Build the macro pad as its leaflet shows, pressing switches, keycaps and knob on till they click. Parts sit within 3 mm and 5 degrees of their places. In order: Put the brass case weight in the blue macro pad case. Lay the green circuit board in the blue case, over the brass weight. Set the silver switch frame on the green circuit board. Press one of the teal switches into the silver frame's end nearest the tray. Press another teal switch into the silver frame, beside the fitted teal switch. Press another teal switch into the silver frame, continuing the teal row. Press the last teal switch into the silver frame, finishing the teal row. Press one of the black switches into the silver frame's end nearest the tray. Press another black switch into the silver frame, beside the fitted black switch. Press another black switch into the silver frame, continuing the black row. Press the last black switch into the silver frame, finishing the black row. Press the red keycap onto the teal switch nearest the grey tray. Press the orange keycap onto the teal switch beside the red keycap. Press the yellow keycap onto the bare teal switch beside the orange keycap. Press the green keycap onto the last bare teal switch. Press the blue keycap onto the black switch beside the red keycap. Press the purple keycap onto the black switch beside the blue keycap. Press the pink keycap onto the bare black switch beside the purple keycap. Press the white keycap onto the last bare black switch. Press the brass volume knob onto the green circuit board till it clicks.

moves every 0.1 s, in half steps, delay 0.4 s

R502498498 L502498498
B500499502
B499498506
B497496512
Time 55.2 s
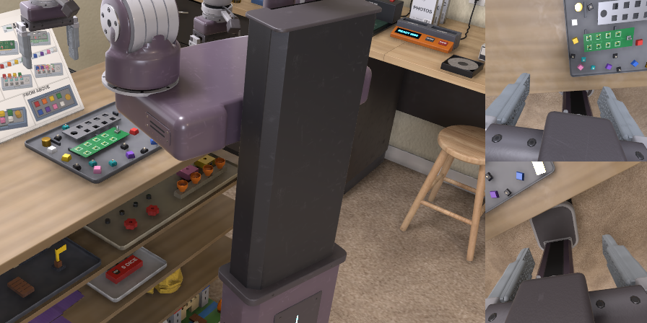C532 R493657605500600501579500561094e509533590 L405646577499600501580500561094e432533544

B496494519
B496492525
B495491531
B493489537
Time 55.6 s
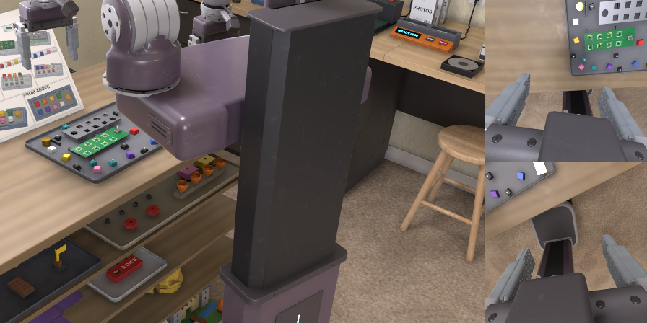C532 R492657605500600500578500562094e509533590 L405646576500600501579500562094e432533544

B492487543
B492485548
B491483553
B490481558
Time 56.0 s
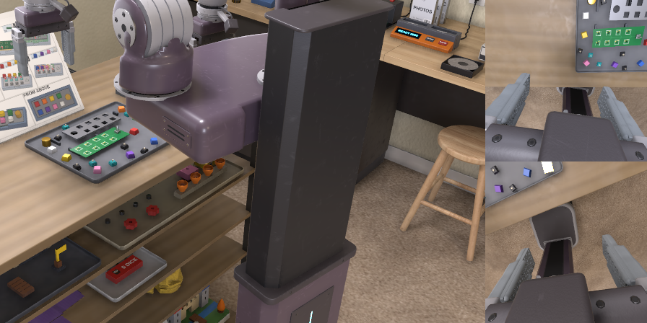C532 R490657604500600501574500567094e507533590 L405646569499600501574500567094e434532538

B489480562
B488479566
B488478570
B488477574
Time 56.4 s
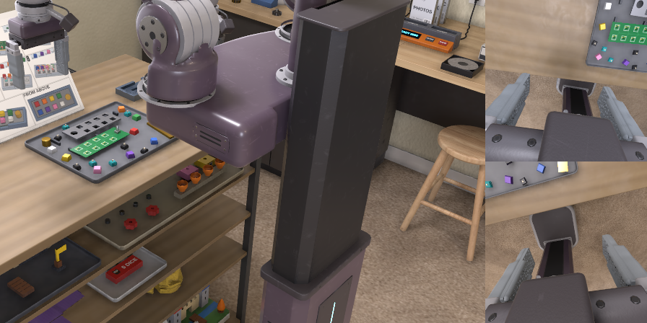C532 R485657601500600500562500579094e504533590 L406646552499600501562500578094e439532528

B487476577
B486475579
B486474581
B486473583
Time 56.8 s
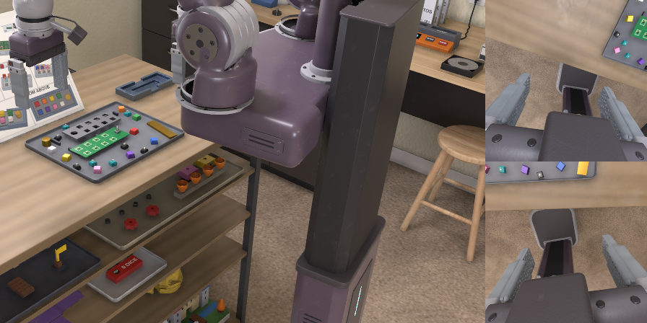C532 R479657596499600500545500590094e500533589 L413646532499600500545500589094e449533516

L502498502 B486473584
B486473584
B486473585
B486473585
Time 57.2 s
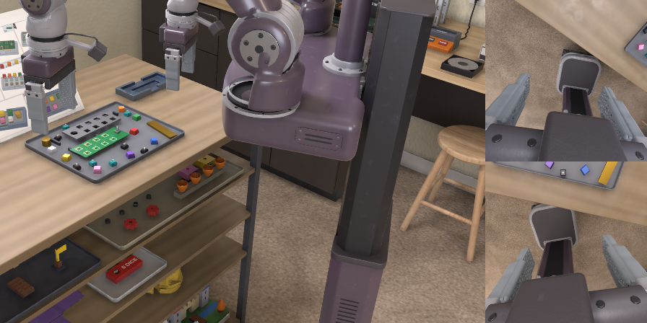C532 R474657588499600500522500598094e496533587 L425646510499600500522500598094e464533504

B486473584
B486473582
B487474581
B487475579
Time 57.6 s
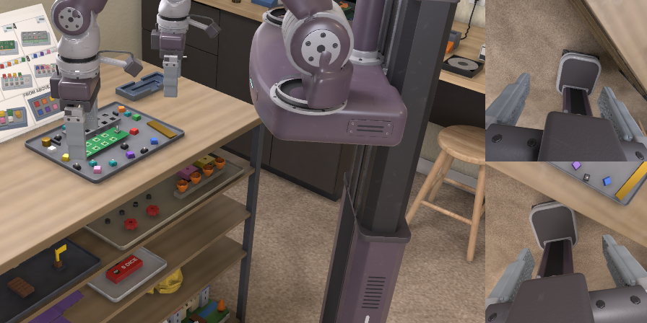C532 R470657580499600500496500600094e492533584 L443646491499600500496500600094e482533495

B487476576
B488477573
B488478569
B488479565
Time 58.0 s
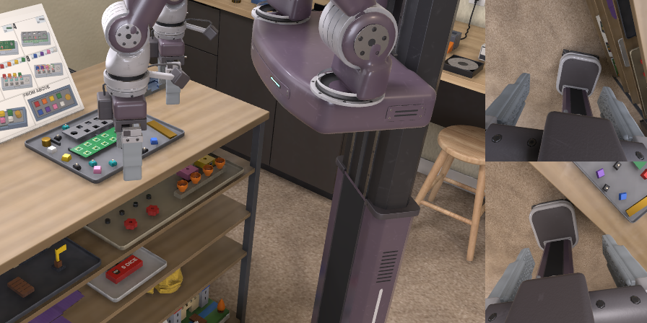C532 R469657571499600500471500596094e489533580 L465646478499600500471500596094e502533492

B489481561
B491482557
B491483552
B492485547
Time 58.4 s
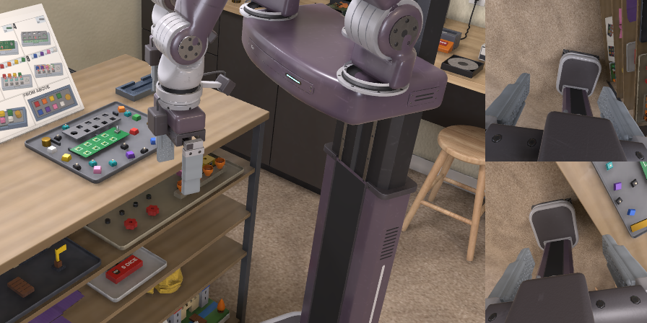C532 R470657562500600500451500587094e488533576 L486646471499600500451500587094e520533493

B493487542
B493489536
B494491530
B496493524
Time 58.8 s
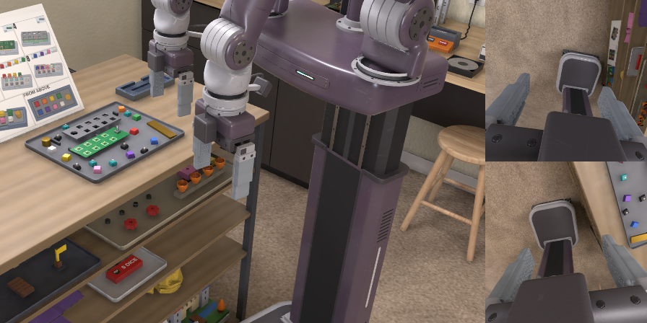C532 R472657557499600500438500579094e487533573 L501646469499600499439500579094e533533496

B497494518
R500500500 B498496511
B499499505
hold
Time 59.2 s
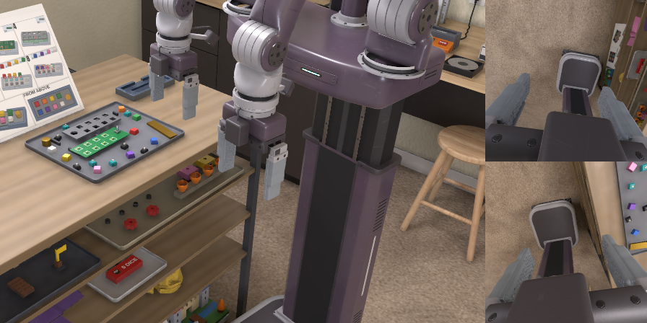C532 R474657553500600500429500571094e487533571 L514646469499600499430500571094e541533500

hold
hold
hold
hold
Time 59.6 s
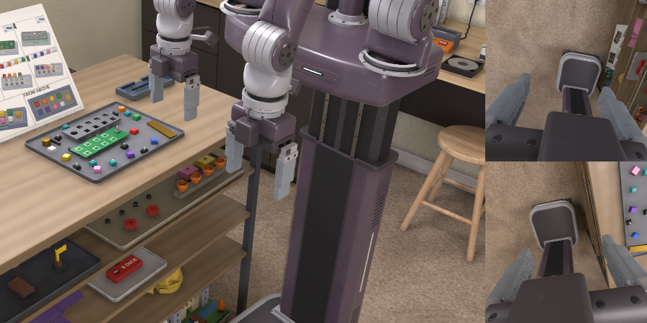C532 R474657552500600500427500569094e487534570 L516646470500600499427500569094e544533501

R498508516500506500460
R496518533500514500460
R493532555500526500460
R490542574500538500475e464532521 Le500500498
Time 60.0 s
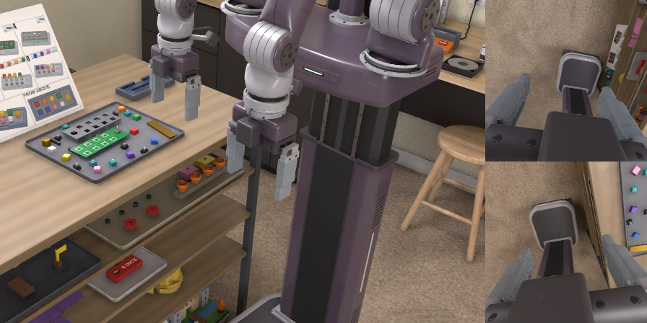C532 R474657552500600500427500569094e487533570 L517646469499600499427500569094e544533501

R487550584500550500500e447542523
R488554590500558502500e430548523
R490554592500564502500e422554533
R490554590500566502500
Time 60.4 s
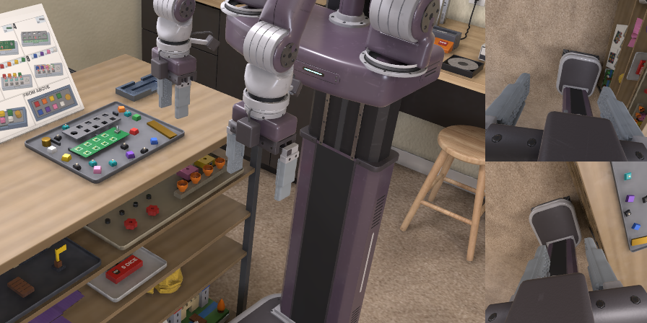C532 R473663561500600500438500579034e483536570 L516646469499600499428500569094e544533501

R490552588502566502500
R489552586502566502500
R490552588502568502500
R490554588502566502500
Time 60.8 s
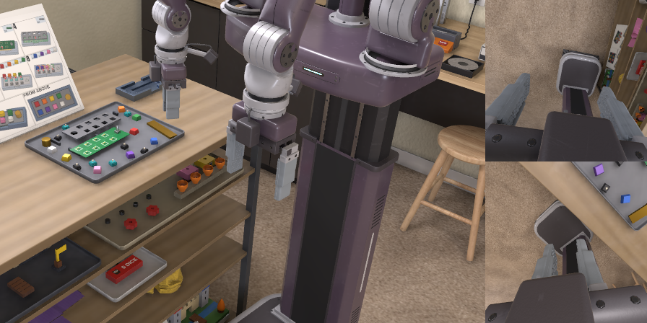C532 R470675580500600499478501598029e469546577 L516646469499600499428500569094e544533501

R488554590502564502500
R488554588502560502500
R489556584502552500500
R490556574502544500500
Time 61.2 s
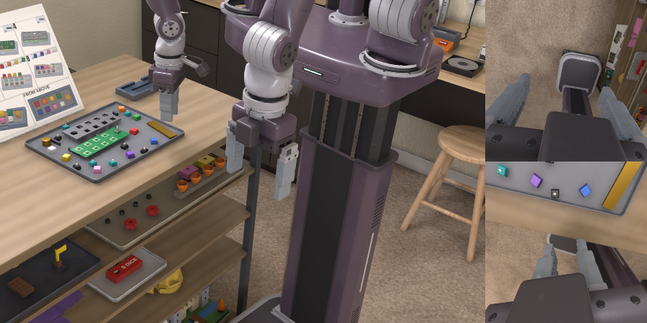C532 R467687599500600499528500596029e455559595 L516646470499600499428500569094e544532501

R494546549502528502500
R497534525502514502500
R499518510
hold
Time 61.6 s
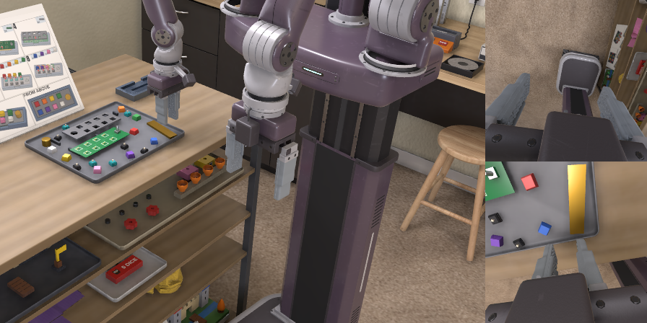C532 R465698616501600499562500579029e452572620 L516646470500600499428500569094e544533501

hold
hold
hold
hold
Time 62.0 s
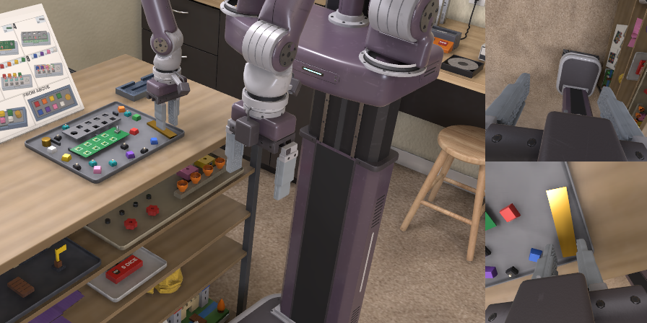C532 R464706623500600499572500569029e452580628 L516646470500600499428500569094e544533501

hold
R504496501
hold
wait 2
R501508504
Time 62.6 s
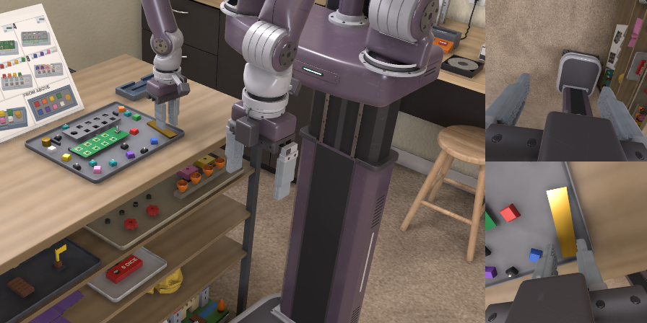C532 R464706623500600500572500570029e452580628 L516646470500600499428500569094e544533501

R499518506
R499522506500500502500
R500518502
R502512500
R502508500
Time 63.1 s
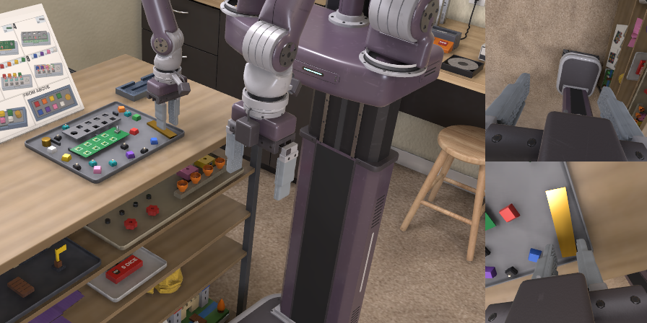C532 R464706624500600500572500570029e452581628 L516646470500600499428500569094e544533501

hold
R502500500
hold
hold
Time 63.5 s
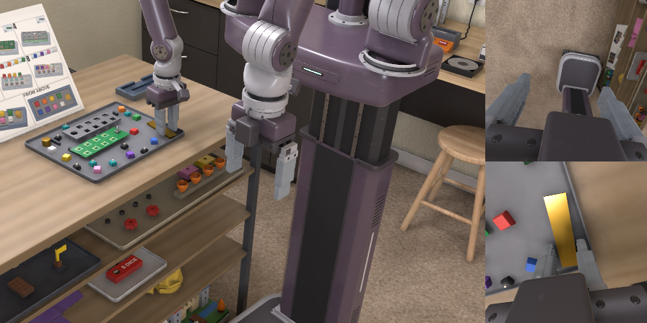C532 R464710624500600500572500570029e452585629 L516646470500600499428500569094e544533501

R502498502500500500471
hold
hold
hold
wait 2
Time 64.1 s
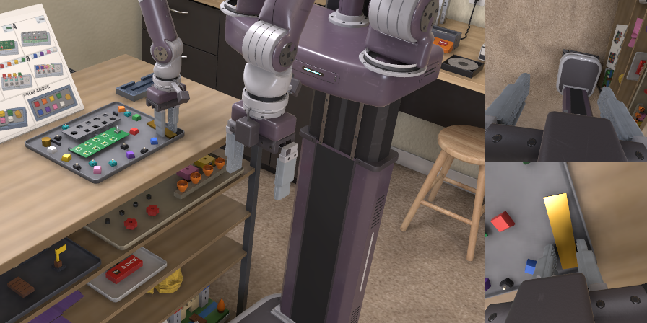C532 R463711624500600500572500570029e452586629 L516646470500600499428500569094e544533501

R502496500
R502484500
R503468504500502500500
R494452519500508500500
R487446538500518500500
R476460564500534500500
R469478583500548500500
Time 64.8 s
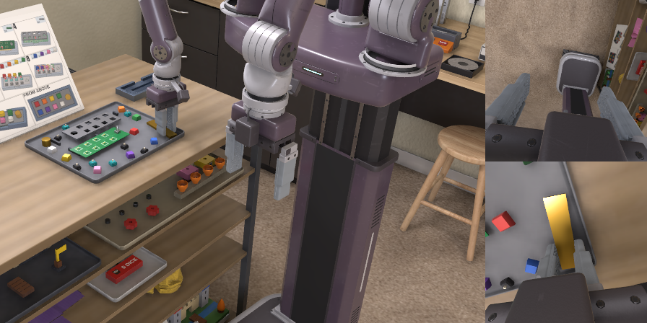C532 R463710624500600500572500570023e452585629 L516646470500600499428500569094e544533501

R464490590500556500500
R463496588502560500500
R467500583502562500500
R468500579502562500500
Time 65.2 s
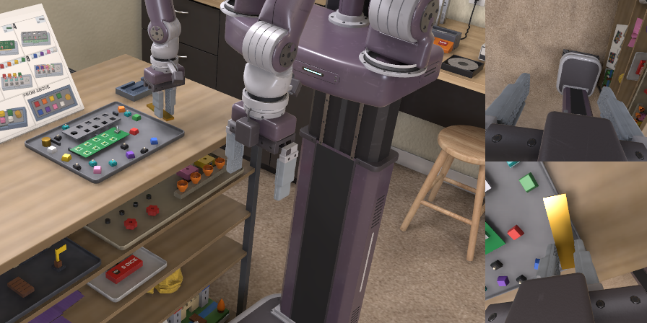C532 R460701632500600500581501558023e455574636 L516646469500600499428500569094e544533501

R468498579500562502500
R468498581502562500500
R467498585502562500500
R467498587502560500500
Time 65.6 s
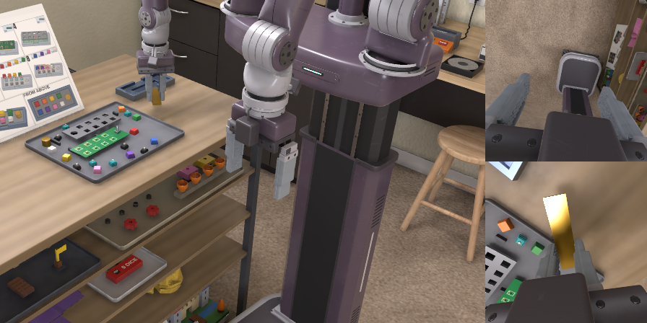C532 R454700649500600500597500524023e459573647 L516646470500600499427500569094e544533501

R467498583502552502500
R470500577502542502500
R479504555502528500500
R488508532502516500500
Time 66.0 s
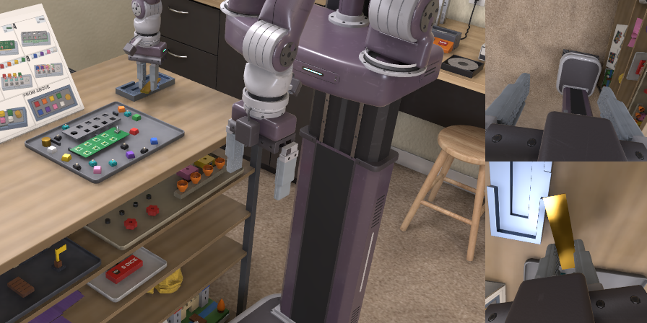C532 R446700669500600499596499471023e461576655 L516646470500600499427500569094e544533501

R496506515
hold
hold
hold
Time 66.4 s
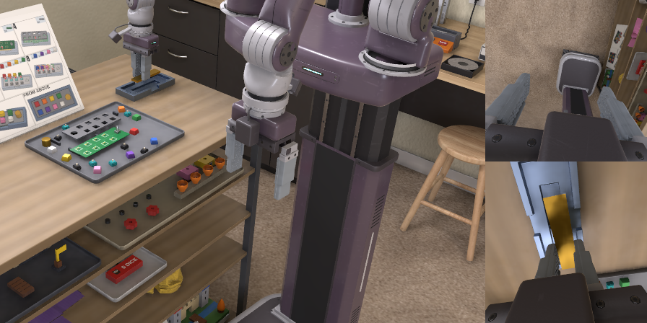C532 R439701685501600499581499442023e462582661 L516646470500600499428500569094e544533501

hold
R502514500492500497500
R502528500485500492500
R502528500
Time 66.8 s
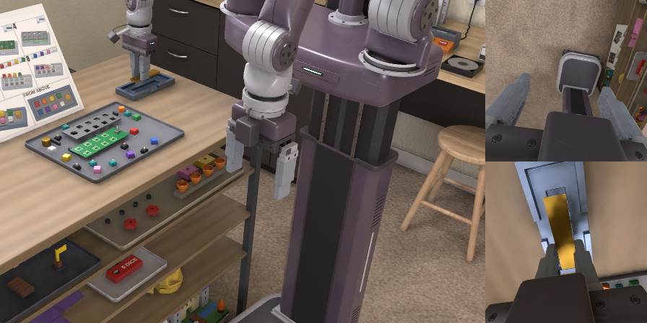C532 R439702687500600500580500440023e462584661 L516646470500600499427500569094e544533501

R502520500
R504512497
R502508498500498500500
R502504502
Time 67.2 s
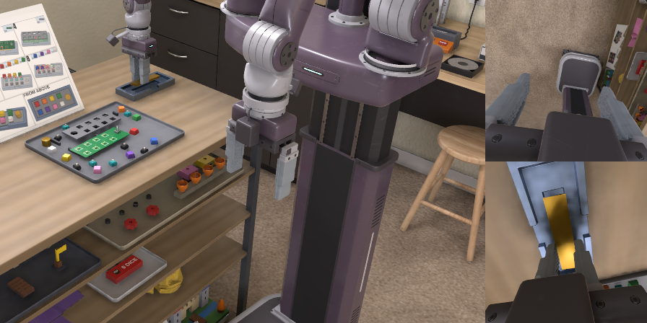C532 R439705687503600494580494440023e462590663 L516646470500600499428500569094e544533501

R503500506
R503500506504502503500
R502502502509502507500
R502502498511500507500
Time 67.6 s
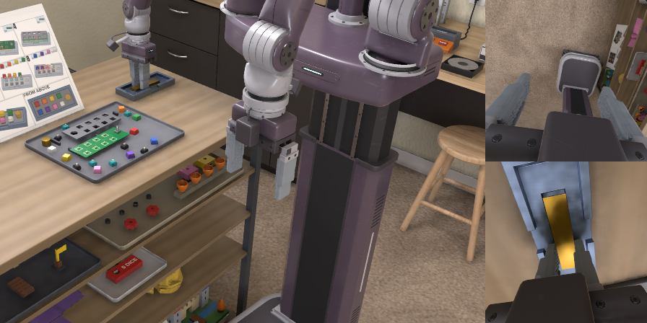C532 R439709687504600493580492440023e462594663 L516646470500600499427500569094e544533501

R502502498509500505500
hold
R502500498
hold
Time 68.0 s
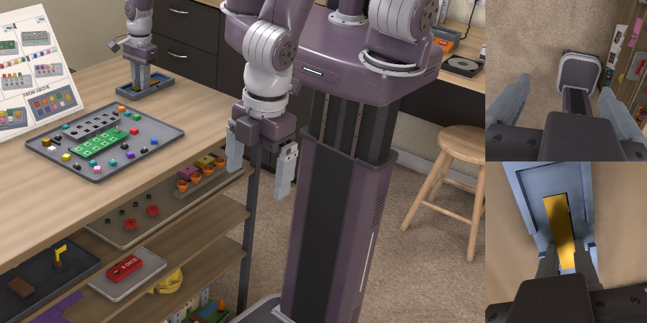C532 R439710688501600497580497440023e462594663 L516646470500600499428500569094e544533501

hold
R502500500500500500510
R502498500500500500508
R500496500
R502490500
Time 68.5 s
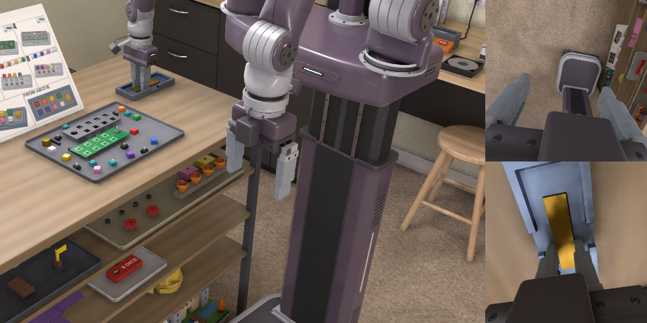C532 R439710688500600500580500439023e462593662 L516646470500600499428500569094e544533501

R502478498
R502466488
R500462458
R496464428
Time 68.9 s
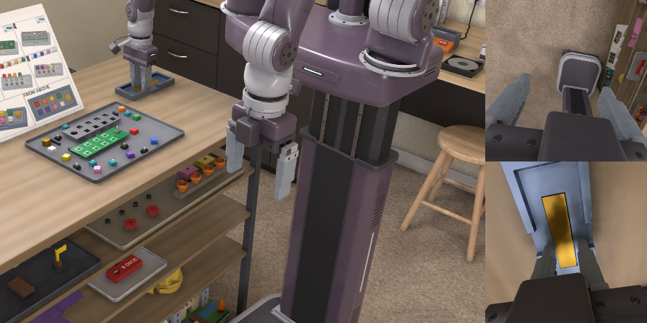C532 R439710688500600500580500439031e462592662 L516646470500600499428500569094e544533501

R494478406500498498500
R494492394
R493498390498498500500
R494498392498496500500
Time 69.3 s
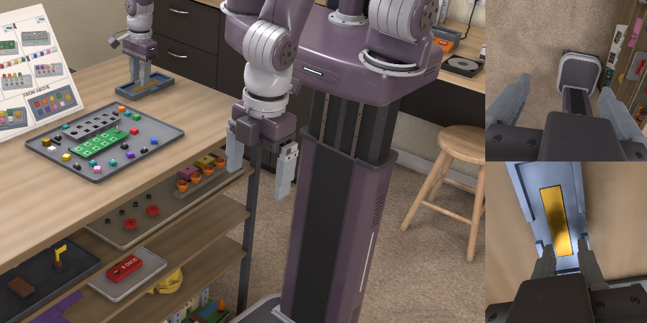C532 R438704684499600500580501439031e461585660 L516645470500600499427500569094e544533501

R496498392
R493498390500496500500
R493498390
R494498392498498500500
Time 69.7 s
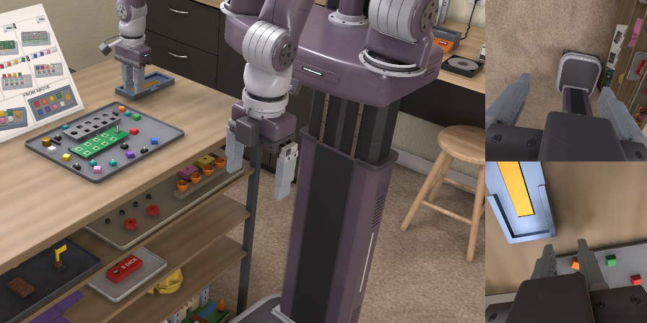C532 R436701662500600501580501440031e455578649 L516646470500600499428500569094e544533501

R494500398498498500500
R496502406e488504423 Le500498500
R497506430500498500500e500510439
R496508458e507514461 Le502504500
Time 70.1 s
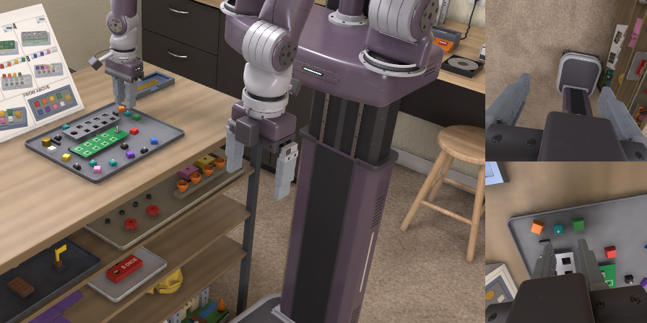C532 R434701638500600501582501443031e448576632 L516646470500600499428500569094e544533501

R499506480
R501500494
hold
hold
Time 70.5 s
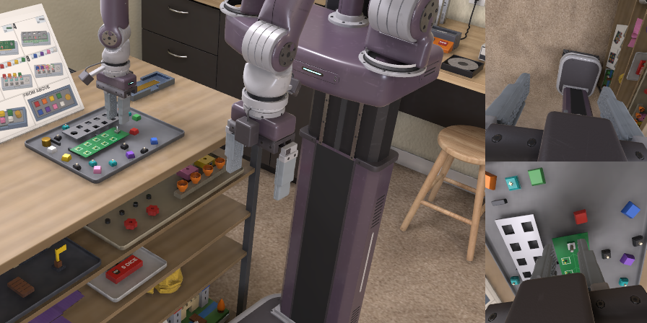C532 R433702619500600500583500444031e444576617 L516646470500600499428500569094e544533501

R502508500500500500495
R502518502
R502522502
R502518500
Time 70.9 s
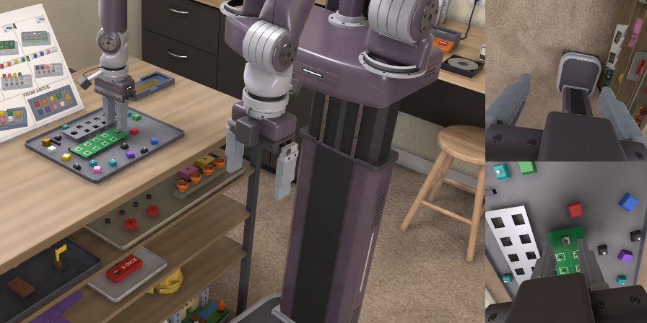C532 R432703616500600500583500444031e445577614 L516646470500600499428500569094e544533501

R502514500
R502508500
hold
hold
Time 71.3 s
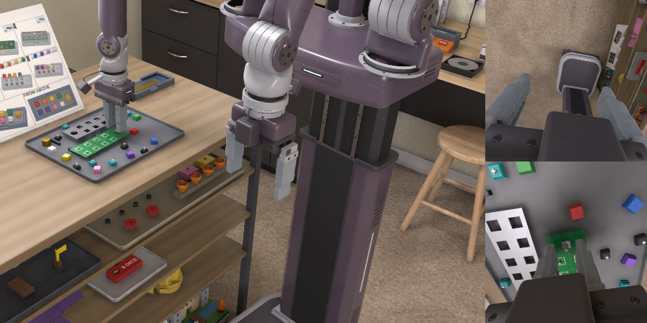C532 R432707616500600500583500444026e444581615 L516646470500600499427500569094e544533501

hold
R502498502498500500493
hold
R502498500500500500493
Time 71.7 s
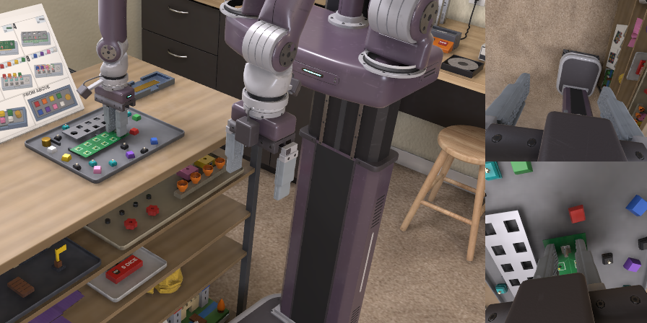C532 R432709616500600500583500444026e444583615 L516646470500600499428500569094e544533501

hold
R502498500500500500496
hold
R504498499500500500496
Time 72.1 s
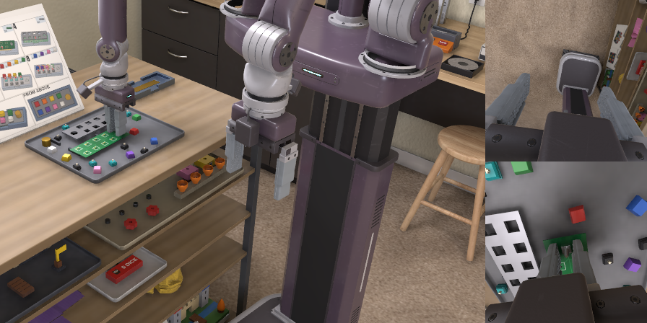C532 R432709616500600500583500444012e444583615 L516646470500600499428500569094e544533501

hold
hold
hold
R502490502
R503472504
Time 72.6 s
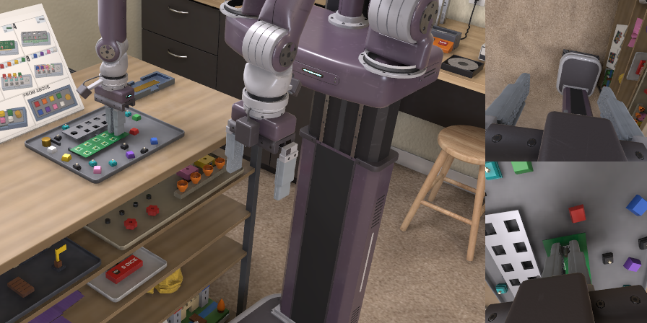C532 R432709616500600500583500444011e444583615 L516646470500600499428500569094e544533501

R509460523
R519456554
R527466581
R529482599500502500500
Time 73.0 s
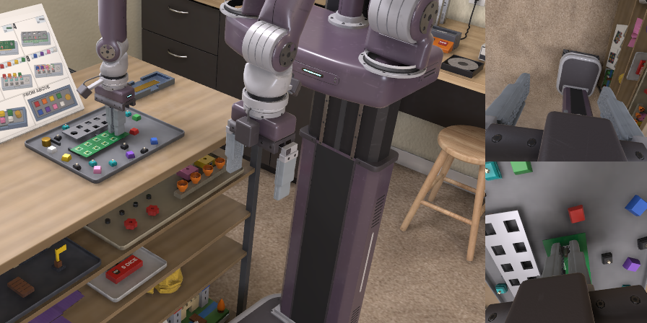C532 R432709616500600500583500444011e444582615 L516646470500600499428500569094e544533501

R532494607e537500584 Le500500498
R533498609500502500500
R532500607500504500500
R534500606
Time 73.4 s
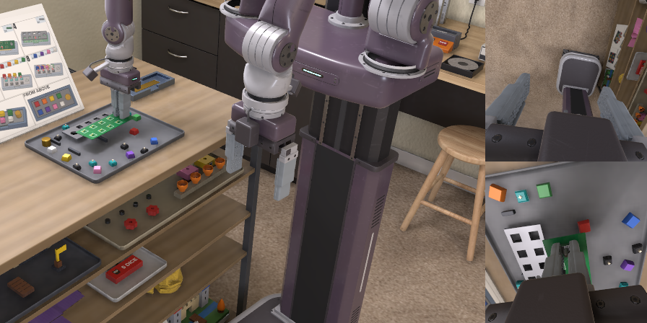C532 R435700627500600500583500444011e447575624 L516646469500600499428500569094e544533501

R535498608502502500500
R533498609502502500500
R533500609
R535500610502502500500
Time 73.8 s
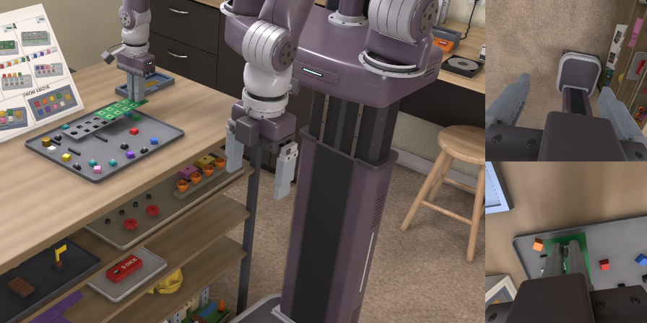C532 R442700650500600499582499442011e456575642 L516646470500600499427500569094e544533501

R532500607
R530500601502502500500
R525504583
R520510558
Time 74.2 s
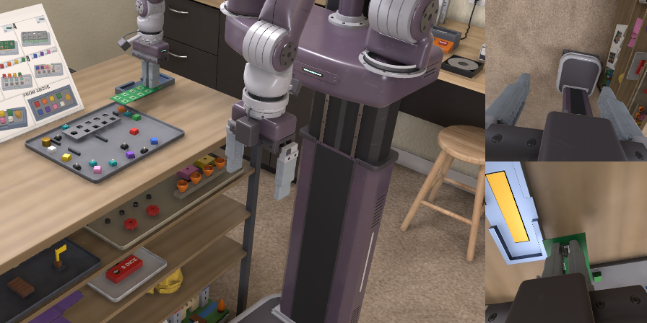C532 R449700673500600499581499441011e465577656 L516646470500600499427500569094e544533501

R512510531
R506504511
hold
hold
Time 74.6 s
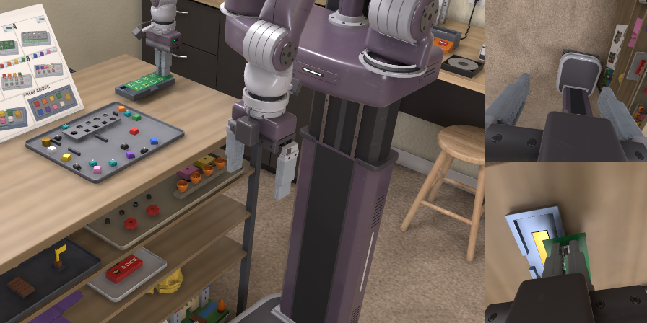C532 R455701695500600499580499440011e473582667 L516645470500600499427500569094e544533501

hold
hold
R476504517490502499500
R456512532482504498500
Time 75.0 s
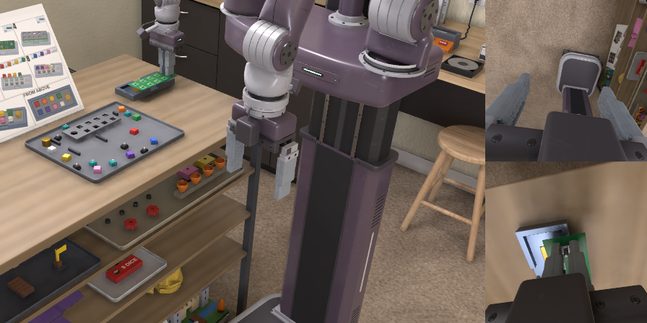C532 R457702699500600500580500440011e475585668 L516646470500600499428500569094e544533501

R467516523488502500500
R489516508
R502512498500500502500
R504508497
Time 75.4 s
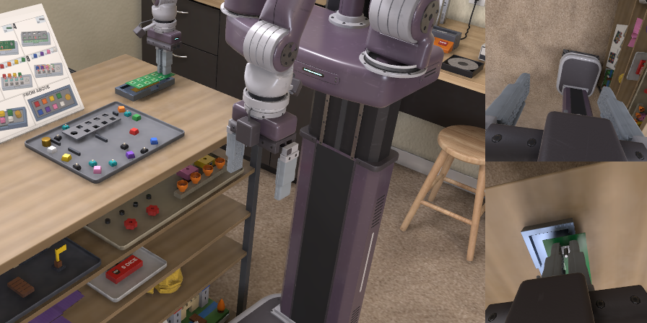C532 R453703701501600495579496439011e474587669 L517646470500600499428500569094e544533501

R503502504
R503502508
R501504506504500501500
R500504502508500501500
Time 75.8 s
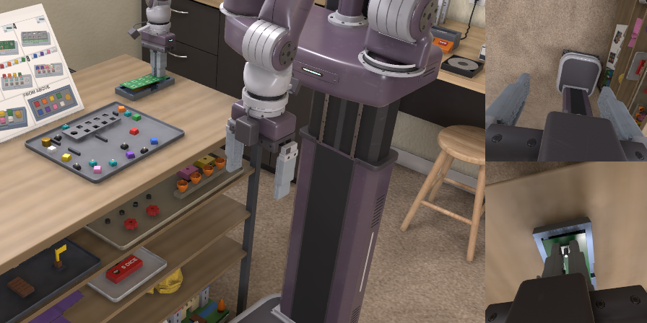C532 R450707703501600491579494439011e473595670 L516646470500600499428500569094e544533501

R502504502510500503500
R502506500510500503500
R502508500508500501500
R502506500
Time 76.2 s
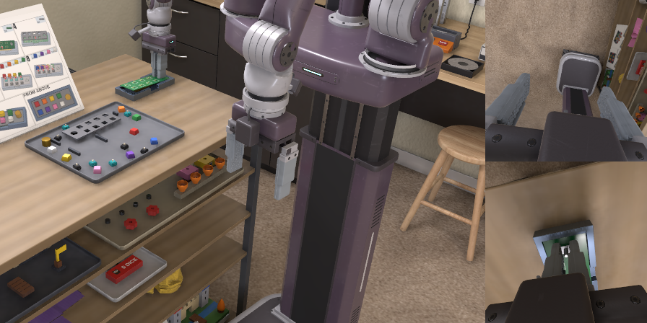C532 R450708704501600493579495439011e473597670 L516646470500600499427500569094e544533501

R502502500
hold
hold
R502500500500500500513
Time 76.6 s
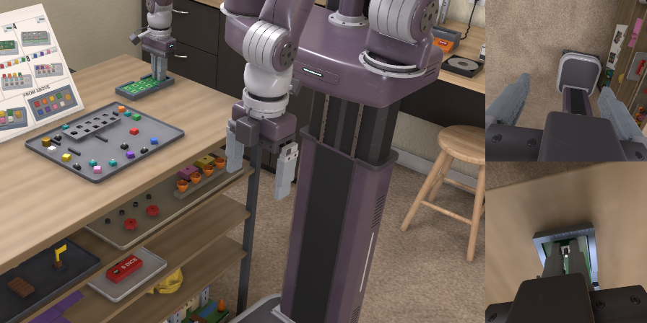C532 R450709704499600499579500439011e473596669 L516646470500600499427500569094e544533501

R500498498
R500496498
R502490498
R502478498
R499468490
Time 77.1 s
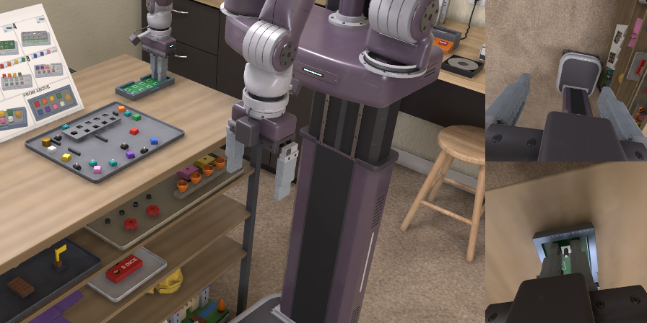C532 R450709704500600500579500439024e473596669 L516646470500600499428500569094e544533501

R489466465
R476470441
R467480422
R464490410
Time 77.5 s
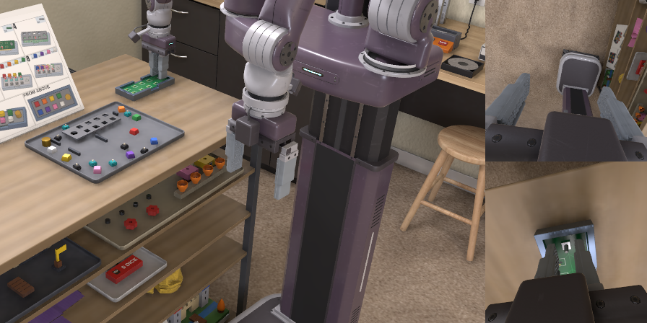C532 R450706704499600500579500439024e472594669 L516646470500600499428500569094e544533501

R463496406
R463498406
R463498406498498500500
R463498406
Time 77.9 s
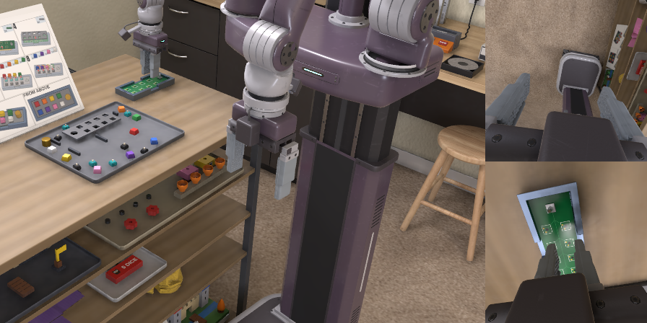C532 R444701690499600500579501439024e468585664 L516646470500600499427500569094e544533501

R462498408
R461498406500500500500
R461498406500498500500
R463498406
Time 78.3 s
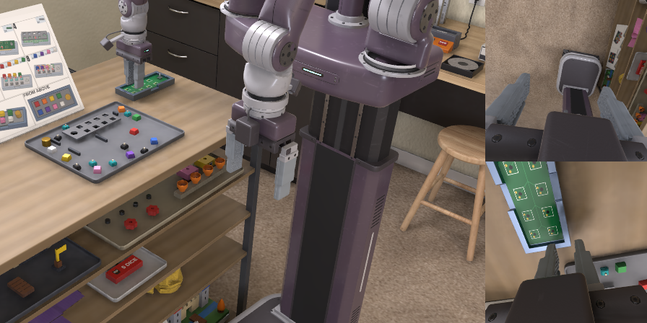C532 R435701670499600500580500440024e459581653 L516646470500600499428500569094e544533501

R463498406
R462498408
R464500414
R470502423
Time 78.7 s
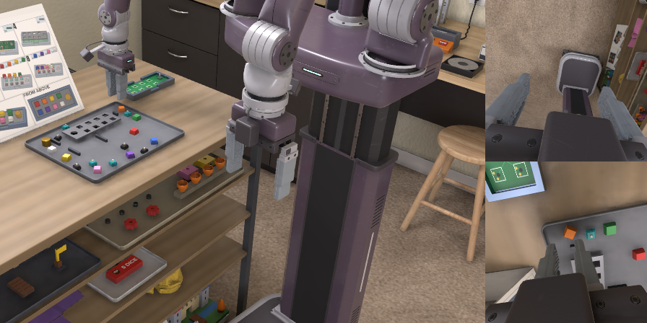C532 R426701650500600501580501440024e450579639 L516646470500600499428500569094e544533501

R478506444
R485508466
R494504483
hold
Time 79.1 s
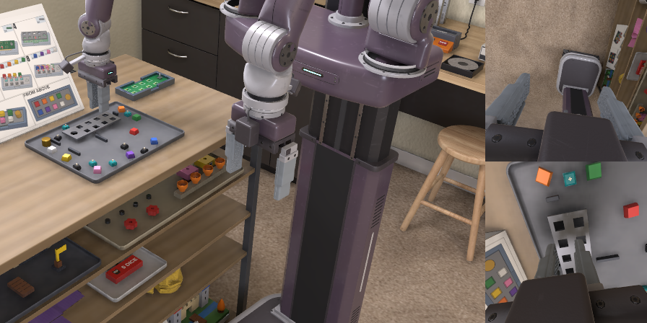C532 R418701631500600500580500440024e444579625 L516646470500600499428500569094e544533501

R504498499500498500500
hold
R502498500500500500500
R502498500500500500540
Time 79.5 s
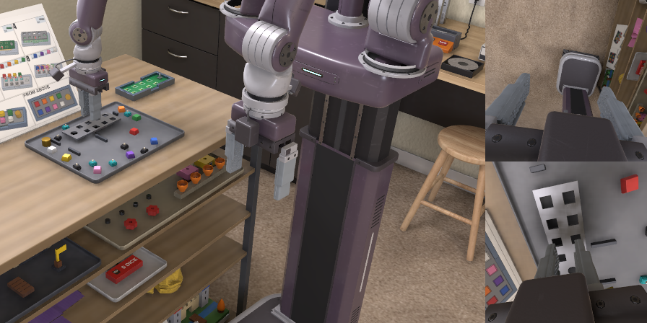C532 R415703624500600500580500440024e442581619 L516646470500600499428500569094e544533501

hold
hold
hold
hold
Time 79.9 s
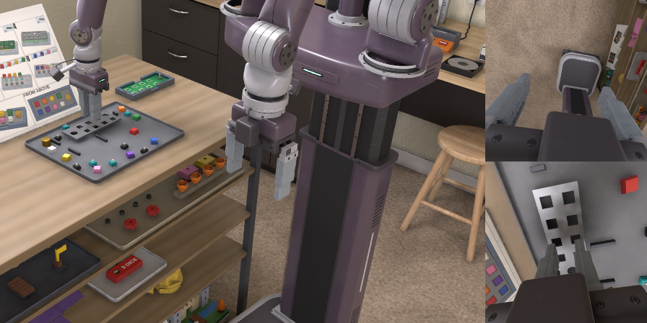C532 R415703624500600500581500441024e442581619 L516646470500600499427500569094e544533501

hold
R502500500
R502510502
R504520501
R504524501
R502522502
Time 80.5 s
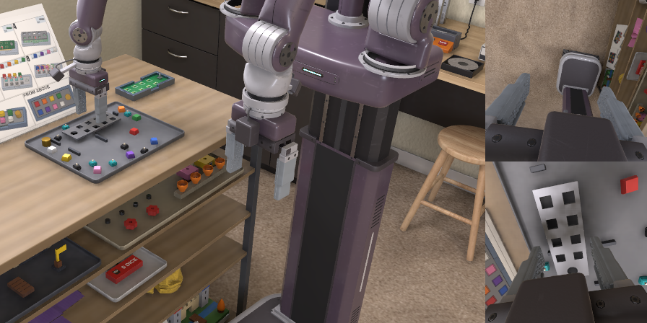C532 R415703624500600500581500441064e442581619 L516646470500600499427500569094e544533501

R502516502
R502508500
hold
R502500500
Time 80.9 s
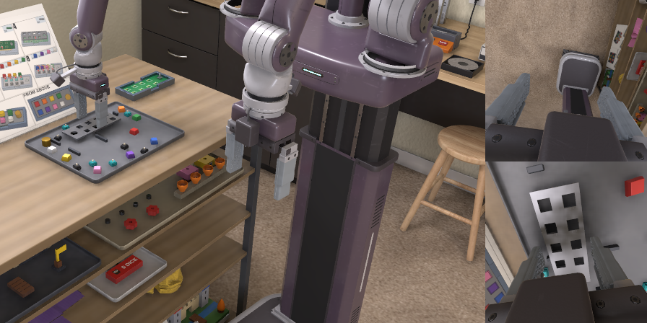C532 R415707624500600500581500441064e441585619 L516646470500600499428500569094e544533501

hold
hold
R502496500500500500493
hold
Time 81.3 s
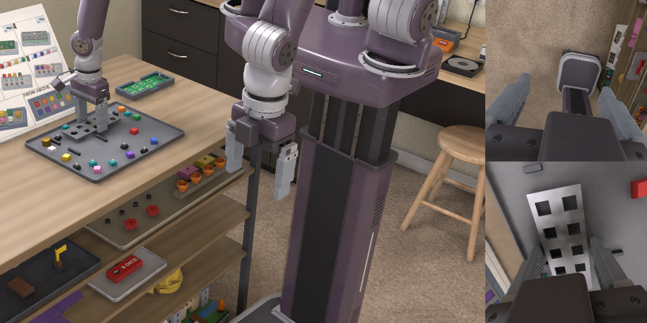C532 R415710624500600500581500441064e441588619 L516646470500600499428500569094e544533501

R502498500500500500493
hold
hold
hold
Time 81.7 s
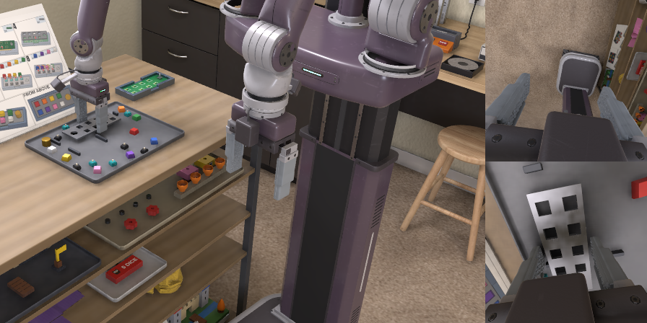C532 R415710624500600500581500441064e441588619 L516646470500600499428500569094e544533501

R502496500500500500493
R502482502500500500504
R505466505500498502500
R515460522500484500500
R523460539500466500500
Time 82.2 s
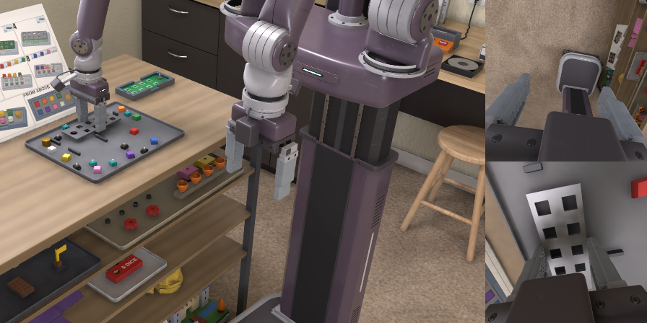C532 R415710624500600500581500441056e441588619 L516646470500600499428500569094e544533501

R529472549498450500500
R529486553500440500500
R527494551500436500500
R524496545500436500500
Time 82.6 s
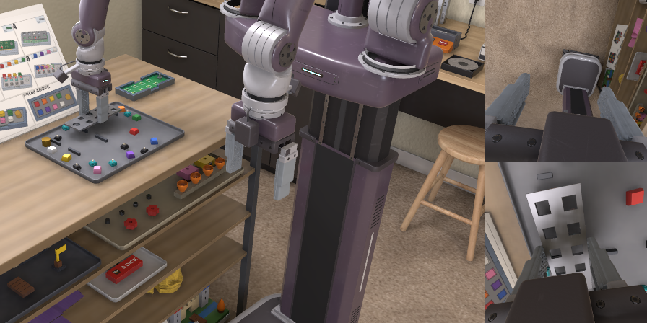C532 R416703627500600500586500448055e442582621 L516646470500600499428500569094e544533501

R524498543500436500500
R526498541502436500500
R523496539502436500500
R521496540500436500500
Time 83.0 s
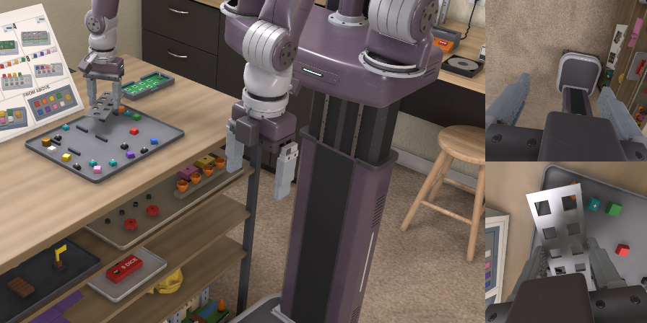C532 R422701638499600499600501491055e446578629 L516646470500600499428500569094e544533501

R521498540500436500500
R521498538500438500500
R521498536500438500500
R521498536500436500500
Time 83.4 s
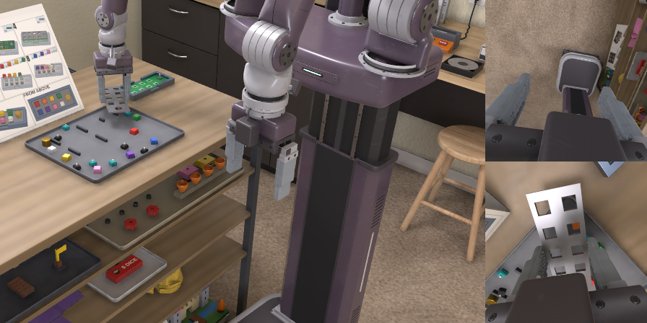C532 R426701646500600500594500533055e449578636 L516646470500600499427500569094e544533501

R523498537500436500500
R521496538500436500500
R521496538500436502500
R521498538500436502500
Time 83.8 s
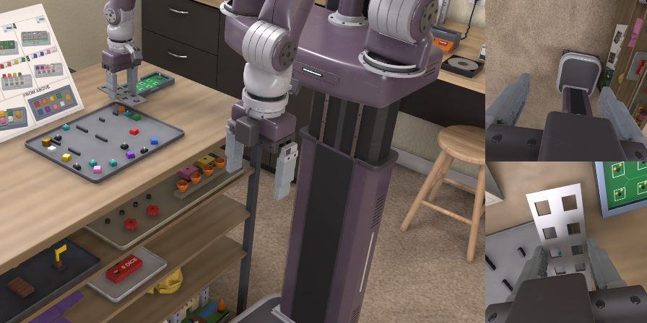C532 R431701655500600499563501577055e452578642 L516646470500600499428500569094e544533501

R521498540502436500500
R521498540502436500500
R523498539500436500500
R524498541500436502500
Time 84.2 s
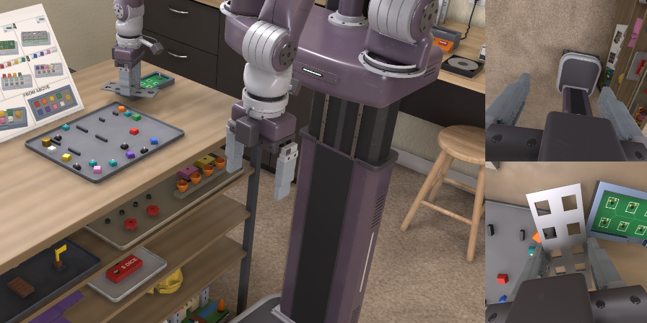C532 R435701664500600499520501598055e456579648 L516646470500600499428500569094e544533501

R524498545500438502500
R526498547500438500500
R527498549502440500500
R526502547502446502500
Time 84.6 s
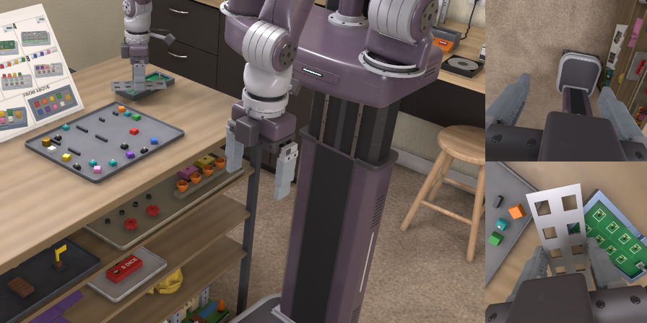C532 R440701673500600499471501596055e460580653 L516646470500600499428500569094e544533501

R521506536500460502500
R513508524500476500500
R508504511
R504500503502498500500
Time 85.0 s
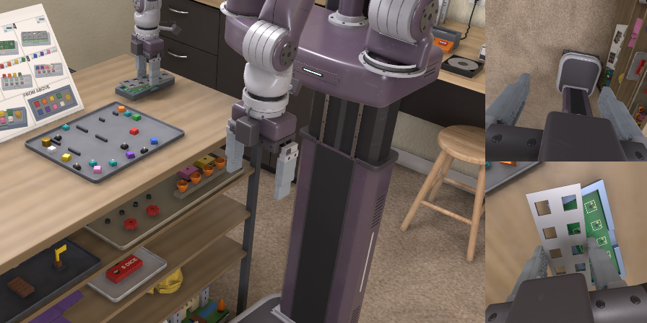C532 R445701683500600500431500573055e465581659 L516646470500600499428500569094e544533501

hold
hold
hold
hold
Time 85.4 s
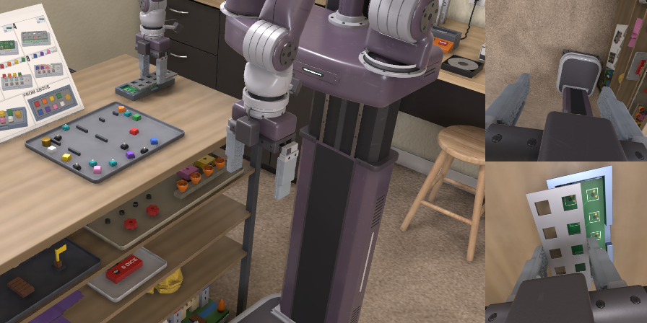C532 R448703688500600500421500561055e468584662 L516646470500600499427500569094e544533501

R476496515492498499500
R456496530486498500500
R467508523488498500500
R489520508
R502518500
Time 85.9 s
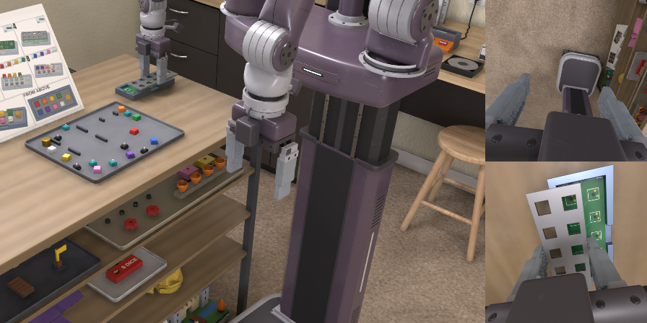C532 R448703688500600500421500561055e468584662 L516646470500600499428500569094e544533501

R504510497
R504506501
R503502508
R501502508504500501500
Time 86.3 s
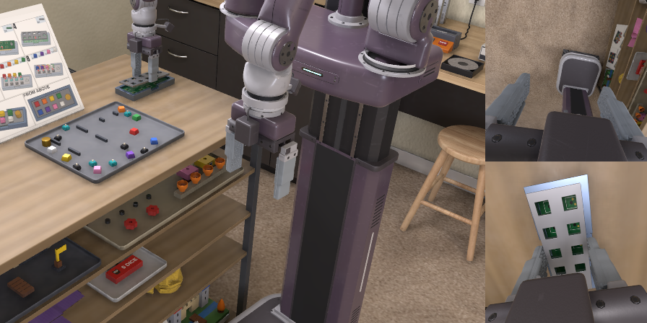C532 R441705692501600492420506560055e466591664 L516645470500600499428500569094e544533501

R500504502506500503500
R500506500508500503500
R500508500508500503500
R500506498506500501500
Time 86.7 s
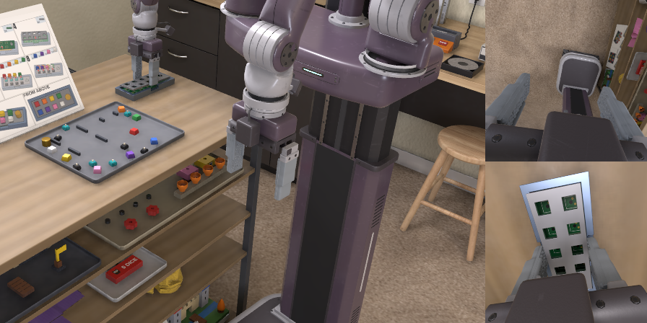C532 R442707692501600492420505560055e466594665 L516646470500600499427500569094e544533501

R502504498
R502502500
hold
hold
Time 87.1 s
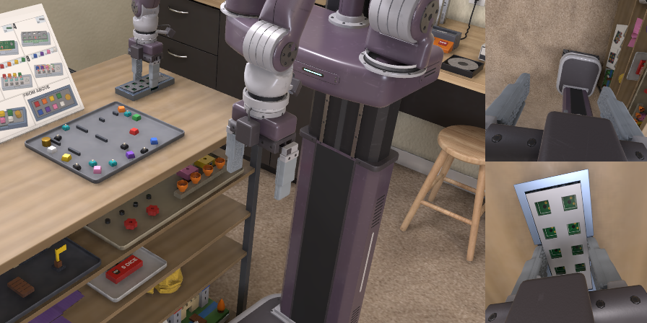C532 R442709693499600498420501560055e466594664 L516646470500600499428500569094e544533501

R502500500500500500510
R500498498500500500507
R500494498
R502488498
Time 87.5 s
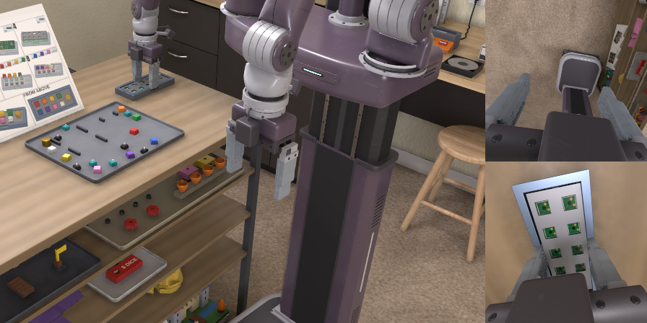C532 R441710693499600500420500560056e466594664 L516646470500600499428500569094e544533501

R504480497
R503470492500504500500
R498464470500518500500
R495466448500534500500
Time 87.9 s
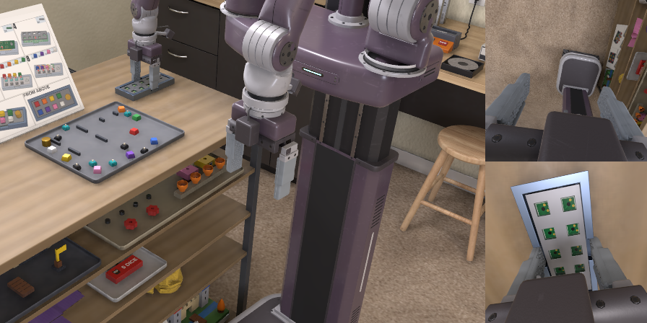C532 R441710693499600500420500560063e465594663 L516646470500600499428500569094e544533501

R494478438500548500500
R494490436500558498500
R494496438498562498500
R494498442498562500500
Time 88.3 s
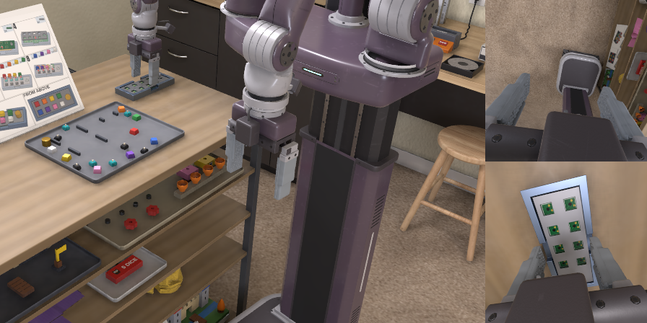C532 R441704690499600500424499565063e465587662 L516646470500600499427500569094e544533501

R495498446500560500500
R497498448500560498500
R495496448498562500500
R497498444498562500500
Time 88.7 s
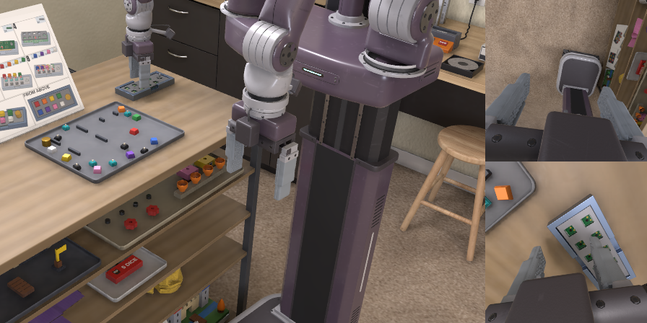C532 R439701676499600500456499590063e461581655 L516646470500600499428500569094e544533501

R495498444500560500500
R494500442500560500500
R496506438498558500500
R496510442498550500500
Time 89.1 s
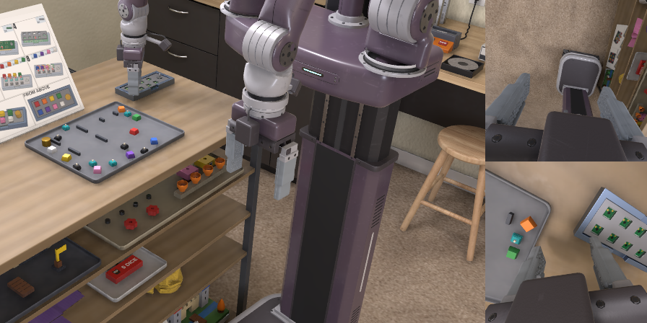C532 R437701665500600500501500600063e457579649 L516646470500600499428500569094e544533501

R497518460498532500500
R499522478498516500500
R501514492500506500500
hold
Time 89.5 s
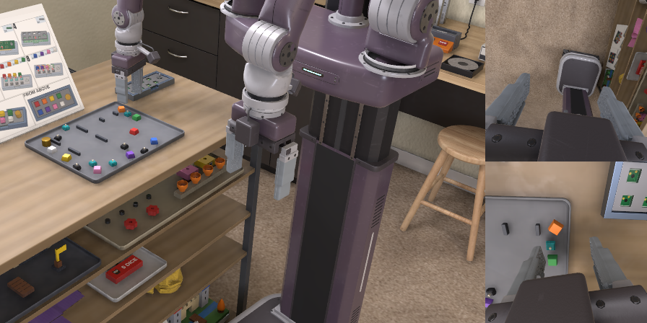C532 R435702652500600500545500589063e453578641 L516646470500600499428500569094e544533501

hold
hold
hold
R502498500500500500493
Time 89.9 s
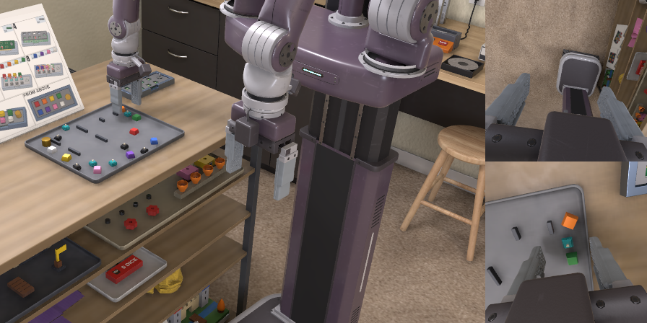C532 R434706646500600500559500581063e450581638 L516646470500600499428500569094e544533501

hold
hold
R504496499500500500493
hold
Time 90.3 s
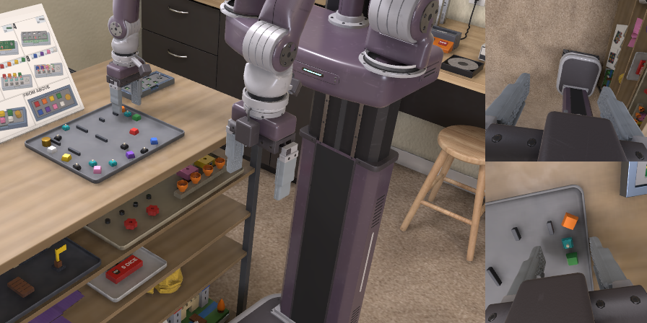C532 R435706646500600500559500581063e450581638 L516646470500600499427500569094e544533501

R502498500500500502493
hold
R502498500500500500493
hold
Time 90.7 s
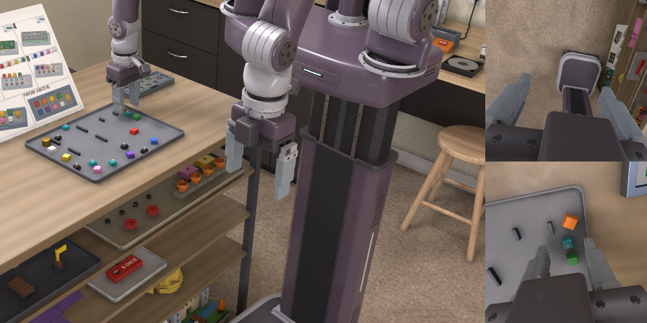C532 R435706646500600500559500581049e450581638 L516646470500600499428500569094e544533501

R504498499500500500493
hold
R502498502500500500493
hold
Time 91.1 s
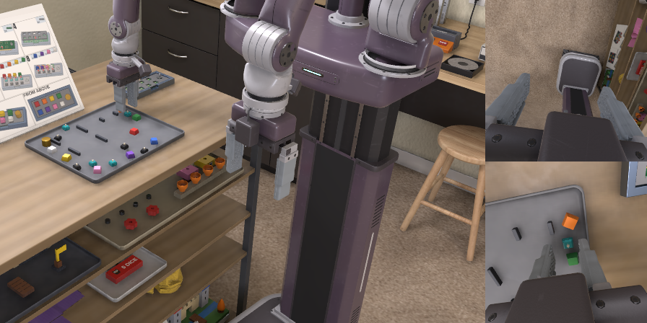C532 R434706646500600500559500581035e450581638 L516646470500600499427500569094e544533501

R502498500
hold
hold
hold
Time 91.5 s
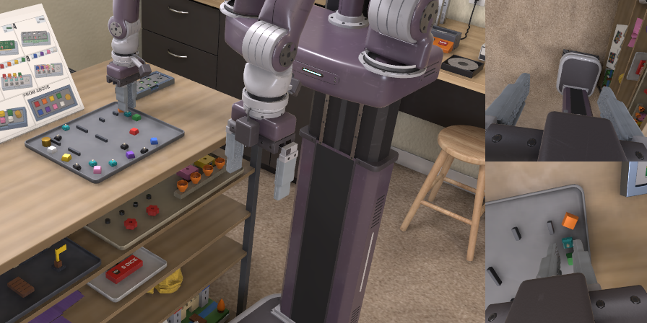C532 R434706646500600500559500581021e450581638 L516646470500600499428500569094e544533501

R504504501
R506512503
R504514501
R502512500
R504510499
R504506499
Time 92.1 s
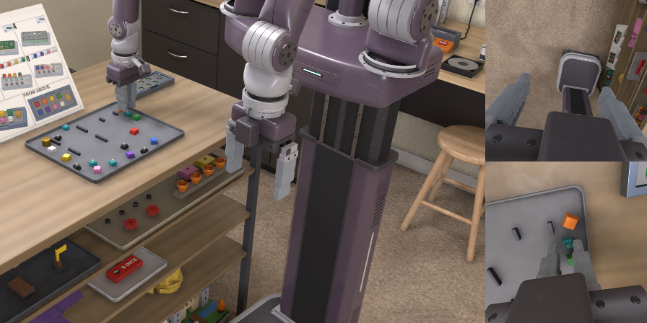C532 R435706646500600500559500581021e450582638 L516646470500600499428500569094e544533501

R502502500
hold
hold
R502498502498500500497
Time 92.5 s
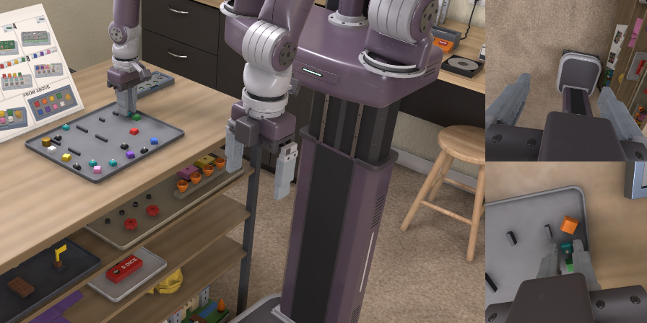C532 R435710646500600500559500581021e450585638 L516646470500600499428500569094e544533501

R502498502498500500497
R502498500500500502497
R504498499
R504498499500500500497
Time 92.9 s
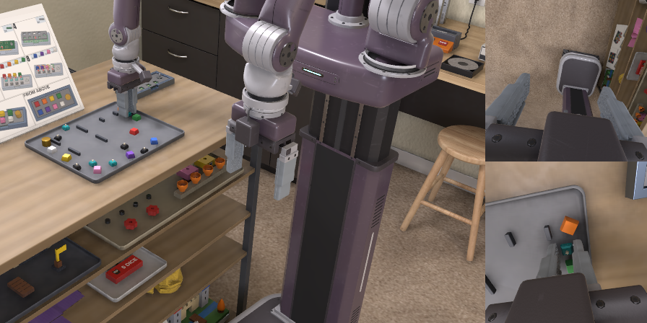C532 R435710646500600500559500581021e450585638 L516646470500600499428500569094e544533501

hold
R502498500500500500497
R502498500500500500497
R502496500500500500497
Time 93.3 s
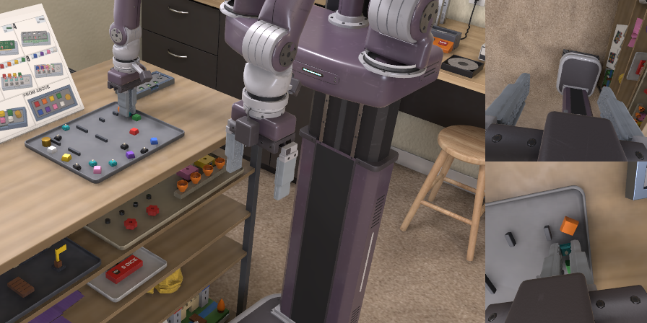C532 R435710646499600500559501581015e450585638 L516646470500600499428500569094e544533501

R502484502500500500497
R503472504500500500497
R499460520500500500497
R498454543500500500497
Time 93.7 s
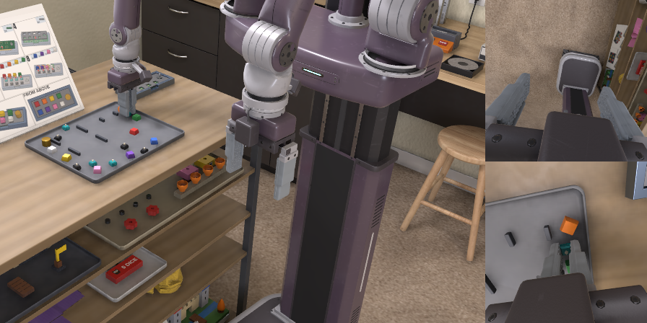C532 R435710646500600500559500581014e450585638 L516646470500600499428500569094e544533501

R493464568500502500497
R489482584500502500497
R488494592500502500497
R488498592500502500497
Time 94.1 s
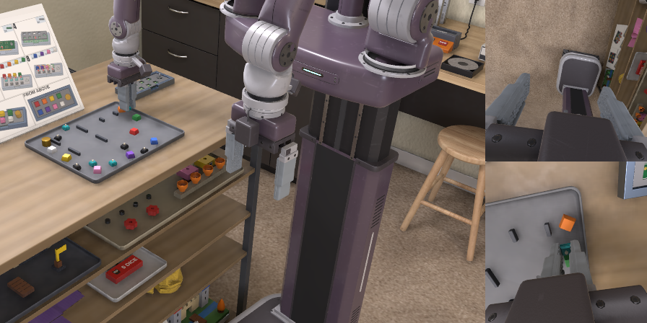C532 R435707647500600500559500581014e451581639 L516646470500600499428500569094e544533501

R489500586500500500497
R492500574502500500497
R495504553502502502497
R496508531502500502497
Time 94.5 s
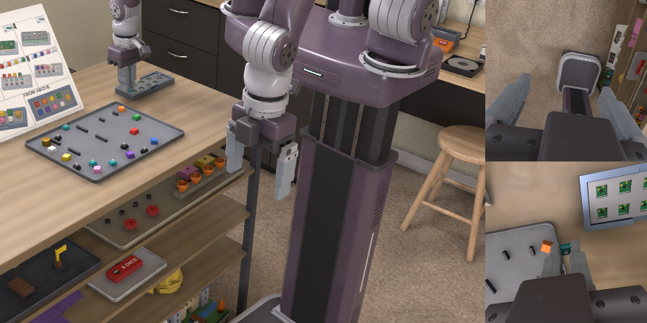C532 R432700665500600499560501580014e455579648 L516646470500600499428500569094e544533501

R500506514502500500497
R503500504502500500497
hold
hold
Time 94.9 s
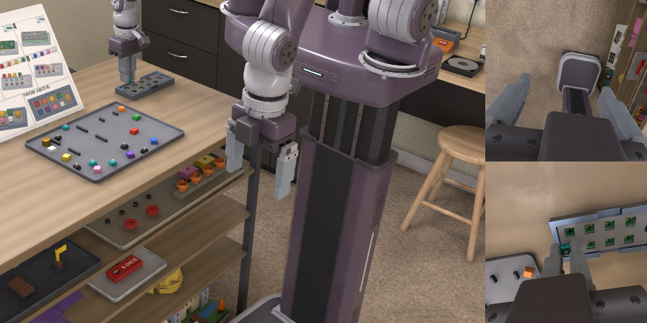C532 R430701681500600499560501580014e458585656 L516646470500600499427500569094e544533501

hold
hold
R498510500
R496520499
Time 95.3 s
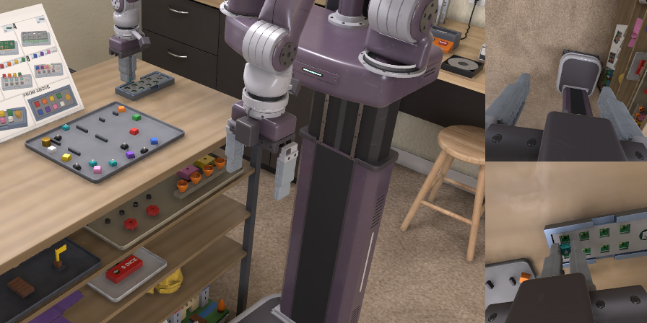C532 R430702683500600500560500580014e458586657 L516646470500600499428500569094e544533501

R498520498
R500516500500500502497
R502512500
R504512499
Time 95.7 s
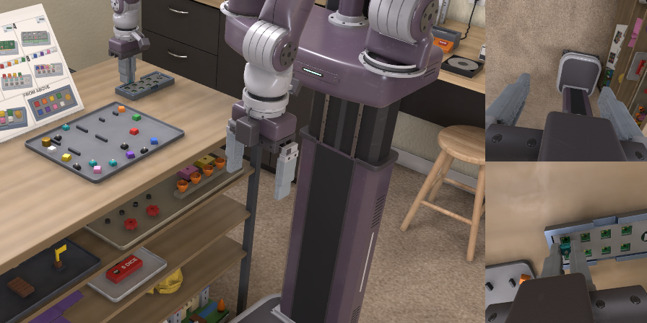C532 R430704683500600500560500580014e458587657 L516646470500600499428500569094e544533501

R502514500500500500497
R502518500
R502516500
hold
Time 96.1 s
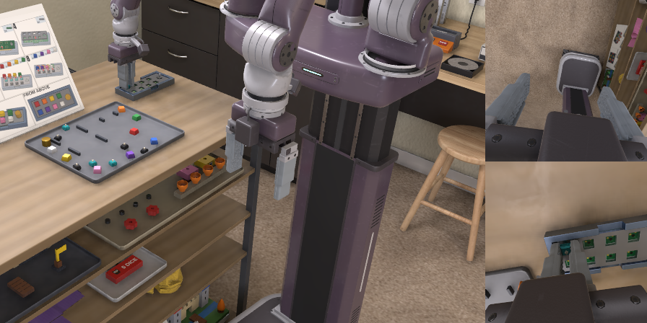C532 R429707683500600500560500580014e457592657 L516646470500600499428500569094e544533501

hold
R502508500498500500510
R502502500498500500504
R500496498
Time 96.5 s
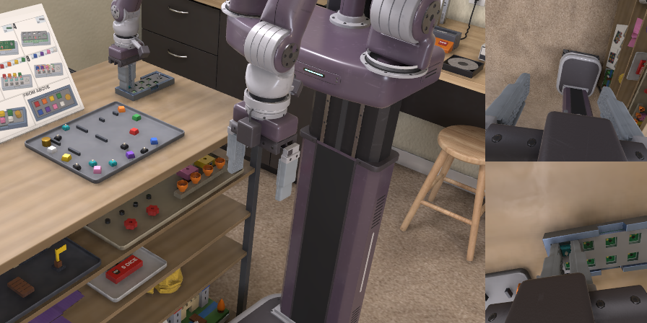C532 R429708683499600500560500580014e457593657 L517646469499600499428500569094e544533501

R500490498
R499476496
R498466486
R487468459
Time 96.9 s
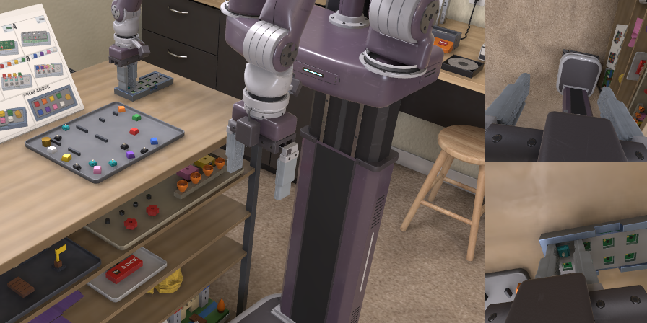C532 R429709683500600499560501580018e458593657 L516646470500600499428500569094e544533501

R471476433500502500500
R462486414500504498500
R457492407500504498500
R457498405500506500500
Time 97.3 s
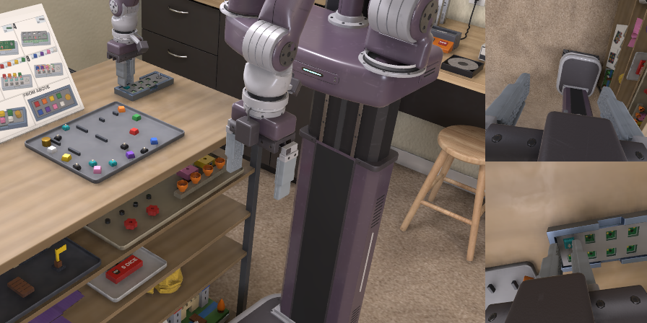C532 R428704680499600500560501580018e457589656 L516646470500600499427500569094e544533501

R457498405
R459498403498506500500
R459498403498506500500
R459498405498504500500
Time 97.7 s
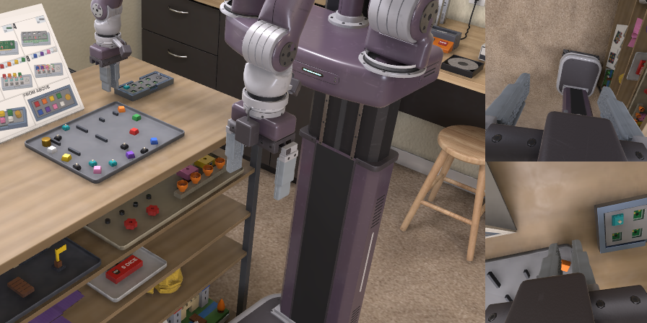C532 R419701662500600500562500578018e450584645 L516646470500600499428500569094e544533501

R457498405498504500500
R458504409498504502500
R465510420500504502500
R477518447
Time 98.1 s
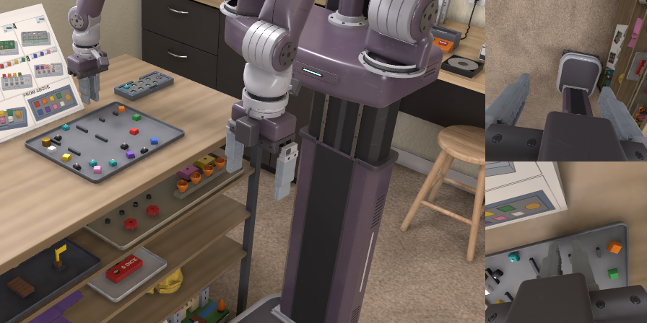C532 R409701641500600500566500575018e443584631 L516646470500600499428500569094e544533501

R490522473
R497514490
hold
R504498499498500500500
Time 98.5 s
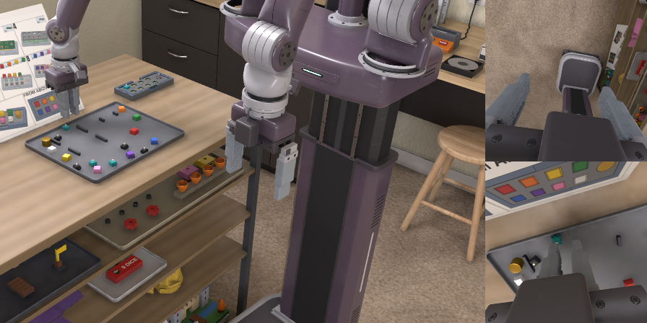C532 R400703623500600501568499574018e438586618 L516646470500600499428500569094e544533501

R504498499
hold
R502500500500500500503
R502506500
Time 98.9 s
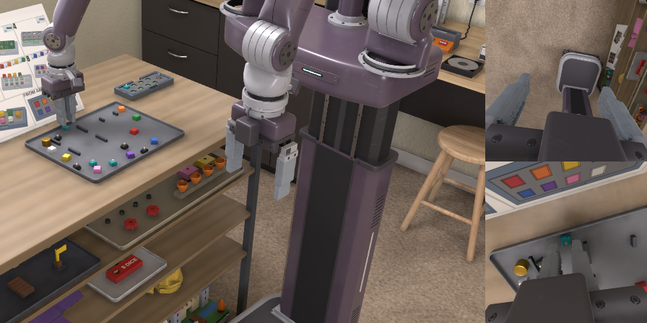C532 R399706621500600500568500573018e438590615 L516646470500600499428500569094e544533501

R504512499
R504514499500502502500
R502512500
R502508500
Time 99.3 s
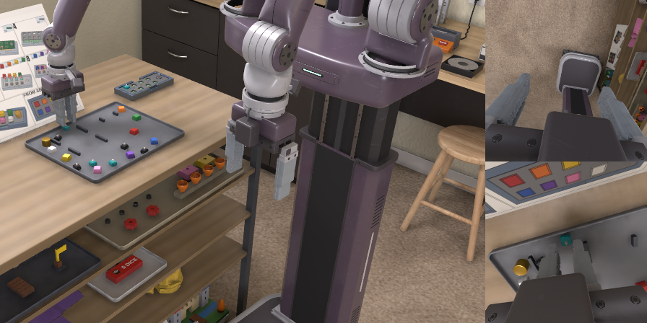C532 R399706620500600500568500573021e438591616 L516646470500600499427500569094e544533501

R502506500
hold
hold
hold
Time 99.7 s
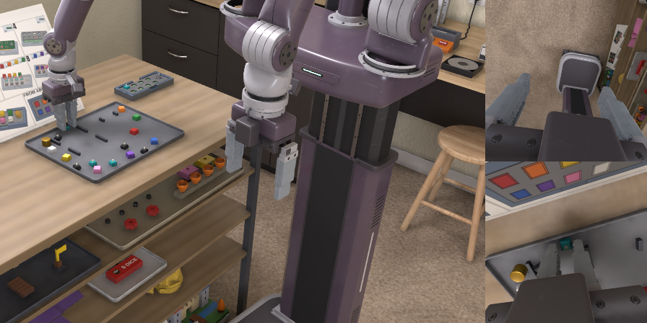C532 R399710620500600500569500573021e438594615 L516646470500600499428500569094e544533501

hold
R502498502500500500497
R502498502500500500497
R502498500500500500497
R502496500500500500497
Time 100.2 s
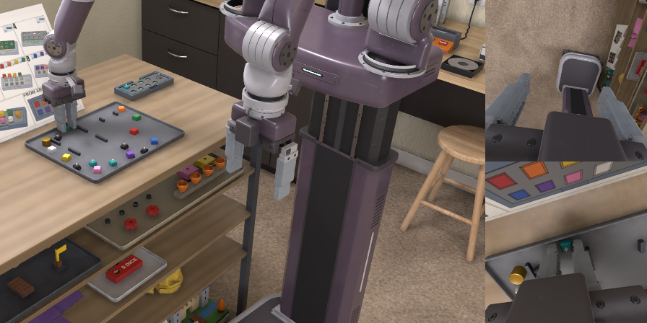C532 R399710620500600500569500573021e438595615 L516646470500600499428500569094e544533501

R504496499500500500497
R504498499500500500497
hold
R502498500500500502497
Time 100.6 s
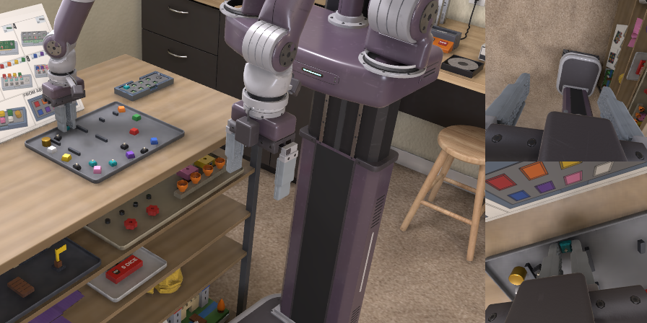C532 R399711620500600500569500573017e437595616 L516646470500600499428500569094e544533501

R502496500500500502497
R502496502500500500497
R502490502500500500497
R504476501500500500497
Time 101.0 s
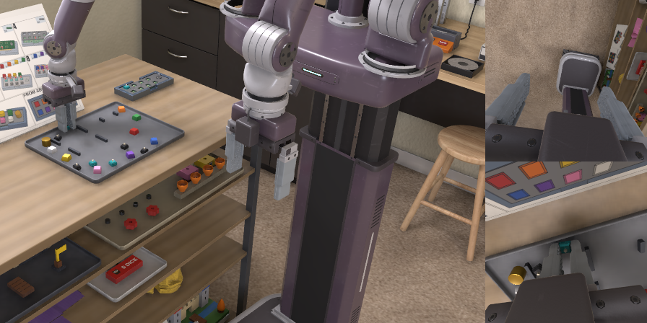C532 R399711620500600500569500573015e437595615 L516646470500600499428500569094e544533501

R512462513500498500497
R523454537500498500497
R534460562500498500497
R543476579500498498497
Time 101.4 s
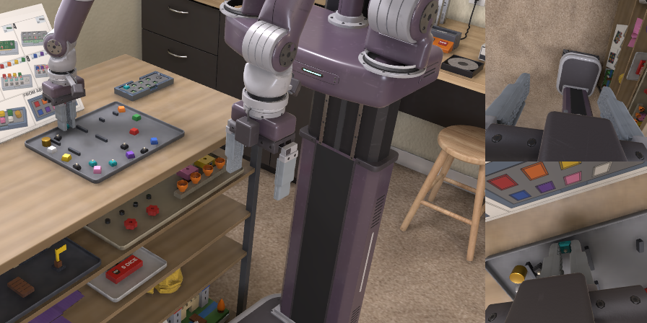C532 R399709621499600500569501573015e438594616 L516646470500600499428500569094e544533501

R546490589500496498497
R551496592500496500497
R551498592500496500497
R548498590502496500497
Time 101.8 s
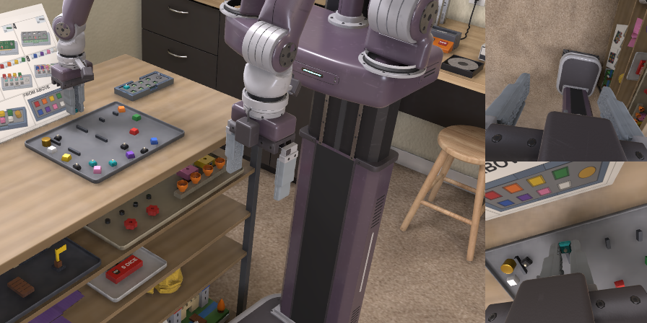C532 R405701630499600500567501574015e440585621 L516646470500600499428500569094e544533501

R552500590502496498497
R552500590502496498497
R551498592500494500497
R549498592500496500497
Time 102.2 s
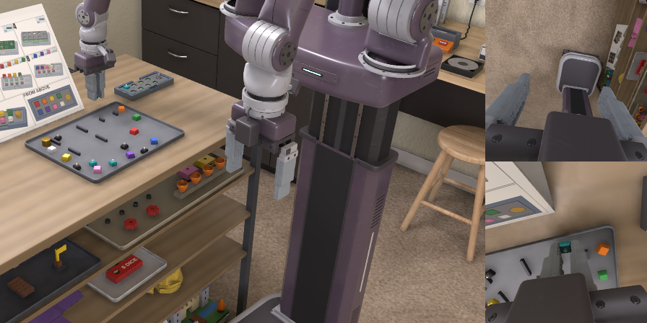C532 R414701648499600499565501576015e445582635 L516646470500600499428500569094e544533501

R546500589502496500500
R545502583
R537504568502498500500
R526508545
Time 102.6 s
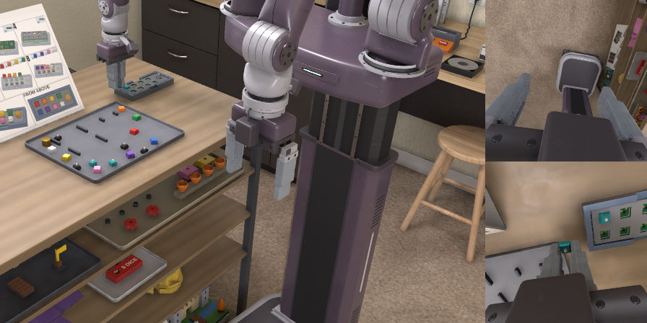C532 R426701670499600499562501578015e452583648 L516646470500600499428500569094e544533501

R516508526
hold
hold
hold
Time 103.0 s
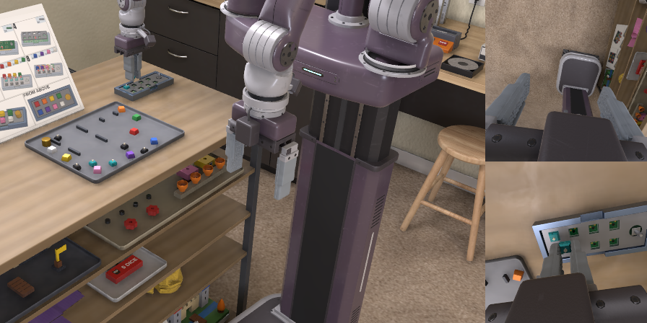C532 R434702686500600499560501580015e460585658 L516646470500600499427500569094e544533501

hold
hold
R498506500
R498516500498500502500
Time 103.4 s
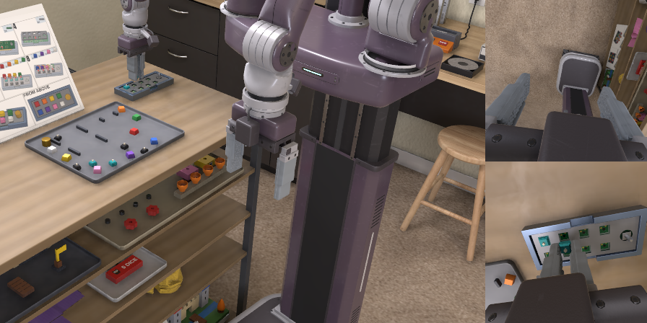C532 R435703688500600500560500580015e461587660 L516646470500600499428500569094e544533501

R500518498
R500516500
R502514500
R504512497
R502506498
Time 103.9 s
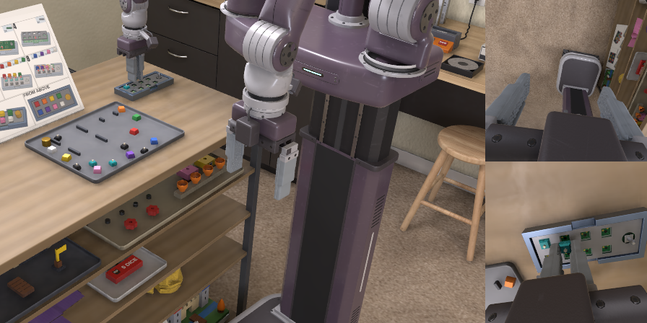C532 R435705688500600499561501580015e461589660 L516646470500600499428500569094e544533501

hold
R502498500
hold
R502498500500500500510
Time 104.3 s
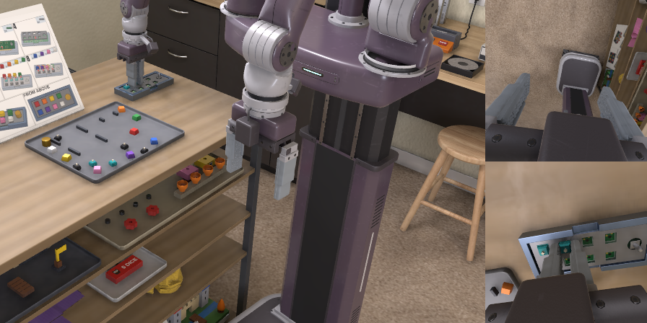C532 R435708688499600499560501580015e461592660 L516646470500600499428500569094e544533501

R502498500500500500503
R502496500500500500497
R502484500
R502472502
R506478513500500500496
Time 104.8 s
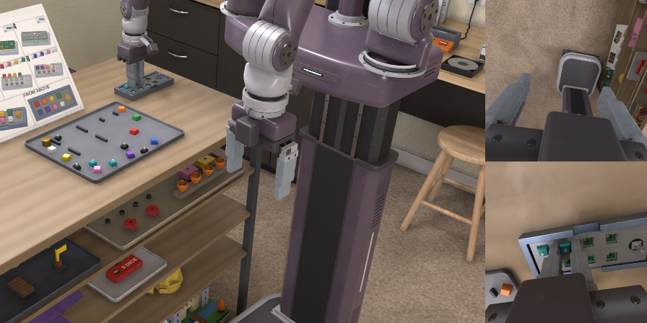C532 R435708688499600499560501580025e461593660 L516646470500600499428500569094e544533501

R509490525
R509500519
R503508508
R500514502
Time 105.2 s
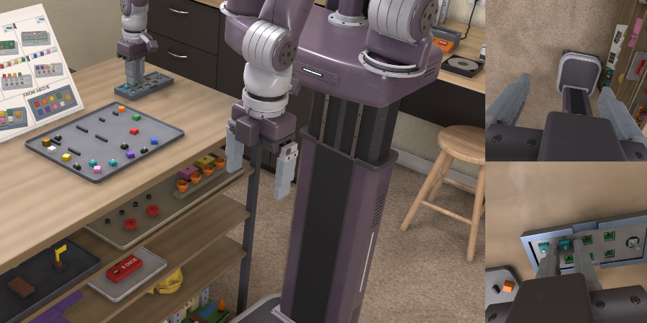C532 R434706688499600499560501580022e461590660 L516646470500600499428500569094e544533501

R502516498
R504514497
R504514497
hold
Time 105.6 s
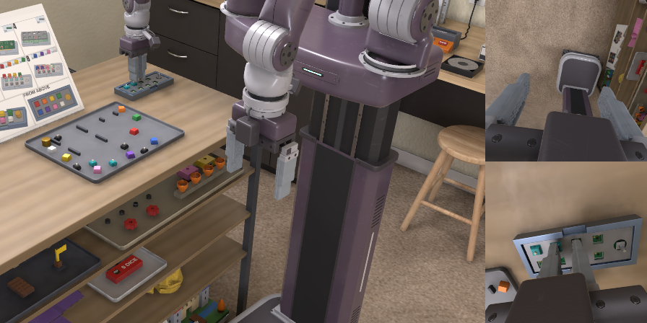C532 R436705692499600499560501580018e462591662 L516646470500600499427500569094e544533501

hold
R504502497500500498503
R503490496
R502480488
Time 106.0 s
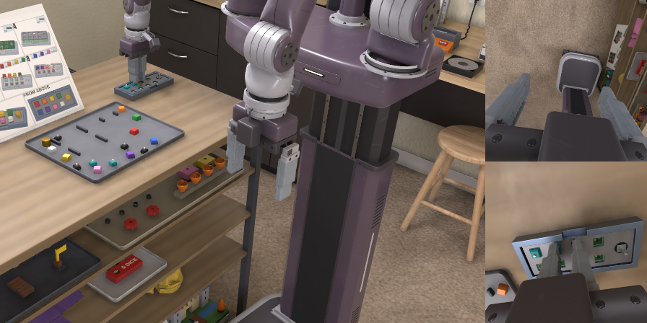C532 R435706692499600499560501580018e463593662 L517646469499600499428500569094e544533501

R503472475
R503474445
R505484417500502500500
R505492398500504500500e481470450
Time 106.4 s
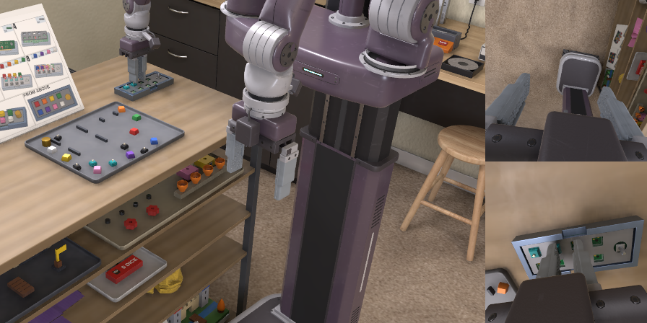C532 R436706692499600499560501580021e463592662 L516646470500600499428500569094e544533501

R502496393500504500500e480476442 Le498498498
R502498391500506500500
R505498388500506500500
R505498388498506500500
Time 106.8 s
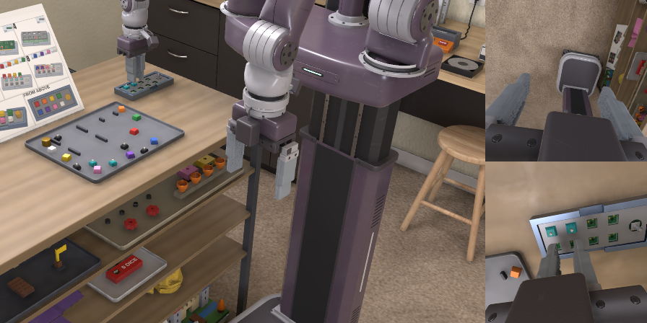C532 R436701681499600499561501579021e460583657 L516646470500600499427500569094e544533501

R504498391498506498500
R504498391
R504498391500504500500
R504500391500506500500
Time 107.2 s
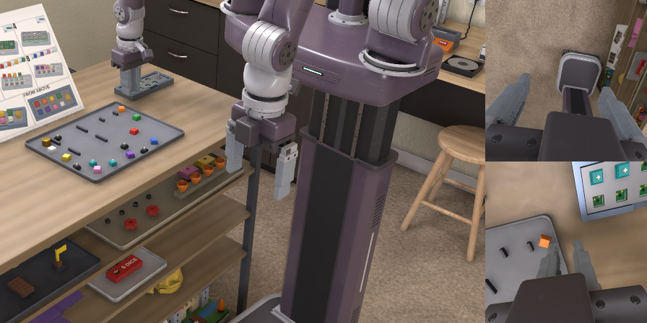C532 R435701657499600501564500577021e455578644 L516646470500600499428500569094e544533501

R504498391498506500500
R504498391498506500500
R502498391500506500500
R498498391500506500500
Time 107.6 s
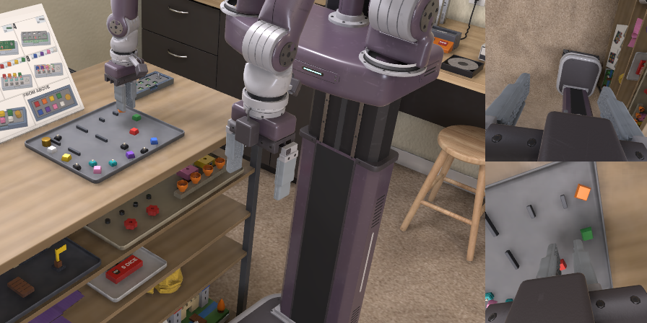C532 R435701633500600500567500574021e449575628 L516646470500600499427500569094e544532501

R498498391
R496502396498504500500
R497508406
R497516434498502500500
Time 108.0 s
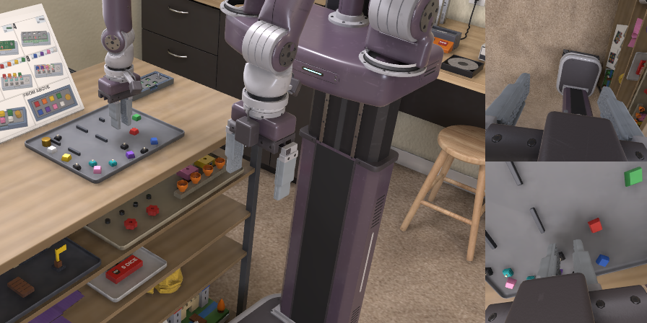C532 R436701609500600500570500571021e445575608 L516646470500600499428500569094e544532501

R497522464
R496516486
hold
hold
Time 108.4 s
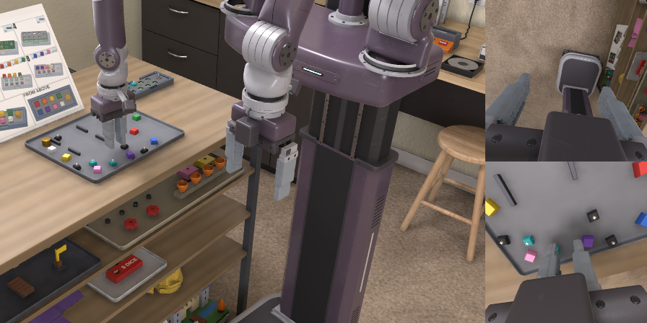C532 R436702586500600501572500569021e444576588 L516646469500600499428500569094e544532501

hold
R502506498
R501514496
R502516498
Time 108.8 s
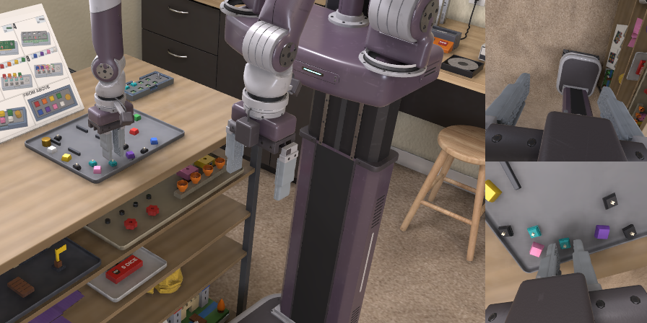C532 R436706582500600500573500569021e444579585 L516646470500600499428500569094e544532501

R500514500
R500512502
R502508502
hold
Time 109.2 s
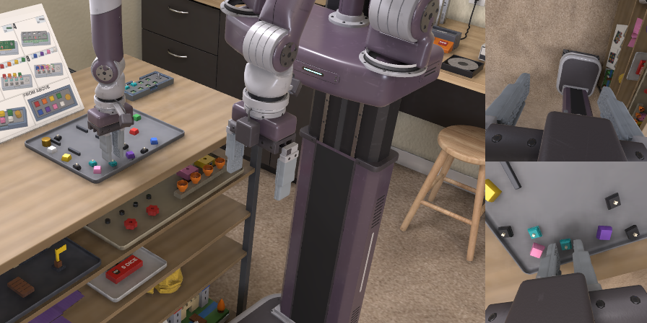C532 R435707581500600500573500569021e445581584 L516646470500600499427500569094e544532501

hold
hold
R504498499500502500497
R502498502500502500497
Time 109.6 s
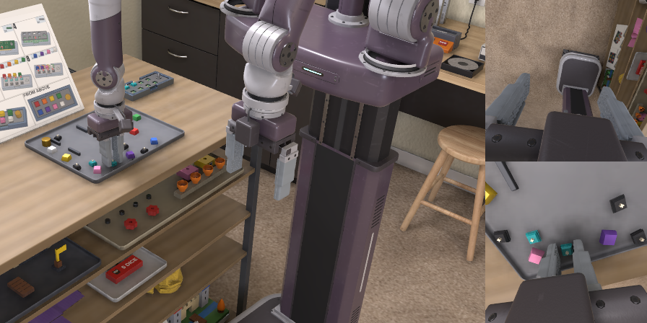C532 R435710581500600500573500569021e444584584 L516646470500600499428500569094e544532501

R502500502500500500497
hold
R502498500500500502497
hold
R504498501500500500497
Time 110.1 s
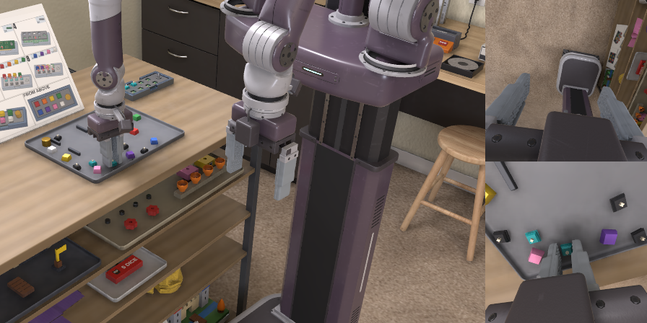C532 R435710581500600500573500568018e444584584 L516646470500600499428500569094e544532501

hold
R502498500500500500497
R502498500500500500497
R502490502500500500497
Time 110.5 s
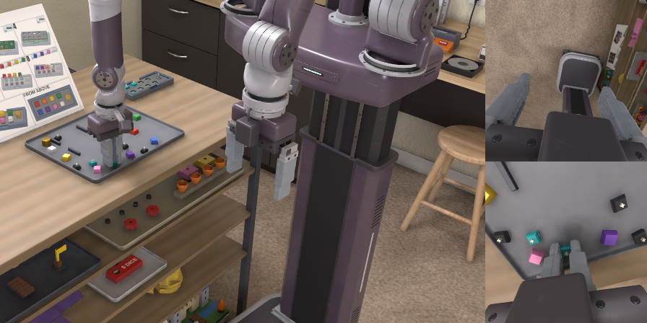C532 R435711581499600500573500568014e444584584 L516646470500600499428500569094e544532501

R502476502500500500497
R504462518500502500497
R504452546500510500497
R506458572500518500497
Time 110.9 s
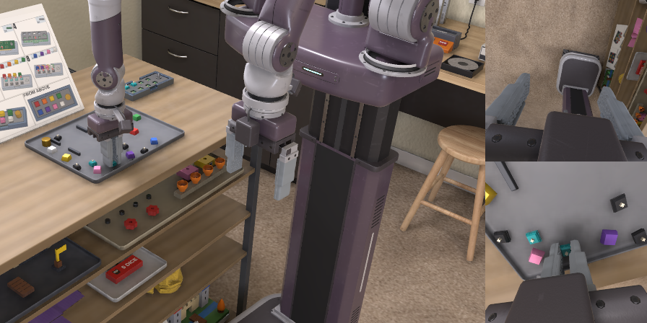C532 R435711581500600500573500568014e444584584 L516646470500600499428500569094e544532501

R506478592500526500500
R506492604500532500497
R506498606500536500497
R508500606502538500497
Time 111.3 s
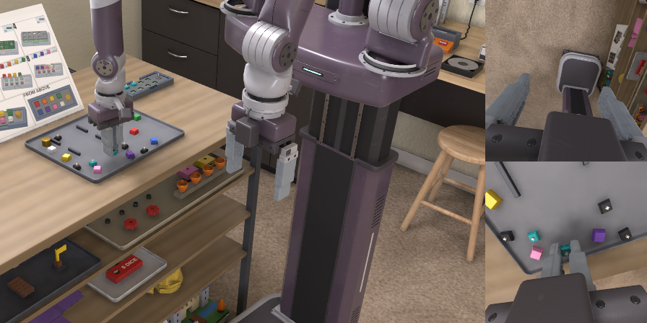C532 R435703586500600500575500566014e445577588 L516646469500600499428500569094e544532501

R508502606502540500497
R508502606502544500497
R508500606502546500497
R508500606502546500500
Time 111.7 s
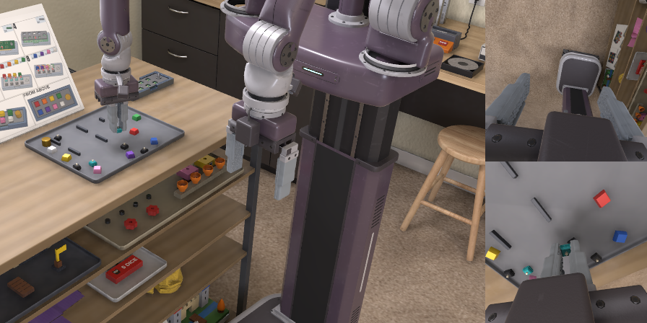C532 R435700607500600499588501547014e447574607 L516646470500600499427500569094e544532501

R506500604502546500500
R507500596502542500500
R507500584502536500500e500504575 Le500500502
R508500576502532500500e508506561 Le500500502
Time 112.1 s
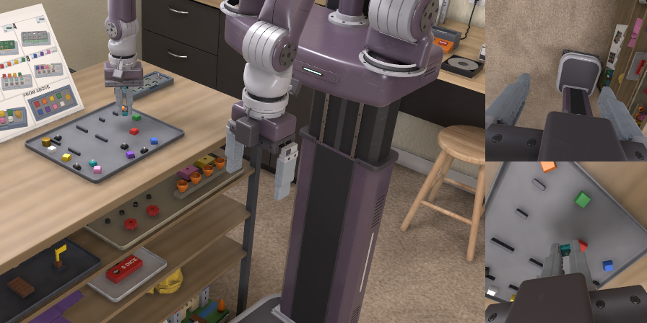C532 R436700630500600499599500517014e446574628 L516646470500600499427500569094e544532501

R509502580502534500500
R506502594502538500500
R506500604502538500497
R504498606502536500497
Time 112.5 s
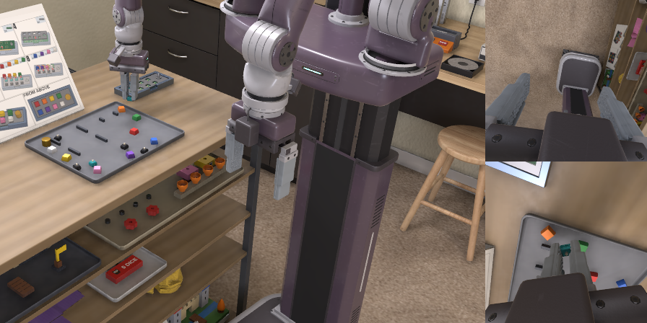C532 R436700651500600499599500487014e446574646 L516646470500600499428500569094e544533501

R504500602502534500497
R503500596502530502497
R502504576502520502497
R503508552502512500497
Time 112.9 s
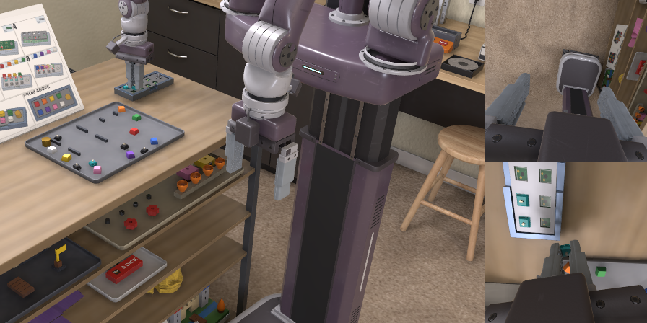C532 R438700671500600499592500461014e453577658 L516646470500600499428500569094e544533501

R501508526500506500497
R501502510500502500497
hold
hold
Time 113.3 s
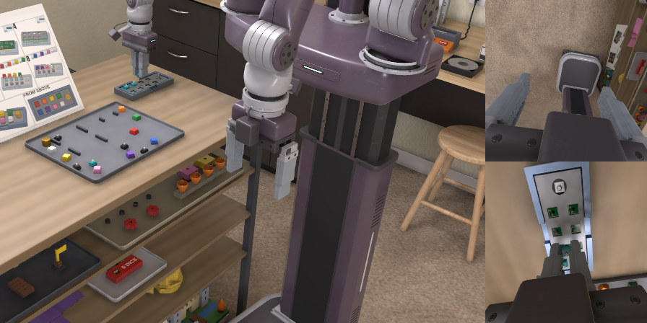C532 R438701691500600499582500442014e460582666 L516645470500600499427500569094e544533501

R502498498
hold
hold
R502498498
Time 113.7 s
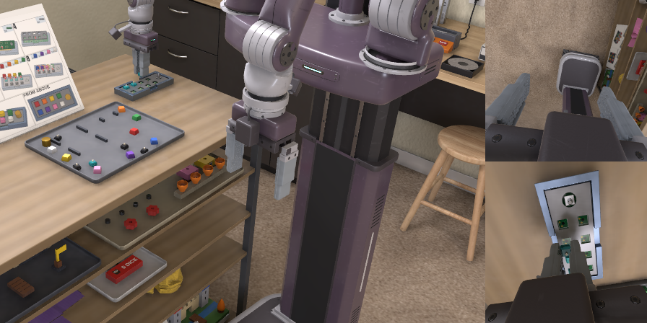C532 R438702695500600499580500440014e461585667 L516646470500600499427500569094e544533501

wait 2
R502500498
R500506498502500500500
R500514498
R500518498
R502516500500500502497
R502514500500500502497
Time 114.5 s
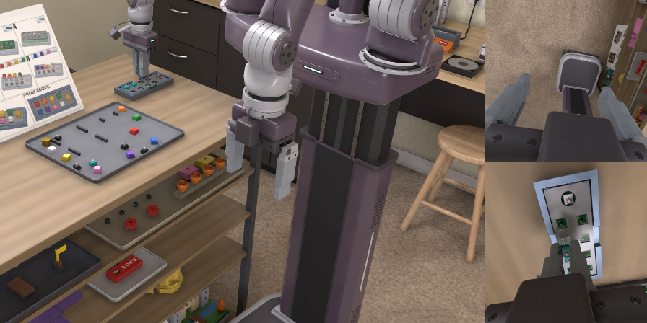C532 R438703694500600500580500440014e461585667 L516646470500600499428500569094e544533501

R502512500
R502514500500500500497
R502516500
R502514498
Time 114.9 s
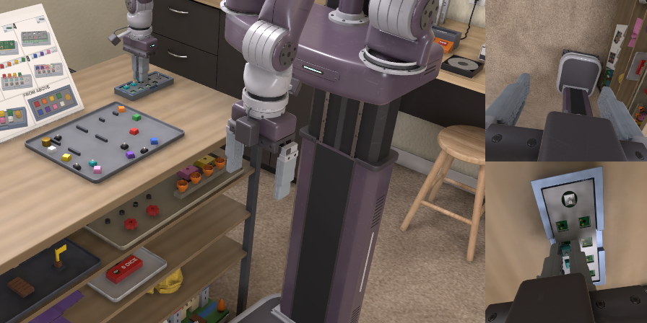C532 R438707694500600500580500440014e461589667 L516646470500600499428500569094e544533501

R502514498
R502512498500500500500
hold
hold
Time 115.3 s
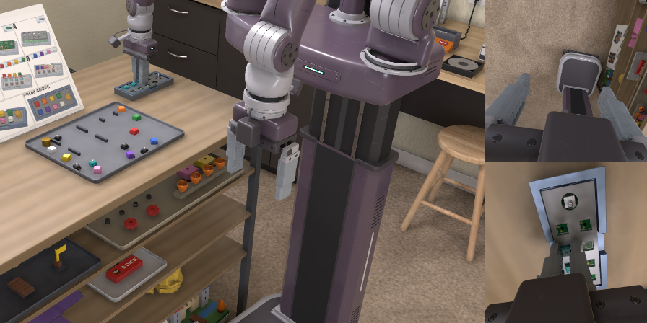C532 R438708694500600500580500440014e461591667 L517646469499600499427500569094e544533501

R502506498500500500510
R502500498500500500504
R502496498
R502488500
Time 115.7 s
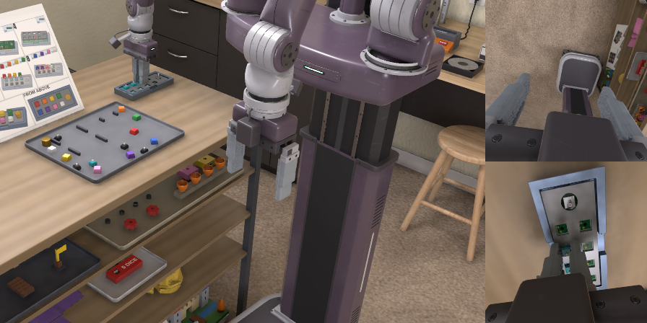C532 R438708694500600501580501440014e461592667 L517646469499600499428500569094e544533501

R503476494
R502466484500498500500
R498468456500490500500
R492476426500482500500
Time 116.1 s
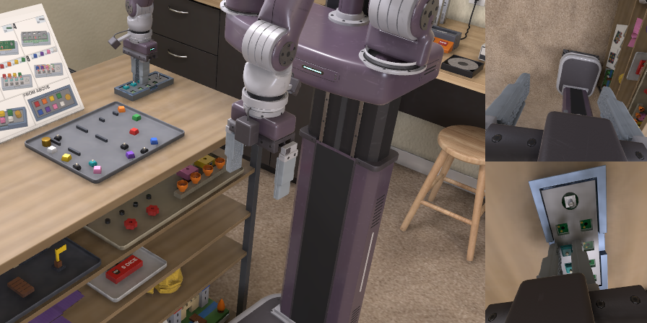C532 R438708694500600501580501440018e461591667 L516645470500600499428500569094e544533501

R490486407500474500500
R490494396498470498500
R490498394498466498500
R492498394498462500500
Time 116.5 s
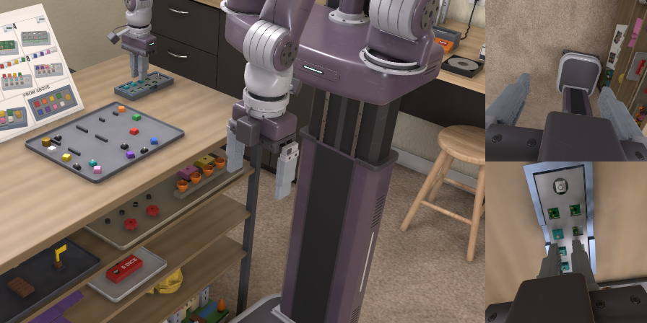C532 R437702688499600501583501444018e459584665 L516645470500600499427500569094e544533501

R492498394498460500500
R492498394500458500500
R490498394500456500500
R492500394498456500500
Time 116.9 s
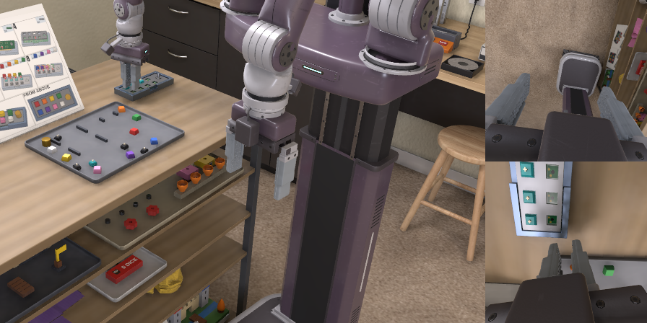C532 R434701665500600501594500465018e451577655 L516646470500600499428500569094e544533501

R492500394500456500500
R494498394500456500500
R494498394500456500500
R492500394500456500500
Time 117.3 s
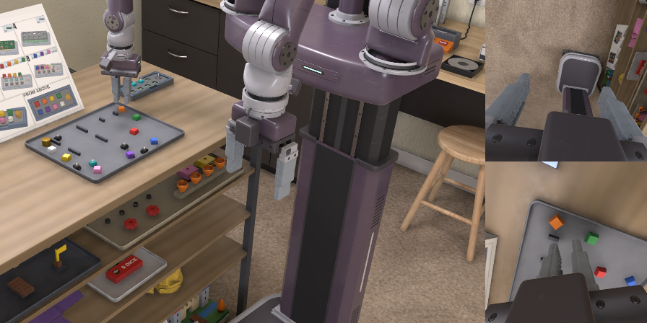C532 R431701642499600500600501496018e442575640 L516646470500600499428500569094e544533501

R492500394500458500500
R490498396500460500500
R488498397500462500500
R488500397500466500500
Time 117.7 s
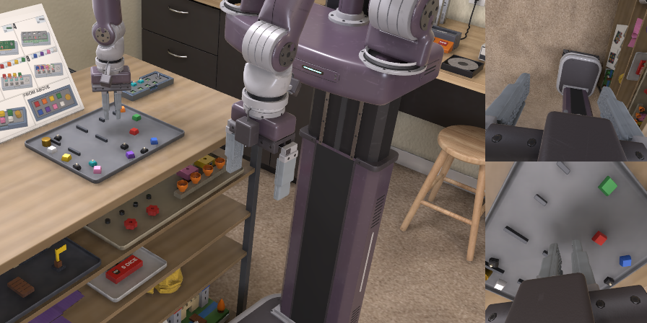C532 R428701619500600500596500529018e436574621 L516646470500600499428500569094e544532501

R489504401500470500500
R490510411500474500500
R494518440500484500500
R496522468500492502500
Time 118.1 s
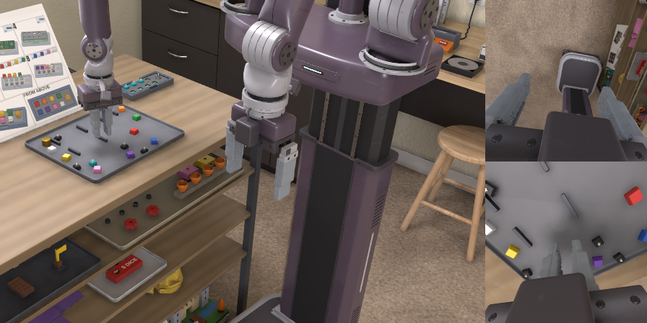C532 R426701596500600500584500555018e434575600 L516646470500600499428500569094e544532501

R500516488
hold
R502500502
hold
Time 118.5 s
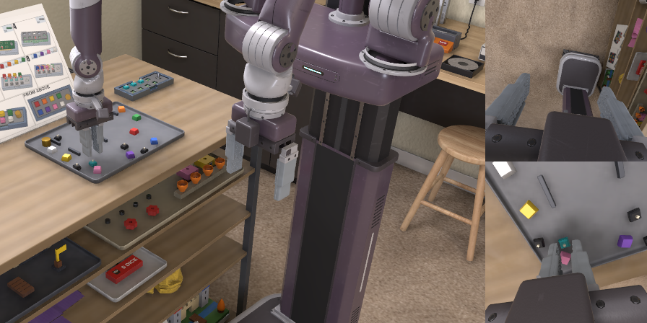C532 R424705580500600501574499567018e436578584 L516646469500600499428500569094e544532501

hold
hold
hold
R502498502
R503498504
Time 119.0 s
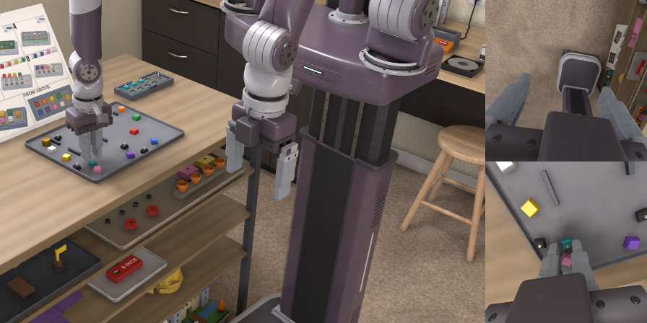C532 R424706579500600500574500568018e436580583 L516646470500600499427500569094e544532501

hold
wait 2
R502506500500500500503
R504514499
R504514499
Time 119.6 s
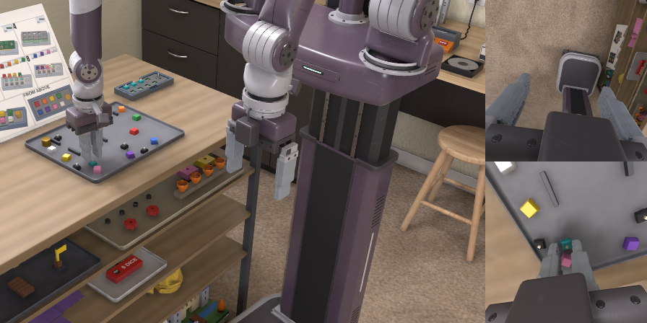C532 R424706580500600500574500568018e436580583 L516646470500600499428500569094e544532501

R502510500
R502508502
R502506502
hold
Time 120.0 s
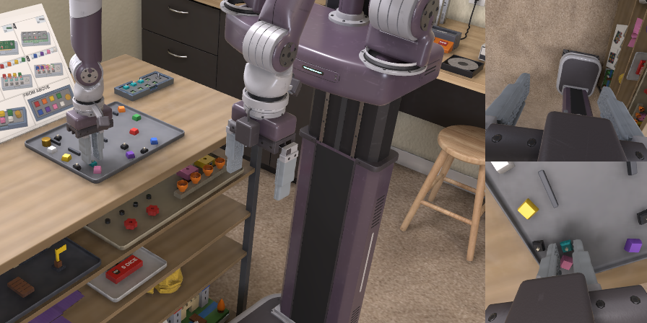C532 R424708580500600501574500568021e436582583 L516646470500600499428500569094e544532501

R502500500
hold
hold
R502498500500500500497
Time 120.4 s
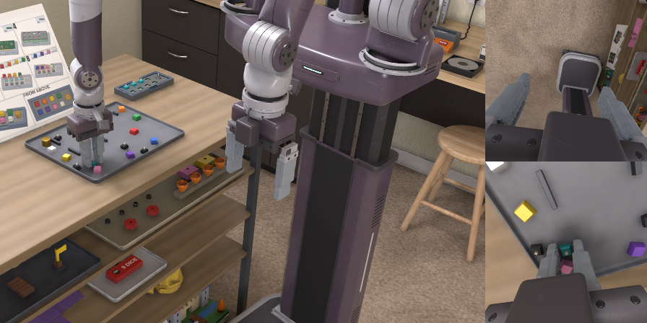C532 R424710580500600500574500568021e436584583 L516646470500600499428500569094e544532501

R502498502500500500497
R502498502500500500497
hold
R502498500500500502497
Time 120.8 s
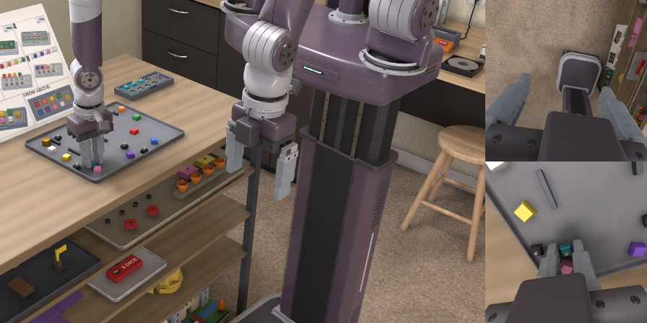C532 R424711580500600500574500568020e436585583 L516646470500600499428500569094e544532501

hold
R502498500500500500497
R502498500500500500497
R502494502500500500497
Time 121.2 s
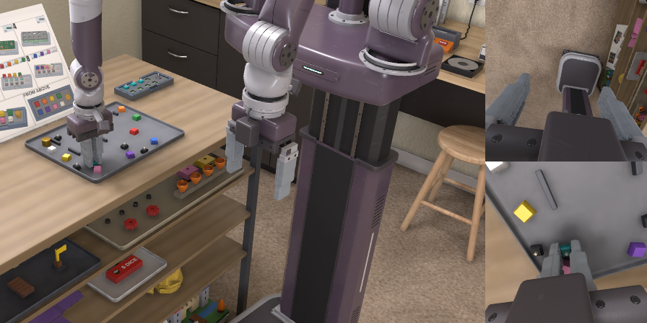C532 R424711580500600501574500568014e436585583 L516646470500600499428500569094e544532501

R502480502500500500497
R503466508500500500497
R507456537500498500497
R513454569500498500497
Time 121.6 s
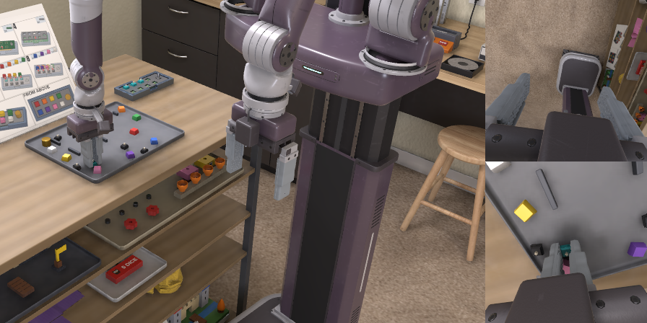C532 R424711580499600500574500568014e436585583 L516646470500600499428500569094e544532501

R516470593500498500497e504472578 Le499502496
R516488607500496500497e512490591 Le497502496
R519496610502496500497
R517496611502496500497
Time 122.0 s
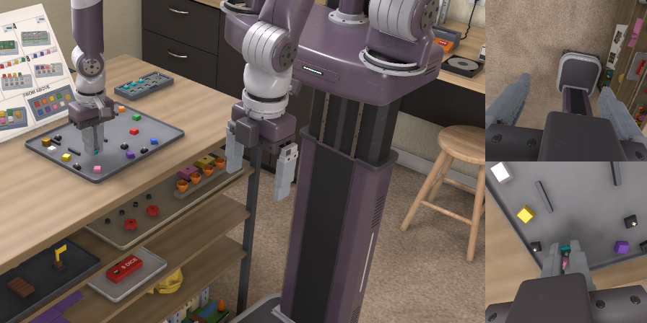C532 R425703585499600500573500568014e436578586 L516646469500600499428500569094e544532501

R517496611502494500497
R515498611502494498497
R515498611502494498500
R515498609502494500500
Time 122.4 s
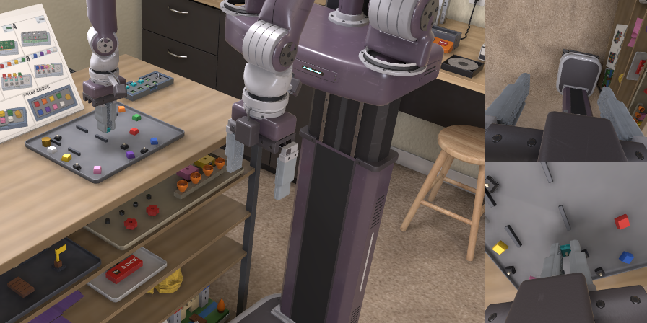C532 R428701608499600500571501570014e438574605 L516646470500600499427500569094e544532501

R510496591
R507496570502498500500
R504496560502496500500
R505498556
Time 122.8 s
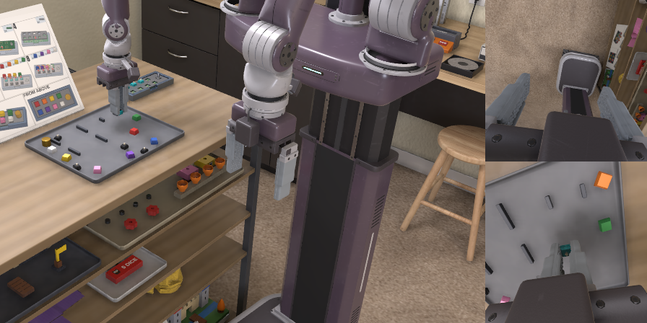C532 R432700632499600500568501573014e441574627 L516646470500600499428500569094e544532501

R506498548500498500500
R505498540500498500497
R504498534
R504498532498498500497
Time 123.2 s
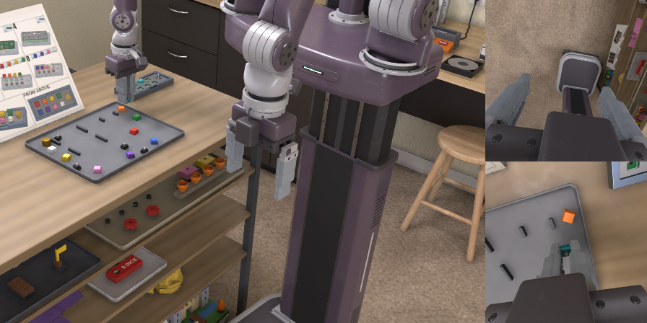C532 R434700647499600501566500575014e444574641 L516646470500600499428500569094e544532501

R504498534498498500497
R505496536498498500497
R504496548498498500497
R510498575498496500497
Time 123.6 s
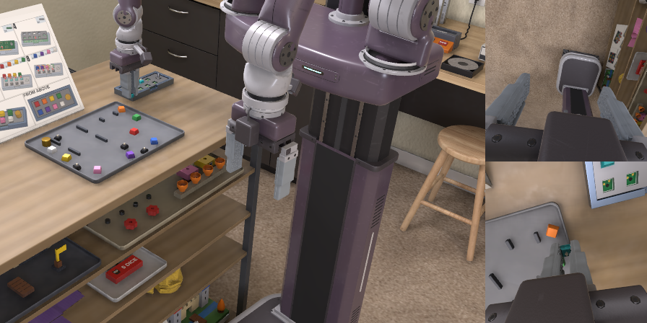C532 R436700655499600502565499576014e446574647 L516646470500600499428500569094e544532501

R515498599500496500497
R519498610500496502497
R519498610500496502497
R518500605502496500497
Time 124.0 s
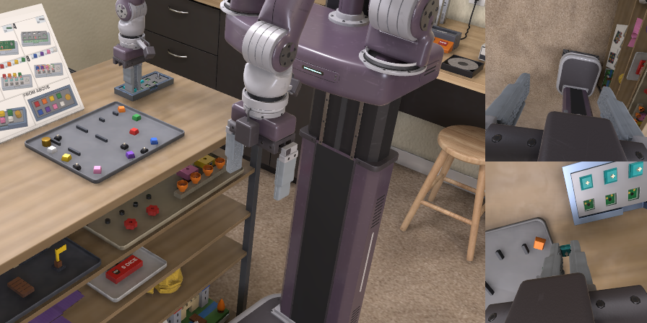C532 R437700665500600501564500577014e449575653 L516646470500600499428500569094e544532501

R516502589502496500497
R510506563502498500497
R507506537502498500497
R504504516502500500497
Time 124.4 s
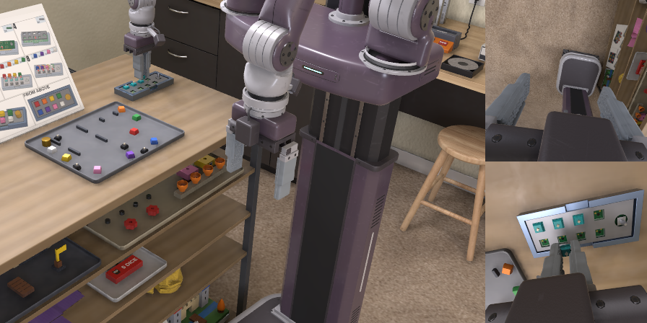C532 R440700688499600500561501579014e459579665 L516645470500600499427500569094e544532501

R503500504502500500497
R502498500502500500497
R502498498
hold
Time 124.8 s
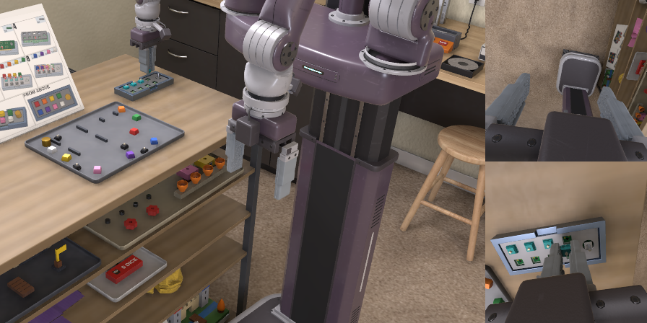C532 R442702700499600500560501580014e465585670 L516645470500600499427500569094e544532501

hold
hold
hold
R502498498
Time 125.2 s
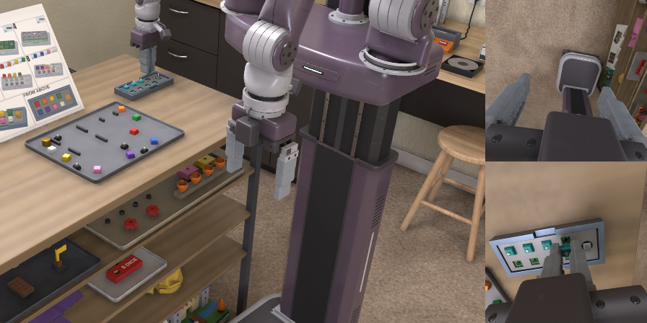C532 R442702700499600501560500580014e465586670 L516646470500600499428500569094e544532501

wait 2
R502508500
R502518500
R502522500500500500497
R502518500500500500497
R502512500500500500497
R502508500
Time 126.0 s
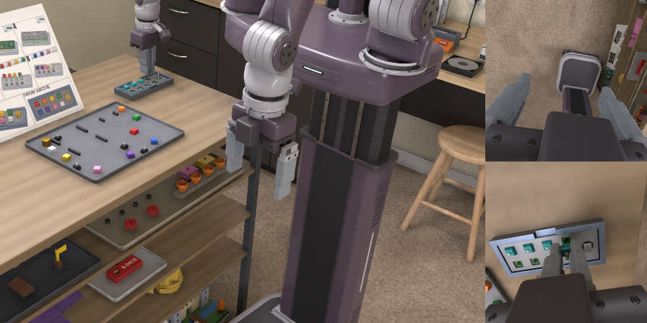C532 R442702700499600501560500580014e465587670 L516646470500600499428500569094e544532501

R502504500
hold
R502498500500500500497
R502498500500500500497
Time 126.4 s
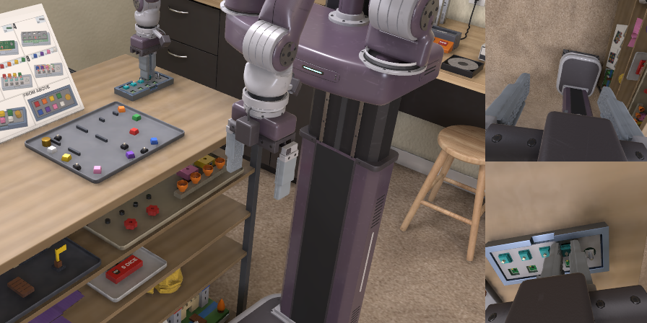C532 R442707700500600500560500580014e465591670 L516646470500600499428500569094e544532501

R502498500500500500504
hold
R502496500
R502486498
R502476498
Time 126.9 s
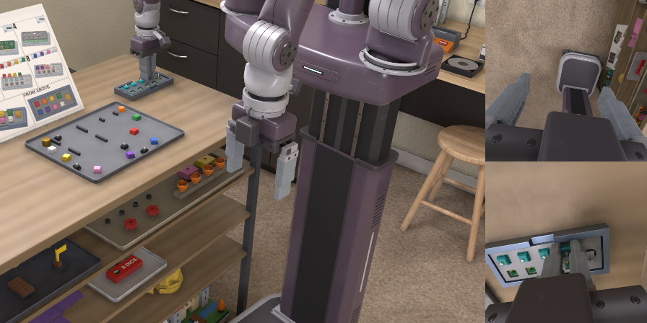C532 R442708700500600500560500580014e465592670 L516646470500600499428500569094e544532501

R502480500
R502492500
hold
hold
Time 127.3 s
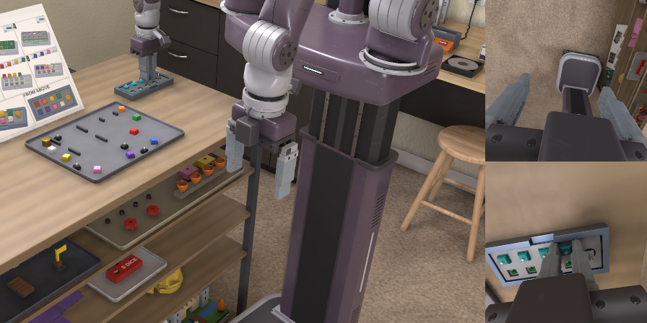C532 R442707700500600500560500580018e465591670 L516646470500600499428500569094e544532501

R502496500500500500497
R502496498500500502497
R499496494500500502497
R497498490
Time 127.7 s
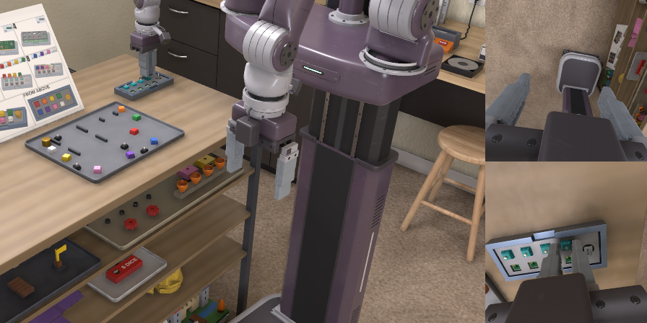C532 R442705700500600500560500580018e465589670 L516646470500600499428500569094e544532501

R499502492500500500497
R502508498
R502514500500500500497
R502518500
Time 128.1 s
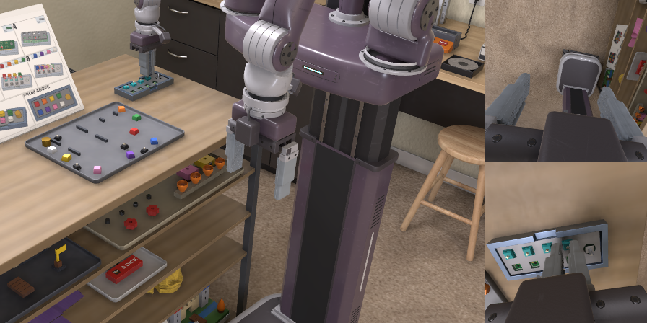C532 R442704700499600500560500580012e465588670 L516646470500600499428500569094e544532501

hold
R504514497
hold
R502512498
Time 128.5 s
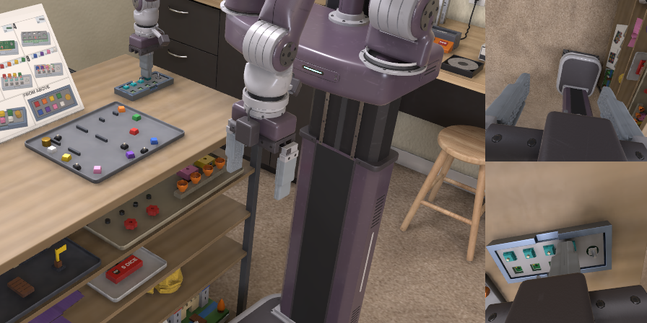C532 R441706699499600501560500580000e464589670 L516646470500600499428500569094e544532501

R502510498498500498520
R502502498
R504492497
R503480494
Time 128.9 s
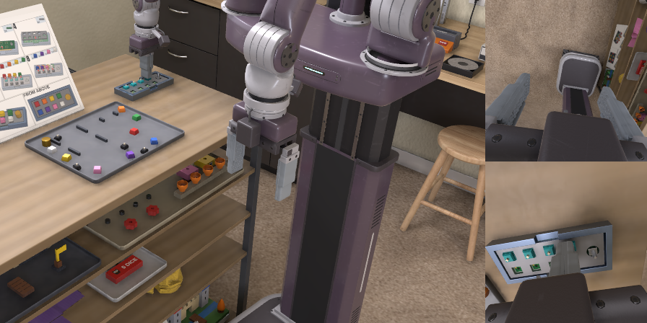C532 R441706699499600501560500580000e464590670 L517646469499600499428500569094e544532501

R503472479
R503476445
R501484415500498500500
R500492397500496500500
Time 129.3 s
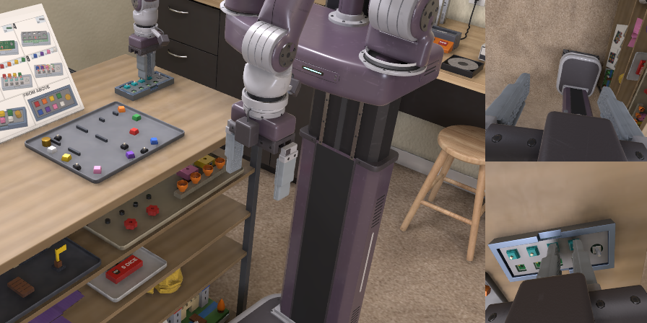C532 R441705699500600500560500580020e464590670 L516646470500600499428500569094e544533501

R500496391
R500498391500498500500
R500498391500496500500
R500498391
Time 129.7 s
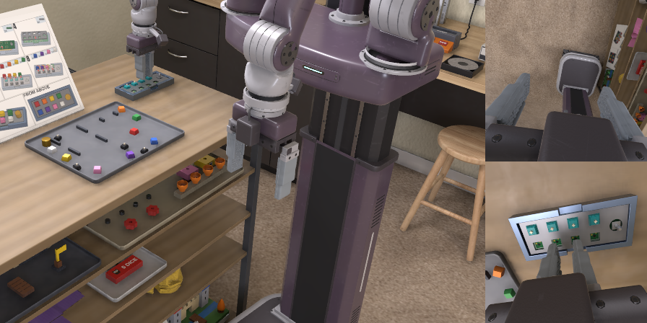C532 R441701685500600500559500580020e460581666 L516646470500600499427500569094e544532501

R502498391500496500500
R502500391
R500500393500496498500
R498500393498496500500
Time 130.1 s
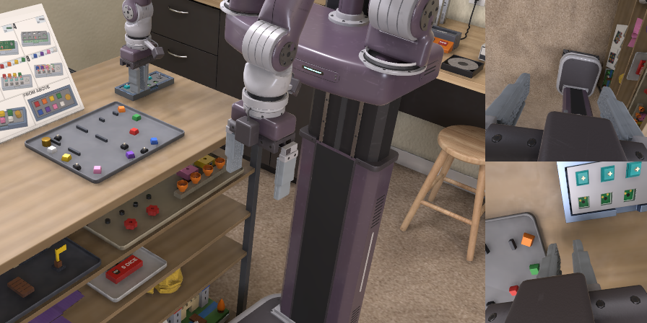C532 R440701661499600501557500582020e451575655 L516646470500600499428500569094e544532501

R498498391498496500500
R500498391498496500500
R500500393
R500506397498498500500
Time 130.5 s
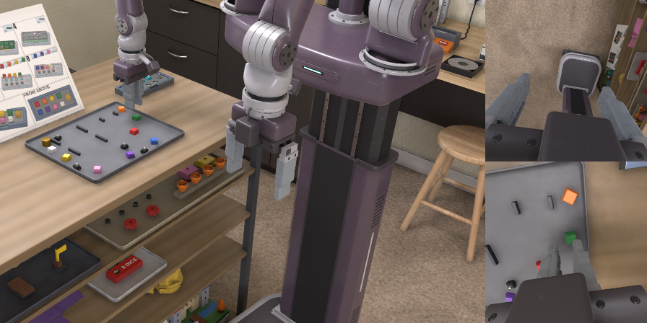C532 R440701638500600502555499583020e441574639 L516646470500600499428500569094e544532501

R500510409498498500500
R500520437
R502524467
R501516490
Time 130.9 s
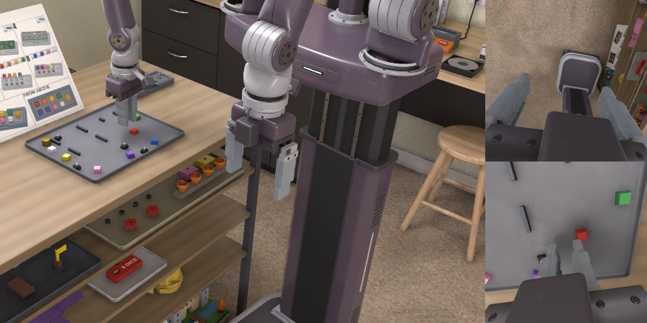C532 R439702614500600501553499585020e435575617 L516646470500600499428500569094e544532501

hold
hold
hold
R502506498
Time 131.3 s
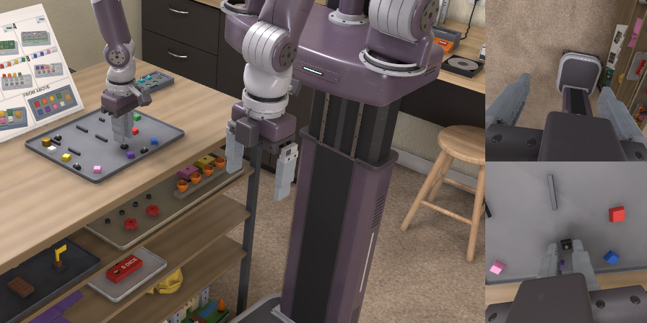C532 R439706602500600501553499585020e433579602 L516646469500600499428500569094e544532501

R502512498
R502512500498500502500
R502510502
R502510502
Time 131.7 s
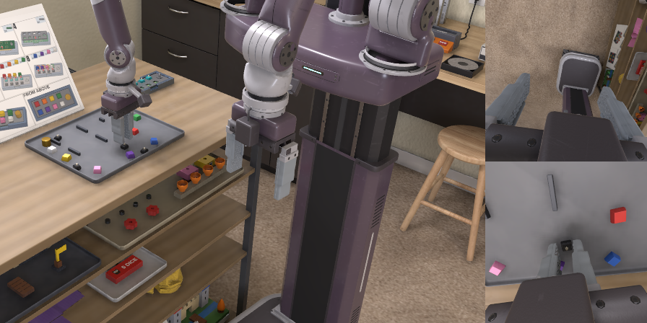C532 R439707602500600500553500585020e433580602 L516646470500600499427500569094e544532501

R502508500
hold
hold
hold
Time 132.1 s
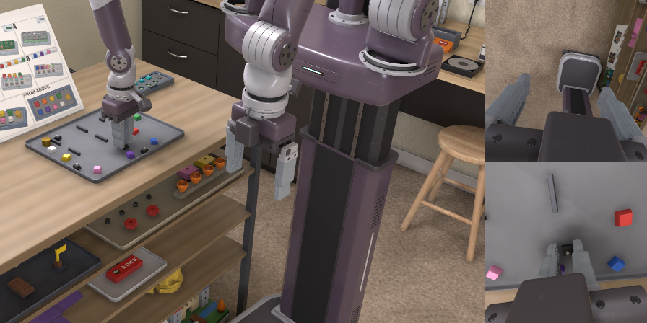C532 R438710602499600500553501585020e433583602 L516646470500600499428500569094e544532501

R502498502500500500497
R502498502500500500497
R502498500500500500497
R502498500
R502498500500500500497
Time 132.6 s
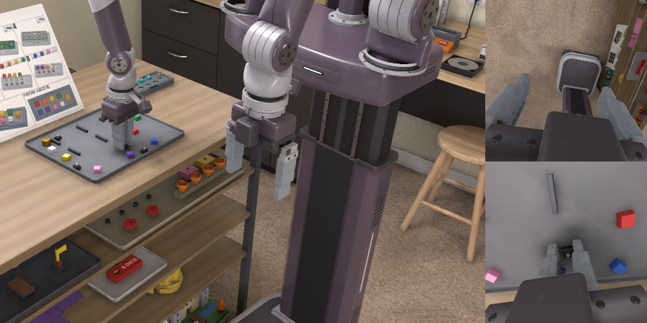C532 R438711602499600500553501585020e433584602 L516646470500600499428500569094e544532501

hold
R502498502500500500497
R502498502500500500497
R502490500500500500497
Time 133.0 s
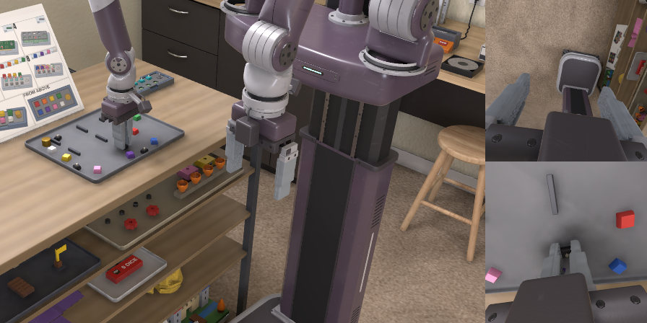C532 R438711602499600500553501585014e433584602 L516646470500600499428500569094e544532501

R502476500500500500497
R502462516500500500497
R499454540500500502497
R499460567500502500497
R496476589500504500497
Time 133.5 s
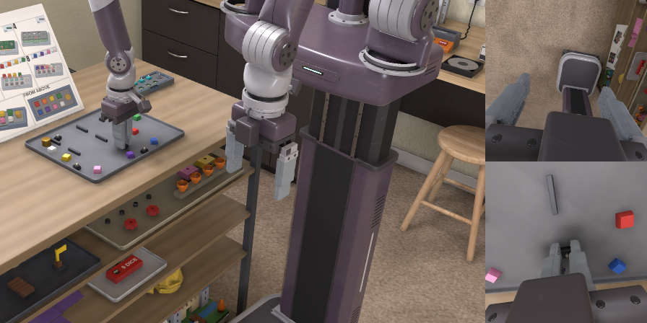C532 R438710602499600500553500585014e433583602 L516646470500600499428500569094e544532501

R493490600500504500497
R493496602502504500497
R493498602502504500497
R495498600502504500497
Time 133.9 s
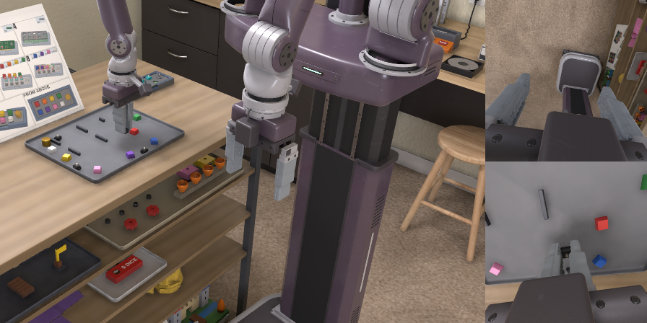C532 R438701610499600500553501585014e434575611 L516646469500600499428500569094e544532501

R495498602502504500497
R493498602500504500497
R493500602500504500497
R493500602500504502497
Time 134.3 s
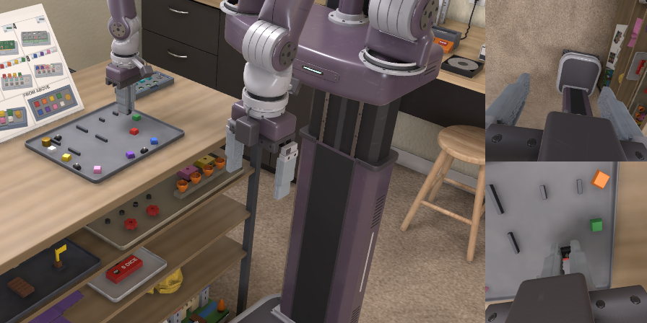C532 R436700633499600500556501583014e439573632 L516646470500600499427500569094e544532501

R495500600500504502497
R496500593502502500497
R496502577502502500497
R497508551502502500497
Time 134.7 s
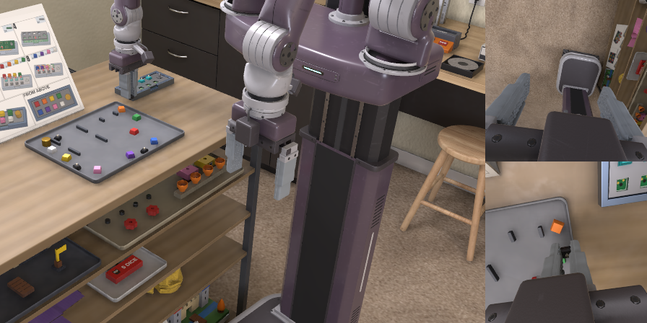C532 R435700655500600500558500582014e446574648 L516646470500600499427500569094e544532501

R499508526
R499502510502500502497
hold
R502498500
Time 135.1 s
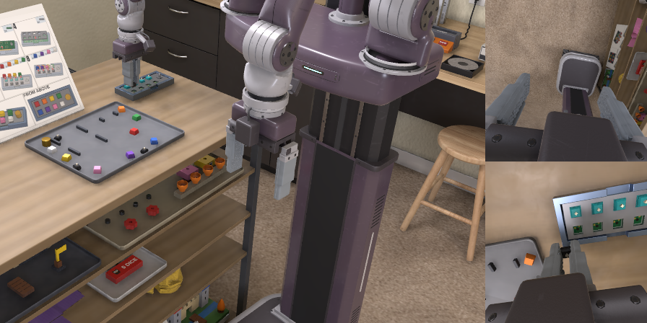C532 R434701675500600500560501580014e453578658 L516646470500600499427500569094e544532501

hold
R504504501
R505514505498500498500
R505520507
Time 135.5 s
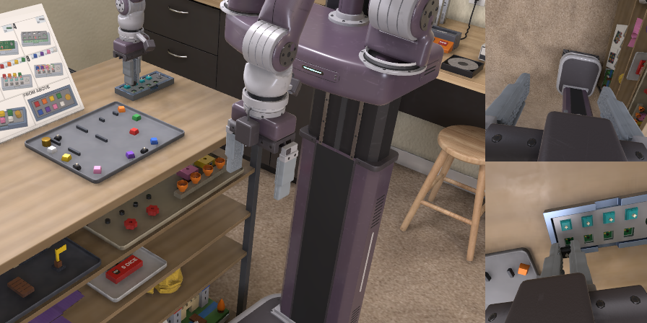C532 R434702678499600500560500580014e454580660 L516646470500600499428500569094e544532501

R503518504500500500497
R502514500500502502497
R502512500
R502514500
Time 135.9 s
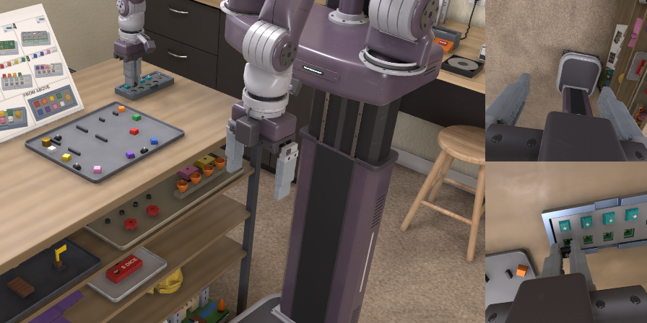C532 R434703679500600500560500580014e454582660 L516646470500600499428500569094e544532501

R502516500
R502516500
hold
R502514500
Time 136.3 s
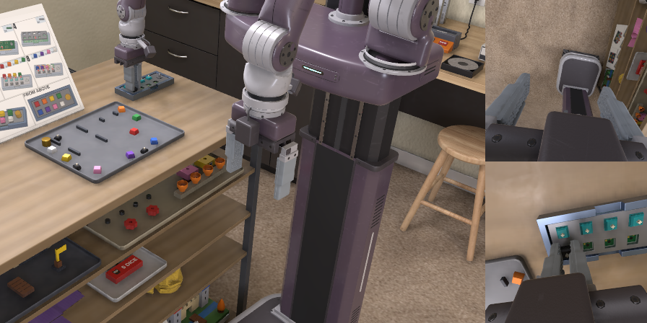C532 R434707679500600499561501580014e454586661 L516646470500600499428500569094e544532501

hold
hold
R502506500500500500510
R502500500500500500503
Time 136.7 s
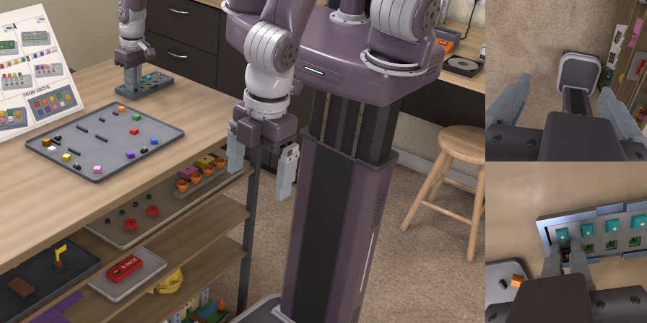C532 R434708679500600500561501580014e454588661 L517646469499600499428500569094e544532501

R502494498500500500497
R502488498
R503476494
R506466483500500500497
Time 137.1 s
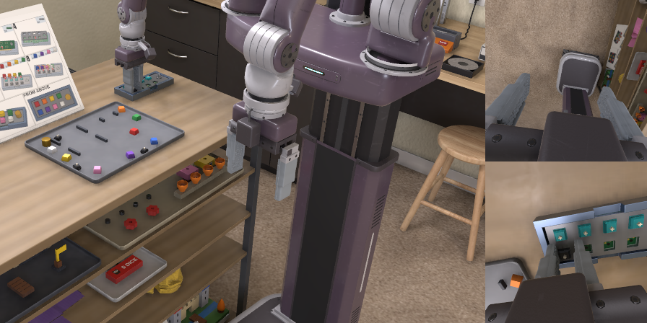C532 R434709680500600499561501580023e454588661 L516646470500600499428500569094e544532501

R514470456
R520476425500498500500
R524486406
R525494398
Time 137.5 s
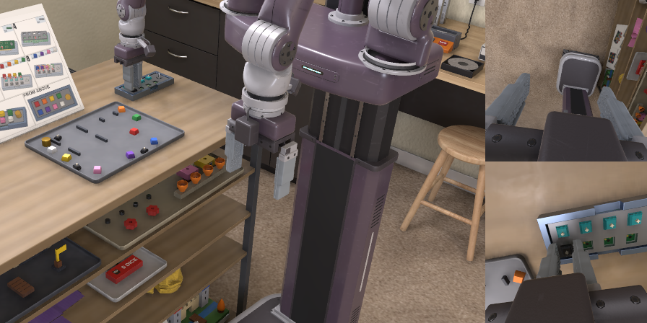C532 R434705679500600500561500580020e454585661 L516645470500600499428500569094e544532501

R526498396500500498500
R526498396
R526498396500498500500
R524498396
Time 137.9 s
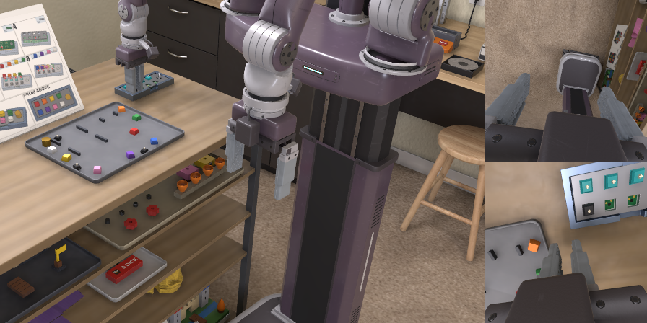C532 R438701662499600500560500580017e451576654 L516646470500600499427500569094e544532501

R526500396
R526500396
R526500396498498500500
R525500398
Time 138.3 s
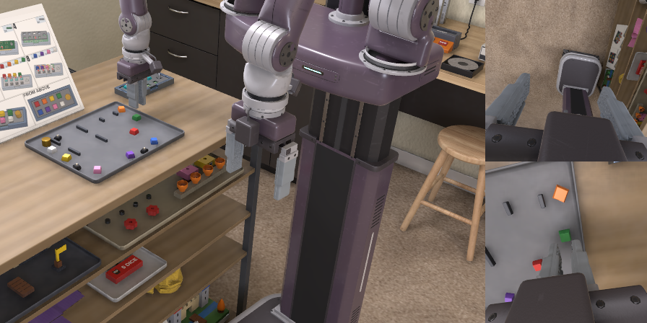C532 R443701639500600501559499580017e443574641 L516646470500600499428500569094e544532501

R525504402
R523510412
R516518441
R510524470
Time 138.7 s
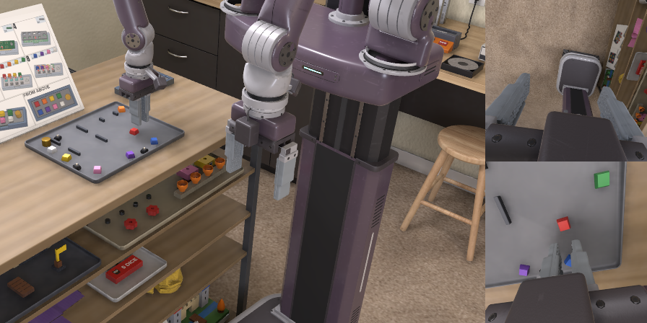C532 R447702619500600501559499581017e437575620 L516646470500600499428500569094e544532501

R505518489
hold
hold
hold
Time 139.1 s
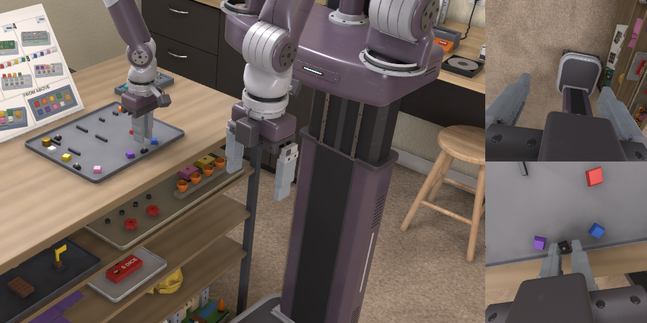C532 R451704600500600501559499581017e436579599 L516646469500600499428500569094e544532501

R500506498500498500505
R500512498
R500512498
R502510500
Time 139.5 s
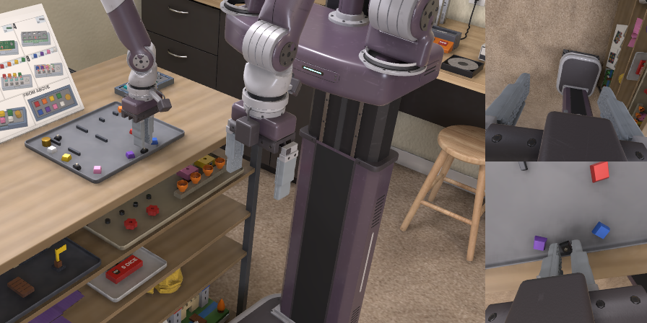C532 R451706599500600500559500581017e436581597 L516646470500600499428500569094e544532501

R502510502
R502508502
hold
hold
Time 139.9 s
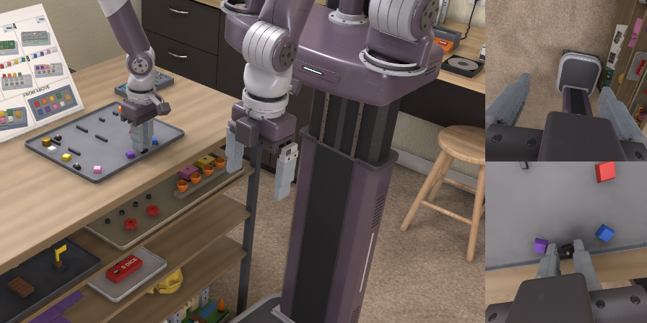C532 R451709598500600500558500581022e435584597 L516646470500600499427500569094e544532501

R502498500
hold
R502498500500500502497
R502498500500500502497
R502498502500500500497
R502498502500500500497
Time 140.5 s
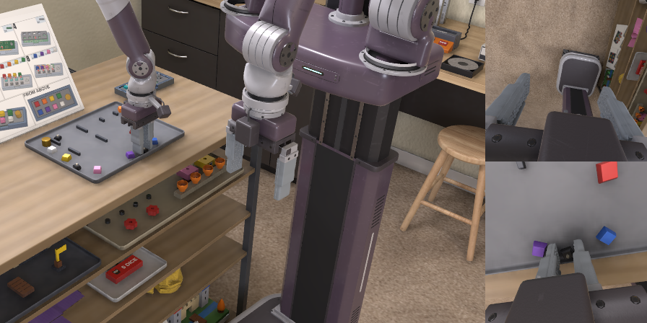C532 R451711599500600500558500581022e435586597 L516646470500600499428500569094e544532501

R502498500500500500497
R502498500500500500497
R502500500500500500497
R502500500500500500497
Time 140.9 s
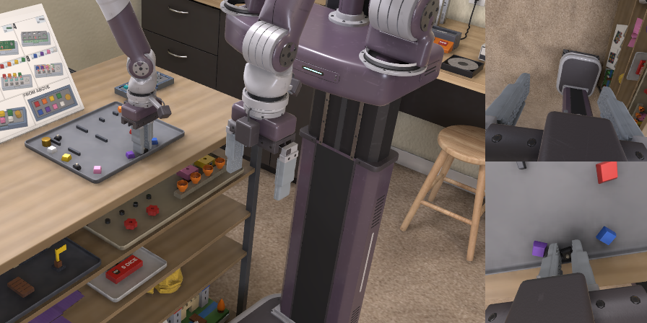C532 R451710599499600500558500581016e435586597 L516646470500600499428500569094e544532501

hold
R502498500500500500497
R502498500500500500497
R502500502500500500497
R502496502500500500497
R502484502500500500497
R501470506500500500497
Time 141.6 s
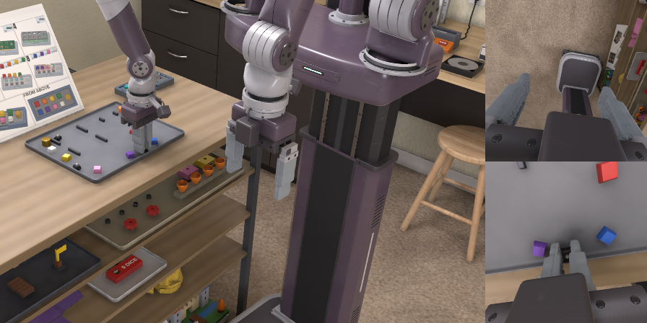C532 R451710598500600500558500581014e435586597 L516646470500600499428500569094e544532501

R497458527500500502497
R495452553500500500497
R490466578
R487484597
R483494603500502500497
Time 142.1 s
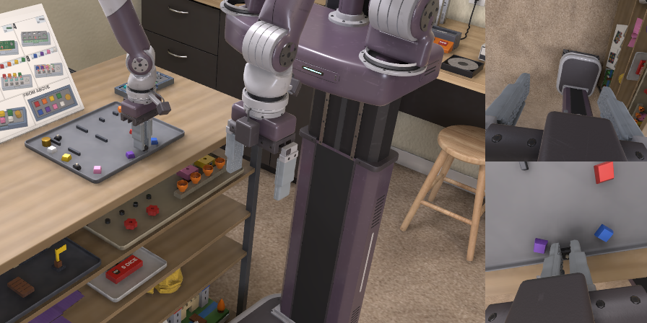C532 R451708599500600500558500582014e435582597 L516646470500600499428500569094e544532501

R485498603500502500497
R485500601502502500497
R485498601502502500497
R485498601502500502497
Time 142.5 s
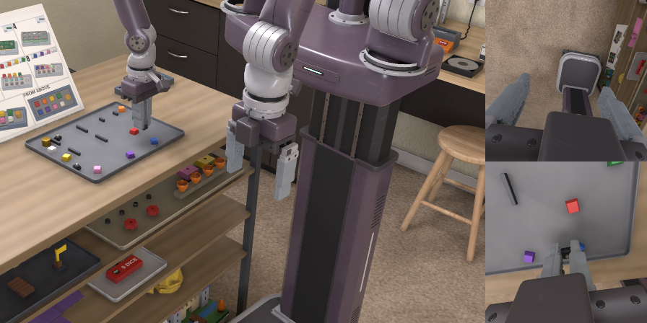C532 R449700615500600500558500582014e437575617 L516646470500600499428500569094e544532501

R485498601502500502497
R485498603502502500497
R483498603500502500497
R483498601500502500497
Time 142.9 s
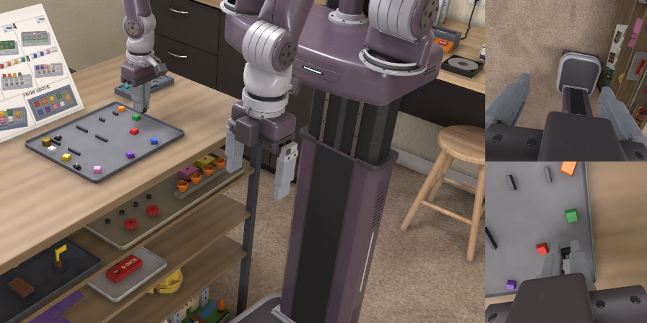C532 R445700637500600499559501581014e444573639 L516646470500600499428500569094e544532501

R483498601500502502497
R489500596502500500497
R490502588502500500497
R492506564502500500497
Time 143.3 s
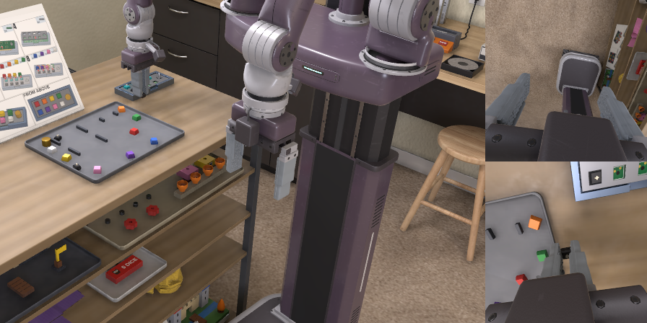C532 R443700657500600500559500580014e451574653 L516646470500600499428500569094e544532501

R495508539502500502497
R498506518502500502497
R501500506502500500497
R502498500
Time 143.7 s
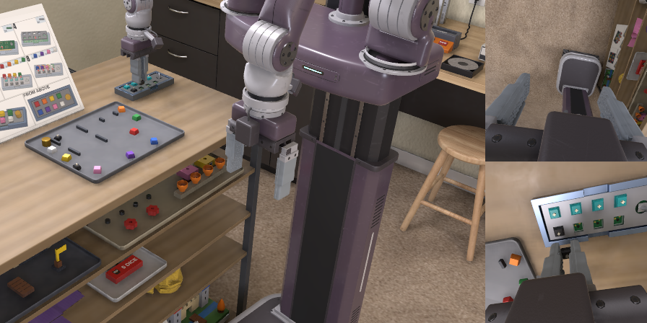C532 R439700680500600499560500580014e457579662 L516646470500600499428500569094e544532501

hold
R502500498
R502508500
R502518500498502502500
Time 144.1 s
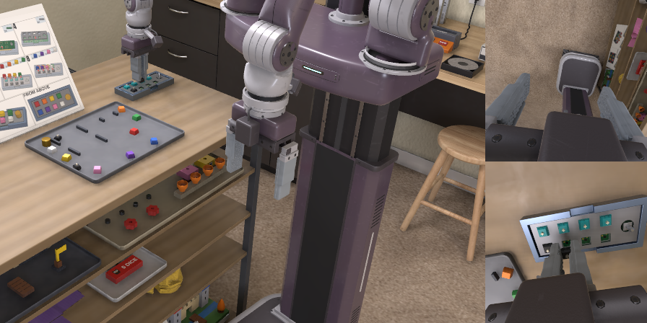C532 R438702686500600500560500580014e459582664 L516646470500600499428500569094e544532501

R502520500
R502516500500500500497
R504514497500500500497
R502512498
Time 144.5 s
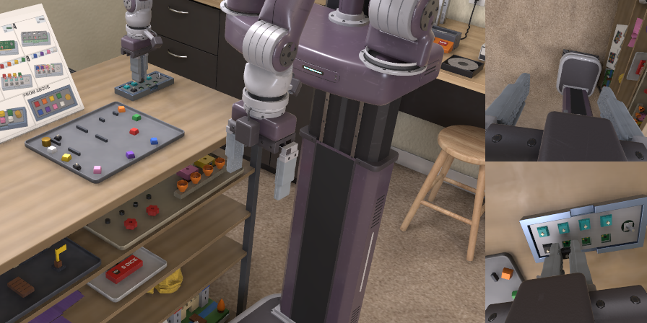C532 R438703685500600500560500580014e458582664 L516646470500600499428500569094e544532501

R502514500
R502516500
R502516500
hold
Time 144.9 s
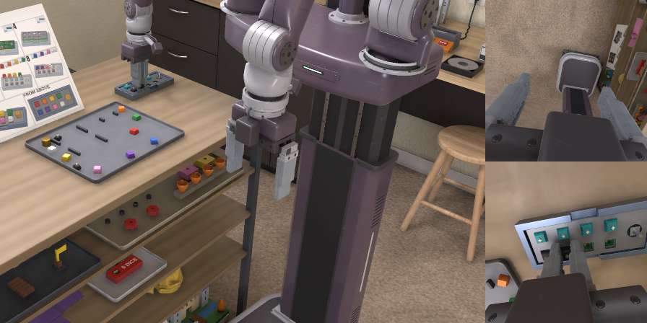C532 R438707685500600500561501580014e458587664 L516646470500600499428500569094e544532501

hold
R502506500500500500510
R502500500500500500503
R502496500
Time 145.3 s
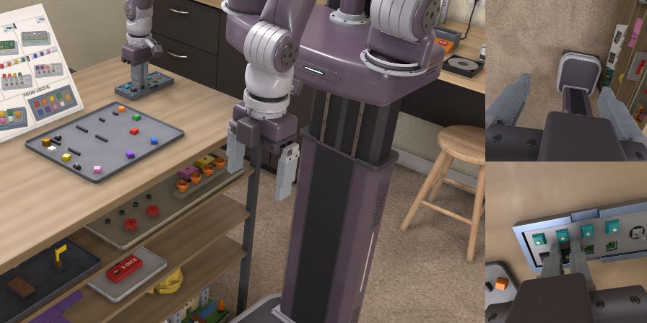C532 R438708685499600500561501579014e458589664 L517646469499600499427500569094e544532501

R502488500
R501476496
R498470486500502500500
R483470464500512500500
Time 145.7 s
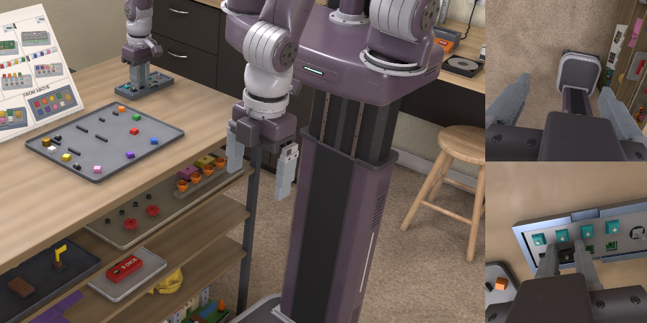C532 R438709685500600500561500579020e458588664 L516646470500600499428500569094e544533501

R469476437500524500500
R461486420500536500500
R458494413500544500500
R456496409500548500500
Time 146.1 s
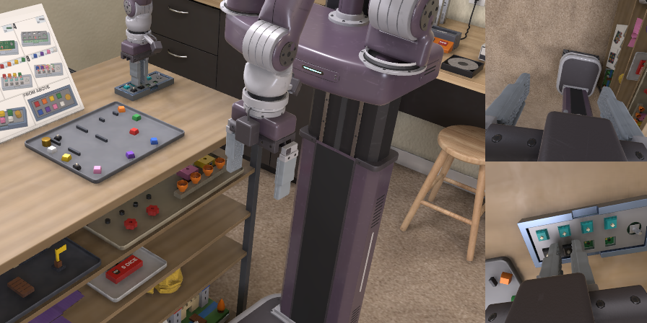C532 R438705684500600500561500579017e458584663 L516645470500600499427500569094e544532501

R458498409500552500500
R456498411498556500500
R456498409498558500500
R456498409500560500500
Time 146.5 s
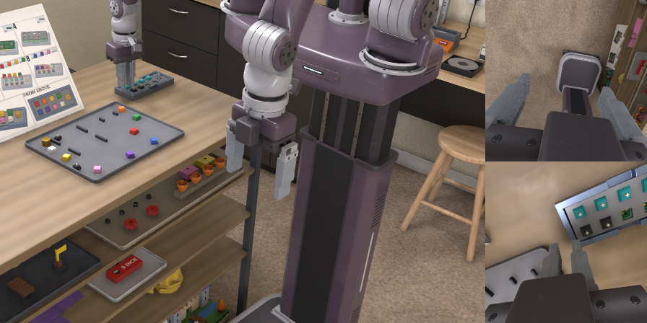C532 R429702669499600501579500561017e450579653 L516646470500600499428500569094e544532501

R456498409500560500500
R456498409498558502500
R456498409498556502500
R456498411498552502500
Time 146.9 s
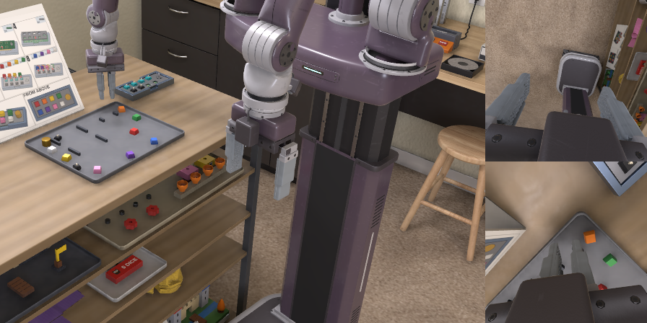C532 R419701649500600500597500524017e441579638 L516646470500600499428500569094e544532501

R456500411498548500500
R458504415500542500500
R464510426500534502500
R475518451498520502500
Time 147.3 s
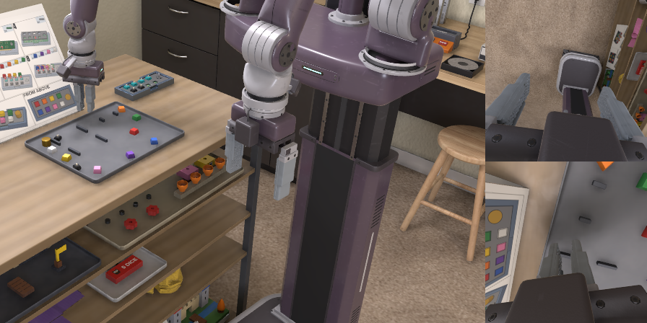C532 R409701629500600501598500481017e435580623 L516646470500600499428500569094e544532501

R489522477498508500500
R497514492
hold
R502498500
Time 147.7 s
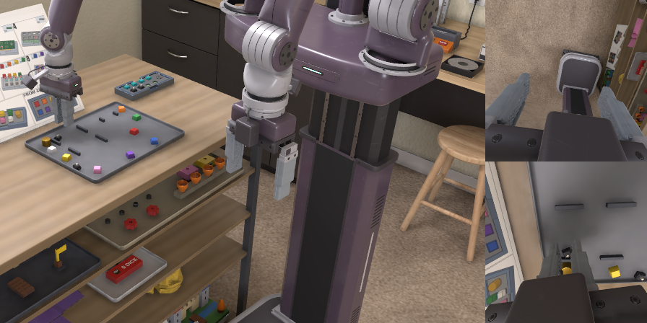C532 R399703611500600501587500451017e433584609 L516646470500600499428500569094e544532501

hold
hold
hold
R503504504500502502507
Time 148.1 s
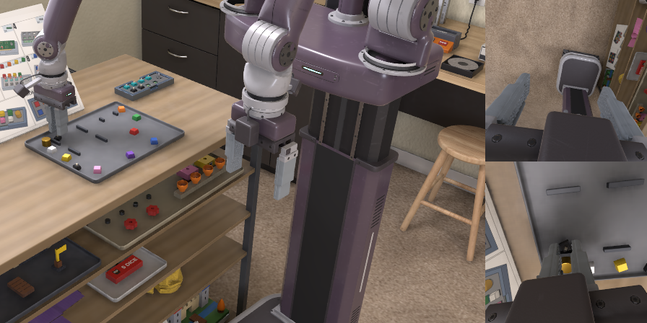C532 R397706608500600500585500448017e432589607 L516646470500600499428500569094e544532501

R503512506
R503512506
R502510502
R502508500
R502506500
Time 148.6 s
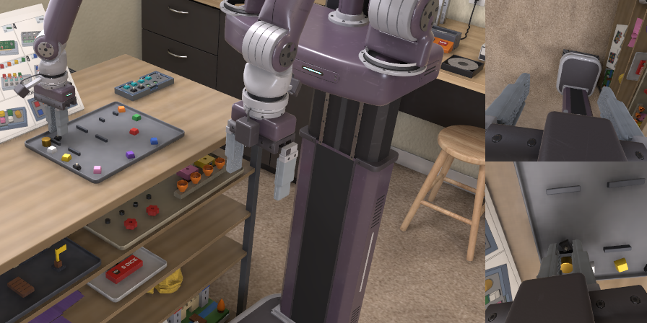C532 R397706608500600500585500448019e432589607 L516646470500600499427500569094e544532501

hold
hold
hold
hold
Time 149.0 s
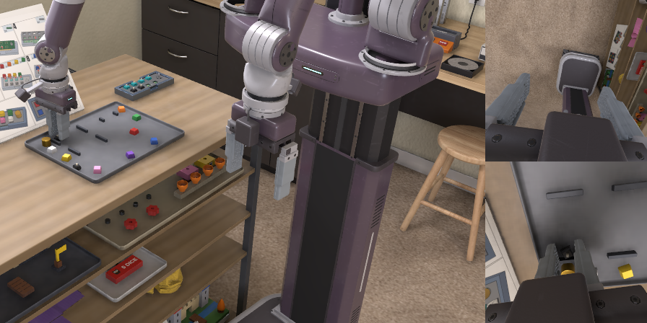C532 R397710609500600500585500447024e432592608 L516646470500600499428500569094e544532501

hold
R504498499
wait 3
R502496502500500500497
R502496502500500500497
R502498500500500500497
R504498499
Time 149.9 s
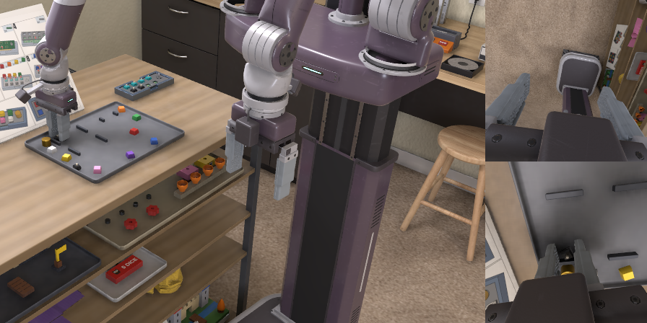C532 R397710609499600500585501447024e432592608 L516646470500600499428500569094e544532501

R504498499500500500497
hold
R502498500500500500497
hold
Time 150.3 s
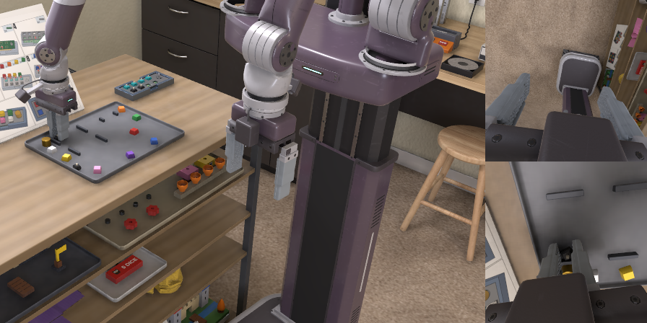C532 R397710609500600500585500447018e432592608 L516646470500600499428500569094e544532501

R502498500500500500497
hold
R502498500500500502497
R502498502500500502497
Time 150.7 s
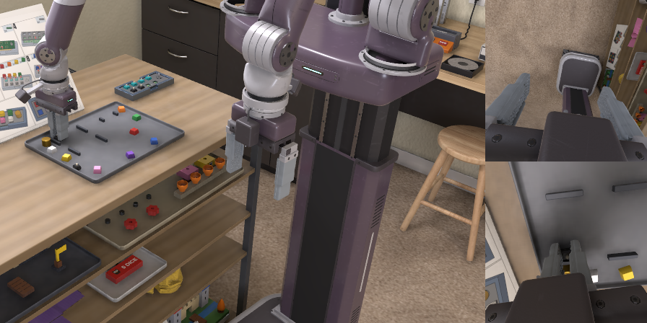C532 R397710609500600500585500447014e432593608 L516646470500600499428500569094e544532501

R504488501500500500497
R504472501500500500497
R510460517500496500497
R526454545500486500497
R541460569498474500497
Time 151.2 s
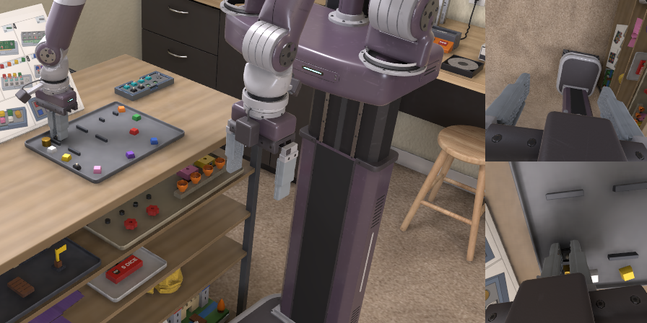C532 R397710609499600500585501447014e432592608 L516646470500600499428500569094e544532501

R550476586498464500497
R553492594500456498497
R553498596502450498497
R553498596502446500497
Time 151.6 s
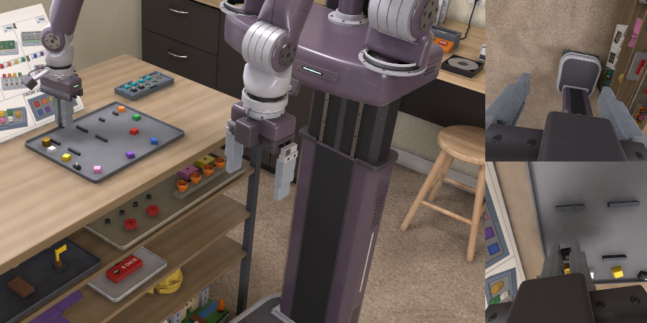C532 R400703613499600500587501451014e433584611 L516646469500600499428500569094e544532501

R555498596500442500497
R555498596500440500497e524496577 Le500500500
R555498598502440500497
R555500598502442500500
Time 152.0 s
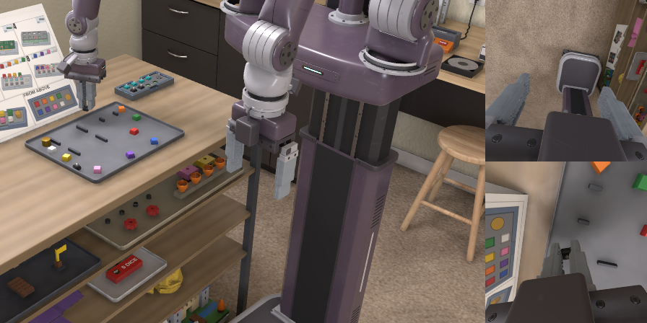C532 R412700635499600500599501486014e437579626 L516646470500600499428500569094e544532501

R553500598502442500497
R553498596502444500497
R555498596500448500497
R553500594500452500497
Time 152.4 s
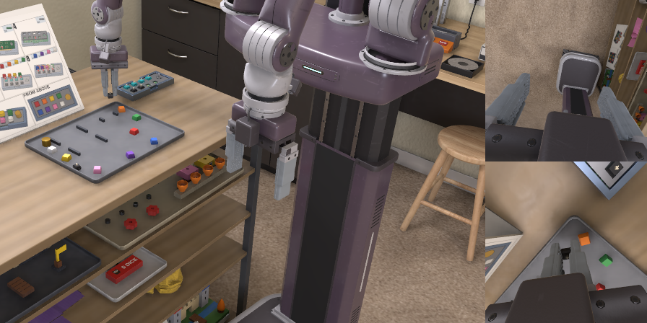C532 R424700656499600500595501530014e443577643 L516646470500600499427500569094e544532501

R550502590502458500497
R540504575502470500497
R529508551502482500500
R516508528502490500500
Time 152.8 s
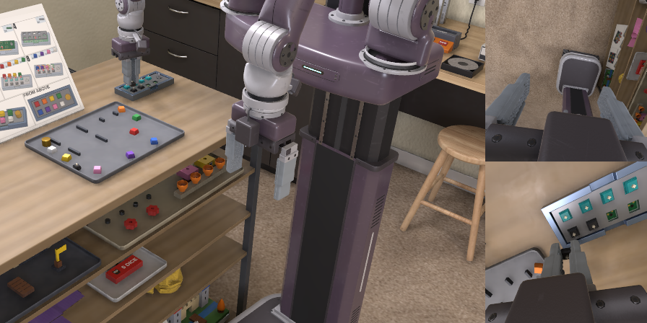C532 R435700677499600499576501565014e454578658 L516646470500600499428500569094e544532501

R507504509
R502498502
hold
R502498500
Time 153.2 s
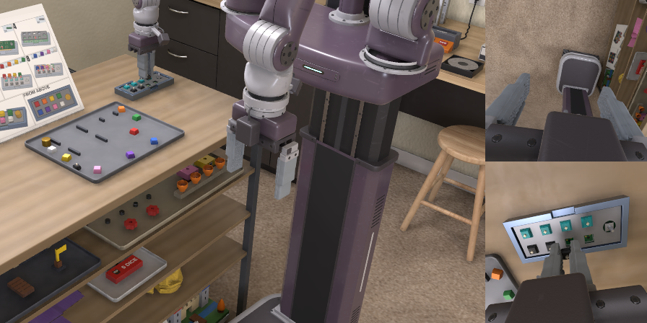C532 R443702691499600499561501579014e462582667 L516645470500600499427500569094e544532501

R502504500
R500512498
R500516498
R502516500
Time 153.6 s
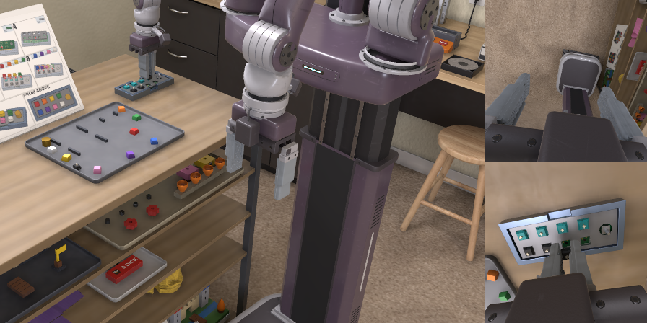C532 R443702692499600500561500580014e463583667 L516646470500600499428500569094e544532501

R502514500
R502514500
R502514498
R502516500502500500500
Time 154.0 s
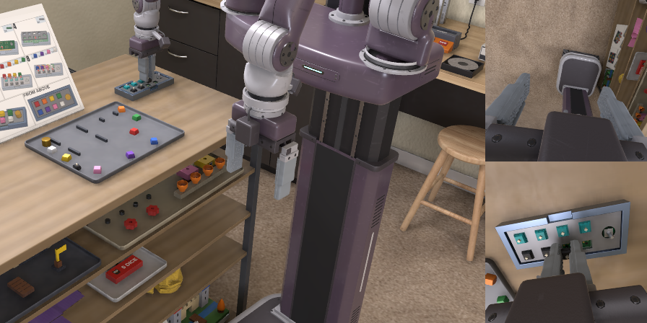C532 R443705692500600500561501580014e463585668 L516646470500600499428500569094e544532501

R502516500
R502514498
hold
hold
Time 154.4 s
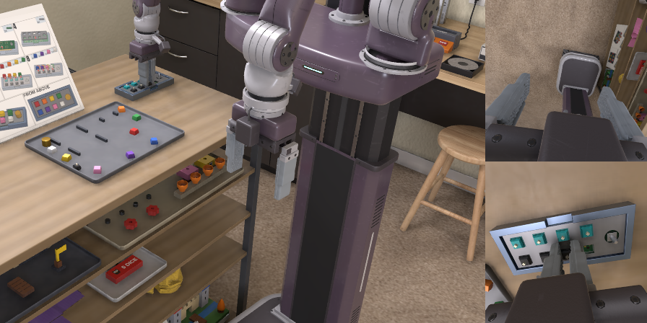C532 R443708692500600500561500580014e462588668 L516646470500600499427500569094e544532501

R502506500498500500510
R502500500500500500503
R502496500
R500488498
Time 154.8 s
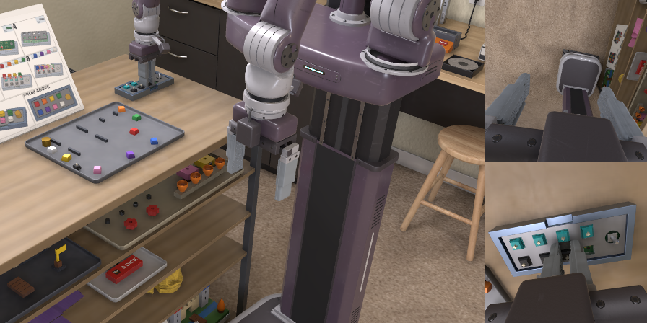C532 R443708692500600501561500580014e462589667 L517646469499600499428500569094e544532501

R501476494
R500466484
R494468454500510500500
R486474425498522500500
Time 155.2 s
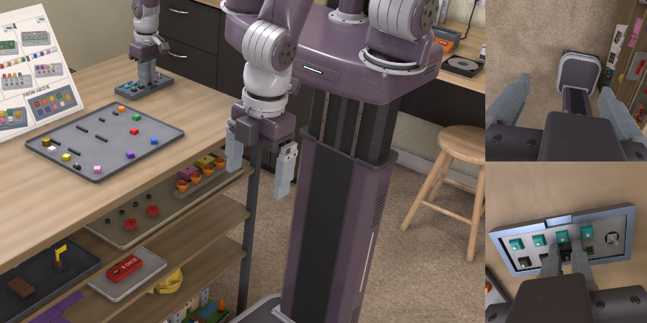C532 R443709692500600500561500580017e462589667 L516646470500600499428500569094e544532501

R481486406498530500500
R478494396500536500500
R480498392500540498500
R480498394500544500500
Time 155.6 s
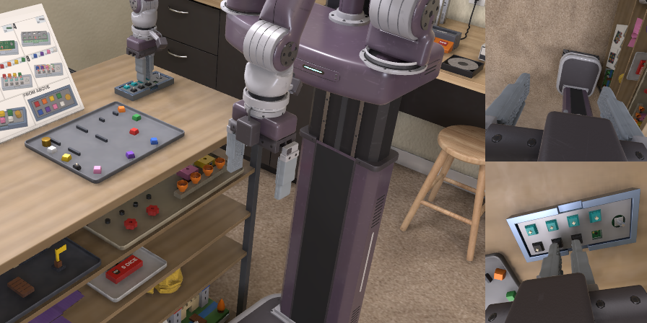C532 R442703687500600501563500578017e460582665 L516645470500600499427500569094e544532501

R480498394500548500500
R482498393498550500500
R482498393498550500500
R480498396500550500500
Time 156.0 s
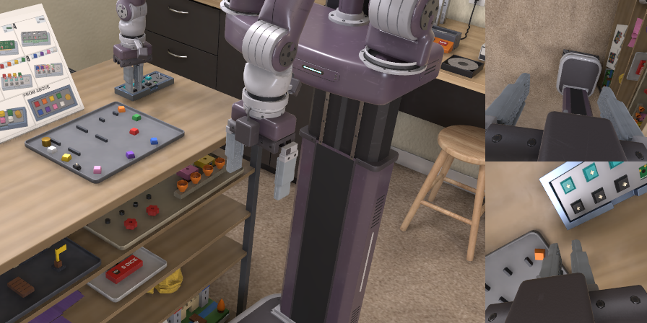C532 R436701662500600501583500555017e451577654 L516646470500600499428500569094e544532501

R476498396500552500500
R474498397500552500500
R474498397500550500500
R472498395498550500500
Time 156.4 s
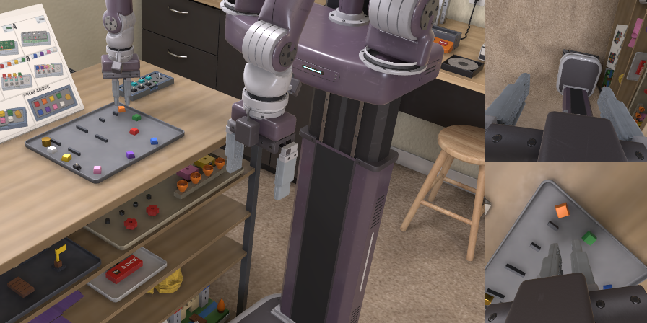C532 R431701639500600500598500521017e442575637 L516646470500600499428500569094e544532501

R472498395498548500500
R474496395500546500500
R472496393500544500500 Le500504502
R470500393500540500500
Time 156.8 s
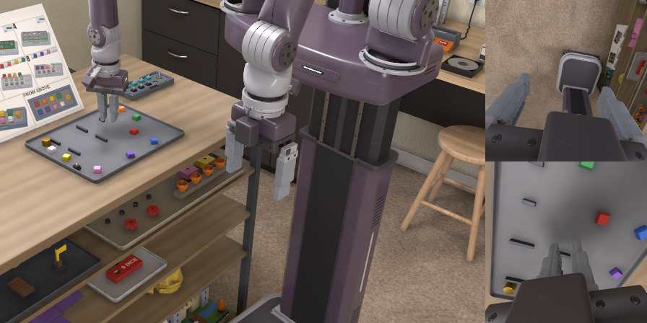C532 R427701616500600501599500483017e435575617 L516646470500600499428500569094e544532501

R472506399502534498500 Le504506503
R472508409504528497500
R481516436502520500500
R493520465498510502500
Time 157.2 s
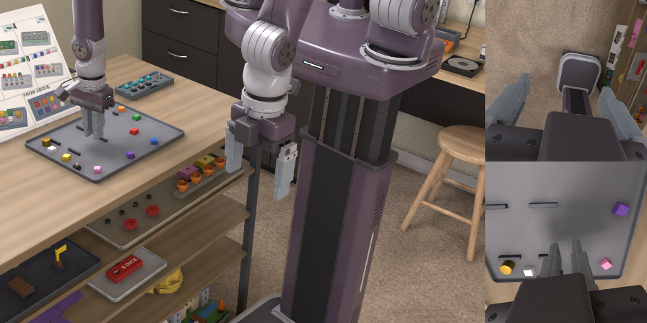C532 R422701593499600499587501451017e433575597 L516646469500600499428500569094e544532500

R500516488
hold
hold
R502498502500500500500
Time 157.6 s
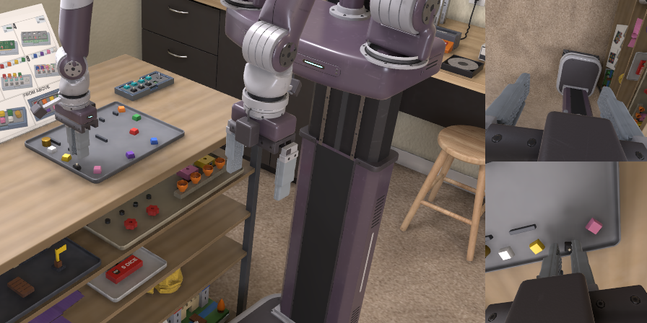C532 R417704577500600501577500436017e435579583 L516646469500600499428500569094e544532501

hold
hold
R500506500500502500506 Le505508505
R500514500
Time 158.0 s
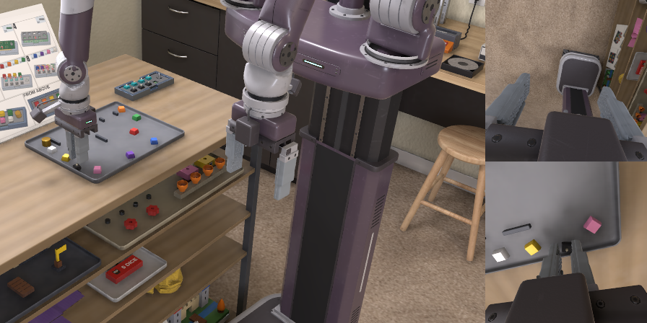C532 R417706576500600500577500436017e435581582 L516646470500600499428500569094e544532501

R500514500
R500510500
R504510499
R502508500
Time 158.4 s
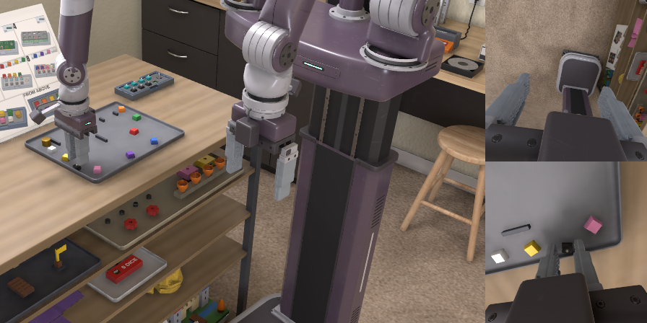C532 R417708576500600500576500435023e435582582 L516646470500600499427500569094e544533501

hold
hold
hold
R502498502500500500497
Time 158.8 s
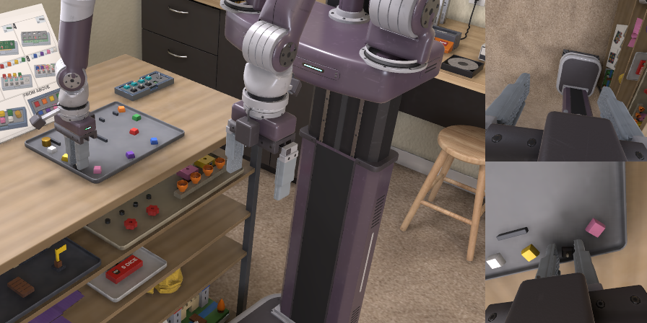C532 R416710576500600500576500435023e435586582 L516646470500600499428500569094e545533502

R502498500500500500497
R502498500500500502497
hold
R504498501500500500497
hold
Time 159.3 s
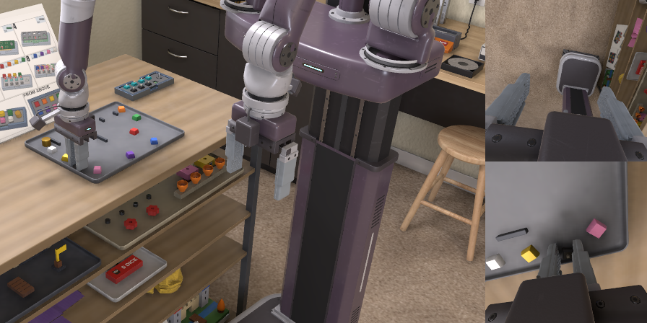C532 R416711576500600500576500435020e435586582 L516646470500600499428500569094e545533502

R502498500500500500497
hold
R502498500500500500497
R502498502500500500497
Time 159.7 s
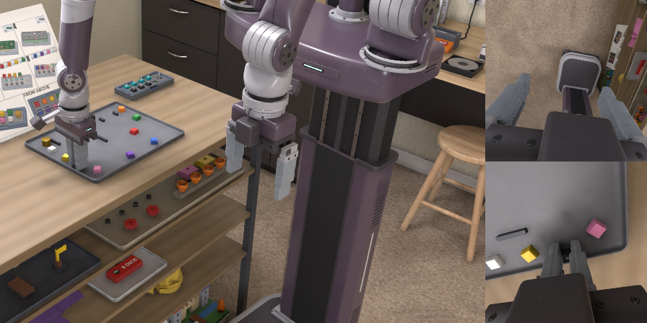C532 R416711576500600500576500435014e435586582 L516646470500600499428500569094e545533502

R502488502500500500497
R502474502500500500497
R506460517500496500497
R514454545500490500497
R519460570498482500497
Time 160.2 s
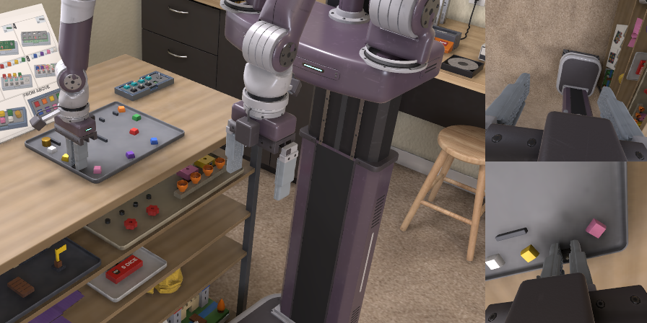C532 R416711576500600500576500435014e435586582 L516646470500600499428500569094e545533502

R524478590500474500497
R528490601500468500497
R528496603500462498497
R526498602500460498497
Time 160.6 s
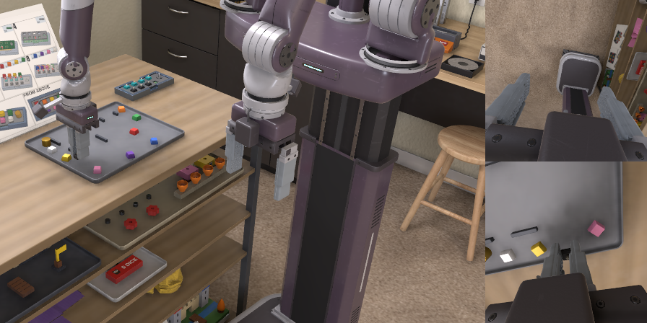C532 R417703580500600500578501438014e435578585 L516646469500600499428500569094e545533502

R524498602500458500497
R524498604500456500497
R524498604502454500497
R522498604502454500497
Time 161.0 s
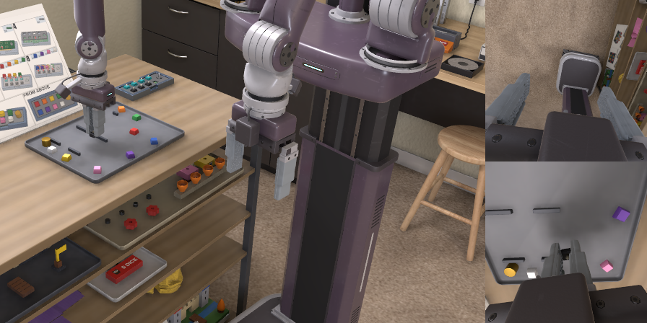C532 R423700601499600500591500458014e433574602 L516646470500600499427500569094e545533502

R522498604502452500497
R522498604502452500497
R522498604502452500500
R519498600502456500497
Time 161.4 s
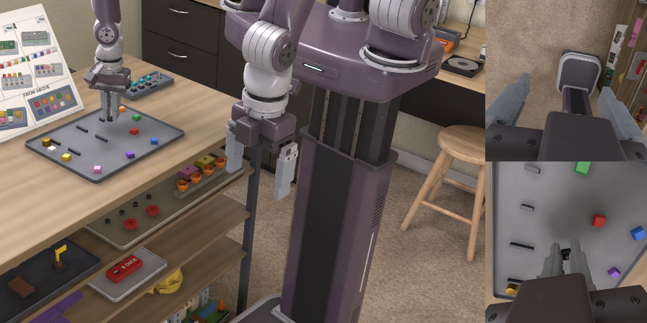C532 R428700620500600499599500485014e435574623 L516646470500600499427500569094e545533502

R518498592500460500500
R518498590500462500500
R515498597498460500497e547510562 Le503504504
R518500605496460499497e552516560
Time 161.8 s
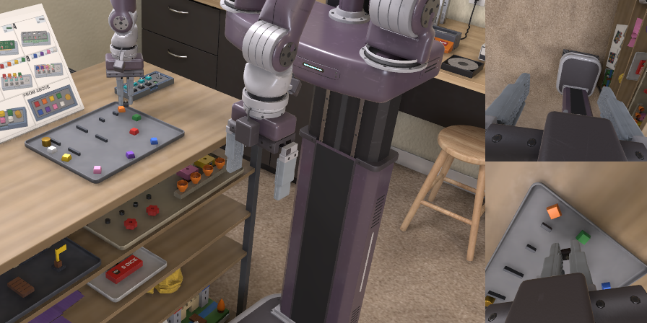C532 R435701645500600499597500525014e443574642 L516646470500600499427500569094e545533502

R523496610496458501500e537508537 Le507506509
R526494605498462502500
R525500598500468502500
R524502588502474500500
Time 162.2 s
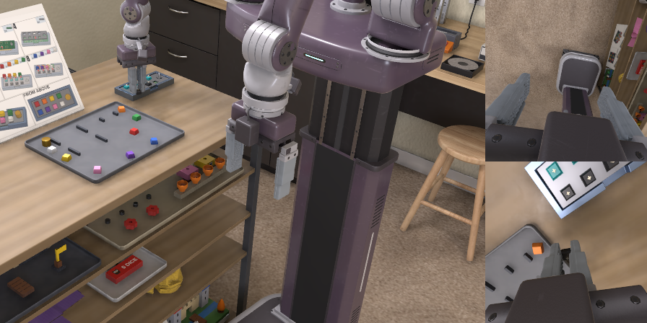C532 R440700662500600502587499549014e450575656 L516645470500600499428500569094e544533500

R517506564502482500497
R511508539502490500497
R507506519502496500497
R503500506502498500497
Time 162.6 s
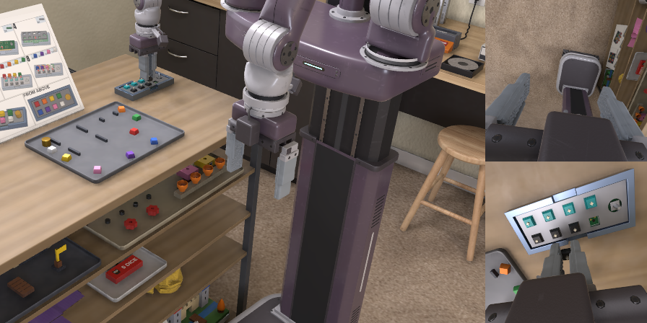C532 R445701687499600499568501574014e462579667 L516645470499600499427500569094e545533501

hold
hold
hold
hold
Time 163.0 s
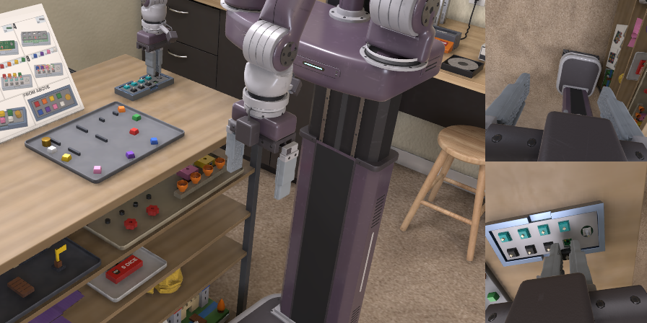C532 R447702697500600499561501580014e466583671 L516645470500600499427500569094e545533501

R500500500
hold
hold
hold
R502506500500502502500 Le505506507
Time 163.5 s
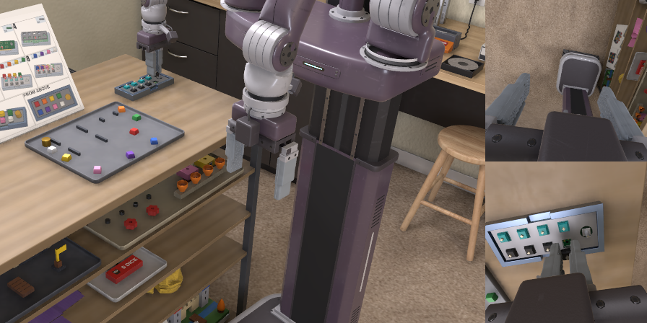C532 R448702697500600500560500580014e466583671 L516646470500600499428500569094e545533501

R502516502
R502518502
R502514500
R502514498500500500497
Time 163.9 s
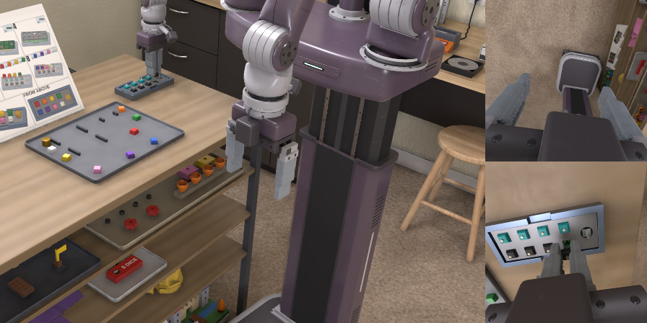C532 R447702697500600500560500580014e466583671 L516645470500600499428500569094e545533501

R500512500500500500497
R502514500
R502516498502500502497
R502516498
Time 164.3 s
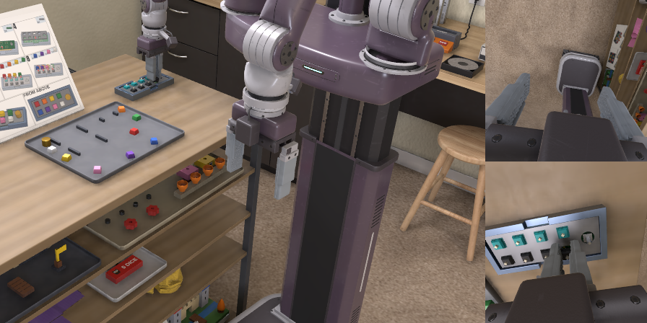C532 R447707697500600500561501579014e466587671 L516645470500600499428500569094e545534502

hold
hold
R502506498498500498510
R502500498498500500503
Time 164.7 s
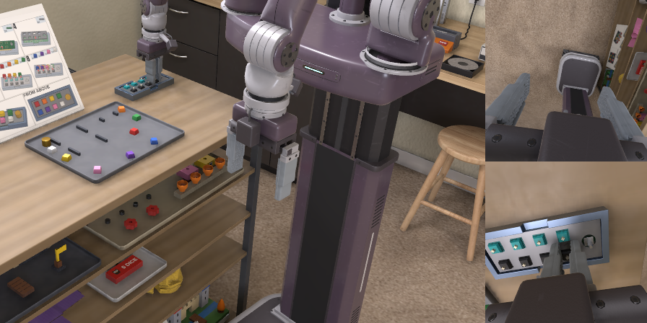C532 R447708698499600501561500579014e466589671 L517646469499600499427500569094e545534502

R502494500500500500497
R502488500
R501478494
R502470486500500502497
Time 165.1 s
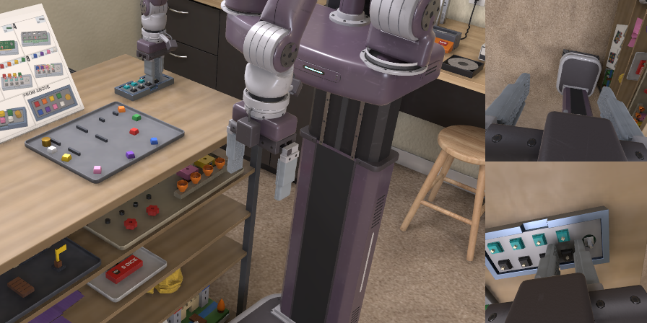C532 R447709697500600500561500579024e466590671 L516646470500600499428500569094e545534502

R501468462500498502500
R499474432
R496484412500496498500
R495492402500494498500
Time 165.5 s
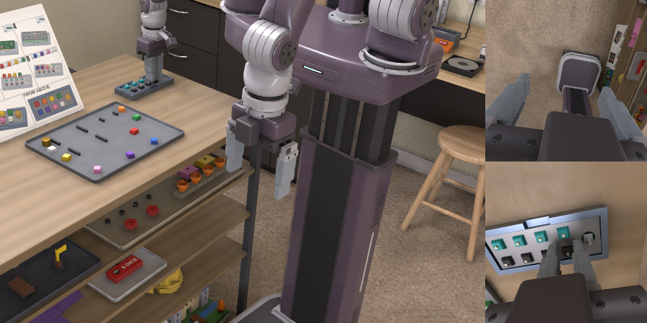C532 R447706697500600500561500579020e466587671 L516645470500600499427500569094e545534502

R496498398498494500500
R498498397498494500500
R499498403500494498500
R498498407500494498500
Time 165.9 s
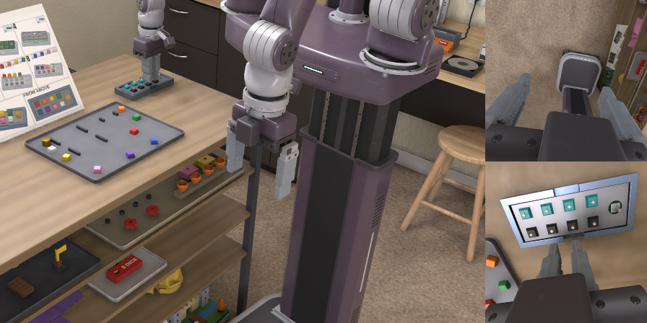C532 R446701684499600501560500580018e461578666 L516645470500600499427500569094e545534502

R494498408498494500500
R493498404498496500500
R495498400498496500500
R497500400500494500500
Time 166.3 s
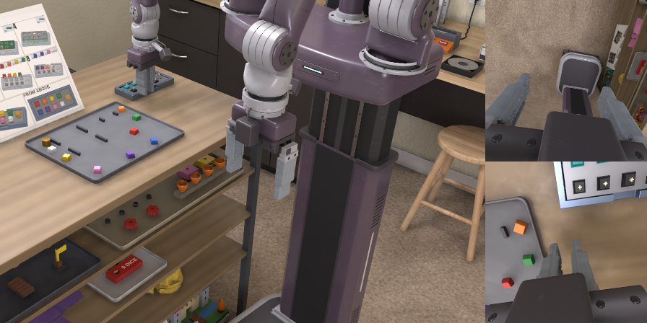C532 R445701662500600501556500583018e452575656 L516646470500600499428500569094e545534502

R497504406500494500500
R499510413498496500500
R500518439
R500524470
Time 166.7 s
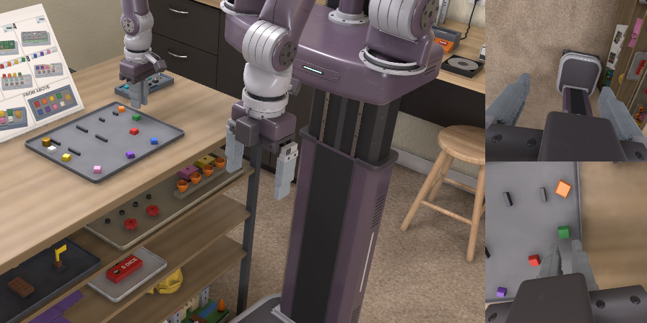C532 R443701638500600501552499585018e442574641 L516646470500600499428500569094e545534502

R501518490
hold
hold
hold
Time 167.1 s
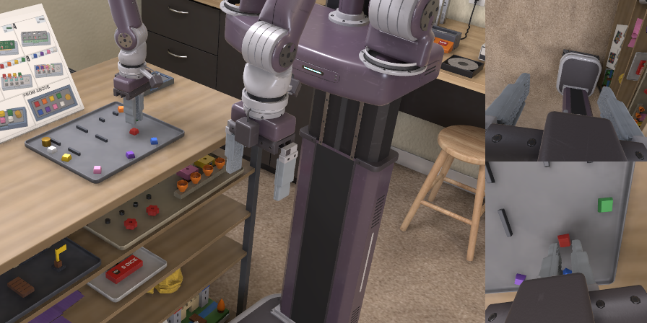C532 R442704622501600501550499587018e436577625 L516646469500600499428500569094e545534502

R502508500500498502506
R504516501
R504518503
R502516502
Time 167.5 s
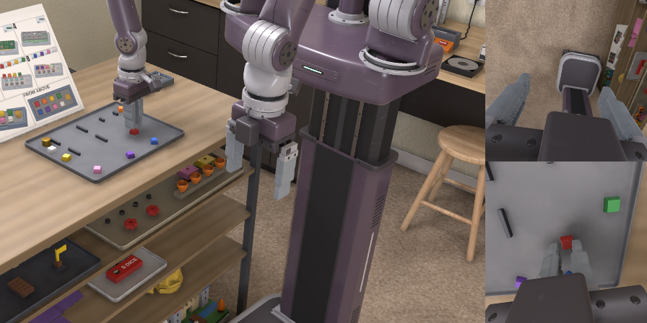C532 R442706622500600500550500586018e435580624 L516645470500600499428500569094e545534502

R502512502
R504506499
R502502500
hold
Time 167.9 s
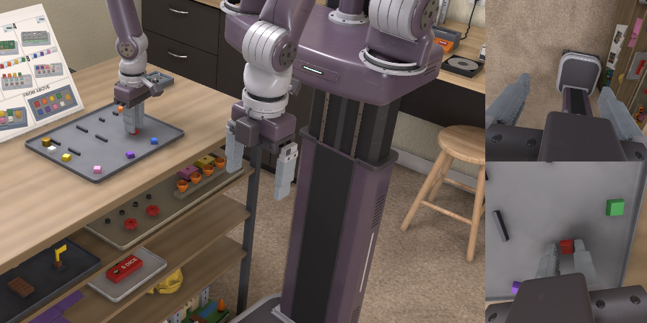C532 R442710622500600500549500587024e435583624 L516646470500600499427500569094e545534502

hold
hold
hold
R504498501
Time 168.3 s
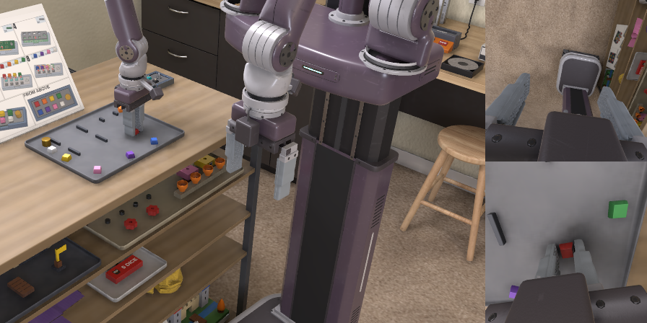C532 R442711622500600500549500587024e435585624 L516646470500600499427500569094e545534502

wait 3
R502498500500500502497
hold
R502498500500500500497
hold
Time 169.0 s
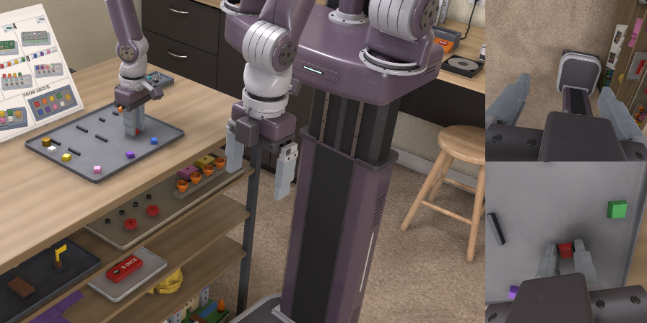C532 R443711622500600500549500587024e435585624 L516646470500600499428500569094e545534502

R502498500500500500497
hold
hold
R504498501500500500496
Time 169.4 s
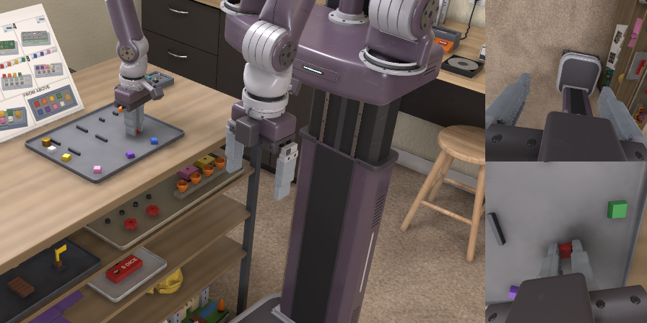C532 R443711622499600500549500587018e435585624 L516646470500600499428500569094e545534502

R504490501500500500508
R502476500
R500462512
R495452535500502500500
R490456560500504500500
R483474581500506500500
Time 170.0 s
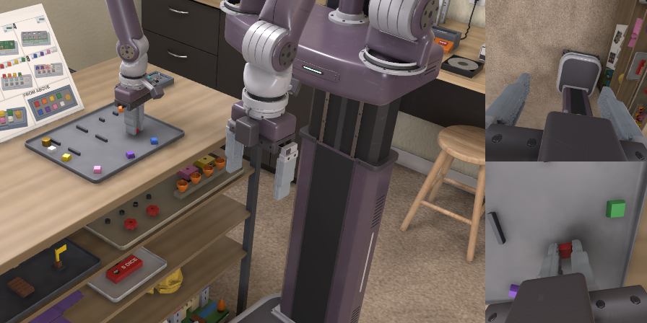C532 R443710622499600500549500587018e435584624 L516646470500600499428500569094e545534502

R480488593500506500500
R478496596500506500500
R478498596502506500500
R478498596500506500500
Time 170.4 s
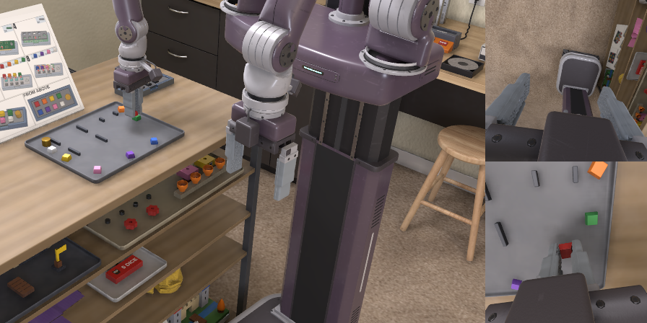C532 R441701632499600500551500586018e438575631 L516646469500600499428500569094e545534502

R477498598500508500500
R477498598500508502500
R480500595502506502500
R481500587502504500500
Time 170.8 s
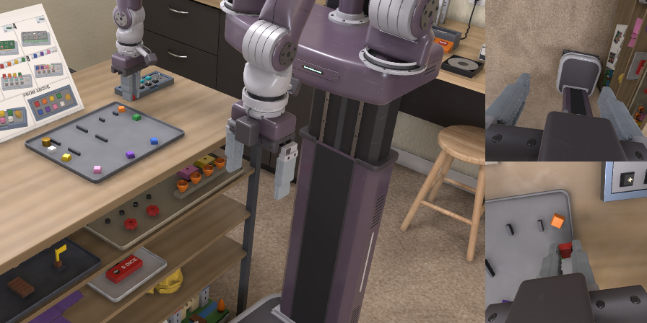C532 R436701653500600500555500584018e445574646 L516645470500600499428500569094e545534502

R485504571502504500500
R492508545
R497508525
hold
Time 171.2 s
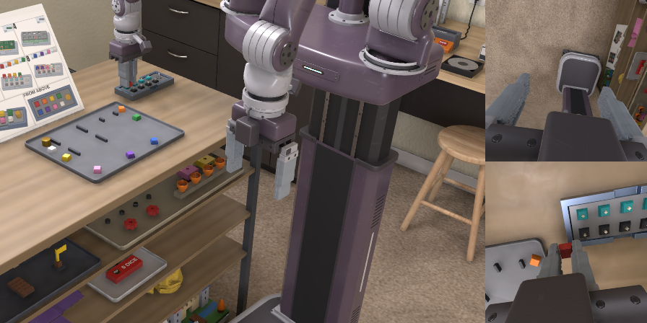C532 R431701674500600499559501581018e451578656 L516645470500600499427500569094e545534502

hold
hold
hold
hold
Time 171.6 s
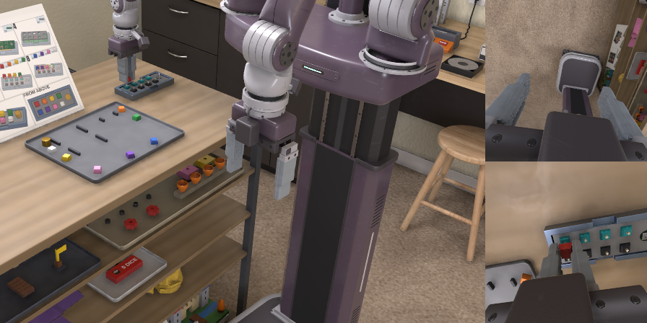C532 R429702683500600500560500580018e454583660 L516645470500600499428500569094e545534502

R500498498
hold
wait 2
R502502500500500500490
R502506500
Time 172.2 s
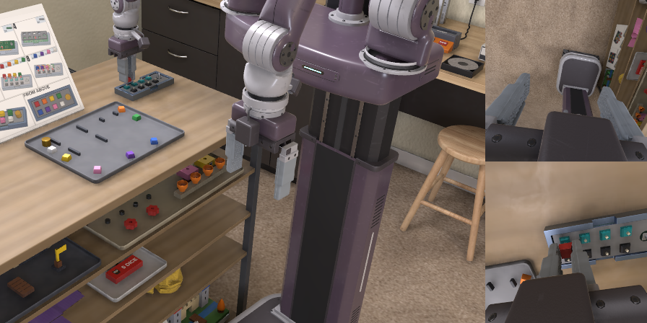C532 R429702683500600500560500580018e454584660 L516646470500600499428500569094e545534502

R502510500
R502514500
R502514498
R502512498
R502510500
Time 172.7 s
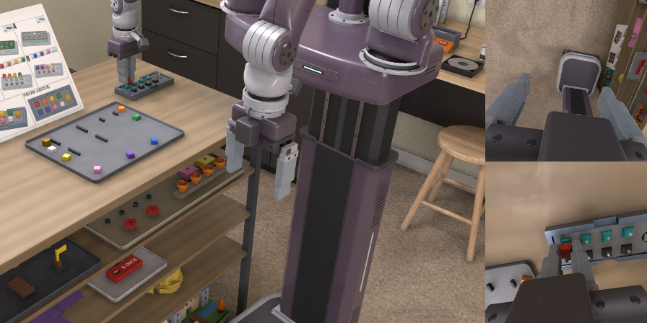C532 R429703683500600500560500580017e454585660 L516646470500600499428500569094e545534502

R502512500
R502514500
R502512500
hold
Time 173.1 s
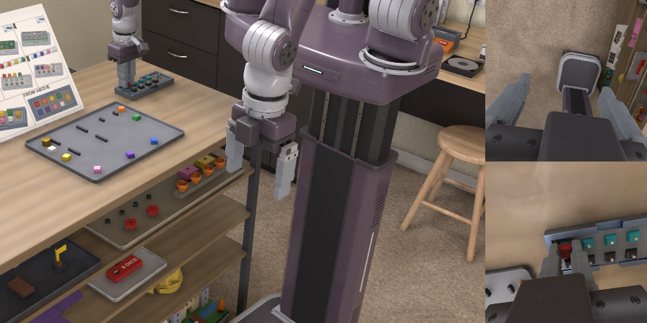C532 R429706683500600500560500580017e453587660 L516645470500600499428500569094e545534502

hold
R502508500498500500510
R502504500498500500504
R502498500
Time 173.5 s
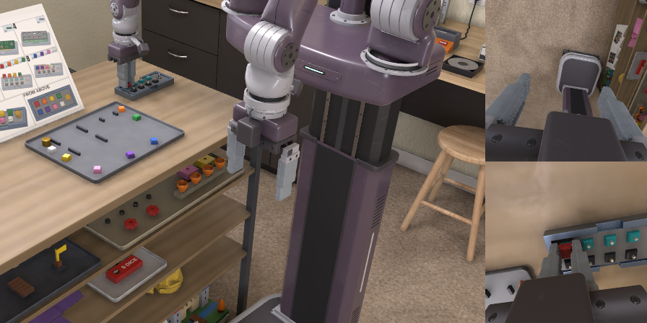C532 R429706683500600501560500580017e453588660 L517646469499600499428500569094e545534502

R502488500
R504478499
R504474497
R503476490500492500500
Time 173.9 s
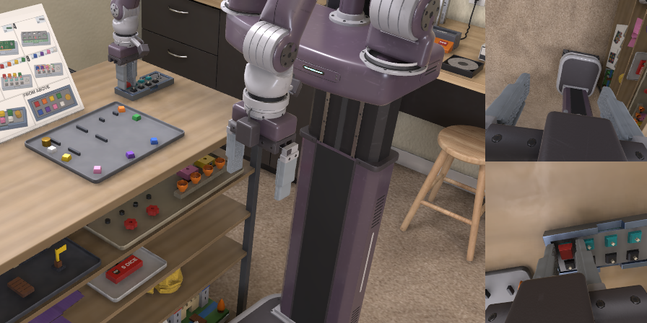C532 R429707683500600500560500580025e454589660 L516646470500600499428500569094e545534502

R503484477500482500500
R501490464500466500500
R502494453500450500500
R502496451500438500500
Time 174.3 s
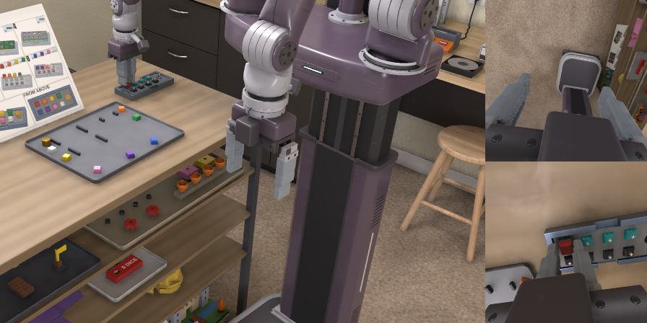C532 R429704683500600500560500580021e454585660 L516645470500600499428500569094e545534502

R502496453500434500500
R504498453500434500500
R502498453498434500500
R504500453498434500500
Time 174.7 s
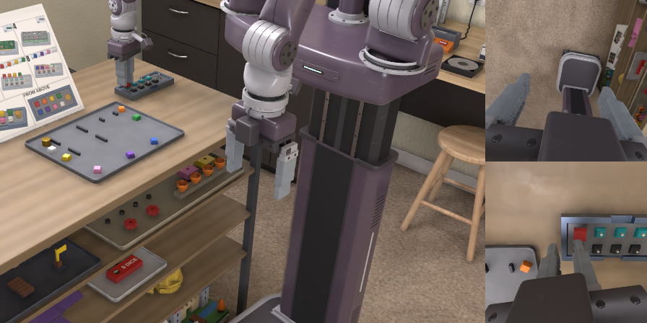C532 R429702675500600500539500592021e451581657 L516645470500600499428500569094e545534502

R502500453500434500500
R502504451500436500500
R504510451498444500500
R503516465498462500500
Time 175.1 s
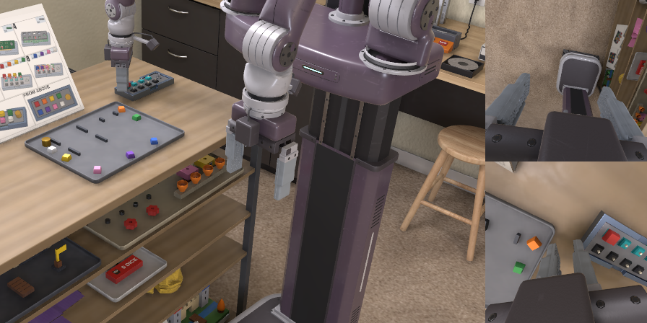C532 R429702665500600500489500599021e448578652 L516646470500600499428500569094e545534502

R503520479500480502500
R503514492
hold
hold
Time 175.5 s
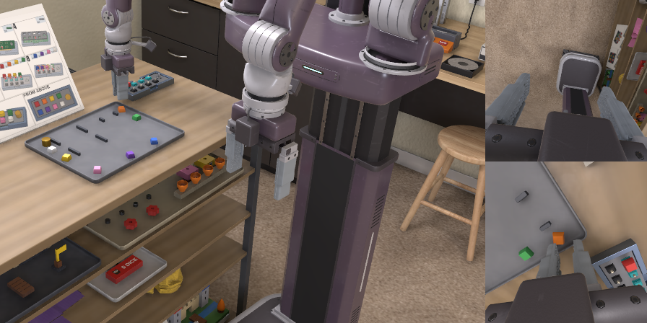C532 R429703654500600500444500583021e444578646 L516646470500600499428500569094e545534502

hold
hold
R502506502500500500507
R504516501500502498500
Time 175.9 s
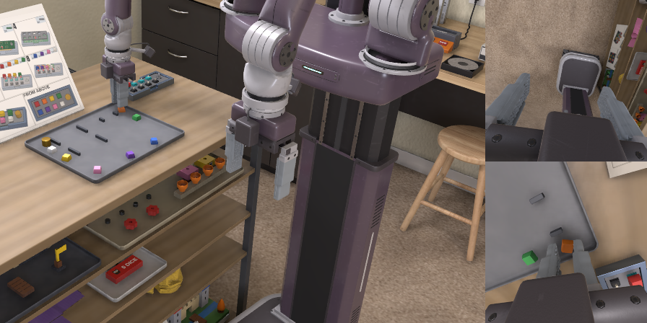C532 R429706652500600500437500578021e443581644 L516646470500600499428500569094e545534502

R504518501
R502514502
R502510500
R502508500
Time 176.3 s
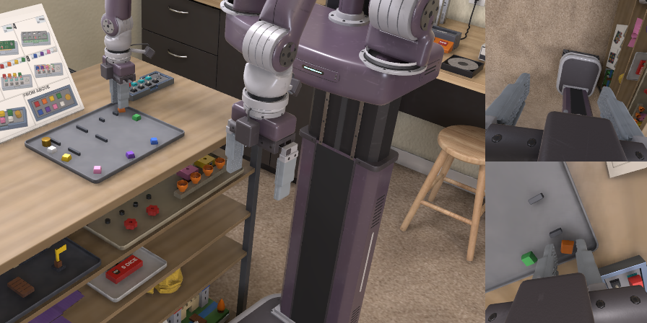C532 R429707652500600500437500578028e443582644 L516646470500600499427500569094e545534502

hold
hold
hold
hold
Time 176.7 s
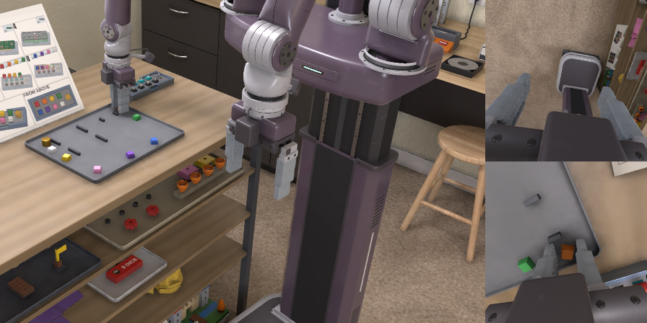C532 R429711652501600500438500578028e442585644 L516646470500600499428500569094e545534502

hold
R504498501
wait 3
R502496500500500500497
R502498500500500500496
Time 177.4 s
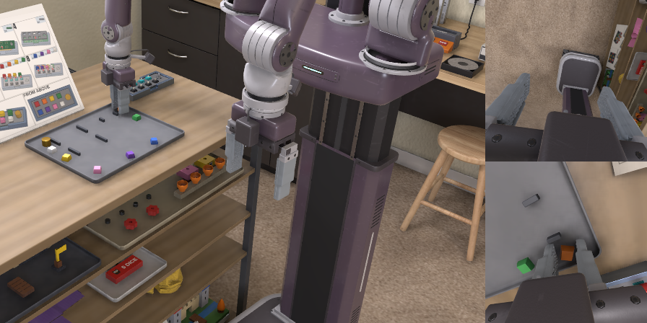C532 R429711652500600500438500578028e443586645 L516646470500600499428500569094e545534502

R502498500
R502498500500500502497
hold
R504498499500500500497
hold
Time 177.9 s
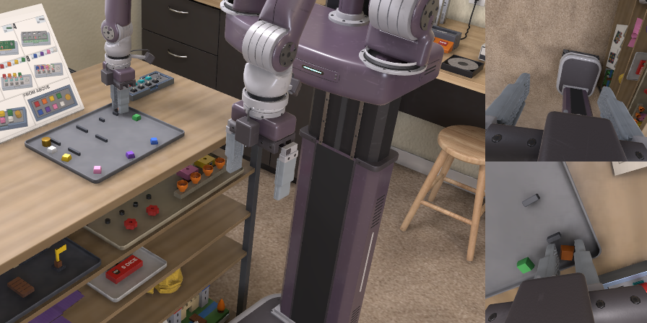C532 R429711652501600500438500579024e443586645 L516646470500600499428500569094e545534502

R502498500500500500497
hold
hold
R502498502500500500496
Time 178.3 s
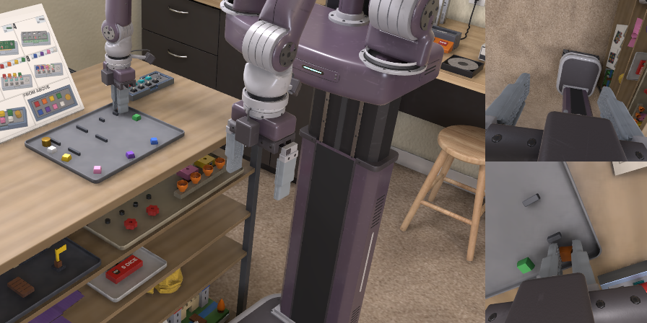C532 R429711652500600500438500578018e443586645 L516646470500600499428500569094e545534502

R502498502500500500508
R502488500
R502472502
R505458520500496500500
R509450551498492500500
R511460581498486500500
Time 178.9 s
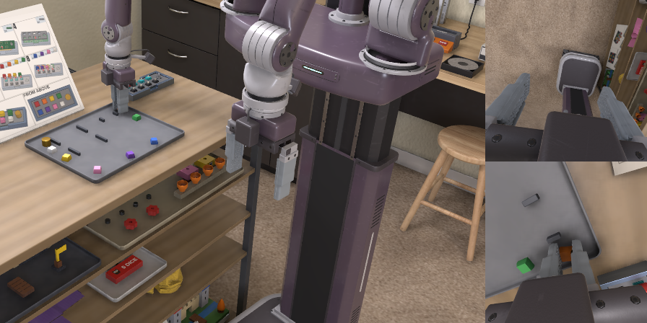C532 R429711652500600500438500578018e443586645 L516646470500600499428500569094e545534502

R513480599500478500500
R514494607502474500500
R512498605502476500500
R511504585502482502500
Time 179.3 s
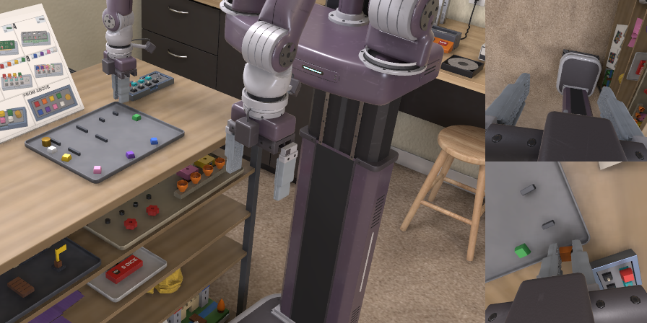C532 R429705655500600500436500577018e445579648 L516646469500600499428500569094e545534502

R510508557502490502500
R506508531502494500500
hold
R502500502
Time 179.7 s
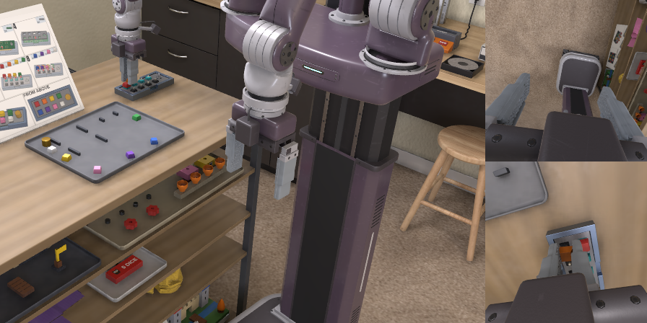C532 R432701680500600499423501564018e454581660 L516645470500600499427500569094e545534502

hold
hold
R500502498498502500490
R498506498498502498500
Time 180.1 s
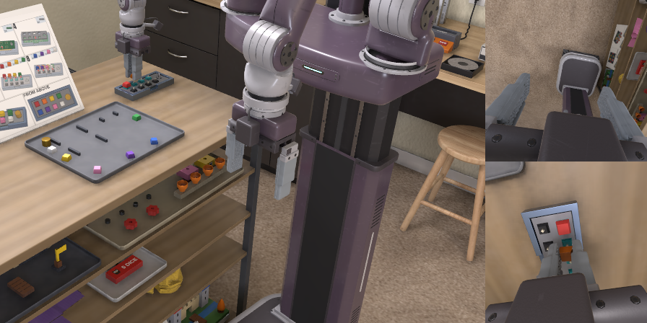C532 R433702688500600500420500560018e457584663 L516645470500600499427500569094e545534502

R500512498498500498500
R502516498
R502514500
R502512500
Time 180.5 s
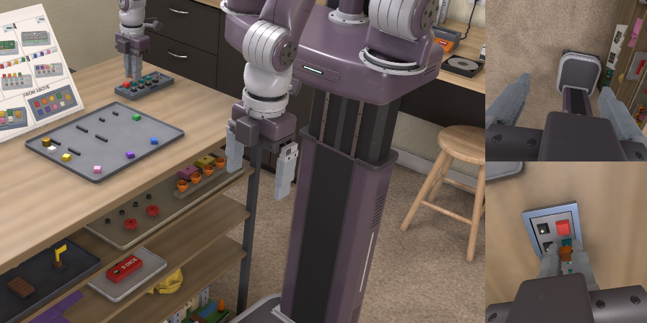C532 R433703688500600500420500560018e457585663 L516646470500600499428500569094e545534502

R502510500
R502512500
R502512500
hold
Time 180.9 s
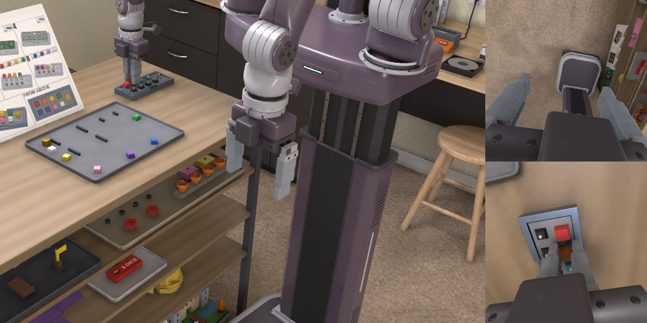C532 R433706688501600498420502560017e457589663 L516646470500600499428500569094e545534502

hold
R502514498
R502516498
hold
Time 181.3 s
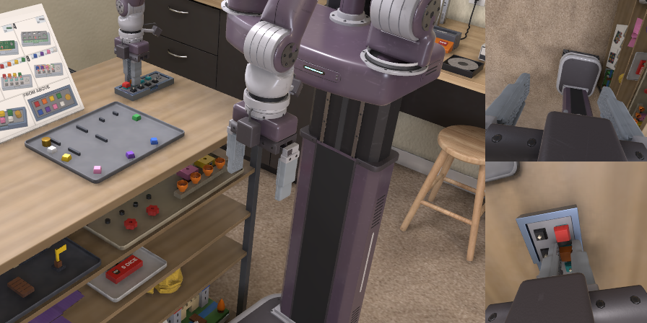C532 R433707688501600499420501560017e457590663 L517646469499600499427500569094e545534502

hold
hold
R502504500500500500510
R502498500500500500503
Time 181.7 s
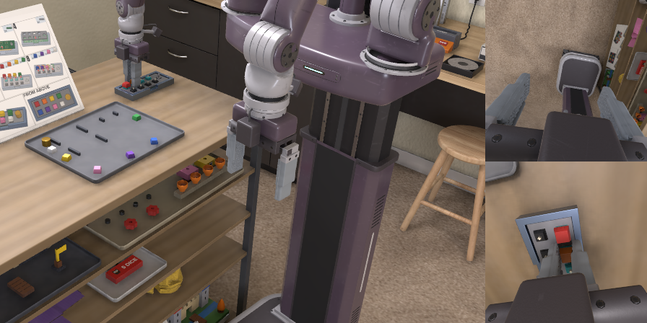C532 R433708688501600499420501560018e457591663 L517646469499600499428500569094e545534502

R502494500
R504488497
R504476497
R502470498
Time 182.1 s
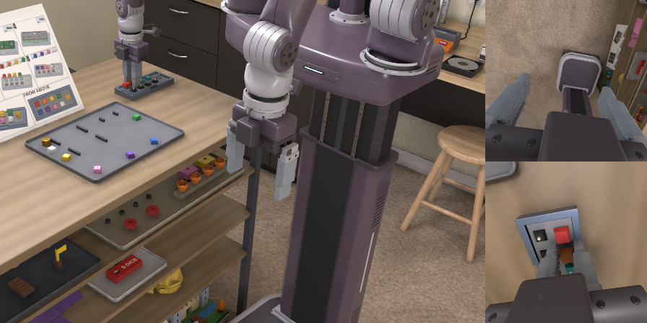C532 R433708688501600499420502560022e456591663 L516646470500600499427500569094e545534502

R498476488
R494484473
R489488445498498500500
R483492420498496500500
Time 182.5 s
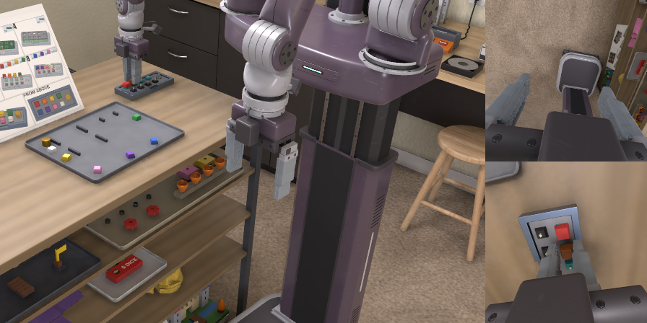C532 R433704688501600499420501560020e457588663 L516645470500600499427500569094e545534502

R479496406500494500500
R480498398500492500500
R478496398500492500500
R478498398500492500500
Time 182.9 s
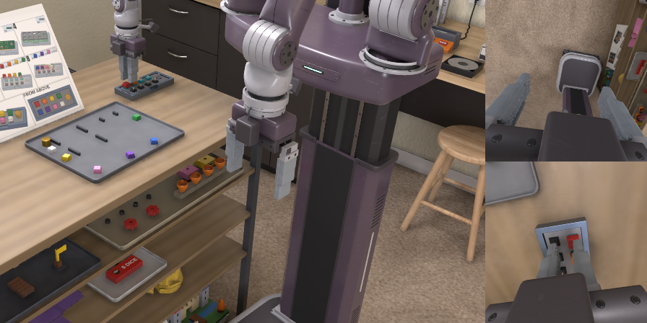C532 R430701679501600499420501560020e454582660 L516645470500600499427500569094e545534502

R478498398500492500500
R478498398498490500500
R478498398498490502500
R478498396498492502500
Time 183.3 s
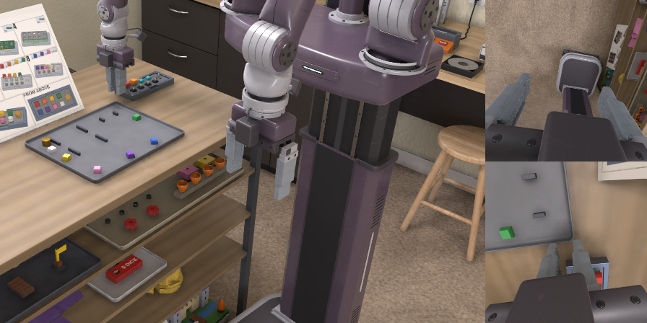C532 R425701657501600500417501555020e445578648 L516646470500600499428500569094e545534502

R478498396500492500500
R476498398500490500500
R476498398498490500500
R478498396498492502500
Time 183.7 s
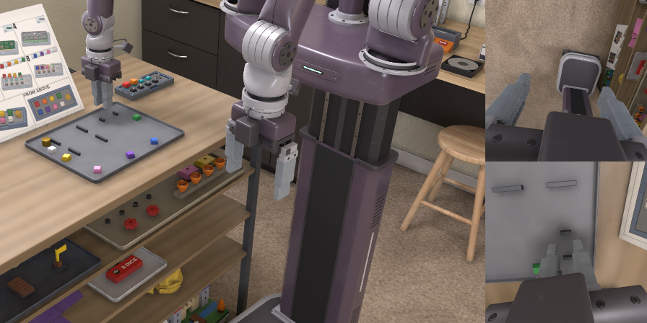C532 R420701638501600500413501550020e438577632 L516646470500600499428500569094e545534502

R476498396498492502500
R476500398498492500500
R479504404498494500500
R480510414500496502500
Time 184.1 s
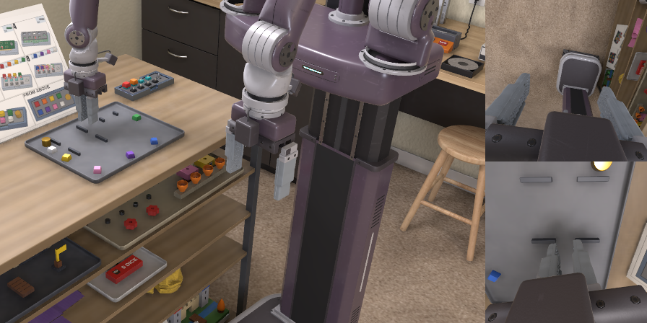C532 R414701613501600500410500544020e434577613 L516646470500600499428500569094e545534502

R488518441
R496522470498498500500
R499514490
R500504498
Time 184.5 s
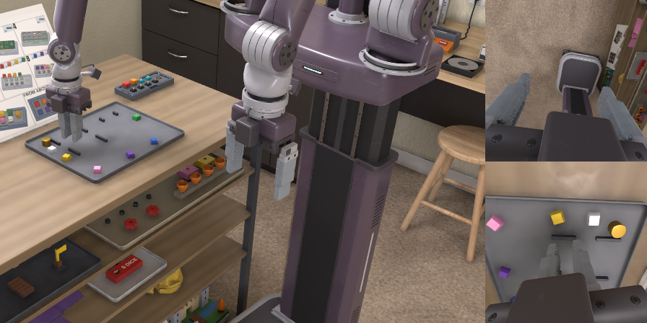C532 R409702591500600500408500539020e434579596 L516646470500600499428500569094e545534502

hold
hold
R504506499500502502505
R504514499
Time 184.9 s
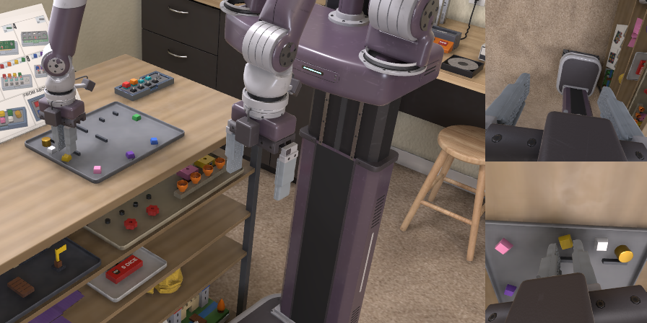C532 R407706585500600500408500538020e434584590 L516646470500600499428500569094e546534503

R502516500
R502516500
R502512500
R502506500
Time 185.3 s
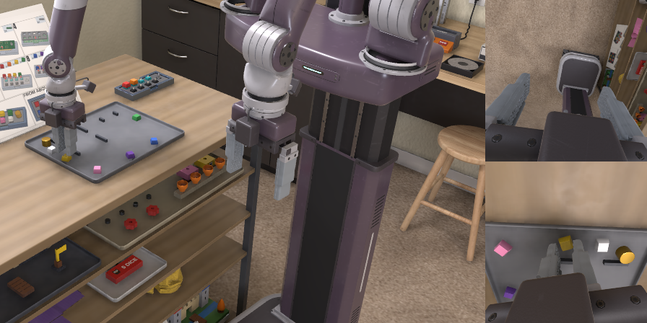C532 R407707585500600500408500539020e434585590 L516646470500600499427500569094e545534502

hold
hold
hold
hold
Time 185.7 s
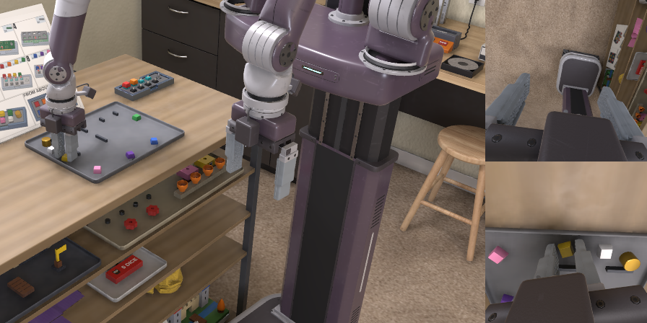C532 R407710585500600500408500539025e434589590 L516646470500600499428500569094e546534502

hold
R502500500
R502502500
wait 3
R502496502500500500497
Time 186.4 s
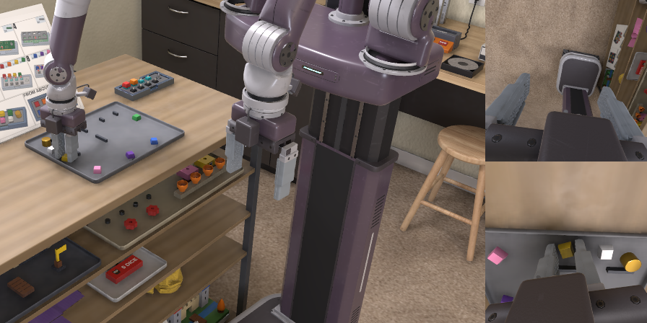C532 R407711585499600500408499539025e434589590 L516646470500600499428500569094e545534502

R502496502500500500496
R502498500498500500497
hold
R502498500500500500497
hold
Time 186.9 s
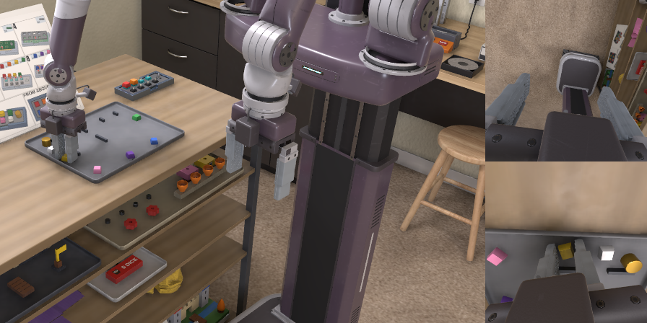C532 R407711585500600500408500539022e434590590 L516646470500600499428500569094e545534502

hold
hold
hold
hold
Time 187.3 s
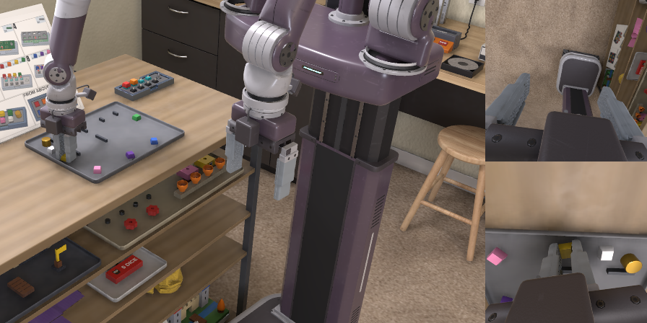C532 R407711585500600500408500539018e434590590 L516646470500600499428500569094e545534502

R504488501
R504474501
R506460517
R514452543500502500500
R523458570500504500500
R528476589500504500500
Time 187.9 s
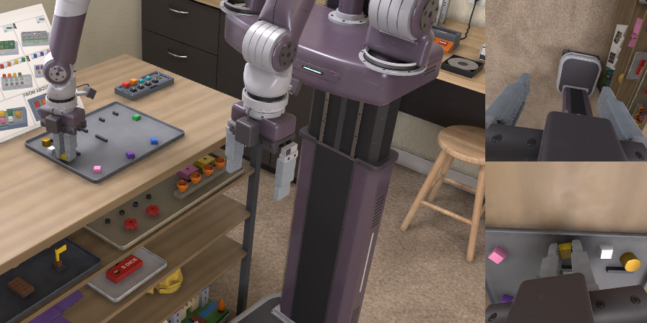C532 R407711585500600500408500539018e434589590 L516646470500600499428500569094e545534502

R530490601500506498500
R530498603502508498500
R530498603502508500500
R532498603500506500500
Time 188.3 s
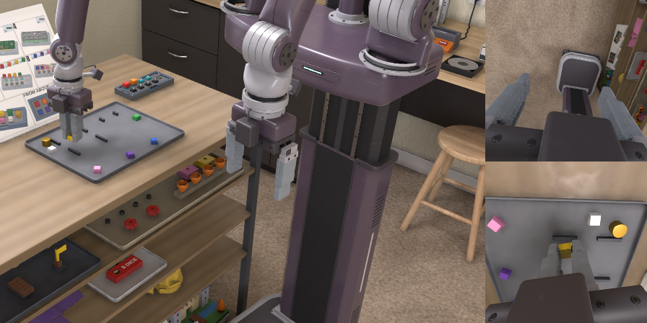C532 R410701596499600499409499540018e434579597 L516646469500600499428500569094e545534502

R530498603500506500500
R532500603502508500500
R532500603502508500500
R532500603502508500500
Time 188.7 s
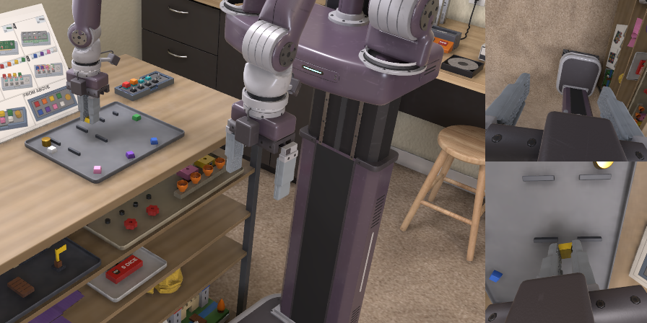C532 R416701618499600499411500545018e434576614 L516646470500600499428500569094e545534502

R532500603502508500500
R530498603500508500500
R530498603500508500500
R530500605502508500500
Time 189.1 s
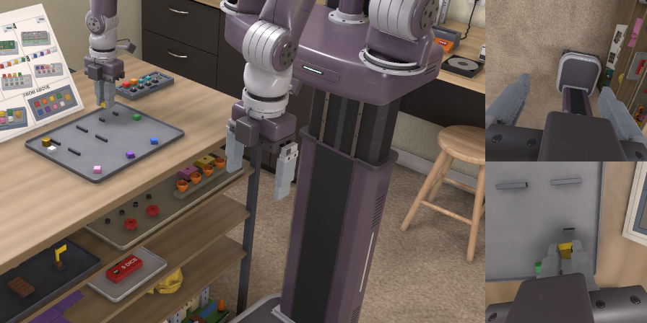C532 R423701640499600499413500550018e439576632 L516646470500600499427500569094e545534502

R532500605502508500500
R532498603502508500500
R529498599502506500500
R527502595502504500500
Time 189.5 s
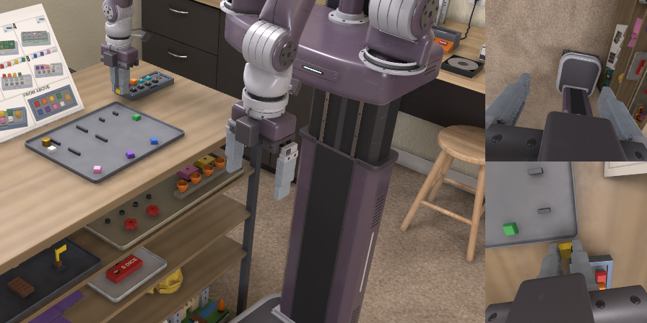C532 R429701663499600499416500555018e447577649 L516646470500600499427500569094e545534502

R522504578502504500500
R515508552
R508508529
R506504511
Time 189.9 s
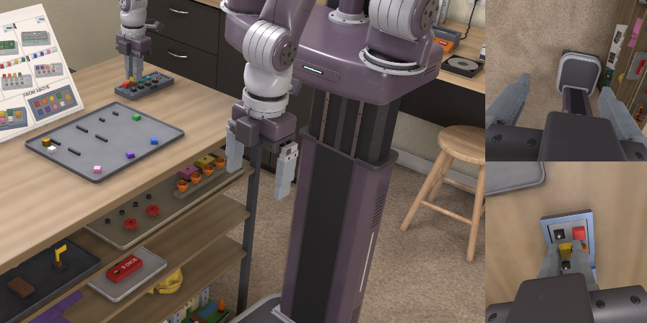C532 R435701685499600499419500559018e456581661 L516645470500600499427500569094e545534502

hold
hold
hold
hold
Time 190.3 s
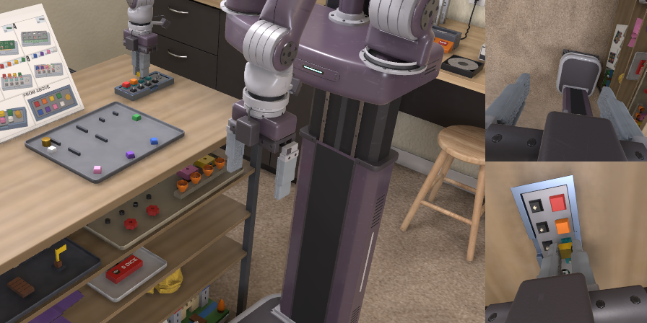C532 R438703695500600500420500560018e461586667 L516645470500600499427500569094e545534502

hold
R502500498
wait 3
R500498500500502500491
R500500502498502500491
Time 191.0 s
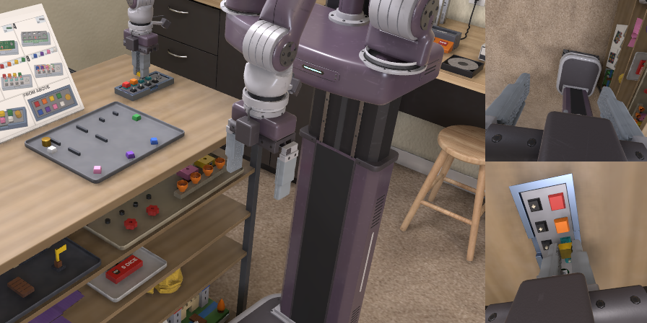C532 R438703695500600500420500560018e461586667 L516645470500600499428500569094e545534502

R502508500498500500491
R502514500500500500500
R502514500
R502512500
R502512500
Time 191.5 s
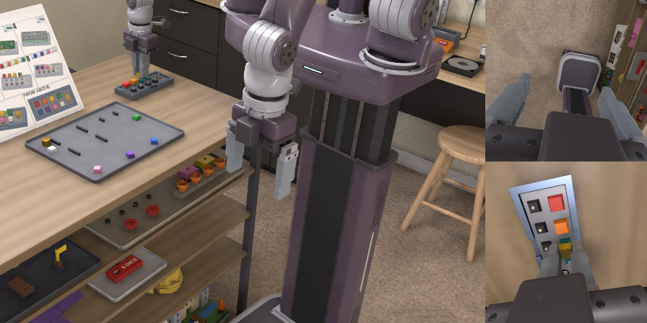C532 R438703695500600500420500561017e461587667 L516645470500600499428500569094e545534502

R502514500
R502516500
hold
hold
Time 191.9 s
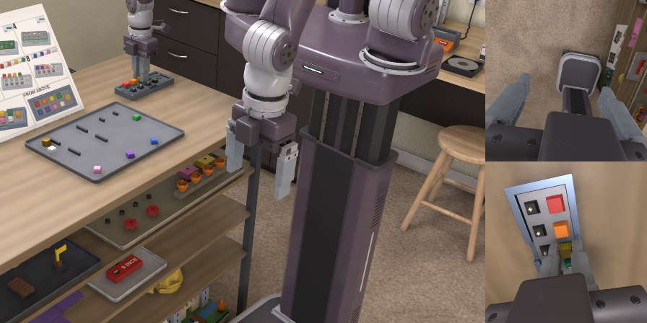C532 R438707695500600499421500561017e461590667 L516645470500600499428500569094e545534502

R500508500500500500510
R500502500500500500504
R500496500
R498490502
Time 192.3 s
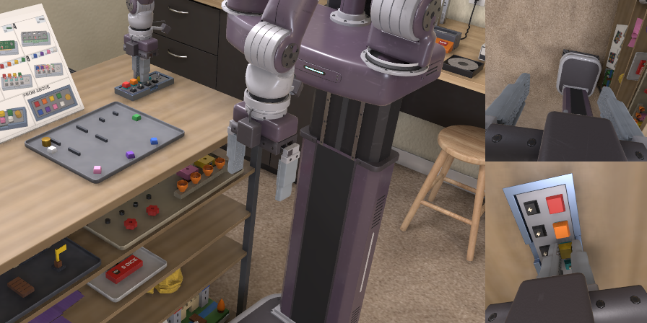C532 R438707695500600500421500561017e461591667 L517646469499600499428500569094e545534502

R502482500
R504472497
R504474487
R504482473
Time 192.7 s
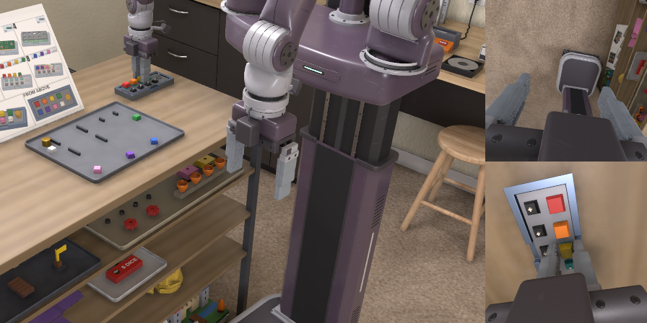C532 R438707695500600499421501561021e461590667 L516646470500600499428500569094e545534502

R504488451
R505492429
R508496412500498500500
R509498404
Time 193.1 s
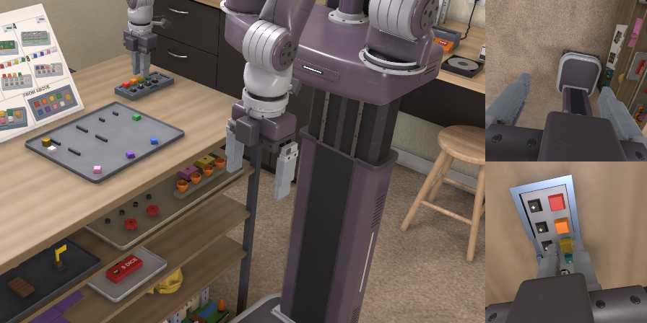C532 R438703695500600500421500561021e461585667 L516645470500600499427500569094e545534502

R509498400500498498500
R507498402
R507498404498498500500
R508500406
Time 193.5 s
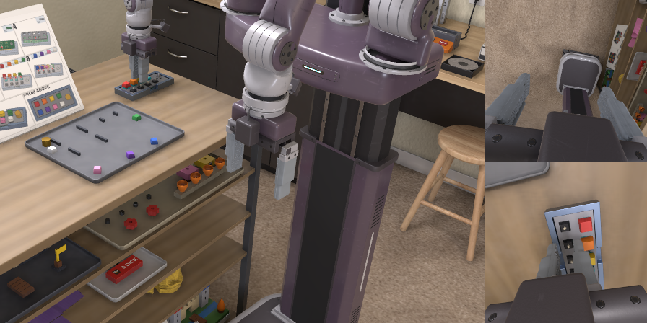C532 R438701682500600500421500561021e457579661 L516645470500600499427500569094e545534502

R506504412500498500500e487502435 Le500498500
R506510423500498500500
R505516447
R503520473
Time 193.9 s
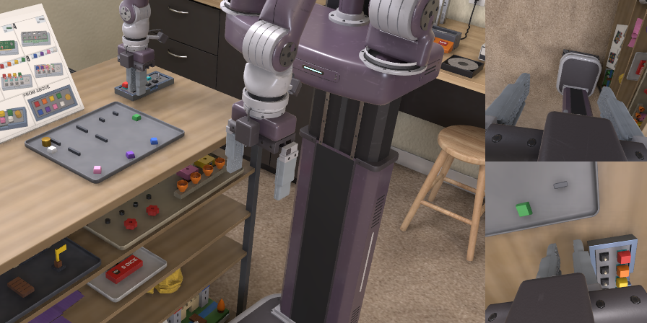C532 R440701658500600500419500559021e450575651 L516646470500600499428500569094e545534502

R501514492e520520485 Le500498500
Re521508491 Le500498500
R502498502
hold
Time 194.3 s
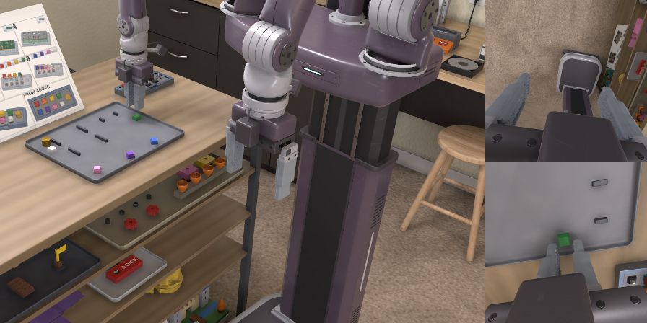C532 R441704641500600501419500558021e447577639 L516646469500600499428500569094e545534502

R502500500500500500503
R502506502
R505516505
R505518505
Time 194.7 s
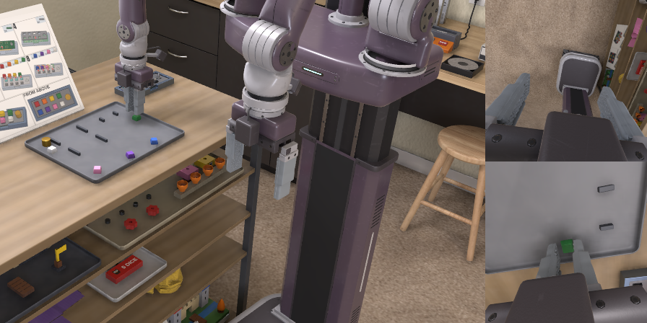C532 R441706641500600500419500558021e449579636 L516645470500600499428500569094e545534502

R504516501
R504512499
R502508500
R502504500
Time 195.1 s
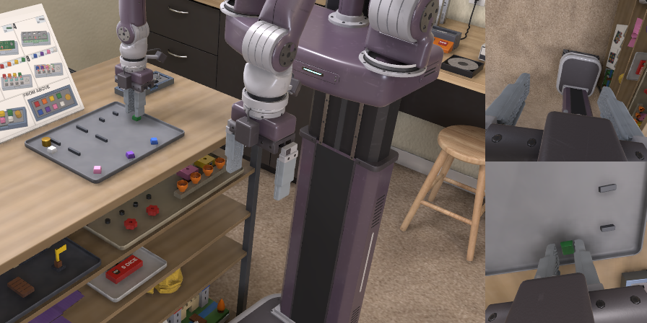C532 R441708641500600500419500558024e449581637 L516646470500600499428500569094e545534502

hold
hold
hold
hold
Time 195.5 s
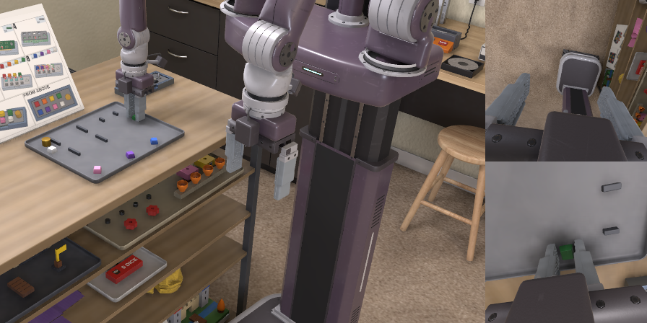C532 R441711641500600500419500558024e449585637 L516646470500600499428500569094e545534502

hold
R504498499
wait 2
R504498499500500500497
R504498499500500500496
R502498500500500502497
hold
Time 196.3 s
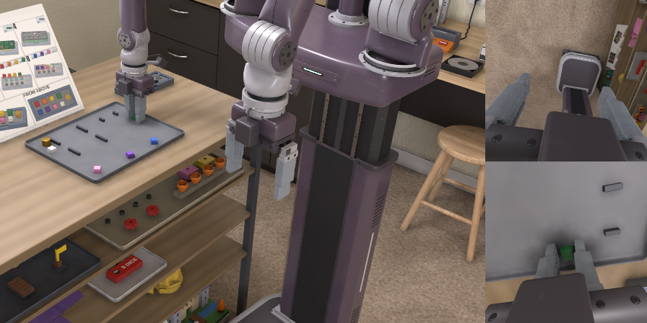C532 R441711641500600500419500558024e449585637 L516646470500600499428500569094e545534502

R502496502500500500497
hold
R504498499
hold
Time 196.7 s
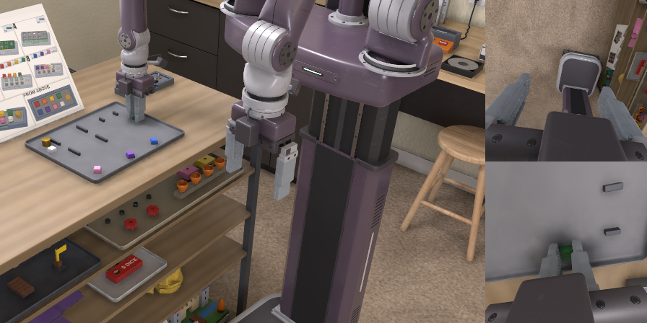C532 R441711641500600500419499558018e449585637 L516646470500600499428500569094e545534502

hold
R502484500
R503466504
R504454530e528460512 Le498500500
R504452560e540464531
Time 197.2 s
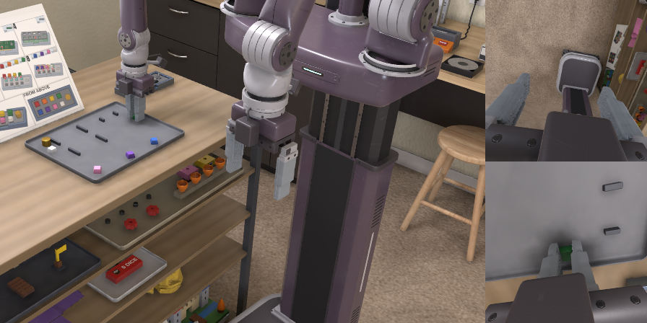C532 R441711641500600500419500558018e449585637 L516646470500600499428500569094e545534502

R503466586500502500500e537480550
R504484602e534498558 Le500500502
R504494608500502500500
R503498611500502500500
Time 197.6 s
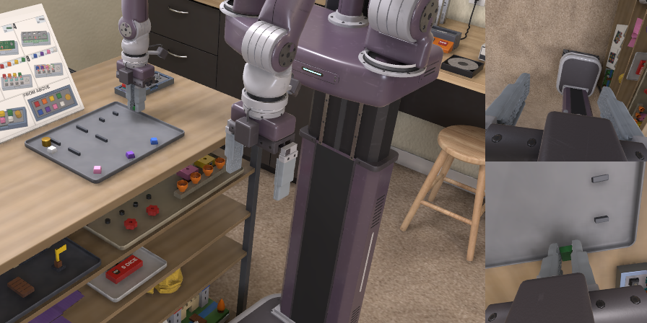C532 R441705644500600500419499558018e451579639 L516646470500600499428500569094e545534502

R503500611
R503498611502502500500
R504498606
R503502598502502500500
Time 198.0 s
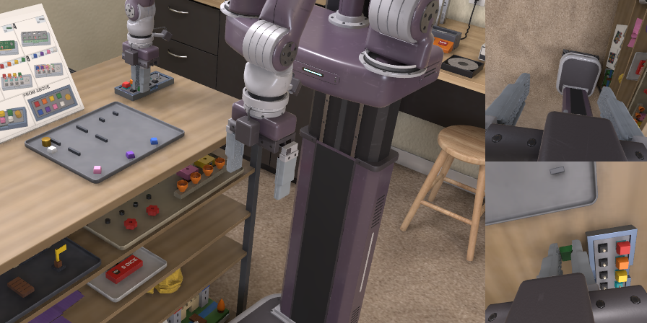C532 R442701668499600500420500560018e459577650 L516645470500600499427500569094e545534502

R504506574
R502508546
R501506522
hold
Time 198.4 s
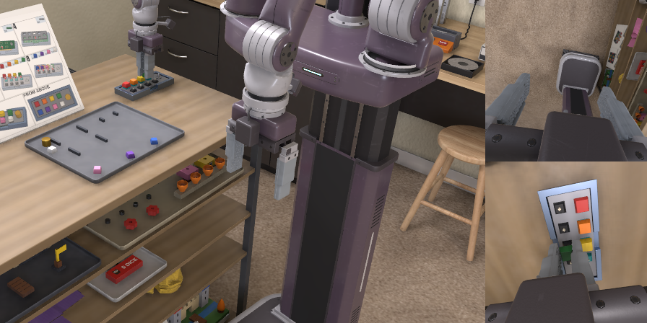C532 R442701691500600500420500561018e465583661 L516646470500600499427500569094e545534502

hold
hold
hold
hold
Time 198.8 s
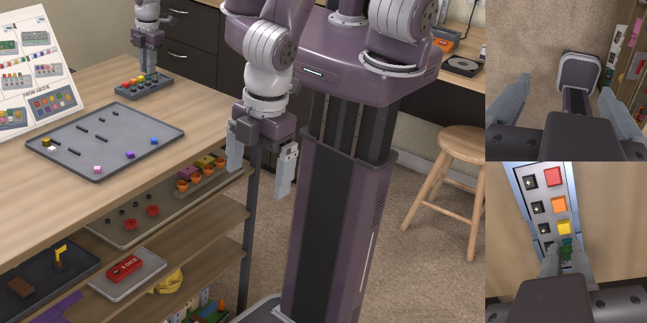C532 R442702700500600500421500561018e468589666 L516645470500600499428500569094e545534502

hold
R502500500
hold
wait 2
R498500498500500500491
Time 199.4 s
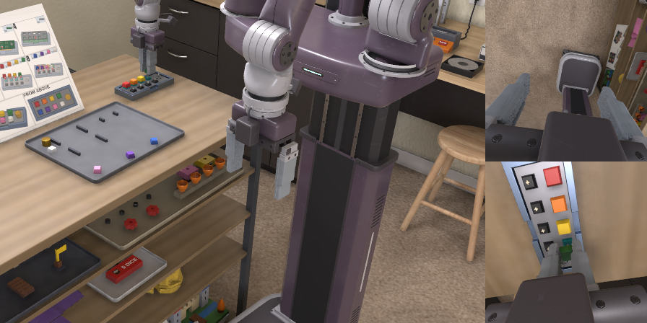C532 R442702700500600500421500561018e468589666 L516645470500600499428500569094e545534502

R496502499500498502491
R498510498500498502491
R502514498
R502514500
R502512500
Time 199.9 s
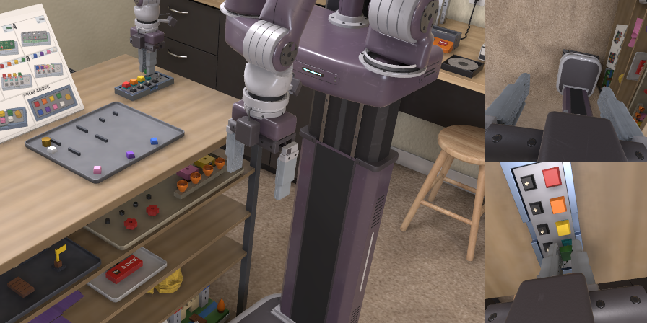C532 R442703700500600500421500561017e467590666 L516645470500600499427500569094e545534502

R502512500
R502516498
R502516498
hold
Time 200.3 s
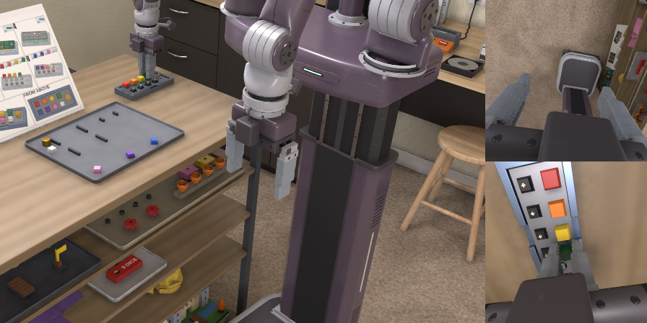C532 R442706700499600500420499560017e467593666 L516645470500600499428500569094e545534502

R502516498
hold
R502514498498500500510
R502510498498500500504
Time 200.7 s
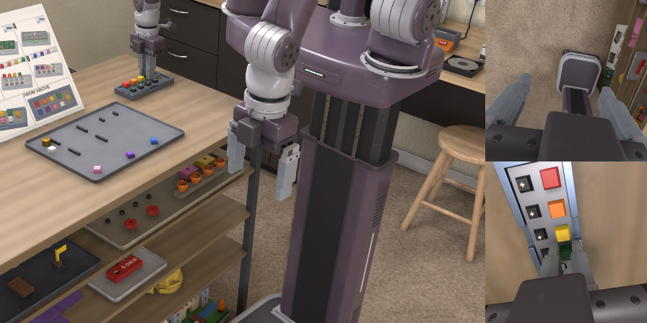C532 R442706700499600501420499560017e467594666 L517646469499600499428500569094e545534502

R500500500
R498494502
R500490500
R502480500
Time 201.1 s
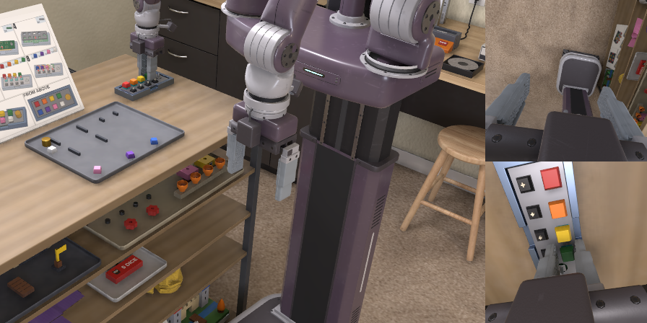C532 R442707700499600500420499560028e467594666 L517646469499600499428500569094e545534502

R503474496
R504476487500502500500
R506482473500504500500
R509488448500508500500
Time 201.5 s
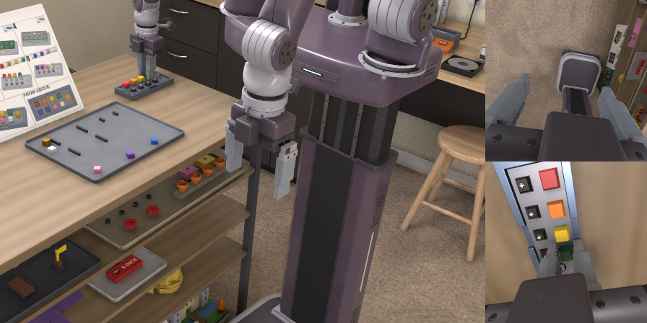C532 R442706700499600500420499560021e467593666 L516645470500600499428500569094e545534502

R514494425500512498500
R516496409500518498500
R517496401498520500500
R519498401498522500500
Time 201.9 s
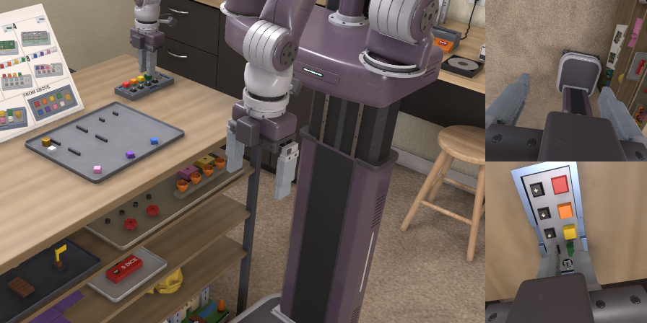C532 R442702696499600501422499562021e467588665 L516645470500600499427500569094e545534502

R521500400500524500500
R519500401500526500500
R519498401498526498500
R519498401498526498500e482492444
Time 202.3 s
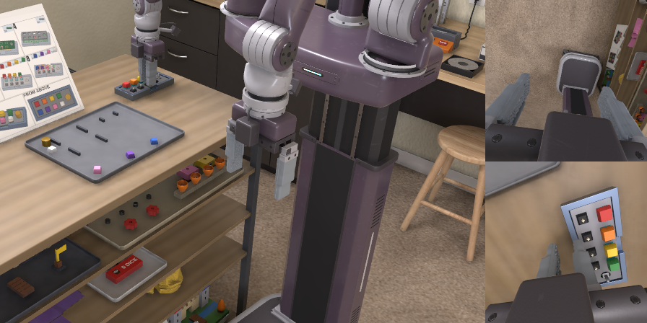C532 R445701676499600501431499572021e464580658 L516646470500600499428500569094e545534502

R519500401500526500500e474494443 Le500500502
R519500401500526500500e464496440 Le498500500
R517498401500526500500
R517498401498524500500
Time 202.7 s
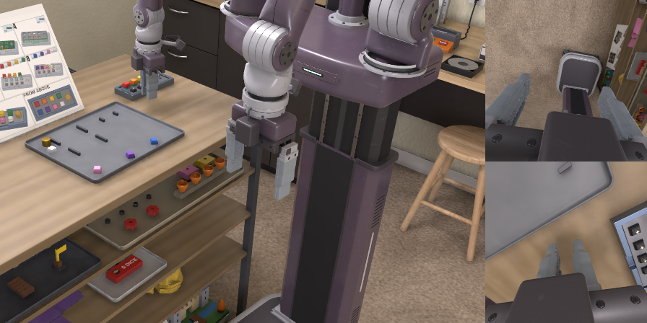C532 R448701657500600501444499583021e460576647 L516646470500600499428500569094e545534502

R519500403498522500500
R518506409498518500500
R516512421498514500500
R511520448498508500500
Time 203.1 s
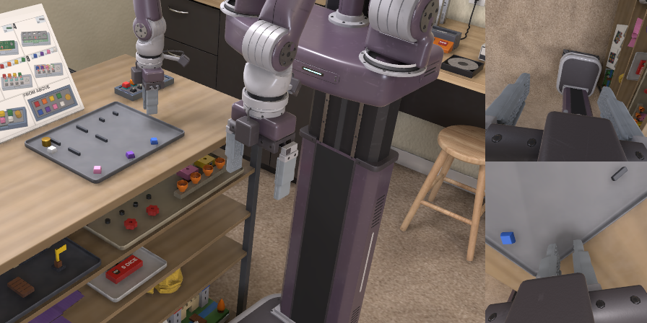C532 R452701634500600501461499592021e453574633 L516646470500600499428500569094e545534502

R505522475498504500500
R503514492
hold
hold
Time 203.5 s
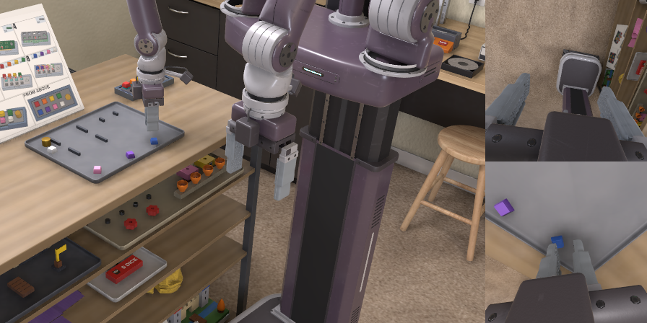C532 R455703613500600501475499597021e449576615 L516646469500600499428500569094e545534502

hold
R502508500498500500503
R504518499
R504520501
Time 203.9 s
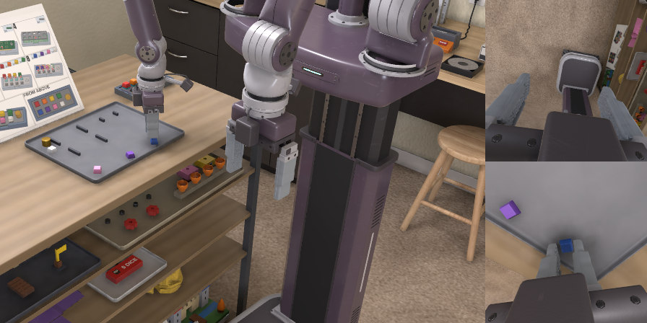C532 R455706611500600501476499597021e448580612 L516646470500600499428500569094e545534502

R502516502
R500512500
R502508500
hold
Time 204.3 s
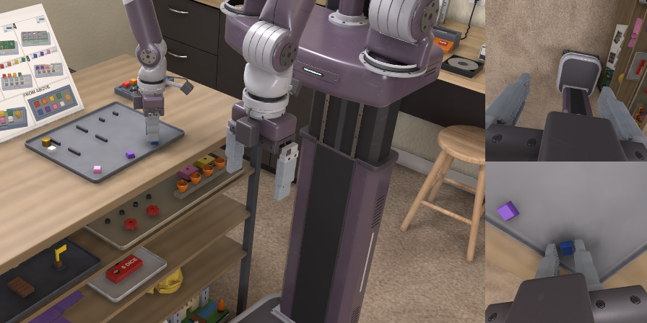C532 R456709611500600500476500597024e448582612 L516646470500600499427500569094e545534502

hold
hold
hold
R502498500500500502497
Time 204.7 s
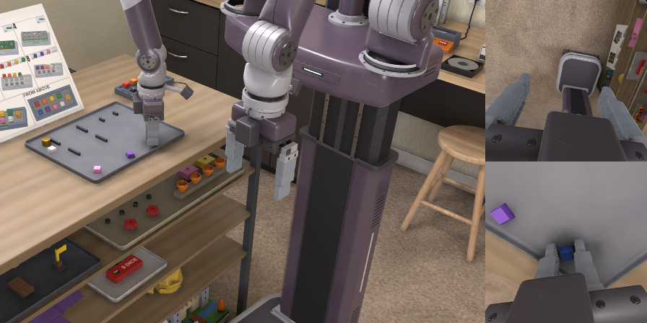C532 R456712611500600500476500597024e447585612 L516646470500600499428500569094e545534502

hold
R502498500500500500497
hold
R502500502500500500497
hold
R502498500
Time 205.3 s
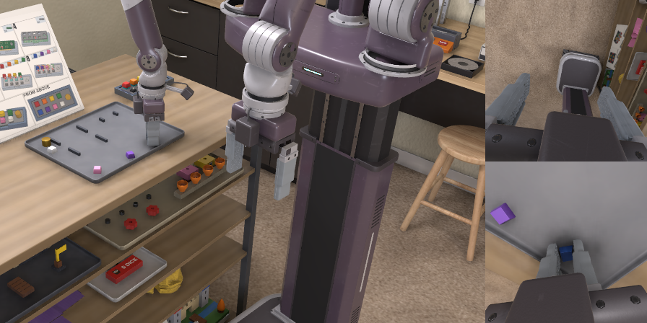C532 R456711611499600500476500597021e447585612 L516646470500600499428500569094e545534502

hold
R502496500
R502482502
R501464506500502500500
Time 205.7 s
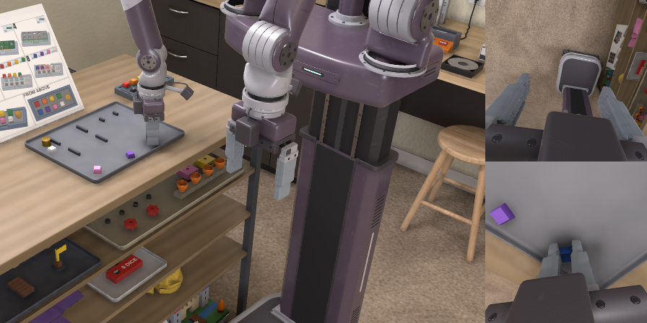C532 R456712611500600500476500597018e447585612 L516646470500600499428500569094e545534502

R492454531500508500500
R482454561500516500500
R475468586500528500497
R469486599500536500500
R473496584500534500497
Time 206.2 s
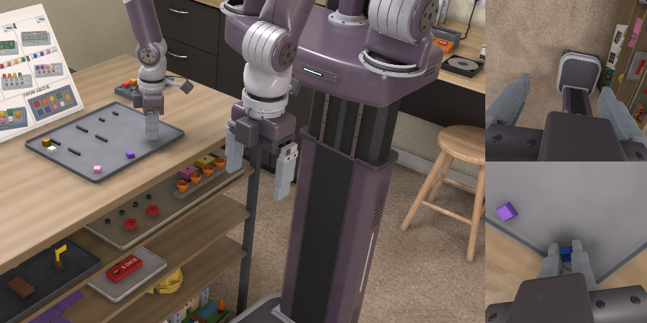C532 R455706612500600500478500597017e448581613 L516646469500600499428500569094e545534502

R487498542
R499498510502504500497
hold
R502498498500500500497
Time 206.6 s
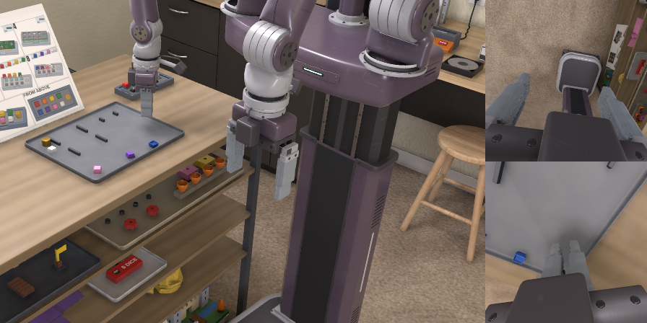C532 R450701628499600499495501600012e451574629 L516646470500600499427500569094e545534502

hold
hold
R502498502500500500524
hold
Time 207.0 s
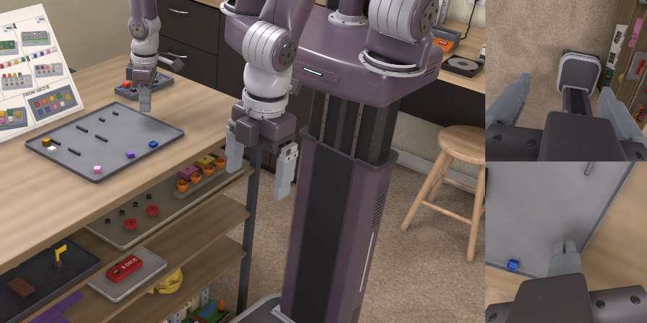C532 R448701634499600500503500600000e452574633 L516646469500600499427500569094e545534502

hold
hold
hold
hold
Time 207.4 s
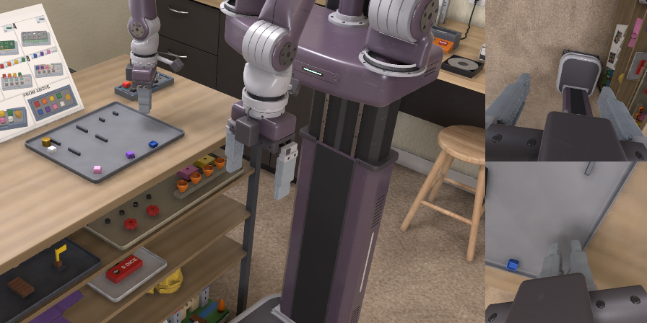C532 R448701634500600500503500600015e452574633 L516646470500600499428500569094e545534502

hold
hold
R504498499
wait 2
R507498489500506500500
R511498474500514500500
R516498455500528500500
R520498441500542500500
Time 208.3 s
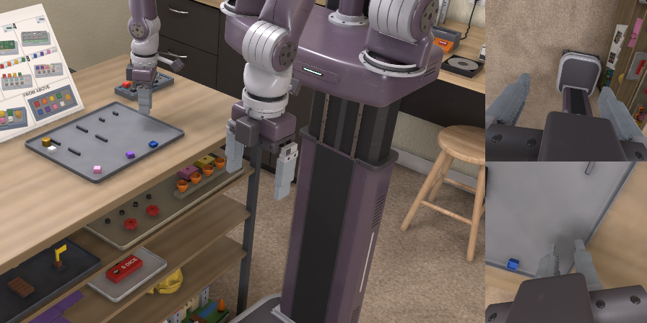C532 R449701634500600500503500600024e452574633 L516646470500600499428500569094e545534502

R521500433502550500500
R523502430500554500500
R525506432500552500500
R522512439500544500500
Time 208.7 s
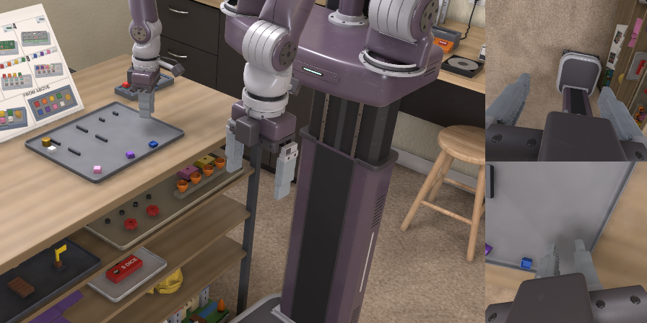C532 R451701627500600500519500598024e451574628 L516646470500600499427500569094e545534502

R515518458498528500500
R507522479498512502500
R503514494
R504504499498500500500
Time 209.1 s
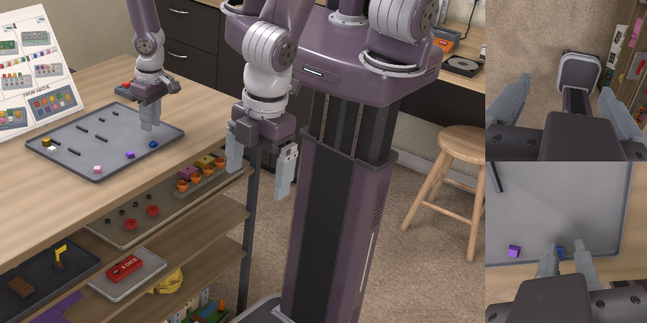C532 R455702611500600501555499584024e448575614 L516646469500600499428500569094e545534502

hold
hold
R504506497
R507514495
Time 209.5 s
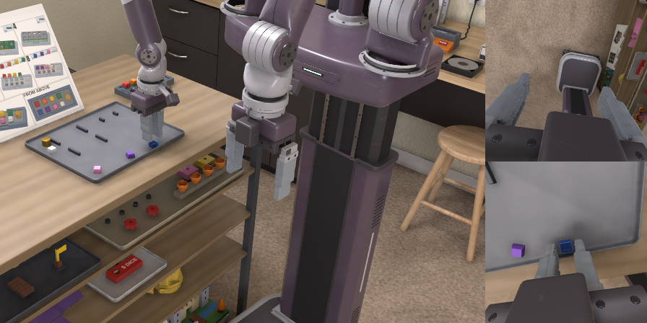C532 R456706607500600500562500579024e447580607 L516646470500600499428500569094e545534502

R508518497
R504516499
R500512502
R502508502
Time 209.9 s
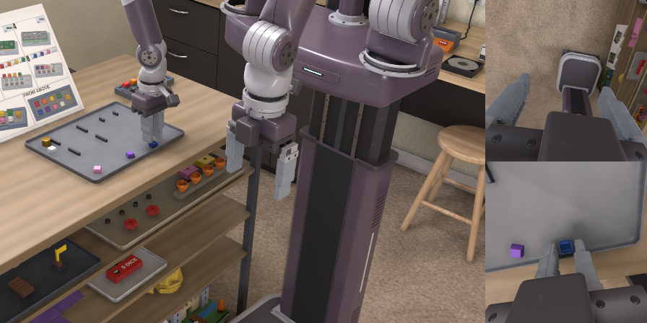C532 R456707607500600500562500579024e447581607 L516646470500600499427500569094e545534502

hold
hold
hold
R502498500500498502497
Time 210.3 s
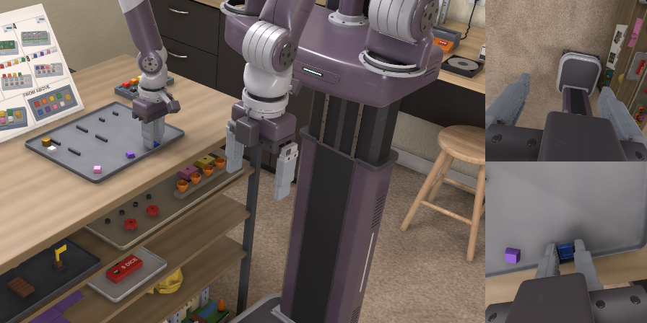C532 R457711606500600500562500579024e447585607 L516646470500600499428500569094e545534502

hold
R502498500500500500497
hold
R502498502500500500497
hold
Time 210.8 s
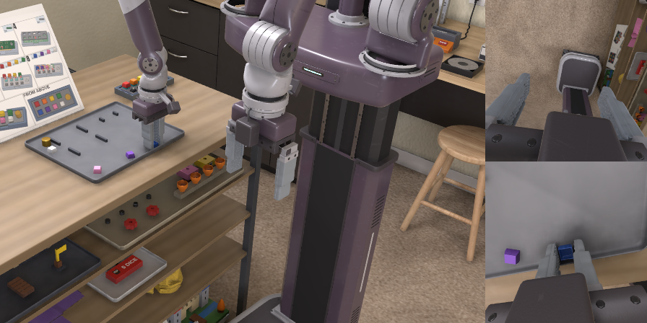C532 R457711606500600500562500579023e447585607 L516646470500600499428500569094e545534502

hold
hold
R502500500500500500496
R502500500500500500508
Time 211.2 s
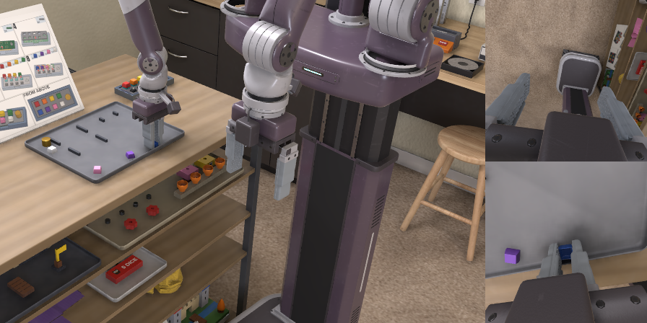C532 R457711606500600500561500579018e447585607 L516646470500600499428500569094e545534502

R502490500
R502476500
R498462514
R491452538
R482458563
R475474584
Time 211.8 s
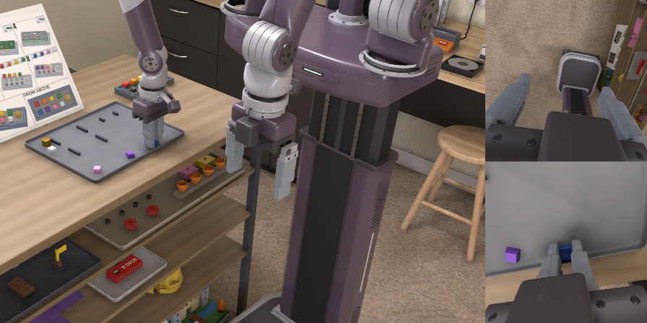C532 R457710606500600500561500579018e447584607 L516646470500600499428500569094e545534502

R468490595
R467498597
R469498597
R469498597
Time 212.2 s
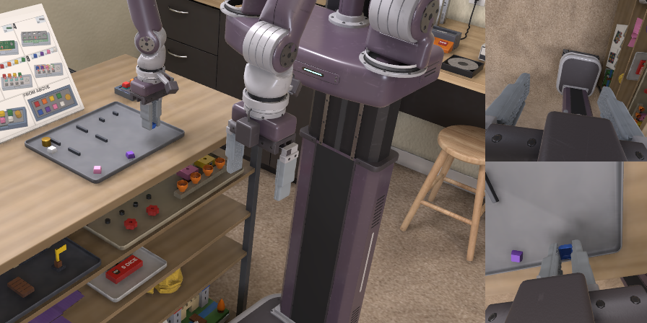C532 R454701616499600499561501579018e449575616 L516646469500600499428500569094e545534502

R469498597500498500500
R469500597
R469500599
R469498599
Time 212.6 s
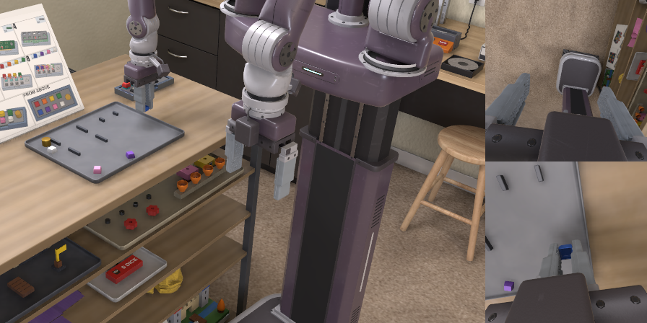C532 R447701638500600500561500579018e452574634 L516646470500600499427500569094e545534502

R471498597
R474500590
R478504574
R485508550
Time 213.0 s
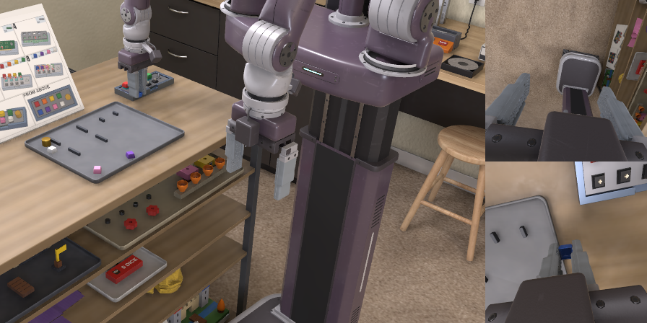C532 R441701656500600499561500580018e455576646 L516646470500600499428500569094e545534502

R494506527
R499502510
R502500502500500502500
hold
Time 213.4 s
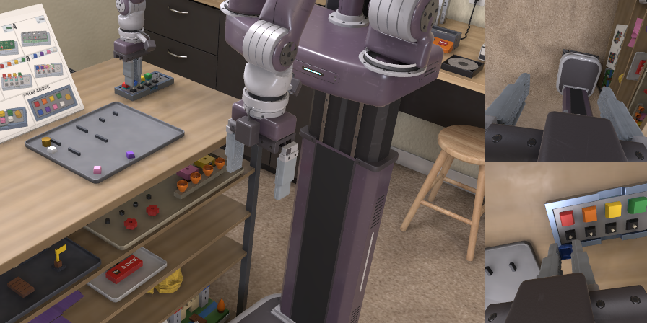C532 R435701675501600499561500580018e458582655 L516645470500600499427500569094e545534502

hold
hold
R502496484
R503492463
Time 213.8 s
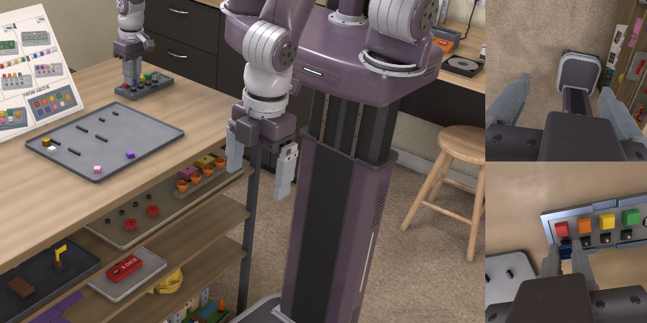C532 R434702679500600500561500579018e458584656 L516646470500600499428500569094e545534502

R505492435
R508496412
R511500398
R510504394
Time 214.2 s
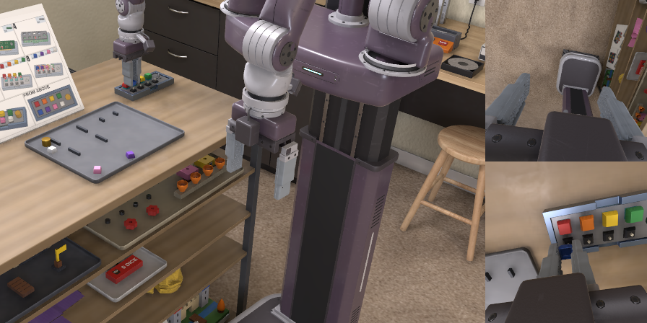C532 R434702677500600500561500580018e458583656 L516645470500600499428500569094e545534502

R509520404
R508538420
R506544453500500500500
R504538483
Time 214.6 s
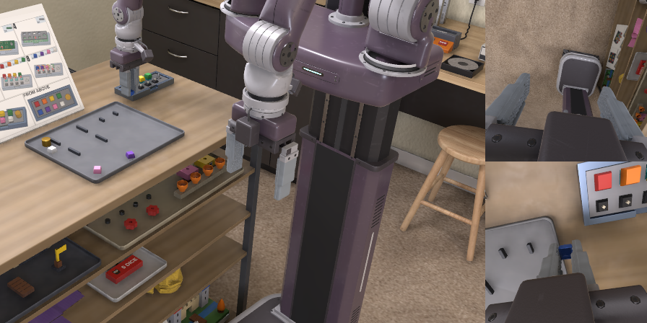C532 R435702657500600500561500580018e454579647 L516646470500600499427500569094e545534502

R502522498
hold
hold
hold
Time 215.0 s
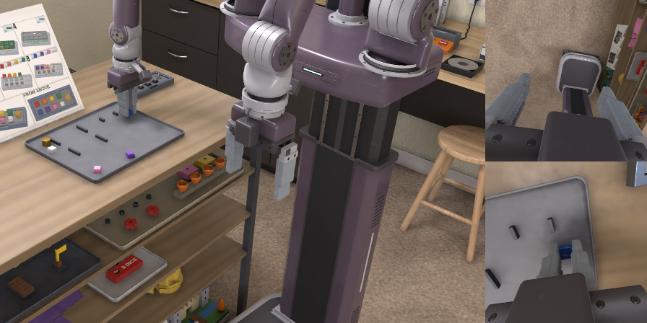C532 R435709644500600500560500580018e449583637 L516646469500600499428500569094e545534502

R503504504500500500510
R504504503500500500506
R504504503
R502496502
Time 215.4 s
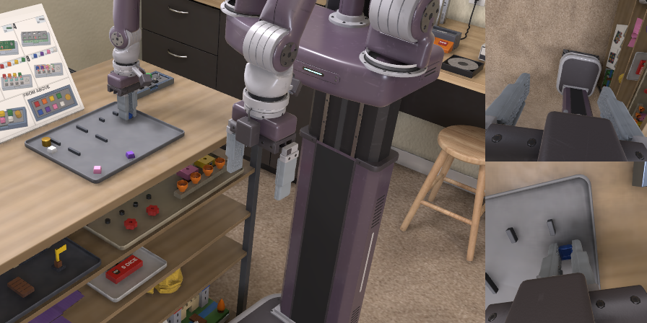C532 R435711643500600500560500580018e448586637 L516646470500600499427500569094e545534502

R502488502
R502478502
R504472499
R502472500
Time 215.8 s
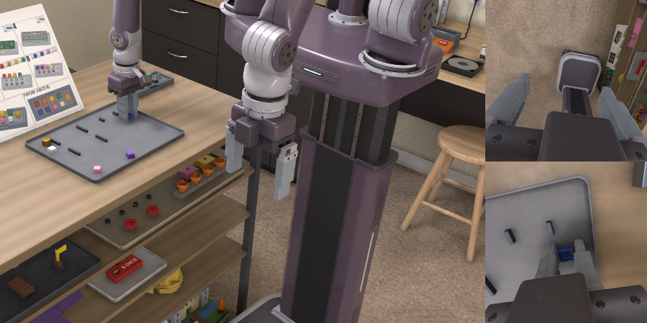C532 R436712643500600500560500580024e448587637 L516646470500600499427500569094e545534502

R502482500
hold
hold
hold
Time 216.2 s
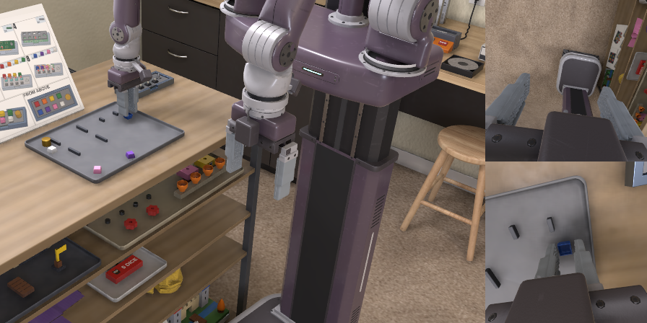C532 R436708644500600500560500580024e449583637 L516646470500600499428500569094e545534502

hold
R504506497
R505514495498498500500
R504516497
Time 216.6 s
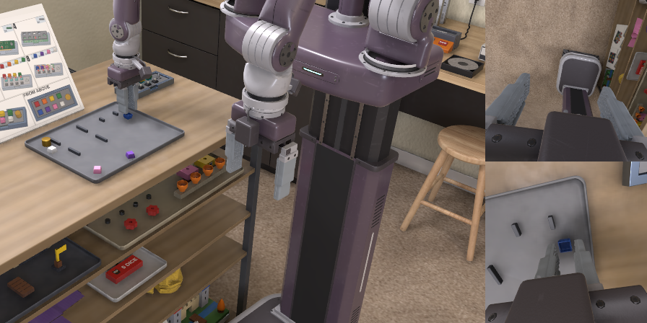C532 R435707644500600500560500580024e449581637 L516646470500600499428500569094e545534502

R502512500
R502510500
R504508499
hold
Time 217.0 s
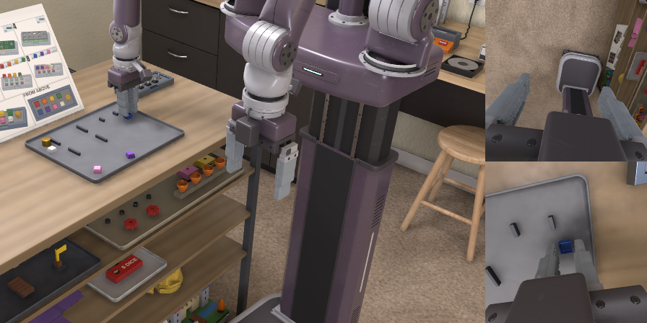C532 R436708643500600500560500580024e449583637 L516646470500600499427500569094e545534502

hold
hold
R502498500500500500497
R502498500500500500496
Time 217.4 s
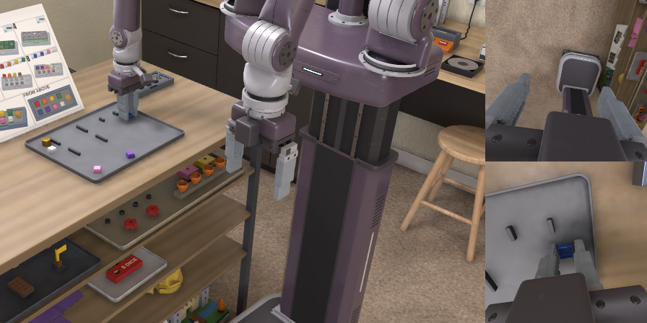C532 R436711643500600499560500580024e449586637 L516646470500600499428500569094e545534502

R502498500500500500497
hold
R504498499500500500497
hold
hold
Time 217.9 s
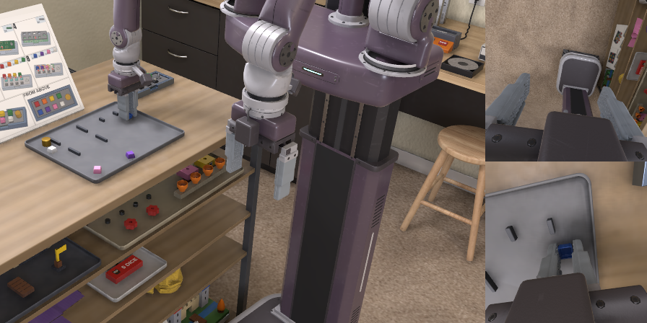C532 R436711643500600499560500580018e448586637 L516646470500600499428500569094e545534502

R502498502500500502496
R502488502500500502508
R502472502
R502460518
R500452548
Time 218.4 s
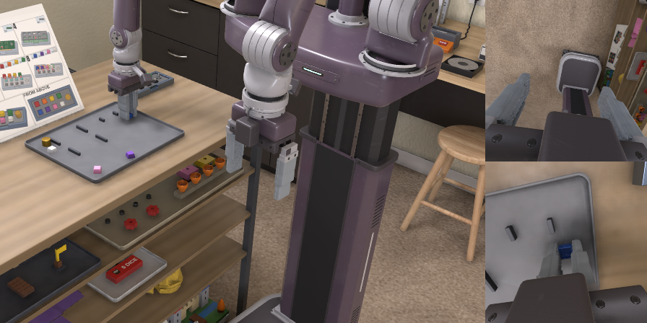C532 R436711643500600499560500580018e448586637 L516646470500600499427500569094e545534502

R500458577
R499476599500502498500
R498492605
R498500603
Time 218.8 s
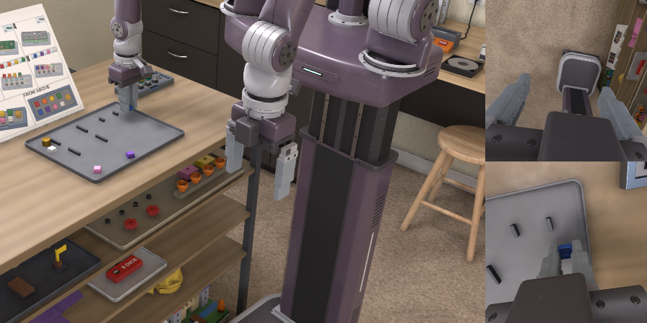C532 R436705646499600500560501580018e450581638 L516646469500600499428500569094e545534502

R499504585
R502508558
R502508532
hold
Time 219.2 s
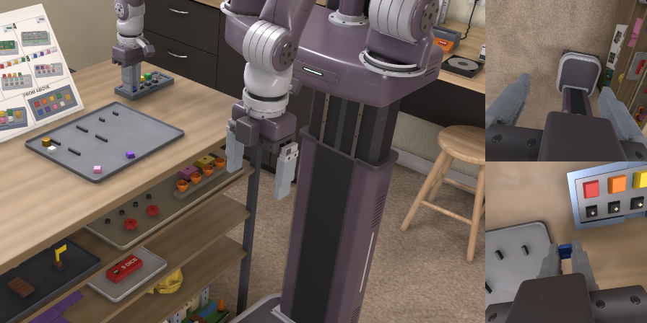C532 R435701667500600499560501580018e455578649 L516645470500600499427500569094e545534502

hold
hold
hold
R500502500500500502490
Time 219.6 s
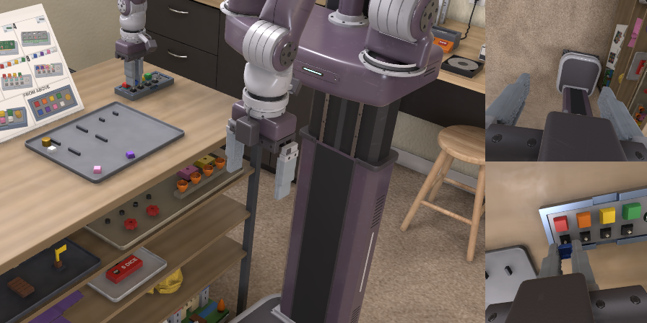C532 R435702678500600499560500580018e459583656 L516646470500600499427500569094e545534502

R500506498
R500512498
R502516500
R502514500
R502512500
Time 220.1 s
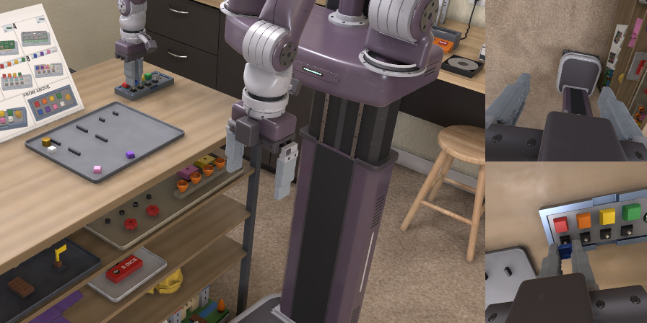C532 R435703678500600500560500580018e458584656 L516646470500600499428500569094e545534502

R502518500
R502526500
R502528500
hold
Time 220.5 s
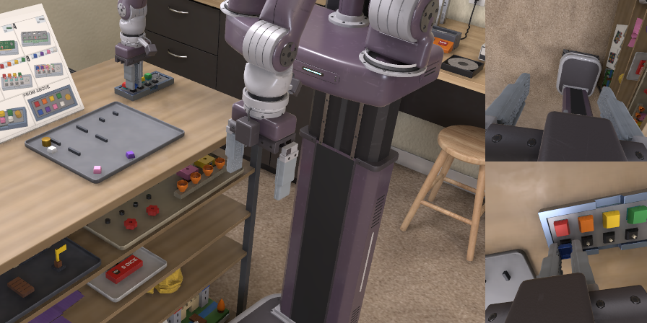C532 R435705678500600500560500580017e458586656 L516646470500600499428500569094e545534502

hold
hold
R502514500
R502502500
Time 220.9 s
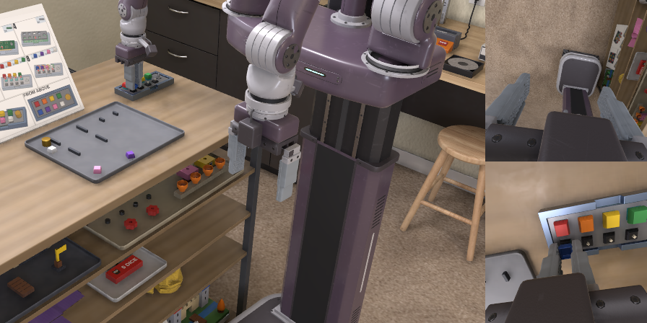C532 R435705678499600500560500580017e458587656 L517646469499600500428500569094e545534502

R502490500
R502480500
R504480497
hold
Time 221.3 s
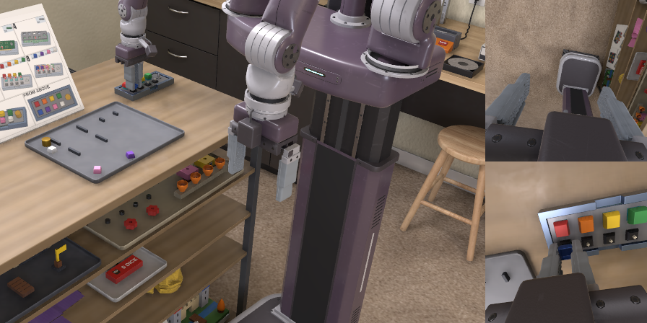C532 R435706678499600500560500580017e458587656 L517646469499600499428500569094e545534502

hold
hold
hold
hold
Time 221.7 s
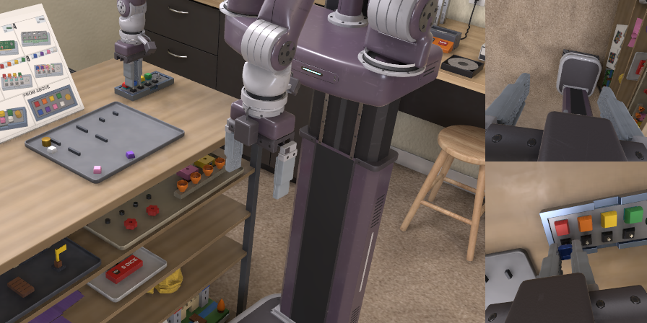C532 R435703678500600500560500580017e458584656 L516645470500600499428500569094e545534502

R502498500
hold
hold
hold
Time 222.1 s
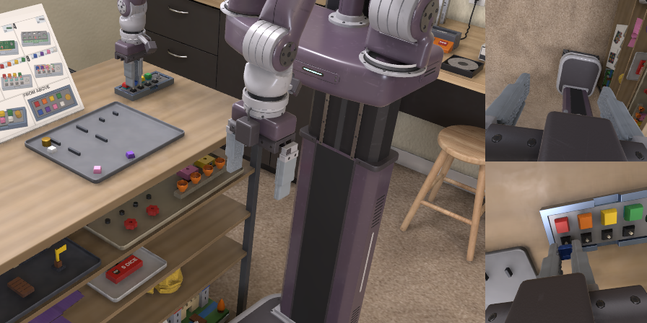C532 R435703678500600500560500580017e458584656 L516645470500600499428500569094e545534502

R500498500
hold
R503496492
R505494477
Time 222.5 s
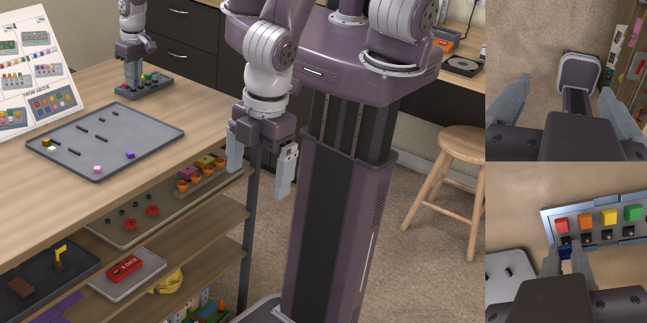C532 R435703678500600500560500580017e458584656 L516646470500600499427500569094e545534502

R504494453
R506496427
R506498406
R506500396
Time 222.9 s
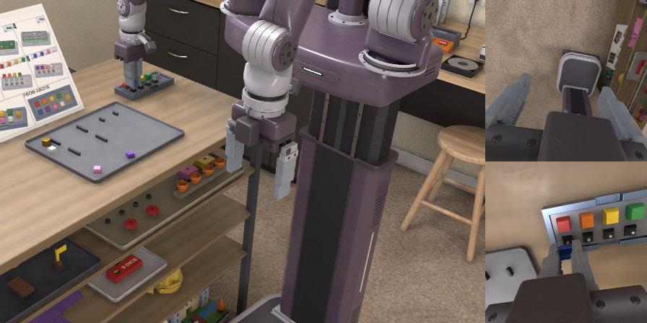C532 R435703677500600500560500580017e458583656 L516645470500600499428500569094e545534502

R507510400
R506524410
R506536437
R504538469
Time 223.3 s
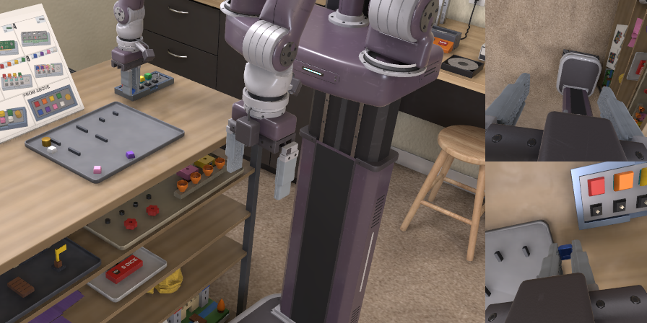C532 R435702660499600500560500580017e455579648 L516646470500600499427500569094e545534502

R503528492500502500500
R502512500
R502500502500500500500
hold
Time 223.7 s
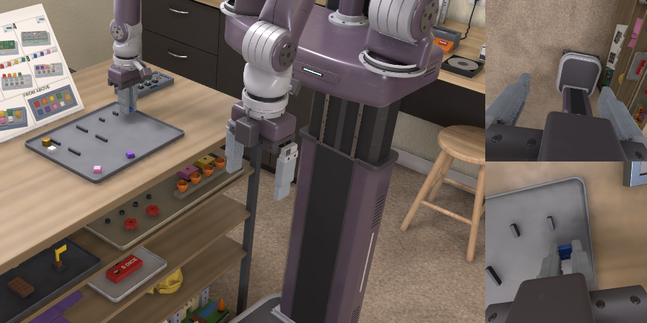C532 R436708643500600500560500580017e449582638 L516646469500600499428500569094e545534502

R502498500
R502498500500500500510
R504498499500500500507
hold
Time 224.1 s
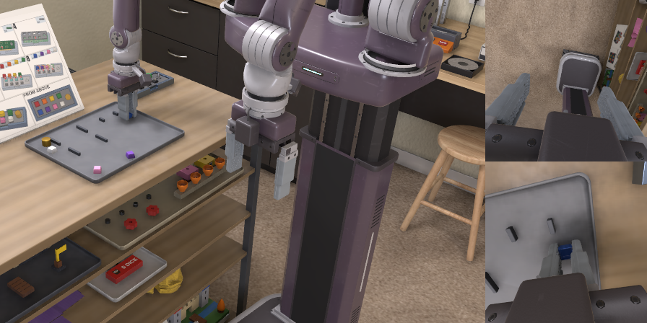C532 R436711643500600500561500579017e448586637 L516646470500600499428500569094e545534502

hold
R504492501
R502484502
R502476500
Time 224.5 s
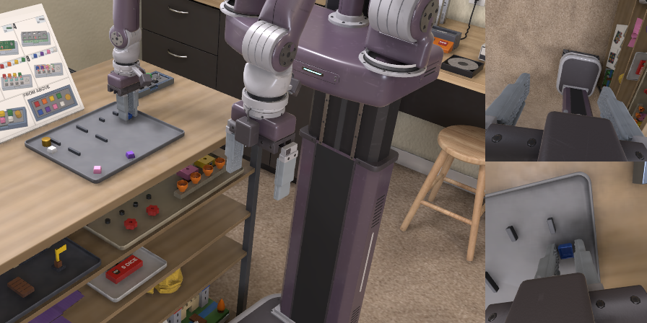C532 R436711643500600500561500579024e448586637 L516646470500600499427500569094e545534502

R502474500
R502480500
hold
hold
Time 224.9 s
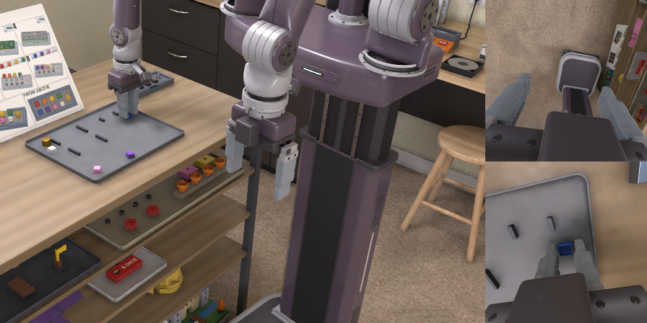C532 R436709643500600500561500579024e448584637 L516646470500600499427500569094e545534502

hold
R504506499
R504516499500500502500
R502518500
R502514502
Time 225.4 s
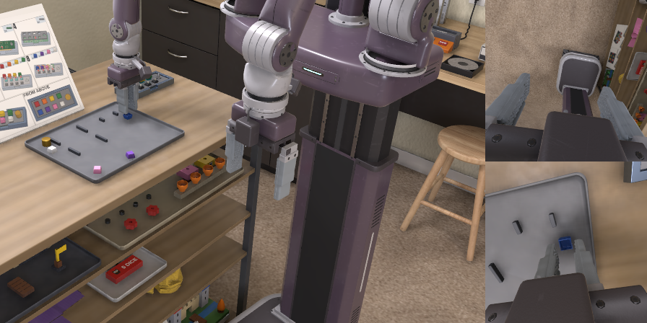C532 R436706643500600500561500579024e449581637 L516646470500600499428500569094e545534502

R502510502
R502508500
hold
hold
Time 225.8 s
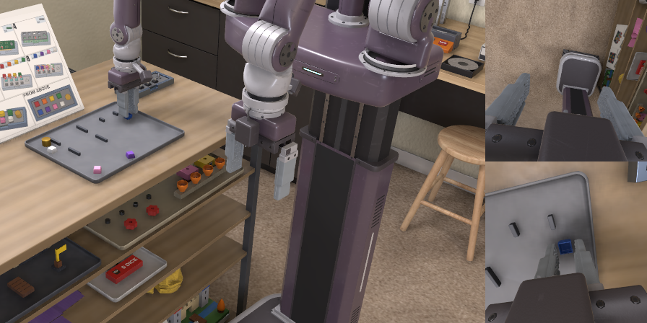C532 R436709643500600500561500579024e448584637 L516646470500600499428500569094e545534502

R504498499
hold
hold
hold
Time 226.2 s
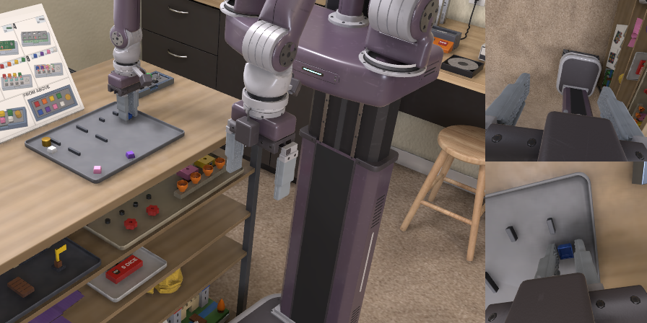C532 R436711643499600500561500579024e448586637 L516646470500600499427500569094e545534502

R502498500500500500497
R502498500500500500496
R504498499500498500497
hold
R502498502500500500497
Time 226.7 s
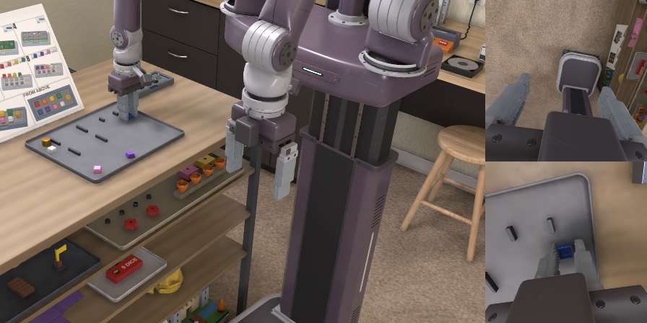C532 R436711643500600500561500579024e448586637 L516646470500600499428500569094e545534502

hold
hold
hold
hold
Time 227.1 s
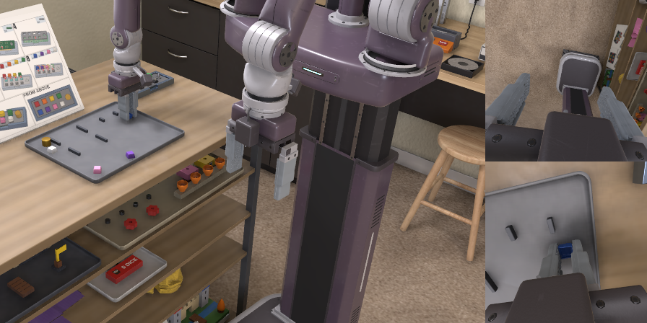C532 R436711643500600500560500580017e448586637 L516646470500600499427500569094e545534502

hold
R502488500
R502472500
R502458518
R502452548
R500460579
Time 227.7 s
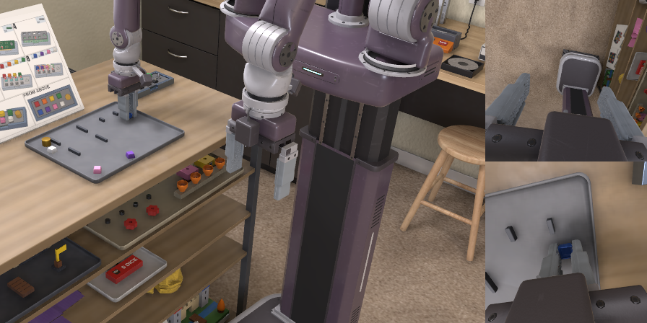C532 R436711643500600500560500580018e448586637 L516646470500600499427500569094e545534502

R499478599
R496492605
R498500603
R499504585
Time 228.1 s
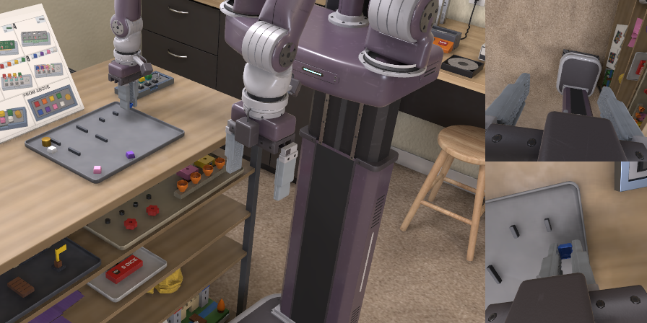C532 R436704648499600500560500580018e451579640 L516646469500600499428500569094e545534502

R501508556
R502506532
R502502512
hold
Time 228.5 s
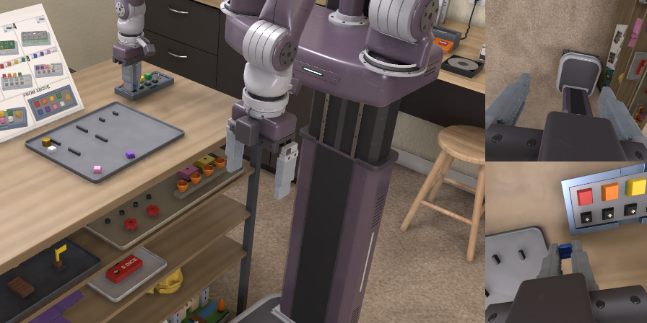C532 R435701670500600499560501580018e456580652 L516645470500600499427500569094e545534502

hold
hold
R502502500500500500491
R502506500500500500491
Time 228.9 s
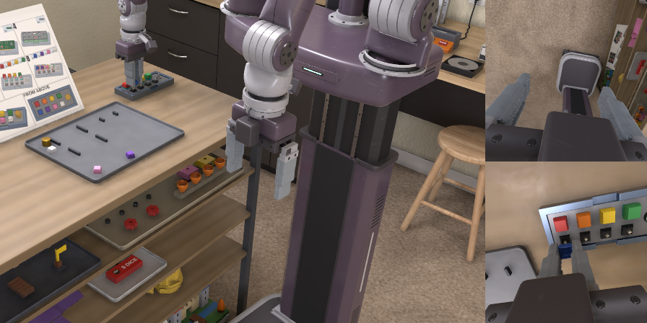C532 R435703678500600500560500580018e458583656 L516646470500600499427500569094e545534502

R502510500500502502491
R502514500
R502514500
R502512500
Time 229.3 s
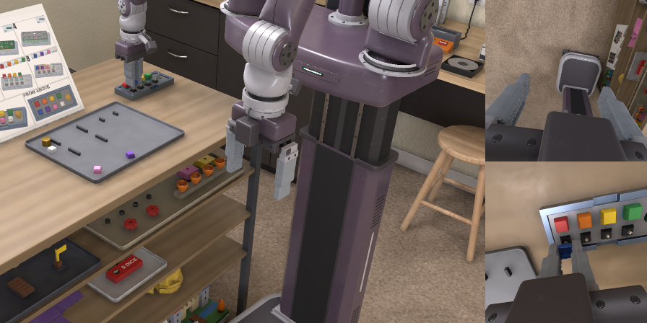C532 R435703678500600500560500580018e458584656 L516646470500600499428500569094e545534502

R502518500
R502526500
R502528500
R502528500500498498500
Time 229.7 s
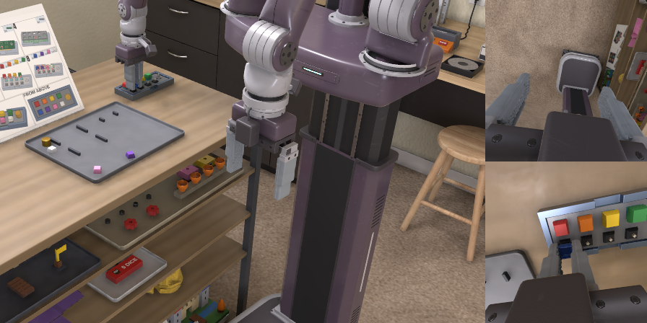C532 R435705678499600500561500579017e458586656 L516646470500600499428500569094e545534502

R502526498
hold
hold
hold
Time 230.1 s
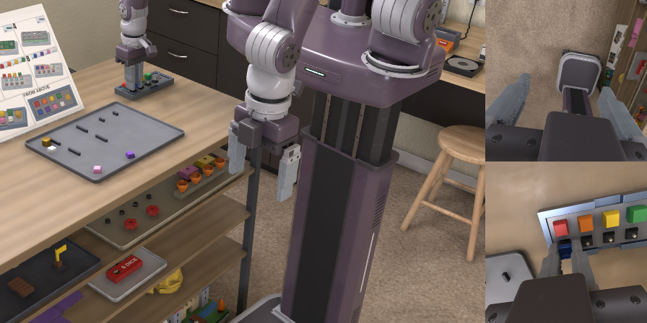C532 R435706678499600501561500579018e458587657 L517646469499600500428500569094e545534502

R502508498
R502496498
R502484498
R502474500
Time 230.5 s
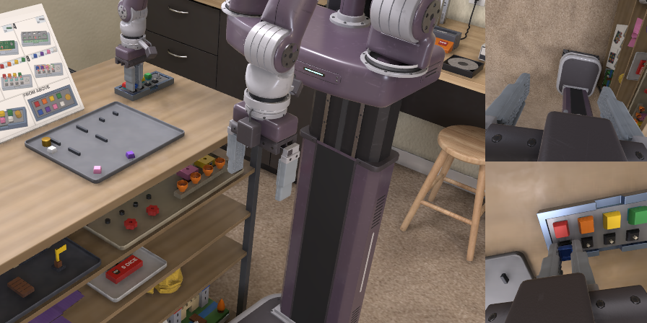C532 R435706678499600501560500580017e458587656 L517646469499600499428500569094e545534502

R506480497
hold
hold
hold
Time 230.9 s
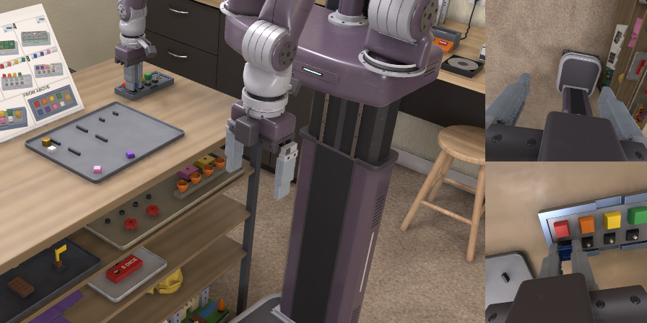C532 R435706678500600501560500580017e458585656 L516646470500600499428500569094e545534502

R500496486
R503494465
R506494439
R507496414
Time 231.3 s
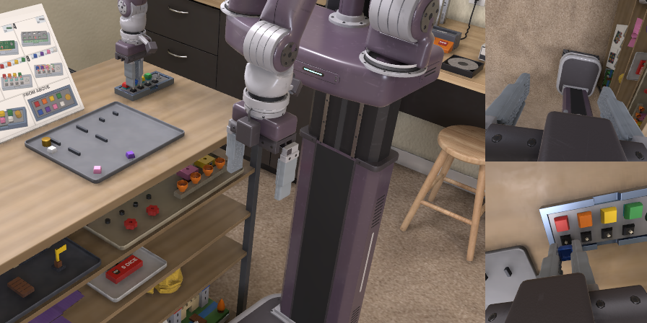C532 R435703678500600501560500580017e458583656 L516646470500600499427500569094e545534502

R507498400
R506504396
R505520404
R506534421
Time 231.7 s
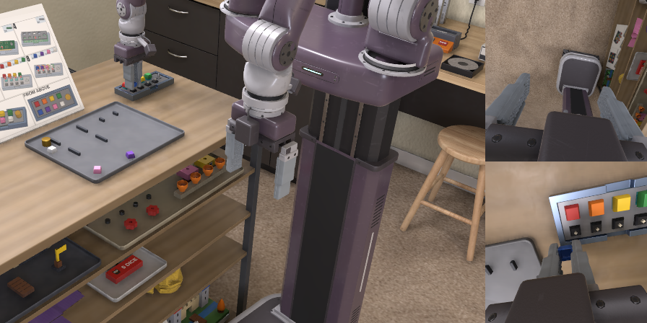C532 R435702670499600501560500580017e456581652 L516645470500600499427500569094e545534502

R506540453
R504536483
R502520498
hold
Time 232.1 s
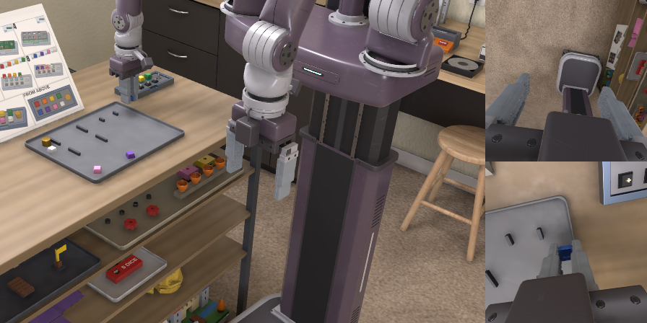C532 R436704649500600501560500580017e451579640 L516646469500600499428500569094e545534502

R504498499500500500500
hold
hold
R502498500500500500510
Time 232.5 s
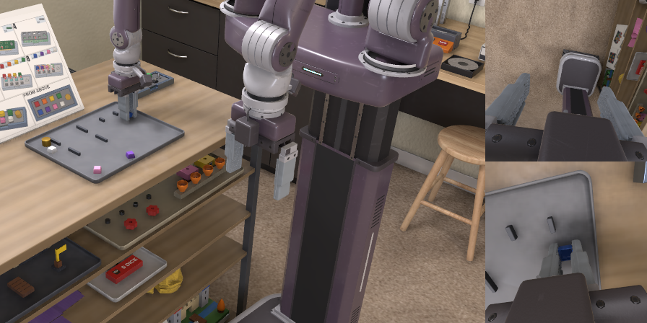C532 R436712643500600500560500580017e448586637 L516646470500600499428500569094e545534502

R502498500500500500506
hold
hold
R504488499
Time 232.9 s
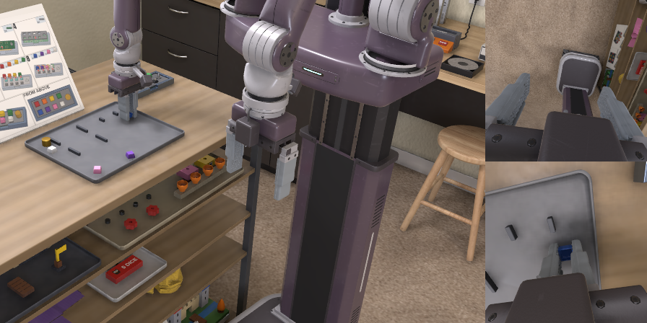C532 R436712642500600500560500580017e448586637 L516646470500600499427500569094e545534502

R502478500
R502472500
R504474499
R502484502
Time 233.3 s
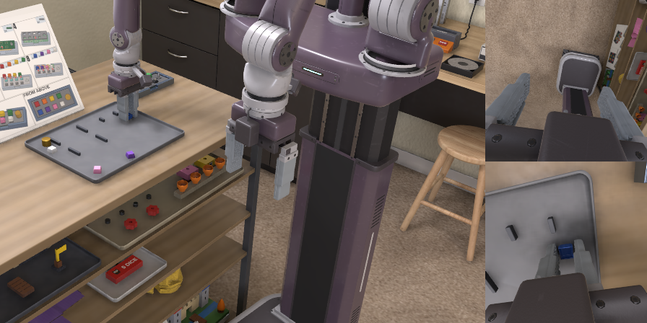C532 R436712642500600500560500580023e448586637 L516646470500600499428500569094e545534502

hold
hold
R502498500
R502500500
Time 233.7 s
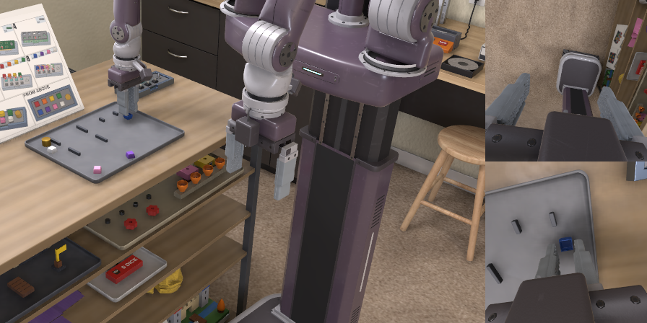C532 R436707642500600500560500580023e449581636 L516646470500600499427500569094e545534502

R502506500500502500500
R502514502
R500516502
R502516500
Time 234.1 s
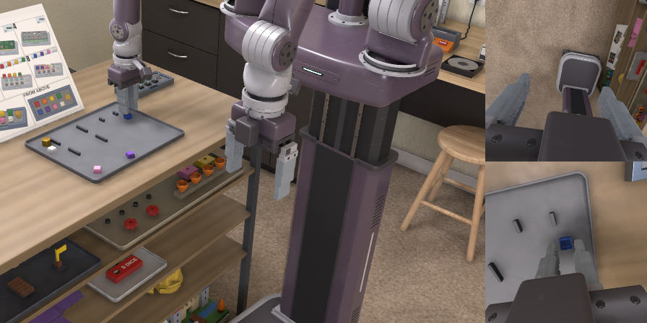C532 R436706642500600500560500580023e449581636 L516646470500600499428500569094e545534502

R504512499
R504506499
R502502500
hold
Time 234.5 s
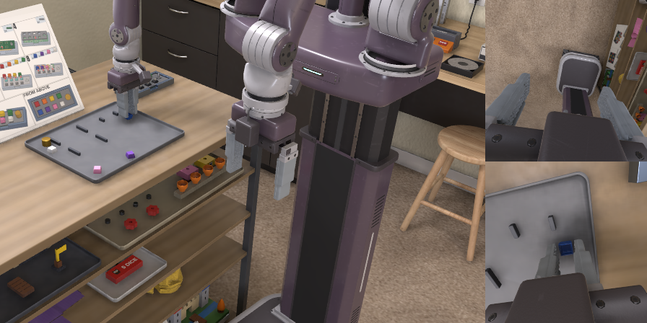C532 R436710643500600500561500579023e448583637 L516646470500600499428500569094e545534502

hold
hold
hold
hold
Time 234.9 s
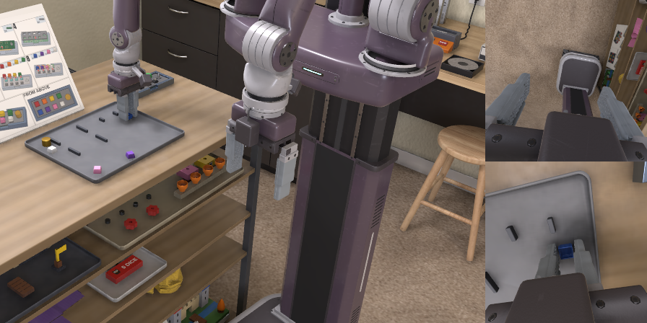C532 R436711642500600500561500579023e448586637 L516646470500600499427500569094e545534502

R504496499
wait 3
R502498502500500500497
hold
R504498499500500500497
hold
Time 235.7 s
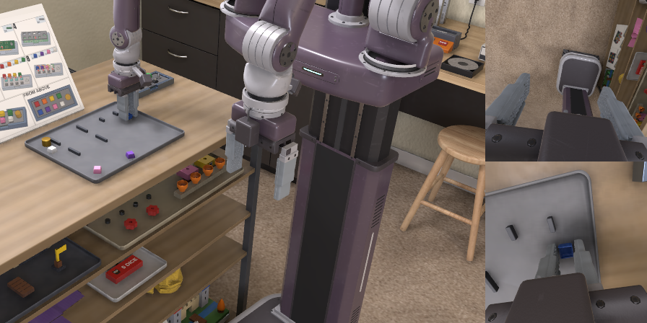C532 R436711642500600500561500579023e448585637 L516646470500600499427500569094e545534502

R502498500500500500497
hold
hold
R504498499500500502508
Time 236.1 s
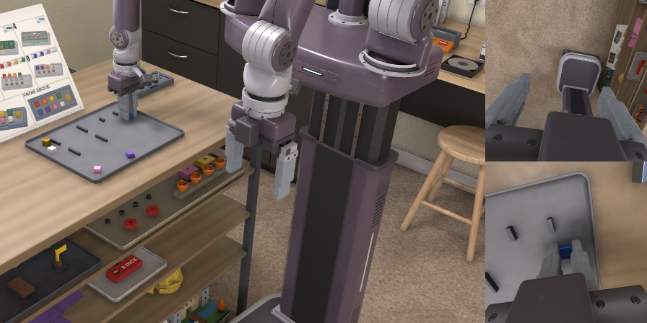C532 R436711643500600500561500579018e448585637 L516646470500600499428500569094e545534502

R504488499
R502472502
R500458518
R500450548
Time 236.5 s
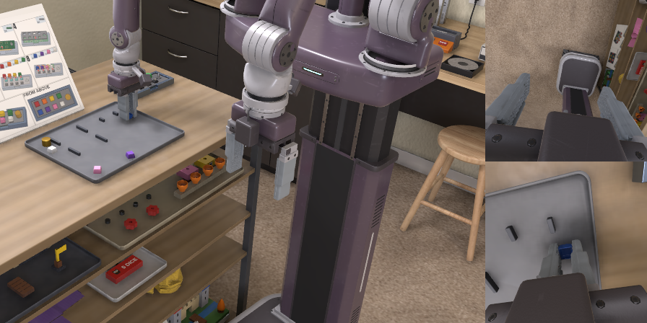C532 R436711643500600500561500579018e448586637 L516646470500600499427500569094e545534502

R500458579
R501478599
R498494607
R498500605500498498500
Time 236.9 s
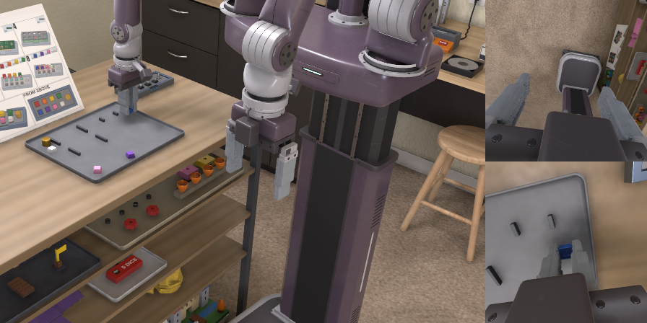C532 R436706644499600500561500579018e449581637 L516646470500600499428500569094e545534502

R497504587
R500508559
R502506530
R502502512502500502500
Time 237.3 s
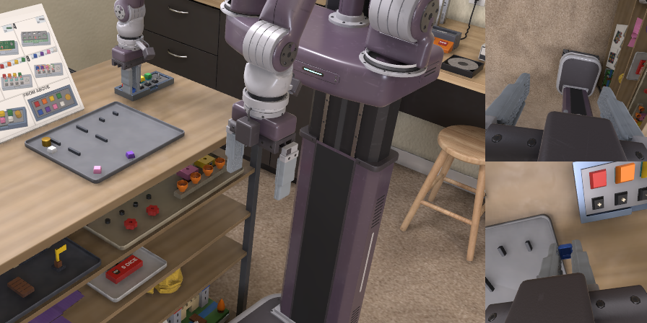C532 R436701661499600500561501579018e455578649 L516646470500600499428500569094e545534502

hold
hold
hold
hold
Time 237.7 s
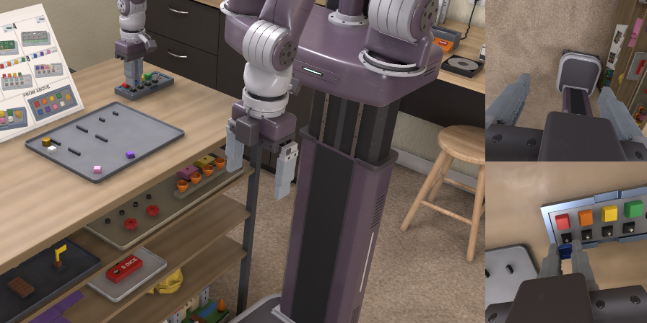C532 R435702677501600499561500580018e458583656 L516645470500600499427500569094e545534502

hold
hold
R502498498
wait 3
R502496486
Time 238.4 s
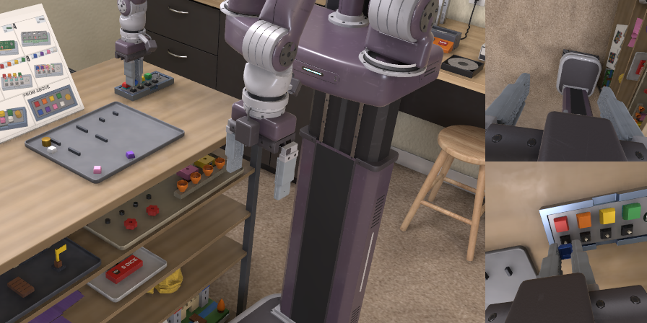C532 R435702678500600500561500580018e458583656 L516646470500600499428500569094e545534502

R503494465
R506494437
R506496412
R507498400
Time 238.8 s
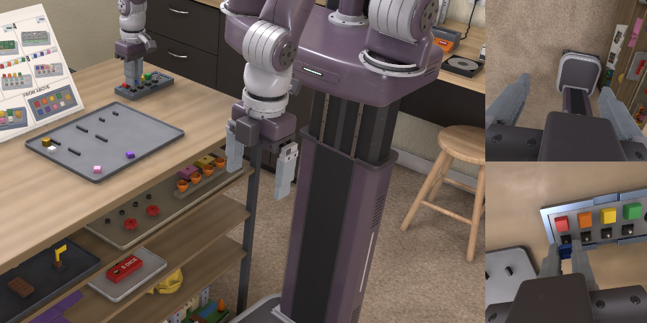C532 R435702677500600500561500580018e458583656 L516646470500600499428500569094e545534502

R506504396
R507520404
R508534420
R506540453e490536467 Le500500498
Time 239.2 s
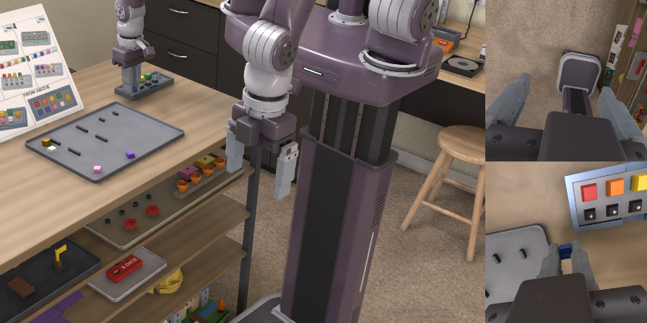C532 R435702662500600500561500580018e455579649 L516646470500600499427500569094e545534502

R504536481500500500500
R502520498
hold
hold
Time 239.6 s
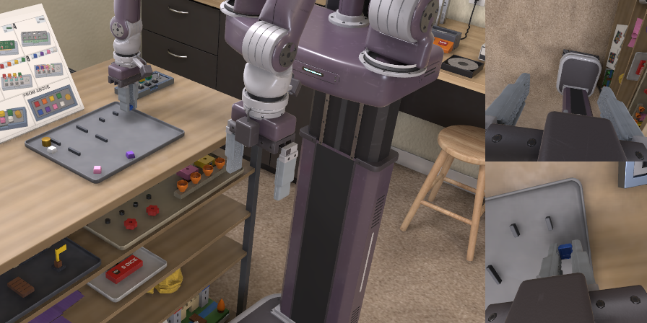C532 R436707643500600500560500580018e449581638 L516646470500600499428500569094e545534502

hold
R502498498500500500510
R504498497500500500506
hold
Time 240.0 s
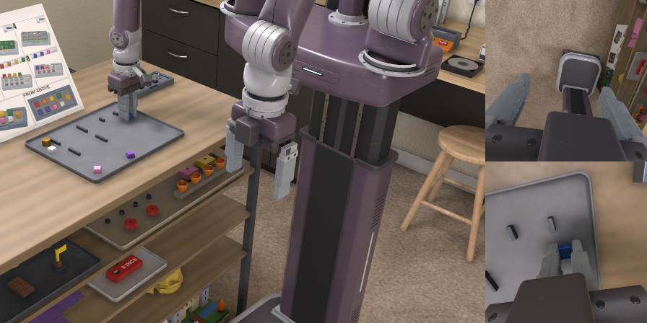C532 R436711642500600500560500580018e449585636 L516646470500600499428500569094e545534502

R502496502
R502488502
R502478500
R502476500
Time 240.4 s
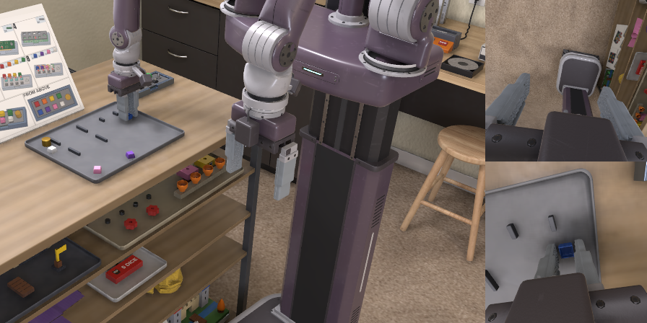C532 R436711642500600500560500580024e449585636 L516646470500600499427500569094e545534502

R504478499
R504486499
R504494499
hold
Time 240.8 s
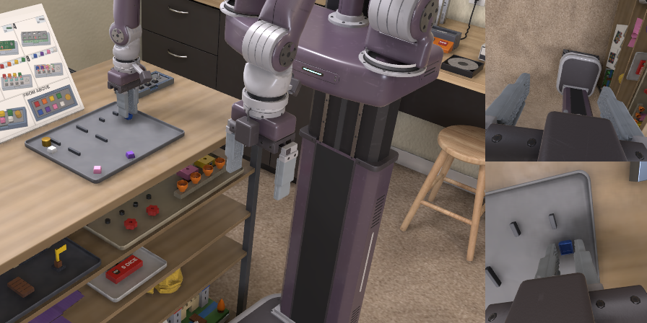C532 R436708642500600500560500580024e449583636 L516646470500600499427500569094e545534502

hold
R502508502
R502516502500498500500
R502518502
R500514500500498502500
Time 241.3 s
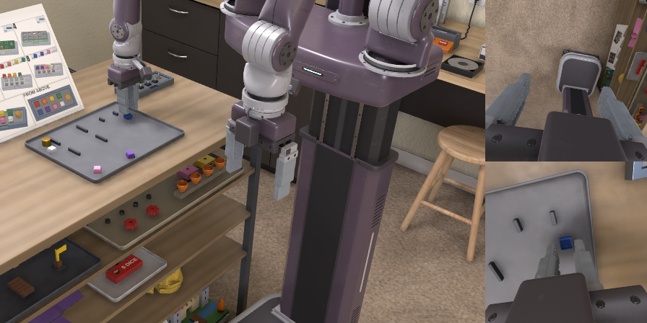C532 R436706642500600500560500580024e449581636 L516646470500600499428500569094e545534502

R502512500
R502506500
R504502499
hold
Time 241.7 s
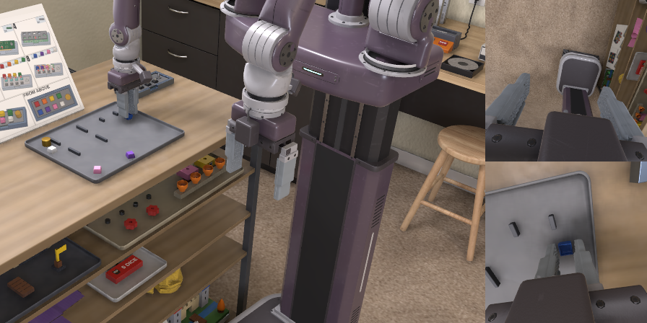C532 R436710642500600500560500580024e449584636 L516646470500600499428500569094e545534502

hold
hold
R502498502500500500497
R502498502500500500496
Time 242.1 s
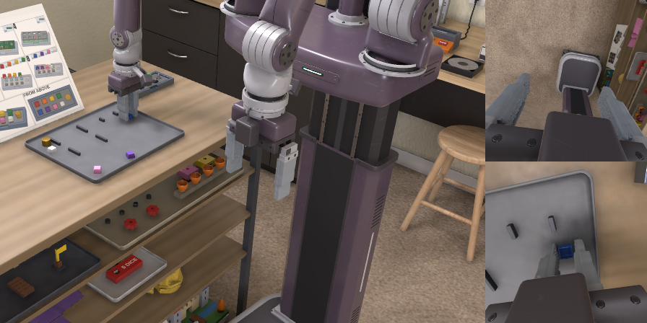C532 R436711642500600500559500580024e449586636 L516646470500600499427500569094e545534502

R502498500500500500497
hold
R502498500500500500497
hold
hold
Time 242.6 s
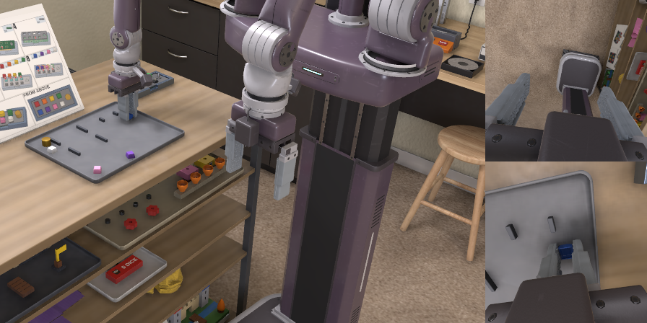C532 R436711643500600500559500581020e449586636 L516646470500600499428500569094e545534502

R504498499500500502496
R504488499500500502508
R502472502
R501458520
R501452550498502498500
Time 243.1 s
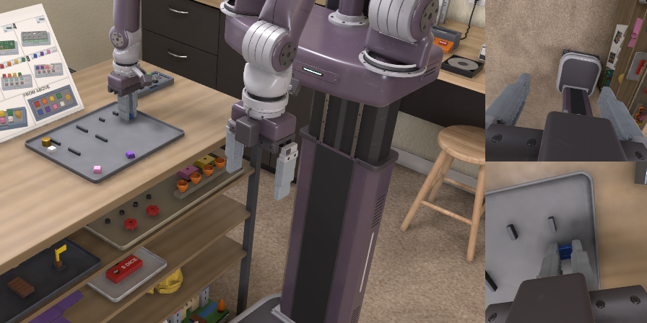C532 R436711642500600500559500581018e449586636 L516646470500600499428500569094e545534502

R500460579
R499478599
R498494607
R498500605502502500500
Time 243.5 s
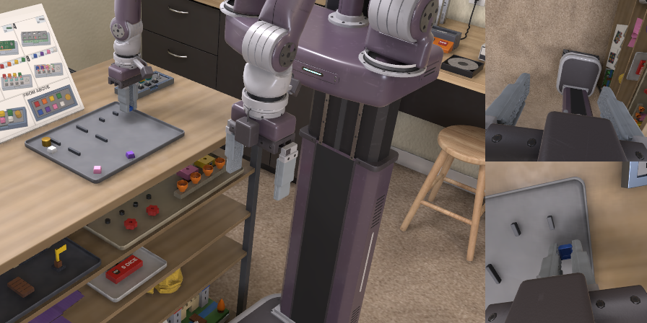C532 R436705646499600500559500580018e450581637 L516646469500600499428500569094e545534502

R499504587
R500508559
R500506532
R502502512
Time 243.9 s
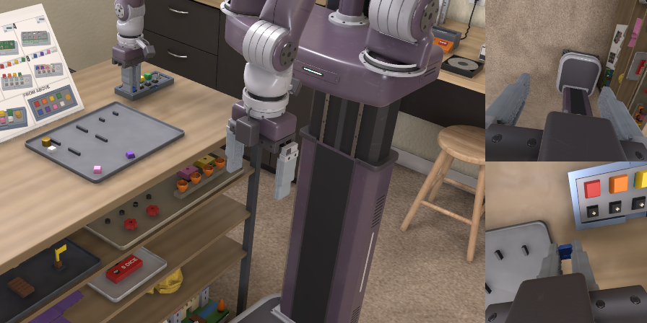C532 R435701667500600499560501580018e456579649 L516645470500600499427500569094e545534502

R502500502
hold
hold
R500500498500500500490
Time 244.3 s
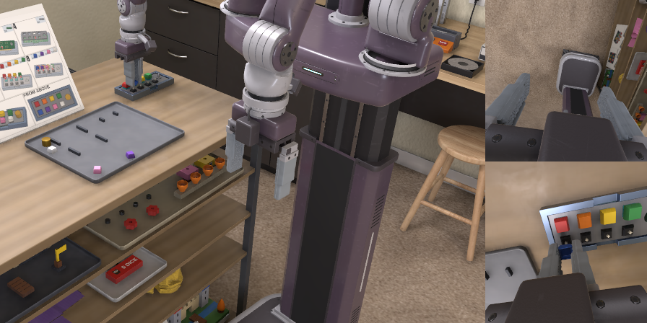C532 R435703678500600500561500579018e459584656 L516646470500600499427500569094e545534502

R500504498
R500510500
R502514500
R504514499
R502512500
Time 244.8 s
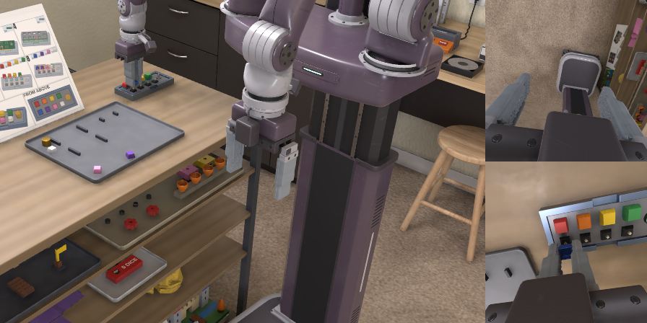C532 R435703678500600500561500580018e459584656 L516646470500600499428500569094e545534502

R502518500
R502526500
R502528500500500500500
hold
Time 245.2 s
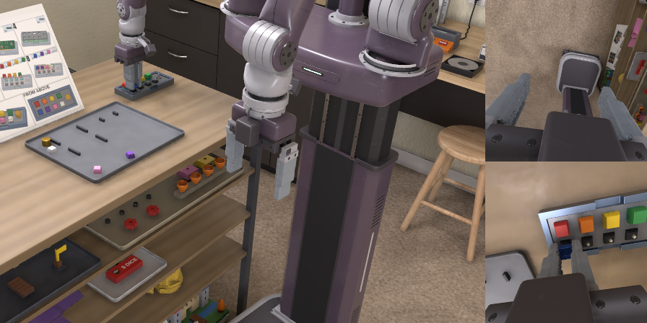C532 R435705678500600500561500580017e458586656 L516646470500600499428500569094e545534502

hold
hold
R502512500
R504500497
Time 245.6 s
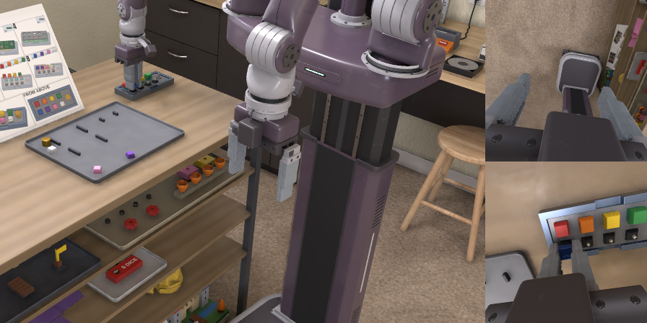C532 R435705678499600501561500580018e458588656 L517646469499600500428500569094e545534502

R502488500
R502478500
R504480497
hold
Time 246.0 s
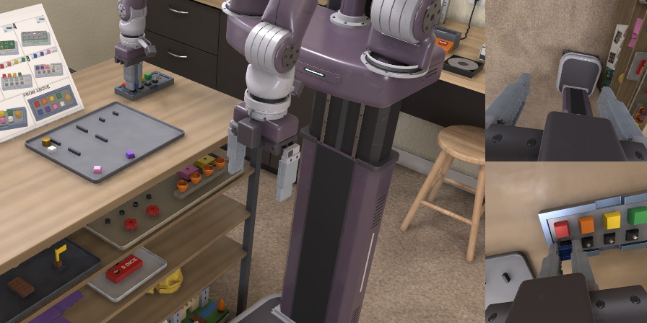C532 R435706678499600501561500580017e458587656 L517646469499600499427500569094e545534502

hold
hold
hold
hold
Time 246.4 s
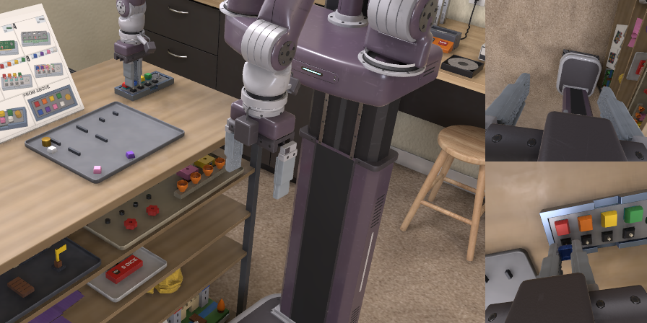C532 R435703678500600500561500580017e459584656 L516645470500600499428500569094e545534502

R504494483
R505492465
R506494439
R505496415
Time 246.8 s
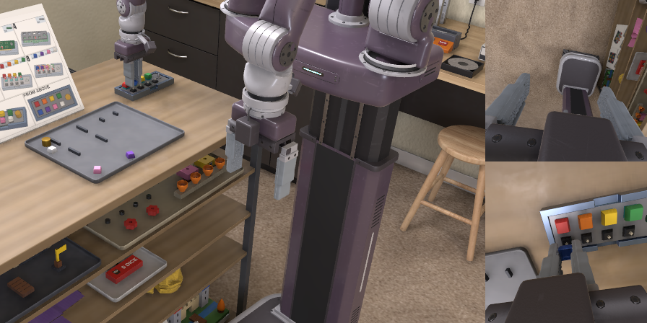C532 R435703678500600500561500580017e458584656 L516645470500600499428500569094e545534502

R505500400
R506504396
R507518404
R506532421
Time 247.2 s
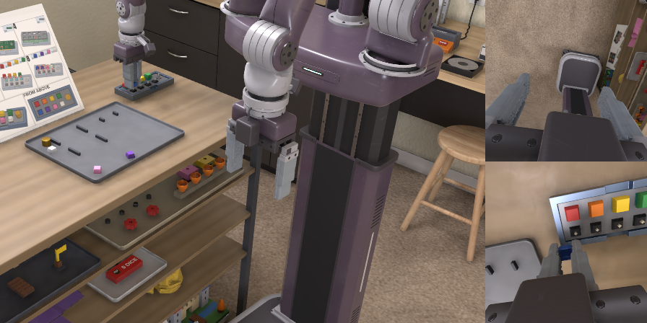C532 R435702670500600500561500579017e457581652 L516645470500600499427500569094e545534502

R504538453
R504536481
R503520496
R502504500
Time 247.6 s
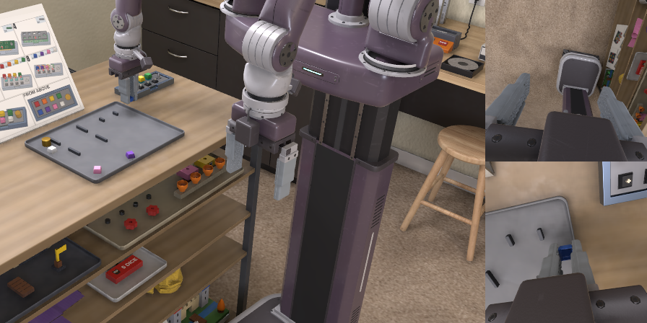C532 R435703651500600501561499579017e451579640 L516646470500600499427500569094e545534502

hold
hold
R504500499500500500510
R504500499500500500507
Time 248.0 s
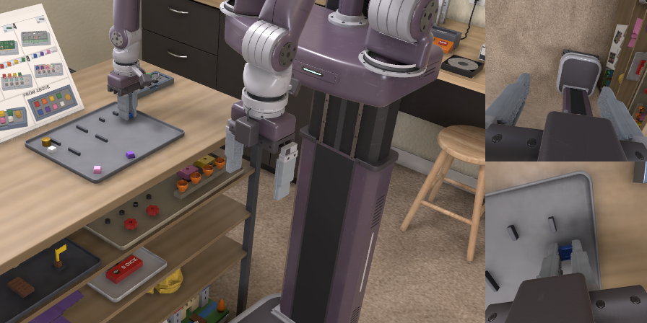C532 R435711642500600500561500580017e449586636 L516646470500600499428500569094e545534502

hold
R502496502
R502488502
R502478500
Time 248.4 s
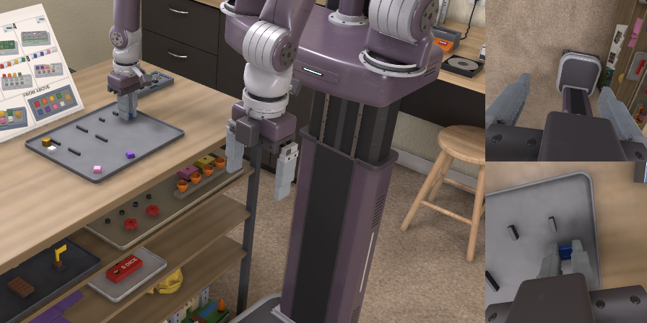C532 R436711642500600500561500580018e449586636 L516646470500600499427500569094e545534502

R502474500
R502476500
R504486499
hold
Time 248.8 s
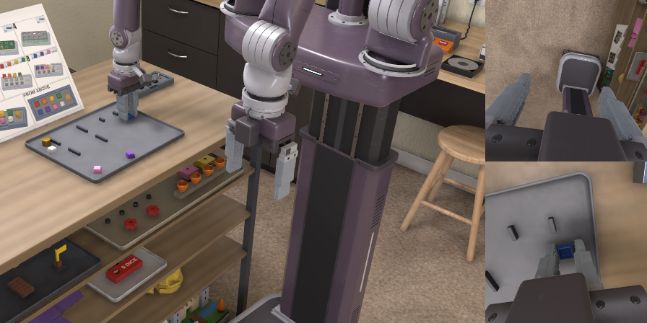C532 R436711643500600500561500580024e449585636 L516646470500600499428500569094e545534502

hold
hold
R502506500
R502514498
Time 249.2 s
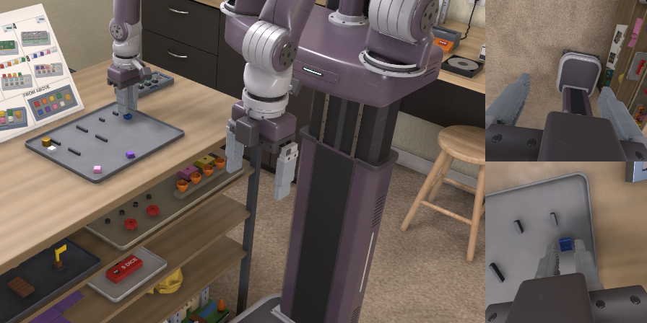C532 R436706642500600500561500580024e449581636 L516646470500600499427500569094e545534502

R502516498
R502514500
R504510501
R502506502
R502502500
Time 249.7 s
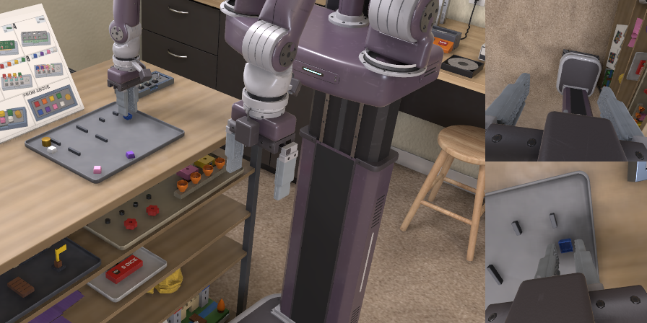C532 R436708642500600500561500580024e449583636 L516646470500600499428500569094e545534502

hold
hold
R502498500500500500497
R502498500500500500496
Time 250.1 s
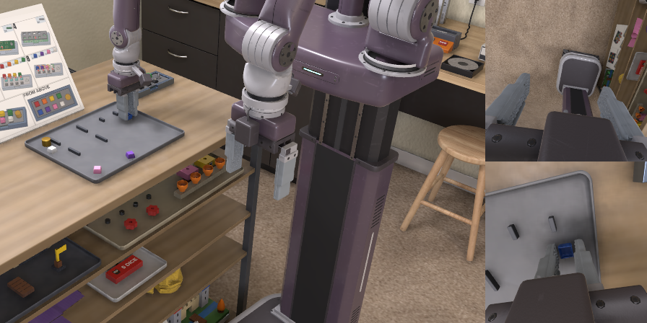C532 R436711642500600500561500579024e449585636 L516646470500600499428500569094e545534502

R504498499500500500497
hold
R502498502500500500497
hold
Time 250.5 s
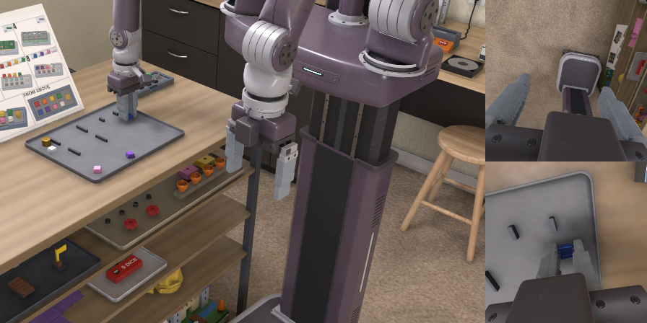C532 R435711642500600500561500579020e449586636 L516646470500600499427500569094e545534502

R502498500
hold
R504496499
R504486499
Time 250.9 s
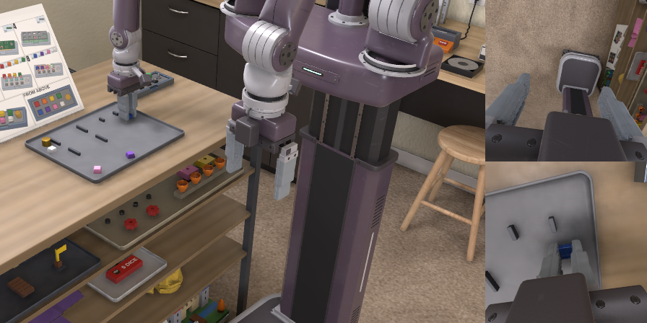C532 R436711642500600500561500579017e449586636 L516646470500600499428500569094e545534502

R503472504
R501458520
R501452538
R499462565
R499480583
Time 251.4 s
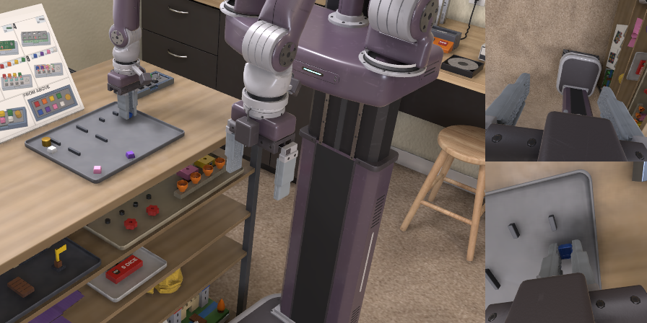C532 R436709642500600500561500580018e449585636 L516646470500600499428500569094e545534502

R498492591
R496498593
R497500587
R500502575
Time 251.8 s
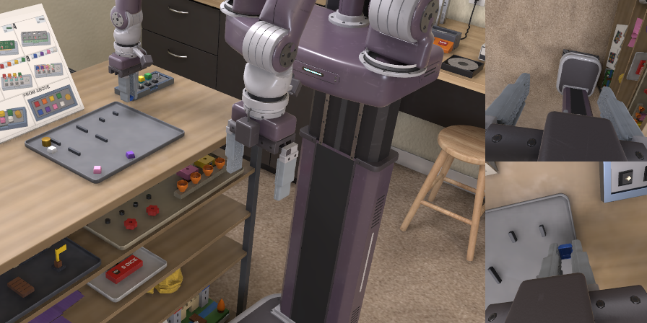C532 R435701650500600500561500580018e452577641 L516646469500600499428500569094e545534502

R499504555
R500508532
R502506514
hold
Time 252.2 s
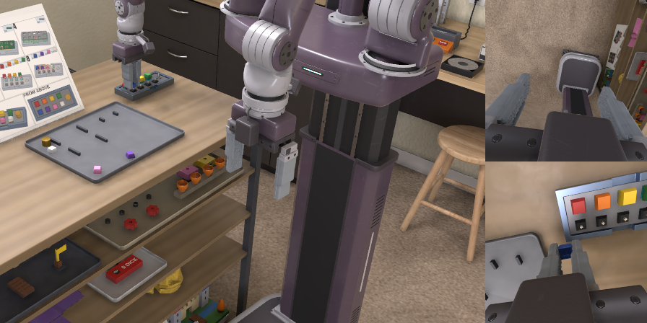C532 R435701670500600499561500579018e457580652 L516645470500600499428500569094e545534502

hold
hold
R502494484
R503492463
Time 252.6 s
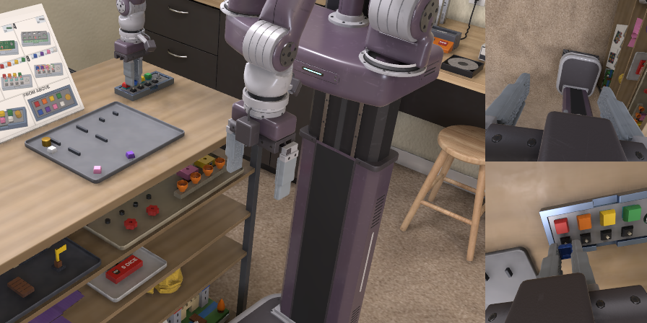C532 R435703678501600500561500580018e458584656 L516646470500600499427500569094e545534502

R506494437
R506496412
R507498398
R508504394
R507518402
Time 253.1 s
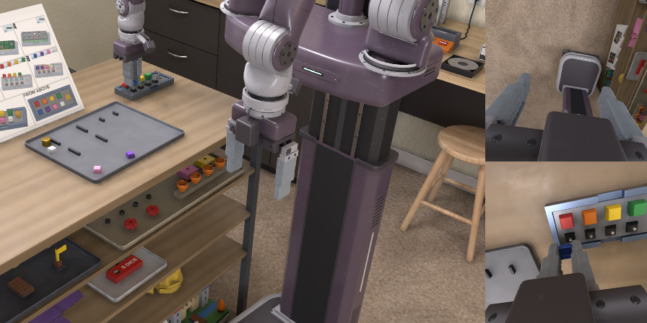C532 R435702675500600500561500579018e458582654 L516645470500600499428500569094e545534502

R507532416
R505538449
R504536481
R504522497
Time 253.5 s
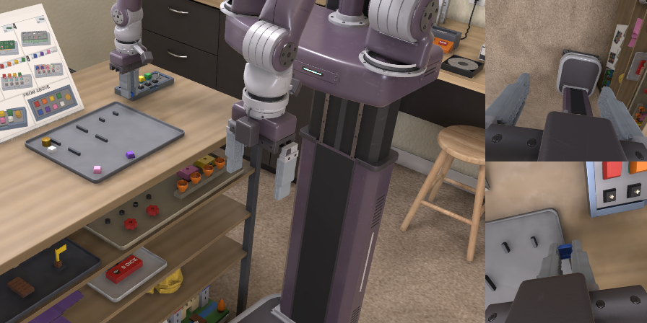C532 R435702654500600501561499580018e453578643 L516646470500600499427500569094e545534502

hold
hold
hold
R502498498500500500506
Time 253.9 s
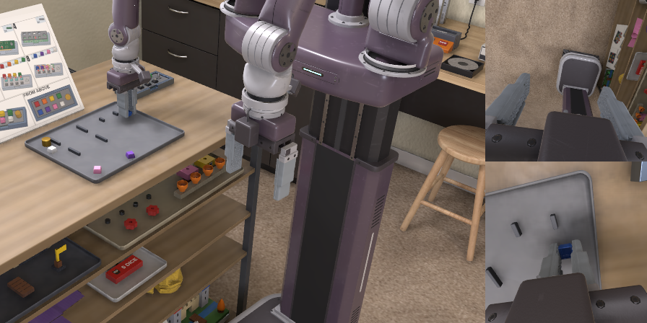C532 R435710642500600500561500579018e449584636 L516646469500600499428500569094e545534502

R502498498
hold
R504496499
R504488499
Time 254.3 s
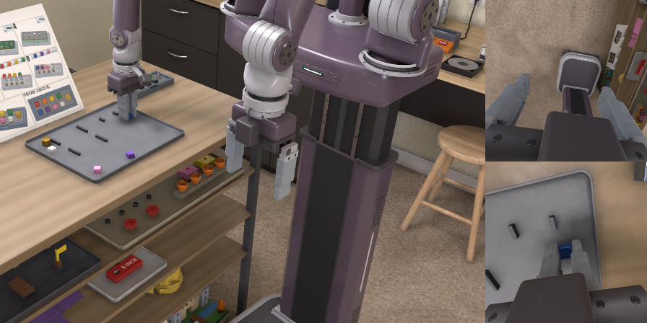C532 R436711642500600500561500579018e449585636 L516646470500600499427500569094e545534502

R504480499
R502476500
R502478500
R502486502
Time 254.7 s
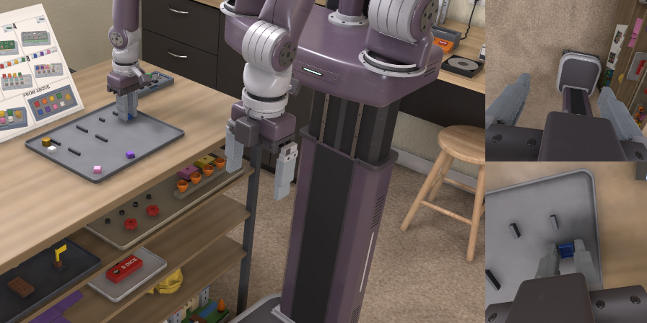C532 R436711642500600500561500579024e449585636 L516646470500600499428500569094e545534502

hold
hold
R502498500
R502498500500498502500
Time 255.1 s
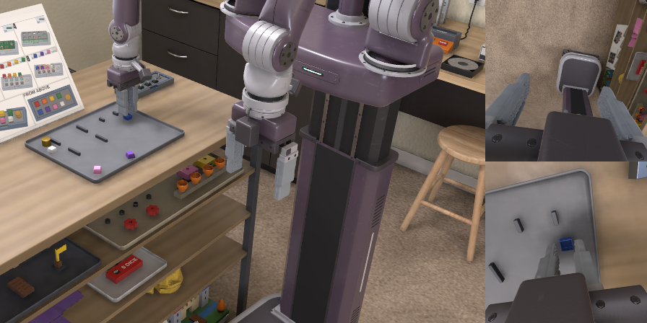C532 R436706642500600500561500579024e449581635 L516646470500600499427500569094e545534502

R502506500500486502500
R502514500500474502500
R502518500500480500500
R502516500
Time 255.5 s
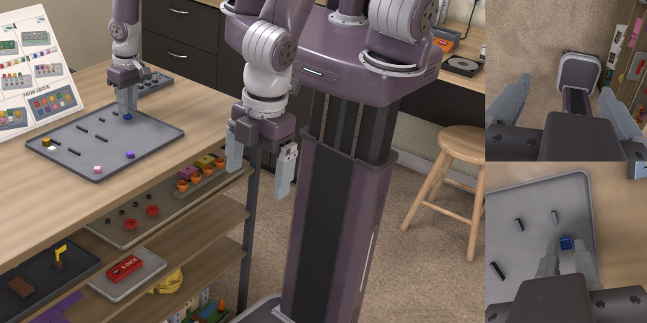C532 R436706642500600500561500580024e449581635 L516646470500600499428500569094e545534502

R502512500
R502508502
hold
R504498499
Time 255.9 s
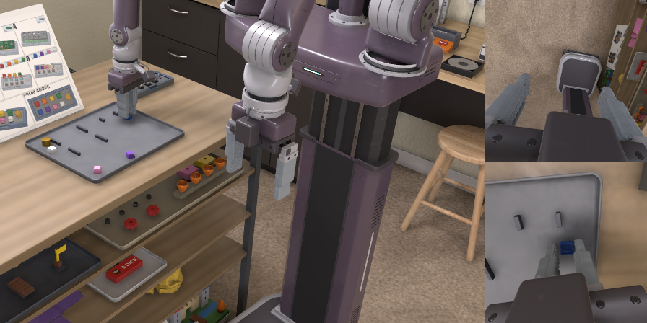C532 R436709642500600500550500587024e449584636 L516646470500600499428500569094e545534502

hold
hold
R502498500500500502497
R502498500500500502496
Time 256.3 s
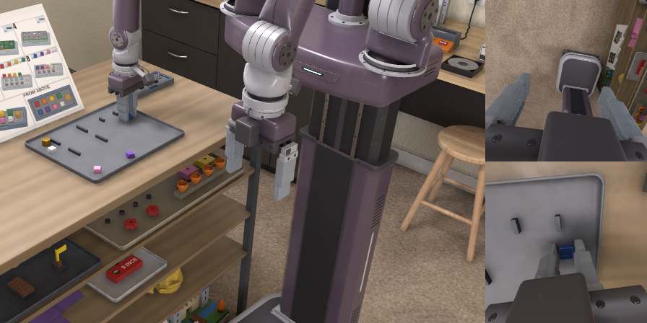C532 R435711642500600500550500587024e449586636 L516646470500600499428500569094e545534502

R504498499500500500497
hold
R502498500500500500497
hold
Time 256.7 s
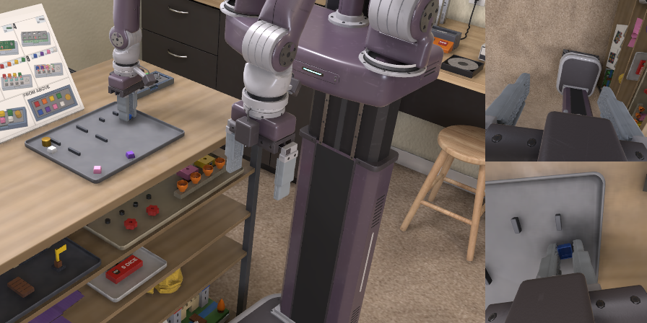C532 R435711642499600500550500587020e449586636 L516646470500600499428500569094e545534502

hold
R504498501500500500496
R504496501500500500508
R504484499
R502472502
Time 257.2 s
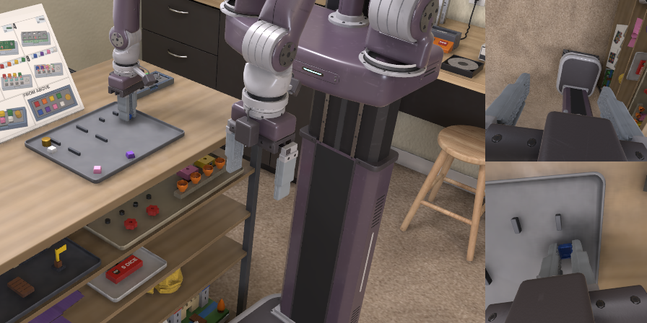C532 R435711642500600500550500587018e449586636 L516646470500600499428500569094e545534502

R501458520500502500500
R501452540500504500500
R499464565498506500500
R497480585500508500500
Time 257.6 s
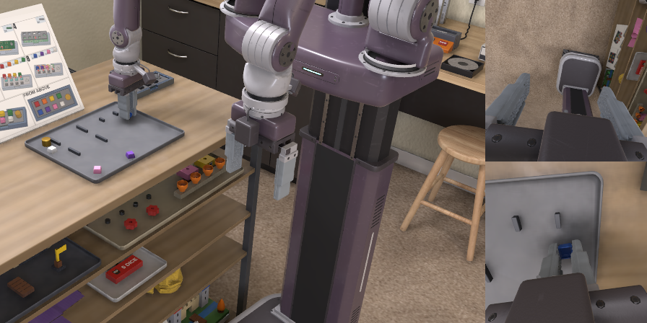C532 R436709642500600500550500587018e449584636 L516646470500600499428500569094e545534502

R498490593500510500500
R498496593500512500500
R497500587502510500500
R498502575502508500500
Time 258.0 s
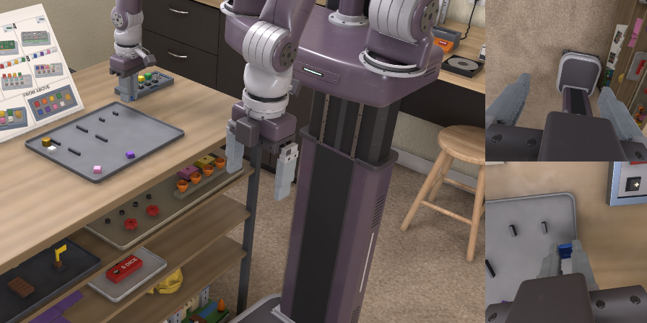C532 R435701652499600499553501585018e452577641 L516646469500600499428500569094e545534502

R499506553
R500508532502502500500
R502504514
R503500504
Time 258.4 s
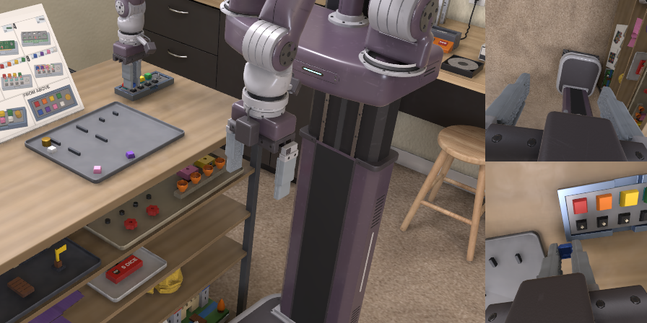C532 R435701672500600499559501581018e457580652 L516645470500600499427500569094e545534502

R502498500
hold
R501498496
R502496484
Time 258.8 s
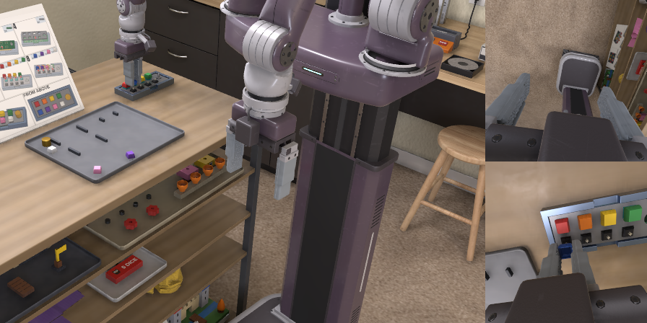C532 R434702678500600500560500580018e459584656 L516646470500600499427500569094e545534502

R503494465
R506494437
R506494410
R508498396
R510504394
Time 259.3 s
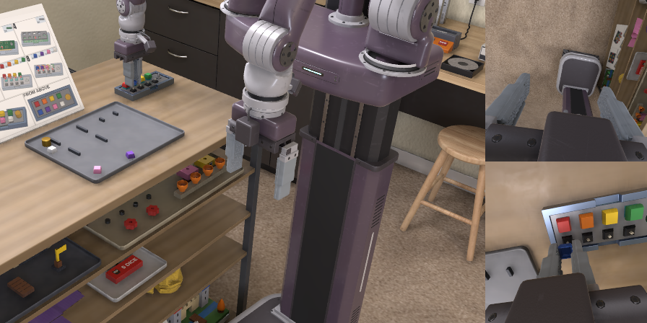C532 R434702677500600500560500580018e458583655 L516646470500600499428500569094e545534502

R509518402
R507532416
R505540449
R504536481
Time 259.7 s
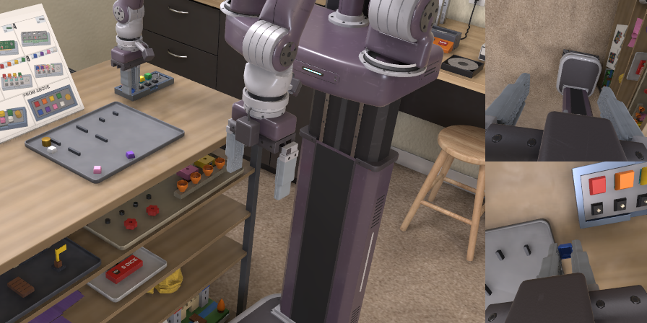C532 R435702662500600501560500580018e454579646 L516646470500600499427500569094e545534502

R502520498
R504506499
hold
hold
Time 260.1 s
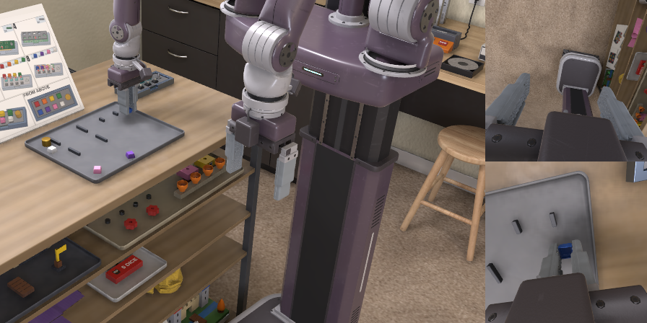C532 R436708642500600500560500580018e449583636 L516646469500600499428500569094e545534502

R502496500500500500510
R500496502500500500506
hold
hold
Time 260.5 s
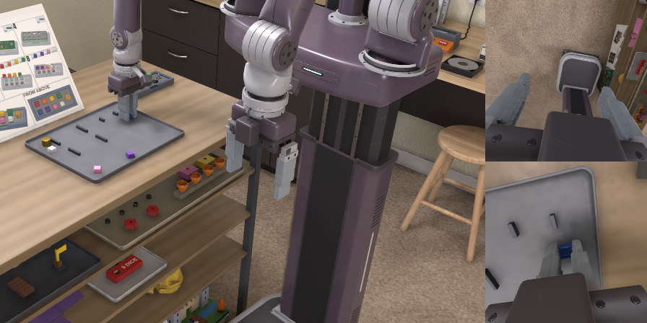C532 R436711641500600500560500580018e449585636 L516645470500600499428500569094e545534502

R504488499
R504478499
R502476500
R504478499
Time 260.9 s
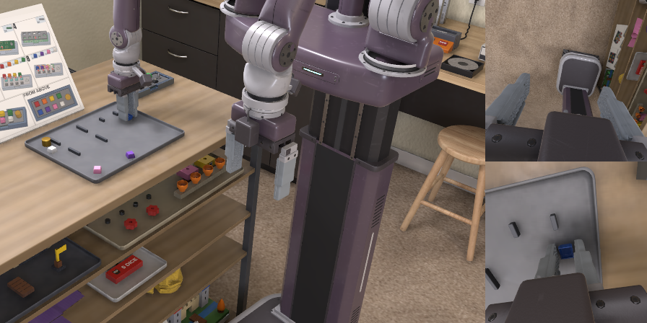C532 R436711641500600500560500580024e449585636 L516646470500600499427500569094e545534502

R502486500
hold
hold
R504506499
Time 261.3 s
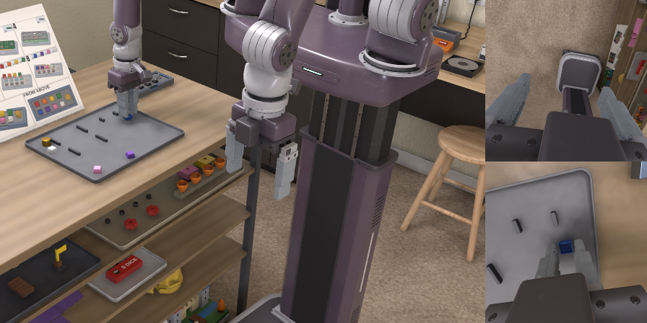C532 R436708641500600500560500580024e449582636 L516646470500600499427500569094e545534502

R504514499502500500500
R504518499
R502516500
R502512502
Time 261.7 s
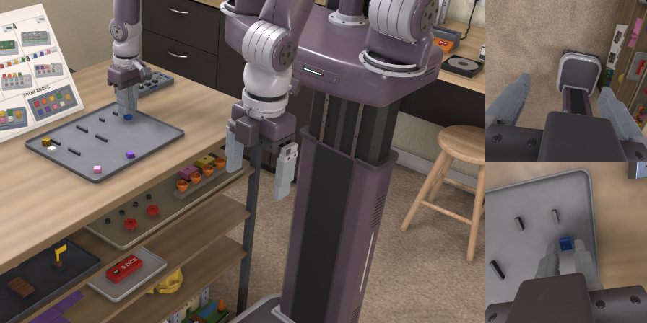C532 R436706641500600500560500580024e449581635 L516646470500600499428500569094e545534502

R502506502
R502502500
hold
hold
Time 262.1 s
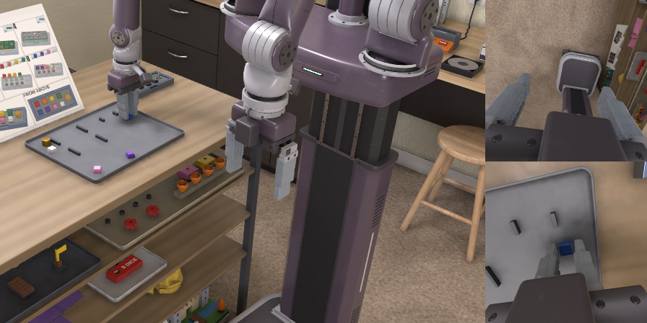C532 R436710641500600501560500580024e449584635 L516646470500600499428500569094e545534502

hold
R502498502500500500497
hold
R504498499500502500497
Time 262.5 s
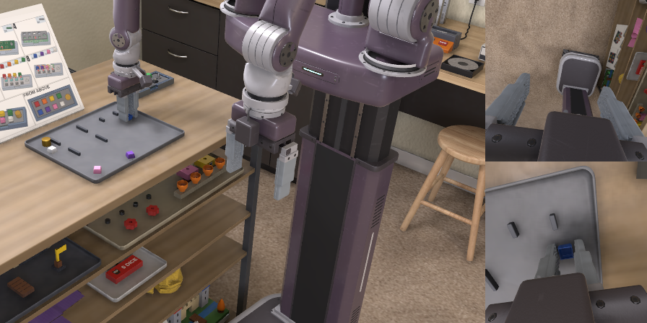C532 R436711641500600501560500580024e448586635 L516646470500600499427500569094e545534502

hold
R502498500500500500497
hold
hold
R504496499500500500496
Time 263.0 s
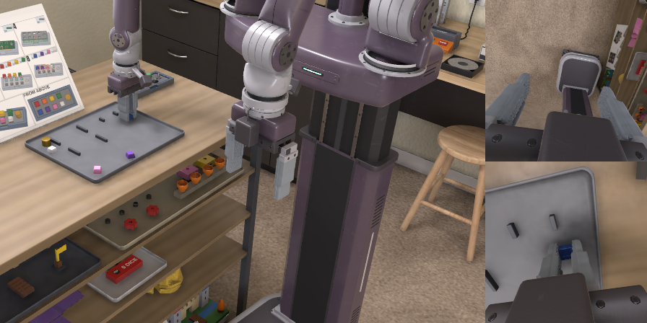C532 R436711641500600501561499580018e448586635 L516646470500600499428500569094e545534502

R504490499500500500508
R502478500
R502464512
R502454530
R501458552
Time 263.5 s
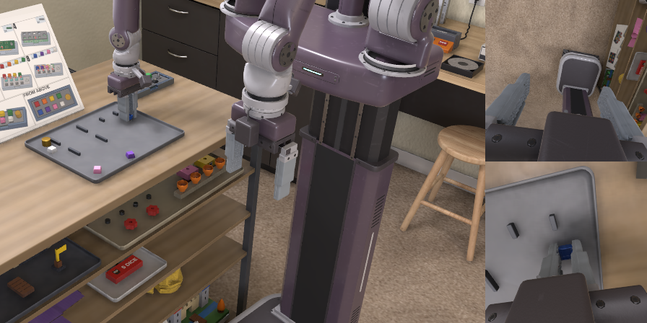C532 R436711641500600500561499579018e448586635 L516646470500600499428500569094e545534502

R498472577498500500500
R498486591
R497494595
R498498591
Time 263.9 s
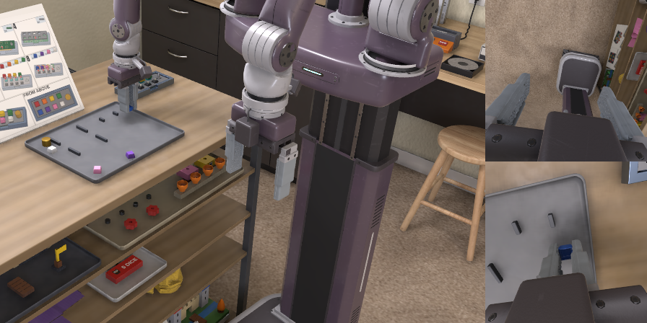C532 R436705644500600501561499580018e450579637 L516646469500600499428500569094e545534502

R499500581
R501504564
R500508542
R501508522
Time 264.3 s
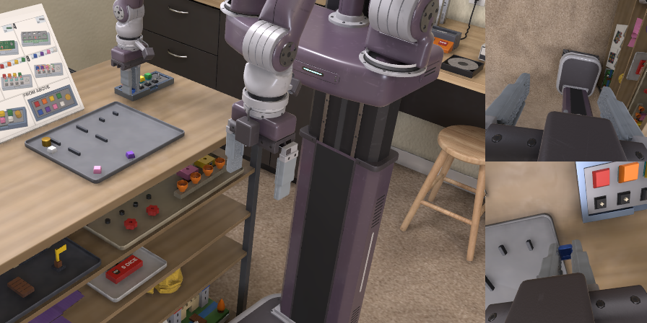C532 R435701663500600499561501580018e455578648 L516645470500600499427500569094e545534502

hold
hold
hold
hold
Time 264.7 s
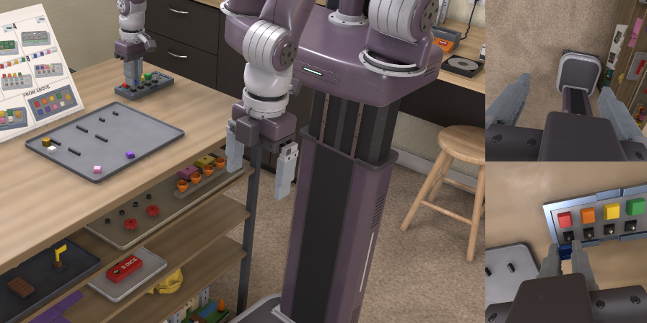C532 R435702677500600499561500580018e458583655 L516646470500600499427500569094e545534502

R502496484
R503494465
R504494437
R504494413
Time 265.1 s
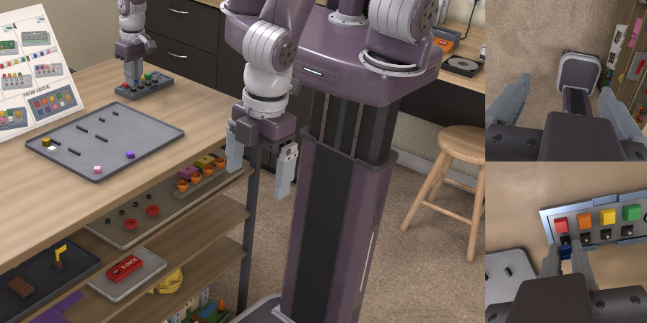C532 R435703678500600500561500580018e458583656 L516646470500600499428500569094e545534502

R505498398
R504504393
R503518401
R503534419
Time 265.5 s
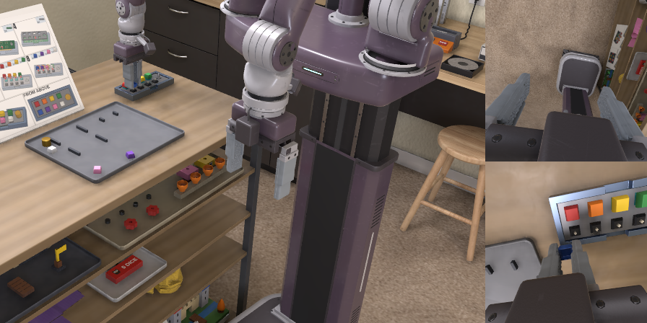C532 R435702670500600500561500580018e457581652 L516645470500600499427500569094e545534502

R506540451
R504536481
R504520497
R504506499
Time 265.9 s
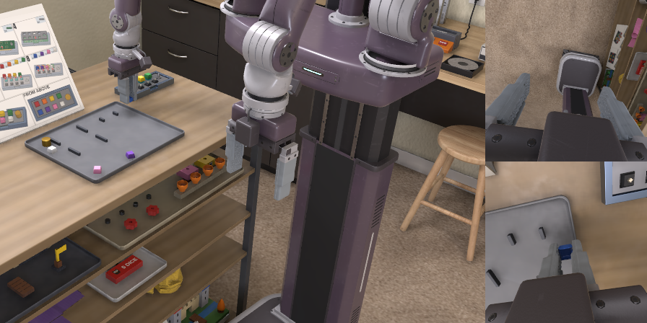C532 R435704648500600501561499580018e451579639 L516646469500600499428500569094e545534502

R502498500
hold
R502498500500500500510
R502498500500500500506
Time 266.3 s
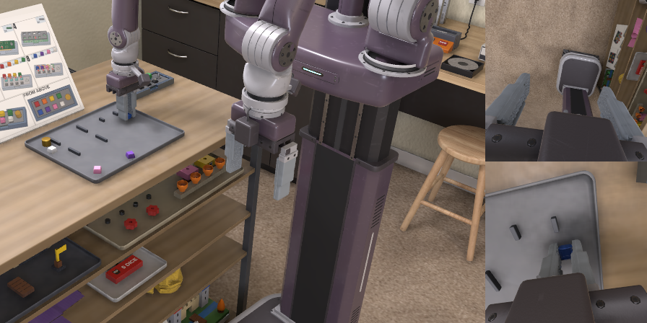C532 R435711642500600500561500580018e448586636 L516646470500600499428500569094e545534502

hold
R502496500
R502496500
R502488500
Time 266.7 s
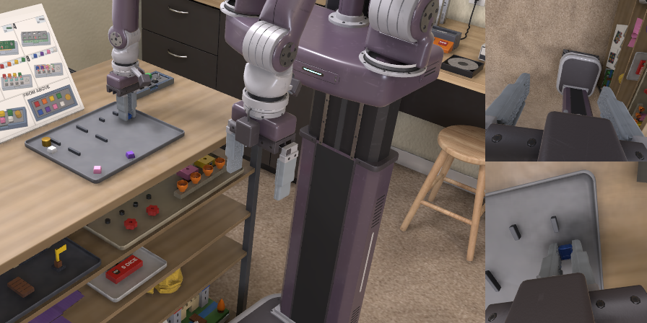C532 R435711642500600500561500580027e448586636 L516646470500600499427500569094e545534502

R502478500
R504474499
R504476499
hold
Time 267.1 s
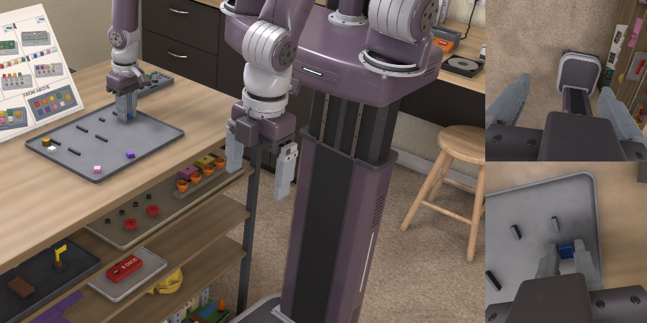C532 R435711642500600500561500580024e448585636 L516646470500600499428500569094e545534502

R502494500
hold
hold
R504508501502500502500
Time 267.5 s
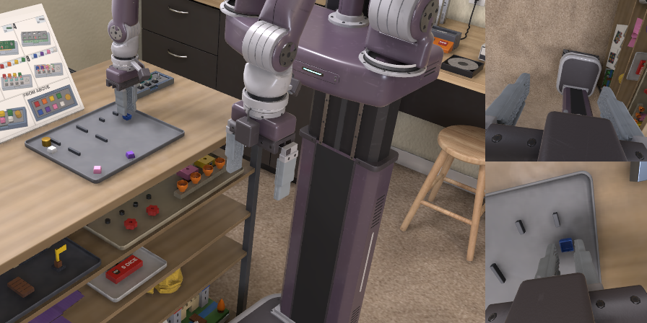C532 R435707642500600500561500580024e449581635 L516646470500600499427500569094e545534502

R506516501
R506518499
R502516502
R502512502
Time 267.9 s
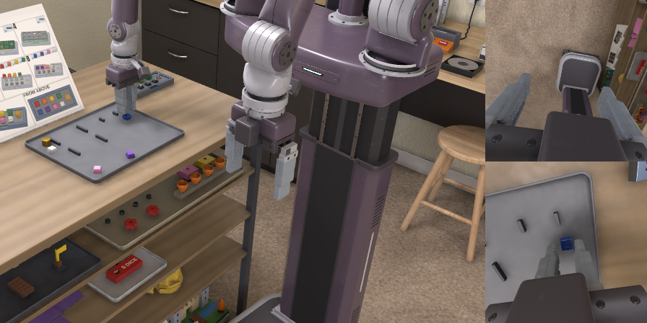C532 R435706642500600500561500580024e449580635 L516646470500600499428500569094e545534502

R502508500
hold
hold
hold
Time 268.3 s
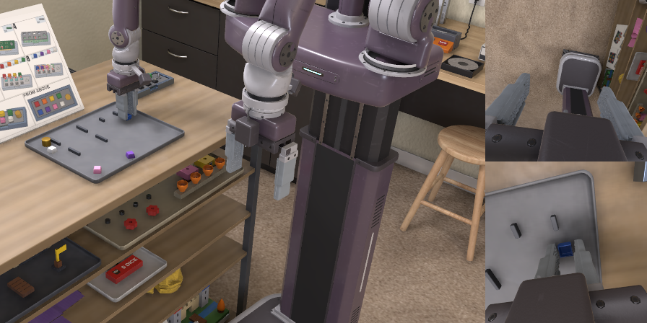C532 R435710642500600501561500580024e448584636 L516646470500600499428500569094e545534502

hold
R502498502500500500497
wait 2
R502498500500500500497
hold
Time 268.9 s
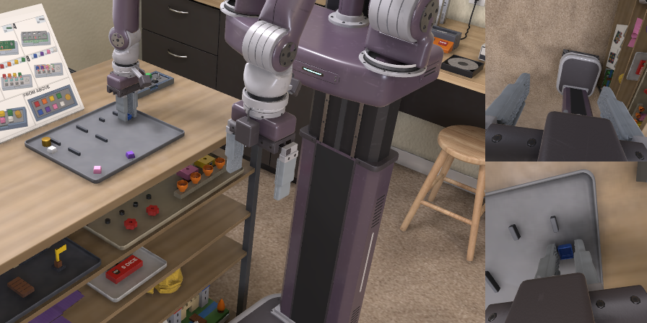C532 R435711642500600501561500580024e448586636 L516646470500600499427500569094e545534502

R502498500500500502497
hold
R504498499500500500500
R504498499500500500496
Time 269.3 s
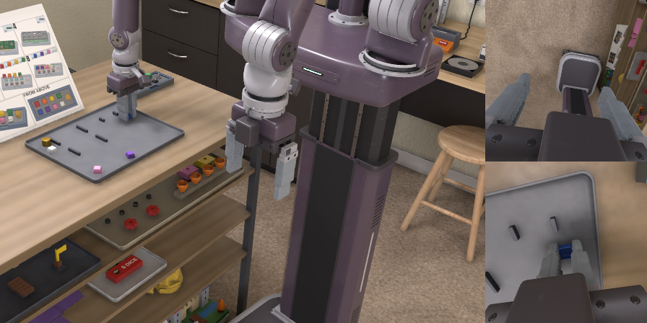C532 R435711642500600501561500580018e448586636 L516646470500600499428500569094e545534502

R504498499500500500508
R502496500
R502484500
R503472504
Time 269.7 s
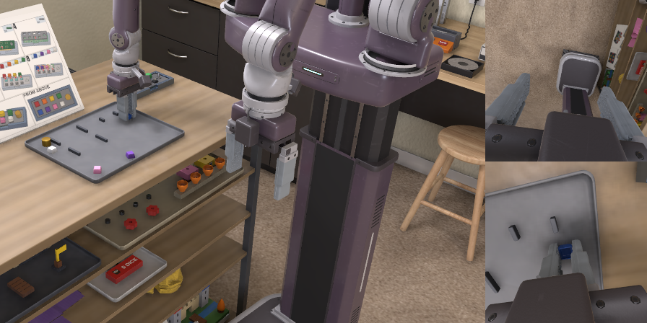C532 R435711642499600501561500580018e448586636 L516646470500600499428500569094e545534502

R505460520
R501452540
R501462564
R499480583
R500492593
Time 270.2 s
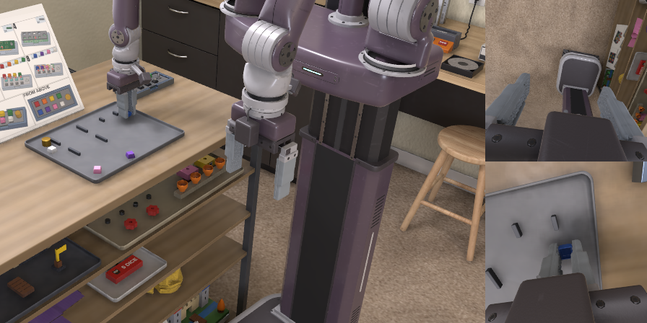C532 R435709642499600501561500580018e449583636 L516646470500600499428500569094e545534502

R499498595500500500500
R499500587
R502502574
R501506552
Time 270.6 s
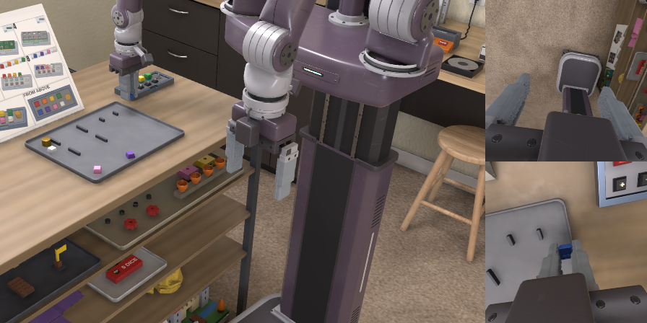C532 R435701655499600500561500580018e453577644 L516646470500600499428500569094e545534502

R502508532
R502504516
hold
hold
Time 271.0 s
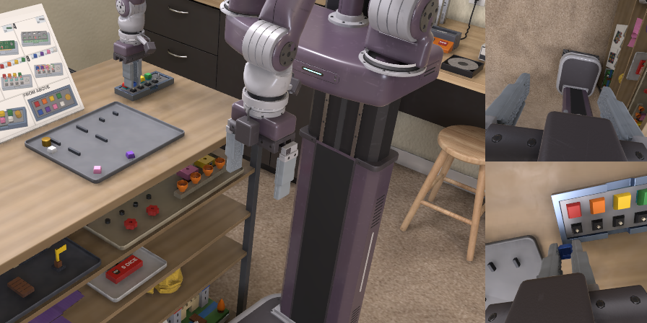C532 R435701674500600500561500579018e458581654 L516645470500600499427500569094e545534502

hold
R500502498500500500490
R499506496
R500512498
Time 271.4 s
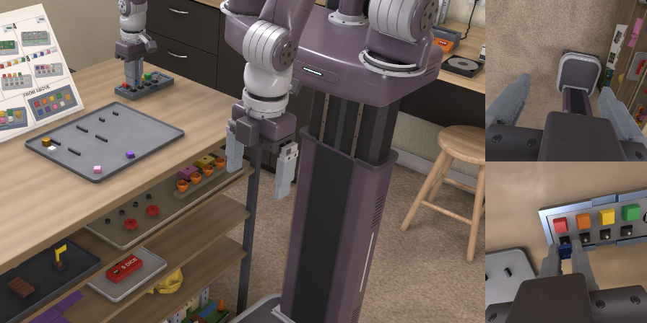C532 R435703678500600500561500579018e459583656 L516646470500600499427500569094e545534502

R502516500
R502514500
R502512500500500500500
R502520500
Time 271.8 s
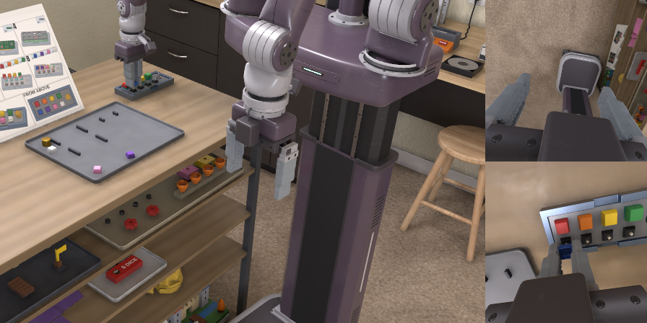C532 R435703678500600500561500580017e458584656 L516646470500600499428500569094e545534502

R502526500
R502528500
hold
hold
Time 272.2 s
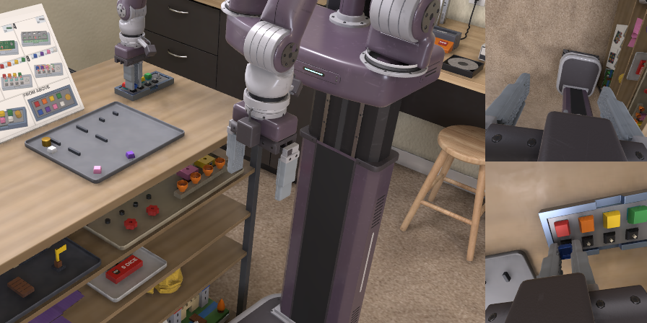C532 R435705678500600500561500580017e458586656 L517646469499600499427500569094e545534502

hold
R502512498
R504500497
R504488497
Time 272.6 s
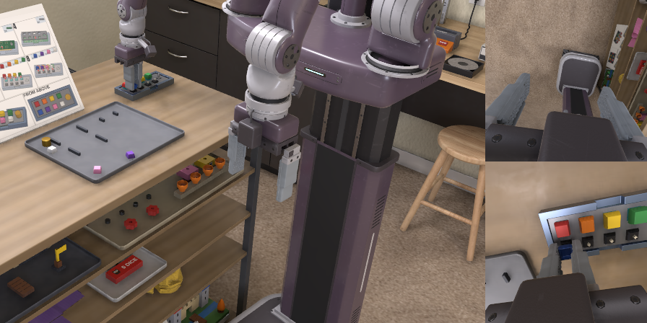C532 R435706678500600501561500580018e458587656 L517646469499600500428500569094e545534502

R502478498
R504480497
hold
hold
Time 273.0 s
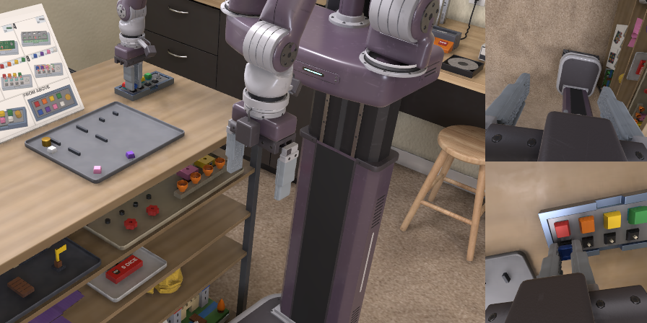C532 R435706678500600500561500580017e458587656 L516646470500600499428500569094e545534502

hold
hold
hold
R502494484
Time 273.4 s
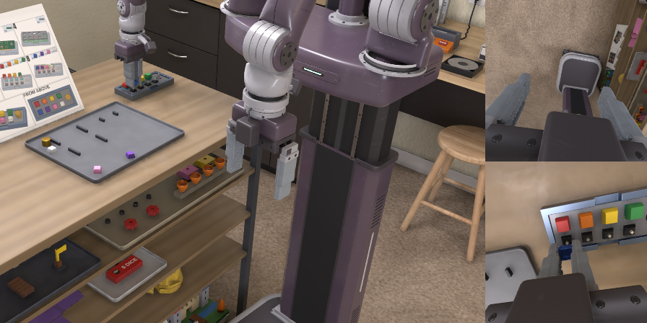C532 R435703677500600500561500580017e458584656 L516646469500600499427500569094e545534502

R503492465
R506494439
R505496415
R505500398
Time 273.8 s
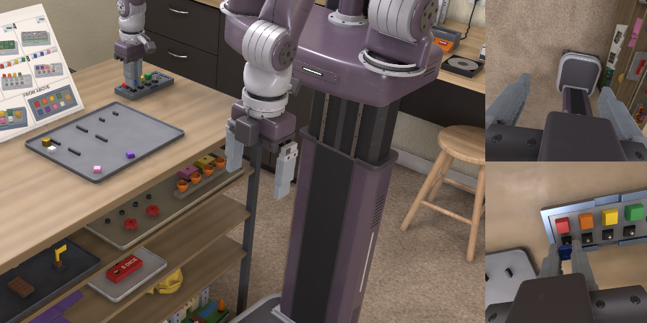C532 R435703677500600500561500580017e458584656 L516645470500600499428500569094e545534502

R506504394
R507518404
R506532421
R506540451
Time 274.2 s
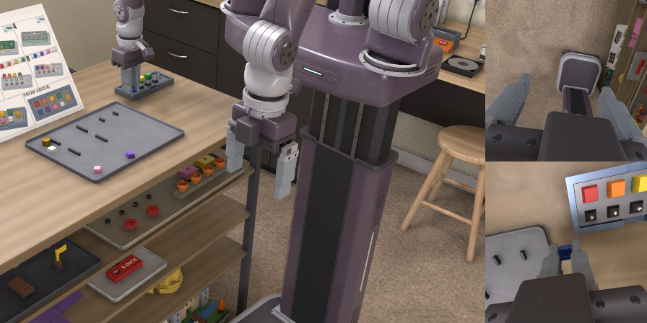C532 R435702665500600501561499579017e455580649 L516645470500600499427500569094e545534502

R504536481
R503520496
R502506500
hold
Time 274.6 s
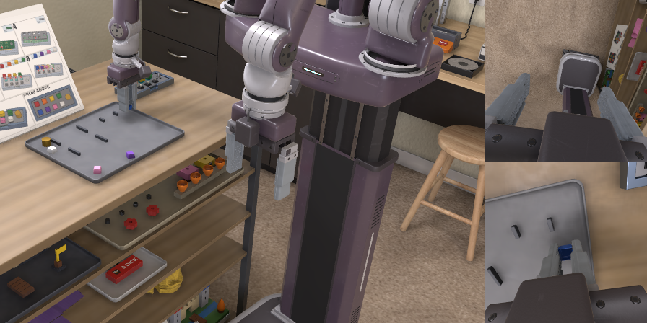C532 R435707643500600500561500580017e449581637 L516646469500600499428500569094e545534502

hold
R502496500500500500510
R502496500500500500507
hold
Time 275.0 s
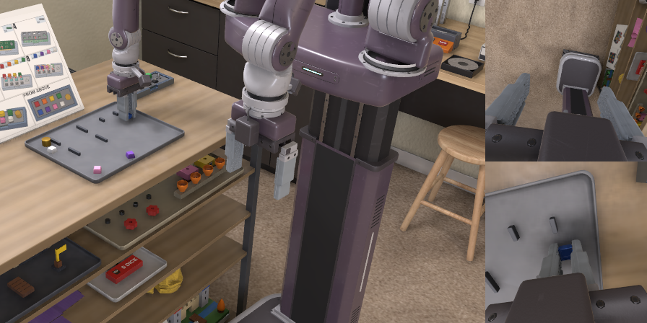C532 R435712642500600500561500580017e448586636 L516645470500600499428500569094e545534502

R504496499
R504488499
R504478499
R502474500
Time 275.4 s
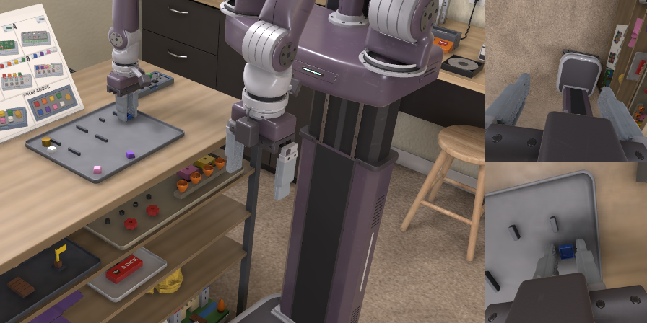C532 R435711642500600500561500580027e448586636 L516646470500600499427500569094e545534502

R502476500
R504486499
R502494502
hold
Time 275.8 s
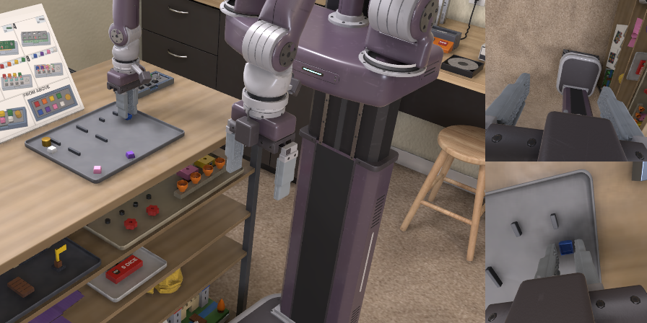C532 R435708642500600500561500580024e448583636 L516646470500600499427500569094e545534502

hold
R502506500500490500500
R504516499500482500500
R504518499500486502500
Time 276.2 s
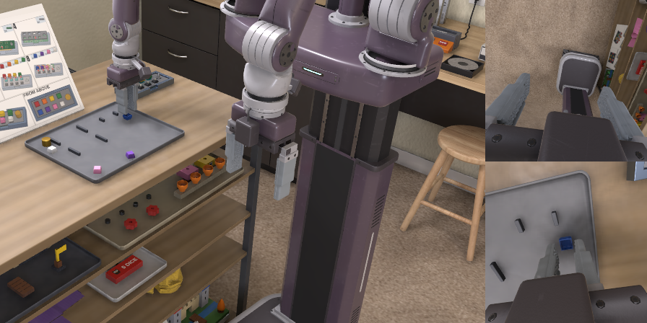C532 R435706642500600500561500580024e449581636 L516646470500600499428500569094e545534502

R504516499
R502512500
R502508500
hold
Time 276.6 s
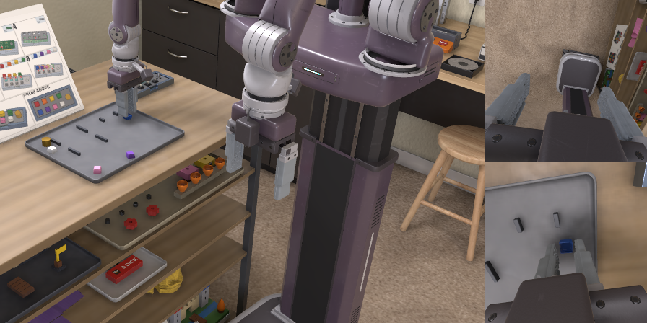C532 R436709642500600500554500584024e448582636 L516646470500600499428500569094e545534502

hold
hold
R502498500500500500497
R502498500500500500496
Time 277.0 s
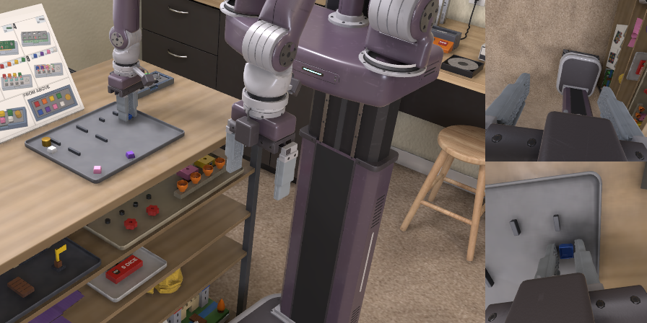C532 R436711642500600500553500585024e448586636 L516646470500600499428500569094e545534502

R502498500500500500497
hold
R502498502500500500497
hold
hold
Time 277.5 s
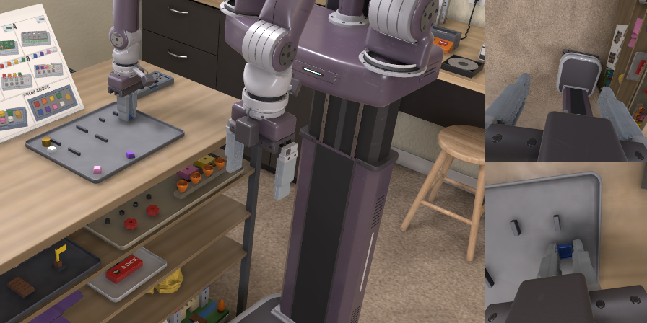C532 R435711642500600500553500585020e448586636 L516646470500600499428500569094e545534502

hold
hold
hold
R504490499
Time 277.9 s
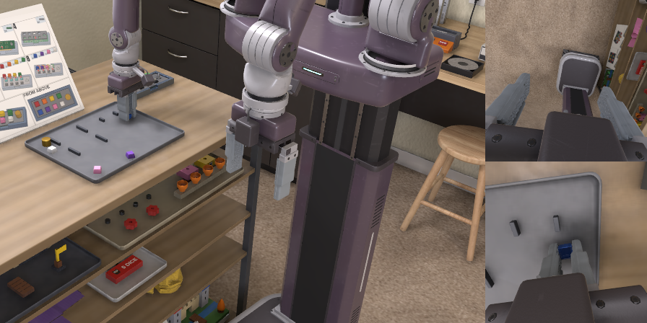C532 R435711642500600500553500585018e448586636 L516646470500600499427500569094e545534502

R504478499
R501464510
R502454528
R501458552500504500500
R500472577500506500500
R498486589500508500500
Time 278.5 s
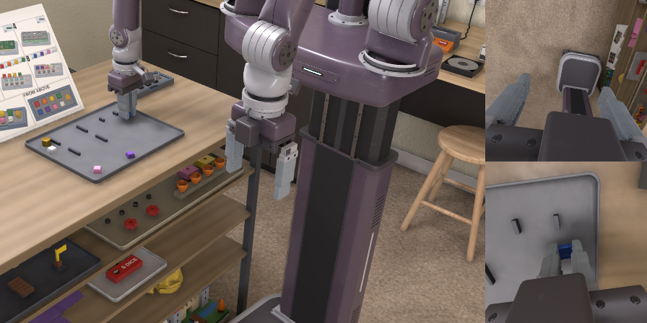C532 R435709642500600500553500585018e448584636 L516646470500600499428500569094e545534502

R498496593500508500500
R500500589500508500500
R499500581500506500500
R501502564502504500500
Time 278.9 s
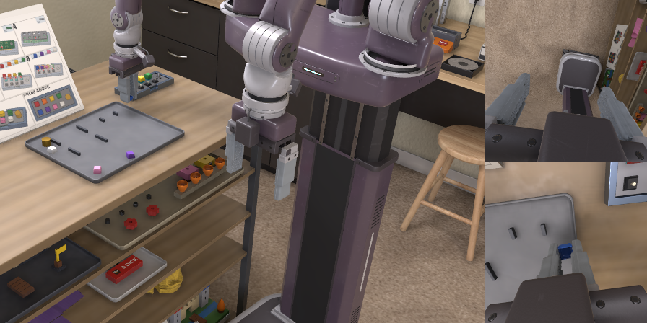C532 R435701653499600500555500584018e452577643 L516646470500600499428500569094e545534502

R502508542502504500500
R501508522
hold
hold
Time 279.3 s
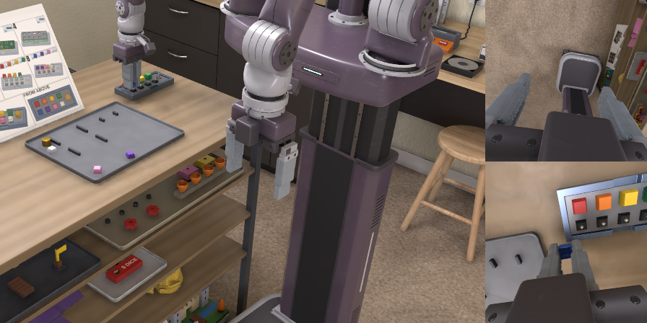C532 R435701670499600499559501581018e457580653 L516645470500600499428500569094e545534502

R502498500
hold
R503496492
R503494475
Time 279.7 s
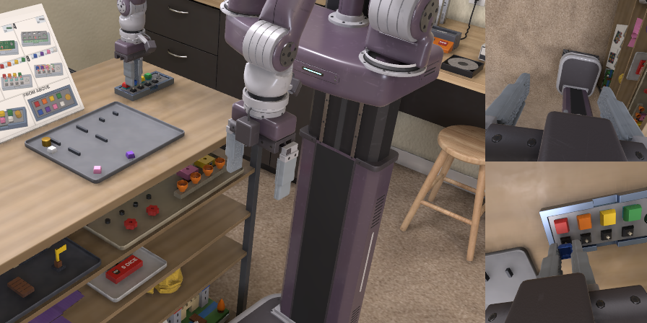C532 R435703678500600500561500579018e458584656 L516646470500600499427500569094e545534502

R504494451
R506496423
R505496402
R506498394
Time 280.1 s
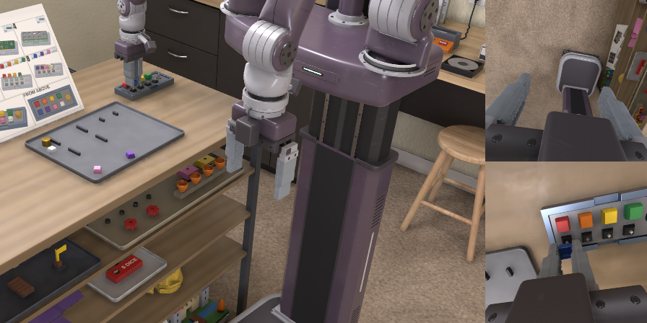C532 R435702677500600500561500579018e458583656 L516646470500600499428500569094e545534502

R506510396
R508526406
R507536432
R504540467
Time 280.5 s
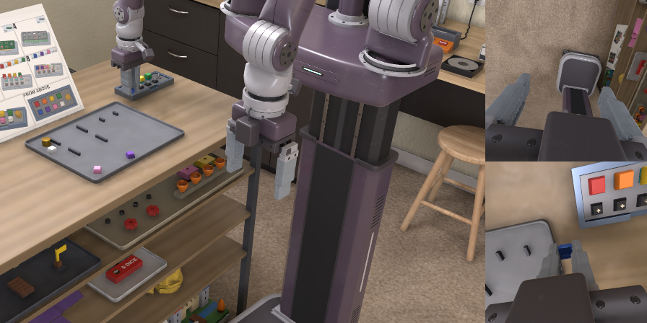C532 R435702659500600501561500579018e454579648 L516646470500600499427500569094e545534502

R501530492500500500500
hold
R502500500
hold
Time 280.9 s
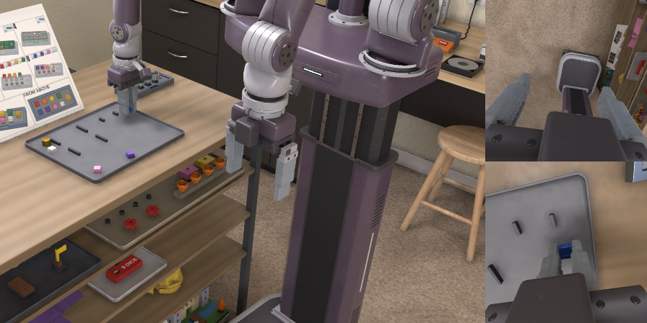C532 R436708642500600500561500579018e449581637 L516646469500600499428500569094e545534502

hold
hold
R502496500500500500506
R504496499
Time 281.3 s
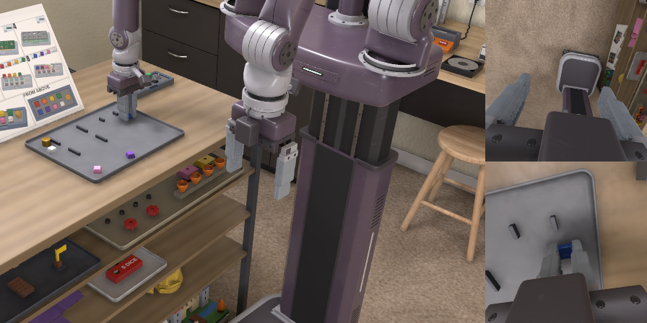C532 R436711642500600500561500579018e448585636 L516646470500600499428500569094e545534502

hold
hold
R502488500
R502480500
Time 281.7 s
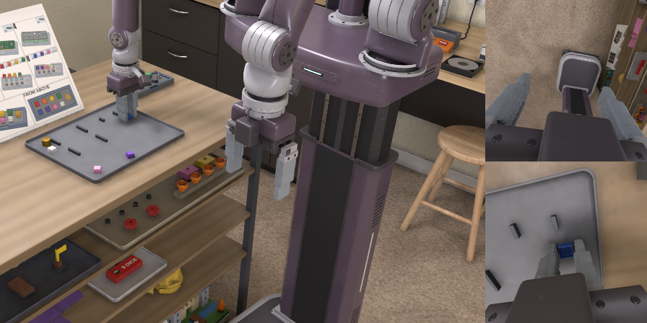C532 R435711641500600500561500579024e448585636 L516646470500600499427500569094e545534502

R502476502
R504476501
hold
R502494500
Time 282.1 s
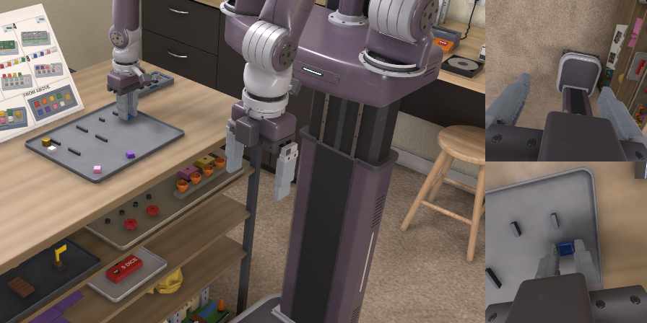C532 R436710641500600500561500579024e448584636 L516646470500600499427500569094e545534502

hold
hold
R502508500
R500516502498498500500
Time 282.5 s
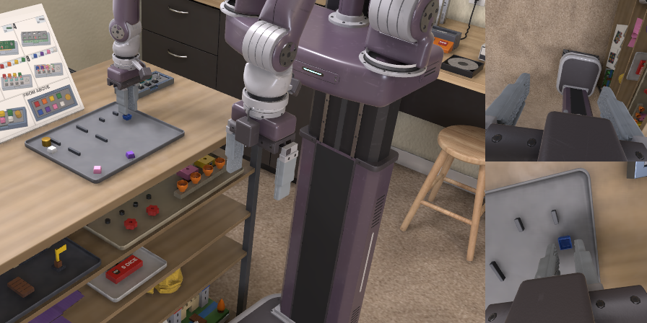C532 R436706641500600500561500579024e448580635 L516646470500600499428500569094e545534502

R500518502
R502516500
R502512500
R502508500
hold
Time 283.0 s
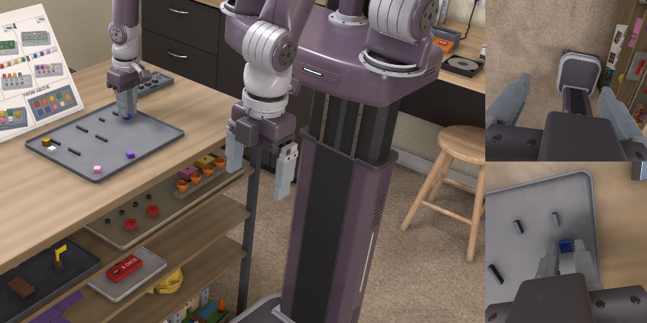C532 R435709642500600500560500580024e448582636 L516646470500600499428500569094e545534502

hold
hold
R504498499500500502497
R504498499500500502496
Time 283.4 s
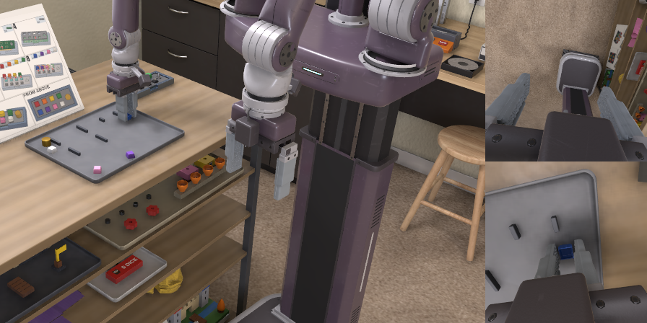C532 R435711642500600499560500580024e448586636 L516646470500600499428500569094e545534502

R502498502500500500497
hold
R502498500500500500497
hold
hold
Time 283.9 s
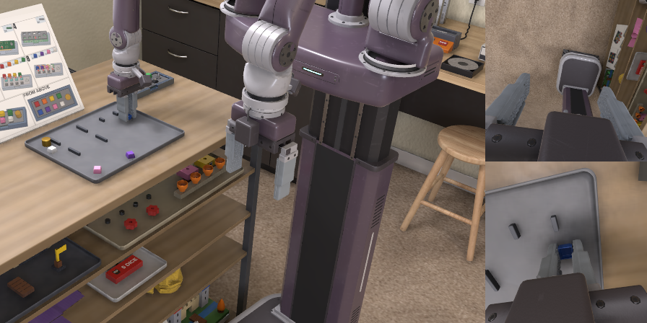C532 R435711642499600500560501580020e448586636 L516646470500600499428500569094e545534502

R504498499500500500496
R504490499500500500508
R502478500
R502466512
R502454530
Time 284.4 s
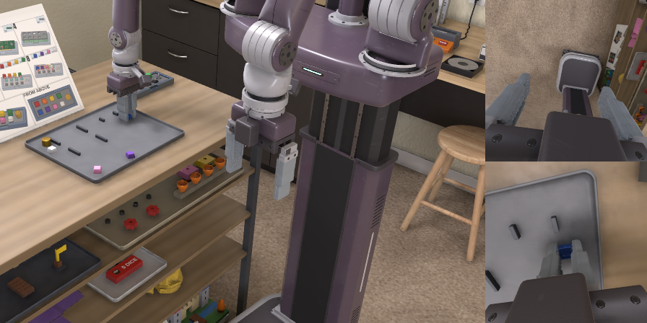C532 R435712642500600500560500580018e448586636 L516646470500600499428500569094e545534502

R501456552
R500472577
R500488591
R499496595
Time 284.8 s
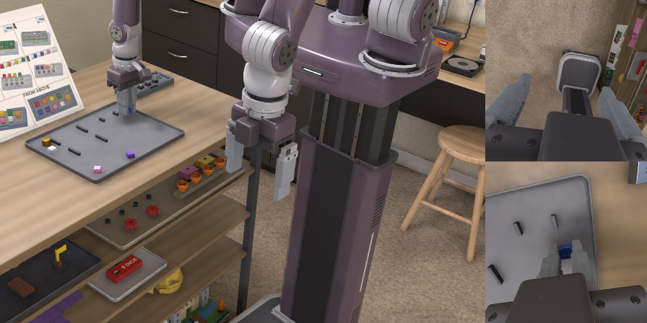C532 R435707642500600500560500580018e449582636 L516646470500600499428500569094e545534502

R500500589
R501500581
R503502564502502500500
R502506542
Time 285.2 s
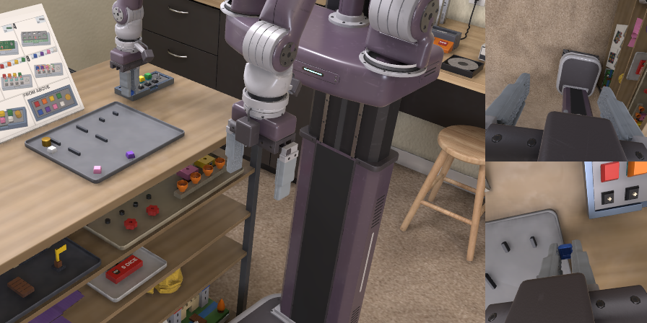C532 R435701660500600499560501580018e454578646 L516646470500600499428500569094e545534502

R501508522
hold
hold
hold
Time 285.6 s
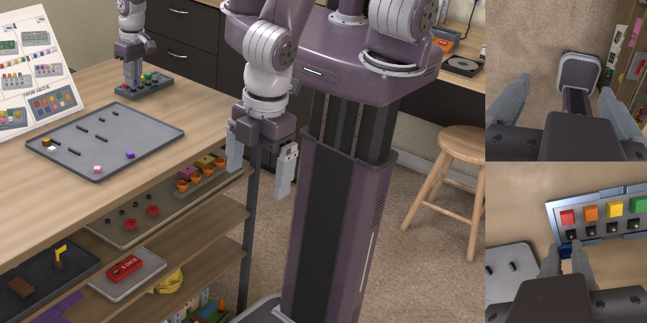C532 R435702676500600499561500579018e458582655 L516646470500600499427500569094e545534502

R502498500
R502500500500500502490
R502502500
R502506500
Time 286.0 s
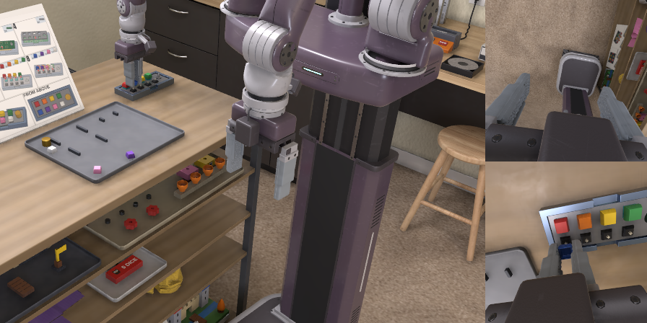C532 R435703678500600500561500579018e458584656 L516646470500600499428500569094e545534502

R502514500
R502516500
R502512500
R502516500
R502524500
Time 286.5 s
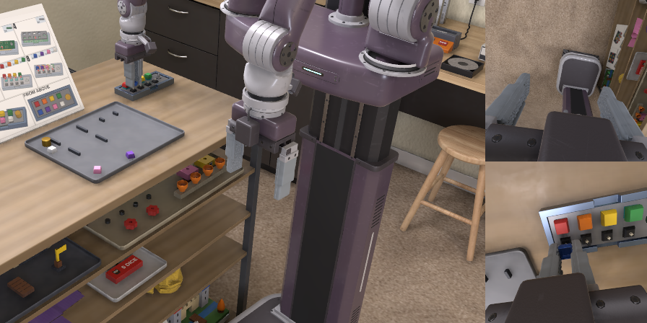C532 R435704678500600500561500579017e458585656 L516646470500600499428500569094e545534502

R502528500
hold
hold
hold
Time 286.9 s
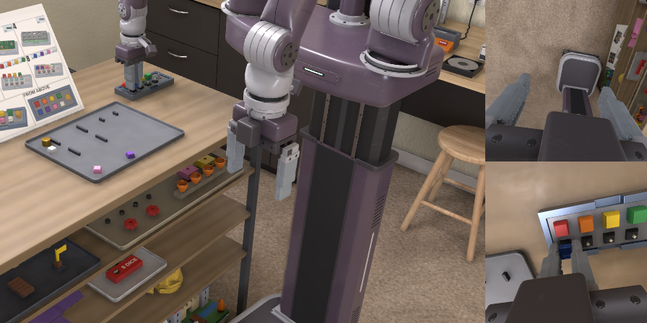C532 R435705678499600500561500579017e458587656 L517646469499600499427500569094e545534502

hold
R502512498
R502500498
R502488498
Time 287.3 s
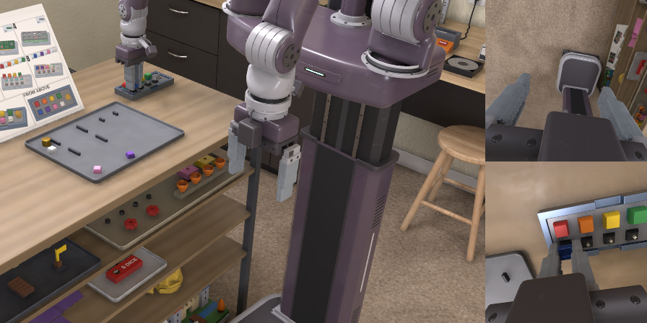C532 R435706678499600501561500579018e458587656 L517646469499600500428500569094e545534502

R502478498
R504480497
R506490497
hold
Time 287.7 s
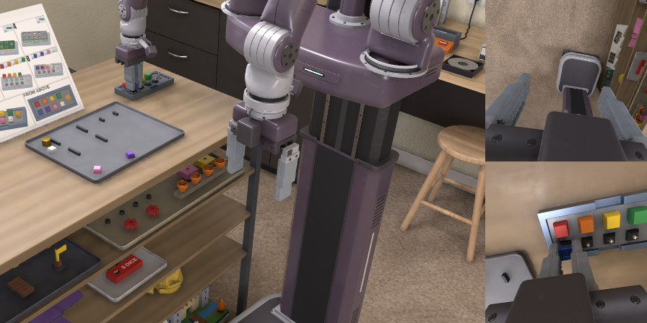C532 R435706678499600500561500579017e458587656 L516646470500600499428500569094e545534502

hold
hold
hold
R504496483
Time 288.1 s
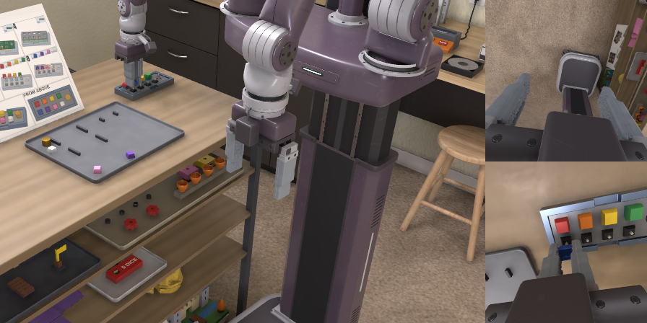C532 R435703678500600500561500579017e458584656 L516646470500600499427500569094e545534502

R503492463
R504492437
R505496415
R505500400
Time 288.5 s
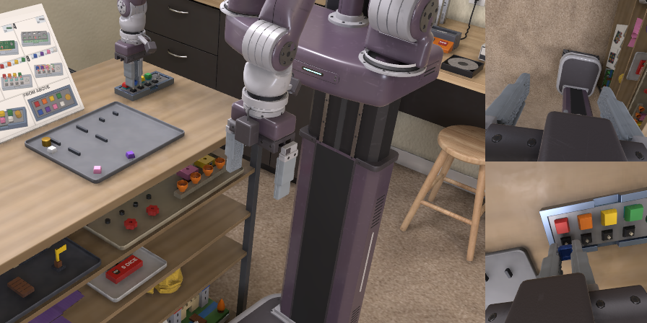C532 R435703678500600500561500579017e458584656 L516645470500600499428500569094e545534502

R506504396
R505518402
R505532419
R506538451e488536467 Le498500500
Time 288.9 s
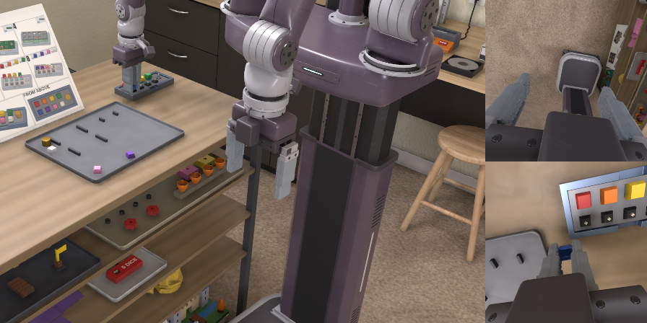C532 R435702668499600500561500580017e455580649 L516645470500600499427500569094e545534502

R504536481500500500500e498536486 Le500498500
R502522498
hold
hold
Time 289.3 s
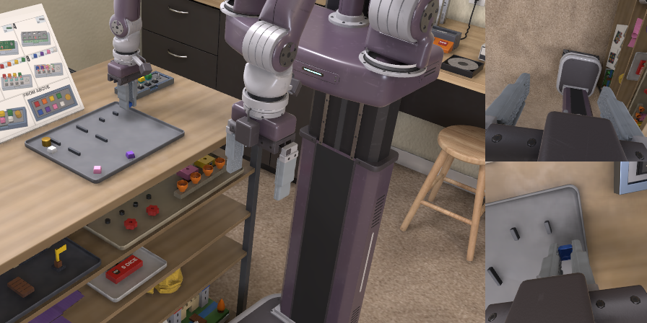C532 R435706644500600500561500579017e449581638 L516646469500600499427500569094e545534502

hold
R504498497500500500510
R504496497500500500507
hold
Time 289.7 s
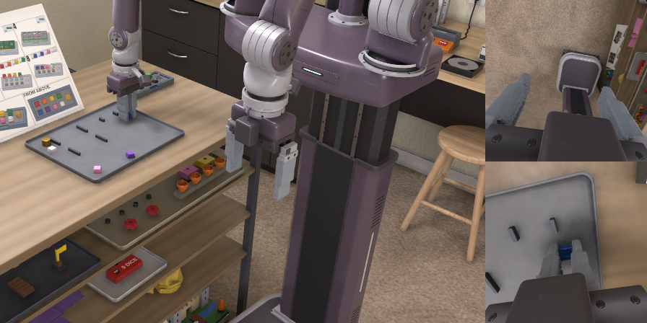C532 R435712642500600500561500579017e449586636 L516645470500600499428500569094e545534502

hold
R504488499
R504478499
R502474500
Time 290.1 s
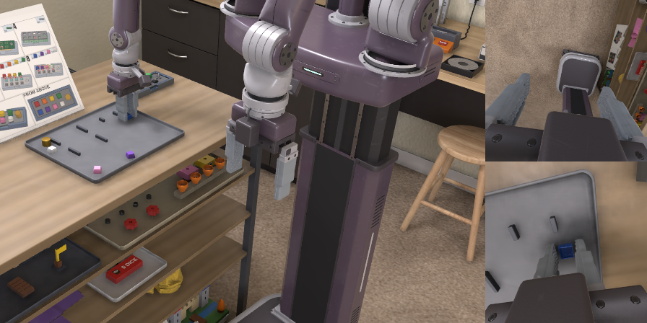C532 R435711642500600500561500579024e449586636 L516646470500600499427500569094e545534502

R502476500
hold
R502494502
hold
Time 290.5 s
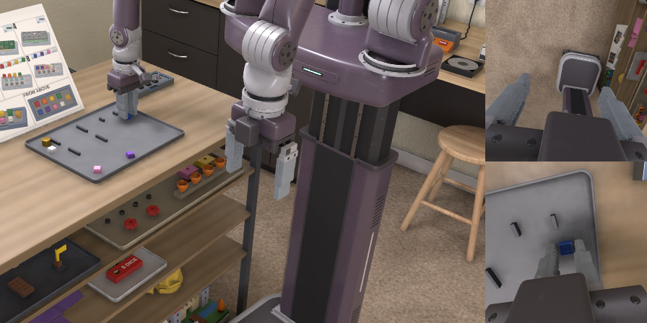C532 R435709642500600500561500579024e449583635 L516646470500600499428500569094e545534502

hold
R502508502500510500500
R502516502500518500500
R502518502500514500500
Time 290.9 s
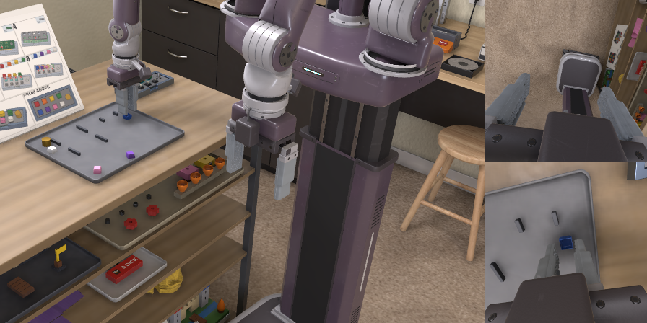C532 R435706642500600500561500579024e449581635 L516646470500600499428500569094e545534502

R502516502
R502512500
R504508499
hold
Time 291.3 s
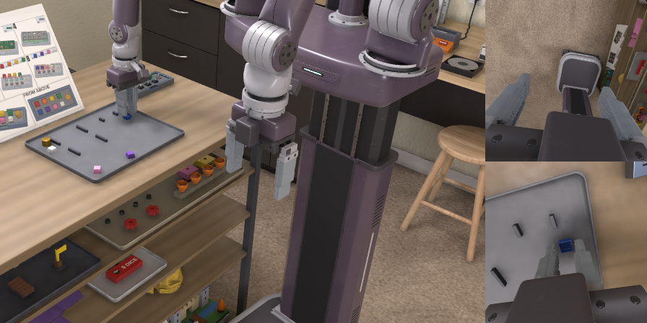C532 R435708642500600500566500575024e449583636 L516646470500600499428500569094e545534502

hold
hold
hold
R502498500500500500497
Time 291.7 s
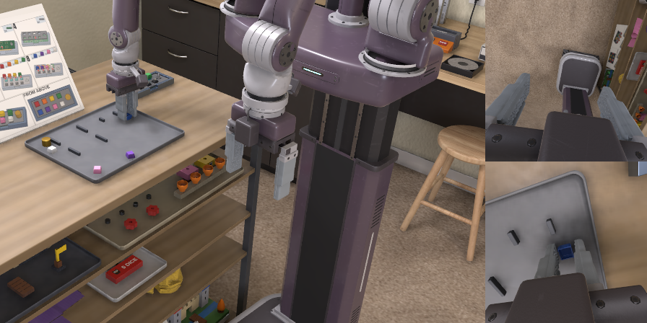C532 R435711642500600500568500574024e449586636 L516646470500600499428500569094e545534502

R502498500500500500496
hold
R502498500500500502497
hold
R504498499500500500497
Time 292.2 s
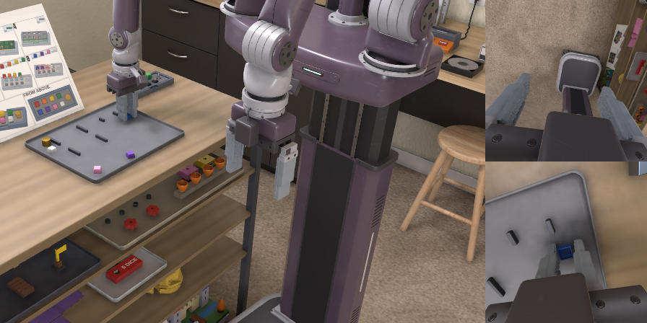C532 R435711642500600500568500574020e449586636 L516646470500600499428500569094e545534502

hold
hold
R502498502500500500496
R502498502500500500508
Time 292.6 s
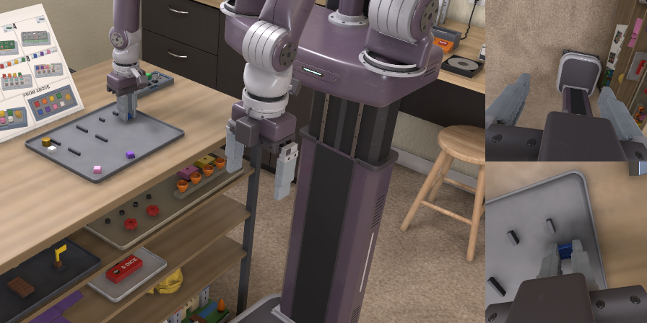C532 R435711642500600500568500574018e449586636 L516646470500600499427500569094e545534502

R502496500
R502480500
R503464506
R503454534498498500500
R501454566498496500500
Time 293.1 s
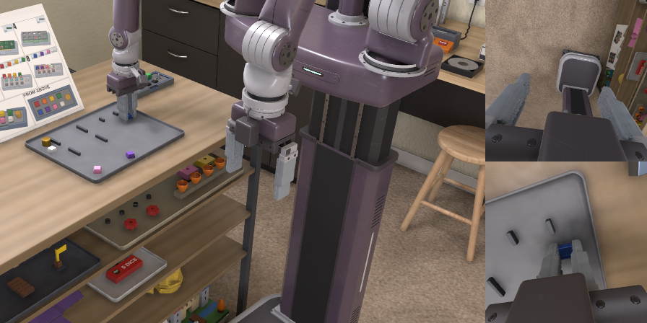C532 R435711642500600500568500574018e449586636 L516646470500600499428500569094e545534502

R498468593500494500500
R498486607500490500500
R498498607502490500500
R499502599502492500500
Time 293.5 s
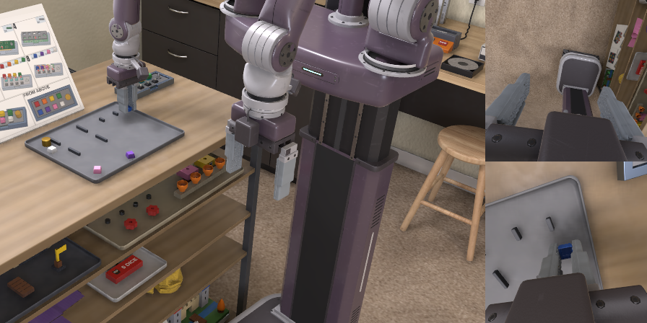C532 R435705645500600500567500574018e450580638 L516646469500600499428500569094e545534502

R500506573
R502508544502498500500
R503504522
R503500506
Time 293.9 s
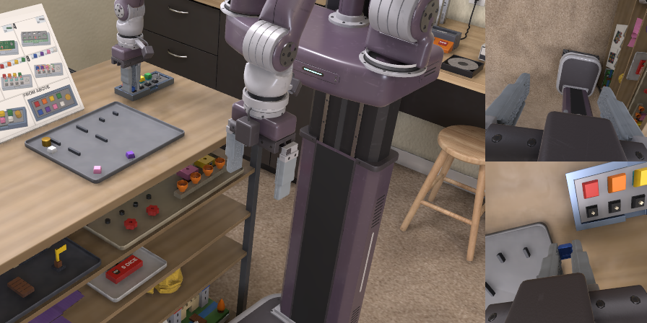C532 R435701664499600499563501578018e456580650 L516646470500600499427500569094e545534502

hold
hold
R502496484
R503494463
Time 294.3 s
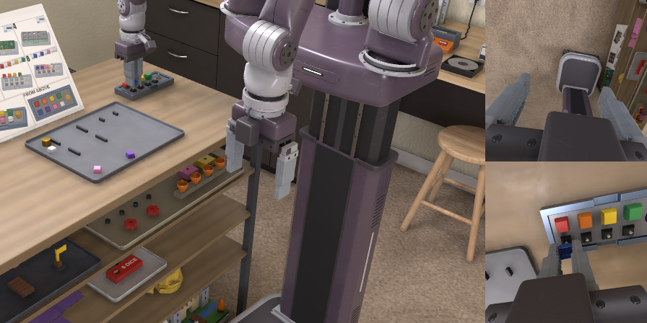C532 R435703678500600499561500579018e459584656 L516646470500600499427500569094e545534502

R506494437
R505496415
R505498398
R506502394
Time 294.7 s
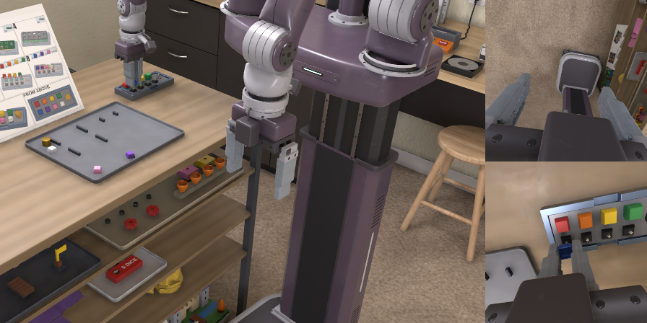C532 R435703677500600500561500580018e458583655 L516646470500600499428500569094e545534502

R505518402
R505532417
R505538449
R504536481
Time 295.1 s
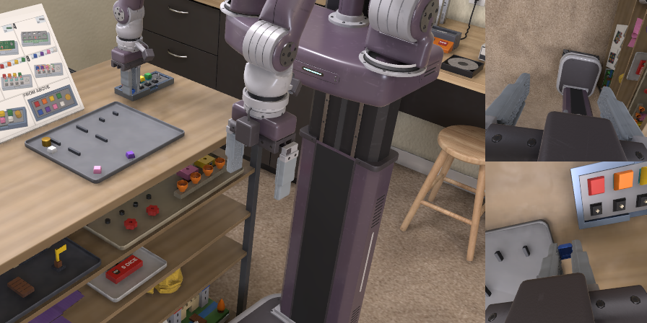C532 R435702662500600500561500579018e454579646 L516646470500600499427500569094e545534502

R502520498
hold
R504498499
hold
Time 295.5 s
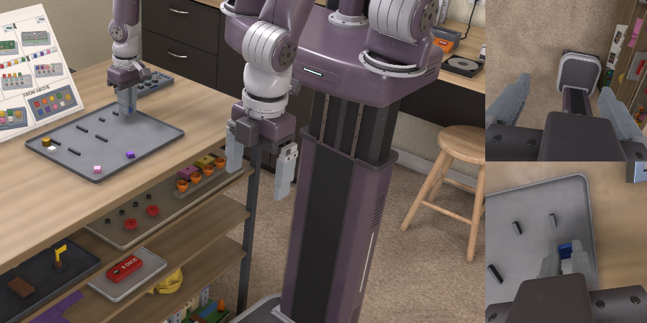C532 R436708642500600500561500580018e449583636 L516646469500600499428500569094e545534502

hold
hold
R500498502500500500510
R500498502500500500506
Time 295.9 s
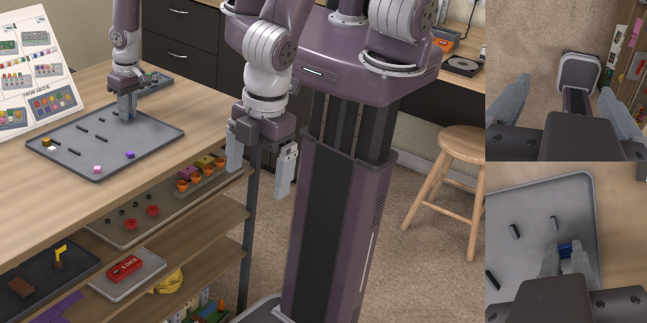C532 R435711642500600500561500579018e449586636 L516645470500600499428500569094e545534502

hold
hold
R504488499
R504480499
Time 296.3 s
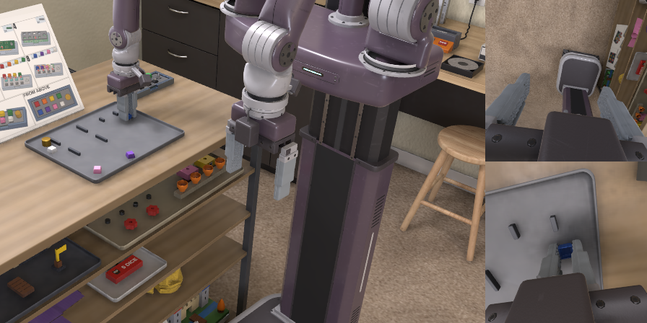C532 R435711642500600500561500580028e449586636 L516646470500600499427500569094e545534502

R502476500
R502476500
hold
hold
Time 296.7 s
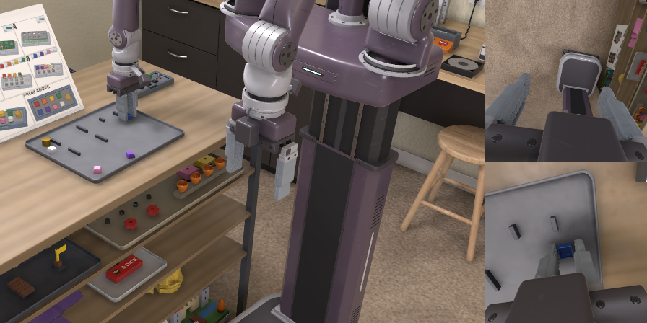C532 R435710642500600500561500580024e449585636 L516646470500600499427500569094e545534502

hold
hold
R502506502
R502514502502502502500
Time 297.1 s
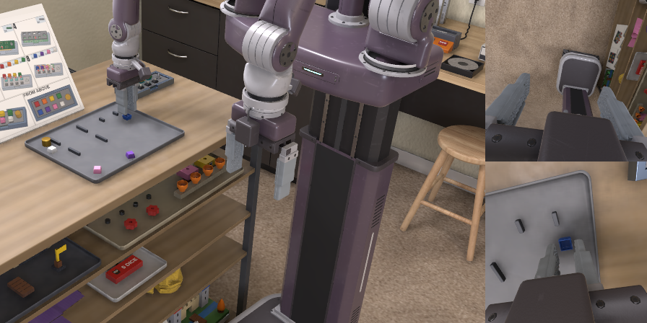C532 R435706642500600500561500580024e449581636 L516646470500600499427500569094e545534502

R502516500
R502512500
R502510500
R502506500
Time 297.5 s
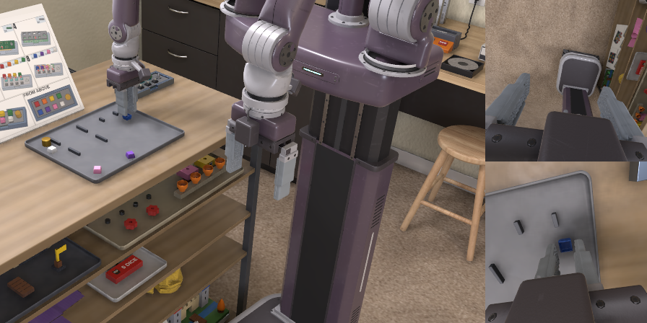C532 R435707642500600500561500580024e449582636 L516646470500600499428500569094e545534502

R502502500
hold
hold
R504498499500500500497
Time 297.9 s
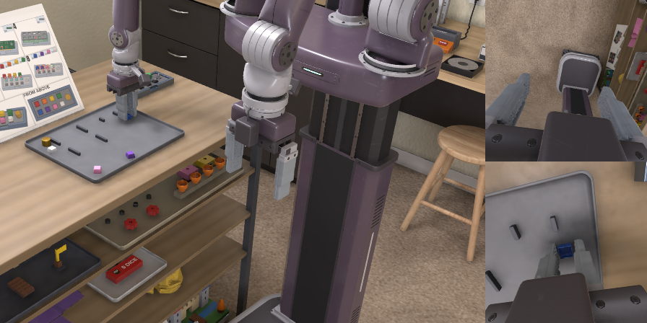C532 R435711642500600500561500579024e449585636 L516646470500600499428500569094e545534502

R502498500500500500496
R502498502500500500497
hold
R504498499500500500497
hold
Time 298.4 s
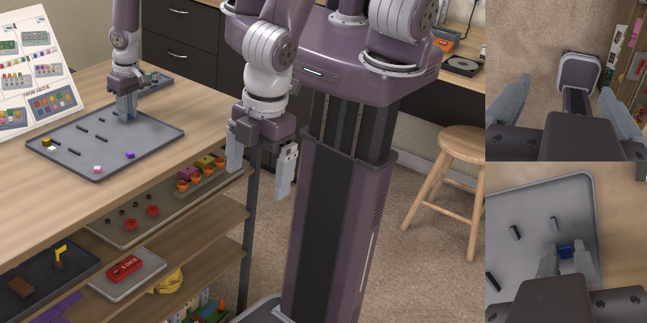C532 R435711642500600501561500579021e448586636 L516646470500600499427500569094e545534502

hold
R502498500500500500496
R502496500500500500508
R502486500
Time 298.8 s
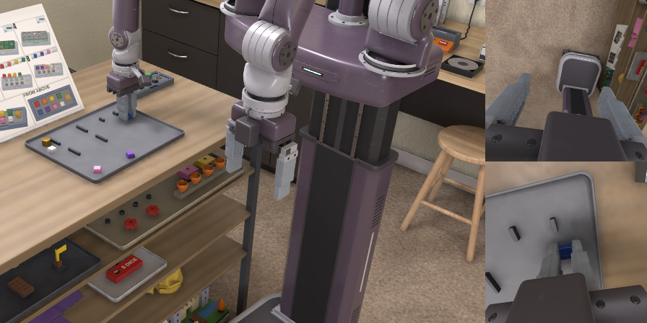C532 R435711642500600501561500579018e448586636 L516646470500600499428500569094e545534502

R503472504
R503458520
R503452540
R501462564
R499478583500498500500
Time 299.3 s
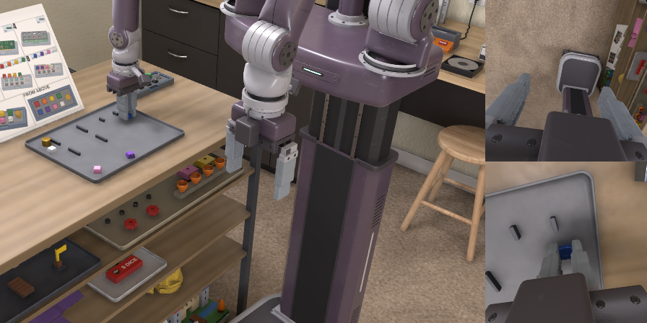C532 R435710642500600501561500579018e449585635 L516646470500600499428500569094e545534502

R498492593
R498498593500500500500
R499500587500500500500
R500502577
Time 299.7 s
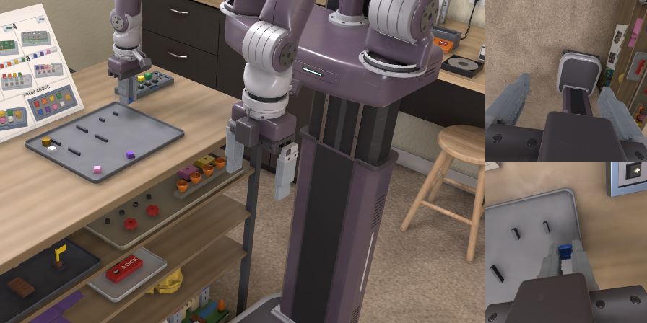C532 R435702650500600500561500579018e452577641 L516646469500600499428500569094e545534502

R501504554
R502506532
R502506514
hold
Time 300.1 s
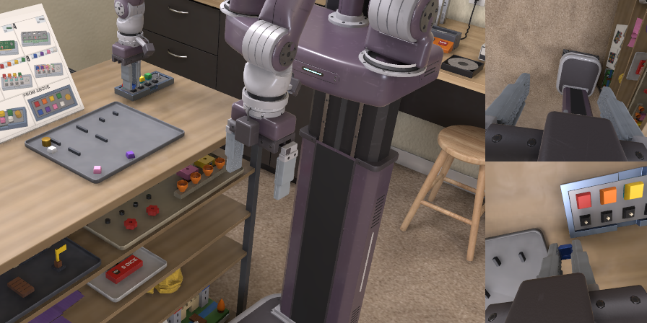C532 R435701670500600499561501580018e457580652 L516645470500600499428500569094e545534502

hold
hold
R502500498500500500490
R502504498
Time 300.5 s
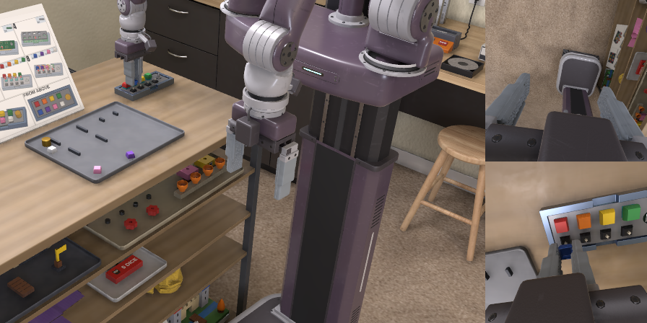C532 R435702678500600500561500580018e459583656 L516646470500600499427500569094e545534502

R502510498
R502516500
R502516500
R502512500
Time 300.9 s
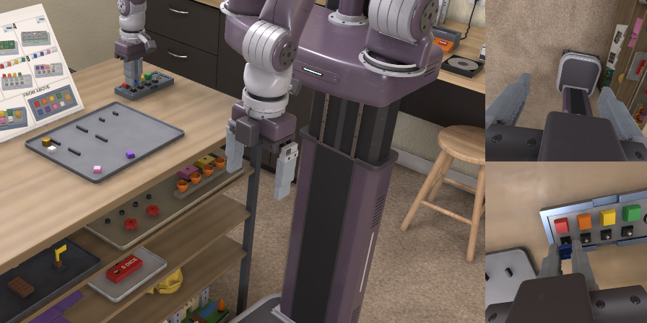C532 R435703678500600500561500580018e459584656 L516646470500600499428500569094e545534502

R502518500
R502524500
R502526500
hold
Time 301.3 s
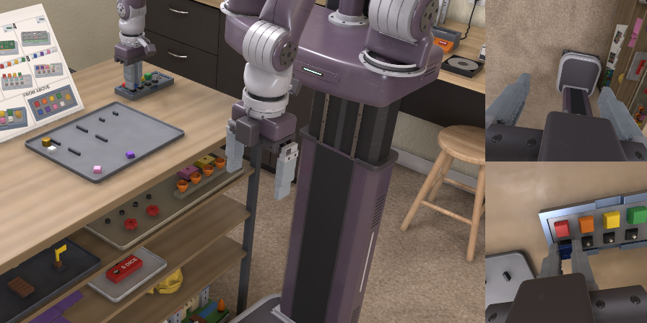C532 R435705678500600500561500580017e458586656 L516646470500600499428500569094e545534502

hold
R502514498
R502502498
R502490498
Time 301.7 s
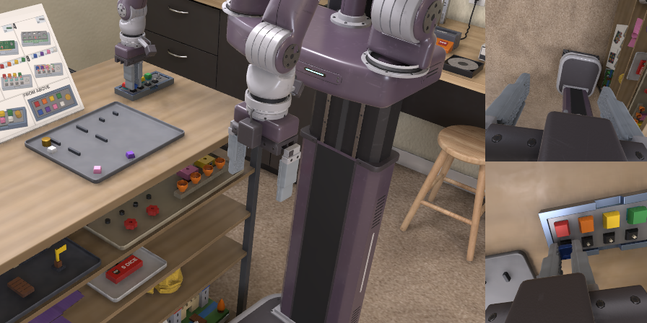C532 R435705678499600501561500580017e458587656 L517646469499600500428500569094e545534502

R502480498
R504482497
R506490497
hold
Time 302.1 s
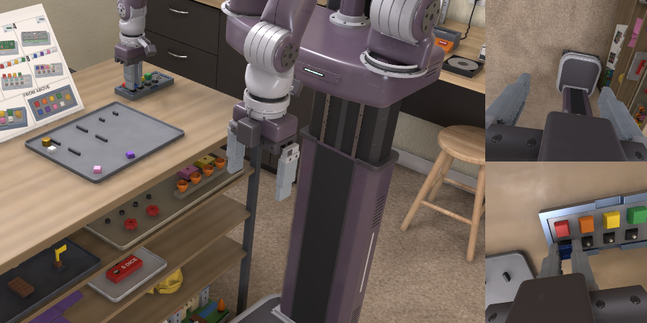C532 R435705678500600500561500580017e458586656 L516646470500600499428500569094e545534502

hold
hold
hold
R502496484
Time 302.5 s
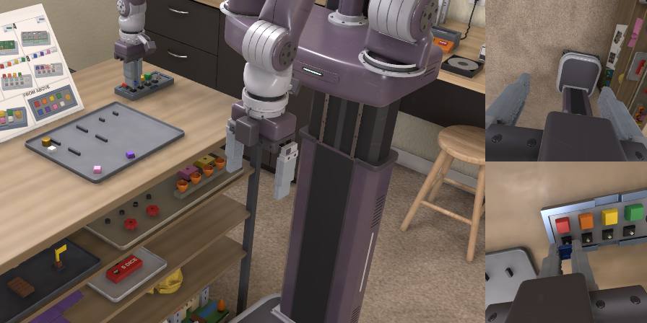C532 R435703678500600500561500580017e458584656 L516646470500600499428500569094e545534502

R503492463
R506494437
R505496415
R505498400
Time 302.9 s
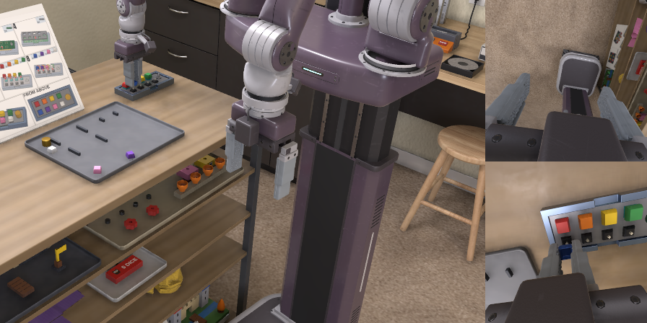C532 R435703678500600500561500580017e458584656 L516645470500600499428500569094e545534502

R504504395
R505518400
R505532417
R504538451
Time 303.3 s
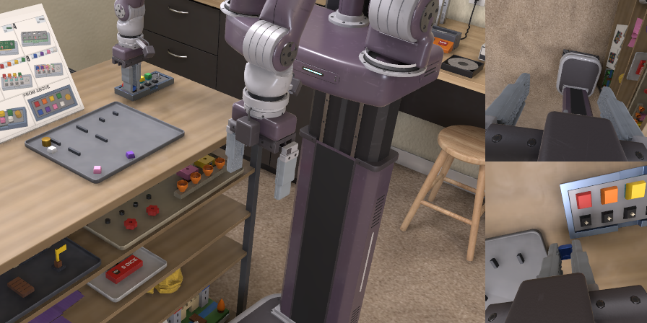C532 R435702665500600501561500579017e455580649 L516645470500600499427500569094e545534502

R504536481
R504522497
hold
hold
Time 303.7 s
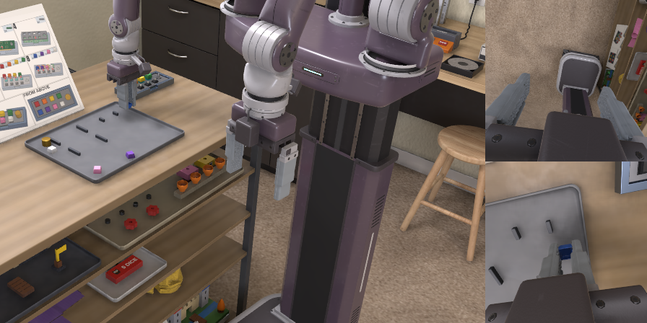C532 R435706644500600500561500580017e449581637 L516646469500600499427500569094e545534502

hold
R502498498500500500510
R502496498500500500507
hold
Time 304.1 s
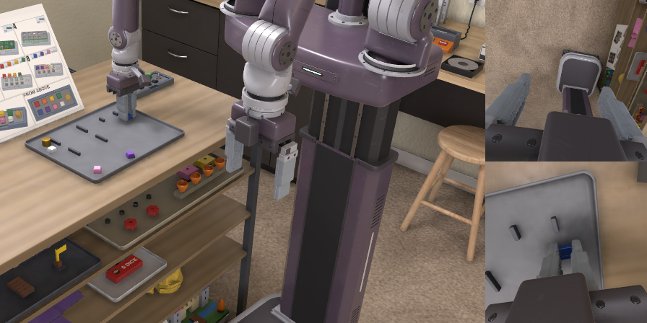C532 R435711642500600500561500580017e448586636 L516645470500600499428500569094e545534502

R502496500
R502490500
R502480500
R504476499
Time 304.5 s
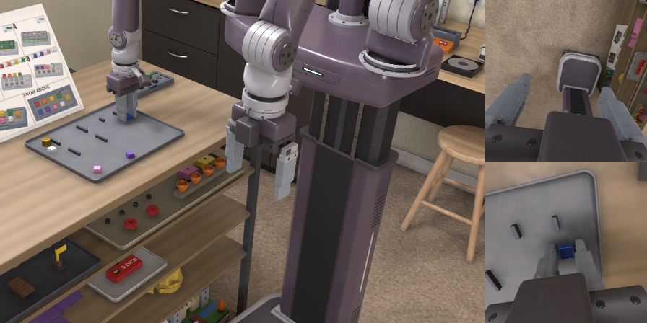C532 R435711641500600500561500580024e448585636 L516646470500600499427500569094e545534502

R504478499
R502486500
hold
hold
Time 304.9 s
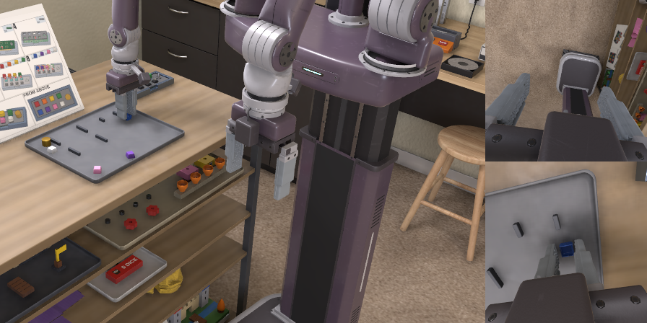C532 R435709641500600500561500580024e448583635 L516646470500600499428500569094e545534502

R504506501
R504516503502502500500
R504518501
R502514502
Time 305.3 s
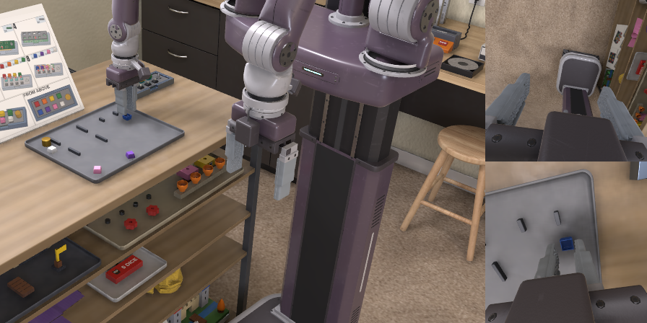C532 R435706641500600500561500580024e449581635 L516646470500600499427500569094e545534502

R504512499
R502508500
hold
hold
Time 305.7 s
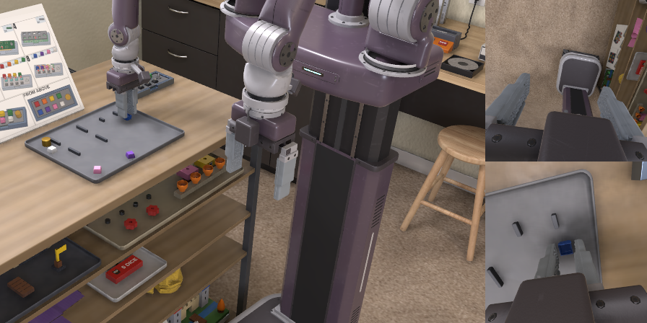C532 R435709642500600501561499579024e448584635 L516646470500600499428500569094e545534502

hold
R504498499500500500497
R504498499500500500496
R502498502500500500497
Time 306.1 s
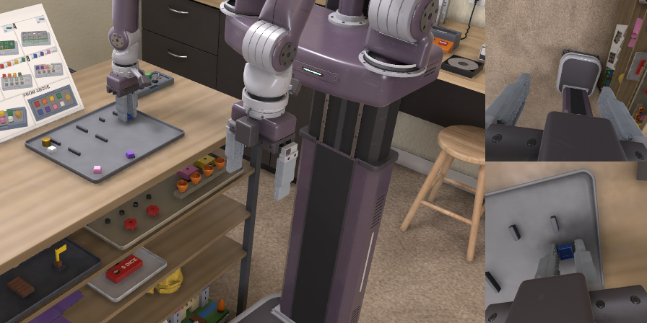C532 R435711642500600501561499579024e448586635 L516646470500600499427500569094e545534502

hold
R502498500500500500497
hold
R504498499
hold
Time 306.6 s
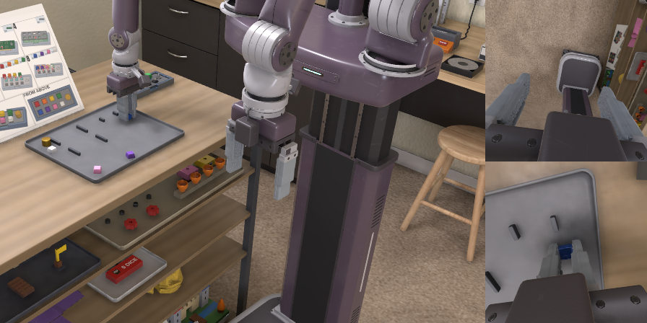C532 R435711642500600501561499579018e448586635 L516646470500600499428500569094e545534502

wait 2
R502490500
R502478500
R504466512
R502454530
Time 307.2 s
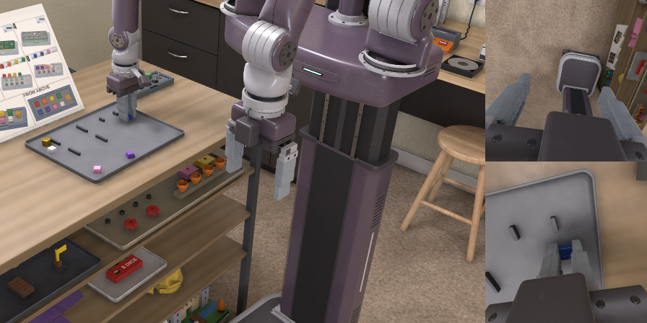C532 R435711642500600501561499579018e448586635 L516646470500600499428500569094e545534502

R499456553
R500472575498500500500
R500486591
R499494595
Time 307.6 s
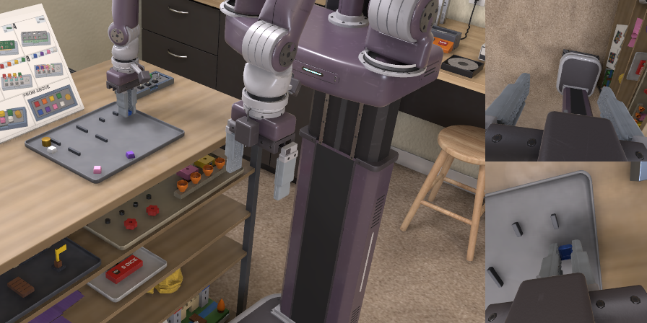C532 R435707643500600501561499579018e449582636 L516646470500600499428500569094e545534502

R498498591
R501502581502498500500
R503504564
R502506542
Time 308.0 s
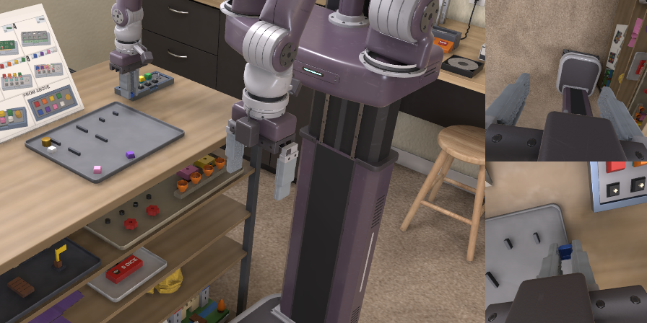C532 R435701658500600500561500579018e454578645 L516646470500600499428500569094e545534502

R501506522
hold
R500500502
R502498500
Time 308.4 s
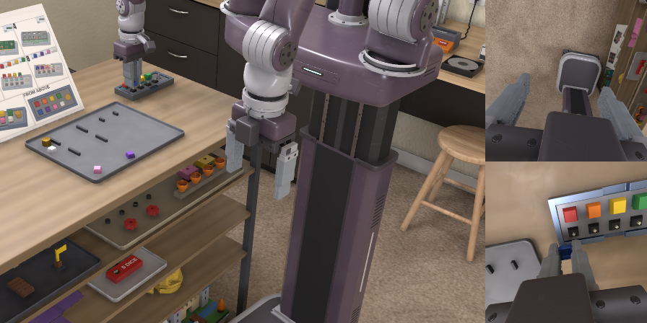C532 R435702675500600500561500580018e458582655 L516646470500600499427500569094e545534502

hold
R502500500502500500491
R502502500507500495491
R502508500509500495491
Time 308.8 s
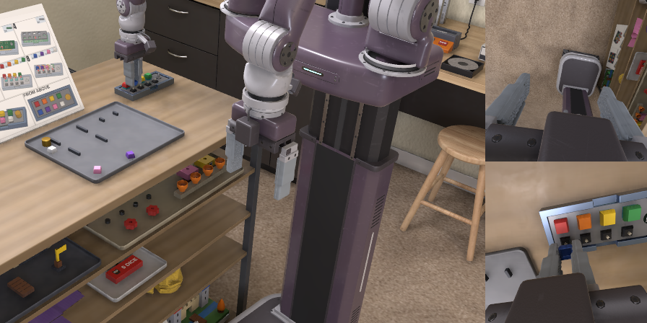C532 R435703678500600500561500580018e458584656 L516646470500600499428500569094e545534502

R500514500
R502516498
R502512500
R502516500
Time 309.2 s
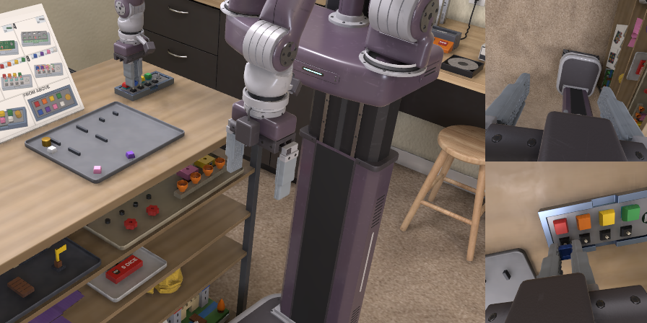C532 R435703678503600504561496579017e457584655 L516645470500600499427500569094e545534502

R502524500
R502528500
hold
hold
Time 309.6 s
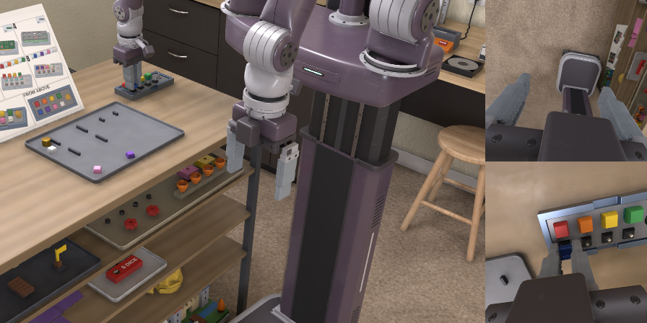C532 R435705678503600505561494579017e457586654 L517646469499600499427500569094e545534502

hold
hold
R502512498496500501500
R502500498494500503500
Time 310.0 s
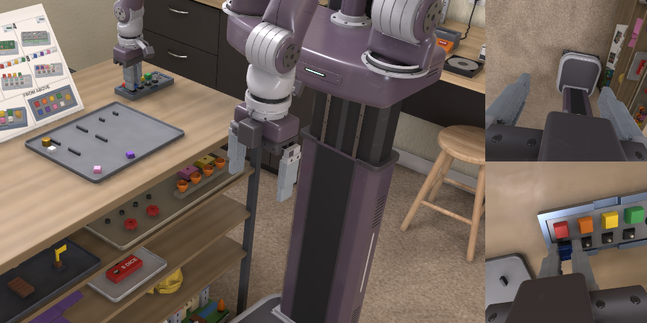C532 R435706678502600506561494579018e457587654 L517646469499600500428500569094e545534502

R502488498492500503500
R499480496493500505500
R502480498
hold
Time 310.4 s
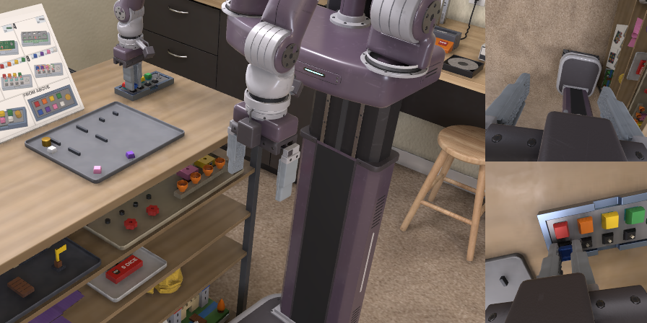C532 R434706678502600504561495579017e457587655 L517646469499600499428500569094e545534502

hold
hold
hold
hold
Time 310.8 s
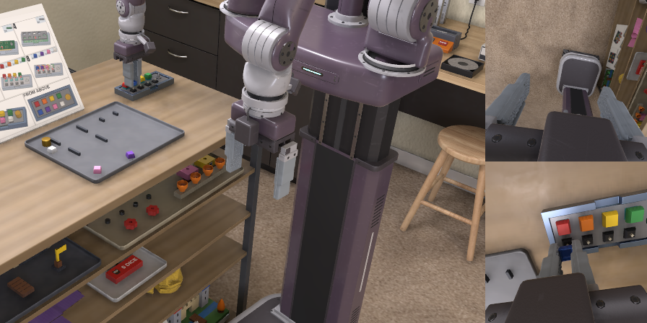C532 R434703678500600500561500580017e458584656 L516645470500600499428500569094e545534502

R504496483
R505492463
R505492435
R504496413
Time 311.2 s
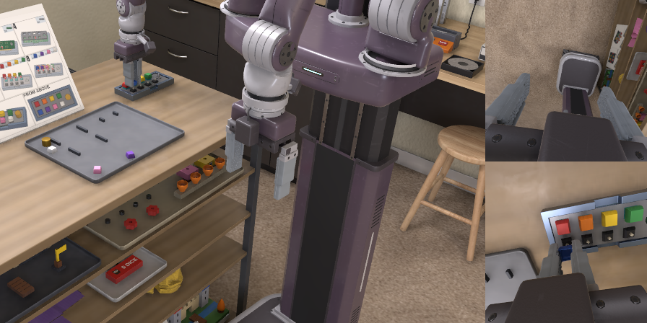C532 R434703678500600500561500580017e458584656 L516645470500600499428500569094e545534502

R507500398
R508504392498500498500
R507518400
R505532417
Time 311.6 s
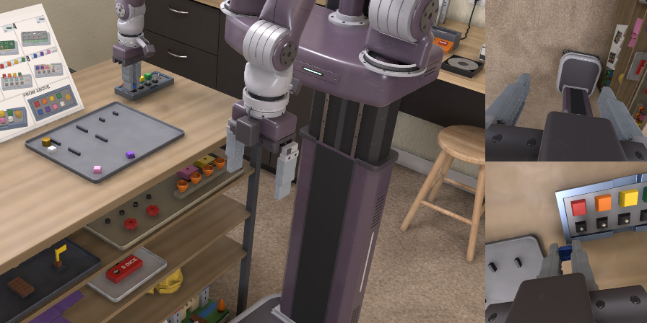C532 R435702668499600501561500579017e456581652 L516645470500600499427500569094e545534502

R506540451
R504536481
R503520496
R502506500
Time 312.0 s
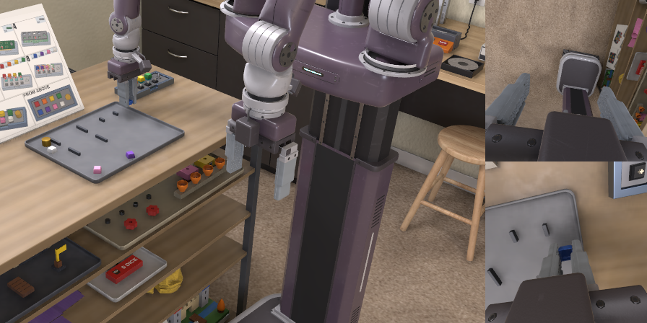C532 R435705646500600500561499579017e450579639 L516646469500600499428500569094e545534502

hold
hold
R502496500500500500510
R502496502500500500506
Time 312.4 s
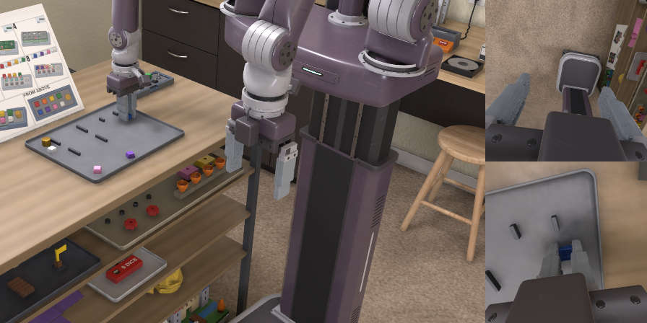C532 R435711641500600500561500579017e448586636 L516645470500600499428500569094e545534502

hold
R502496502
R502488500
R504478499
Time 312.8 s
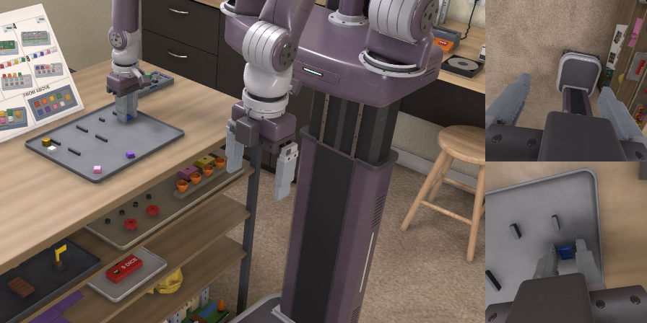C532 R435711641500600500561500579027e448586636 L516646470500600499427500569094e545534502

R504474499
R502476500
R502486500
hold
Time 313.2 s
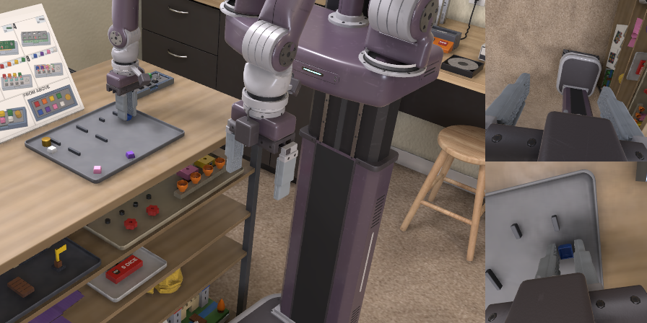C532 R435710642500600500561500579023e448585636 L516646470500600499428500569094e545534502

hold
R504508499
R506516497502500502500
R506516499
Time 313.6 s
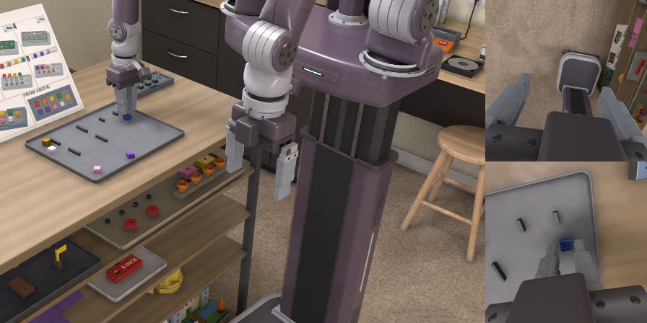C532 R435706641500600500561500579023e448581635 L516646470500600499427500569094e545534502

R504514499
R504512499
R502508500
hold
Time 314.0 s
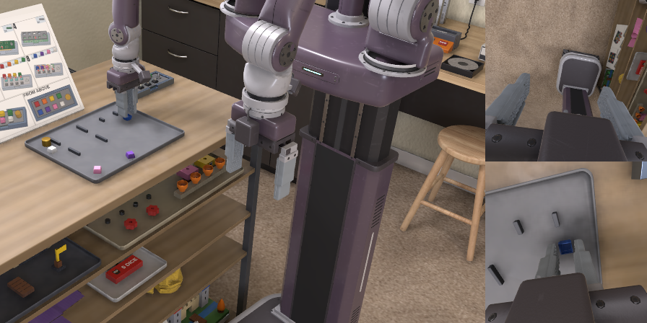C532 R435708641500600500561500579023e448582635 L516646470500600499428500569094e545534502

hold
R504498499
hold
hold
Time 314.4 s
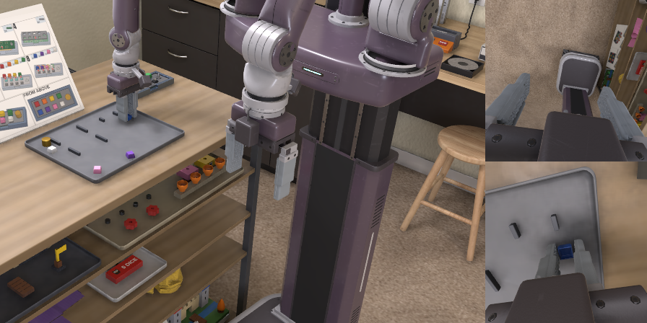C532 R435711641500600501561500579023e448585635 L516646470500600499428500569094e545534502

hold
R502498500500500500497
hold
R502498500500500500497
hold
R502498502500500500497
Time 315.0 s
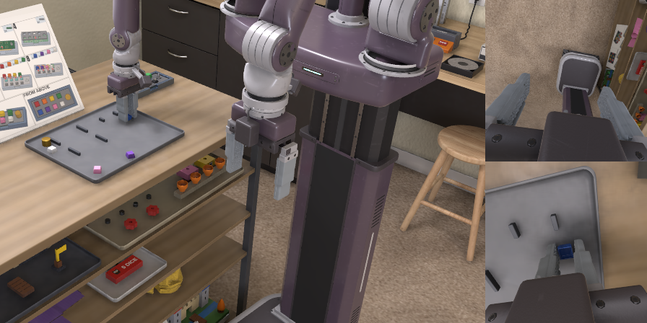C532 R436711641500600501561500579023e448586635 L516646470500600499428500569094e545534502

hold
hold
R504498499500500500496
R504490499500500500508
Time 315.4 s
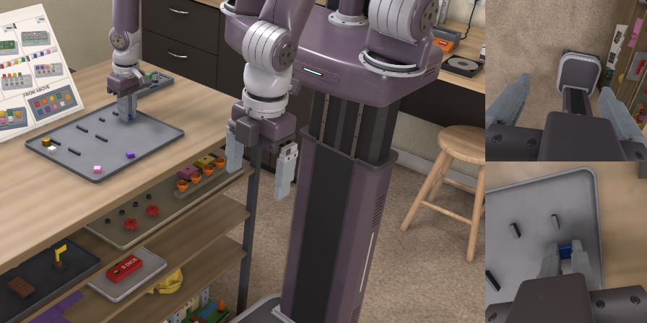C532 R435711641500600501561500579018e448586635 L516646470500600499427500569094e545534502

R502478500
R501464510
R502454530
R503458554
R500472577498500500500
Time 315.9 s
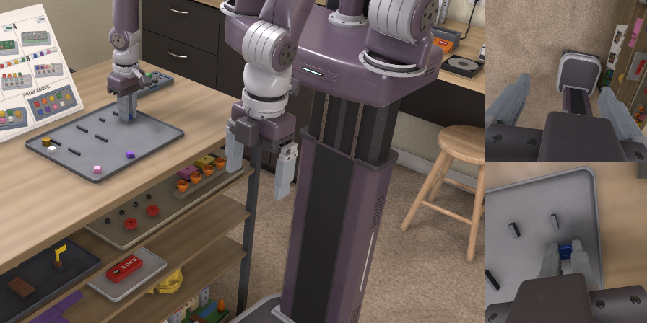C532 R436711641500600501561499579018e448585635 L516646470500600499428500569094e545534502

R498486591
R499494595
R500498589
R501500581
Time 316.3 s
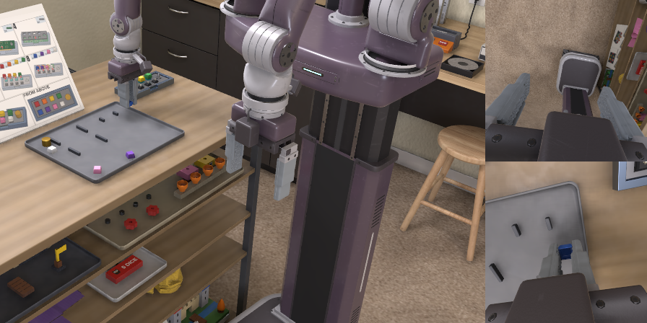C532 R436703647500600501561500580018e451578639 L516646469500600499428500569094e545534502

R501504564
R500508544
R501506524
R503502508
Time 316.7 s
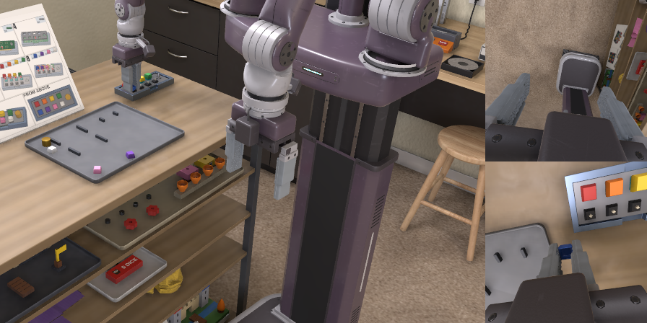C532 R435701667500600499561501580018e456579651 L516645470500600499428500569094e545534502

hold
hold
hold
R500502500500500500490
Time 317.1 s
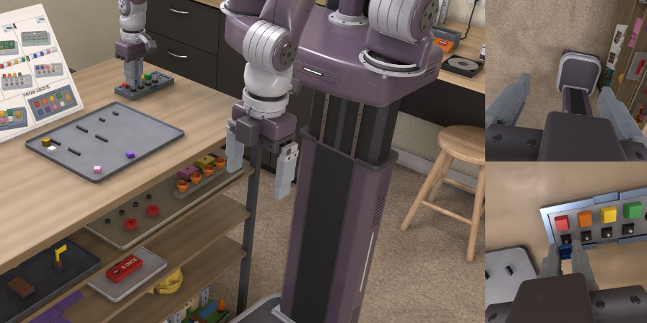C532 R435702678500600500561500579018e458583656 L516646470500600499427500569094e545534502

R498506500
R498512498500502500500
R500516498
R502514500
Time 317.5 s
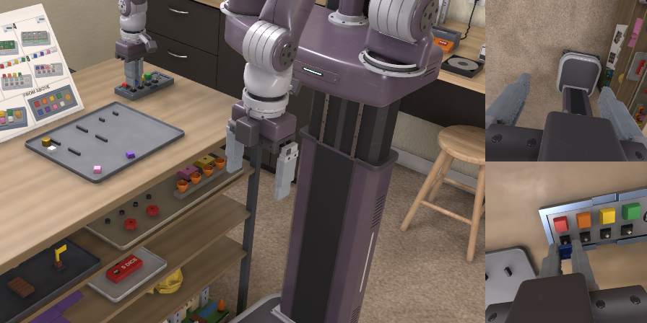C532 R435703678500600500561500580018e458583656 L516646470500600499428500569094e545534502

R504512499
R504520499
R504526499
R504528499
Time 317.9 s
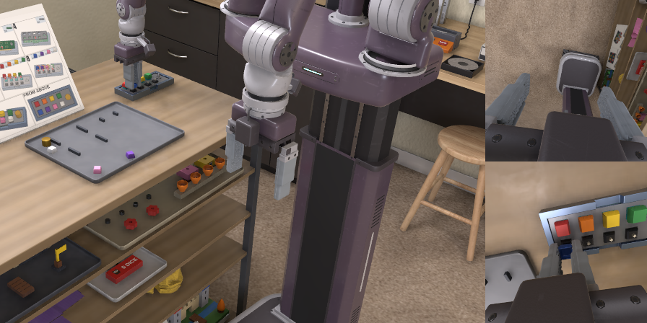C532 R434705678500600500561500579017e458586656 L516646470500600499428500569094e545534502

hold
hold
hold
R504514499
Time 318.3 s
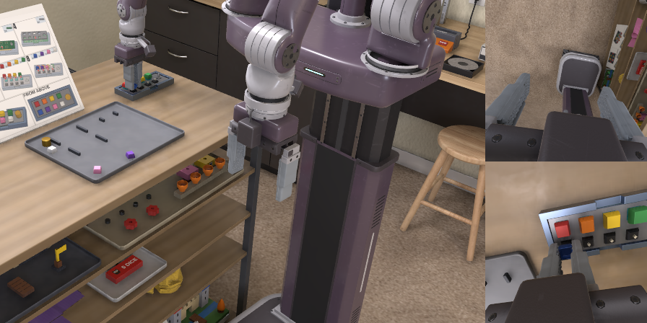C532 R434705678499600501561500579017e458587656 L517646469499600499427500569094e545534502

R504502497
R504490497
R504480499
R504480499
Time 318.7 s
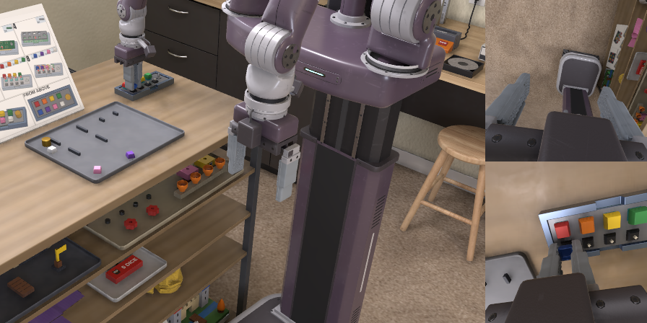C532 R434706678499600501561500579017e458587656 L517646469499600499428500569094e545534502

hold
R504496497
hold
R502498498
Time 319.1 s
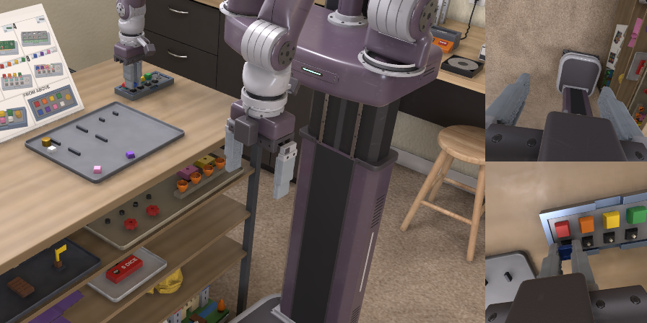C532 R434704678500600500561500579017e458585656 L516645470500600499428500569094e545534502

R502496486
R503494465
R506494437
R506496410
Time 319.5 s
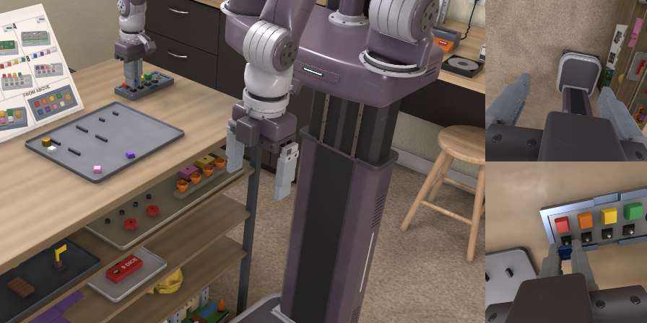C532 R435703678500600500561500579017e458584656 L516646470500600499427500569094e545534502

R504498397
R506504394
R505518402
R505532417
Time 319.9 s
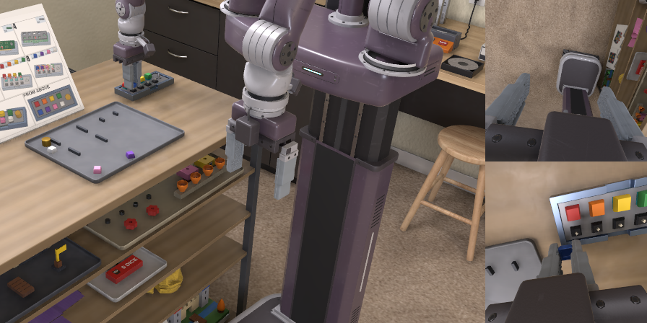C532 R435702670500600501561500579017e456581652 L516645470500600499427500569094e545534502

R505540449
R504536481
R502520498
R502506500
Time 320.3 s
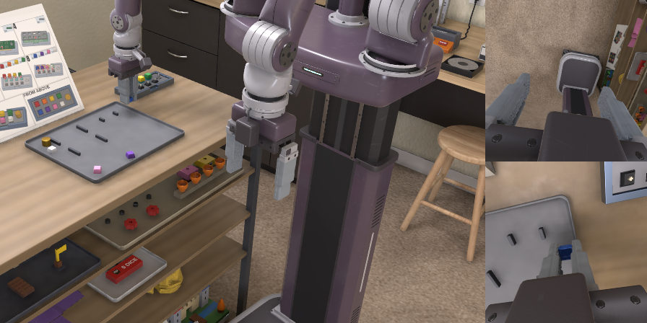C532 R435703651500600501561499579017e450579640 L516646470500600499428500569094e545534502

hold
hold
R504496499500500500510
R504496499500500500507
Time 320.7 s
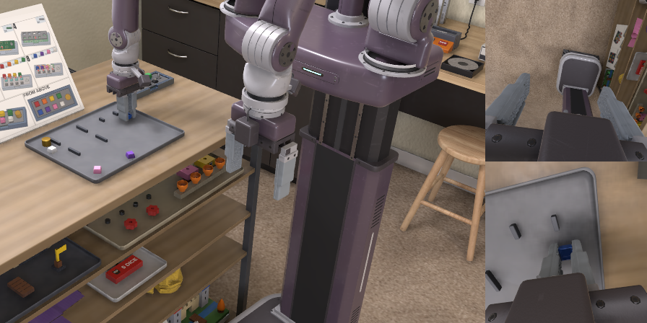C532 R435711641500600500561500579017e448586636 L516646470500600499428500569094e545534502

hold
R504496499
R504488499
R502478500
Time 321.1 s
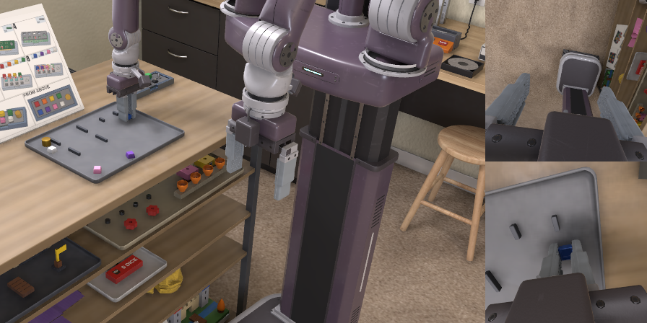C532 R435711641500600500561500579019e448586636 L516646470500600499427500569094e545534502

R502474502
R504476499
R502486500
hold
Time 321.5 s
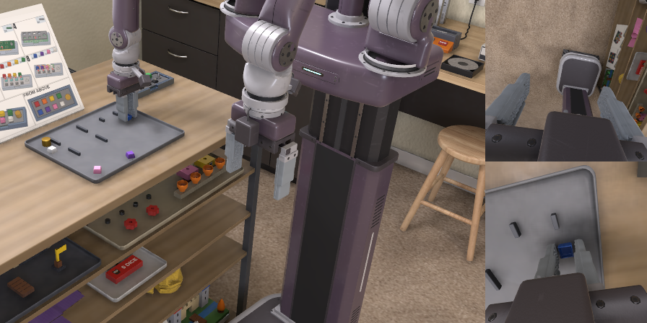C532 R436711641500600500561500579024e448585636 L516646470500600499428500569094e545534502

hold
hold
R504506501500498500500
R504514501
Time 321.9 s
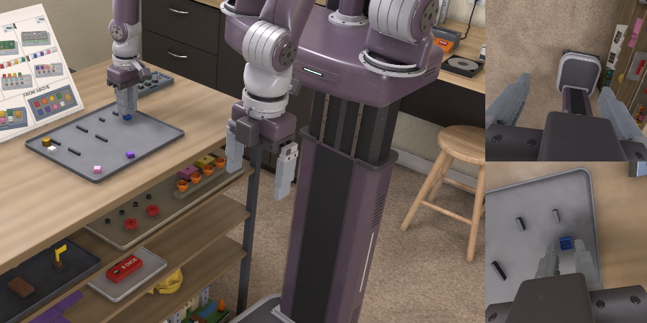C532 R436706641500600500561500579024e448580635 L516646470500600499427500569094e545534502

R502518502
R502516500
R502510500
R502508500
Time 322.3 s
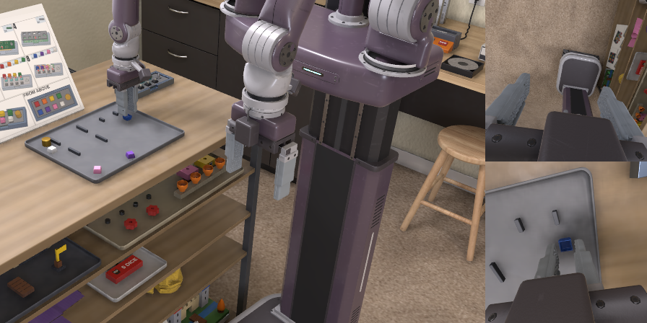C532 R436707641500600500561500579024e448581635 L516646470500600499428500569094e545534502

hold
hold
hold
R504498499500500500497
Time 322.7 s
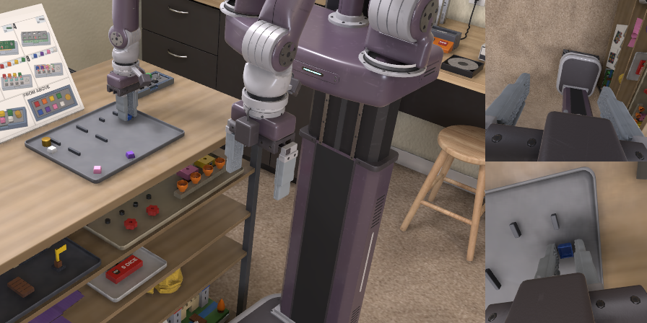C532 R435711641500600500561500580024e448585636 L516646470500600499428500569094e545534502

R504498499500500500496
R502498500500500500497
hold
R502498502500500500497
hold
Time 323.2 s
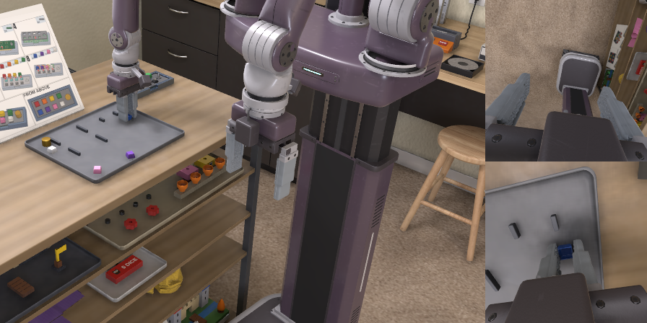C532 R436711641500600500561500580020e448586636 L516646470500600499427500569094e545534502

R504498499
hold
R504494499
R502484500
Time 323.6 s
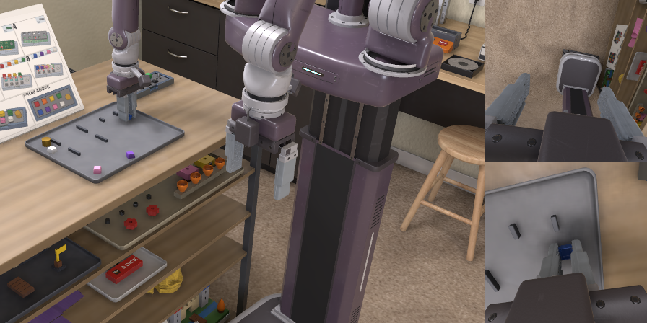C532 R435711641500600500560500580017e448586636 L516646470500600499428500569094e545534502

R501472504
R501458520
R502452542
R501464566
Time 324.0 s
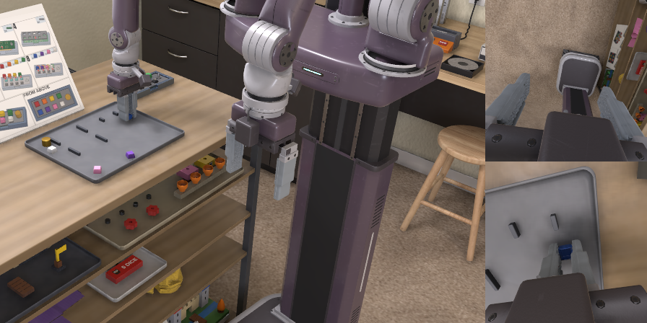C532 R436711641500600500561500580018e448585636 L516646470500600499427500569094e545534502

R499480585
R498492593
R498498593
R499500587
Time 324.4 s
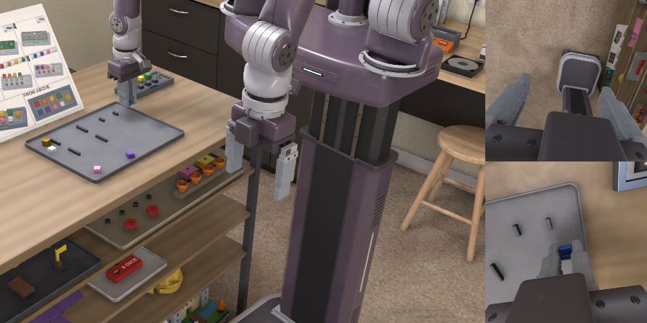C532 R435703646500600500561500580018e450578638 L516646469500600499428500569094e545534502

R500502577
R501506554
R500508532
R502506516
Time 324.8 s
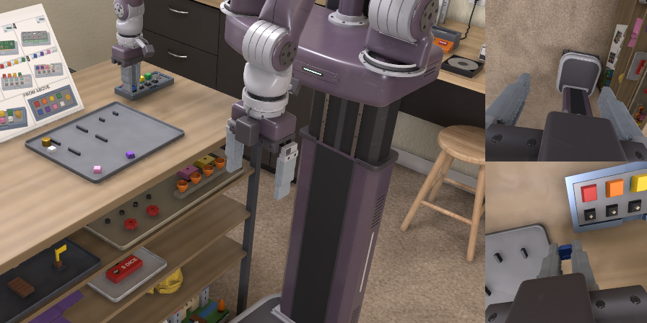C532 R435701668500600499561500580018e455579650 L516645470500600499428500569094e545534502

hold
R502498500500500502500
hold
hold
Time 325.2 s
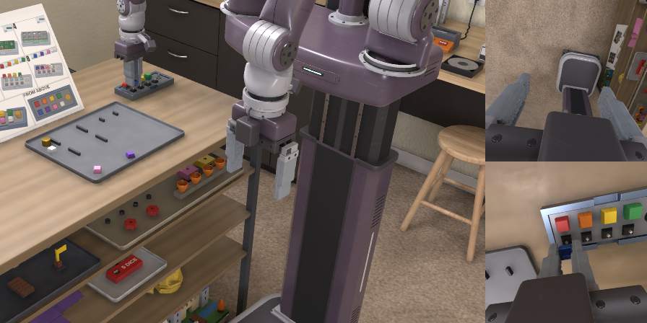C532 R435702678501600500561500580018e458583656 L516646470500600499427500569094e545534502

R500502498502500500491
R499506496502500500491
R501512496500500500491
R502516500
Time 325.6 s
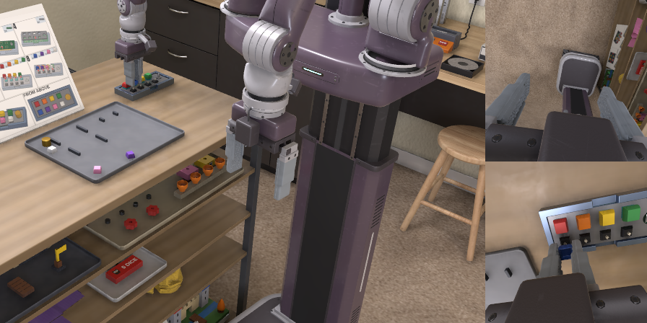C532 R435703678500600500561500580018e458583656 L516646470500600499428500569094e545534502

R502514502
R504512499
R502520500
R502526500
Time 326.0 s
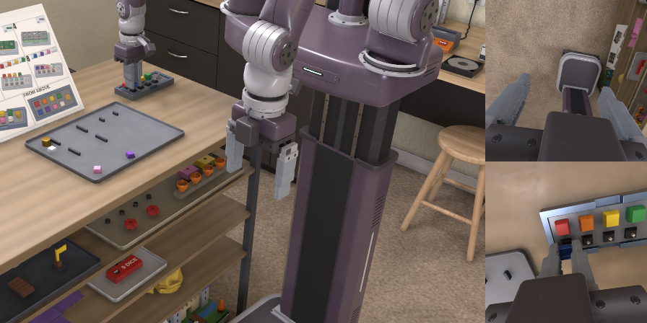C532 R435705678500600500561500580017e458585656 L516646470500600499428500569094e545534502

R504528499
hold
hold
hold
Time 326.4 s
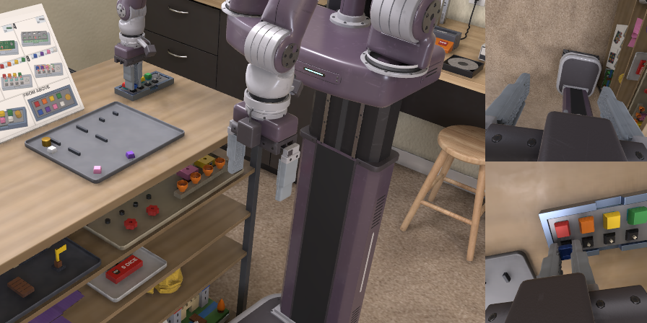C532 R434705678500600501561500580017e458587656 L517646469499600499428500569094e545534502

R504514499
R504502499
R504490499
R504480499
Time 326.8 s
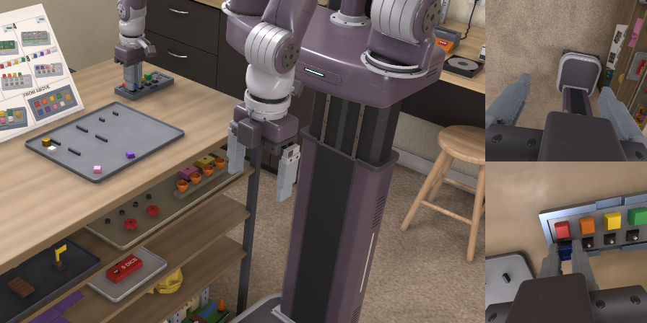C532 R434706678500600501560500580018e458587656 L517646469499600500427500569094e545534502

R504480497
hold
hold
hold
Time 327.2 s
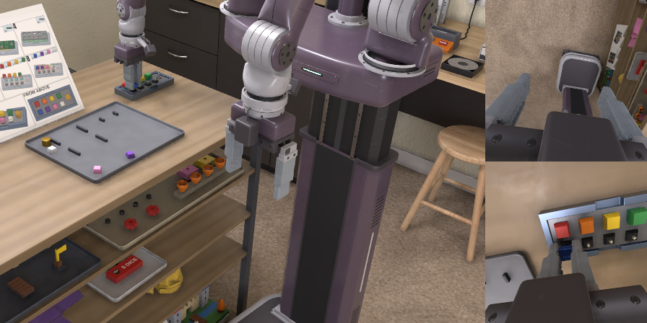C532 R434705678500600500560500580017e458586656 L516646470500600499428500569094e545534502

hold
hold
R502496484
R503492463
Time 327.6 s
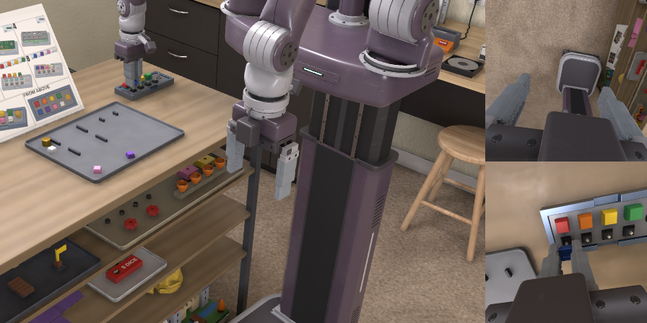C532 R435703678500600500561500580017e458584656 L516646470500600499427500569094e545534502

R504492437
R504496413
R505500398
R504504395
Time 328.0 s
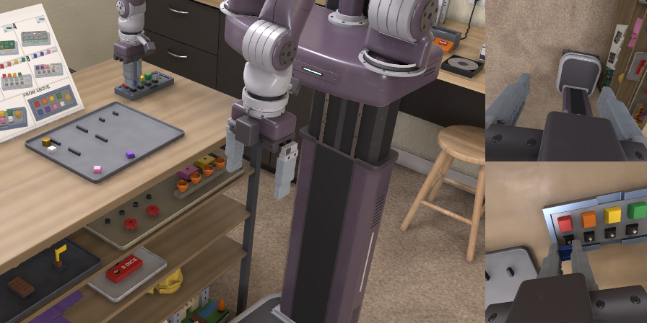C532 R434703677500600500561500580017e458583655 L516645470500600499428500569094e545534502

R505516402
R505530419
R505538449
R502536482
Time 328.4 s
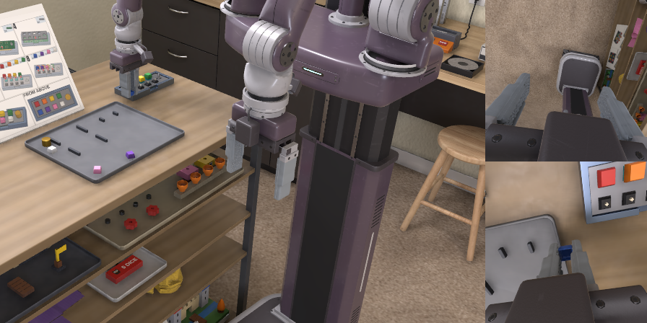C532 R435703656500600501561499580017e453579646 L516646470500600499427500569094e545534502

R504522497
hold
hold
hold
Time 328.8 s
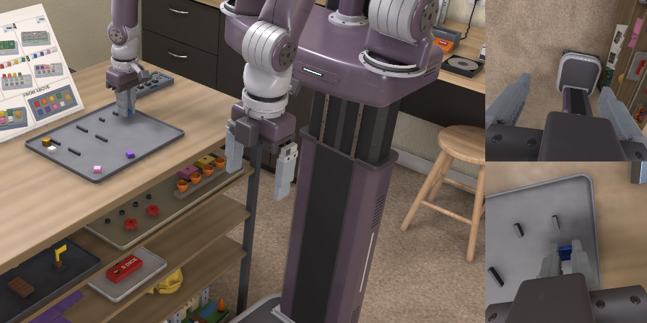C532 R435709642500600500560500580017e448583636 L516646469500600499428500569094e545534502

R502498498500500500510
R501498496500500500507
hold
R502496500
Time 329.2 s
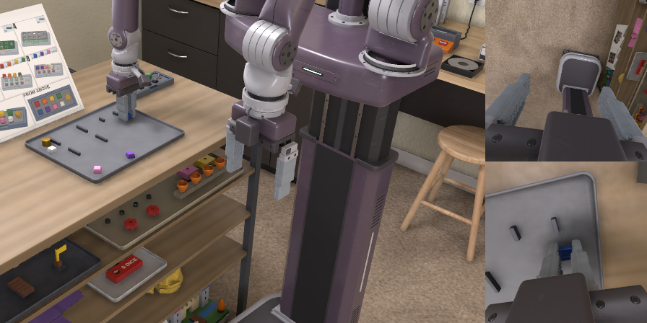C532 R435711642500600500561500580017e448586636 L516646470500600499428500569094e545534502

R502488500
R504478499
R504474499
R502476502
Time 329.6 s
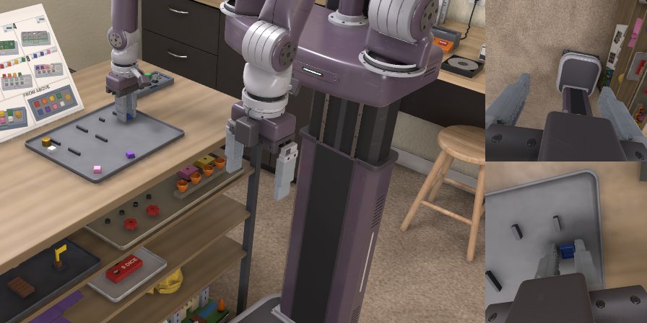C532 R435711641500600500560500580024e447586635 L516646470500600499428500569094e545534502

R502486502
hold
R502498500
hold
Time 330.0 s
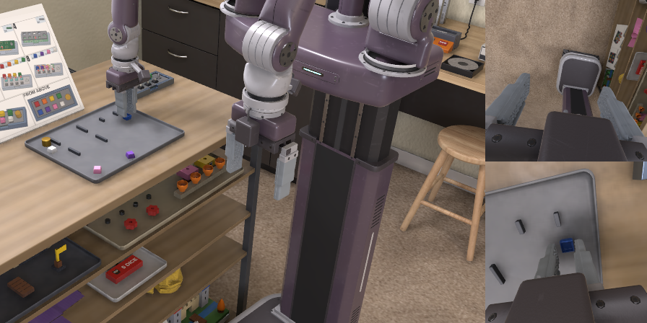C532 R435708641500600500561500580024e448582635 L516646470500600499427500569094e545534502

hold
R504506501
R504514501
R502518502
R502516502
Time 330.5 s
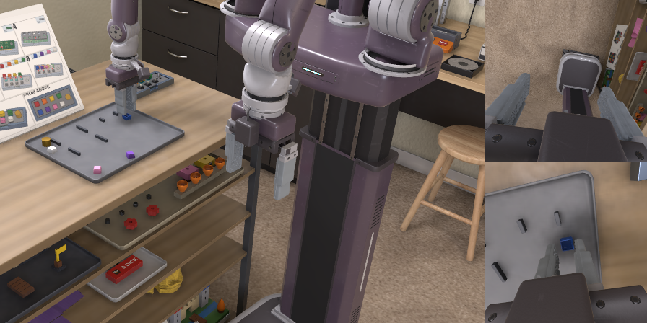C532 R435706641500600500561500580024e448581635 L516646470500600499428500569094e545534502

R504510499
R504506499
R502502500
R502500500
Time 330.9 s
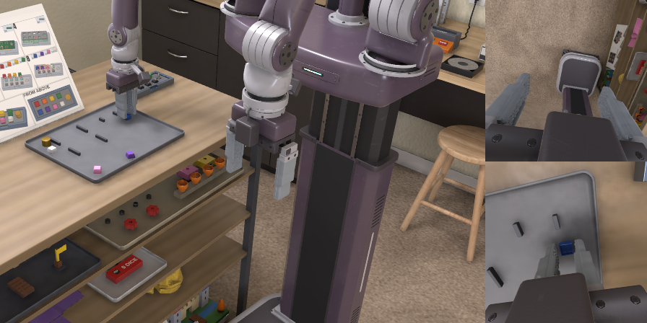C532 R435710642500600500561500580024e448584636 L516646470500600499428500569094e545534502

hold
hold
R502498502500500500497
R502498502500500500496
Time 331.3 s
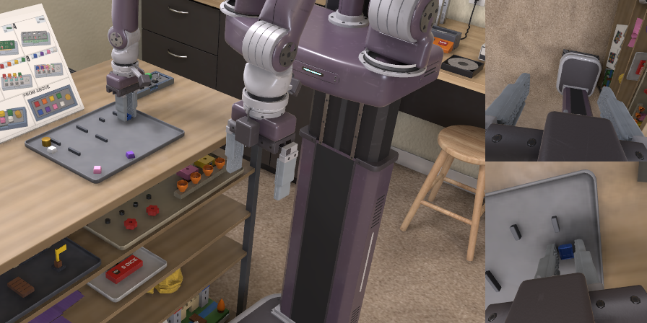C532 R435711642500600500561500580024e448586636 L516646470500600499428500569094e545534502

R504498499500500502497
hold
R502498500500500500497
hold
hold
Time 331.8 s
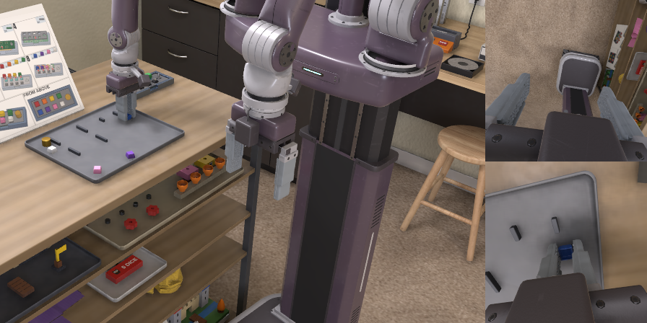C532 R435711642500600500561500580018e448586636 L516646470500600499428500569094e545534502

hold
R504494499
R504484499
R503472504
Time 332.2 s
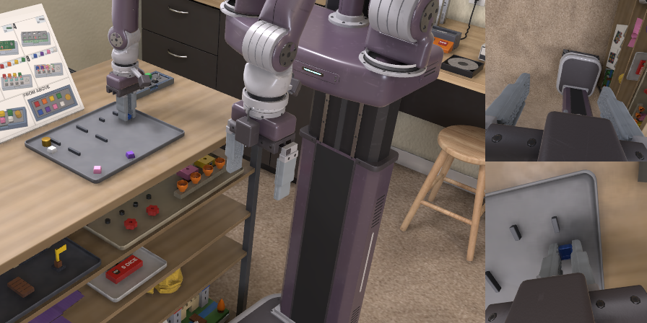C532 R435711642500600500561500580018e448586636 L516646470500600499427500569094e545534502

R501458520
R501452540
R501464566
R501480585
R500490593
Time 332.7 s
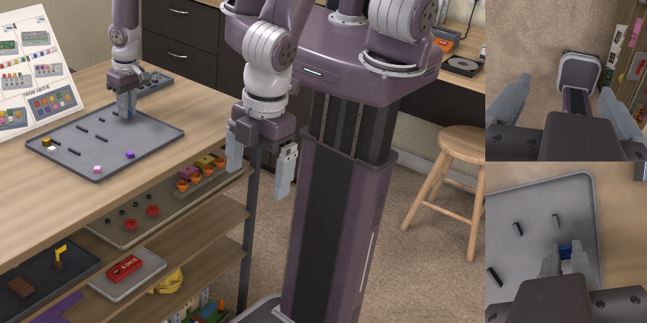C532 R435708642500600500561500580018e448583636 L516646470500600499428500569094e545534502

R498496593
R499500587
R502502576
R501506554
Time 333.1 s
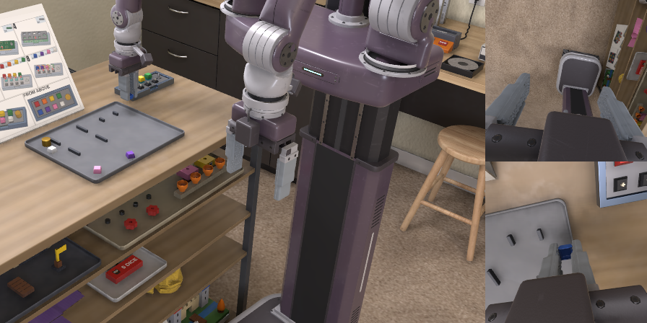C532 R435701655500600500561500580018e453577644 L516646470500600499428500569094e545534502

R502508532
R502506514
hold
hold
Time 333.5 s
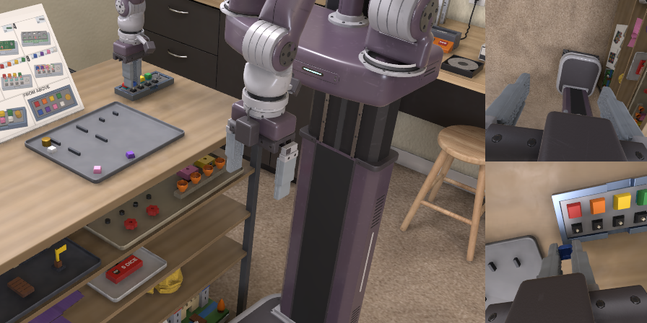C532 R435701674500600500561500580018e457581654 L516646470500600499427500569094e545534502

hold
R502502500500500500491
R502506498500500502491
R502512498500500502491
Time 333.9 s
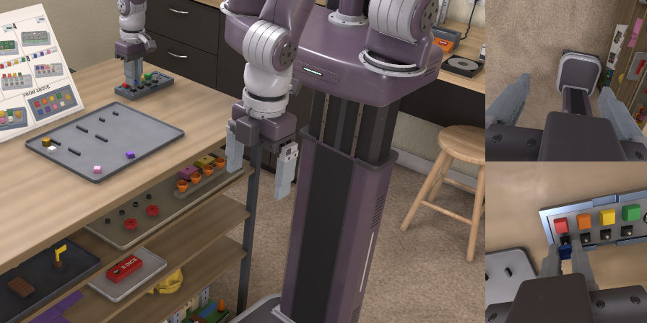C532 R435703678500600500561500580018e458583656 L516646470500600499427500569094e545534502

R502516500
R502514500
R502510500
R502518500
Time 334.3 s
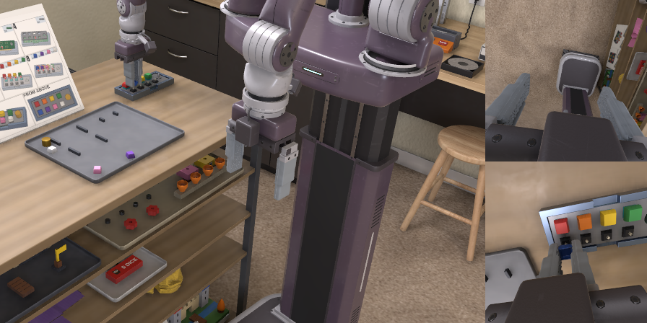C532 R435703678500600500561500580017e458584656 L516646470500600499428500569094e545534502

R502526500
hold
hold
hold
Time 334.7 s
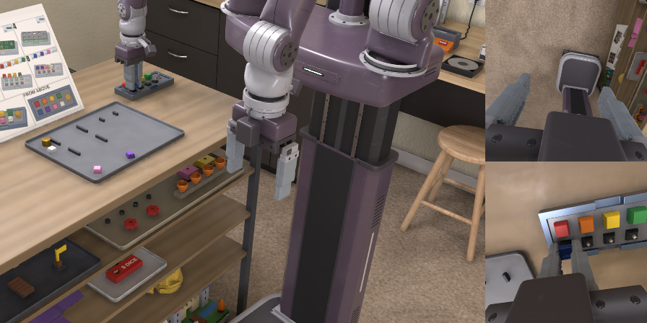C532 R435705678499600500561500580017e458586656 L517646469499600499427500569094e545534502

R502514498
R502502498
R502490498498500498500
R502480498
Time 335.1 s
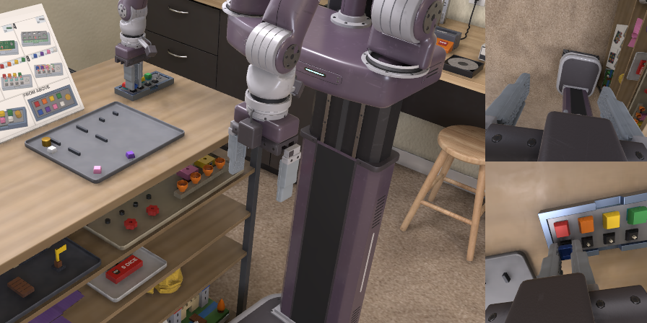C532 R435706678499600501561500580017e458587656 L517646469499600500428500569094e545534502

R504482497
R506490497
R504496499
hold
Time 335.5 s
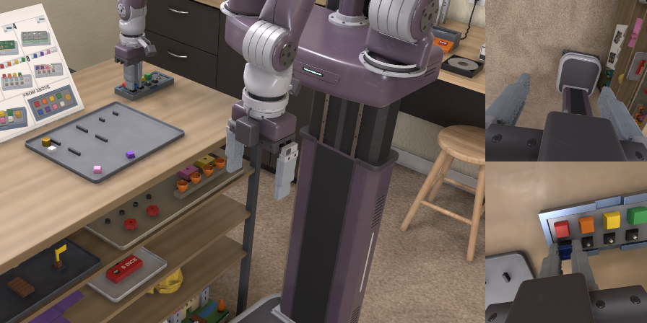C532 R434705678500600500561500579017e458586656 L516646470500600499428500569094e545534502

hold
hold
R504496483
R503492463
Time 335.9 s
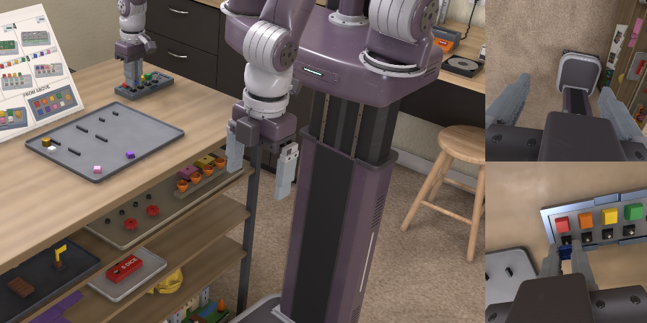C532 R435703678500600500561500579017e458584656 L516646470500600499427500569094e545534502

R504492437
R504496413
R507500398
R506504392
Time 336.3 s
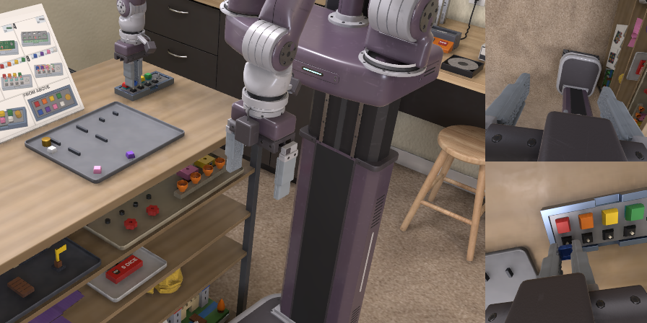C532 R435703677500600500561500580017e458583655 L516645470500600499428500569094e545534502

R505516400
R505530417
R506538451
R504536481
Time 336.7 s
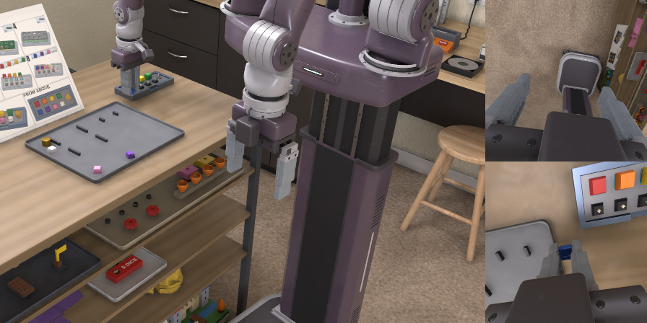C532 R435702659500600500561500579017e453579646 L516646470500600499427500569094e545534502

R502522498
R502506500
hold
hold
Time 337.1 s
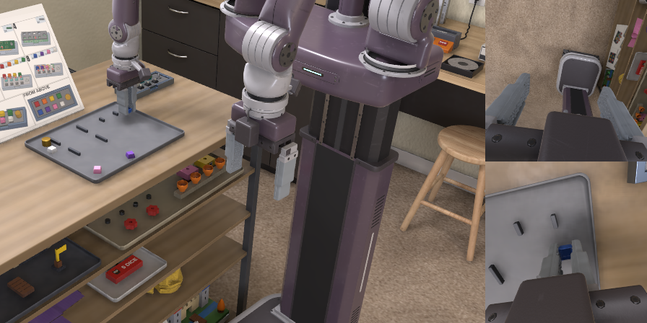C532 R435708642500600500561500580017e448583636 L516646469500600499428500569094e545534502

R504498499502500500510
R504498499502500500507
hold
R502496500
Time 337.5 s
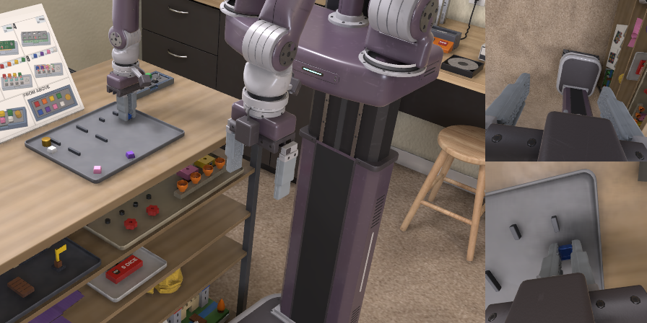C532 R435711642500600500561501580017e448586636 L516645470500600499428500569094e545534502

R502488500
R504478499
R504474499
R504478499
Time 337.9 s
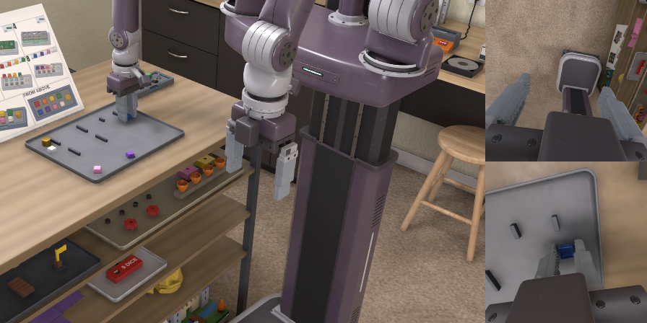C532 R435711641500600500561500580024e447585636 L516646470500600499427500569094e545534502

R502486500
hold
hold
R502498502
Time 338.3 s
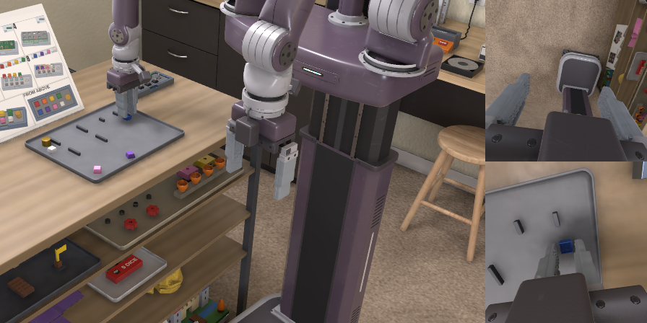C532 R435708641500600500561500579024e448582635 L516646470500600499428500569094e545534502

hold
hold
hold
hold
hold
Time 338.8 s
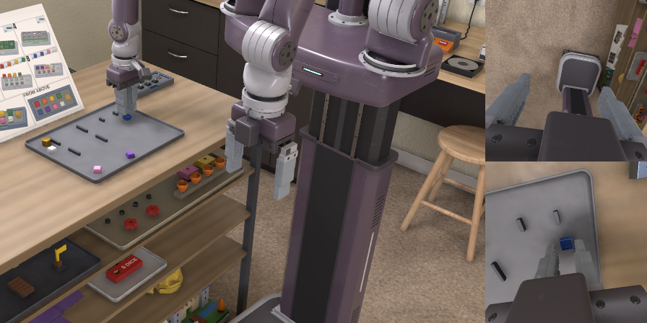C532 R435706641500600500561500580024e448580635 L516646470500600499428500569094e545534502

R504506501498500500500
R504514501
R504518501500498500500
R504516499
R502510500
R502506500
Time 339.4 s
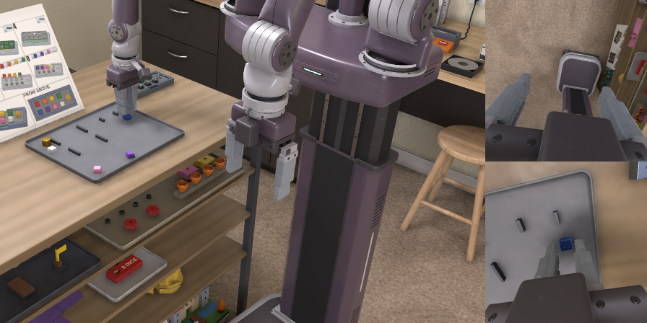C532 R435706641500600500561500580024e448581636 L516646470500600499428500569094e545534502

R502504500
hold
hold
hold
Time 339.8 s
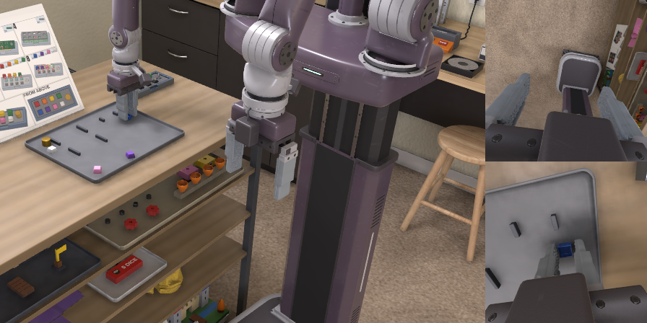C532 R436710642500600500560500580024e448585636 L516646470500600499428500569094e545534502

R502496500500500500497
hold
R504498499
R504498499500500500497
hold
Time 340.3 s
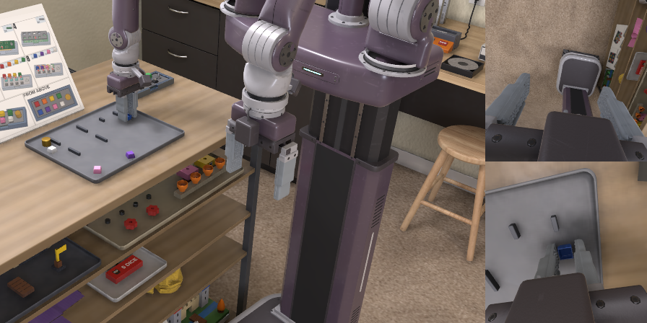C532 R435711641500600500560500580024e447586636 L516646470500600499428500569094e545534502

R502498502500500500497
hold
R502498500
hold
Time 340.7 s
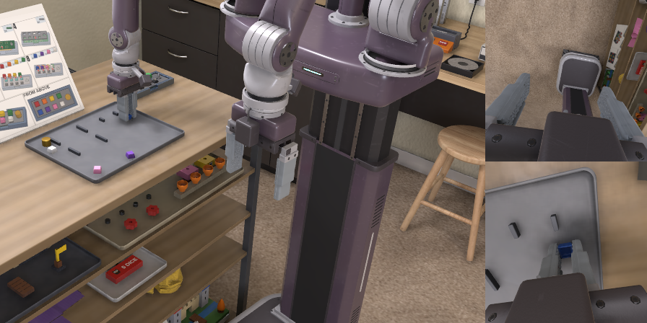C532 R436711641500600500560500580018e447585636 L516646470500600499427500569094e545534502

hold
R502490500
R502478502
R504466512
R502454530
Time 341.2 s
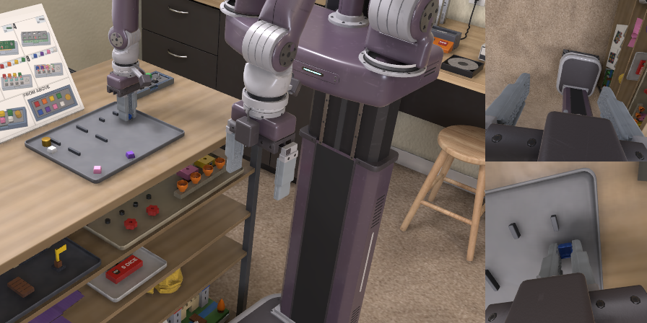C532 R435711641500600500560500580018e447585636 L516646470500600499428500569094e545534502

R499456555
R498472577498502500500
R498486591
R499494595
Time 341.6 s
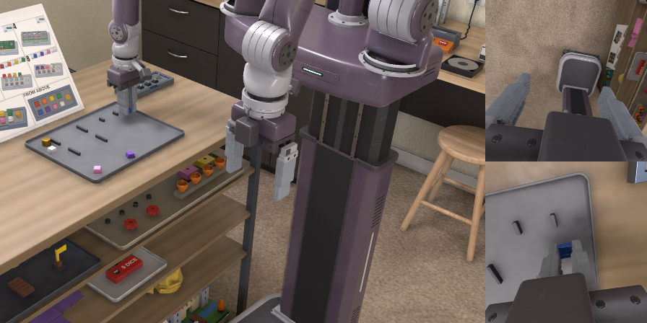C532 R435706643500600500560500580018e448582636 L516646470500600499428500569094e545534502

R500500591502500500500
R501502583
R501504564
R500506542
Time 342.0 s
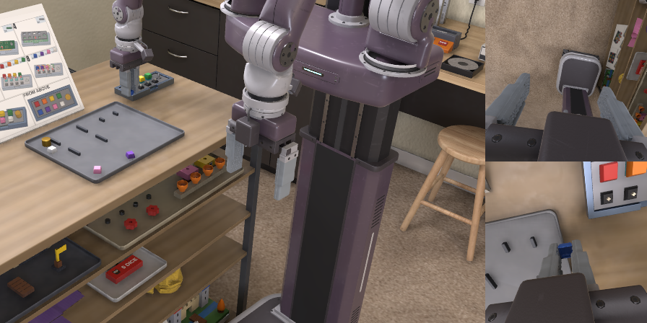C532 R435701660500600499561501580018e453577646 L516646470500600499428500569094e545534502

R501506522
R501502508
R502500502
hold
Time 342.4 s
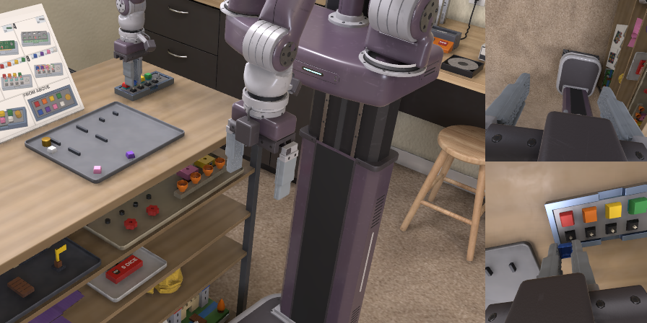C532 R435701676500600499561501580018e458582655 L516645470500600499427500569094e545534502

hold
R500502498500500502491
R499506496502500502491
R502512498502500502491
R502514500
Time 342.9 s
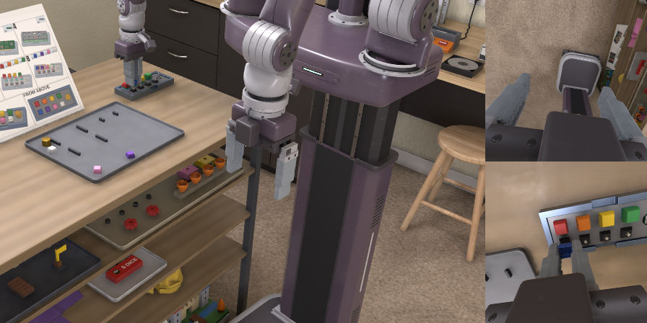C532 R435703679500600500561500580018e458584657 L516646470500600499428500569094e545534502

R502514500
R502512500
R502520500
R502528500
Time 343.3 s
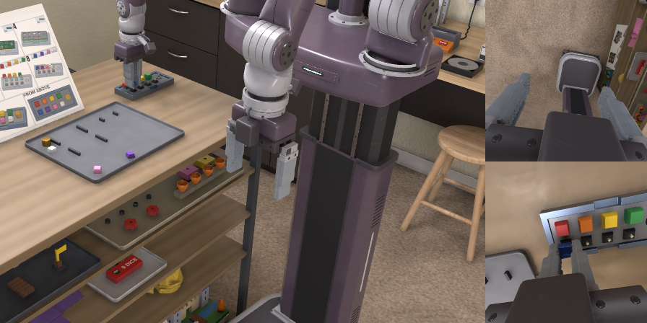C532 R434704678500600501561500580017e458585656 L516646470500600499428500569094e545534502

hold
R502528498
hold
hold
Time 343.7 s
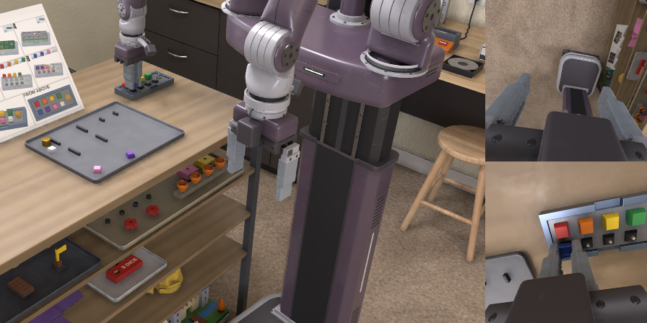C532 R434705678499600501561500580017e458586656 L517646469499600499427500569094e545534502

R504512497
R504500497498500498500
R504488497
R504478497
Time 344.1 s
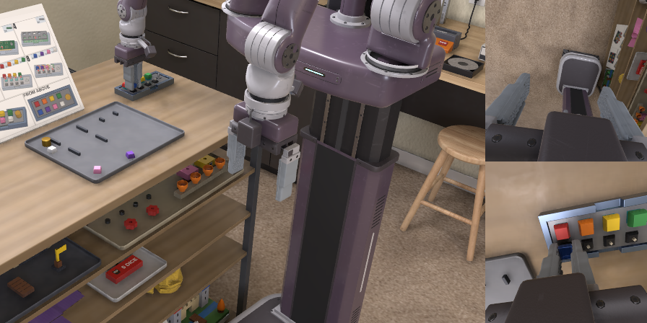C532 R434706679499600501561500580017e458587656 L517646469499600499428500569094e545534502

R504480497
hold
hold
hold
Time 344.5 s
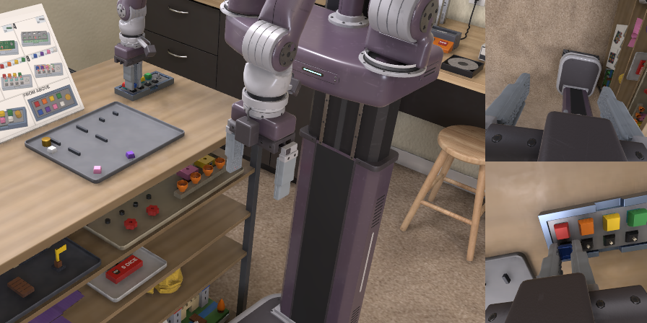C532 R434705678499600500561500580017e458586656 L516646470500600499428500569094e545534502

hold
hold
hold
R502498500
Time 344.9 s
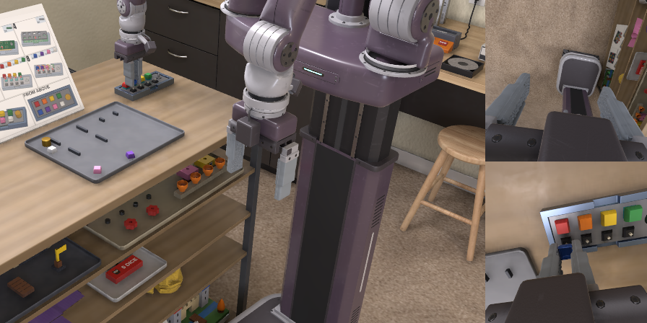C532 R434703678499600500561500580017e458584656 L516646470500600499427500569094e545534502

hold
hold
hold
R502496484
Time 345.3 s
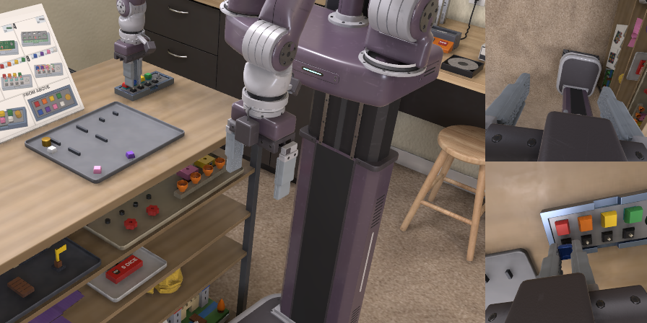C532 R434703678500600500561500580017e458584656 L516645470500600499428500569094e545534502

R503492463
R505494433
R506496410
R506498396
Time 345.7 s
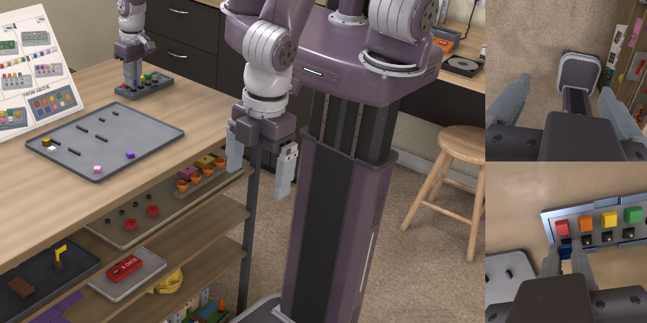C532 R434703678500600500561500580017e458584656 L516645470500600499428500569094e545534502

R506502392498500498500
R507520400
R507536416e481530446 Le500500498
R506542451
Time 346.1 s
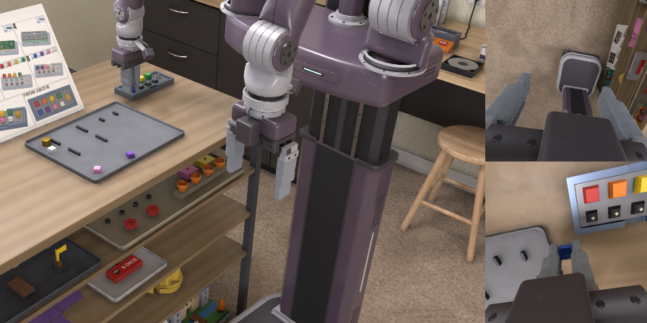C532 R435702662499600501561500580017e455580649 L516646470500600499427500569094e545534502

R504536481
R503522496
hold
hold
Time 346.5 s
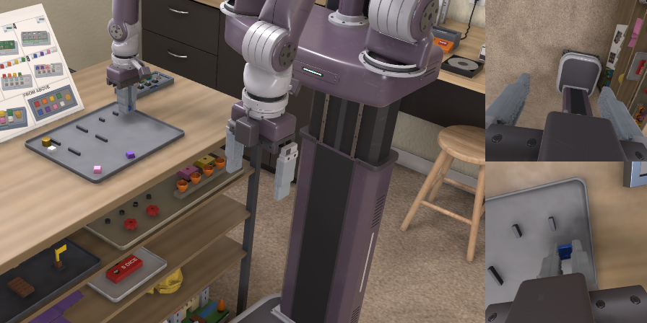C532 R435708642501600500561500580017e449582637 L516646470500600499428500569094e545534502

hold
R502500502500500500510
R502502502500500500507
hold
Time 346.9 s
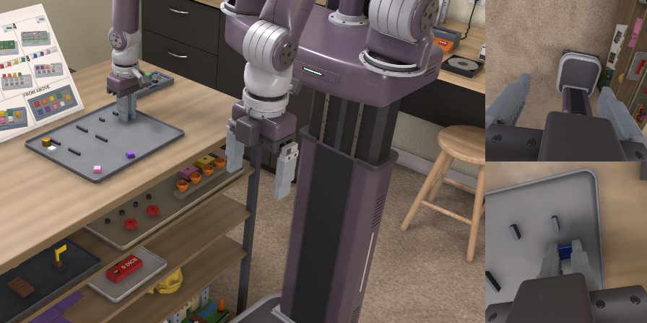C532 R435712641500600500561500579017e448586635 L516646470500600499428500569094e545534502

R502498500
R502488500
R502476500
R502470502
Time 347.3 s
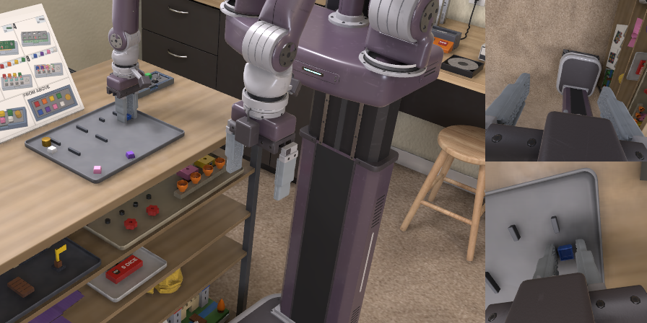C532 R435712641500600500561500579027e448587636 L516646470500600499427500569094e545534502

R504472499
R504484499
hold
hold
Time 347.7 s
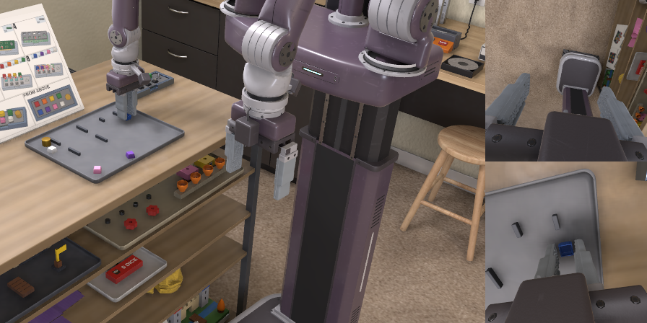C532 R435709641500600500561500580024e448584635 L516646470500600499428500569094e545534502

hold
R502506500
R502514502502498502500
R502514502
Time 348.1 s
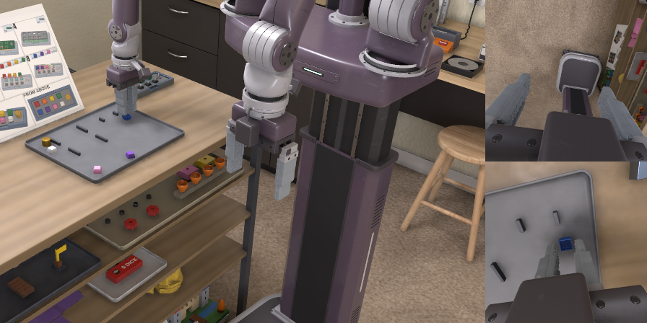C532 R435707641500600500561500579024e449581635 L516646470500600499427500569094e545534502

R502512500
R504510499
R502508500
hold
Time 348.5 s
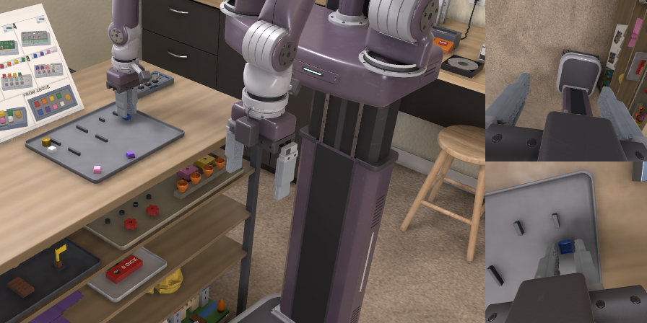C532 R435709642500600501560500580024e449583635 L516646470500600499428500569094e545534502

hold
hold
R504498501
R504498501500500500497
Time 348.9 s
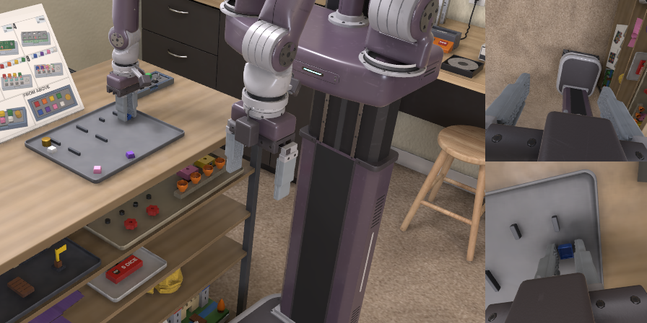C532 R435711641500600501560500580024e448586635 L516646470500600499428500569094e545534502

hold
R502498500500500500497
hold
R502498500500500500497
hold
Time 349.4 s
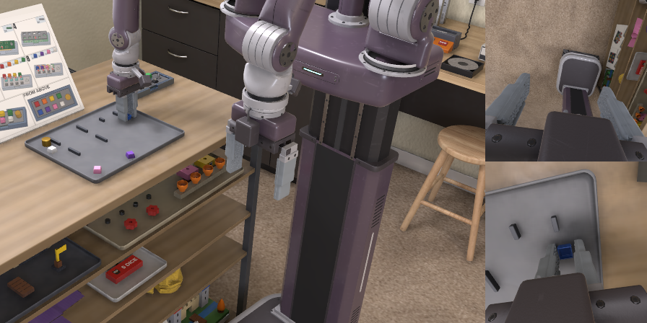C532 R435711642500600501560500580021e448586635 L516646470500600499427500569094e545534502

hold
hold
R504496499
R504484499
R503470504
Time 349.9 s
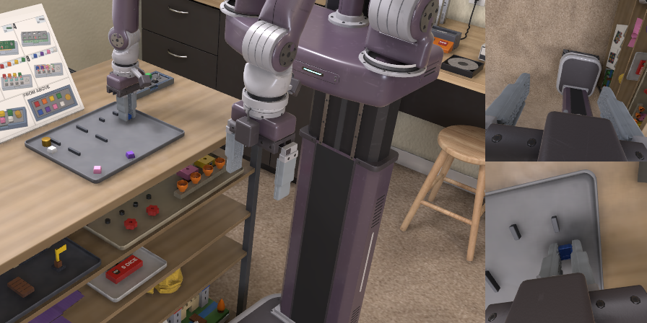C532 R435711642500600501560500580018e448586635 L516646470500600499428500569094e545534502

R501458520
R501454540
R501464564
R501480585498502500500
R500492593
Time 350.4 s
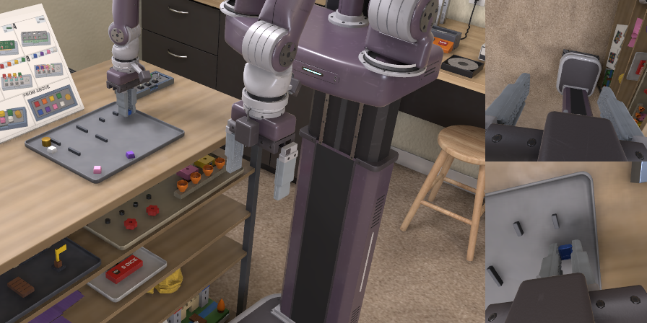C532 R435707642500600501560500580018e449583635 L516646470500600499427500569094e545534502

R500498593
R501500587
R502500574
R501504554
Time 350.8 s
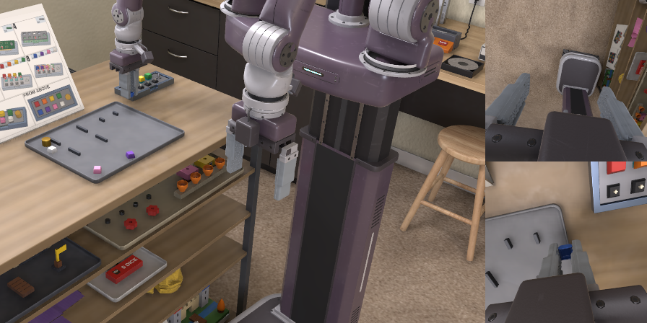C532 R435701655499600500560500580018e453577644 L516646470500600499428500569094e545534502

R500508532
R502506514
hold
hold
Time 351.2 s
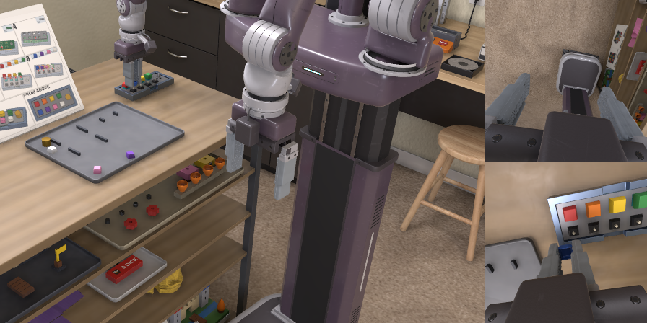C532 R435701674500600499561501580018e458581654 L516645470500600499427500569094e545534502

hold
R502498500
R502498500502500500491
R502502500505500495491
R500506500511500490491
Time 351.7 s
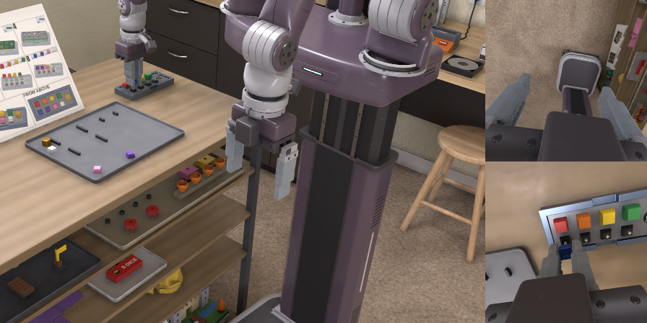C532 R435703678500600500561500579018e459583656 L516646470500600499428500569094e545534502

R500512500
R500516500
R502514500
R504512499
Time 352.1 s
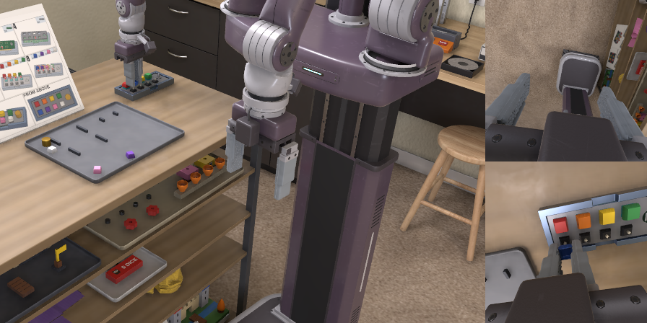C532 R435703678502600503561496579017e458584655 L516646470500600499428500569094e545534502

R504520499
R504526499500502500500
R504528499
hold
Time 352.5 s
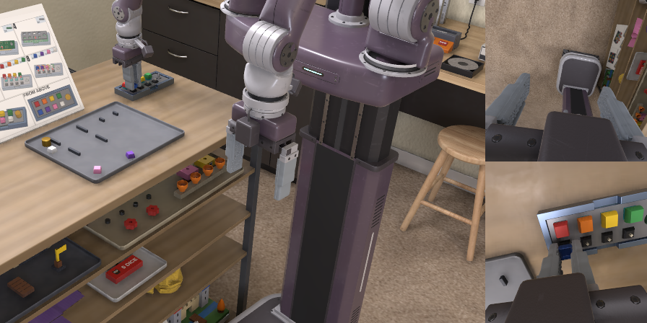C532 R435705678504600505560493579017e456586654 L516646469500600499427500569094e545534502

hold
hold
R502514500496500501500
R502500498492500503500
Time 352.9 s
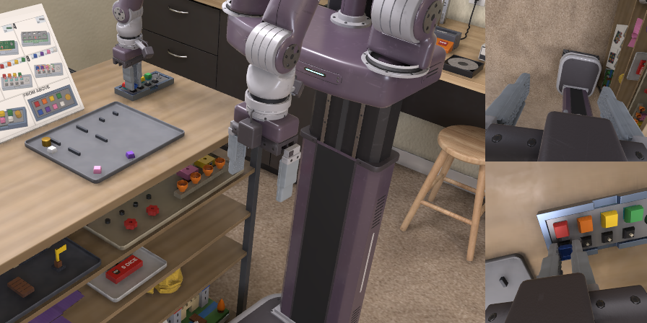C532 R435706678504600506561493579018e456587654 L517646469499600500428500569094e545534502

R502490498491500505500
R500480498493500507500
R502480498
hold
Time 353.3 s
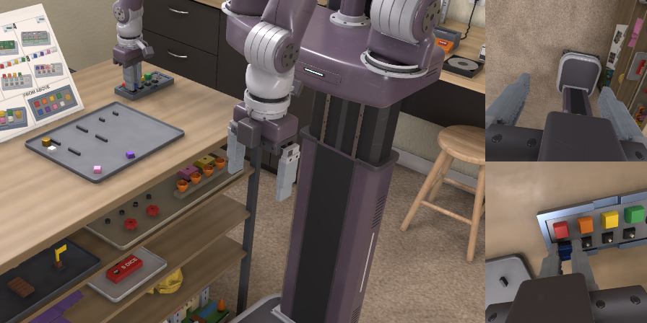C532 R435706678503600505561494579017e456587654 L517646469499600499428500569094e545534502

R504496497
hold
R502498498
R504496483
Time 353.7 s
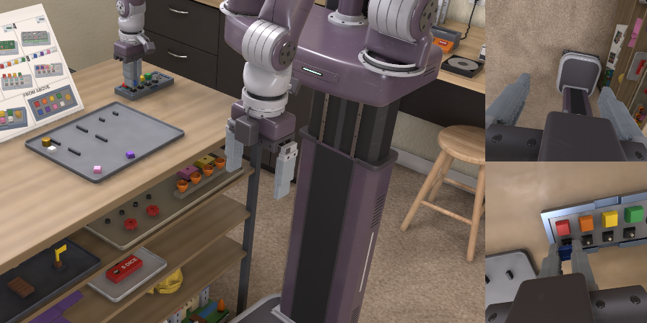C532 R434703678500600501561500579017e458584656 L516645470500600499428500569094e545534502

R503494465
R504494439
R504496413
R505498398
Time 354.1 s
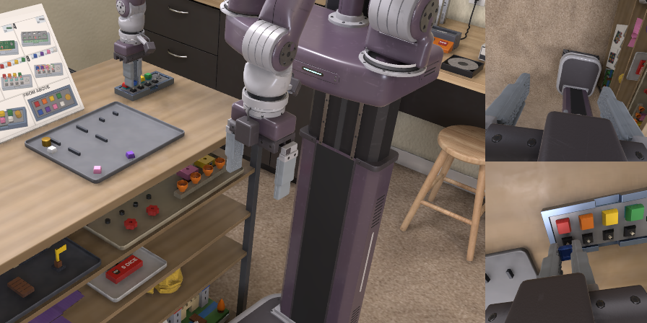C532 R434703677500600501561500579017e458584656 L516645470500600499428500569094e545534502

R506504394498500498500
R505518402
R505532419
R506540451
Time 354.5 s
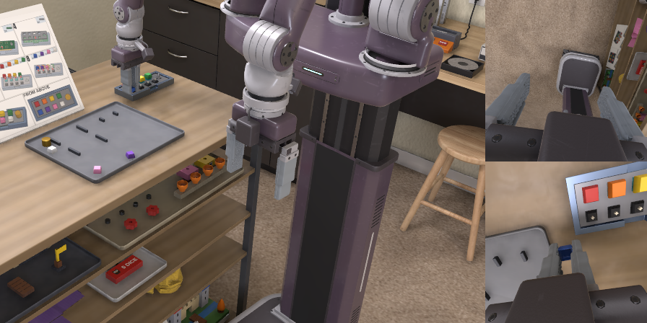C532 R435702662500600501561499579017e455580649 L516646470500600499427500569094e545534502

R504536481
R501520496
R502506500
hold
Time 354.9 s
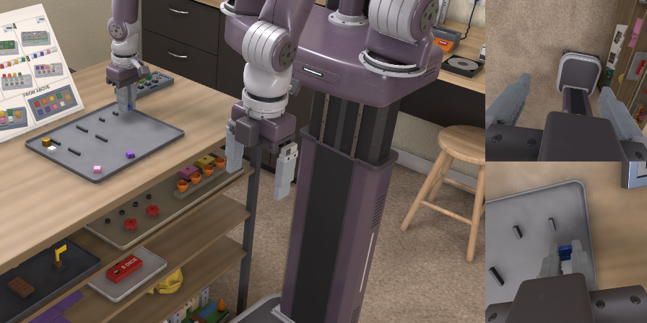C532 R435707643501600500561499579017e449581637 L516646470500600499428500569094e545534502

hold
R504496499500500500510
R504496499500500500506
hold
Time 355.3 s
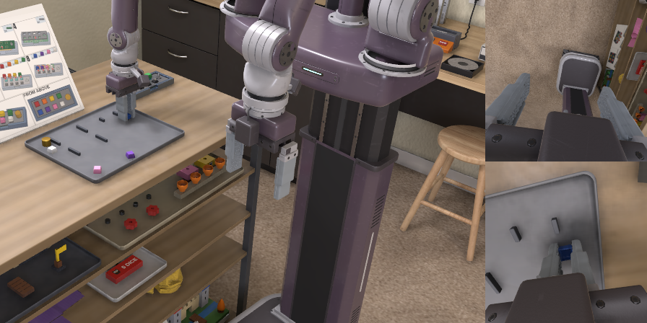C532 R435712642500600500561500579017e448586636 L516645470500600499428500569094e545534502

R502496500
R502486500
R504478499
R504474499
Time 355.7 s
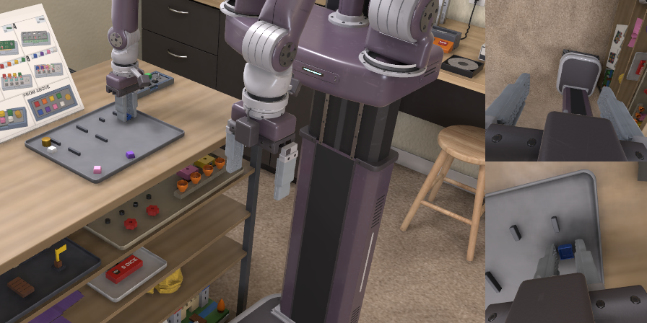C532 R435711642500600500561500579023e448586636 L516646470500600499427500569094e545534502

R502476502
R502486500
hold
R504498499
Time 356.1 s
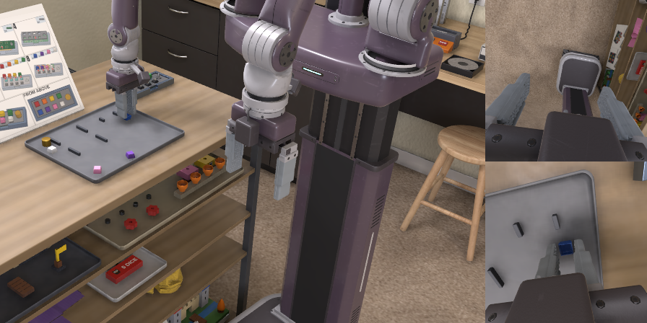C532 R435708641500600500561500579023e448583635 L516646470500600499428500569094e545534502

hold
hold
hold
hold
hold
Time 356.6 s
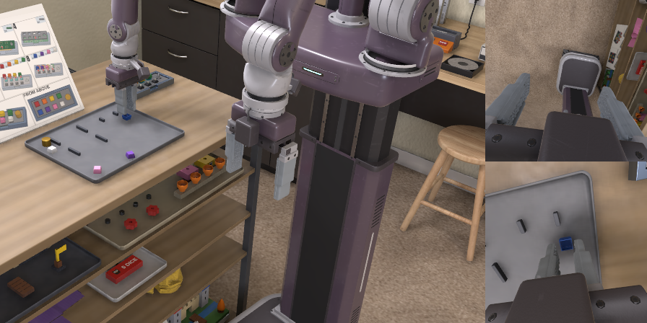C532 R435706641500600500561500579023e449581635 L516646470500600499428500569094e545534502

hold
R504506499500500502500
R504516501
R504518501
R502516500
R502512500
R502508500
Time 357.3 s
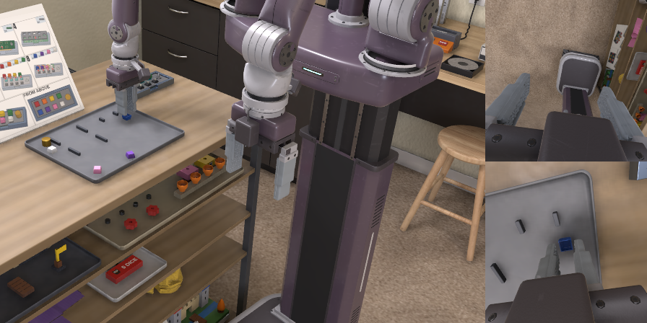C532 R435707641500600500561500579023e448581635 L516646470500600499428500569094e545534502

hold
hold
hold
R502498500500500502497
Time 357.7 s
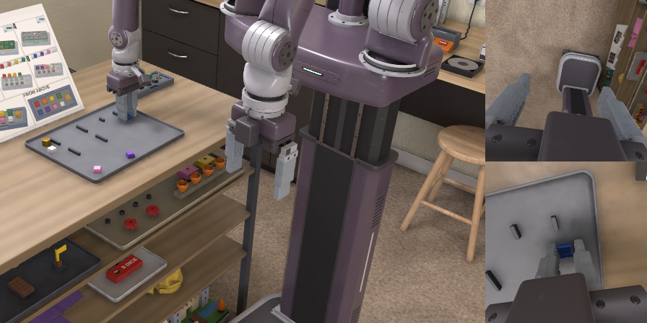C532 R435711642500600500561500579023e448585636 L516646470500600499428500569094e545534502

R502498500500500502496
R502498500500500500497
hold
R504498499500500500497
hold
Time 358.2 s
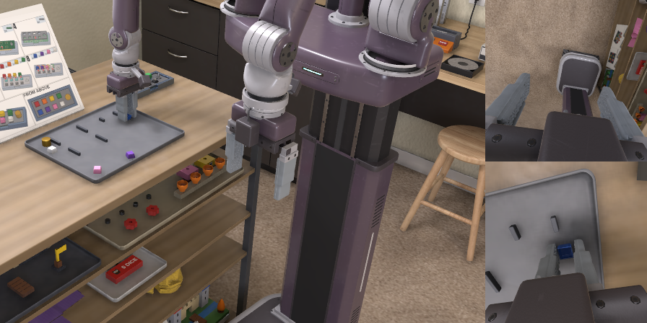C532 R435711642500600500561500579023e448586636 L516646470500600499427500569094e545534502

hold
R502498502500500500496
R502490502500500500508
R502478500
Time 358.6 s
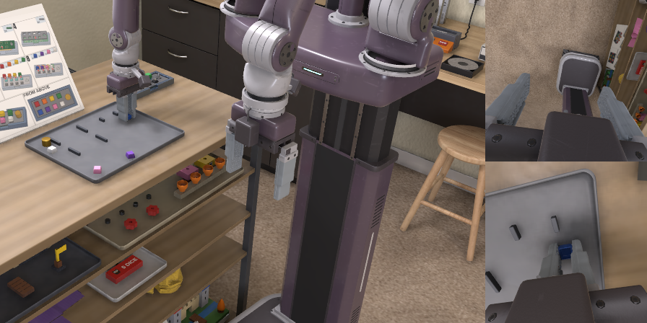C532 R435711641499600500561500579018e448586636 L516646470500600499428500569094e545534502

R503466510
R502454530
R503458554
R502472576
R500486589
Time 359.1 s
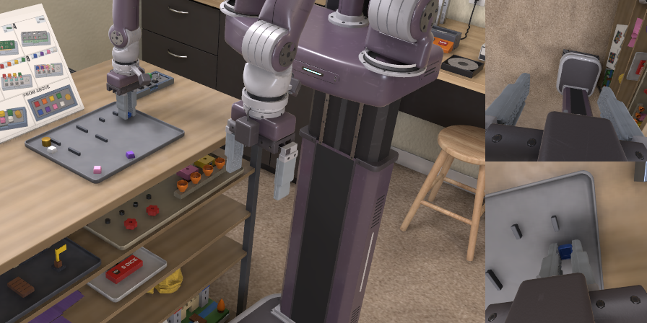C532 R435709642499600500561500579018e448584636 L516646470500600499428500569094e545534502

R500496593
R500500591500498500500
R501500583
R503502564502500500500
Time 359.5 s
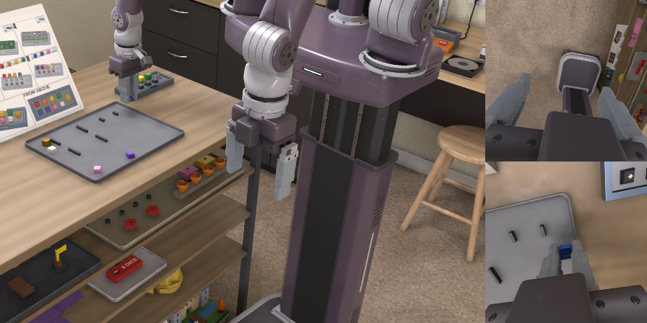C532 R435701653499600500561500579018e452577642 L516646470500600499428500569094e545534502

R502506542
R501508522
R501504510
hold
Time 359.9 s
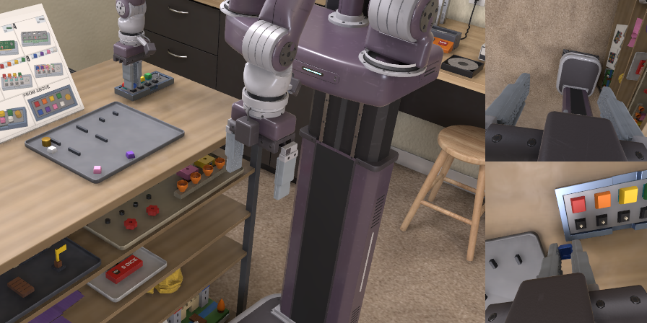C532 R435701672500600499560501580018e457581653 L516646470500600499427500569094e545534502

hold
hold
hold
hold
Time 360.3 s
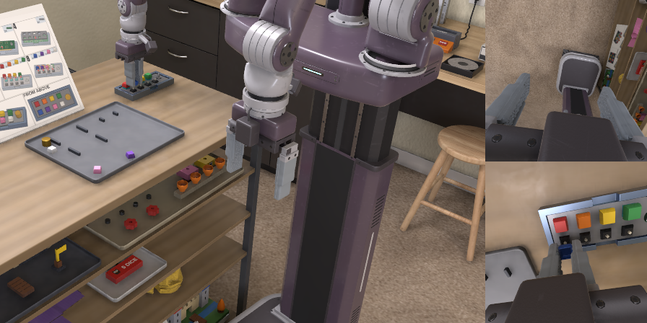C532 R435703678500600500561500579018e459584656 L516646470500600499427500569094e545534502

R500498498
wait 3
R502500500500500500490
R502504500
R502510500
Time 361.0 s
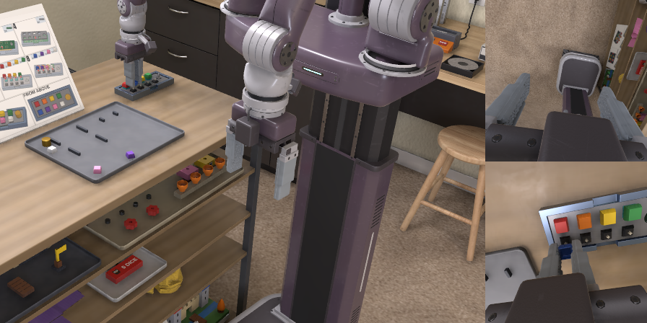C532 R435703678500600500561500580018e458584656 L516646470500600499428500569094e545534502

R502514500
R502514500
R502512500
R502518500
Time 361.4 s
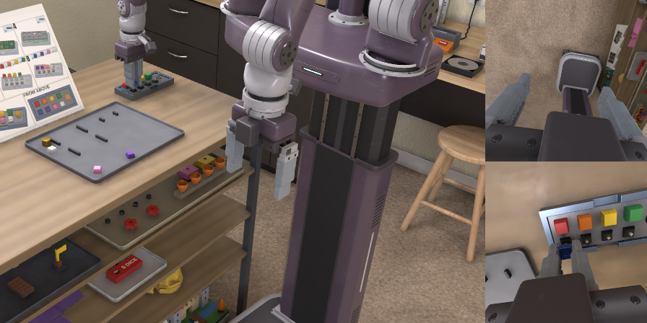C532 R435703678500600500561500580017e458584656 L516646470500600499428500569094e545534502

R502526500
hold
R502526500
hold
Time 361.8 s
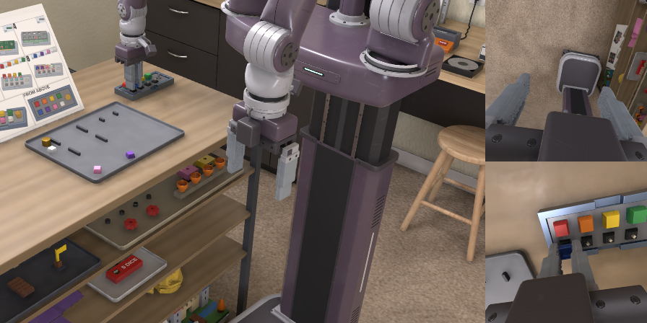C532 R435705678500600500561500580017e458587656 L517646469499600499427500569094e545534502

R502526500
R502524500
R502514500
R502502500
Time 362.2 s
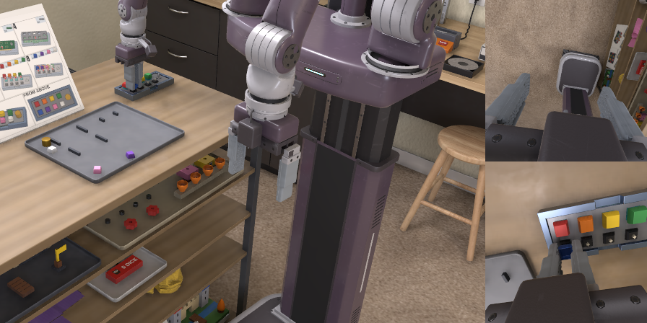C532 R435706678499600501561500580018e458587656 L517646469499600500428500569094e545534502

R502490500
R502480500
R504480497
hold
hold
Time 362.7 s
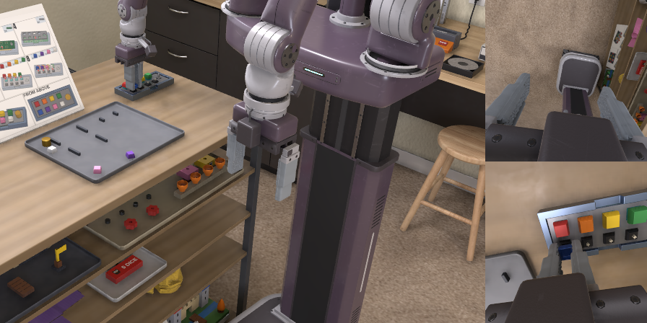C532 R435706678500600500561500580017e458587656 L516646470500600499428500569094e545534502

hold
hold
hold
R502496484
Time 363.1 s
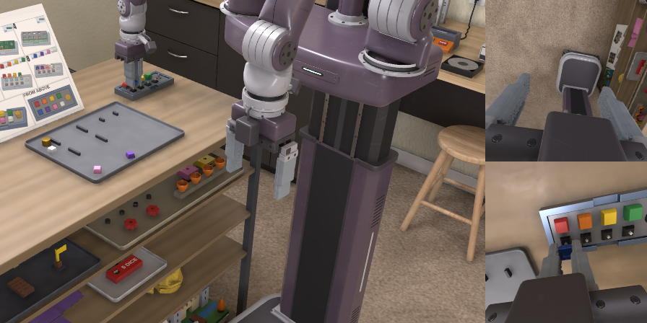C532 R435703678500600500561500580017e458584656 L516645470500600499428500569094e545534502

R503494463
R504494437
R503496413
R503498401
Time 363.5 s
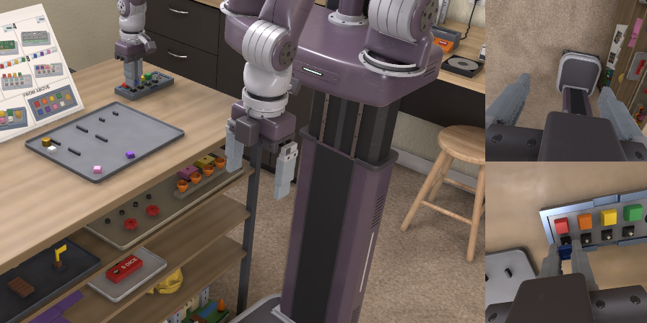C532 R435703678500600500561500580017e458584656 L516645470500600499428500569094e545534502

R502502395
R503518403
R503534419
R504540451
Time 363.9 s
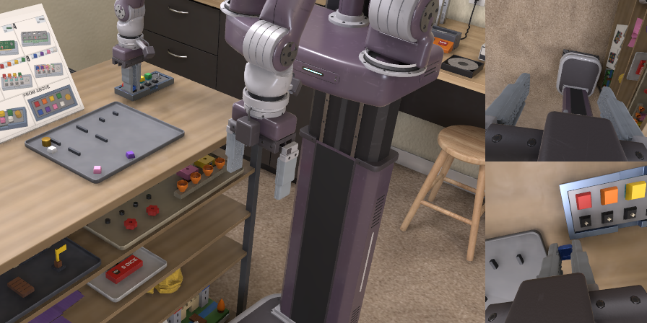C532 R435702665500600501561500579017e455580649 L516645470500600499427500569094e545534502

R502534482
R501520496
R504506499
hold
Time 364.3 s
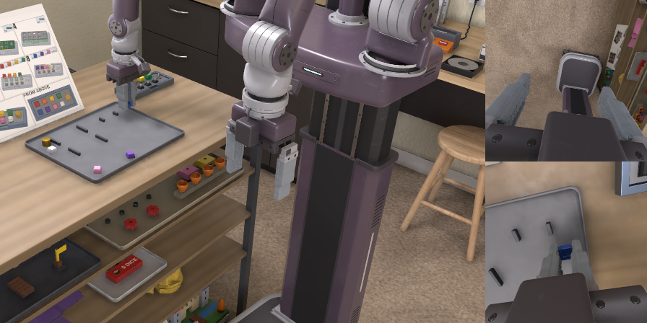C532 R435706644500600500561500579017e449581637 L516646469500600499427500569094e545534502

hold
R502496498500500500510
R502496498500500500507
hold
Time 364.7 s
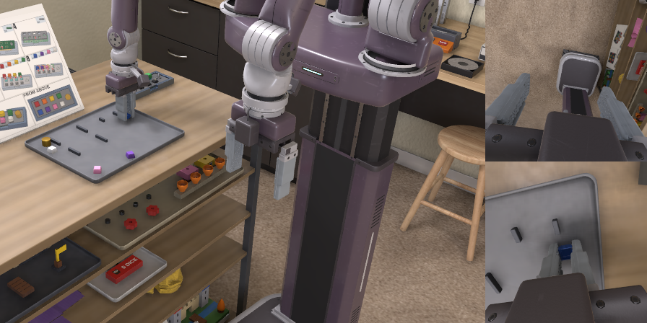C532 R434712642500600500561500579017e448586636 L516645470500600499428500569094e545534502

hold
R502488500
R502478500
R504474499
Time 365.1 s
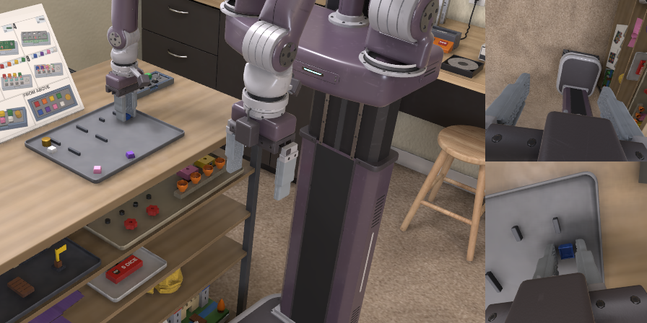C532 R435711642500600500561500579027e448586636 L516646470500600499427500569094e545534502

R504476499
hold
hold
R504498501
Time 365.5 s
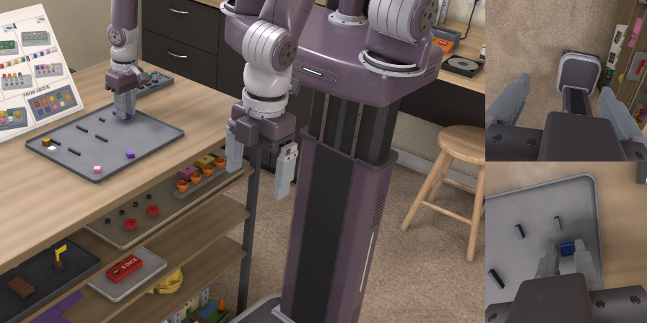C532 R434709642500600500561500580024e448584635 L516646470500600499428500569094e545534502

hold
R502498500
R500506502
R501516504
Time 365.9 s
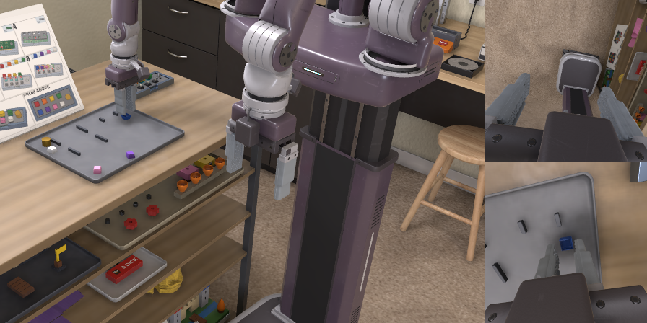C532 R435706642500600500561500579024e448581635 L516646470500600499428500569094e545534502

R501518504
R500514502
R502510500
R502508500
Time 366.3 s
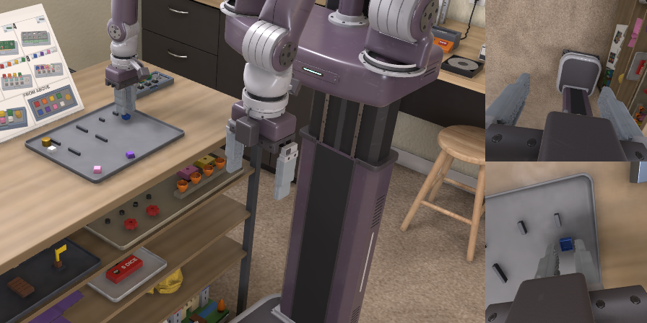C532 R434707642500600500561500579024e448582636 L516646470500600499428500569094e545534502

hold
hold
hold
R504498499502500500497
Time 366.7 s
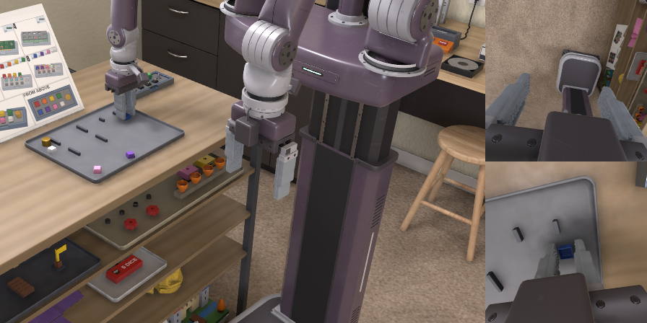C532 R434711642500600500561500579024e448585636 L516646470500600499428500569094e545534502

R504498499502500500496
R504498499500500500497
hold
R502498502500500500497
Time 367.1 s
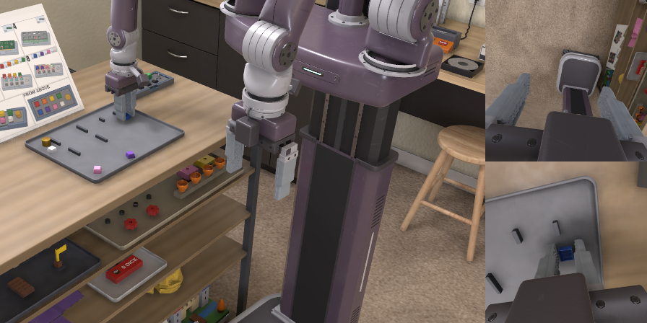C532 R434711642500600500561500579024e448586636 L516646470500600499427500569094e545534502

hold
R502498500
hold
hold
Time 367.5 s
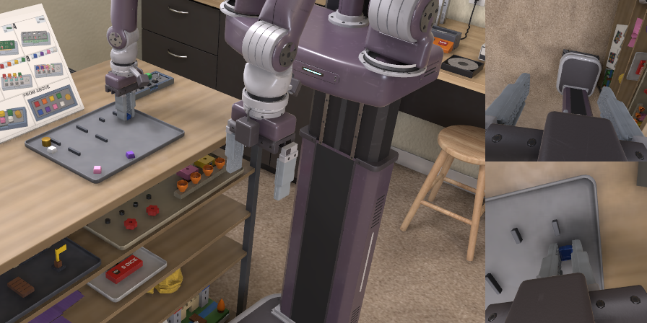C532 R434711642500600500561500579018e448586636 L516646470500600499427500569094e545534502

hold
R502492500
R502478500
R504464512
R504454530
R501456552
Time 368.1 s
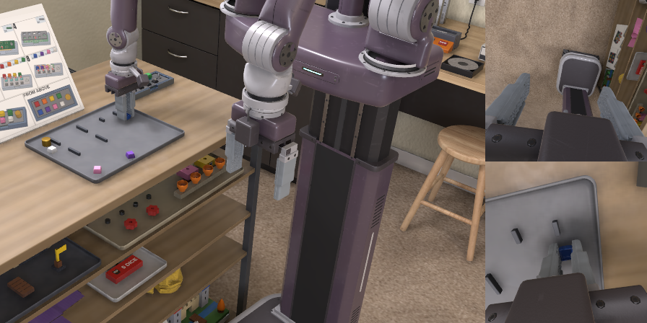C532 R434711642500600500561499579018e448586636 L516646470500600499428500569094e545534502

R500470575
R500486589
R500496593500500500500
R502500591
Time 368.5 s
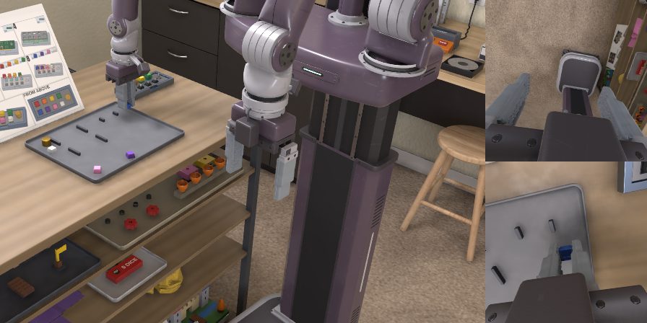C532 R434703647500600501561499579018e449580637 L516646470500600499428500569094e545534502

R503500582
R503502564
R502508542
R503508522
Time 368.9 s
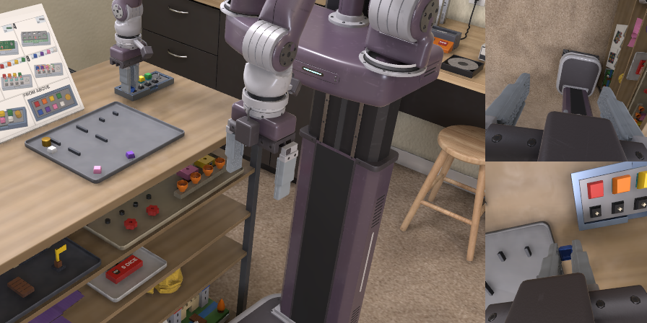C532 R434701666500600500561500579018e454578648 L516646470500600499428500569094e545534502

hold
R502498502500500502500
hold
hold
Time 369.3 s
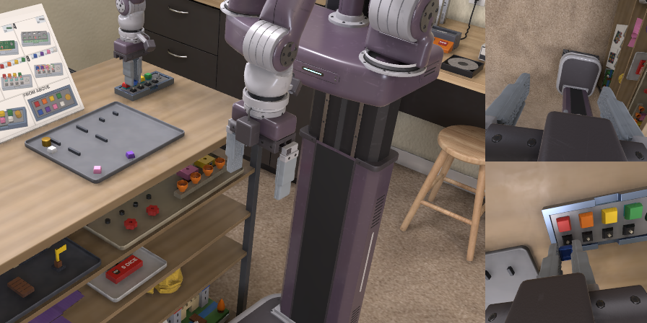C532 R434702678500600500561500579018e458583656 L516646470500600499427500569094e545534502

hold
R500502498500500500491
R498506498502500500491
R500512498502500500491
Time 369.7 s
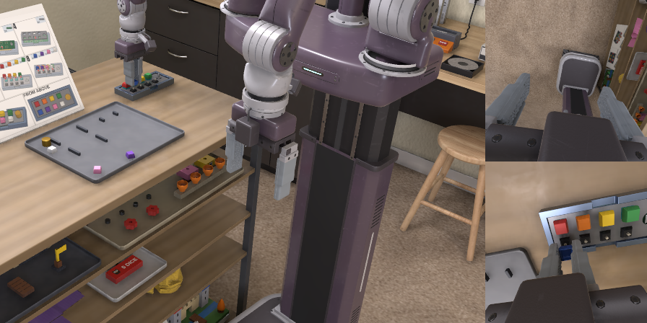C532 R435702679500600500561500579018e458583656 L516646470500600499428500569094e545534502

R502516498500500500500
R502514500
R502512500
R502520500
R502528500
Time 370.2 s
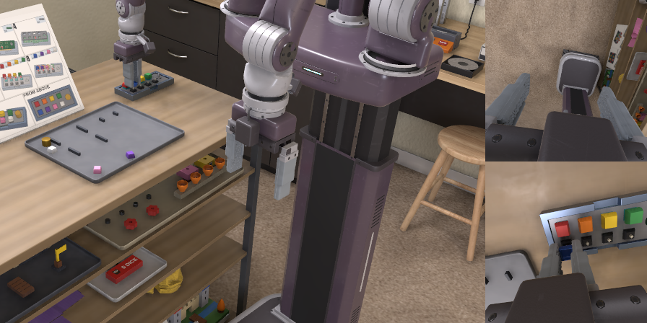C532 R434704678500600501561499579017e458585656 L516646470500600499428500569094e545534502

hold
R502528500
hold
hold
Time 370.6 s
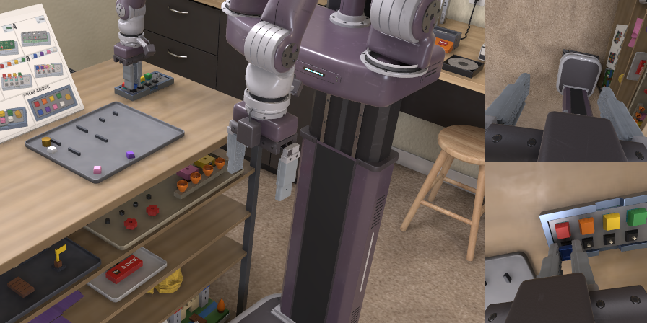C532 R434705678500600501561499579017e458587656 L517646469499600499428500569094e545534502

hold
R504510499
R504498499
R502486498
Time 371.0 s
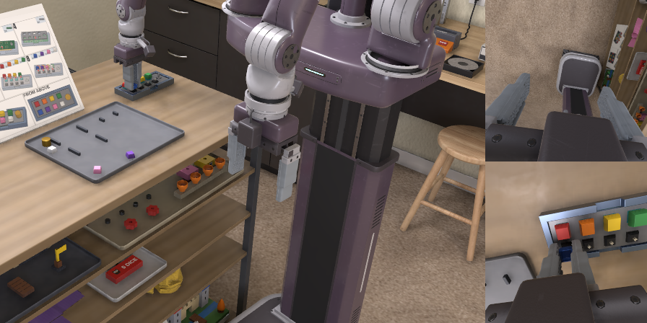C532 R434706678500600501561499579017e457588656 L517646469499600499428500569094e545534502

R502476498
R504480497
hold
hold
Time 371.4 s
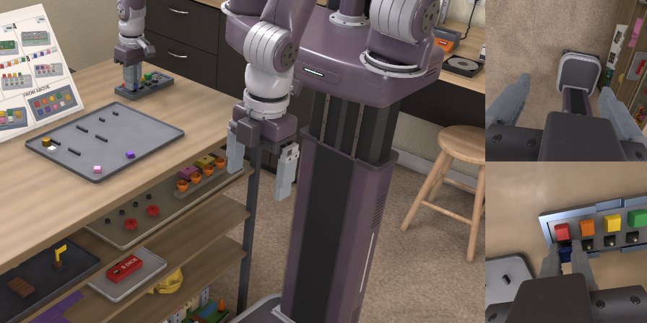C532 R434706678500600501561500579017e458587656 L516646470500600499428500569094e545534502

hold
hold
hold
R504494483
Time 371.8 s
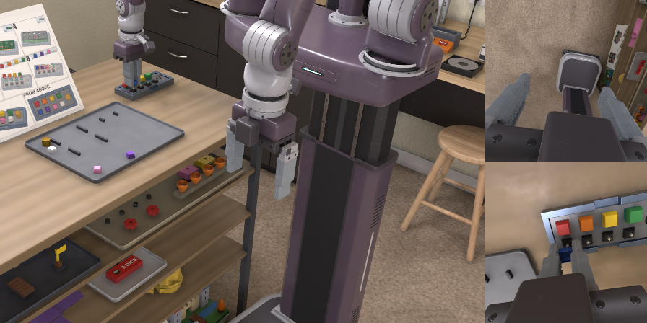C532 R434703678500600501561499579017e458584656 L516646470500600499427500569094e545534502

R503492465
R504494439
R504496413
R505498398
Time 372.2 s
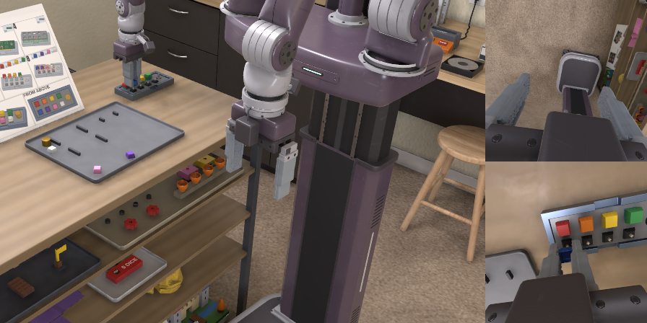C532 R434703678500600501561500579017e458584656 L516645470500600499428500569094e545534502

R504502395
R505516402
R505530417
R505538449
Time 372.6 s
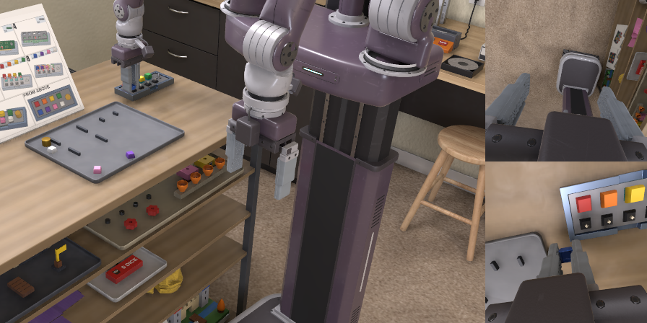C532 R434702666500600501561499579017e455580649 L516645470500600499427500569094e545534502

R503536479
R501520496
R502504500
R502498500500500500500
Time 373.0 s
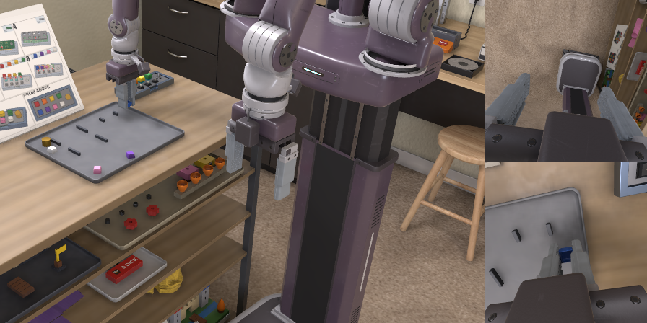C532 R434706645500600501561499579017e449581637 L516646469500600499427500569094e545534502

hold
hold
R502498502500500500510
R502500502500500500507
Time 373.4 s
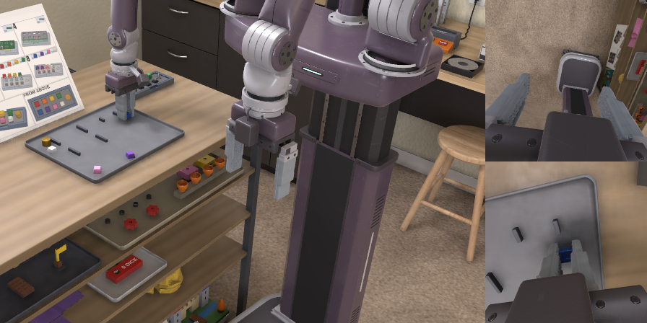C532 R434711642500600500561500579017e448585636 L516645470500600499428500569094e545534502

hold
R504498499
R504496499
R504488499
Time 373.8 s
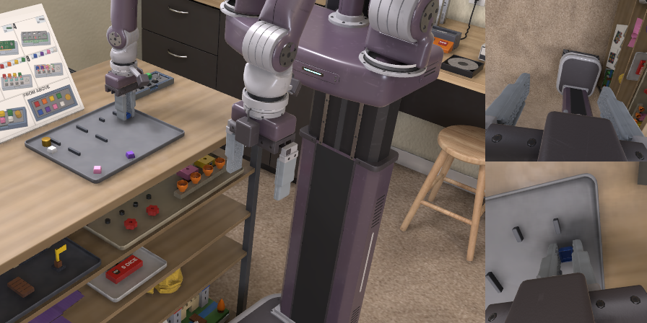C532 R434711642500600500561500579027e448585636 L516646470500600499427500569094e545534502

R502480500
R502476500
R502478500
R502486502
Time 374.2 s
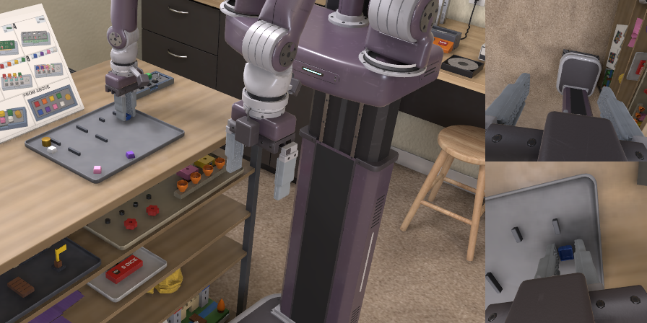C532 R434711642500600500561500579024e448586636 L516646470500600499428500569094e545534502

hold
hold
R502498500
hold
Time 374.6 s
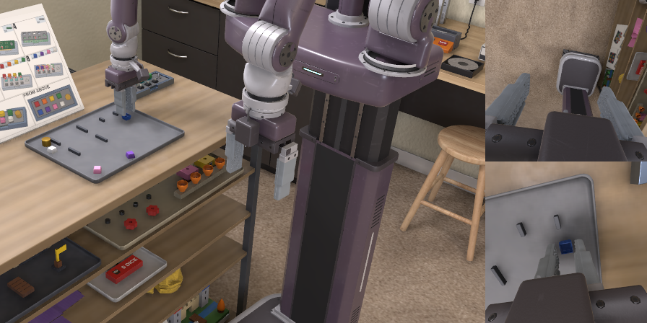C532 R434707642500600500561500579024e448581635 L516646470500600499428500569094e545534502

R506506497
R506514497500498502500
R504516497
R504514499
R502510500
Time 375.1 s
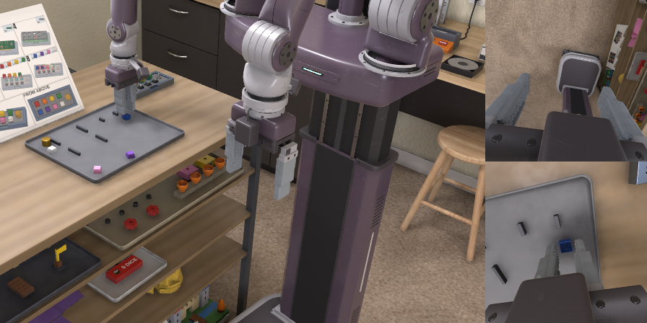C532 R434706642500600500561500579024e448581635 L516646470500600499428500569094e545534502

R502508500
hold
hold
hold
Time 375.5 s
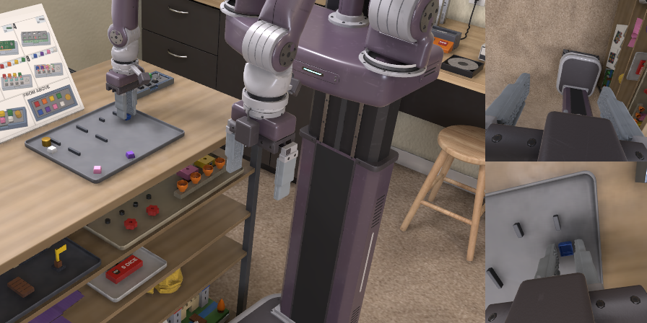C532 R435710642500600500560500580024e448584635 L516646470500600499428500569094e545534502

hold
R504498499498500500497
hold
hold
R502498500500500500497
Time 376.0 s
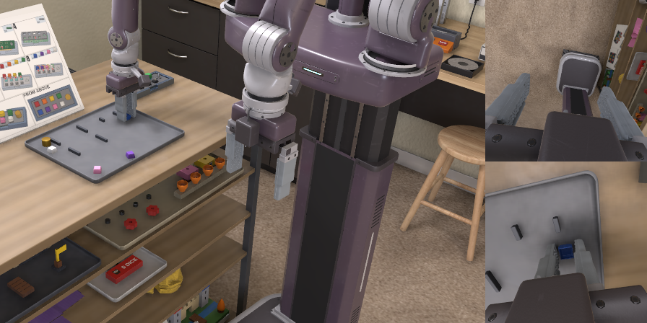C532 R435711641500600500560500580024e448586636 L516646470500600499427500569094e545534502

hold
R502498500500500500497
hold
hold
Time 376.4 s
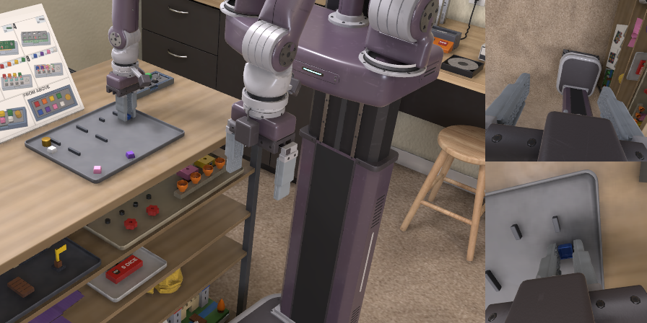C532 R435711641500600500560501580021e448586636 L516646470500600499428500569094e545534502

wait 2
R502496502
R502486502
R503472504
R503458520
R501452540
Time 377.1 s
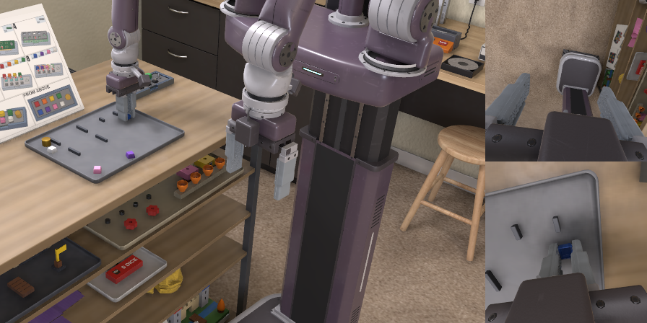C532 R435711641500600500560500580018e448586636 L516646470500600499428500569094e545534502

R503464564
R501480585
R502492593
R500498593
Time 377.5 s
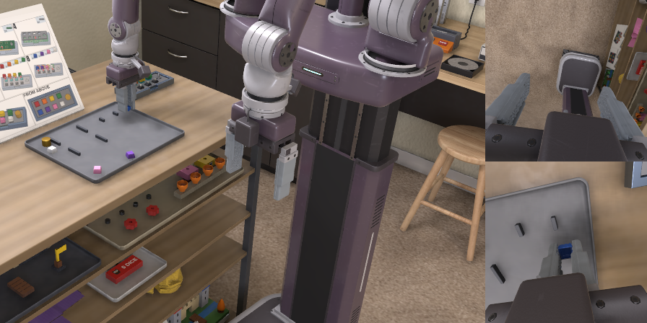C532 R435705645500600500560500580018e449581637 L516646470500600499428500569094e545534502

R501500587502502500500
R502502574
R501506554
R502508532
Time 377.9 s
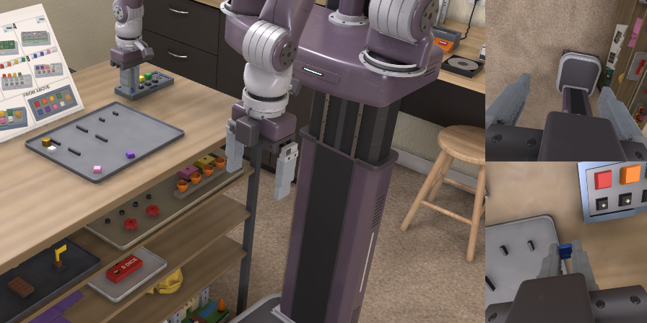C532 R435701663500600499560501580018e454578647 L516646470500600499427500569094e545534502

R502504514
R503502504
hold
hold
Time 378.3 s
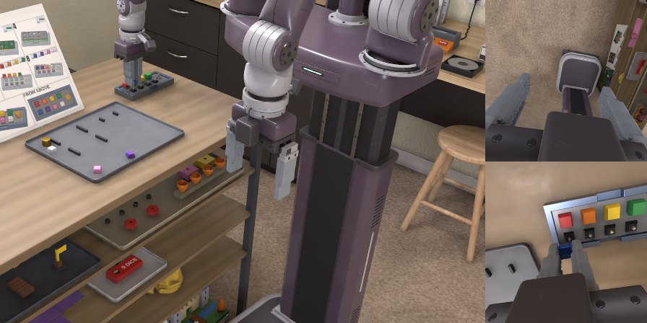C532 R435702676500600499561500579018e458582655 L516646470500600499427500569094e545534502

R502494484
R501492464
R503494435
R504496411
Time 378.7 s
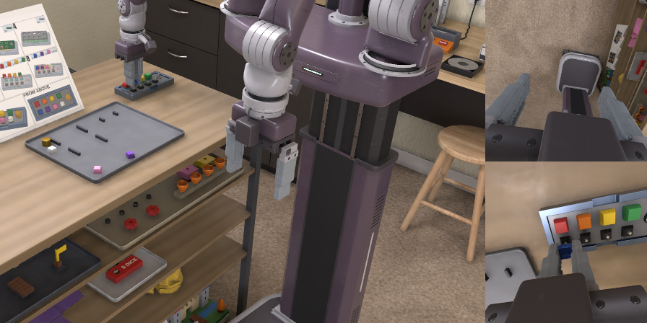C532 R435703678500600500561500579018e458584656 L516646470500600499428500569094e545534502

R504498397
R504502393
R505518400
R505534415
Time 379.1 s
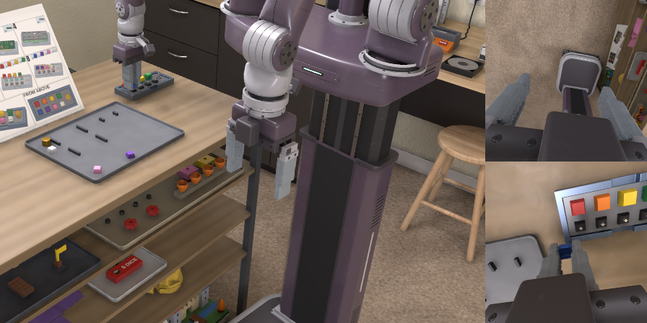C532 R435702668500600500561500579018e456581652 L516645470500600499427500569094e545534502

R503540449
R502536482
R503520496
hold
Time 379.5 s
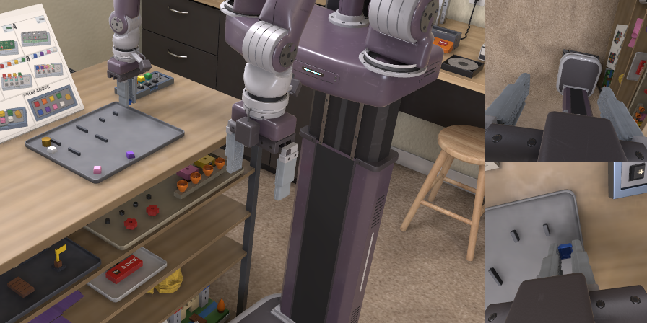C532 R435705646500600501561500579018e450579639 L516646469500600499427500569094e545534502

R502498500
hold
R502498500500500500506
hold
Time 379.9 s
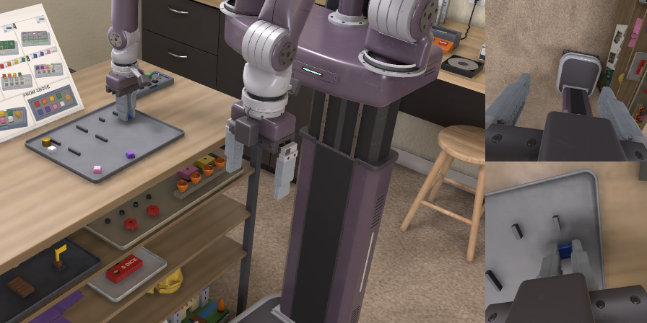C532 R435711641500600500561500579018e448585635 L516646470500600499428500569094e545534502

hold
hold
hold
R504488499
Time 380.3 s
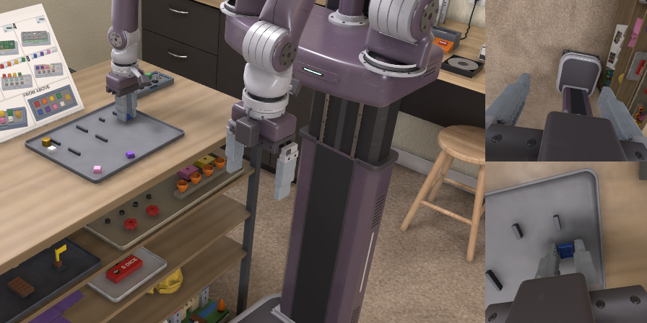C532 R435711641500600500561500579024e448585635 L516646470500600499427500569094e545534502

R504480499
R504476499
R502478502
R502486500
R502494500
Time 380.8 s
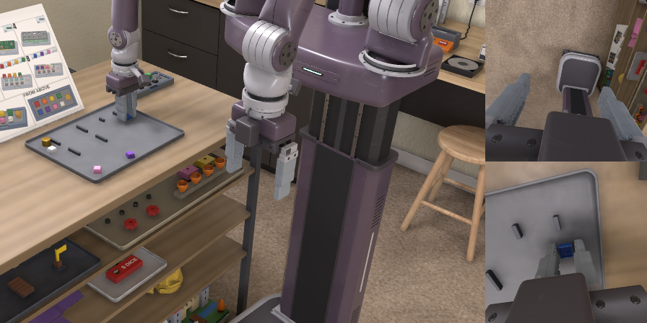C532 R435710641500600500561500579024e448585635 L516646470500600499427500569094e545534502

hold
hold
hold
R502506502
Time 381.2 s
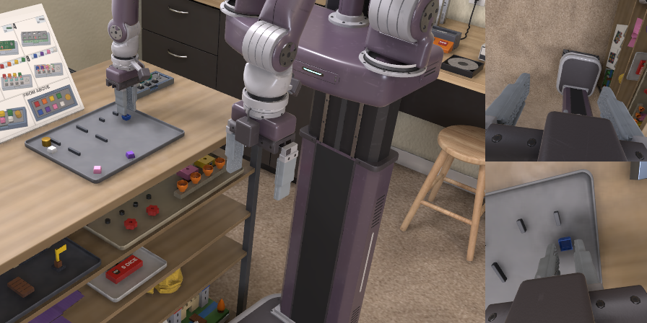C532 R435706641500600500561500579024e448581635 L516646470500600499427500569094e545534502

R502514502500498500500
R502516500
R504514499
R502512500
R502508500
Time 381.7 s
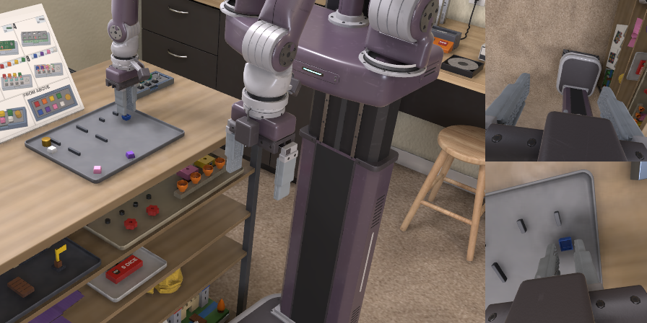C532 R435707641500600500561500579024e448582635 L516646470500600499428500569094e545534502

hold
R502498502
hold
hold
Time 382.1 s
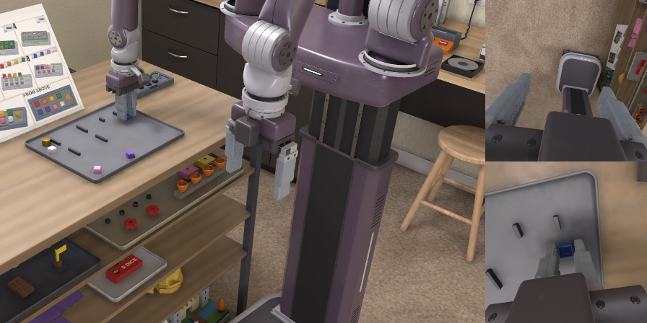C532 R435710641500600500560500580024e448585635 L516646470500600499428500569094e545534502

R502498500500500500497
R502498500500500500496
R502498500500500500497
hold
R504498499500500502497
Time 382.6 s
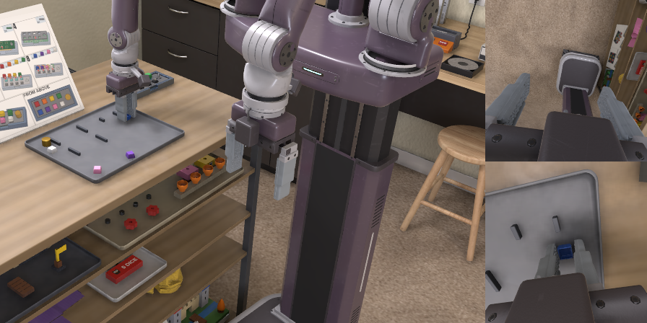C532 R435711641500600500560500580024e448586636 L516646470500600499427500569094e545534502

hold
R502498500500500500500
R502498500500500500496
R502496500500500500508
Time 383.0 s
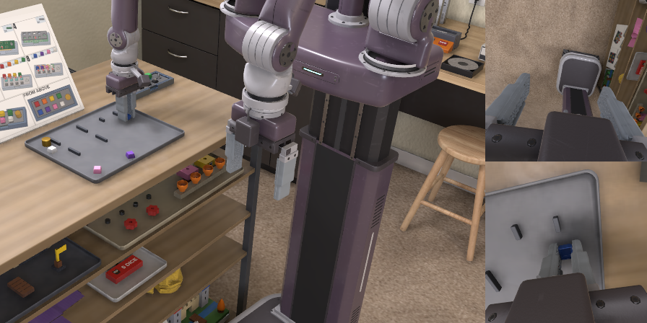C532 R435711641500600500560500580018e448586635 L516646470500600499428500569094e545534502

R502484502
R503470504
R505458520
R502454542
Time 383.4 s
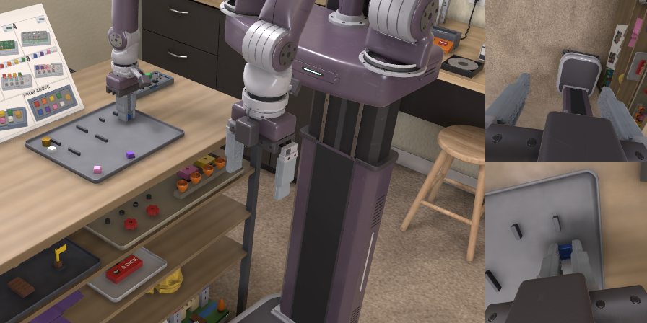C532 R435711641500600500560500580018e448586635 L516646470500600499428500569094e545534502

R501464566
R501480585
R500492593
R500498593
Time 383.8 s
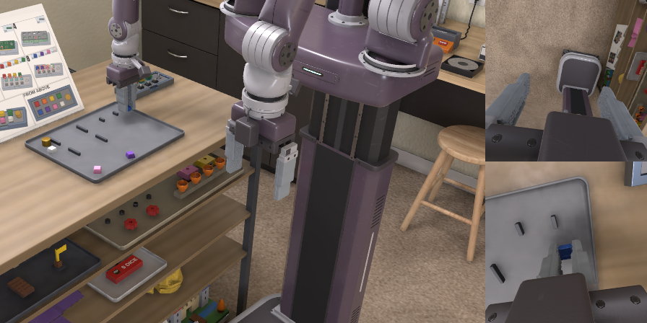C532 R435705644500600500560500580018e449580636 L516646470500600499428500569094e545534502

R501500587
R502502576
R501506554
R502508532
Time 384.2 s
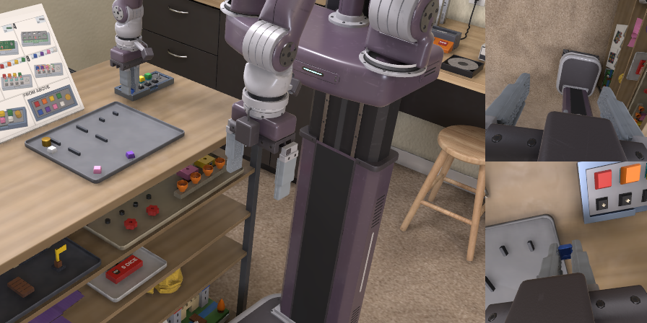C532 R435701663500600499560500580018e454578647 L516646470500600499427500569094e545534502

R502504516
hold
hold
hold
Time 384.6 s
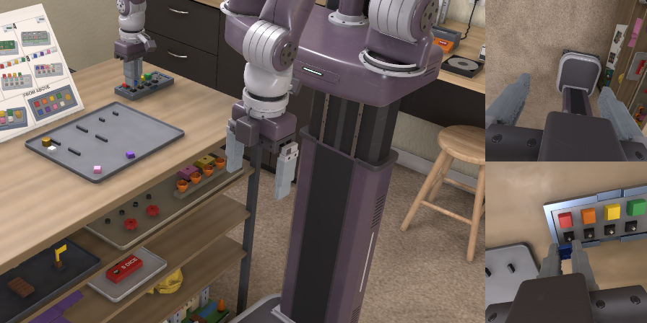C532 R435702677500600500560500580018e458582655 L516646470500600499427500569094e545534502

R502496484
R501494464
R503494435
R504496411
R504498395
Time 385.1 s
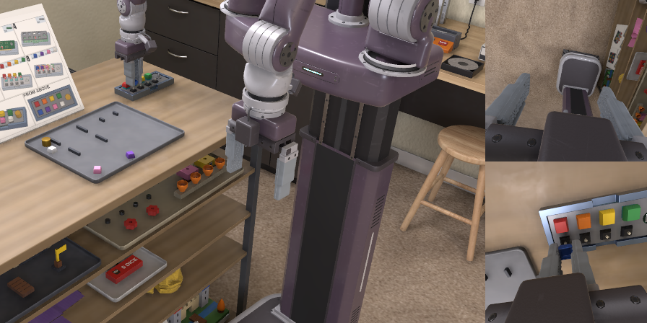C532 R435703678500600500560500580018e458583656 L516646470500600499428500569094e545534502

R504502391
R505518400
R505532417
R503538449
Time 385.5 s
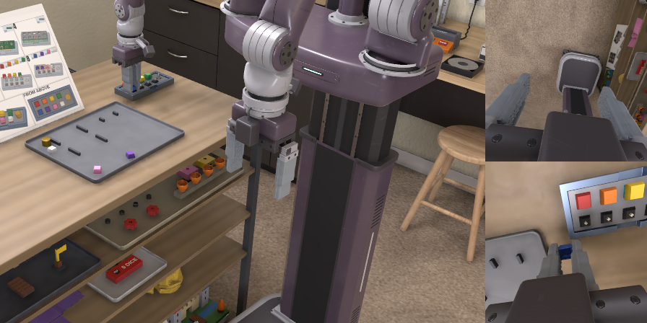C532 R435702665500600501560499580018e455580649 L516646470500600499427500569094e545534502

R503536479
R503522496
hold
hold
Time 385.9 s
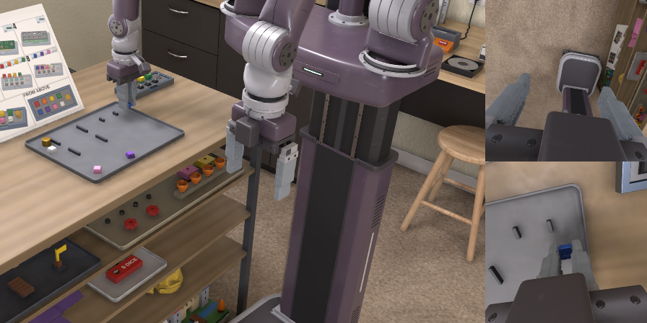C532 R435706644500600501560499580018e449581637 L516646469500600499428500569094e545534502

hold
R502498500500502500510
R502498500500502500506
hold
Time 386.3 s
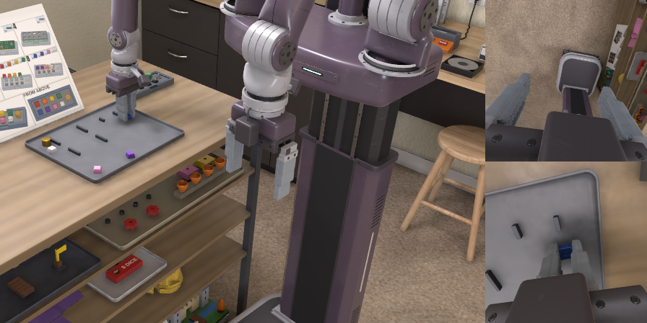C532 R435711641500600500560500580018e448585635 L516646470500600499428500569094e545534502

R504496501
R504488501
R504480499
R504478499
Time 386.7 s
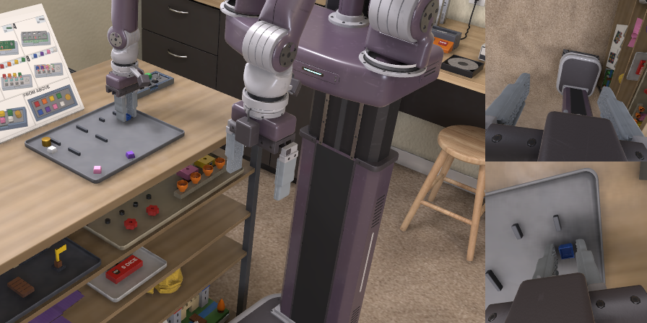C532 R435711641500600500561500579024e448585635 L516646470500600499427500569094e545534502

R502478500
R502486500
hold
hold
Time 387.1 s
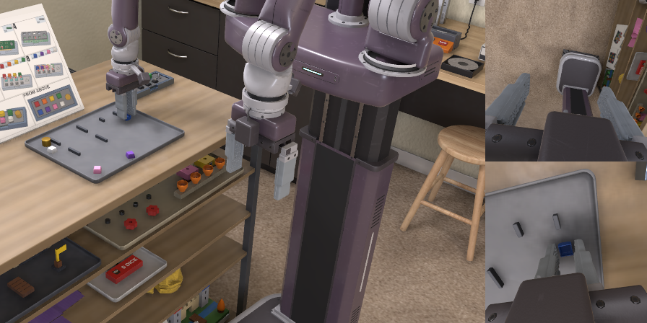C532 R435710641500600500561500579024e448583635 L516646470500600499428500569094e545534502

R504506499
R504516499500498500500
R504518501
R504514501
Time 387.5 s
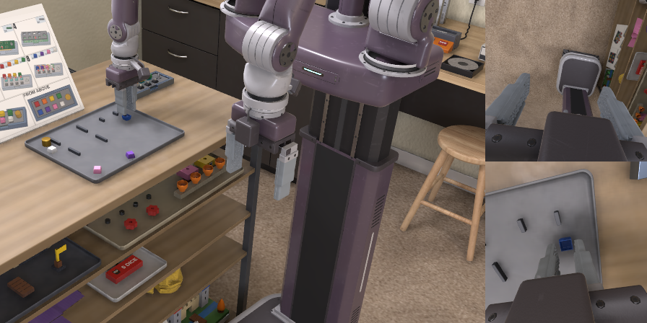C532 R435706641500600500561500579024e448581635 L516646470500600499428500569094e545534502

R502510500
R502508500
hold
hold
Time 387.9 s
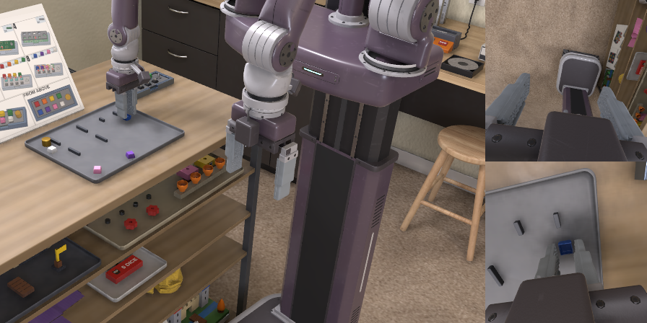C532 R435709641501600500560500580024e448584635 L516646470500600499428500569094e545534502

R502498500
hold
R502498500500500502497
hold
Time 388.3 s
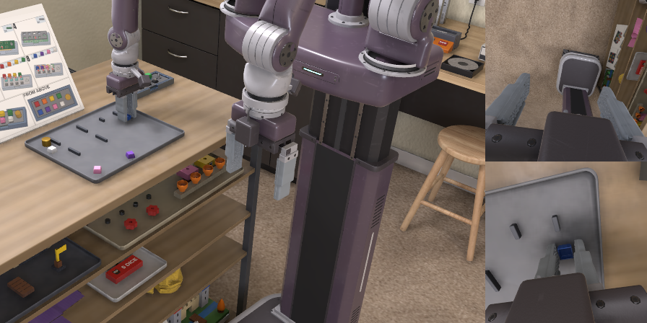C532 R435711641500600500560500580024e448586635 L516646470500600499427500569094e545534502

R504498499500500500497
hold
R502498500500500500497
hold
hold
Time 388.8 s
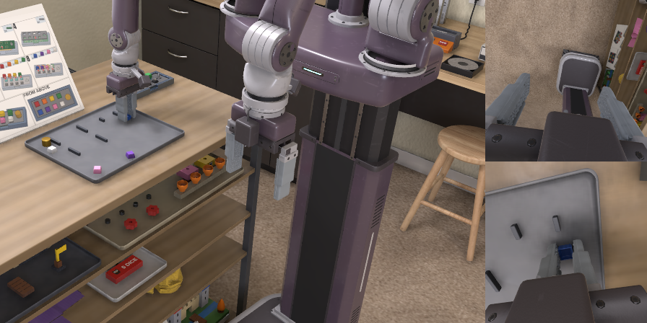C532 R435711641500600500560500580021e448586635 L516646470500600499428500569094e545534502

R502498500500500500496
R502494502500500500508
R502484502
R503472504
R505460520
R504452542
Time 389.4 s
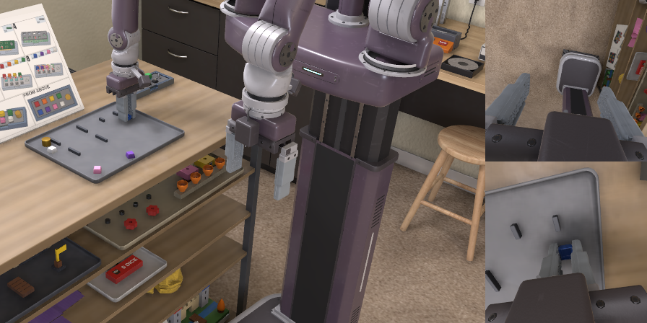C532 R435712641500600500560500580018e448586635 L516646470500600499428500569094e545534502

R503464566
R499480585
R500492593500502500500
R499498595
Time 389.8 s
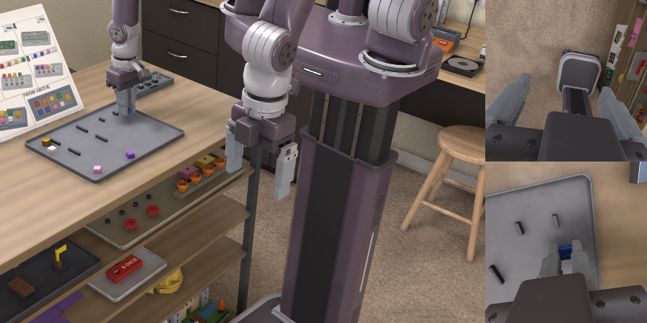C532 R435706643500600500560500580018e449581636 L516646470500600499428500569094e545534502

R502500589
R502502576
R501506554
R502508532
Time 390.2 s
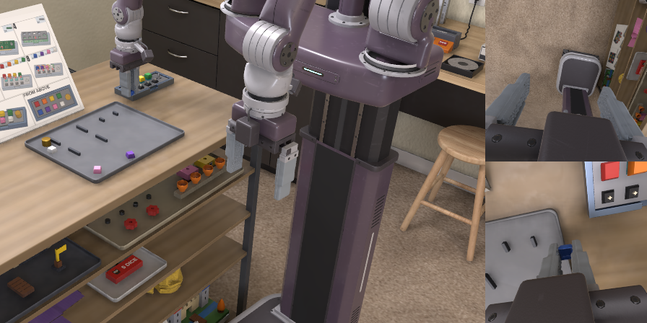C532 R435701660500600499561500580018e454578647 L516646470500600499427500569094e545534502

R502504516
hold
hold
hold
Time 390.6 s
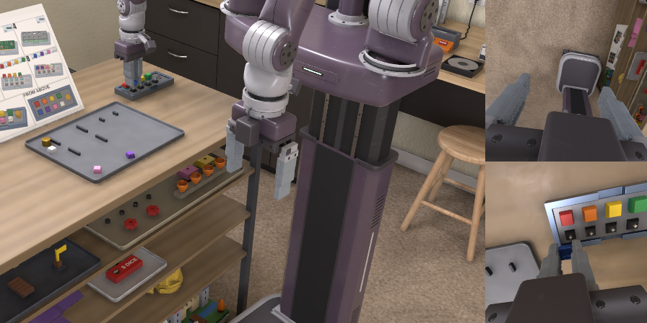C532 R435702676500600499561500579018e458582655 L516645470500600499427500569094e545534502

R502496482
R501494462
R501494435
R503496413
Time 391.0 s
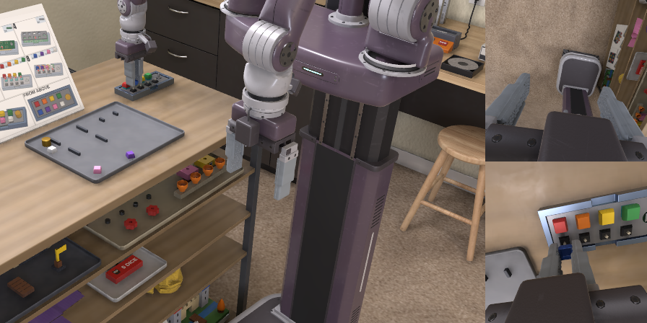C532 R435703678500600500561500579018e459583656 L516646470500600499428500569094e545534502

R504498397
R504502391
R503518399
R503532415
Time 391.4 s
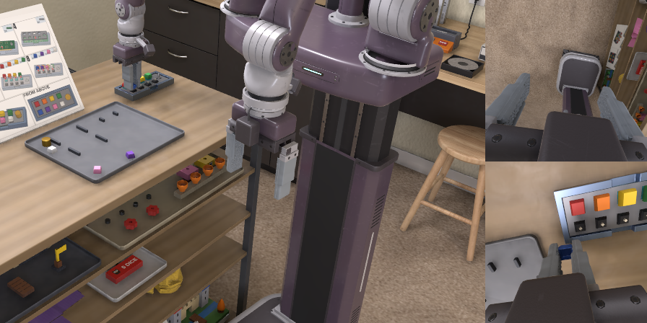C532 R435702670500600501561500579018e456581652 L516645470500600499427500569094e545534502

R505538449
R504536481
R503522496
hold
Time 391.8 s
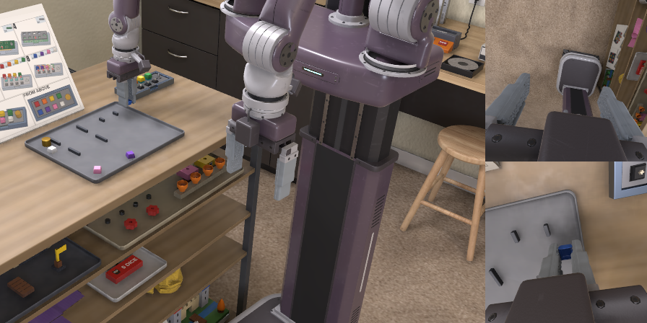C532 R435705646500600501561499579018e450579639 L516646469500600499427500569094e545534502

hold
hold
R502498502500500500510
R502498502500500500506
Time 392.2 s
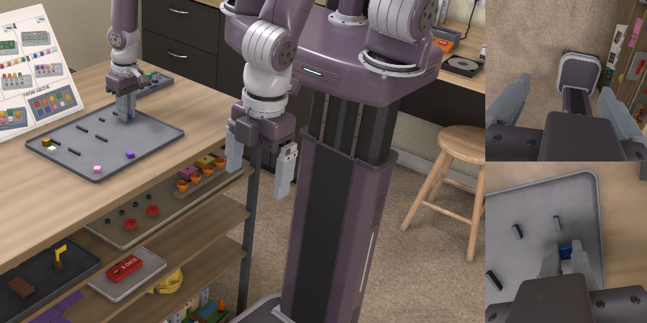C532 R435711641500600500561500579018e448585635 L516646470500600499428500569094e545534502

hold
R502496502
R502488500
R504480499
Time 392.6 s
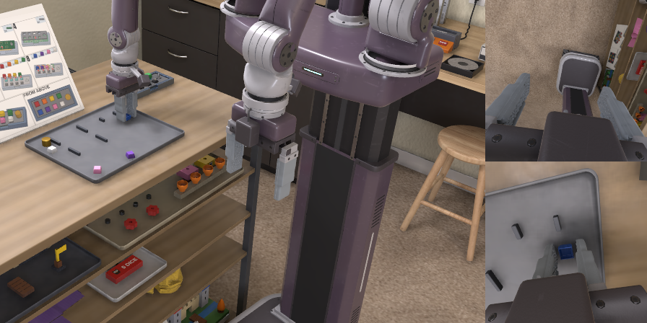C532 R435711641500600500561500579027e448585635 L516646470500600499427500569094e545534502

R504476499
R502478500
R504486499
hold
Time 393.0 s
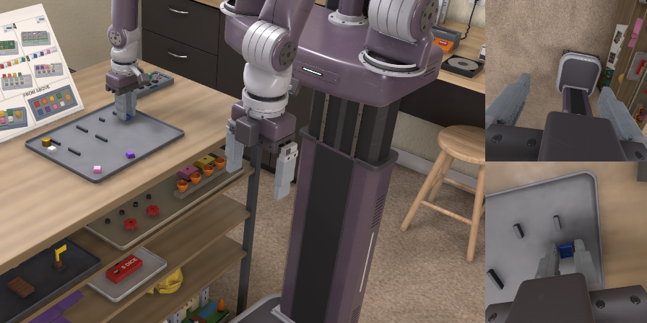C532 R435710641500600500561500579024e448585635 L516646470500600499428500569094e545534502

hold
hold
R502506500
R504516499
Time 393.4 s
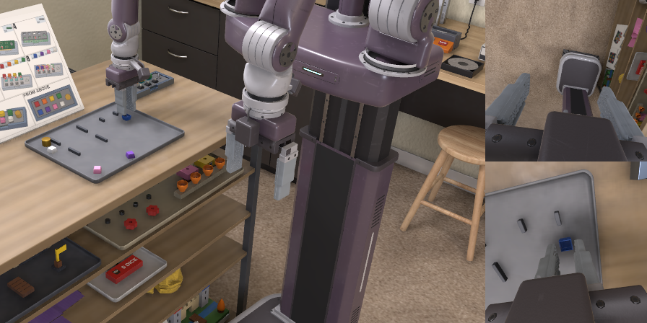C532 R435706641500600500561500579024e448581635 L516646470500600499428500569094e545534502

R504518499
R504514499
R502510500
R502508500
hold
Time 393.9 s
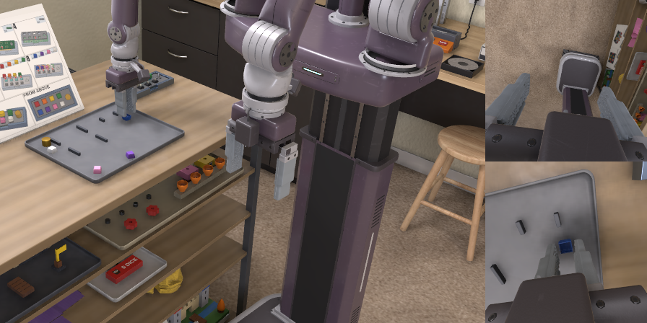C532 R435708641500600500561500579024e448583635 L516646470500600499428500569094e545534502

hold
hold
R502498500500500500497
R502498500500500500496
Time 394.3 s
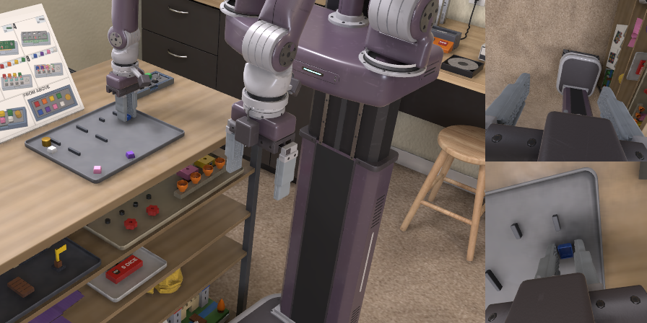C532 R435711641500600500561500579024e448586635 L516646470500600499428500569094e545534502

R502498502500500500497
hold
R504498499500500502497
hold
R504498499500500500500
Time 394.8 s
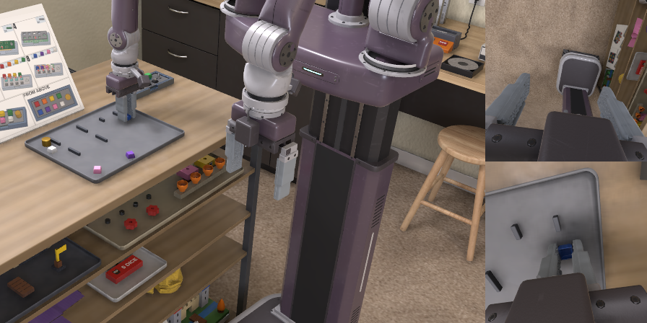C532 R435711641500600500561500579020e448586635 L516646470500600499428500569094e545534502

R502498500500500500496
R502490500500500500508
R502478502
R502464512
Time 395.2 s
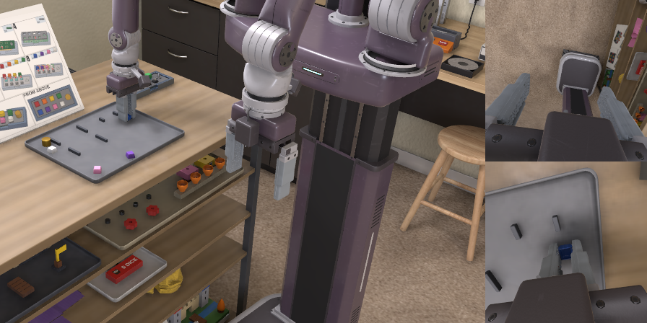C532 R435711641500600500561500579018e448586635 L516646470500600499428500569094e545534502

R502454530
R501458554
R500474579
R500488593
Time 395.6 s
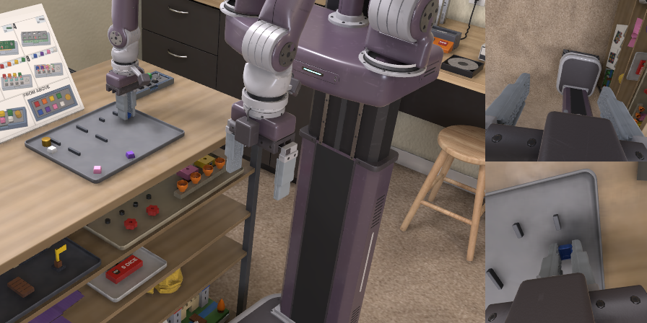C532 R435709641500600500561500579018e448584635 L516646470500600499428500569094e545534502

R499496595
R498498591
R499500583
R501504566
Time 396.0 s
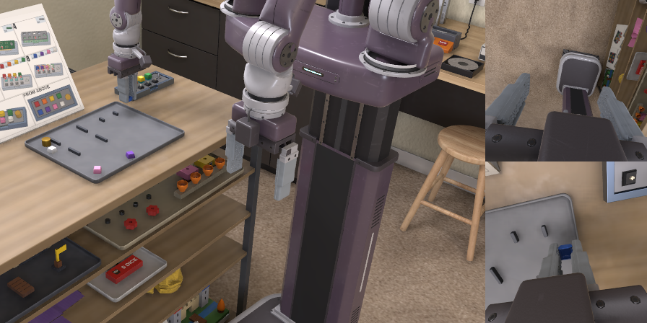C532 R435701652500600500561500579018e452577642 L516646470500600499428500569094e545534502

R502508544
R501506524
hold
R502500500
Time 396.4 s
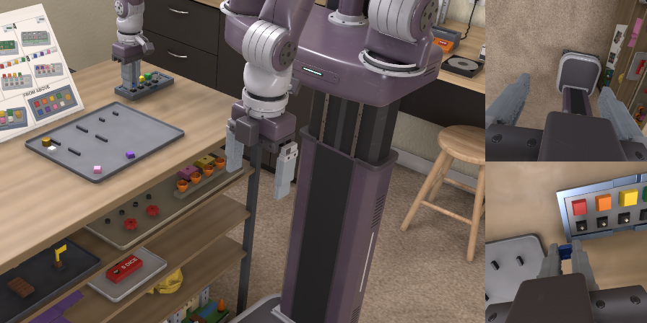C532 R434701672500600499561500579018e457581653 L516646470500600499427500569094e545534502

hold
hold
R502496484
R503494463
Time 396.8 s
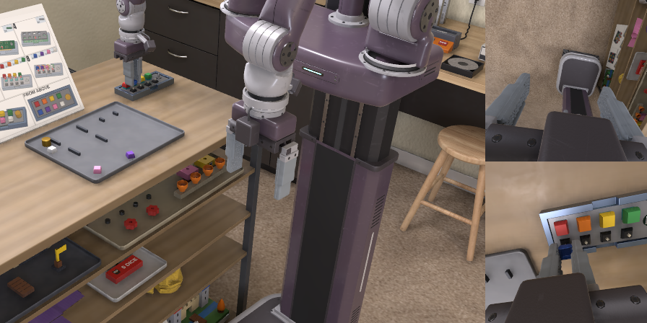C532 R434703679500600500561500579018e458584656 L516646470500600499427500569094e545534502

R503494435
R504494409
R506496394
R506502390
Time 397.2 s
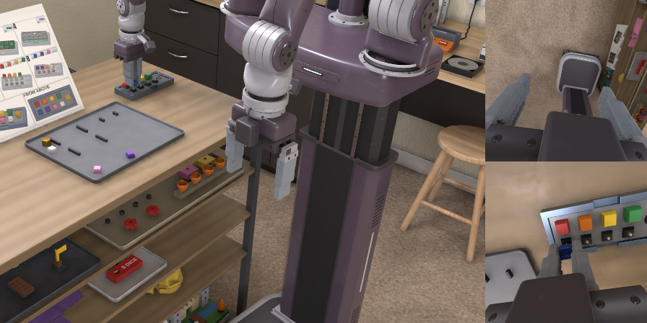C532 R434703678500600500561500579018e458584655 L516646470500600499428500569094e545534502

R505518398
R505532415
R505538447
R503536479
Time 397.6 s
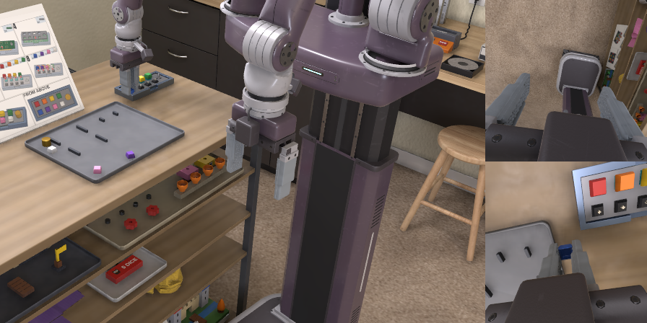C532 R434702659500600501561499579018e453579646 L516646470500600499427500569094e545534502

R503522496
hold
R502498502
hold
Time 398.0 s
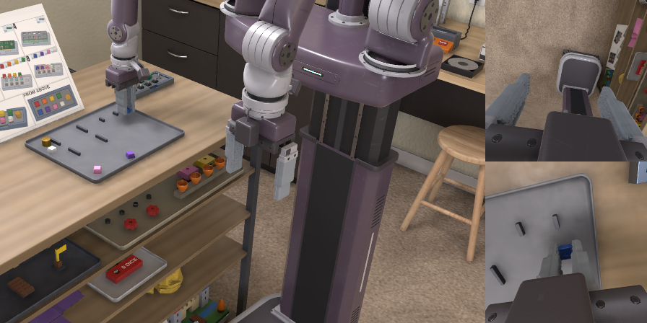C532 R435708641500600500561500579018e448583635 L516646469500600499428500569094e545534502

R502498500500500500510
R502498500500500500506
R500498502
hold
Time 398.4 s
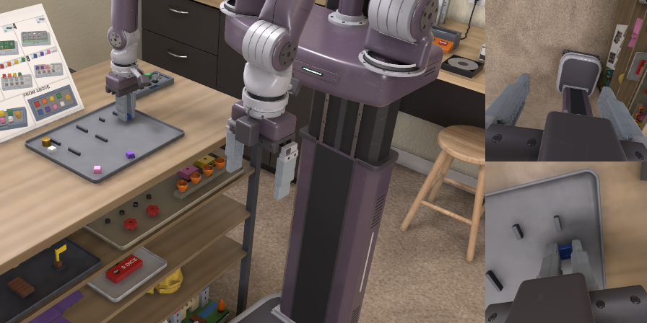C532 R435711641500600500561500579018e448586635 L516646470500600499428500569094e545534502

R502496502
R504488499
R504480499
R504476499
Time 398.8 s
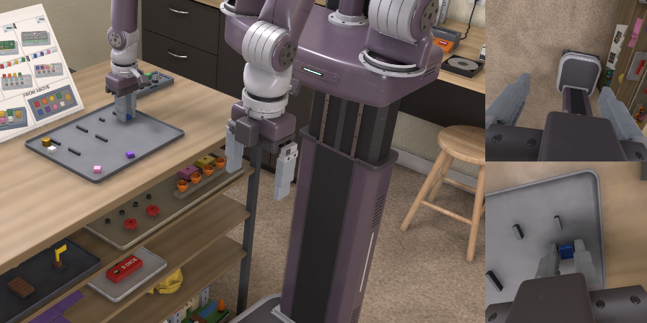C532 R434711641500600500561500579024e448586635 L516646470500600499427500569094e545534502

R502476500
R502484500
hold
hold
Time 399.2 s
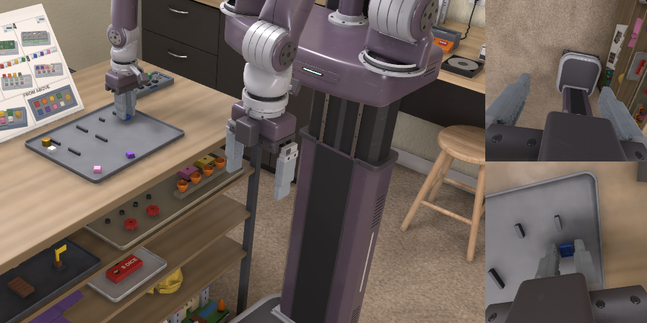C532 R434709641500600500561500579024e448584635 L516646470500600499427500569094e545534502

R504508501500508500500
R506516501500514500500
R506518499500510500500
R504516499
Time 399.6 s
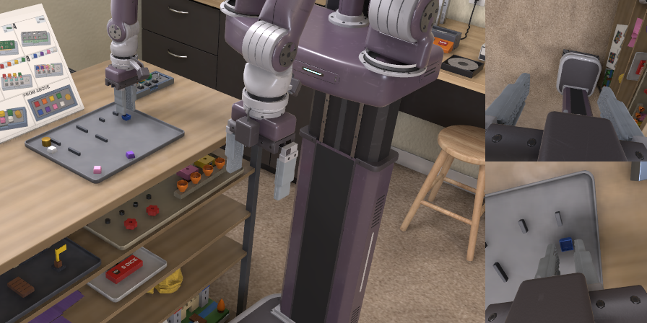C532 R435706641500600500561500579024e448581635 L516646470500600499428500569094e545534502

R502510500
R502506500
R502502500
hold
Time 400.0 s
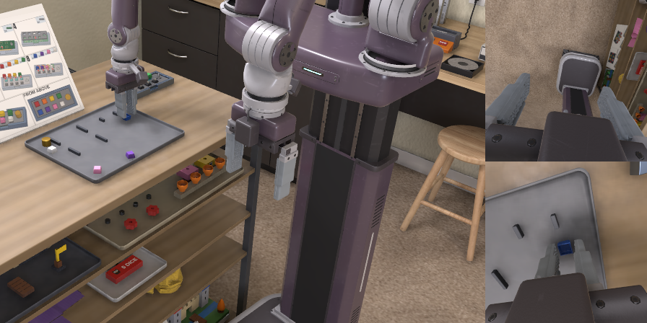C532 R435709641500600500566500575024e448584635 L516646470500600499428500569094e545534502

hold
R502498502500500502497
R502498502500500502496
R502498500500500500500
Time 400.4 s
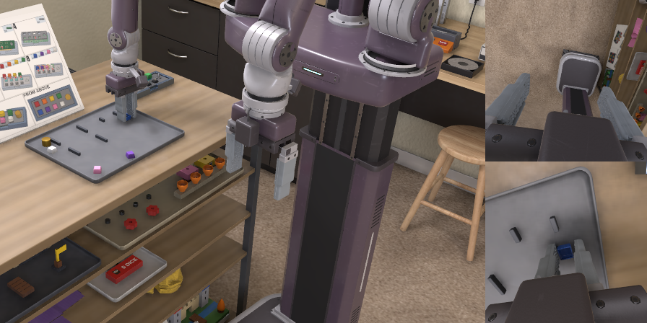C532 R435711641500600500566500575024e448586635 L516646470500600499427500569094e545534502

R502498500500500500497
hold
R504498499500500500497
hold
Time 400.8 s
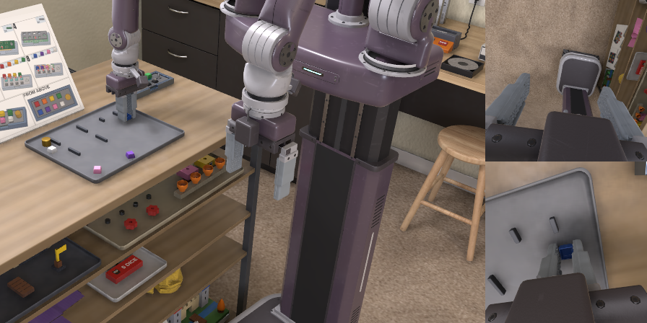C532 R435712641500600500566500575020e448586636 L516646470500600499428500569094e545534502

hold
R502498500500500500508
hold
R502490500
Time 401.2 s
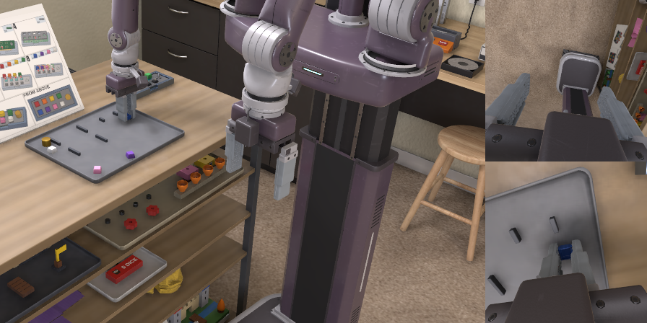C532 R435712641500600500566500575018e448586635 L516646470500600499428500569094e545534502

R502478502
R504464512
R504454530
R501458554500498500500
R500474579500496500500
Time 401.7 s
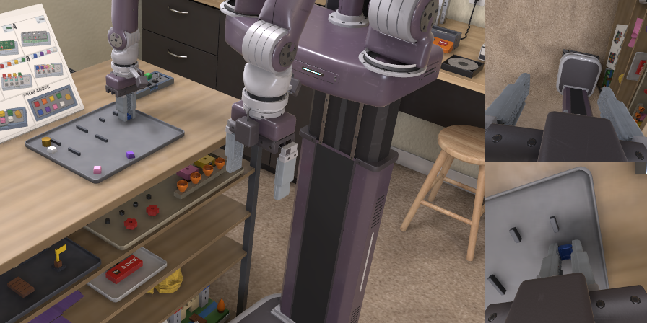C532 R435711641500600500566500575018e448585635 L516646470500600499428500569094e545534502

R500486593500494500500
R499494595500494500500
R500500591502494500500
R501502583502494500500
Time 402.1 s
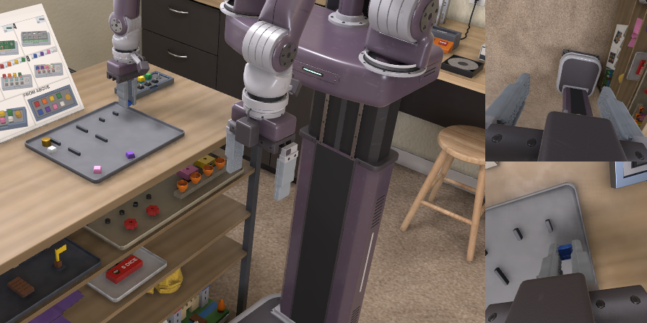C532 R435703648500600500566500575018e451578639 L516646469500600499428500569094e545534502

R501504566
R502506544
R501506522
R501504508
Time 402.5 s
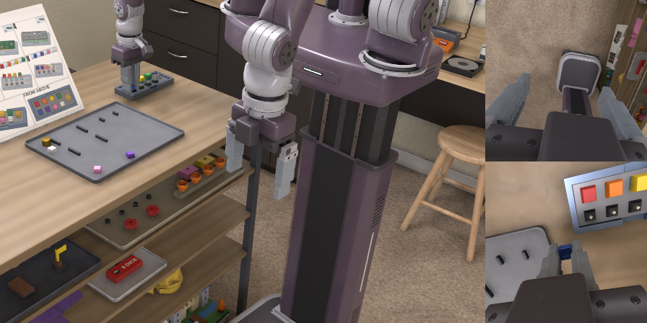C532 R435701668500600499562501578018e456580651 L516645470500600499428500569094e545534502

hold
hold
hold
R504494483
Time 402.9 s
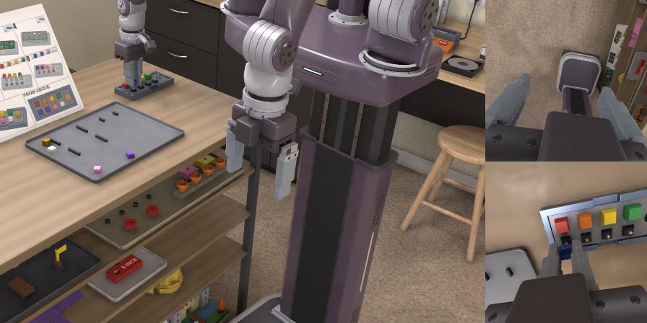C532 R435703678500600500561500579018e458584656 L516646470500600499427500569094e545534502

R503492463
R503494435500498500500
R504496409
R506498394
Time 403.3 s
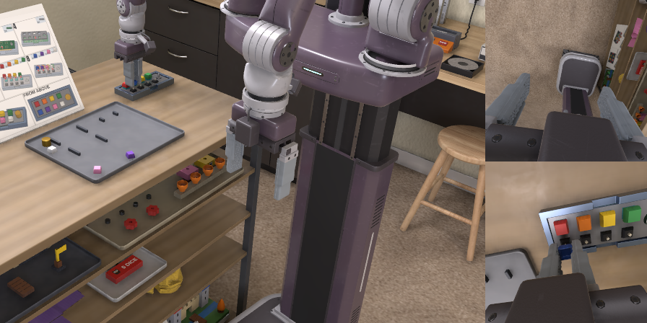C532 R435703678500600500561500579018e458584656 L516646470500600499428500569094e545534502

R506502392
R507516400
R507532414
R505540447
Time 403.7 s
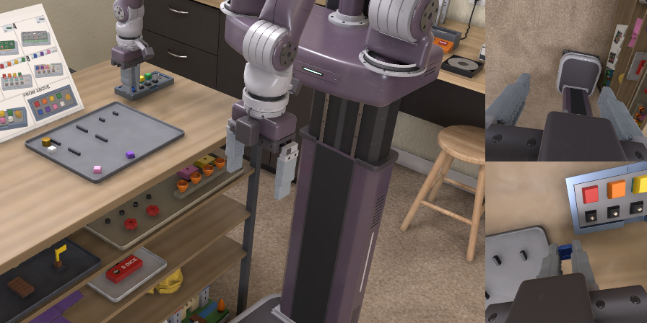C532 R435702662500600501560499580018e455580649 L516646470500600499427500569094e545534502

R501536480
R501520496
R502506502
hold
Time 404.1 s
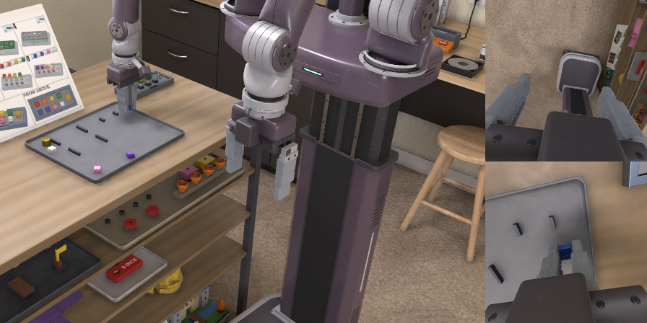C532 R435707642500600500560500580018e449581637 L516646470500600499428500569094e545534502

hold
R502496500500500500510
R502496500500500500506
hold
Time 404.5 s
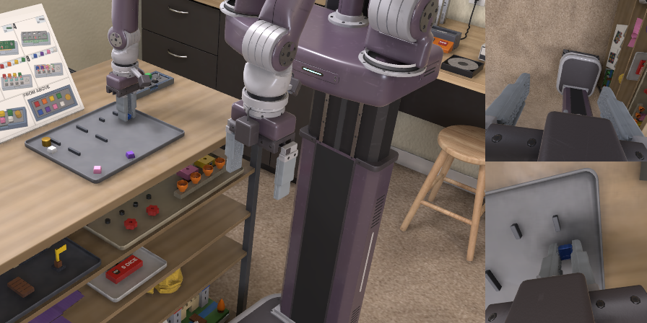C532 R435711641500600500560500580018e448586635 L516646470500600499428500569094e545534502

hold
R502488500
R502478500
R502474500
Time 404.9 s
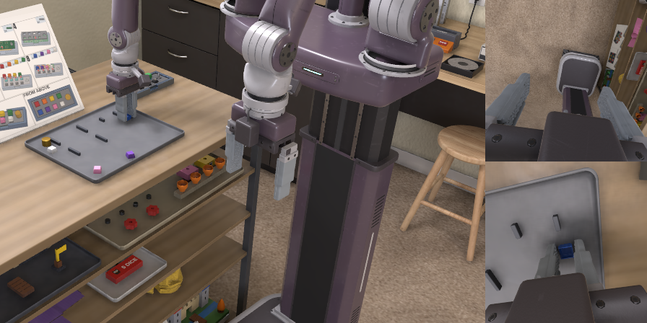C532 R435711641500600500560500580024e448585635 L516646470500600499427500569094e545534502

R502478500
R504486499
hold
hold
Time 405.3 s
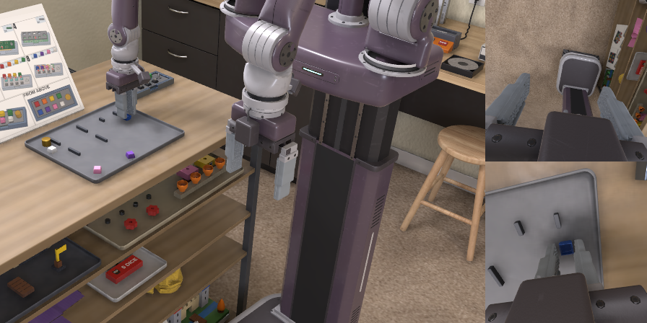C532 R435708641500600500560500580024e448583635 L516646470500600499428500569094e545534502

hold
R504508501
R504516501
R504518501
R504516499
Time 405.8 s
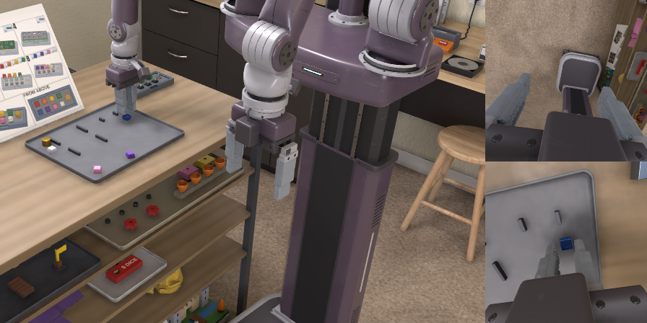C532 R435706641500600500560500580024e448581635 L516646470500600499428500569094e545534502

R502512500
R502508500
hold
hold
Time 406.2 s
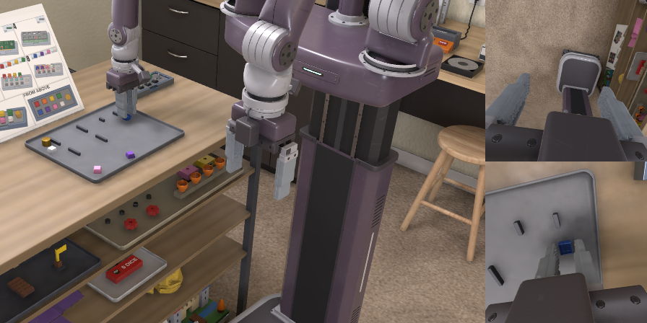C532 R435709641500600500560500580024e448584635 L516646470500600499428500569094e545534502

hold
R502498502500500502497
R502498502500500502496
R504498499500500500497
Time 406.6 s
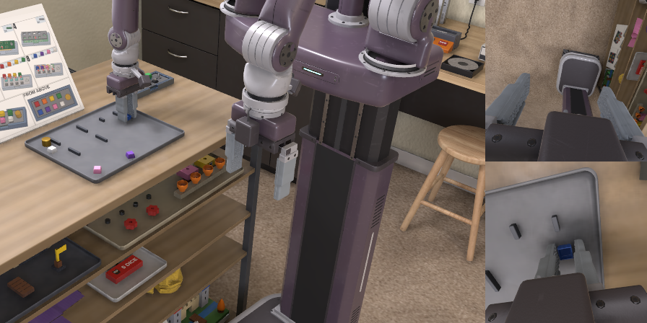C532 R435712641500600500560500580024e448586636 L516646470500600499427500569094e545534502

hold
R502498500500500500497
R502498500
hold
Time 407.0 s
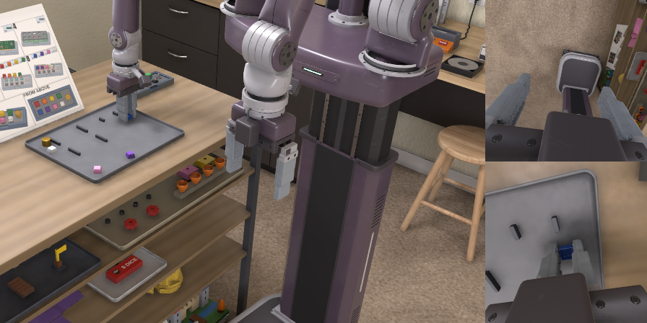C532 R435712641499600500560500580020e448586636 L516646470500600499428500569094e545534502

R502498500500500500496
R502490500500500500508
R502478500
R504466512
R504454532
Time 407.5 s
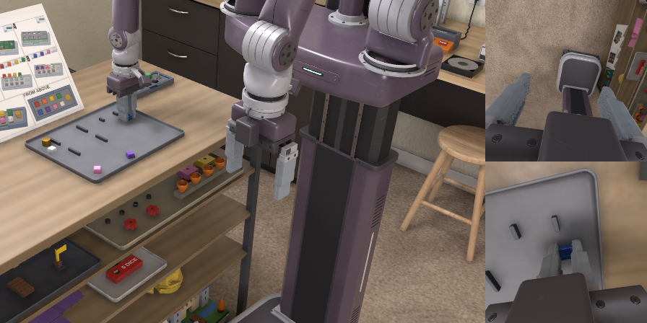C532 R435712641500600500561500580018e448586636 L516646470500600499427500569094e545534502

R503458554
R500474577
R500488591
R501494595
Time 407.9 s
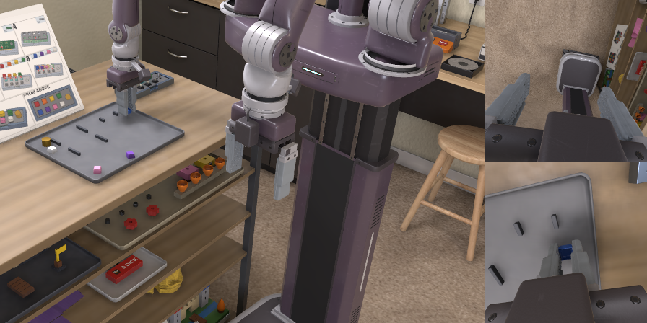C532 R435708642500600500560500580018e449582636 L516646470500600499428500569094e545534502

R500498591
R501500583
R503504564
R502508544
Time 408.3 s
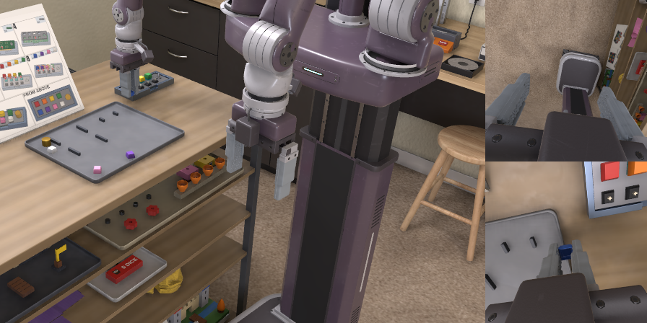C532 R435701660500600499560501580018e454578646 L516646470500600499428500569094e545534502

R501508524
hold
hold
hold
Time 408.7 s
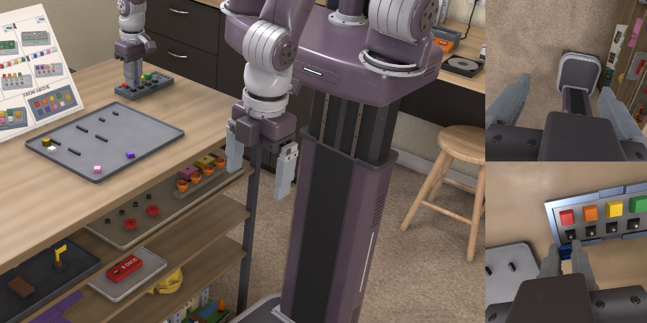C532 R435702676500600499561500580018e458582655 L516646470500600499427500569094e545534502

hold
R500500498500502500490
R500504498
R500510500
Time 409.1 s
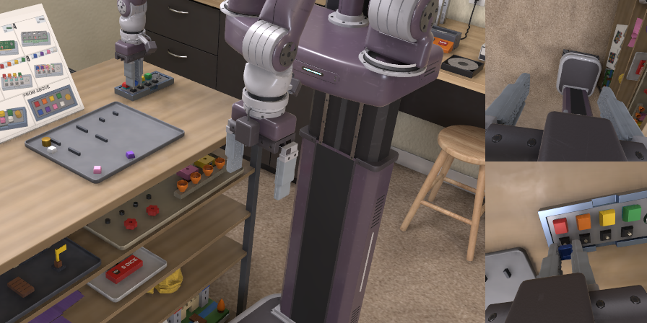C532 R435703678500600500561500580018e458584656 L516646470500600499428500569094e545534502

R502514500
R502512500500500502500
R502512500
R502520500
R502526500
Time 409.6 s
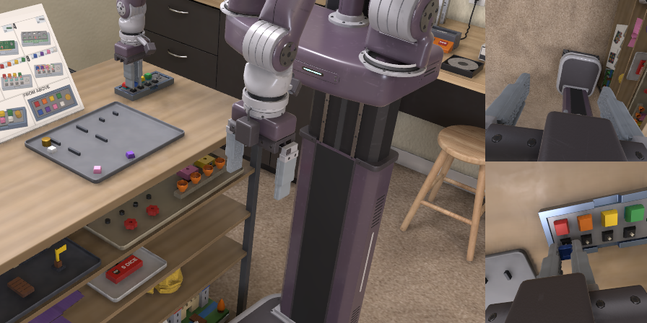C532 R435705678501600500561500579017e458585656 L516646470500600499428500569094e545534502

R502528500
hold
hold
hold
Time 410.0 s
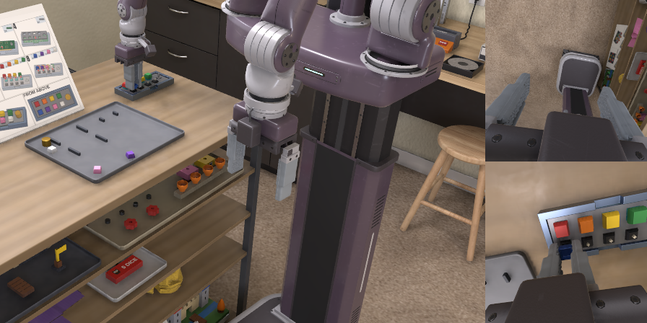C532 R435705678499600500561500579017e458587656 L517646469499600499427500569094e545534502

hold
R504508501
R504496501
R504484501
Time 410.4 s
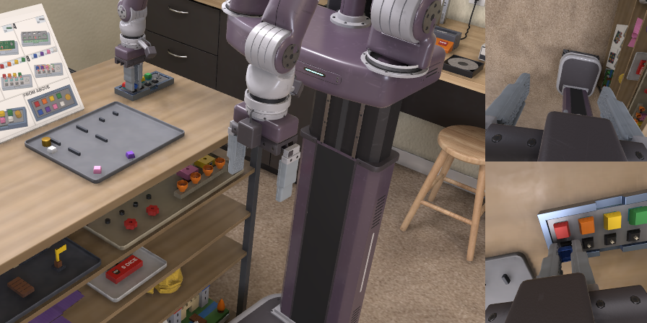C532 R435706678499600500561500579017e458588656 L517646469499600500427500569094e545534502

R502474500
R504480497
hold
hold
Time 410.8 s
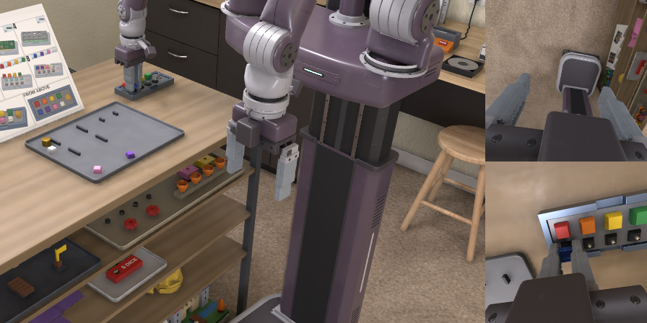C532 R435706678499600500561500579017e458587656 L516646469500600499427500569094e545534502

hold
hold
R502498500
R503496490
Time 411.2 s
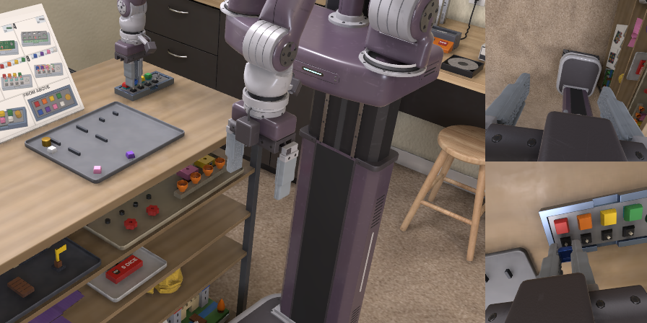C532 R435703678500600500561500579017e458584656 L516646470500600499428500569094e545534502

R503494475
R504492451
R504494423
R503498401
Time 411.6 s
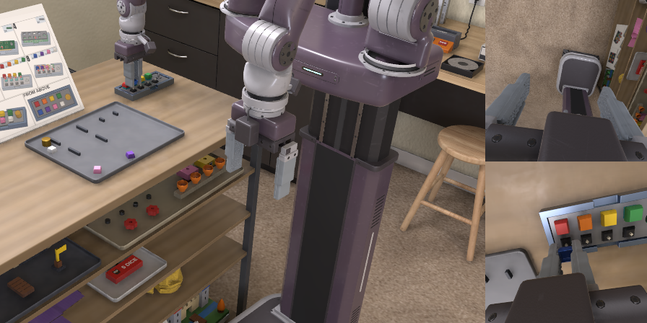C532 R435703678500600500561500579017e458584656 L516645470500600499428500569094e545534502

R504500393
R504510397
R504528407
R503538433
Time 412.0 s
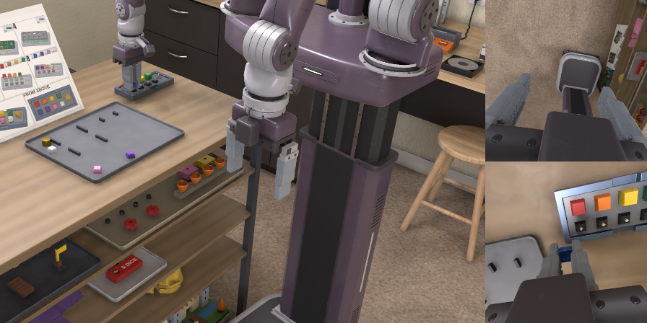C532 R435702668500600501561500579017e456581651 L516645470500600499427500569094e545534502

R504540467
R503530492
R502514500
R502500500500500500500
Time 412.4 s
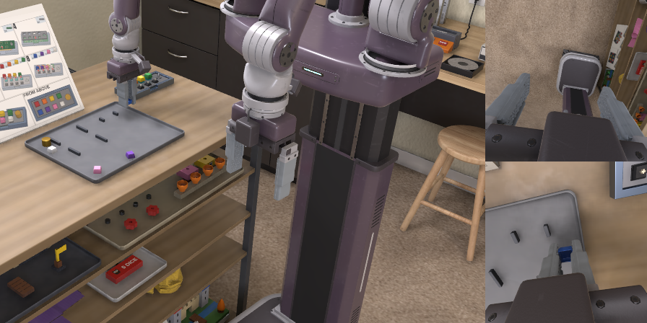C532 R435705645500600501561500579017e449580638 L516646469500600499428500569094e545534502

hold
R502498500
hold
R502500502500500500510
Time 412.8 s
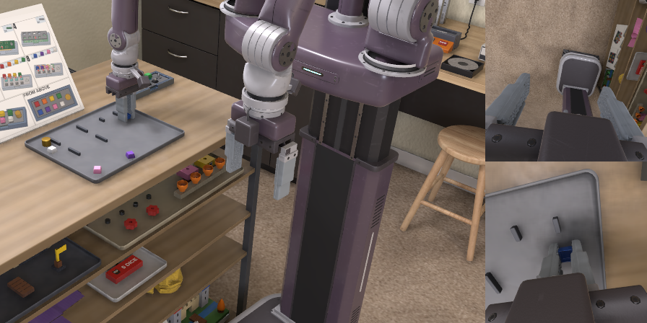C532 R435712641500600500561500579017e448586635 L516645470500600499428500569094e545534502

R502500502500500500506
hold
hold
R502492500
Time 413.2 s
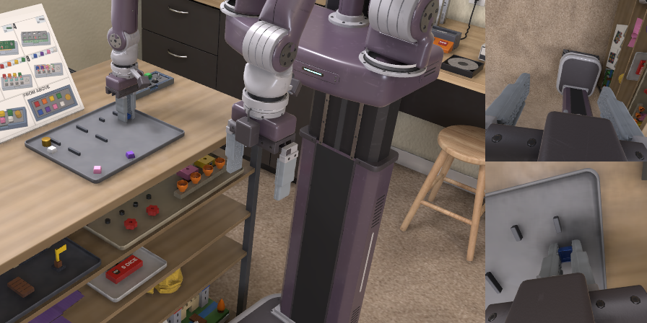C532 R435712641500600500561500579017e448586635 L516646470500600499427500569094e545534502

R502482500
R502474500
R504470499
R504478499
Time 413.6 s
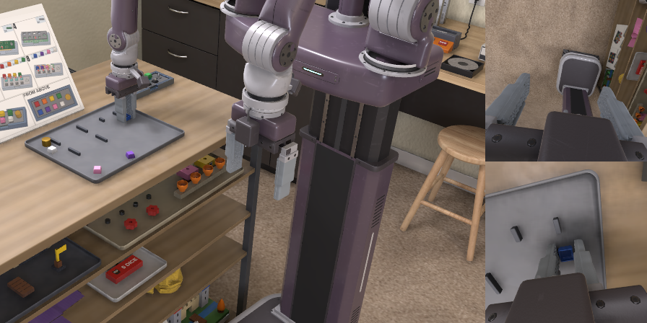C532 R435712641500600500561500579023e448587635 L516646470500600499427500569094e545534502

R502488500
hold
R502498502
hold
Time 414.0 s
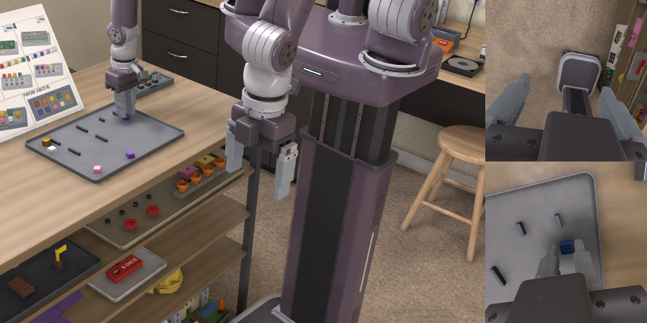C532 R435708641500600500561500579023e448582635 L516646470500600499428500569094e545534502

R504504499500504502500
R504512499500512502500
R504516501500514500500
R504516501
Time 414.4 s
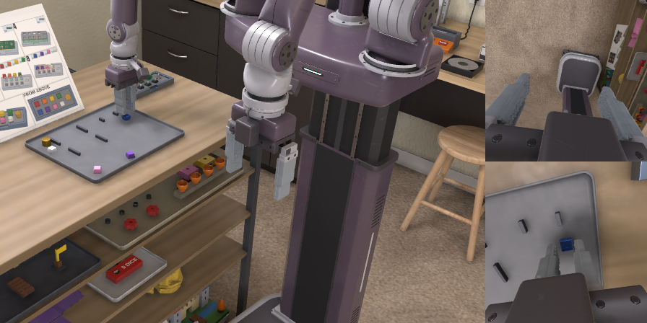C532 R435706641500600500561500579023e448581635 L516646470500600499428500569094e545534502

R502512500
R502510500
hold
R504500499
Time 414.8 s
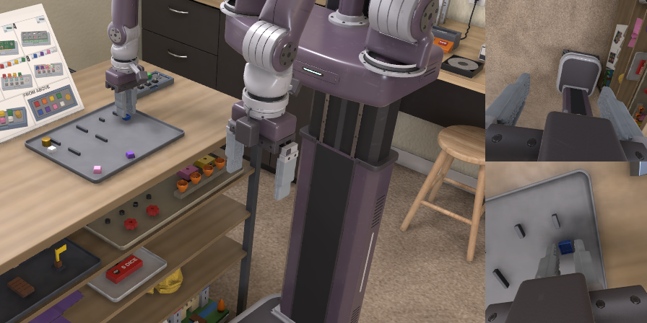C532 R435708641500600500566500576023e448583635 L516646470500600499427500569094e545534502

hold
hold
hold
R502498502500500502497
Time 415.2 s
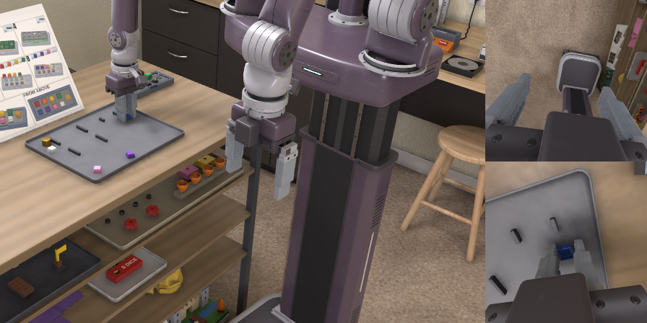C532 R435711641500600500567500574023e448586636 L516646470500600499428500569094e545534502

R502498502500500502496
R502498500500500500497
hold
R502498500500500500497
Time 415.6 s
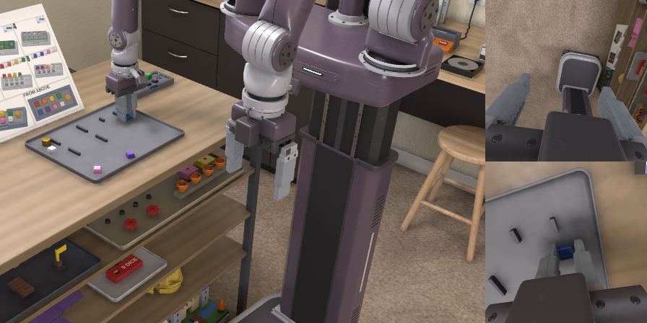C532 R435712641500600500567500574023e448586636 L516646470500600499428500569094e545534502

hold
hold
R504498499500500500496
R504490499500500500508
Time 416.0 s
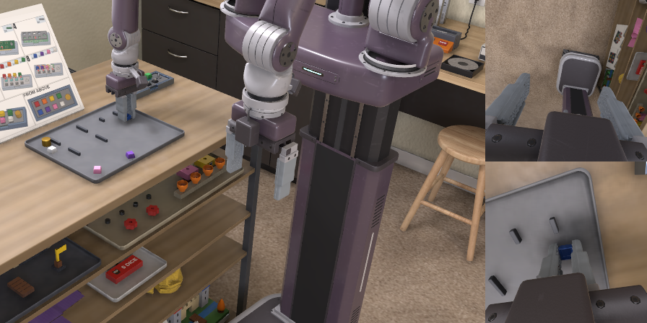C532 R435712641500600500567500574018e448586636 L516646470500600499428500569094e545534502

R504478499
R502464512
R502454532
R501458556500498500500
R500474579500494500500
R500488591500494500500
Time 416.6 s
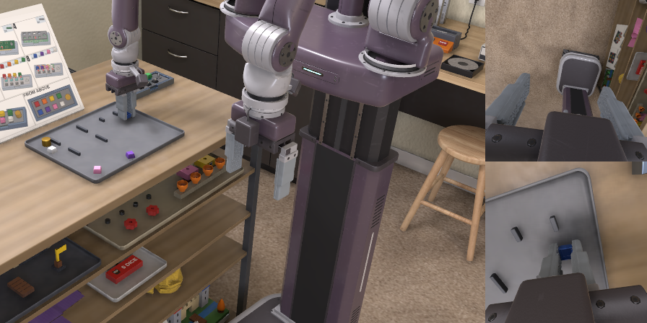C532 R435710641500600500567500574018e448584635 L516646470500600499428500569094e545534502

R499496595500494500500
R500500591502494500500
R501500583502494500500
R503504564502496500500
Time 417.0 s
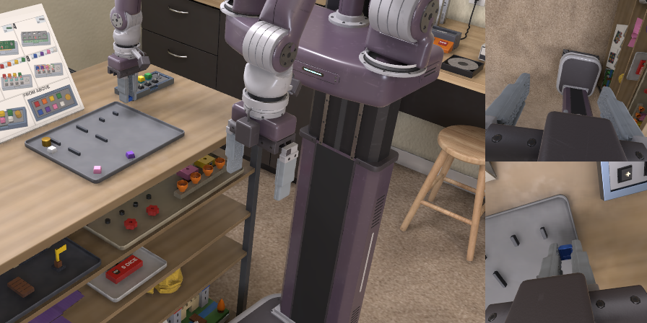C532 R435702650499600500566501575018e452578643 L516646469500600499428500569094e545534502

R502508544502498500500
R501506524
hold
R502500500
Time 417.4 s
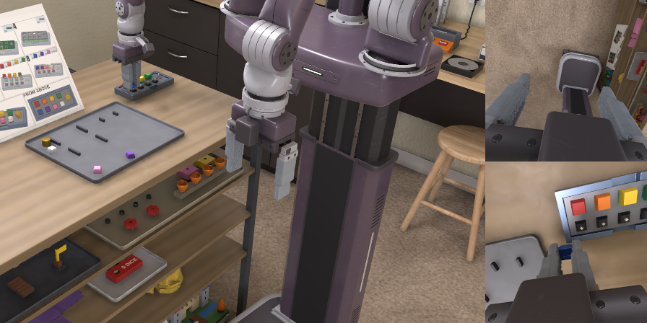C532 R434702672500600499562501579018e457581653 L516646470500600499427500569094e545534502

hold
hold
R502496484
R503492463
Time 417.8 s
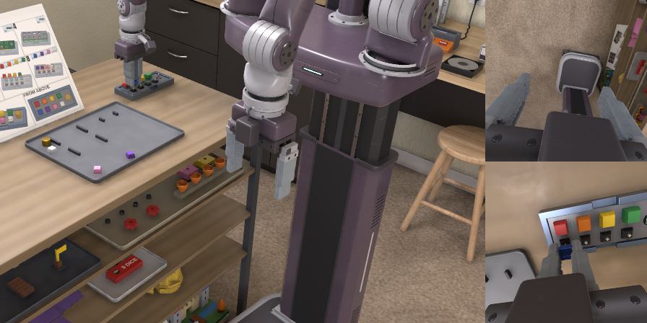C532 R435703679500600500561500579018e458584656 L516646470500600499427500569094e545534502

R503492435
R504496409
R506498394
R506502390
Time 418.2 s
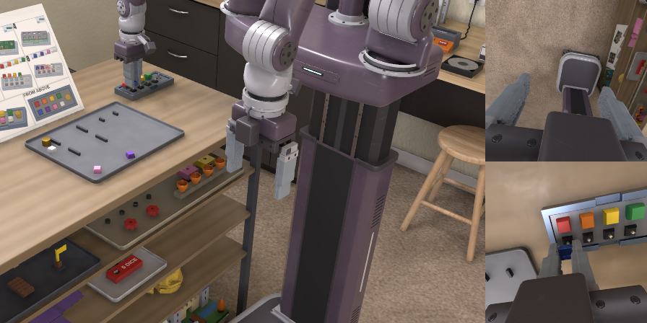C532 R434703676500600500561500579018e458584656 L516645470500600499428500569094e545534502

R505516398
R504530413
R505538447
R503536479
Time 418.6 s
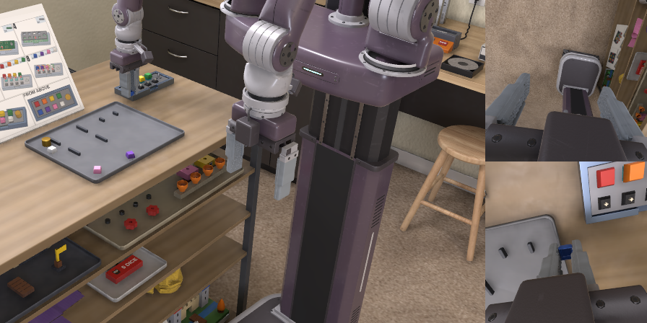C532 R435702656500600501561499579018e453579646 L516646470500600499427500569094e545534502

R503522496
hold
hold
hold
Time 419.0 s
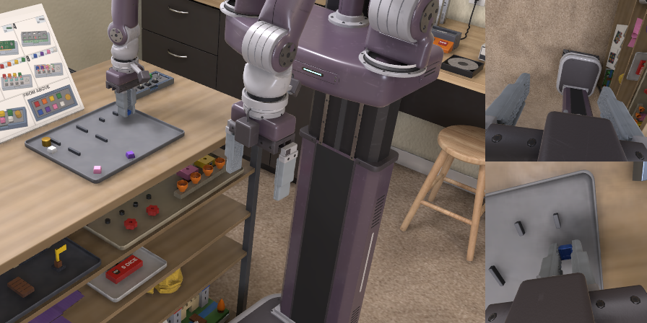C532 R435708641500600500561500579018e448583635 L516646469500600499428500569094e545534502

R502498500500500500510
R502498502500500500506
R502498502
hold
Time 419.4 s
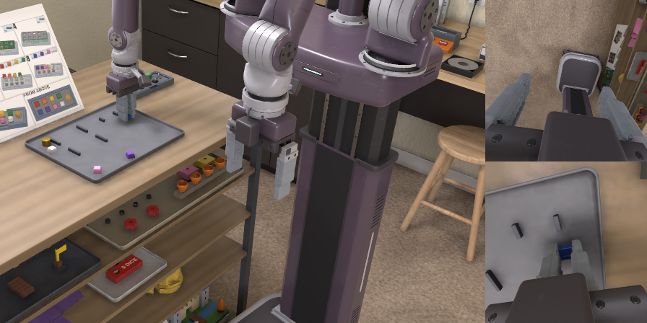C532 R435711641500600500561500579018e448586635 L516646470500600499428500569094e545534502

R502488500
R504478499
R504474499
R502476500
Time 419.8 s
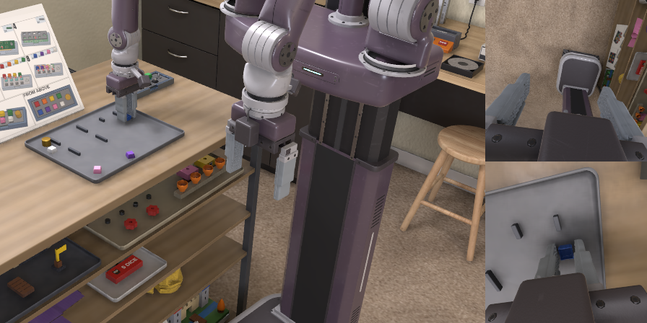C532 R435711641500600500561500579024e448586635 L516646470500600499427500569094e545534502

R502486500
hold
hold
R502508502
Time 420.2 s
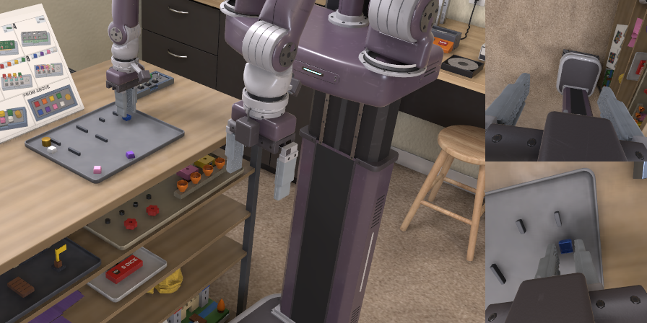C532 R435707641500600500561500579024e448582635 L516646470500600499427500569094e545534502

R503516504
R500516502
R502514500
R502510500500500500500
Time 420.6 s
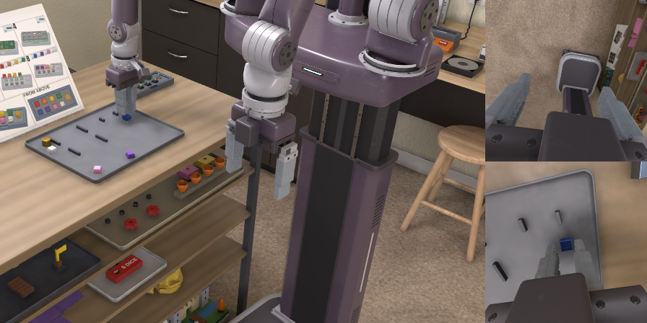C532 R435706641500600500561500579024e448581635 L516646470500600499428500569094e545534502

R504508499
hold
R502500502
hold
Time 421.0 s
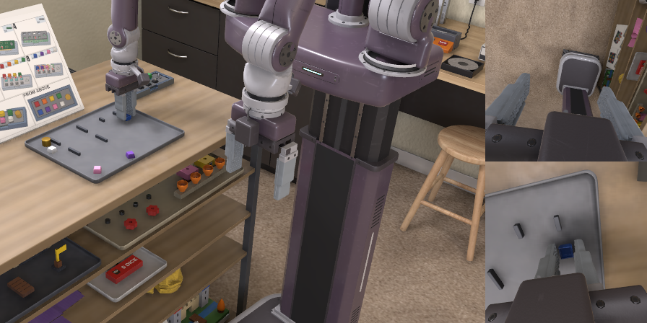C532 R435711641500600500561500579024e448585635 L516646470500600499428500569094e545534502

hold
R502498500500500500497
R502498500500500500496
R502496500500500500497
hold
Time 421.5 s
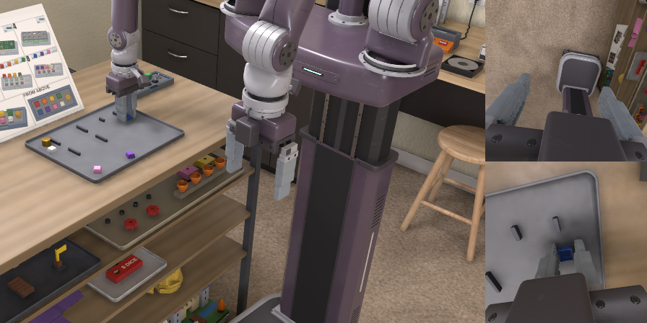C532 R435712641500600500561500579024e448586636 L516646470500600499427500569094e545534502

R504498499500500500497
hold
hold
R502498500500500500496
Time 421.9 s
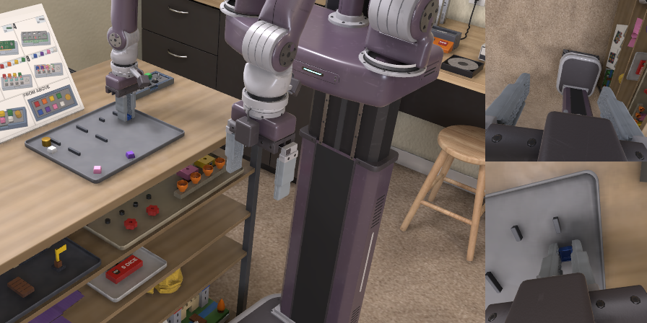C532 R435711641500600500561500579018e448586635 L516646470500600499428500569094e545534502

R502496500500500500508
R502484500
R503472504
R503460522
R502454544
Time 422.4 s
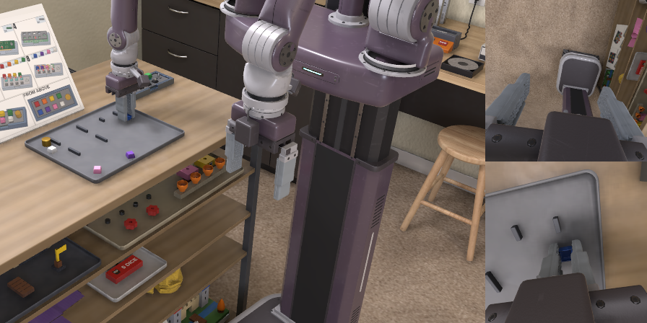C532 R435712641501600500561500579018e448586635 L516646470500600499428500569094e545534502

R501464566500500500500
R501480585
R501492595
R501498595
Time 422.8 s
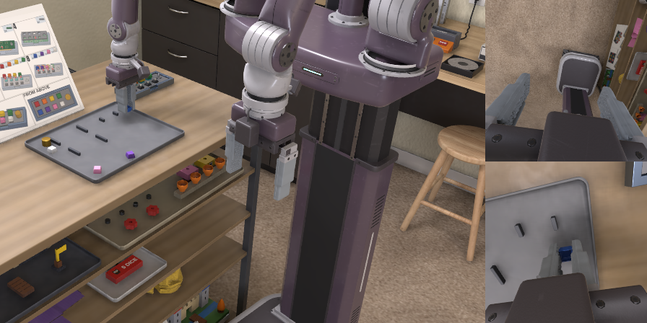C532 R435706643500600500561500579018e449581637 L516646470500600499428500569094e545534502

R499500587
R500502577
R501506554
R502508532
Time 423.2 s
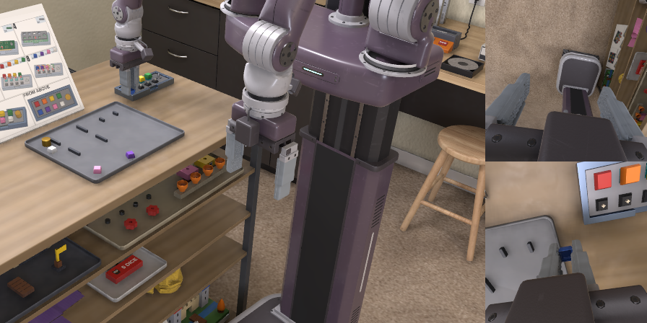C532 R435701663500600499561500579018e454578647 L516646470500600499427500569094e545534502

R502506514
hold
hold
hold
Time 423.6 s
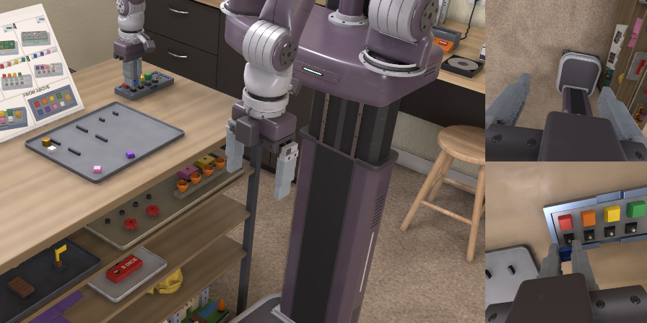C532 R434702677501600500561500579018e458583655 L516646470500600499427500569094e545534502

R504496483
R503494463
R501494435
R502496411
R504496397
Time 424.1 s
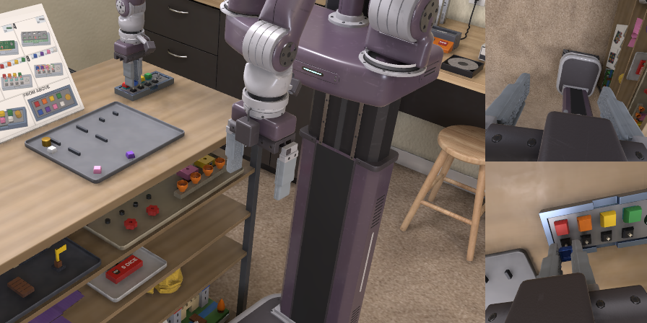C532 R434703678501600500561499579018e458584656 L516646470500600499428500569094e545534502

R504502391
R505516398
R505532415
R503538447
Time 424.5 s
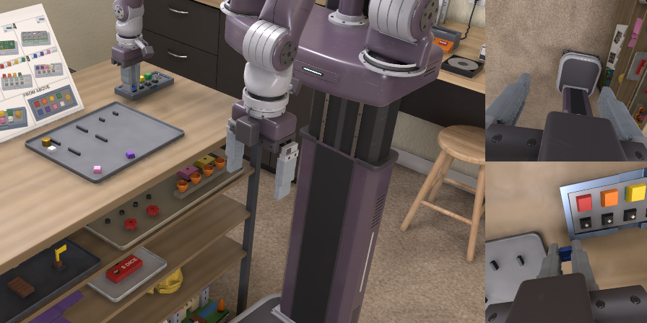C532 R434702665500600501561499579018e455580649 L516646470500600499427500569094e545534502

R503536479
R503522496
hold
hold
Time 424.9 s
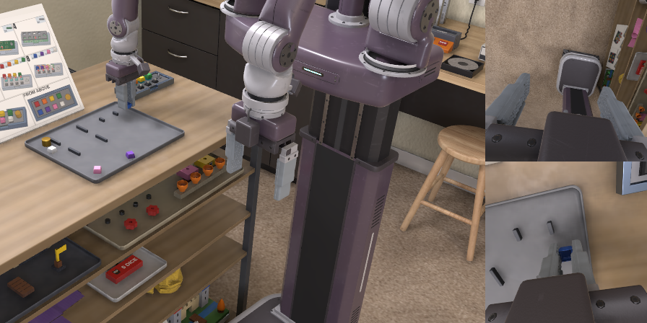C532 R434706644501600501561499579018e449581637 L516646469500600499428500569094e545534502

hold
R500498500500500500510
R498498502500500500506
hold
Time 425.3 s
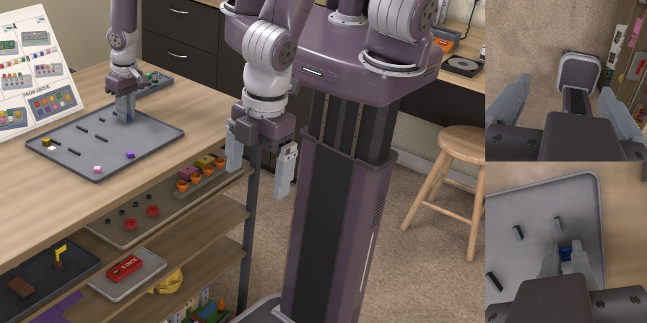C532 R434712641500600500561500579018e447586635 L516645470500600499428500569094e545534502

hold
R504488499
R504478499
R502472500
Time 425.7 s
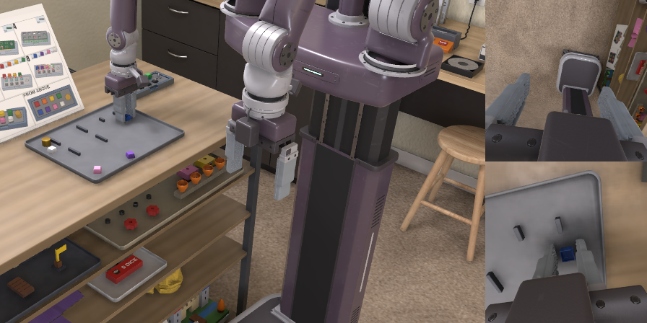C532 R434711641500600500561500579025e447586635 L516646470500600499427500569094e545534502

R502476500
R502484500
hold
hold
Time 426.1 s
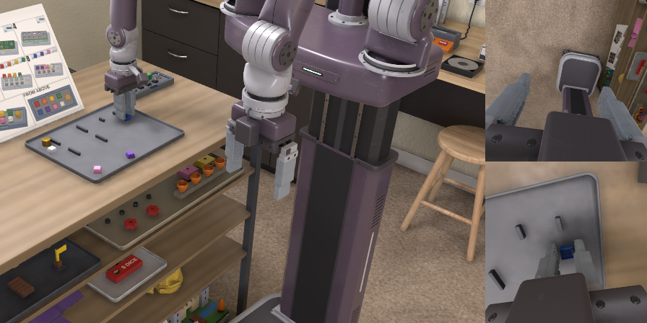C532 R434709641500600500561500579024e448584635 L516646470500600499427500569094e545534502

hold
R506508499500500502500
R510516499
R508518499
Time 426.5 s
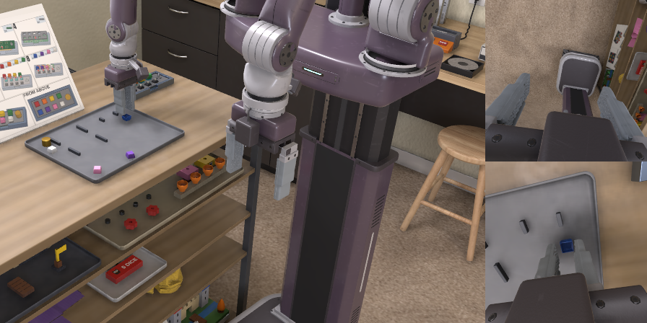C532 R434706641500600500561500579024e448581635 L516646470500600499428500569094e545534502

R504516499
R502510500
R504506499
R504504499
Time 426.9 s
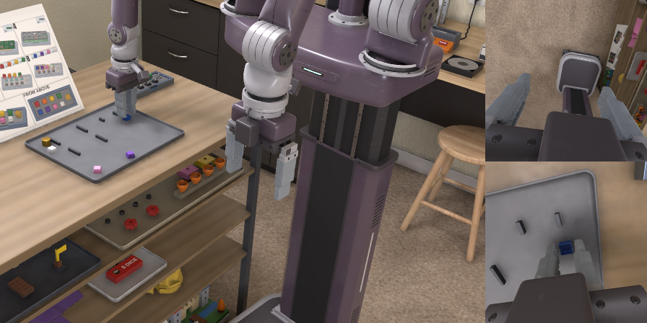C532 R435708641500600500561500579024e448583635 L516646470500600499427500569094e545534502

R502500500
hold
hold
R502498500500500500497
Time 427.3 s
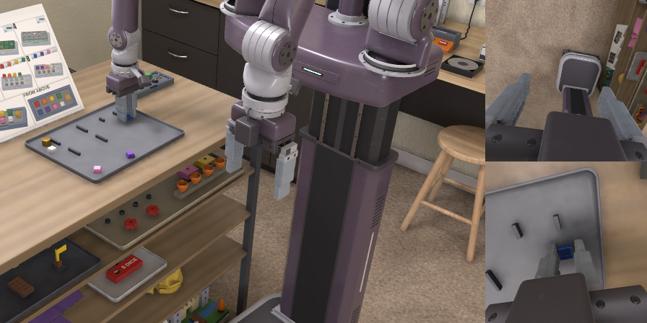C532 R435711641500600500561500579024e448585635 L516646470500600499428500569094e545534502

R504498499500500500496
R504498499500500502497
hold
R502496500500500500497
hold
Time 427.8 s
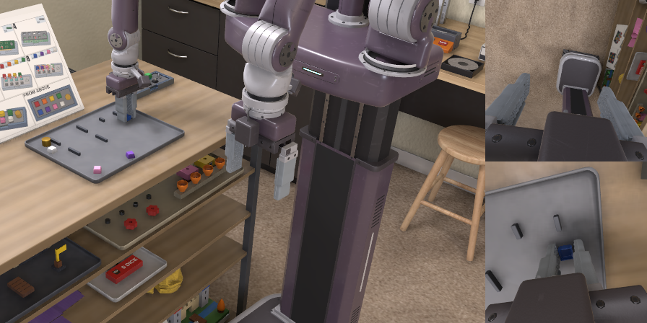C532 R435712641500600500561500579021e448586635 L516646470500600499428500569094e545534502

hold
R504498501500500500496
R504496501500500500508
R502486500
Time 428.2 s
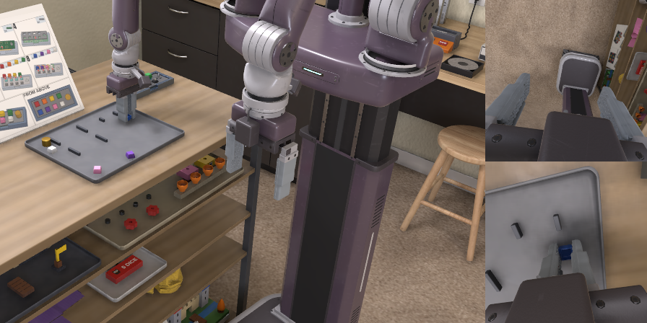C532 R435711641499600500561500579018e448586635 L516646470500600499427500569094e545534502

R503472504
R503458522
R502452544
R499466569
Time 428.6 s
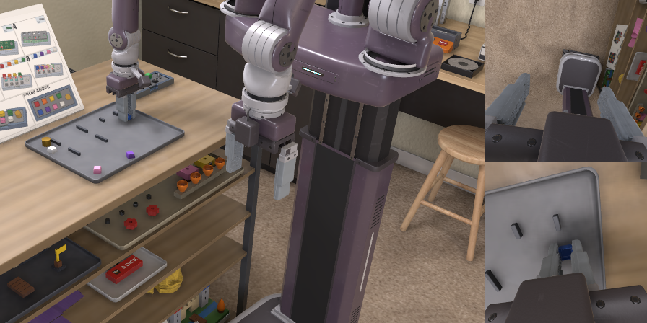C532 R435711641500600500561500579018e448586635 L516646470500600499428500569094e545534502

R499482587
R501492595
R499498595500500500500
R499500587
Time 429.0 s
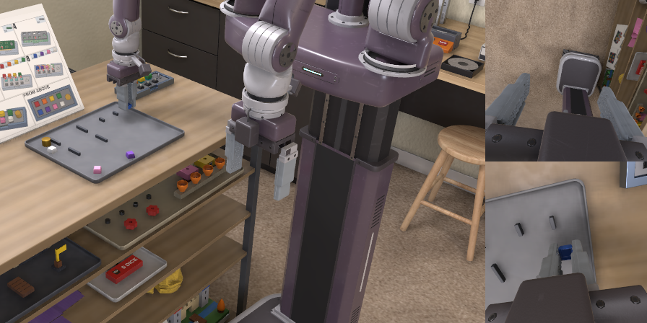C532 R435703646499600500561500579018e450578638 L516646469500600499428500569094e545534502

R500502577
R499506555
R500508532
R502506516
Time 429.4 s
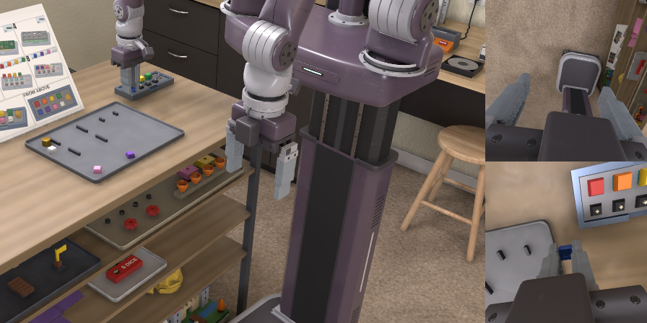C532 R435701665500600499561501579018e455579650 L516646470500600499427500569094e545534502

hold
hold
hold
R504500497500500500490
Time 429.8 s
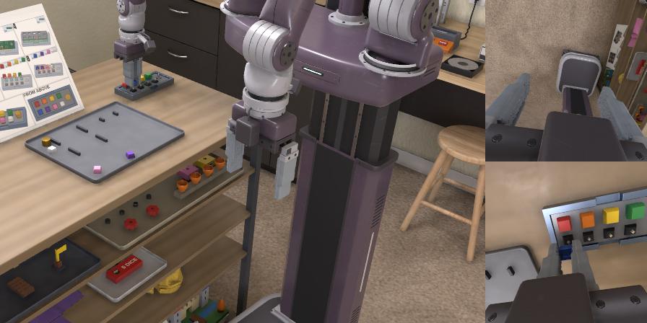C532 R434703678500600499561501579018e458584656 L516646470500600499427500569094e545534502

R503504496
R502510498
R502516500
R502514500
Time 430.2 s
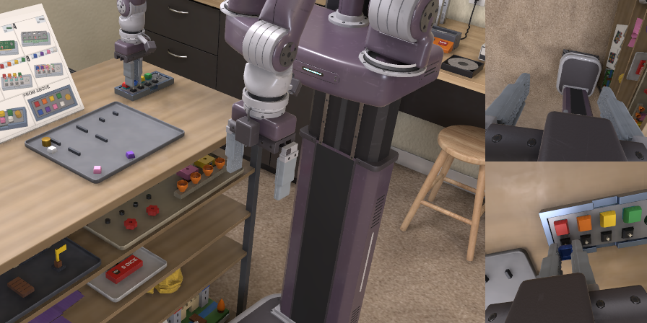C532 R434703679500600500561500579018e458584656 L516646470500600499428500569094e545534502

R502512500
R502520500
R502526500
R502528500
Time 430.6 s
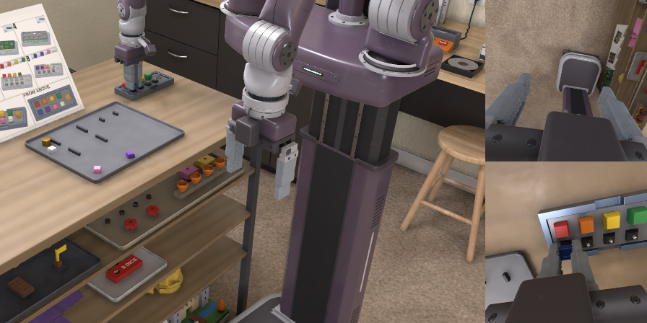C532 R435705678500600500561500579017e458586656 L516646470500600499428500569094e545534502

hold
hold
hold
R502514498
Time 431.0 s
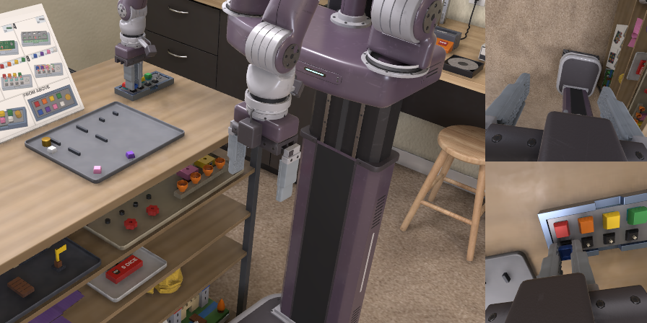C532 R435706678499600500561500579018e458587656 L517646469499600500428500569094e545534502

R502502498
R502490498
R502480498
R504480497
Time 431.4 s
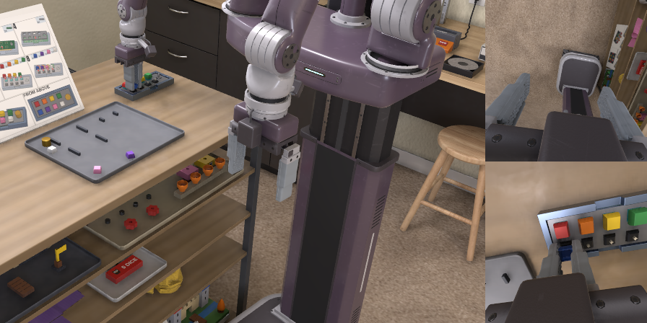C532 R435706678499600500561500579017e458588656 L517646469499600499428500569094e545534502

hold
hold
hold
hold
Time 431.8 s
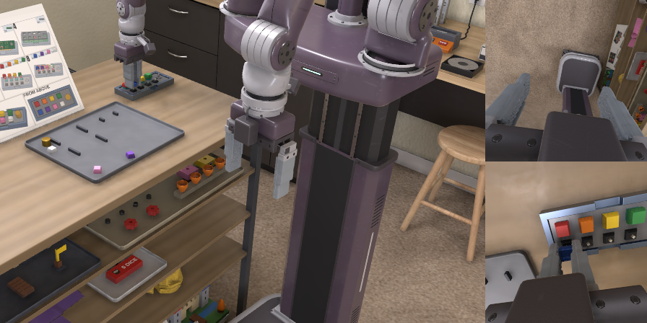C532 R434704678500600500561500579017e458585656 L516645470500600499428500569094e545534502

hold
R502494484
R503492463
R503494435
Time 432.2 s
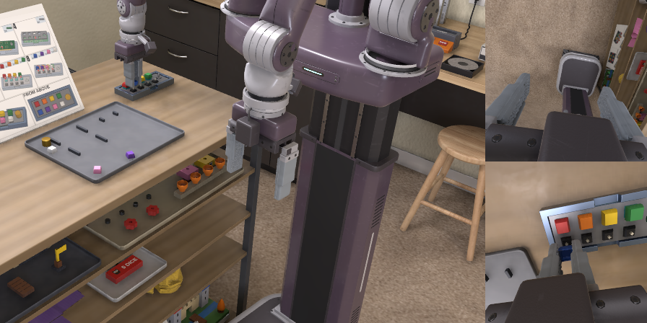C532 R435703678500600500561500579017e458584656 L516646470500600499427500569094e545534502

R504496411
R505498398
R504504395
R505518400
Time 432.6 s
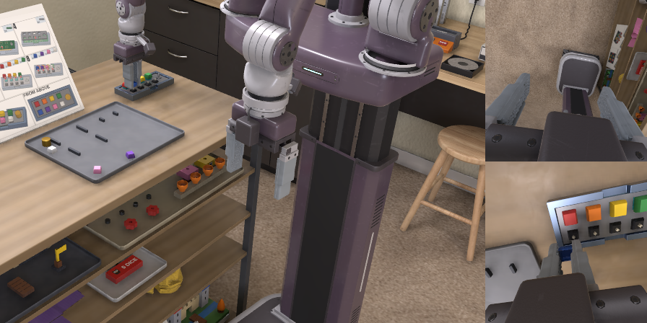C532 R435703674500600500561500579017e457582654 L516645470500600499427500569094e545534502

R505532415
R505538447
R504536481
R502522498500500500500
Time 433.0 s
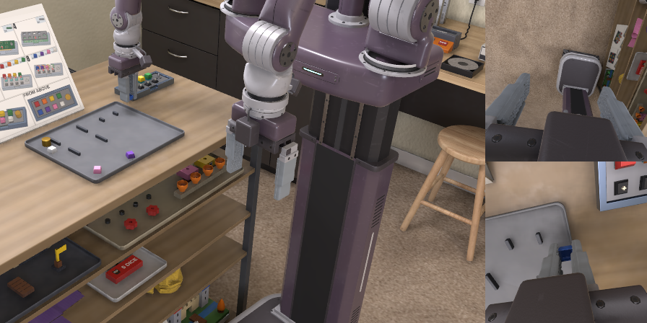C532 R435703650500600500561500579017e452579643 L516646470500600499428500569094e545534502

hold
hold
hold
R504498497500500500510
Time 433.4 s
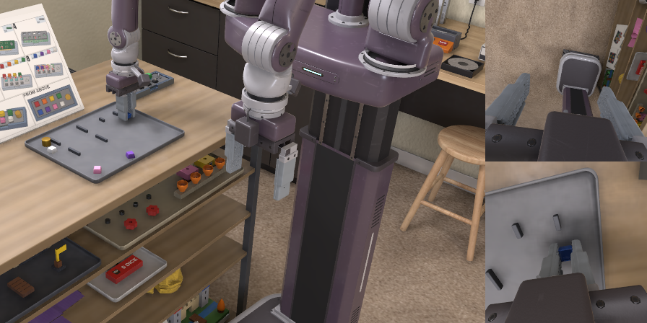C532 R435711641500600500561500579017e448585636 L516646470500600499428500569094e545534502

R504498497500500500507
hold
R502496500
R502486500
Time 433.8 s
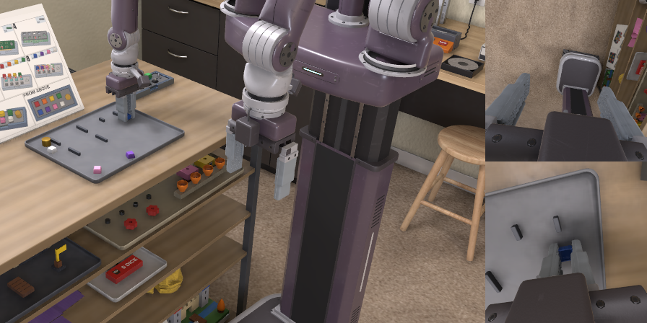C532 R435712641500600500561500579018e447586635 L516646470500600499427500569094e545534502

R504478499
R504474499
R502476500
R502484502
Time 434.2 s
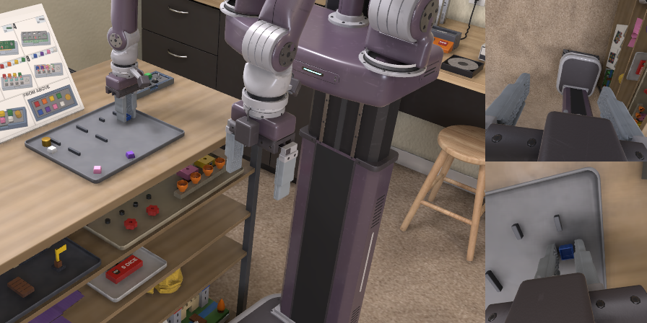C532 R435711641500600500561500579024e447586635 L516646470500600499428500569094e545534502

hold
hold
R502498500
hold
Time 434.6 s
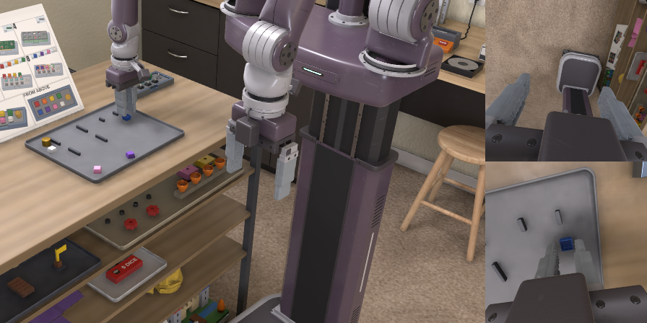C532 R435706641500600500561500579024e448581635 L516646470500600499427500569094e545534502

R502506500
R502514500500500502500
R502518500
R502516500
R502510500
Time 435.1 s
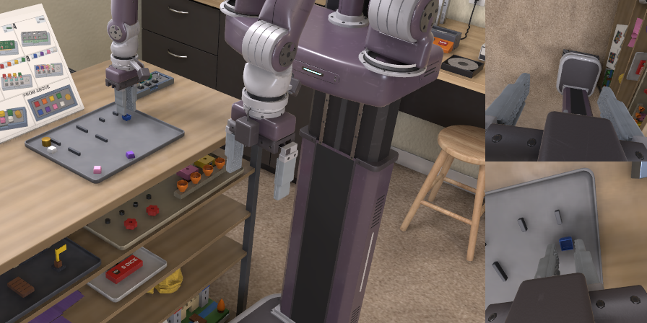C532 R435706641500600500561500579024e448581635 L516646470500600499428500569094e545534502

R502506500
R502502500
hold
hold
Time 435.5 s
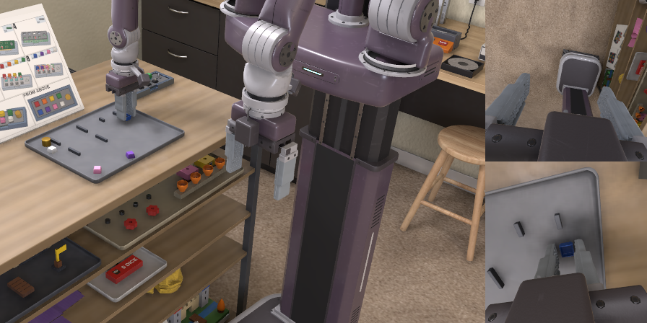C532 R435710641500600500561500579024e448584635 L516646470500600499428500569094e545534502

R504498501500500500497
R504498501500500500496
R502498500
R502498500500500500497
hold
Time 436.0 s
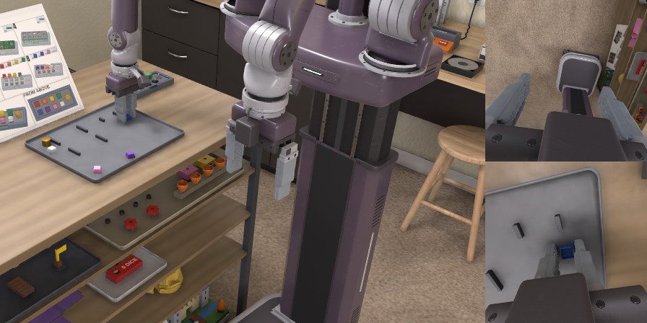C532 R435711641500600500561500579024e447586635 L516646470500600499427500569094e545534502

R504498499500500500497
hold
R502498500
R502498500500500502496
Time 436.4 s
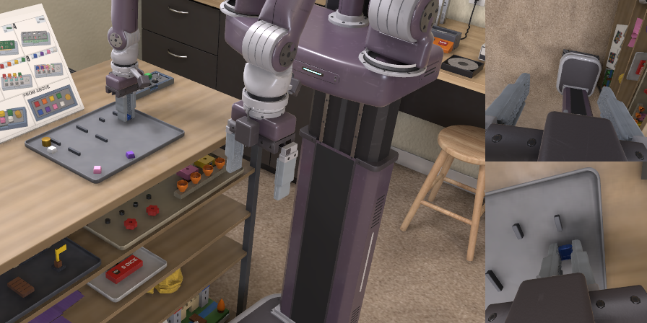C532 R435711641500600500561500579018e447586635 L516646470500600499428500569094e545534502

R502498500500500500508
R502490500500500500500
R502478502
R504464512
R502454532
R501458556
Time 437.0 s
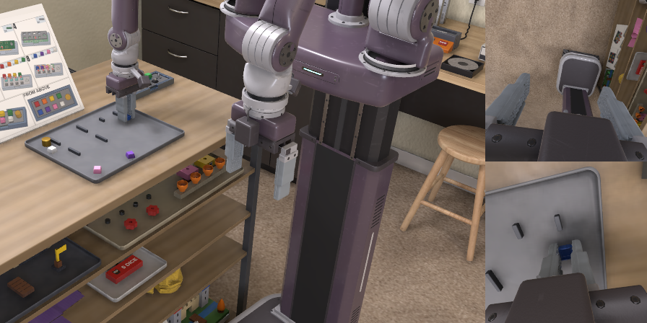C532 R435711641500600500561500579018e447586635 L516646470500600499428500569094e545534502

R502472578
R500486591
R499496595
R500500593
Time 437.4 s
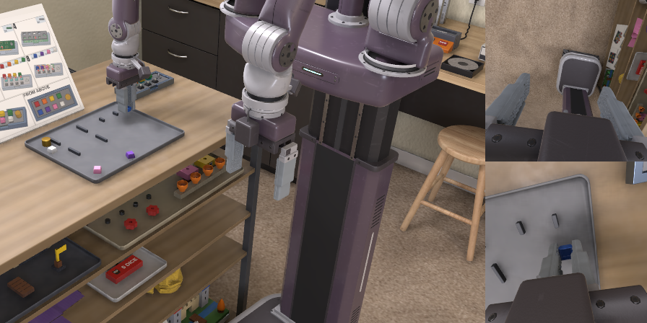C532 R435704644499600500561500579018e449579637 L516646470500600499428500569094e545534502

R501500585
R501504566
R502508544
R501506524
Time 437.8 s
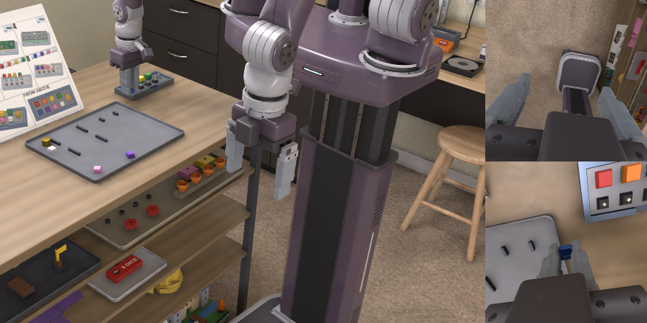C532 R435701662500600500561501579018e455578648 L516646470500600499427500569094e545534502

hold
hold
hold
R502504500500498500490
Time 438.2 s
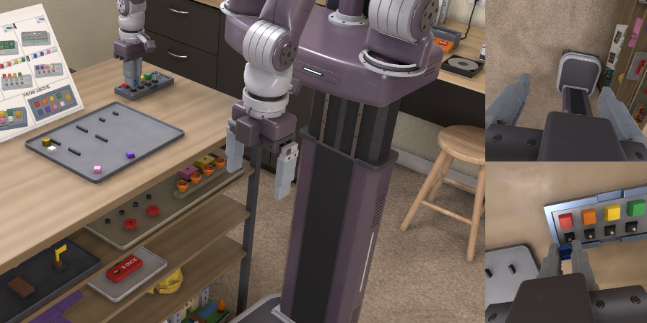C532 R434702676500600500561500579018e458583656 L516646470500600499427500569094e545534502

R502508500
R502514500
R502516500
R502514500
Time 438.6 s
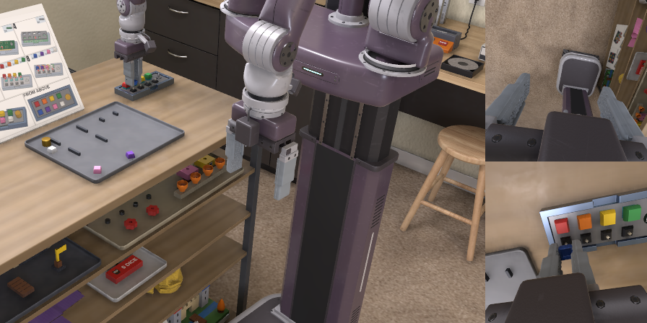C532 R435702678500600500561500579018e458583656 L516646470500600499428500569094e545534502

R502514500
R502522500
R502528500
R502530500
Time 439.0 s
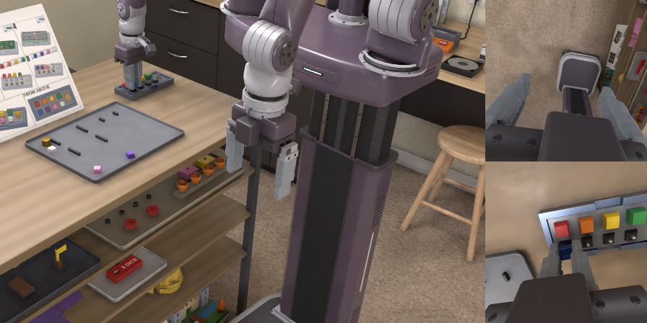C532 R435705678500600500560500580017e458586656 L516646470500600499428500569094e545534502

hold
hold
hold
R504510497498502500510
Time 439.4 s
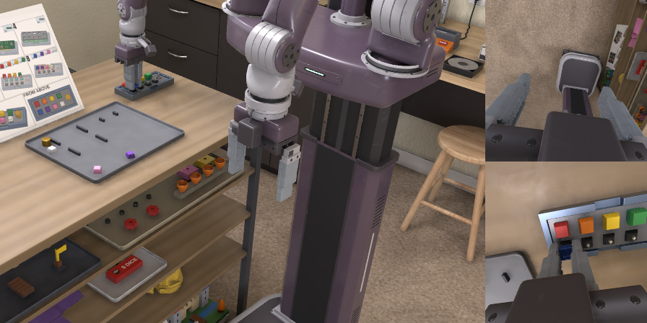C532 R435705678499600501560500580018e458587656 L517646469499600500428500569094e545534502

R504500497498502498503
R502488498500500498500
R500474498
R494476487
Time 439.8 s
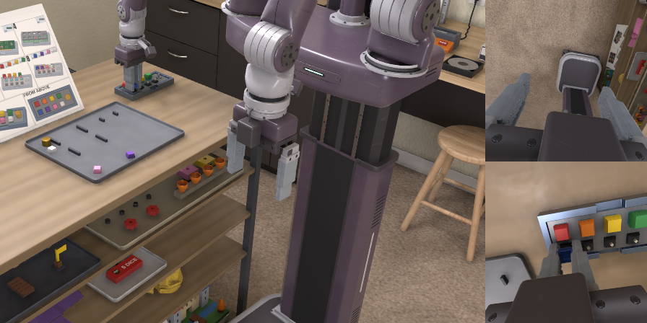C532 R434707679500600501560500580017e458588656 L517646469499600499428500569094e545534502

R487488478
R490500485
R495508495
R500514500
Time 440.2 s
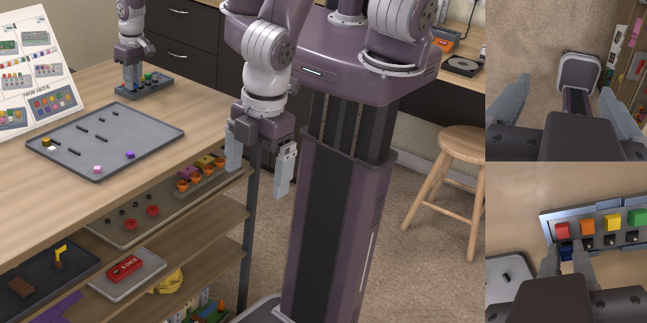C532 R434705678500600500560500580020e458585656 L516645470500600499428500569094e545534502

R502518502
R504514497
R501506496
hold
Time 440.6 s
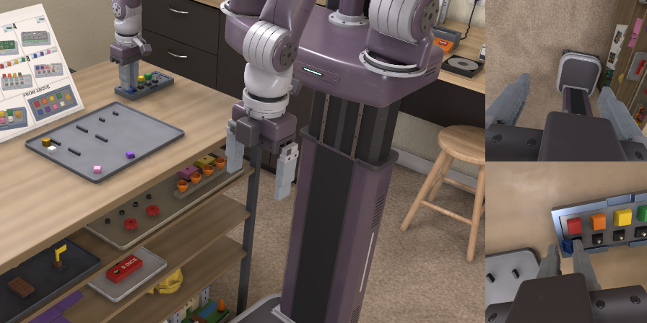C532 R432704675500600500560500580020e456585654 L516646470500600499427500569094e545534502

hold
R501510496
R501512496
hold
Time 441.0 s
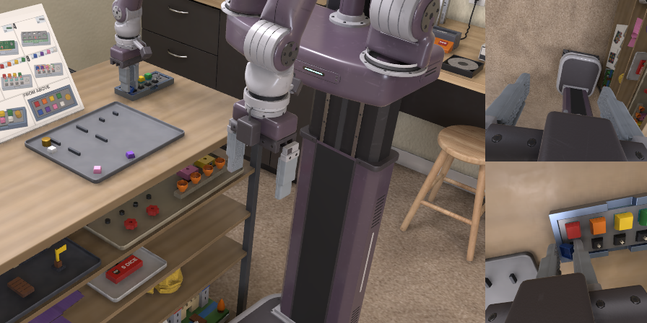C532 R432706676500600501560499580021e456587654 L517645470499600499428500569094e545534502

hold
hold
R501514496
R501518496
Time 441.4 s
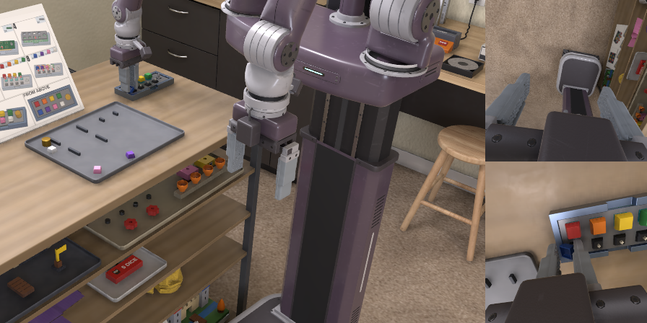C532 R432706676500600501560499580021e456587654 L517646470499600499428500569094e545534502

hold
hold
hold
R502508498
R504496497
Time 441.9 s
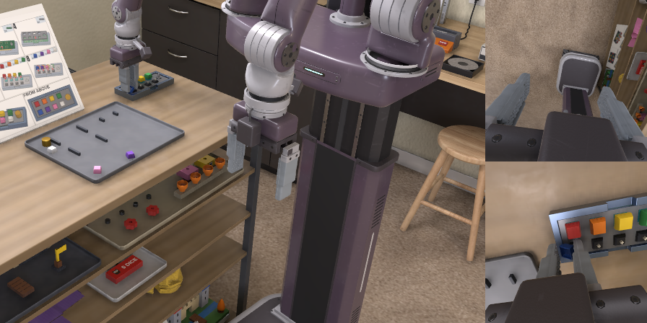C532 R432706676501600501560499580021e456588654 L517646469499600499428500569094e545534502

R502484500
R502472500
R504474499501494504500
R504484499503488506500
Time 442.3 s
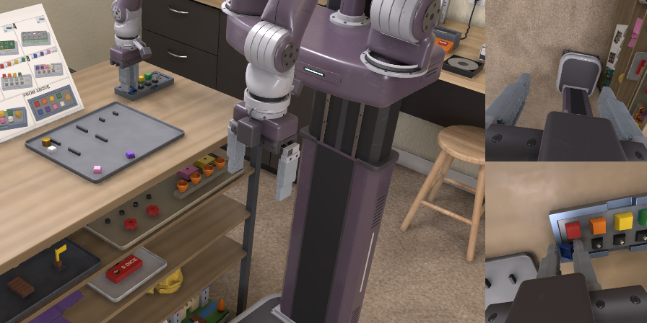C532 R432706676501600501560499580021e456588654 L517646469499600499427500569094e545534502

R500494502505478509500
R500498502506466511500
R498498502506460515500
R496496503507458519500
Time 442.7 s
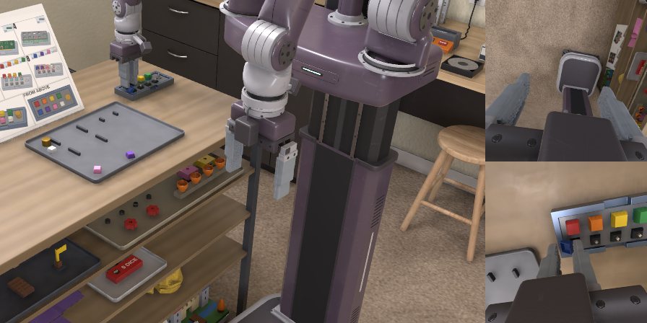C532 R432702676500600501559500581020e457583654 L516645470500600499427500569094e545534502

R498496500507456519500
R500496500505454520500
R500496498503454520500
R498496498501454520500
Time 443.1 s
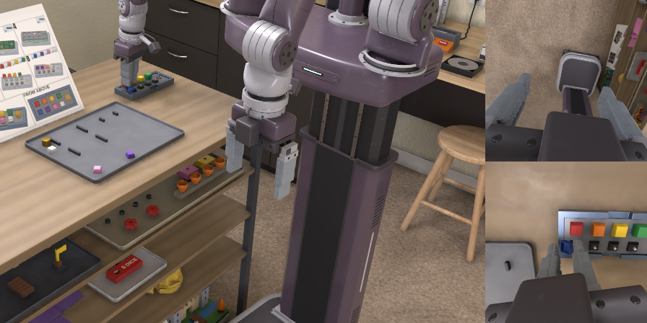C532 R432702676492600503542500591020e459581654 L516645470500600499427500569094e545534502

R497498496499456520500
R497498496497456521500
R499498496496456519500
R499496496494456519500
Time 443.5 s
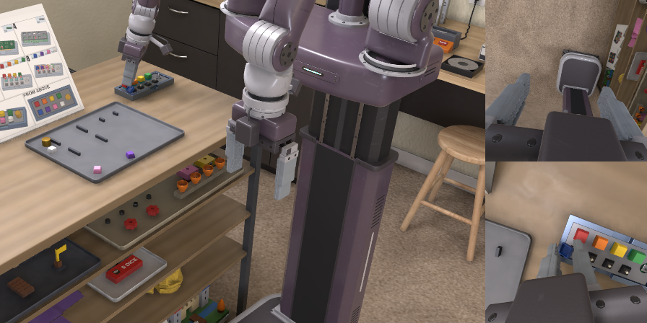C532 R431701676476597502507500600020e468585651 L516646470500600499427500569094e545534502

R499496494492456519500
R501496494492456517500
R503498494490456517500
R503498494488456516500
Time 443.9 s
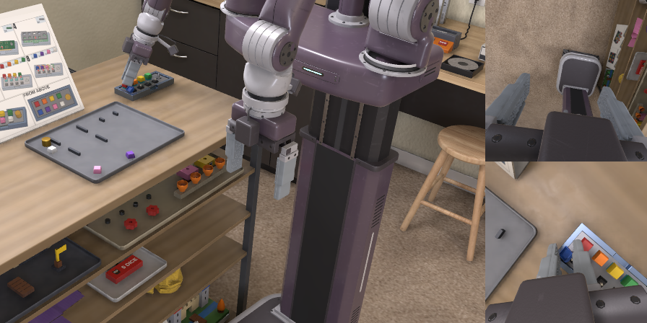C532 R430701676464593490473500596020e476591651 L516645470500600499428500569094e545534502

R503498494488458514500e493528535 Le498500500
R503498496489464511500e480510549 Le500498500
R503500496491474509500e476498550 Le500498500
R503500496495484505500e479494539
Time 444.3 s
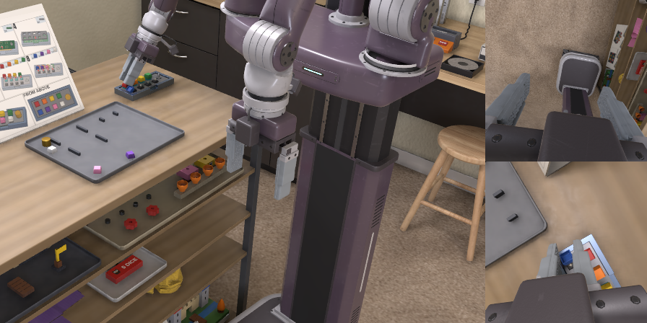C532 R430701675458586471443500582020e479598655 L516645470500600499427500569094e545534502

R504500497498492502500
R502498498
hold
hold
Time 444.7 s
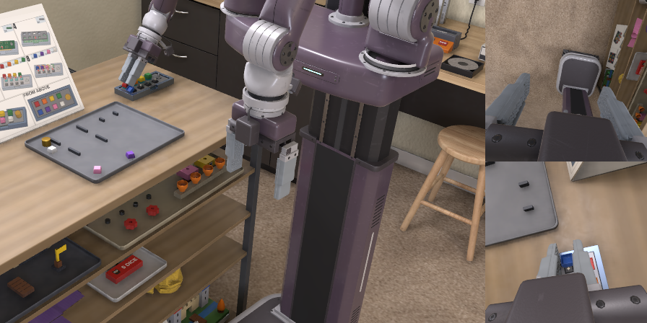C532 R430701674462580453423500563020e476601664 L516645470499600499428500569094e545534502

R504500497500500500503
R506504497
R506510497
R504514497
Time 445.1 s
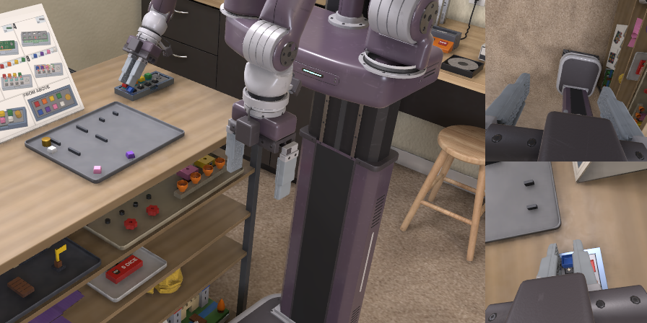C532 R430701673463579451420500560020e474601667 L516645470500600499427500569094e545534502

R502514500
R502512500
R502506500
hold
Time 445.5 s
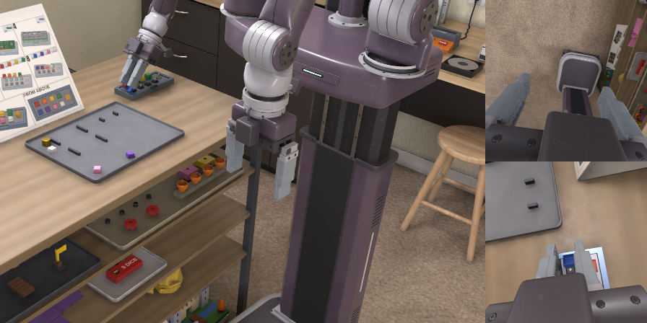C532 R431703673463579451420500560023e475602666 L516645470500600499428500569094e545534502

hold
R502498500502500500497
hold
R500498498500500500497
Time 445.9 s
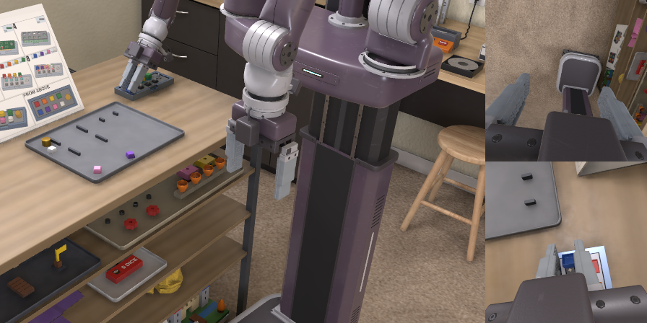C532 R431705673463579451420500560023e475605666 L516645470500600499428500569094e545534502

hold
R502498500500500502497
hold
hold
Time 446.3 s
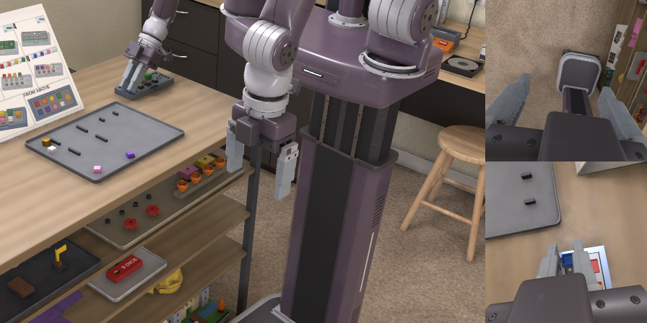C532 R431705673463579452420500560020e475604666 L516646470500600499428500569094e545534502

hold
hold
hold
R502496498
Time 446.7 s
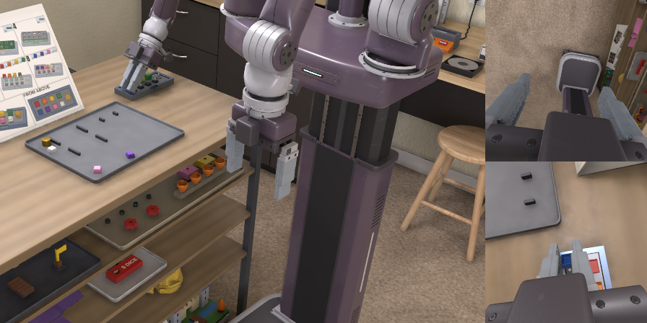C532 R431705673462579451420499560018e475604666 L516646470500600499428500569094e545534502

R501482496
R503468494502500498500
R508468485515496488500
R513476474528492480500
R514484472539490473500
R515492476544490468500e449428450 Le500498500
R515498478546488468500
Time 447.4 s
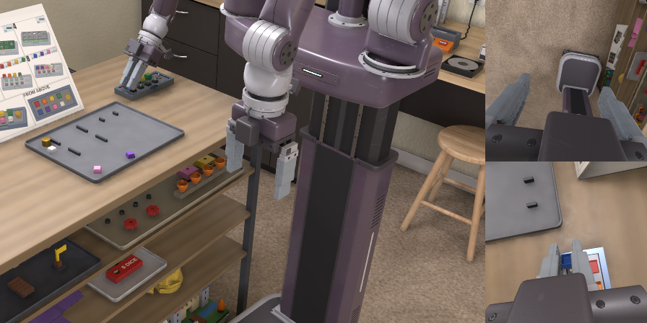C532 R431702672463580452420499561018e474600666 L516645470500600499428500569094e545534502

R517498476544486470500
R514496456536478479500
R513494434525468489500
R518498411513460494500
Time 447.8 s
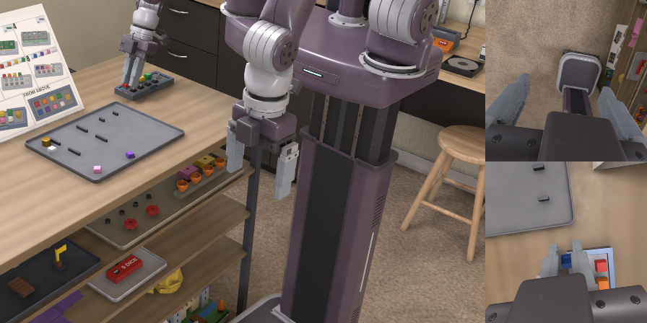C532 R434699667482595473417499556018e467584657 L516646470500600499427500569094e545534502

R519500399504454497500
R519512399500456500500
R518524409500464500500
R512538440500478500500e492534459 Le500498500
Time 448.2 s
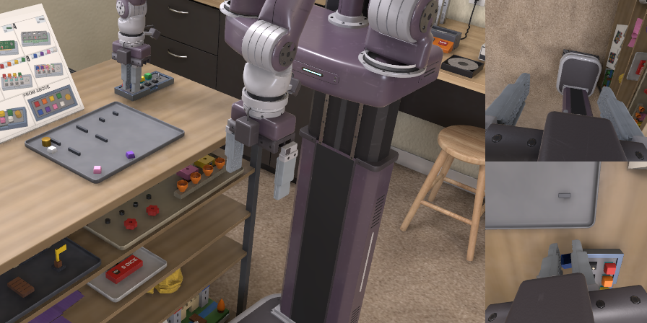C532 R436699658499600498409500541018e457576645 L516646470500600499428500569094e545534502

R506544473e499544480 Le500498500
R503536494498498500500
R504524499
R502514502
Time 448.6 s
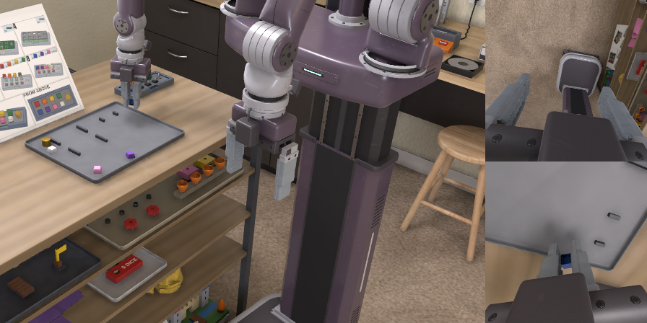C532 R439701636500600500401500511018e451576631 L516646469500600499427500569094e545534502

R502508500
R502504500
hold
hold
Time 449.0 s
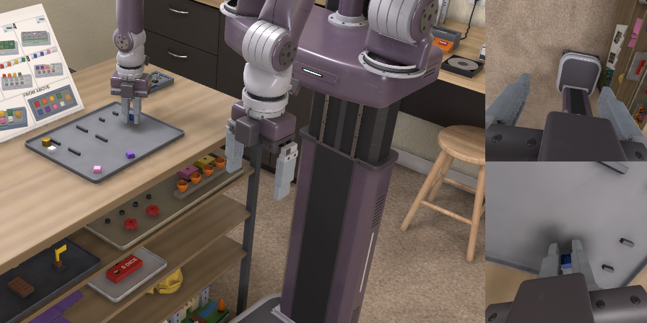C532 R440709633500600500400500507018e451583629 L516646470500600499428500569094e545534502

hold
hold
R502498500500500500507
hold
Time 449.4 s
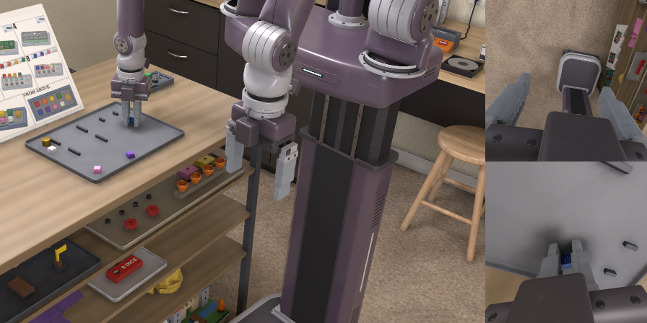C532 R440711633500600500400500507018e451585629 L516646470500600499427500569094e545534502

hold
hold
hold
hold
R504496501
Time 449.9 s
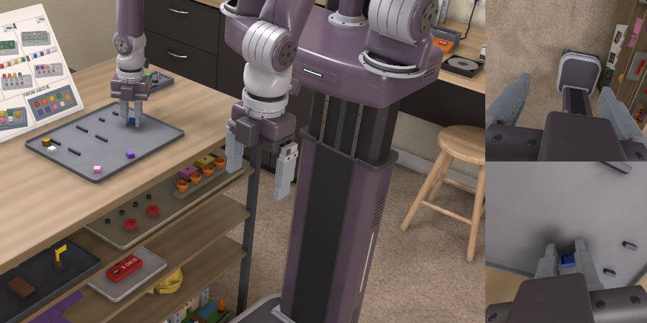C532 R440711633500600500400500507025e451585629 L516646470500600499428500569094e545534502

R503496510
R505498520
R505500522
R505498520502498500500
R504498514e507502505 Le500498500
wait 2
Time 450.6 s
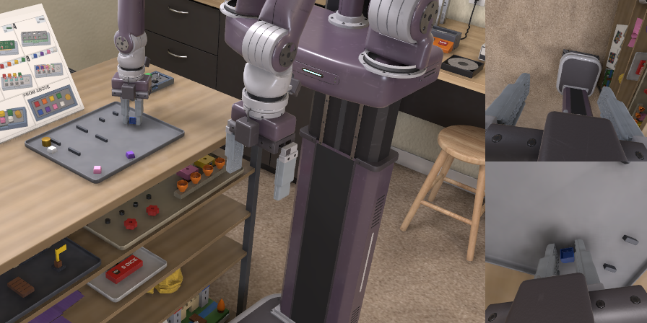C532 R440711635500600500400500507025e452585630 L516646470500600499428500569094e545534502

hold
R500498500500500500497
hold
hold
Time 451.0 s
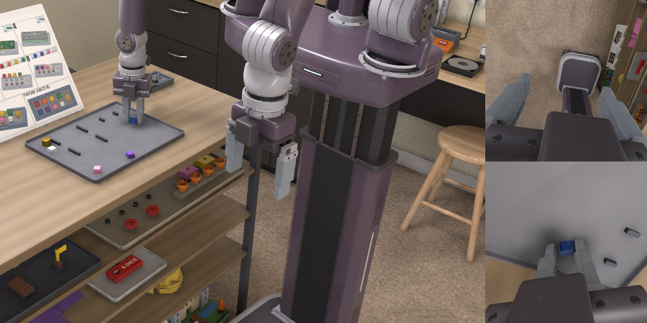C532 R440711638500600500400500507025e453586632 L516645470500600499427500569094e545534502

R504496499500500500497
hold
R502498500500500500497
hold
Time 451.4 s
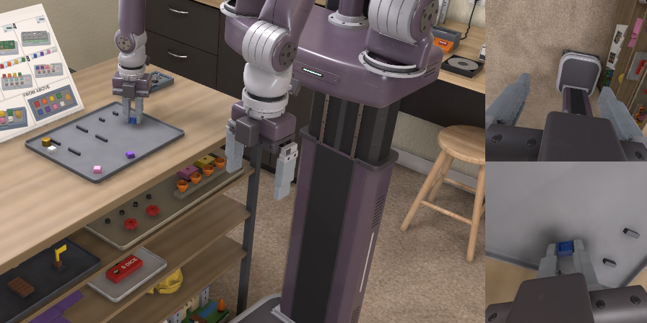C532 R440711638500600500400500506022e453586632 L516646470500600499428500569094e545534502

hold
hold
hold
Re495500505
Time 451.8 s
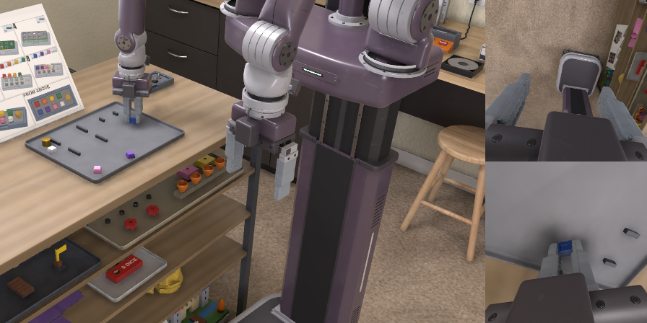C532 R440711637501600500400501506018e453586632 L516646470500600499428500569094e545534502

R502498502e479496511 Le502502502
Re476496513
Re485498508
Re489498506
R504498499e490498503
Re489498506 Le500502500
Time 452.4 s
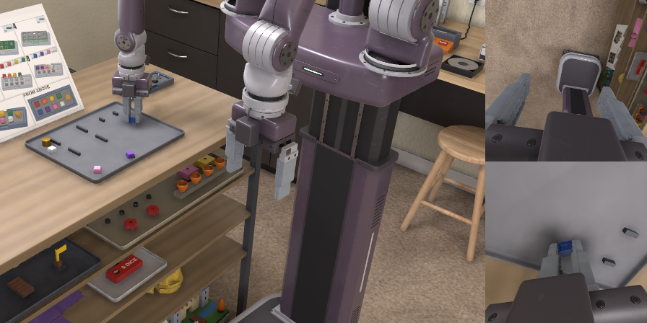C532 R440711638501600500400500506018e451585633 L516646470500600499428500569094e545534502

hold
Re496500501
Re496500501
Re496500501
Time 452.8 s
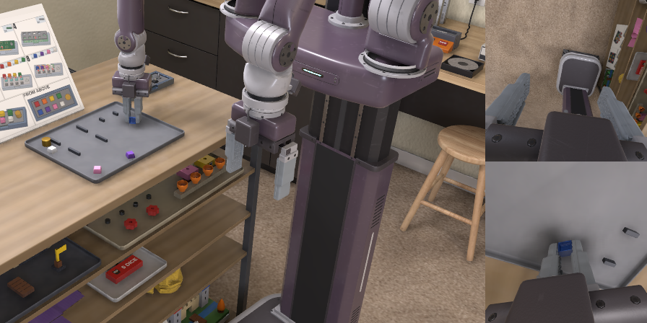C532 R440711638501600500400501506018e449585633 L516646470500600499428500569094e545534502

Re496500501
Re496498501
Re496500501
R502498502e496500501
Re494500503
Re496500501
Re498498500
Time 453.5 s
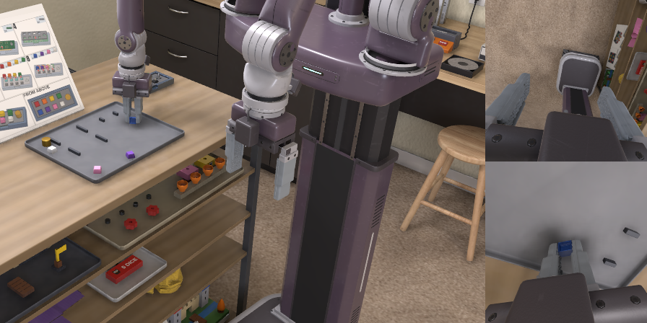C532 R440711638501600500400501506018e449585634 L516646470500600499428500569094e545534502

R502498500500500502500e498500498
R502496500e505498495
R502482500e498484500 Le502504502
R504468499502500500500e496468497
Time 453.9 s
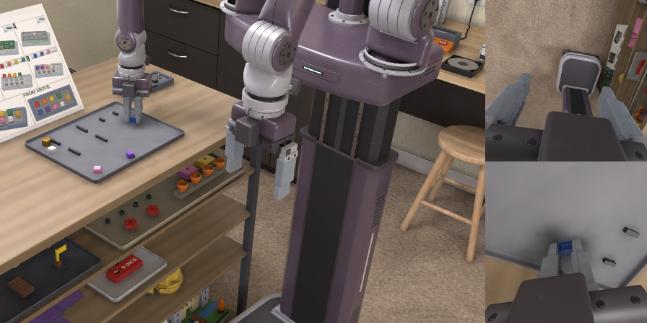C532 R440711638501600500400501506018e449585634 L516646470500600499428500569094e545534502

R510456497512500500500e497458478 Le500500500
R515452494526500499500e494456452 Le500502500
R520454495548502498500e481462416 Le500504500
R512456500571500503500e470480379
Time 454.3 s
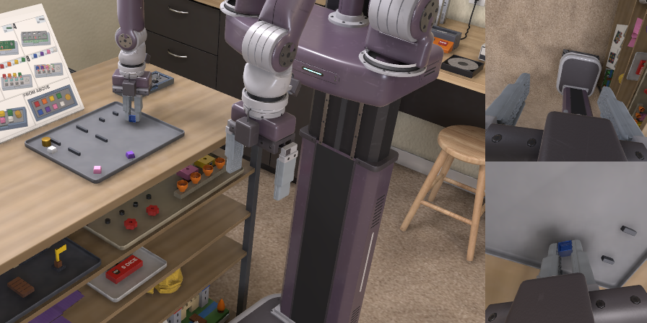C532 R440709638500600500400500506018e449583634 L516646470500600499428500569094e545534502

R500464502588498508500
R490476499588496512500
R503490496571498503500
R518496500562500496500
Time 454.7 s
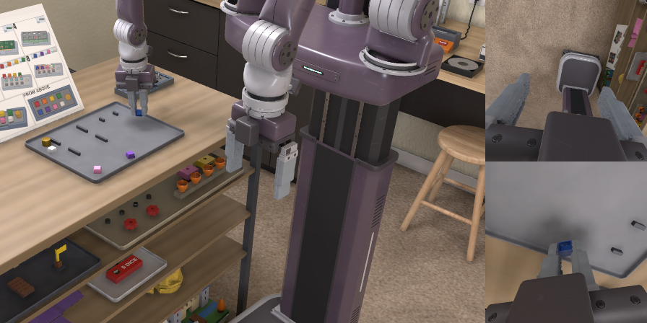C532 R444704636507600507400507507018e448578629 L516645470500600499427500569094e545534502

R516498502546500496500
R512502502530500498500
R508502503522500499500
R508502501520500497500
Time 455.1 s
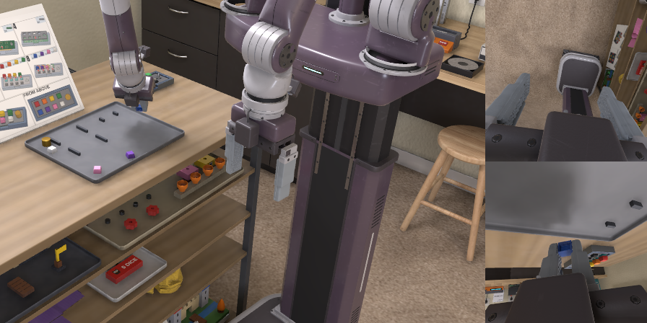C532 R445700636505577564400500508018e442584601 L516646469500600499428500569094e545534502

R504502497520500497500e482540468 Le498504498
R502504498518500500500e463540467 Le500500500
R502512498512500500500e467534476 Le500498500
R504516499
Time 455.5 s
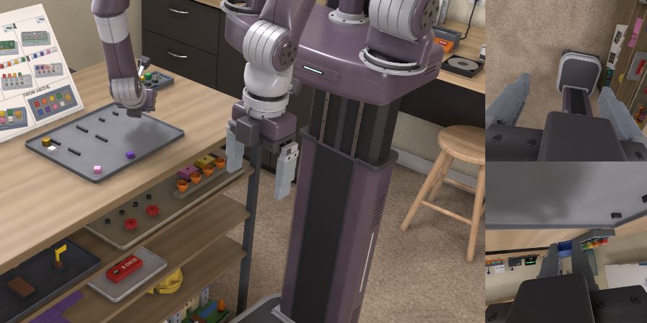C532 R447700636506561579400500508018e442596590 L516645470500600499428500569094e545534502

R506516501
R506516501
R506518499
R502520498
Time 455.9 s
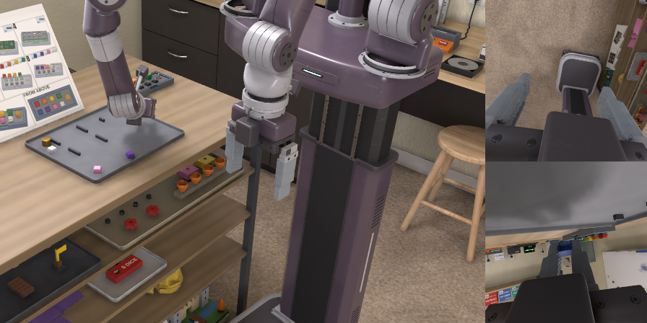C532 R447702635507552585400500509018e437604584 L516646469499600499428500569094e545534502

R500516500
R500510500
hold
hold
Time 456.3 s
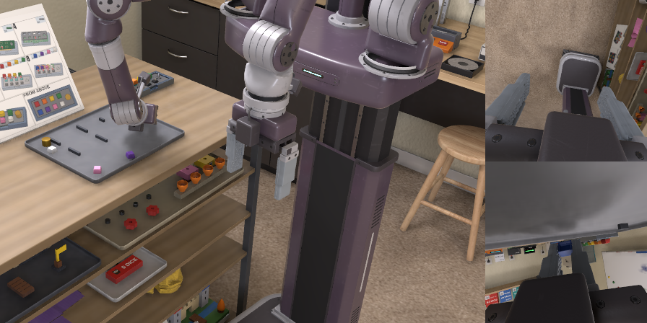C532 R448707635507551586400500508018e437608583 L516646470500600499427500569094e545534502

hold
hold
R502500500500500500509
hold
hold
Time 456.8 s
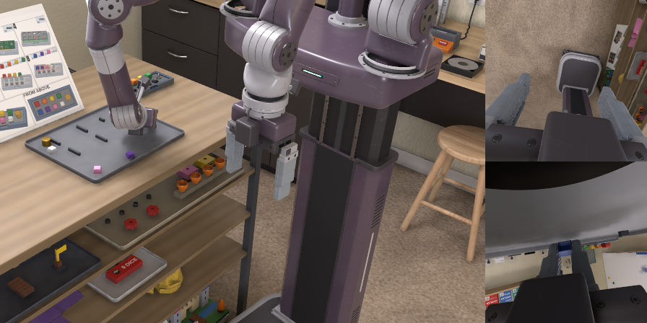C532 R448709635507551586400500508018e438611583 L516646470500600499428500569094e545534502

hold
hold
hold
hold
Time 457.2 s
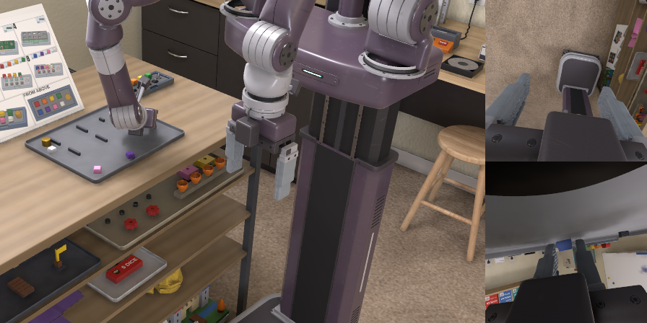C532 R448709635507551586400500508027e438611583 L516646470500600499428500569094e545534502

hold
R502496502
R500488502498500500500
R498482502494500501500
R500486502476500501500
R500492500454500504500
R500496498442502506500
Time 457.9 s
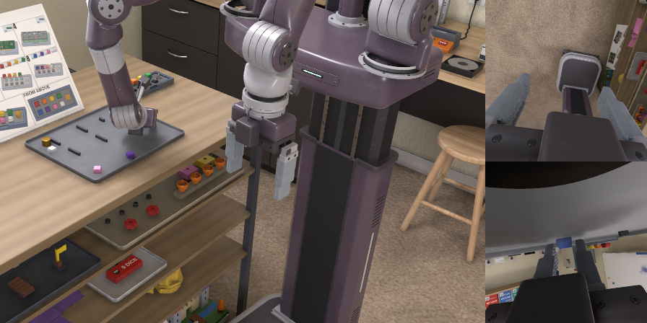C532 R448708635507552585400500508027e438611583 L516646470500600499428500569094e545534502

R501500496436502504500e480420604 Le500502500
R503500494434500505500
R503500494434500505500
R503498494440500504500
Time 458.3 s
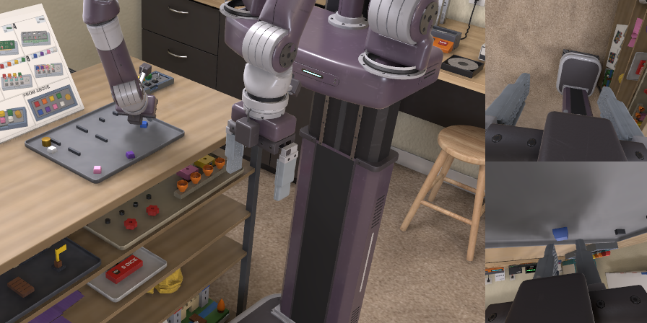C532 R447706635505570571400499508027e434600590 L516646469500600499428500569094e545534502

R501496496446500505500
R500496498460502503500e539478584 Le500498500
R502496500480500501500
R504496499492500501500e524496511 Le500498500
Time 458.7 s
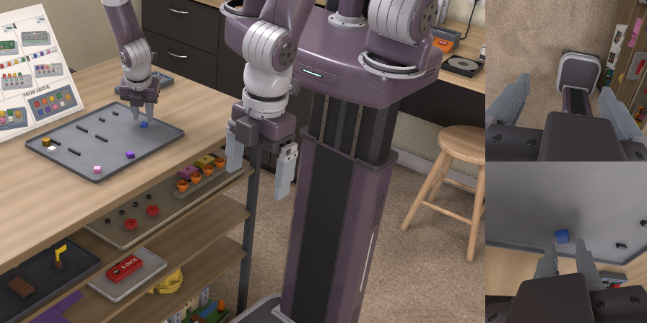C532 R447706634503595531400500508027e433585615 L516646470500600499427500569094e545534502

R502498500
hold
hold
hold
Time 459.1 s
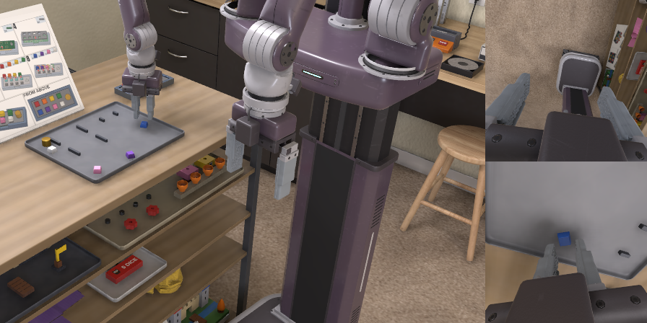C532 R448706634501600508400501508027e439580631 L516645470500600499427500569094e545534502

hold
hold
hold
R506498501502500500500
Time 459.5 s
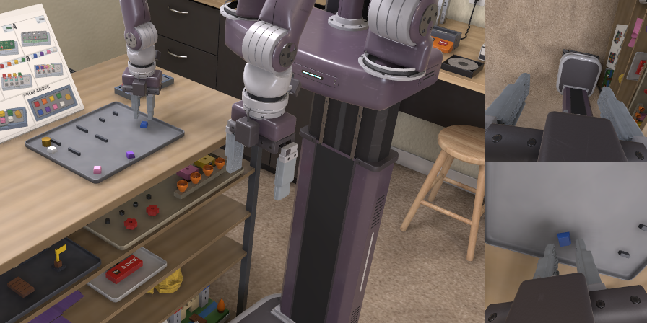C532 R448706634501600507400500509027e441579632 L516646470500600499428500569094e545534502

R511496505504500497500
R515496506503500494500
R517494508503498492500
R521494507503498490500e506496501 Le500498500
R527494506501500490500e506496503
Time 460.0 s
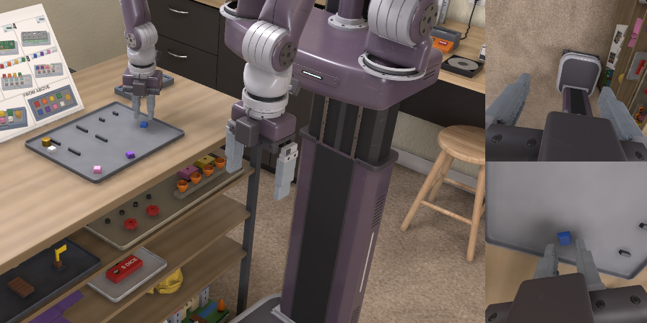C532 R448706634501600508400501509027e441580632 L516646470500600499428500569094e545534502

R529492502500502488500e503496504
R528490498498500486500e502496500
R527490492494500487500e506496499 Le502500502
R525490489492502489500e504494503
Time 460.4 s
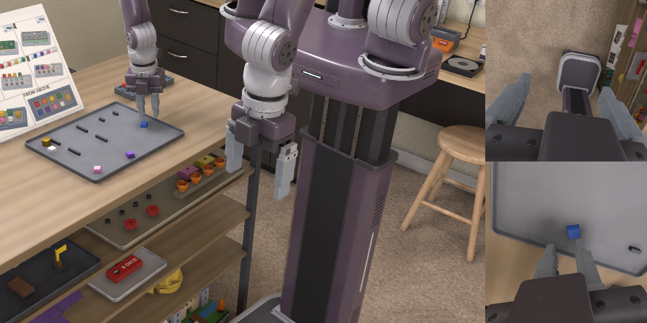C532 R452705635508599510401507508027e441579632 L516646470500600499427500569094e545534502

R522492483491502491500e503496504
R515492480489502495500e504496501
R507492479488502498500e506494501 Le502500502
R501494478488502502500
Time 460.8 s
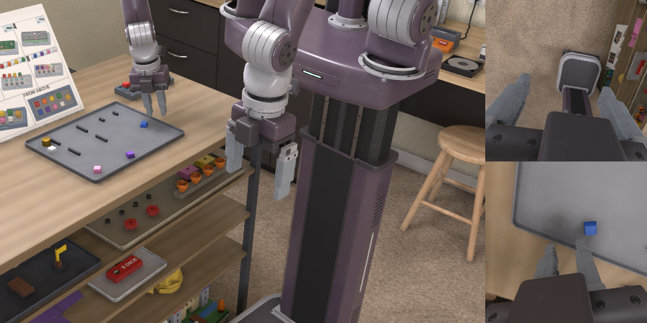C532 R456704635516598508402516508027e443578632 L516646470500600499428500569094e545534502

R491496481489502506500
R488496483489502508500
R483496490491502511500
R479496497496502513500e508494501
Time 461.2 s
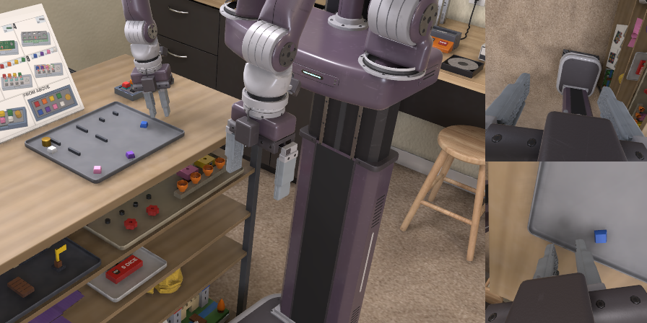C532 R459702630520598499402520508027e444577633 L516646470500600499428500569094e545534502

R478496503500500512500e502494502
R477496509504500514500e502496502
R480496513506500513500e504496501
R484496514505500509500e502496502
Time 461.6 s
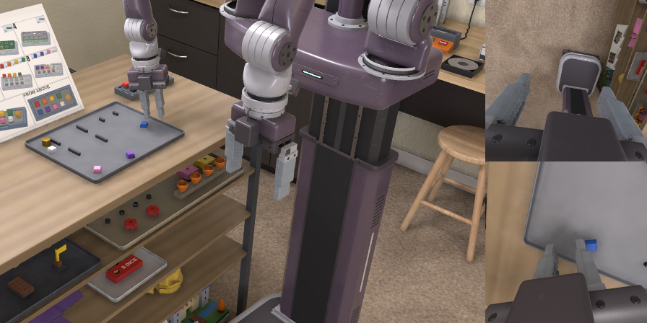C532 R455702627514599492401514508027e445576633 L516646470500600499427500569094e545534502

R490496513505500507500e503498504
R492496515505500507500
R494496513507498505500
R497496508
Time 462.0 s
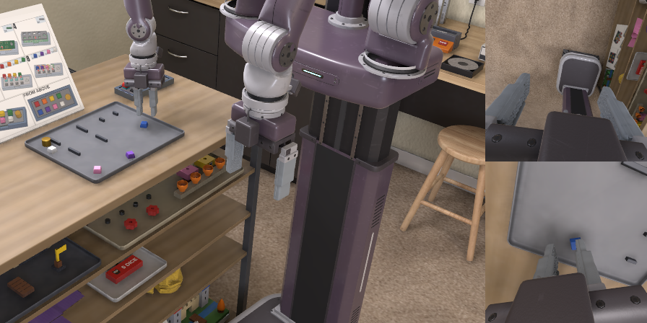C532 R450701629505600495401505509027e446574633 L516646470500600499428500569094e545533502

R499498506502500502500
hold
hold
R504498499500502500497
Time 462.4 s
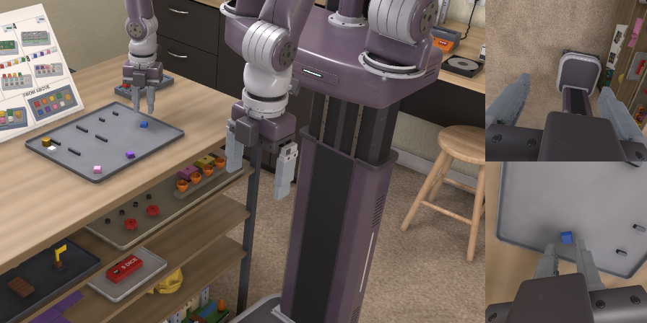C532 R448701632501600499400501508027e447574634 L516646470500600499428500569094e545533502

R504498499500510500500
R504500499502520500500
R504504499502536502500
R502506500500550502500
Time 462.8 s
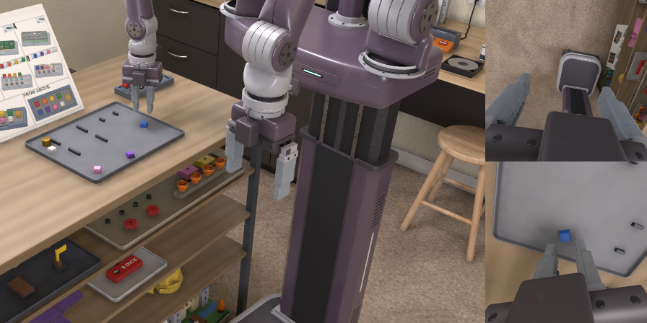C532 R447701633500600500400500509027e447574634 L516646470500600499428500569094e545533502

R502504500500558500500
R504504499500564500500
R504504499500564500500
R502504500500564500500
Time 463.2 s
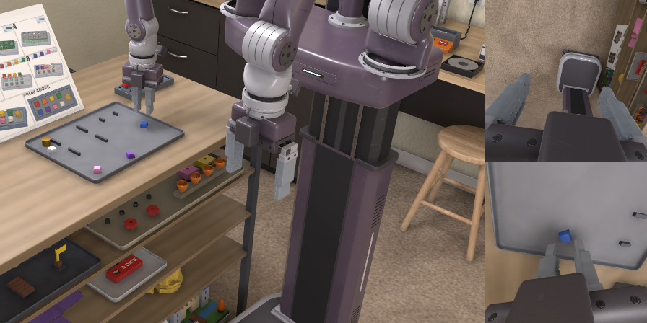C532 R448702633500600500404500529024e447575633 L516646470500600499428500569094e545533502

R502504500500564502500
R504504499500564502500
R504504499500564500500
R504506499500564500500
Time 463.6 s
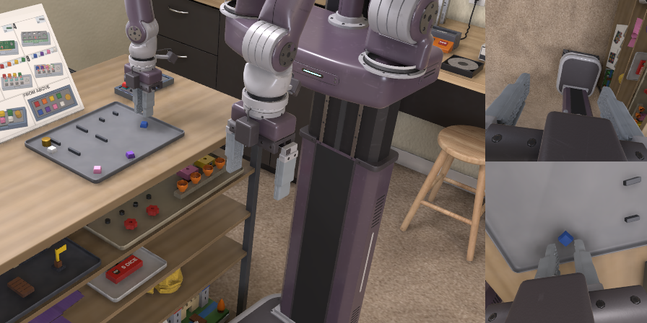C532 R448703633500600500429500570024e447576633 L516646470500600499428500569094e545533502

R502506500500562500500
R502504500500556500500
R504502499500542500500
R504502499500526500500
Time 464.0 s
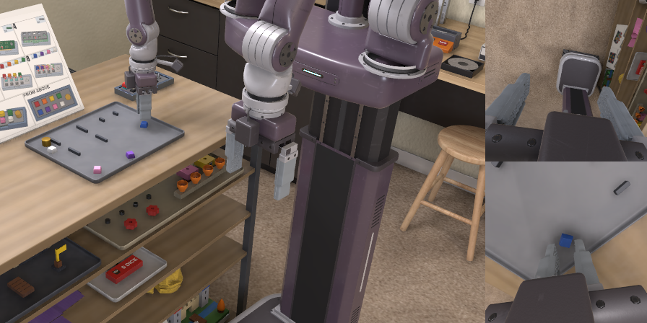C532 R448705633500600500470500595024e446577634 L516646470500600499428500569094e545533502

R504500499500514500500
hold
hold
hold
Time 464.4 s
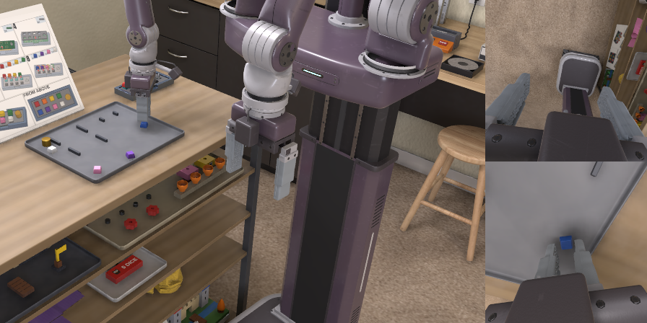C532 R448706633500600500507500600024e446579634 L516646470500600499428500569094e545533502

hold
R502508500500498500500
R502516502
R502518502
R502516500
R502512500
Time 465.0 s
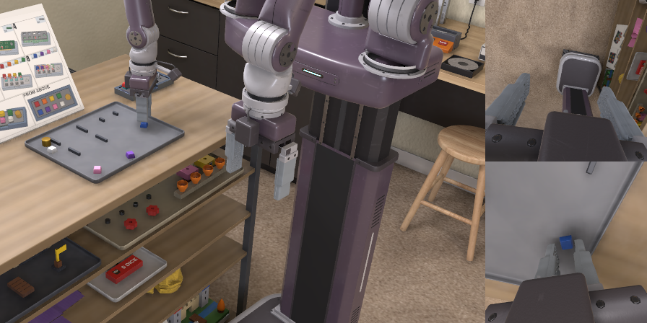C532 R448706632500600500511500599024e446579633 L516646470500600499428500569094e545533502

R502508500
hold
hold
hold
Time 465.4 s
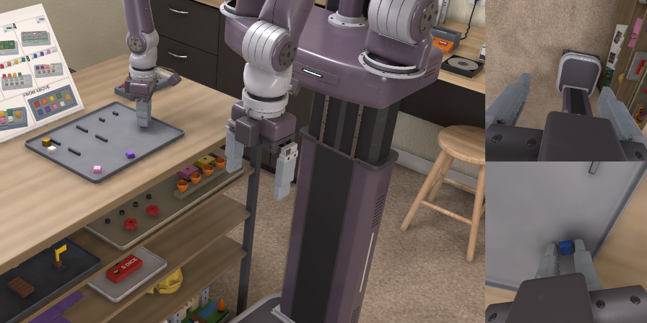C532 R448710633500600500510500599024e446583634 L516646470500600499428500569094e545533502

R502498502500500502497
R502498502500500502496
hold
R504498499500500500497
hold
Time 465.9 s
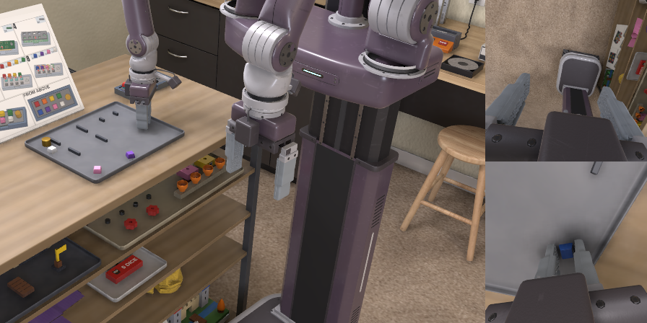C532 R448712632500600500510500599024e445585634 L516646470500600499428500569094e545533502

R502498500500500500497
hold
hold
R502498500500500500496
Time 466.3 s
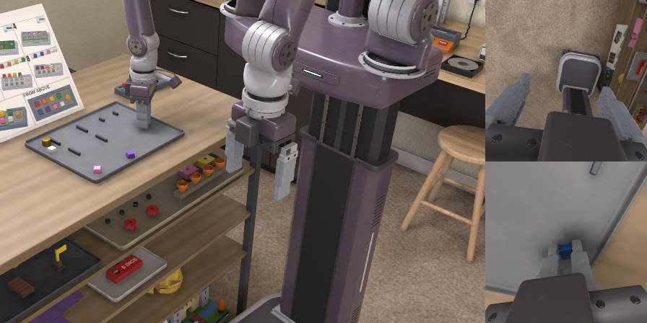C532 R448711633499600500510500599018e446585634 L516646470500600499428500569094e545533502

R504498499500500500508
R504488501
R502472502
R496460519500504500500
R486454548500512500500
R480462577500522500500
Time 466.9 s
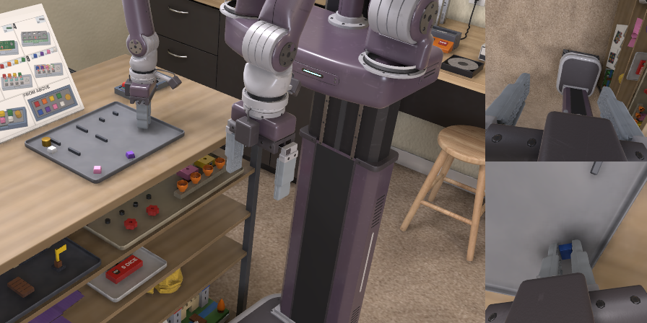C532 R448712633500600500510500599018e445585634 L516646470500600499428500569094e545533502

R474480596500534500500
R469492603500540500500
R467498603500544500500
R471500603500542500500
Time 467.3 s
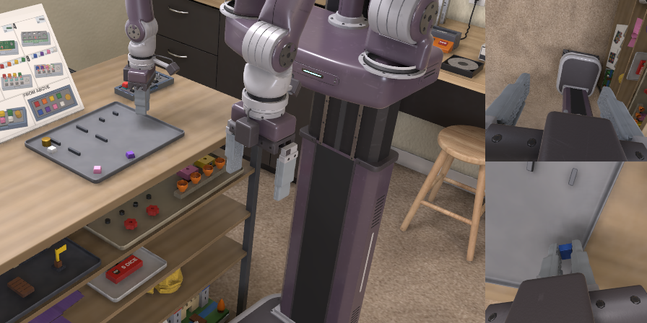C532 R446703640499600500516500599018e448577637 L516646469500600499428500569094e545533502

R473500600502536500500
R479502582502528500500
R485506556502518502500
R492508531502508502500
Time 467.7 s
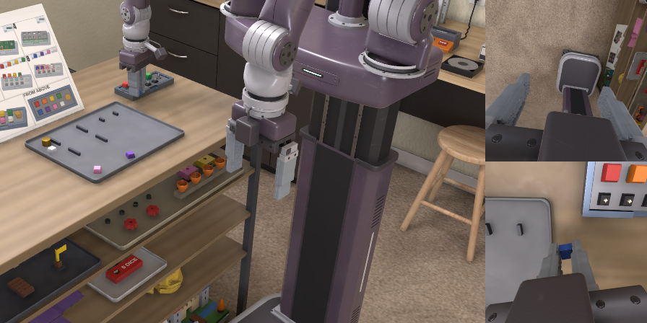C532 R439701662500600499545500589018e453576650 L516646470500600499427500569094e545533502

hold
hold
hold
R500500498500500500490
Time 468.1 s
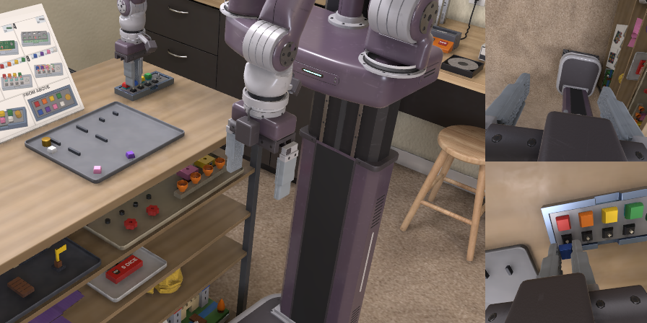C532 R435703678500600500560500580018e457582657 L516646470500600499427500569094e545533501

R500504498
R500510500500502500500
R500516500
R502514500
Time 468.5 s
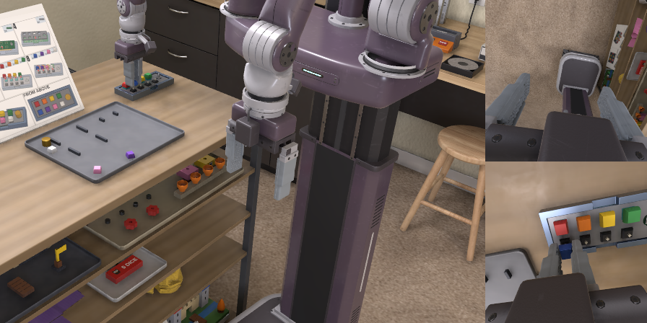C532 R435703679500600500561500580018e457583658 L516646470500600499428500569094e545533501

R502512500
R502512500
R502518500
R500518500
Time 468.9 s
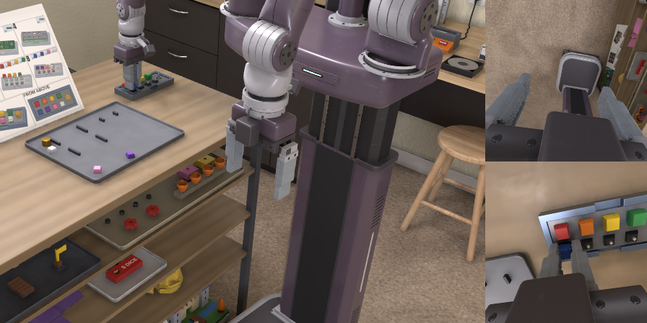C532 R434706678500600500561500579017e456585658 L516646470500600499428500569094e545533502

hold
hold
R500512500498500500510
R500504500500500500503
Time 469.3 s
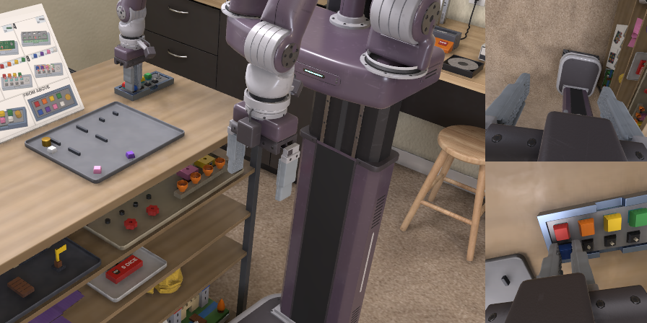C532 R434707678500600501561500579017e456587658 L517646469499600499428500569094e545533502

R500496502
R502488502
R504480499
R505474495
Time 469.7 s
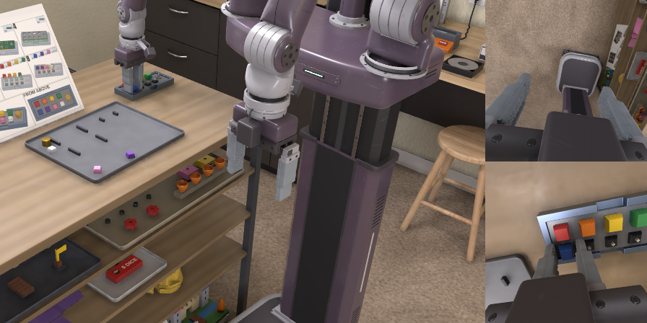C532 R434708678500600500561500579027e456588658 L517646470500600499428500569094e545533501

R504474485
R504480471498502500500
R509488444498506500500
R513492418500510500500
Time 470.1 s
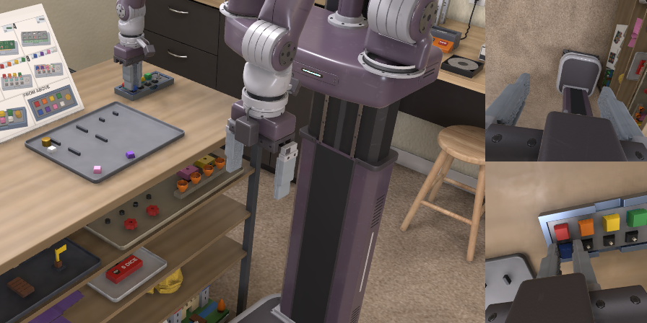C532 R434705678500600501561500579020e456585658 L516646470500600499428500569094e545533502

R517496401500512500500
R516498393500514500500
R516498391500516500500
R516498393500516500500
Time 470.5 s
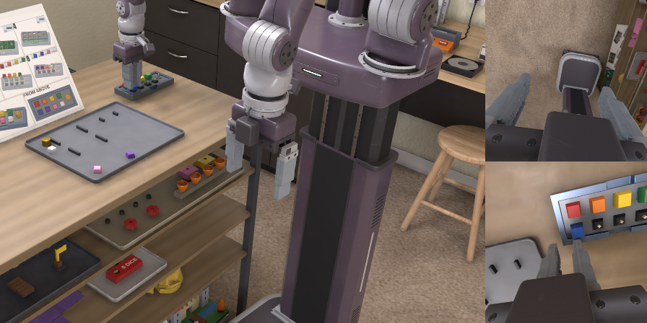C532 R435702669499600500564500577020e455580655 L516645470500600499427500569094e545533502

R516500395500516498500e462492430 Le503504504
R516500395500518498500e463498422
R514498395500518500500e474498411
R514498393498516500500e479500406 Le502500500
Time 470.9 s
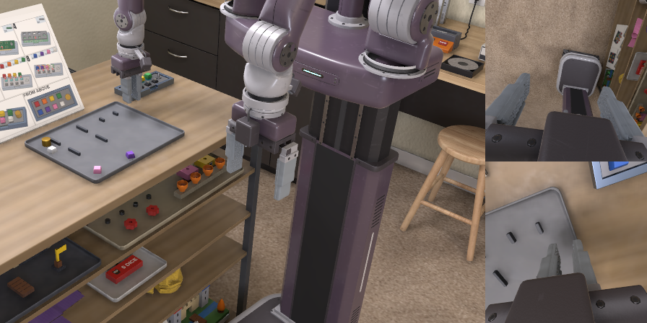C532 R438701646499600501572500570020e449576642 L516646470500600499428500569094e545533502

R516500393498516500500
R516500395498516500500
R515504399498512500500
R514510409498510500500
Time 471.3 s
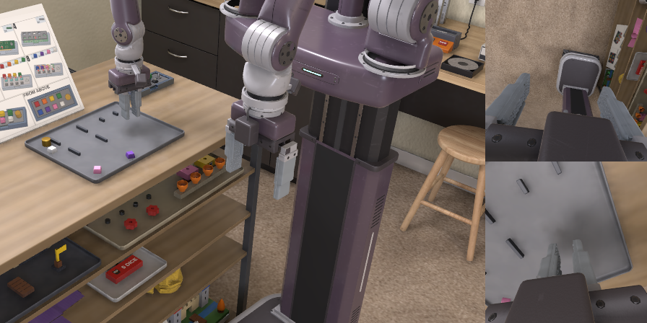C532 R441701623500600501580499560020e442574624 L516645470500600499428500569094e545533502

R508518440
R504524469498504502500
R503516490
R502504500498500500500
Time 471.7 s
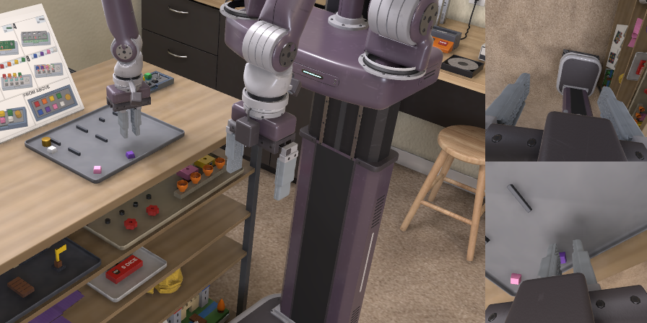C532 R443702600500600501586499551020e440575602 L516646470500600499428500569094e545534502

hold
hold
R502508498500500500504 Le495496493
R501516496
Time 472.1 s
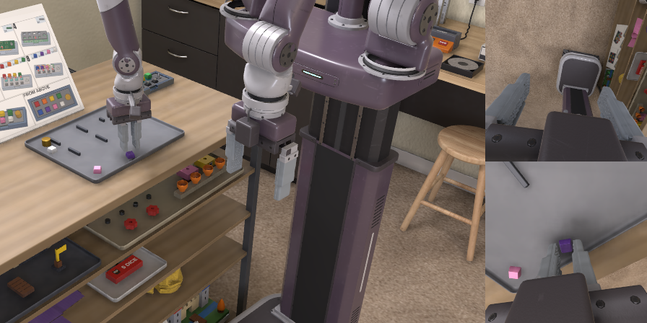C532 R444706593500600501587500549020e440580592 L516646469500600499428500569094e545534502

R502518498498500500500
R502516500
R502510502
R502506502
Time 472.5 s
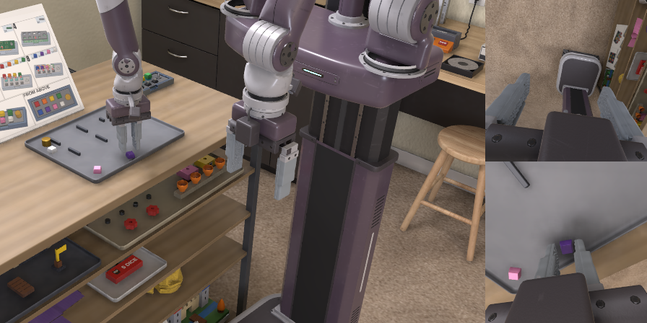C532 R444708593500600501587500549024e440580592 L516645469499600499427500569094e545533502

hold
R502500500
hold
hold
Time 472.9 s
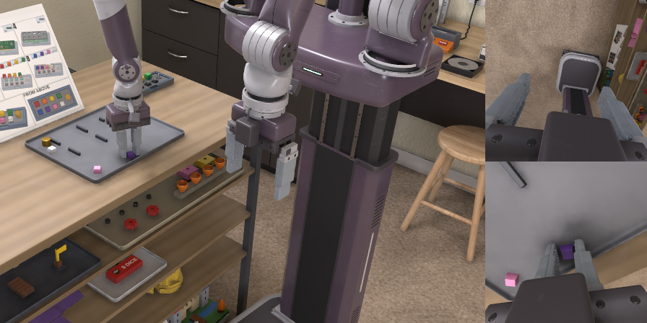C532 R444711593500600500587500549024e439584593 L516646470500600499428500569094e545533501

R502498500500500500497
R502498500500500500496
R502498500500500500497
hold
R502498502500500500497
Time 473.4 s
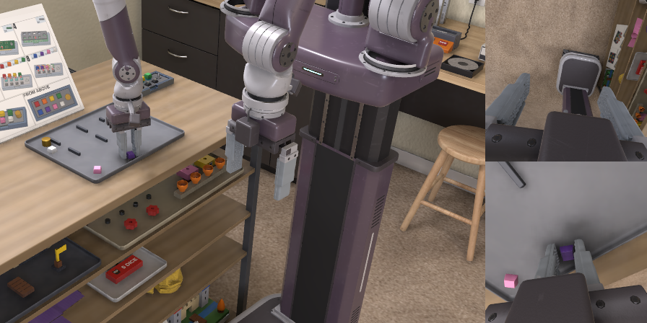C532 R444712593500600500587500549024e439585593 L516646470500600499428500569094e545533501

hold
hold
hold
R502496500
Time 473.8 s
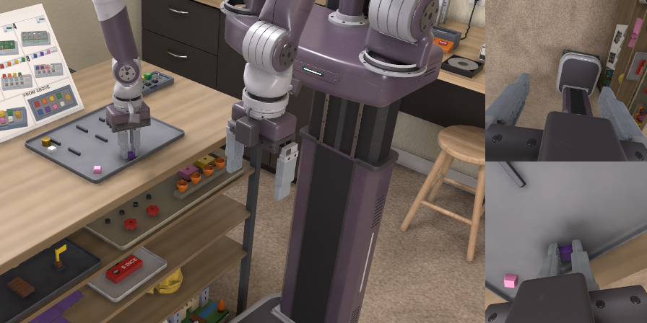C532 R444711593500600500587500549017e439585592 L516646470500600499428500569094e545533501

R502482500
R503466508
R500456532500498500500
R498456561500494500500
R497470587500490500500
R495486602500488500500
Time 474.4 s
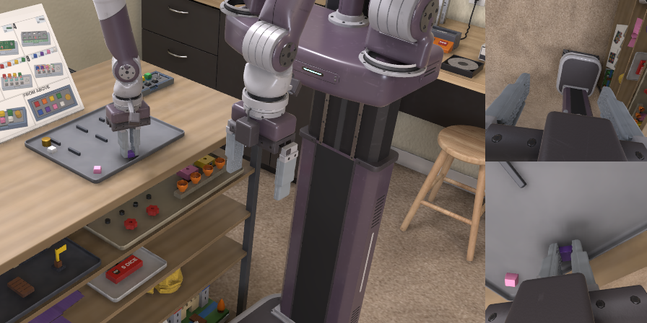C532 R444711593500600500587500549018e439583593 L516646470500600499428500569094e545533501

R494496606500488500500
R494500606502486500500
R496500605502484500500
R494498606502484500500
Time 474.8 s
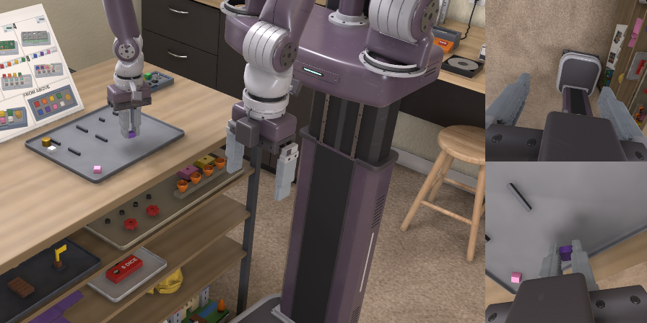C532 R443702605500600499585501553018e440575606 L516646469500600499428500569094e545533501

R494498606502484500500
R494498606502484500500
R494498606500484500500
R492498606500484502500
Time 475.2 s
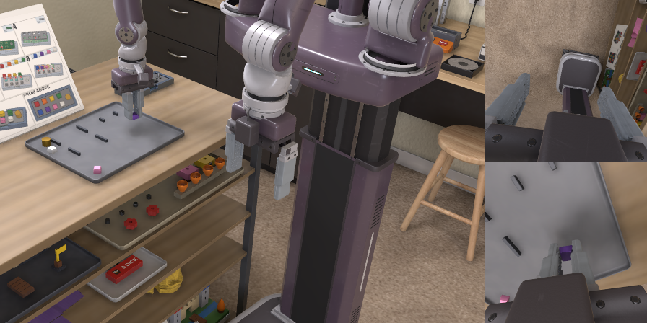C532 R442701628500600499579501561018e443574629 L516646470500600499427500569094e544533501

R490498608500486502500
R494498608502486502500
R496500603502488500500
R496502593502490500500
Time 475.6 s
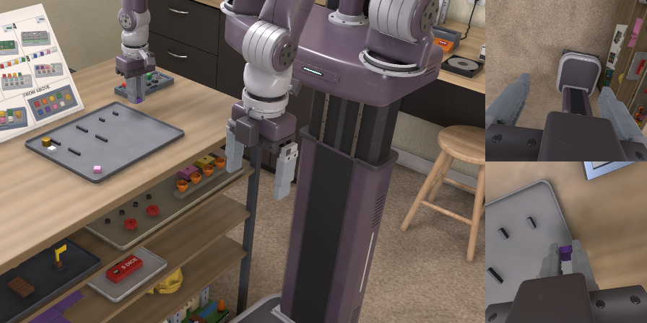C532 R440701651501600500571500570018e450575646 L516646470500600499428500569094e544533501

R497506569502494500500
R500508542502496500500
R501506520
hold
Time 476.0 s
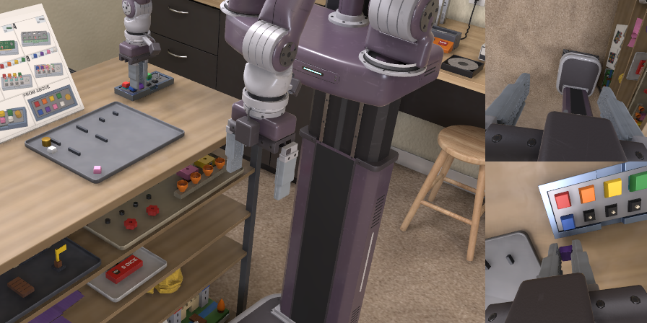C532 R439701674500600499563501577018e457579658 L516646470500600499427500569094e544533501

hold
hold
R500500500500502502491
R500504500500502502491
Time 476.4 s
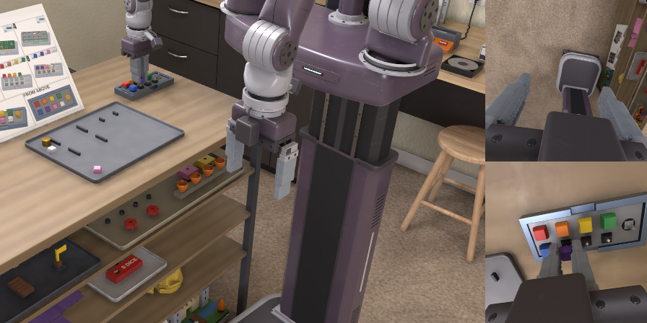C532 R438703685500600500561500580018e459583662 L516645470500600499428500569094e544533501

R502510500500500500491
R502514500500500500500
R502514500
R502512500
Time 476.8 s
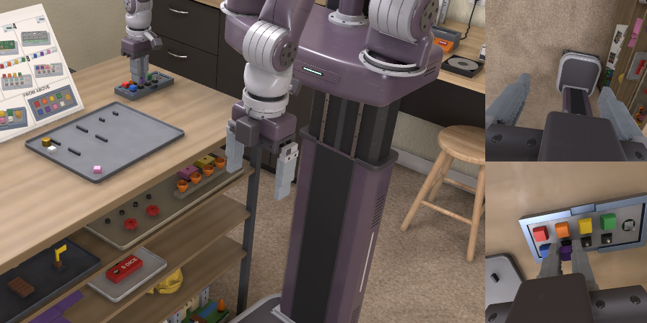C532 R438703685500600500561500579018e459583662 L516646470500600499428500569094e544533501

R500512500
R500518500
R500518502
hold
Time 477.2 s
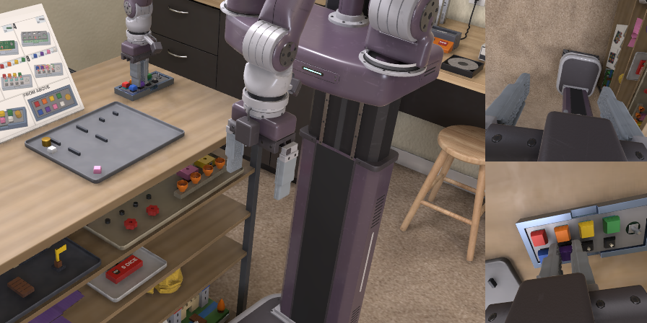C532 R438706685500600500561500579017e459586662 L516646470500600499428500569094e544533501

hold
R500510502500500500510
R500504502500500500503
R500500502
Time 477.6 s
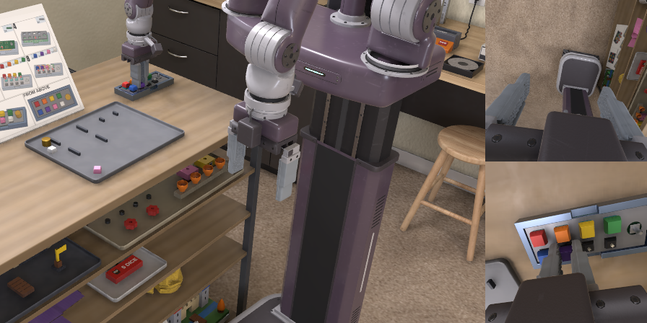C532 R438707685499600500561500579017e459588662 L517646469499600499428500569094e544533501

R500490500
R502478498
R503472494
R502476484500498500500
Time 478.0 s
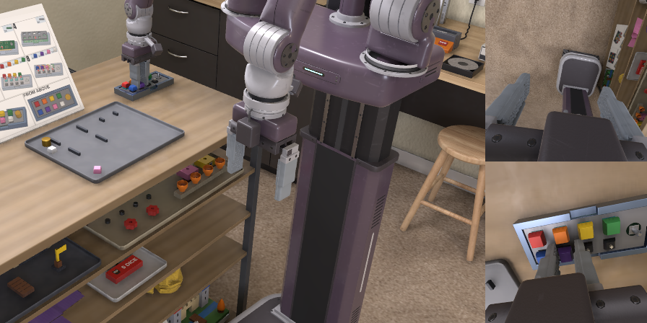C532 R438707685500600500561500579020e459588663 L516646470500600499428500569094e544533501

R500482470500496500500
R496488442500492500500
R495492414500486500500
R494496398500482500500
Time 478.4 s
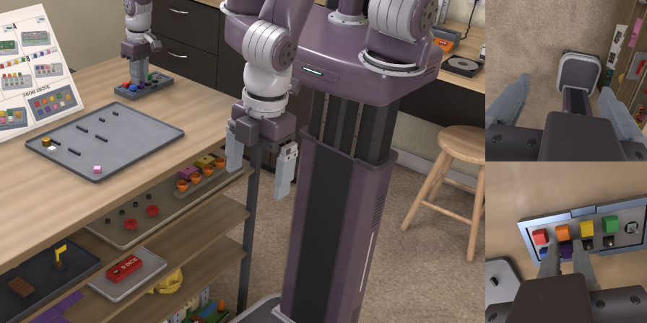C532 R438705685500600500561500579020e459584662 L516645470500600499428500569094e545533501

R496496392498480500500
R495498388498478500500
R493498388500476500500
R493498390500474500500
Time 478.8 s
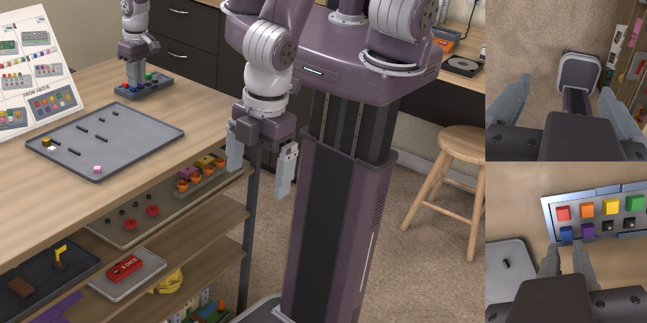C532 R437702673500600501556500583020e455579656 L516645470500600499427500569094e544533501

R493498390498474500500
R495500390498472500500e480500410 Le500500498
R493498390500472500500e491502404 Le500500498
R493498390500474500500e495500402
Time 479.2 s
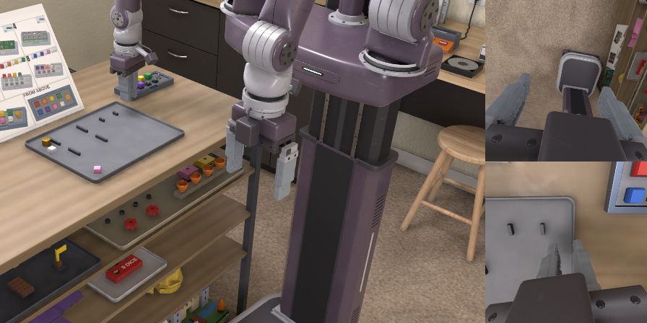C532 R435701649499600501542500591020e447576642 L516646470500600499427500569094e544533501

R491498390500474498500e493500402
R492498392500474498500e497502402
R490498392500474500500e511504404 Le500498500
R489498390500476500500e520506405 Le499500496
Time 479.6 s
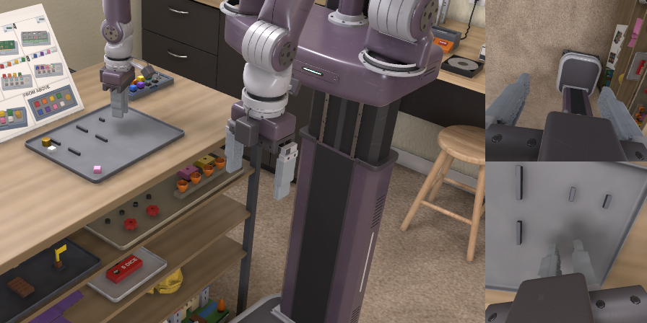C532 R433701624499600500522500597020e442575622 L516646470500600499428500569094e544533501

R487498391500478500500
R492502394500480500500
R493510404498484500500
R495518434498490502500
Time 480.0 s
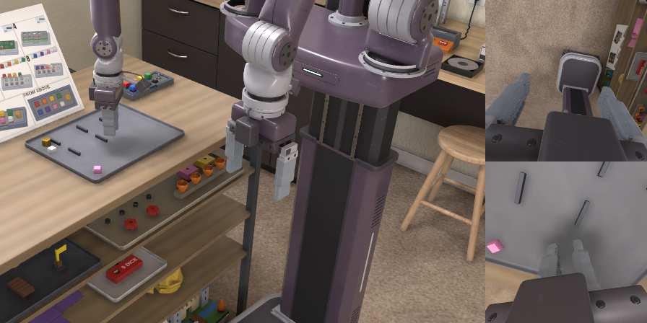C532 R431702600500600500503500600020e441575601 L516646470500600499428500569094e545533501

R499524466
R500516488498498500500
R500504498
R500498500
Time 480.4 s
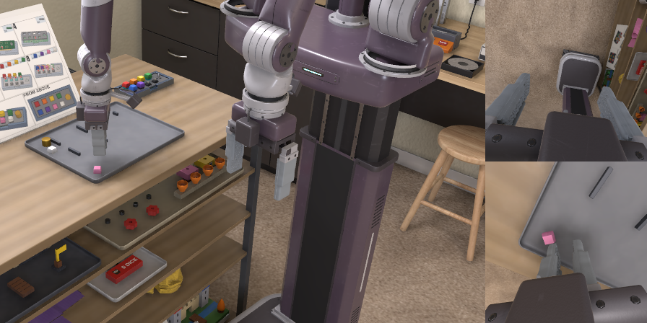C532 R428703578500600501489499599020e444578583 L516646469500600499428500569094e544533501

hold
R502500500500500500504
R502508500500502500500
R502514502
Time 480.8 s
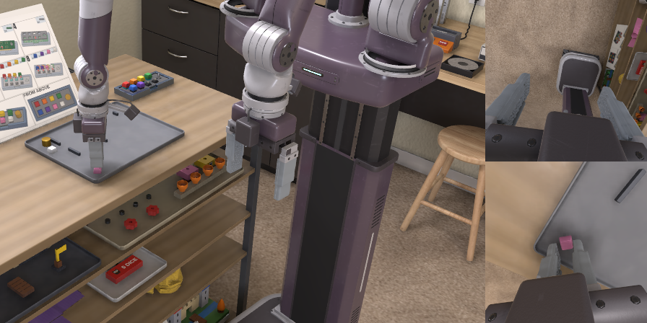C532 R428706573500600500487500599020e444581579 L516646470500600499428500569094e545533501

R502516502498502502500
R502514502
R502510500
R502508500500500500500
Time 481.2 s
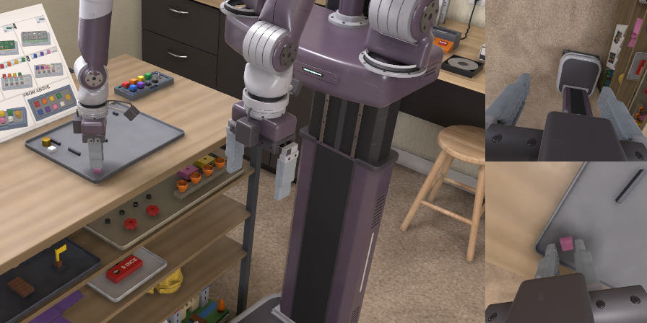C532 R428707573500600500487500599024e444582579 L516646469500600499427500569094e544533501

hold
hold
hold
R502498502500500500497
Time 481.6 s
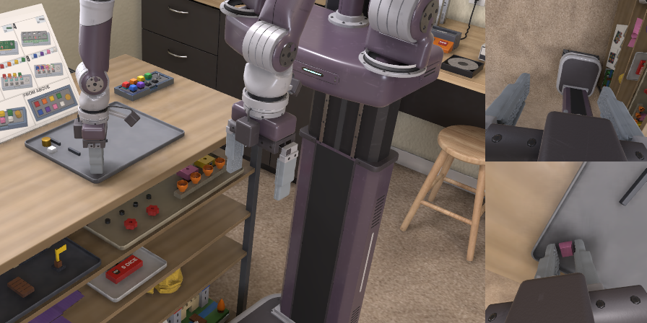C532 R428710573499600500488500599024e444585579 L516646470500600499428500569094e544533501

hold
hold
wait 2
R502498500500500500497
hold
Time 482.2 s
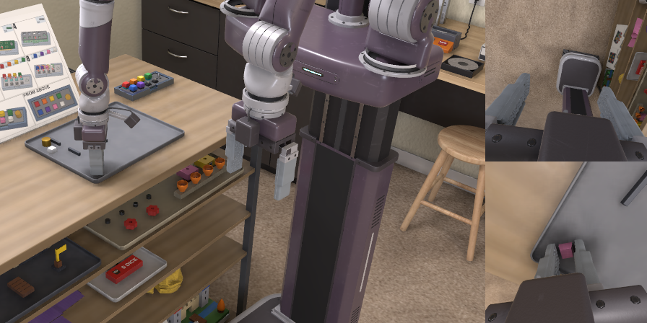C532 R428711573500600500488500599024e444586579 L516646470500600499428500569094e544533501

R502498500500500500497
hold
hold
hold
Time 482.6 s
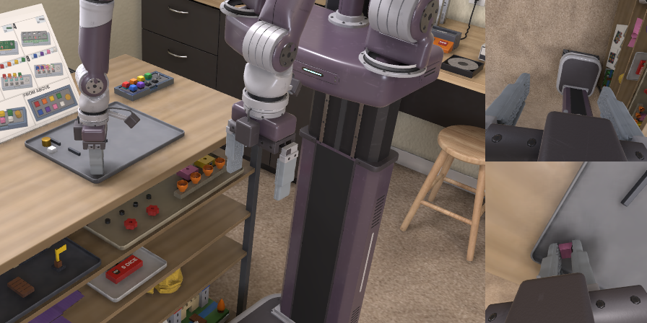C532 R428711573500600500488500599018e444586579 L516646470500600499428500569094e544533501

hold
R502490502
R503474504
R505460520500502500500
R507454550500506500500
R510462577500510500500
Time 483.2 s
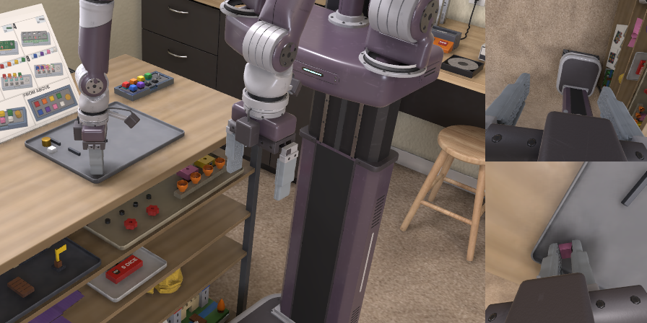C532 R428711573500600500488500599018e444586579 L516646470500600499428500569094e544533501

R515478597500514500500
R516492607500518500500
R517498609500520498500e504498590 Le497502496
R515498609500522500500e510500593
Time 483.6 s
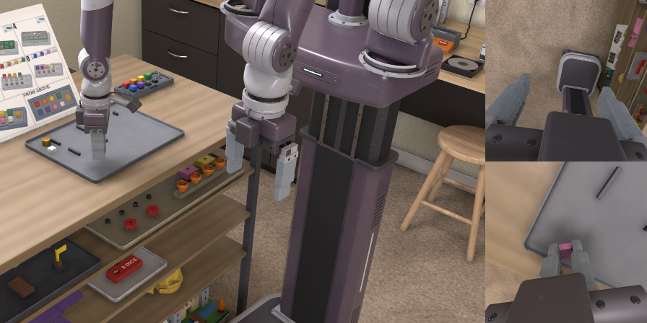C532 R429703580499600500491500600018e444579583 L516646469500600499428500569094e544533501

R517498609500524500500e508500594
R517500609500524500500e510500591
R517500609500524500500e514502593
R517498609500524500500e522504590 Le500502498
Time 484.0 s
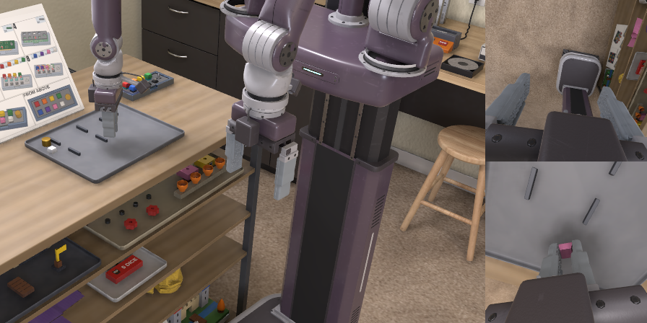C532 R432701603500600500505500600018e443575601 L516646470500600499427500569094e544533501

R517498609500524500500
R517500609500524500500
R517500609502524500500
R515498609502524500500
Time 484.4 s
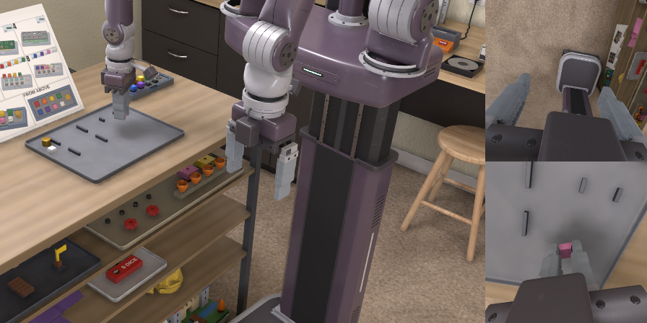C532 R435701627500600500522500597018e446575621 L516646470500600499427500569094e544533501

R517500609502524500500
R517500611502522500500
R517498611502522500500
R514498607502520500500
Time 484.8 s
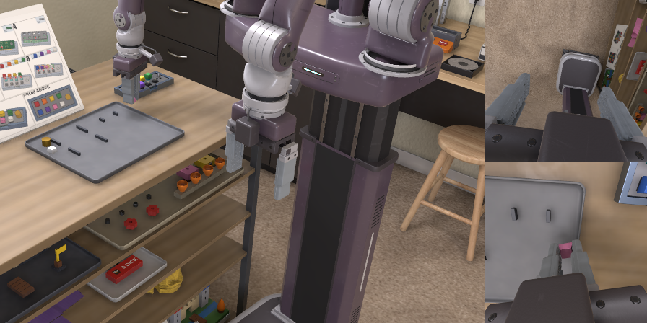C532 R437701647500600499537501593018e453576639 L516646470500600499428500569094e544533501

R513500601502516500500
R513504583502512500500
R510508557502508500500
R504508534
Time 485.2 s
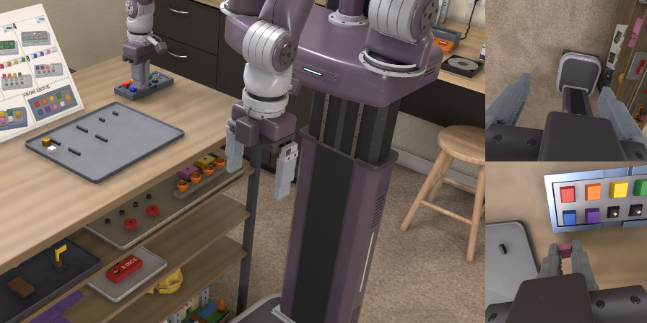C532 R441701674500600499554501584018e460579654 L516646470500600499428500569094e544533501

hold
hold
R502498500
hold
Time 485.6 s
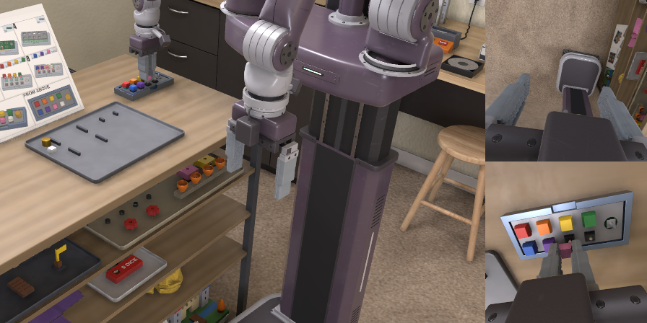C532 R443703690500600499561501579018e465584662 L516645470500600499427500569094e544533501

R502500500500500500491
R502502498502500500491
R500506498502500500491
R500512498
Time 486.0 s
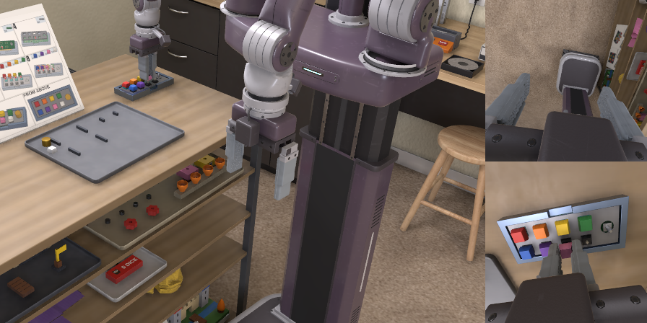C532 R443703690500600500561500579018e466586663 L516646470500600499428500569094e544533501

R502516500
R504514499
R502510500500500502500
R500516500
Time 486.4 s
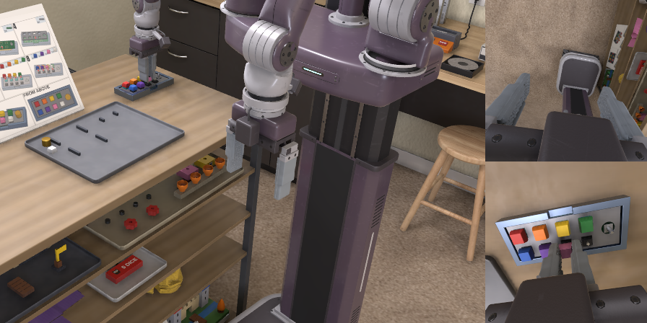C532 R443704690500600501561499579017e465586663 L516646470500600499428500569094e544533501

R500520502
hold
hold
R500518500
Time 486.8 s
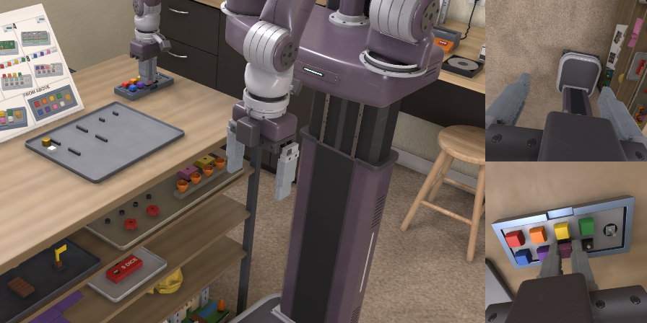C532 R443706690500600501561500579017e465589663 L517646470499600499427500569094e544533501

hold
R500514500500500500510
R500508500500500500503
R500498500
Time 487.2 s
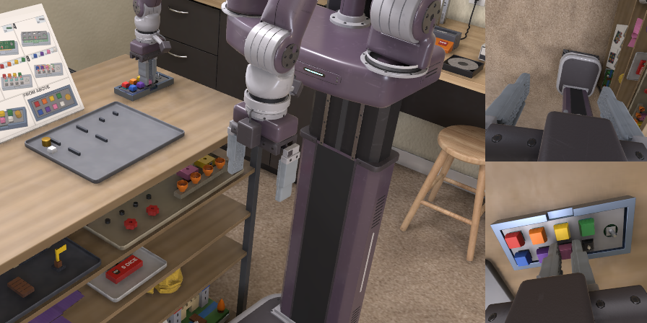C532 R443707690500600501561500579017e465590663 L517646469499600499427500569094e544533501

R500494500
R502484500
R504478497
R501476492
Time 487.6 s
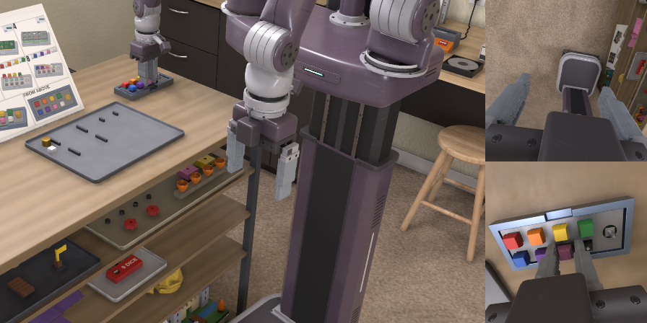C532 R443707690500600501561499579020e465590663 L516646470500600499428500569094e544533501

R493478481500496500500
R483484460500488500500
R471490435498478500500
R463494416498468500500
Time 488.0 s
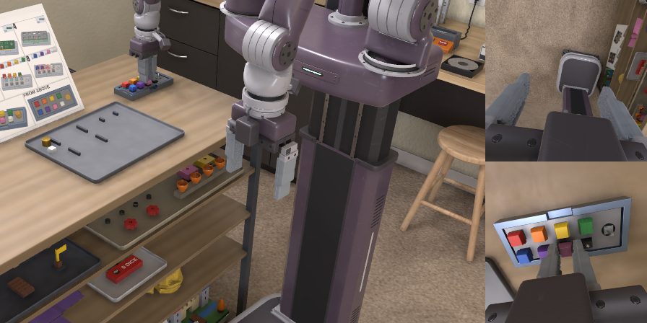C532 R443704690500600501561500579020e466587663 L516645470500600499427500569094e544533501

R459496405500460500500
R459498401500454500500
R457498401498450500500
R457498401498448500500
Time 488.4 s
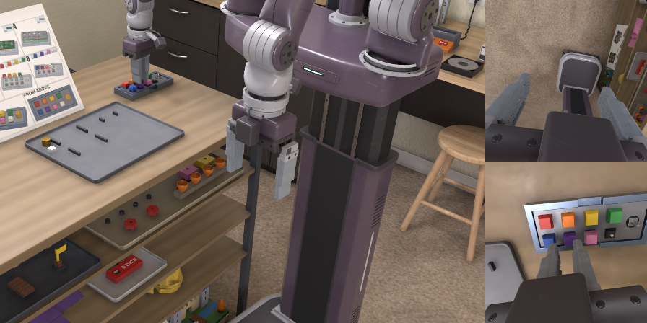C532 R438702680500600500551500586020e462583658 L516645470500600499427500569094e544533501

R457498401498446500500
R457498401498444500500
R457498401498442500500
R457498403498442500500
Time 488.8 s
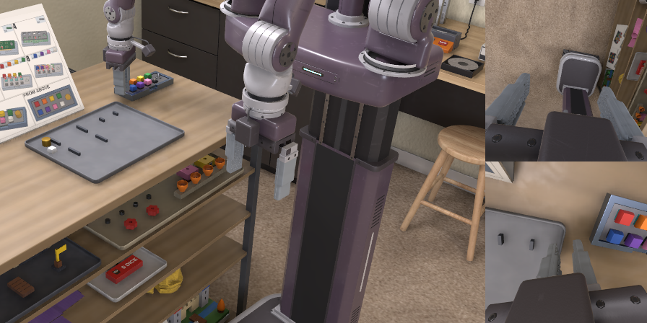C532 R429701661500600501523499597020e453580645 L516646470500600499428500569094e544533501

R457498403498444502500
R455498401498446502500
R457498401498448500500
R457498401498450500500
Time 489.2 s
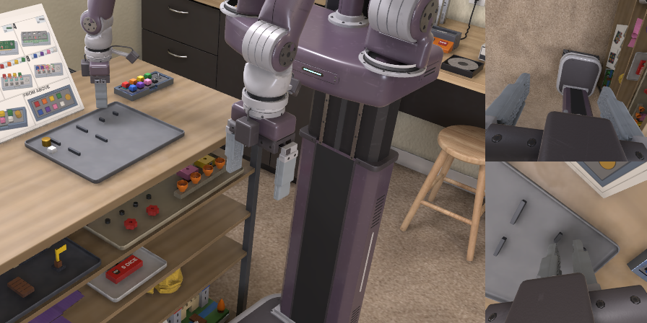C532 R418701637500600501476499597020e445580630 L516646470500600499428500569094e544533501

R457498401498452500500
R457502405498458500500
R460506409498464502500
R468514428498472502500
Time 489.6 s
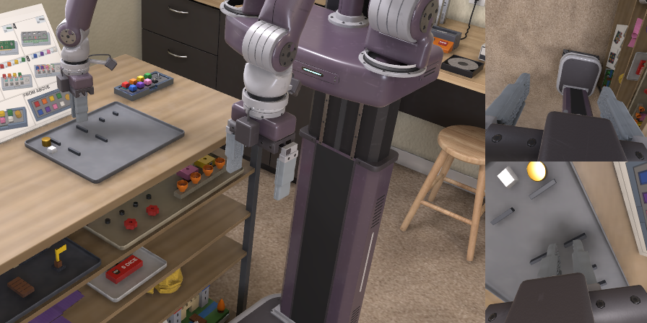C532 R408701615500600501440500580020e440582614 L516646470500600499428500569094e544533501

R482522458498484500500
R492520483
hold
R502500500
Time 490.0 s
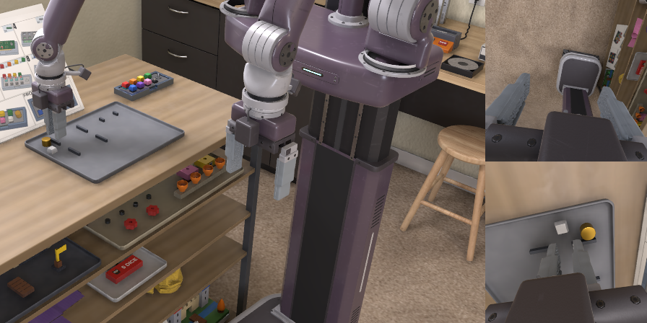C532 R399702597500600501421500561020e437587600 L516646470500600499428500569094e544533501

hold
hold
hold
R502506502500500502504
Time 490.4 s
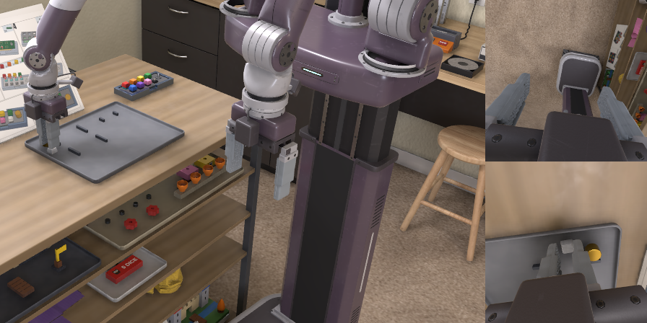C532 R396706591500600500417500555020e437593596 L516646470500600499428500569094e544533501

R503514504
R503516504
R500514502
R502510500
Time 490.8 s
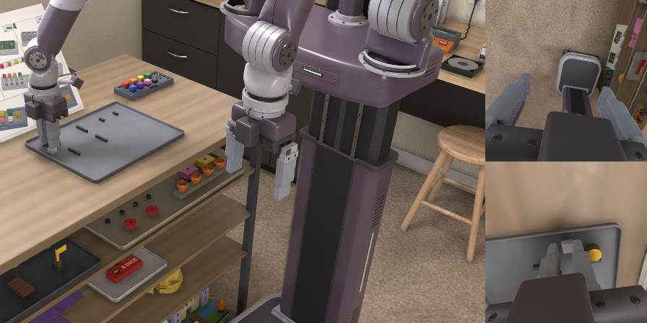C532 R396706591500600500417500555020e437593596 L516646470500600499427500569094e544533501

R502506500
hold
hold
hold
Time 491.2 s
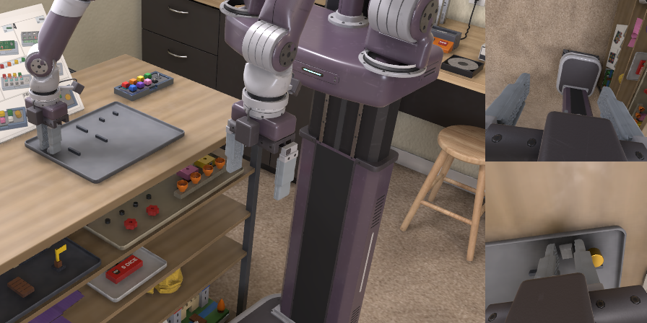C532 R396710592500600500417500555024e437596597 L516646470500600499428500569094e544533501

hold
R502498500500500500497
R502498500500500500496
R502498500500500500497
hold
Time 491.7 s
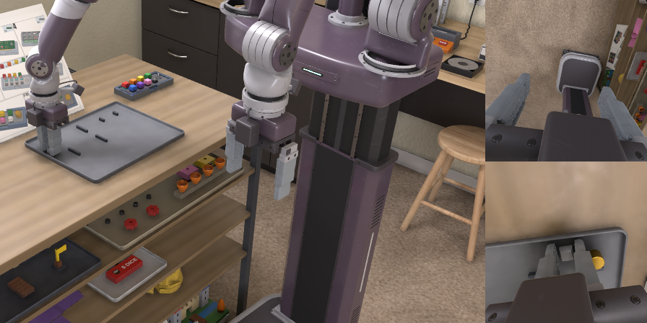C532 R396711592499600500417499555024e437597597 L516646470500600499428500569094e544533501

R504496499500500500497
hold
hold
R502498502
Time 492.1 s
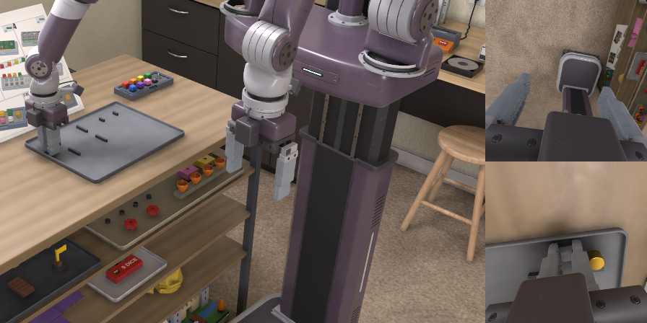C532 R396711592500600500417500555018e437598597 L516646470500600499428500569094e544533501

R502496502
R502482502
R505466505500502502500
R518456530500508500500
R532454556500516500500
R541468579500526500500
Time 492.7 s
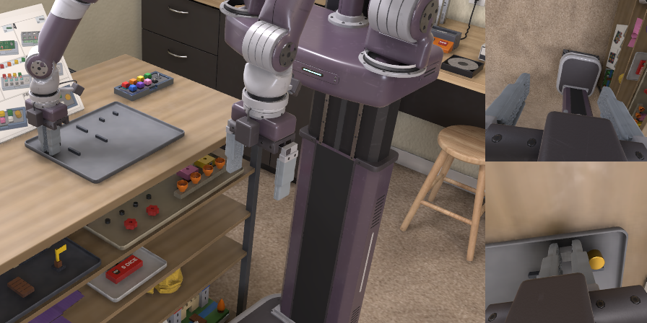C532 R396711592500600500417500555018e437597597 L516646470500600499428500569094e544533501

R547484593500534498500
R547494599500540498500
R547498599500544500500
R549500596502548500500
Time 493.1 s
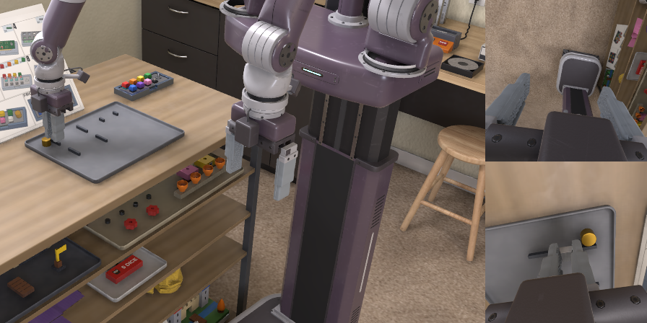C532 R399703598499600500420499560018e438587601 L516646469500600499428500569094e544533501

R551498598502550498500
R549498598502550498500
R549498598502552500500
R549500598502552500500
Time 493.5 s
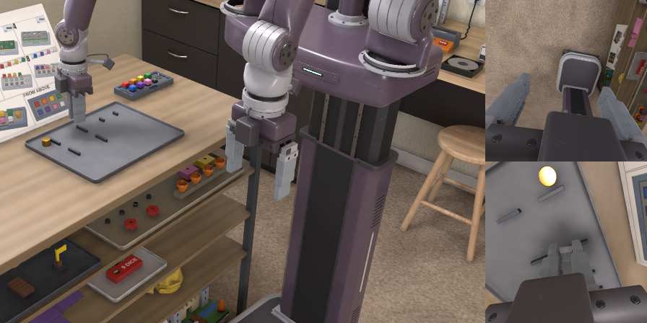C532 R408701616499600499437500578018e440581615 L516646470500600499427500569094e544533501

R549500598500552498500
R549498598500552498500
R549498598502552500500
R549500598502550500500
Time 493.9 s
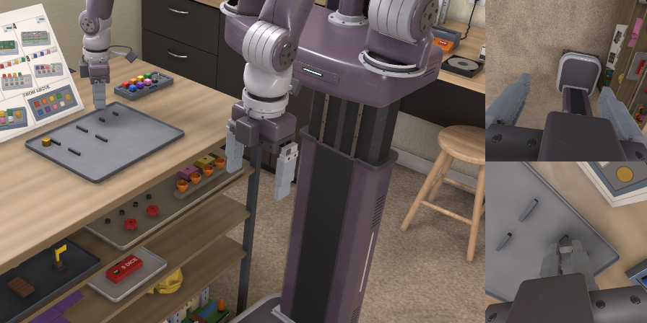C532 R419701640499600500475500597018e445580631 L516646470500600499427500569094e544533501

R549500598502548500500
R549498598502546500500
R547498597502542498500
R545500593502538498500
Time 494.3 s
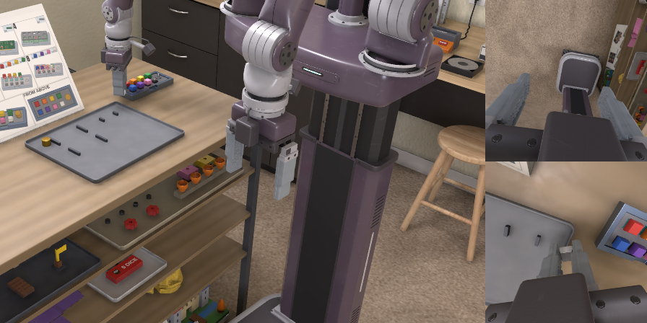C532 R429701661499600499513501599018e453580646 L516646470500600499427500569094e544533501

R542502585502532500500
R533506564502520500500
R521510540500512500500
R511506519
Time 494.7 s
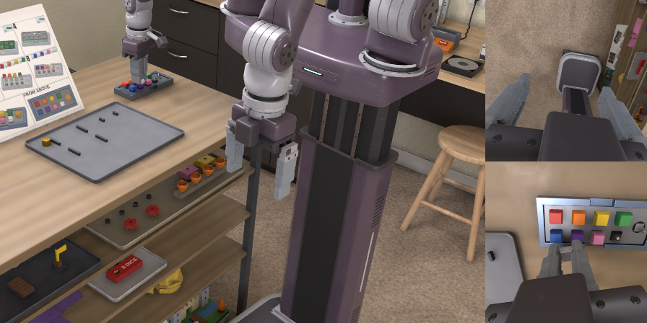C532 R440701682500600500545501589018e462582659 L516646470500600499428500569094e544533501

hold
R502498500502500500500
hold
hold
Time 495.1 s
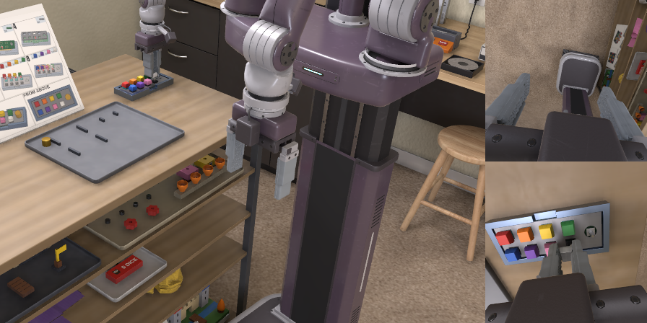C532 R446702695500600500559501581018e469587666 L516645470500600499427500569094e544533501

R502500500502500500491
R502502500502500500491
R502508500500500500491
R502514500
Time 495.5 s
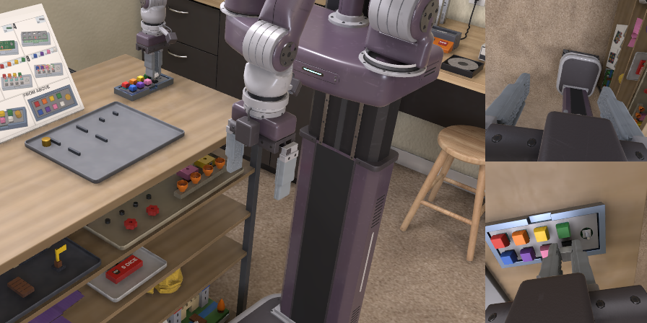C532 R447703697500600500560500580018e469587666 L516646470500600499428500569094e544533501

R502514498
R500512500
R500514500
R500516500
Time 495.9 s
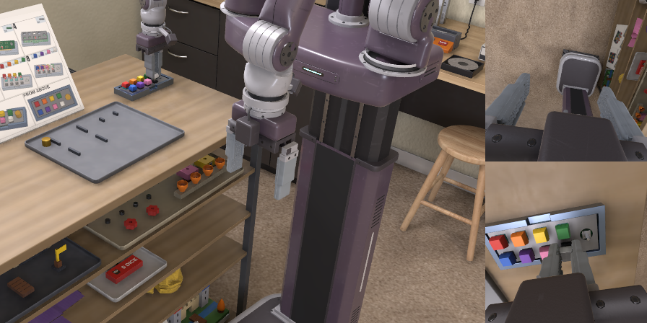C532 R447704697500600500560500580017e469588666 L516646470500600499428500569094e544533501

R500516500
hold
hold
R500510500500500500510
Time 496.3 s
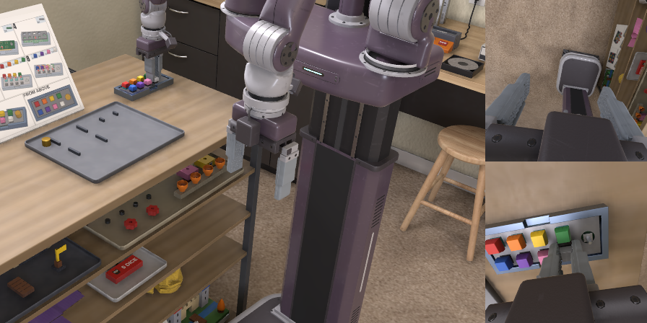C532 R447707697500600500561500580017e469591666 L517646470499600499427500569094e544533501

R500504500500500502504
R500498500
R500490498
R502480498
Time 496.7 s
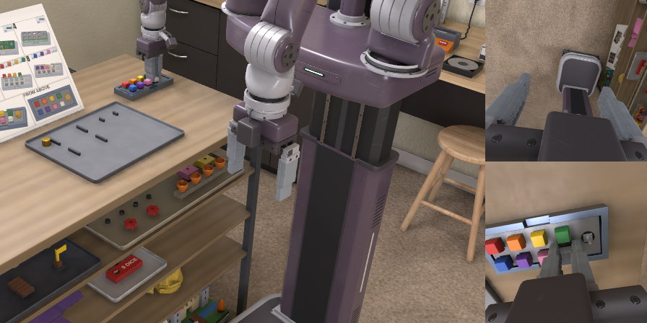C532 R447707697500600500561500580017e469591666 L517646469499600499428500569094e544533501

R503474496
R496474486
R488480473500502500500
R473488451500506498500
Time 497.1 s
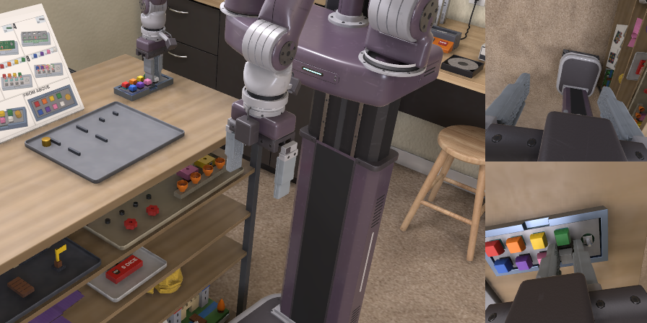C532 R447707697500600500560500580021e469590666 L516645470500600499428500569094e544533501

R458492427500510498500
R452496410500514500500
R449496406500514502500
R449498404498516500500
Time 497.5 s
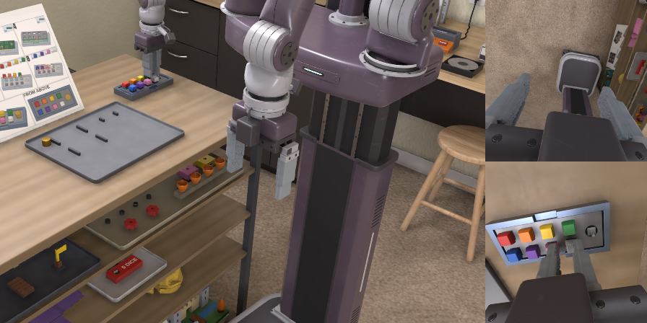C532 R445702694499600501561500579021e468585665 L516645470500600499427500569094e544533501

R447498404498518500500
R447498406498518500500
R447498406498518500500
R447500404498520502500
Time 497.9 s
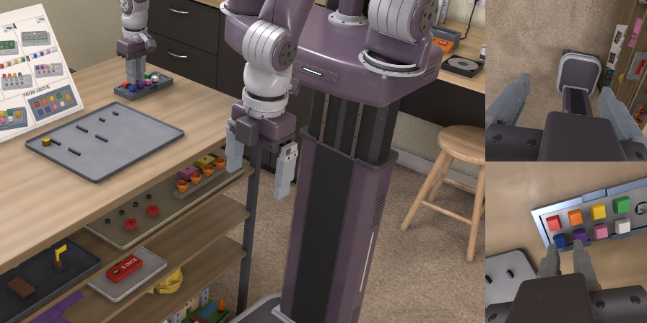C532 R435701676500600501568499573021e458582654 L516646470500600499428500569094e544533501

R447500404498520502500
R447498406498518500500
R447496406498518500500
R447498404500518502500
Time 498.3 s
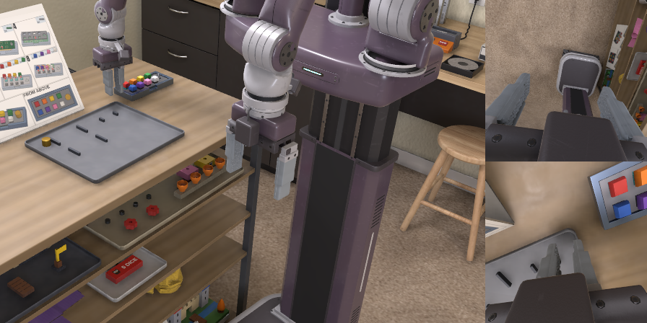C532 R424701658500600501576499565021e449581641 L516646470500600499428500569094e544533501

R449498404500518502500
R447498406498518502500
R447500406498516500500
R450504410498512500500
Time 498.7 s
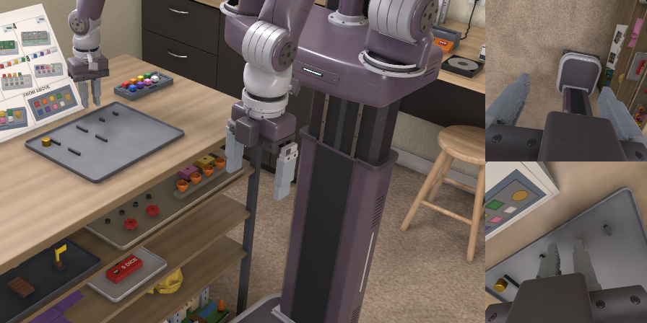C532 R410701635500600501586499551021e442582626 L516646470500600499428500569094e544533501

R455508419498510502500
R468516444498508502500
R484522472
R495516491
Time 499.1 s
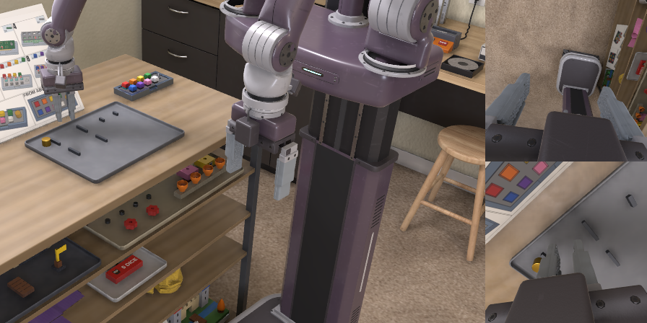C532 R400701617500600501591499541021e437586611 L516646470500600499428500569094e544533501

hold
hold
hold
R502504500500500500506
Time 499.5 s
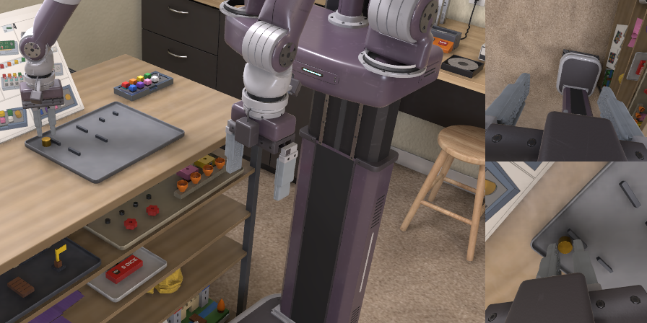C532 R391705602501600501594499535021e436594603 L516646469500600499428500569094e544533501

R502510500498500502500
R502512500
R502512502
R502506502500500500500
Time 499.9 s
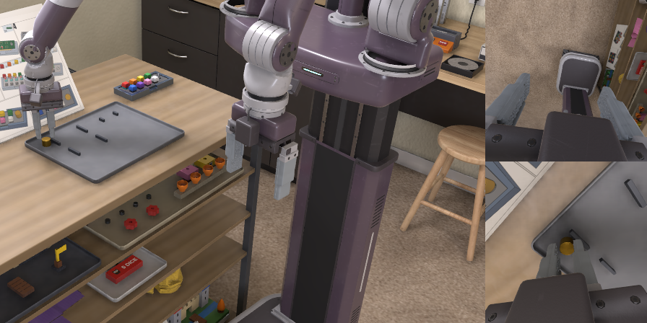C532 R391706602500600500594500535021e436595603 L516646470500600499428500569094e544533501

hold
hold
hold
R502498500500500500473
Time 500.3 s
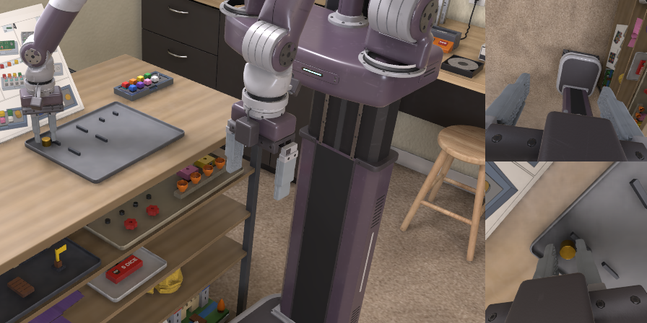C532 R391709602499600500594501535027e436598603 L516646470500600499427500569094e544533501

hold
hold
hold
hold
hold
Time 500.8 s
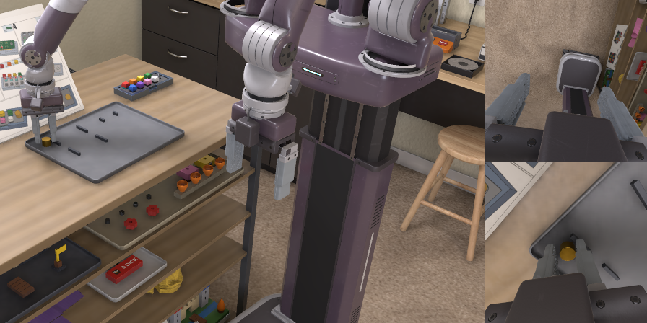C532 R391709602500600500594500535026e436599603 L516646470500600499428500569094e544533501

R504488499
R504472501
R513458519500502500500
R528452545500508500500
R543460569500514500500
R552478588500520498500
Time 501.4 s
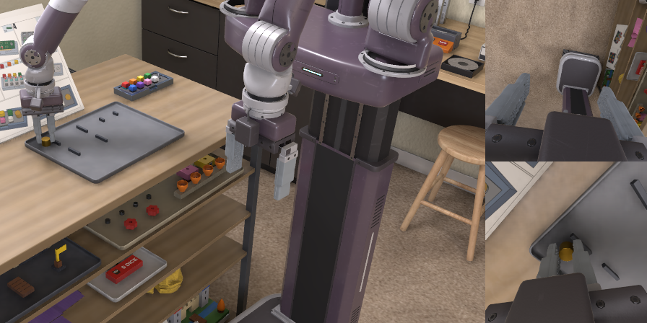C532 R391709602500600500594500535020e436598603 L516646470500600499428500569094e544533501

R557492595502524498500
R557496595502526498500
R557498595502528498500
R559498595502528498500
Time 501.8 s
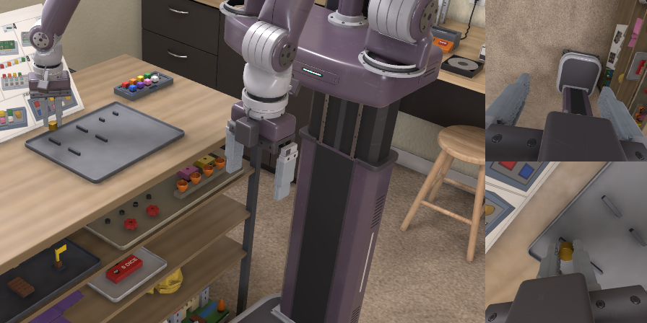C532 R396700610498600499596502529020e437586609 L516646470500600499428500569094e544533501

R557498597500530500500
R557498597500532500500
R557498597502532500500
R557500597502532498500
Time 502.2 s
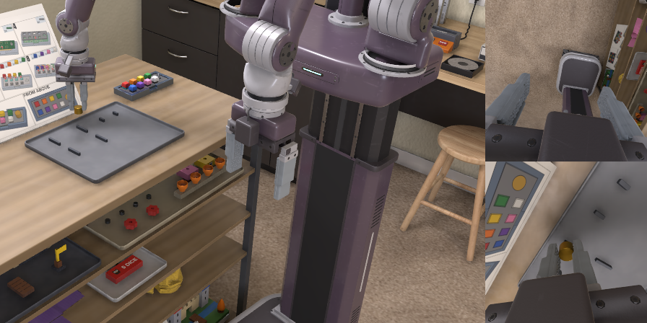C532 R407699631500600500599501511020e441581623 L516646470500600499428500569094e544533501

R557500595502534498500
R557498595502532500500
R557498595502530500500
R557498597500530500500
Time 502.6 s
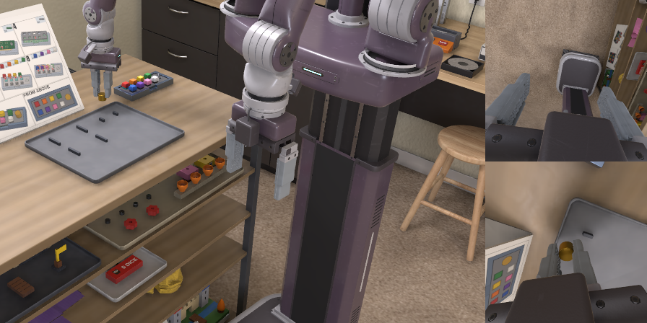C532 R419699652499600499599501488020e448579638 L516646470500600499427500569094e544533501

R557498597500530500500
R557498597502528500500
R555500594502524498500
R552502590502522498500
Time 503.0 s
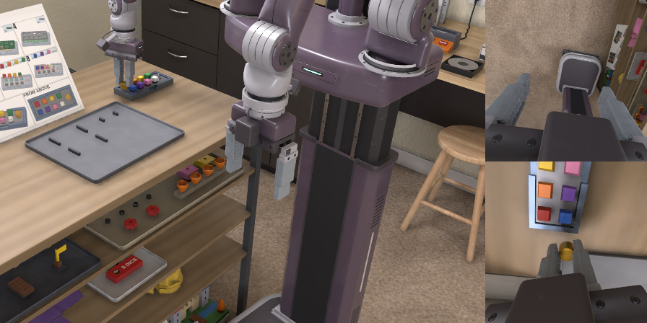C532 R431699672499600500594501465020e456580652 L516646470500600499427500569094e544533501

R544504575502516500500
R531508550502510500500
R518508528
R508502511
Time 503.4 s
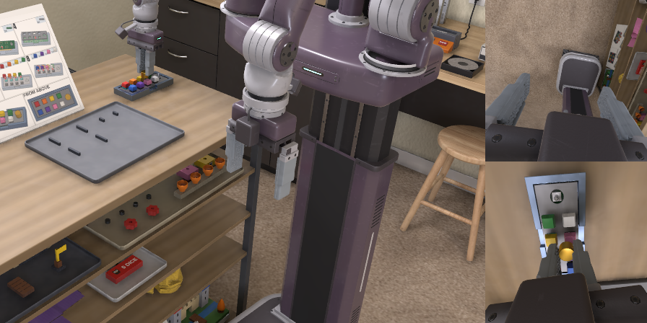C532 R443699693499600499585500447020e467583664 L516646470500600499427500569094e544533501

hold
hold
R502494500500502500500
R504492499
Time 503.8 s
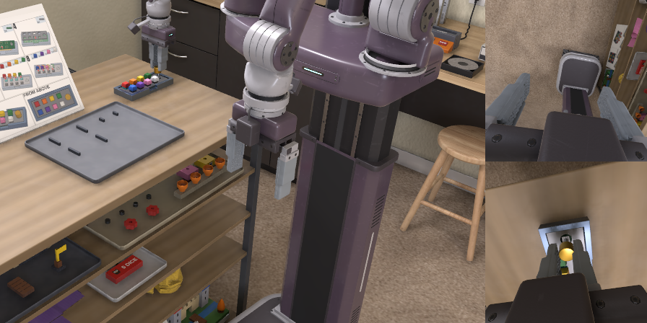C532 R450701705500600500580500440020e472588669 L516645470500600499427500569094e544533501

R504500497500502502500
R502510498
R502514500500500500500
R502516500
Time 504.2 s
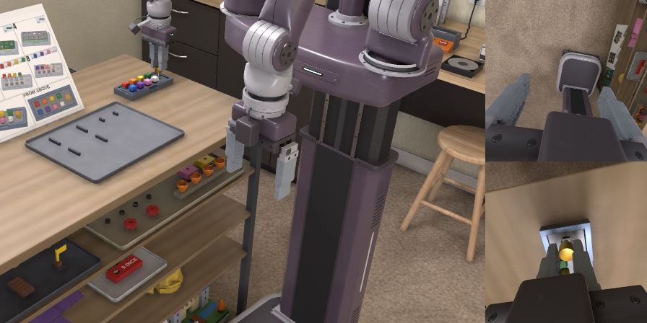C532 R450701705500600500579500439020e472588670 L516646470500600499428500569094e544533501

R502514500
R502514500
R502512500
R502518498
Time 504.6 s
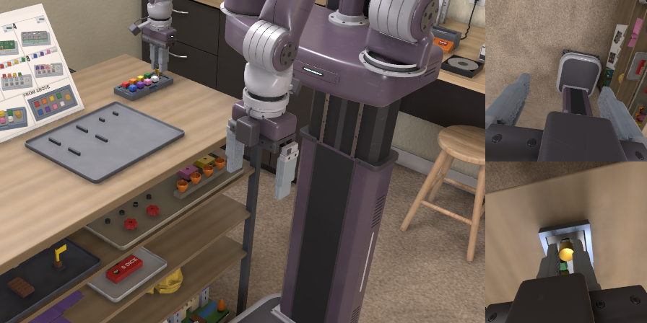C532 R451703705500600500579500439020e473589670 L516646470500600499428500569094e544533501

hold
R502516500
hold
hold
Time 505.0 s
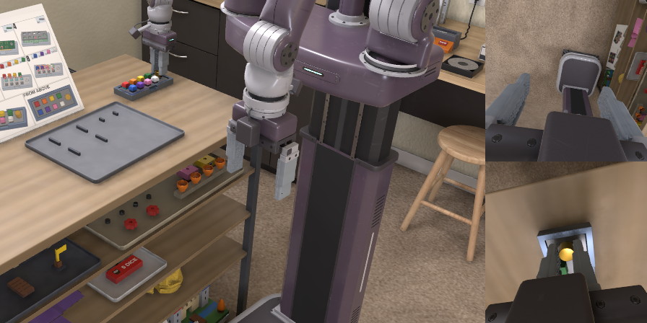C532 R451705705500600500579500439020e473592670 L516646470499600499428500569094e544533501

R502508500500500500510
R502500500500500500507
R502494500
R500484500
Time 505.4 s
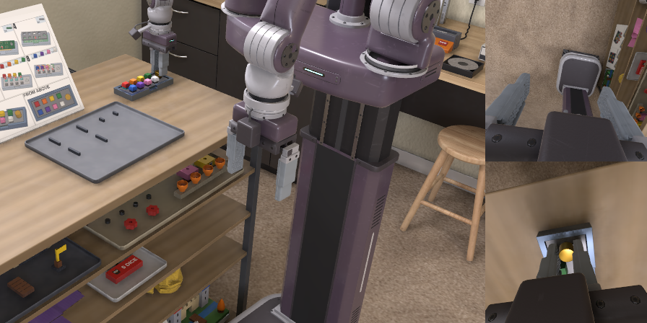C532 R451705705499600500579501439020e473593670 L517646469499600499428500569094e544533501

R504476497
R505464495
R511450480
R522438467
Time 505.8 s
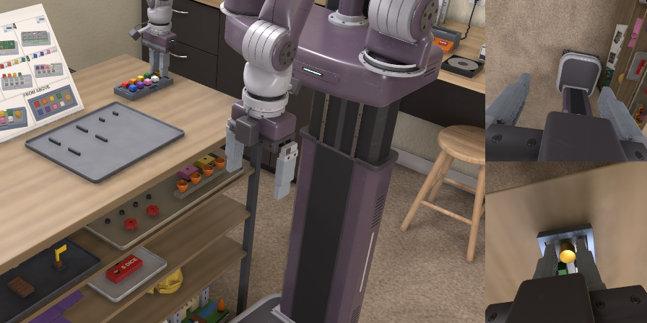C532 R450706705499600500579500439027e473592670 L516645470500600499428500569094e544533501

R533436447
R543440432
R549444425
R549446425
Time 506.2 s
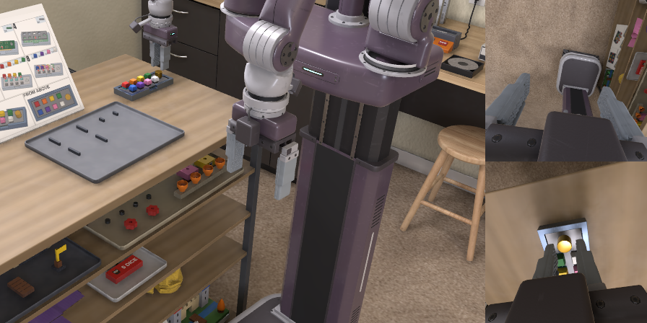C532 R451700704499600501579501439027e473584669 L516646470500600499427500569094e544533501

R545450429
R540456438
R532468451
R522478467
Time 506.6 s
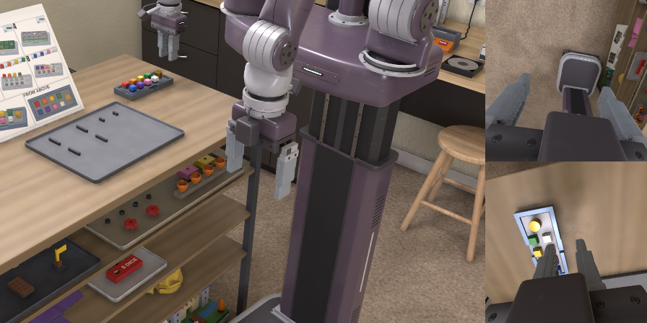C532 R459685690499600501579502439027e477566663 L516646470500600499427500569094e544533501

R512488484
hold
hold
hold
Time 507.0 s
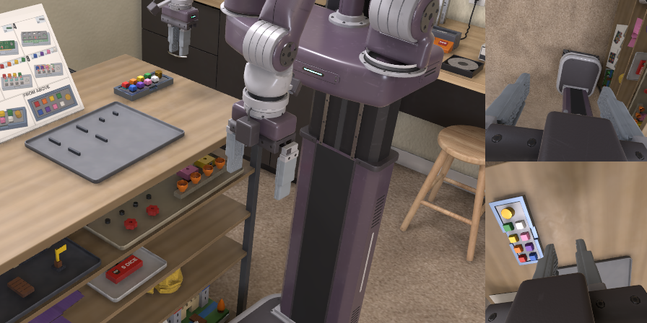C532 R468676677499600501579502439027e481554656 L516646470500600499428500569094e544533501

R502498498
hold
hold
hold
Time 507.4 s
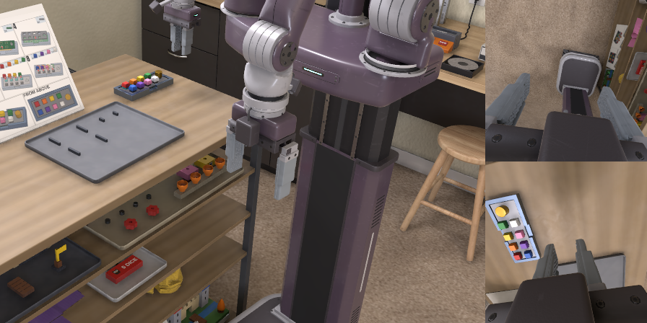C532 R469675675499600500579501439027e482552655 L516646470500600499428500569094e544533501

hold
hold
hold
hold
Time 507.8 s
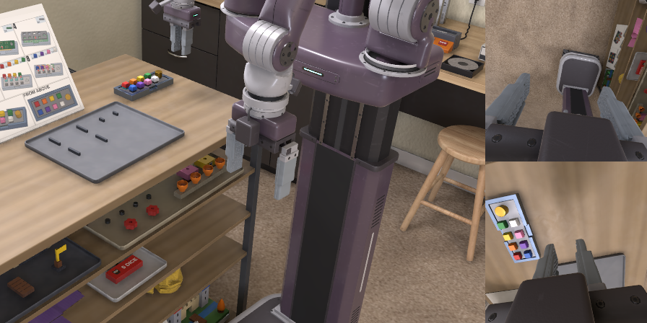C532 R469675675499600500579501439027e482552655 L516646470500600499428500569094e544533501

hold
hold
hold
hold
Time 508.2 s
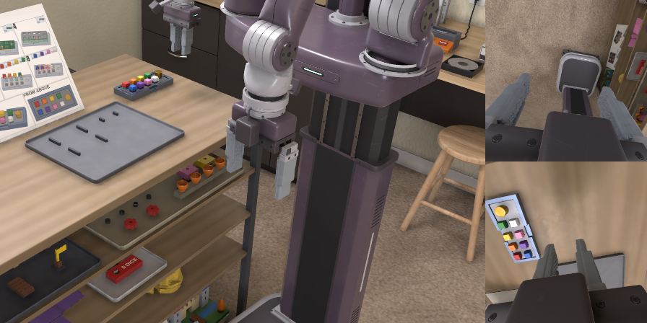C532 R469675675499600500579501439027e482552655 L516646470500600499428500569094e544533501

done
